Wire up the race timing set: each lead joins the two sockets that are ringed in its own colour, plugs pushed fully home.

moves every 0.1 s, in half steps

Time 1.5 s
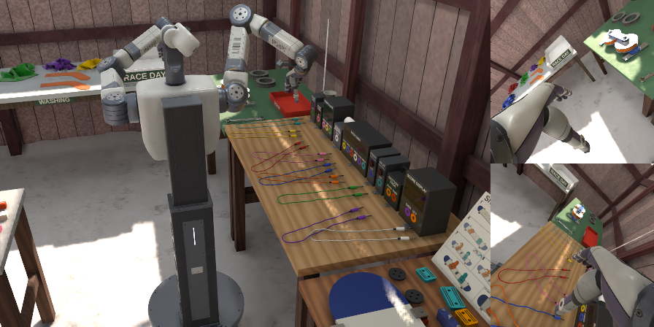C530 R550682717500600500476500597096t515488623i521606624m504606625r487607622l472604602e498607737 L407672807500600500525500403097t515512623i521394624m504394625r487393622l472396602e357658732

hold
R500494500 L500494500
R500480500e500482500 L500480500e500482500
R500464500e500464500 L500464500e500464500
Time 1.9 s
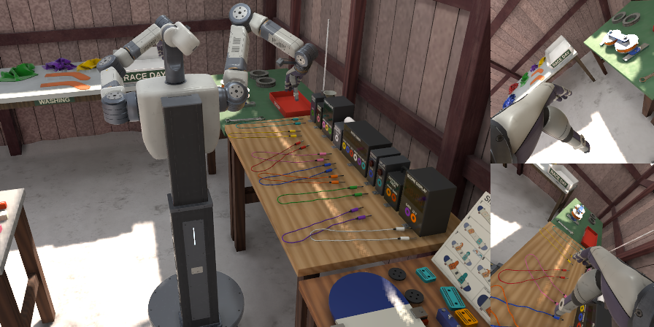C530 R550679717500600500475500597096t515488623i521606624m504606625r487607622l472604602e498606737 L407669807500600500525500403097t515512623i521394624m504394625r487393622l472396602e357656732

R500456500e500454500 L502454499e500454500
R499458498e500458500 L501458497e500458500
R500466500e503462501 L500466500e498464501
R500484500e503478501 L498484501e498480501
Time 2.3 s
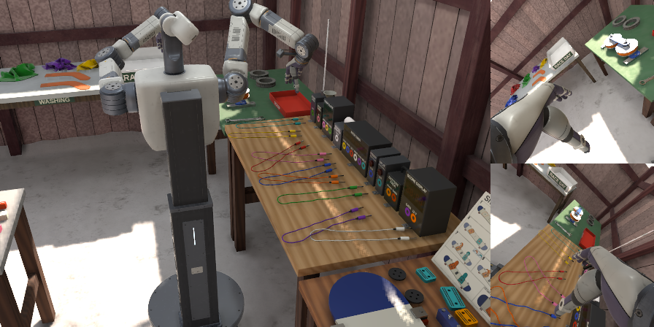C530 R550671717500600500475500597096t515488623i521606624m504606625r487607622l472604602e498597737 L407661807500600500525500403097t515512623i521394624m504394625r487393622l472396602e357647732

hold
hold
hold
R500498500
L502498499
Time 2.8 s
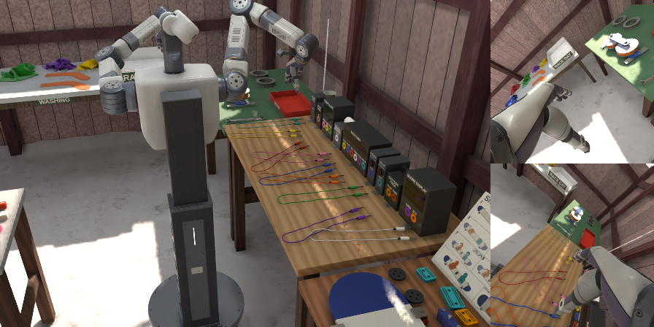C530 R550671717500600500476500597096t515488623i521606624m504606625r487607622l472604602e498596737 L407661807500600500525500403097t515512623i521394624m504394625r487393622l472396602e356647732

B500500498
B500500495
B500500490
B500500485
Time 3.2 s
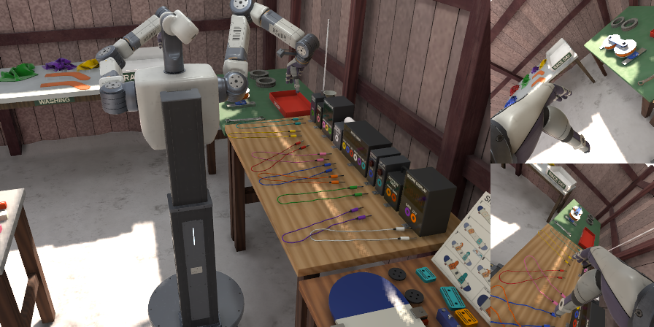C530 R551671715500600500477500597096t515488623i521606624m504606625r487607622l472604602e500596736 L410661807500600500523500403097t515512623i521394624m504394625r487393622l472396602e358647733

B500500480
B500500475
B500500471
B500500467
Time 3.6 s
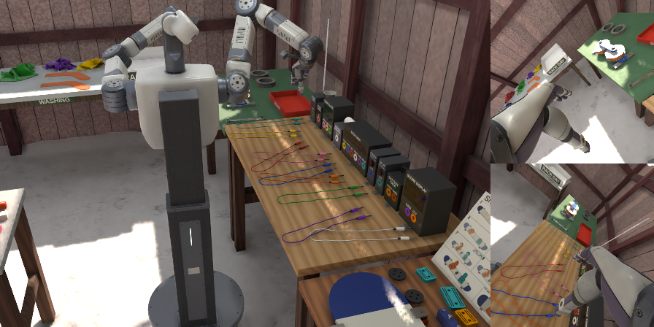C530 R556671707500600500484500599096t515488623i521606624m504606625r487607622l472604602e506596731 L421661809500600500516500401097t515512623i521394624m504394625r487393622l472396602e364647739

B500500462
B500500458
B500500453
B500500450
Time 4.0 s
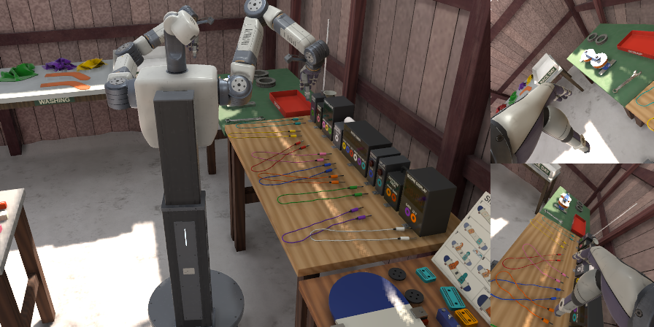C530 R562671692500600500497500600096t515488623i521606624m504606625r487607622l472604602e516596722 L442661810500600500504500400097t515512623i521394624m504394625r487393622l472396602e376647747

B500500447
B500500442
B500500438
B500500436
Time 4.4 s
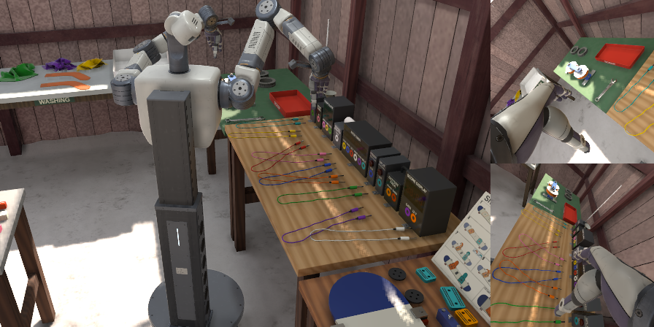C530 R568671670500600500514500599096t515488623i521606624m504606625r487607622l472604602e528596708 L470661807500600500486500401097t515512623i521394624m504394625r487393622l472396602e394646757

B500500433
B500500430
B500500427
B500500424
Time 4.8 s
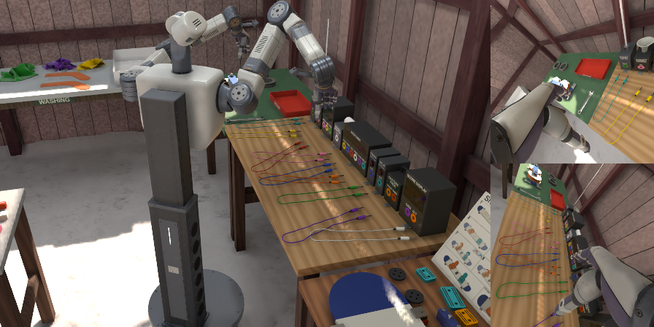C530 R570671643500600500534500594096t515488623i521606624m504606625r487607622l472604602e538596688 L502661797500600500466500406097t515512623i521394624m504394625r487393622l472396602e418646764

B500500422
B500500421
B500500419
B500500416
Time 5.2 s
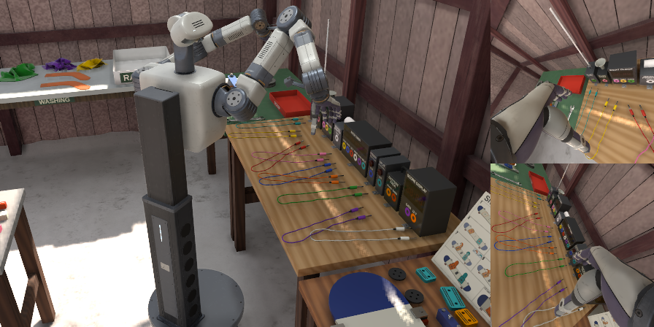C530 R565671612500600500556500583096t515488623i521606624m504606625r487607622l472604602e545596663 L537661778500600500444500417097t515512623i521394624m504394625r487393622l472396602e447646766

B500500416
B500500416
B500500414
B500500414
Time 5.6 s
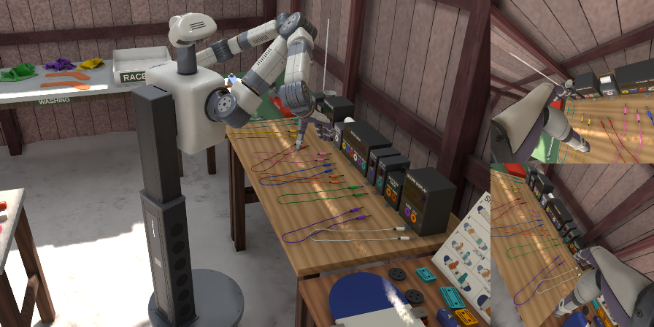C530 R552671581500600500575500566096t515488623i521606624m504606625r487607622l472604602e545596635 L567661749500600500425500434097t515512623i521394624m504394625r487393622l472396602e477646760

B500500413
B500500413
B500500414
B500500414
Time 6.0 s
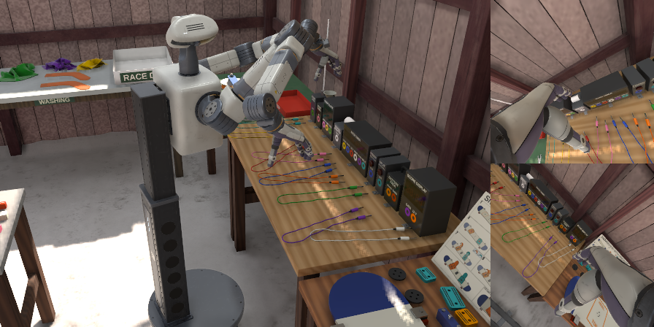C530 R530671554500600500590500544096t515488623i521606624m504606625r487607622l472604602e539596608 L589661712500600500410500456097t515512623i521394624m504394625r487393622l472396602e505646746

B500500414
B500500415
B500500418
B500500418
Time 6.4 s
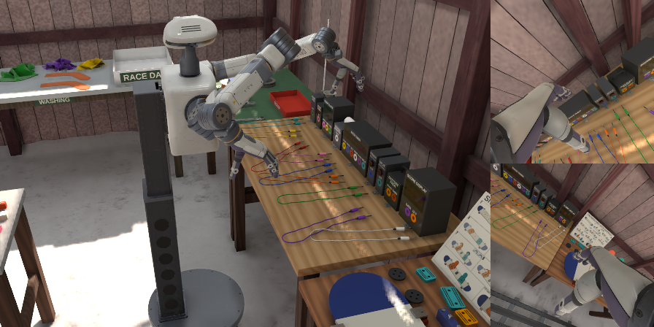C530 R503671534500600500598500520096t515488623i521606624m504606625r487607622l472604602e525596584 L600661672500600500402500480097t515512623i521394624m504394625r487393622l472396602e528646726

B500500419
B500500421
B500500424
B500500427
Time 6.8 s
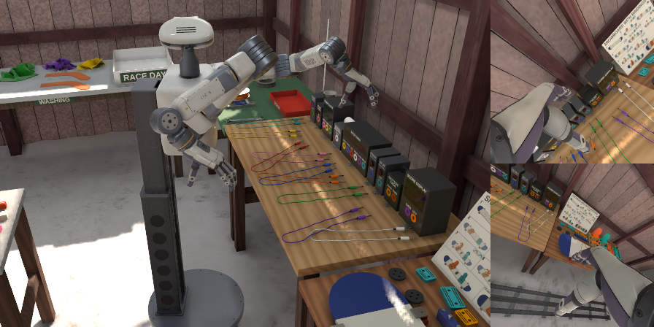C530 R474671522500600500600500496096t515488623i521606624m504606625r487607622l472604602e508596566 L601661633500600500400500504097t515512623i521394624m504394625r487393622l472396602e544646703

B500500429
B500500432
B500500435
B500500438
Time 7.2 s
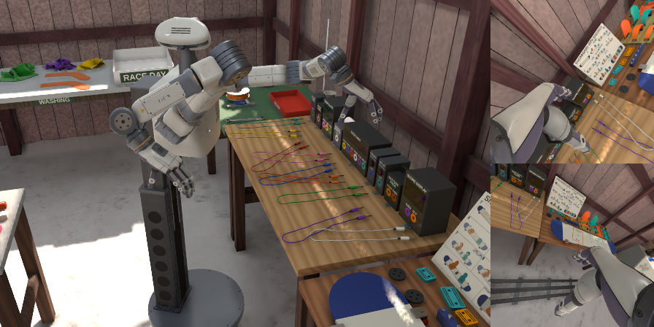C530 R448671517500600500597500475096t515488623i521606624m504606625r487607622l472604602e489596553 L595661600500600500403500525097t515512623i521394624m504394625r487393622l472396602e553646680

B500500442
B500500446
L501500502 B500500449
B500500454
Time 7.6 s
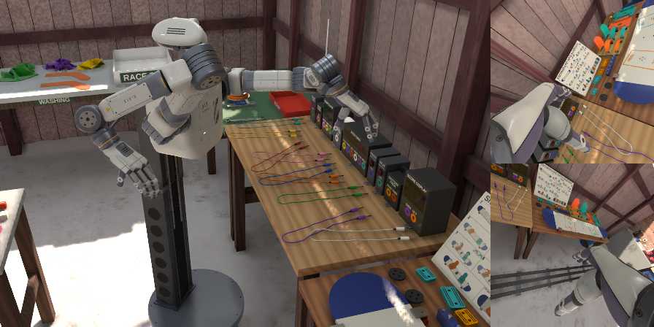C530 R426671518500600500591500459096t515488623i521606624m504606625r487607622l472604602e473596547 L584661575500600500409500540097t515512623i521394624m504394625r487393622l472396602e557646661

B500500457
B500500461
B500500466
B500500471
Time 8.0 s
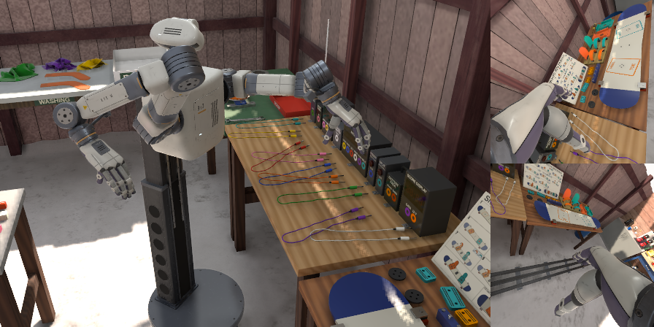C530 R410671520500600500586500449096t515488623i521606624m504606625r487607622l472604602e461596543 L575661558500600500414500551097t515512623i521394624m504394625r487393622l472396602e558646647

B500500474
B500500479
B500500484
B500500489
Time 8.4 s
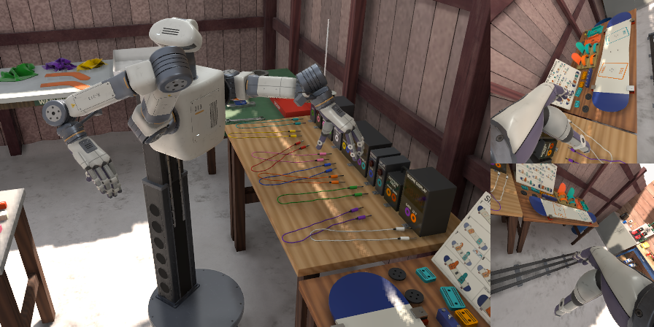C530 R402671523500600500582500443096t515488623i521606624m504606625r487607622l472604602e454596542 L568661549500600500418500557097t515512623i521394624m504394625r487393622l472396602e557647639

B500500493
hold
hold
hold
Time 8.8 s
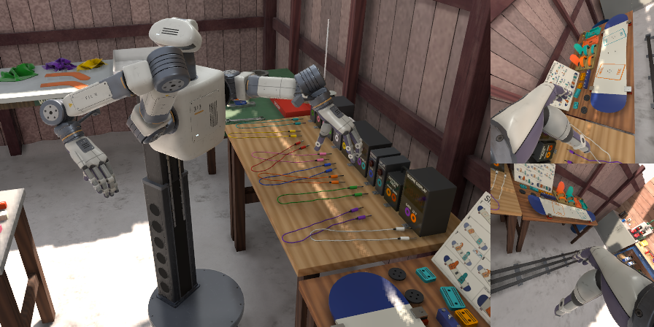C530 R400671523500600500582500442096t515488623i521606624m504606625r487607622l472604602e452596542 L567661548500600500418500558097t515512623i521394624m504394625r487393622l472396602e557647638

Lm500503500
Li498500500m500520498r500513502l500503502
Li496500500m500547483r500540494l502524507
Li495500500m502556459r502562468l506556494
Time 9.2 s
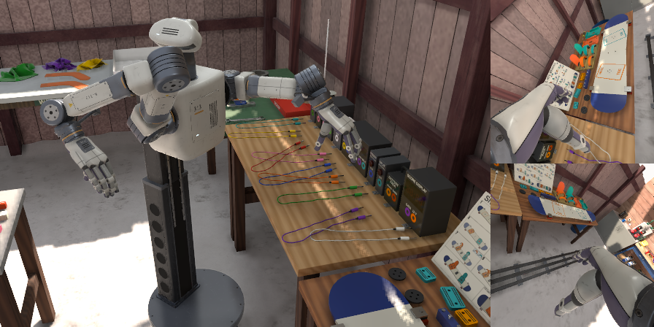C530 R400671523500600500582500442096t515488623i521606624m504606625r487607622l472604602e453596542 L567661548500600500418500558092t515512623i519394624m504416622r487409623l472402605e557647638

Lm502541454r503552450l507562465
Li498500500m502517466r502526453l504540454
Lr501505473l502511463
Ll501500487
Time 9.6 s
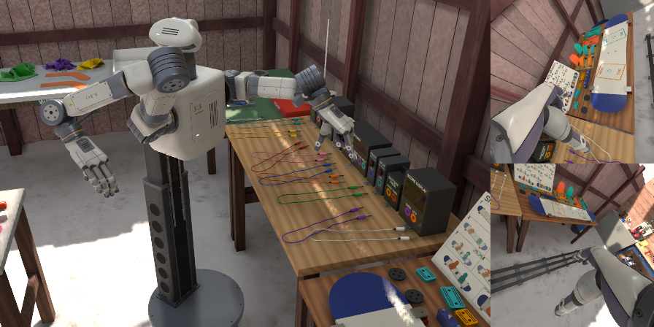C530 R401671523500600500582500442096t515488623i521606624m504606625r487607622l472604602e453596542 L567661548500600500418500558072t515512623i516395624m506457576r490460570l478462565e557647638

Ll500499496
Lr500500499l500499498e499510498
Lr500500499e497522493
Le495528489
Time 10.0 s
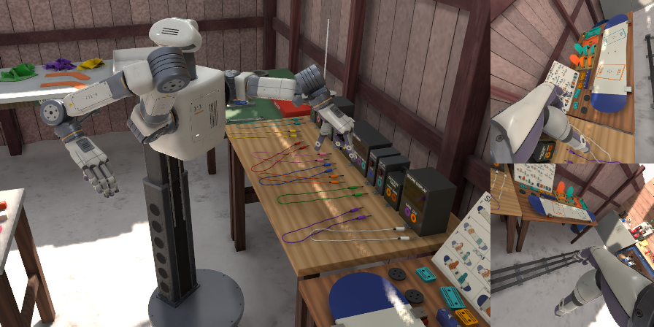C530 R400671523500600500582500442096t515488623i521606624m504606625r487607622l472604602e453596542 L567661548500600500418500558072t515512623i516395624m506457575r490460566l478461560e557649637

L499498512499498503500t500489501i500511501
L500492533495496509500t500488501e519502527
L498486558493492514500t500487501i500513501e531494554
L497484576490490518500t500490497i499513490e537500571
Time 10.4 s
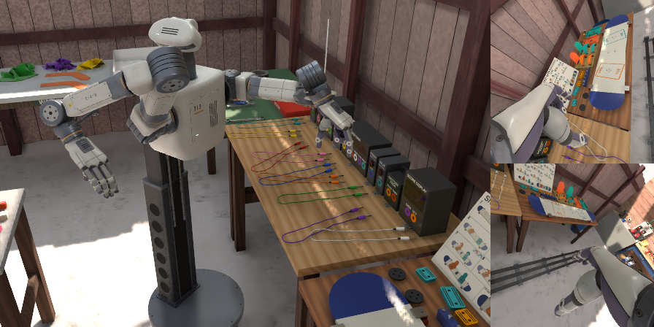C530 R400671523500600500582500442096t515488623i521606624m504606625r487607622l472604602e452596542 L567660554494600497417497555055t515501624i516406625m506457575r490460566l478461560e560650642

L495482595488488521500t500489490i500514485e538526577
L493478615484488523500t501487483i501510483
L493482629481490522500t501483493i501506502m500500498r500500499l501500499
L493484633479490521500t499499496i500500497m500500499r500499500
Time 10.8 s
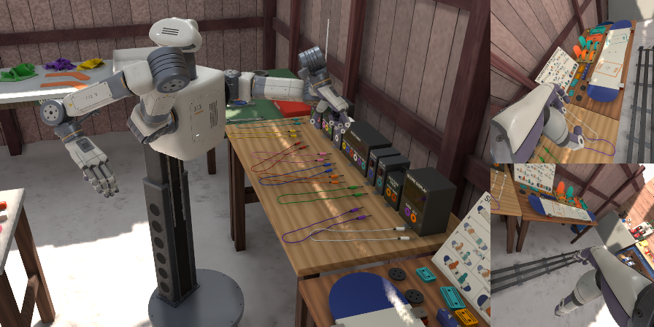C530 R401671523500600500582500442096t515488623i521606624m504606625r487607622l472604602e452596542 L565656576481597484413491549031t516484612i516421611m506457574r490460566l479461560e568657661

L499490637478492519500t499498499i500504498r500500499
L509496639478492514500t500488494i502516489m500500498r500500498l500500498
L517502637480488509500t500501496i500499497m500500501r500500501l500500501
L522506631482486504500t500503496r500500501l500500501
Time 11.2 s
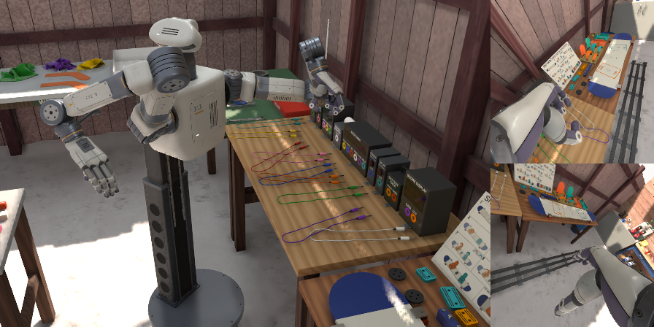C530 R401671523500600500582500442096t515488623i521606624m504606625r487607622l472604602e452596542 L566654604473590467411490544018t516476609i517432606m506457573r490460565l479461559e571668688

L526510629486484502500t500508498l500500501
L526512629488482499500
L520510625491482495500
L509508610496488491500
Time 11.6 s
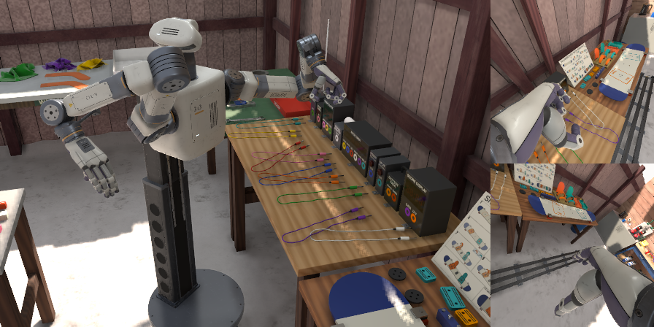C530 R401671523500600500582500442096t515488623i521606624m504606625r487607622l472604602e452596542 L572656631479587455406495533030t516484607i516422607m506457574r490460566l479461560e562673719

L500506597499490487500
L499508575499492487500e424482608
L503508558498492490500e442506566
L507512549497492495500e466542527
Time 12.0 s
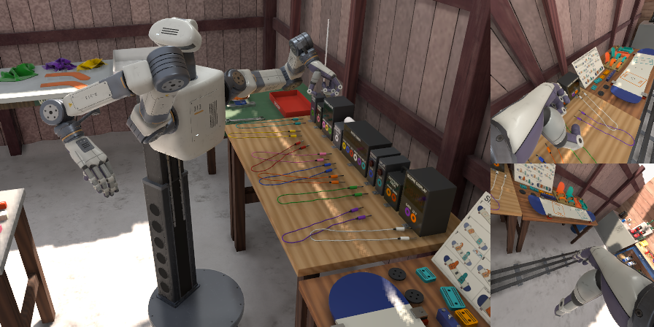C530 R400671523500600500582500442096t515488623i521606624m504606625r487607622l472604602e452596542 L572658648490587452404504527030t516484607i516422607m506457574r490460566l479461560e548671741

L512514550496490495500e478566501
L513516551497490495500
L516522574497484497500
L517532600495476498500e459604482
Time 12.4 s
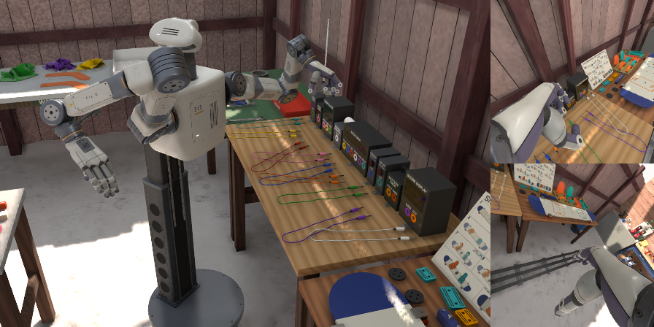C530 R401671523500600500582500442096t515488623i521606624m504606625r487607622l472604602e453596542 L575661660497586449402508519030t516484607i516422607m506457574r490460566l479461560e543688739

L514542617496468500500
L508546624498466501500
L503550626497468499500
L498554626496468495500
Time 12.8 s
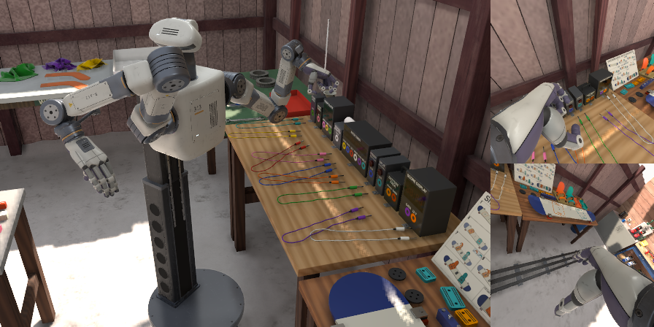C530 R400671523500600500582500442096t515488623i521606624m504606625r487607622l472604602e453596542 L578670686510584446400509495030t516484607i516422607m506457574r490460566l479461560e531709735

L495558619495470494500
L494560611495470489500
L491568605493466485500
L487580607493460485500e382572449
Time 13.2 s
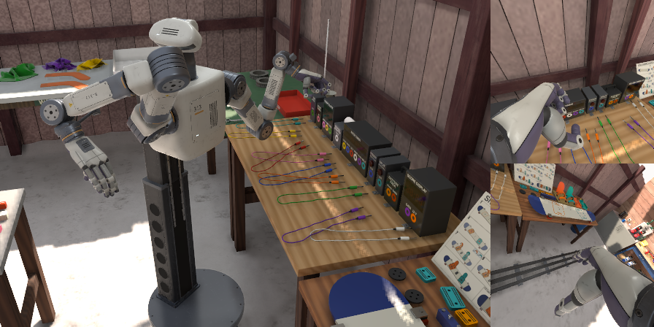C530 R400671523500600500582500442096t515488623i521606624m504606625r487607622l472604602e453596542 L577683710528579446405515472030t516484607i516422607m506457574r490460566l479461560e514726726

L482582605494456487500e363556460
L478576600498454490500e383544450
L473576600498448492500e413540425
L472582601499440494500
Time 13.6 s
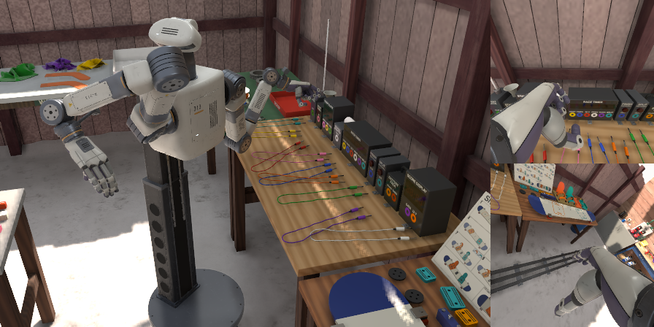C530 R400671523500600500582500442096t515488623i521606624m504606625r487607622l472604602e452596542 L573699732551575458421521442030t516484607i516422607m506457574r490460566l479461560e490737715

L473586598499434498500
L474584591500430500500
L477584590498428505500
L484582584493428510500
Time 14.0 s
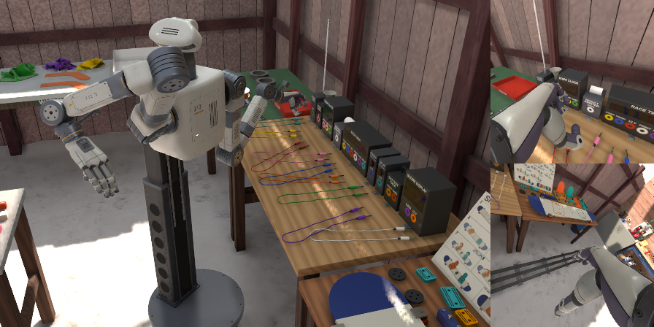C530 R400671523500600500582500442096t515488623i521606624m504606625r487607622l472604602e453596542 L568717754565575486458520412030t516484607i516422607m506457574r490460566l479461560e483742696

L488580589488428517500
L489574591484430523500
L488558585480438523500
L486540570481446520500
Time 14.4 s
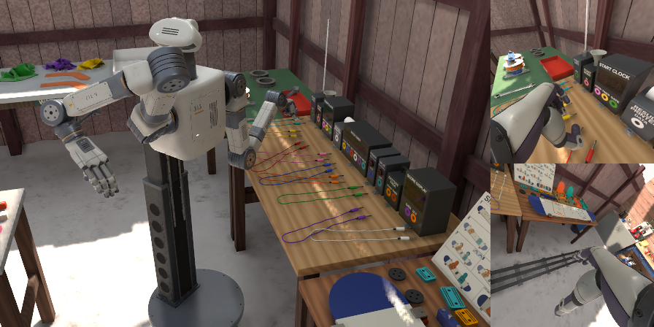C530 R401671523500600500582500442096t515488623i521606624m504606625r487607622l472604602e452596542 L564732774554584508503507400030t516484607i516422607m506457574r490460566l479461560e498742690

L488524550484460514500
L494512529491472509500
L500504513495486504500
L502500504
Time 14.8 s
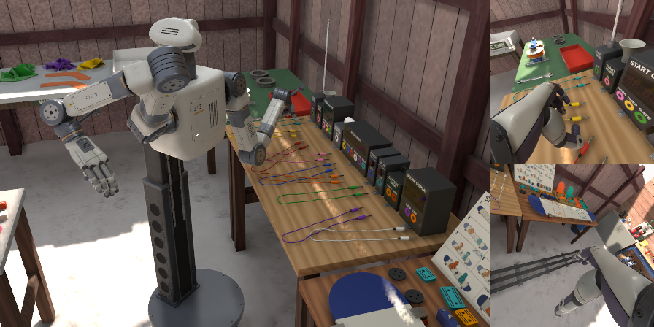C530 R400671523500600500582500442096t515488623i521606624m504606625r487607622l472604602e452596542 L561736782546588512524500403030t516484607i516422607m506457574r490460566l479461560e508739693

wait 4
L502500499
hold
hold
L498518505
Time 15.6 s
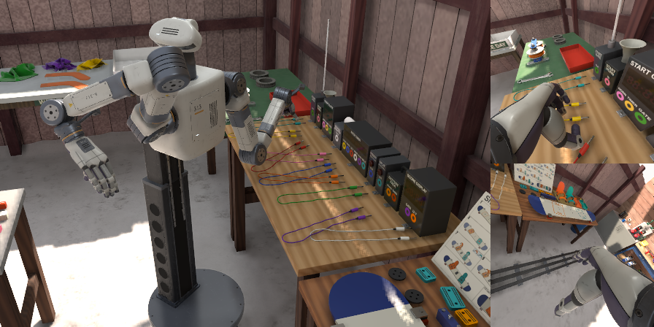C530 R400671523500600500582500442096t515488623i521606624m504606625r487607622l472604602e453596542 L561736782546588512525500403030t516484607i516422607m506457574r490460566l479461560e508739693

L494536511
L489558518503510501500
L486568522505520502500
L484572523505524502500
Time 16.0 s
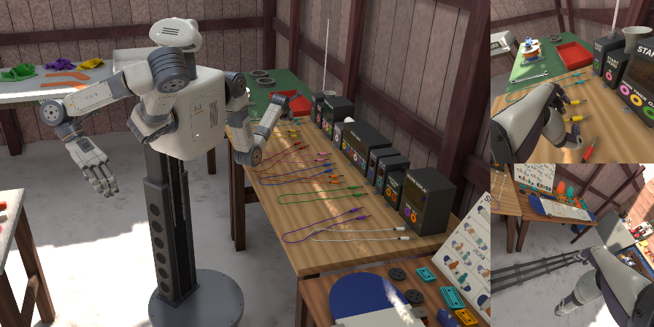C530 R401671523500600500582500442096t515488623i521606624m504606625r487607622l472604602e453596542 L560747785546588510518502402030t516484607i516422607m506457574r490460566l479461560e501741693

L485562520507524501500
L490550516504518500500
L493534510502510499500
L498518505
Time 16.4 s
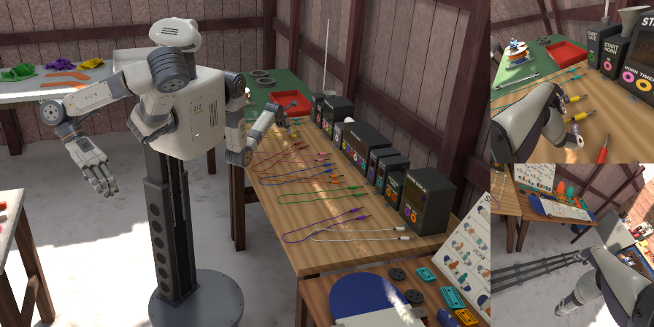C530 R400671523500600500582500442096t515488623i521606624m504606625r487607622l472604602e453596542 L557757789547588506504505400030t516484607i516422607m506457574r490460566l479461560e492742695

hold
hold
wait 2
L505508502t501496499i501505500
L511520506500502500500t501495499
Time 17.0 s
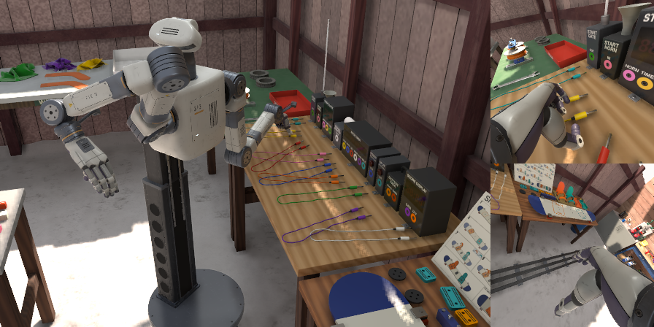C530 R400671523500600500582500442096t515488623i521606624m504606625r487607622l472604602e453596542 L558759789547588506504505400029t516484607i516423607m506457574r490460566l479461560e492742695

L515530509
L513534509500502500500t500496500i500505500
L509534505500502500500i500505500
L505528502i500505500
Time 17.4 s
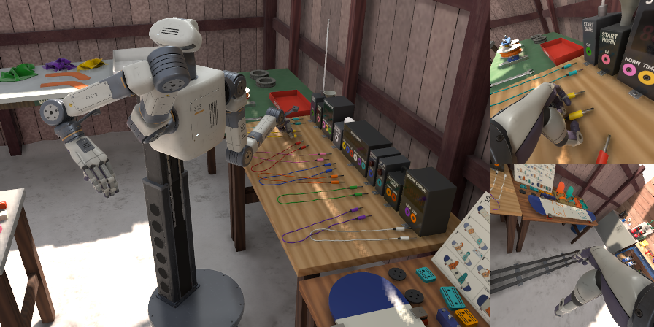C530 R401671523500600500582500442096t515488623i521606624m504606625r487607622l472604602e453596542 L560766791547588505502505400020t516478606i517429607m506457574r490460566l479461560e493742696

L502522499t501498500i501505500
L500516500t501497500i501505500
L500508500t501497500i501505500
Lt500497500i500505500
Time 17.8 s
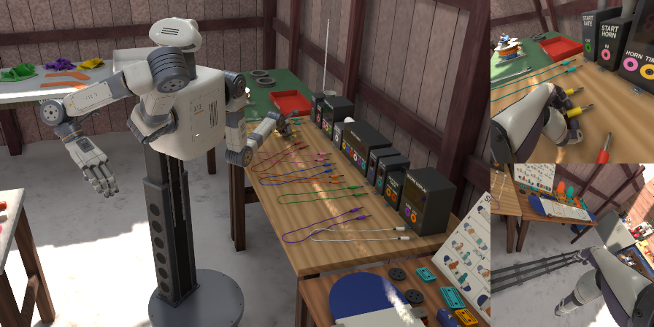C530 R400671523500600500582500442096t515488623i521606624m504606625r487607622l472604602e453596542 L561769791547588506502505400015t517475606i518435608m506457574r490460566l479461560e493742695

Lt500496500i500505500
Li500505500
Lt500496500i501505500
Lt500496500i501505500
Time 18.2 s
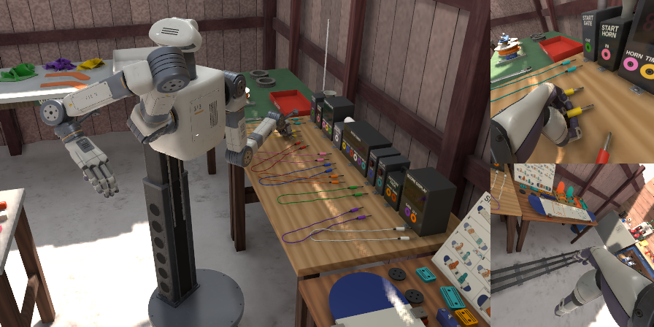C530 R400671523500600500582500442096t515488623i521606624m504606625r487607622l472604602e453596542 L561769791547588506502505400008t518471606i518441608m506457574r490460566l479461560e493742695

Lt500496500i501505500
Lt500496500i500505500
L500498500t500495497i501506496m500500499
L499486498t501484491i503515489m500500497r500500497l500500498
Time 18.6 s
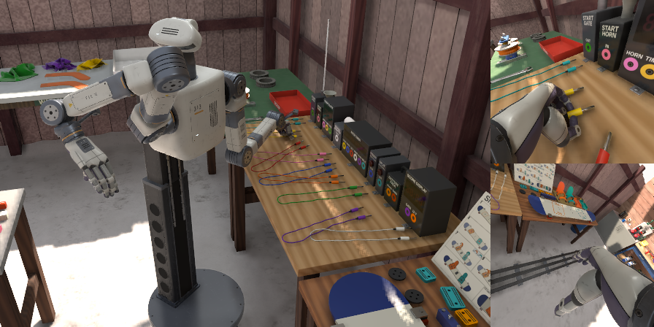C530 R400671523500600500582500442096t515488623i521606624m504606625r487607622l472604602e453596542 L560769791547588505502505400003t518468607i518444609m506457574r490460566l479461560e493742695

L500470496t503477485i505521482l501500497
L509446485500494500500t503478486m500500497r500500497
L522436477498488501500t502480489i504520486m500500497r500500497l501499497e535498490
L554452479496480502500t501485492i503517490m500500497r500500497
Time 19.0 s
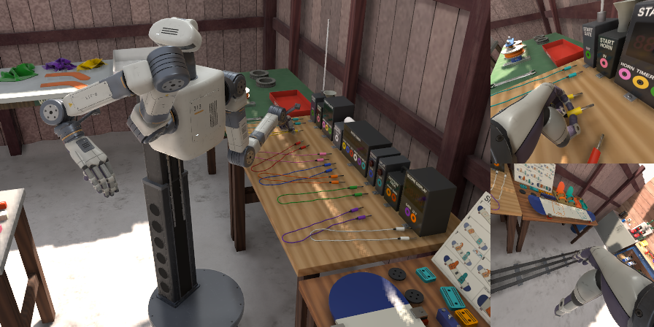C530 R400671523500600500582500442096t515488623i521606624m504606625r487607622l472604602e453596542 L562759788546588507507504400001t518466606i519444608m506457570r490460562l479461557e496741694

L578480488494474501500t502484491i504518488m500500497l500500498
L584500497494476501500t502481488i504521485m500500497r500500497l500500498
L571506501496482502500t502484491i504517488m500500497l500500498
L552506503498490501500t501488493i503515491m500500497r500499497l500499498
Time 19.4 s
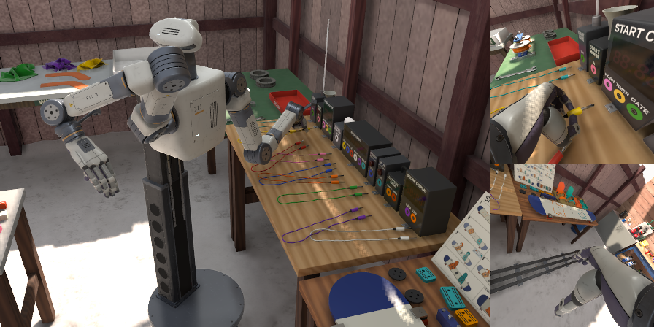C530 R401671523500600500582500442096t515488623i521606624m504606625r487607622l472604602e453596542 L578757787544589511523501403001t518466606i519444609m506457567r490460559l479460554e515738692

L532504503m500500497l500499498
L515502500500498500500l500499498
Li503515490m500499498r500499499
hold
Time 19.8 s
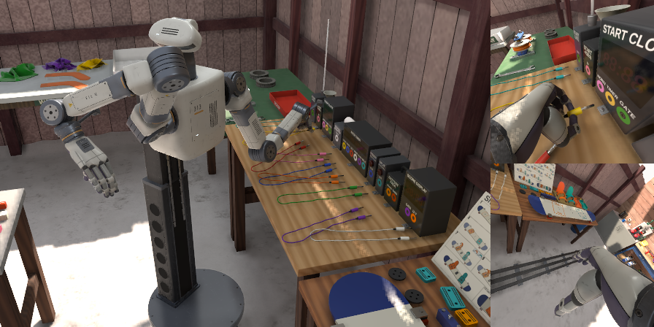C530 R400671523500600500582500442096t515488623i521606624m504606625r487607622l472604602e453596542 L583758787544589512525501403001t518466606i519444609m506456564r490459557l478459552e518736692

hold
Lm500499499r499499499l500499499
hold
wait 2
L513504505500498500500
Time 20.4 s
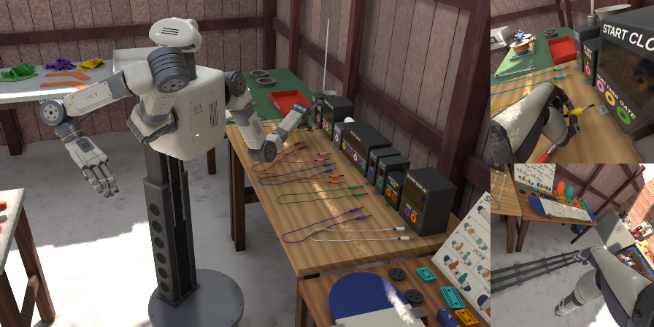C530 R400671523500600500582500442096t515488623i521606624m504606625r487607622l472604602e453596542 L582758787544589512525501403002t518466606i519444609m506455562r490458556l478458551e518736692

L526506508497496499500
L533504509499494498500
L533502509
L528502507500498500500
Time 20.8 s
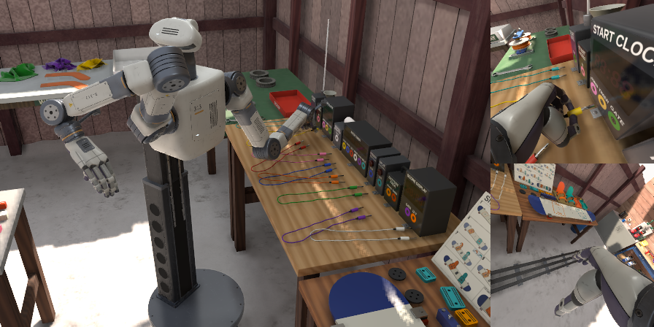C530 R401671523500600500582500442096t515488623i521606624m504606625r487607622l472604602e453596542 L589759789544589513528500404002t518466606i519444609m506455562r490458556l478458551e523734694

L523498507
L523498507500496500500
L523498507500494500500
L522498505500488500500
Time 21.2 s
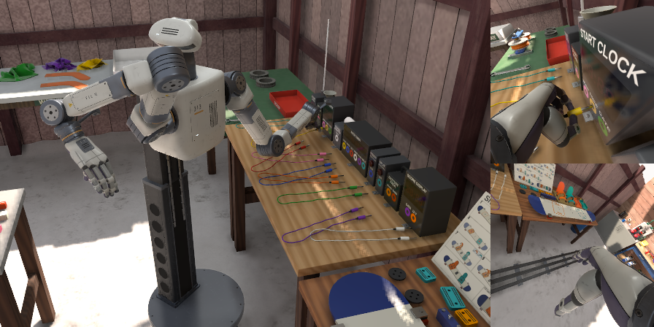C530 R400671523500600500582500442096t515488623i521606624m504606625r487607622l472604602e453596542 L594759790543589514530500405002t518466606i519444609m506455562r490458556l478458551e528731696

L522496505500486500500
L525496506t502486492i503516489r500499500
L530498508t503483490i504519486
L530502508t504481488i505521484
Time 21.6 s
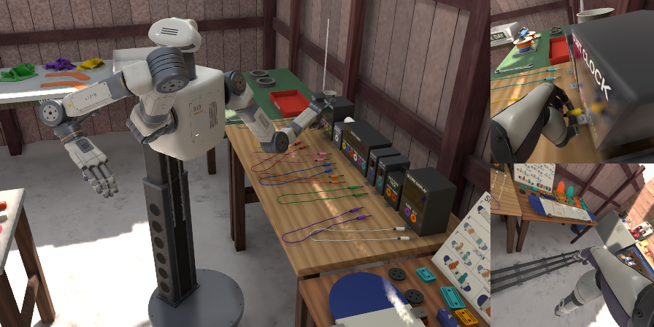C530 R400671523500600500582500442096t515488623i521606624m504606625r487607622l472604602e453596542 L597758791542589516537500407002t515466606i519444608m506455562r490457556l478458550e532728698

L535500508t505478486i505523482
L532502507t506476484i506525480
L528500507t507473481i507526478
L527502505t507474481
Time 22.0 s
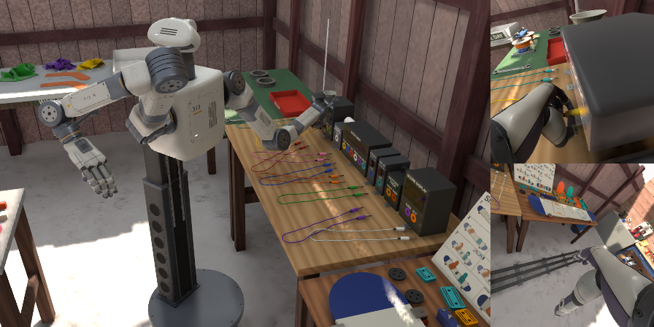C530 R399671523500600500582500442096t515488623i521606624m504606625r487607622l472604602e453596542 L600758792542589516537500407002t513465606i518443608m506455562r490457556l478458550e534726699

L523502507501502497500
L515502504505502491500
L505502502507500486500
L503502501504500489500
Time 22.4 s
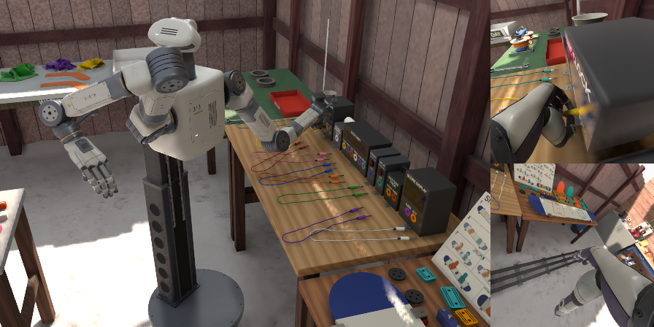C530 R400671523500600500582500442096t515488623i521606624m504606625r487607622l472604602e453596542 L601758792547586518537500407000t513464605i518443609m506455562r490457556l478458550e532728697

L503502501
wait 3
Lt506480487i505522484
Lt502493497i502509496
Lt500501500i500499500
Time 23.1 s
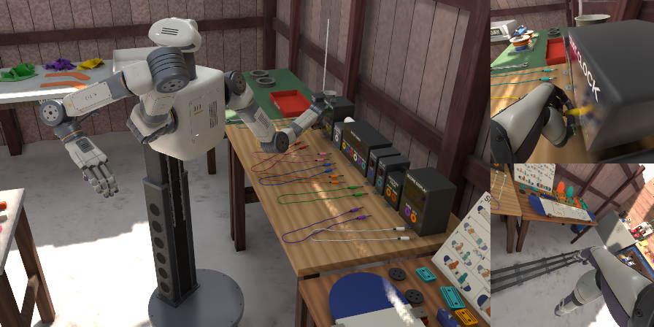C530 R400671523500600500582500442096t515488623i521606624m504606625r487607622l472604602e453596542 L601758792549585519536500407001t513464606i519443609m506455562r490457556l478458550e532728697

Lt500503500i499497500
Lt500506501i499495499
Lt501517500i498483498m500501505r500502503l501502504
Lt501519502i498478498m500502507r500503504l500501503
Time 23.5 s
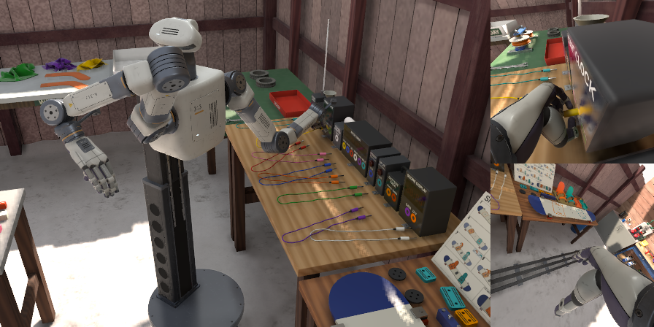C530 R401671523500600500582500442096t515488623i521606624m504606625r487607622l472604602e452596542 L601758792549585519536500407012t513472606i518436608m506455563r490457556l478458551e532728697

Lt501514501i498485499m500501508r500501505l501502506
Lt502506500i499495500m500500507r500501504l500501503
Lm500500505r500500504l501502503
Ll501501503
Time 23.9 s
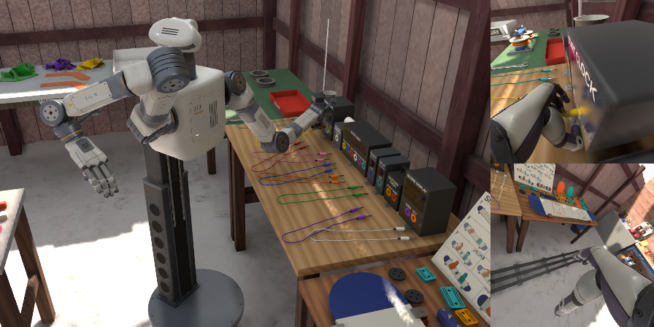C530 R400671523500600500582500442096t515488623i521606624m504606625r487607622l472604602e453596542 L601758792549585519536500407031t515485607i516421607m506457572r490460562l478461556e532728697

Lm500500503r500500502
Lr500500502
Lm500499503r500500502l500500501
L501500502r500500502
L496488500
L488474497
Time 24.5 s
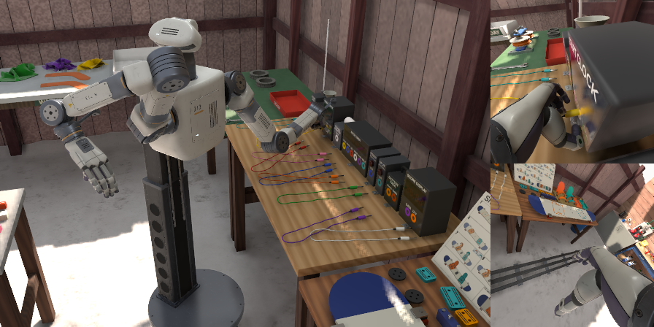C530 R400671523500600500582500442096t515488623i521606624m504606625r487607622l472604602e453596542 L601757792549585519536500407031t516485607i516421608m506456575r490460566l479461559e532728697

L465466492500498500500
L442464483501494502500m500500499e474520477
L430472466502490504500
L426480450502488504500
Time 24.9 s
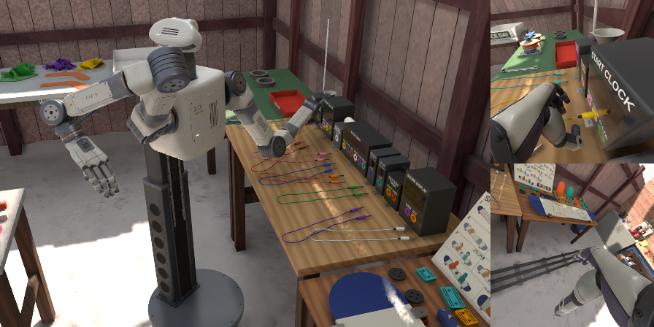C530 R400671523500600500582500442096t515488623i521606624m504606625r487607622l472604602e453596542 L590750788547586521540501408031t516485607i516421608m506456575r490460566l479461559e527732692

L429490436500486504500
L437494430500486504500
L441498424501484506500
L446504421501484506500
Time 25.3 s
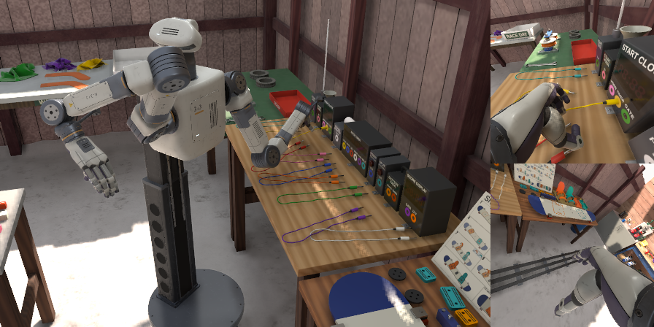C530 R401671523500600500582500442096t515488623i521606624m504606625r487607622l472604602e453596542 L575748774542587526549502413031t516485607i516422608m506456574r490460566l479461559e521735676

L453514422500486504500e455508435
L461522425500486504500e436516457
L474530439502490504500e435516479
L487536453501494502500e447512491
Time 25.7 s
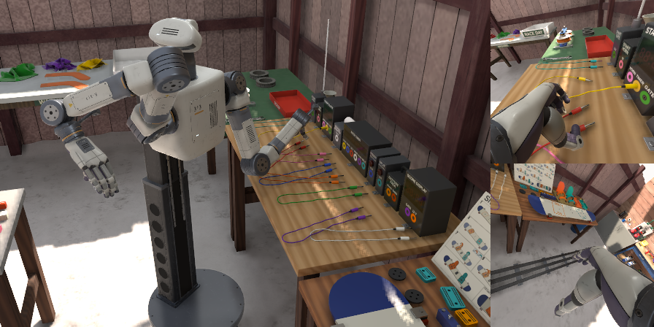C530 R400671523500600500582500442096t515488623i521606624m504606625r487607622l472604602e453596542 L567752759537588531557505418031t516485607i516422608m506456574r490460566l479461559e509738666

L497536469499496503500e462508500
L502530479e478506504
L502516490500498500500e488504503
hold
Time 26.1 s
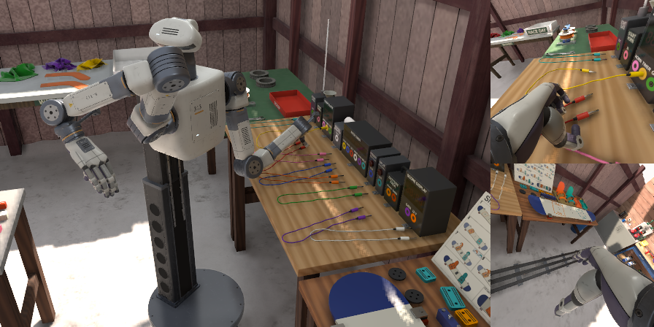C530 R401671523500600500582500442096t515488623i521606624m504606625r487607622l472604602e453596542 L566758754535588531559505420031t516485607i516422608m506456574r490460566l479461559e503739666

hold
L507510506t501496499i501505500e501502511
L513520509t501495499e498504525
L517528512500498500500i501505500e493508536
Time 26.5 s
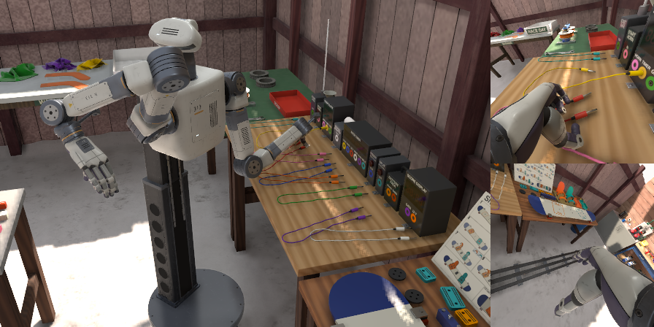C530 R400671523500600500582500442096t515488623i521606624m504606625r487607622l472604602e453596542 L568760755535588531559505420027t516482606i516425608m506456574r490460566l479461559e503740668

L514534511t500496500i500505500e488508541
L510534507t500497500i500505500e481508540
L503530503i500505500e479508536
L501522502t501498500i501505500e482506528
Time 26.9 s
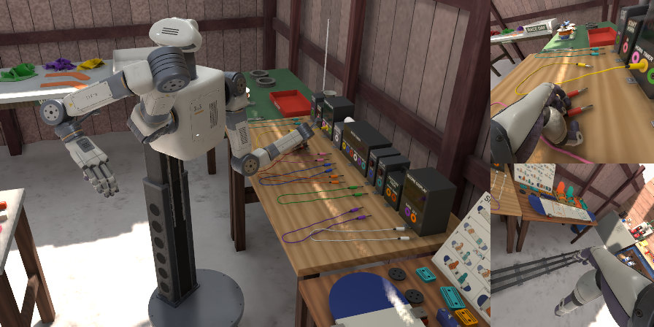C530 R401671523500600500582500442096t515488623i521606624m504606625r487607622l472604602e453596542 L570767757535588532560505420020t516478606i517431608m506456574r490460566l479461559e499742676

L501514502t501497500i501505500e486504522
L500508500t501497500i501505500e492500512
Lt500496500i500505500
Li500505500
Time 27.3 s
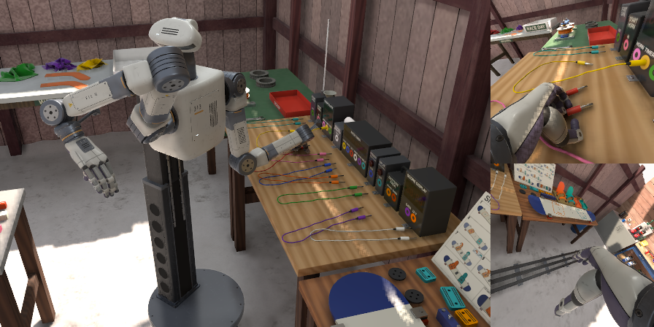C530 R400671523500600500582500442096t515488623i521606624m504606625r487607622l472604602e453596542 L570769757535588532560505420014t518474606i518437608m506456574r490460566l479461559e497742679

Lt500496500i501505500
Lt500496500i501505500
Lt500496500i501505500
Lt499496500i500505500
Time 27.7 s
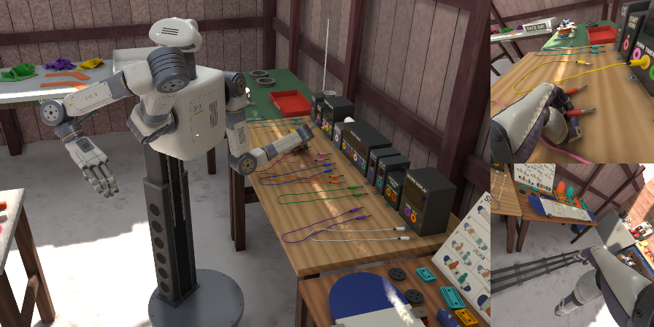C530 R400671523500600500582500442096t515488623i521606624m504606625r487607622l472604602e453596542 L570769757535588532560505420006t518470606i519442608m506456574r490460566l479461559e497742679

Lt500496501i499500500
L500500500t500494498i501506497m500500499r500500499
L499488498t502483491i504517489m500500497r500500497l500499498
L499472498t503476484i506524482l501500497
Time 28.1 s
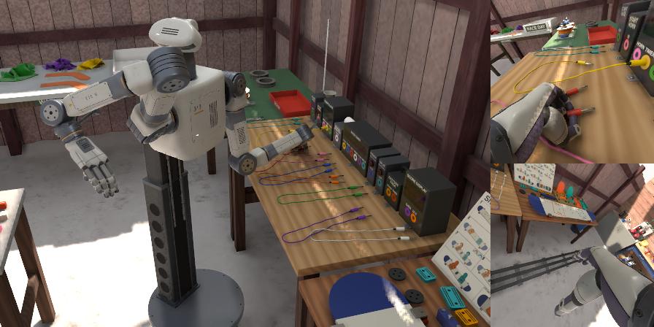C530 R400671523500600500582500442096t515488623i521606624m504606625r487607622l472604602e453596542 L570768756535588532560505420003t518467606i519444608m506456573r490460565l479461559e497742679

L501452493500508500500t502480488i504519487m500500497r500500497l501499497
L503438488498518501500t501483491i504516490m500500497r500500497l501499497
L501440488498528501500t500487493i503514492m500500497
L502446490497534499500m500500497r500500497l500500498e472504521
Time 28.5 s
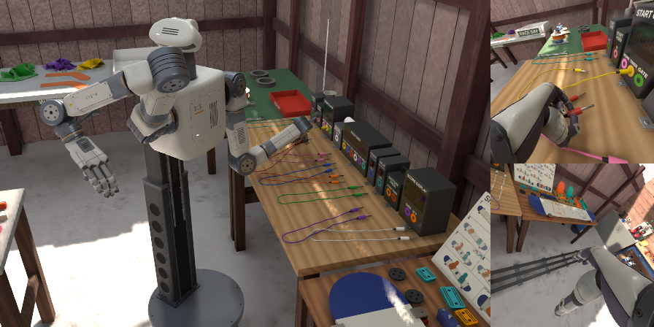C530 R401671523500600500582500442096t515488623i521606624m504606625r487607622l472604602e453596542 L570757754538589527550504414002t519466607i519444608m507456569r490460561l479460555e496742679

L503454492497536499500m500500497r500500497l500500498
L503456492497536499500
L503458492497536499500m500500497r500499497l500499498
L504460489498536501500
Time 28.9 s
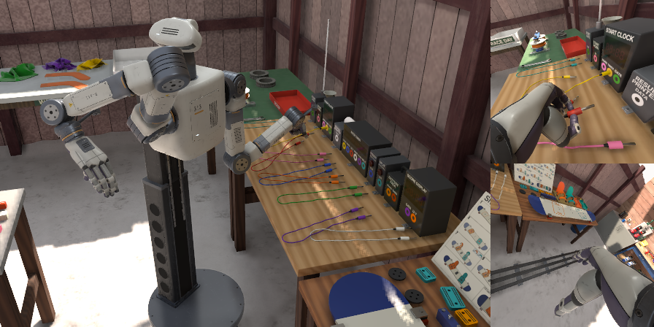C530 R400671523500600500582500442096t515488623i521606624m504606625r487607622l472604602e453596542 L571747752544589514526502403002t519467607i519444608m507456566r490460558l479460553e490743685

L504458489498536501500m500500497
L508456488496536500500m500499498r500499499l500499499
L513454485496536500500e497496546
L519452478497534499500e506494546
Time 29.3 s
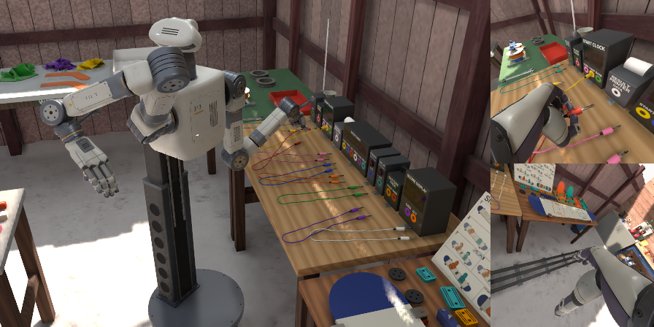C530 R400671523500600500582500442096t515488623i521606624m504606625r487607622l472604602e453596542 L573738748545589500499500400002t519467607i519444608m507455563r490458557l478459551e488742693

L532452468498524501500t500485491i503515490r499499499
L546460457498512501500t500487492i503514491
L561480446500502500500
L566504443500496500500
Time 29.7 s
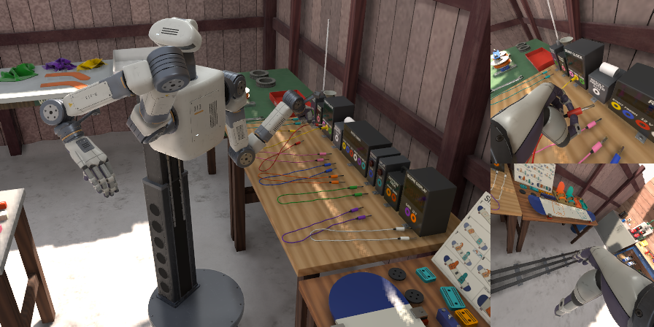C530 R400671523500600500582500442096t515488623i521606624m504606625r487607622l472604602e453596542 L582730740545589494488500401002t519467607i519444608m507455563r490458556l478458551e497741695

L559526442500488500500e535498462
L550540442499480498500e524500452
L542552443499474498500e518500443
L538558443500472500500e516498444
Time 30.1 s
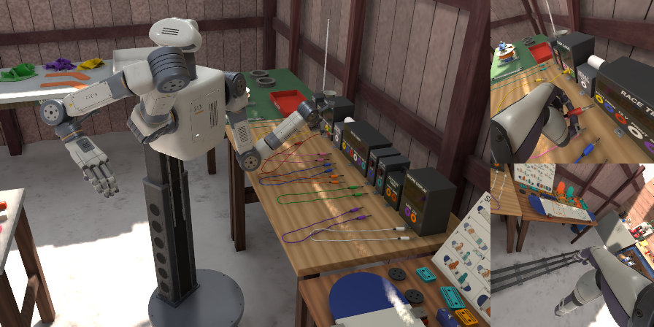C530 R400671523500600500582500442096t515488623i521606624m504606625r487607622l472604602e453596542 L593738728545589500502499400002t519467607i519444608m507455563r490458556l478458551e503741685

L532562446500472500500e512498468
L528566452500472500500e509498481
L523562468500478500500e510496482
L517556479500484500500e506498495
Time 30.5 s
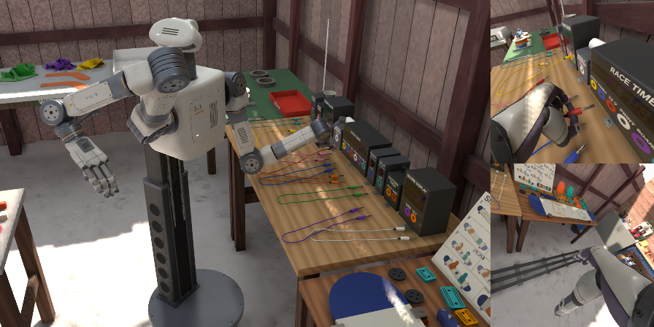C530 R401671523500600500582500442096t515488623i521606624m504606625r487607622l472604602e453596542 L599751718544589509521500402002t519467607i519444608m507455563r490458556l478458551e506740679

L510544489e501500513
L505528497e499502518
L503514501e499500512
Le501500506
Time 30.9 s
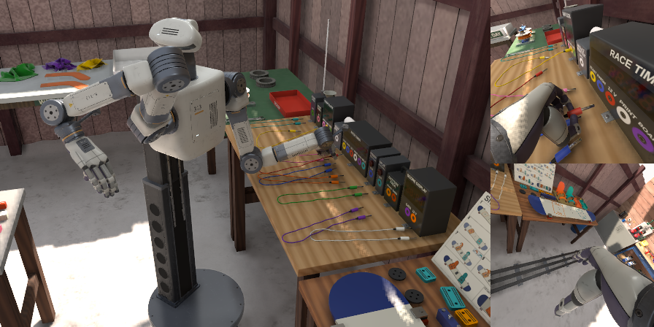C530 R401671523500600500582500442096t515488623i521606624m504606625r487607622l472604602e453596542 L601758717544589511524500403002t519467607i519444608m507455563r490458556l478458551e506741682

L500500500
hold
hold
L500500500500498500500
L503500501
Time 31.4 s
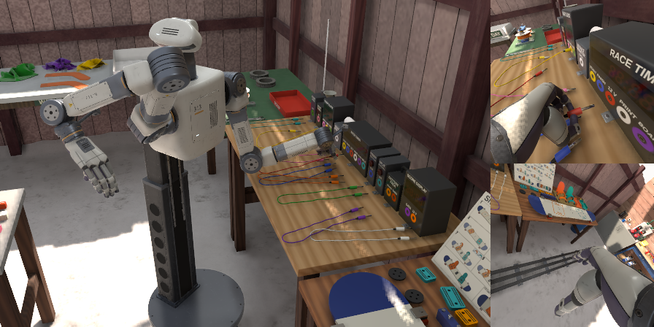C530 R400671523500600500582500442096t515488623i521606624m504606625r487607622l472604602e453596542 L601758717544589511524500403002t519467607i519444608m507455563r490458556l478458551e506741682

L514500502500496500500
L526502508500494500500
L531504510500492500500
L533504509500494500500
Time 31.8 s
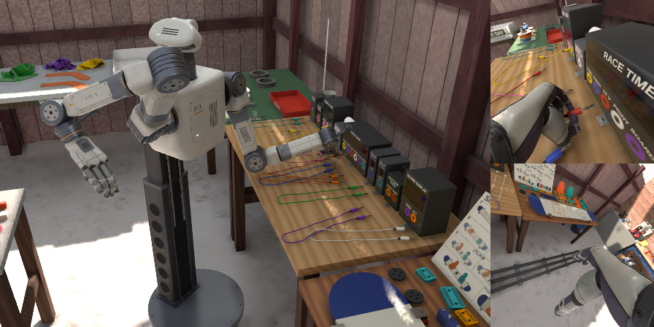C530 R400671523500600500582500442096t515488623i521606624m504606625r487607622l472604602e453596542 L605759718544589513528500404002t519467607i519444608m507455563r490458556l478458551e511739681

L528500509
L523500507
L522498505499496498500
L520496506
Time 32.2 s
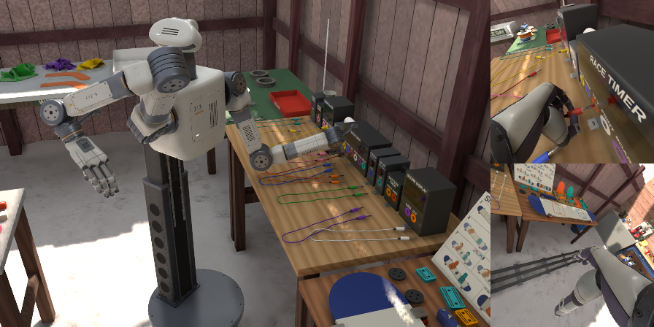C530 R400671523500600500582500442096t515488623i521606624m504606625r487607622l472604602e453596542 L611759720544589513530499405002t519467607i519444608m507455563r490458556l478458551e517737682

L513498505500496500500
hold
hold
hold
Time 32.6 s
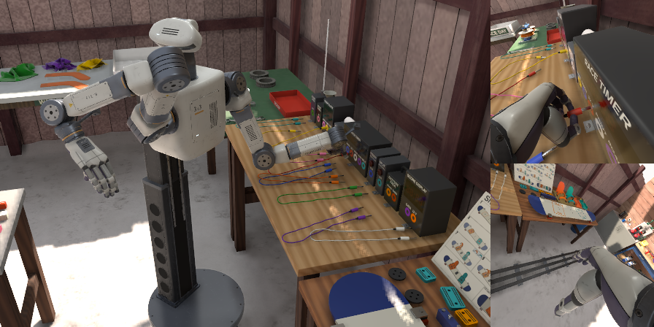C530 R401671523500600500582500442096t515488623i521606624m504606625r487607622l472604602e453596542 L612758720543589514532500405003t519467607i519444608m507455563r490458556l478458551e519736681

hold
Lt501485491i503515490r500499500
Lt502483489i504518488
L498500501t502480487i505520485
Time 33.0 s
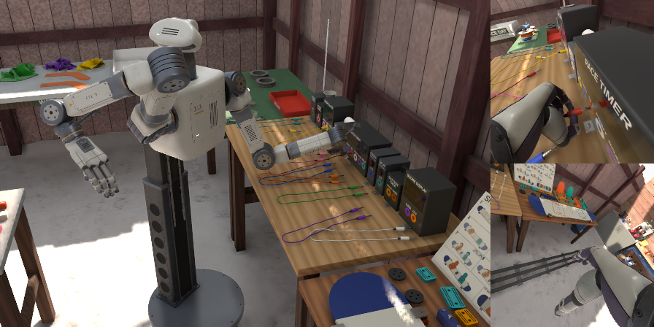C530 R401671523500600500582500442096t515488623i521606624m504606625r487607622l472604602e453596542 L612758720543589514532500405002t519467607i519444608m507455563r490457556l478458551e519736682

Lt502477485i505522483
Lt503475483i506524481
Lt503473480i506526478
hold
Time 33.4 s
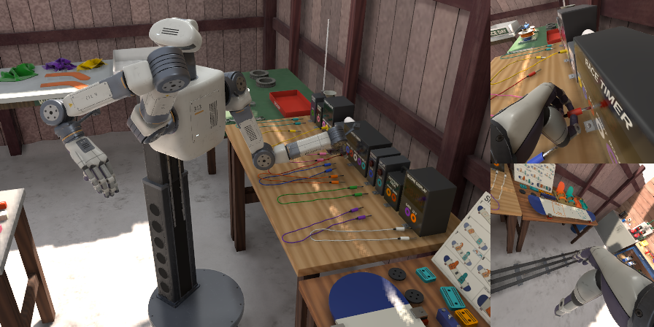C530 R401671523500600500582500442096t515488623i521606624m504606625r487607622l472604602e453596542 L612758720543589514532500405002t519466607i519444608m507455563r490457556l478458551e519736682

hold
L507500501500492500500
L517498503500488500500
L525496506502492499500
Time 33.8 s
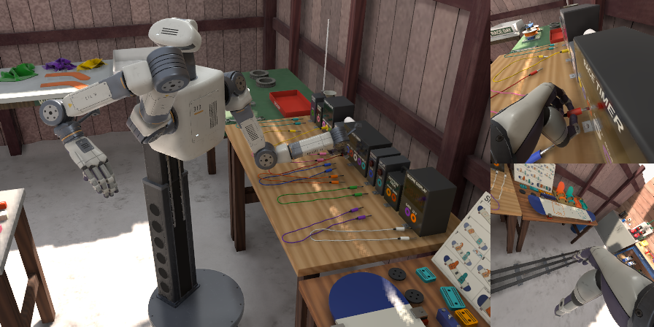C530 R400671523500600500582500442096t515488623i521606624m504606625r487607622l472604602e453596542 L614758720543589516537500407002t518466607i519444609m507455563r490457556l478458551e521735681

L531498510
L532500512
L534498511
L533500509
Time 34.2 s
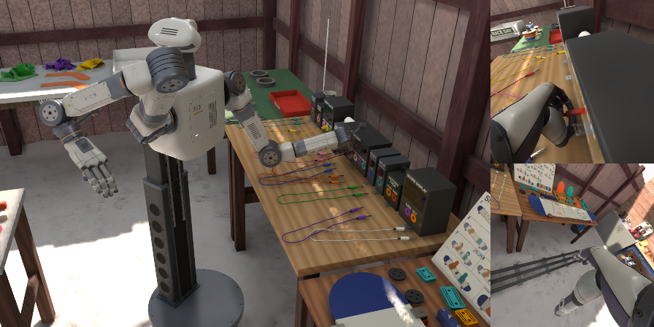C530 R400671523500600500582500442096t515488623i521606624m504606625r487607622l472604602e453596542 L618758722542589517537500407001t515465606i519443608m507455563r490457556l478458551e526733681

L528500509
L526500508
hold
L513500505503500492500
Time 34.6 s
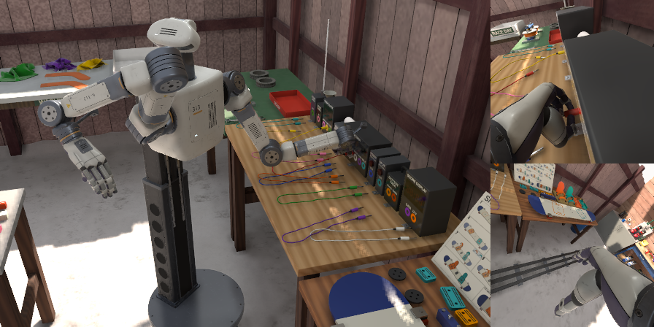C530 R400671523500600500582500442096t515488623i521606624m504606625r487607622l472604602e453596542 L619758722543589517538500407000t513464606i519443609m507455563r490457556l478458551e527732681

L503500503505502487500
L503500503504502489500
L503500503
hold
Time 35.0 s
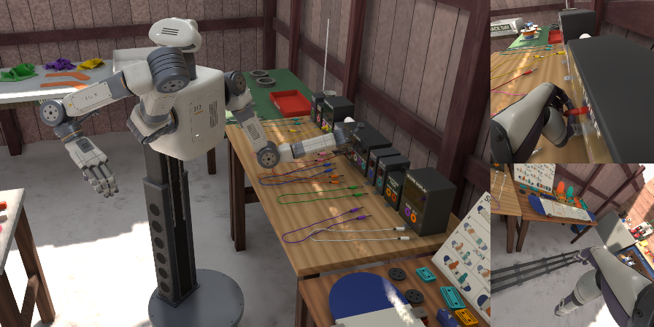C530 R400671523500600500582500442096t515488623i521606624m504606625r487607622l472604602e453596542 L619758722548586519537500407000t514464606i519443609m507455563r490457556l478458551e524734681

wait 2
Lt504486492i503516491
Lt500500501i500501500
Lt500502500i500498500
Lt500504500i500496500
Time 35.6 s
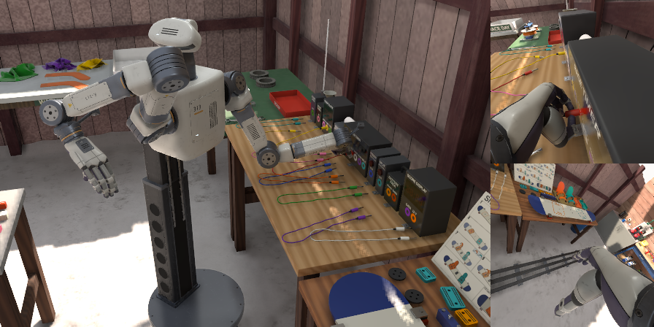C530 R400671523500600500582500442096t515488623i521606624m504606625r487607622l472604602e453596542 L619758722548585519537500407003t513466607i518442609m507455563r490457556l478458551e524734681

Lt501510499i499489499m500501503r500501502l500501501
L503502501t500521501i498477498m500501506r500500504l500500503
Lt501518501i498482498m500502507r500501504l500501503
Lt501510500i498490499m500501507l501502506
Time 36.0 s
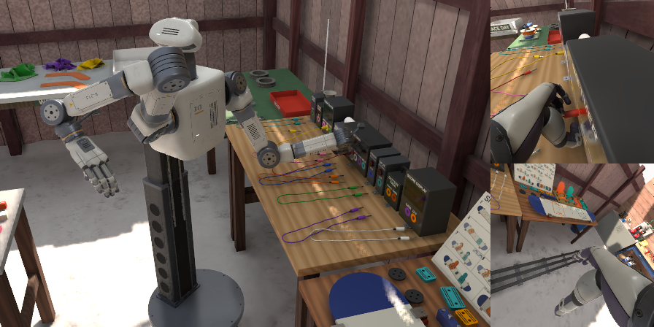C530 R401671523500600500582500442096t515488623i521606624m504606625r487607622l472604602e453596542 L619758722548585519537500407030t514484607i517423608m507456568r490457559l478459554e524734681

Lt502501500i499499500m500500505r500503504
Lr500502504l500500503
Lm500499502r500501504l500500502
Lm499500503
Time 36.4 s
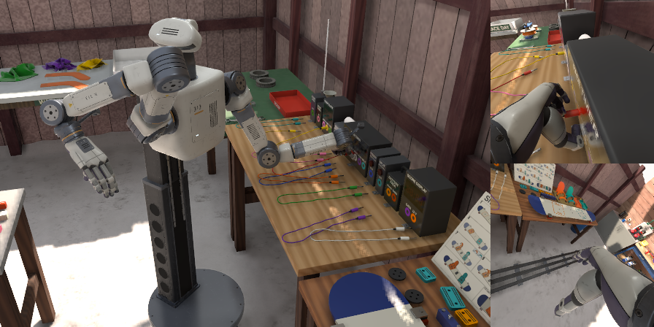C530 R400671523500600500582500442096t515488623i521606624m504606625r487607622l472604602e453596542 L619758722548585519537500407031t516485607i516421607m507457573r490460564l478460558e524734681

Lr500500502
Ll501500501
L497494499m500499502e497502512
L490478498m500499502e493504528
L469464494500504500500e476510529
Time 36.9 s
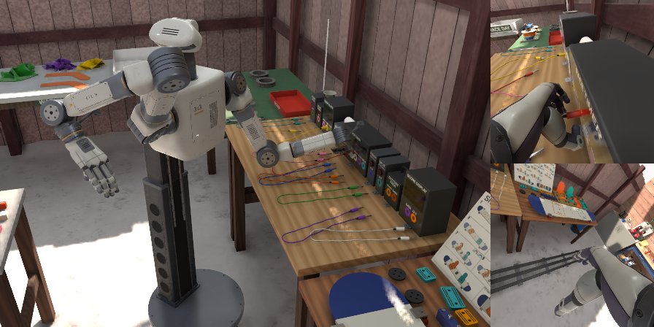C530 R401671523500600500582500442096t515488623i521606624m504606625r487607622l472604602e453596542 L617755722548585519537500407031t516485607i516421607m506456576r490460566l479461560e523735684

L440458488501510502500m500500499e447522520
L417466496502518504500
L406476521503526505500
L410492548503530505500e394518575
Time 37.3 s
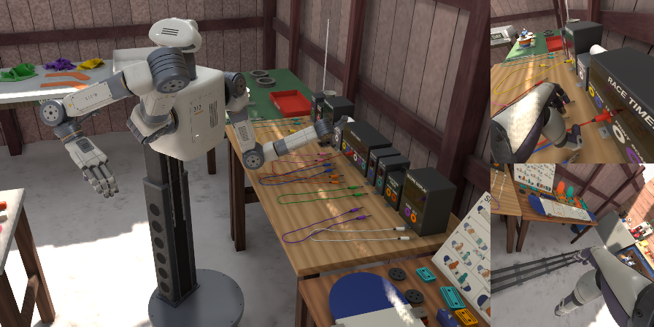C530 R400671523500600500582500442096t515488623i521606624m504606625r487607622l472604602e453596542 L600749723548587513522502403031t516485607i516421607m506456574r490460566l479461560e508740689

L421506567504532505500e393502602
L438522570504528505500e404490601
L457536559503522505500e422480589
L475540542502514504500e446482560
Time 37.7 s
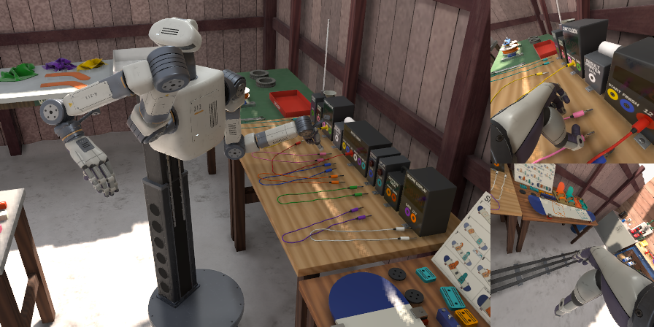C530 R400670524500600500582500442096t515488623i521606624m504606625r487607622l472604602e453596542 L588754736547588506503505400031t516485607i516421607m506456574r490460566l479461560e488739710

L487536528501508502500
L494526516
L499512507
hold
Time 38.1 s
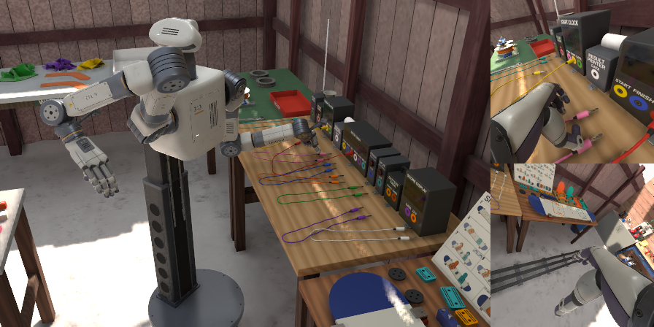C530 R400671523500600500582500442096t515488623i521606624m504606625r487607622l472604602e453596542 L587758739547588505501505400031t516485607i516421607m506456574r490460566l479461560e483737714

hold
L508508503t500497499i500505500
L518520505t501496499i501505500
L520528506i501505500
L519534507t501495500i501505500
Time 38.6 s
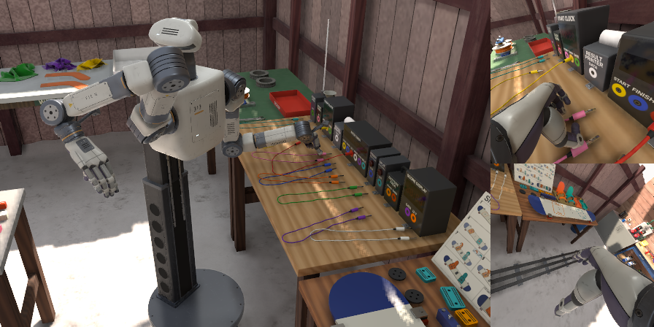C530 R400671523500600500582500442096t515488623i521606624m504606625r487607622l472604602e453596542 L590762740547588505501505400026t517481607i517426608m506456574r490460566l479461560e485738713

L513532505t500496500i500505500
L508530503i500505500
L503522501t500498500i500505500e501498502
L500516500i500505500
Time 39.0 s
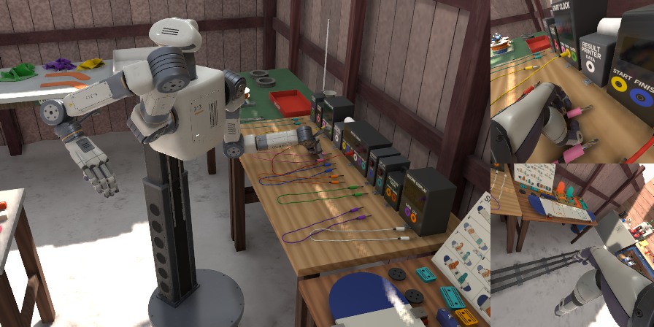C530 R400671523500600500582500442096t515488623i521606624m504606625r487607622l472604602e453596542 L592768741547588505501505400019t517477607i517432608m506456574r490460566l479461560e486738712

Lt501497500i501505500
Lt500496500i500505500
Lt500496500i501505500
Lt500496500i501505500
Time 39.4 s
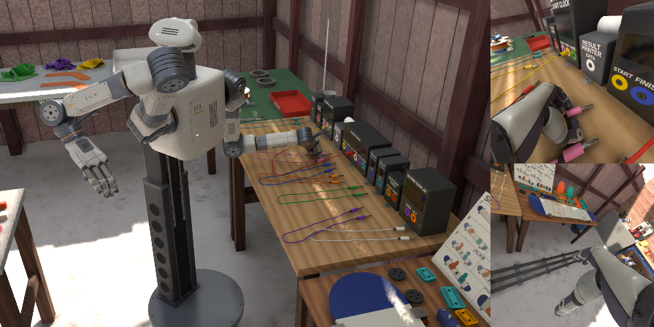C530 R400671523500600500582500442096t515488623i521606624m504606625r487607622l472604602e453596542 L591769741547588505501505400012t518474606i518437608m506456574r490460566l479461560e486738712

Lt500496500i501505500
Lt499496500i500505500
Lt499496500i500505500
Lt499496500i500505500
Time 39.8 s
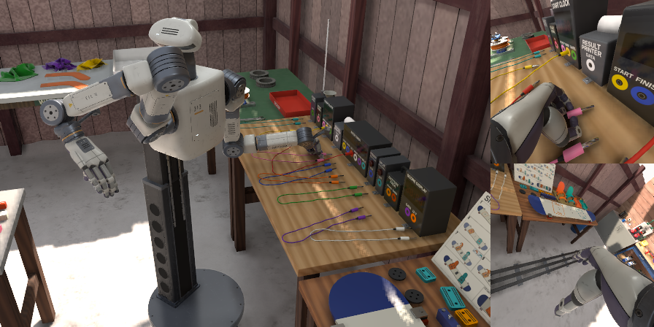C530 R400671523500600500582500442096t515488623i521606624m504606625r487607622l472604602e453596542 L591769741547588505501505400005t518469606i518443608m506456574r490460566l479461560e486738712

L500500500t499500500i500501499
L498488501t501490495i502510493m500500498r500500499l500500499
L497472503500498500500t502480489i504519486m500500497r500500497l500500497
L492452506500490500500t503482490i504517488m500500497l501500497
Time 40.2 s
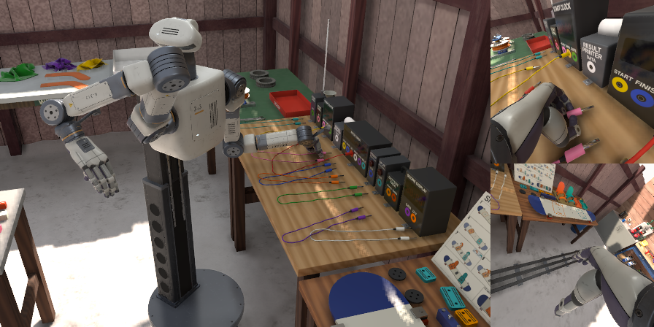C530 R401671523500600500582500442096t515488623i521606624m504606625r487607622l472604602e453596542 L591766741547588505502505400002t518467606i519444607m506456572r490460565l479461559e486738713

L488440508498482501500t502486493i503514492m500500497r500500497
L488440508498472501500t501488494i502513493m500500497r500500497l501499498e533504491
L489448509497466499500t501487493i503515492m500500497l500500498
L489456509497464499500t501484491i503517489m500500497r500500497l500500498
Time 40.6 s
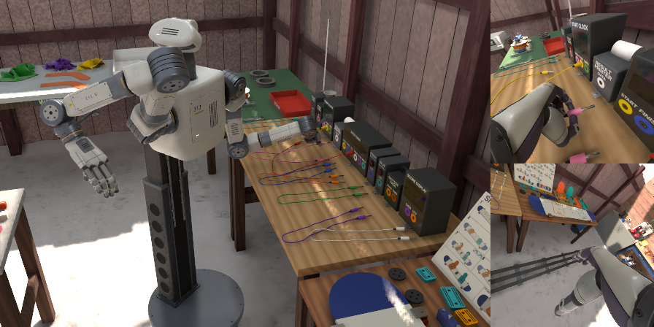C530 R400671523500600500582500442096t515488623i521606624m504606625r487607622l472604602e453596542 L588754743545588513520504402002t518466606i520444608m506456569r490460561l479460555e492738710

L489460509498462501500t502481488i503520486m500500497r500499497l500500498
L490460511498462501500t503478485i505522483m500500497l500499498
L491462515498464501500t503476483i505524481m500500497r500499497l500499498e555498475
L490466522496464502500m500500497l500499498e555496466
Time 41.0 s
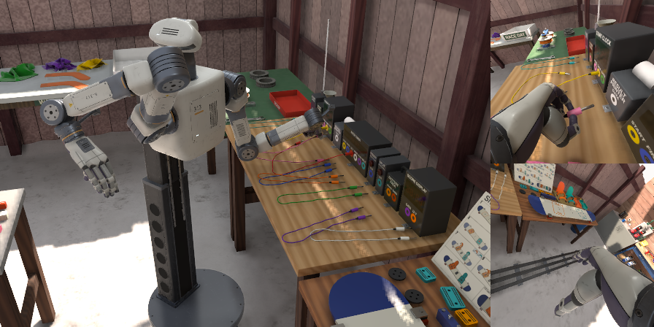C530 R400671523500600500582500442096t515488623i521606624m504606625r487607622l472604602e453596542 L586746746541589523546502411001t518466606i519444608m506456565r490459558l478459553e503738705

L488468527496464500500t503481487i505520485m500500497r500499497l500499498e557494461
L488470541497466499500t502485490i504517488m500499497l500499498e557492461
L484474556498470501500t501487492i503515490e556490463
L482482572500480500500m500499499r500498499l500499499e548490469
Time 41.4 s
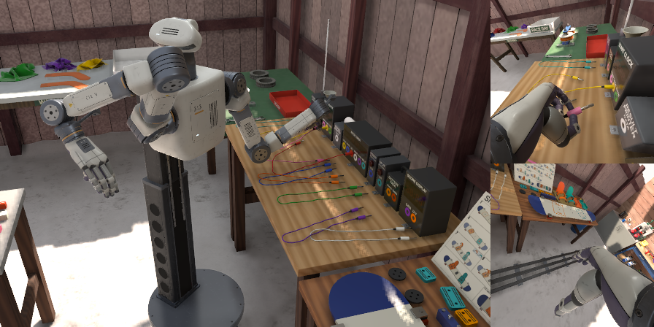C530 R401671523500600500582500442096t515488623i521606624m504606625r487607622l472604602e453596542 L583739755534589529566499425002t518466606i518444608m506455562r490458555l478458551e515737697

L482490581500494500500t501484490i504518488m500499501e536490477
L483500587497506499500t502482488i504520485r499499500e515494504
L484508589494516496500t503479486i505522483
L486514585491524495500t503477483i506524480l501501501
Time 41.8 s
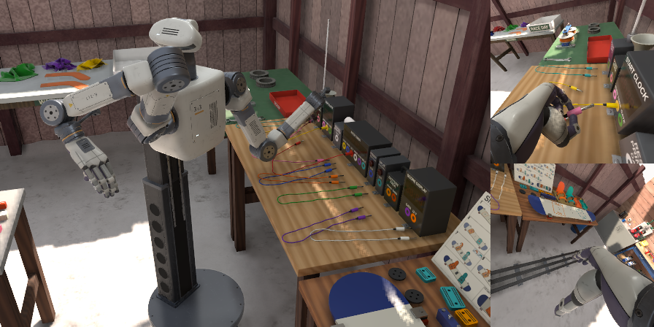C530 R401671523500600500582500442096t515488623i521606624m504606625r487607622l472604602e453596542 L579739772535590526565497424002t518466606i519444608m506455562r490457555l478458550e519735698

L490518575488530492500t503474481i506526478
L493522567487532491500
L495528562487532491500
L500536557487532491500
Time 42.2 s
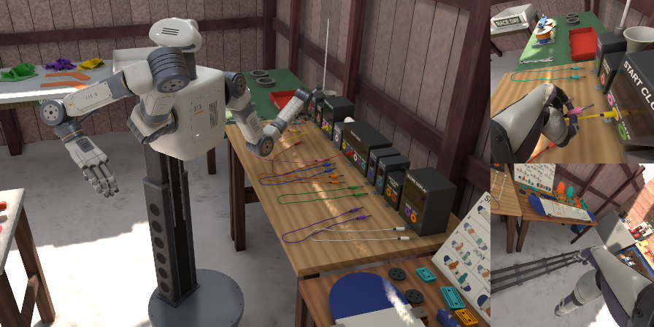C530 R400671523500600500582500442096t515488623i521606624m504606625r487607622l472604602e453596542 L578744787544589508546485412002t518465606i519444609m506455562r490457556l478458551e515734707

L504544551487532491500
L505550544488528492500
L508550532490520493500
L508542516494512496500e488496517
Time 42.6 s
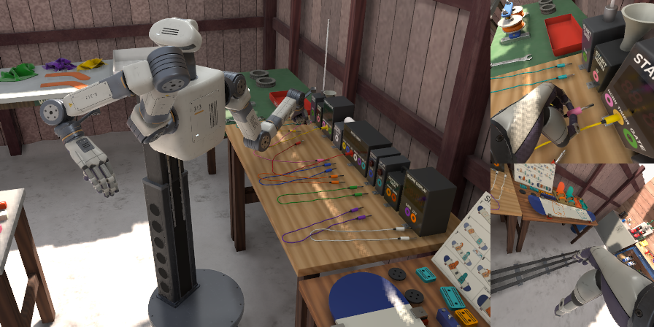C530 R400671523500600500582500442096t515488623i521606624m504606625r487607622l472604602e453596542 L580754795549587491527475407002t518465606i519444609m506455562r490457556l478458551e513733714

L505530506
L501516502t503476482i506525479
Lt502480486i505522483m500500499r500499499l500499499
Lt501484490i504519487m500499498r500499498
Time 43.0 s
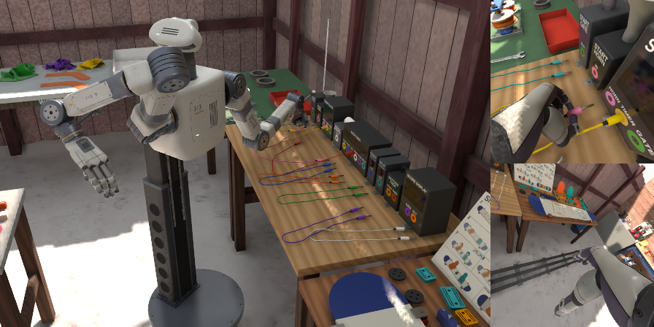C530 R400671523500600500582500442096t515488623i521606624m504606625r487607622l472604602e453596542 L580758796549586489524474407002t518465606i519444609m506454562r490457555l478458551e512732715

L502500499t501488492i503515490
Lt501489493i503514491m501500500r500499500
Lm500501501r500500501
hold
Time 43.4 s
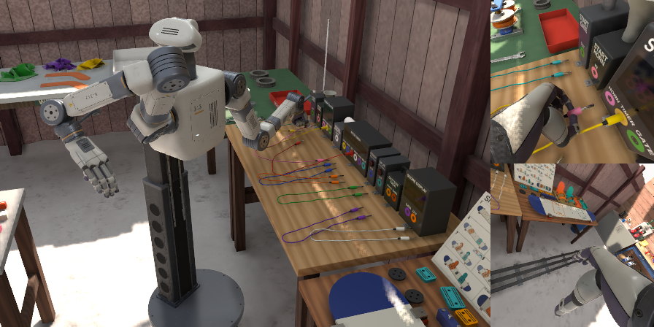C530 R401671523500600500582500442096t515488623i521606624m504606625r487607622l472604602e453596542 L580758796549586489525474407002t518466606i518444608m507454561r490456555l478457550e512732715

hold
hold
L512500503
L525502506501496502500
L533502509
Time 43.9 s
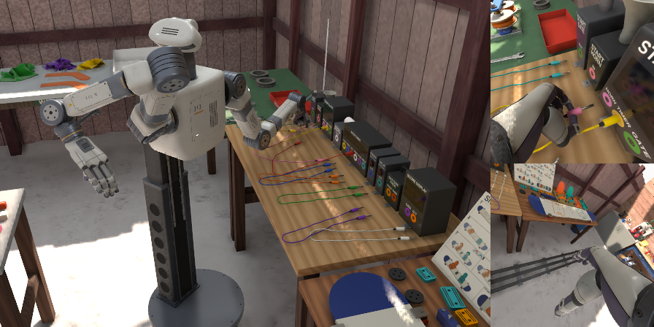C530 R400671523500600500582500442096t515488623i521606624m504606625r487607622l472604602e453596542 L583758797549586490526474407002t518466606i518444608m506455562r490457555l478457550e514731716

L533502509501496502500
L528502507
L523500507
L521498508500498500500
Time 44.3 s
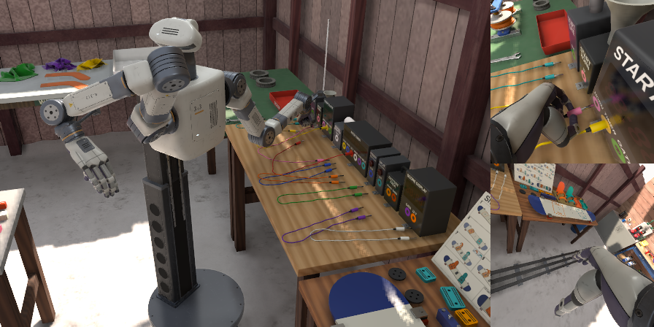C530 R401671523500600500582500442096t515488623i521606624m504606625r487607622l472604602e453596542 L589759798549587491527475407002t518466606i518444608m506455562r490457555l478457550e518729718

L519498509500494500500
L512498503
hold
Lm500500501l501501501
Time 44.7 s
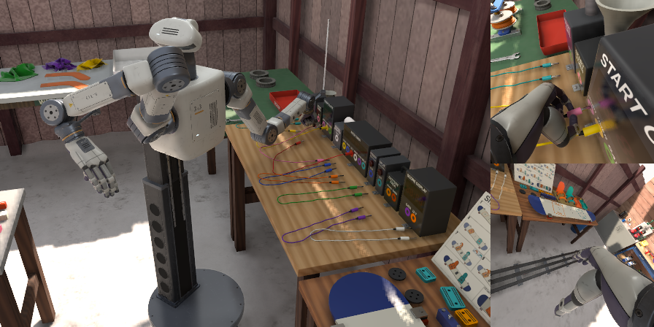C530 R401671523500600500582500442096t515488623i521606624m504606625r487607622l472604602e453596542 L592759799549587492530475408002t518466607i518444608m506455562r490457555l478457550e521727719

hold
L501500502
L508500503498492501500
L517498503498486501500
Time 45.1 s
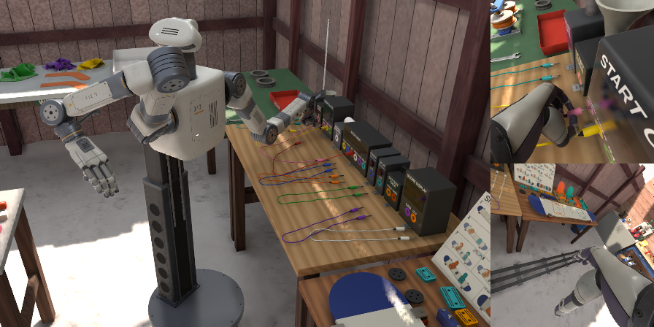C530 R400671523500600500582500442096t515488623i521606624m504606625r487607622l472604602e453596542 L592759799549587492532474409002t517466607i518444608m506455563r490457555l478458551e522726719

L525498506t502485491i503516489
L530500508t503482489i504519487
L530502508t504480486i505521484
L535500508t506478485i505523482
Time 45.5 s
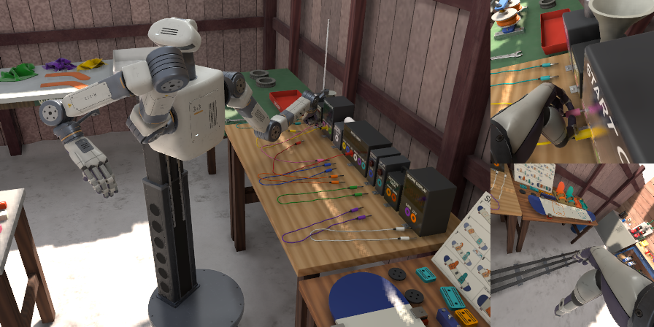C530 R400671523500600500582500442096t515488623i521606624m504606625r487607622l472604602e453596542 L596758801549587494536474410002t514466606i519444608m506455563r490457555l478458551e526724720

L536500507t507475482i506525479
L529500506t507474481
Lt507475482
Li507526478
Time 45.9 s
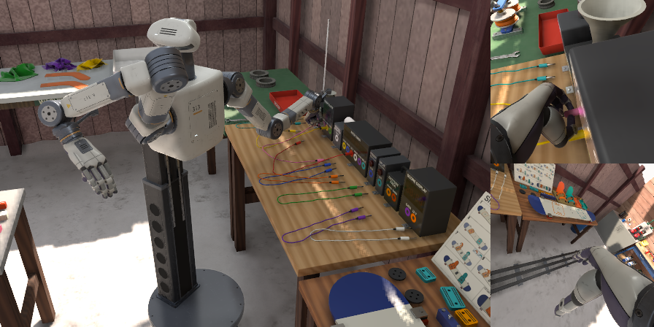C530 R399671523500600500582500442096t515488623i521606624m504606625r487607622l472604602e453596542 L598758801548587494536474410001t513464605i518443608m506455563r490457555l478458551e528722721

L515502504505500491500
L507502501507498486500
L504502500
L504500500
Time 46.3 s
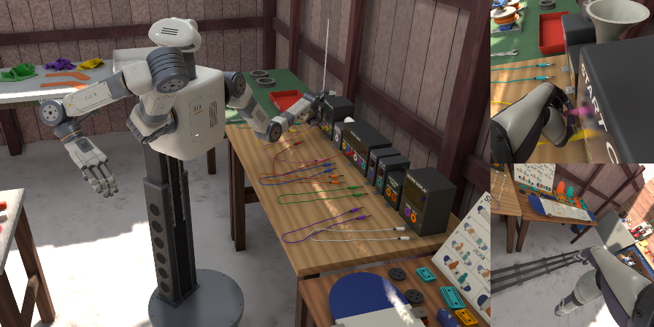C530 R400671523500600500582500442096t515488623i521606624m504606625r487607622l472604602e452596542 L598758801554584497535474410001t513464606i518443608m506455563r490457555l478458551e525725719

hold
hold
L504500500501500497500
hold
hold
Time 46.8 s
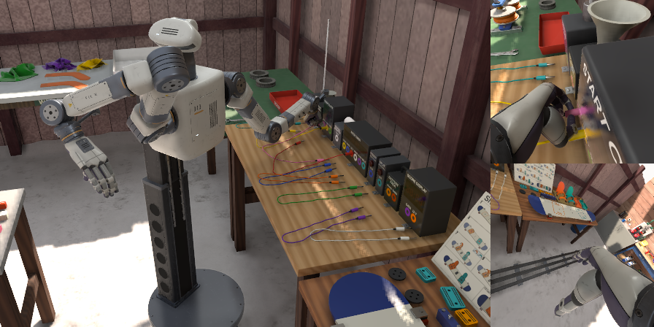C530 R400671523500600500582500442096t515488623i521606624m504606625r487607622l472604602e453596542 L598758801554584497535474410001t514464606i518443608m506455563r490457555l478458551e525725718

L505500502500500500500t506481487i505521485
Lt502493496i502508496
Lt500501500i500499500
Lt500503500i500497500
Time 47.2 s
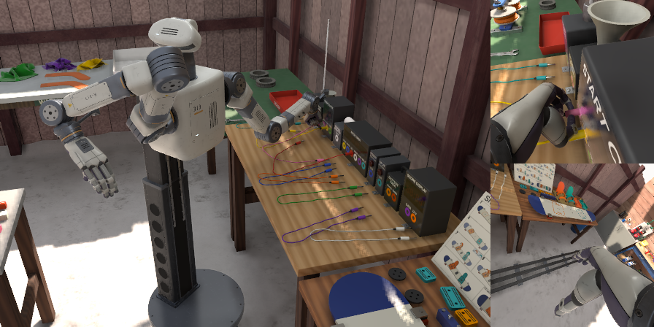C530 R400671523500600500582500442096t515488623i521606624m504606625r487607622l472604602e453596542 L598758801554584497535474410002t514465606i519442609m506455563r490457555l478458551e525725719

Lt500506501i499496499
Lt500517500i497483498m500501505r500502504l500501504
Lt500522502i497479498m500502507l500501503
Lt501520501i498484499m500502507r500502507l501502506
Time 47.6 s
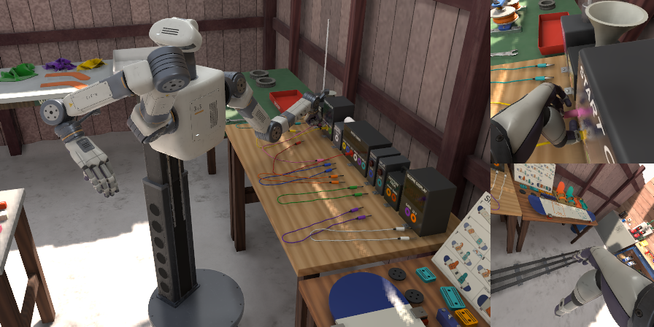C530 R401671523500600500582500442096t515488623i521606624m504606625r487607622l472604602e453596542 L599758802554584497535474410023t514479607i517427607m506456567r490458559l478459553e526724719

Lt502514499i499494500m500500506r500501504l500500503
Lt502508499m500500505l500500503
Lr500500502l500500502
L504504494r500500502
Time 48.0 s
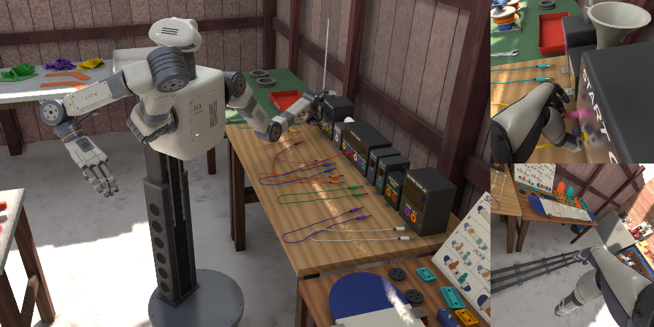C530 R400671524500600500582500442096t515488623i521606624m504606625r487607622l472604602e453596542 L598758802554584497535474410034t516487608i516421607m506457574r490459563l478460558e525724719

Lr500500502
Lr500500502l501500501
L504500494t501505499
L498488492
L486474489l500501501
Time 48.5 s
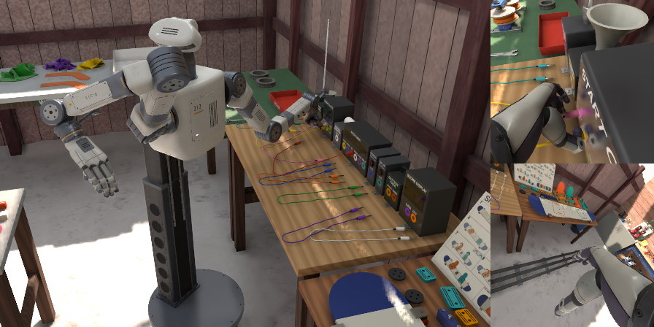C530 R400671523500600500582500442096t515488623i521606624m504606625r487607622l472604602e452596542 L598757801554584497535474410037t517490608i516421607m506457574r490459565l479460559e525725719

L460462485503500501500t499497498
L439460477503502501500t499494498
L444470449503502501500t499495499e457538463
L466482421503504503500t500497499
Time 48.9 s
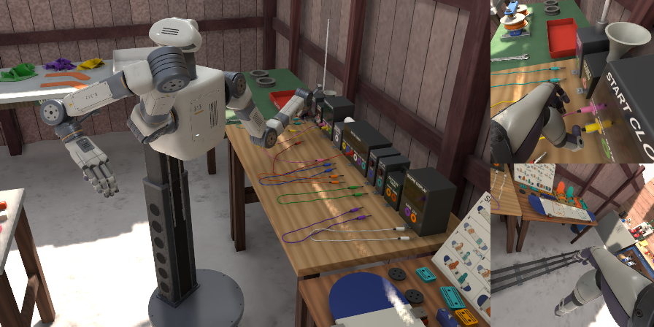C530 R400671523500600500582500442096t515488623i521606624m504606625r487607622l472604602e453596542 L588749795554584498535476409032t516485607i516421607m506457574r490459566l478461560e519730713

L493492402505504502500
L510498397505504502500
L518500395505504502500
L520500399505504502500
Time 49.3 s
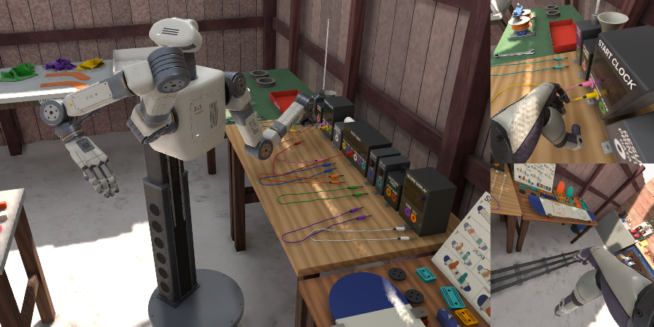C530 R401671523500600500582500442096t515488623i521606624m504606625r487607622l472604602e453596542 L588748774553585500533480408031t516484607i516421607m506457574r490459566l478461560e514737699

L521500398505504502500e487514442
L520500400506506504500
L520502400506506504500
L521502398505506502500
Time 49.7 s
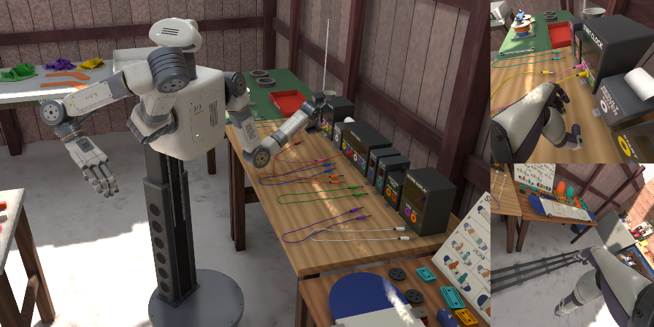C530 R400671523500600500582500442096t515488623i521606624m504606625r487607622l472604602e453596542 L592748753551586503530486406031t516484607i516421607m506457574r490459566l478461560e511739687

L521500398505504502500
L520500399506504504500
L520500399508506503500e487500458
L521500398508506503500e480504489
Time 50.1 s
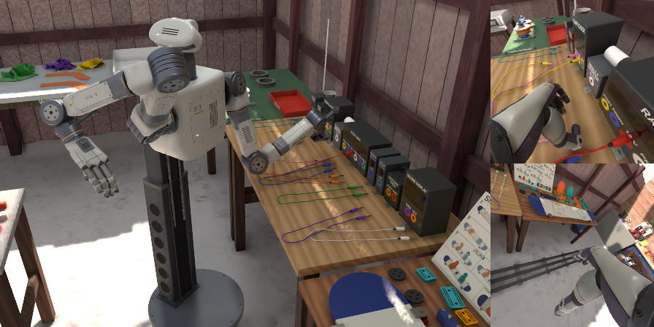C530 R400671523500600500582500442096t515488623i521606624m504606625r487607622l472604602e453596542 L596748731549587505527491404031t516484607i516421607m506457574r490459566l478461560e509739675

L520502399506506504500e484506514
L519502401505504502500e494502501
L520502399505506502500
L520500400505506502500
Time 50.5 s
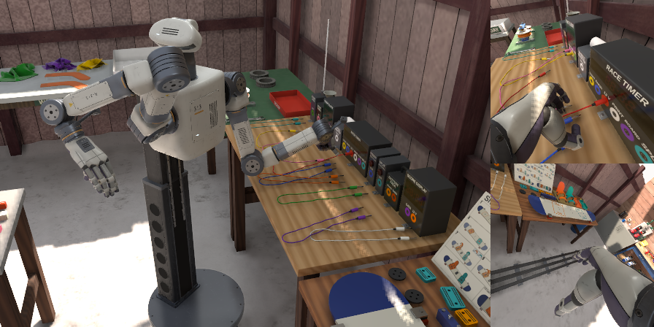C530 R400671524500600500582500442096t515488623i521606624m504606625r487607622l472604602e453596542 L600748710548587508523496403031t516484607i516421607m506457574r490459566l478461560e507740674

L521500398506504504500e513492470
L520500396506504504500e517492485
L520502400505504502500e518490476
L521506402503504503500e521488475
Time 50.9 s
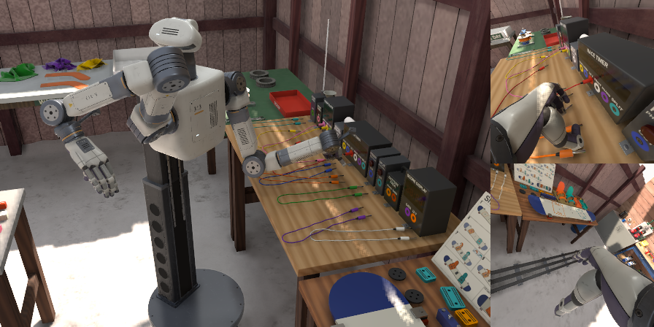C530 R401671523500600500582500442096t515488623i521606624m504606625r487607622l472604602e453596542 L604748688546588511521502402031t516484607i516421607m506457574r490459566l478461560e510738667

L519512403503504503500e524488480
L519520408505504502500e521488475
L516530424e517490479
L512536444500502500500e516494497
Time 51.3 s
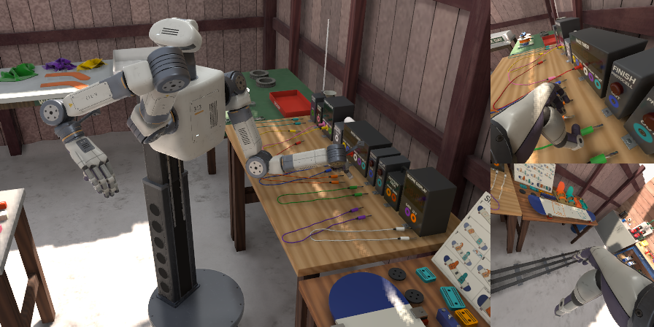C530 R400671523500600500582500442096t515488623i521606624m504606625r487607622l472604602e453596542 L608753669546588513518505402031t516484607i516421607m506457574r490459566l478461560e515735663

L508534465500502500500e511496504
L506530480e504498500
L502516490
L500506496
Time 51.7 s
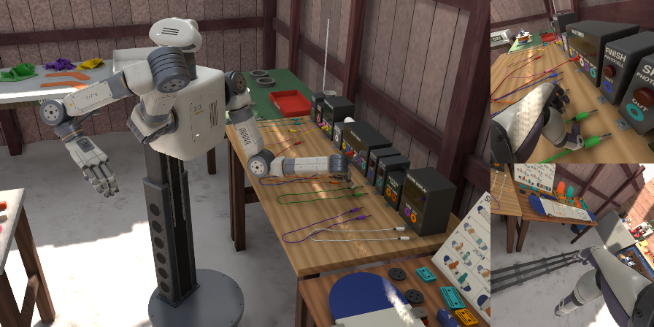C530 R401671523500600500582500442096t515488623i521606624m504606625r487607622l472604602e453596542 L609759664546588513518506402031t516484607i516421607m506457574r490459566l478461560e517735663

hold
hold
L507508506t500495499i500505500
L513520509
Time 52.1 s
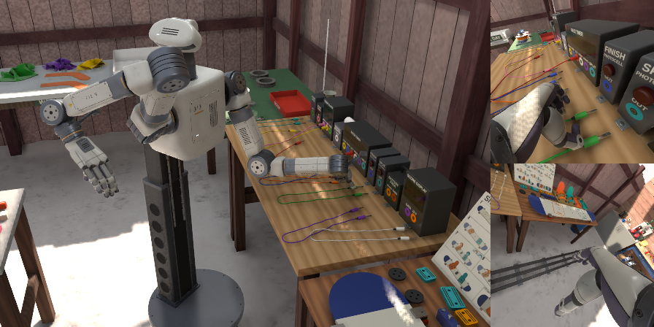C530 R400671523500600500582500442096t515488623i521606624m504606625r487607622l472604602e453596542 L610760664546588513518505402028t516482607i516423607m506457574r490459566l478461560e517734663

L518528510500502500500i501505500
L516532506t501497500i501505500
L511532504i501505500
L506530504t500498500i500505500
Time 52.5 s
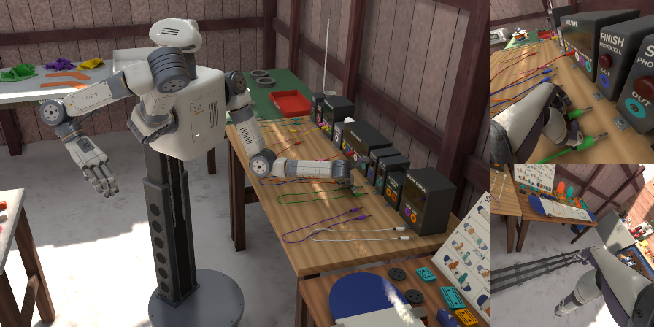C530 R401671523500600500582500442096t515488623i521606624m504606625r487607622l472604602e453596542 L613766665546588513517505402020t517478606i517430607m506457574r490459566l478461560e518734664

L501522502t500498500i500505500
L500518500t499497500i500505500
L502508499501500502500t500497500i500505500
Lt501497500i501505500
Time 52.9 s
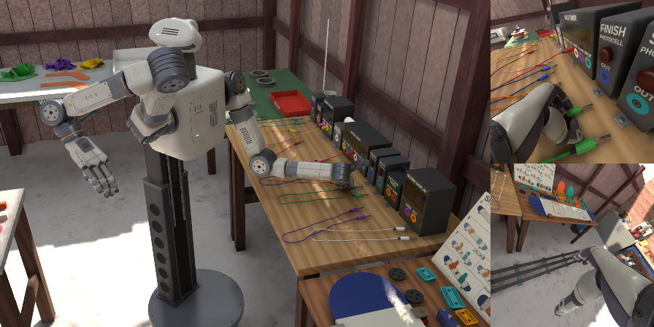C530 R400671523500600500582500442096t515488623i521606624m504606625r487607622l472604602e453596542 L613769665545588512517505402014t517475606i518435608m506457574r490459566l478461560e518734664

Lt501497500i501505500
L499502503t500497500i500505500
Lt500496500i501505500
Lt499496501i500505500
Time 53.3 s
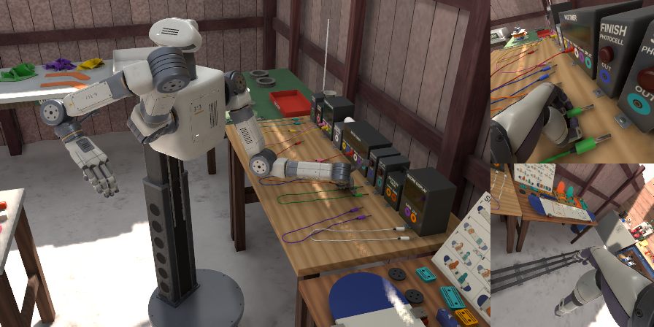C530 R400671523500600500582500442096t515488623i521606624m504606625r487607622l472604602e453596542 L613769666545588512517505402007t518471606i518441608m506457574r490459566l478461560e518734664

Lt500496501i501505500
Lt499496500i500505500
L500500500t500495498i501505497
L498488501t501484491i503515489m500500497r500500498l501499498
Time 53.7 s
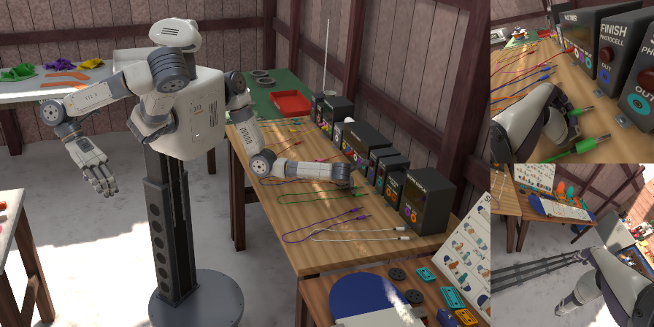C530 R400671523500600500582500442096t515488623i521606624m504606625r487607622l472604602e453596542 L613769666545588513517505402003t518468606i519444608m506457574r490459566l478461560e518734664

L496472502t503476485i505521482r500500497
L492446506500494500500t502481489i504518487m500500497l501499497
L487428510499484498500t501484492i503517490m500500497r500500497l501500497
L486418513497472499500t501488494i503514492m500500497r500500497
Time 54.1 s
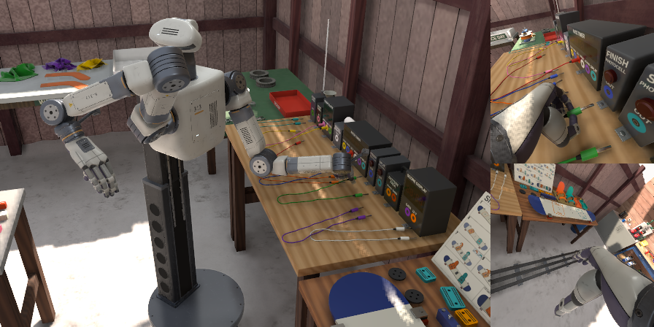C530 R400671523500600500582500442096t515488623i521606624m504606625r487607622l472604602e453596542 L611756667545588515524505403001t518466606i519444608m506457570r490459562l479460556e519734663

L484422514498466501500t501485492i503517490m500500497l500500498
L485426511498462501500t502482489i504519487m500500497r500500497l500500498
L488430512499462498500t503479487i505521484m500500497l500500498e532468459
L489434514499462498500t503477484i505523481m500500497r500499497l500499498e525458434
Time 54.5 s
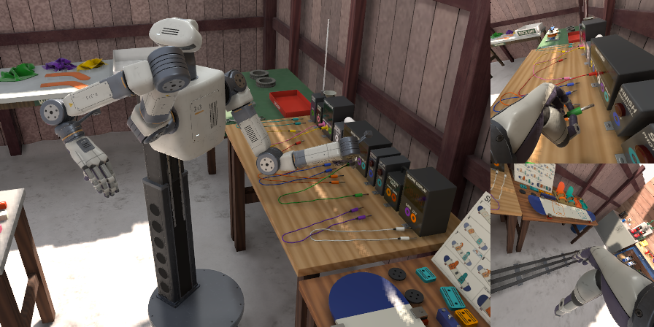C530 R401671523500600500582500442096t515488623i521606624m504606625r487607622l472604602e453596542 L608741671540588525549503413001t518466606i519444608m506457566r490460559l479460554e525728656

L487440515498462501500t503474482i506525479m500500497l500499498e521450420
L486444517498462501500t503474481i506526478m500499498r500499498l500499498e523444426
L487446524500462500500r500499498e524442438
L486450533500462500500t503475482i506525479m500499499l500499499e528442450
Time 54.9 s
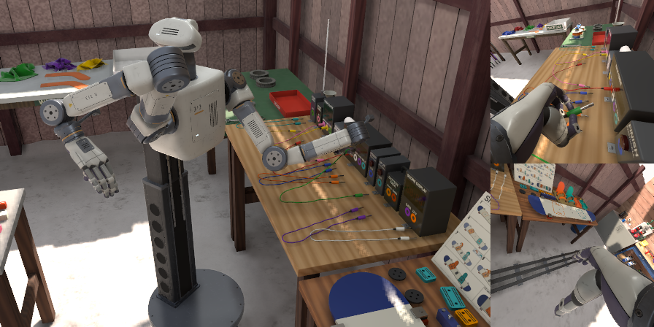C530 R400671523500600500582500442096t515488623i521606624m504606625r487607622l472604602e453596542 L605729675531589534572502430001t518465606i519444609m506456563r490458556l478459551e530717640

L483454541500462500500m500499499r499499499e531444462
L481456550499462498500r499499499e534448473
L481460559499462498500t503478485i506523481e536452488
L482468570500464500500t502482488i504520485m500499498r500499499l500499499e540460501
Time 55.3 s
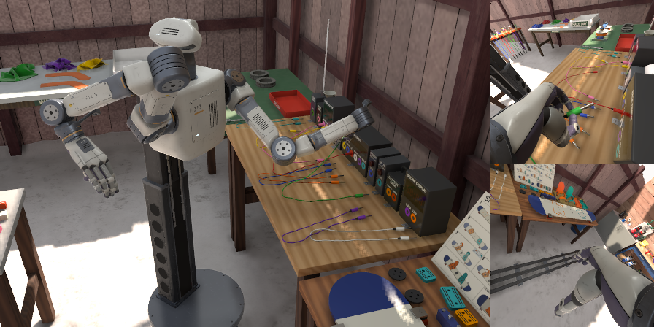C530 R400671523500600500582500442096t515488623i521606624m504606625r487607622l472604602e453596542 L600720687521589540588500452002t518465606i518444609m506455562r490457556l478458551e537706634

L479472580500466500500t502486492i504517489r500499498e541470517
L478482587500478500500t501489493i503515491m500500499r500499499e530498532
L477488590e520522548
L476496592500498500500e513536558
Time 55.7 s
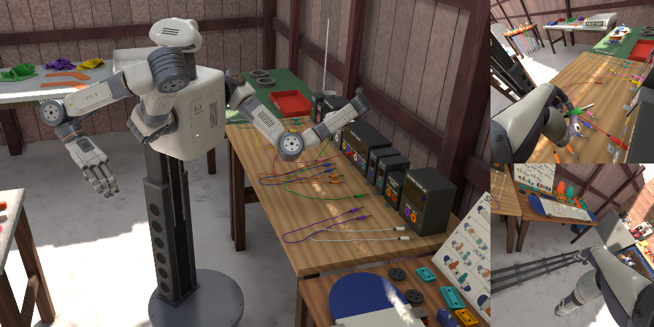C530 R401671523500600500582500442096t515488623i521606624m504606625r487607622l472604602e453596542 L596716706516589542594500465002t518466607i519444609m506455561r490457555l478457550e543705641

L480498591
L480500591
L479502589501504502500m500500501r500500501l501501501
L479506589503512503500
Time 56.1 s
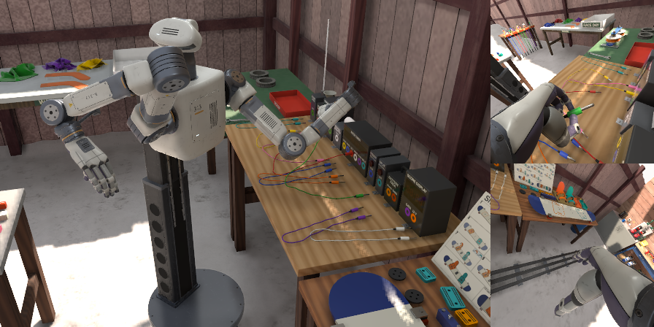C530 R401671523500600500582500442096t515488623i521606624m504606625r487607622l472604602e453596542 L591717725516589542593501463002t518466607i519444609m506455562r490457555l478458550e546709651

L479508589506522504500
L480514591507530506500
L482518590507534506500t501486492i503516489
L483524583507534506500t501484490i504518487
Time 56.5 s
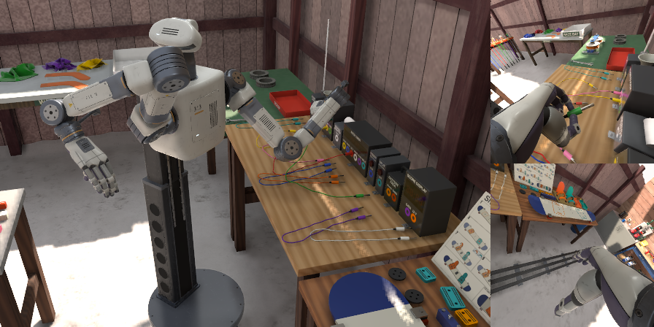C530 R400671523500600500582500442096t515488623i521606624m504606625r487607622l472604602e453596542 L588720744522588542582506444002t518466606i519444609m506455562r490457556l478458551e543717660

L485528577510536507500t502481488i505520484
L485534573510538507500t502478486i505522482
L488540565508536507500t503476484i506524480
L491548561508536507500t503474481i507526477
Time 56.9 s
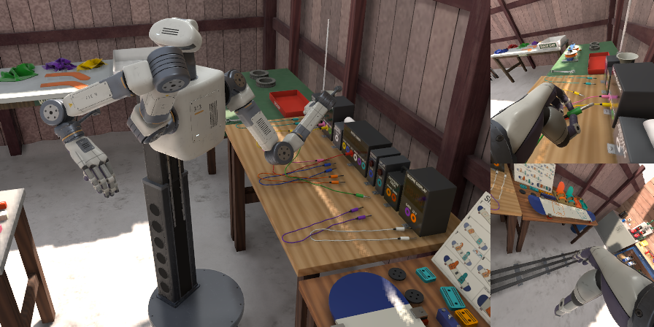C530 R400671523500600500582500442096t515488623i521606624m504606625r487607622l472604602e453596542 L585728759528587540564514424002t518466606i519444609m506455562r490457556l478458551e534726668

L493554556507536506500
L494564553507536506500
L495570551507536506500
L498574549507536506500e432536544
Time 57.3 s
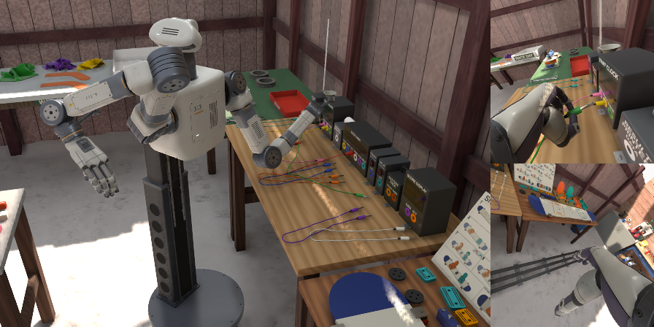C530 R401671523500600500582500442096t515488623i521606624m504606625r487607622l472604602e453596542 L584741771534587536541521411002t518465606i518444609m506455562r490457556l478458551e523734676

L499576547507532506500e435530545
L500572539506526504500e447520538
L504564527503518503500e462512526
L504548514503510501500
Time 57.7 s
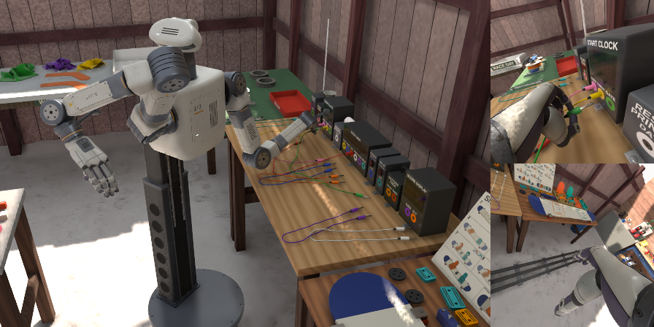C530 R400671523500600500582500442096t515488623i521606624m504606625r487607622l472604602e453596542 L585755778538586534525526407001t518465606i518444609m506455562r490457556l478458551e512739684

L503532505t503476483i507525478
L502516499500502500500t502480486i506522482m500500499r500499499l500499499
Lt501484490i504519486m500499498r500499498
Lt500488493i503515490
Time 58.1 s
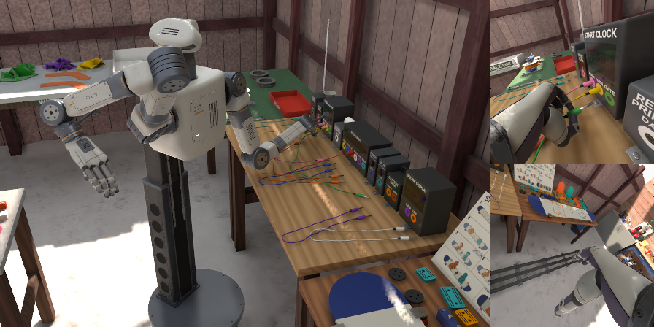C530 R400671523500600500582500442096t515488623i521606624m504606625r487607622l472604602e453596542 L585758778538586533523526406002t518465606i519444609m506454561r490456555l478457550e510739685

L500500500t500489493m500500501
Lr500500501
hold
hold
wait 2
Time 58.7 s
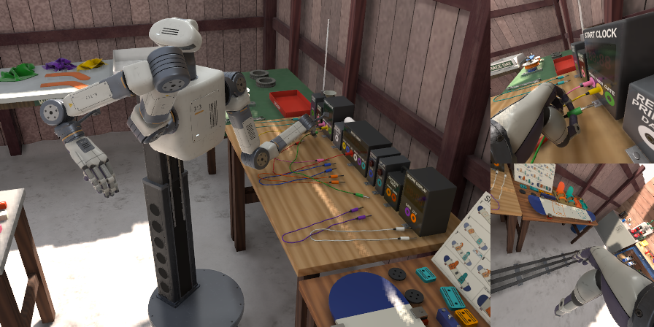C530 R400671523500600500582500442096t515488623i521606624m504606625r487607622l472604602e453596542 L585758778538586533523526406002t518466607i519444609m506454562r490456555l478457550e510739685

L512502503498494505500
L525502506498490510500
L532500507496490511500t501487493i503516489r500501500l500501501
L530500508497492508500t501488493i503515490
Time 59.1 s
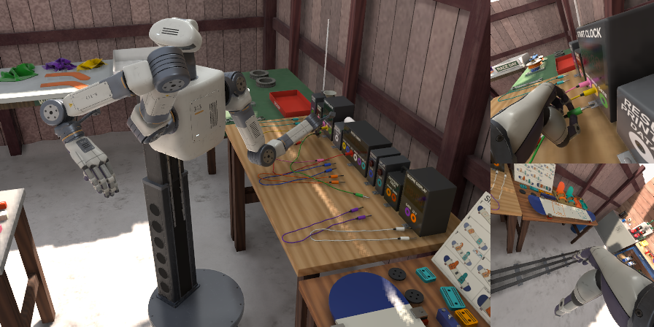C530 R401671523500600500582500442096t515488623i521606624m504606625r487607622l472604602e453596542 L590759780531589534528525407002t518466607i519444609m506454562r490457556l478458550e517737687

L528500509498496505500
L523500507501498502500i503514490
L523498507501498497500
L520496506501498493500
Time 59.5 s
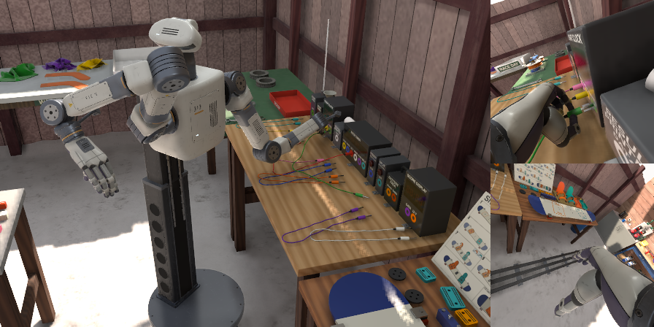C530 R400671523500600500582500442096t515488623i521606624m504606625r487607622l472604602e453596542 L595758781530589534529526408003t518466607i519444609m506454562r490457556l478458551e523734689

L513498505502498495500
Ll501500500
L500498500
Lt502486492i503516489
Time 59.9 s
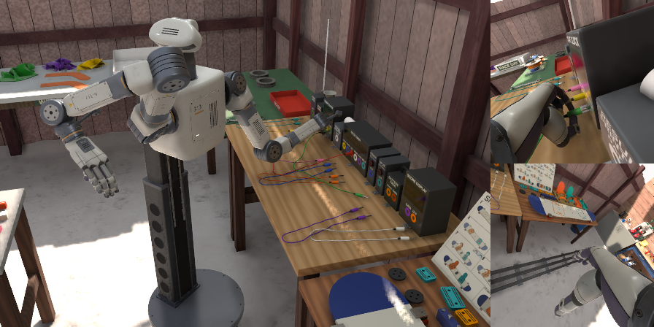C530 R400671523500600500582500442096t515488623i521606624m504606625r487607622l472604602e453596542 L596758781531588535530526408003t518466607i519444609m506454562r490457556l478458551e524734689

Lt502483490i504518486
Lt502487493i503515490
L503500501501498493500t502483490i504518487
L511500504506494484500t503481488i505520484
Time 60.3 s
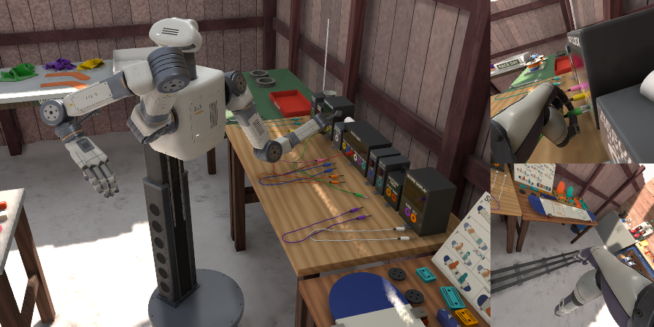C530 R400671523500600500582500442096t515488623i521606624m504606625r487607622l472604602e453596542 L597758781534587536532526409003t517466607i518444609m506454562r490457556l478458551e524734689

L520498504506492484500t503478486i505522482
L529496506t504476483i506524479
L535496508t506474481i507526477
L535498508
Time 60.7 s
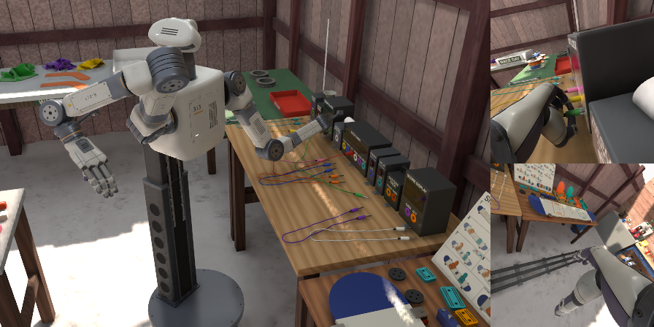C530 R400671523500600500582500442096t515488623i521606624m504606625r487607622l472604602e453596542 L600758782536585539537526411002t513465606i518444608m506454562r490457556l478458551e526733690

L537498509t507474481i506526478
L537500509
L529500506500502500500
L525498506
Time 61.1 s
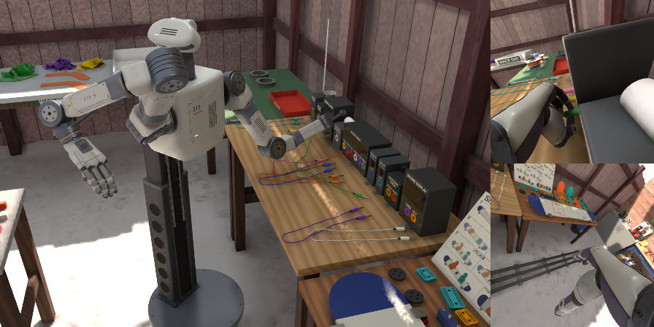C530 R400671523500600500582500442096t515488623i521606624m504606625r487607622l472604602e453596542 L603758783537585539537525411000t512464605i518443608m506454562r490457556l478458551e529731691

L518500505502504495500
L508500503506506489500
L503500503506506489500
L503498501
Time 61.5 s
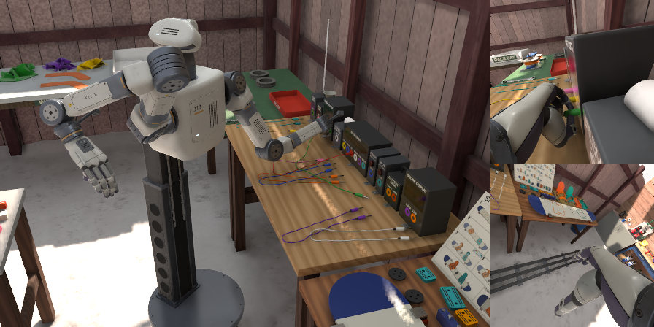C530 R400671523500600500582500442096t515488623i521606624m504606625r487607622l472604602e453596542 L603758783543581540536526410000t513464606i519443609m506454562r490457556l478458551e526733690

hold
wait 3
Lt504486492i503516491
Lt500501500i500501500
Lt500502500i500498500
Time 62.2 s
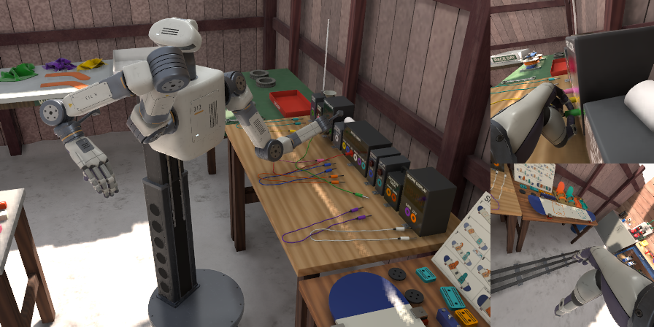C530 R400671523500600500582500442096t515488623i521606624m504606625r487607622l472604602e453596542 L603758783543581540536526410002t513465606i518443609m506454562r490457556l478458551e525733690

L505502502t500504500i500496500
Lt501509500i499489499m500501503r500501502l500501501
Lt501521502i498476497m500502507r500503503l501502505
Lt502518502i498482498m500502507r500502506l500501504
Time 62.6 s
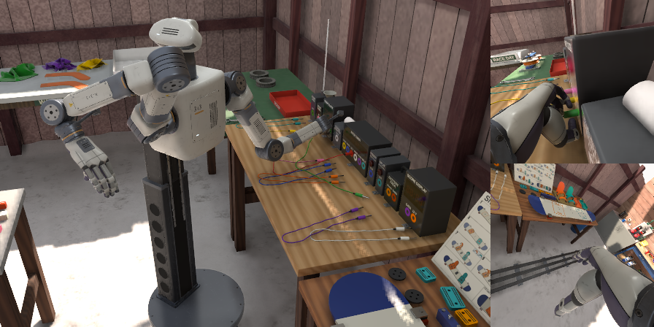C530 R401671523500600500582500442096t515488623i521606624m504606625r487607622l472604602e453596542 L604758783543581540536526410017t513475607i517431608m506456565r490458557l478459552e526733691

Lt502510500i499490499m500501507r500501504l501502504
Lt502501499i499498501m500500505r500500503l500501504
Lm500500504r500500502l501501504
Lr500500502
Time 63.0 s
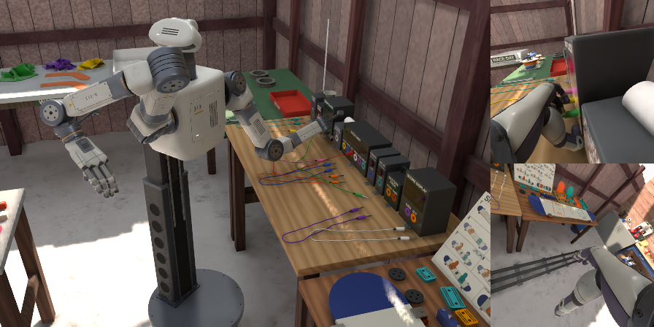C530 R400671523500600500582500442096t515488623i521606624m504606625r487607622l472604602e453596542 L604758783543581540535526410031t515485607i516422607m506457572r490460562l478461558e526733690

Li499499500m500500503r500500502
Lr500500502l500500501
Lr500500502
L497494499r500500502
L490478498i499500500m500499502
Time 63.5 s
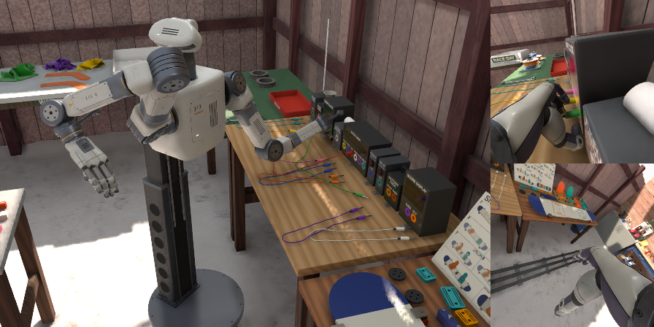C530 R400671523500600500582500442096t515488623i521606624m504606625r487607622l472604602e453596542 L603757783543581540535526410031t515485607i516421607m506457575r490460565l479461559e525733690

L470464492500502500500i500501500
L443460482498506501500m500500499
L434468458496512502500m500500499
L448476429496518502500e434526451
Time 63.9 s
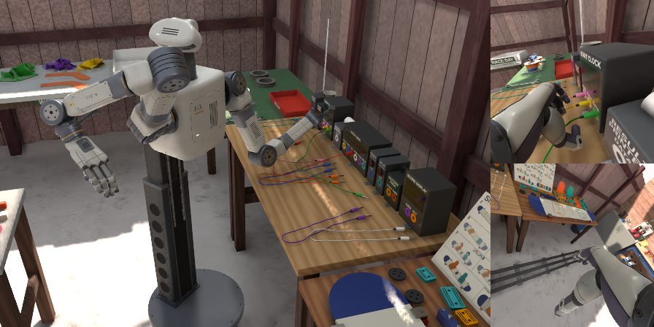C530 R400671523500600500582500442096t515488623i521606624m504606625r487607622l472604602e453596542 L592749776545582536530524408031t515485607i516422608m506456574r490460566l479461559e518737684

L470488406496520502500e436520446
L487496396495522503500
L499500393495524503500e441512463
L504498395495528503500e427516498
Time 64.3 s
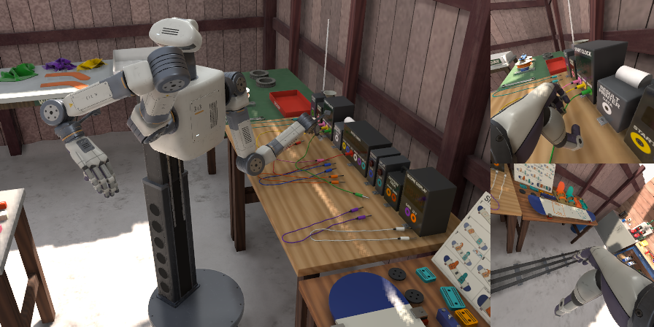C530 R401671523500600500582500442096t515488623i521606624m504606625r487607622l472604602e453596542 L590748754549584525513522403031t515485607i516422608m506456574r490460566l479461559e505740674

L503500395493528503500e419516530
L501500396493528503500e425512548
L503502395493530503500e432508558
L504502395494532505500e445502567
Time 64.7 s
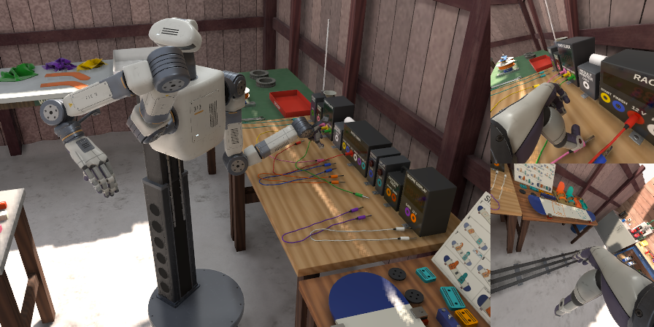C530 R400671523500600500582500442096t515488623i521606624m504606625r487607622l472604602e453596542 L590748731550586511492517402031t515485607i516422608m506456574r490460566l479461559e489743682

L505500396494532505500e461496573
L504500395493530503500e473492576
L505502396493530503500e488490578
L506502394493530503500e504486580
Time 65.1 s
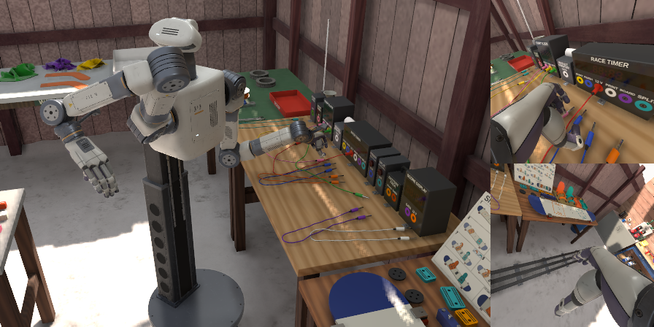C530 R400671523500600500582500442096t515488623i521606624m504606625r487607622l472604602e453596542 L590748708549587496470513406031t515485607i516422608m506456574r490460566l479461559e483742697

L504500395493528503500e522484576
L505500396493526503500e530488550
L505504396494524505500e529498511
L507504396495522503500e528504485
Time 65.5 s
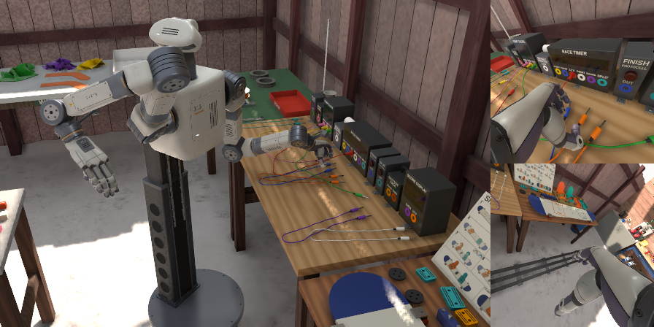C530 R401671523500600500582500442096t515488623i521606624m504606625r487607622l472604602e453596542 L591748685544588484453508412031t515485607i516422608m506456574r490460566l479461559e488740706

L507506404496520502500e528502485
L507510420496514502500e531500490
L507514439496510502500e528500494
L509516456e518500492
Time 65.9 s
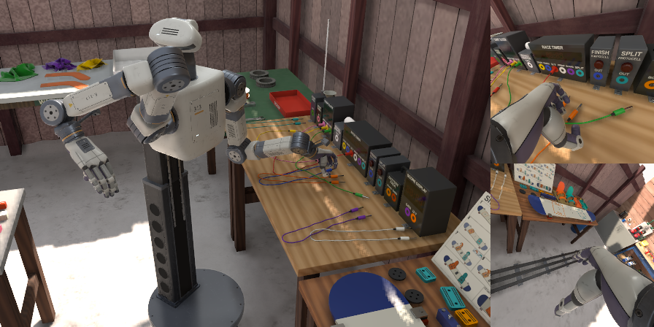C530 R401671523500600500582500442096t515488623i521606624m504606625r487607622l472604602e453596542 L592751669542588478445505417031t515485607i516422608m506456574r490460566l479461559e494740703

L506512475
L501506488500502500500
hold
hold
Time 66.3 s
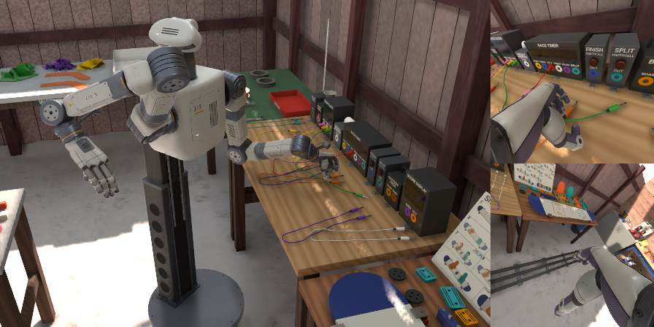C530 R400671523500600500582500442096t515488623i521606624m504606625r487607622l472604602e453596542 L592752666541588478444505417031t515485607i516422608m506456574r490460566l479461559e495740702

hold
L515496495
L529494487
L547492478
L557496471500498500500
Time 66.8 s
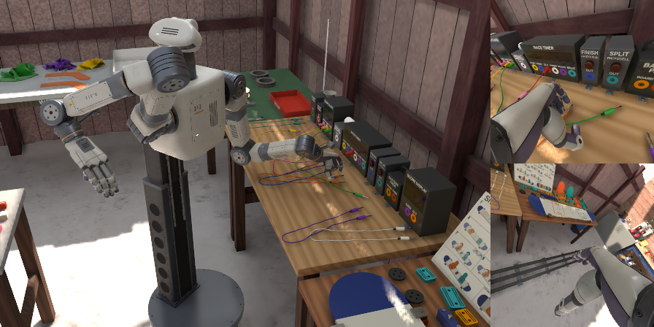C530 R400671523500600500582500442096t515488623i521606624m504606625r487607622l472604602e453596542 L598751664541588478444505417031t515485607i516422608m506456574r490460566l479461559e500740699

L563502465500496500500e559494460
L559512460500496500500e554494460
L544522462
L528530465500498500500
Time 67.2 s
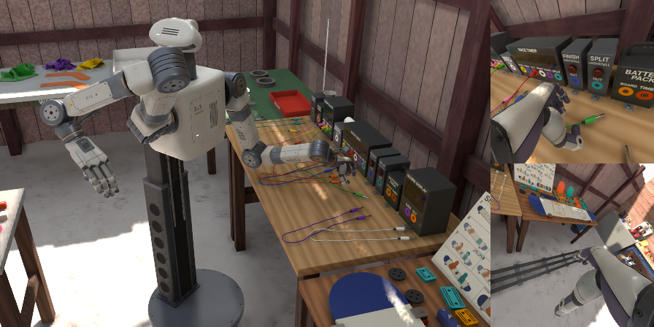C530 R401671523500600500582500442096t515488623i521606624m504606625r487607622l472604602e453596542 L610753656542588479446505416031t515485607i516422608m506456574r490460566l479461559e511739690

L515530475
L506524484
L501514493
hold
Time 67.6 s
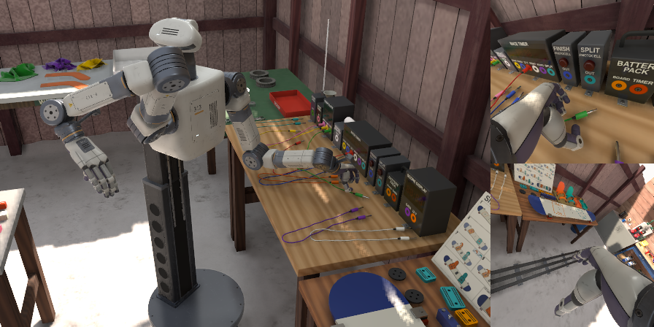C530 R400671523500600500582500442096t515488623i521606624m504606625r487607622l472604602e453596542 L612758652542588479447505416031t515485607i516422608m506456574r490460566l479461559e512739687

hold
L506508499t501496499i501505500
L514520498498502501500t501495499
L520528495i501505500
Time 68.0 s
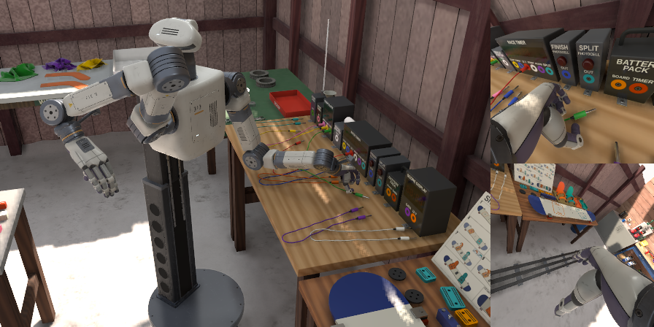C530 R400671523500600500582500442096t515488623i521606624m504606625r487607622l472604602e453596542 L613760652542588478446505416027t516482606i517425608m506456574r490460566l479461559e512739686

L520532495500502500500t501496500i501505500
L514534496i500505500
L505532497500502500500i500505500
L501522497t500498500i500505500
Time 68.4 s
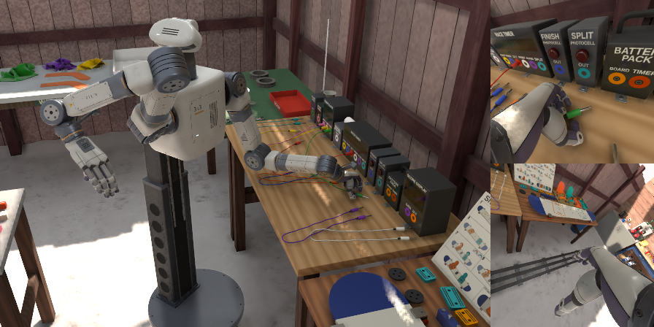C530 R401671523500600500582500442096t515488623i521606624m504606625r487607622l472604602e453596542 L617767651541588478445505417020t517478606i517431608m506456574r490460566l479461559e513739685

L500514500t500497500i500505500
L500508500t500496500i500505500
Lt501496500i501505500
Lt500496500i500505500
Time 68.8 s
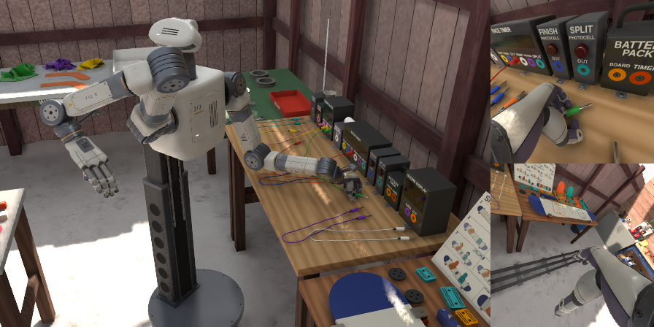C530 R400671523500600500582500442096t515488623i521606624m504606625r487607622l472604602e453596542 L616769651541588477445505417013t517474606i518437608m506456574r490460566l479461559e513739685

Lt500496500i501505500
Lt500496500i501505500
Lt500496500i501505500
Lt499496500i500505500
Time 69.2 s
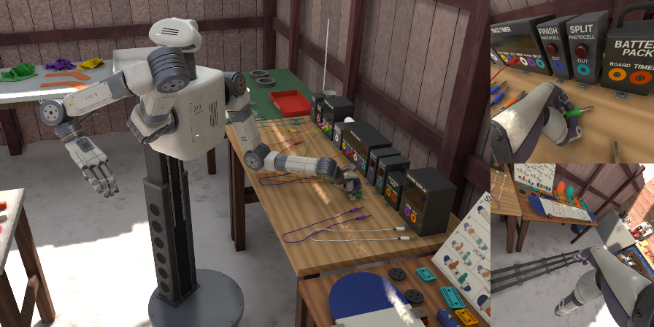C530 R400671523500600500582500442096t515488623i521606624m504606625r487607622l472604602e453596542 L616769651541588477445504417006t518470606i519442608m506456574r490460566l479461559e513739685

Lt499496500i499500500
L500498500t500491496i501509494m500500498r500500499l500500499
L498486501t502481489i504518486m500500497r500500497l501500497e503498507
L496468502t503478486i505522483m500500497
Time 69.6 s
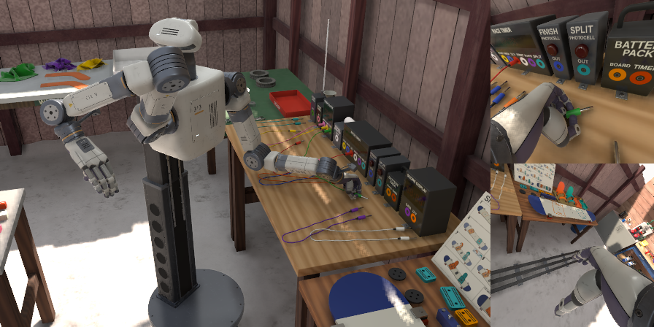C530 R401671523500600500582500442096t515488623i521606624m504606625r487607622l472604602e453596542 L616768651541588478445504417002t518467606i519444607m506456573r490460565l479461558e513739686

L493442503499496498500t502480489i504520487m500500497r500500497
L489422505500494500500t501485492i503516491m500500497r500500497l501499497
L487406506500490500500t501487493i503515492m500500497
L486396508500486500500t501486492i503515491m500500497r500500497e525490482
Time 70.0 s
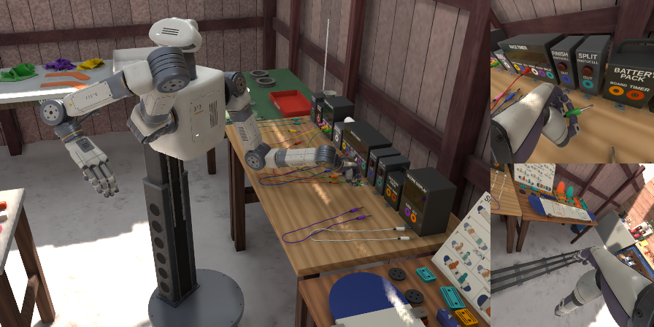C530 R400671523500600500582500442096t515488623i521606624m504606625r487607622l472604602e453596542 L614753652542588479448505414002t518466606i519444608m507456569r491460561l480460555e514738684

L484394509498482501500t502483490i504517488m500500497r499500497l500500498e533486476
L485396511498480501500t502481488i504520486m500500497l500500498e539484471
L482398517499478503500t502478486i505522484m500500497r500499497l500500498e543482469
L479400527499476503500t503476483i506524481m500500497r500499498l500499498e544478476
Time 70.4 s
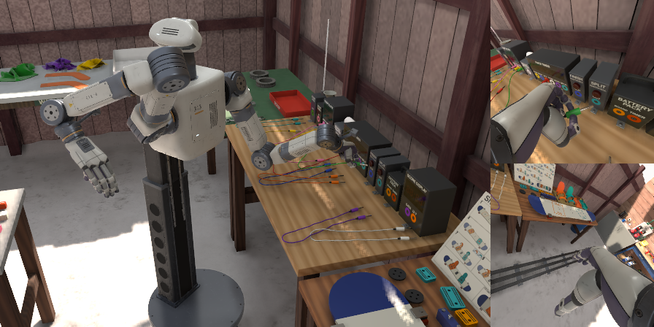C530 R401671523500600500582500442096t515488623i521606624m504606625r487607622l472604602e453596542 L611730655545588484461503408002t518466606i519444608m507456565r490460558l479460553e522735679

L477418550500476500500t503474481i506526478m500499498
L474436573500474500500m500499498r499499499e515492495
L471462590499474503500l500499499e496504491
L470482597499474503500r500498499e481510491
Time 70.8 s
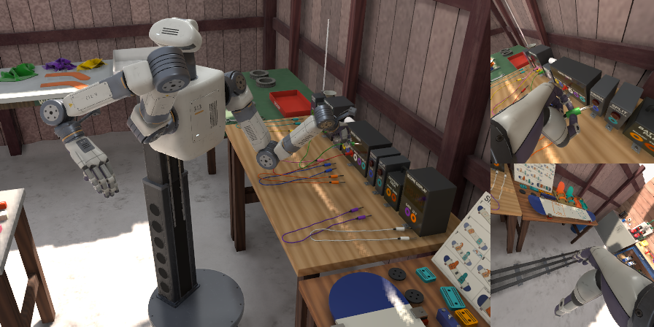C530 R400671523500600500582500442096t515488623i521606624m504606625r487607622l472604602e453596542 L605716669546588492478502402002t518465606i519444608m507455563r490458556l479459551e526733677

L470496602498474501500e477512502
L472500601500474500500e481510511
L472502603501474502500e486508517
L471502606501474502500e488506523
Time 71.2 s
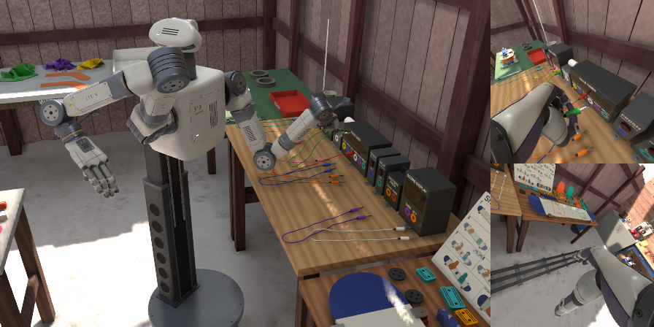C530 R400671523500600500582500442096t515488623i521606624m504606625r487607622l472604602e453596542 L599716691546589499497501400001t518465606i519444609m507455563r490457556l478458550e521735679

L471500604498476501500
L472500601498476501500t503478484i506524481
L472500601500478500500t502482488i505521485r499499499e496502520
L471500599501480502500t501486491i504517488m500499499l500499499e497502508
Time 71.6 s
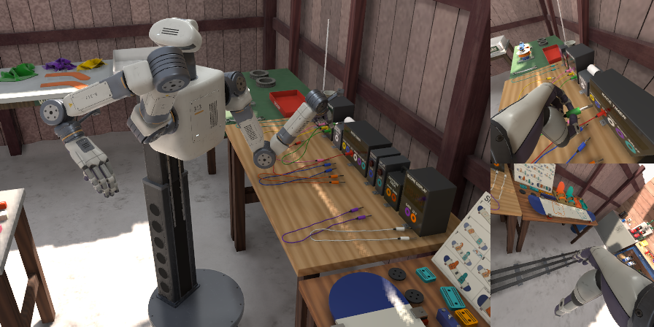C530 R400671523500600500582500442096t515488623i521606624m504606625r487607622l472604602e453596542 L593716714546589506514500401001t518465606i518444609m507455563r490457556l478458550e520736684

L474500591501484502500t501487492i504516489l500499500e498500514
L478500583500488500500t501484490i504518487e502498508
L483500567500490500500e505498496
L485500549500492500500t501487492i504515490e505498496
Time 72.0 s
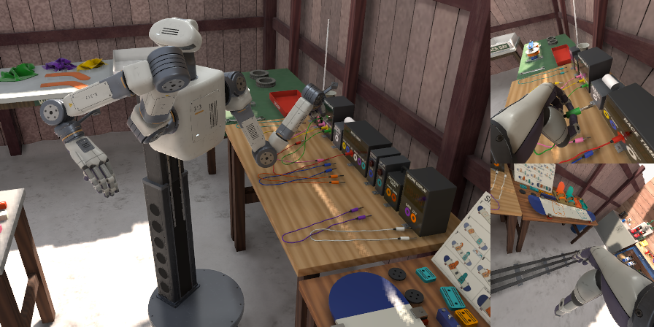C530 R400671523500600500582500442096t515488623i521606624m504606625r487607622l472604602e453596542 L588716731544589510523499403002t518466606i519444608m507454562r489456555l478457550e520736685

L492500526t501484490i504518487m500501501e501500502
Lt500488493i503514491m500501500
L500500500
Ll500501500
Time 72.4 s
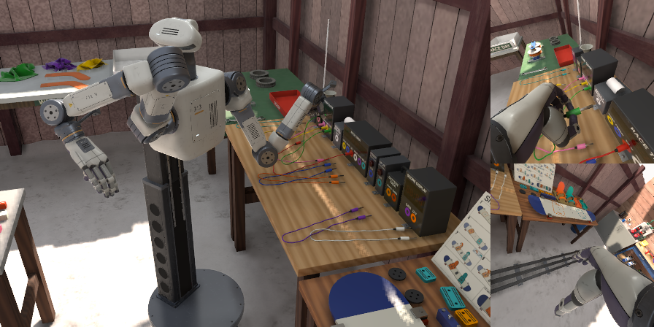C530 R400671523500600500582500442096t515488623i521606624m504606625r487607622l472604602e453596542 L587716735544589511525499403002t518466606i519444608m507455562r489456555l478457550e521736685

Lm500500501
hold
B499501500
B493506500
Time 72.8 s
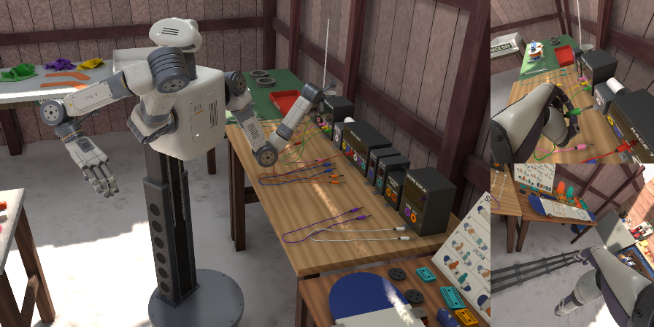C530 R400671523500600500582500442096t515488623i521606624m504606625r487607622l472604602e453596542 L587716735544589511525499403002t518466607i519444608m507455563r489456555l477458550e521736686

B482515500
B474522500
B474522500
B482515500
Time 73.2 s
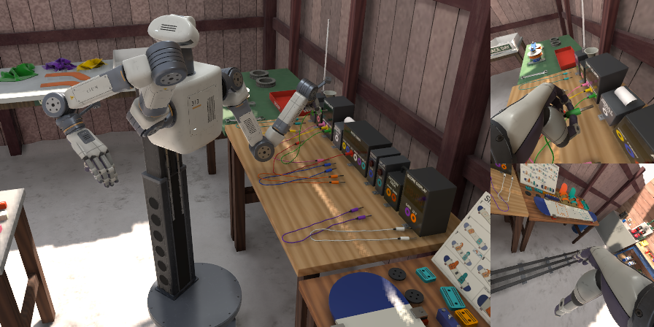C530 R397670538500600500582500442096t515488623i521606624m504606625r487607622l472604602e450596554 L583716749544589510525499403002t518466607i519444608m507455563r489456555l477458550e518736697

hold
hold
hold
hold
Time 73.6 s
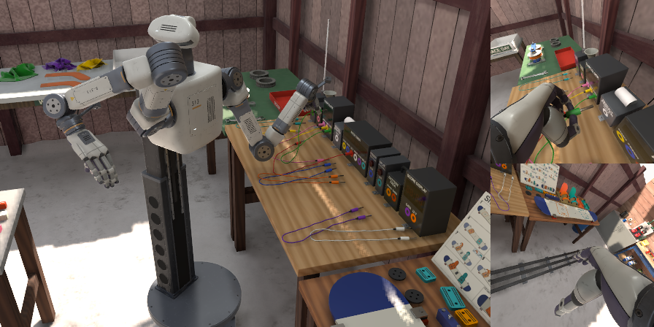C530 R397671535500600501582500442096t515488623i521606624m504606625r487607622l472604602e449596556 L584716747544589511525500403002t518466607i519444608m507455563r489456555l477458550e517736699

hold
hold
hold
hold
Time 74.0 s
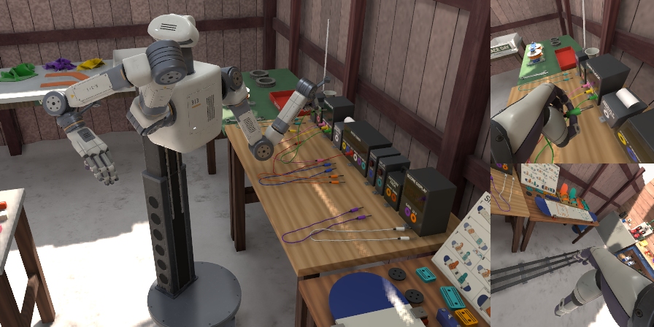C530 R397670538500600500582500442096t515488623i521606624m504606625r487607622l472604602e449596556 L583716749544589511525499403002t518466607i519444608m507455563r489456555l477458550e517736699

hold
hold
hold
L497500517
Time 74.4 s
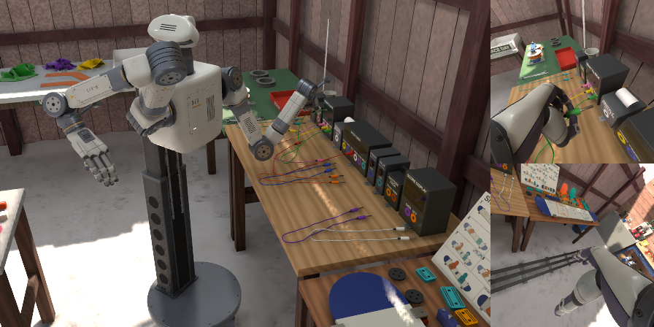C530 R397671537500600500582500442096t515488623i521606624m504606625r487607622l472604602e449596556 L583716749544589511525499403002t518466607i519444608m507455563r489456555l477458550e517736699

L494500531
L488500552e507496501
L484502571e513494499
L480502586t501487492i503515489r500500501l501500501e522490499
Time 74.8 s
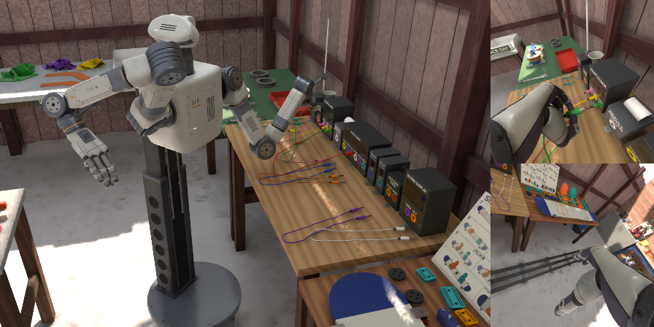C530 R397671537500600500582500442096t515488623i521606624m504606625r487607622l472604602e449596556 L581716761544589510525499403002t518466607i519444608m507455563r489456555l477458550e518735700

L479502598t502484490i504518487e520490519
L476502601t502481488i505520485
L476502601t502478486i505522483
L476504601t503476483i506524480
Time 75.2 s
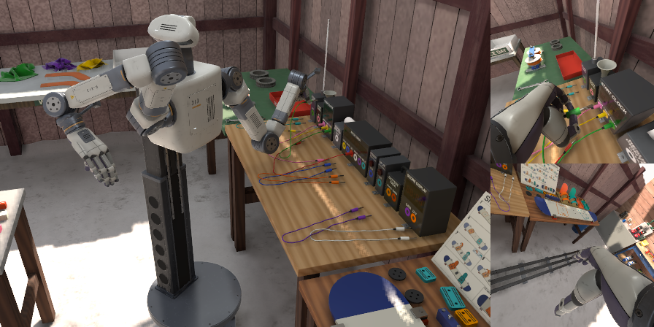C530 R397671537500600500582500442096t515488623i521606624m504606625r487607622l472604602e449596556 L576717783544589510525499403002t518466606i519444608m507455563r490456556l478458551e522733707

L478508600t503474481i507526477
L480514600
L480522600e490490555
L482532596e485492549
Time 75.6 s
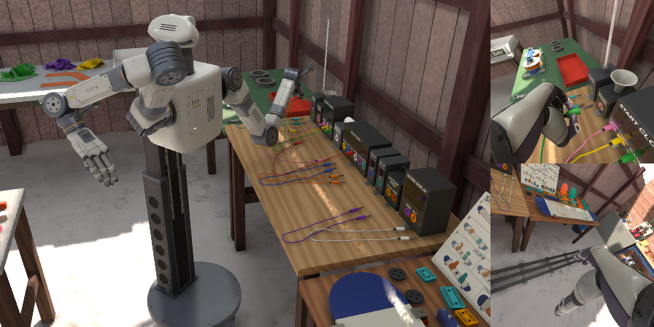C530 R397671537500600500582500442096t515488623i521606624m504606625r487607622l472604602e449596556 L572721804544589510525499403002t518465606i518444608m507455563r490456556l478458551e521730719

L484542591e484494542
L486554585
L490564579
L494574569
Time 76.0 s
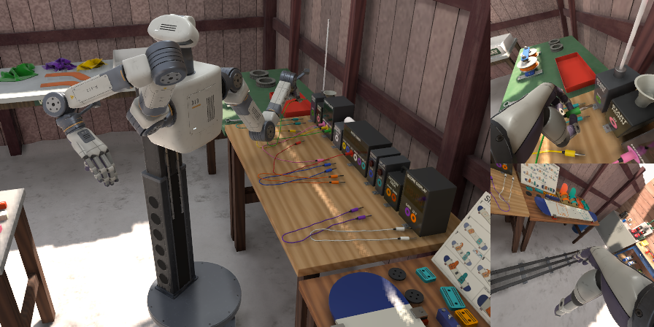C530 R397671537500600500582500442096t515488623i521606624m504606625r487607622l472604602e449596556 L570733822544589510525499403002t518465606i518444608m507455563r490456556l478458551e519729727

L496582563
L497584556
L500580548
L502572539
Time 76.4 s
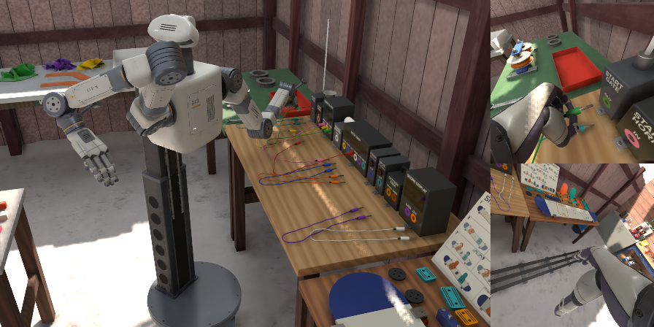C530 R397671537500600500582500442096t515488623i521606624m504606625r487607622l472604602e449596556 L569750833544589510525499403002t518465606i518444608m507455563r490456556l478458551e516728732

L503560525
L504546514503500501500
L504530505t502476483i506525478r500500499
L503514501t502480487i506522483m500499499l500499499
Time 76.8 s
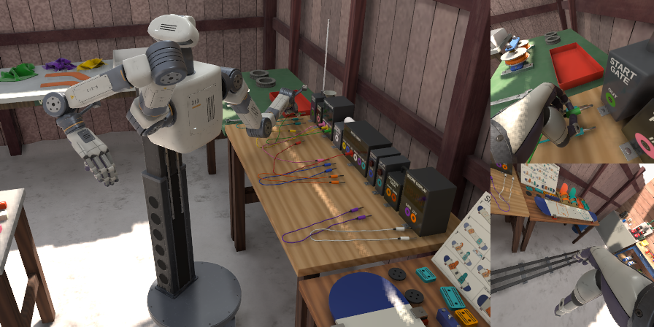C530 R397671537500600500582500442096t515488623i521606624m504606625r487607622l472604602e449596556 L570758836544589511525500403002t518465606i518444608m507455563r490456556l478458551e515727734

L502506499t501484490i504519486m500499498r500499498l500499498
Lt500488493i503515490
Lt500489493r500500499
Lm500501501l501501501
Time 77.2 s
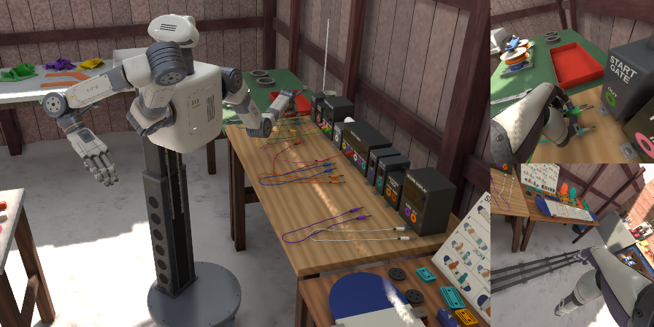C530 R397671537500600500582500442096t515488623i521606624m504606625r487607622l472604602e449596556 L570759836544589511525500403003t518466607i519444609m507454561r490456554l477457549e515727734

hold
hold
L514500502500496500500r500500501
L529502506500494500500
L536502507500492500500
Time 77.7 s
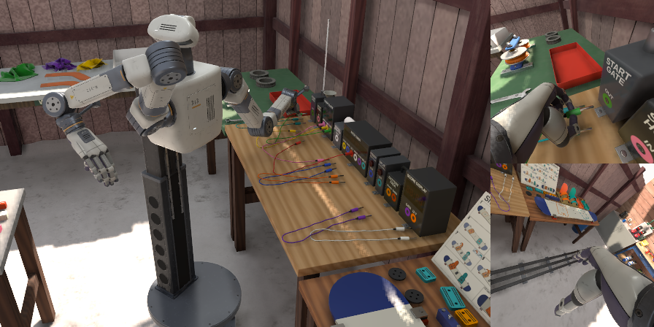C530 R397671537500600500582500442096t515488623i521606624m504606625r487607622l472604602e449596556 L573759837544589512527500404002t518466607i519444608m507455562r490456555l478458550e518726735

L534502507
L528500507500496500500
L523500507
L523498507500498500500
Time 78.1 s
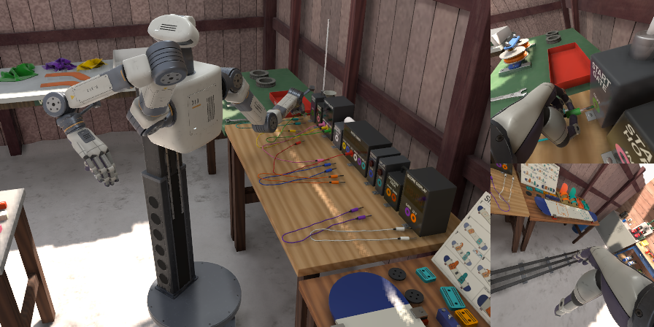C530 R397671537500600500582500442096t515488623i521606624m504606625r487607622l472604602e449596556 L579759838543589513530500405002t518466607i519444608m507455562r490456556l478458550e522722737

L522496505500496500500
L522496505501490497500
L521498503501488497500t501488493
L524496504t502487492i503516489
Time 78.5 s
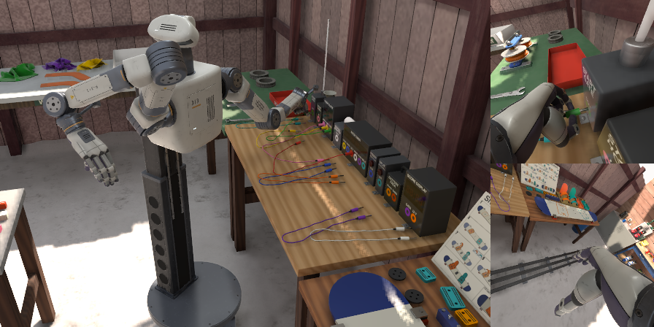C530 R397671537500600500582500442096t515488623i521606624m504606625r487607622l472604602e449596556 L584758839543589516536500407002t516466606i519444608m507455562r490456556l478458550e526719738

L529498506t503484490i503518487
L530500508t503481488i504520484
L533500509t505479486i506522482
L530500508t505476484i506524480
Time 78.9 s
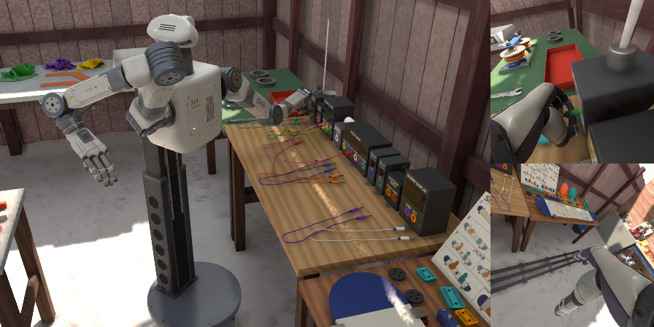C530 R396671537500600500582500442096t515488623i521606624m504606625r487607622l472604602e449596556 L588758840543589516537500407002t515466606i519444608m507455562r490456556l478458550e529715741

L527500505t506474482i506526479
L525500506
hold
L515502504503500492500i507527478
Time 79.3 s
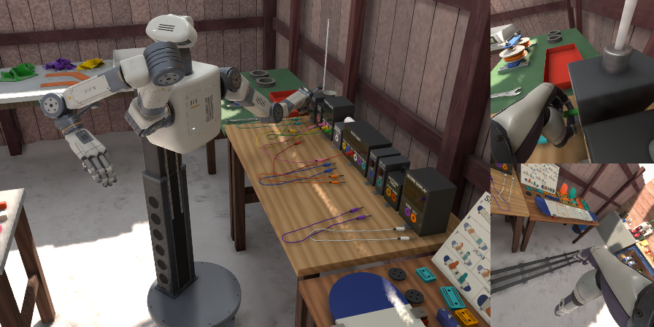C530 R396671537500600500582500442096t515488623i521606624m504606625r487607622l472604602e449596556 L589758840543589516537499407000t513464605i518443608m507455562r490456556l478458550e529714742

L505502502507500486500
L503502501
L503500501
hold
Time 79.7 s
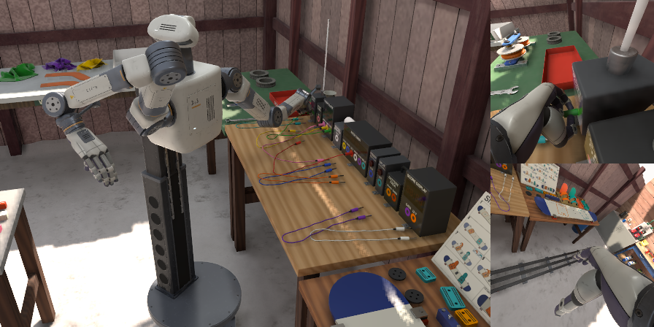C530 R397671537500600500582500442096t515488623i521606624m504606625r487607622l472604602e449596556 L589758840548585519537500407000t513464606i518443609m507455562r490456556l478458550e528717739

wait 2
Lt504486492i503516490
Lt499500500i500501500
Lt500502500i500498500
Lt500504500i499496500
Lt501511500i498489499m500501503r500501502l500501501
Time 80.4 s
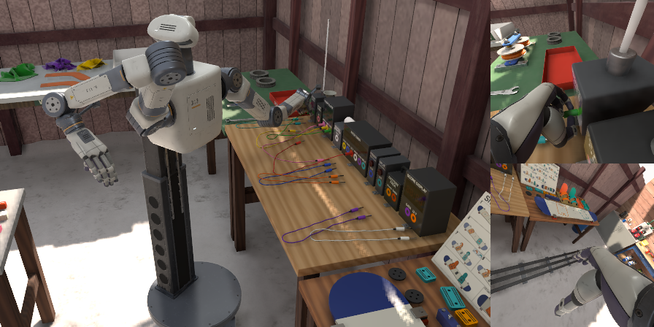C530 R397671537500600500582500442096t515488623i521606624m504606625r487607622l472604602e449596556 L589758840549585519537500407004t513466606i518440609m507455562r490456556l478458550e528717739

Lt500522502i497477497m500501506r500503504l500501503
Lt502516501i498482498m500500507r500502507l501502506
Li499490499m500500506r500500504
Li500499500m500500506r500500502l501501503
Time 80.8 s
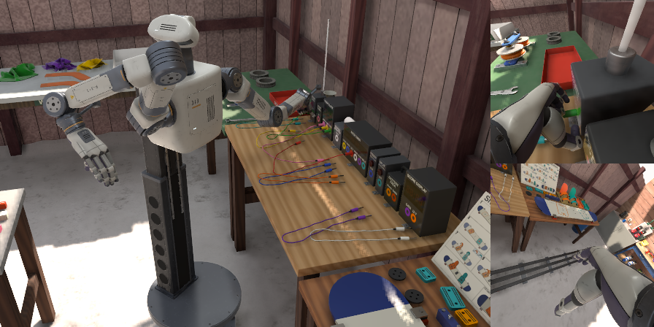C530 R397671537500600500582500442096t515488623i521606624m504606625r487607622l472604602e449596556 L589758841548585519537500407032t514485607i516420607m507456569r490459562l478460556e528717739

L500502500t501500500i500501501r500500502l500500502
hold
Lm499500503r500500502l500500502
Lm499500504r500500502
Ll501500502
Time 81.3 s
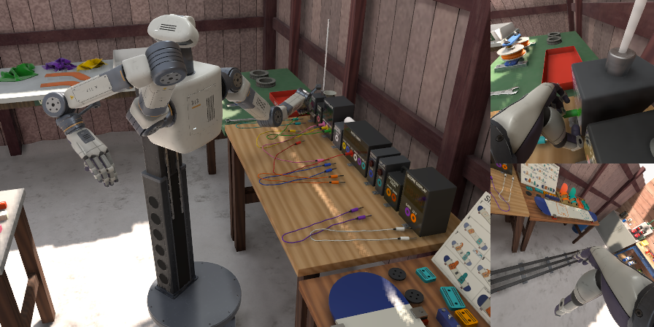C530 R397671537500600500582500442096t515488623i521606624m504606625r487607622l472604602e449596556 L589757841548585519537500407031t515485607i516421608m506457572r490459564l478461558e528717739

L497498499m500499504
L495488498r500501501
L482476495
L463466491m500500499r500501501
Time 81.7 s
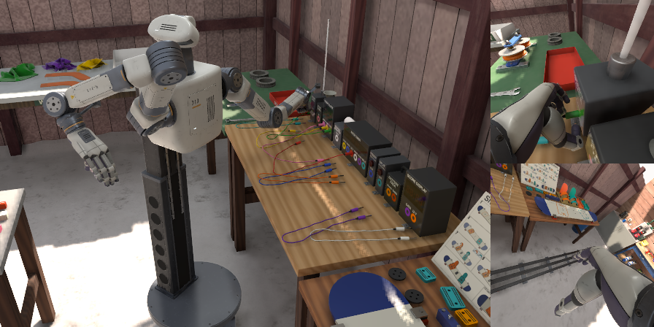C530 R397671537500600500582500442096t515488623i521606624m504606625r487607622l472604602e449596556 L587755840548585519537500407032t515485607i516421608m506456576r490459566l479461559e527718738

L450468488
L448474487m500501498
L456482490
L465488492
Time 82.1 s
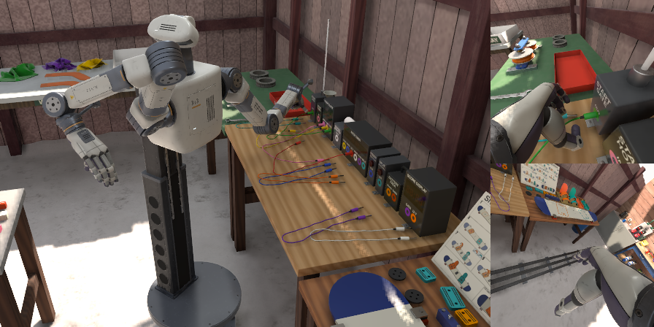C530 R397671537500600500582500442096t515488623i521606624m504606625r487607622l472604602e449596556 L577749837549585519537500407031t515485607i516421608m506457575r490460566l479461560e523724733

L478492495
hold
L497498499
hold
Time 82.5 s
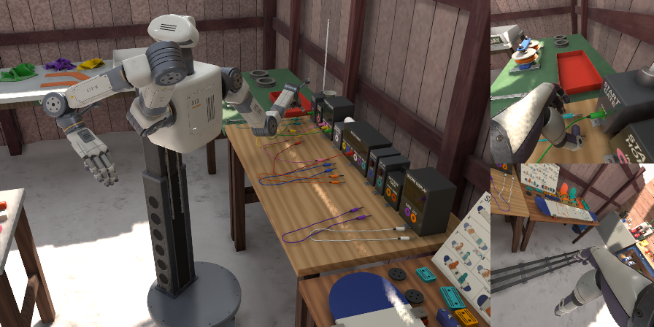C530 R397671537500600500582500442096t515488623i521606624m504606625r487607622l472604602e449596556 L574748837548585519537500407031t515485607i516421608m506457574r490460566l479461560e521725732

hold
B502498500
B508493500
B516487500
B525479500
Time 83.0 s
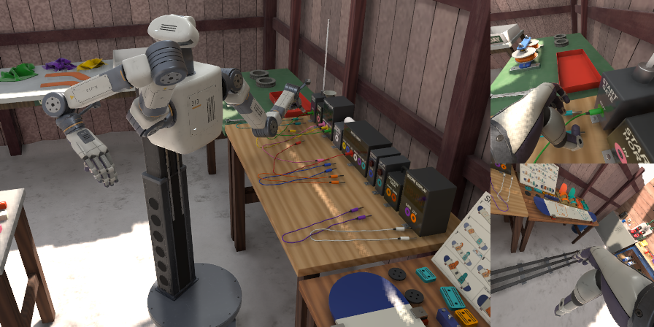C530 R398670534500600500582500442096t515488623i521606624m504606625r487607622l472604602e450596552 L575749833549585519537499407031t515485607i516421608m506457574r490460566l479461560e523725728

B533472500
B540467500
B544462500
B547460500
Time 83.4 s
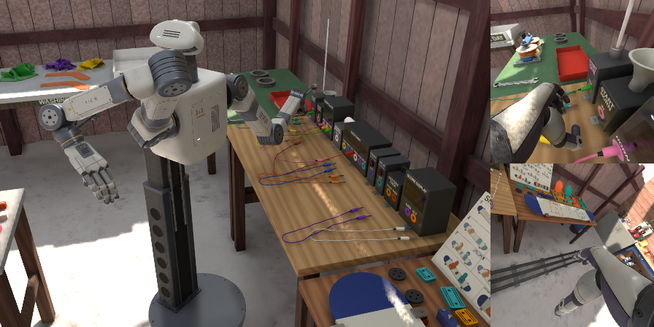C530 R403671512500600500582500442096t515488623i521606624m504606625r487607622l472604602e455596531 L581748812548585519537500407031t515485607i516421608m506457574r490460566l479461560e528725707

B550458500
B551456501
B550458501
B548460500
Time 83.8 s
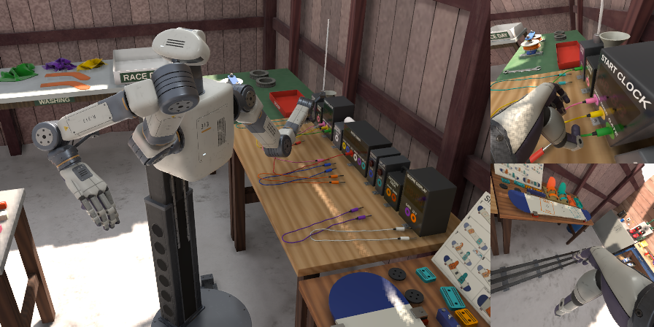C530 R411671484500600500582500442096t515488623i521606624m504606625r487607622l472604602e463596503 L587748784548585519537500407031t515485607i516421608m506457574r490460566l479461560e535725679

B543463500
B538468500
B532474500
B524479500
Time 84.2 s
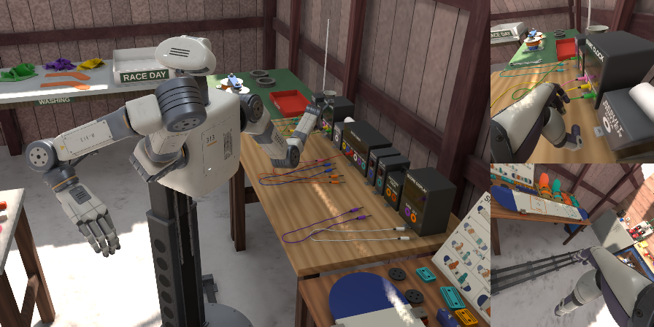C530 R416671462500600500582500442096t515488623i521606624m504606625r487607622l472604602e468596481 L593748762548585519537500407031t515485607i516421608m506457574r490460566l479461560e541725658

B516486500
B508494500
hold
hold
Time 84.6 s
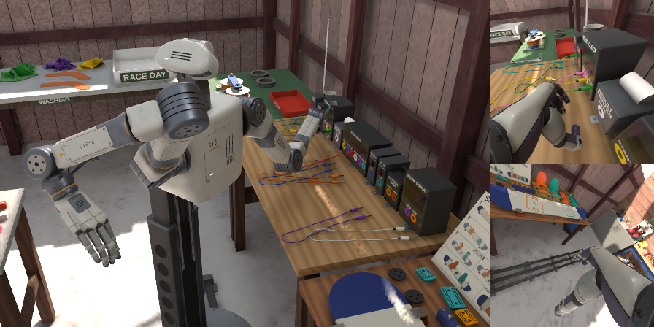C530 R418671456500600500582500442096t515488623i521606624m504606625r487607622l472604602e470596476 L595748756548585519537500407031t515485607i516421608m506457574r490460566l479461560e542725652

L499502487 B500500500
L499500463
L498498437500502500500
L496498420501506502500
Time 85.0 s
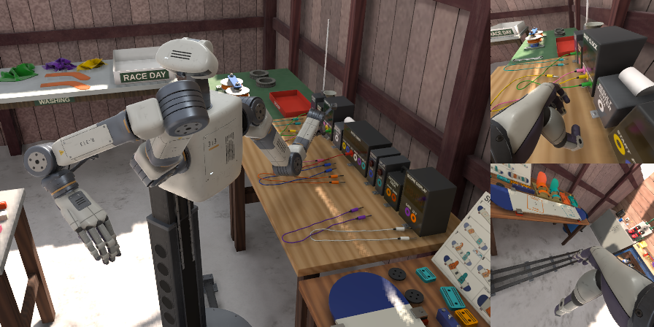C530 R418671457500600500582500442096t515488623i521606624m504606625r487607622l472604602e470596476 L594748750549585519536500407031t515485607i516421608m506457574r490460566l479461560e541728646

L495502412501508502500
L496502409501510502500
L495502403501514502500
L494502401501516502500
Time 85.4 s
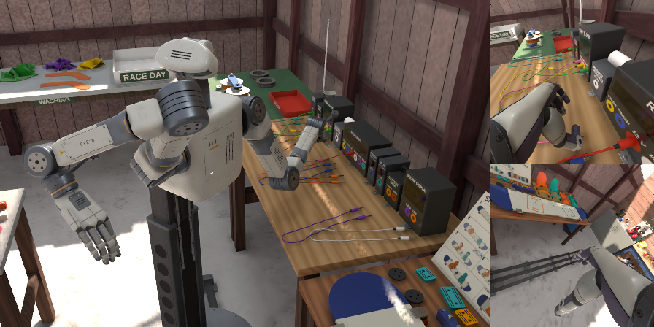C530 R418671457500600500582500442096t515488623i521606624m504606625r487607622l472604602e470596476 L593748730549586516529501404031t515485607i516421608m506457574r490460566l479461560e537735631

L494502401502516504500e458524433
L495500403502516504500
L495502403502518504500
L496502405501518502500
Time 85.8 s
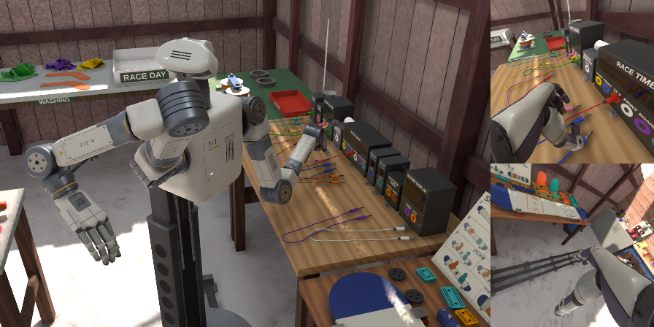C530 R418671457500600500582500442096t515488623i521606624m504606625r487607622l472604602e470596476 L592748709548587512517504402031t515485607i516421608m506457574r490460566l479461560e528739616

L496502405499516503500e455508439
L497504402499514503500e432512461
L498514409502514504500e408514487
L498524415501512502500e403512505
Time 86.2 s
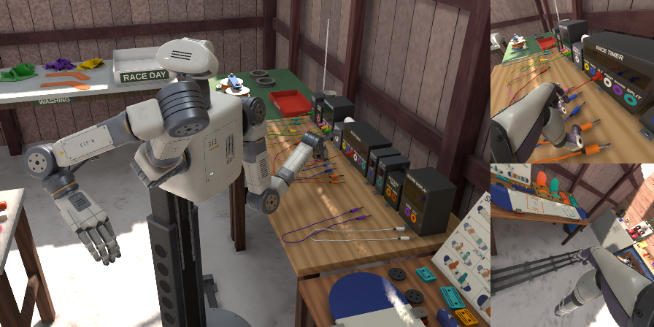C530 R418671457500600500582500442096t515488623i521606624m504606625r487607622l472604602e470596476 L591750688547588507507505400031t515485607i516421608m506457574r490460566l479461560e514742607

L500532434500510500500e417508516
L503538450498508501500e432504525
L505534467e452500529
L506526480500502500500e466500527
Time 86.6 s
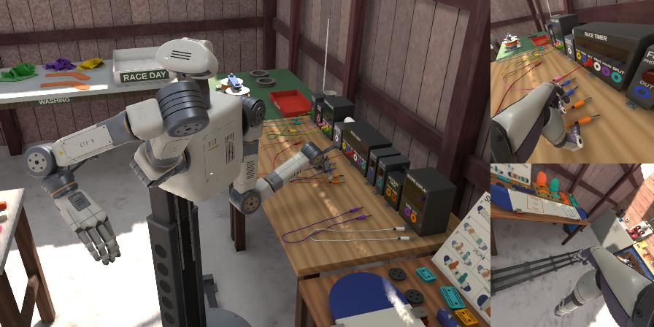C530 R418671457500600500582500442096t515488623i521606624m504606625r487607622l472604602e470596476 L591757677547588505501505400031t515485607i516421608m506457574r490460566l479461560e499742611

L502516490e482500517
hold
hold
hold
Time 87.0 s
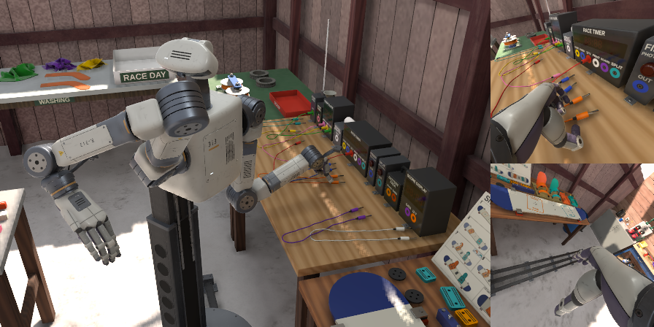C530 R418671457500600500582500442096t515488623i521606624m504606625r487607622l472604602e470596476 L591759675547588505501505400031t515485607i516421608m506457574r490460566l479461560e497742613

L510508502500502500500t501495500i501505500e497500521
L518518505500504500500t501495499e491500544
L519528507500506500500e488498552
L518534505500506500500t501497500i501505500e488498550
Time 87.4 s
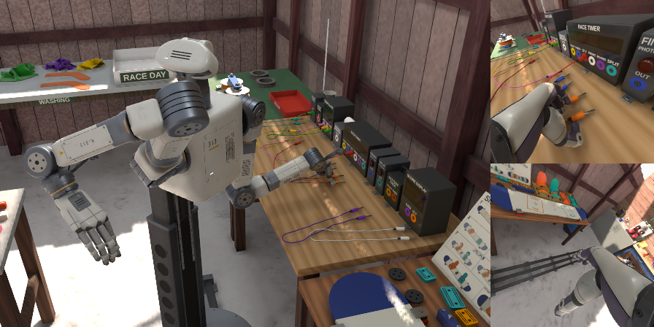C530 R418671457500600500582500442096t515488623i521606624m504606625r487607622l472604602e470596476 L595763676547588503498505400024t516480606i517426608m506457574r490460566l479461560e495742620

L512534503t500497500i500505500e486496546
L507530501i500505500e486494542
L503522501500502500500t500498500i500505500e488494532
L500516500t501498500i501505500e490496522
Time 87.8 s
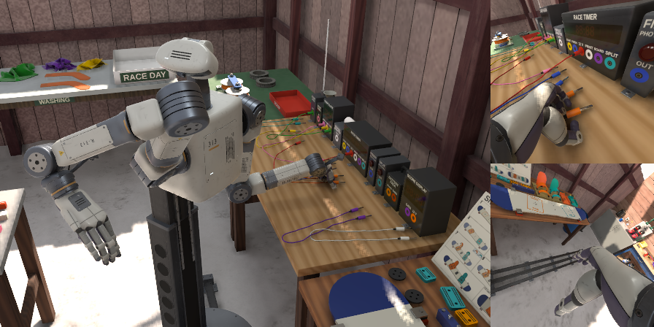C530 R418671457500600500582500442096t515488623i521606624m504606625r487607622l472604602e470596476 L596769676547588503496505400018t516477607i517432608m506457574r490460566l479461560e493741629

Lt501497500i501505500e495498513
Lt501496500i501505500
L500504500t500496500i500505500
Lt500496500i500505500
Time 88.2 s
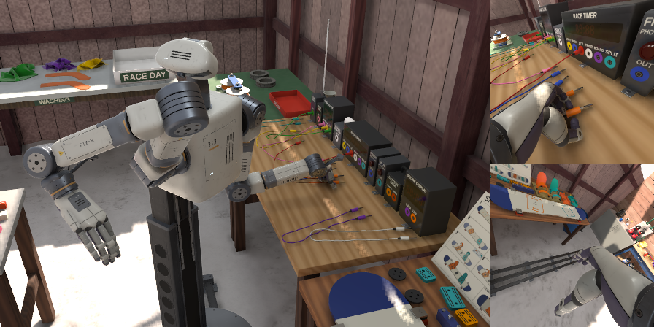C530 R418671457500600500582500442096t515488623i521606624m504606625r487607622l472604602e470596476 L596769676547588503496505400011t518473606i518438608m506457574r490460566l479461560e492741630

Lt499496500i500505500
Lt499501500i501505500
Li501505499
Li501506499
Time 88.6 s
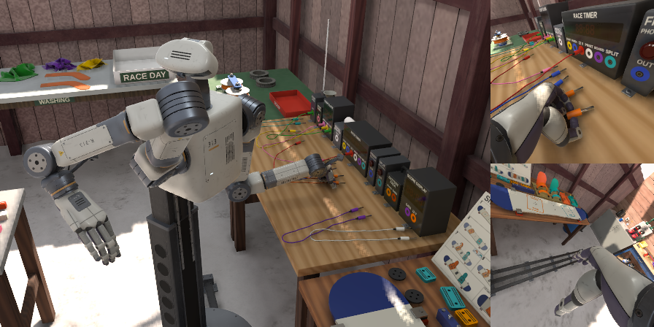C530 R418671457500600500582500442096t515488623i521606624m504606625r487607622l472604602e470596476 L596769676547588503496505400007t518472606i519444608m506457574r490460566l479461560e492741630

Li500505500
L500498500i500502500
L499486498t500490497i502508494m500499499r500500499l500500499e498496519
L500470496t502479491i504516486m500500497r500500497l500500497e494492540
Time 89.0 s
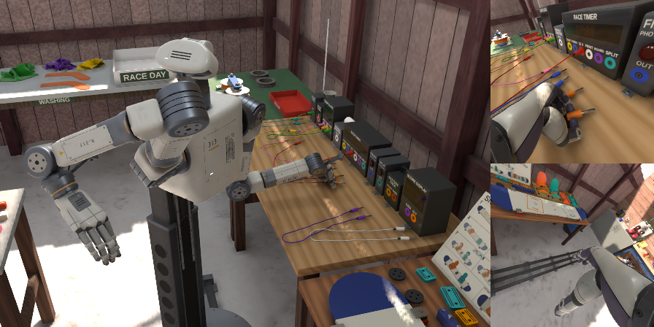C530 R418671457500600500582500442096t515488623i521606624m504606625r487607622l472604602e470596476 L596767676547588503496505400005t517471606i520447607m506457573r490460566l479461559e492741632

L500446491500498500500t502481492i503514489e500488557
L504428485500496500500t502486494i502513492m500500497r500500497e512484565
L512416474498492501500t502487493i503515491m500500497r500500497l501499498e531480572
L517414461498490501500t502485491i504518488m500500497l501499498e552486555
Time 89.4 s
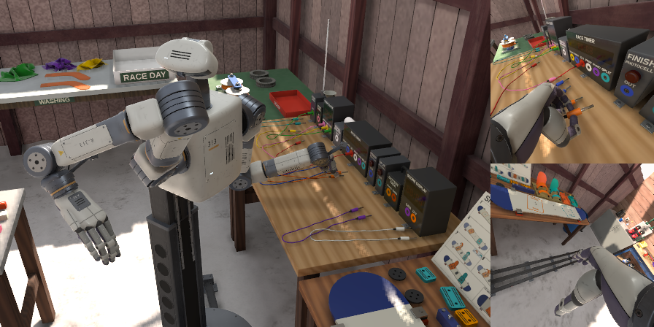C530 R418671457500600500582500442096t515488623i521606624m504606625r487607622l472604602e470596476 L597752672547588504501505400002t518467607i519445609m506457570r490460562l479460556e494738645

L529428443496488502500t502483489i505521485m500500497r500500497l501499498e575504501
L542452428496486502500t502480487i506523482m500500497r500500497l500500498e588516457
L552474417496486502500t502478485i506525479m500500497l500500498e591514443
L555494413498486501500m500500497r500499497l500500498e583510440
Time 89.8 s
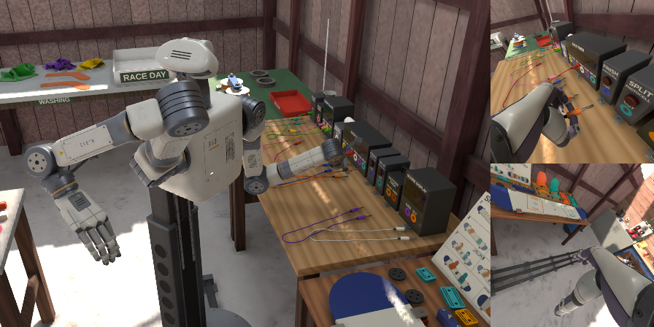C530 R418671457500600500582500442096t515488623i521606624m504606625r487607622l472604602e470596476 L606743657545589507511502401001t518467607i519445609m506457566r490460559l479460553e511739640

L555508413498484501500t501482488i505522483m500500497l500499498e576504436
L552518417496486500500t501487491i504519487m500500497r500499497l500499498e566500437
L551528424496488500500t500491493i503515489m500499498l500499498e554496440
L546540433498490501500r499499499e544494458
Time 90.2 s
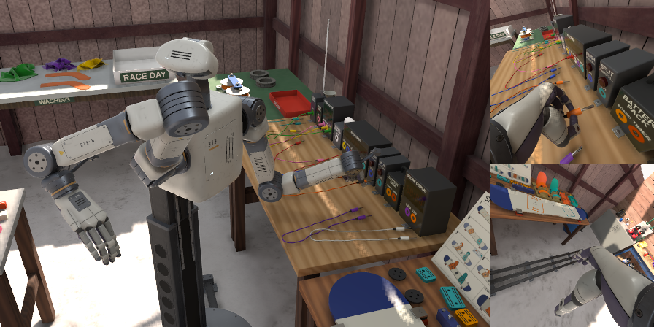C530 R418671457500600500582500442096t515488623i521606624m504606625r487607622l472604602e470596476 L617748640544589510521501402002t518467607i519445609m506456563r490459556l478458551e525740627

L537548450498492501500m500498499r499498500e530494473
L525548473497494499500t501489492i503517488m500499500e514496483
L515540489t501486491i504519486
L508528498t501489493i503517489r500499499
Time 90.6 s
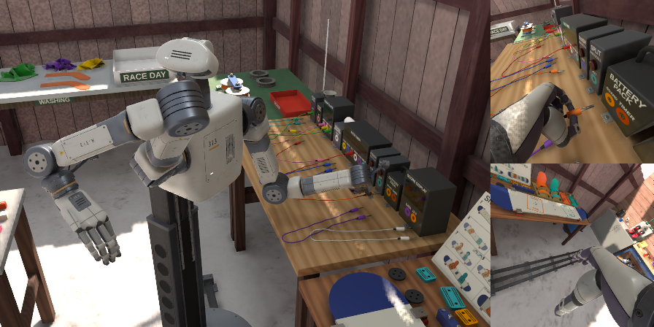C530 R418671457500600500582500442096t515488623i521606624m504606625r487607622l472604602e470596476 L622757634544589511524500403002t518467607i519445609m506455562r490457556l478458550e529739622

L503516501
Lt500491494i503516490
hold
hold
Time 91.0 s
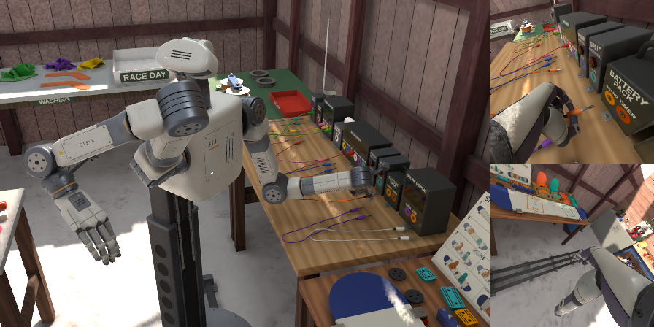C530 R418671457500600500582500442096t515488623i521606624m504606625r487607622l472604602e470596476 L622758634544589510524499403003t518467607i519445609m506455562r490457555l478458550e529739622

hold
L513500505501496502500
L527500510502494504500
L534500511501494502500
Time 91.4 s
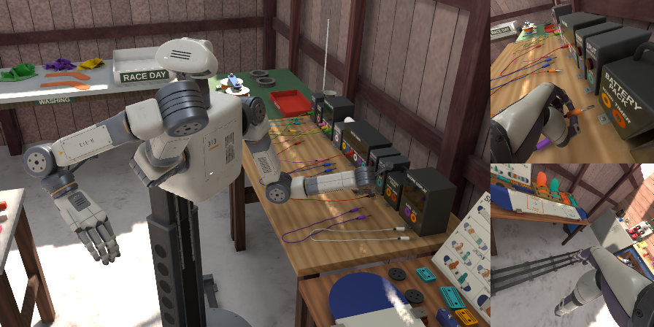C530 R418671457500600500582500442096t515488623i521606624m504606625r487607622l472604602e470596476 L625758636542590512527501404003t518467607i519445609m506455562r490457555l478458550e532738621

L533502509499494503500
L528500509
L523498507500498500500
L521498508501498497500
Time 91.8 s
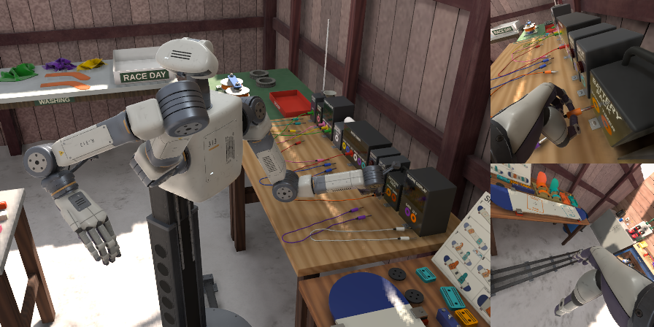C530 R418671457500600500582500442096t515488623i521606624m504606625r487607622l472604602e470596476 L631759637541590513529500404003t518467607i519445609m506455562r490457555l478458550e538735620

L521498508501494497500
L522498505501490497500
L521496503502486495500
L524498504
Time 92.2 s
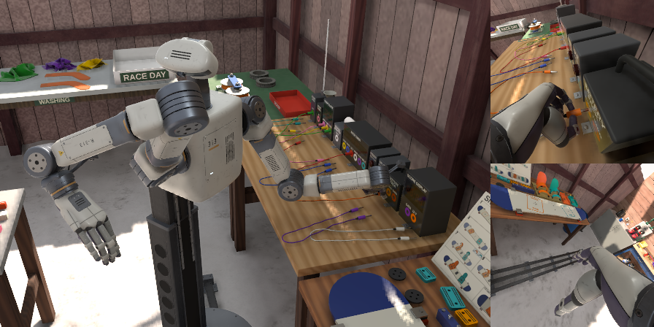C530 R418671457500600500582500442096t515488623i521606624m504606625r487607622l472604602e470596476 L635758638543589517537500407003t517467607i519445609m506455562r490457555l478458550e543733618

L528498507t502488491i503518487
L530500508t503485490i504520485
L533500509t505482487i505523482
L533500509t505480486i506525480
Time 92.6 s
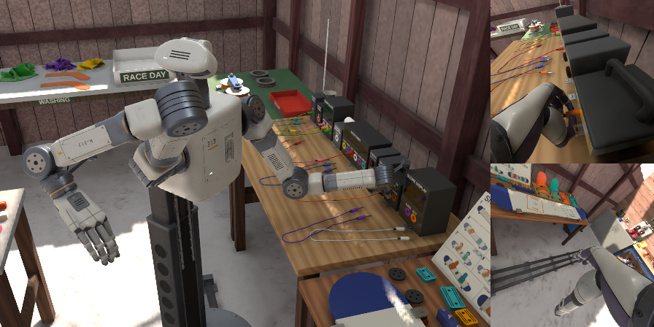C530 R417671457500600500582500442096t515488623i521606624m504606625r487607622l472604602e470596476 L639758639542589517537501407002t515466606i518444609m506455562r490457555l478458550e547730618

L528500507t505477483i506526478
L528500507t506476483i507527477
hold
L514502507503500492500i507528476
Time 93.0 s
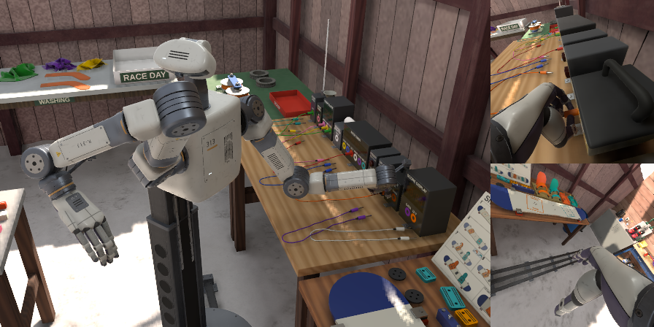C530 R417671457500600500582500442096t515488623i521606624m504606625r487607622l472604602e470596476 L640758639543589518537500407000t512464605i518443609m506455562r490457555l478458550e549730617

L504502505505502487500
L502502504
L503502503501500497500
hold
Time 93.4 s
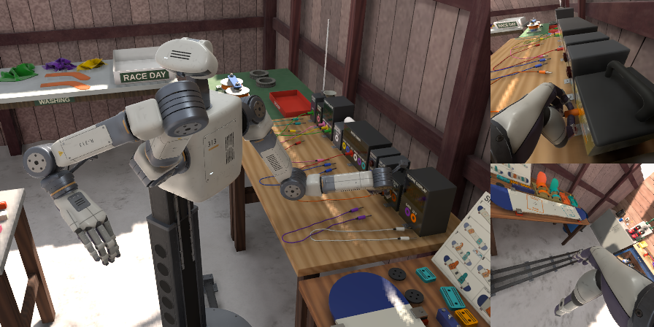C530 R417671457500600500582500442096t515488623i521606624m504606625r487607622l472604602e470596476 L640758639548586519536500407001t513465606i518443609m506455562r490457555l478458550e545732618

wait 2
Lt506481488i505523483
Lt502493497i502509496
Lt500501500i500499500
Lt500503500i499497500
Lt500506501i499495499
Lt501516500i498483498m500501505r500502504l501502502
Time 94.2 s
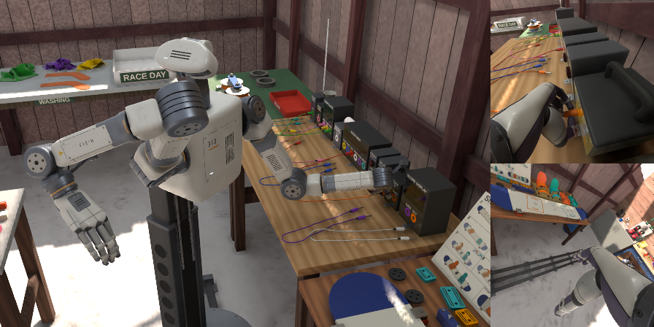C530 R418671457500600500582500442096t515488623i521606624m504606625r487607622l472604602e470596476 L641758640548585519537500407006t513468606i518440609m506455562r490457555l478458550e546731618

Lt500521503i497478498m500502507r500501503l500502505
Lt501514501i498484499m500501508r500502507l500501504
Lt502505500i499494500m500500506r500501503l500501506
Lm500500505r500503504
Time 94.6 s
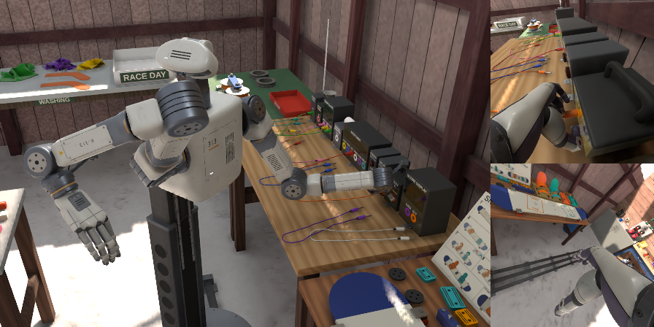C530 R418671457500600500582500442096t515488623i521606624m504606625r487607622l472604602e470596476 L641758640548586519537500407033t514486608i516420608m506456571r490459561l478460555e546731618

Li500501500m500500503r500501503l501501504
Lm500500503r500501503
Lm500499504
Lr500500502
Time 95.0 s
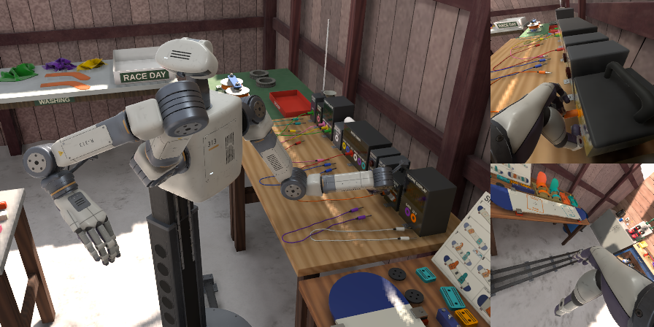C530 R418671457500600500582500442096t515488623i521606624m504606625r487607622l472604602e470596476 L640758640548586519537500407031t516485607i516421608m506457573r490461565l479461559e546731618

L498500501r500499501
L493488499m500500503r500499501
L483472497
L458460491m500500499e472516511
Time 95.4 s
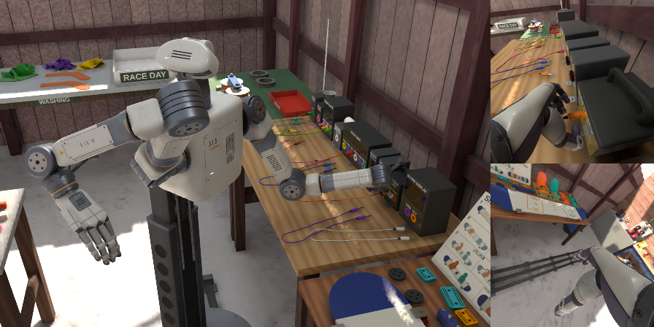C530 R418671457500600500582500442096t515488623i521606624m504606625r487607622l472604602e470596476 L638754639548586519537500407031t516485607i516421608m506456576r490460566l479461559e545732618

L432462491e452526506
L421472519501502502500e438528509
L422482551e431526518
L434492577502502504500e438520537
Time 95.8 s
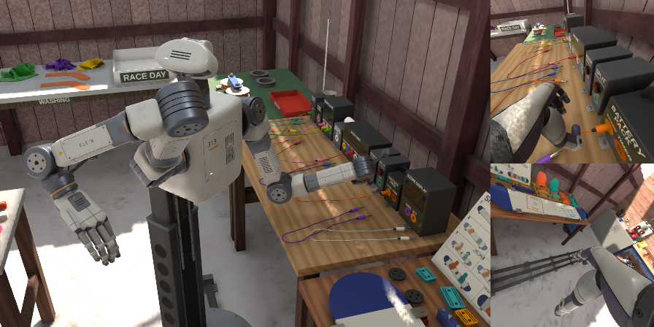C530 R418671457500600500582500442096t515488623i521606624m504606625r487607622l472604602e470596476 L622748645548586519535501406032t516485607i516421608m506456575r490460566l479461559e533737621

L444498589502504504500
L451498595
L453500594501502502500
L451500595502502504500e452500557
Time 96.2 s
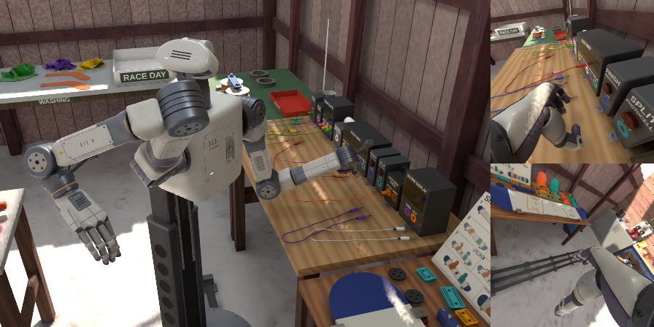C530 R418671457500600500582500442096t515488623i521606624m504606625r487607622l472604602e470596476 L611748665546587518533502406032t516485607i516421608m506456575r490460566l479461559e522740631

L453498594502504504500
L454498596503504503500
L454500596
L454502596502502504500e454490548
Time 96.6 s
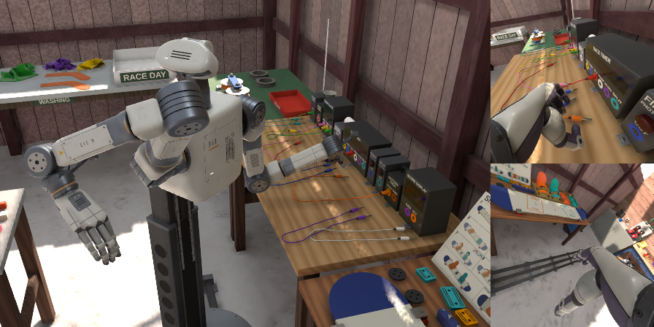C530 R418671457500600500582500442096t515488623i521606624m504606625r487607622l472604602e470596476 L601748686545587518531504405032t516485607i516421608m506456575r490460566l479461559e511739642

L453502594e455486547
L456510591501502502500e457486540
L460518586501502502500
L468530574
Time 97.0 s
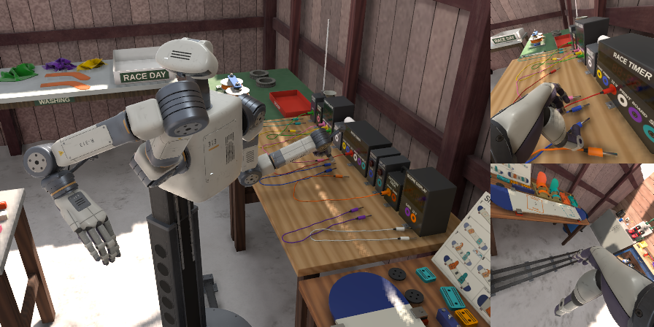C530 R418671457500600500582500442096t515488623i521606624m504606625r487607622l472604602e470596476 L592751705544588518529505404032t516485607i516421608m506456575r490460566l479461559e502736651

L476536557503502501500
L484536538
L493528523
L497516508
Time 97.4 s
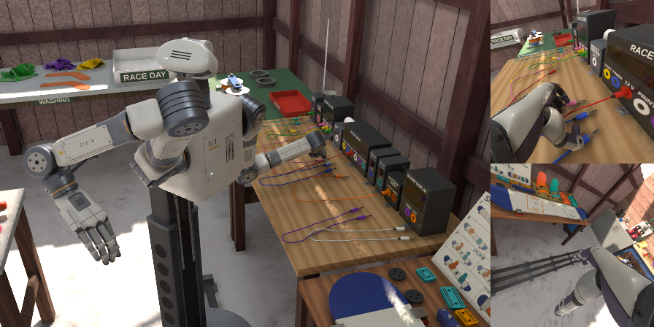C530 R418671457500600500582500442096t515488623i521606624m504606625r487607622l472604602e470596476 L590758712544588518528506404032t516485607i516421608m506456575r490460566l479461559e499735652

L499506503
L500502500
hold
L499500498498498501500
L500500496498486501500e517502494
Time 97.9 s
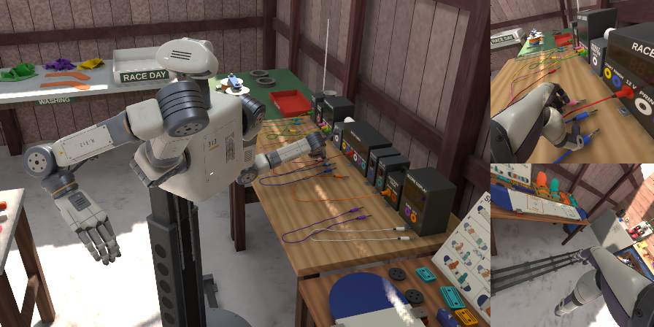C530 R418671457500600500582500442096t515488623i521606624m504606625r487607622l472604602e470596476 L589758712543588518529506404032t516485607i516421608m506456575r490460566l479461559e499735652

L503500492500472500500
L505502491500466500500
L505502491500466500500
L505500491500466500500
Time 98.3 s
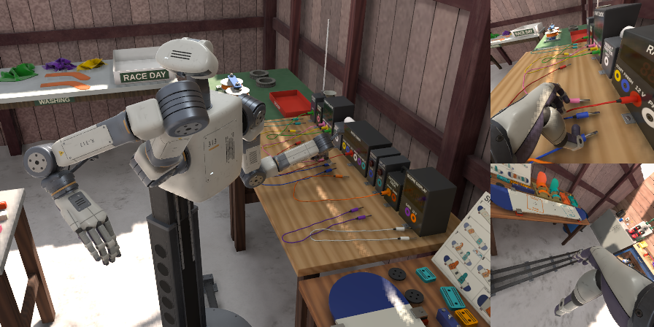C530 R418671457500600500582500442096t515488623i521606624m504606625r487607622l472604602e470596476 L590758711539588527549505413032t516485607i516421608m506456575r490460566l479461559e507737648

L503500492500468500500
L502500495500478500500e531500495
hold
hold
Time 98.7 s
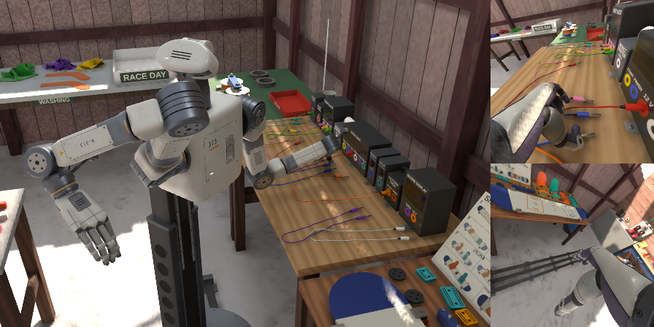C530 R418671457500600500582500442096t515488623i521606624m504606625r487607622l472604602e470596476 L590758710534588533562505422032t516485607i516421608m506456575r490460566l479461559e514737646

hold
L505504497500514500500t501488499i501512500
L508506494500528500500
L506508495500534500500i501508500
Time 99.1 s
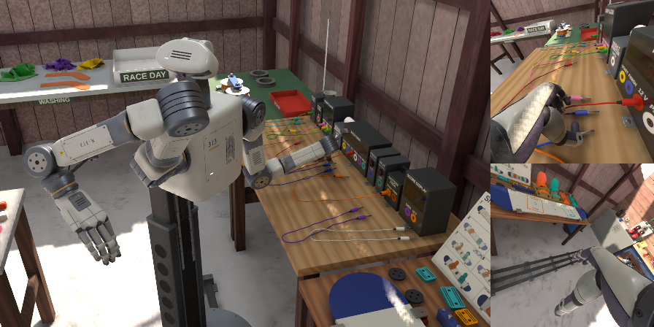C530 R418671457500600500582500442096t515488623i521606624m504606625r487607622l472604602e470596476 L591759709537588529554505416019t516477607i517430608m506456575r490460566l479461559e511737647

L504510498500534500500t500501500i500504500
L500514500500532500500t500503500
L498518501500530500500
L498524501500518500500t501497500
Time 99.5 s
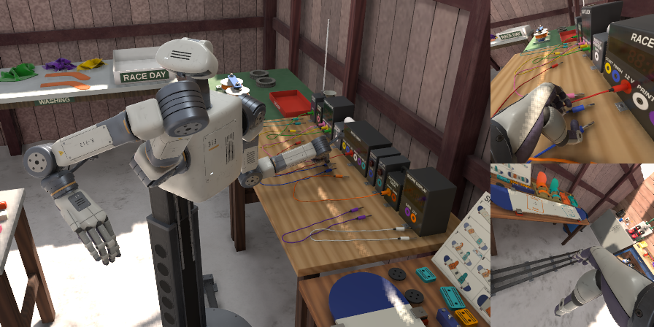C530 R418671457500600500582500442096t515488623i521606624m504606625r487607622l472604602e470596476 L592762709542588520533505406017t517477606i517433608m506456575r490460566l479461559e502737649

L501526502t500499500i500502499m500500499e487498506
L502520510t500493498i501508497m500500497r500500498l500499499e497496508
L502512519t500498499i501503499m500500499r500499500l500499500
L502510523i500498500m500500501r500500501l500500501
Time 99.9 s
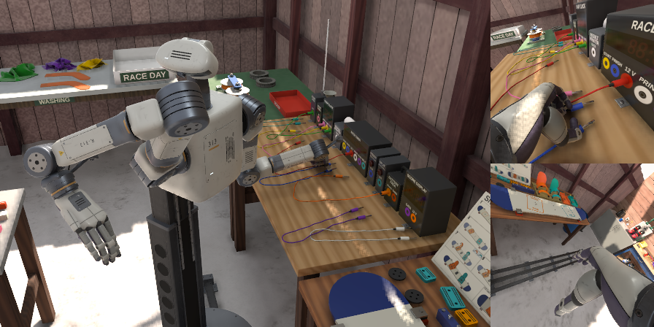C530 R418671457500600500582500442096t515488623i521606624m504606625r487607622l472604602e470596476 L592766711543588519531505405010t517472605i518438606m506456573r490460565l479461559e501736651

L501512522t500501501
L501518517
L501524513
hold
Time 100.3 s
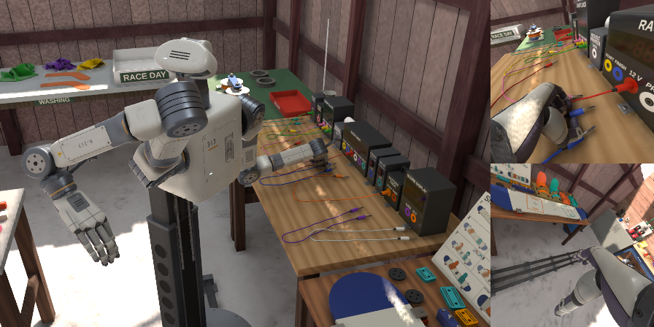C530 R417671457500600500582500442096t515488623i521606624m504606625r487607622l472604602e470596476 L592767714544588518531505405013t518472606i518434607m506456574r490460566l479461560e501735652

L503522503501500502500
Lt498501501
hold
Lt497502502
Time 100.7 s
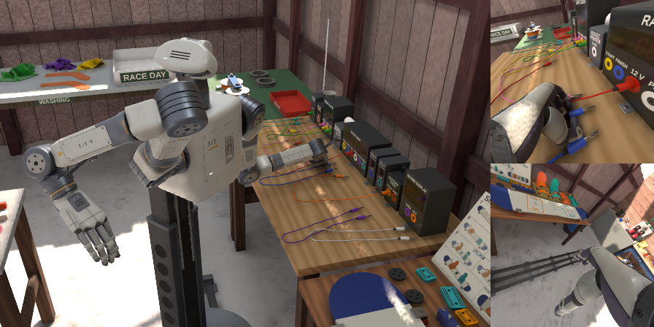C530 R417671457500600500582500442096t515488623i521606624m504606625r487607622l472604602e470596476 L592769715544588517530504405013t518472606i518434607m506456574r490460566l479461560e501735652

Lt499501501
Lt499501501i499499501
hold
L500504500498500505500
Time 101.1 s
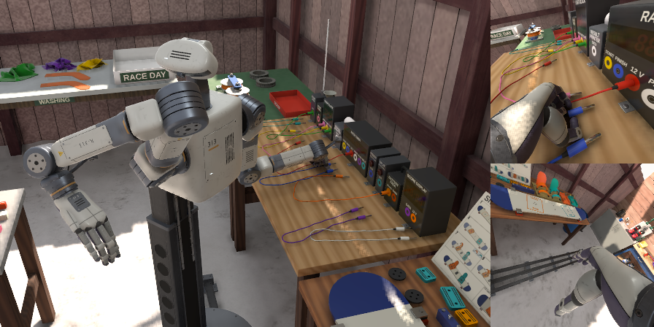C530 R418671457500600500582500442096t515488623i521606624m504606625r487607622l472604602e470596476 L593769715543588518530505405013t517472606i517434608m506456574r490460566l479461560e502735652

L502502499494500516500t499502501
L502502499493498523500
L500502500495498518500
hold
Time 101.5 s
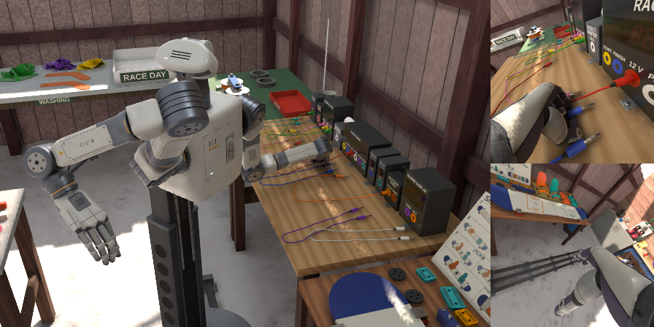C530 R418671457500600500582500442096t515488623i521606624m504606625r487607622l472604602e470596476 L592769715533593515530505405013t517472606i517433608m506456574r490460566l479461560e506734654

hold
L502504499t499499500i500502500
L503504501t500496500i501505500
L503504501t500496500
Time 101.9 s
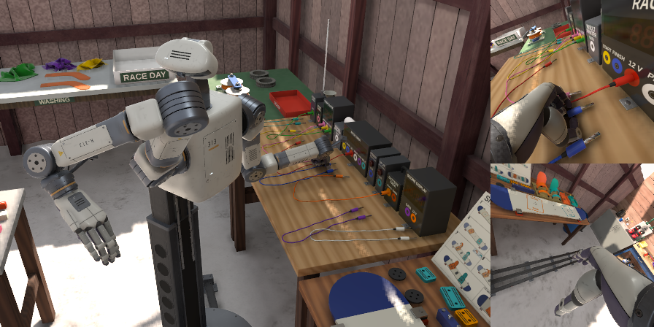C530 R418671457500600500582500442096t515488623i521606624m504606625r487607622l472604602e470596476 L593769715532594515530505405011t517472606i517435608m506456574r490460566l479461560e507734654

Li501505500
Lt500498500i500505500
Lt500498500i500505500
Lt500503501i500505500
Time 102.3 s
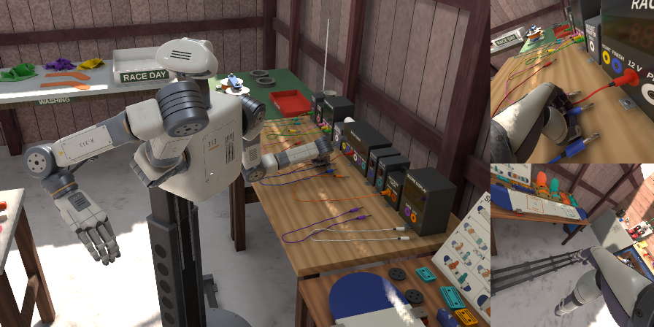C530 R418671457500600500582500442096t515488623i521606624m504606625r487607622l472604602e470596476 L593769715532594515530505405005t518468606i518441608m506456574r490460566l479461560e507734654

L501502502t500501500i500501499
Lt501490496i502511494m500500498r500500498l500500498
Lt502478489i504519486m500500497r500500497l501500497
Lt504472483i506524481m500500497
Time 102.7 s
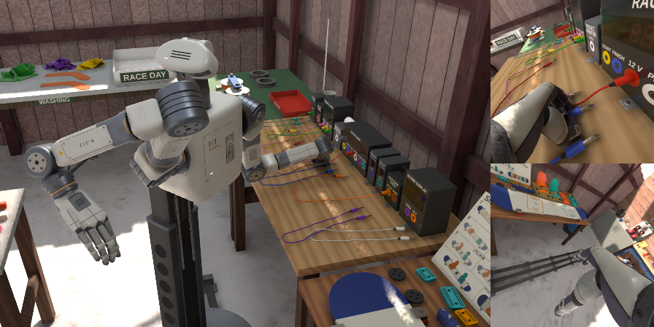C530 R418671457500600500582500442096t515488623i521606624m504606625r487607622l472604602e470596476 L593769715532594515531505405002t518466605i519444607m506456573r490460565l479461558e507734654

Lt503475484i505523483m500500497r500500497l501499497
Lt503479487i505520486m500500497r500500497
L500500500t502483491i504517490m500500497l501500498
L492490497t502486493i503515492m500500497r500500497l500500498
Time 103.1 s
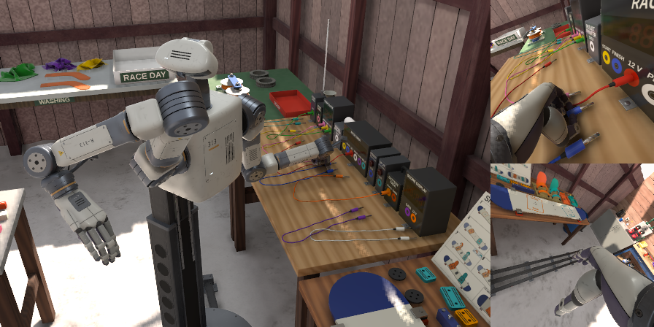C530 R418671457500600500582500442096t515488623i521606624m504606625r487607622l472604602e470596476 L593769715532594515531505405000t518465606i519443608m507456569r490460561l479460555e507734654

L485476496t501487493i503514492m500500497l500500498
L488454497m500500497r500500497l500500498
L495440498m500500497r500499497l500499498e497492517
L500442500
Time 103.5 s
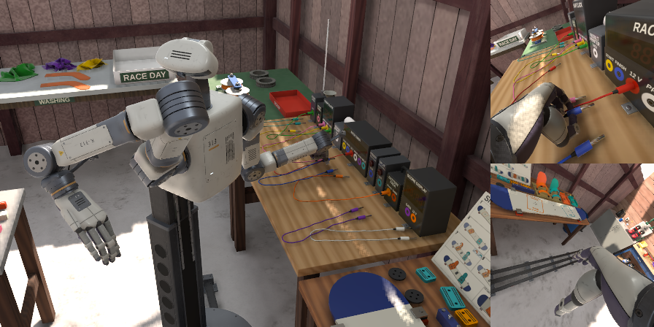C530 R418671457500600500582500442096t515488623i521606624m504606625r487607622l472604602e470596476 L590761714532593515531505405001t517465606i518443608m507456565r491460558l479460553e505734656

L501456502m500499497l500499498
L500476500
Lr499499499l500499499
hold
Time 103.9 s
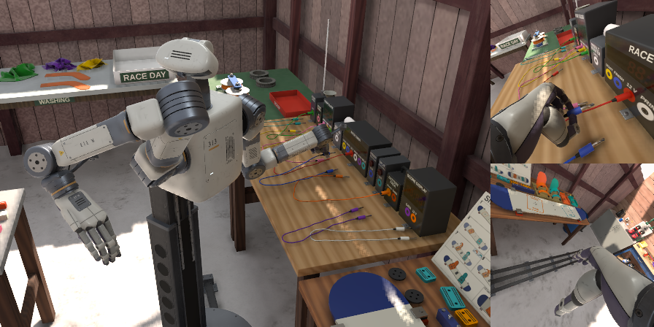C530 R418671457500600500582500442096t515488623i521606624m504606625r487607622l472604602e470596476 L590755714532594515530505405002t517465606i518443608m507455562r490459556l478459551e506733657

hold
L502488495r500498499
L504474485501502497500
L510458469
L514452454498502496500
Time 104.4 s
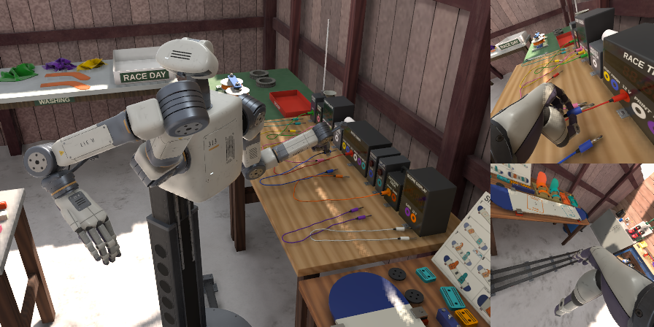C530 R418671457500600500582500442096t515488623i521606624m504606625r487607622l472604602e470596476 L591750711533593515530505405002t517465606i518443608m507455562r490457556l478458551e507733657

L524456436498502496500e520504491
L531470420499504494500e524506485
L536486411499504494500t502485492i503516491e523510474
L538500410499504494500e524514465
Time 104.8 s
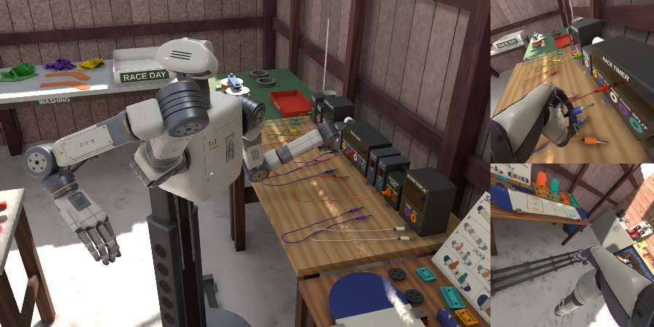C530 R418671457500600500582500442096t515488623i521606624m504606625r487607622l472604602e470596476 L597743695537592514528503404002t517465606i518443608m507455562r490457556l478458551e511735653

L541512413499504494500t502487493i503515492e525514462
L543522416498504492500e524512461
L545534425e520510462
L541542437497502495500e519510465
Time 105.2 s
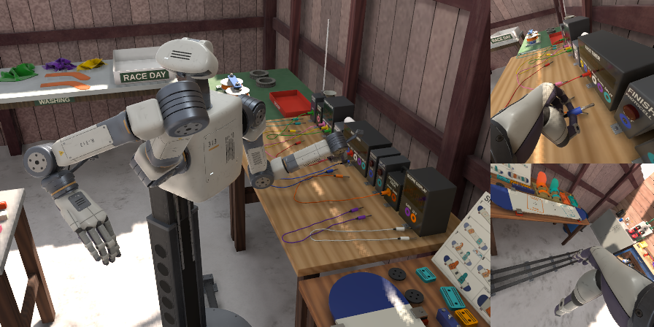C530 R418671457500600500582500442096t515488623i521606624m504606625r487607622l472604602e470596476 L606747677542590513526502403002t518466606i518443609m507455562r490457556l478458551e516737645

L533548456498502496500e509508472
L524548476498502496500e502506481
L516540491499502498500
L507528497
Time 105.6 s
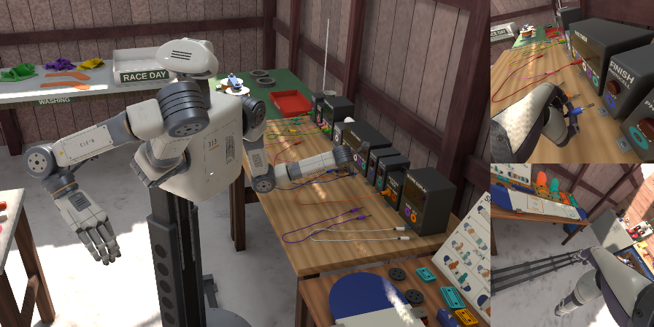C530 R418671457500600500582500442096t515488623i521606624m504606625r487607622l472604602e470596476 L612756671544589511525500403002t518466606i518444609m507455562r490457556l478458551e517738641

L502514499
hold
hold
hold
hold
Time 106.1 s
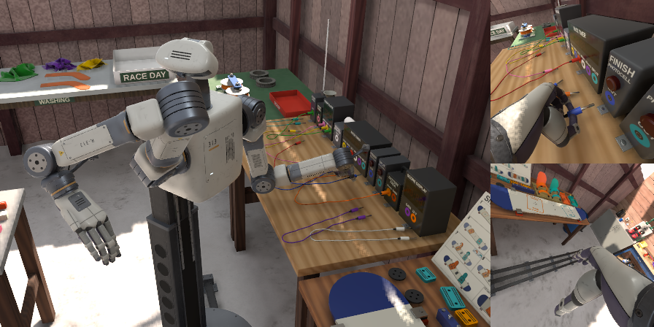C530 R418671457500600500582500442096t515488623i521606624m504606625r487607622l472604602e470596476 L612758671544589511524500403002t518466606i518444609m507455562r490457556l478458551e517739640

L513500505499496507500
L528500509496492515500
L535498508494490516500t502485491i504516489
L532498507495492513500t501486493i503514491
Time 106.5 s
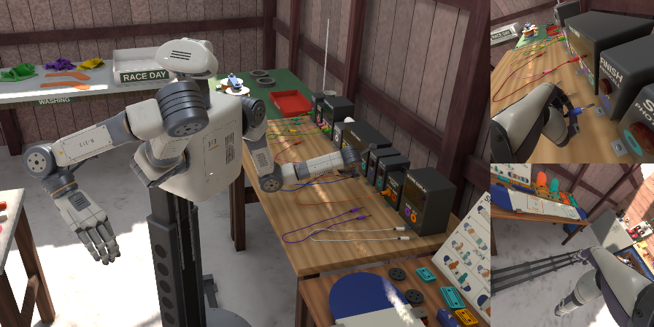C530 R418671457500600500582500442096t515488623i521606624m504606625r487607622l472604602e470596476 L617758672536593511529500404002t518466606i518444609m507455562r490457556l478458551e526737640

L528500507
L523500507
L523498507503498497500
L523496507503496492500
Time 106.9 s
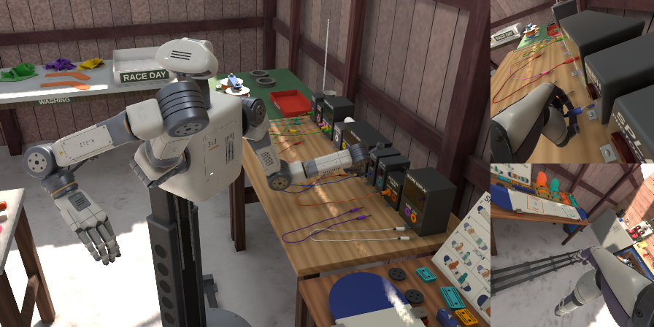C530 R418671457500600500582500442096t515488623i521606624m504606625r487607622l472604602e470596476 L622758673534593511531500405002t517466606i519443609m507455562r490457556l478458551e533735639

L522498505506492484500
L520498504508488479500
L523498503t503485491i503516490
L529496506t505482489i504518487
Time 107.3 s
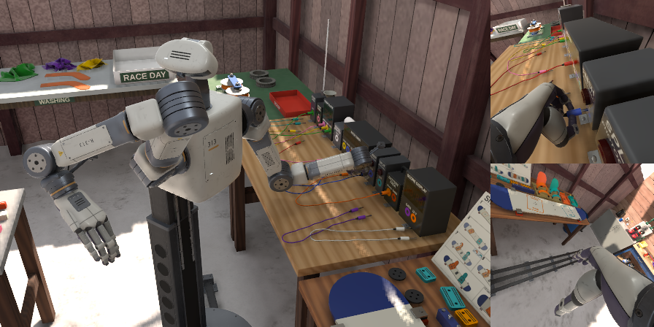C530 R417671457500600500582500442096t515488623i521606624m504606625r487607622l472604602e470596476 L626758675543589517537500407002t516466607i519443609m507455562r490457556l478458551e534735637

L532498507t505479487i505520485
L535498508t506477485i505523483
L537498509t507475483i506525480
L535498508t508473481i507526478
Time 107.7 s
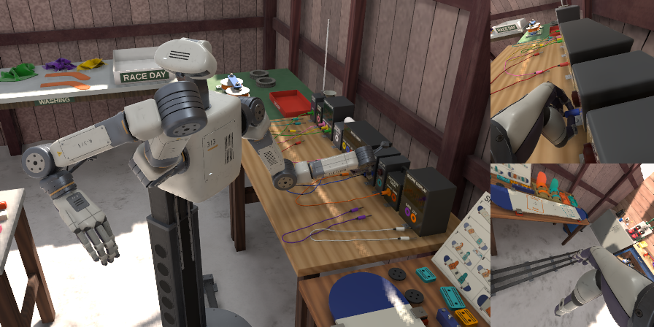C530 R417671457500600500582500442096t515488623i521606624m504606625r487607622l472604602e470596476 L630758676543589517537500407001t513465606i518443609m507455562r490457556l478458551e538733637

hold
L520496504501502497500
L512498503503502492500e493500508
L504498500505502487500
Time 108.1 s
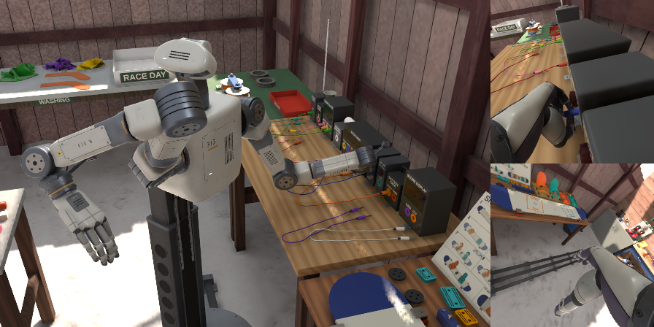C530 R417671457500600500582500442096t515488623i521606624m504606625r487607622l472604602e470596476 L631758676545588518537500407000t512464605i518442609m507455562r490457556l478458551e538733638

L502498499504502489500
hold
Lt509473481i507528477
hold
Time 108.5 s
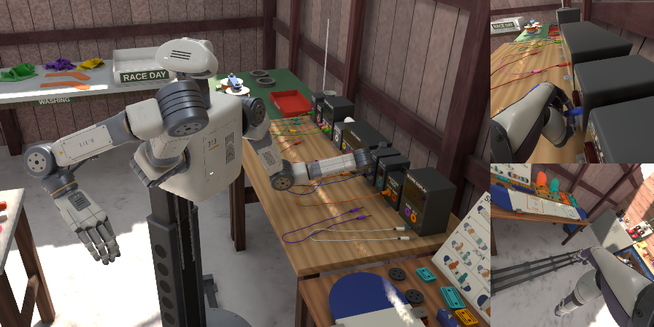C530 R418671457500600500582500442096t515488623i521606624m504606625r487607622l472604602e470596476 L631758676549585519536500407000t513464606i518443609m507455562r490457556l478458551e535734638

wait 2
Lt506482489i504519486m500501503r500501502l500501501
Lt503501499i500497496m500501506r500502506l501502505
Lt502515501i497481499m500501510r500501506
Lt503521502i497478499m500500509r500502508l501502507
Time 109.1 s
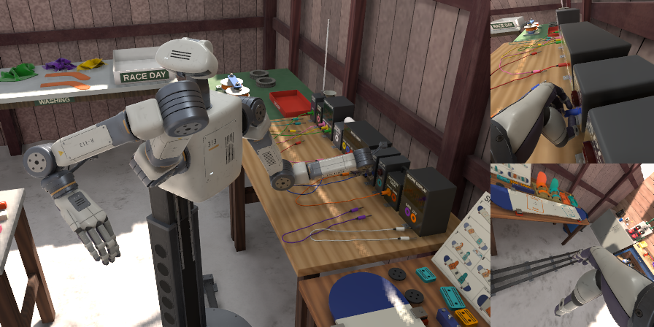C530 R418671457500600500582500442096t515488623i521606624m504606625r487607622l472604602e470596476 L631758675549585519536500407012t515471606i517433607m507457570r490459561l479460555e535734638

Lt500520502i497481500r500501505
L498500501t500509500i499493499
Lt500502500i500499500m499500502
Lr500500501
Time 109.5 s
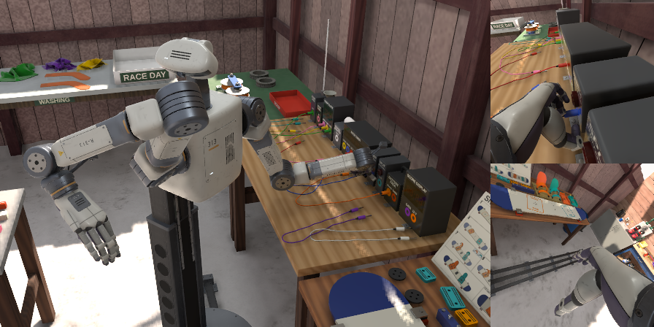C530 R418671457500600500582500442096t515488623i521606624m504606625r487607622l472604602e470596476 L631757676549585519536500407031t515485607i516421607m506456574r490460566l479461559e535734638

hold
Li500501500
Lm500500502
L498498501
L493486499
L482472495500498500500
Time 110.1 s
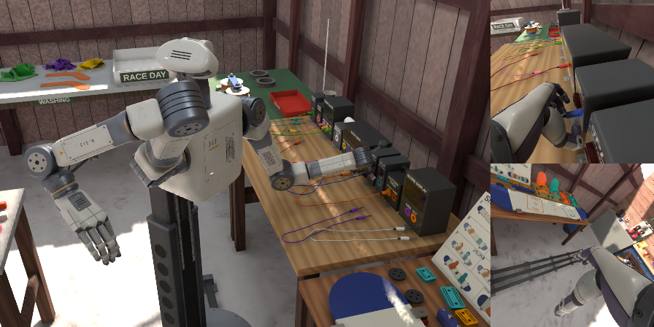C530 R418671457500600500582500442096t515488623i521606624m504606625r487607622l472604602e470596476 L630755675549585519536500407031t515485607i516422607m506457576r490460566l479461559e535734638

L458464491501492502500m500500499
L433464489501484502500
L418474503500474504500
L415484526501466506500
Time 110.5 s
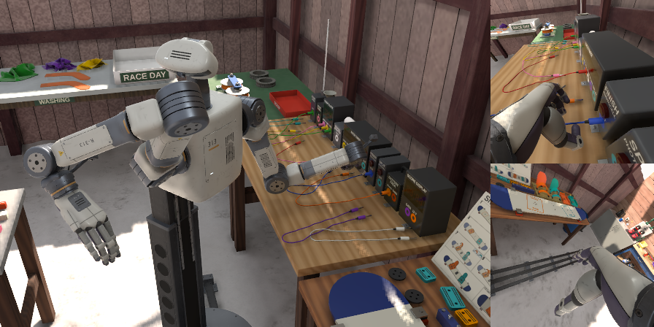C530 R418671457500600500582500442096t515488623i521606624m504606625r487607622l472604602e470596476 L616749675544586526549501413031t515485607i516422607m506457575r490460566l479461559e530736636

L422492545501464506500e488512464
L429500557501464506500e503512439
L435512560501464506500e510506449
L441520562501464506500e513500470
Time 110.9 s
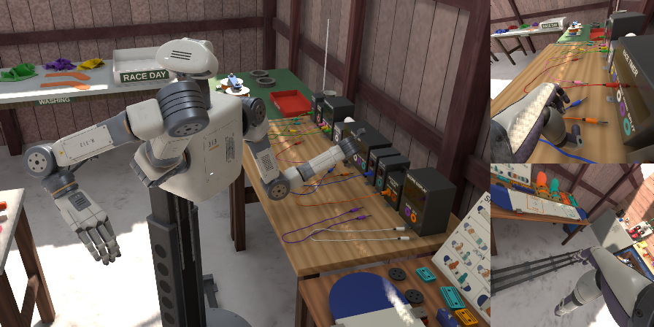C530 R418671457500600500582500442096t515488623i521606624m504606625r487607622l472604602e470596476 L600750688532588536570503428031t515485607i516422607m506457575r490460566l479461559e529738628

L454530558500470504500e512498479
L469540547502480504500e509498491
L482538533502488504500
L492528521501494502500
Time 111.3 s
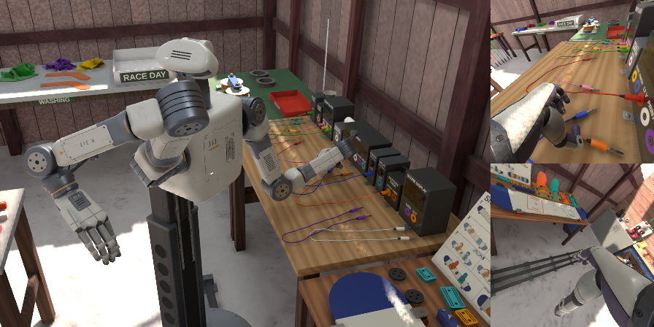C530 R418671457500600500582500442096t515488623i521606624m504606625r487607622l472604602e470596476 L594757697525588540579505438031t515485607i516422607m506457575r490460566l479461559e530738626

L496516511500496500500
L499506503
hold
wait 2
L503508507t501497499i501505500
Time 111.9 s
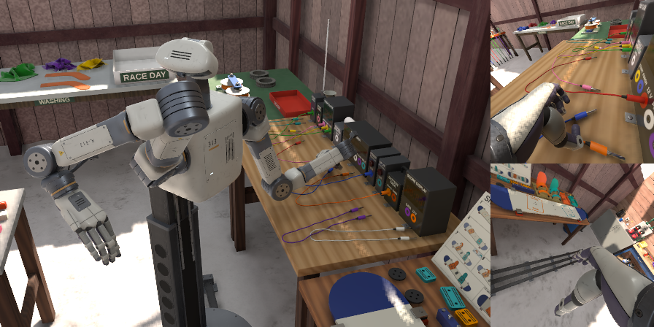C530 R418671457500600500582500442096t515488623i521606624m504606625r487607622l472604602e470596476 L594758698525588540579505439031t515485607i516422607m506457575r490460566l479461559e530738626

L504520514500502500500t501496499
L503530516i501505500
L503534516t500495499i500505500
L503532512t500496500i500505500
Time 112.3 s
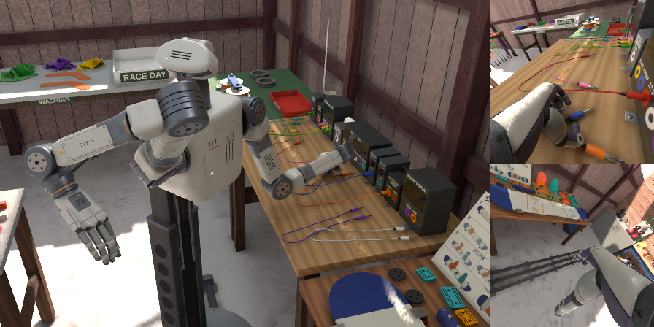C530 R418671457500600500582500442096t515488623i521606624m504606625r487607622l472604602e470596476 L595764701525588540579505439024t516480606i517428607m506457575r490460566l479461559e530738628

L503530505i500505500
L501522502t501498500i501505500
L500514500i501505500
L500508500t501497500i501505500
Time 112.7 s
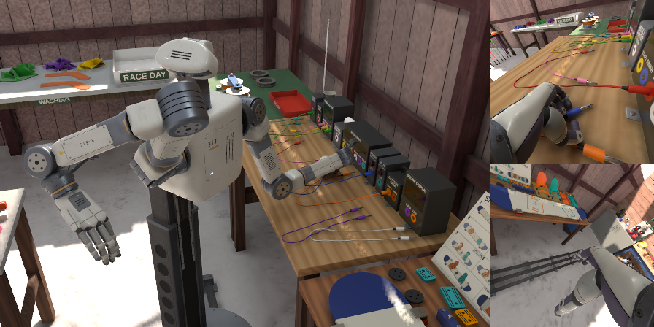C530 R418671457500600500582500442096t515488623i521606624m504606625r487607622l472604602e470596476 L595769702525588540579505439017t517477606i518434608m506457575r490460566l479461559e530738628

Lt500496500i500505500
Lt500496500i500505500
Lt500496500i500505500
Lt500496500i501505500
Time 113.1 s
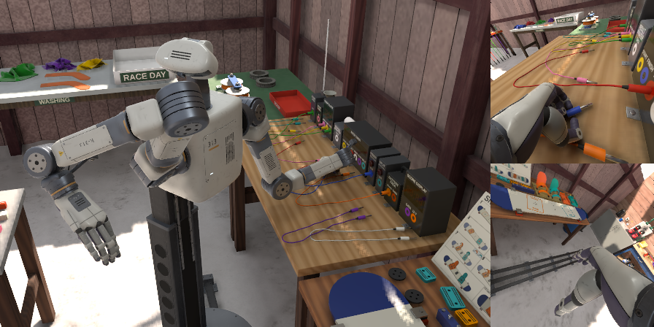C530 R418671457500600500582500442096t515488623i521606624m504606625r487607622l472604602e470596476 L595769702525588540579505439010t518473606i518439608m506457574r490460566l479461559e530738628

Lt500496500i501505500
Lt500496500i501505500
Lt499496500i500505500
L498498501t500495498i501506497m500500499r500500499
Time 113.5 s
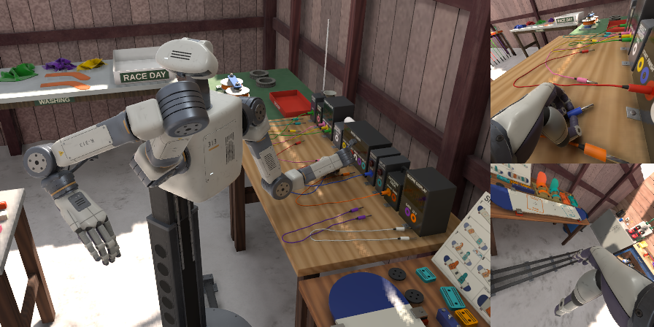C530 R418671457500600500582500442096t515488623i521606624m504606625r487607622l472604602e470596476 L595769702525588540579505439004t518469606i519443609m506457574r490460566l479461559e530738628

L498486501t501484492i503515489m500500497r500500497l500499498
L497472503500502500500t503477486i505522482l501500497
L498450510497510497500t502482489i504518486m500500497r500500497
L494436516494516496500t502484492i504517489m500500497r500500497l501499497e486500522
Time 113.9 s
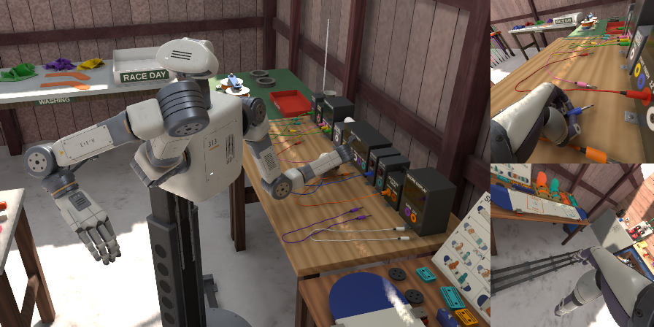C530 R418671457500600500582500442096t515488623i521606624m504606625r487607622l472604602e470596476 L595763703527588538577504436002t518466606i519444608m506457571r490460563l479461557e530738628

L495440522490524493500t501488494i503515491m500500497r500500497l501500497
L497450528488530492500m500500497r500500497
L501464535486532493500m500500497r500500497l500500498
L503474540486532493500
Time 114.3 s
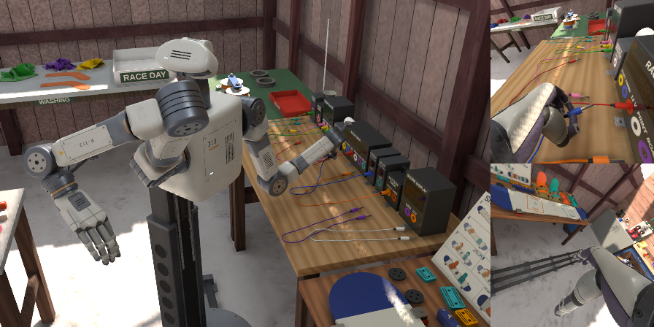C530 R418671457500600500582500442096t515488623i521606624m504606625r487607622l472604602e470596476 L594752708537590524563495422001t518466606i518444608m506457568r491460560l480461554e526738635

L505484544487532491500m500500497r500499497l500499498
L504494547487532491500
L507504549485532491500t501486492i503516489m500500497l500499499
L507512549486532493500m500499498r499499499
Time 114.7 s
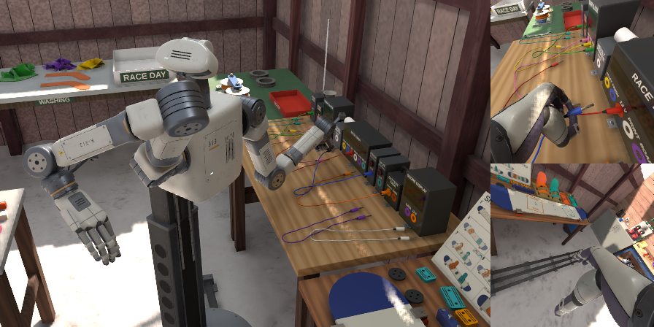C530 R418671457500600500582500442096t515488623i521606624m504606625r487607622l472604602e470596476 L596751717546589504542483411001t518466606i519444608m506457565r491459557l479460552e524736643

L508522547488530492500t502483490i504518487
L509530544490526493500t502481488i504521485m500499499r499499499l500499499
L508530532494516496500t503478486i505523482r500498499
L506524517t503476484i506525480e494496516
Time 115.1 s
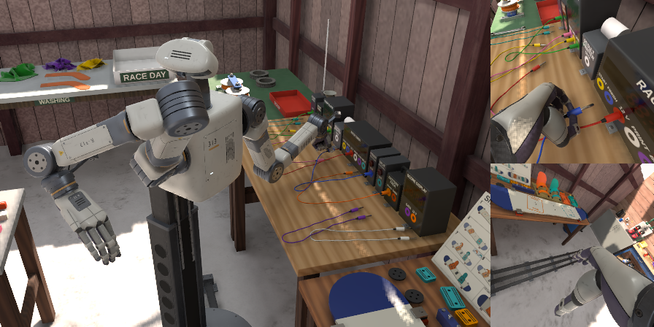C530 R418671457500600500582500442096t515488623i521606624m504606625r487607622l472604602e470596476 L598756725549586489524474406002t518466606i518444609m506455563r490458556l478459551e523733651

L503514505i506524480
Lt502480487i505521484m500499499r500499499l500499499
L500500500t502484491i504518488m500499498r499499498
Lt501488493i503515490
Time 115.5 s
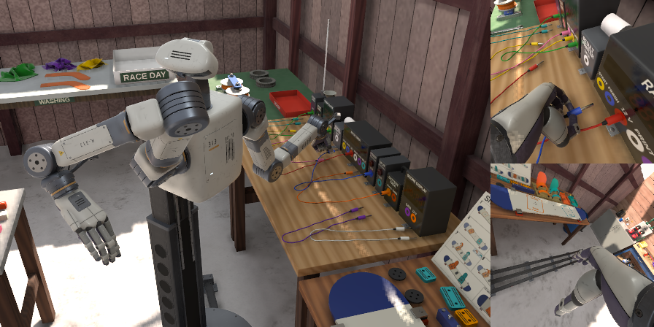C530 R418671457500600500582500442096t515488623i521606624m504606625r487607622l472604602e470596476 L599758726549586489524474406002t518466606i518444609m506454561r490456555l478458550e523733652

Lm501500500r499500500
Lr500500501l500500501
hold
hold
L512500503
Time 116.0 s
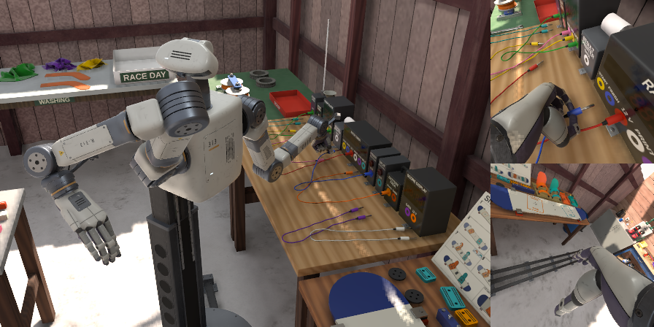C530 R418671457500600500582500442096t515488623i521606624m504606625r487607622l472604602e470596476 L599758726549586489524474406002t518466607i519444609m507455562r490456556l478457551e523733652

L525502506499498503500
L532502507
L532502507499498503500
L528500507
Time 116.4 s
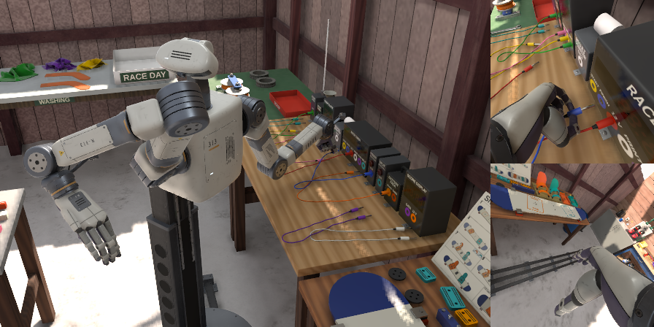C530 R418671457500600500582500442096t515488623i521606624m504606625r487607622l472604602e470596476 L604759727548587489526474407002t518466607i519444609m507455562r490456556l478457551e528731654

L523500507
L521498508500496500500
L521498508500494500500
L514498507
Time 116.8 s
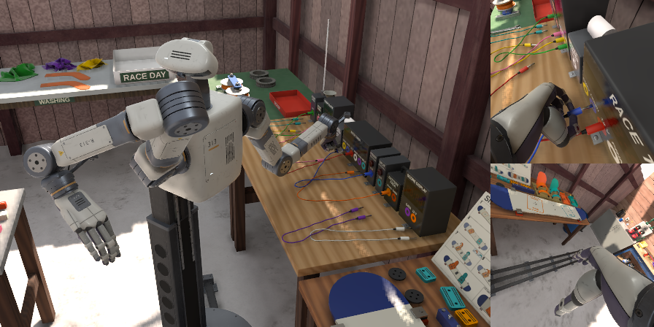C530 R418671457500600500582500442096t515488623i521606624m504606625r487607622l472604602e470596476 L609758729548587490528474408002t518466607i519444609m507455562r490456556l478457551e533728655

L505500502500498500500t502488493m499500501l501501500
hold
hold
hold
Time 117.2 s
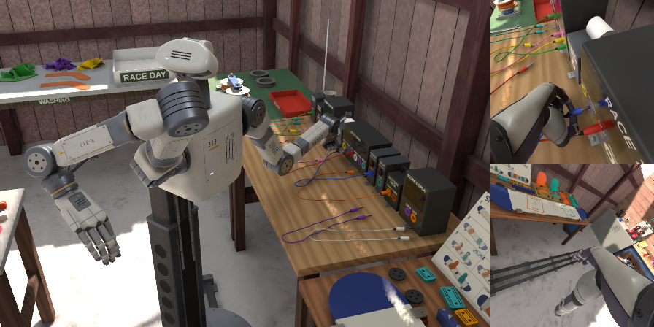C530 R418671457500600500582500442096t515488623i521606624m504606625r487607622l472604602e470596476 L610758729548587490529474408002t518466607i519444609m506455563r490456556l478458551e533728655

hold
L507498501500490500500
L517498503502484499500
L525496506502488499500t502486492i503516489
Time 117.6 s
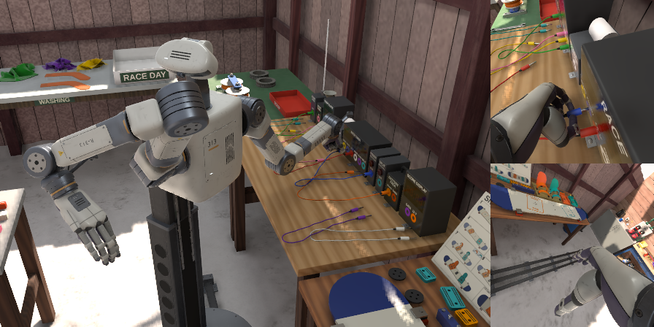C530 R417671457500600500582500442096t515488623i521606624m504606625r487607622l472604602e470596476 L612758729549587494535474410003t517466607i519444609m506455563r490456556l478458551e535727655

L530498508t503483490i503519487
L531500510t504480487i504521484
L533500509t506478486i506523482
L532500507t506476483i506525479
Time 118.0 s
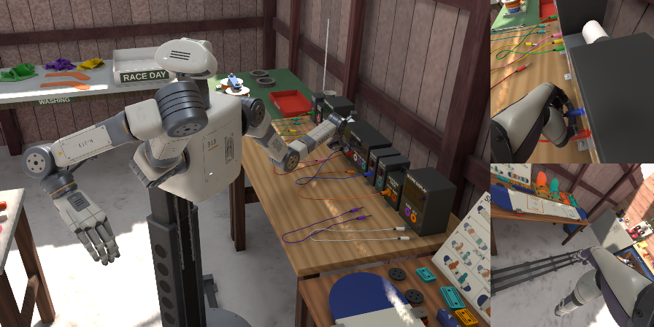C530 R417671457500600500582500442096t515488623i521606624m504606625r487607622l472604602e470596476 L616758731548587494536474410002t515466606i518444609m506455563r490456556l478458551e540724656

L529500506t506473481i506526478
hold
L525500506501502497500i507527477
L515502504503500492500
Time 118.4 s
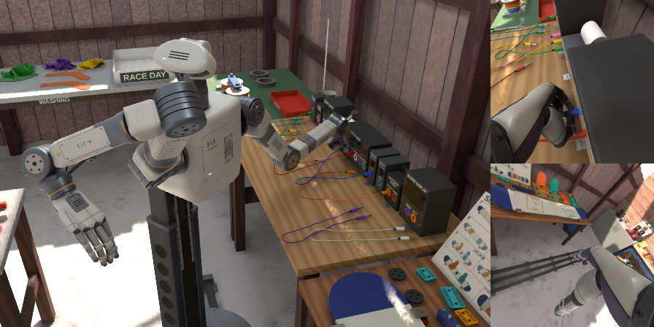C530 R417671457500600500582500442096t515488623i521606624m504606625r487607622l472604602e470596476 L617758731549587495536474410001t512464605i518443609m506455563r490456556l478458551e541724656

L505502502505498487500
L503502501504498489500
hold
hold
hold
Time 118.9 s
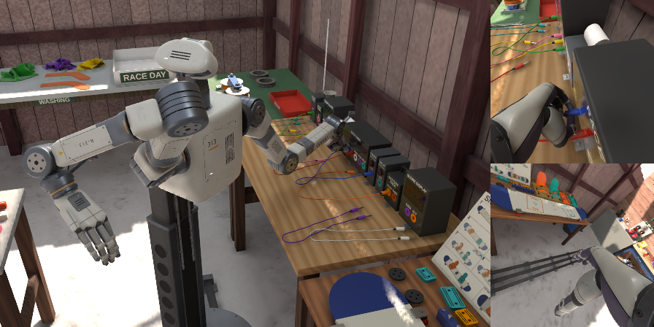C530 R417671457500600500582500442096t515488623i521606624m504606625r487607622l472604602e470596476 L616758731554584497535474410001t513464606i518443609m506455563r490456556l478458551e538726654

hold
Lt506480487i505522484
Lt502493497i502509496
Lt500501500i500499500
Lt500504500i499497500
Lt500505500i499495499
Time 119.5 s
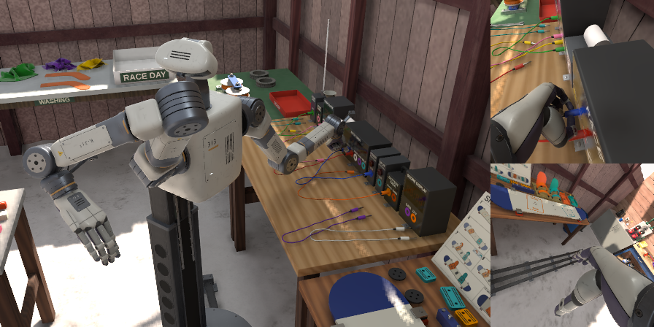C530 R417671457500600500582500442096t515488623i521606624m504606625r487607622l472604602e470596476 L617758731555584497535474410005t513467606i518440609m506455563r490456556l478458551e538726654

Lt501517500i498483498m500501505r500502503l500501504
Lt501522503i498478498m500502507r501504504l500501503
Lt501521503i498484499m500502507r500502504l501502506
Lt502515501i499494500m500500506r500502504l501501503
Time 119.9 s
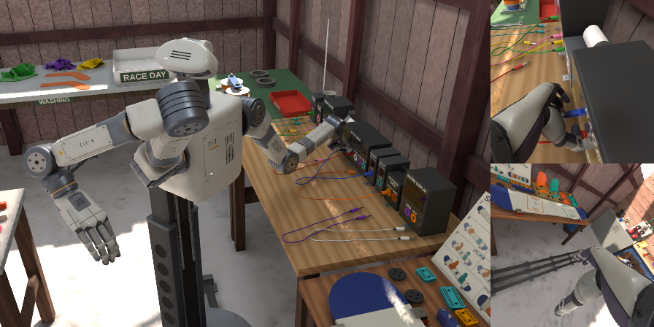C530 R418671457500600500582500442096t515488623i521606624m504606625r487607622l472604602e470596476 L617758731555584497535474410032t515485608i516420607m506457570r490459560l478460555e538726654

Li500501500m500500505r500502503
Lt501508499r500500505l500500502
Lt501507499
Lr500499503
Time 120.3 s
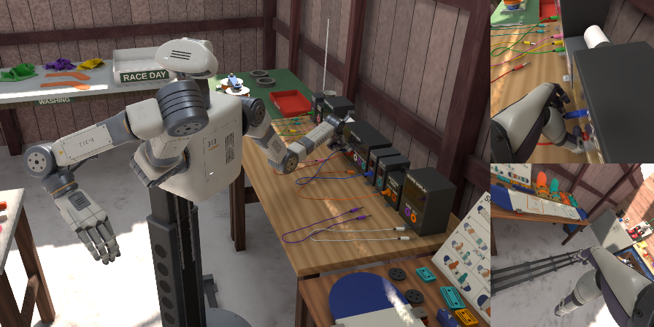C530 R418671457500600500582500442096t515488623i521606624m504606625r487607622l472604602e470596476 L617757732555584497535474410035t517488609i516422607m506457574r490460565l478460558e538726655

Ll500500502
L502502495t500504499r500500501
L495490494t499502499
L483474492t499501499
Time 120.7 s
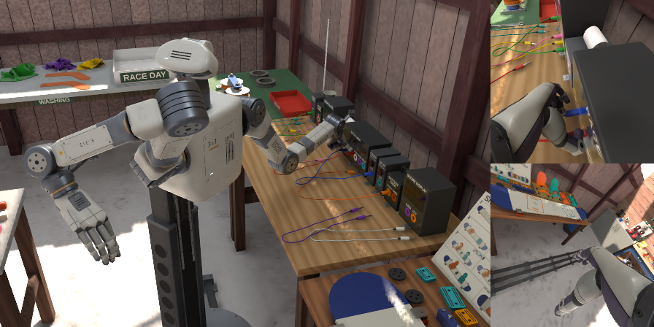C530 R418671457500600500582500442096t515488623i521606624m504606625r487607622l472604602e470596476 L616756730555584497535474410039t517492609i516422607m506457574r490460566l478460559e538726654

L457464487503500501500t498495498
L436462475503500501500t499493498
L437470445505502502500e445536466
L455480417505502502500t500497499e449538451
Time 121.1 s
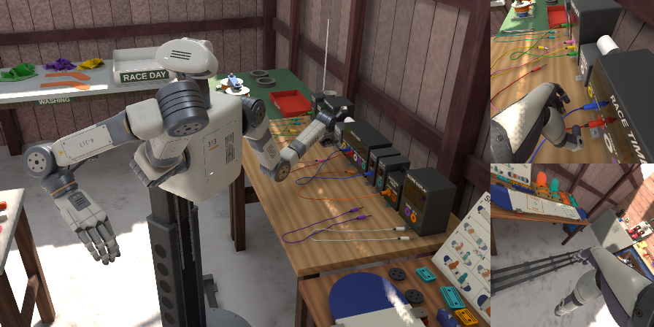C530 R418671457500600500582500442096t515488623i521606624m504606625r487607622l472604602e470596476 L604749722554584499535477409032t516485607i516422607m506457574r490460566l478460559e530732650

L478492400506502504500e462534441
L496498396506504504500e474528439
L504500393506504504500e476524438
L504500393505504502500e479520439
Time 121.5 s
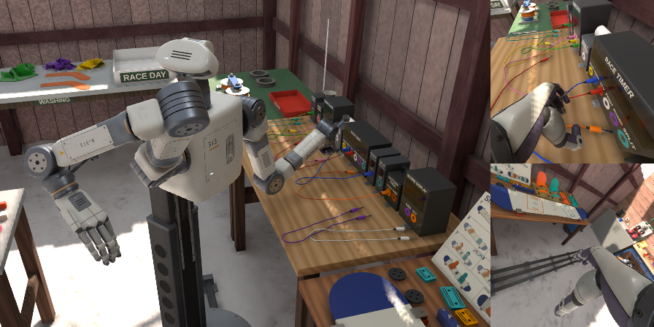C530 R418671457500600500582500442096t515488623i521606624m504606625r487607622l472604602e470596476 L603748700552586502533482407031t516485607i516422607m506457574r490460566l478460559e523738637

L504500393506504504500e479516439
L504500395508504503500e480512443
L506500394508504503500e480510443
L505502392508504503500e482508442
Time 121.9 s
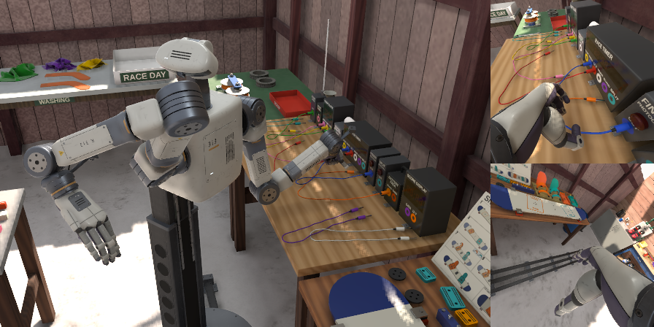C530 R418671457500600500582500442096t515488623i521606624m504606625r487607622l472604602e470596476 L603748678550586506531488406031t516485607i516422607m506457574r490460566l478460559e518741624

L504502395506504504500e483506444
L505500396506504504500e485502448
L504500395508504503500e487500453
L504500393509504505500e486502478
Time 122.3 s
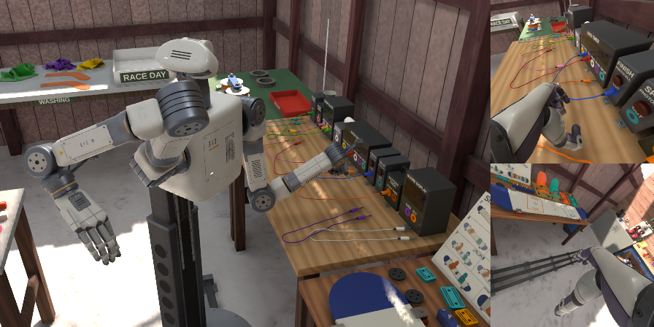C530 R418671457500600500582500442096t515488623i521606624m504606625r487607622l472604602e470596476 L604748655548587510529495404031t516485607i516422607m506457574r490460566l478460559e515742613

L504502395507504506500e491502489
L505500396506504504500e498500496
L505502396505504502500e504498489
L503504397506504504500e510498489
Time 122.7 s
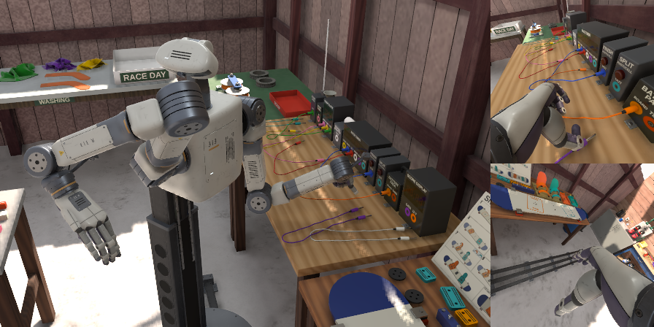C530 R418671457500600500582500442096t515488623i521606624m504606625r487607622l472604602e470596476 L605748633546588513526500404031t516485607i516422607m506457574r490460566l478460559e514742611

L506512398506504504500e514496483
L508520402505502502500e517496484
L508530422503502501500e511496482
L508536441501502502500e508498490
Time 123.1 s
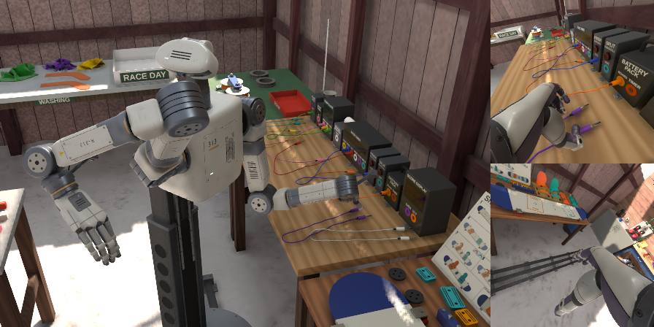C530 R418671457500600500582500442096t515488623i521606624m504606625r487607622l472604602e470596476 L606753614545588516525505403031t516485607i516422607m506457574r490460566l478460559e517741607

L506536460e505498496
L504528476
L502516490
L501506497500500500500
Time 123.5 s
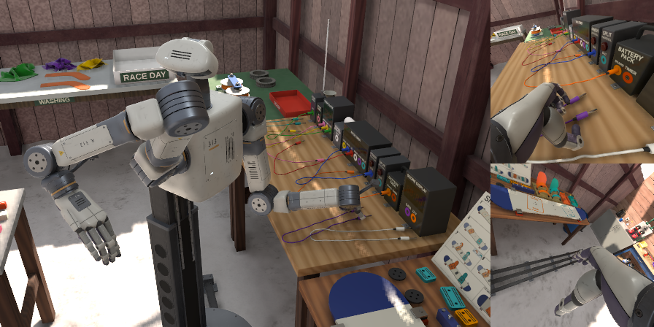C530 R418671457500600500582500442096t515488623i521606624m504606625r487607622l472604602e470596476 L607758610545588516525505403031t516485607i516422607m506457574r490460566l478460559e517741606

hold
hold
L507510506t500496499i500505500
L513520509500496500500t500495499
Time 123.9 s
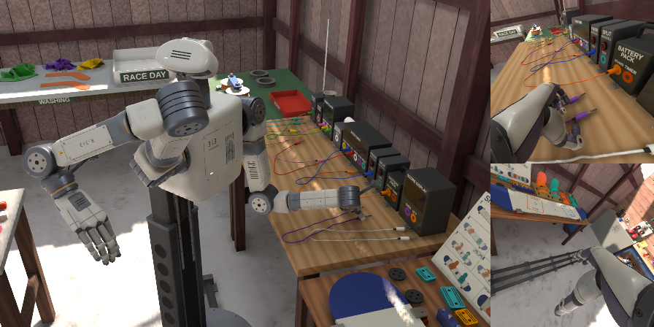C530 R418671457500600500582500442096t515488623i521606624m504606625r487607622l472604602e470596476 L608759610545588516525505403028t516483607i516424608m506457574r490460566l478460559e517741606

L518530510501494502500i501505500
L517534508t501496500i501505500
L512534508500498500500t501497500i501505500
L505530506i501505500
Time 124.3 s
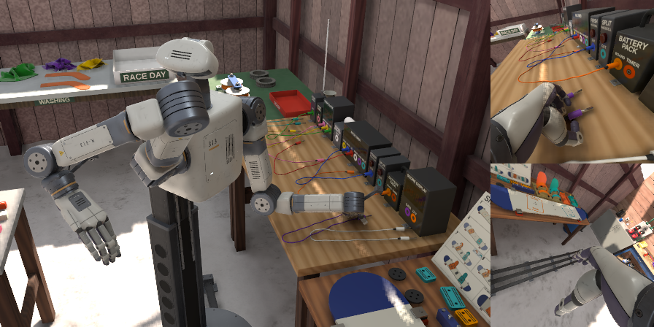C530 R418671457500600500582500442096t515488623i521606624m504606625r487607622l472604602e470596476 L611766612544588518528505404020t517478606i517430608m506457574r490460566l478460559e520740606

L501522502t500498500i500505500
L500516500t500497500i500505500
Lt500497500i500505500
L500504500t500496500i500505500
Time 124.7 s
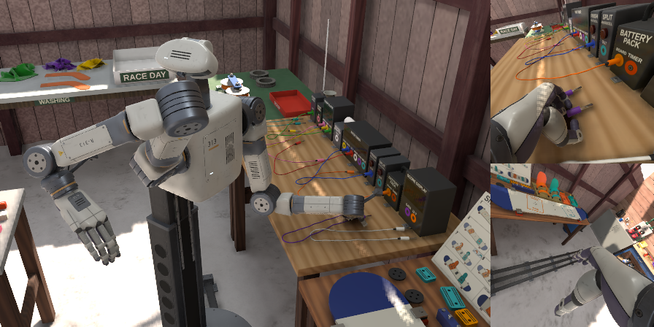C530 R418671457500600500582500442096t515488623i521606624m504606625r487607622l472604602e470596476 L611769612544588518528505404014t517475606i518436608m506457574r490460566l478460559e519740606

Lt500496500i500505500
Lt500496500i501505500
Lt500496500i501505500
Lt500496501i501505500
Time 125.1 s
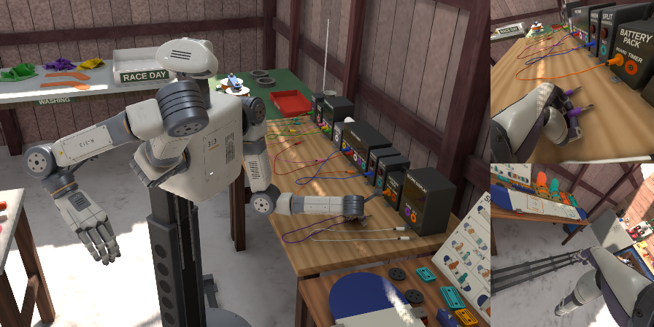C530 R418671457500600500582500442096t515488623i521606624m504606625r487607622l472604602e470596476 L611769612544588518528505404007t518470606i519441608m506457574r490460566l478460559e519740606

Lt499496501i500505500
Lt499496501i500505500
L500500500t500495497i501506496r500500499l501500500
L500488500t501484491i503515489m500500497r500500497l501500498
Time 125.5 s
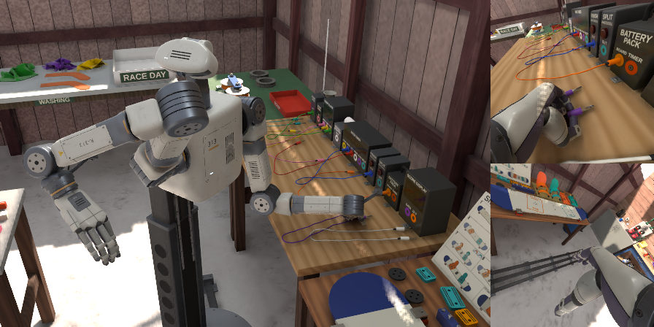C530 R418671457500600500582500442096t515488623i521606624m504606625r487607622l472604602e470596476 L610769612544588518528505404003t518468606i519444608m506457574r490460566l479460559e519740606

L499472498t503475483i506523480
L502450490t503479487i505520484m500500497r500500497l501500497
L507434481498500501500t502484490i503517488m500500497r500500497e524494491
L525428473496502502500t501489493i503513491m500500497r500500497l501500498
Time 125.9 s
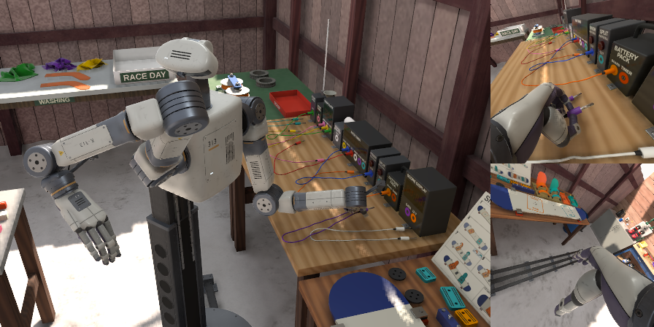C530 R418671457500600500582500442096t515488623i521606624m504606625r487607622l472604602e470596476 L611757609544588517528504404001t518466606i519444608m506457570r490460562l479460556e522740604

L545436473496504500500m500500497r500500497l500500498
L564466473496504500500t501490494m500500497r500500497l500500498
L574498475494504501500i503512492m500500497l500500498
L565522479i503514491m500500497r500499497l500499498
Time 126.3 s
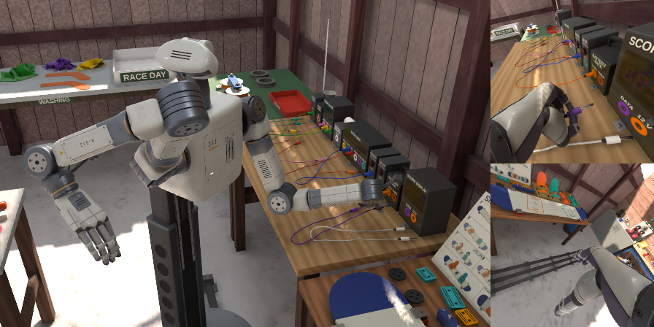C530 R418671457500600500582500442096t515488623i521606624m504606625r487607622l472604602e470596476 L625752603544589512525501403001t519466606i518444608m506456566r490460559l479460554e534735599

L547532483497502499500t501486492i504516489m500500497l500499498
L526530486t501484490i504518487m500499498l500499498
L513524490t502481488i505521485r499499499
Li505520485m500499499l500499499
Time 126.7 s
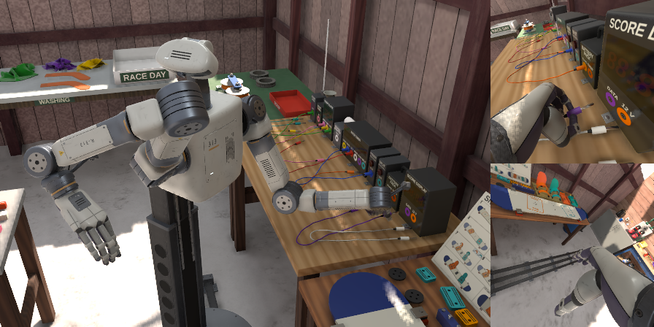C530 R418671457500600500582500442096t515488623i521606624m504606625r487607622l472604602e470596476 L630758601544589511524500403002t518466606i519444608m506456563r490459557l478459552e539732597

Lt501486491i504517488m500499498r500499498l500499499
L500500500t500490494i503513492
Lt500491494i503512492r500499499
Lr499498500
hold
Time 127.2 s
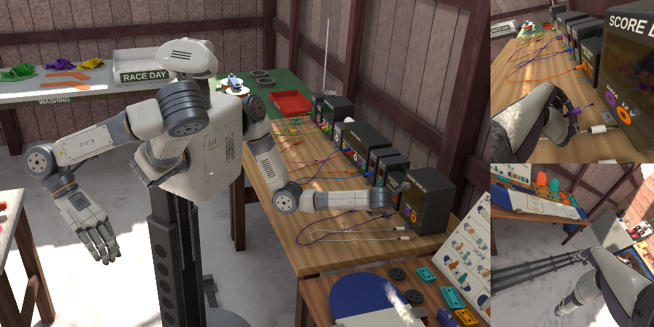C530 R418671457500600500582500442096t515488623i521606624m504606625r487607622l472604602e470596476 L630758601544589511524500403002t518466606i518443608m506455561r490457556l478458551e539732597

hold
L514502502499498503500
L529502506498496505500
L535502508497496508500
L532504507
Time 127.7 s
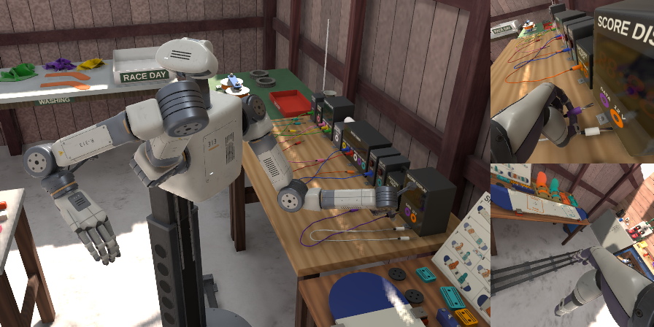C530 R418671457500600500582500442096t515488623i521606624m504606625r487607622l472604602e470596476 L635759602541591511526500404002t518466606i518443608m506455561r489457556l478458551e544729596

L528502507499498503500
L523498507
L521498508502496499500
L523498507500494496500
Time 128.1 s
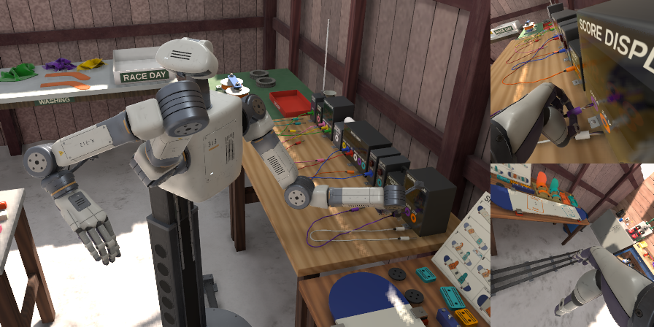C530 R418671457500600500582500442096t515488623i521606624m504606625r487607622l472604602e470596476 L640759603540591512528500404002t518466606i518443608m506455561r489457556l478458551e549726595

L522498505501488493500
L522496505503484492500
L523496507504488494500t501489493i503514491m500500501
L530496508t503487492i504517489
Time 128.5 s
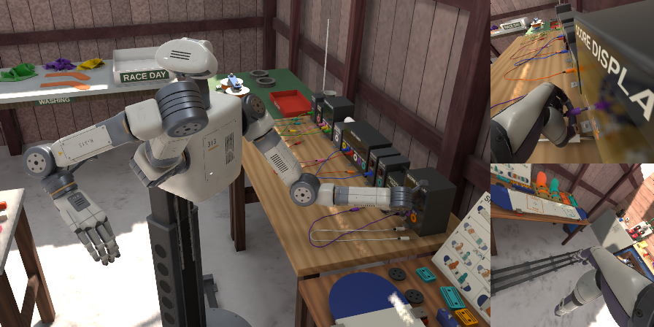C530 R417671457500600500582500442096t515488623i521606624m504606625r487607622l472604602e470596476 L644758604543589517537500407002t516465606i518443608m506455562r489457556l478458551e554722594

L533500509t503484490i504519487
L535498510t505482489i505521485
L536500512499502498500t506479487i505523483
L535500508t507477484i506525480
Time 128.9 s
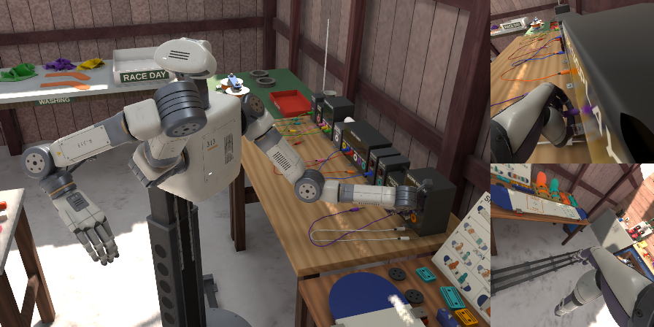C530 R417671457500600500582500442096t515488623i521606624m504606625r487607622l472604602e470596476 L649758605543589517537500407001t513465605i519443608m506455562r489457556l478458551e558719594

L525500506
L518498505t508478485
L511498504503500492500
L503500501505500487500
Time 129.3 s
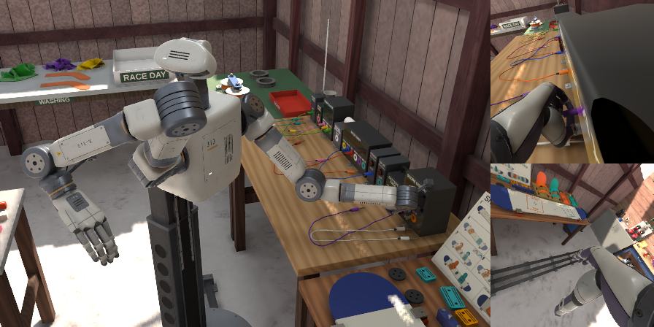C530 R417671457500600500582500442096t515488623i521606624m504606625r487607622l472604602e470596476 L649758605544588517537500407000t513464605i518442608m506455562r489457556l478458551e558719594

L500500500504502489500
Lt508477484i507527479
Lt508475482i507528478
hold
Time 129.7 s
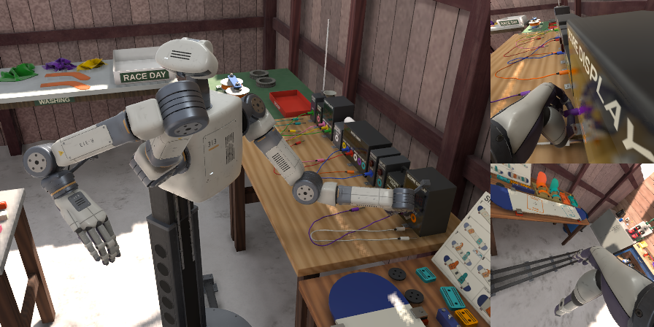C530 R418671457500600500582500442096t515488623i521606624m504606625r487607622l472604602e470596476 L649758605548586519536500407000t514464605i518443608m506455562r489457556l478458551e556721595

hold
Lt508475483i507527479
Lt506483491i504518488m500501503r500501502l500501501
Lt503502500i500497498m500502507r500502505l501502505
Lt502517502i498481499m500501507r501504507l501501506
Lt500520502i497478499m500502506r500502507l501502507
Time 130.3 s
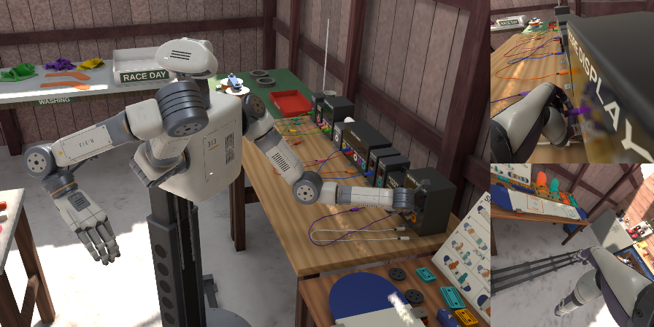C530 R418671457500600500582500442096t515488623i521606624m504606625r487607622l472604602e470596476 L649758605549585518536500407006t515468606i518438607m506457568r490459560l478460555e556721595

L500502500t500518502i497481500m500500506r500501505
Lt500508500i499493500m500500503r500499504
Lm500500503r500500503l500500501
Lm500499504
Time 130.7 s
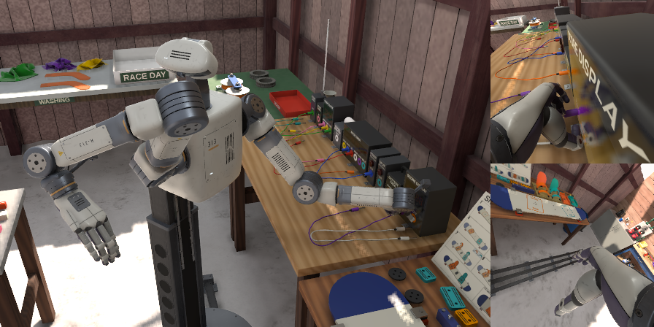C530 R417671457500600500582500442096t515488623i521606624m504606625r487607622l472604602e470596476 L649758605549585519536500407031t515485607i516421607m506457572r490460566l479461559e556721595

Lr500500502
Lm500499504
Lm500499504
L501502502r500499500
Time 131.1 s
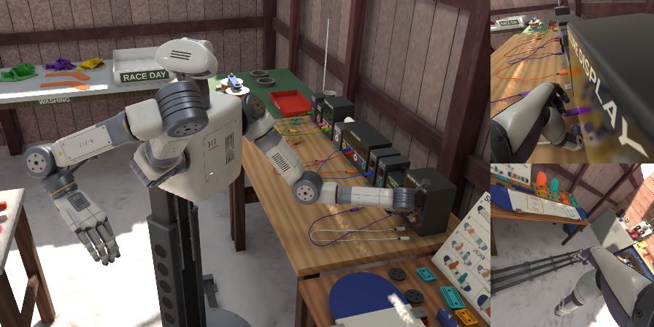C530 R417671457500600500582500442096t515488623i521606624m504606625r487607622l472604602e470596476 L649758605549585519536500407031t515485607i516421607m507457574r490460567l479461559e556721595

L494488501
L481472498m499499503r500500499
L457462489501512502500m499500500e458534510
L434462480504524505500m500500498e438548518
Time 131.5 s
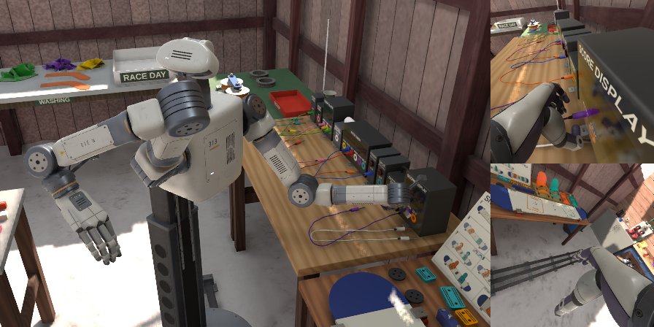C530 R418671457500600500582500442096t515488623i521606624m504606625r487607622l472604602e470596476 L643752604548586516531501405032t515485607i516421607m506456577r490460567l479461559e552724595

L430474468505532506500e432548516
L450492459503534507500e446534512
L485522458503532505500
L516544464503528505500
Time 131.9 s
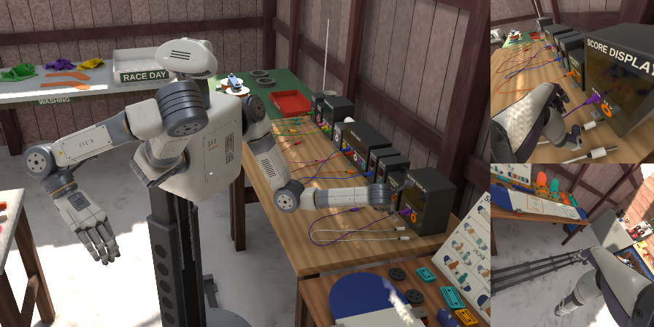C530 R417671457500600500582500442096t515488623i521606624m504606625r487607622l472604602e470596476 L635752595548588507508504400032t515485607i516421607m506456575r490460567l478461559e540732598

L524546471502520504500
L518532483501510502500
L507516492
L501504497
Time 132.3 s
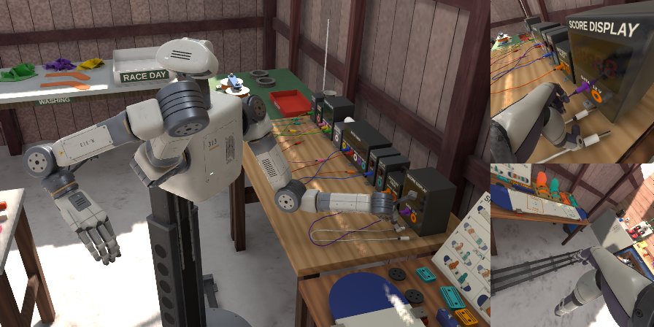C530 R418671457500600500582500442096t515488623i521606624m504606625r487607622l472604602e470596476 L638758592546588505501505400032t515485607i516421607m506456575r490460567l478461559e541731598

hold
hold
L510510502500494500500t501496499i501506500
L516520506500490500500t501495499
L519528509502486499500
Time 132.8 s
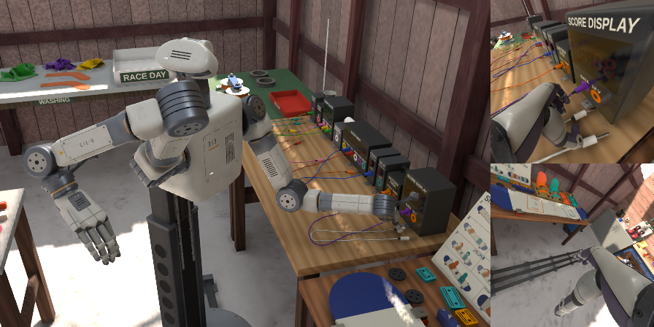C530 R418671457500600500582500442096t515488623i521606624m504606625r487607622l472604602e470596476 L640760593546588506504505400027t516482607i516425607m506456575r490460567l478461559e543730597

L519534509502488499500t501496500i501505501
L515538504500492500500i500504501
L508540503498496501500t500497500i500504501
L507536501t500498500i500504501
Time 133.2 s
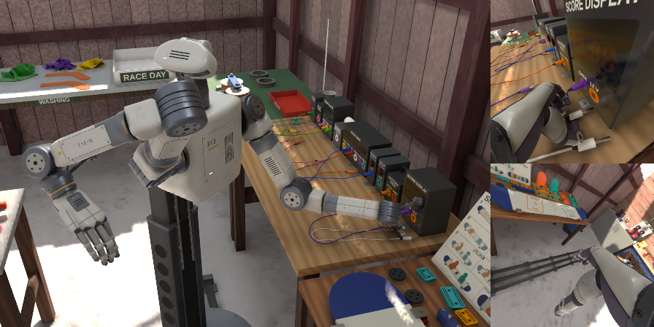C530 R417671457500600500582500442096t515488623i521606624m504606625r487607622l472604602e470596476 L642766594547588511511506401021t517478607i517429607m506456575r490460567l478461559e547728595

L504526500i500504501
L502516499t501497500i501504501
Lt501497500i501504501
Lt500496500i500505501
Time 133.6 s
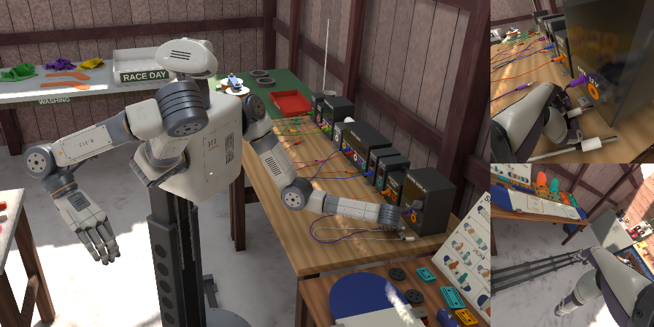C530 R417671457500600500582500442096t515488623i521606624m504606625r487607622l472604602e470596476 L643768594547588511512506401016t517475607i518433608m506456575r490460567l478461559e547728595

Lt500497500i500505500
Lt500497500i500505500
Lt500500499i501505500
L502508499t500503500i501505500
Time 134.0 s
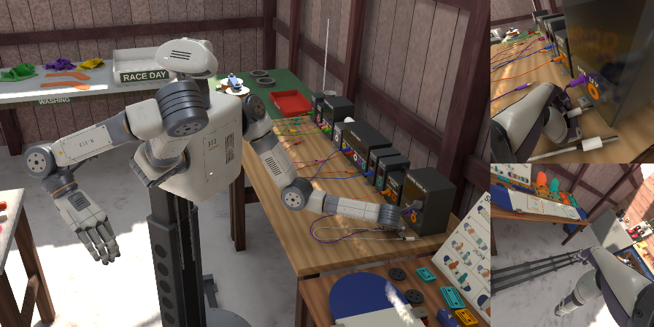C530 R418671457500600500582500442096t515488623i521606624m504606625r487607622l472604602e470596476 L643768594547588511512506401011t517472606i518437608m506456575r490460567l478461559e547728595

Li501505500
Lt500497499i500502499m500500499r500500499
Lt501486495i501510494m500500497r500500497l500500498
Lt500495500i499499501m500501500r500500499l501500500
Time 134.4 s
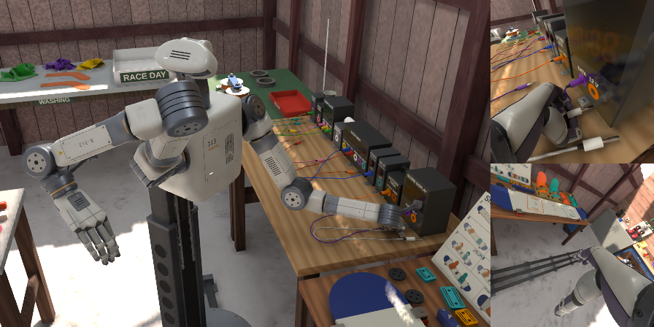C530 R417671457500600500582500442096t515488623i521606624m504606625r487607622l472604602e470596476 L643768594547588511512506401007t517470605i518441606m506456574r490460566l478461559e547728595

Lt500497501m500500501
L501506497499500507500t500504502i499493503r500500501l500500501
L502506499498498519500i499494501r500500501l500500501
L502506499496498524500t500503500i499495500
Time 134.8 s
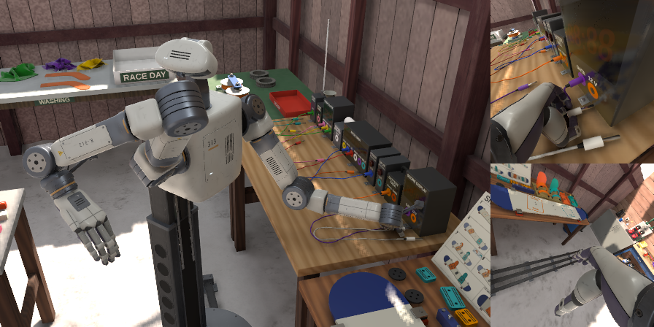C530 R417671457500600500582500442096t515488623i521606624m504606625r487607622l472604602e470596476 L643769594542590510512506401010t517470607i518435608m506456574r490460566l479461559e549726594

L502504499497500517500
hold
hold
Lt500497500i500502501
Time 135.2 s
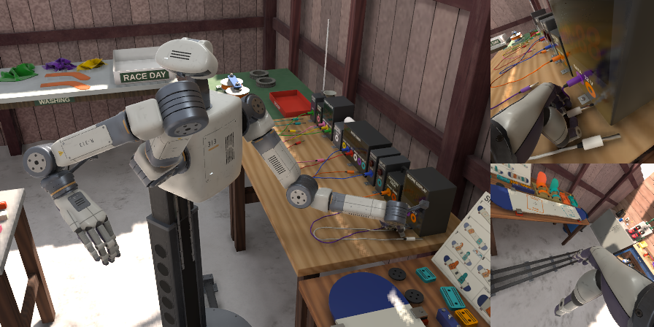C530 R417671457500600500582500442096t515488623i521606624m504606625r487607622l472604602e470596476 L642769594535593510512506401012t517471606i517432608m506456575r490460566l479461560e551724593

Lt500495500i500504500
Li500505500
Lt500498500i500505500
Li500505500
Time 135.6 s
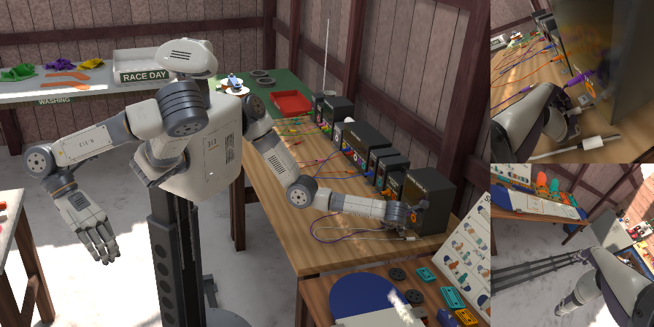C530 R417671457500600500582500442096t515488623i521606624m504606625r487607622l472604602e470596476 L642769594535593510512506401005t517466606i518437608m506456574r490460566l479461560e551724594

Li500505500
Lt500499500i500505500
Lt500498500i500505500
Lt500497500i500505500
Lt501499499i501503499
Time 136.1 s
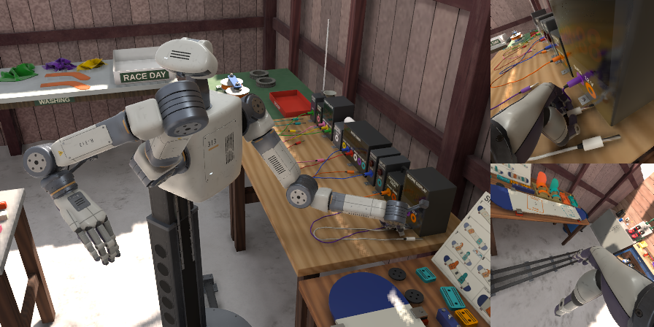C530 R417671457500600500582500442096t515488623i521606624m504606625r487607622l472604602e470596476 L642768594535593510512506401003t517465607i518440608m506456575r490460566l479461560e551724594

Lt502487492i503513492m500500497r500500498l500500498
L502508499t503477484i505522484r500500497
Lt504473480i505525480m500500497l501500497
Lt504474481m500500497r500500497l501499497
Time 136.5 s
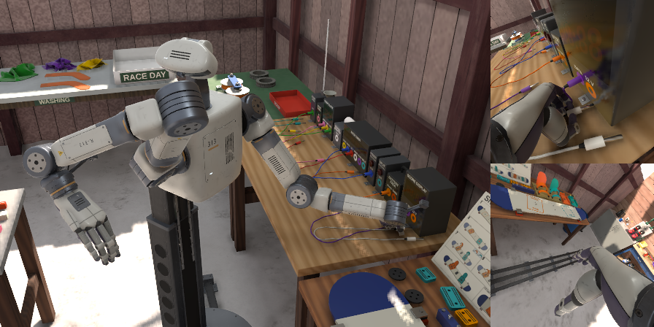C530 R417671457500600500582500442096t515488623i521606624m504606625r487607622l472604602e470596476 L642769594535593510512506401001t518464606i519441608m506456572r490460564l479461558e551724594

Li505526480m500500497r500500497
Lm500500497r500500497l500500498
Lt504474481m500500497r500500497l500500498
hold
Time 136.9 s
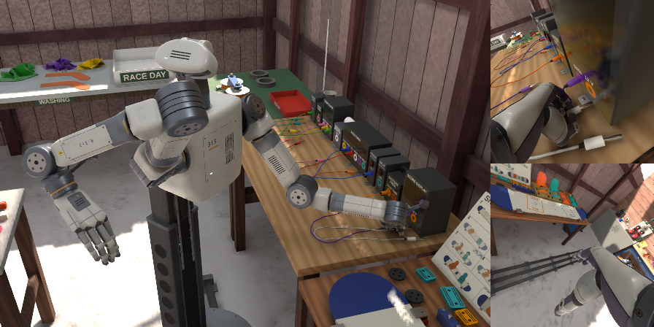C530 R417671457500600500582500442096t515488623i521606624m504606625r487607622l472604602e470596476 L642769594535593510512506401000t518463606i518440608m506456567r490460560l479460554e551724594

Lt504474480m500500497r500499497l500499498
hold
L499496498i506527479m500500497l500499498
L495482498r499499498
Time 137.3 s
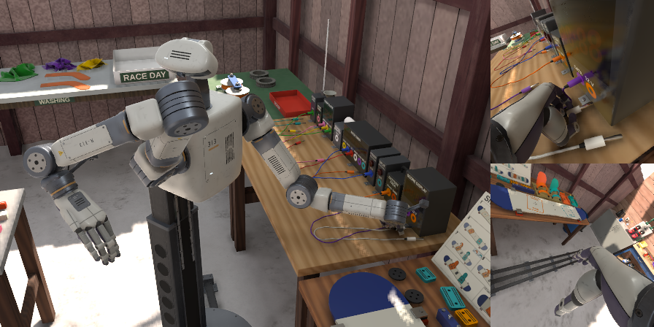C530 R418671457500600500582500442096t515488623i521606624m504606625r487607622l472604602e470596476 L642768594535593509512506401000t518463606i518440608m506456564r490459558l479459552e551724594

L482466495
L468452493t504476483i506526482m500499498l500499499
L459446488t503478485i505524484r500499499
L457452489t504476482i506526481
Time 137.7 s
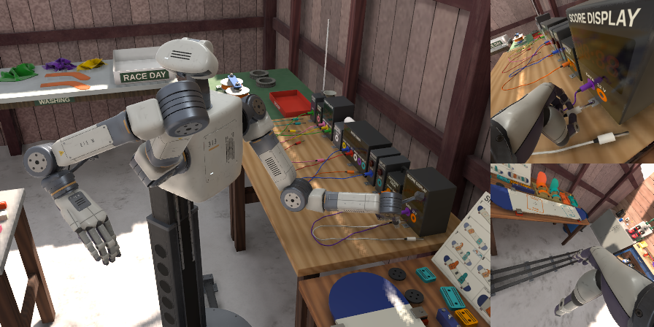C530 R418671457500600500582500442096t515488623i521606624m504606625r487607622l472604602e470596476 L635758592535593509511505401000t517463607i518441609m506455562r490458556l478458551e546727593

L465462492t505474479i507527478r500498499
L472474493
L485486496t504474480
L493494499t503478484i505524483l500500499
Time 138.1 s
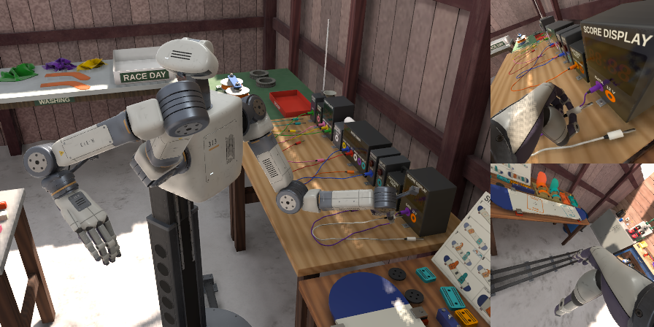C530 R418671457500600500582500442096t515488623i521606624m504606625r487607622l472604602e470596476 L630753591535593509511505401000t517463607i518441609m506455562r490457555l478458551e542729593

Lt503481487i505520486m500499498r500499498l500499498
Lt502486491i504516490
Lt502487492i503515491m500499500r500500499l500499500
L499490503m500500501r500500501l500501501
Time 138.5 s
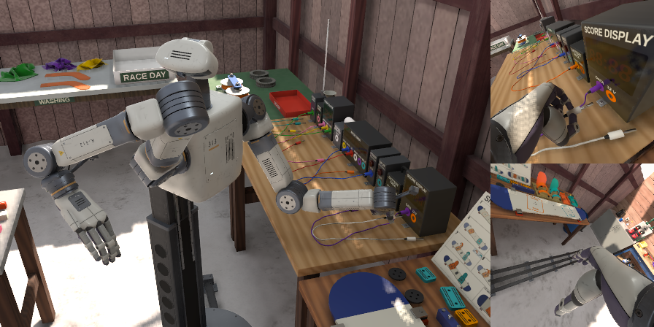C530 R418671457500600500582500442096t515488623i521606624m504606625r487607622l472604602e470596476 L630753591535593509511505401001t518464607i518441609m506454561r490456554l478457549e542729593

L494476507
L489456514e504502514
L483436521
L479422532499498498500
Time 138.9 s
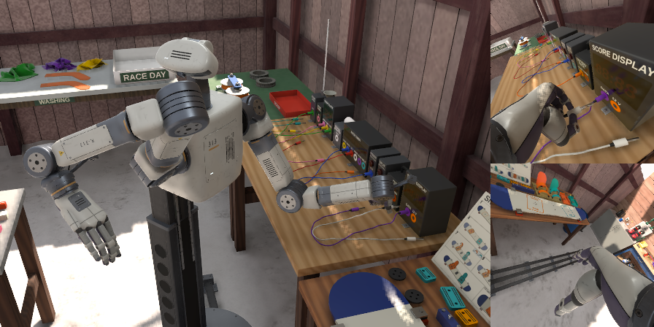C530 R418671457500600500582500442096t515488623i521606624m504606625r487607622l472604602e470596476 L628742594535593509512505401001t518464607i518442609m506454562r490456555l477458550e543730595

L476414539t501485491i503515490m500501501l501500501e498498492
L473414552t502482489i504518488e493498479
L470422560500498500500t502479486i504520485e493498479
L470436573t503477484i504523483r500501500e496502495
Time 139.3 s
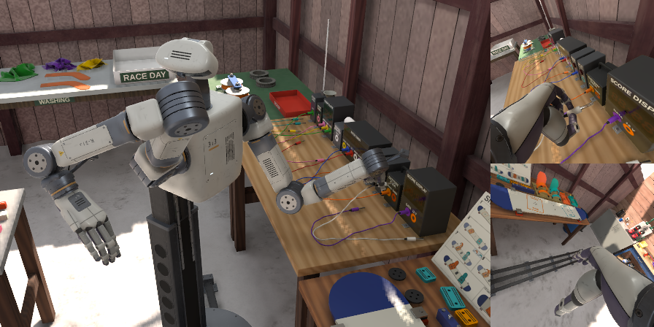C530 R418671457500600500582500442096t515488623i521606624m504606625r487607622l472604602e470596476 L622725606536593509513504401000t517464607i519442609m506455562r490456555l478458551e542730592

L470448584501498497500t504475481i506525480e498504510
L472462592501498497500t504473479i506527478e494506505
L473472598501496497500e494506511
L472484597
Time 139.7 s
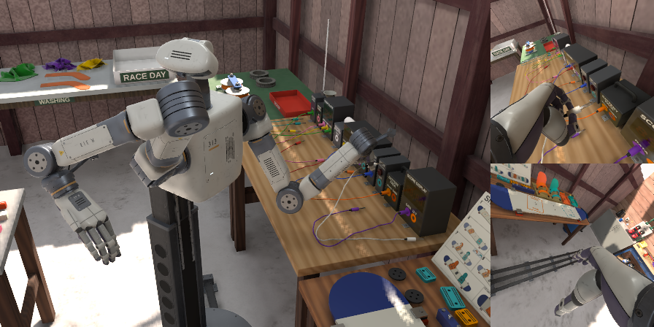C530 R418671457500600500582500442096t515488623i521606624m504606625r487607622l472604602e470596476 L616717626537592509514504401000t517463606i518441609m506455562r490457556l478458551e541731594

L473492600
L476498601499496498500
L476500601
L474502602e493512556
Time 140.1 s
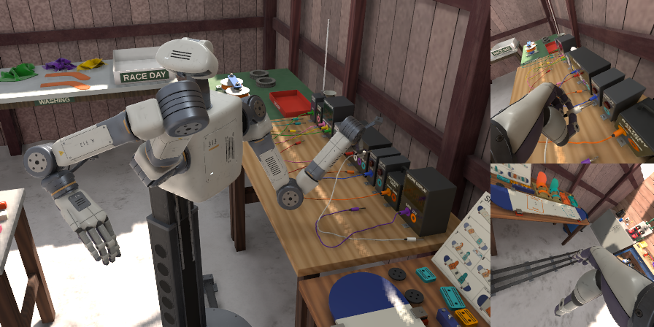C530 R418671457500600500582500442096t515488623i521606624m504606625r487607622l472604602e470596476 L610716647538592509516503401000t517463606i518441609m506455562r490457556l478458551e540733604

L474500602501498497500e494512558
L475500599501496497500e496508553
L474502602501496497500e497506550
L474502602e497502550
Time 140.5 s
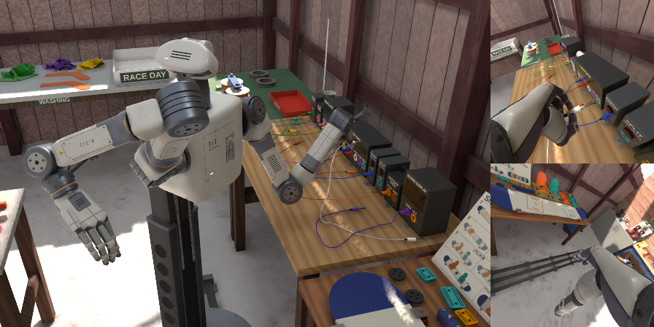C530 R418671457500600500582500442096t515488623i521606624m504606625r487607622l472604602e470596476 L605717669539591510518503402000t517463606i518441609m506455562r490457556l478458551e539735615

L474500602499498498500e502498539
L476500601499496498500e514492520
L474500602e514492526
L474502602501498497500e508494542
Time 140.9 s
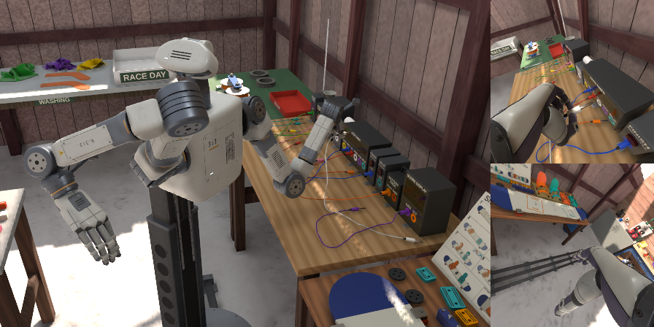C530 R418671457500600500582500442096t515488623i521606624m504606625r487607622l472604602e470596476 L600717691540591510519502402000t517463606i518441609m506455562r490457556l478458551e542734622

L476502601501498497500e502492552
L476506601501496497500e500490553
L474508602e501490555
L476514601499498498500e498490554
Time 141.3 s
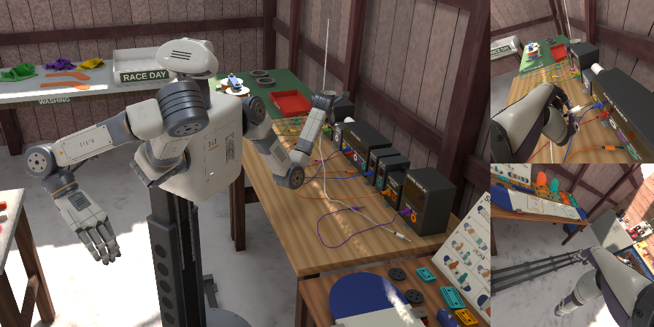C530 R418671457500600500582500442096t515488623i521606624m504606625r487607622l472604602e470596476 L595718713542590510521501402000t517463606i518441609m506455562r490457556l478458551e542732634

L480518600499498498500
L479530598501496497500
L482540594
L485552588
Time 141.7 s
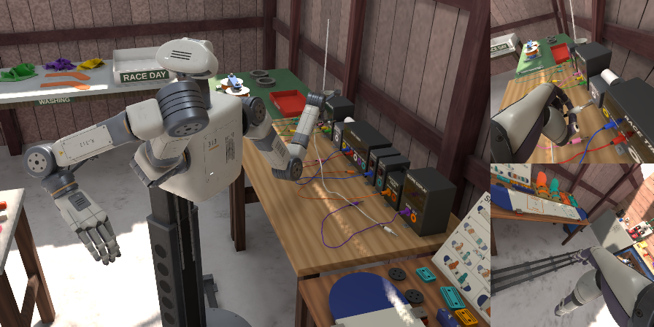C530 R418671457500600500582500442096t515488623i521606624m504606625r487607622l472604602e470596476 L591725733543590510523500403000t517463606i518441609m506455562r490457556l478458551e541729644

L489562582502498499500
L491574572499496498500
L494582564e480498524
L497584556502498499500
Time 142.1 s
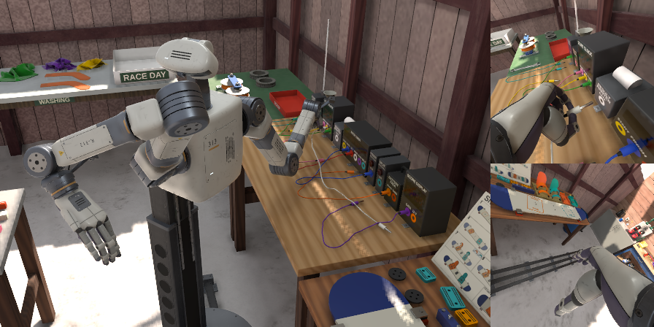C530 R418671457500600500582500442096t515488623i521606624m504606625r487607622l472604602e470596476 L590741749543590510524499403000t517463606i518441609m506455562r490457556l478458551e538728650

L499582551502498499500
L502576539
L504564527
L505548515
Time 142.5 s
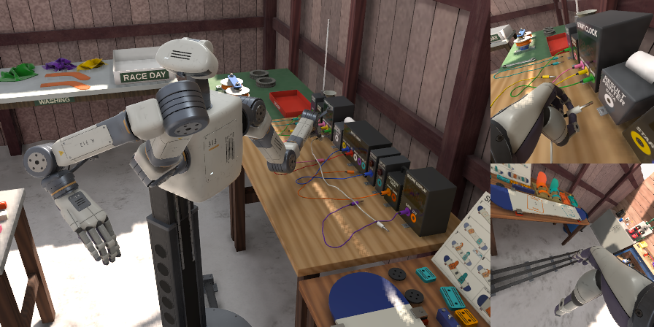C530 R418671457500600500582500442096t515488623i521606624m504606625r487607622l472604602e470596476 L590756756544589511525500403000t517463606i518441609m506455562r490457556l478458551e536727654

L504532505
L502518499t504476482i506525481m500499500
L502506499t504480485i505522484m500499498r499499499l500499499
Lt503483489i504518488r499499498l500499498
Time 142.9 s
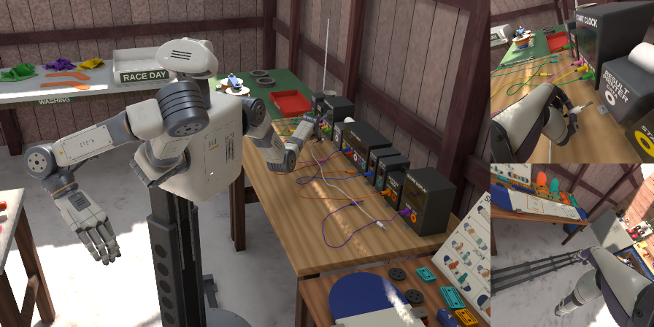C530 R418671457500600500582500442096t515488623i521606624m504606625r487607622l472604602e470596476 L591759757544589511525500403000t518463607i518442609m506454561r490457555l478458550e536727654

Lm500500499r500499499l500499499
Lt502480486i505520485m500500501
Lt503477484i506522483r500500501l501501501
Lt503475481i506524481
Lt504473479i507526478
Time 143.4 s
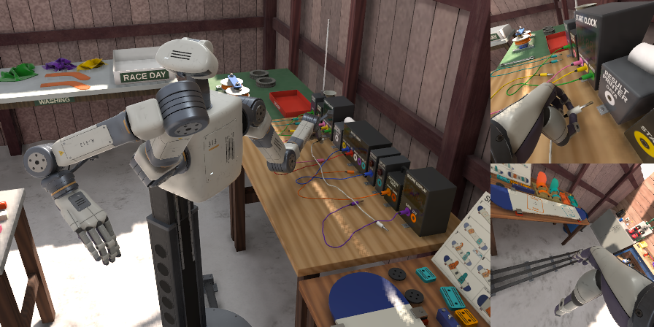C530 R418671457500600500582500442096t515488623i521606624m504606625r487607622l472604602e470596476 L591759757544589511525500403001t518463607i518442609m506454562r490456555l478458550e536727654

hold
L512500501498500505500
L523500503496498511500
L531498506498498514500
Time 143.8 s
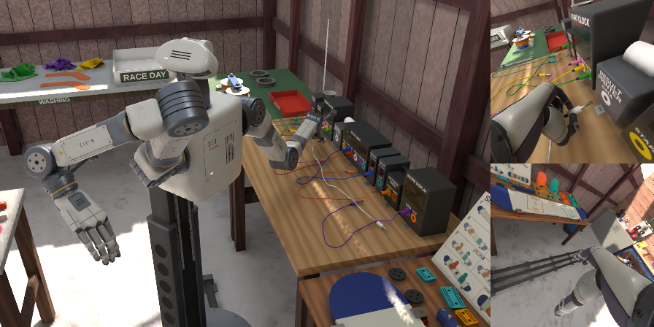C530 R418671457500600500582500442096t515488623i521606624m504606625r487607622l472604602e470596476 L594759757539591510526500403000t518463607i518441609m506454562r490456555l478458550e538725656

L531498506498500514500
L529498506i506526479
L525498506499500503500t503477484i506523483
L523498507501496497500t502481487i505520486m500500498r500499498l500499499
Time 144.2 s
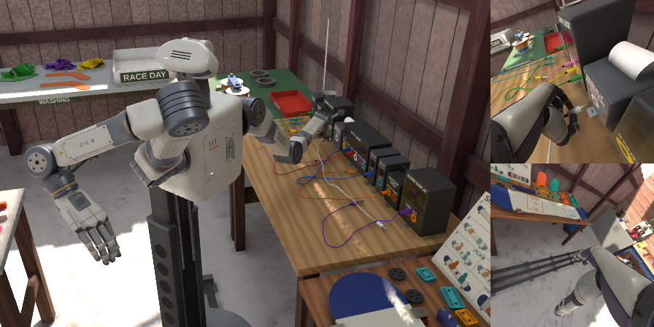C530 R418671457500600500582500442096t515488623i521606624m504606625r487607622l472604602e470596476 L599759758534593509526500403000t518463607i518442609m506454562r490456555l478458550e543720660

L521496508501494493500t501485491i503516490
L514498507502494495500t501487492i503514491m500500499r500500499
L506498504t501486491i503515491m500500501r500500501l500500501
Li502514491
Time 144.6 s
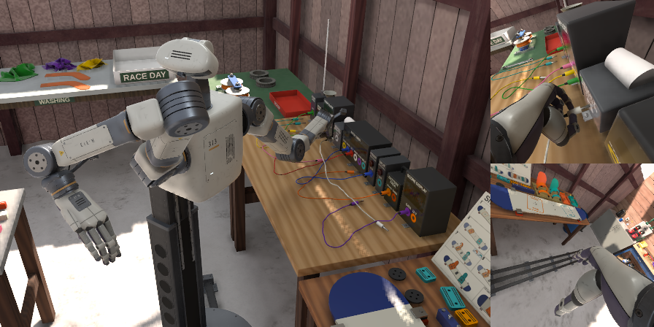C530 R418671457500600500582500442096t515488623i521606624m504606625r487607622l472604602e470596476 L602758759537592511529500404002t518464607i519442609m506454561r490456555l477457550e545718661

Lm500500502r500500501l501501501
hold
L500500500
L502500499499500498500
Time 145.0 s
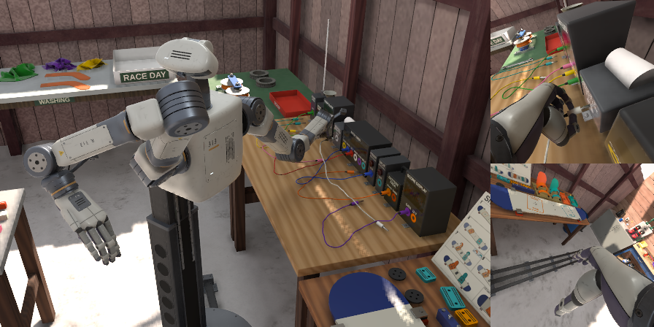C530 R418671457500600500582500442096t515488623i521606624m504606625r487607622l472604602e470596476 L602758759537592511529500404002t518464607i519441609m506454562r490456555l478458551e545718661

L507500501502492490500
L514500502505484482500
L521498503505486487500t502485491i502515490
L529498506t504482489i503518488
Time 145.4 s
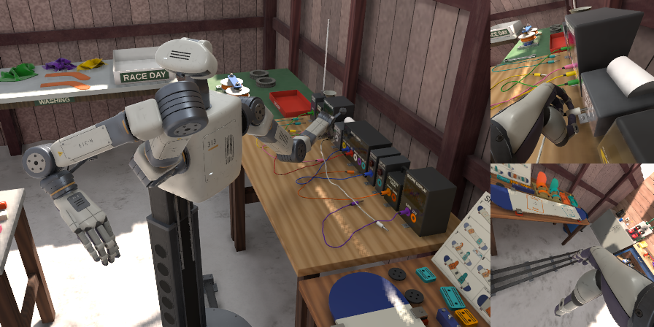C530 R417671457500600500582500442096t515488623i521606624m504606625r487607622l472604602e470596476 L605758760543588517537500407002t515464606i519441609m506454563r490456555l478458551e546718659

L533502509t505480487i503521485
L533500509t506477485i505523483
L531502510500502500500t507475482i506525480
L528502507t507473480i506527478
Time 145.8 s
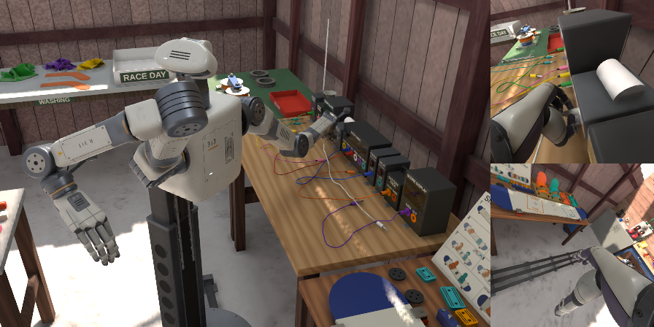C530 R417671457500600500582500442096t515488623i521606624m504606625r487607622l472604602e470596476 L609758761543589516537499407001t514463606i518441609m506454563r490456555l478458551e549714662

L522500505
hold
L515502504504500494500t508474481
L505502502505500487500
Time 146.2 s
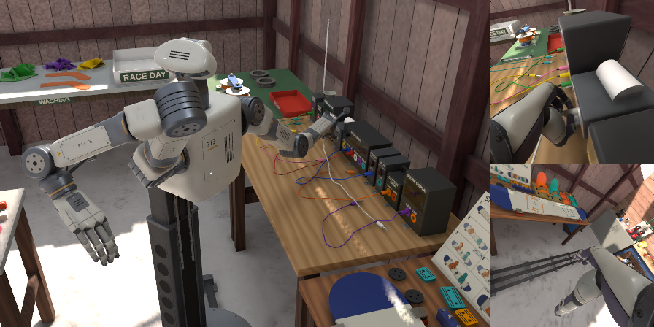C530 R417671457500600500582500442096t515488623i521606624m504606625r487607622l472604602e470596476 L609758761546587518537499407000t513463605i518440609m506454563r490456555l478458551e549714662

L501502502506500489500
hold
L503502501
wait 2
L502502499t507477484i506525482
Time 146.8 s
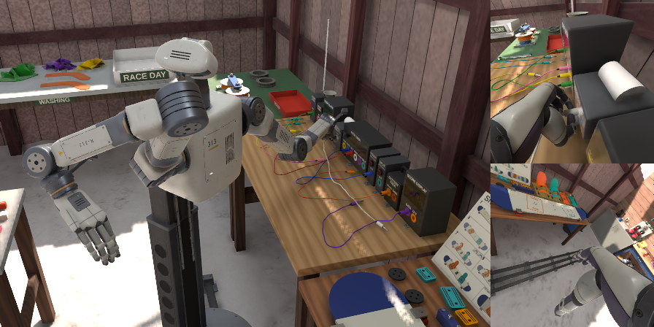C530 R417671457500600500582500442096t515488623i521606624m504606625r487607622l472604602e470596476 L609758761549585519537500407000t514463605i518441609m506454563r490456555l478458551e547717660

L500502500t503490495i502512494
Lt500501500i500499500
L500502500t500503500i500497500
Lt500505501i500495500
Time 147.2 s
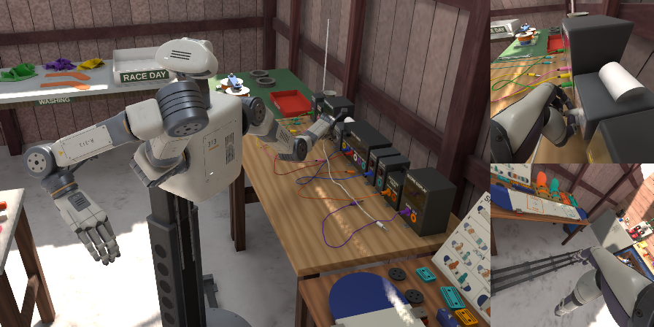C530 R418671457500600500582500442096t515488623i521606624m504606625r487607622l472604602e470596476 L609757761549585519537500407003t514464606i518439609m506454563r490456555l478458551e547717659

L500504500t501507500i499495499m500501504r500502504l500501503
L493504499498500505500t502505500m500501506r500501504
L486504498497498508500t503502500i500499499r500502506l501502506
L488502499m500500506r500501503l501501503
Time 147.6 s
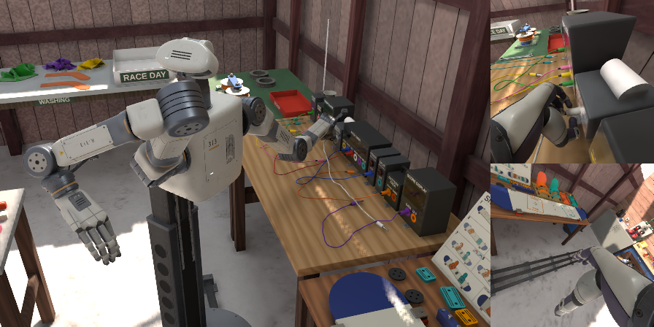C530 R418671457500600500582500442096t515488623i521606624m504606625r487607622l472604602e470596476 L607758761546587519537500407011t516470606i517435608m506455568r490458560l478460554e547717660

Lm500501505r500503504
Lt501500500i500501500m500501505r500502504l500500502
L500500500
Lt500496500i500505500m500500502r500499503l500501503
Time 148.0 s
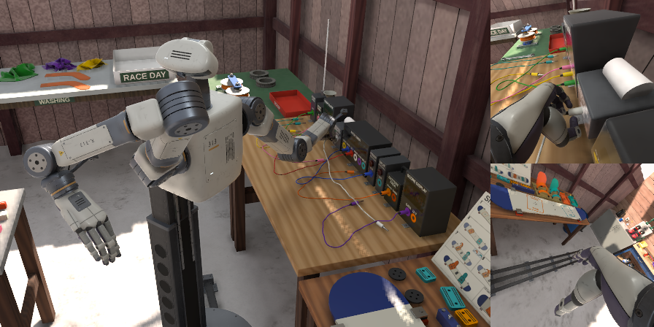C530 R418671457500600500582500442096t515488623i521606624m504606625r487607622l472604602e470596476 L607759761546587519538500407009t517470606i518436608m506457573r490461565l478460557e547717659

Li500505500
L499500498500498500500t500496500i500505500
Li501505500
Lt500498500i500500499
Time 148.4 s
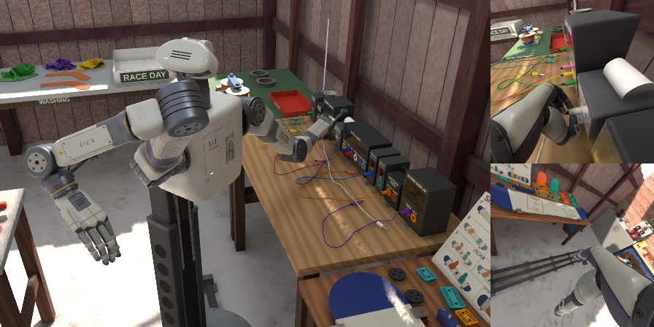C530 R418671457500600500582500442096t515488623i521606624m504606625r487607622l472604602e470596476 L606758761546587519539500408003t517466607i518440609m506457574r490460566l478461559e547718659

Lt501498498i501506497
Lt502486492i503516490m500500498r500500497l501499498
Lt504477484i506525482m500500497
Lt504474482i506526480m500500497r500500497l501499497
L507500501m500500497r500500497
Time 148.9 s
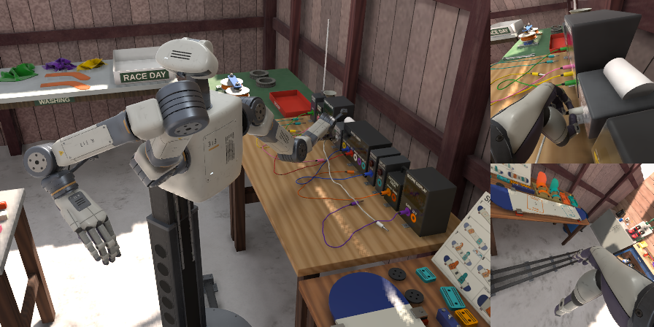C530 R418671457500600500582500442096t515488623i521606624m504606625r487607622l472604602e470596476 L606759761546587519538500408000t518465606i519442607m507456571r490460563l479460557e547718659

L512500503i506526480m500500497r500500497l500500498
L520500504m500500497r500500497l500500498
L525500506t505475481m500500497r500500497l500500498
L529500506
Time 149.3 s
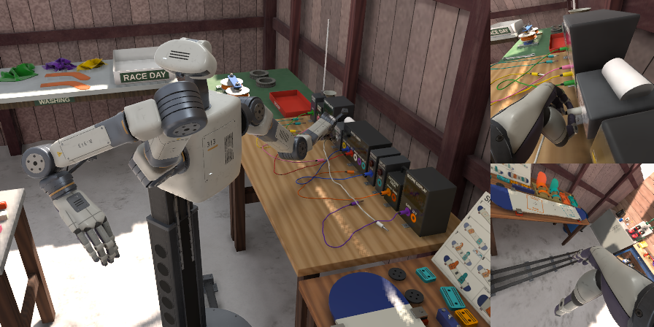C530 R417671457500600500582500442096t515488623i521606624m504606625r487607622l472604602e470596476 L607758761545587519539500408000t514463605i518442607m507456568r490460560l479460554e548716660

L530500508t507476482m500500497r500499497l500499498
L528500507
L522500505m500500497l500499498
L514500502t510476484m500499498r499499498
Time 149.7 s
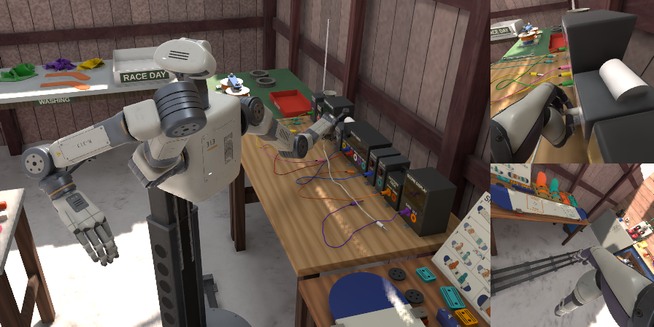C530 R417671457500600500582500442096t515488623i521606624m504606625r487607622l472604602e470596476 L608758761546587519539500408000t511463604i518442607m507456565r491459557l479459552e549715661

L506500499502502499500
L504500500
L506500499
hold
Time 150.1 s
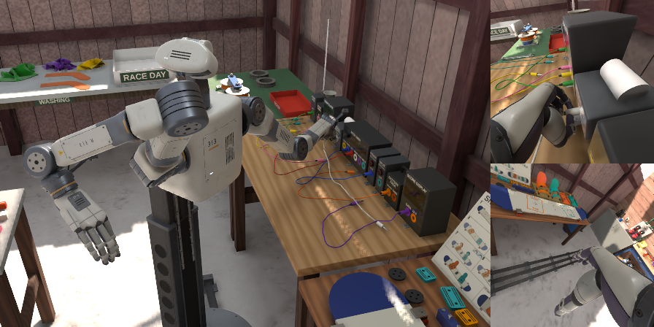C530 R417671457500600500582500442096t515488623i521606624m504606625r487607622l472604602e470596476 L608758761546587519539500408000t512463604i518442607m507455563r490458556l478459551e548716660

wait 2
Lt507481488i505522486r500499500
Lt502493497i501508497
Lt500501500i500499500r500501500
Lt500503501i500497500r500501500
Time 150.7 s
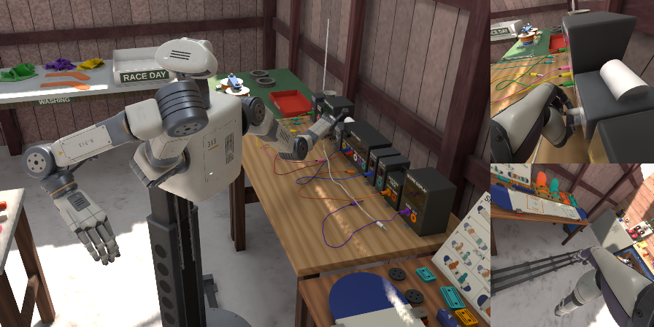C530 R417671457500600500582500442096t515488623i521606624m504606625r487607622l472604602e470596476 L608758761546587519538500408000t512463604i518441608m507455563r490458556l478459551e548716660

Lt500505501i500496499
Lt501517501i498485499m500501505r500500503l500501502
Lt501518502i497479498m500500506r500501504l500502505
Lt503514502i498484499m500500506r500501508l500501504
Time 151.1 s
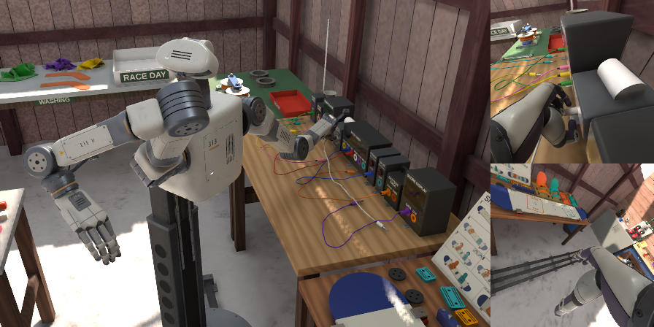C530 R418671457500600500582500442096t515488623i521606624m504606625r487607622l472604602e470596476 L609759761546587519538500408022t512478606i516426607m507456567r490459559l478460553e548716660

Lt503507501i499494500m500500506r500501508
Li500501501m500501505r500500507l501500502
Lr500500505
Lr500499504
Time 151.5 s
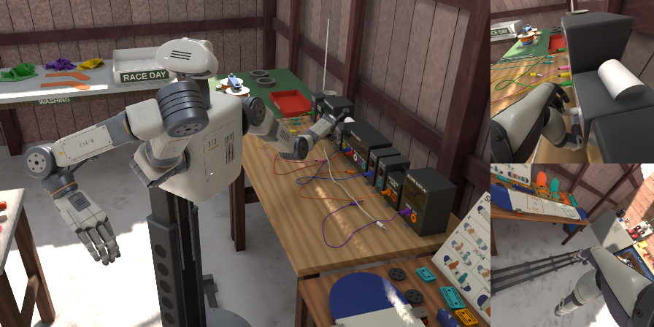C530 R418671457500600500582500442096t515488623i521606624m504606625r487607622l472604602e470596476 L609758761546587520538500408031t516485607i516421607m507457573r490460567l479461557e548716660

Li500501500m499499502l500500502
Lm499499502
L498500501m499499503l500500502
L493488499
L483472497
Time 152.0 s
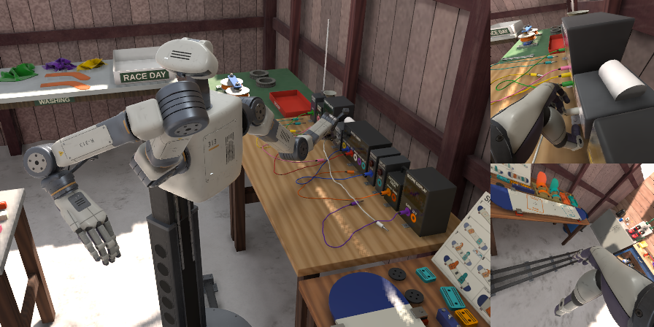C530 R418671457500600500582500442096t515488623i521606624m504606625r487607622l472604602e470596476 L608757761546587519538500408031t516485607i516422608m506456575r490459569l479461559e548717660

L459460488500506500500m501500499r500500499
L438460471500512500500r500500498
L445470442500516500500
L469480413500520500500r500500498
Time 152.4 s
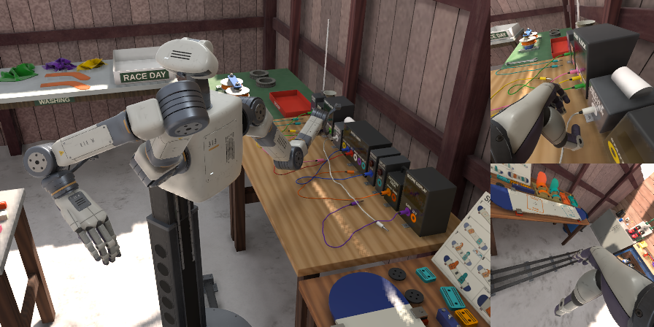C530 R418671457500600500582500442096t515488623i521606624m504606625r487607622l472604602e470596476 L598750754547587516532500405031t516485607i516422607m506456575r490459568l479461559e542725652

L495492399500524500500
L512498396502526499500e466540434
L518502395502526499500e463536438
L518502395500528500500
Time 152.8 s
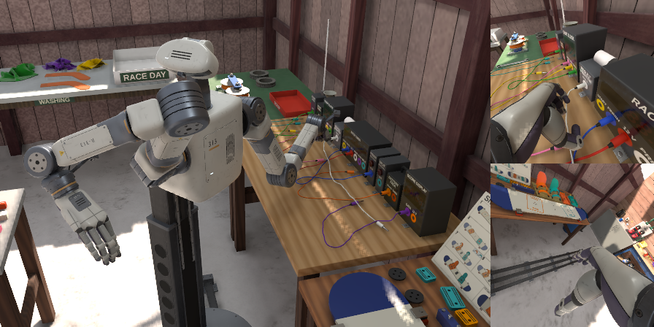C530 R418671457500600500582500442096t515488623i521606624m504606625r487607622l472604602e470596476 L598748732549586509514502401031t516485607i516422607m506456575r490459567l479461559e535734637

L520500396500530500500
L520500396501532502500
L520502396501534502500
L520502396500534500500
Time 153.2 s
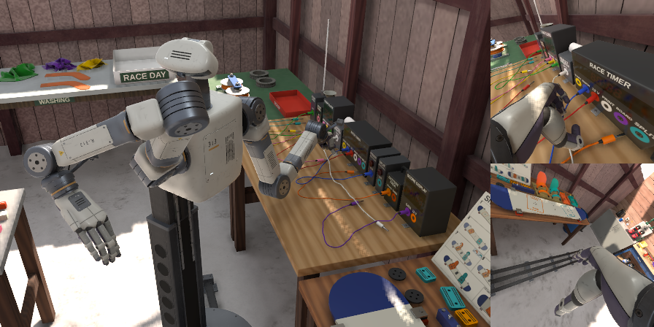C530 R418671457500600500582500442096t515488623i521606624m504606625r487607622l472604602e470596476 L602748710549587498492503400031t516485607i516422607m506456575r490459567l479461559e527739626

L520500396500534500500
L519500397500536500500
L518500395500536500500
L519500397502534499500
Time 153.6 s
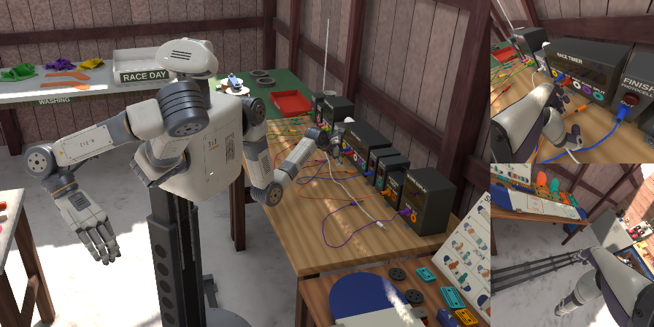C530 R418671457500600500582500442096t515488623i521606624m504606625r487607622l472604602e470596476 L606748687547587486467503406031t516485607i516422607m506456575r490459567l479461559e520741618

L520500396502534499500
L520500396500534500500
L520500399500534500500e463504501
L520500396500534500500e456506520
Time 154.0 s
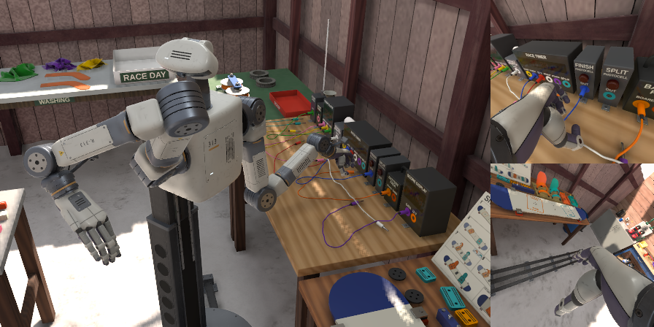C530 R418671457500600500582500442096t515488623i521606624m504606625r487607622l472604602e470596476 L610748664543587477444505417031t516485607i516422607m506456575r490459567l479461559e513742614

L520500399500530500500e457504540
L520500399500528500500e461500555
L519502397500528500500e469496567
L519504397500528500500e482494572
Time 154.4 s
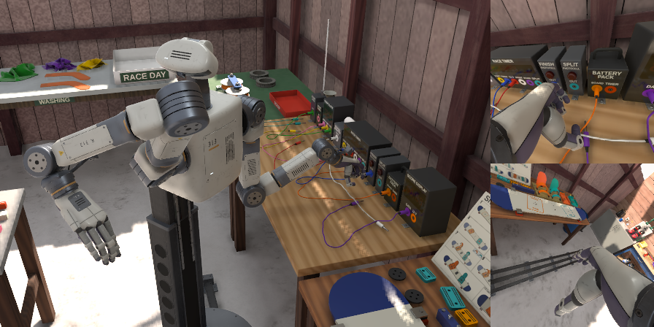C530 R418671457500600500582500442096t515488623i521606624m504606625r487607622l472604602e470596476 L614748642536588469428505431031t516485607i516422607m506456575r490459567l479461559e505743624

L520510399500524500500e494490573
L520518405500520500500e505488568
L517530422500516500500e510486561
L515538441500514500500e511486552
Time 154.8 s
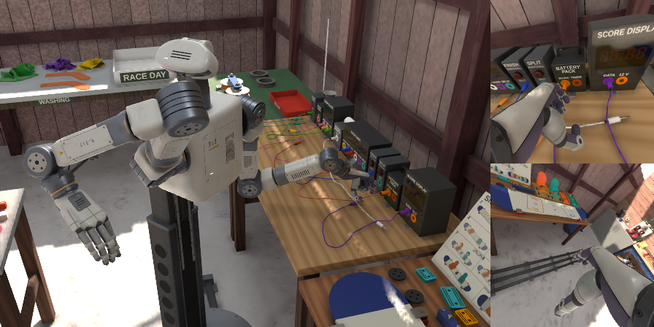C530 R418671457500600500582500442096t515488623i521606624m504606625r487607622l472604602e470596476 L617752622531588464418505443031t516485607i516422607m506456575r490459567l479461559e505740638

L509536463e508488542
L506528480500504500500e506494522
L504516489
hold
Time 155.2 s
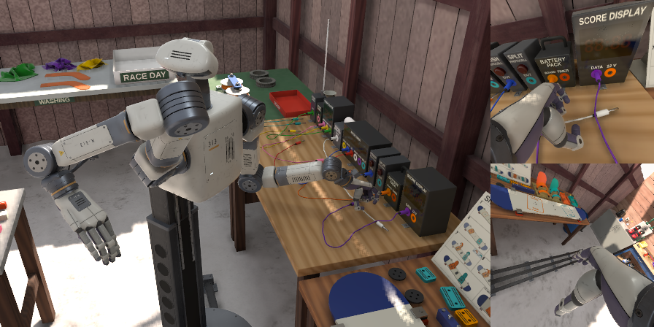C530 R418671457500600500582500442096t515488623i521606624m504606625r487607622l472604602e470596476 L619758616529588463416505446031t516485607i516422607m506456575r490459567l479461559e506739643

L500500500
hold
L502500499t501496499i501506500
L511500482500504500500t502488499i502512500
L519506465500508500500t501493500i500504500
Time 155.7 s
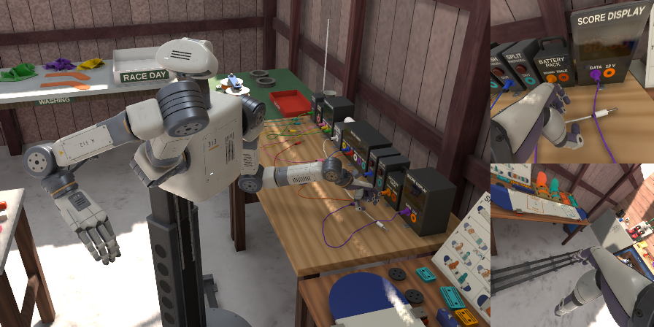C530 R418671457500600500582500442096t515488623i521606624m504606625r487607622l472604602e470596476 L619759614529588463415505447025t516481607i517427608m506456575r490459567l479461559e507739642

L521526464500512500500t501492498i501506498m500500498r500500498l500500499
L512546474498512501500t500501500i500503500m500501500r500500499l500501500
L506548489t500501500
L502538495499502498500t500500501m500500501
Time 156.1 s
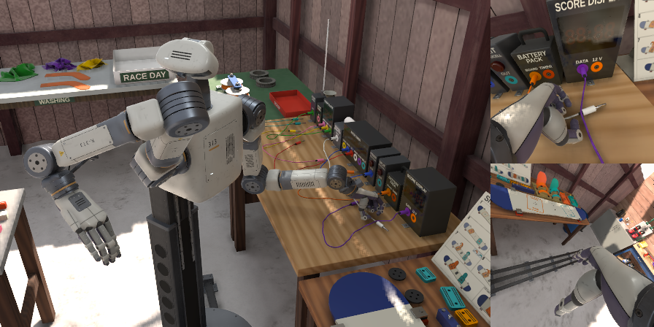C530 R418671457500600500582500442096t515488623i521606624m504606625r487607622l472604602e470596476 L622766609526588460412505453017t517476606i517433607m507457574r490459566l478461559e510739641

L504522489t500497500
L509508481t501491497i502509496m500500498r500500499l501499499
L513502476t502483493i504517491m500500497r500500497l501499498
L514502478t502482492i504518491m500500497l501499497
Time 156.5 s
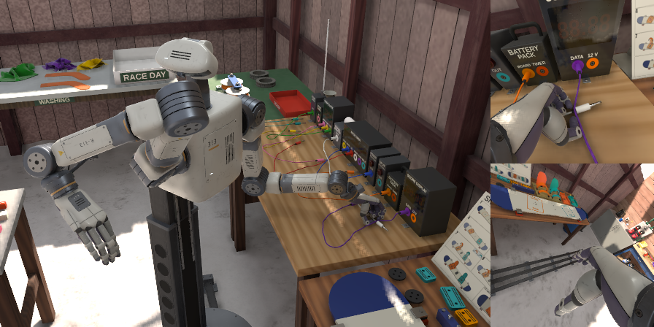C530 R418671457500600500582500442096t515488623i521606624m504606625r487607622l472604602e470596476 L624769605526588460412505453004t518468604i519441604m507457573r490459565l479461558e511740638

L512500479t500505503i498492504m500500502r500500501l500500501
L510500482t499513506i496484509
L504502489t499513505i495484507l500500502
Lt499505501i495490504l500500501
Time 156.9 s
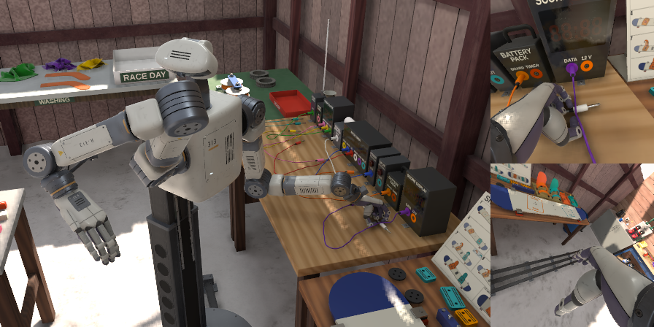C530 R417671457500600500582500442096t515488623i521606624m504606625r487607622l472604602e470596476 L626769602526588460412505453012t518472606i519434608m507457575r490459565l479461559e513741635

L502502499i498498500
Li499501500
Lt500496501i501506500
L501502497
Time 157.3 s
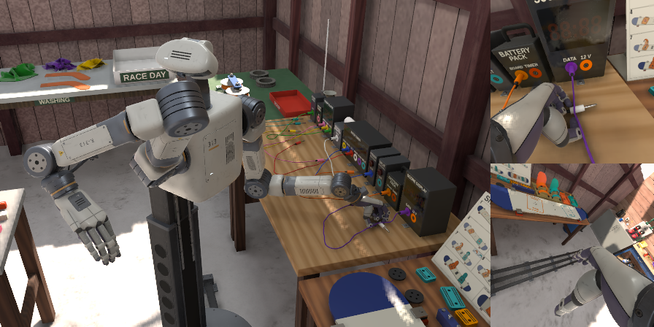C530 R418671457500600500582500442096t515488623i521606624m504606625r487607622l472604602e470596476 L626769602526588460412505453013t517472606i517433608m507457575r490459566l479461560e513741635

L503502497i501506499
Li501506499
Lt500499500i501506499
Lt500499500i500505500
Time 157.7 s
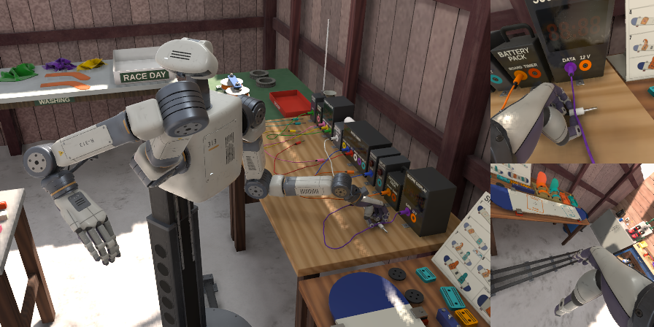C530 R418671457500600500582500442096t515488623i521606624m504606625r487607622l472604602e470596476 L626769601526588460412505453005t518468606i518440608m507457575r490459566l479461560e513741634

Lt500497500i500505500
Lt500497498i500504498m500500499
Lt501485492i503515491m500500497r500500498l500500498
Lt503475484i505523483r500500497l501500497
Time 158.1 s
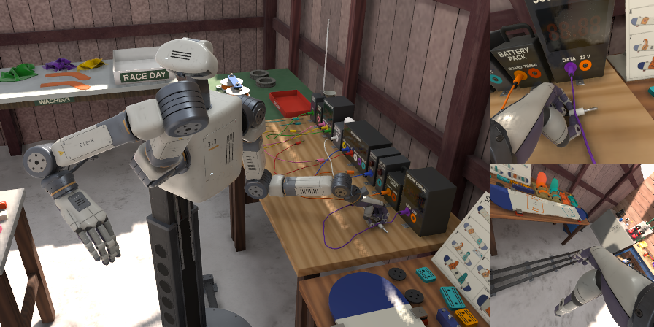C530 R418671457500600500582500442096t515488623i521606624m504606625r487607622l472604602e470596476 L626769601526588460412505453003t518467606i519443607m507457574r490459565l479461559e513741634

Lt503477487i505521486m500500497
Lt501481490i503517489m500500497r500500497l501499497
Lt501485492i503514492m500500497r500500497
Lt501486493i503513493m500500497l500500498
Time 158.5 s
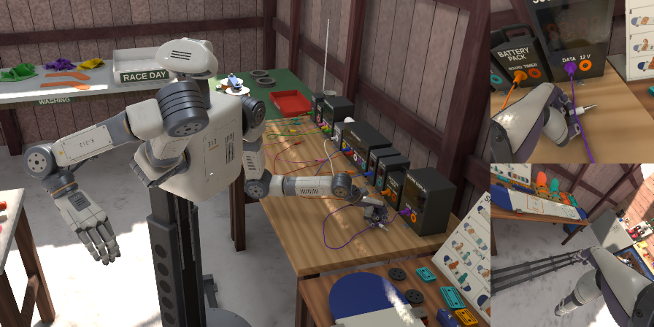C530 R418671457500600500582500442096t515488623i521606624m504606625r487607622l472604602e470596476 L626769601526588460412505453001t518466606i519444608m507456570r490459561l479460555e513741634

L496500511m500500497r500500497l500500498
L488500523t501484491i503515491m500500497l500500498
L479500540t502481489i504517489m500500497r500499497l500499498
L471496553t501484491i503515491m500500497r500499497l500499498e470488549
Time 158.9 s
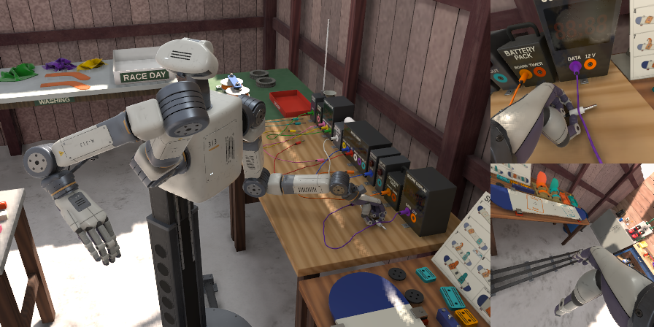C530 R418671457500600500582500442096t515488623i521606624m504606625r487607622l472604602e470596476 L624769606526588461412505453002t518466607i519444608m507456566r490459558l479460553e510740638

L468482559m500500497l500499498
L470464555t501486492i503514492m500499498r499499498
L480450538l500499499
L492444517m500499499r499498499
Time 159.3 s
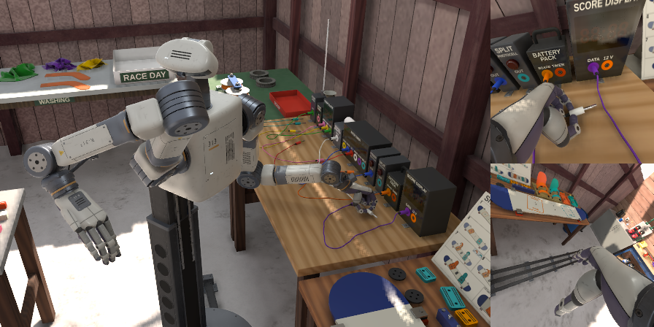C530 R418671457500600500582500442096t515488623i521606624m504606625r487607622l472604602e470596476 L618762617527588460412505453002t518466607i519444608m507456563r490458556l478459551e505737648

L499452503
L502464499
L502480499
hold
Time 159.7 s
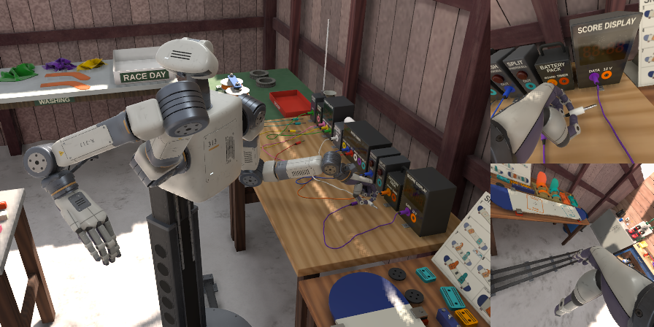C530 R418671457500600500582500442096t515488623i521606624m504606625r487607622l472604602e470596476 L618754617526588460412505453002t518466607i519444608m507455562r490457556l478458551e507736649

hold
hold
L497486503500498500500
L495468509500496500500
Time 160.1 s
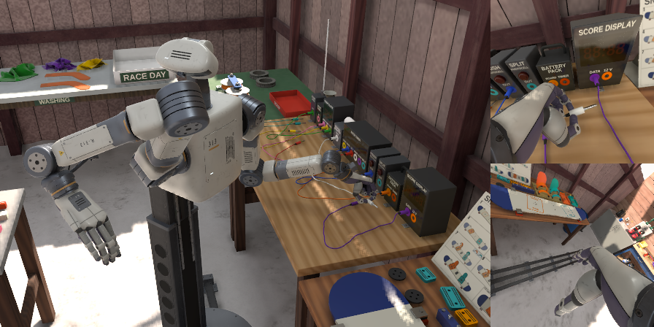C530 R418671457500600500582500442096t515488623i521606624m504606625r487607622l472604602e470596476 L618752618527588461412505452002t518466607i519444608m507455562r490457556l478458551e507736649

L495446518502490499500
L491430524503484501500
L489416534504480500500e525496506
L488410541504476500500t501484491i503515491e530494508
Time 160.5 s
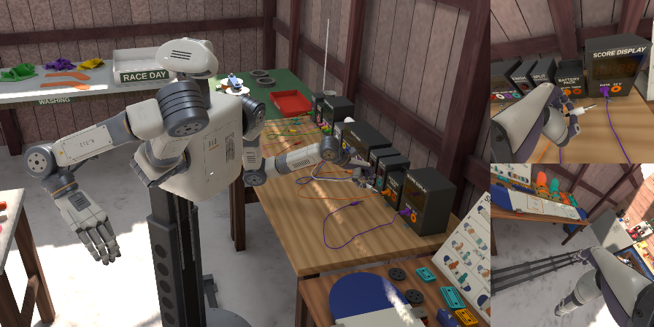C530 R418671457500600500582500442096t515488623i521606624m504606625r487607622l472604602e470596476 L616737624532589466419507442002t518466607i519444608m507455562r490457556l478458551e510736650

L485412553505472497500t502481489i504517489e532494507
L483422563505470497500t502478486i504520486e530494508
L481432573506466499500t503476484i505522484e527492512
L480444582506464499500t503474481i506524481
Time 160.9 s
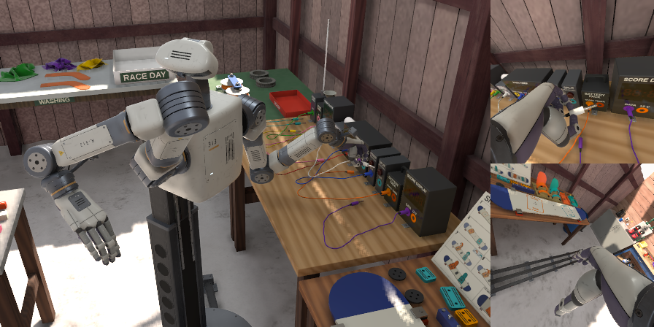C530 R418671457500600500582500442096t515488623i521606624m504606625r487607622l472604602e470596476 L612721638539589478434511425002t518466607i519444608m507455562r490457556l478458551e516735652

L478462591506464499500t503472479i506526479
L478478596506464499500
L478492596506462499500t503474481i506525480
L480502595506462499500e482498513
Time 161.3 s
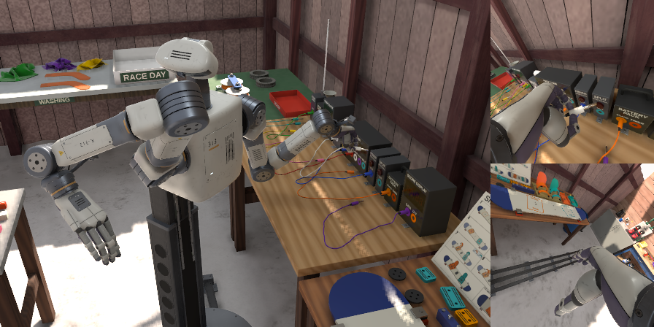C530 R418671457500600500582500442096t515488623i521606624m504606625r487607622l472604602e470596476 L608717659544589493457514411001t518465606i519444608m507455562r490457556l478458551e516734654

L481514597508462498500t504473480i507526478e476498511
L481520597507464497500t503476483i506523482e477500506
L483532592505464497500t502480487i505520486m500499499r500499499l500500499e478504499
L485542588506464499500t501484490i504517489m500499498l500499499e480504496
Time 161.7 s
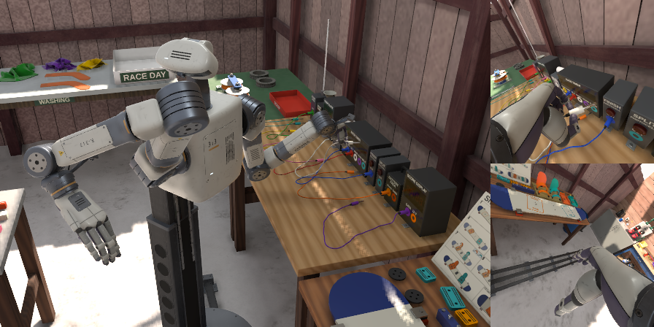C530 R418671457500600500582500442096t515488623i521606624m504606625r487607622l472604602e470596476 L604722680545589509482519403002t518465607i518444608m507455562r490456555l478458550e511734655

L488556585508464498500t501482489i504518488m500500499e482506489
L490566579508466498500t502479487i505520486e484508485
L494574569505468497500t502477484i505522483m500500501r500501501l501501501e491508484
L496584563505468497500t503474482i506524481e498508481
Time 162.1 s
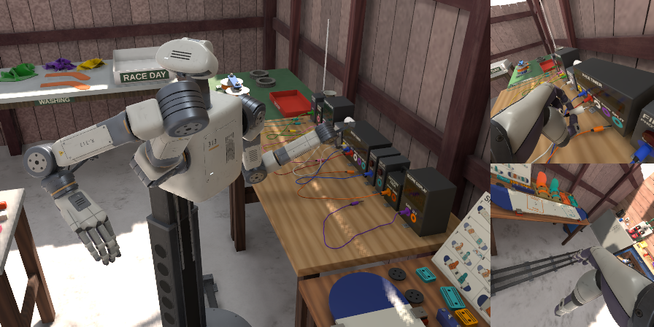C530 R418671457500600500582500442096t515488623i521606624m504606625r487607622l472604602e470596476 L603736697542587523506523403002t518466606i519444608m507455562r490457555l478458550e508735653

L499584555506472499500t503472479i506526478m500500501e502508481
L500580548504478500500e507506486
L502572539502484499500e510504489
L504562527502488499500t503473480e510504489
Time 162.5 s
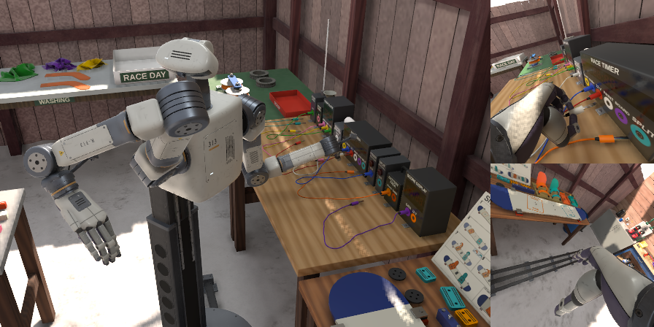C530 R418671457500600500582500442096t515488623i521606624m504606625r487607622l472604602e470596476 L603752707539587532521525406001t518465606i519443608m507455562r490457556l478458551e509736650

L505546515502492499500e507502492
L503530505t503476483i505524481r500499499
L503514501t502480487i504520485m500499498r500499498l500499499
Lt501484491i503517489
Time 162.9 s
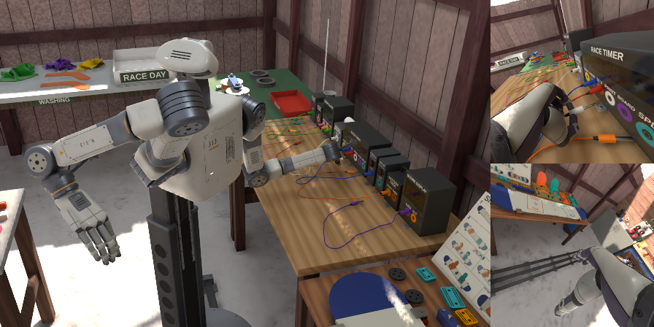C530 R418671457500600500582500442096t515488623i521606624m504606625r487607622l472604602e470596476 L603758708538586533523526406002t518465607i519444608m507454561r490456555l478458550e510737648

Lt501487493i503514491m500500499
Lm500501501r500500501
hold
hold
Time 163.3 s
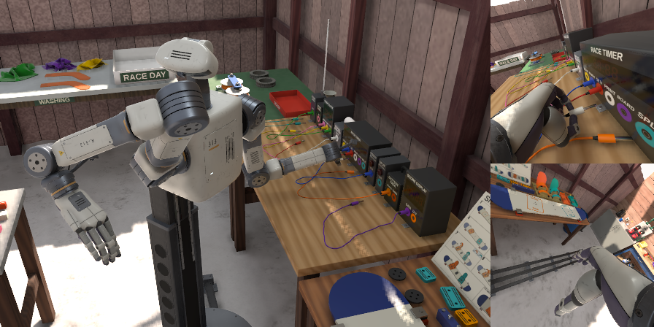C530 R418671457500600500582500442096t515488623i521606624m504606625r487607622l472604602e470596476 L603758708538586533523526406002t518466607i518444608m507455562r490456555l478457550e510737648

hold
Lm500500501l501501501
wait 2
L505500502500496500500
L512502503500492500500
L520504506502490499500
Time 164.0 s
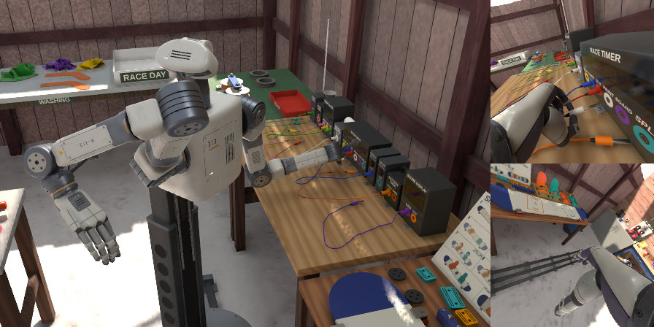C530 R418671457500600500582500442096t515488623i521606624m504606625r487607622l472604602e470596476 L605758708537586535527526407002t518466607i518444608m507455563r490456556l478458551e513737648

L526504508499490498500
L528502509
L526500508500498500500
L522500505502498499500
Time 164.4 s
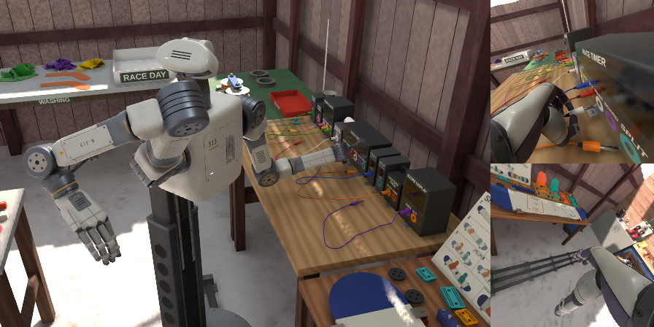C530 R418671457500600500582500442096t515488623i521606624m504606625r487607622l472604602e470596476 L611759710536586536530526408002t518466607i518444608m507455563r490456556l478458551e520735648

L523496507501496497500
L518496505
hold
hold
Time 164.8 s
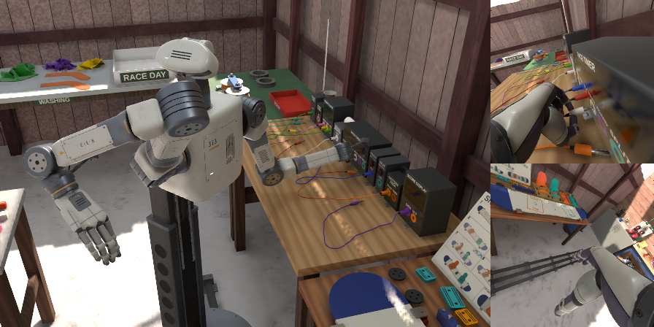C530 R418671457500600500582500442096t515488623i521606624m504606625r487607622l472604602e470596476 L613758711536586537532526409002t518466607i518444608m507455563r490456556l478458551e524734648

hold
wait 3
L507498501503496497500
L516498501504492494500
L526498504502494495500t502484491i503515490
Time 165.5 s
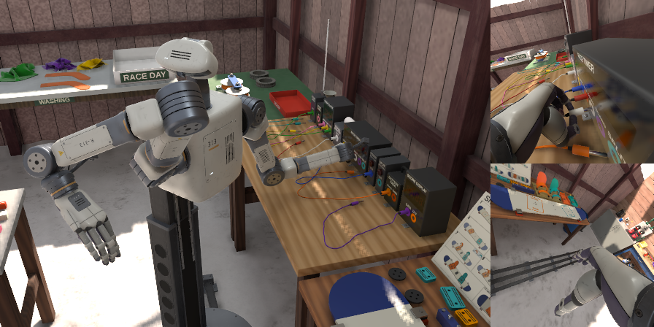C530 R418671457500600500582500442096t515488623i521606624m504606625r487607622l472604602e470596476 L615758711537584539535526410002t517466607i518444608m507455563r490456556l478458551e526734647

L529498506499498498500t504481489i504517488
L530500508t505478486i505520485
L534500507t506476484i505522483
L532500507t506474482i506524481
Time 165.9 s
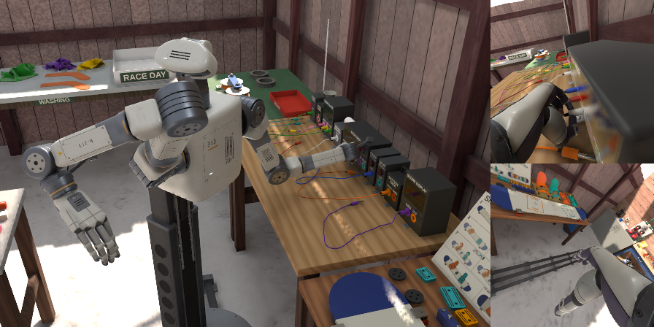C530 R417671457500600500582500442096t515488623i521606624m504606625r487607622l472604602e470596476 L619758712537584539536526410002t516466606i519444608m507455563r490456556l478458551e531732647

L529498506t506472480i506526479
L528498507
L523500507501502497500
L513500505503504492500
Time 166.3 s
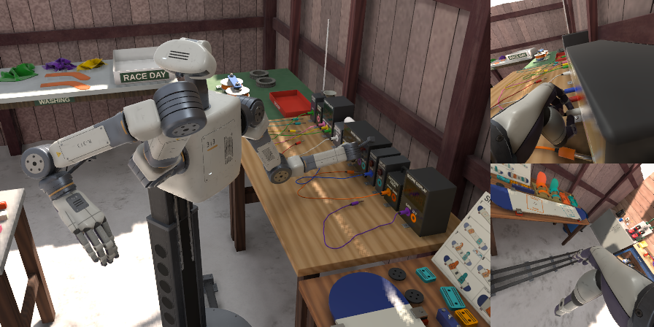C530 R417671457500600500582500442096t515488623i521606624m504606625r487607622l472604602e470596476 L620758712537584539536526410000t512464605i518443608m507455563r490456556l478458551e532732647

L505500502505506487500
L503500501505504491500
hold
hold
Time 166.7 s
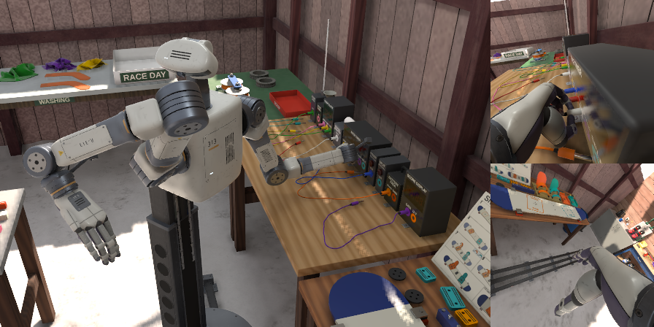C530 R418671457500600500582500442096t515488623i521606624m504606625r487607622l472604602e470596476 L620758712543581540536526410000t513464606i519443609m507455563r490456556l478458551e529733647

hold
hold
L503500501t506479486i504522484
L501500502t502492496i501509496
Lt500501500i500499500
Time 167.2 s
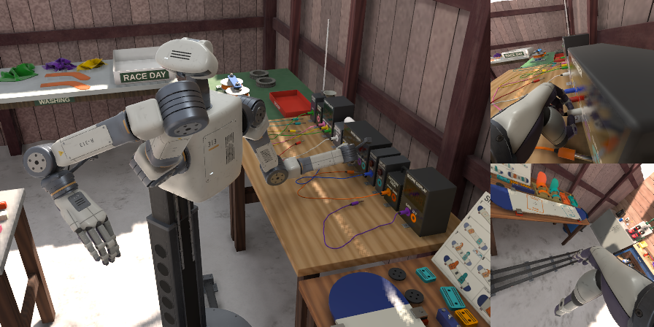C530 R418671457500600500582500442096t515488623i521606624m504606625r487607622l472604602e470596476 L620758712543581540536526410001t513465606i518443609m507455563r490456556l478458551e529733647

Lt500503500i500497500
Lt500506501i500495499
L500502500t502507501i499493499m500501505r500502503l500502504
L491502495498498505500t504506500m500501506r500504504l500501503e495500504
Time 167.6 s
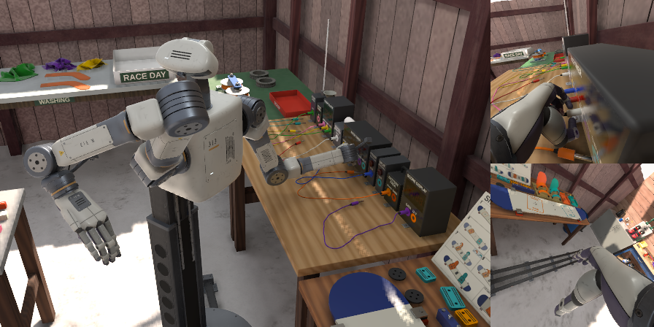C530 R418671457500600500582500442096t515488623i521606624m504606625r487607622l472604602e470596476 L620758712542581540536526410011t514471607i518436608m507456565r490458557l478459552e528733647

L483502492495496509500t504501500i500498500m500500506r500502504l501502506
L487500495497496508500t503498500m499500506r500501503l500501503
Li500501500m499500505
Lm500501504r500499504l500500502
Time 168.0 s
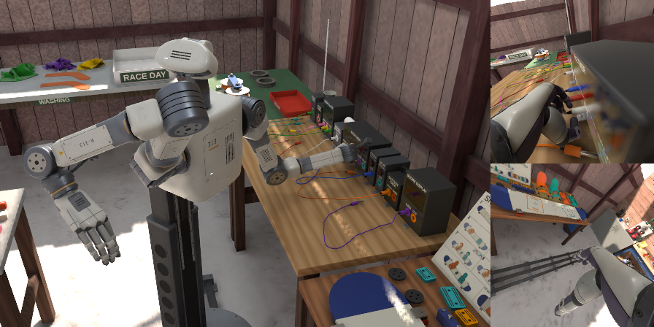C530 R418671457500600500582500442096t515488623i521606624m504606625r487607622l472604602e470596476 L617758711538584540537526411010t517471607i518435608m506456572r490459561l478461556e528733647

L500500500r500499504
Lt500496500i500506500m500500502r500500504l501500503
L497500499m500500501
L496502500t500496500
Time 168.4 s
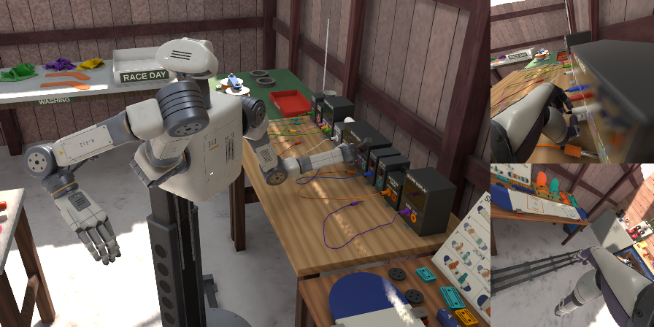C530 R418671457500600500582500442096t515488623i521606624m504606625r487607622l472604602e470596476 L617758711538584540537526411005t517467607i518440609m506457574r490459566l479461559e528734647

Li501506500
Li500500499
Lt500498499
Lt501494496i502508495m500500499r500500499l500500499
Lt502487492i504516491m500500497r500500497l500500497
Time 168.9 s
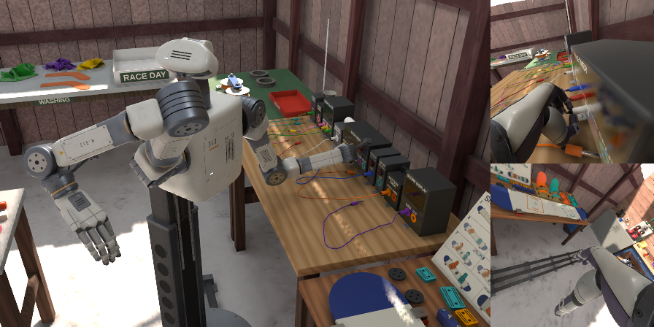C530 R418671457500600500582500442096t515488623i521606624m504606625r487607622l472604602e470596476 L617759711538584540537526411000t518464606i519442607m506457574r490459565l479461559e528734647

Lt502487492i503516491l501500497
L507498501t502488493i503514492m500500497r500500497
L513498500t502489494i503513493m500500497r500500497l501499498
L521498502t502487493i503514492m500500497l500500498
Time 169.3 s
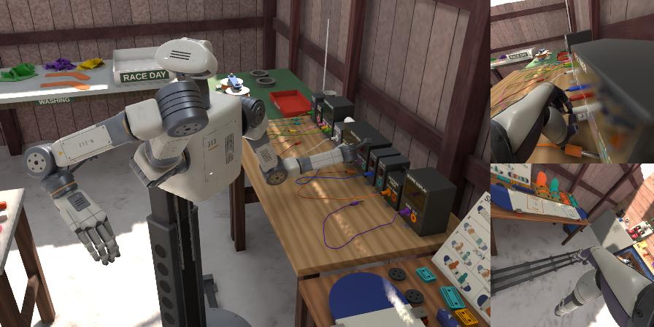C530 R417671457500600500582500442096t515488623i521606624m504606625r487607622l472604602e470596476 L617759711537584540537526411000t517464605i519444607m507457570r490459561l479460556e528734647

L528498505t503484491i504517490m500500497r500500497l500500498
L534496507t503482489i504520487m500500497r500500497l500500498
L541496508t505480487i505522486m500500497l500499498
L548496509t506478484i506523483m500500497r500499497l500499498
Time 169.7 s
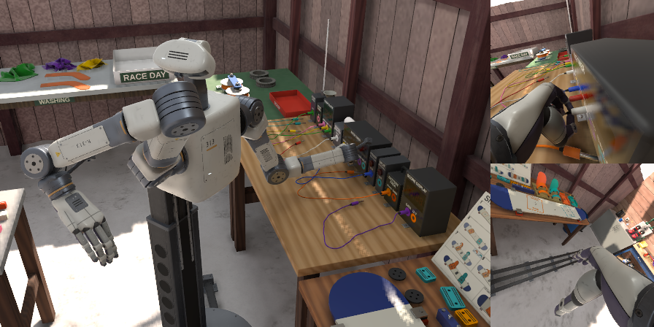C530 R416671457501600500582500442096t515488623i521606624m504606625r487607622l472604602e470596476 L618759712537584540538526411000t512462604i519444607m507456566r490459558l479460553e530733647

L554494508t508476483i506525482m500500497l500499498
L546494505t511478486i506526480m500499498
Lt512480490r499499499l500499499
L529490502m500499499
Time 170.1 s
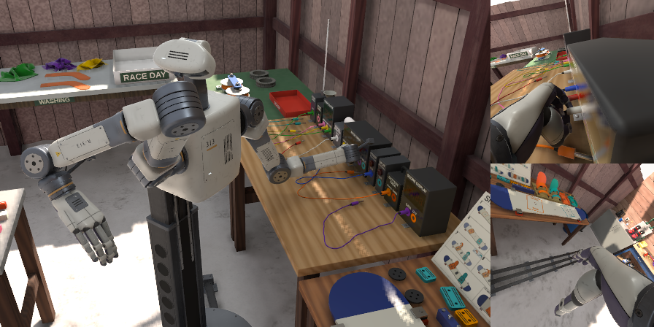C530 R416671457501600500582500442096t515488623i521606624m504606625r487607622l472604602e470596476 L620760712537584540538526411000t507458600i519444608m507455563r490458556l478459551e532732647

L522490499
L520490500i507527478r500499499
hold
L522490499500502500500
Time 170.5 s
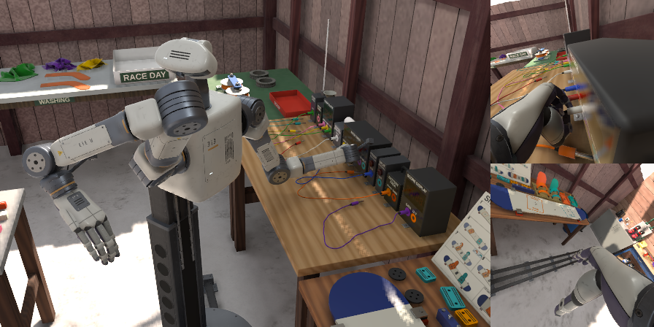C530 R417671457500600500582500442096t515488623i521606624m504606625r487607622l472604602e470596476 L619760712538584540538526411000t508458600i518444608m507455563r490457556l478458551e531733647

L522490499
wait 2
Lt511484492i506524481m500500501r500500501
Lt509498502i502507493m500501505r500501504l501502502
Lt508518507i499486499m500501508r500502508l500501504
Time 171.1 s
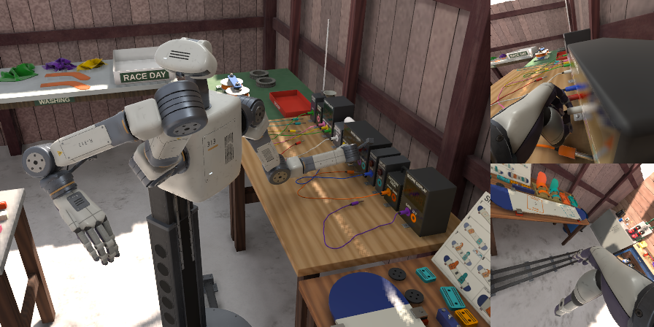C530 R417671457500600500582500442096t515488623i521606624m504606625r487607622l472604602e470596476 L619760712538584540538525411000t508459600i518444608m507455564r490458557l478459551e531733647

Lt507523507i497478499m500499507r500501506l500502505
Lt509525505i497477499m500499505r500501504l500501504
Lt502514501i498486499m500501505r500500503l500500502
Lt501506500i500497500m499500503l501500502
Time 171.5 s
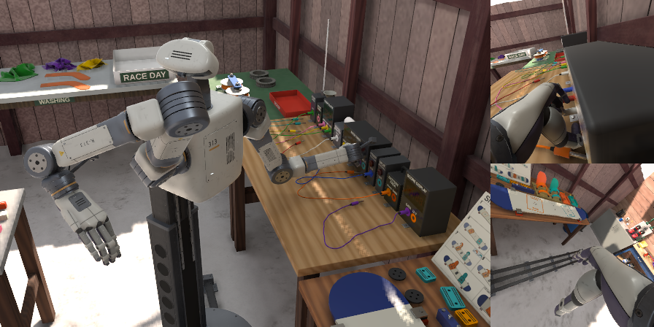C530 R418671457500600500582500442096t515488623i521606624m504606625r487607622l472604602e470596476 L622758712538583540537526411032t516484607i516420607m507455571r490459564l478461557e533732647

Lm499500503r500500502
Lt500499500m499500504l500500502
Li500501500r500501501l500500502
hold
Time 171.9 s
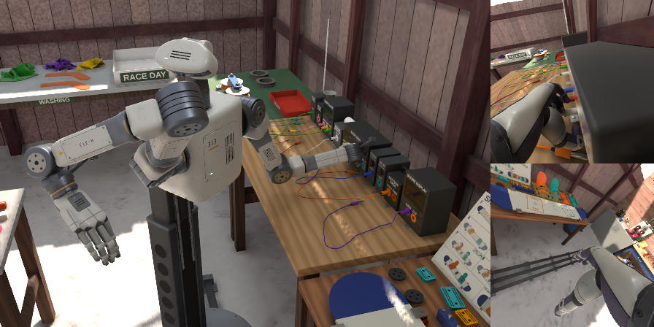C530 R418671457500600500582500442096t515488623i521606624m504606625r487607622l472604602e470596476 L622758712538583540537526411031t516485607i516421608m506457573r490459566l478461559e533732647

Lm500500504
L498498501
L492484502
L479472497498506501500m501499502
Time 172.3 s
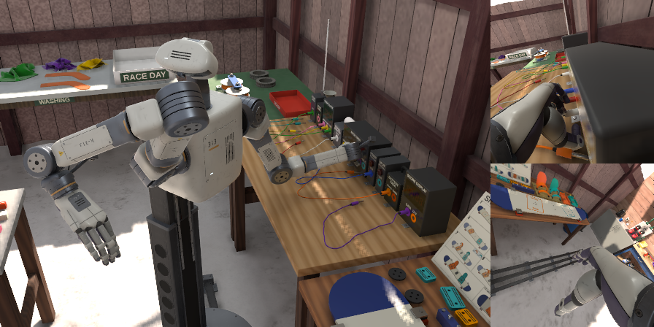C530 R418671457500600500582500442096t515488623i521606624m504606625r487607622l472604602e470596476 L621757712538584540537526411031t516484607i516421607m506457577r490460566l478461559e532732647

L458464491496514500500m501500499
L446468487491522500500m500500498e426514516
L445476486489528501500m500500497
L457484482487532501500
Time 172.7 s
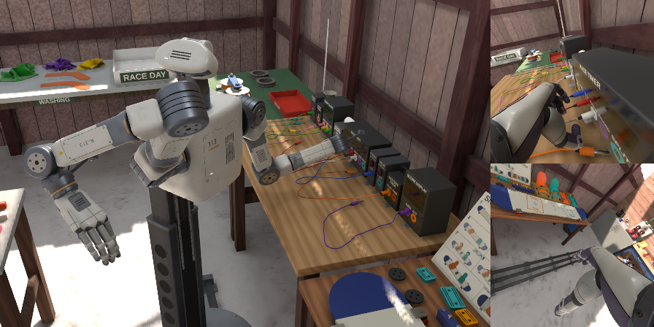C530 R418671457500600500582500442096t515488623i521606624m504606625r487607622l472604602e470596476 L611750709543586529523521405031t516484607i516421607m506457575r490460566l478461559e518735650

L465490476487532501500
L480500472488530499500
L499516470487530500500
L518528472487532501500
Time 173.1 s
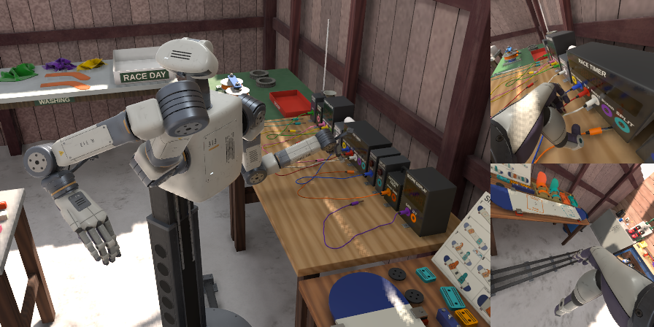C530 R418671457500600500582500442096t515488623i521606624m504606625r487607622l472604602e470596476 L607750703547587511501512401031t516484607i516421607m506456574r490460566l478461559e507735652

L527538477489528501500e489492518
L527538481491522500500
L523530487496514500500
L516516491
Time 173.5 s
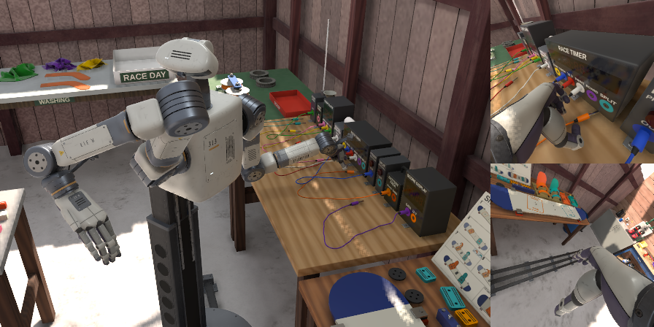C530 R418671457500600500582500442096t515488623i521606624m504606625r487607622l472604602e470596476 L612758698547588498484506401031t516484607i516421607m506456574r490460566l478461559e506734655

L506506495498502501500
hold
L499500503500500500500
hold
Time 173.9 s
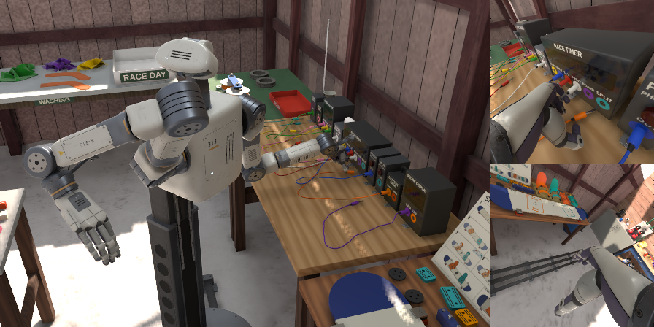C530 R418671457500600500582500442096t515488623i521606624m504606625r487607622l472604602e470596476 L613758697547588496483505402031t516484607i516422607m506456574r490460566l478461559e507734655

hold
L506510499500498500500t500496499i500505500
L512520501500494500500
L516530501500494500500t501495499
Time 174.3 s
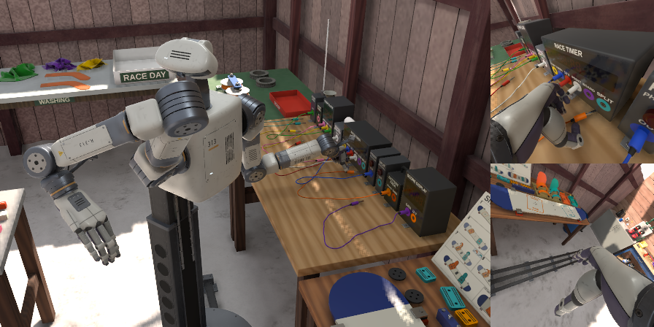C530 R417671457500600500582500442096t515488623i521606624m504606625r487607622l472604602e470596476 L614759698548588499486506401027t516482607i516424607m506456574r490460566l478461559e508735654

L519544502498496501500t501496500i501504501
L520556500495498503500
L521560502t500498500i499498501
L517544503495502503500i499496501
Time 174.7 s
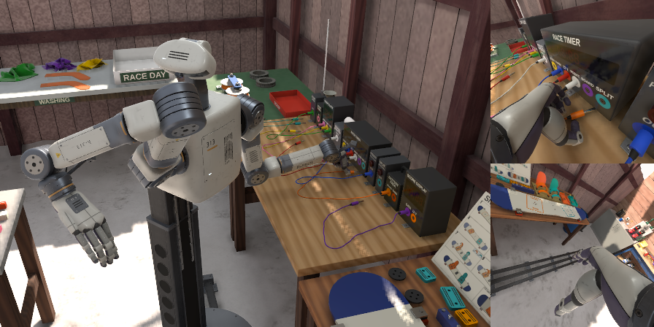C530 R417671456500600500582500442096t515488623i521606624m504606625r487607622l472604602e470596476 L615765698549587502490508401021t517478607i517428607m506456574r490460566l478461559e510736650

L512536501t500499500
L508532503t501497500
Lt501496500i500499501
L509530505
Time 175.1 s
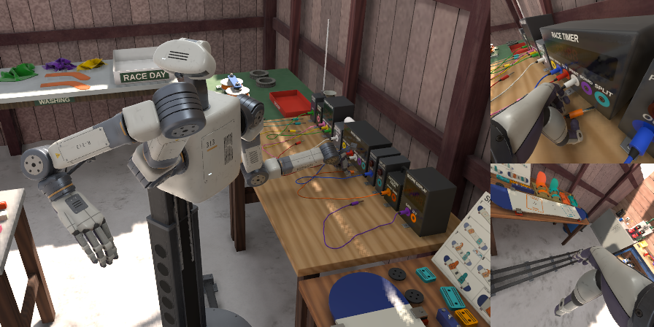C530 R417671456500600500582500442096t515488623i521606624m504606625r487607622l472604602e470596476 L616766698549587503490510401020t517475606i516424607m506456574r490460566l478461559e510736649

Lt500498500
hold
Li500500501
Lt500498498i501506499m500500499r500500499l501500499
Lt501488495i503516495m500500497r500500497l501500498
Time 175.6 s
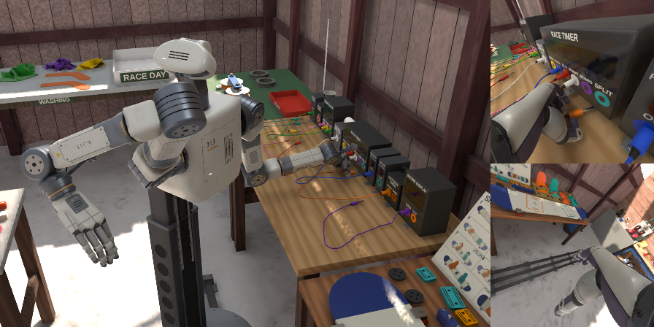C530 R417671456500600500582500442096t515488623i521606624m504606625r487607622l472604602e470596476 L616766698549587504490510401017t517472606i516425606m506456574r490460566l479461559e510736649

Lt502478489i505525489l501500497
Lt503477489i505524489m500500497r500500497
Lt502484493i503519494m500500497r500500497l500500498
Lt501492499i501513499m500500497r500500497l500500498
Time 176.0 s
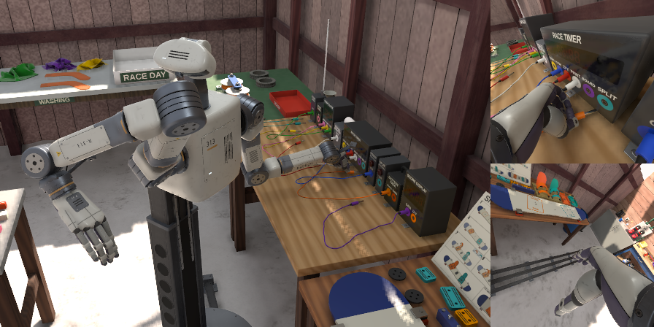C530 R417671457500600500582500442096t515488623i521606624m504606625r487607622l472604602e470596476 L616766700549587503490509401000t519453599i519440600m506456569r490460562l479460556e510736650

L509530491493502514500t501495500i501511500m500500497r500500497l500500498
L509530491495502527500t501495498m500500497r500500497l501499498
L511530491495502527500t499518506i499494506m500500503r500501503l500500502e528490518
Li498493506r500500504
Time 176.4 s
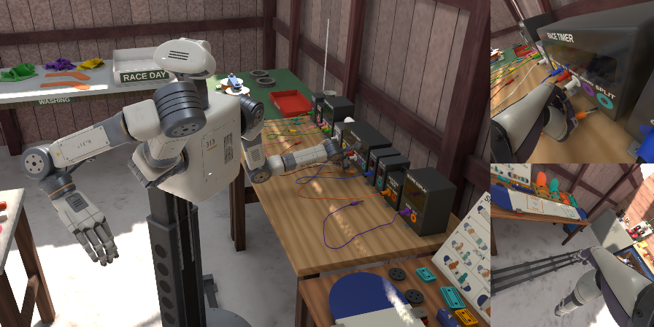C530 R416671457500600500582500442096t515488623i521606624m504606625r487607622l472604602e470596476 L615766700539592504490509401000t518459603i518437606m506457569r490461561l479460555e514735652

Li498492506m500500506
Li499497503m500500505r500500502l500500502
Li500501502m500500503r500500502l500500502
Li501504501
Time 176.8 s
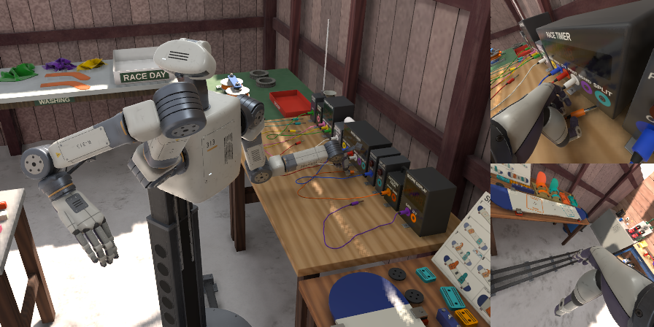C530 R417671456500600500582500442096t515488623i521606624m504606625r487607622l472604602e470596476 L615766699538592505491509401013t518470607i516429610m506457574r490461565l478461558e514735652

Lt500499500i501504500r500499502l500500502
Lt500496499i501508498
Lt500497500
Lt500499500
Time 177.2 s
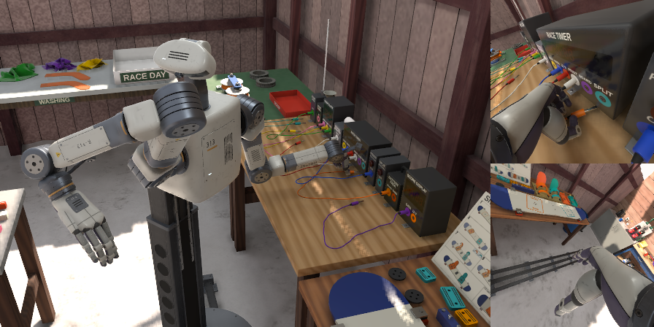C530 R417671456500600500582500442096t515488623i521606624m504606625r487607622l472604602e470596476 L615766699539592505491509401009t518468606i517432608m506457574r490460566l478461560e514735652

Li501506499
hold
Lt500504500
Lt500500499i501504499r500500499
Lt501490494i502513494m500500498r500500497l501500498
Lt502479489i504522488m500500497
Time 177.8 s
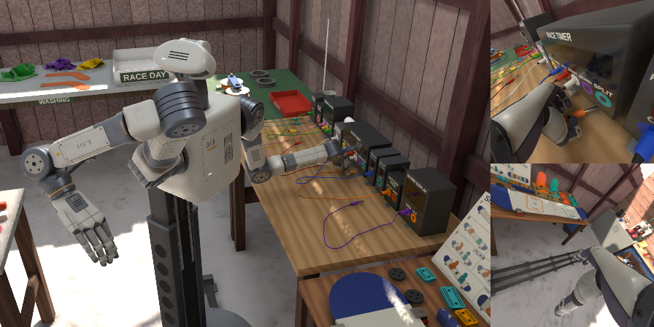C530 R417671456500600500582500442096t515488623i521606624m504606625r487607622l472604602e470596476 L615766699539592505491509401008t518468605i517433607m506457574r490460565l479461559e514735652

Lt503475485i505526484m500500497r500500497l501500497
Lt503483491i504521489m500500497r500500497l501500497
Lt502488495i502517493m500500497
Lt503488494m500500497r500500497l500500498
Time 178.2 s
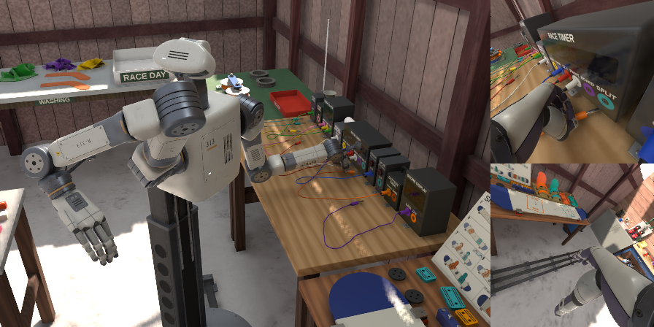C530 R416671457500600500582500442096t515488623i521606624m504606625r487607622l472604602e470596476 L615766700539592505491509401000t518454601i519442603m507457570r491460562l479460556e514734653

Lt503487491i504519490m500500497r500500497l500500498
Lt503486489i504521489m500500497l500500498
Lt503485487i505523487m500500497r499499497l500499498
Lt504484487m500500497l500499498
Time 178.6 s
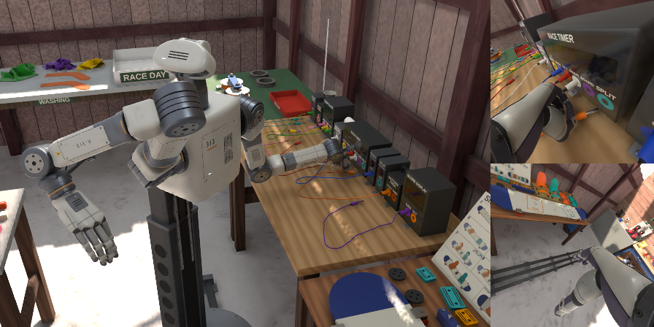C530 R416671457500600500582500442096t515488623i521606624m504606625r487607622l472604602e470596476 L615766700539592504491509401000t518453602i519442604m507456566r491460559l479460553e514734653

Lt504483486i505524486l500499498
Li505524485m500499498r500499499
Lt504482485l500499499
Li506525484m500499499r500499499l500499499
Lr500499499
Lt504482484r500499499
Lr500498499
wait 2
Lt504483485i506524485
Lt502493494i503514493m500500503r500502502l500501501
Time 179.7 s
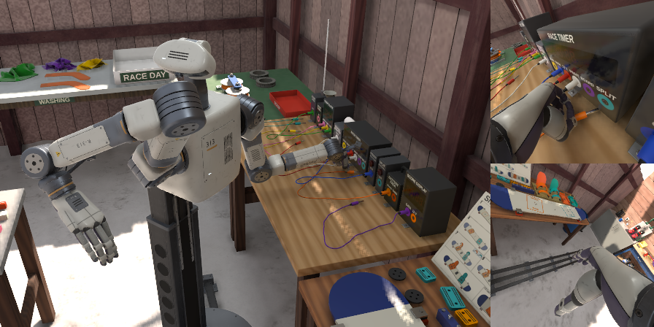C530 R416671457500600500582500442096t515488623i521606624m504606625r487607622l472604602e470596476 L615766700539592504491509401000t518452603i519443605m507455563r490457555l478458551e514734653

Lt499515503i499494501m500500506r500502504l501502505
Lt497529504i497480502m500501510r500502509l501503506
Lt497529505i497477502r500501506l501502507
Lt498520502i498482501m500500505
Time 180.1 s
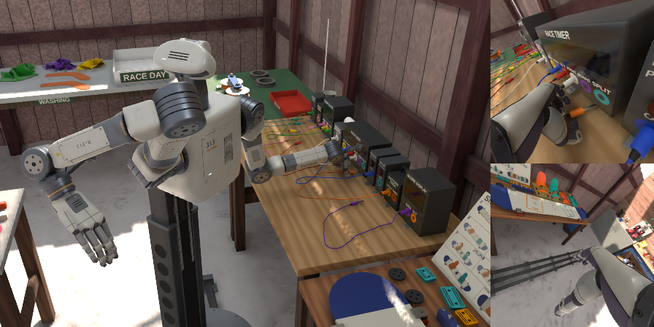C530 R417671456500600500582500442096t515488623i521606624m504606625r487607622l472604602e470596476 L615767698538592504490509401025t516479607i516423607m507456573r490459563l479461558e514735652

Lt499509500i499489500m500500502r500500502
Lr500500502
Lt501502500i500497501
Li500499501r500500502
Li500501501
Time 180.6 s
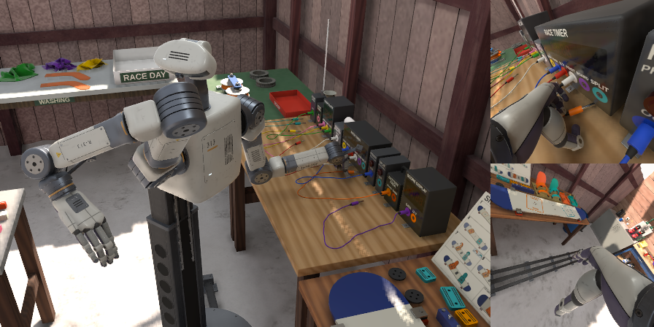C530 R417671456500600500582500442096t515488623i521606624m504606625r487607622l472604602e470596476 L615767697538592505491509401034t516485607i515417607m507456574r490459566l479461559e514735652

Li500502501
L510514508i500502501
L510502508i500503501
L508490507
L502474504i500501501
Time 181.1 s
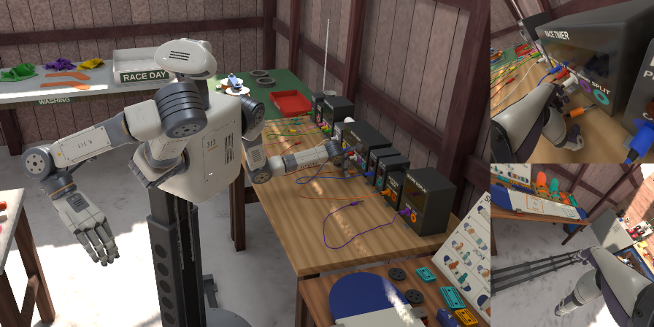C530 R417671457500600500582500442096t515488623i521606624m504606625r487607622l472604602e470596476 L615766698537593504491508401031t516485607i516422608m507456574r490459566l479461559e514735652

L494460501i500500501
L488460499
L488466499i500497500
L491480500
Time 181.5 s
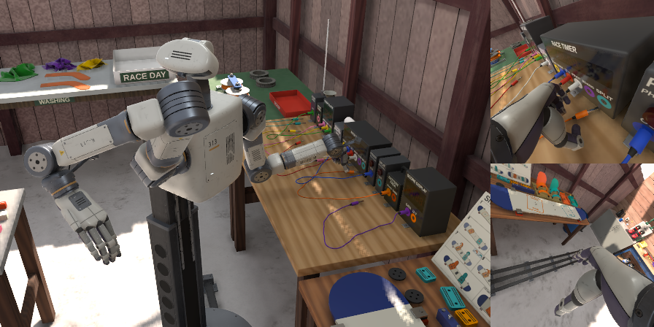C530 R418671457500600500582500442096t515488623i521606624m504606625r487607622l472604602e470596476 L613759697537593501489506401031t516485607i516423609m507456574r490459566l479461559e512734653

Li500497499
Li500500499
hold
hold
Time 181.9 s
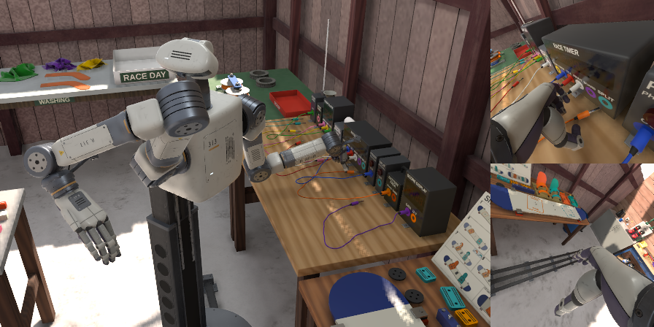C530 R418671457500600500582500442096t515488623i521606624m504606625r487607622l472604602e470596476 L612759698536593501488506401032t516485607i516421608m507456574r490459566l479461559e512734654

L500502500t500499500i500502500
L506510499497500495500t500495499i500505500
L513520500497500488500
L517530503498502486500t501495499i501505500
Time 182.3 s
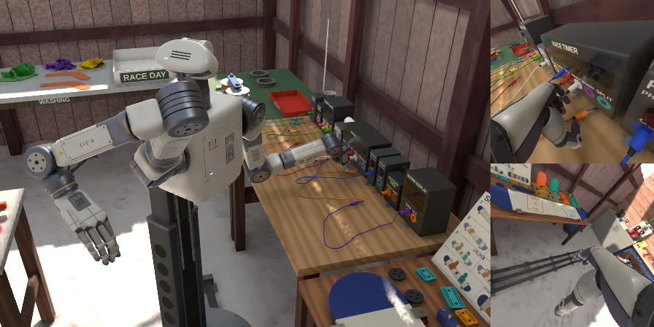C530 R418671457500600500582500442096t515488623i521606624m504606625r487607622l472604602e470596476 L614760697540592500489505401026t516481607i516425608m507456574r490459566l479461559e512735653

L519538502499502487500t501496500i501505500
L517542503498502490500i500504501e497502495
L517544503t500498500i500504501
L515538504i501504501
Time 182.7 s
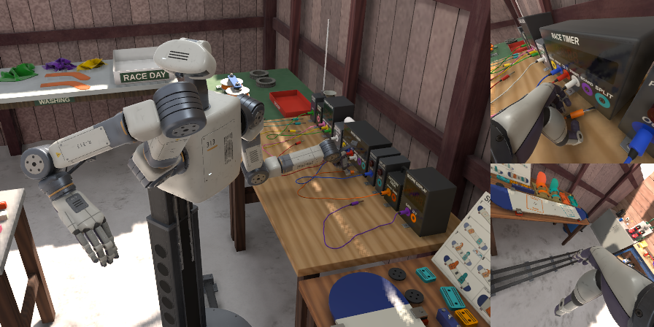C530 R417671456500600500582500442096t515488623i521606624m504606625r487607622l472604602e470596476 L615765698548588501490507401019t517477607i517431608m507456574r490459566l479461559e510736650

L512534501t500497500i501505500
L511532499t500496500
Li501505500
Lt501496500
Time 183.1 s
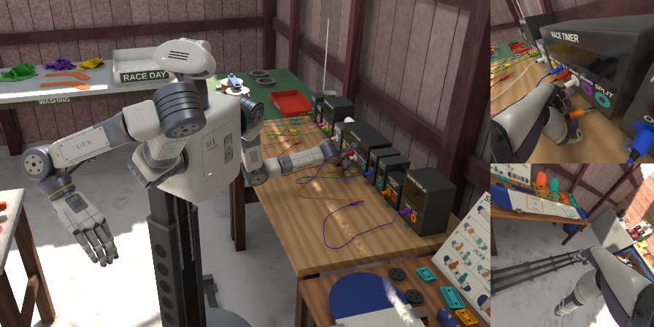C530 R417671456500600500582500442096t515488623i521606624m504606625r487607622l472604602e470596476 L616766698548587503490509401015t517474606i517431608m507456574r490459566l479461559e510736650

Li501505500
L511530499491504504500i501505500
Lt500496498i501507497m500500499r500500499
L510530498t501486493i503517491m500500497r500500497l500499498
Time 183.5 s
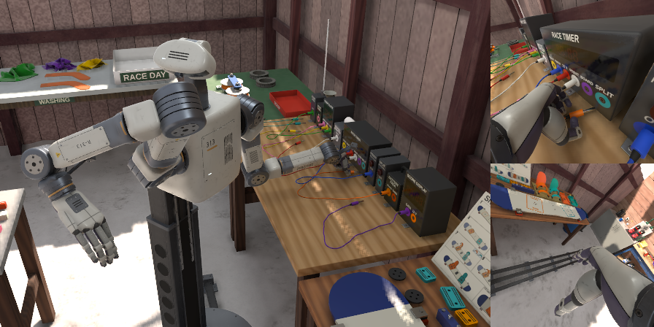C530 R417671456500600500582500442096t515488623i521606624m504606625r487607622l472604602e470596476 L616766698549587503490509401012t518470606i517432608m507456574r490459566l479461559e510736650

Lt502477488i505525485l501500497
Lt503478488i505524486m500500497r500500497l501500497
Lt502485493i503518492m500500497r500500497l501500498
Li503517493m500500497l500500498
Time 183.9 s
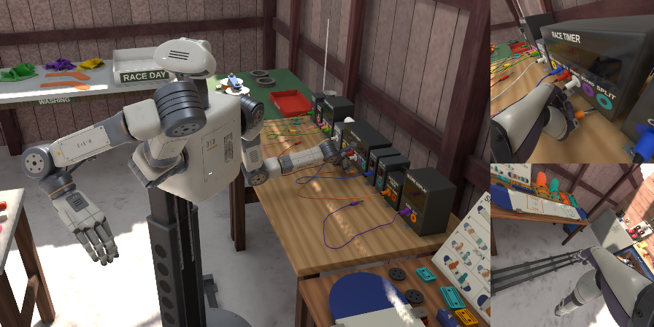C530 R417671457500600500582500442096t515488623i521606624m504606625r487607622l472604602e470596476 L616766699549587503490509401000t519455600i519443602m507456570r491459562l479461556e510736650

Lt502488493i503519491m500500497r499500497l500500498
L512530492493504508500l500500498
L512530492494504520500t501495497i502512494m500500501r499500500l501500500
L513528490495504528500t500507501i500500501m500500505r500499503l500500503
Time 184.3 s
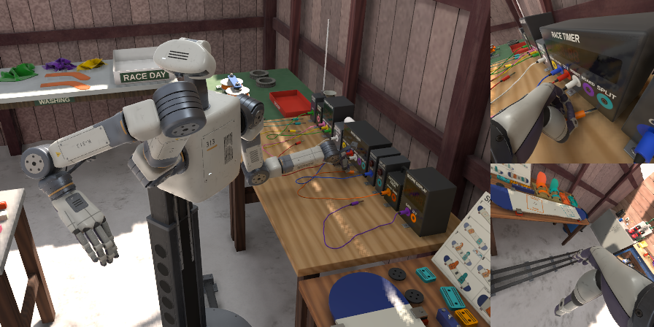C530 R416671457500600500582500442096t515488623i521606624m504606625r487607622l472604602e470596476 L615766699545589503490508401000t519455602i519444604m507456567r490460560l479461554e512735651

L516528491495504522500t499515504i498492503m499500506r500500504
Lt499516505i498491504m499500505r500500504l500501503
L513528494i499493502r500500502l500500502
Lt500504501r500500502l500500502
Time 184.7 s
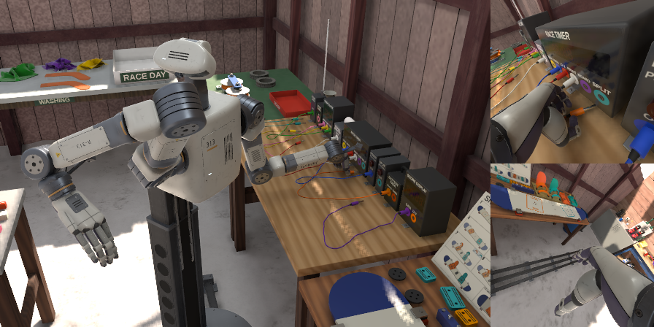C530 R417671456500600500582500442096t515488623i521606624m504606625r487607622l472604602e470596476 L615766698538592504491508401011t518470606i517432608m506457574r490460565l479461558e514735651

Lt500501500i500501500
Li500503500
Lt500495500i501505500
Lt500496500
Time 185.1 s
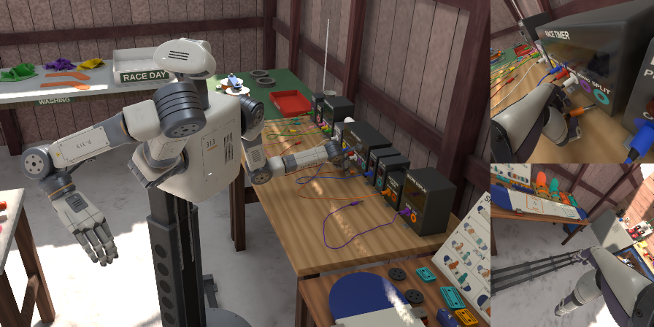C530 R417671456500600500582500442096t515488623i521606624m504606625r487607622l472604602e470596476 L615766698538592505490509401012t518470607i517431608m506457574r490460566l478461559e514735651

Lt500497500i501506500
Li501506499
hold
Li501506499
Lt500505500
hold
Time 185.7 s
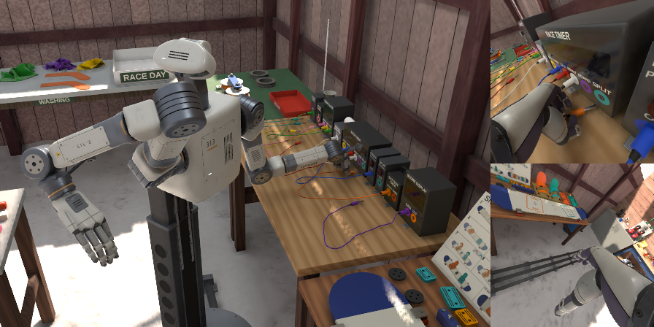C530 R417671456500600500582500442096t515488623i521606624m504606625r487607622l472604602e470596476 L615766698538592505490509401008t518468607i517434608m506457574r490460566l478461559e514735651

Lt500504500
Li501506500
hold
Lt500496499i501504498
Lt501486494i503513493m500500498r500500498l501499498
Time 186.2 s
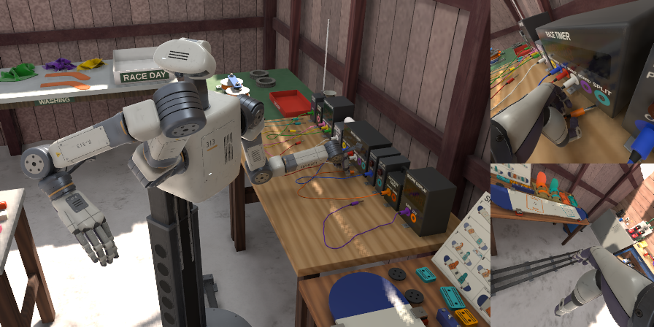C530 R417671456500600500582500442096t515488623i521606624m504606625r487607622l472604602e470596476 L615766698538592504490509401010t518470606i517435608m506457574r490460566l478461559e514735651

Lt503477488i505522486m501500497r500500497
Lt504475485i506525484m501500497l501500497
Lt502483491i504520489m500500497r500500497l501500498
Lt502487493i504517492m500500497r500500497l500500498
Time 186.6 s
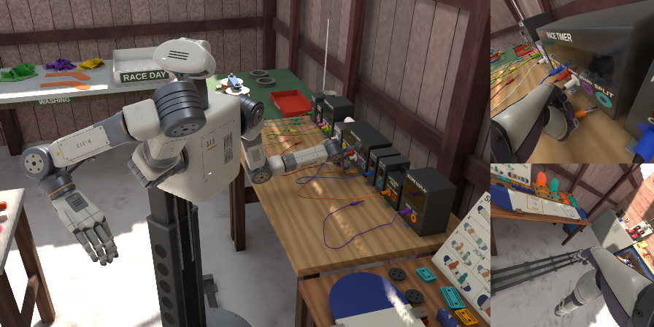C530 R416671457500600500582500442096t515488623i521606624m504606625r487607622l472604602e470596476 L615766699538592504491508401000t519455601i519443603m506457570r490460562l479461556e514735652

Lt502487492i504519491m500500497l500500498
Lt502486489i504520488m500500497r500500497l500500498
Lt503484487i505523486m500500497l500499498
Lt503483486m500500497r500499497l500499498
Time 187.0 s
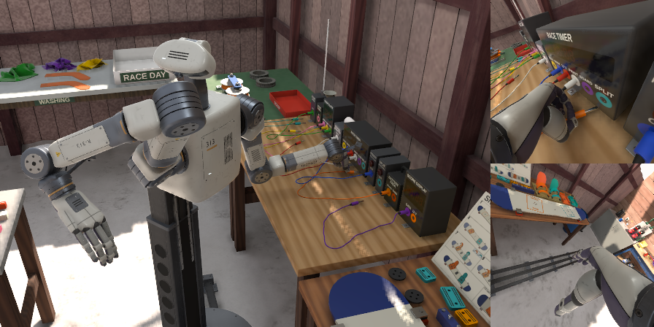C530 R416671457500600500582500442096t515488623i521606624m504606625r487607622l472604602e470596476 L615766699538592504491508401000t519454602i519443605m507457566r490460559l479460553e514735652

Lt503483486i505524485m500500497l500499498
Lt503482485i505524484m500499498r500499498l500499498
Lt503481484i505525483r500499498
Lm500499499l500499499
Li506525483m500499499r499499499
Lr499499499
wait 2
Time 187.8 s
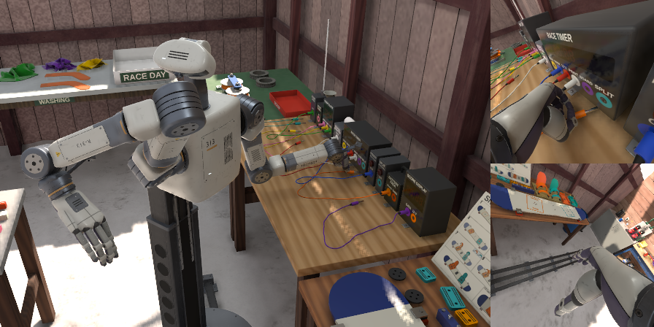C530 R416671457500600500582500442096t515488623i521606624m504606625r487607622l472604602e470596476 L615766699538592504491508401000t519453603i519443606m506455563r489457556l478458551e514735652

L516518491r500499500
L516506491494504505500t502490492i504517491m500501503r500501502l500501501
L514496492494492501500t499508500i500501499m500501506r500501503l501502505
L513490490496480495500t499519503i499489502m500501510r500502506l501501506
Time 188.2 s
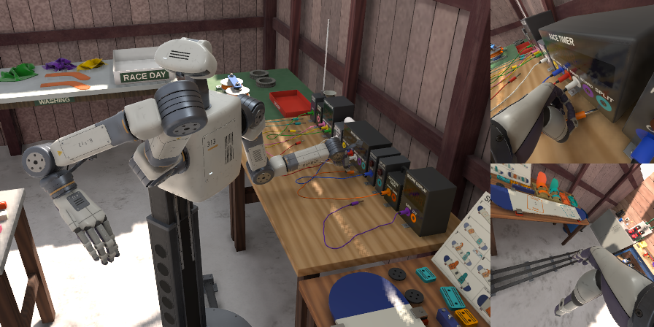C530 R417671457500600500582500442096t515488623i521606624m504606625r487607622l472604602e470596476 L615764699539592504496506400000t519457603i519444606m507456567r490458558l478460554e515735651

L511488491498474492500t498517502i498487502l501501504e525504478
L506486493500470491500t499514503i498487502
L500482500500468491500i499491501m500500502r500500502l500500502
L496484500500470491500i499495500m500500502r500500502l500500502
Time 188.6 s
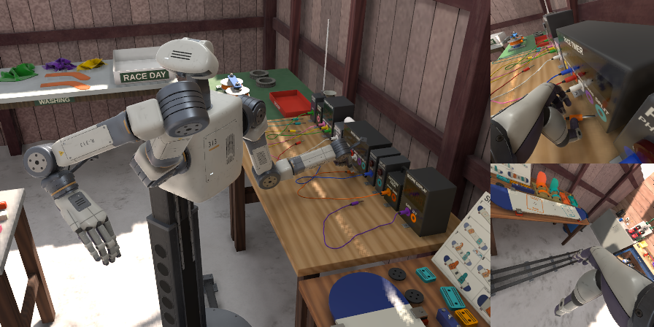C530 R418671457500600500582500442096t515488623i521606624m504606625r487607622l472604602e470596476 L616761698544589513519505402016t517473606i517429608m507456573r490459563l478460557e520736645

L497490499500482496500i500501500
Li501504500r500500502
Lr500500502l501500501
L501502502500500500500
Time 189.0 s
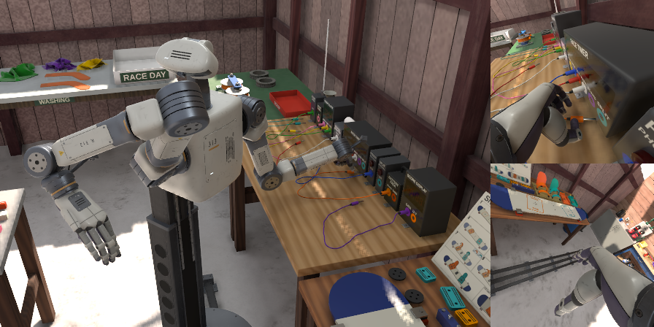C530 R418671457500600500582500442096t515488623i521606624m504606625r487607622l472604602e470596476 L616760698544588516524505403015t517474607i517432608m507456575r490459565l479460559e522737643

L501504502l501501501
L498516501t500496498i500504498m500500499l500501500
L495530498t500500499i500501500l500501500
L495536498t500495498i500506498m500500498r500500499l500500499
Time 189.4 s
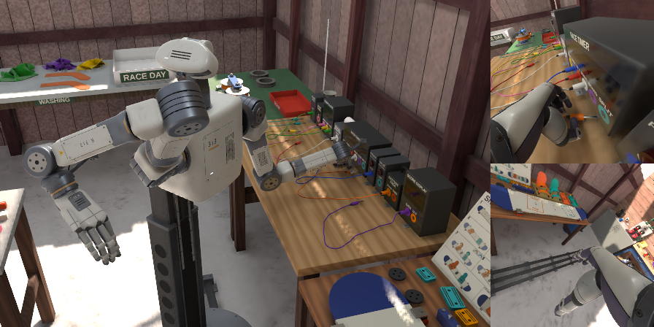C530 R418671457500600500582500442096t515488623i521606624m504606625r487607622l472604602e470596476 L615764698544588516525505403012t517472605i518434607m507456574r490459565l478461559e522737642

L499536498t500501501i500499501m500500501r500500501l501500500
L500528500m500500501
L500520500l500500501
hold
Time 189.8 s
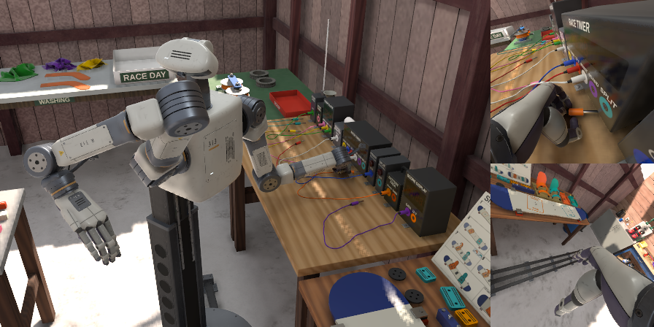C530 R418671457500600500582500442096t515488623i521606624m504606625r487607622l472604602e470596476 L615769698544588516525505403013t517472606i518434608m507456574r490459566l479461560e521737641

hold
L500504500
hold
Lt499496501i500505500
L503504501
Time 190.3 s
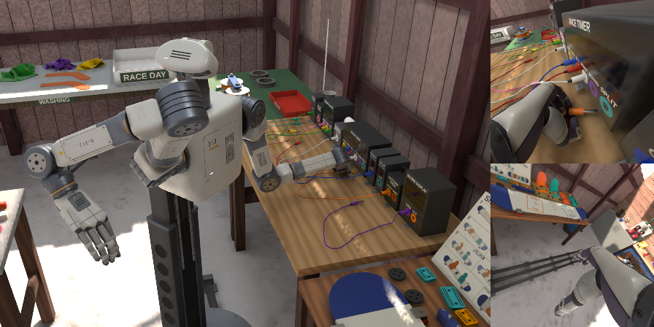C530 R418671457500600500582500442096t515488623i521606624m504606625r487607622l472604602e470596476 L615769698544588516525505403010t518471606i518436608m507456574r490459566l478461560e521737641

L505504502i501505500
Lt500497500i501505500
Li501505500
Lt500503500i500501499
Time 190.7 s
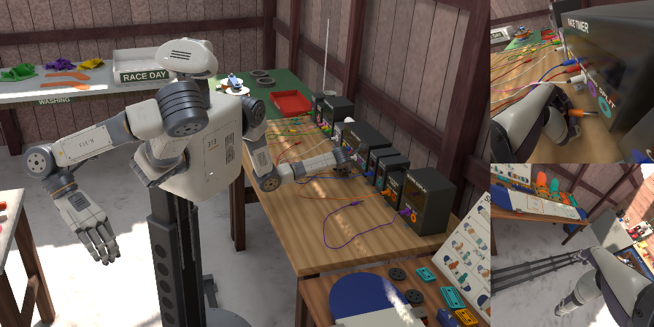C530 R418671457500600500582500442096t515488623i521606624m504606625r487607622l472604602e470596476 L616769698544588516525505403006t517468606i518440609m507456574r490459566l478461560e521737641

Lt501490496i502511494m500500498r500500498l501500498
Lt502479488i504520486m500500497r500500497l501500497
Lt504472483i506525481m500500497
Lt504473482i505524482m500500497r500500497l501500497
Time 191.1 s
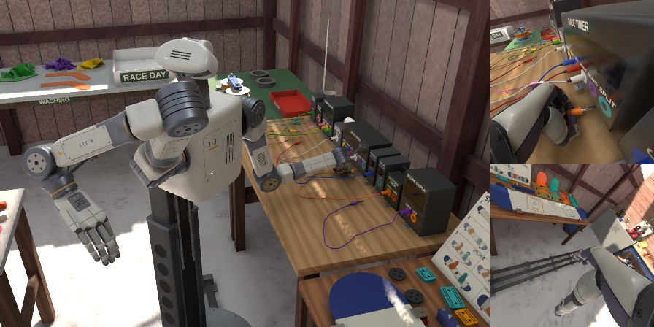C530 R418671457500600500582500442096t515488623i521606624m504606625r487607622l472604602e470596476 L616769698544588516524505403001t517466605i519444606m507456571r490460564l479461557e521737641

Lt504473482i505523483m500500497r500500497
L500502500t504474483m500500497l501499498
L493498490m500500497r500500497l500500498e490502502
L485492481t504475482m500500497l500500498
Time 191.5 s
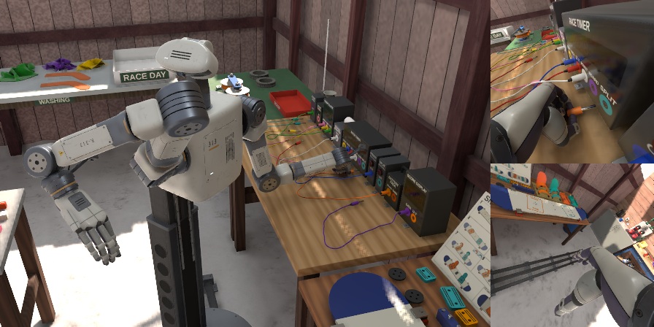C530 R418671457500600500582500442096t515488623i521606624m504606625r487607622l472604602e470596476 L615769697544588516524505403000t518465606i519443607m507456568r490460560l479460554e520738641

L475474470t503478485i505521485m500500497r500499497l500500498
L467456462t503482488i504518488m500500497r500499497l500499498
L466446465t502486492i503515492m500500497l500499498
L472444473m500500497r500499497l500499498
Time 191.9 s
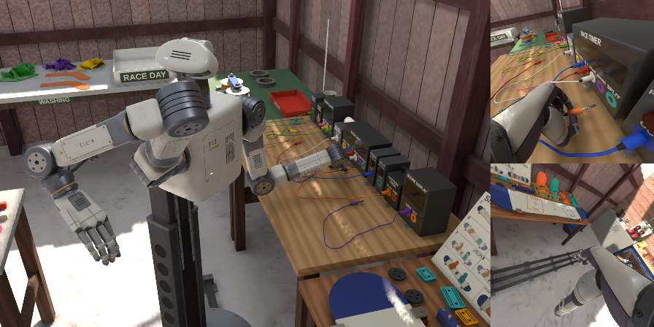C530 R418671457500600500582500442096t515488623i521606624m504606625r487607622l472604602e470596476 L608759690544588516524505403001t518465606i519443607m507456564r490459557l478460552e515739638

L479454483t502483489i504517489m500499498
L485468487t502480487i504519487r500499499l500499499
L492482493r499498499
Lt501485490i503515490m500499499l500499499
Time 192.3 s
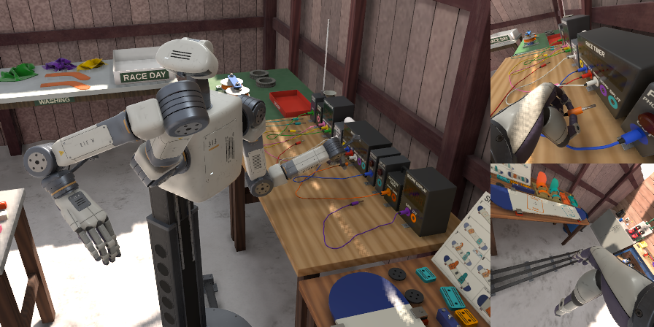C530 R418671457500600500582500442096t515488623i521606624m504606625r487607622l472604602e470596476 L605753687544588516525505403002t518465606i519443607m507455562r490457555l478459551e513740637

Lt500488493i502512493
hold
hold
L500500500
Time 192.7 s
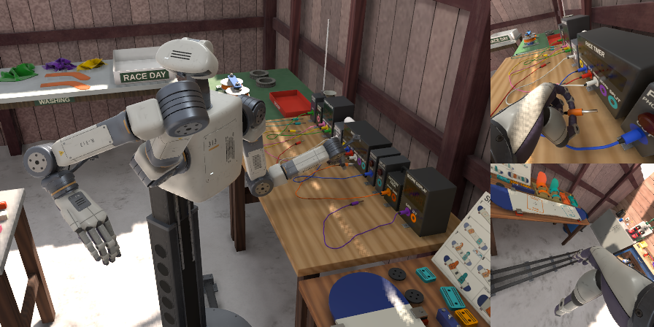C530 R418671457500600500582500442096t515488623i521606624m504606625r487607622l472604602e470596476 L606754687544588516525505403002t516466606i523444607m507454561r490457555l478458550e513740637

hold
hold
L501512502e496500506
L501526506500498500500t504488493m500500501r500500501l500500501e495500504
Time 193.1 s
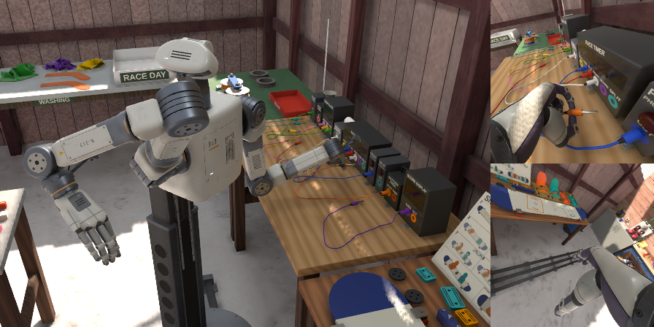C530 R418671457500600500582500442096t515488623i521606624m504606625r487607622l472604602e470596476 L606755688544588516525505403002t516465606i523444607m507454561r490457555l478458550e513740637

L502540510500494500500e498500496
L503548512500490500500e502502490
L502550510500490500500e503502492
L502544510500492500500
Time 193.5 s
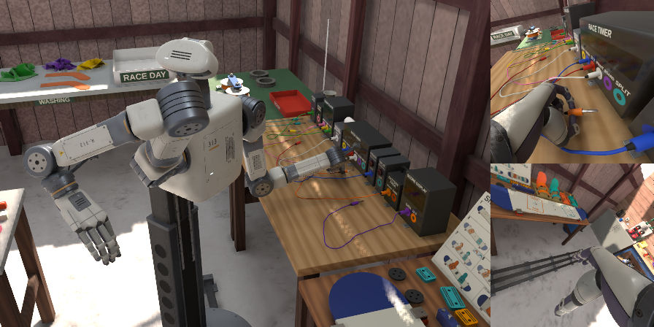C530 R418671457500600500582500442096t515488623i521606624m504606625r487607622l472604602e470596476 L606765690543588518531505405002t517466606i523444607m507454562r490457556l477458551e514740636

L502532508
L501522506
L499512503
hold
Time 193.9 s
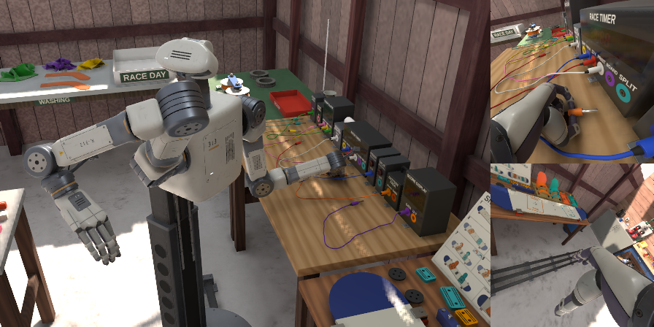C530 R418671457500600500582500442096t515488623i521606624m504606625r487607622l472604602e470596476 L606769691543588519532505405002t517466606i523444607m507454562r490457556l477458551e514740636

Lt504486492i499513492l501500500
Lt504488493i499512493
hold
Li502511494
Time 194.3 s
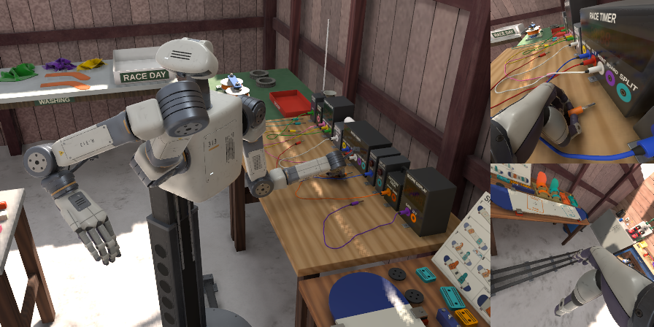C530 R418671457500600500582500442096t515488623i521606624m504606625r487607622l472604602e470596476 L606769691543588519532505405003t520466606i519444607m507454562r490457556l478458551e514740636

hold
Lt500490495i502508496
Lt500497499i501503499
Lt500501500i500499500
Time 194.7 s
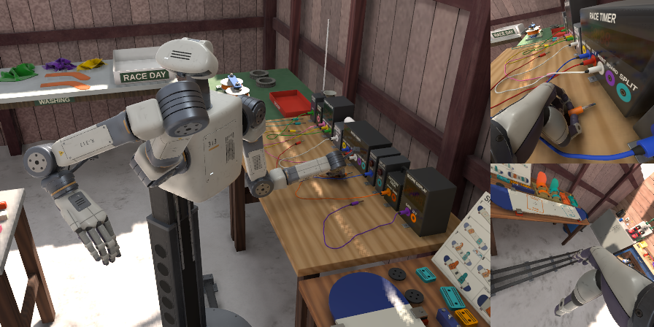C530 R418671457500600500582500442096t515488623i521606624m504606625r487607622l472604602e470596476 L606769691543588519532505405004t520467607i519443607m507454562r490457556l478458551e514740636

Lt500503500i499497500
Lt500505501i499496500
Lt497516499i497482499m500501505r500502503l501502502
Lt495518502i497480499m500501506r500501503l501503504
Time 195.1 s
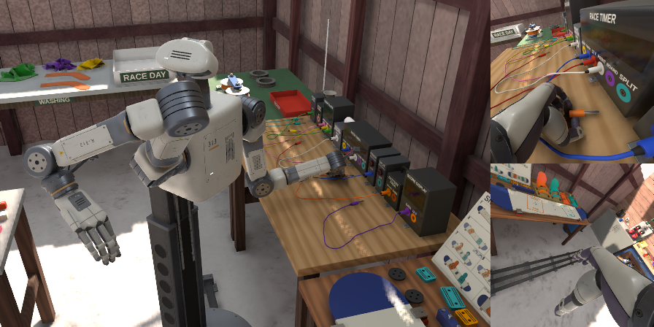C530 R418671457500600500582500442096t515488623i521606624m504606625r487607622l472604602e470596476 L606769691543588519532505405018t519476607i517431607m507455565r490458558l478459552e514740636

Lt495518502i498485500m500500506r500502506l500501504
Lt495513500m500500506r500501503l500501503
L500506500500500500500m500501505r500500502
Lt495506498m500501504r500500502l500500502
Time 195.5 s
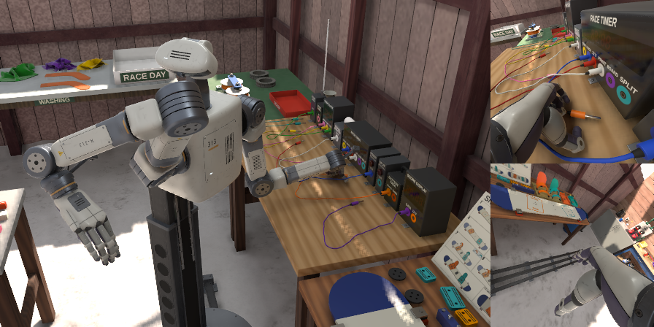C530 R417671457500600500582500442096t515488623i521606624m504606625r487607622l472604602e470596476 L606768691544588519532505405035t516489608i516421608m507456572r490459562l478461556e514740636

L501508497t496504499m500501503r500500503l501500502
Lt496503499r500500502
Lr500500502l501500502
L501508497t497502499
L501496497t497501499l500500502
L498484496r500501501
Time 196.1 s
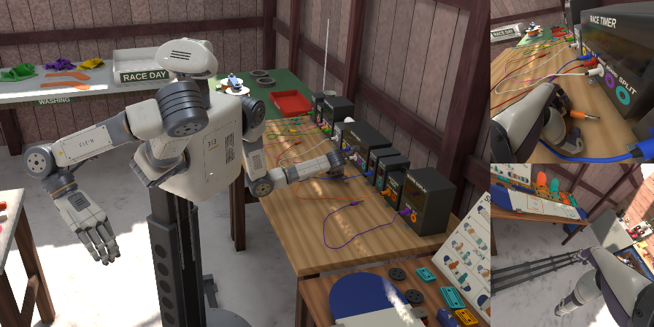C530 R418671457500600500582500442096t515488623i521606624m504606625r487607622l472604602e470596476 L606768691543588519532504405036t513490608i516421608m507457574r490459565l479461559e514740636

L493466494t500498499
L487456491t503496499
L483462488t503496499e487498510
L486474489e485498516
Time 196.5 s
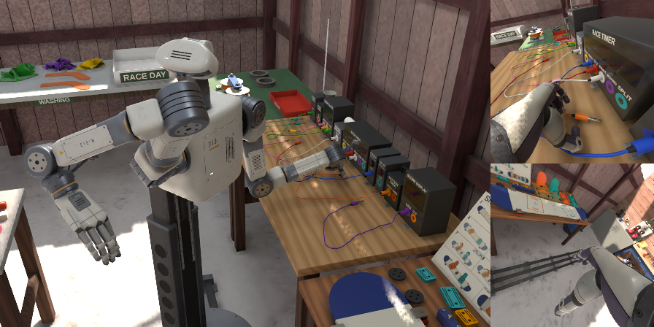C530 R418671457500600500582500442096t515488623i521606624m504606625r487607622l472604602e470596476 L604760689543588519532505405032t515486607i516421608m507457574r490460566l478461560e513740636

L492488493e490498511
hold
L500500500
hold
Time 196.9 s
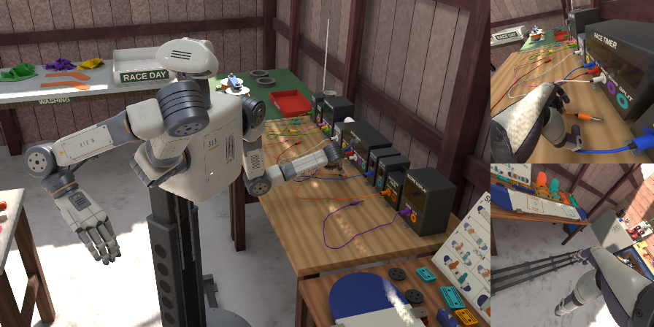C530 R418671457500600500582500442096t515488623i521606624m504606625r487607622l472604602e470596476 L603759688543588519532505405031t515485607i516421608m507457574r490460566l478461560e511740638

L500498500500502500500
L499500503500512500500
L498500505500522500500
L497500508500528500500
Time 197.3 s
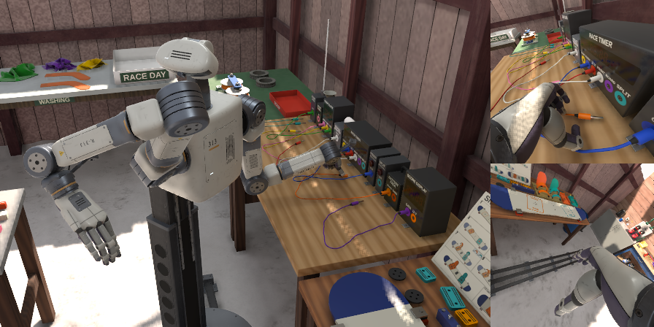C530 R418671457500600500582500442096t515488623i521606624m504606625r487607622l472604602e470596476 L603758689545588514521505402031t515485607i516421608m507457574r490460566l478461560e509740640

L497498508502530499500
L496498506502528499500
L498500505500526500500
L499500503500516500500
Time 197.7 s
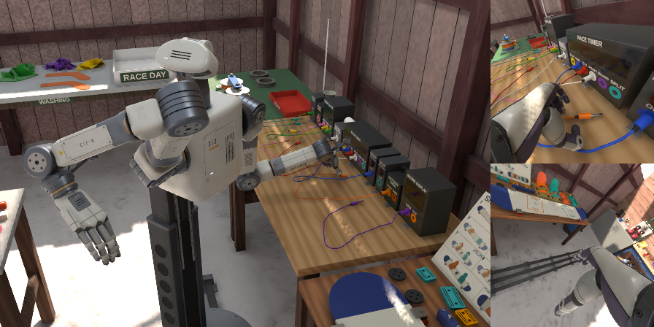C530 R418671457500600500582500442096t515488623i521606624m504606625r487607622l472604602e470596476 L602758690547588506502506400031t515485607i516421608m507457574r490460566l478461560e501738645

L499500503
L500500500499502498500
hold
hold
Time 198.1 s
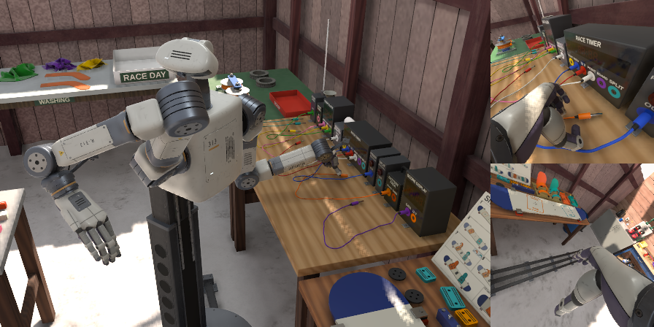C530 R418671457500600500582500442096t515488623i521606624m504606625r487607622l472604602e470596476 L603758690547588505500505400031t515485607i516421608m507457574r490460566l478461560e500738646

L510510502501512502500t501495499i501505500
L520520504499524503500e493488532
L525530506498528501500i501505500e492484539
L523534507500526500500t501496500i501505500
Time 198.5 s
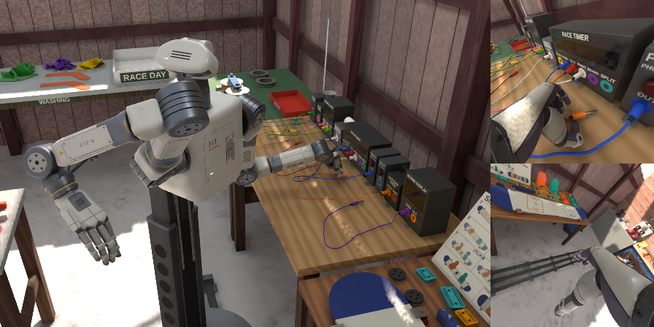C530 R418671457500600500582500442096t515488623i521606624m504606625r487607622l472604602e470596476 L607763690547588497484505401024t516480606i517426608m507457574r490460566l478461560e499736651

L517536503500520500500i500505500
L509532500500512500500i500505500
L504522498t500498500i500505500
L502514499i501505500
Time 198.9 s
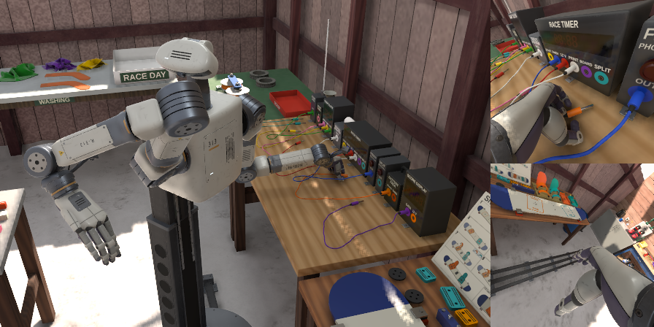C530 R418671457500600500582500442096t515488623i521606624m504606625r487607622l472604602e470596476 L608769691546589494477505403018t517477606i517433608m507457574r490460566l478461560e498735654

L500508500t500497500i500505500
Lt500496500i500505500
Lt500496500i500505500
Lt500496500i501505500
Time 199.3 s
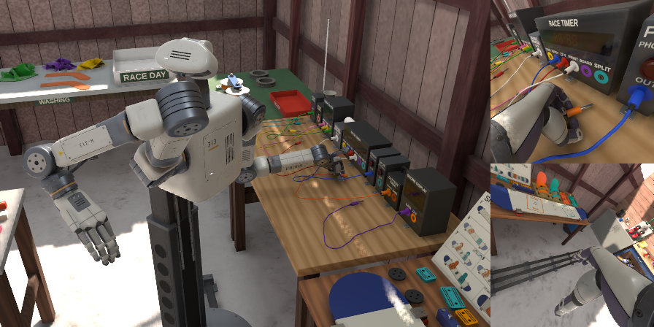C530 R418671457500600500582500442096t515488623i521606624m504606625r487607622l472604602e470596476 L608769690546588494477505403011t518473606i518439608m507457574r490460566l478461560e498735653

Lt500496500i501505500
Lt499501501i500505500
Li500505500
Li500505500
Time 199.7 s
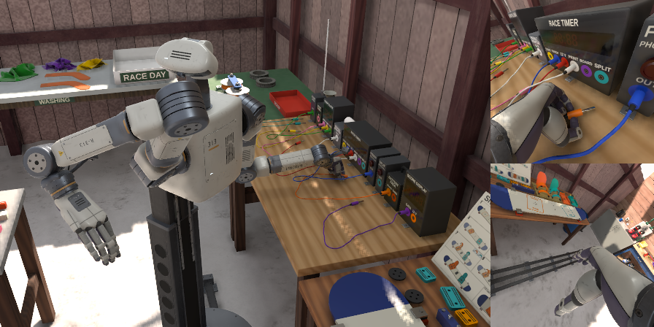C530 R418671457500600500582500442096t515488623i521606624m504606625r487607622l472604602e470596476 L608769691546588494477505403007t518472606i519444608m507457574r490460566l478461560e498735653

L500500500i501505500
L499490498t500495499i501504497m499500499
L497474497t501483493i503513490m500500497r500500498l501500498
L493448494500502500500t503478489i504516486r500500497
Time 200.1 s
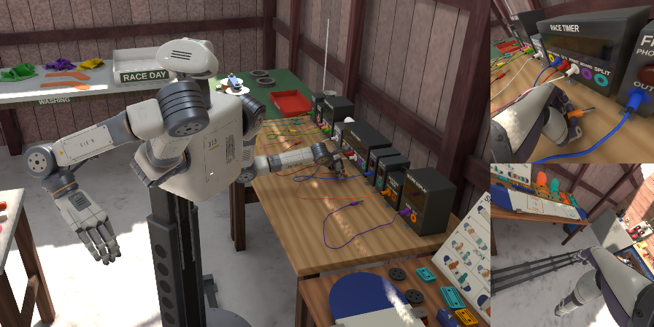C530 R418671457500600500582500442096t515488623i521606624m504606625r487607622l472604602e470596476 L608765690546588494477505403003t518469606i519446607m506457573r490460565l479461559e498735654

L491428491500506500500t502485492i503513491m500500497l501500497e492486526
L490414487498510501500t501488494i503514492m500500497r500500497l501500497e493480536
L489408485498512501500m500500497r500500497e494478540
L489402485498516501500t500488493i504516490m500500497l500500498
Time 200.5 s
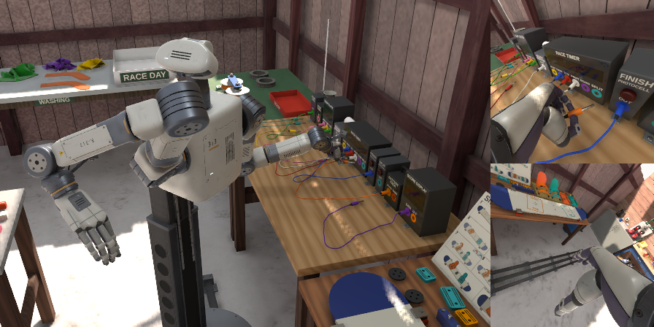C530 R418671457500600500582500442096t515488623i521606624m504606625r487607622l472604602e470596476 L606747687545589490470504405002t519467607i519445609m507457569r490460561l479461555e496731660

L489402485499518503500t500485490i504519487m500500497r500500497l500500498
L491404480499520503500t501482488i505521484m500500497l500500498
L492408473496520502500t502480486i506523482m500500497r500499497l500499498e514470540
L496416458496520502500t502477484i506525479m500500497l500499498e521474537
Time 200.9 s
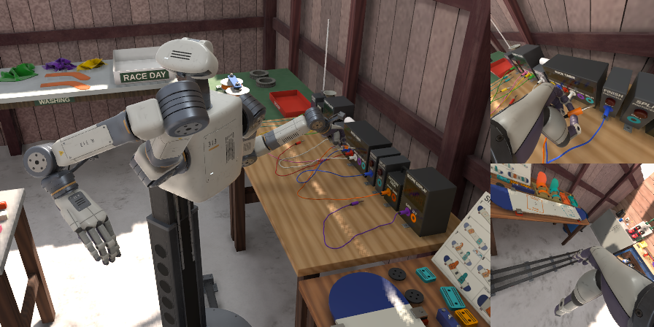C530 R418671457500600500582500442096t515488623i521606624m504606625r487607622l472604602e470596476 L603727682542589482457503410002t519467607i519445609m507456565r490460558l479460553e498725669

L503428439498520501500r500499498e530480528
L512450420499520503500t501480486i506523482m500499498r500499498l500499498
L518472410499520503500t501483488i505521484
L523488406496520502500t500486490i504519486m500499498r500499499l500499499
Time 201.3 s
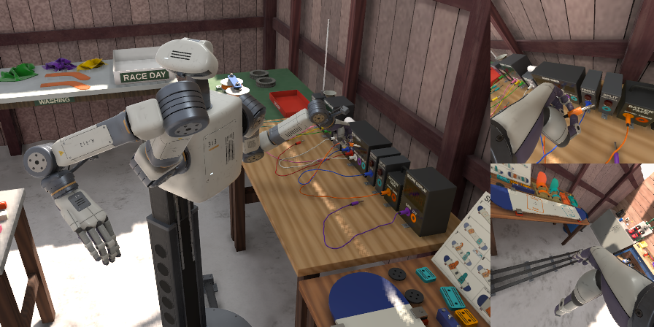C530 R418671457500600500582500442096t515488623i521606624m504606625r487607622l472604602e470596476 L606717664538589476444501417002t519466607i518445609m507456563r490459556l478459551e505723672

L523496406496518502500t500489492i504517489m500499499r499499499l500499499
L521500416498514501500r499498499
L518500424500510500500e537496499
L513502441498506501500r500499500
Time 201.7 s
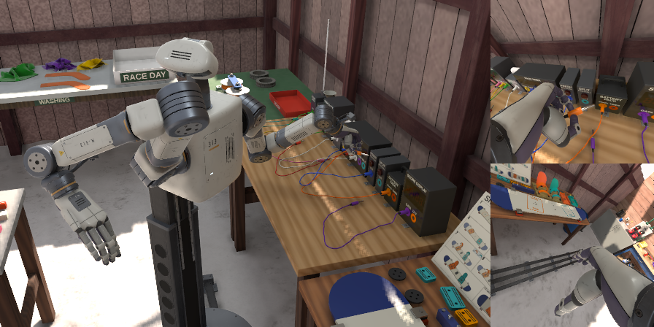C530 R418671457500600500582500442096t515488623i521606624m504606625r487607622l472604602e470596476 L610717647535589472437500423002t519467607i519445609m507455562r490457555l478458550e514723671

L509500458498506501500t500490493i504516490
L505500478
L503498492
hold
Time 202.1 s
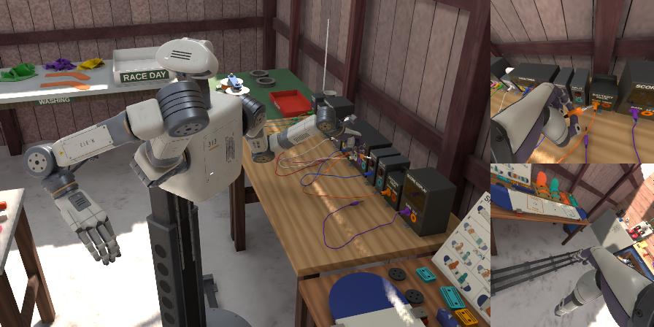C530 R418671457500600500582500442096t515488623i521606624m504606625r487607622l472604602e470596476 L611717643534589470435500424002t519467607i518445609m507455562r490457555l478458550e518722671

L500500500
B501499500
B507494500
B516487500
B521482500
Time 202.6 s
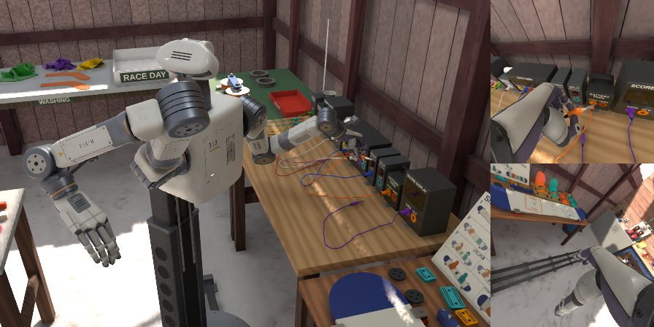C530 R419670453500600499582500442096t515488623i521606624m504606625r487607622l472604602e471596472 L612717638534589470435499424002t519467607i518445609m507455562r490457555l478458550e519722667

B517485500
B508493500
hold
hold
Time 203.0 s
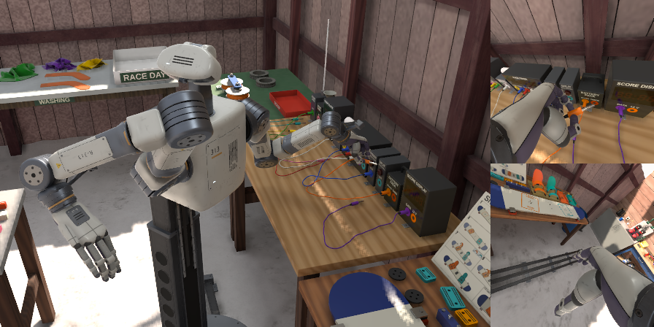C530 R420671446500600500582500442096t515488623i521606624m504606625r487607622l472604602e472596466 L613717632534589471435500424002t519467607i518445609m507455562r490457555l478458550e520722661

hold
hold
hold
hold
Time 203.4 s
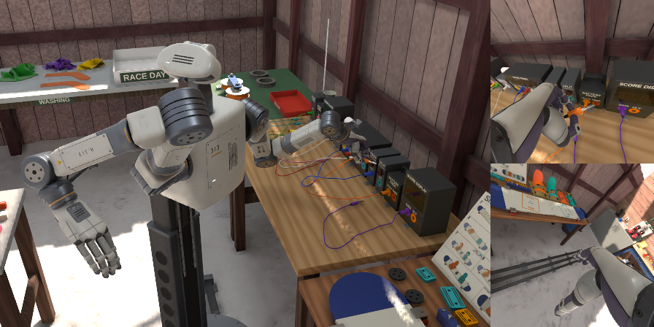C530 R420671447500600500582500442096t515488623i521606624m504606625r487607622l472604602e472596466 L613717632534589470435500424002t519467607i518445609m507455562r490457555l478458550e520722661

hold
hold
hold
hold
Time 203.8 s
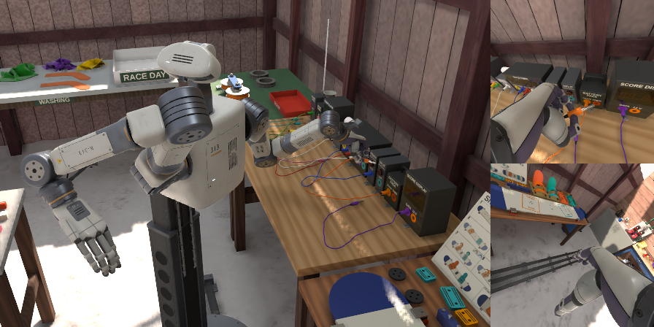C530 R420670448500600500582500442096t515488623i521606624m504606625r487607622l472604602e472596466 L613717633534589470435499424002t519467607i518445609m507455562r490457555l478458550e520722661

L504506485502496499500
L509512472502492499500
L515522456504484500500
L520530442506476499500
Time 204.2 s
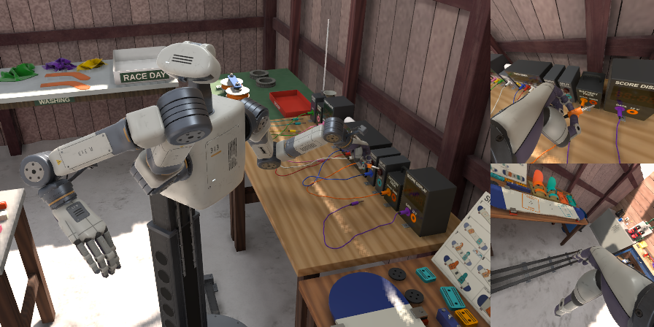C530 R420671448500600500582500442096t515488623i521606624m504606625r487607622l472604602e472596466 L615721626537590476442502419002t519467607i518445609m507455562r490457555l478458550e524723659

L523534435508470498500t499490493l500500501
L524534436510468498500t499488492i504517489
L523534439510466498500t499490493i504516490
L520536442510466498500l501500500e557514432
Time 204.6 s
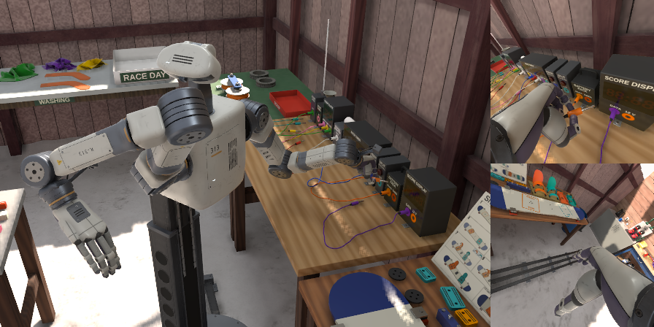C530 R420671447500600500582500442096t515488623i521606624m504606625r487607622l472604602e472596466 L620728614543590491463508407003t518467607i518445609m507455562r490457556l477458551e536727647

L521534449510466498500t500488492i504517489e546516424
L521536451508466498500t499490493i503516490e525532392
L521538451508466498500e508538373
L520540451511468499500t500488492i504517489e505528377
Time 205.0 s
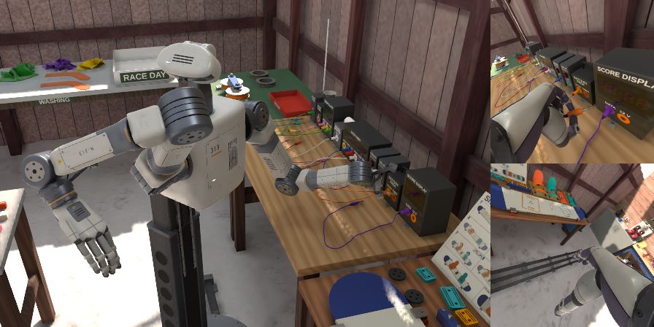C530 R420671447500600500582500442096t515488623i521606624m504606625r487607622l472604602e472596466 L625736604544590508488515402003t517467607i519445609m507455562r490457556l478458551e543732626

L520544453510466498500t500490493i503516490e508514388
L522548457510466498500e509502395
L525556458510466498500e512494396
L525560458510470498500
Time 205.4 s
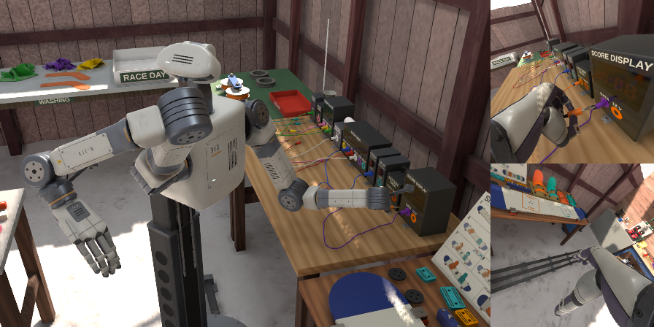C530 R420671447500600500582500442096t515488623i521606624m504606625r487607622l472604602e472596466 L629747595541588525512523403003t517467607i518445609m507455562r490457556l478458551e545733603

L522560466508474498500t501487491i504518488
L518554476505480497500t501484488i504520485
L511542491t502481487i506523483
L505530497500496500500i505522483
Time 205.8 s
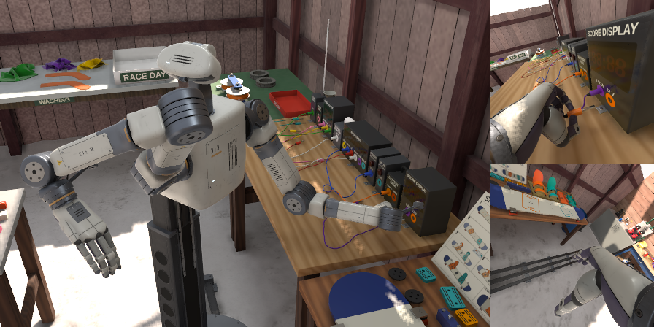C530 R420671447500600500582500442096t515488623i521606624m504606625r487607622l472604602e472596466 L633757591538586534524526406002t517467607i519445609m507455562r490457556l478458551e548730592

L503516501t501486490i504519487m500500499r500500499l500500499
Lt500490492i503516490
hold
Lm500500501l500500501
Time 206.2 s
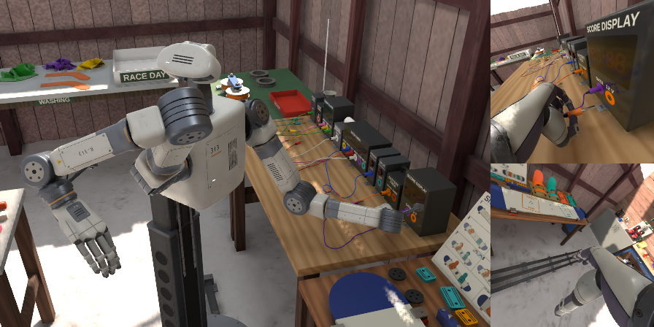C530 R420671447500600500582500442096t515488623i521606624m504606625r487607622l472604602e472596466 L633758591538586533524526406002t517467607i519445609m507455561r490457555l478458550e549729591

hold
hold
hold
L511500506502494499500
L525500511501490497500
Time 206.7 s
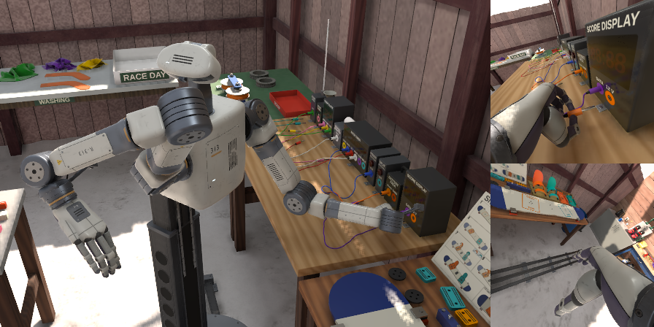C530 R420671447500600500582500442096t515488623i521606624m504606625r487607622l472604602e472596466 L634758592538586534525526407003t517467607i519445609m507455562r490457555l477458551e550729591

L532500512501490497500
L532500512499492498500
L527500510
L523498507500498500500
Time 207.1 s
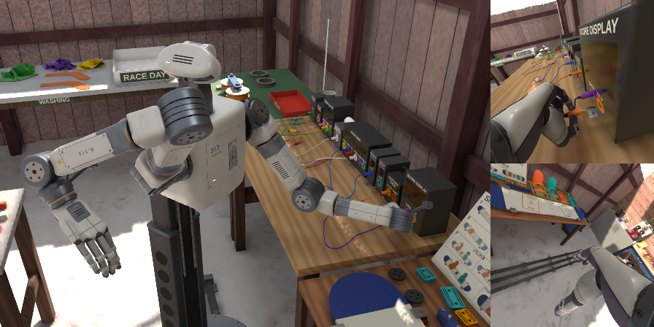C530 R420671447500600500582500442096t515488623i521606624m504606625r487607622l472604602e472596466 L640759594537586536531526408003t517467607i519445609m507455562r490457555l477458551e556724589

L522498505
L522498505501498497500
L512498503
hold
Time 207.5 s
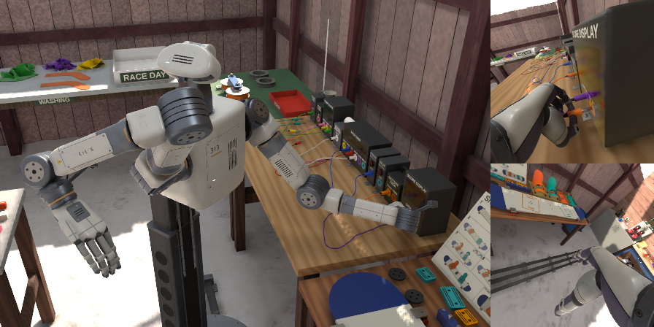C530 R420671447500600500582500442096t515488623i521606624m504606625r487607622l472604602e472596466 L644758595537585537532526409003t517467607i519445609m507455562r490457555l477458551e559721588

hold
Lt501489492r500500501
L503500501
L510498502501496497500
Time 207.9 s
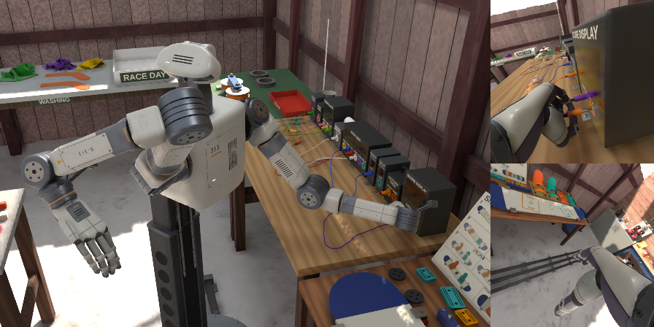C530 R420671447500600500582500442096t515488623i521606624m504606625r487607622l472604602e472596466 L644758595537585537532526409003t517467607i519445609m507455562r490457556l477458551e559721588

L519496502500492496500t502489492
L526498504501494497500t503488491i503517489
L529498506t503485489i503519486
L530498508t503482487i504522484
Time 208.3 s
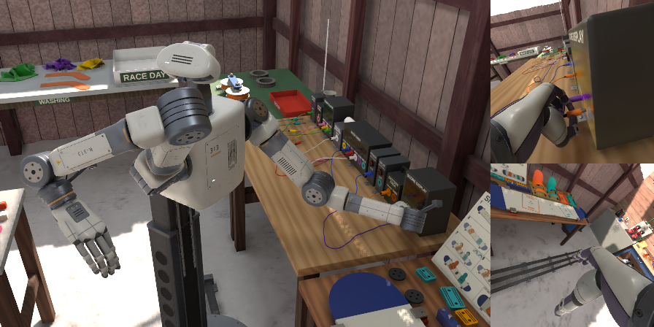C530 R420671447500600500582500442096t515488623i521606624m504606625r487607622l472604602e472596466 L647758596537584539536526410002t516466607i519444609m507455562r490457556l477458551e564716586

L534498511t504480486i505524482l501500500
L534500511t505478483i506526479
L528500509t506475481i507527476
L527500510t507476482
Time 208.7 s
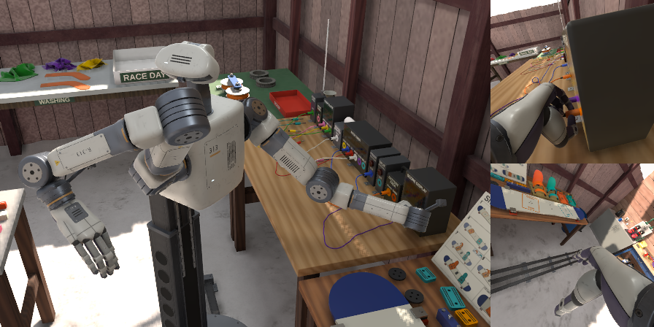C530 R419671447500600500582500442096t515488623i521606624m504606625r487607622l472604602e472596466 L651758596537584539536526410001t514465606i518443609m507455562r490457556l478458551e567712585

L524500509
L515500509503502492500t507477483
L505500506505504487500
L503500505504504489500
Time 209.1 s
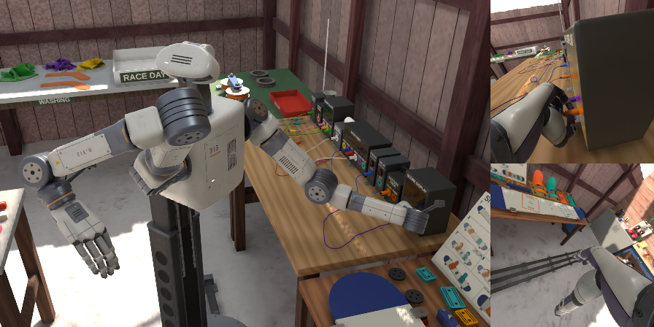C530 R420671447500600500582500442096t515488623i521606624m504606625r487607622l472604602e472596466 L651758596542582540536526410000t513464605i518442609m507455562r490457556l478458551e565715586

hold
hold
hold
hold
Lt506481488i506524483
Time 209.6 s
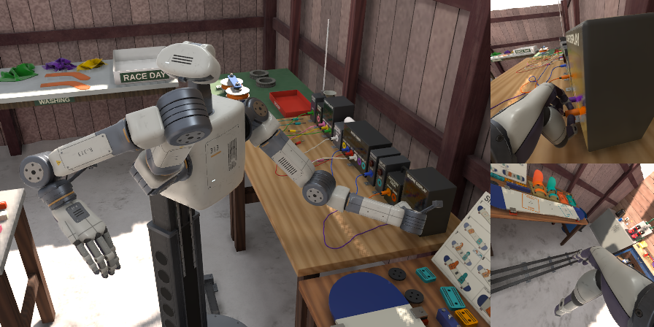C530 R420671447500600500582500442096t515488623i521606624m504606625r487607622l472604602e472596466 L651758596543581540535526410001t514464606i518443609m507455562r490457556l478458551e564716586

Lt502493497i502509496
Lt500501500i500499500
L504500505t500503500i500497500
Lt500505501i499495500
Lt501516501i498483498m500501505r500502503l501502502
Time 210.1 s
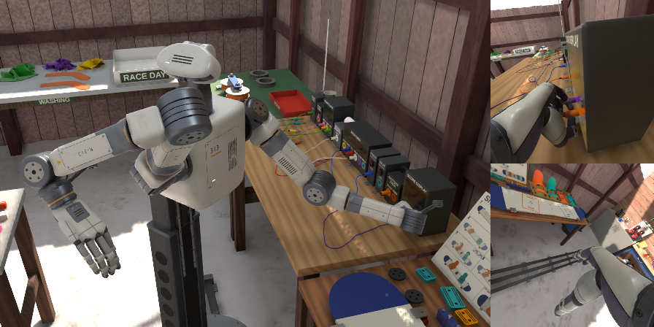C530 R420671447500600500582500442096t515488623i521606624m504606625r487607622l472604602e472596466 L651758597543580541536526410006t513467606i518440609m507455562r490457556l478458551e564716586

Lt500522502i497480498m500502507r500503504l500501503
Lt500516499i498485498m500501508r500502506l500501504
Lt502506499m500500506r500501503l500501503
Lt502499499m500500505r500500502l501503504
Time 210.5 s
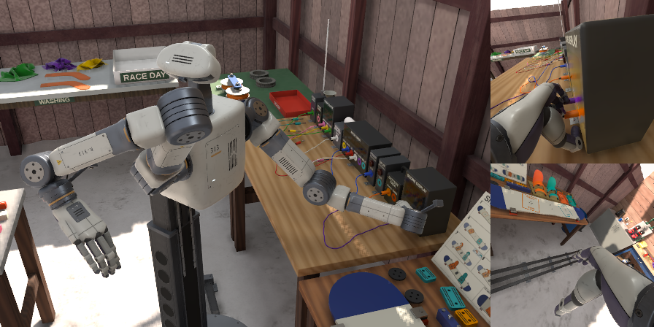C530 R420671447500600500582500442096t515488623i521606624m504606625r487607622l472604602e472596466 L651757597543580541536526410033t514486607i516422607m507456571r490460561l478459555e564716586

Lr500500502l501502503
Lt501499500l501500504
Lr500500502l500500502
Li500499501m499500501r500500502
L500498500m499500502r500500502l500500501
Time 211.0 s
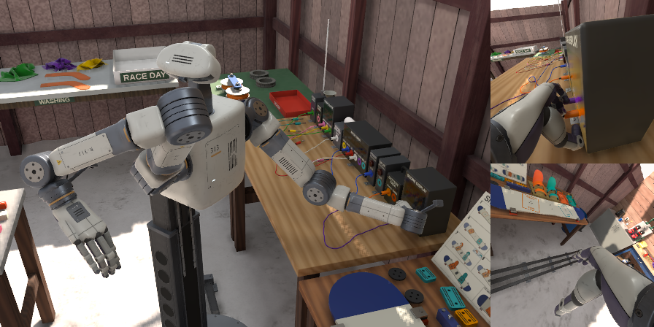C530 R420671447500600500582500442096t515488623i521606624m504606625r487607622l472604602e472596466 L651757597543580541536526410031t516484607i516421607m506457573r490460564l479461559e564716586

L493484499r500500502
L481470498m500500501
L455464492498500501500i500501500m500500499
L430464490494500501500
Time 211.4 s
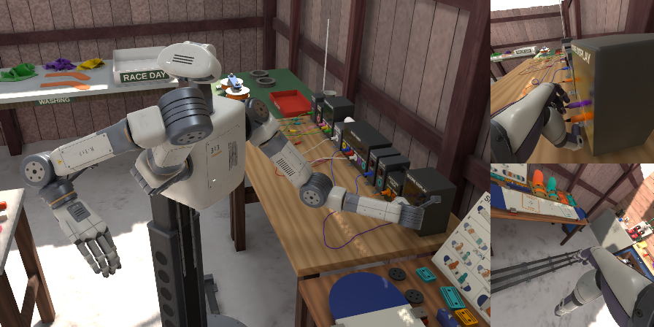C530 R420671447500600500582500442096t515488623i521606624m504606625r487607622l472604602e472596466 L647752596543581540536525410031t516484607i516421608m506457575r490460566l479461560e560720588

L414474513491498500500
L412484543491498500500
L418494566489498501500e428552553
L428498577487498501500e428542549
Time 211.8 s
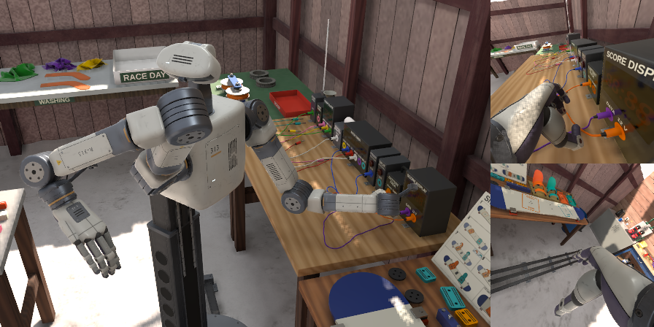C530 R420671447500600500582500442096t515488623i521606624m504606625r487607622l472604602e472596466 L629748603543584534536518409031t516484607i516422608m506457574r490460566l479461560e545733598

L430502583487498501500
L433502584487496501500
L436510582489496501500
L443518577491498500500
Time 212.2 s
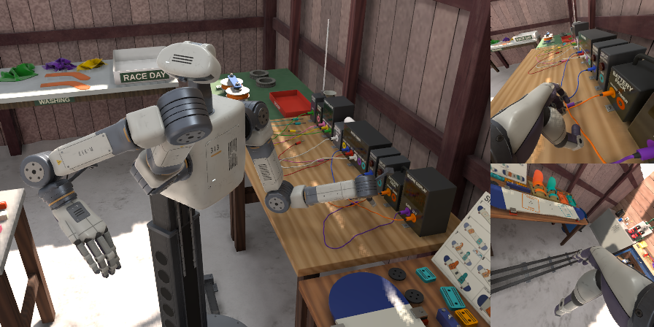C530 R420671447500600500582500442096t515488623i521606624m504606625r487607622l472604602e472596466 L614749620542587526538510408031t516484607i516422608m506457574r490460566l479461560e530739609

L454530567494498501500
L468536554494498501500
L482536537
L493530523
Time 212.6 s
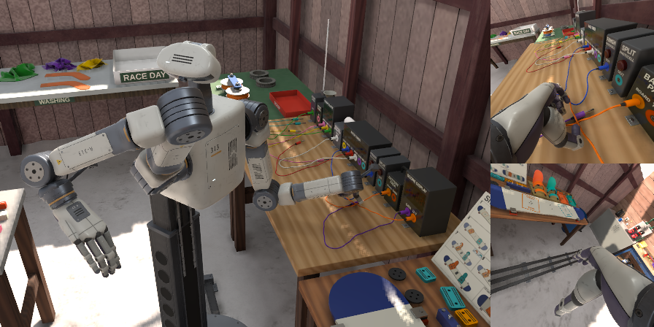C530 R420671447500600500582500442096t515488623i521606624m504606625r487607622l472604602e472596466 L607756632542588522538505408031t516484607i516422608m506457574r490460566l479461560e520741615

L497518512500500500500e492500512
L499506503
hold
hold
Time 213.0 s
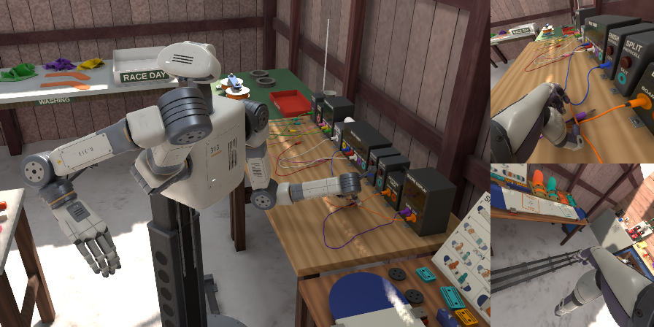C530 R420671447500600500582500442096t515488623i521606624m504606625r487607622l472604602e472596466 L607758633542588522538505408031t516484607i516422608m506457574r490460566l479461560e519741616

L512504512t501496499i501506499
L523512522500498500500t501489499i501512499
L521530521i501511500
L511546510499498503500t500497499i500502499l500500499
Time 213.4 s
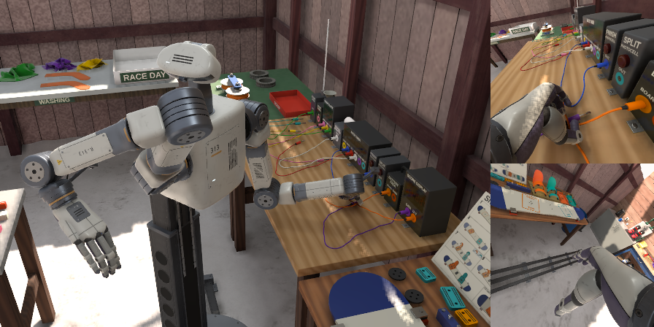C530 R420671447500600500582500442096t515488623i521606624m504606625r487607622l472604602e472596466 L610763637541588523539505408016t517475606i517432608m506457574r490460566l479461560e521741617

L503546503t501490497i502509496m501500498r500500498l500500498
L499534498t500502500i500501500m501500500r499500500l501500500
L492518497t500499501m500500501r500500501
L489508494t500501500i500501501m500500501r500500501l500500501
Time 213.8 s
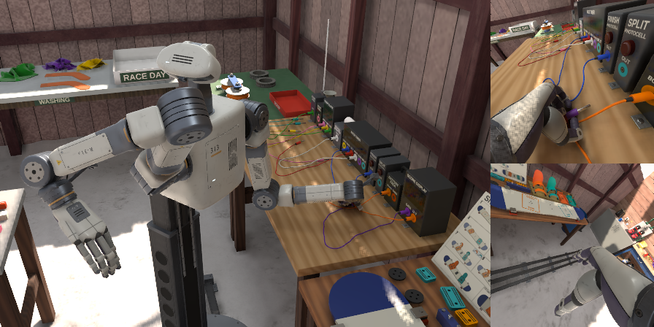C530 R420671447500600500582500442096t515488623i521606624m504606625r487607622l472604602e472596466 L610768636541588523540505408013t518473606i517434607m506457573r490460566l479461560e520741616

L488506492500500500500t500489496i502512495m500499499r500500498l500499498
L490508493t499498499i501504499m500499501r500500499l500500499
Lt498501502i499496502m500499502r500500501l500500501
Lt497505503i498491504l500500501
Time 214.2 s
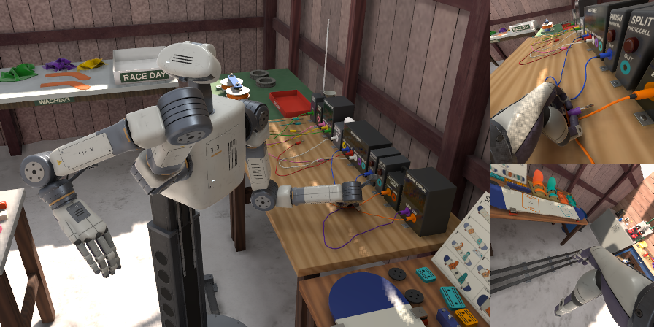C530 R420671447500600500582500442096t515488623i521606624m504606625r487607622l472604602e472596466 L609769635541588523540505408008t520469605i518437607m506456573r490460566l479461559e518741615

Lt496506503i498492503m500500502r500500501l500500501
L497504499i499495501
Lt497499501i500504500
L500506500t498498501
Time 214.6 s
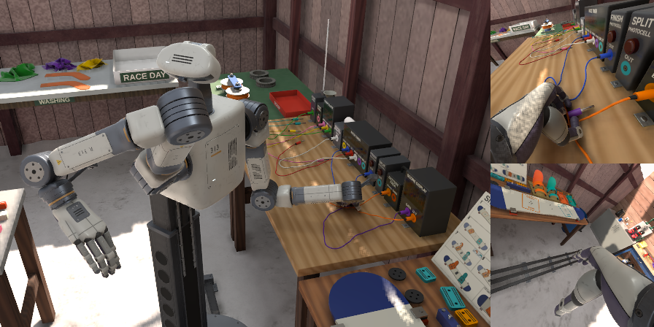C530 R420671447500600500582500442096t515488623i521606624m504606625r487607622l472604602e472596466 L609769636541588523540505408011t519471606i517434609m506456575r490460566l479461560e518741615

L503506501t498497500i501506499
Lt498497500i501506499
Li501506500
hold
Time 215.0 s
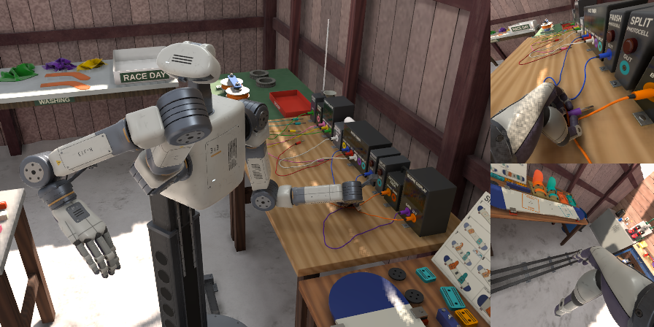C530 R420671447500600500582500442096t515488623i521606624m504606625r487607622l472604602e472596466 L609769635541588523540505408005t519468606i518441608m506456575r490460566l479461560e519741615

Lt498503501i500505500m500500499
Li501506500
Lt499496499i501505497
Lt500484494i503514490m500500498r500500497l500500498
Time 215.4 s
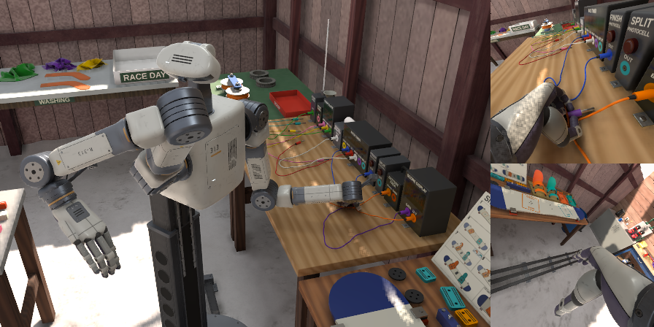C530 R420671447500600500582500442096t515488623i521606624m504606625r487607622l472604602e472596466 L609769636541588523540505408004t519469606i519445608m507456574r490460566l479461560e519741615

Lt502474486i505521482m500500497l501500497
Lt503471482i506524480m500500497r500500497
Lt503472481i506525479m500500497r500500497l501499497
Lt503472480i507526478m500500497r500500497
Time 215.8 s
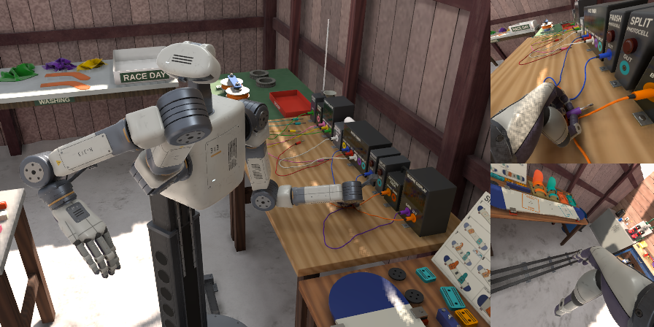C530 R420671447500600500582500442096t515488623i521606624m504606625r487607622l472604602e472596466 L609769635541588523540505408002t520466606i519444608m507456570r490460562l479460556e519741615

Lt502472480m500500497r500500497l501500498
L499502503m500500497r500500497l500500498
L499488503e504500509
L499472503t502472479i507527477m500500497r500499497l500500498e507498510
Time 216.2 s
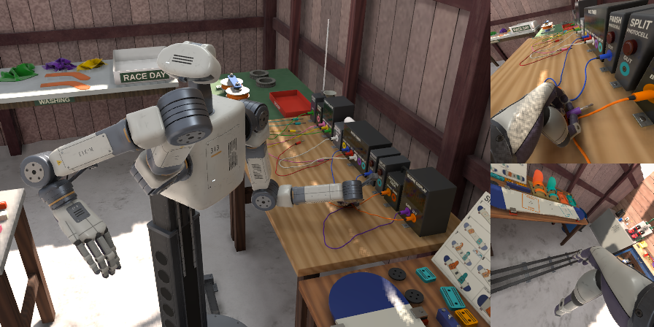C530 R420671447500600500582500442096t515488623i521606624m504606625r487607622l472604602e472596466 L609767636541588523540505408000t519465607i518444609m507456567r490460559l479460554e519741616

L501452502t502474481i506526479m500500497l500499498e512496508
L500440500t502477485i506524483m500500497r500499497l500499498e515496504
L499446498t501481488i505520486m500500497l500499498e517496503
L500460500t500485492i503517490r500499498l500499498
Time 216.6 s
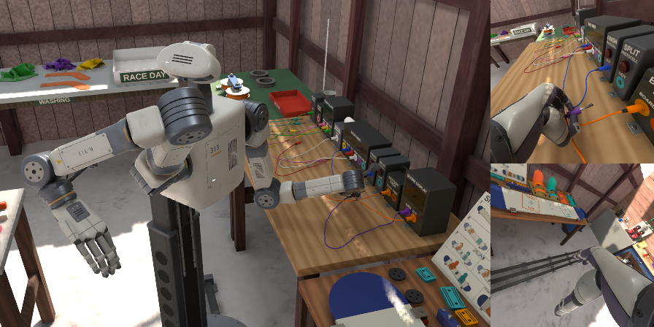C530 R420671447500600500582500442096t515488623i521606624m504606625r487607622l472604602e472596466 L609756636541588523540505408001t519466607i518444609m507456563r490459556l478459551e522741617

L502478499t500485491m500499498
Lr499498500
L500500500
hold
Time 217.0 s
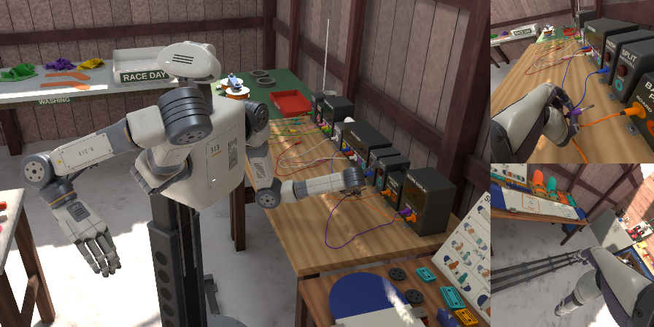C530 R420671447500600500582500442096t515488623i521606624m504606625r487607622l472604602e472596466 L609754636541588523540505408002t518466607i520444610m507455562r490457556l478458550e523741617

hold
L506494508500496500500
L515488519498494501500
L520482530497488499500
L520478539497484499500e537492490
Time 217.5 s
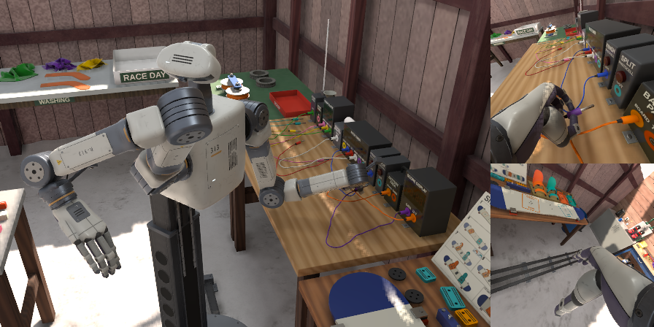C530 R420671447500600500582500442096t515488623i521606624m504606625r487607622l472604602e472596466 L612752639540589524544504410002t518466607i520444610m507455562r490457556l478458550e527740617

L515478546497480499500e537492481
L509482549495478498500e535492484
L504484551495478498500e531492486
L499486551497480499500e526492486
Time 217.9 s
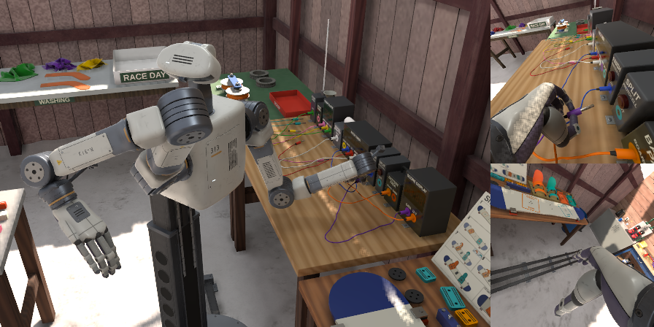C530 R420671447500600500582500442096t515488623i521606624m504606625r487607622l472604602e472596466 L614748650537589527557501418002t518466607i520444610m507455562r490457556l478458550e534738614

L498490543497486499500e520492491
L497492532500490500500e514494492
L498496519e507496492
L500500504
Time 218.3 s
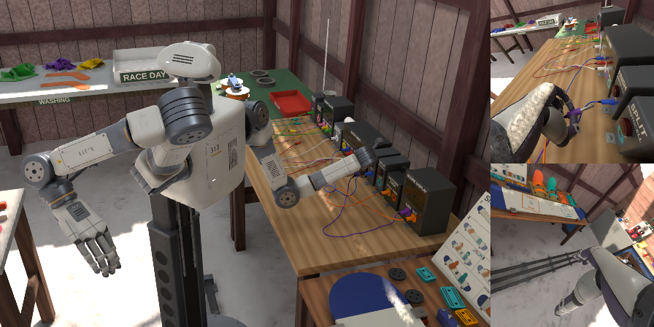C530 R420671447500600500582500442096t515488623i521606624m504606625r487607622l472604602e472596466 L613746657535589529564500423002t518466607i520444610m507455562r490457556l478458550e537737612

hold
hold
hold
hold
L497500512500502500500
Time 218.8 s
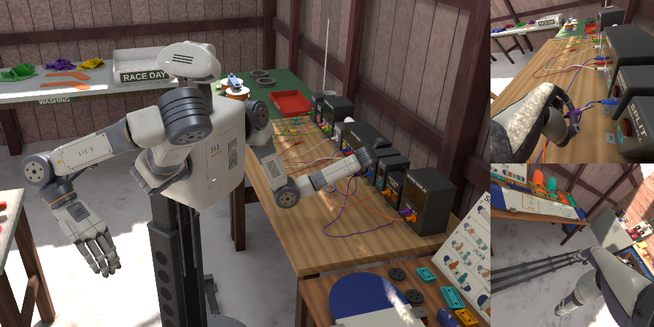C530 R420671447500600500582500442096t515488623i521606624m504606625r487607622l472604602e472596466 L613747657535589529563501423002t518466607i520444610m507455562r490457556l478458550e537737612

L493502528503506501500
L487504548505512502500e481508511
L481506564509516505500e472510515
L480506575511522506500
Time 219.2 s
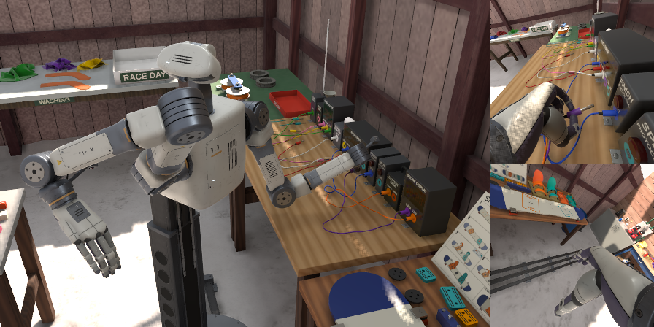C530 R420671447500600500582500442096t515488623i521606624m504606625r487607622l472604602e472596466 L611747668535589530556506417002t518466607i520444610m507455562r490457556l478458550e533738614

L479506580514526507500t502482490i503518488m500500501l500500501
L478508581517528508500
L479510580517528508500
L482518576514528507500t502480488i505520486
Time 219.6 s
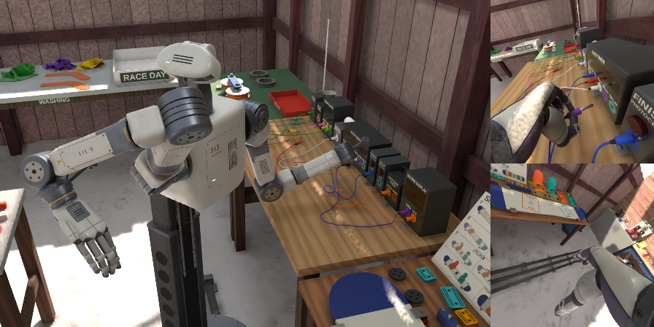C530 R420671447500600500582500442096t515488623i521606624m504606625r487607622l472604602e472596466 L606749685537587532537518409002t518466607i518445610m507455562r490457556l478458551e522739626

L487524572511524506500t502478486i505521484
L492532559511520504500t502476484i505523482
L498534543508514503500t503473481i506525479e470494531
L501530526t503471479i507527477e485494520
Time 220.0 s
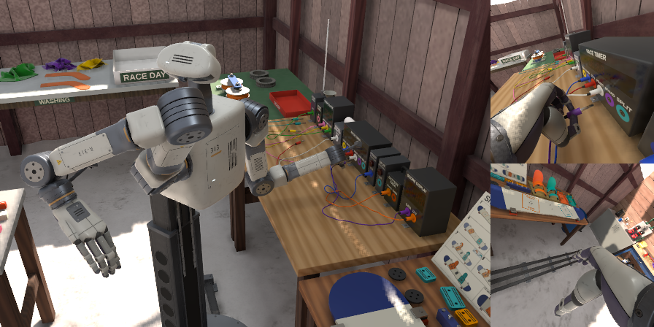C530 R420671447500600500582500442096t515488623i521606624m504606625r487607622l472604602e472596466 L605756697538586533524525406002t518466607i519444610m507455562r490457556l478458551e514738635

L503522516
L503512505t503474482i506525480r500499499l500500499
L500504500t502479486i505522484m500499498r500499498l500499499
Lt501483489i504518487
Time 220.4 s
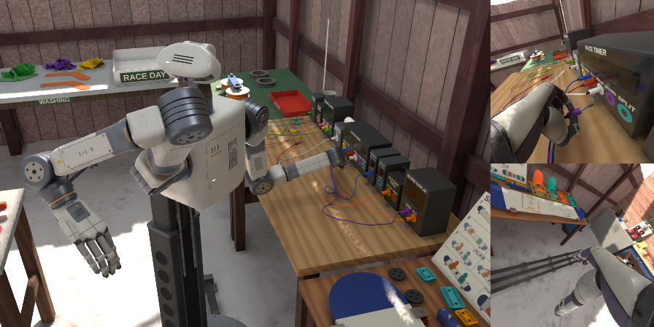C530 R420671447500600500582500442096t515488623i521606624m504606625r487607622l472604602e472596466 L606758698538586533524525406002t518466607i518444610m507455562r490456555l477458550e514737636

Lt501484491i504516489m500499499r500500499
Lm500500501
hold
hold
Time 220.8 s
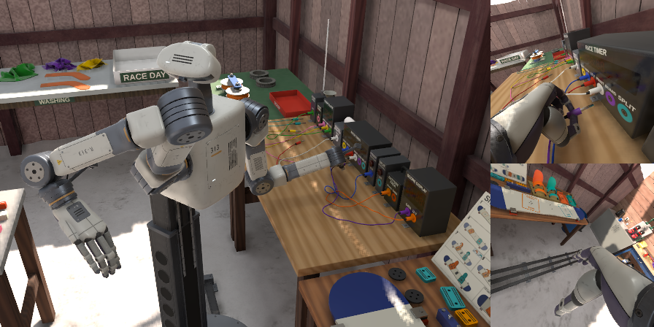C530 R420671447500600500582500442096t515488623i521606624m504606625r487607622l472604602e472596466 L606758698538586533524525406002t518466608i518444610m507454562r490456555l477457550e514738636

L515500504t501483490i504517488r500500501l501501501
L528502509501502502500t501482489i504518487
L535502510
L533500509t501481488i504519486
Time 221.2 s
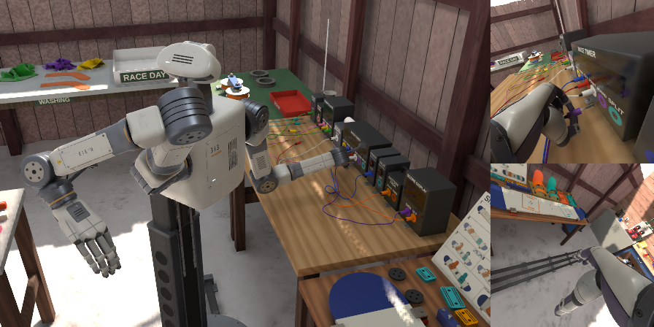C530 R420671447500600500582500442096t515488623i521606624m504606625r487607622l472604602e472596466 L611759700538586533523526406002t518466607i519444610m507454562r490456556l478458551e518737637

L528498507
L523498507502498499500
L522498505502496499500
L521496508501494497500
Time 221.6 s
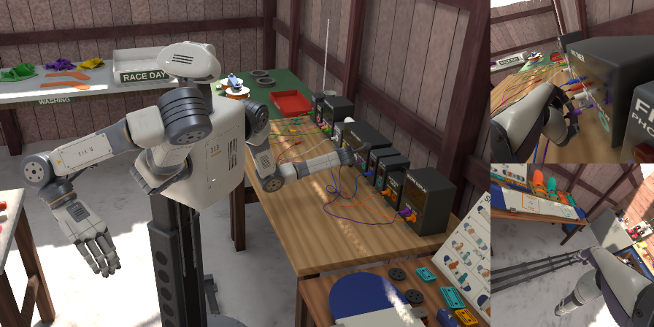C530 R420671447500600500582500442096t515488623i521606624m504606625r487607622l472604602e472596466 L616758701538586535526526407002t518466607i519444610m507454562r490456556l478458551e524735637

L513498505
L505500502t501480487i504520485
hold
hold
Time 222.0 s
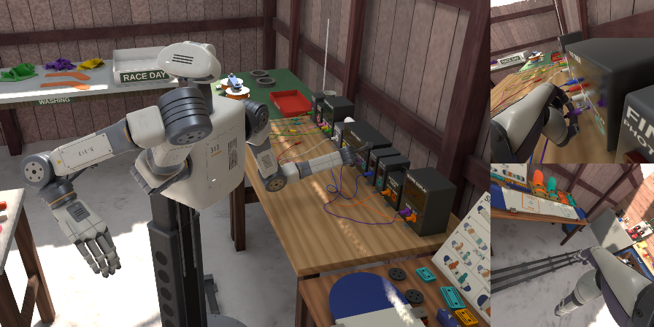C530 R420671447500600500582500442096t515488623i521606624m504606625r487607622l472604602e472596466 L617758702538586535527526407002t518466607i519444610m507454562r490456556l478458551e526735637

hold
L509498500501490497500
L516498501503482492500
L526496504502486495500t503478486i505522483
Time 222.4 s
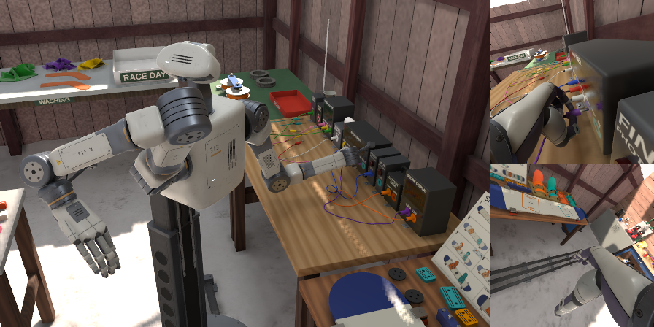C530 R420671447500600500582500442096t515488623i521606624m504606625r487607622l472604602e472596466 L619758702537584539535526410002t515466607i518444610m507454562r490456556l478458551e530734636

L532498507501496497500t504476484i505524481
L536500512t505474482i506526478
L534500511t506471479i507528475
L535500510
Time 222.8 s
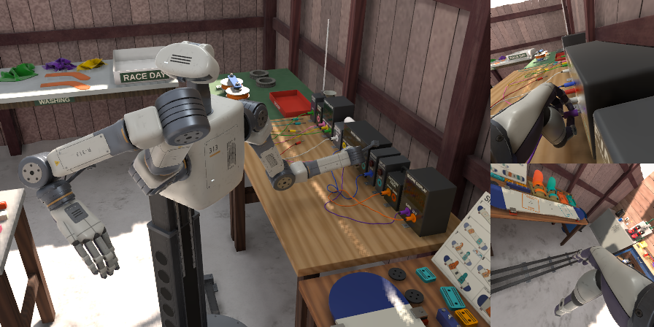C530 R419671447500600500582500442096t515488623i521606624m504606625r487607622l472604602e472596466 L623757703537584539536526410001t512465606i518444610m507454562r490456556l478458551e535733636

L533502509t510471479i507528474
L525502506
L518502505
L511502504503504492500
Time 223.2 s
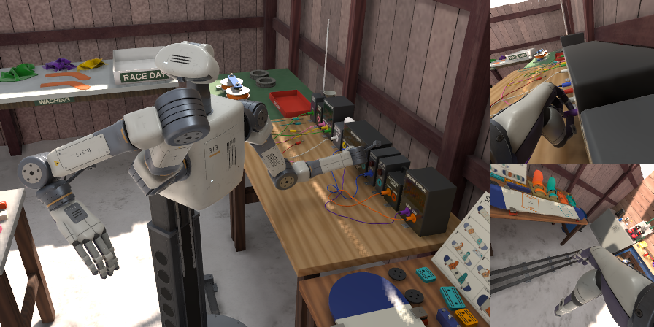C530 R419671447500600500582500442096t515488623i521606624m504606625r487607622l472604602e472596466 L624758703538584539536526410000t511464606i518443610m507454562r490456556l478458551e537732636

L501502502505506487500
L499502503
L501500502e491500509
hold
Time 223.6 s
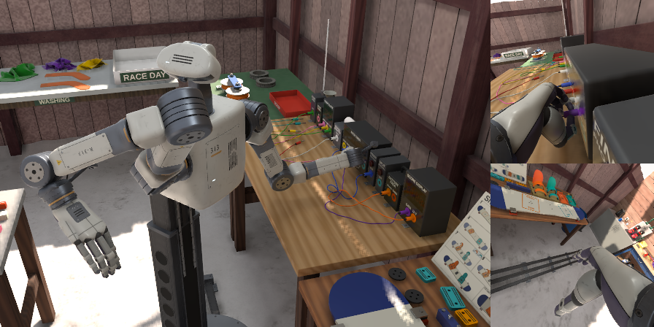C530 R420671447500600500582500442096t515488623i521606624m504606625r487607622l472604602e472596466 L624758703543581540535526410001t512464606i518443610m507454562r490456556l478458551e533733636

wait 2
Lt505484491i504517489
Lt499500500i500501500
Lt500502500i500498500
Lt500504500i500496500
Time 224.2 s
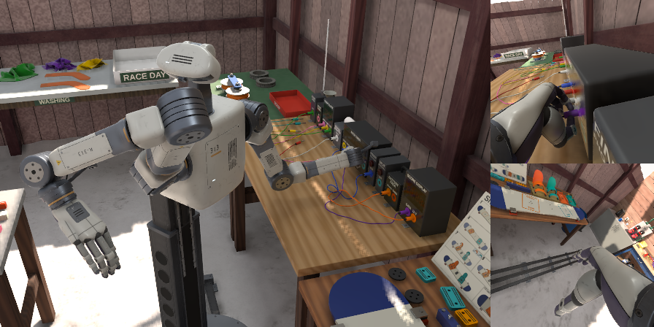C530 R420671447500600500582500442096t515488623i521606624m504606625r487607622l472604602e472596466 L624757703543581540535526410003t512466606i518442610m507454562r490456556l478458551e533733637

L501504502t501510500i499489499m500501503r500501502l500501501
Lt502521502i498476497m500502507r500502506l501502505
Lt503516501i498481498m500502508r500501504l500501504
Li499490498m500501507r500502506l501502504
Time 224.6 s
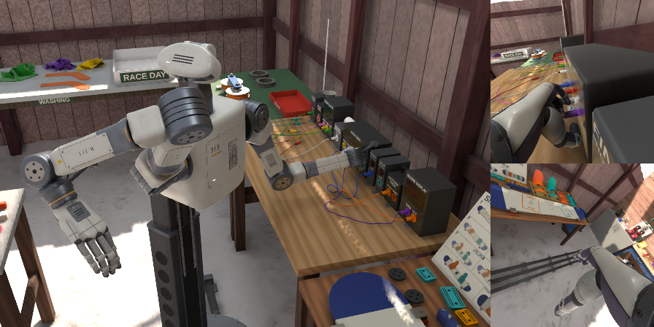C530 R420671447500600500582500442096t515488623i521606624m504606625r487607622l472604602e472596466 L624758703543581540535526410029t514483608i517423607m507456568r490458560l478460554e533733637

Li499498500m500500505r500501504l501501504
Lt501500499m500500504r500502503l501501504
Lr500500502
Lr500500502
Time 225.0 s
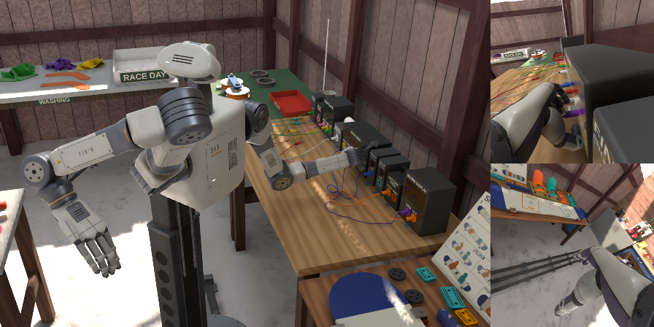C530 R420671447500600500582500442096t515488623i521606624m504606625r487607622l472604602e472596466 L624757703543581540535526410031t516484607i516421607m507457573r490460565l479461559e533733637

Li500501500m499500502l500500501
hold
L497494499m499499502
L490478498m500499502
L471466494
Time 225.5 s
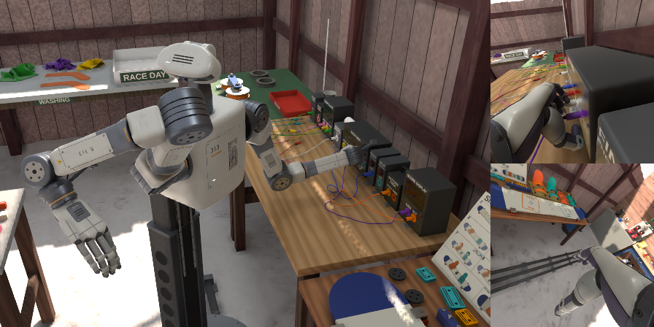C530 R420671447500600500582500442096t515488623i521606624m504606625r487607622l472604602e472596466 L623754703543581540535526410031t516484607i516422607m506456575r490459566l478461560e532733637

L444462488499498498500m500500499
L421468501497494499500m500500499
L416478528496492500500
L418488555493490499500e452502520
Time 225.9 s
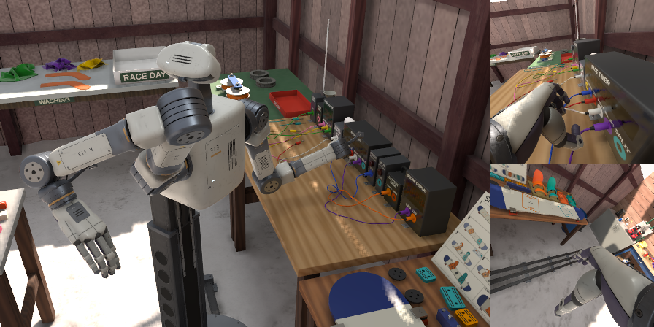C530 R420671447500600500582500442096t515488623i521606624m504606625r487607622l472604602e472596466 L606749705542582540539523411031t516484607i516422607m506456574r490459566l478461560e521736636

L427496571491488500500e462496528
L434498581491488500500e475492531
L438500581493488499500e483490530
L437500584493486499500e486486531
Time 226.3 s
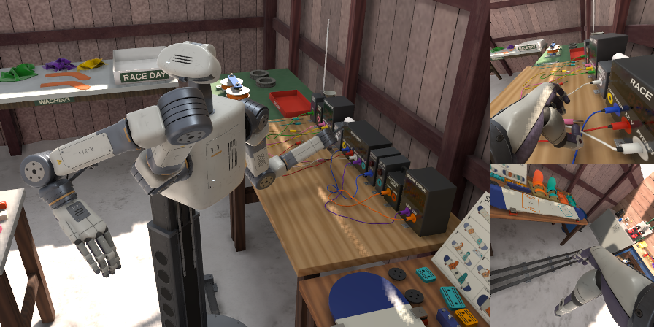C530 R420671447500600500582500442096t515488623i521606624m504606625r487607622l472604602e472596466 L592748722539584538547517413031t516484607i516422607m506456574r490459566l478461560e515735642

L437500584491486500500e489484534
L437498584491486500500e492482535
L439500583493486499500e493482536
L439500583493488499500
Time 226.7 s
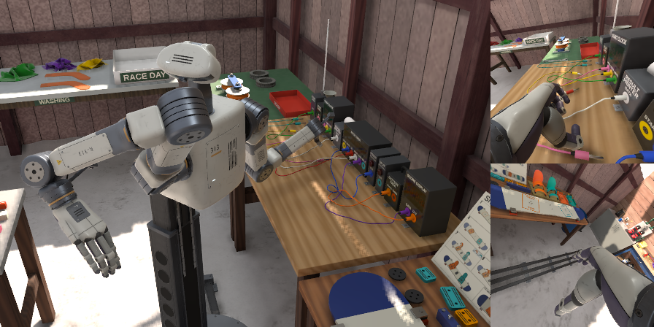C530 R420671447500600500582500442096t515488623i521606624m504606625r487607622l472604602e472596466 L579748740536586536556512418031t516484607i516422607m506456574r490459566l478461560e513731650

L437500584493488499500
L439504583493488499500
L445514580494490501500
L455524574496492500500
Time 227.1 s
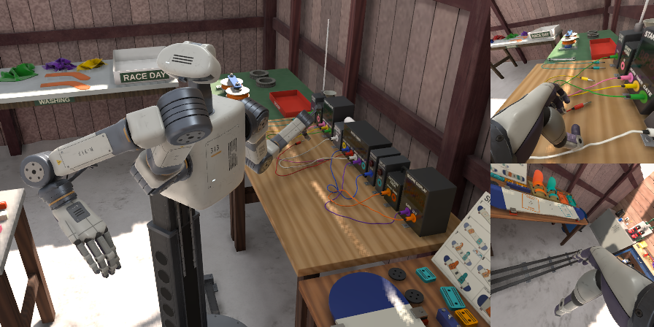C530 R420671447500600500582500442096t515488623i521606624m504606625r487607622l472604602e472596466 L567750758534588534562507421031t516484607i516422607m506456574r490459566l478461560e512726658

L464534561496492500500e502474532
L476538544
L489532529
L496524515500498500500
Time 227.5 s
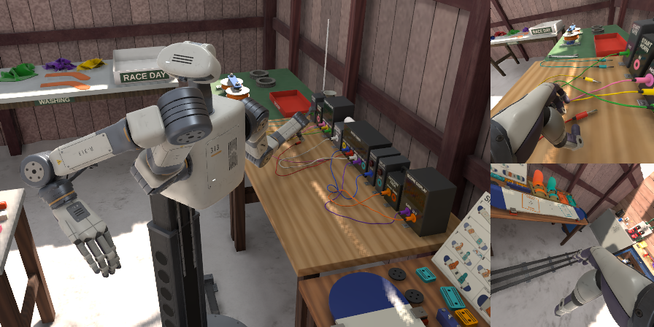C530 R420671447500600500582500442096t515488623i521606624m504606625r487607622l472604602e472596466 L563758766533588534564505423031t516484607i516422607m506456574r490459566l478461560e513722663

hold
hold
hold
L503510505500502500500t501495499i501505500
L506520513
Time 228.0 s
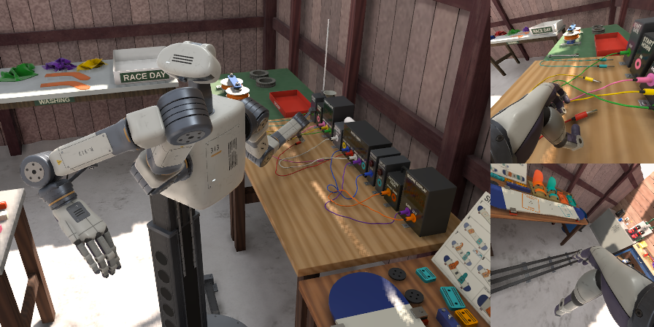C530 R420671447500600500582500442096t515488623i521606624m504606625r487607622l472604602e472596466 L563759767533588534564505423030t516484607i516423607m506456574r490459566l478461560e514722663

L508528516501504502500i501505500
L509532516501504502500t500496500i500505500
L507534510t500497500i500505500
L504530505500502500500i500505500
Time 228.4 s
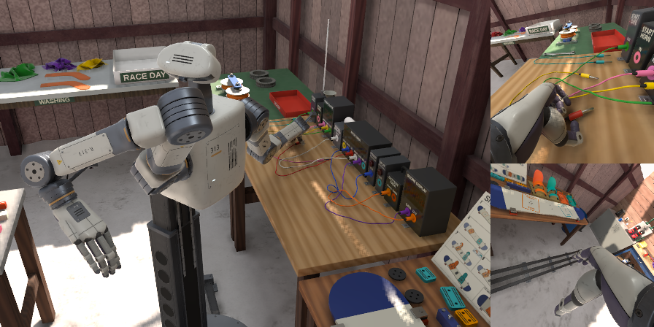C530 R420671447500600500582500442096t515488623i521606624m504606625r487607622l472604602e472596466 L564766770533588533562506422021t516478606i517430607m506456574r490459566l478461560e517719665

L501522502i501505500
L500516500t501497500i501505500
Lt501497500i501505500
Lt500496500i500505500
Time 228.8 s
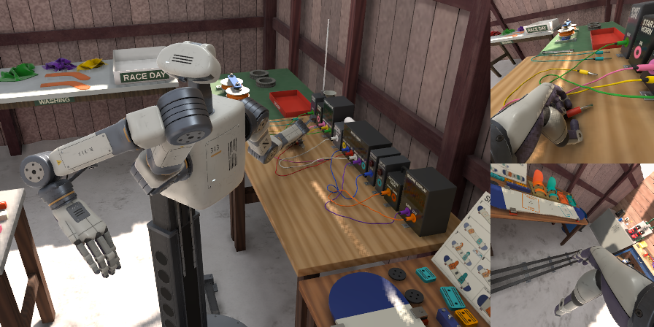C530 R420671447500600500582500442096t515488623i521606624m504606625r487607622l472604602e472596466 L565769770534588533561506421015t517475606i518435608m506456574r490459566l478461560e518719665

L498504501t500496500i500505500
Lt500496500i500505500
Lt500496501i501505500
Lt500496501i501505500
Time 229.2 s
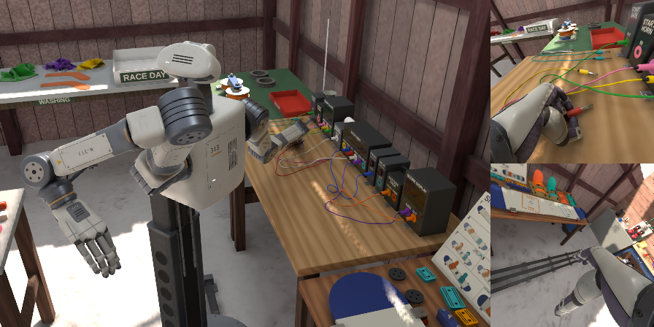C530 R420671447500600500582500442096t515488623i521606624m504606625r487607622l472604602e472596466 L565769770534588533562506421008t518471606i518441608m506456574r490459566l478461560e518719665

Lt500496500i501505500
Lt499496500i500505500
L500502500t500491495i501509494m500500499r500500499l500499499
L500490500t502481489i504518486m500500497r500500497l501500497
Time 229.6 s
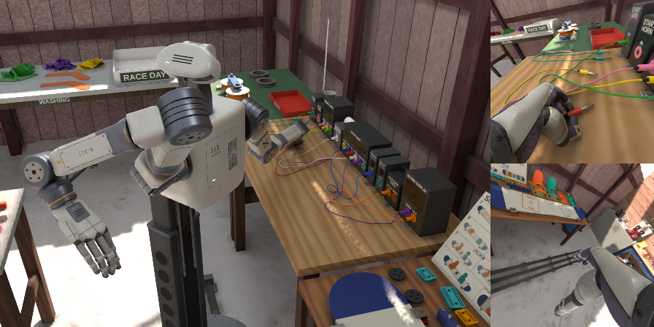C530 R420671447500600500582500442096t515488623i521606624m504606625r487607622l472604602e472596466 L565769770534588533562506421003t518468607i518444609m506456574r490459566l478461559e518719665

L499474498t503473481i506524478
L501448493500506500500t503478486i505521483m500500497r500500497l501499497
L502430486500514500500t502480489i504520486m500500497r500500497l501499497
L503418483500526500500t502485492i504517489m500500497
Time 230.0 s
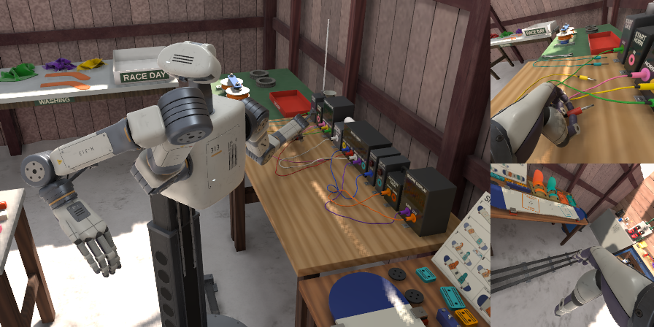C530 R420671447500600500582500442096t515488623i521606624m504606625r487607622l472604602e472596466 L565759768535588531558506419001t518466606i519444609m506456570r490459562l479460556e514721664

L503418483498534501500t501488494i503515491m500500497r500500497l500500498
L504422485498536501500t502485491i504518488m500500497l500500498e449488514
L505432487497536499500t502482489i504520486m500500497r500499497l500500498
L504438485497538499500t502485491i504517488m500500497l500499498
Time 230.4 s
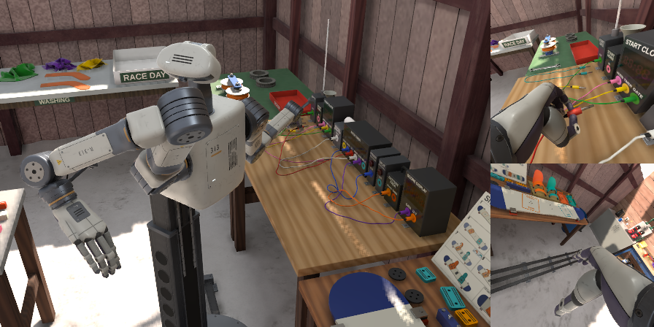C530 R420671447500600500582500442096t515488623i521606624m504606625r487607622l472604602e472596466 L566743765541589521535505407001t518466606i518444609m506456566r490459559l479460553e504719667

L505440482498538501500m500500497r500499497l500499498
L509442481498536501500t502486492i504516489
L512446477497538499500t501488493i503515490m500499498r500499498l500499499
L511452471497538499500
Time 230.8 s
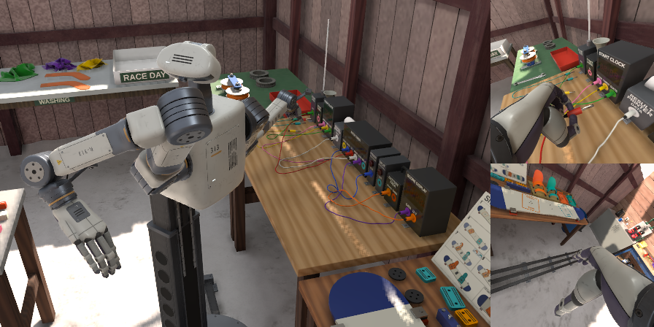C530 R420671447500600500582500442096t515488623i521606624m504606625r487607622l472604602e472596466 L568731760545589507509504400002t518466606i518444609m506456563r490458556l478459551e497715670

L512456468498538501500r499498499
L516460462498538501500
L517466459498536501500t502488493
L519470454498536501500
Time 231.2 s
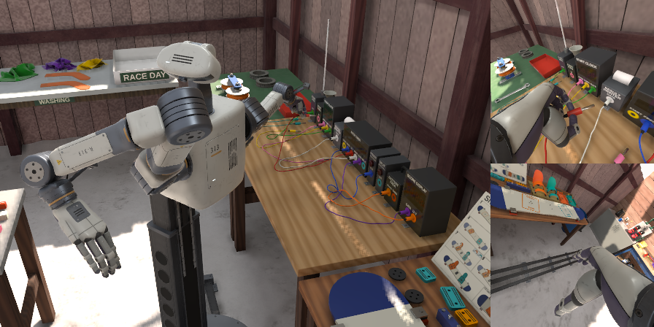C530 R420671447500600500582500442096t515488623i521606624m504606625r487607622l472604602e472596466 L571722751544590494481503402002t517466606i519444609m506455563r490457555l478458551e493711673

L520474451497536499500
L521480446497538499500
L523484441498538501500t502485491i503518487
L527486435496538502500t502487493i503516489
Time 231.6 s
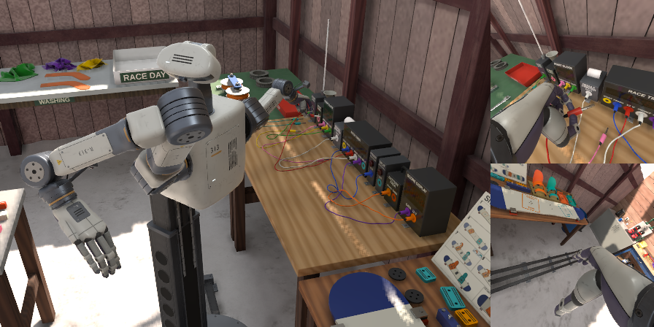C530 R420671447500600500582500442096t515488623i521606624m504606625r487607622l472604602e472596466 L575718739541590482455502411002t518466606i519444609m506455563r490457555l478458551e491710673

L531490429496536502500
L535496422498530501500
L535500418497524499500
L536500415t501488494i503515490
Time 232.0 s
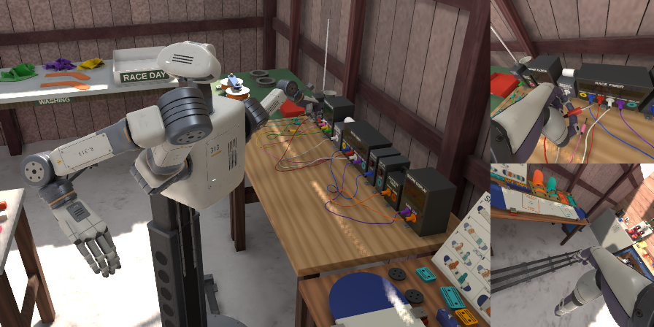C530 R420671447500600500582500442096t515488623i521606624m504606625r487607622l472604602e472596466 L582716723535589472437500423002t518466606i518444609m506455563r490457555l478458551e491711672

L533500414500504500500
L534502416t502486493i504516489
L534502416t502483490i504519486
L534500416t503481488i505521484
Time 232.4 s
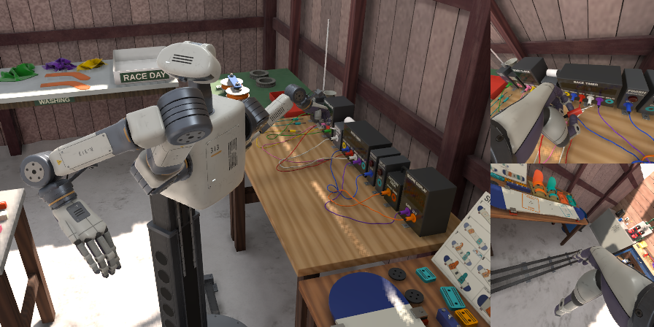C530 R420671447500600500582500442096t515488623i521606624m504606625r487607622l472604602e472596466 L589717705534590472435500424002t518466607i518444609m506455563r490457555l478458551e492716668

L534500416t503478486i506523482
L534500416500496500500t503476484i506524479e513514490
L533502414502490499500e517514488
L535502413504484498500
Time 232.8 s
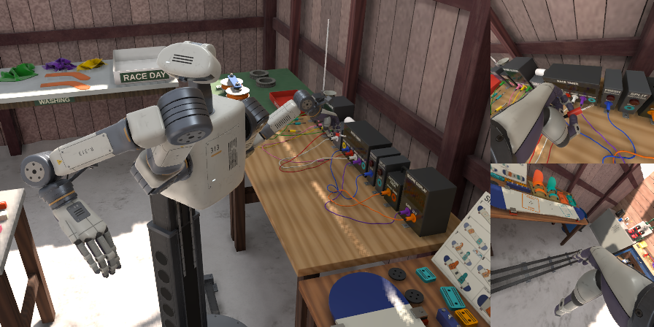C530 R420671447500600500582500442096t515488623i521606624m504606625r487607622l472604602e472596466 L596717687535590473438501422002t518466606i519444609m506455563r490457555l478458551e495719666

L535502413505480497500t504474481i507526476
L535502413506476499500
L533506414506474499500
L536510415508470498500t504474482
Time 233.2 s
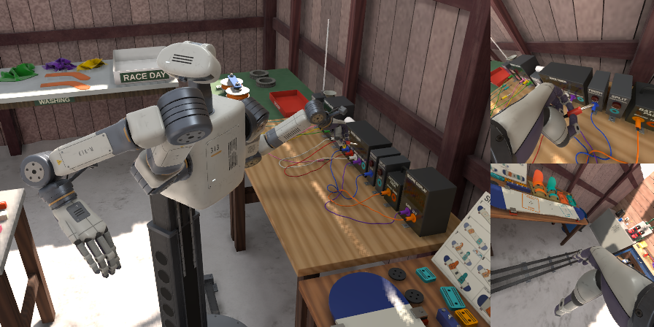C530 R420671447500600500582500442096t515488623i521606624m504606625r487607622l472604602e472596466 L603718668540590484452506412002t518466606i518444609m506455563r490457555l478458551e503723662

L534516416508468498500e568512484
L534520416508468498500
L532528421510468498500
L533536423510466498500
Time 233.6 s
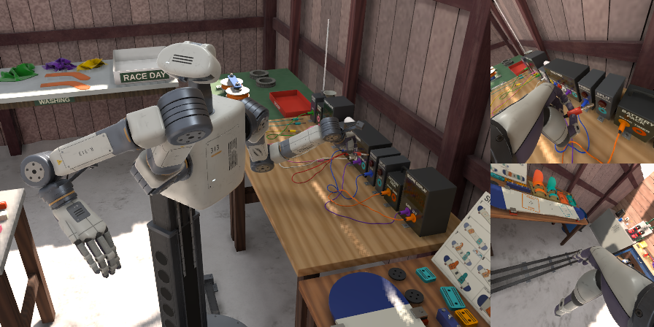C530 R420671447500600500582500442096t515488623i521606624m504606625r487607622l472604602e472596466 L610722652544590500475512404002t518465606i518444609m506455563r490457555l478458551e518726657

L532544426509466500500
L529552434509468500500e555532418
L527562439510470498500e533548384
L526570442508470498500t504476483i507526477e514550364
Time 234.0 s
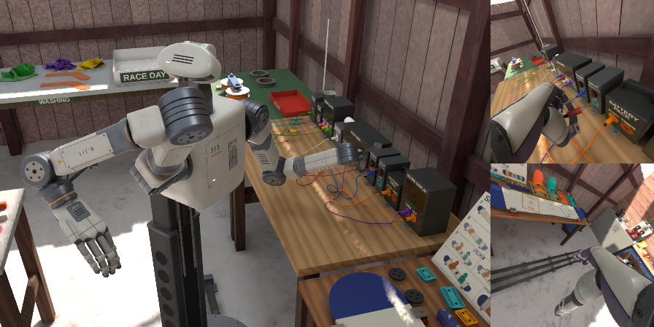C530 R420671447500600500582500442096t515488623i521606624m504606625r487607622l472604602e472596466 L617733638543589517499519402002t518465606i518444609m506455563r490457555l478458551e530733639

L524572447508472498500t503480487i506523481m500499499l500499499e507538362
L522574452508476498500t502484490i505520485m500499498r500499498e502524374
L521572460508480498500t502488493i504516488e505512405
L512544477504488498500t501489494i503515489r500500499
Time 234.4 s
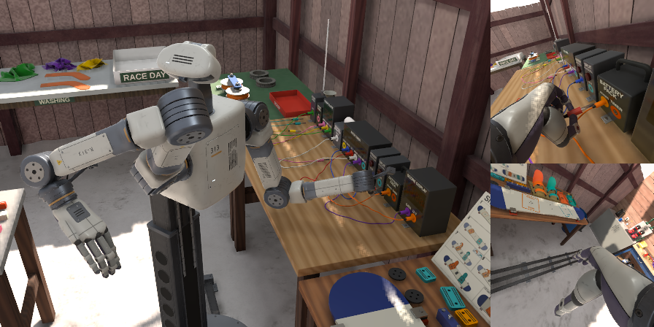C530 R420671447500600500582500442096t515488623i521606624m504606625r487607622l472604602e472596466 L622748628539587530517525405002t518466607i518444609m506454561r490456554l478457550e531739613

L504516494m500500501r500500501
Ll501501501
L499500503500500500500r500500501
Lm500501501
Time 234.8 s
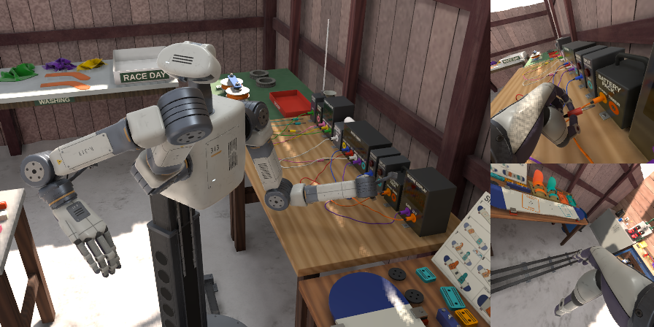C530 R420671448500600500582500442096t515488623i521606624m504606625r487607622l472604602e472596466 L622750627539587531519525405003t518466607i520444609m506454562r490456555l478458550e532739612

Li502515489
hold
hold
L506522493502494499500
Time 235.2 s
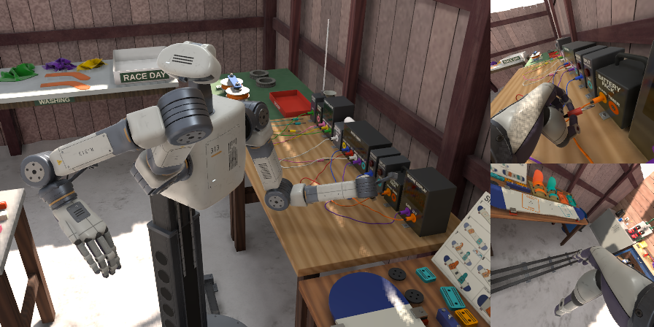C530 R420671447500600500582500442096t515488623i521606624m504606625r487607622l472604602e472596466 L622750627539587531519525405002t518466607i519444609m506455562r490457555l478458550e532739612

L509544487502490499500
L510542489
L507528497
L503514501500498500500
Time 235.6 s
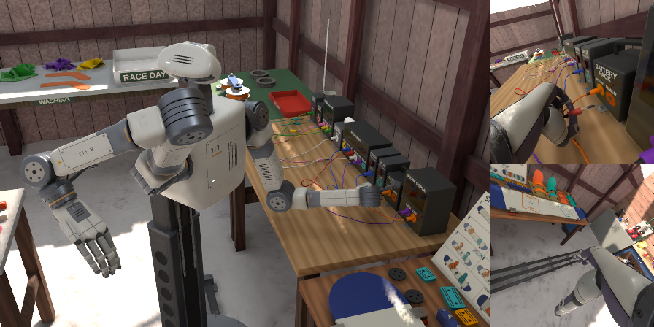C530 R420671447500600500582500442096t515488623i521606624m504606625r487607622l472604602e472596466 L624758625538586533523526406002t518466607i519444609m506455562r490457555l478458550e533738608

hold
L500500500
hold
hold
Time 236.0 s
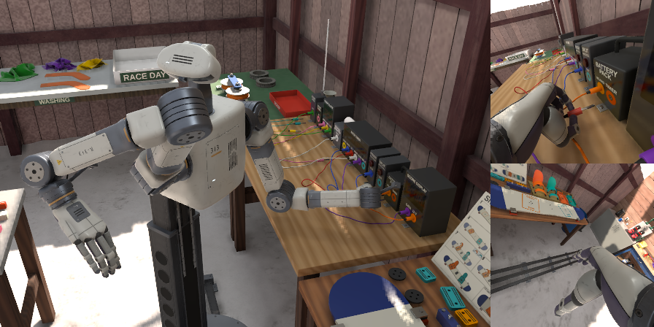C530 R420671447500600500582500442096t515488623i521606624m504606625r487607622l472604602e472596466 L624759626538586534524526407002t518466607i519444609m506455562r490457555l478458550e533738608

L514498502500498500500
L528496507500496500500
L533496509500494500500
L532500507500494500500
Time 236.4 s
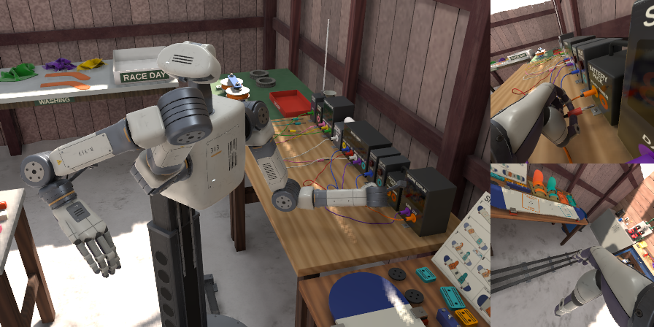C530 R420671447500600500582500442096t515488623i521606624m504606625r487607622l472604602e472596466 L629758627537586535527526407002t518466607i519444609m506455562r490457555l478458550e538737607

L529500506
L525498506
L520496506500500496500
L519496507503498492500
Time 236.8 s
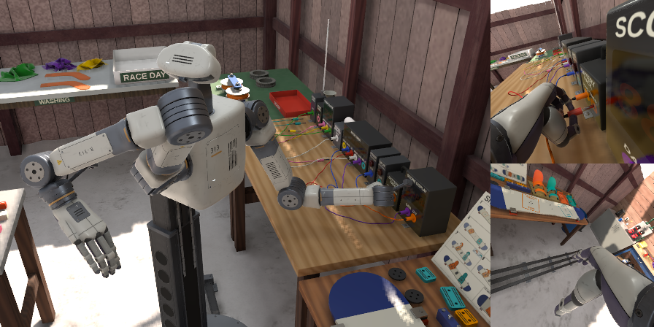C530 R420671447500600500582500442096t515488623i521606624m504606625r487607622l472604602e472596466 L634758628538585536529526408002t518466607i519444609m506455562r490457555l478458550e543734606

L513498505
L507498501501500497500
hold
Lt503488493
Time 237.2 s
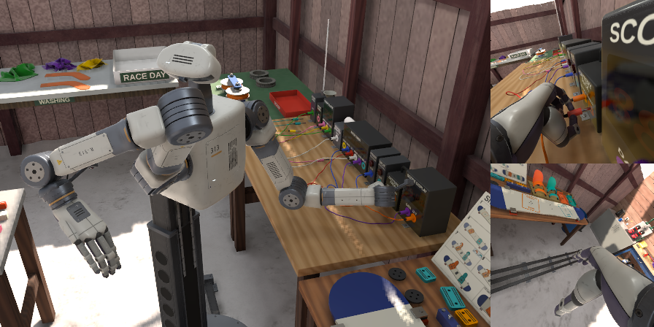C530 R420671447500600500582500442096t515488623i521606624m504606625r487607622l472604602e472596466 L636758629539584537530526408002t517467607i519444609m506455562r490457555l478458550e544734606

hold
hold
hold
hold
hold
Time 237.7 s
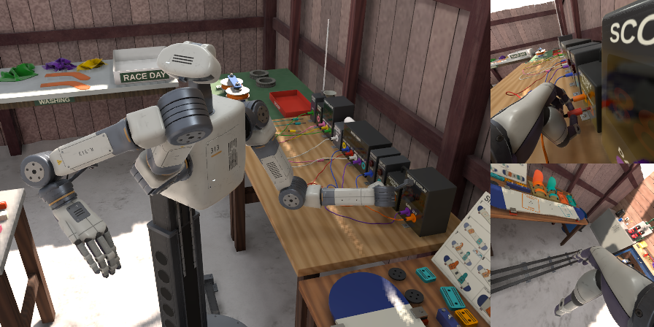C530 R420671447500600500582500442096t515488623i521606624m504606625r487607622l472604602e472596466 L636758629539584537530526408003t518467607i519444609m506455562r490457555l478458550e544734606

L507500501505496487500
L516500501507492477500
L524500504t503486492i503516488
L530498508t504483491i504519486
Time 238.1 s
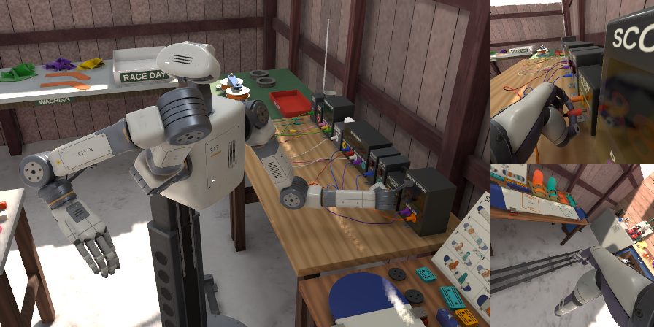C530 R420671447500600500582500442096t515488623i521606624m504606625r487607622l472604602e472596466 L639758629546579541535526410003t517466607i519444609m506455562r490457555l478458550e545733605

L532498507t504480488i505521483
L535498508t505478486i506523481
L535498508t504474482i506525480
L529498506t505472479i507527477
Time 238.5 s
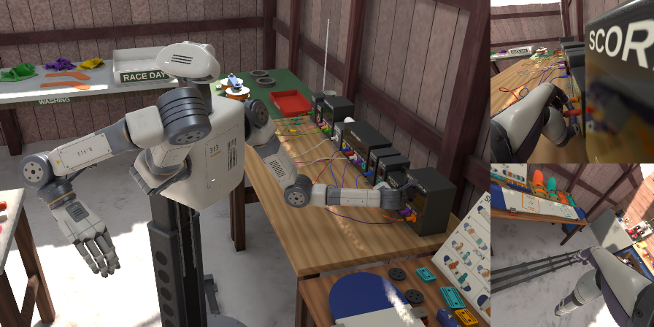C530 R420671447500600500582500442096t515488623i521606624m504606625r487607622l472604602e472596466 L643758630546579541535526410002t515466606i518443609m506455562r490457555l478458550e549731605

L524498504t505472480
L520498504501502497500
L511498504503504492500t507474481
L501498502505504487500
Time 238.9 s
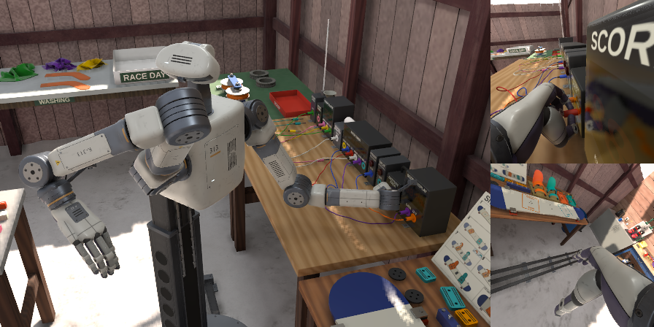C530 R420671447500600500582500442096t515488623i521606624m504606625r487607622l472604602e472596466 L643758630549577541535526410001t514464606i518442609m506455562r490457555l478458550e548731605

L500498500
L500498500503500497500
L500498500
hold
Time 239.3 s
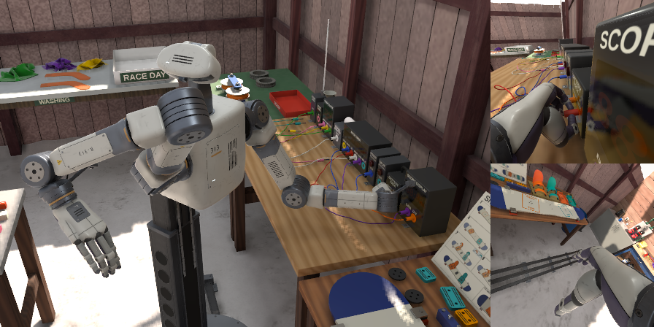C530 R420671447500600500582500442096t515488623i521606624m504606625r487607622l472604602e472596466 L643758630551575542535526410001t515464606i518442609m506455562r490457555l478458550e547733606

hold
Lt506473481i507528477
Lt505481489i505519486m500500503r500501502l500501501
Lt502501499i500498496m500501506r500502506l501501503
Lt500517502i498481498m500501510r500501506l501502507
Lt499519502i497478499r500502509l500502505
Lt500519501i498480500m500500505r500501507l500501503
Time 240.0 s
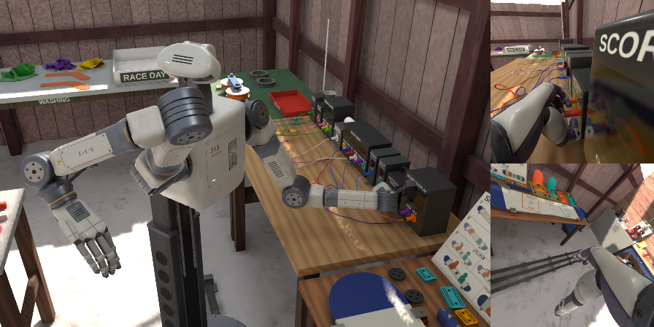C530 R420671447500600500582500442096t515488623i521606624m504606625r487607622l472604602e472596466 L643757630552575542535526410020t515477608i517428607m506456572r490459562l479461556e547732606

Lt501508499i499493500m500500503r500502506l500500502
Lt501502499r500500504
Lm500500502
Li500501500l500500502
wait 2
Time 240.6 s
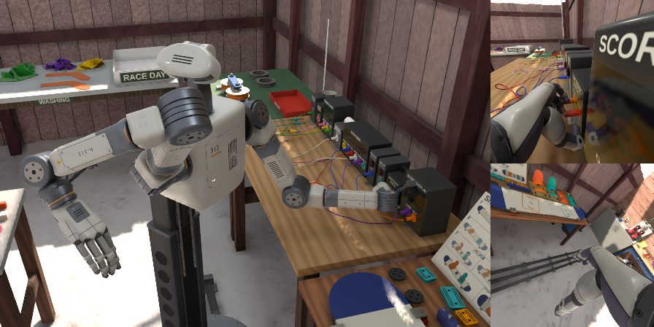C530 R420671447500600500582500442096t515488623i521606624m504606625r487607622l472604602e472596466 L643757630552575542536526410031t516485607i516421607m506457574r490460568l478461559e547732606

L499500503
L496490502r499499500
L488480499
L472472493r500500499
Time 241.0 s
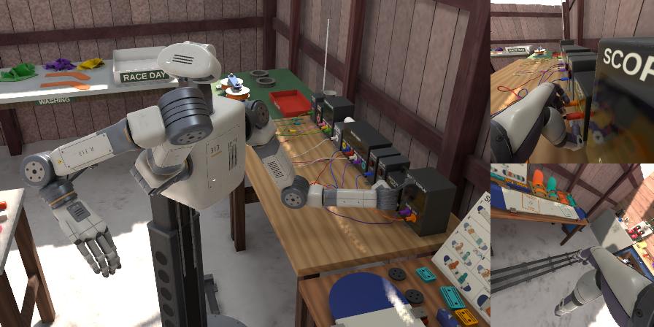C530 R420671447500600500582500442096t515488623i521606624m504606625r487607622l472604602e472596466 L641754630551575542535526410031t516485607i516421607m506456575r489459568l478461560e546733606

L457468489r500500499e467516511
L450474488m500500499e464516512
L452480487r500500499
L462488489
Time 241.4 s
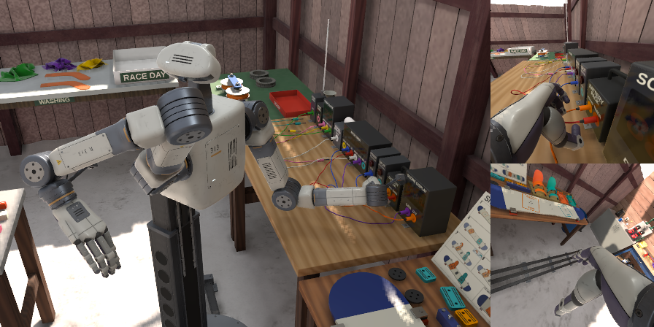C530 R420671447500600500582500442096t515488623i521606624m504606625r487607622l472604602e472596466 L631749627552575542535526410031t516485607i516421607m506456574r490460567l478461560e539736608

L472490493l501500500
L485496496500500500500
L495498498
hold
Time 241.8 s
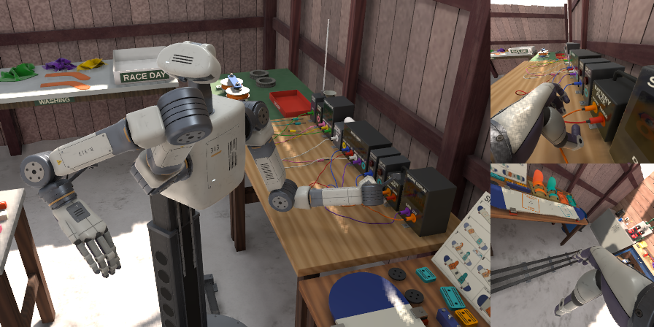C530 R420671447500600500582500442096t515488623i521606624m504606625r487607622l472604602e472596466 L628748626552575542535526410031t516485607i516421607m506456574r490460567l479461560e535738608

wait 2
B496503500
B490509500
B482516500
B474522500
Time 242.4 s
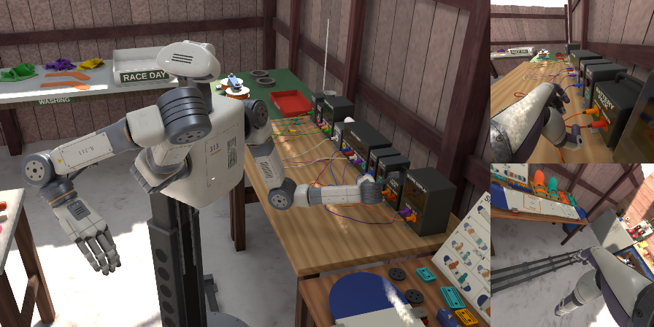C530 R419671451500600501582500442096t515488623i521606624m504606625r487607622l472604602e471596471 L627748631552574542535526410031t516485607i516421607m506456574r490460567l479461560e534737613

B467528500
B461533500
B457536500
B454539500
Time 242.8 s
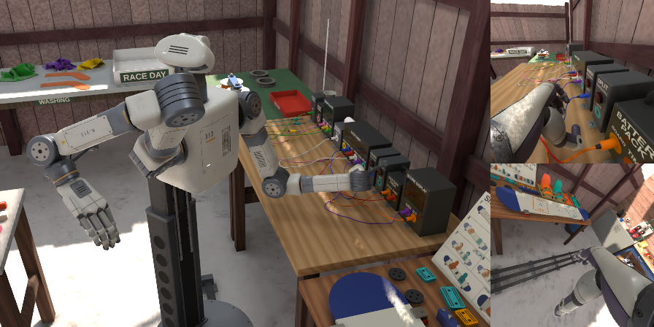C530 R414671473500600500582500442096t515488623i521606624m504606625r487607622l472604602e466596491 L622748652552575542535526410031t516485607i516421607m506456574r490460567l479461560e529737633

B450543500
B448544500
B448544500
B448544500
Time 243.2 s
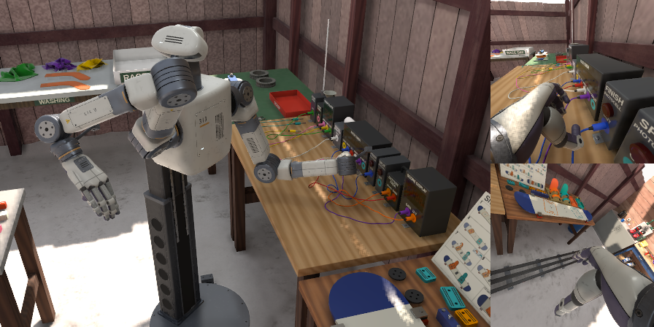C530 R406671501500600500582500442096t515488623i521606624m504606625r487607622l472604602e458596520 L615748680552575542535526410031t516485607i516421607m506456574r490460567l479461560e522737662

B450542500
B452541500
B456538500
B461533500
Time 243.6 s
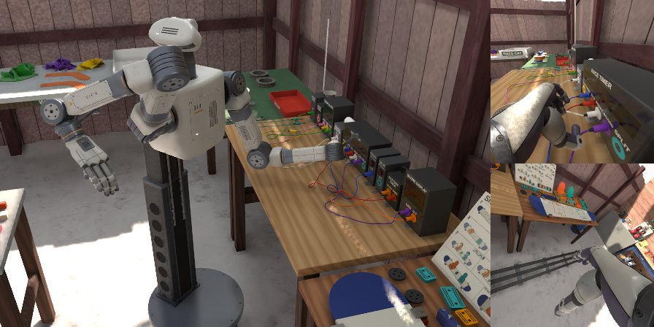C530 R399670528500600500582500442096t515488623i521606624m504606625r487607622l472604602e452596546 L608748707552575542535526410031t516485607i516421607m506456574r490460567l479461560e515737688

B466528500
B473523500
B480517500
B487511500
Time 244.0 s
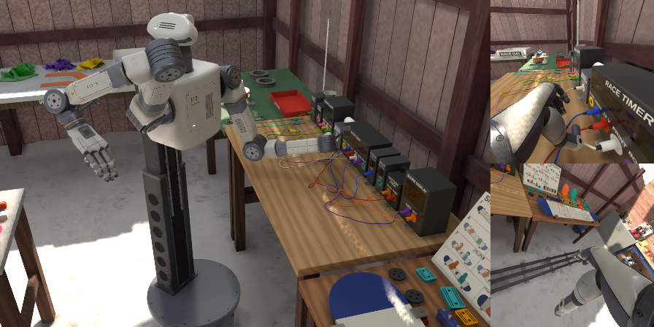C530 R395670544500600500582500442096t515488623i521606624m504606625r487607622l472604602e447596562 L603748723552575542535526410031t516485607i516421607m506456574r490460567l479461560e511737704

hold
hold
hold
hold
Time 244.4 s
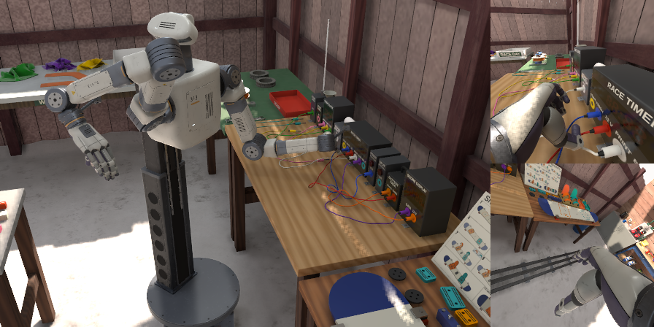C530 R395671545500600500582500442096t515488623i521606624m504606625r487607622l472604602e447596564 L603748724552575542535526410031t516485607i516421607m506456574r490460567l479461560e510737706

hold
hold
hold
hold
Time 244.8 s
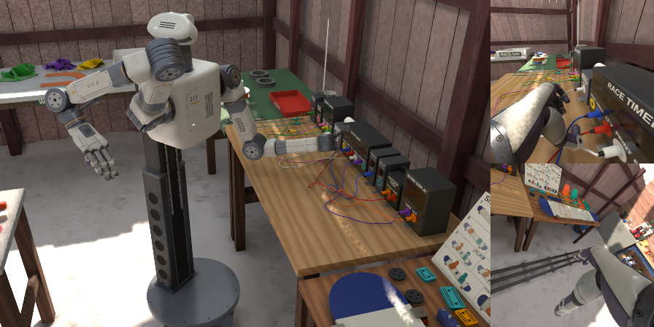C530 R395670545500600500582500442096t515488623i521606624m504606625r487607622l472604602e447596564 L603748724552575542535526410031t516485607i516421607m506456574r490460567l479461560e510737706

hold
L491500513
L482500533
L470500554498504501500
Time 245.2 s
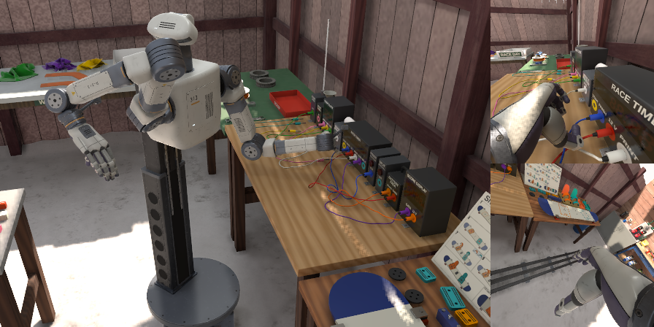C530 R395671545500600500582500442096t515488623i521606624m504606625r487607622l472604602e447596564 L602748727552575542535526410031t516485607i516421607m506456574r490460567l479461560e508738708

L461500568496508502500
L454498578495510504500
L451498584495512504500e435504569
L450500587494516505500e429498575
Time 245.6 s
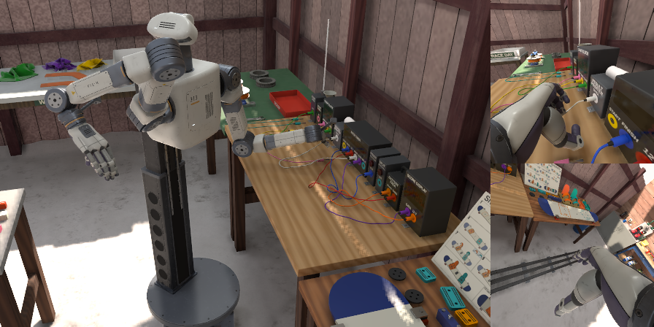C530 R395671545500600500582500442096t515488623i521606624m504606625r487607622l472604602e447596564 L592748743553577535528524407031t516485607i516421607m506456574r490460567l479461560e496740720

L450500587492518506500e423492573
L450500587492518506500e424486570
L450500587492520506500e422480569
L450500587493522508500e420474565
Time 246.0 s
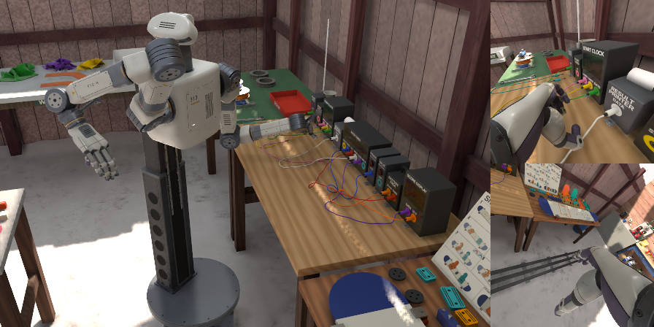C530 R395671545500600500582500442096t515488623i521606624m504606625r487607622l472604602e447596564 L582748761553581523513519403031t516485607i516421607m506456574r490460567l479461560e480737735

L450498587493522508500e423466562
L450500587492520506500e424460559
L450500587492520506500e427454558
L448502588492520506500e430450554
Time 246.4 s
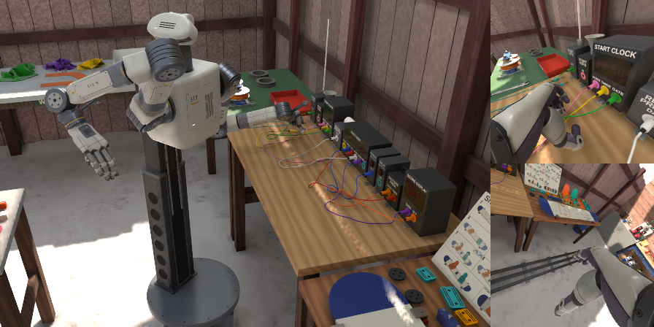C530 R395671545500600500582500442096t515488623i521606624m504606625r487607622l472604602e447596564 L571748779551585510497513401031t516485607i516421607m506456574r490460567l479461560e464729749

L450504587492518506500e435446550
L452512583492516506500e445446543
L459520578494514505500e455450536
L468530565495510504500
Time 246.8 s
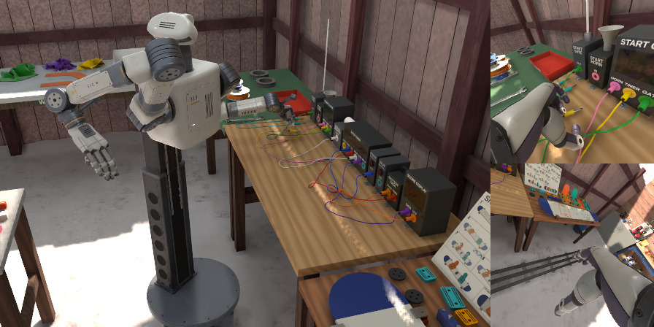C530 R395671545500600500582500442096t515488623i521606624m504606625r487607622l472604602e447596564 L561751796548588498484507402031t516485607i516421607m506456574r490460567l479461560e452718758

L478536552497508503500
L488534532
L493526519500502500500
L497516508
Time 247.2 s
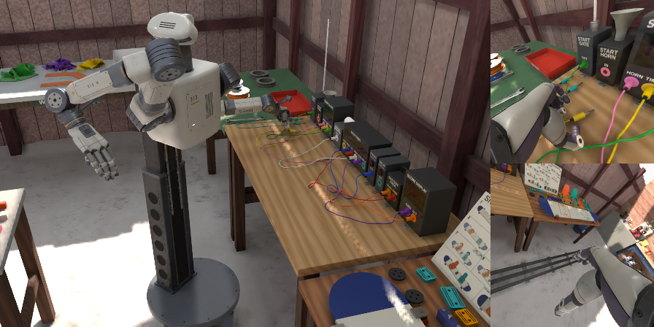C530 R395671545500600500582500442096t515488623i521606624m504606625r487607622l472604602e447596564 L558758804547588495480505402031t516485607i516421607m506456574r490460567l479461560e450715760

hold
hold
hold
L505508502500498500500t501495499i501505500
L510520502500494500500
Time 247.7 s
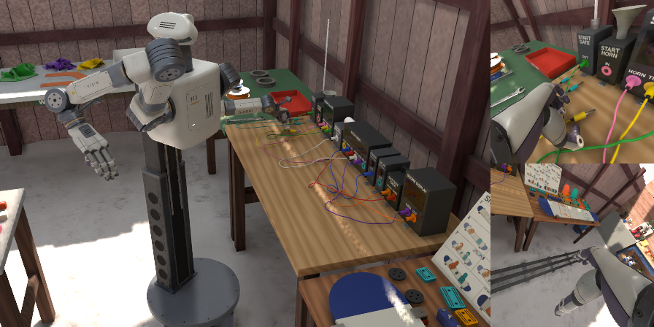C530 R395671545500600500582500442096t515488623i521606624m504606625r487607622l472604602e447596564 L558759805547588496480505402030t516484607i516422607m506456574r490460567l479461560e450716760

L512530503500494500500i501505500
L512534501498494501500t500496500i500505500
L509534500500496500500i500505500
L504530500500496500500i500505500e510510493
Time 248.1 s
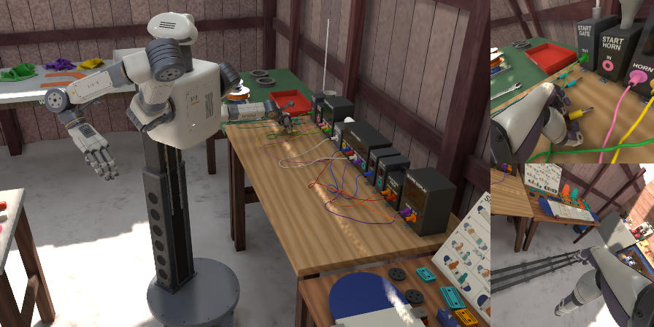C530 R395671545500600500582500442096t515488623i521606624m504606625r487607622l472604602e447596564 L561766805547588497484505401021t516478606i517429607m506456574r490460567l479461560e454720757

L501524502i500505500
L500514500t501497500i501505500
L500508500t501497500i501505500
Lt501496500i501505500
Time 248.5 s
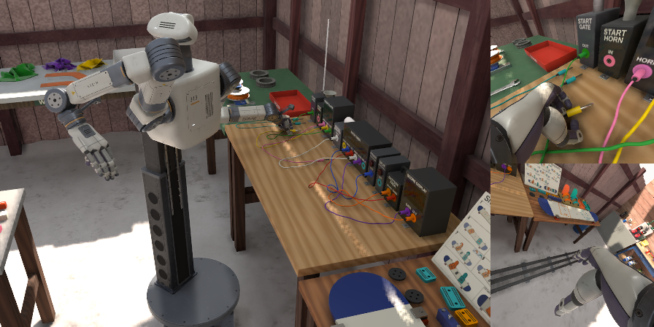C530 R395671545500600500582500442096t515488623i521606624m504606625r487607622l472604602e447596564 L561769805547588497485505401015t517475606i518435607m506457574r490460567l479461560e455721756

Lt500496500i500505500
Lt500496500i500505500
Lt499496500i500505500
Lt500496500i501505500
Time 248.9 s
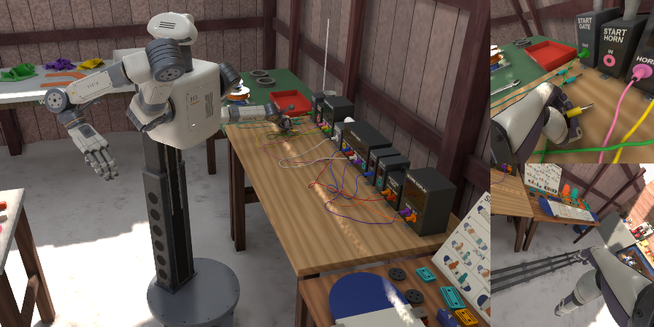C530 R395671545500600500582500442096t515488623i521606624m504606625r487607622l472604602e447596564 L561769805547588497485505401008t518471606i518441608m506457574r490460567l479461560e455721756

Lt500496500i501505500
Lt500496500i500501500
L498500501t500494498i501506497r500500499
L497486499t501483491i503517489m500500497r500500497l500500498
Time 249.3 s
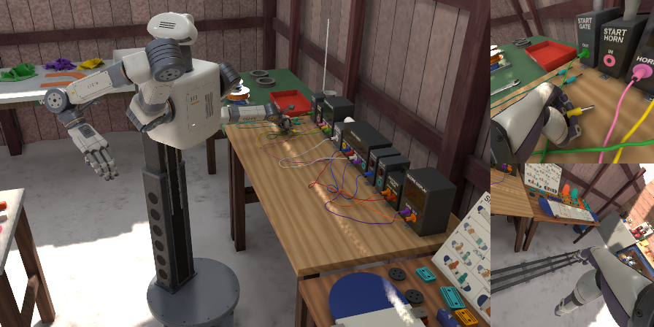C530 R395671545500600500582500442096t515488623i521606624m504606625r487607622l472604602e447596564 L561769805547588497485505401004t518468606i519443608m506457574r490460566l479461560e455721756

L495468498t503476484i506524482
L495448498t502479488i504520486m500500497r500500497l501500497
L495436498t501484491i503516490m500500497r500500497
L497438499t501487493i503514492m500500497r500500497l501499498
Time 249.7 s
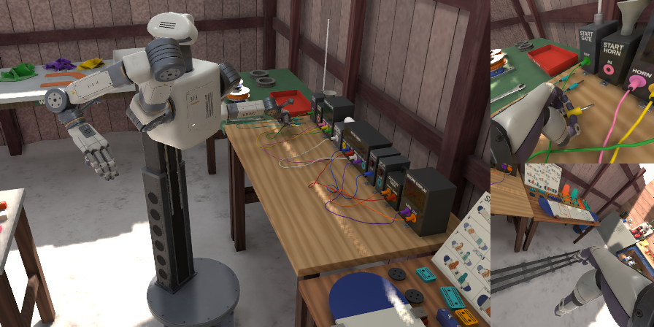C530 R395671545500600500582500442096t515488623i521606624m504606625r487607622l472604602e447596564 L560759805547588498486505401001t518466606i519444608m506456570r490460563l479461557e453718758

L498452501m500500497r500500497l500500498e491478519
L500476500m500500497r500500497l500500498
L500492500
Lm500500497r500499497l500499498
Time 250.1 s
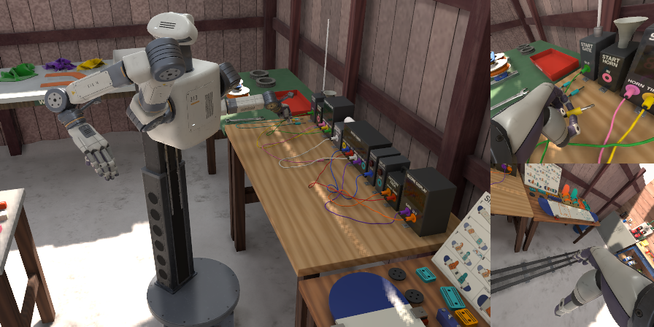C530 R395671545500600500582500442096t515488623i521606624m504606625r487607622l472604602e447596564 L559753805547588497485505401002t518466606i519444608m506456566r490460560l479460554e452715761

hold
L500498500
L500488496500502500500m500499498r500499498l500499498
L502472490500506500500
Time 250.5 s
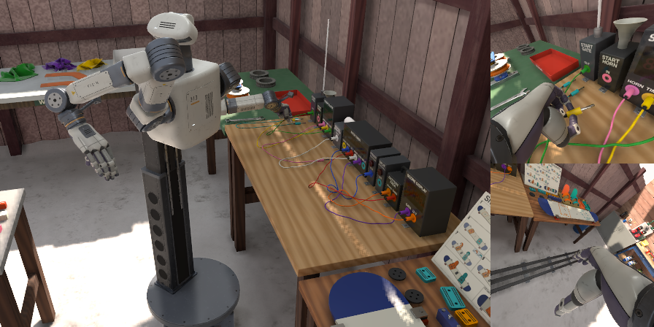C530 R395671545500600500582500442096t515488623i521606624m504606625r487607622l472604602e447596564 L559752805547588497485505401002t518466606i519444608m506456564r490459557l478459552e452715761

L506454480498512501500
L510438469499516503500m500499499r500499499
L518434457497522503500e504484518
L523438450496526502500e510492513
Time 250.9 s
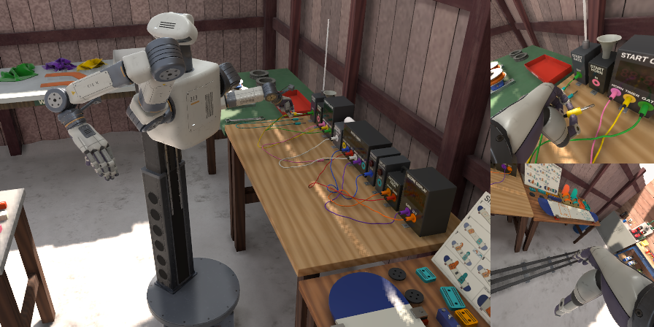C530 R395671545500600500582500442096t515488623i521606624m504606625r487607622l472604602e447596564 L561740798545589491474504404002t518466606i519444608m506455562r490458556l478458551e451710765

L528448441496526502500e518496511
L534458434496524502500e530510504
L537472428496520502500e538518500
L540482424496516502500
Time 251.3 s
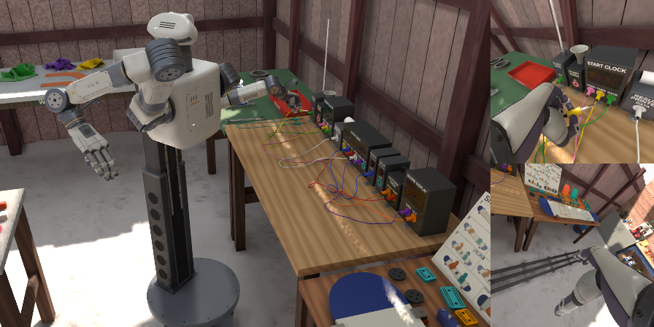C530 R395671545500600500582500442096t515488623i521606624m504606625r487607622l472604602e447596564 L568731784542589481457501410002t518466606i519444608m506455562r490458556l478458551e457712766

L540492424499510503500
L540498424
L541504422498498501500
L542508424496492500500e559522490
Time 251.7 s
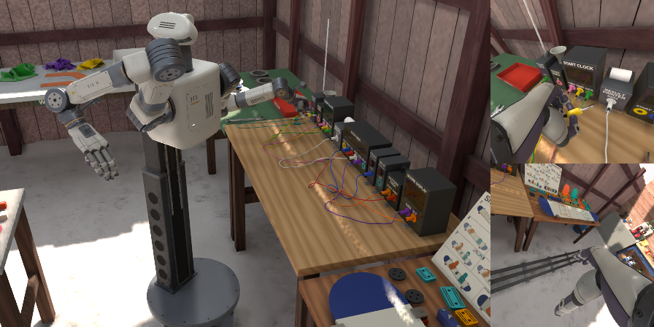C530 R395671545500600500582500442096t515488623i521606624m504606625r487607622l472604602e447596564 L576730768540589479454500411002t518466606i519444608m506455562r490458556l478458551e467716766

L539514427493482499500e566526485
L536520431489472501500e574532475
L532522439487468501500
L529524447488466503500
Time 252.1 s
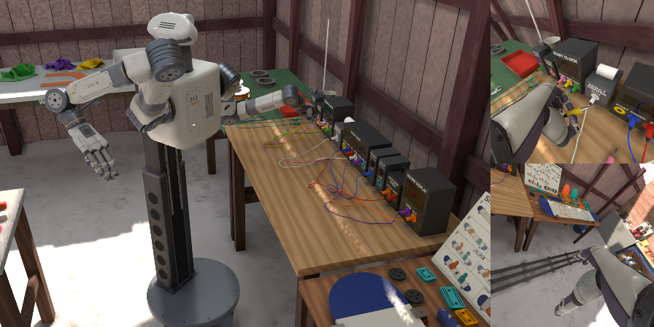C530 R395671545500600500582500442096t515488623i521606624m504606625r487607622l472604602e447596564 L584734753543588480471493405002t518466606i519444608m506455562r490458556l478458551e482722761

L525528453488466503500
L523532459487468501500
L521538460487468501500
L522542461487466501500e541524450
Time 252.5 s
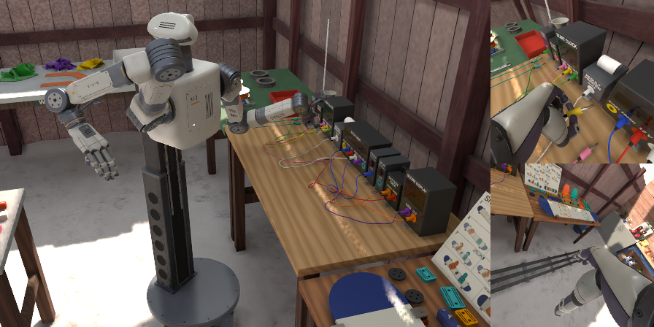C530 R395671545500600500582500442096t515488623i521606624m504606625r487607622l472604602e447596564 L589741744547587484495484401002t518466606i519444608m506455562r490458556l478458551e493729751

L522548461488466503500
L521554464488468503500
L520554471489474501500
L515552480492478502500
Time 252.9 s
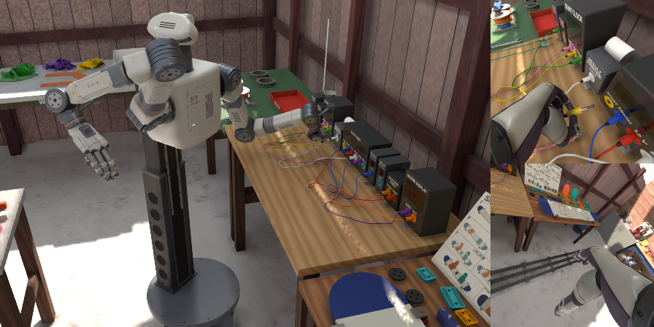C530 R395671545500600500582500442096t515488623i521606624m504606625r487607622l472604602e447596564 L594752736549586487518476405002t518466606i519444608m506455562r490458556l478458551e500733739

L511542491496488500500
L505530497
L503514501500498500500
hold
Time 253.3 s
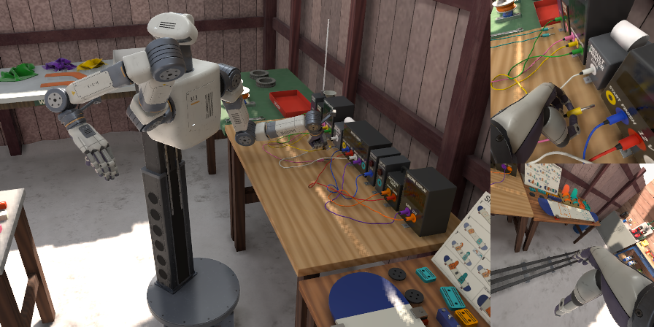C530 R395671545500600500582500442096t515488623i521606624m504606625r487607622l472604602e447596564 L595758735549586489524474406002t518466606i519444608m506455562r490458556l478458551e501735735

hold
hold
hold
L513500505498496505500e523492503
L528502509496494511500
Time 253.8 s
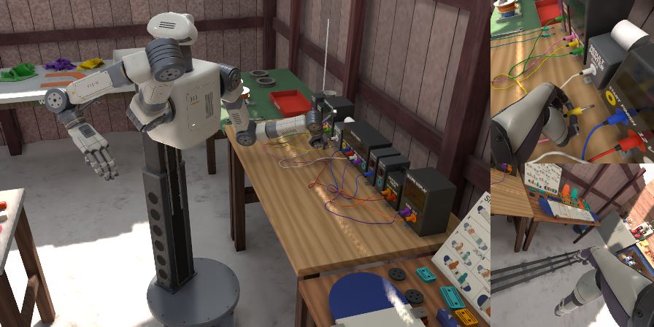C530 R395671545500600500582500442096t515488623i521606624m504606625r487607622l472604602e447596564 L596758736548587489525474407002t518466606i519444608m506455562r490458556l478458551e502734735

L535502510497494512500t501485491i503516490r499499500
L535502508496494511500t501486492i503514491
L528500507
L523498507
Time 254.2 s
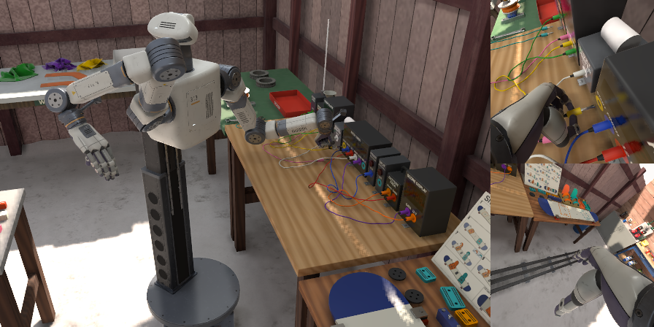C530 R395671545500600500582500442096t515488623i521606624m504606625r487607622l472604602e447596564 L603759737542590489531474409002t517466606i519444608m506455562r490457556l478458551e512732733

L521498508501498497500
L521498508503496497500
L513498505
hold
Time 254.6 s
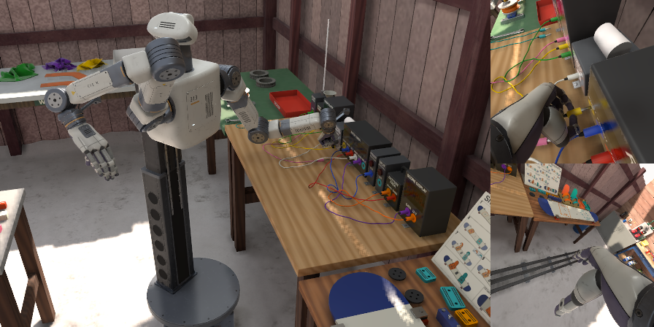C530 R395671545500600500582500442096t515488623i521606624m504606625r487607622l472604602e447596564 L607759739544589490532474409002t517466607i519444608m506455562r490457556l478458551e515731733

hold
hold
hold
L509500500501494493500
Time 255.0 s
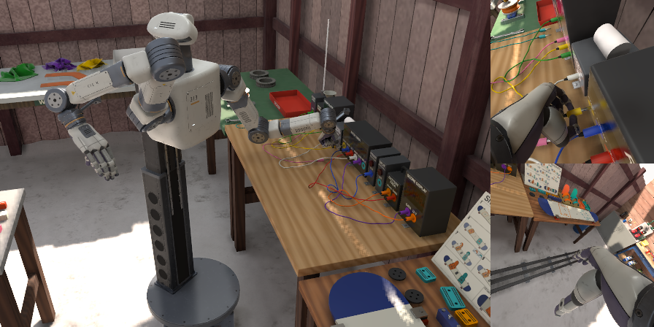C530 R395671545500600500582500442096t515488623i521606624m504606625r487607622l472604602e447596564 L607758739544589490532474409002t517466607i519444608m506455562r490457556l478458551e515731733

L518500501503488488500
L524498504
L529498506t503484490i503517489
L532498507t504481488i504519487
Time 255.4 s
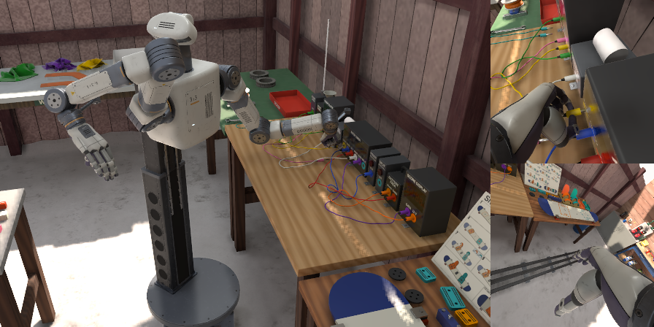C530 R395671545500600500582500442096t515488623i521606624m504606625r487607622l472604602e447596564 L611759740549587494536474410002t515466606i519444608m506455562r490457556l478458551e517730731

L535498508t506479487i505522485
L532500507t506476484i505524482
L527498505t506474482i506526480
L527498505t507473481i507526478
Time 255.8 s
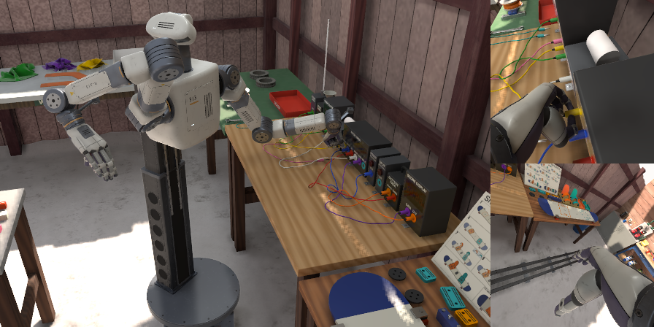C530 R394671545500600500582500442096t515488623i521606624m504606625r487607622l472604602e447596564 L614758740549587494536474410001t514465605i518444608m506455562r490457556l478458551e520729730

hold
L514500502503500492500i507527478
L504500500507498486500
L503500501e485506507
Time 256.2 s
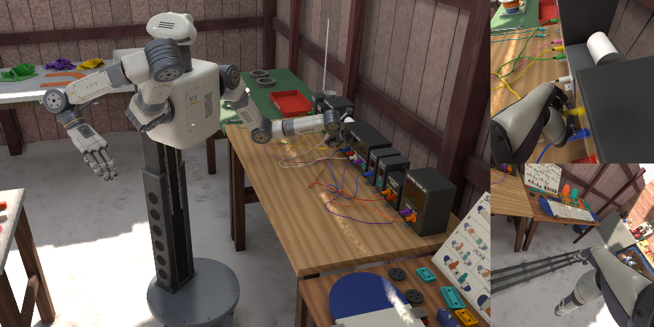C530 R395671545500600500582500442096t515488623i521606624m504606625r487607622l472604602e447596564 L614758740553585496535474410000t513464605i518443608m506455562r490457556l478458551e518730730

L503500501e497500508
hold
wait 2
Lt507477486i506525481m500501501
Lt505491496i502508493m500501505r500502503l501502502
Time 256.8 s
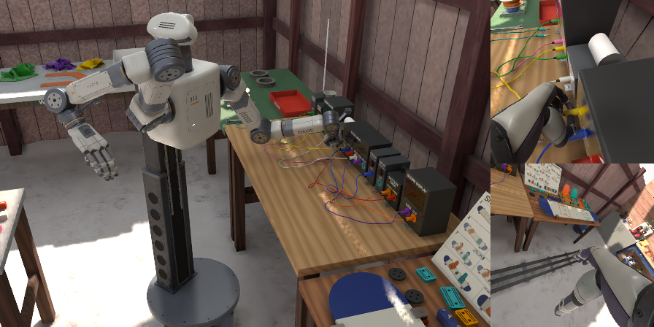C530 R395671545500600500582500442096t515488623i521606624m504606625r487607622l472604602e447596564 L614758740554584497535474410000t513464605i518443608m506455563r490457556l478458551e517730731

Lt503511501i499487499m500501508r500501505l500501505
Lt502517502i498479499m500499508r500502506l501502505
Lt500520502i497477499m500500505
Lt499518501i498487500m500501505r500500502l500500502
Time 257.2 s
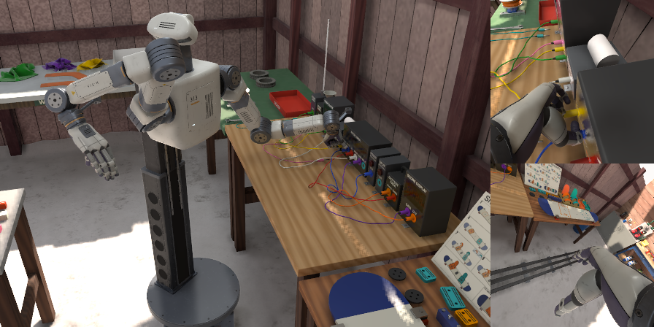C530 R395671545500600500582500442096t515488623i521606624m504606625r487607622l472604602e447596564 L615758741554584497535474410027t516481607i516422607m506456571r490459562l479461556e518730731

Lt498514499i499497500m500500502r500500502l500500502
Lt500509499m500500503r500500502
L503504497500500500500t500507498m500500503r500500502l501500502
L502504495m500501502r500500502
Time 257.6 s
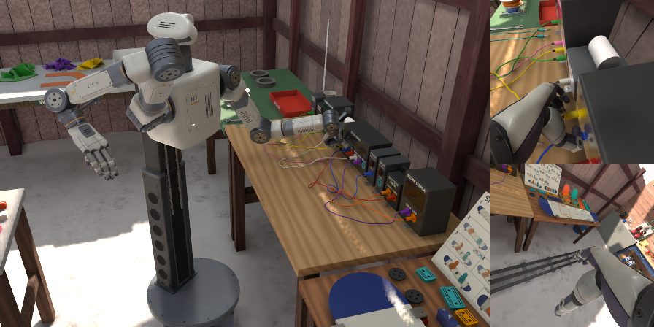C530 R395671545500600500582500442096t515488623i521606624m504606625r487607622l472604602e447596564 L614758741554584497535474410033t515487608i516421607m506456574r490459564l478461558e518730731

Lt501505497
Lt500504497l500500501
L498496492t500503497r500501501
L491480491t500502497
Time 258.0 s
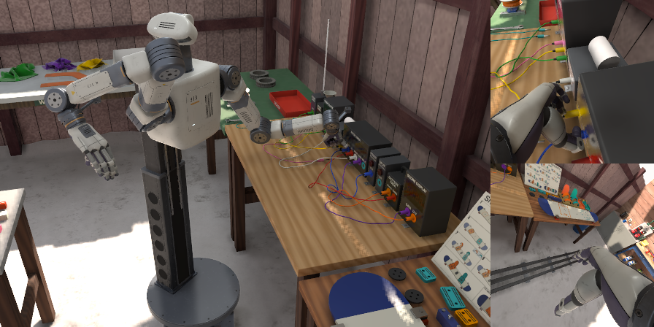C530 R395671545500600500582500442096t515488623i521606624m504606625r487607622l472604602e447596564 L614757740554584497535474410035t516488608i516421607m506457575r490460566l478461559e517730731

L471468489505502502500t500500497m500500499
L443462486510508502500t500498499
L419466478516514506500t500498499
L408476472521520508500e437508535
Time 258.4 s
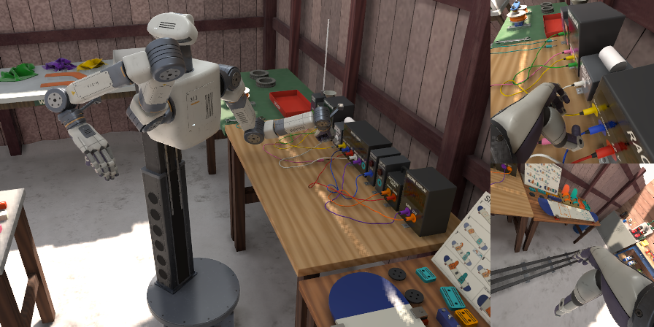C530 R395671545500600500582500442096t515488623i521606624m504606625r487607622l472604602e447596564 L601749737552585500529483406032t516485607i516421607m506457574r490460566l478461560e511732734

L406490464524524509500t500499500e434506539
L413504459524524509500e438504533
L431522455522520510500e451504518
L458538456519516507500e469504503
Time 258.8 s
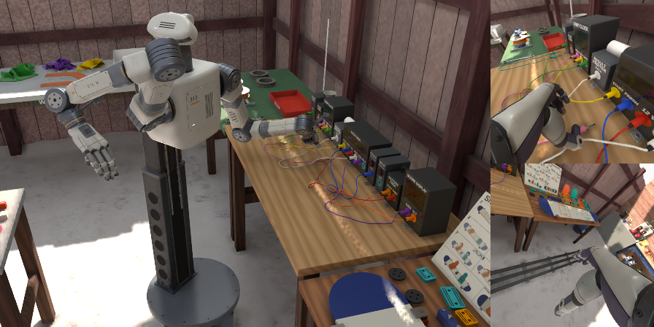C530 R395671545500600500582500442096t515488623i521606624m504606625r487607622l472604602e447596564 L584751728548588507514501401031t516485607i516421607m506457574r490460566l478461560e498733741

L481544463513512505500e484506494
L496538473e496506491
L504526485
L504512494500502500500
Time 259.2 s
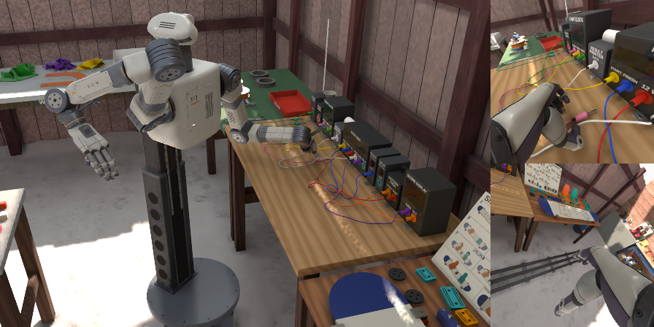C530 R395671545500600500582500442096t515488623i521606624m504606625r487607622l472604602e447596564 L583758724547588509510505401031t516485607i516421607m506457574r490460566l478461560e496734739

hold
hold
hold
L508504512500496500500t501489499i501512500
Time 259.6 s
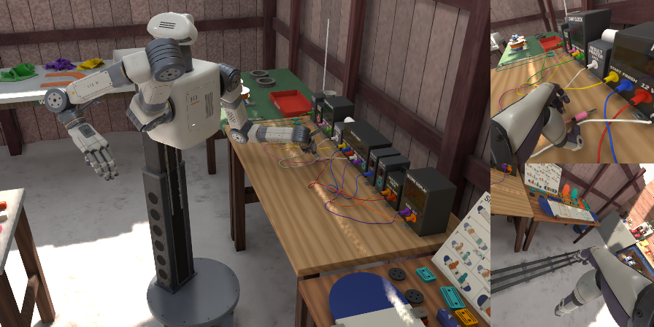C530 R395671545500600500582500442096t515488623i521606624m504606625r487607622l472604602e447596564 L583758724547588509509505401031t516485607i516422607m506457574r490460566l478461560e496734739

L516510521
L515524517499494503500t501490499i501510500
L507536510499494503500t500500499
L502536504t500502500
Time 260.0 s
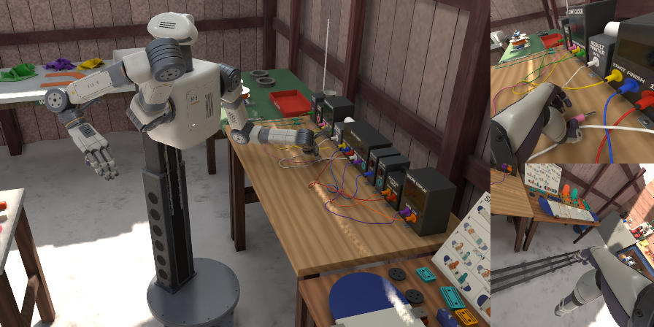C530 R395671545500600500582500442096t515488623i521606624m504606625r487607622l472604602e447596564 L586764727545589511514505401015t517475606i517433607m506457574r490460566l478461560e497735738

L500528500
L499518494t500498500
L499514489t500499500i500502500
L501512488t500492498i501508497m500500498r500499498l501500498
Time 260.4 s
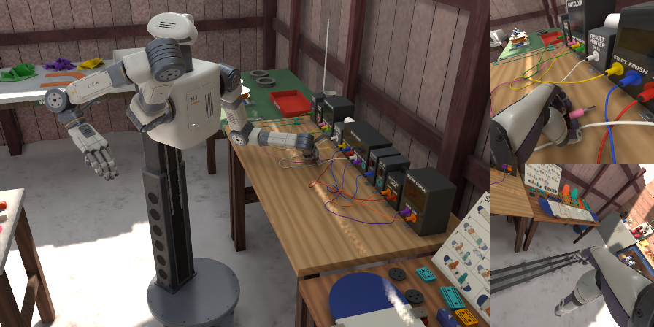C530 R395671545500600500582500442096t515488623i521606624m504606625r487607622l472604602e447596564 L586768726545589511514505401015t517475606i517434607m506457574r490460566l478461560e496735736

L501510493t500497499i500503499m500499500r500500499l501500500
L501506497t500499501i499498501m500500501r500500501
Li499495502r500500501
L500502500
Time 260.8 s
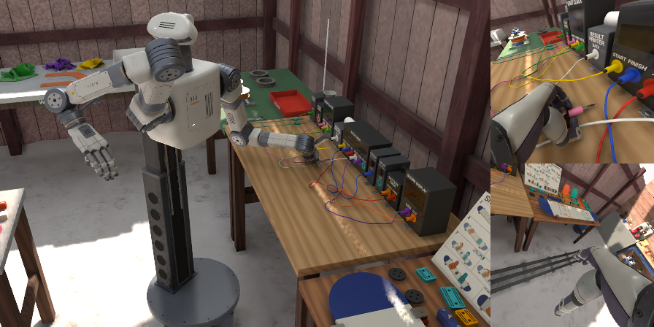C530 R395671545500600500582500442096t515488623i521606624m504606625r487607622l472604602e447596564 L586769725545588511514505401012t517472606i517434608m507457575r490460566l479461559e496736736

Lt500502501
Lt500496500i501505500
L504502500
Li501505500
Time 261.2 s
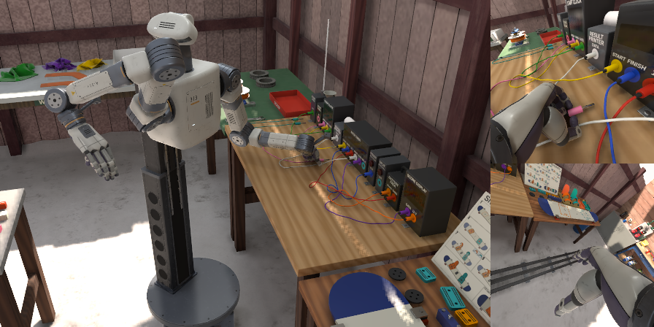C530 R395671545500600500582500442096t515488623i521606624m504606625r487607622l472604602e447596564 L586769725545588510513505401007t518469606i518438608m507457575r490460566l479461559e496736735

L505502502t500497500i501505500
Li500505500
Lt500498500i500505500
L501502502t500497498i500505497m500500499
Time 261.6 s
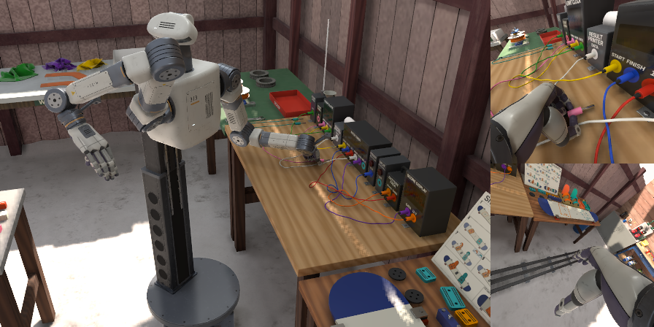C530 R395671545500600500582500442096t515488623i521606624m504606625r487607622l472604602e447596564 L586769725545588510514505401004t518468606i518442608m507457575r490460566l479461559e496736735

Lt501485492i503515491m500500497r500500498l500500498
Lt503475484i505523482r500500497
Lt504473482i506525481m500500497l501500497
Li506525480m500500497r500500497
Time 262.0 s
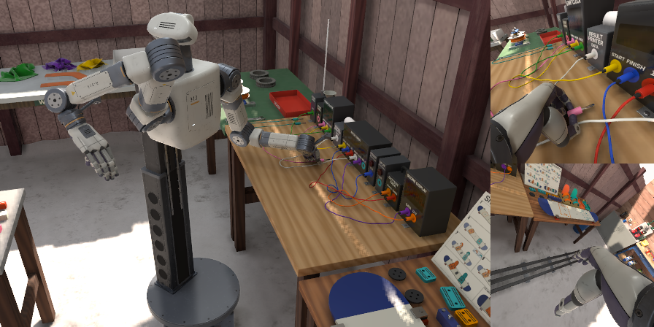C530 R395671545500600500582500442096t515488623i521606624m504606625r487607622l472604602e447596564 L586769725545588510514505401000t518466605i519444607m507457571r490460563l479461557e496736735

L501498502t504473481m500500497r500500497l501499498
L501488502t503473481i506525480m500500497l500500498e506496508
L500472500t503476484i506523483m500500497r500500497l500500498e509494511
L500452500t502480488i505520487m500500497l500500498
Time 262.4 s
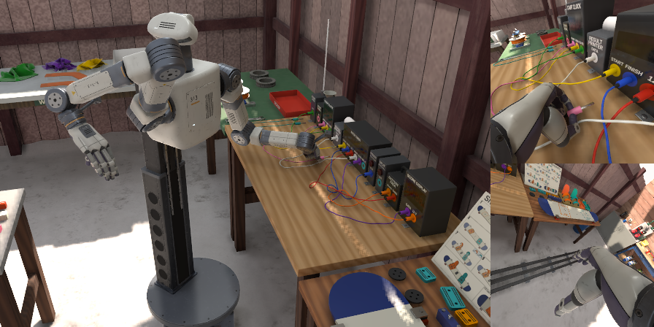C530 R395671545500600500582500442096t515488623i521606624m504606625r487607622l472604602e447596564 L586765725545589511513505401000t518465606i518443608m507457567r490460560l479460554e497735737

L500442500t502484491i504517490m500500497r500499497l500499498
L500446500t501486493i503515492m500500497r500499497l500499498
L500458500m500500497l500499498
L502476499
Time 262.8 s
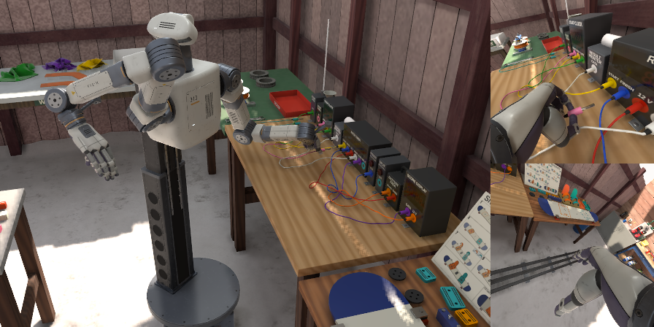C530 R395671545500600500582500442096t515488623i521606624m504606625r487607622l472604602e447596564 L586755725545588511513505401001t518466607i518444609m507457564r490459557l478459552e500734737

Lt501485491i503515490m500499499r500499499l500499499
hold
Lt502484490i503516489m500498499l500499499
Lt502483490r499499499
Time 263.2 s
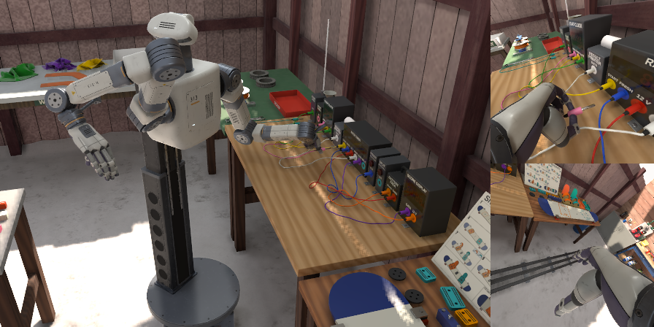C530 R395671545500600500582500442096t515488623i521606624m504606625r487607622l472604602e447596564 L586754725545588511514505401002t518466606i519444609m507455562r490458556l478458551e500734737

Li503517489
Lr499499499
hold
hold
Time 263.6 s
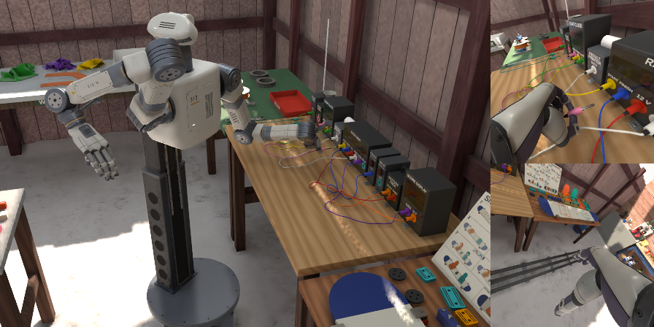C530 R395671545500600500582500442096t515488623i521606624m504606625r487607622l472604602e447596564 L586754725545588511514505401002t518466606i518444609m507454562r489457556l478458551e500734737

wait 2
L498486505500494500500e501504488
L498470510499486498500e503512468
L498454514499476498500e505526421
L498444519499468498500e508532373
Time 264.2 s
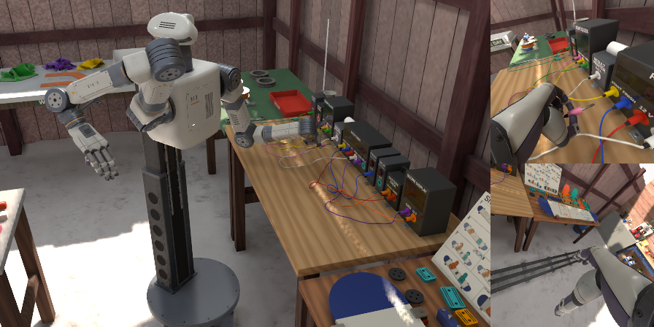C530 R395671545500600500582500442096t515488623i521606624m504606625r487607622l472604602e447596564 L586749727545588514523504403002t518466606i518444609m507454562r489457556l478458551e501737729

L494446520500464500500t502481489i504518488e518522357
L494452520500462500500t503479487i505520485e531504371
L493458523500462500500t503476485i505522483e540490396
L495460527499460498500t504474482i506524480e547482410
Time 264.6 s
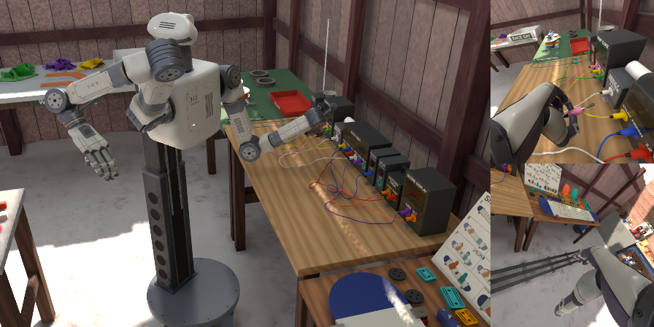C530 R395671545500600500582500442096t515488623i521606624m504606625r487607622l472604602e447596564 L585738732540588524548503412002t518466606i518444609m507454562r489457556l478458551e506739703

L494464531499460498500t505472480i507526478e550476426
L494466531500462500500e552472441
L493466534500462500500t504472479e553468452
L495470537497462499500i507527477e555464462
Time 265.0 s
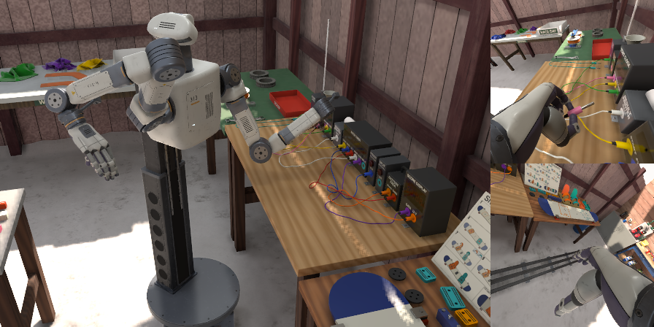C530 R395671545500600500582500442096t515488623i521606624m504606625r487607622l472604602e447596564 L583730739532589534571502429001t518465606i518443609m507454562r489457556l478458551e517733689

L493474543497462499500e555464475
L492476550500462500500e555464486
L490478560500464500500e555460490
L489480571499468498500e558454493
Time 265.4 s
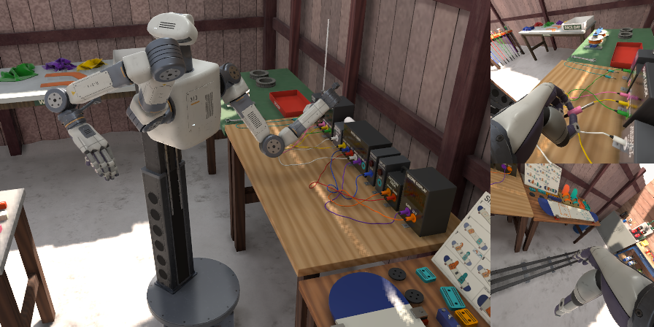C530 R395671545500600500582500442096t515488623i521606624m504606625r487607622l472604602e447596564 L581725750522589540587500451001t518465606i518443609m507454562r489457556l478458551e529725685

L487486581499480498500e549458493
L485492588500492500500e538470507
L484500591e524488533
L484506591502502499500
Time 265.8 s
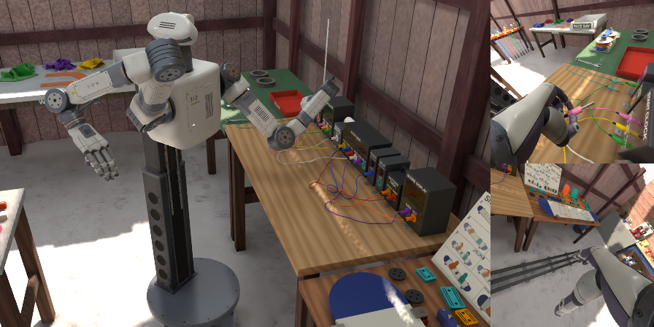C530 R395671545500600500582500442096t515488623i521606624m504606625r487607622l472604602e447596564 L578724768519589541591500459001t518465606i518443609m507454562r489457556l478458551e538718687

L485510593502514499500e508504541
L485514588500526500500e503504525
L487520581501532502500e490512527
L489524571503536501500
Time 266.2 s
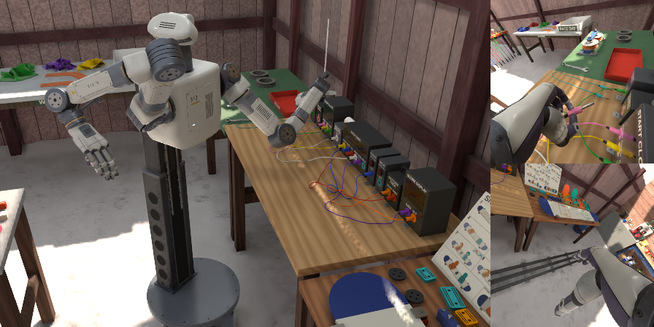C530 R395671545500600500582500442096t515488623i521606624m504606625r487607622l472604602e447596564 L575727787524589538584500446001t518465606i518443609m507454562r489457556l478458551e538720695

L491526566502538499500
L493530561500540500500
L494536553500538500500
L496542548502538499500
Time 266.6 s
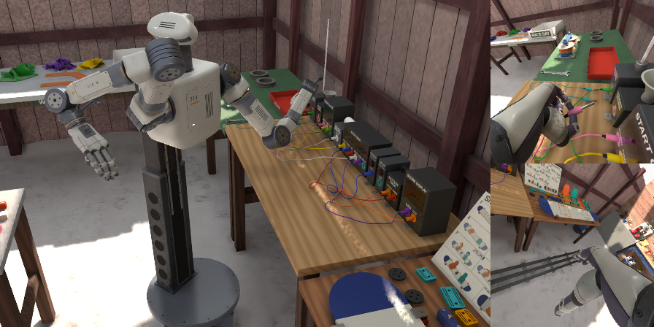C530 R395671545500600500582500442096t515488623i521606624m504606625r487607622l472604602e447596564 L574734800534589530566500425001t518465606i518443609m507454562r489457556l478458551e533725702

L497546546502538499500
L496550544500538500500
L498556543500538500500
L499560542499536498500
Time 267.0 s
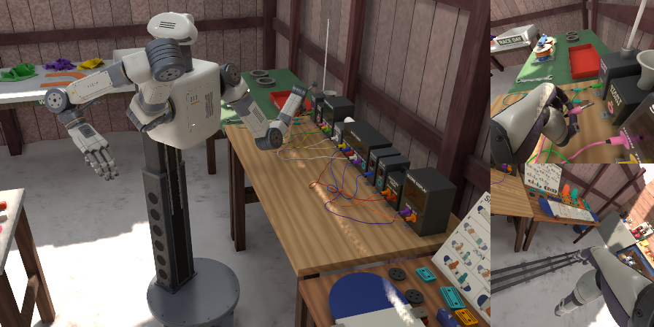C530 R395671545500600500582500442096t515488623i521606624m504606625r487607622l472604602e447596564 L574744809541589519543500410001t518465606i518443609m507454562r489457556l478458551e525730709

L501562537499532498500
L504558529502524499500e460518534
L505546515502514499500
L504532505500506500500
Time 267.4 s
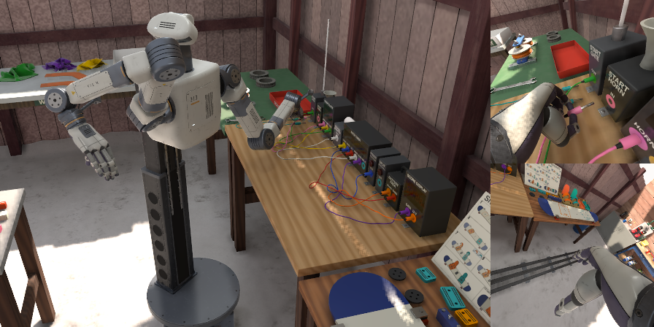C530 R395671545500600500582500442096t515488623i521606624m504606625r487607622l472604602e447596564 L575756815544589512526500403001t518465606i518443609m507454562r489457556l478458551e517734716

hold
L500506500
hold
L500500500
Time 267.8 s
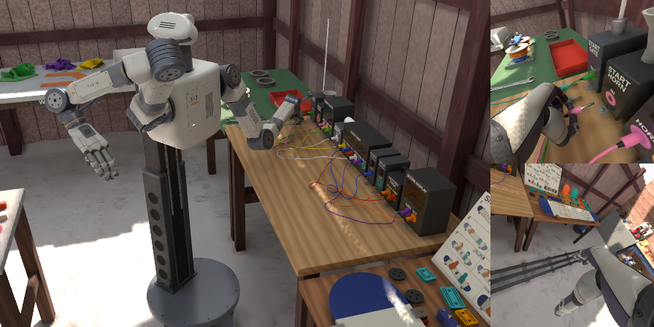C530 R395671545500600500582500442096t515488623i521606624m504606625r487607622l472604602e447596564 L575758815544589512525500403001t518465606i518443609m507454562r489457556l478458551e517734716

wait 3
L500500500
L507500501499500503500
L520502504499500507500
L532504507498500510500
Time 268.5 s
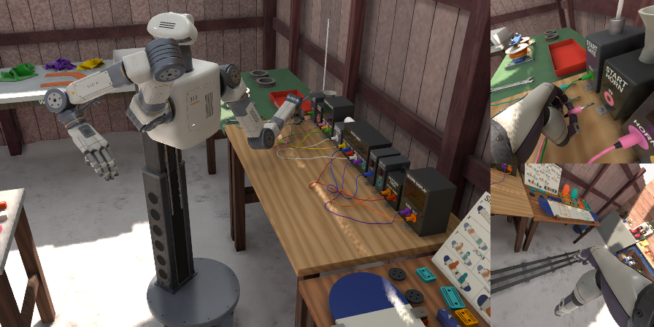C530 R395671545500600500582500442096t515488623i521606624m504606625r487607622l472604602e447596564 L577758815542590511525500403001t518465606i518443609m507454562r489457556l478458551e518733717

L535504508498498510500
L532502507498498505500
L527500505499500503500
L522498505500498500500
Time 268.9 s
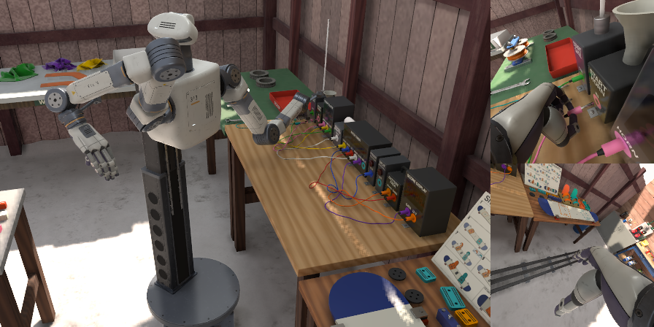C530 R395671545500600500582500442096t515488623i521606624m504606625r487607622l472604602e447596564 L584759817538592510526500403001t518465606i518443609m507454562r489457556l478458551e523730721

L521496508500494496500
L517498508502494495500
hold
hold
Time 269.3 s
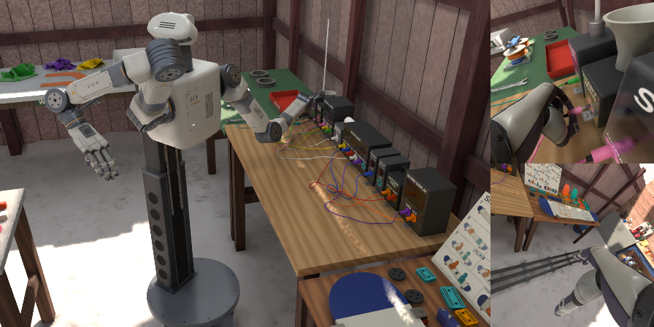C530 R395671545500600500582500442096t515488623i521606624m504606625r487607622l472604602e447596564 L587759818539591512529500404001t517465607i518443609m507454562r489457556l478458551e526728722

L500498500
hold
hold
hold
L508498503501490493500
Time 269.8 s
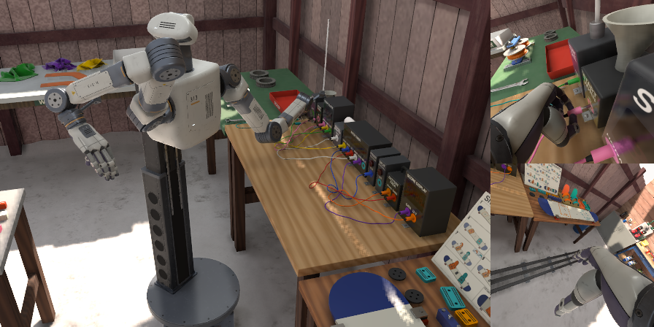C530 R395671545500600500582500442096t515488623i521606624m504606625r487607622l472604602e447596564 L587759818540591513530500404001t517465607i518443609m507454562r489457556l478458551e526728722

L517498503503482488500
L525498506504488489500
L530498508
L533500509500500500500
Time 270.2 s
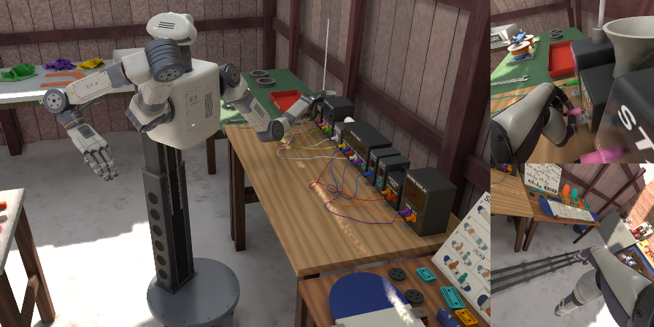C530 R395671545500600500582500442096t515488623i521606624m504606625r487607622l472604602e447596564 L590758819543589517537500407000t514464606i518443609m507454562r489457556l478458551e528727721

L537500509
L540500510
L533502509
L525502506
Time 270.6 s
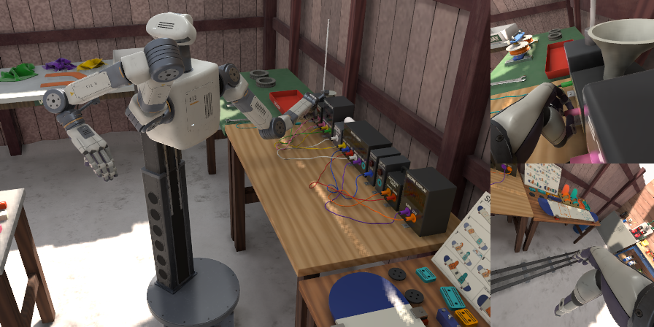C530 R394671544500600500582500442096t515488623i521606624m504606625r487607622l472604602e447596564 L593758820543589517537500407000t511463605i518442609m507454562r489457556l478458551e531724723

hold
L515502504503502492500
L505502502505502487500
L504502500505502491500
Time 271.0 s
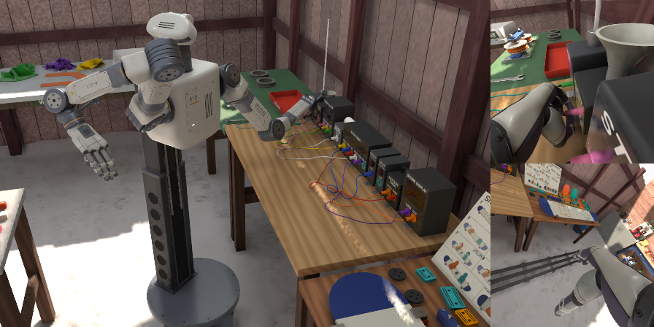C530 R395671545500600500582500442096t515488623i521606624m504606625r487607622l472604602e447596564 L593758820548586519537500407000t512463605i518442609m507454562r489457556l478458551e529726722

L504502500
hold
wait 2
Lt507479486i505522484
Lt503492496i502509496
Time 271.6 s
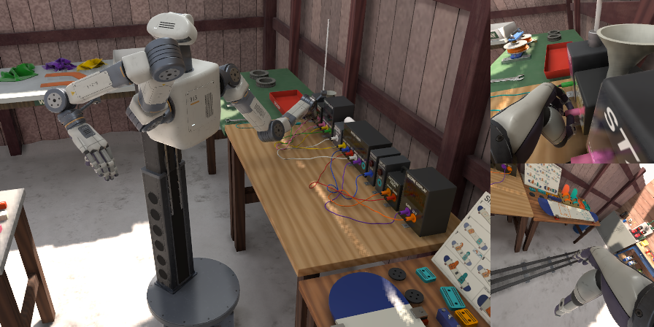C530 R395671545500600500582500442096t515488623i521606624m504606625r487607622l472604602e447596564 L593758820548586519536500407000t512464605i518443609m507454562r489457556l478458551e529726721

Lt500501500i500499500
Lt500503500i499497500
Lt500505501i499495500
Lt501517501i498484498m500501505r500501504l501502503
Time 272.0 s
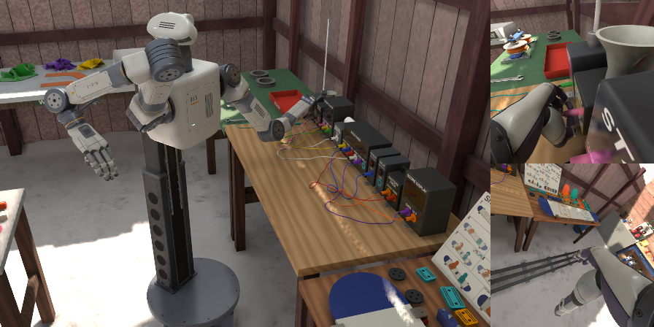C530 R395671545500600500582500442096t515488623i521606624m504606625r487607622l472604602e447596564 L594758820548585519536500407005t512467606i518439609m507454562r489457556l478458551e529726721

Lt502520501i498478497m500501506l501503505
Lt502514502i498485499m500502508r501502507l501502506
Lt502506500i499494500m500501507r500501504
Lt502501500i500501501l500500504
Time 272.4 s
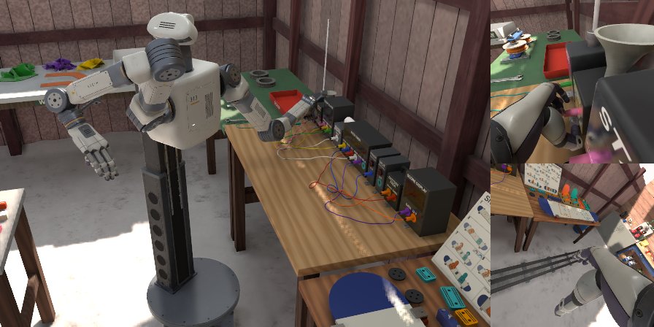C530 R395671545500600500582500442096t515488623i521606624m504606625r487607622l472604602e447596564 L594758820548585519536500407031t514484608i516420607m507457570r490460562l479460556e529726721

Lr500500502l500501502
Li500501500m499500503r500500502l500500502
Lr500500502
Lm499499504r500500502l501500501
L500500500r500500502
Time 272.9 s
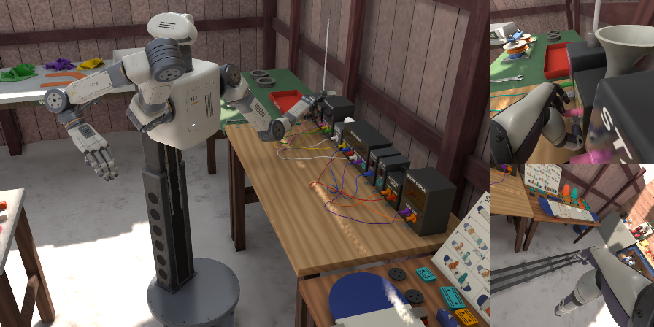C530 R395671545500600500582500442096t515488623i521606624m504606625r487607622l472604602e447596564 L594758820548585519536500407031t516484607i516422608m506457573r490460565l479461559e529726721

L496490500
L488476497m500499502
L465464492500504500500m501500500
L441462487501510502500m501501499
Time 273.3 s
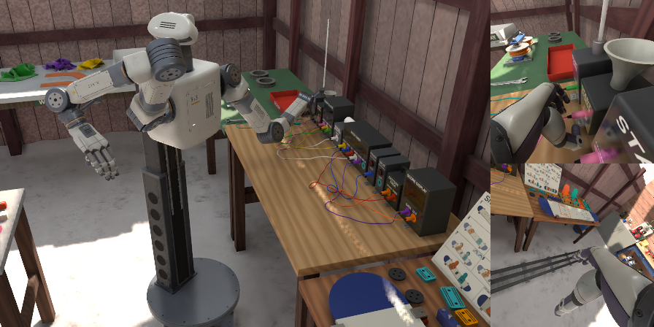C530 R395671545500600500582500442096t515488623i521606624m504606625r487607622l472604602e447596564 L589752818549586518534500406031t516484607i516422608m506456576r490460566l479461560e527727719

L423468491502516504500
L413480502503520505500e434536506
L419500520503524507500
L428518535503524507500
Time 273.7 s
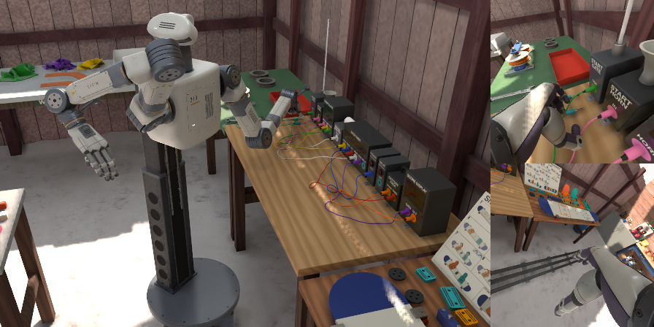C530 R395671545500600500582500442096t515488623i521606624m504606625r487607622l472604602e447596564 L572750820547587513519504402031t516484607i516422608m507457575r490460566l479461560e515734720

L452530540502518504500
L472538535502512504500
L489536525
L495528518501504502500
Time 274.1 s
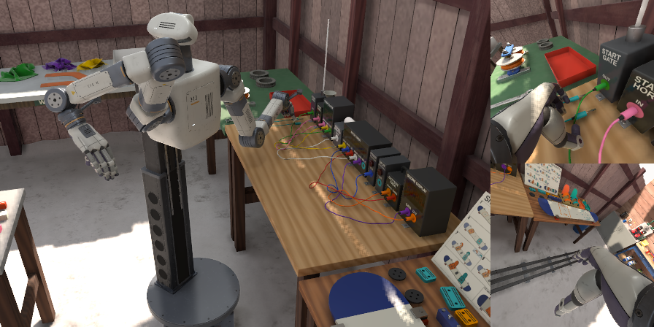C530 R395671545500600500582500442096t515488623i521606624m504606625r487607622l472604602e447596564 L566757826546588510511505401031t516484607i516422608m507457575r490460566l479461560e507736726

L500514509
L499504503
hold
hold
L493494510500498500500t501496499i501506500
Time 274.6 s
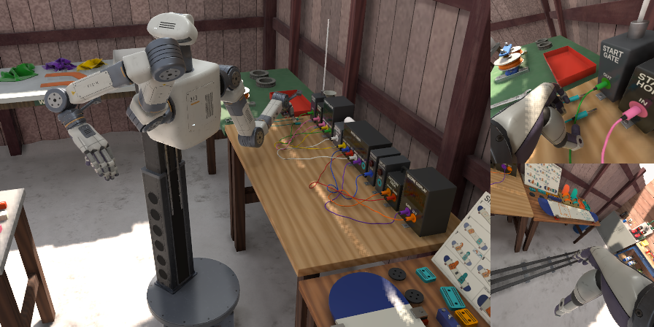C530 R395671545500600500582500442096t515488623i521606624m504606625r487607622l472604602e447596564 L566758827546588509510505401031t516484607i516422608m507457575r490460566l479461560e506736727

L485494520500496500500t501492500i500504500
L485514520502494499500t501492499i501508498m500500498r500500499l500500499
L489536514500494500500t500497500i500504500m500500499r500501500l501500500
L496540506500496500500t500499499i500505500r500500501l500500501
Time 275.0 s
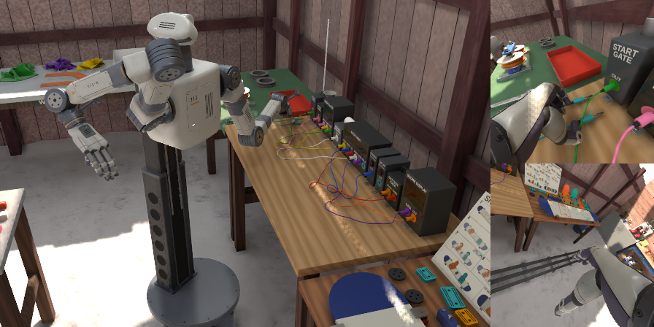C530 R395671545500600500582500442096t515488623i521606624m504606625r487607622l472604602e447596564 L563761831546588511514505401020t517477606i517429607m507457574r490460565l479461559e506736729

L501532502i500504501r500500501l500500501
L509522496t500499500
L517512494t500497500
L523510494t501496500i500501500l500500499
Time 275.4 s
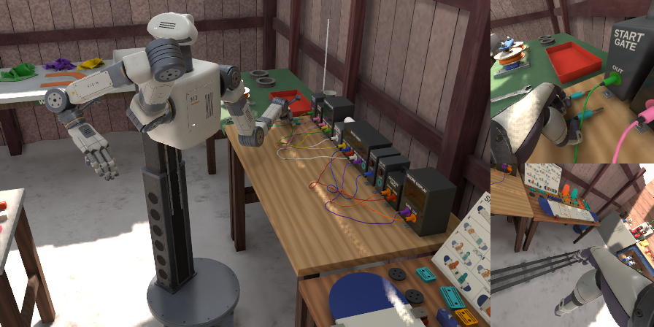C530 R395671545500600500582500442096t515488623i521606624m504606625r487607622l472604602e447596564 L565766831546588512515505401017t516476606i517433608m507457574r490460566l479461560e507736728

L523512492t501492498i501509497m500500499r500500498
L518514492t502483494i503517492m500500497r500500497l501500497
L513514494t500498499i500503499m499500500r500500499l501500500
Lt500505502i499493503m500500502r500500501l500500501
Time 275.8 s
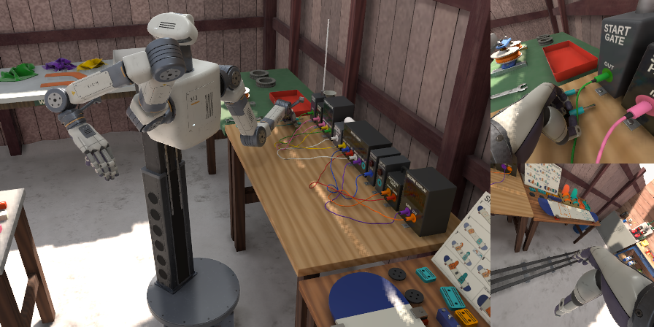C530 R395671545500600500582500442096t515488623i521606624m504606625r487607622l472604602e447596564 L569768829546588512515506401004t517468604i519441604m506457572r490460564l479461558e509735727

Li498490504m500500502
Lt500506503i499494502
Lt500505502
Lt500498501i501505500
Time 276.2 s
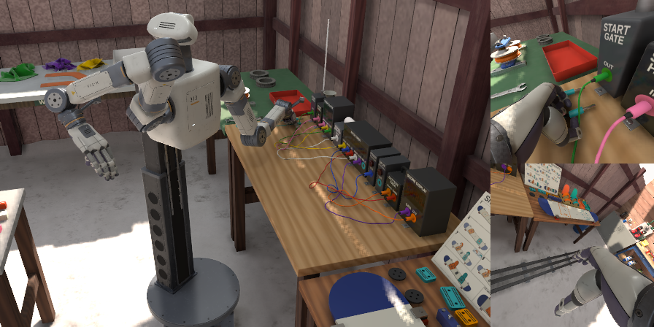C530 R395671545500600500582500442096t515488623i521606624m504606625r487607622l472604602e447596564 L569769829546588512515505401013t518472606i517433608m506457574r490460566l478461560e509735727

L504504498
L504504500t499496500i500505500
Lt499496500i500505500
Li501505500
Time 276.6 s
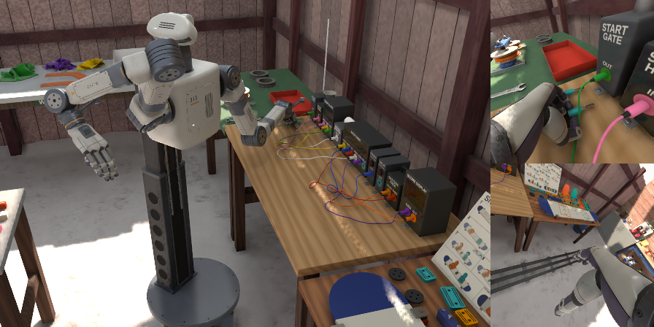C530 R395671545500600500582500442096t515488623i521606624m504606625r487607622l472604602e447596564 L569769829546588511515505401009t518471607i518438608m506457574r490460566l478461560e509735727

Li501505500
Lt500502500i501505500
Li500503500
Lt501489495i502510494m500500499r500500499l501500499
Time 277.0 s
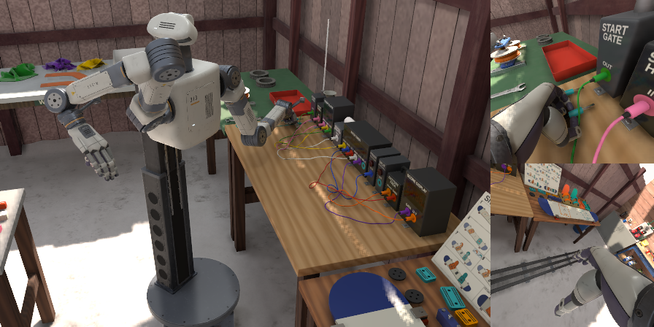C530 R395671545500600500582500442096t515488623i521606624m504606625r487607622l472604602e447596564 L569769829546588512515505401006t518471607i519444608m506457574r490460566l478461560e509735727

L502504499t502477488i504518486m500500497r500500497l501500497
L502504499t504470481i506523480
Lt504471481i505524480m500500497r500500497
L498504501m500500497r500500497l501500497
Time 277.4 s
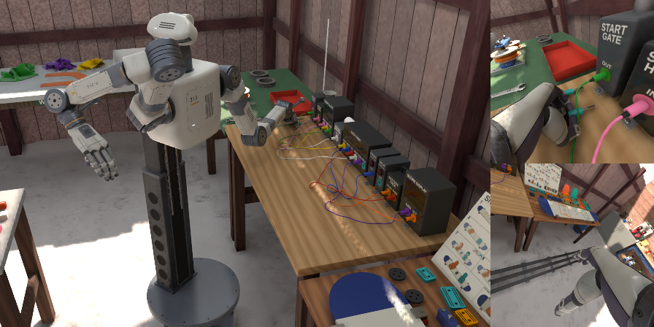C530 R395671545500600500582500442096t515488623i521606624m504606625r487607622l472604602e447596564 L570769829546588512515505401002t518467606i519444608m507457571r490460563l479461557e509735727

L485504500t504472480i506526478m500500497
L466502498t504472480m500500497r500500497
L441494492t504472479i507527477m500500497r500500497l500500498
L427482490
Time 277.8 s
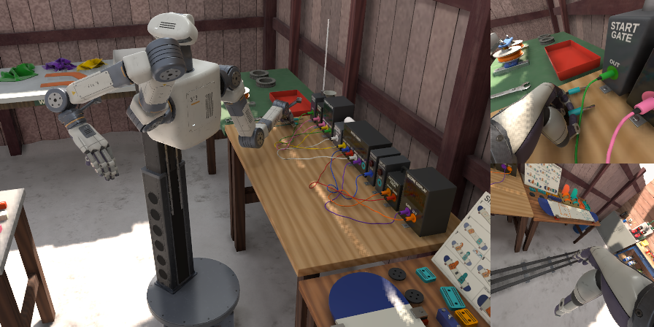C530 R395671545500600500582500442096t515488623i521606624m504606625r487607622l472604602e447596564 L563768828546588512515505401000t518465607i519443609m507457567r490460560l479461554e505737725

L439458491t504473480i506527478m500500497r500499497l500499498
L467438495t504477484i506524482m500500497l500499498
L488440499t503480487i505521485
L498454501m500499498r499499499l500499499
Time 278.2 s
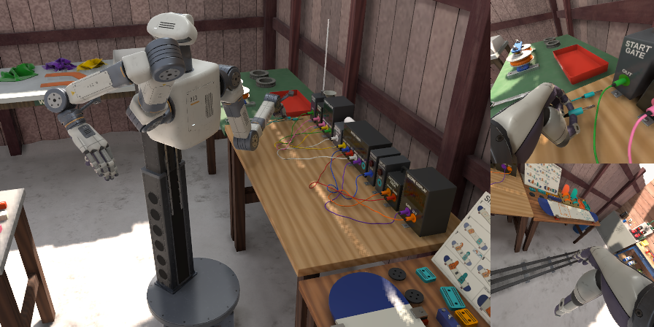C530 R395671545500600500582500442096t515488623i521606624m504606625r487607622l472604602e447596564 L555758827546588512515506401000t518465607i518444609m507457564r490459557l479460552e501738724

L500476500t502484491i504517489r499499499l500499499
Lt502485492i504516490m500498499
Lr500498499l500499499
Lt502485491
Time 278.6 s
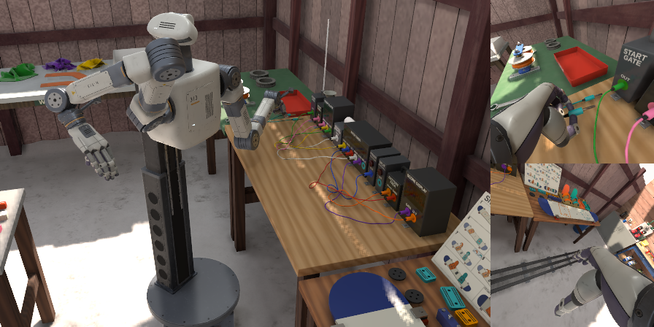C530 R395671545500600500582500442096t515488623i521606624m504606625r487607622l472604602e447596564 L554755827546588512515505401002t517466607i518444609m507455562r490458556l478459551e501738725

L500498500
L501488497
L503472492
L506450484e504498500
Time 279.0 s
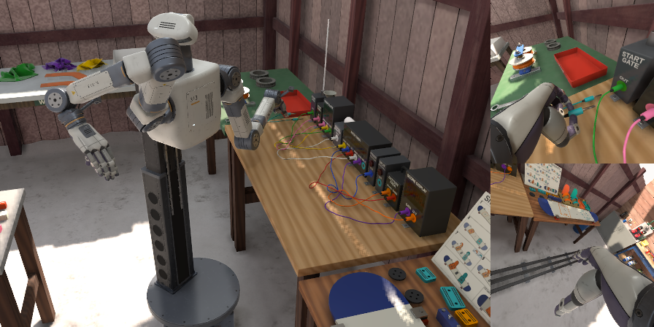C530 R395671545500600500582500442096t515488623i521606624m504606625r487607622l472604602e447596564 L555752826546588512515506401002t517466607i518444609m507455562r490457556l478458550e502738725

L508434474e509496500
L509420463503500501500e517496494
L515418451503498501500e523496487
L520424438503498501500t502483491i504517489
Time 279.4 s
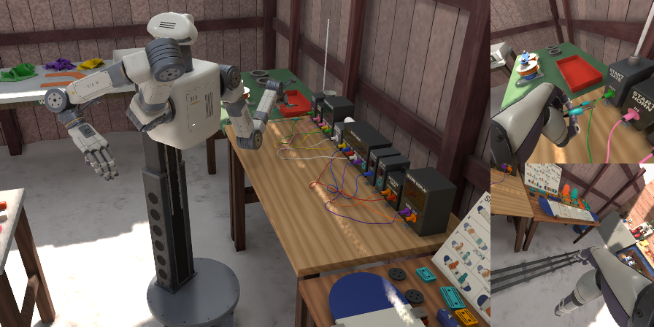C530 R395671545500600500582500442096t515488623i521606624m504606625r487607622l472604602e447596564 L557736819545588514516507401002t517466607i518444609m507455562r490457556l478458550e505737724

L525432429t502480488i504519486
L528446421503500501500t503478486i505522484
L530458416503498501500t504475483i506524481
L533470408503498501500t504473481i506526479
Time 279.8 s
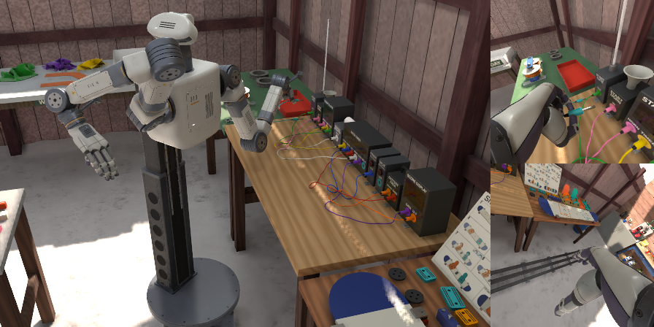C530 R395671545500600500582500442096t515488623i521606624m504606625r487607622l472604602e447596564 L562724802545588516517510402002t517466607i519444609m507455562r490457556l478458550e510737716

L535480405503498501500t505471478i507528476e507504444
L536490402503498501500
L535496405503500501500
L535500405503500501500i507528476
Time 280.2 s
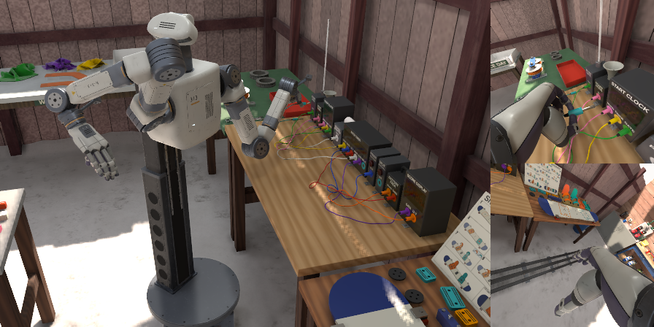C530 R395671545500600500582500442096t515488623i521606624m504606625r487607622l472604602e447596564 L570721782544588519518512402002t517465607i518443609m507455562r490457556l478458550e511737702

L535502405503498503500t504475482i506526480
L535502405503498503500t503478486i505522484m500500499r500499499l500499499e491494438
L535500405503498501500t503482489i504519487m500499498r500499498e487496449
L537500404503498501500t502485491i503516489m500500499r500499499e482502480
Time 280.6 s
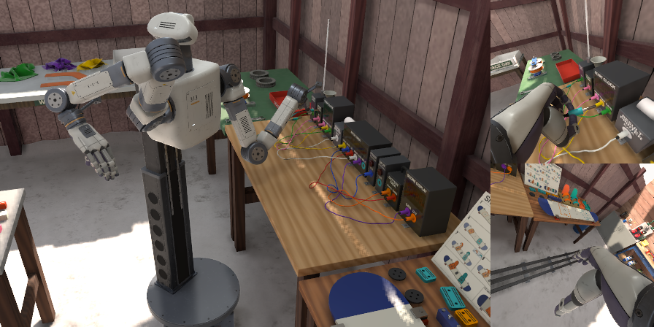C530 R395671545500600500582500442096t515488623i521606624m504606625r487607622l472604602e447596564 L577721761543588522519515403002t517465607i518444610m507454561r490457555l478457550e509736689

L535502405503498501500e482508508
L534504407503498503500t503482489i504519487m500501501r500500501l501501501e490504502
L534502407503500503500t503479487i504521485e502500499
L537504404503500501500m500500501e508496488
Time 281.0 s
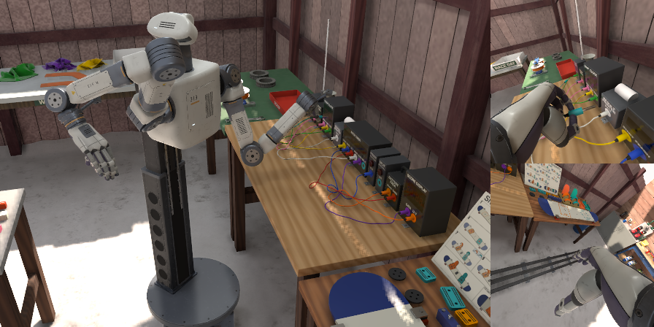C530 R395671545500600500582500442096t515488623i521606624m504606625r487607622l472604602e447596564 L584721741541587525521518404002t517466607i518444609m507455561r490456555l478458550e507737689

L537506404503498501500e512494483
L537510404503498501500e516492486
L536516406503498501500t503483490i504517489e518490487
L535524409503498501500e517490484
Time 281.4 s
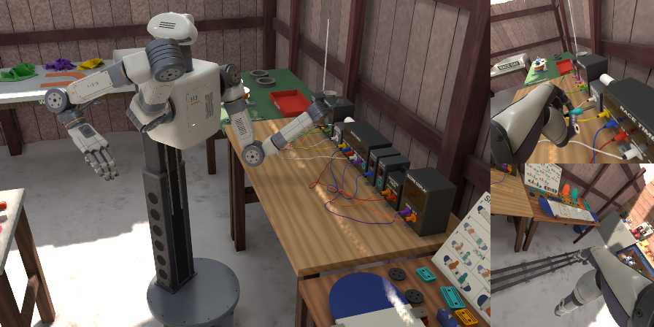C530 R395671545500600500582500442096t515488623i521606624m504606625r487607622l472604602e447596564 L592723720540587529522521405002t517466607i518444609m507455562r490456555l478458550e510735686

L536530411503500501500e518488483
L534542416503500501500t503485491i504516490e515488480
L534552421503500501500t503482489i504518487e516488482
L534566430501498502500i504518488e516490486
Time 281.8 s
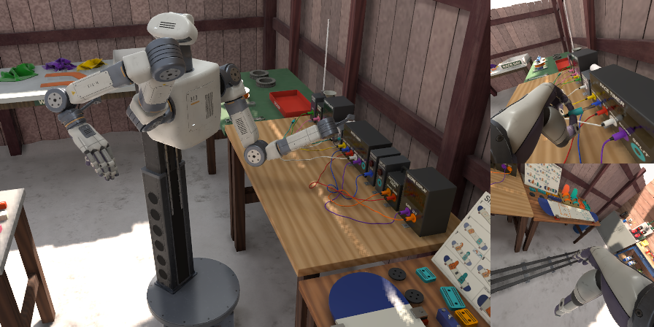C530 R395671545500600500582500442096t515488623i521606624m504606625r487607622l472604602e447596564 L599732703540586532523524406002t517466607i518444609m507455562r490456555l478458550e513733682

L532574439501500502500e516490491
L527576448501500502500t503483490i504517489e511490486
L526576455t503480488i504519486
L522568466500500500500t503478486i505522484
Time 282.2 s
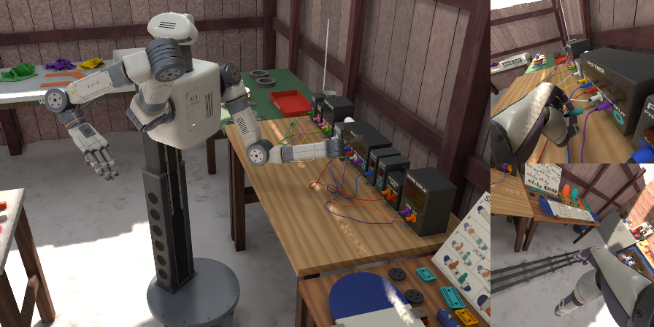C530 R395671545500600500582500442096t515488623i521606624m504606625r487607622l472604602e447596564 L605748691538586533524525406002t517466607i518444609m507455562r490456555l478458550e516730679

L516556477t504475484i506524482
L510542489500500500500t504473481i506526479
L505528497t504476484i505523482
Lt503480488i504520486m500500499r499499499l500499499
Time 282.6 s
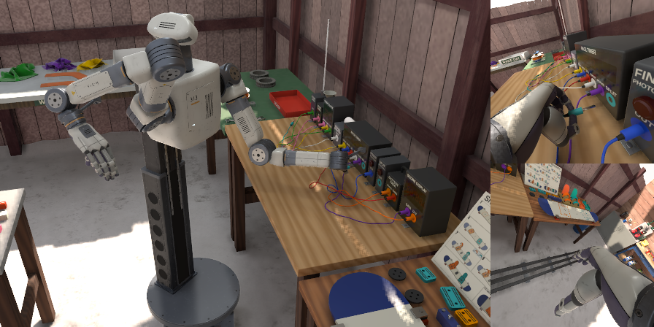C530 R395671545500600500582500442096t515488623i521606624m504606625r487607622l472604602e447596564 L608757688538586534524526406002t517466607i518444609m507455562r490456555l478458550e518729677

L501502502t503485491i503516490
hold
Lm500500501r500501500l500501501
hold
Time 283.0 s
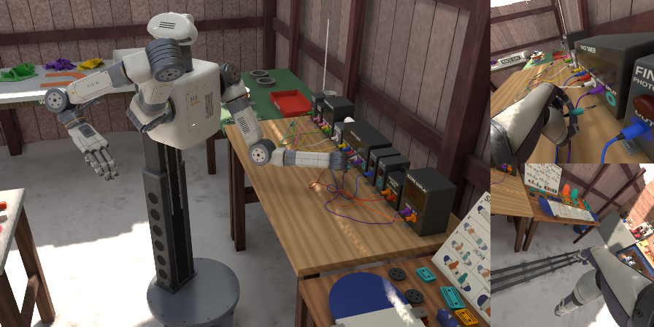C530 R395671545500600500582500442096t515488623i521606624m504606625r487607622l472604602e447596564 L608758688538586533524526406002t517466607i519444610m507455562r490457555l478458550e518729677

hold
L512500503499496498500
L525502506501490497500
L532502507501490497500
L532502507501492497500
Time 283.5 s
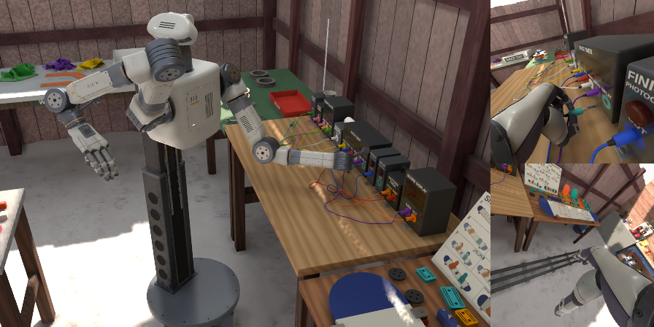C530 R395671545500600500582500442096t515488623i521606624m504606625r487607622l472604602e447596564 L612758689538585536529526408002t517466607i519444610m507455562r490457555l477458550e523726677

L528500507
L523498507500498500500
L523498507500498500500
L520498506499496498500
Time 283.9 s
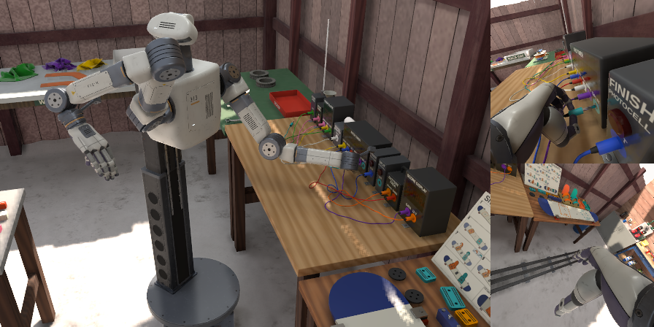C530 R395671545500600500582500442096t515488623i521606624m504606625r487607622l472604602e447596564 L617758691538585537531526409002t517466607i519444610m507455562r490457555l477458550e529722677

L512498503
hold
L502498499
hold
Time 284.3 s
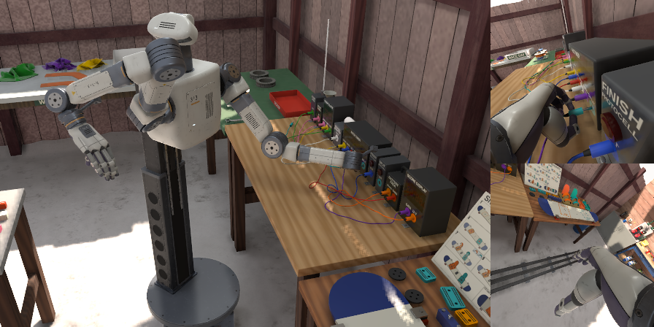C530 R395671545500600500582500442096t515488623i521606624m504606625r487607622l472604602e447596564 L619758691538585537533525409002t517466607i519444610m507455562r490457555l477458550e531720677

hold
L500500500
hold
L509498500502496499500
L518498501501492497500
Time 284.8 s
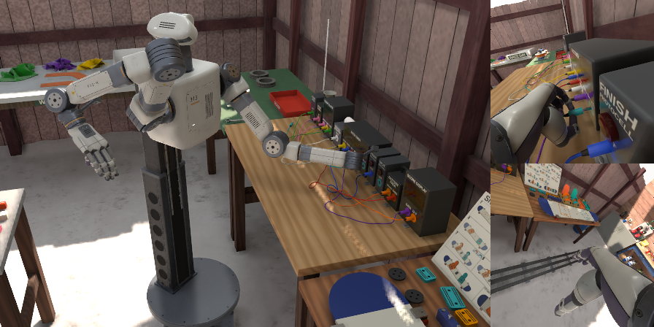C530 R395671545500600500582500442096t515488623i521606624m504606625r487607622l472604602e447596564 L620758691537585538534526410002t517466607i519444610m507455562r490457555l477458550e532719676

L526496504t504483490i503517488r500500501
L530498508t505480488i504520486
L532500507500502500500t505478486i504522484
L535498508t506476484i506524482
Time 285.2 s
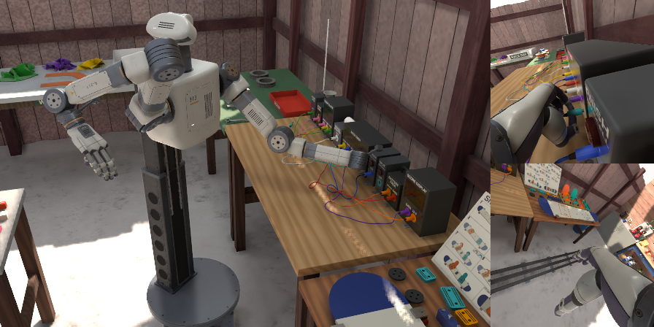C530 R394671545500600500582500442096t515488623i521606624m504606625r487607622l472604602e447596564 L624758692537584539535526410002t516466607i518443609m507455562r490457556l478458551e537714676

L535498508t507473481i507526478l501500500
L529498506t507471479i507528476
L527498505t507472480i507529475
L523498507501500497500
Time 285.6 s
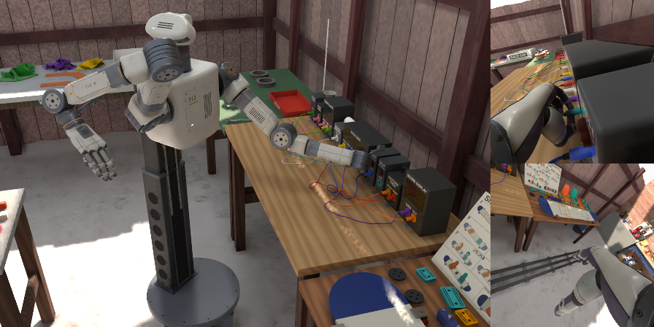C530 R394671545500600500582500442096t515488623i521606624m504606625r487607622l472604602e447596564 L626758692537584539535526410000t513463605i518441610m507455562r490457556l478458551e540711676

L516498506503502492500
L503500503505504487500
L501498502
hold
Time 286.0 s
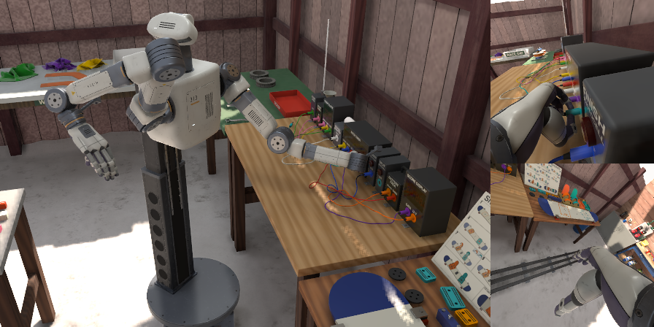C530 R395671545500600500582500442096t515488623i521606624m504606625r487607622l472604602e447596564 L626758693543581540535526410000t513463606i518441610m507455562r490457556l478458551e537715677

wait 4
Lt504485491i503518489
Lt501500500i500501500
Lt500502500i500498500
Lt500504500i499496500
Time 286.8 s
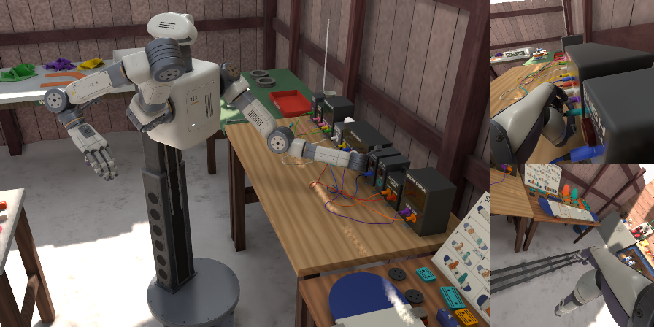C530 R395671545500600500582500442096t515488623i521606624m504606625r487607622l472604602e447596564 L626757693543581540536526410002t513465606i518441610m507455562r490457556l478458551e537715677

Lt501509500i499489498m500501503r500501502l500501501
L500502500500500500500t500522501i497479497m500502507r500500504l501503503
Lt501517502i498483498m500502507r500501504l501502505
Lt501511501i498491499m500501507r500503504
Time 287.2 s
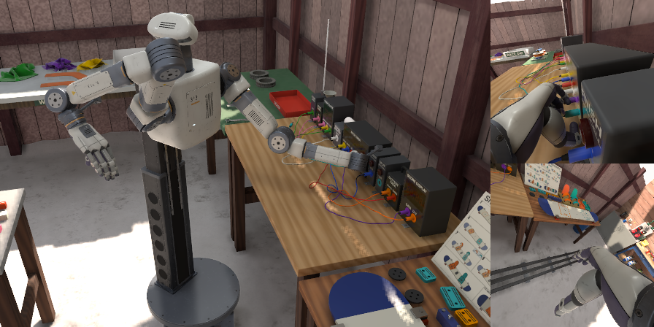C530 R395671545500600500582500442096t515488623i521606624m504606625r487607622l472604602e447596564 L626757693543581540536526410028t513482607i516423608m507457568r490458559l479461554e537715677

L500500500t502502500i500499500m500500505r500502504
Lm500500504r500501505l500499503
Ll500500503
Lr500500502l500500502
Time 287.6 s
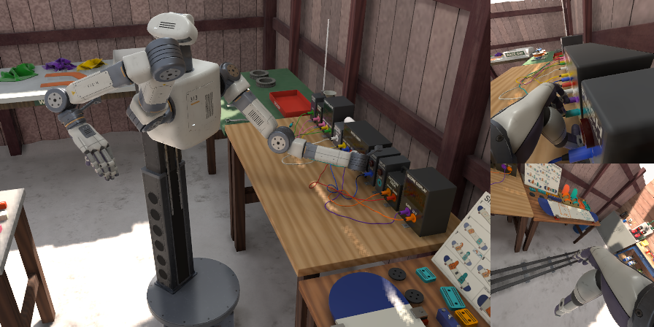C530 R395671545500600500582500442096t515488623i521606624m504606625r487607622l472604602e447596564 L626757693543581540536526410030t515484607i516422608m507457573r490460565l478460558e537715677

Lr500500501l500500501
Ll500500501
L496492500
L489478496
L471466494500498500500
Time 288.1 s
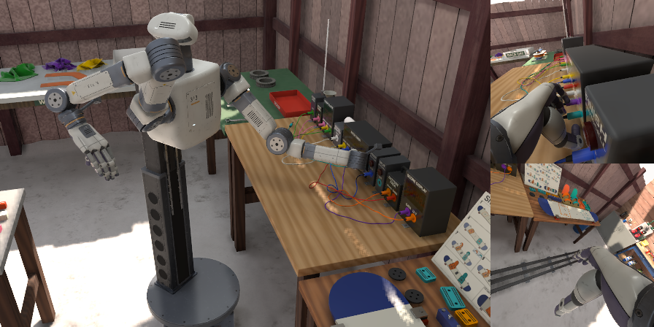C530 R395671545500600500582500442096t515488623i521606624m504606625r487607622l472604602e447596564 L625754692543581540536525410030t516484607i516422608m507457574r490460566l478461559e536716677

L443464491499494498500
L426470507499492498500
L426480540497488499500
L436490571497486499500
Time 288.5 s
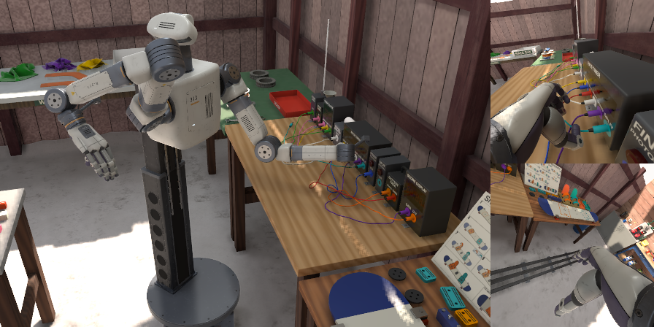C530 R395671545500600500582500442096t515488623i521606624m504606625r487607622l472604602e447596564 L610748697541581541542523412030t516484607i516422608m507457574r490460566l478461559e524726678

L449498590497484499500
L456500597497482499500
L461500597497480499500
L461500593497480499500
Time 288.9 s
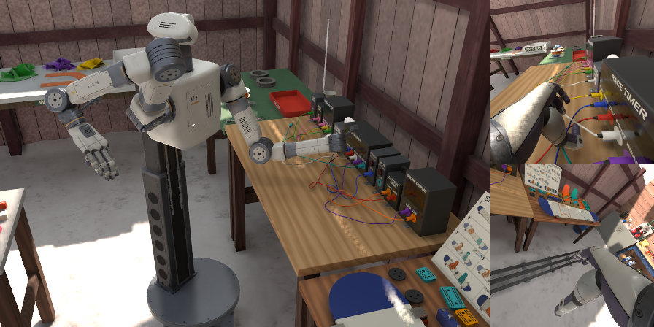C530 R395671545500600500582500442096t515488623i521606624m504606625r487607622l472604602e447596564 L600748717536582544553521418030t516484607i516422608m507457574r490460566l478461559e517732687

L460500595495480498500
L460500595495480498500
L461500597495478498500
L461500597495478498500
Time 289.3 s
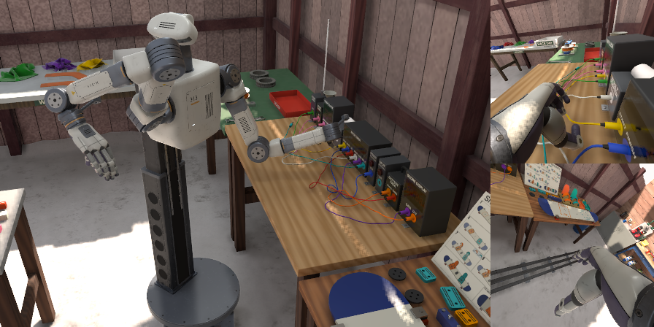C530 R395671545500600500582500442096t515488623i521606624m504606625r487607622l472604602e447596564 L592748738531583546565516426030t516484607i516422608m507457574r490460566l478461559e514735695

L462500594497478497500e496506544
L462500594497478497500e499504547
L463500596495478498500e500500544
L463500596495478498500
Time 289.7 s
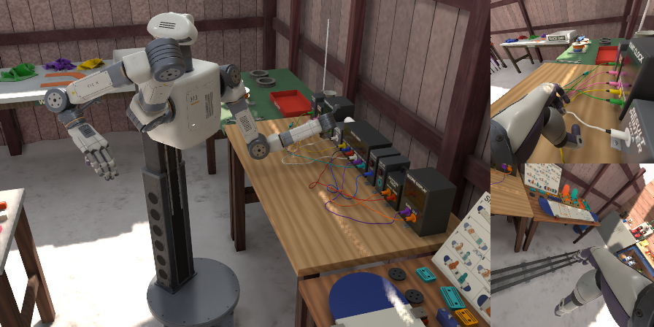C530 R395671545500600500582500442096t515488623i521606624m504606625r487607622l472604602e447596564 L584748759525585547577512437030t516484607i516422608m507457574r490460566l478461559e513736704

L461500597496478500500e508496527
L462500594496478500500e516494510
L462498594495478498500e526488499
L462500594497480497500e535484490
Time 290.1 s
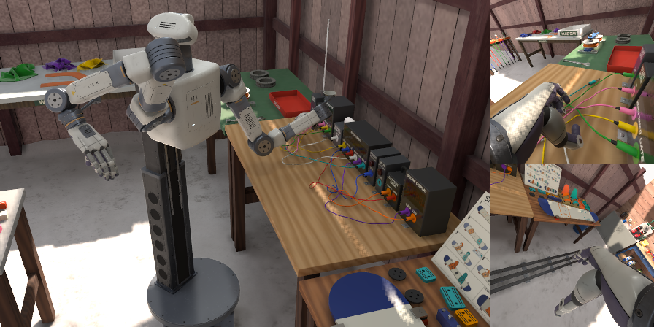C530 R395671545500600500582500442096t515488623i521606624m504606625r487607622l472604602e447596564 L575748779519586547586509449030t516484607i516422608m507457574r490460566l478461559e517735708

L460500595497480497500e541480494
L460502595497482499500e535480519
L463500596497482499500
L463506596497484499500
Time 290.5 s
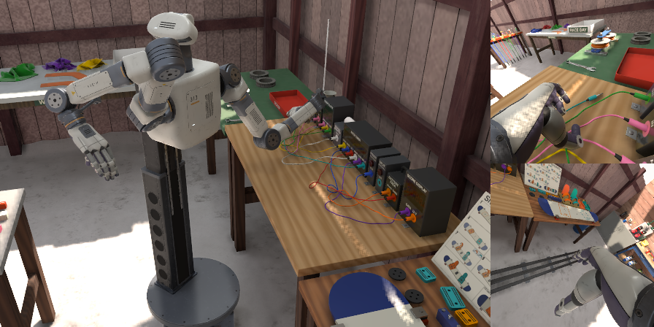C530 R395671545500600500582500442096t515488623i521606624m504606625r487607622l472604602e447596564 L567749800513587547592507461030t516484607i516422608m507457574r490460566l478461559e524731712

L462516594497486499500
L470526580497488499500
L476532564497490499500
L485536544
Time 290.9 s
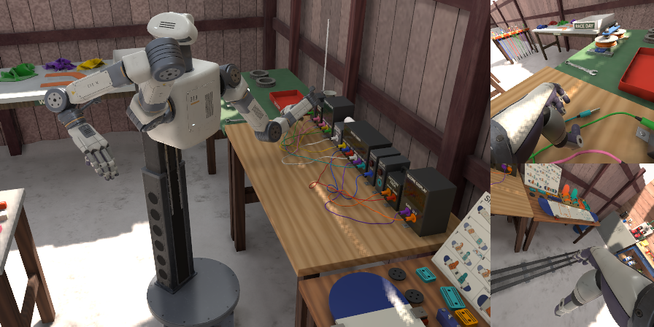C530 R395671545500600500582500442096t515488623i521606624m504606625r487607622l472604602e447596564 L561755816510588546595505469030t516484607i516422608m507457574r490460566l478461559e526728723

L491532528500496500500
L496520515
L498508505
hold
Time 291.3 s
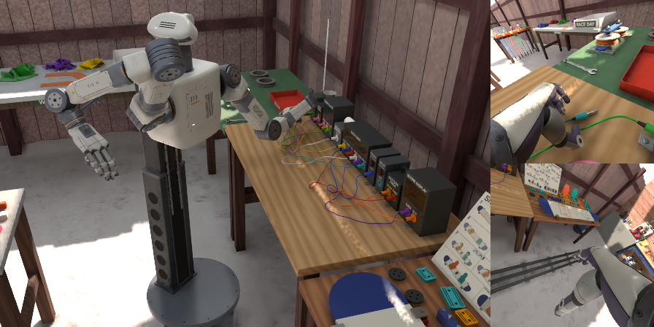C530 R395671545500600500582500442096t515488623i521606624m504606625r487607622l472604602e447596564 L560759819509588546595506470030t516484607i516422608m507457574r490460566l478461559e525727727

hold
L501516511500504500500t502489499i501512500
L500532520500506500500
L498540521499506498500i501507500
L500540513499506498500t500500499i500503500
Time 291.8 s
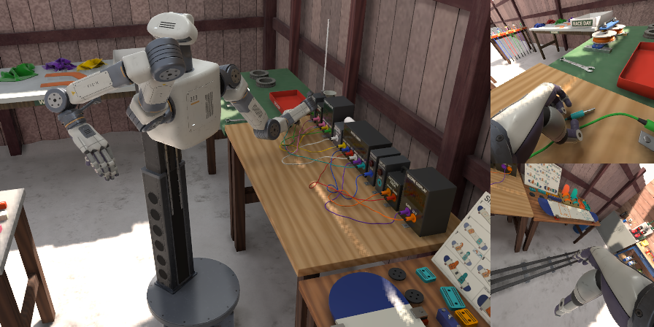C530 R395671545500600500582500442096t515488623i521606624m504606625r487607622l472604602e447596564 L560764822511588546594505467015t517474607i517432608m507457574r490460566l478461559e524727728

L499532507i500501500
L499524503
L500512500t500498500
Lt499499500i500502499
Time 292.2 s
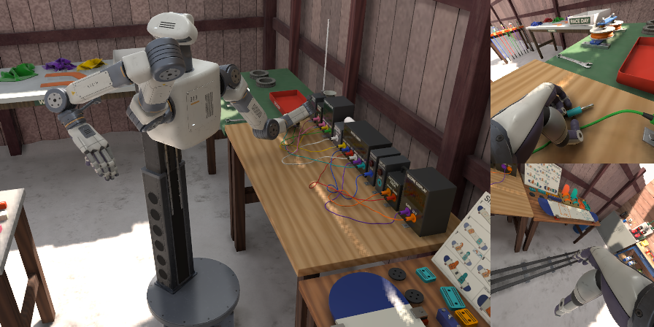C530 R395671545500600500582500442096t515488623i521606624m504606625r487607622l472604602e447596564 L560769823512588545594505465017t518476606i517433608m507457574r490460566l478461559e523727729

Lt500493498i502509496m500500498r500500498l501500499
Lt499498500i500503499m500499500r500500501l501500500
Lt500496501i500503501r500500501
L501502502t500497501i500502502m500500502r500500501
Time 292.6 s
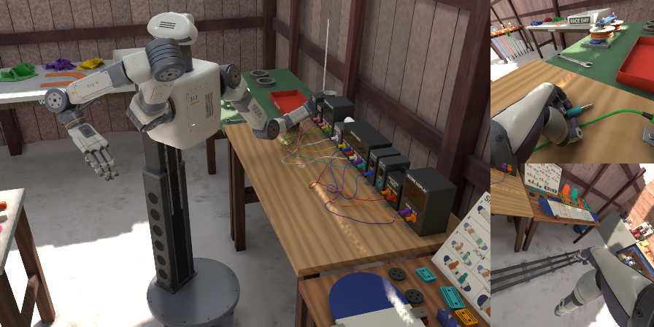C530 R395671545500600500582500442096t515488623i521606624m504606625r487607622l472604602e447596564 L560769823512588545594505465011t518473606i518438607m507456573r490460566l479461559e523727729

L502502504
Lt499496500i500505500
Lt499495500i500505500
hold
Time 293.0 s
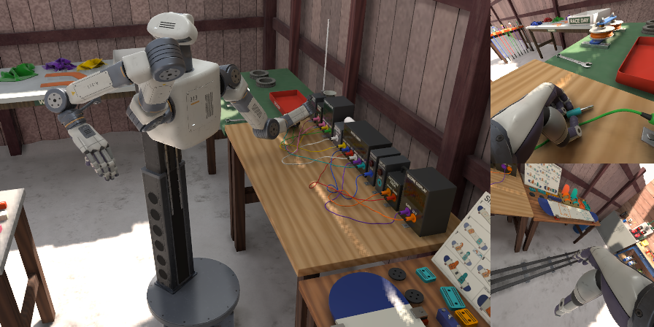C530 R395671545500600500582500442096t515488623i521606624m504606625r487607622l472604602e447596564 L560769823512588545594505465005t518469606i518442608m507457574r490460566l479461559e524727730

Lt499498500i500501500
Lt500488495i502511494m500500498r500500498l500500499
Lt502478487i505520485m500500497r500500497l500500497
Lt503472481i506525479m500500497
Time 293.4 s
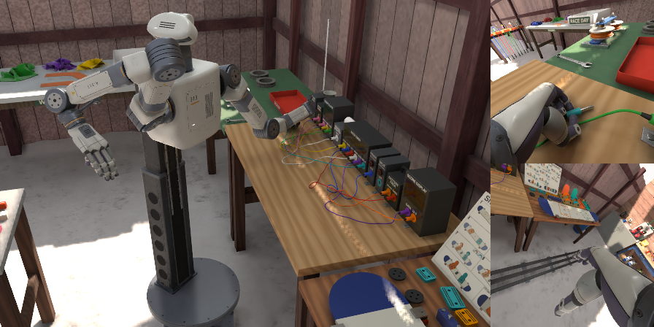C530 R395671545500600500582500442096t515488623i521606624m504606625r487607622l472604602e447596564 L560769823512588545594505465002t518467606i519444608m507457573r490460565l479460558e524727730

Li506525480m500500497r500500497
Lt503472481m500500497r500500497l501499498
Li506526479m500500497l501499498e478506519
Lt504472480m500500497r500500497l501499498e460510538
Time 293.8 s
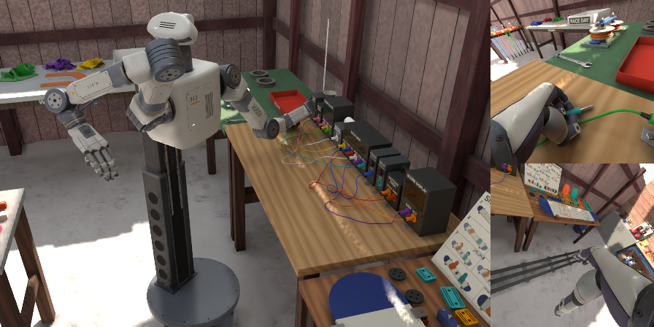C530 R395671545500600500582500442096t515488623i521606624m504606625r487607622l472604602e447596564 L560769823512588545594505465000t518465606i518443608m507457569r490460561l479460555e522727731

Li507527478m500500497l500500498e455506545
L498502501500500500500m500500497r500499497l500500498e456500549
Le459496550
Lm500500497r500499498l500499498e462492551
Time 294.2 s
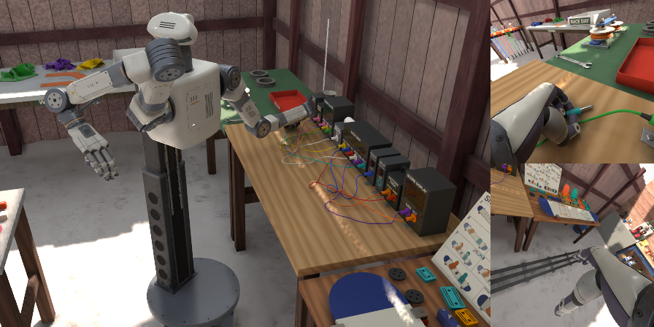C530 R395671545500600500582500442096t515488623i521606624m504606625r487607622l472604602e447596564 L560769823512588546594505466000t518465606i518443608m507457566r490459558l479459553e513728741

L497494497e468494537
L491482491m500499498r500499498e475502513
L479468479500504500500t503474482i506526480l500499499
L463460462500508500500t502478486i505523484m500499498l500499499
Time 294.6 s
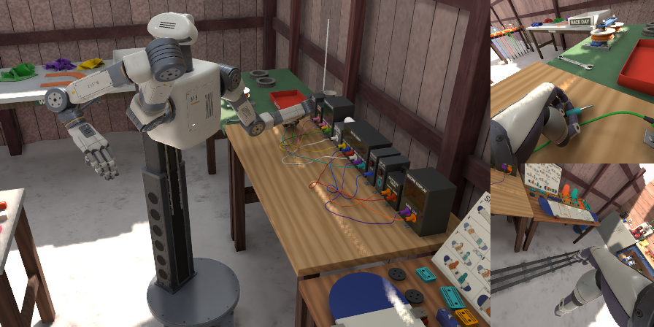C530 R395671545500600500582500442096t515488623i521606624m504606625r487607622l472604602e447596564 L558765821513588546593505465001t518465606i518443609m507456563r490458556l478458551e506728745

L451460450500514500500t502482489i505520487m500499498r499499498l500499498
L444464444497520499500i504519488l500500499
L441468443497526499500t503479487i505521485m500499500r499498499e403526476
L442470441497528499500t503476484i506523482l500500501e397518477
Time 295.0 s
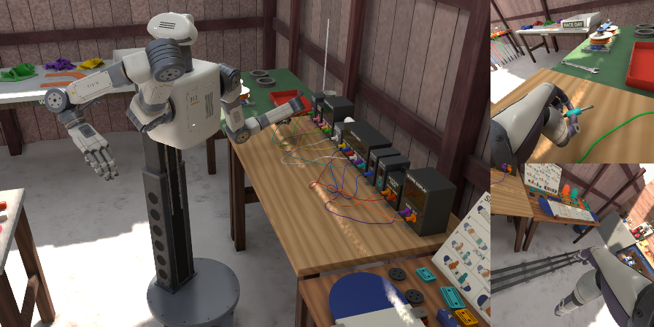C530 R395671545500600500582500442096t515488623i521606624m504606625r487607622l472604602e447596564 L547757810520588542587504452002t518466607i518444609m507455561r490457555l478458550e488735740

L444472435497530499500t503474482i506525480r500499501
L451474432499532498500t504472479i507527477m500500501
L458478427499534498500e401498475
L462480423497534499500l501501500e402488483
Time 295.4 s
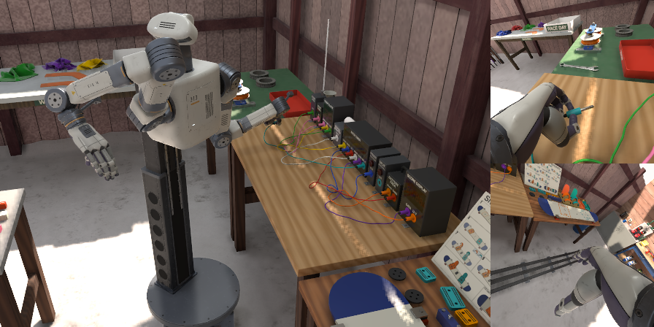C530 R395671545500600500582500442096t515488623i521606624m504606625r487607622l472604602e447596564 L537752795530589536574502433002t518465607i518443609m507455562r490456556l478457551e467737734

L468484420497532499500t504472479e413486478
L473488418497530499500e422486470
L481492421497526499500e432480485
L485492423497524499500t504474481i507526479e437468511
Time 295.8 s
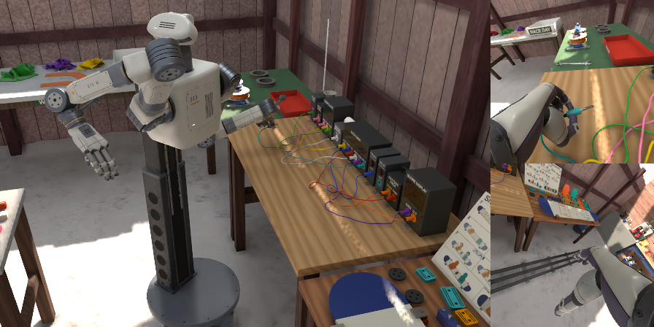C530 R395671545500600500582500442096t515488623i521606624m504606625r487607622l472604602e447596564 L531749777537589527557501418002t518465607i518443609m507455563r490457556l478458551e450733729

L488494435497518499500t504472479i507527477e449466528
L490496450498512501500i507528477e466472531
L493498470500506500500i507527477e483482521
L499500487t503476483i506525481m500500499r500500499e493492510
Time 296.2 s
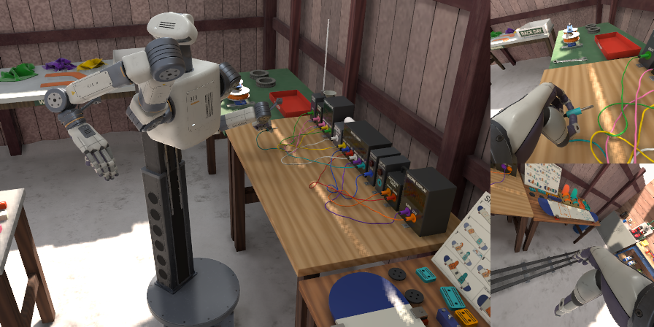C530 R395671545500600500582500442096t515488623i521606624m504606625r487607622l472604602e447596564 L528748766540589523549500413002t518465607i518443609m507455563r490457556l478458551e442727735

Lt503480487i505521485m500499498r500499498l500499499
Lt502484490i504518489
Lt501486492i503516491m500500499r500500499
Li503516490m500501501l500500501 B504496500
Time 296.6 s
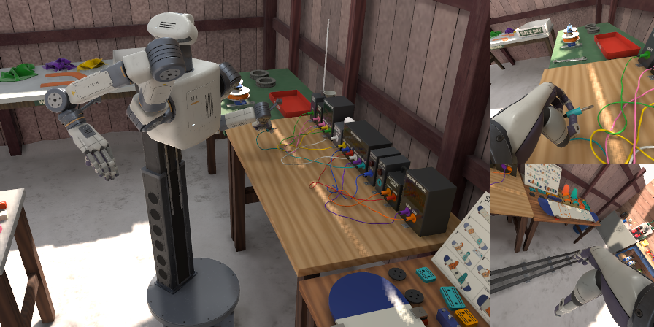C530 R395671545500600500582500442096t515488623i521606624m504606625r487607622l472604602e447596564 L529748766540589522549500413003t518466607i518444609m507454561r490456554l478457549e442727735

B514488500
Lt502485491r500500501 B526478500
B536470500
B542465499
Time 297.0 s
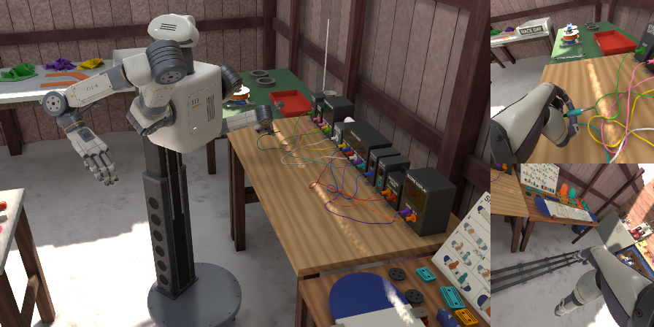C530 R398670534500600499582500442096t515488623i521606624m504606625r487607622l472604602e450596551 L532748754540589522549500413002t517466607i520444609m507455562r490456555l477457550e445727723

B542464499
L498500501 B538467500
B530475500
B519484500
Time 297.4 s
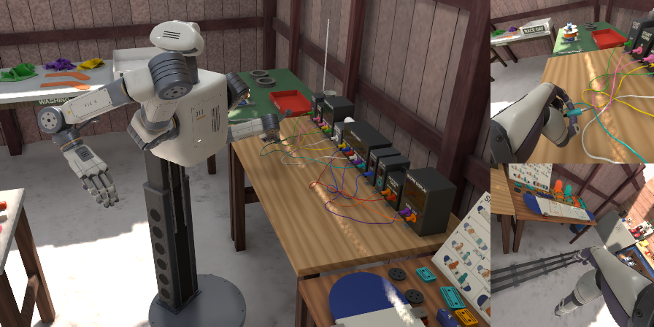C530 R404671510500600500582500442096t515488623i521606624m504606625r487607622l472604602e456596530 L537748731540589523549500413002t517466607i520444609m507455562r490456555l477457551e450727702

B507494500
hold
hold
hold
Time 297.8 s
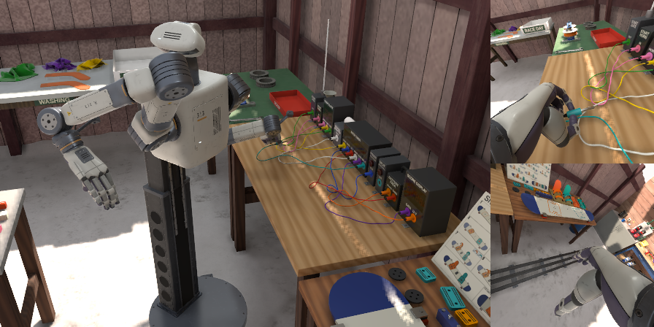C530 R404670510500600500582500442096t515488623i521606624m504606625r487607622l472604602e456596528 L538748730540589522549500413002t518466607i520444609m507455562r490456555l477457551e451727699

hold
hold
hold
hold
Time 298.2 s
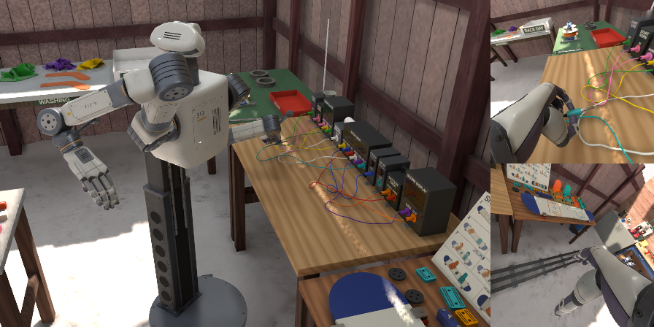C530 R404671509500600500582500442096t515488623i521606624m504606625r487607622l472604602e456596528 L538748730540589523549500413002t518466607i520444609m507455562r490456555l477457551e451727699

hold
hold
hold
L503500497
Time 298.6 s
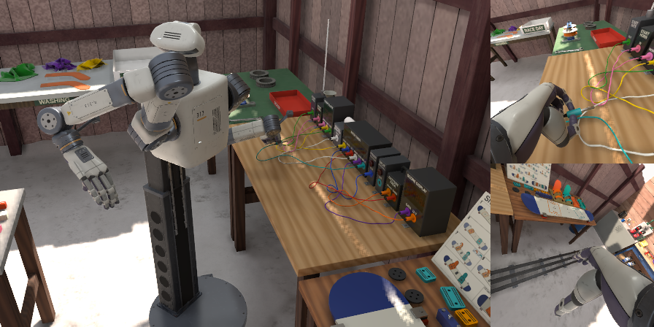C530 R404671509500600500582500442096t515488623i521606624m504606625r487607622l472604602e456596528 L538748730540589522549500413002t517466607i520444609m507455562r490456555l477457551e451727699

L511500491
L522498481
L537498465500502500500
L552498450500504500500e561528498
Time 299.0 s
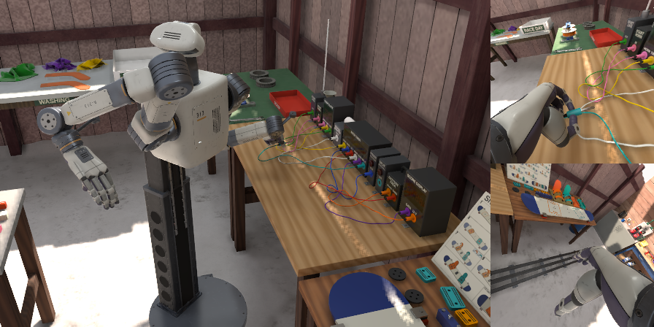C530 R404671510500600500582500442096t515488623i521606624m504606625r487607622l472604602e456596528 L542748726540589522548500412002t517466607i520444609m507455562r490456555l477457551e456730698

L566498437500506500500e580532496
L571496434500506500500e589534483
L574496431500506500500e589538448
L574496431500506500500e584536424
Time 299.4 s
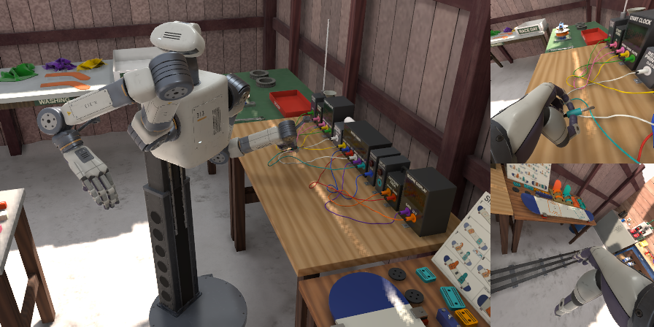C530 R404671510500600500582500442096t515488623i521606624m504606625r487607622l472604602e456596528 L557747712541589521545500411002t518466607i520444609m507455562r490456555l477457551e474738694

L573496429498508501500e580530419
L575496428500508500500t503484491m500500501l501501500e578520429
L574496431500508500500e573510438
L572496432500508500500e568504447
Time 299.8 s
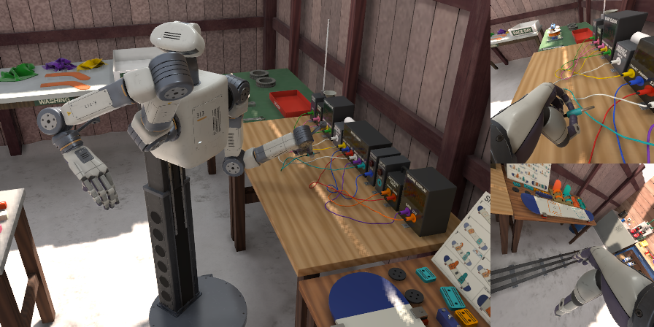C530 R404671509500600500582500442096t515488623i521606624m504606625r487607622l472604602e456596528 L573746697541589518540500408002t518466607i520444609m507455562r490456555l478458551e491742678

L572496432499508498500
L574496431499508498500
L574498431500508500500
L573498429500510500500
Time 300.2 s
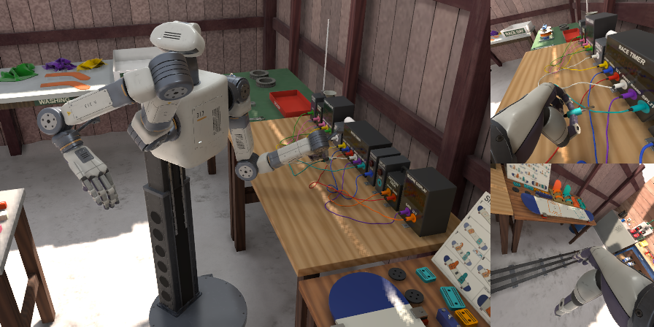C530 R404671509500600500582500442096t515488623i521606624m504606625r487607622l472604602e456596528 L588746682542589516535500406002t518466607i520444609m507455563r490456555l478458551e505741668

L573500429500510500500e563484460
L571502430498508501500t503483490e559480462
L571504430497506499500e558478458
L569508429499506498500t503480488i503519487e552476456
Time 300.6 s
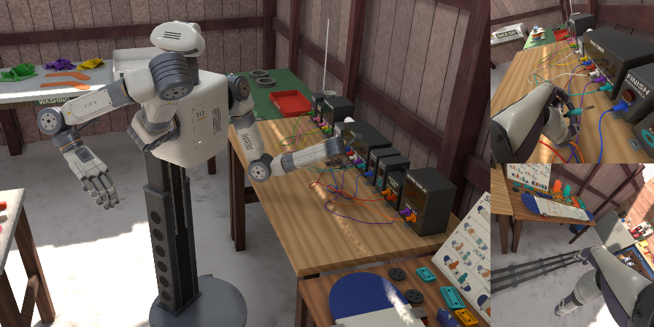C530 R404671509500600500582500442096t515488623i521606624m504606625r487607622l472604602e456596528 L604746667543589513529500404002t518466607i520444609m507455563r490456555l478458551e518737659

L560520430500506500500t504477486i504521485e543476458
L552530436500506500500t504475483i505523482
L540542453t504473481i506525480
L527546472497504499500t504471478i507527477
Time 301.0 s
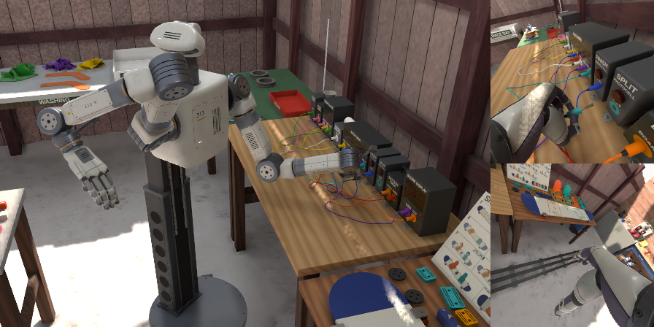C530 R404671509500600500582500442096t515488623i521606624m504606625r487607622l472604602e456596528 L615752654543589513526501403002t519466607i518444609m507455563r490456555l478458551e526732651

L515538489
L508528498
Lt503475483i506525481m500500499
L501504502t502479487i505522485m500499498r499499499l500499499
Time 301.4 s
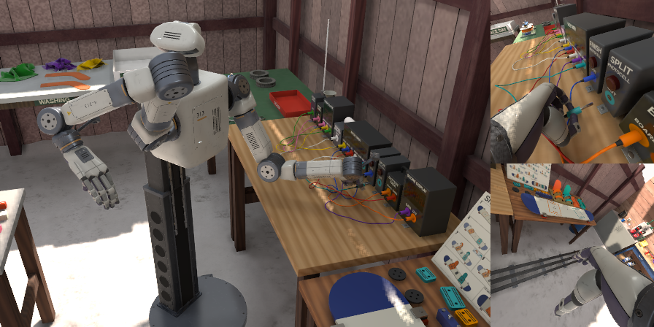C530 R404671509500600500582500442096t515488623i521606624m504606625r487607622l472604602e456596528 L617758652544589511525500403001t520465607i518444609m507455563r490456555l478458551e526732650

Lt501483490i504518488r499499498
Lt501486492i503515490m500500499r500500499
L498500501m500501501
hold
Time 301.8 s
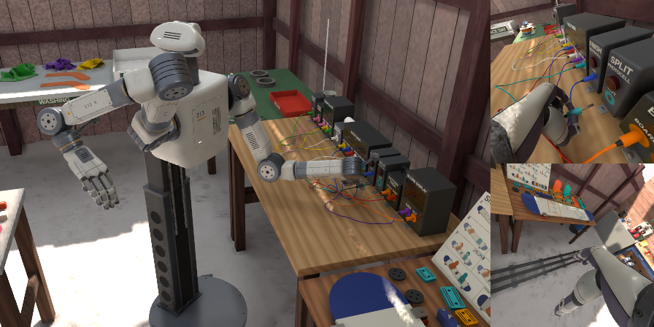C530 R404671509500600500582500442096t515488623i521606624m504606625r487607622l472604602e456596528 L617758652544589511525500403002t519466607i519444609m507454561r490456554l478457550e526732650

hold
Lr500500501l501501501
hold
L503500501
L515500504500498500500
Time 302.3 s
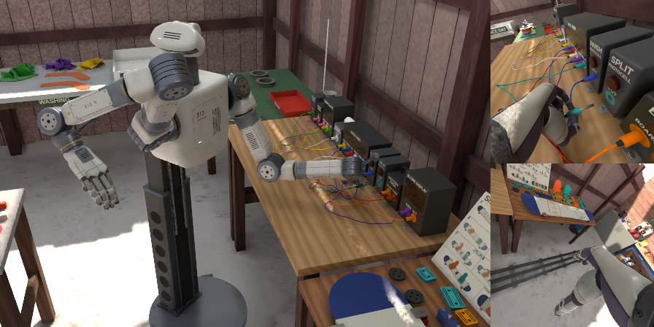C530 R404671509500600500582500442096t515488623i521606624m504606625r487607622l472604602e456596528 L617758652544589511525500403002t519466607i519444609m507455562r490456555l478458551e526732650

L528502509501496502500
L533502509501494502500
L533502509
L528500507500498500500
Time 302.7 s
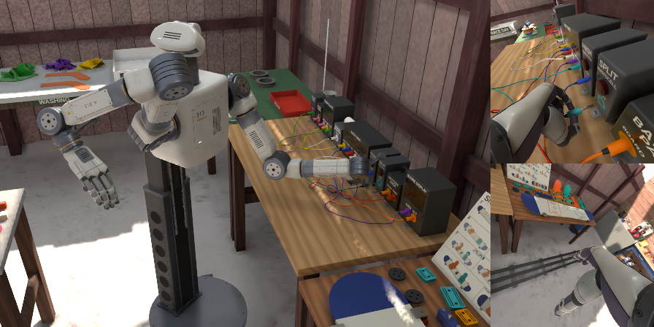C530 R404671509500600500582500442096t515488623i521606624m504606625r487607622l472604602e456596528 L624759654543590513528500404002t519466607i519444609m507455562r490456555l478458551e532729649

L523500507
L521498508500496500500
L520498506501494497500
L512498503
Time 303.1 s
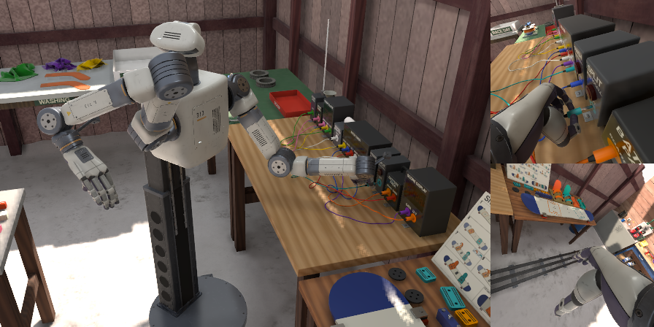C530 R404671509500600500582500442096t515488623i521606624m504606625r487607622l472604602e456596528 L628759656543589514531500405002t519466607i519444609m507455562r490456555l478458551e537725649

hold
hold
hold
hold
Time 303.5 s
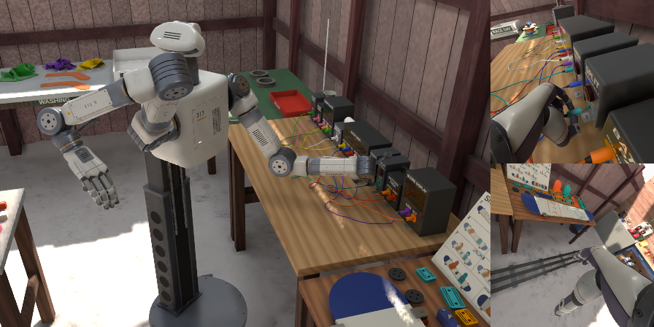C530 R404671509500600500582500442096t515488623i521606624m504606625r487607622l472604602e456596528 L629758656543589514531500405002t519466607i519444609m507455562r490456555l478458551e537725649

hold
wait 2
L510498502500492500500
L519498502501486497500
L527496505t502483490i503516489
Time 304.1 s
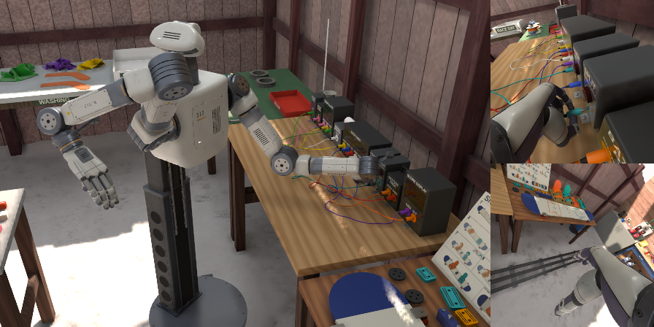C530 R404671509500600500582500442096t515488623i521606624m504606625r487607622l472604602e456596528 L630758656543589517536501407002t518466607i519444609m507455562r490456555l478458551e540723648

L530498508500498500500t503481489i503519487m500500501
L533500509t504478486i504521484
L535500510t506476484i506523482
L537500509t506474482i506526479
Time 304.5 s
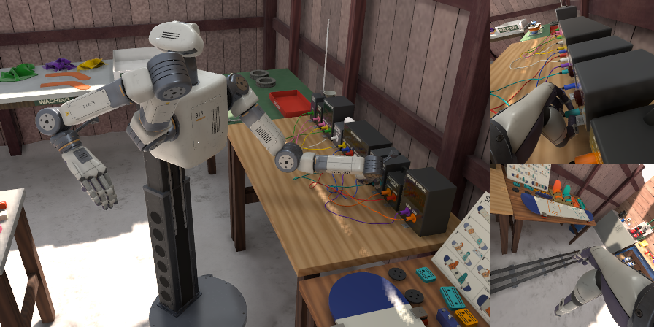C530 R403671509500600500582500442096t515488623i521606624m504606625r487607622l472604602e456596528 L634758657543589517537501407002t515466606i519444609m507455563r490456555l478458551e544719648

L532500507t507472479i507527477
L525500506t507472480
L521500508501500497500t508473481
L513502505503500492500
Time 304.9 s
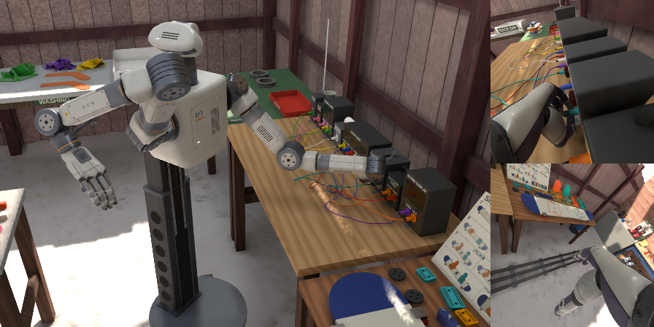C530 R403671509500600500582500442096t515488623i521606624m504606625r487607622l472604602e456596528 L636758657543589518537501407000t513464605i518442609m507455563r490456555l478458551e546718647

L503502503505500487500
L503502501504502489500
L503502501
hold
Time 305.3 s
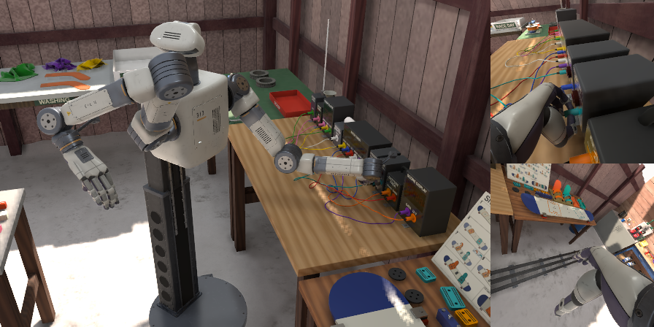C530 R404671509500600500582500442096t515488623i521606624m504606625r487607622l472604602e456596528 L636758657549585519536501407000t514464606i518442609m507455563r490456555l478458551e543721648

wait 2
Lt507477484i506525480m500500501r500501501l500500501
Lt504491495i502509492m500501505r500502504l501502502
Lt503511501i499488498m500502508r500502508l501502505
Lt502520502i498479499m499500506r500502506l501502507
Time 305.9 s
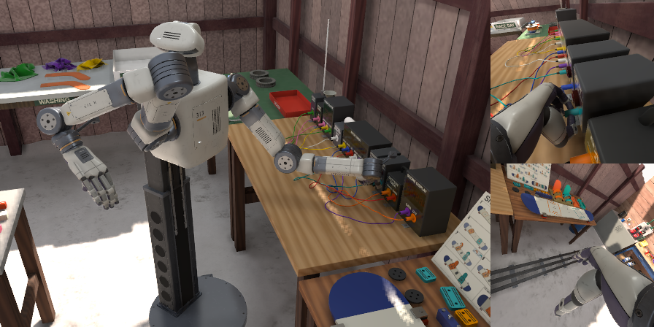C530 R404671509500600500582500442096t515488623i521606624m504606625r487607622l472604602e456596528 L636758657549585519536501407002t514465605i518441607m507456567r490459559l479460553e543721648

Lt501521503i497477500m499500506l500501506
Li498487500m500500505r500500503
Lt499504500i499497500r500500503l500500502
Lt500500499i500501500
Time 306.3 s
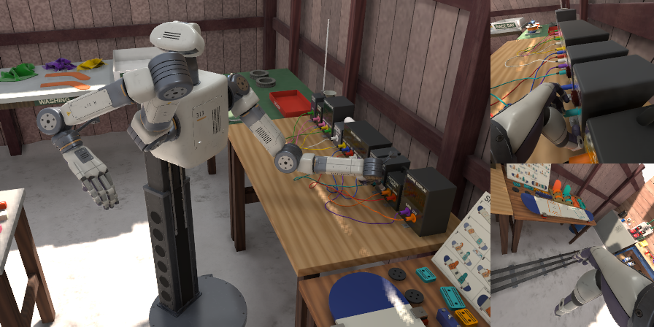C530 R404671509500600500582500442096t515488623i521606624m504606625r487607622l472604602e456596528 L636758657549585519536501407032t515485608i516420607m507457573r490459564l479461559e543721648

Lm500499503r500500502
Lm499499503
hold
Lm499499503
L499496503r499501501
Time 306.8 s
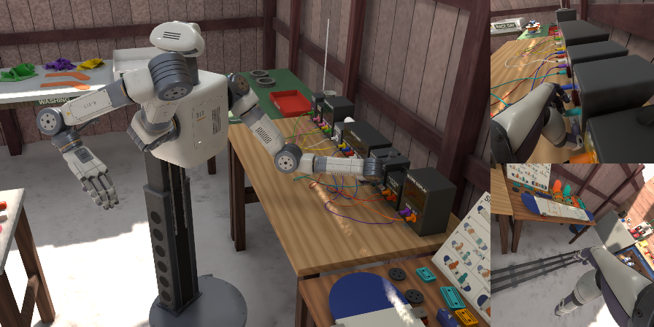C530 R404671509500600500582500442096t515488623i521606624m504606625r487607622l472604602e456596528 L636758657549585519536501407031t516484607i516421607m506456574r490459566l479461559e543721648

L494482501m500499503
L476470496
L452464487m501501499r500500499
L432460481
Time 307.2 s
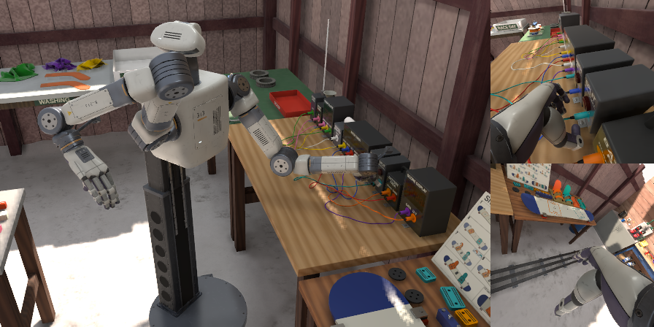C530 R404671509500600500582500442096t515488623i521606624m504606625r487607622l472604602e456596528 L629751656549585519536500407031t516484607i516421607m506456576r490460566l479461559e538724648

L424458478m500501498
L422454479e452530500
L427452481e461522500
L433452483e463516486
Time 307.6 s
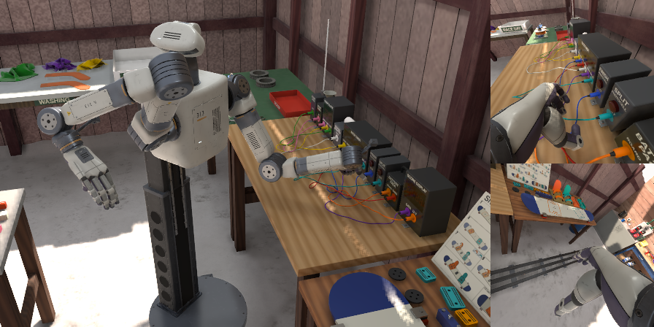C530 R404671509500600500582500442096t515488623i521606624m504606625r487607622l472604602e456596528 L613741652549585519536500407031t516484607i516421607m506457574r490460566l479461559e528730648

L442456485e461508467
L455464488e464502459
L465470490e473498464
L478482495e483500477
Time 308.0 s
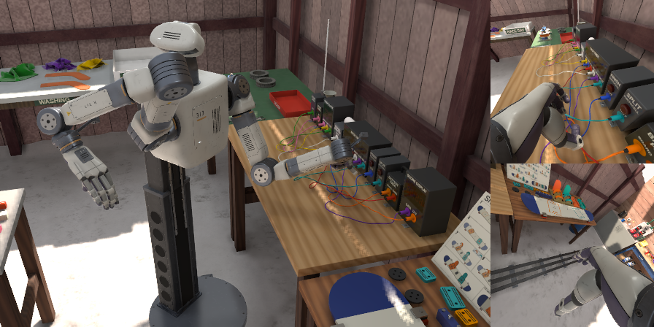C530 R404671509500600500582500442096t515488623i521606624m504606625r487607622l472604602e456596528 L603734649549585519536500407031t516484607i516421607m506457574r490460566l479461559e520732641

hold
L500500500
hold
hold
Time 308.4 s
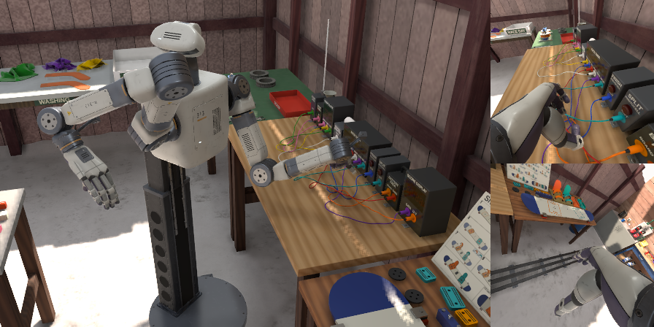C530 R404671509500600500582500442096t515488623i521606624m504606625r487607622l472604602e456596528 L603733649549585519536501407031t516484607i516421607m506457574r490460566l479461559e519732639

hold
hold
hold
hold
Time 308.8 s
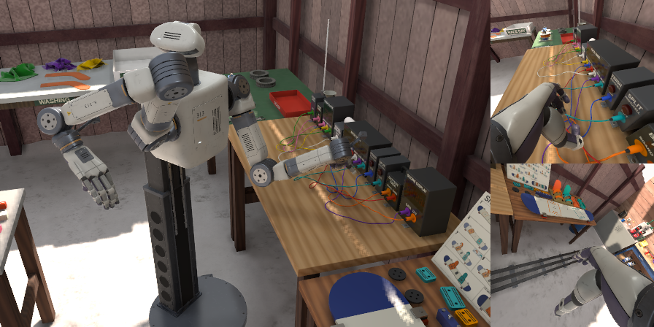C530 R404671509500600500582500442096t515488623i521606624m504606625r487607622l472604602e456596528 L603733649549585519536501407031t516484607i516421607m506457574r490460566l479461559e519732639

hold
hold
hold
hold
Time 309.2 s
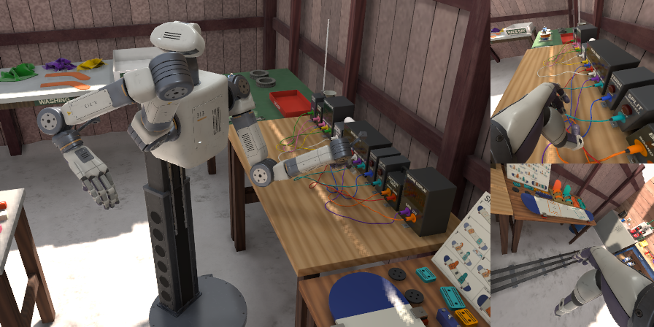C530 R404671509500600500582500442096t515488623i521606624m504606625r487607622l472604602e456596528 L603733649549585519536501407031t516484607i516421607m506457574r490460566l479461559e519732639

done
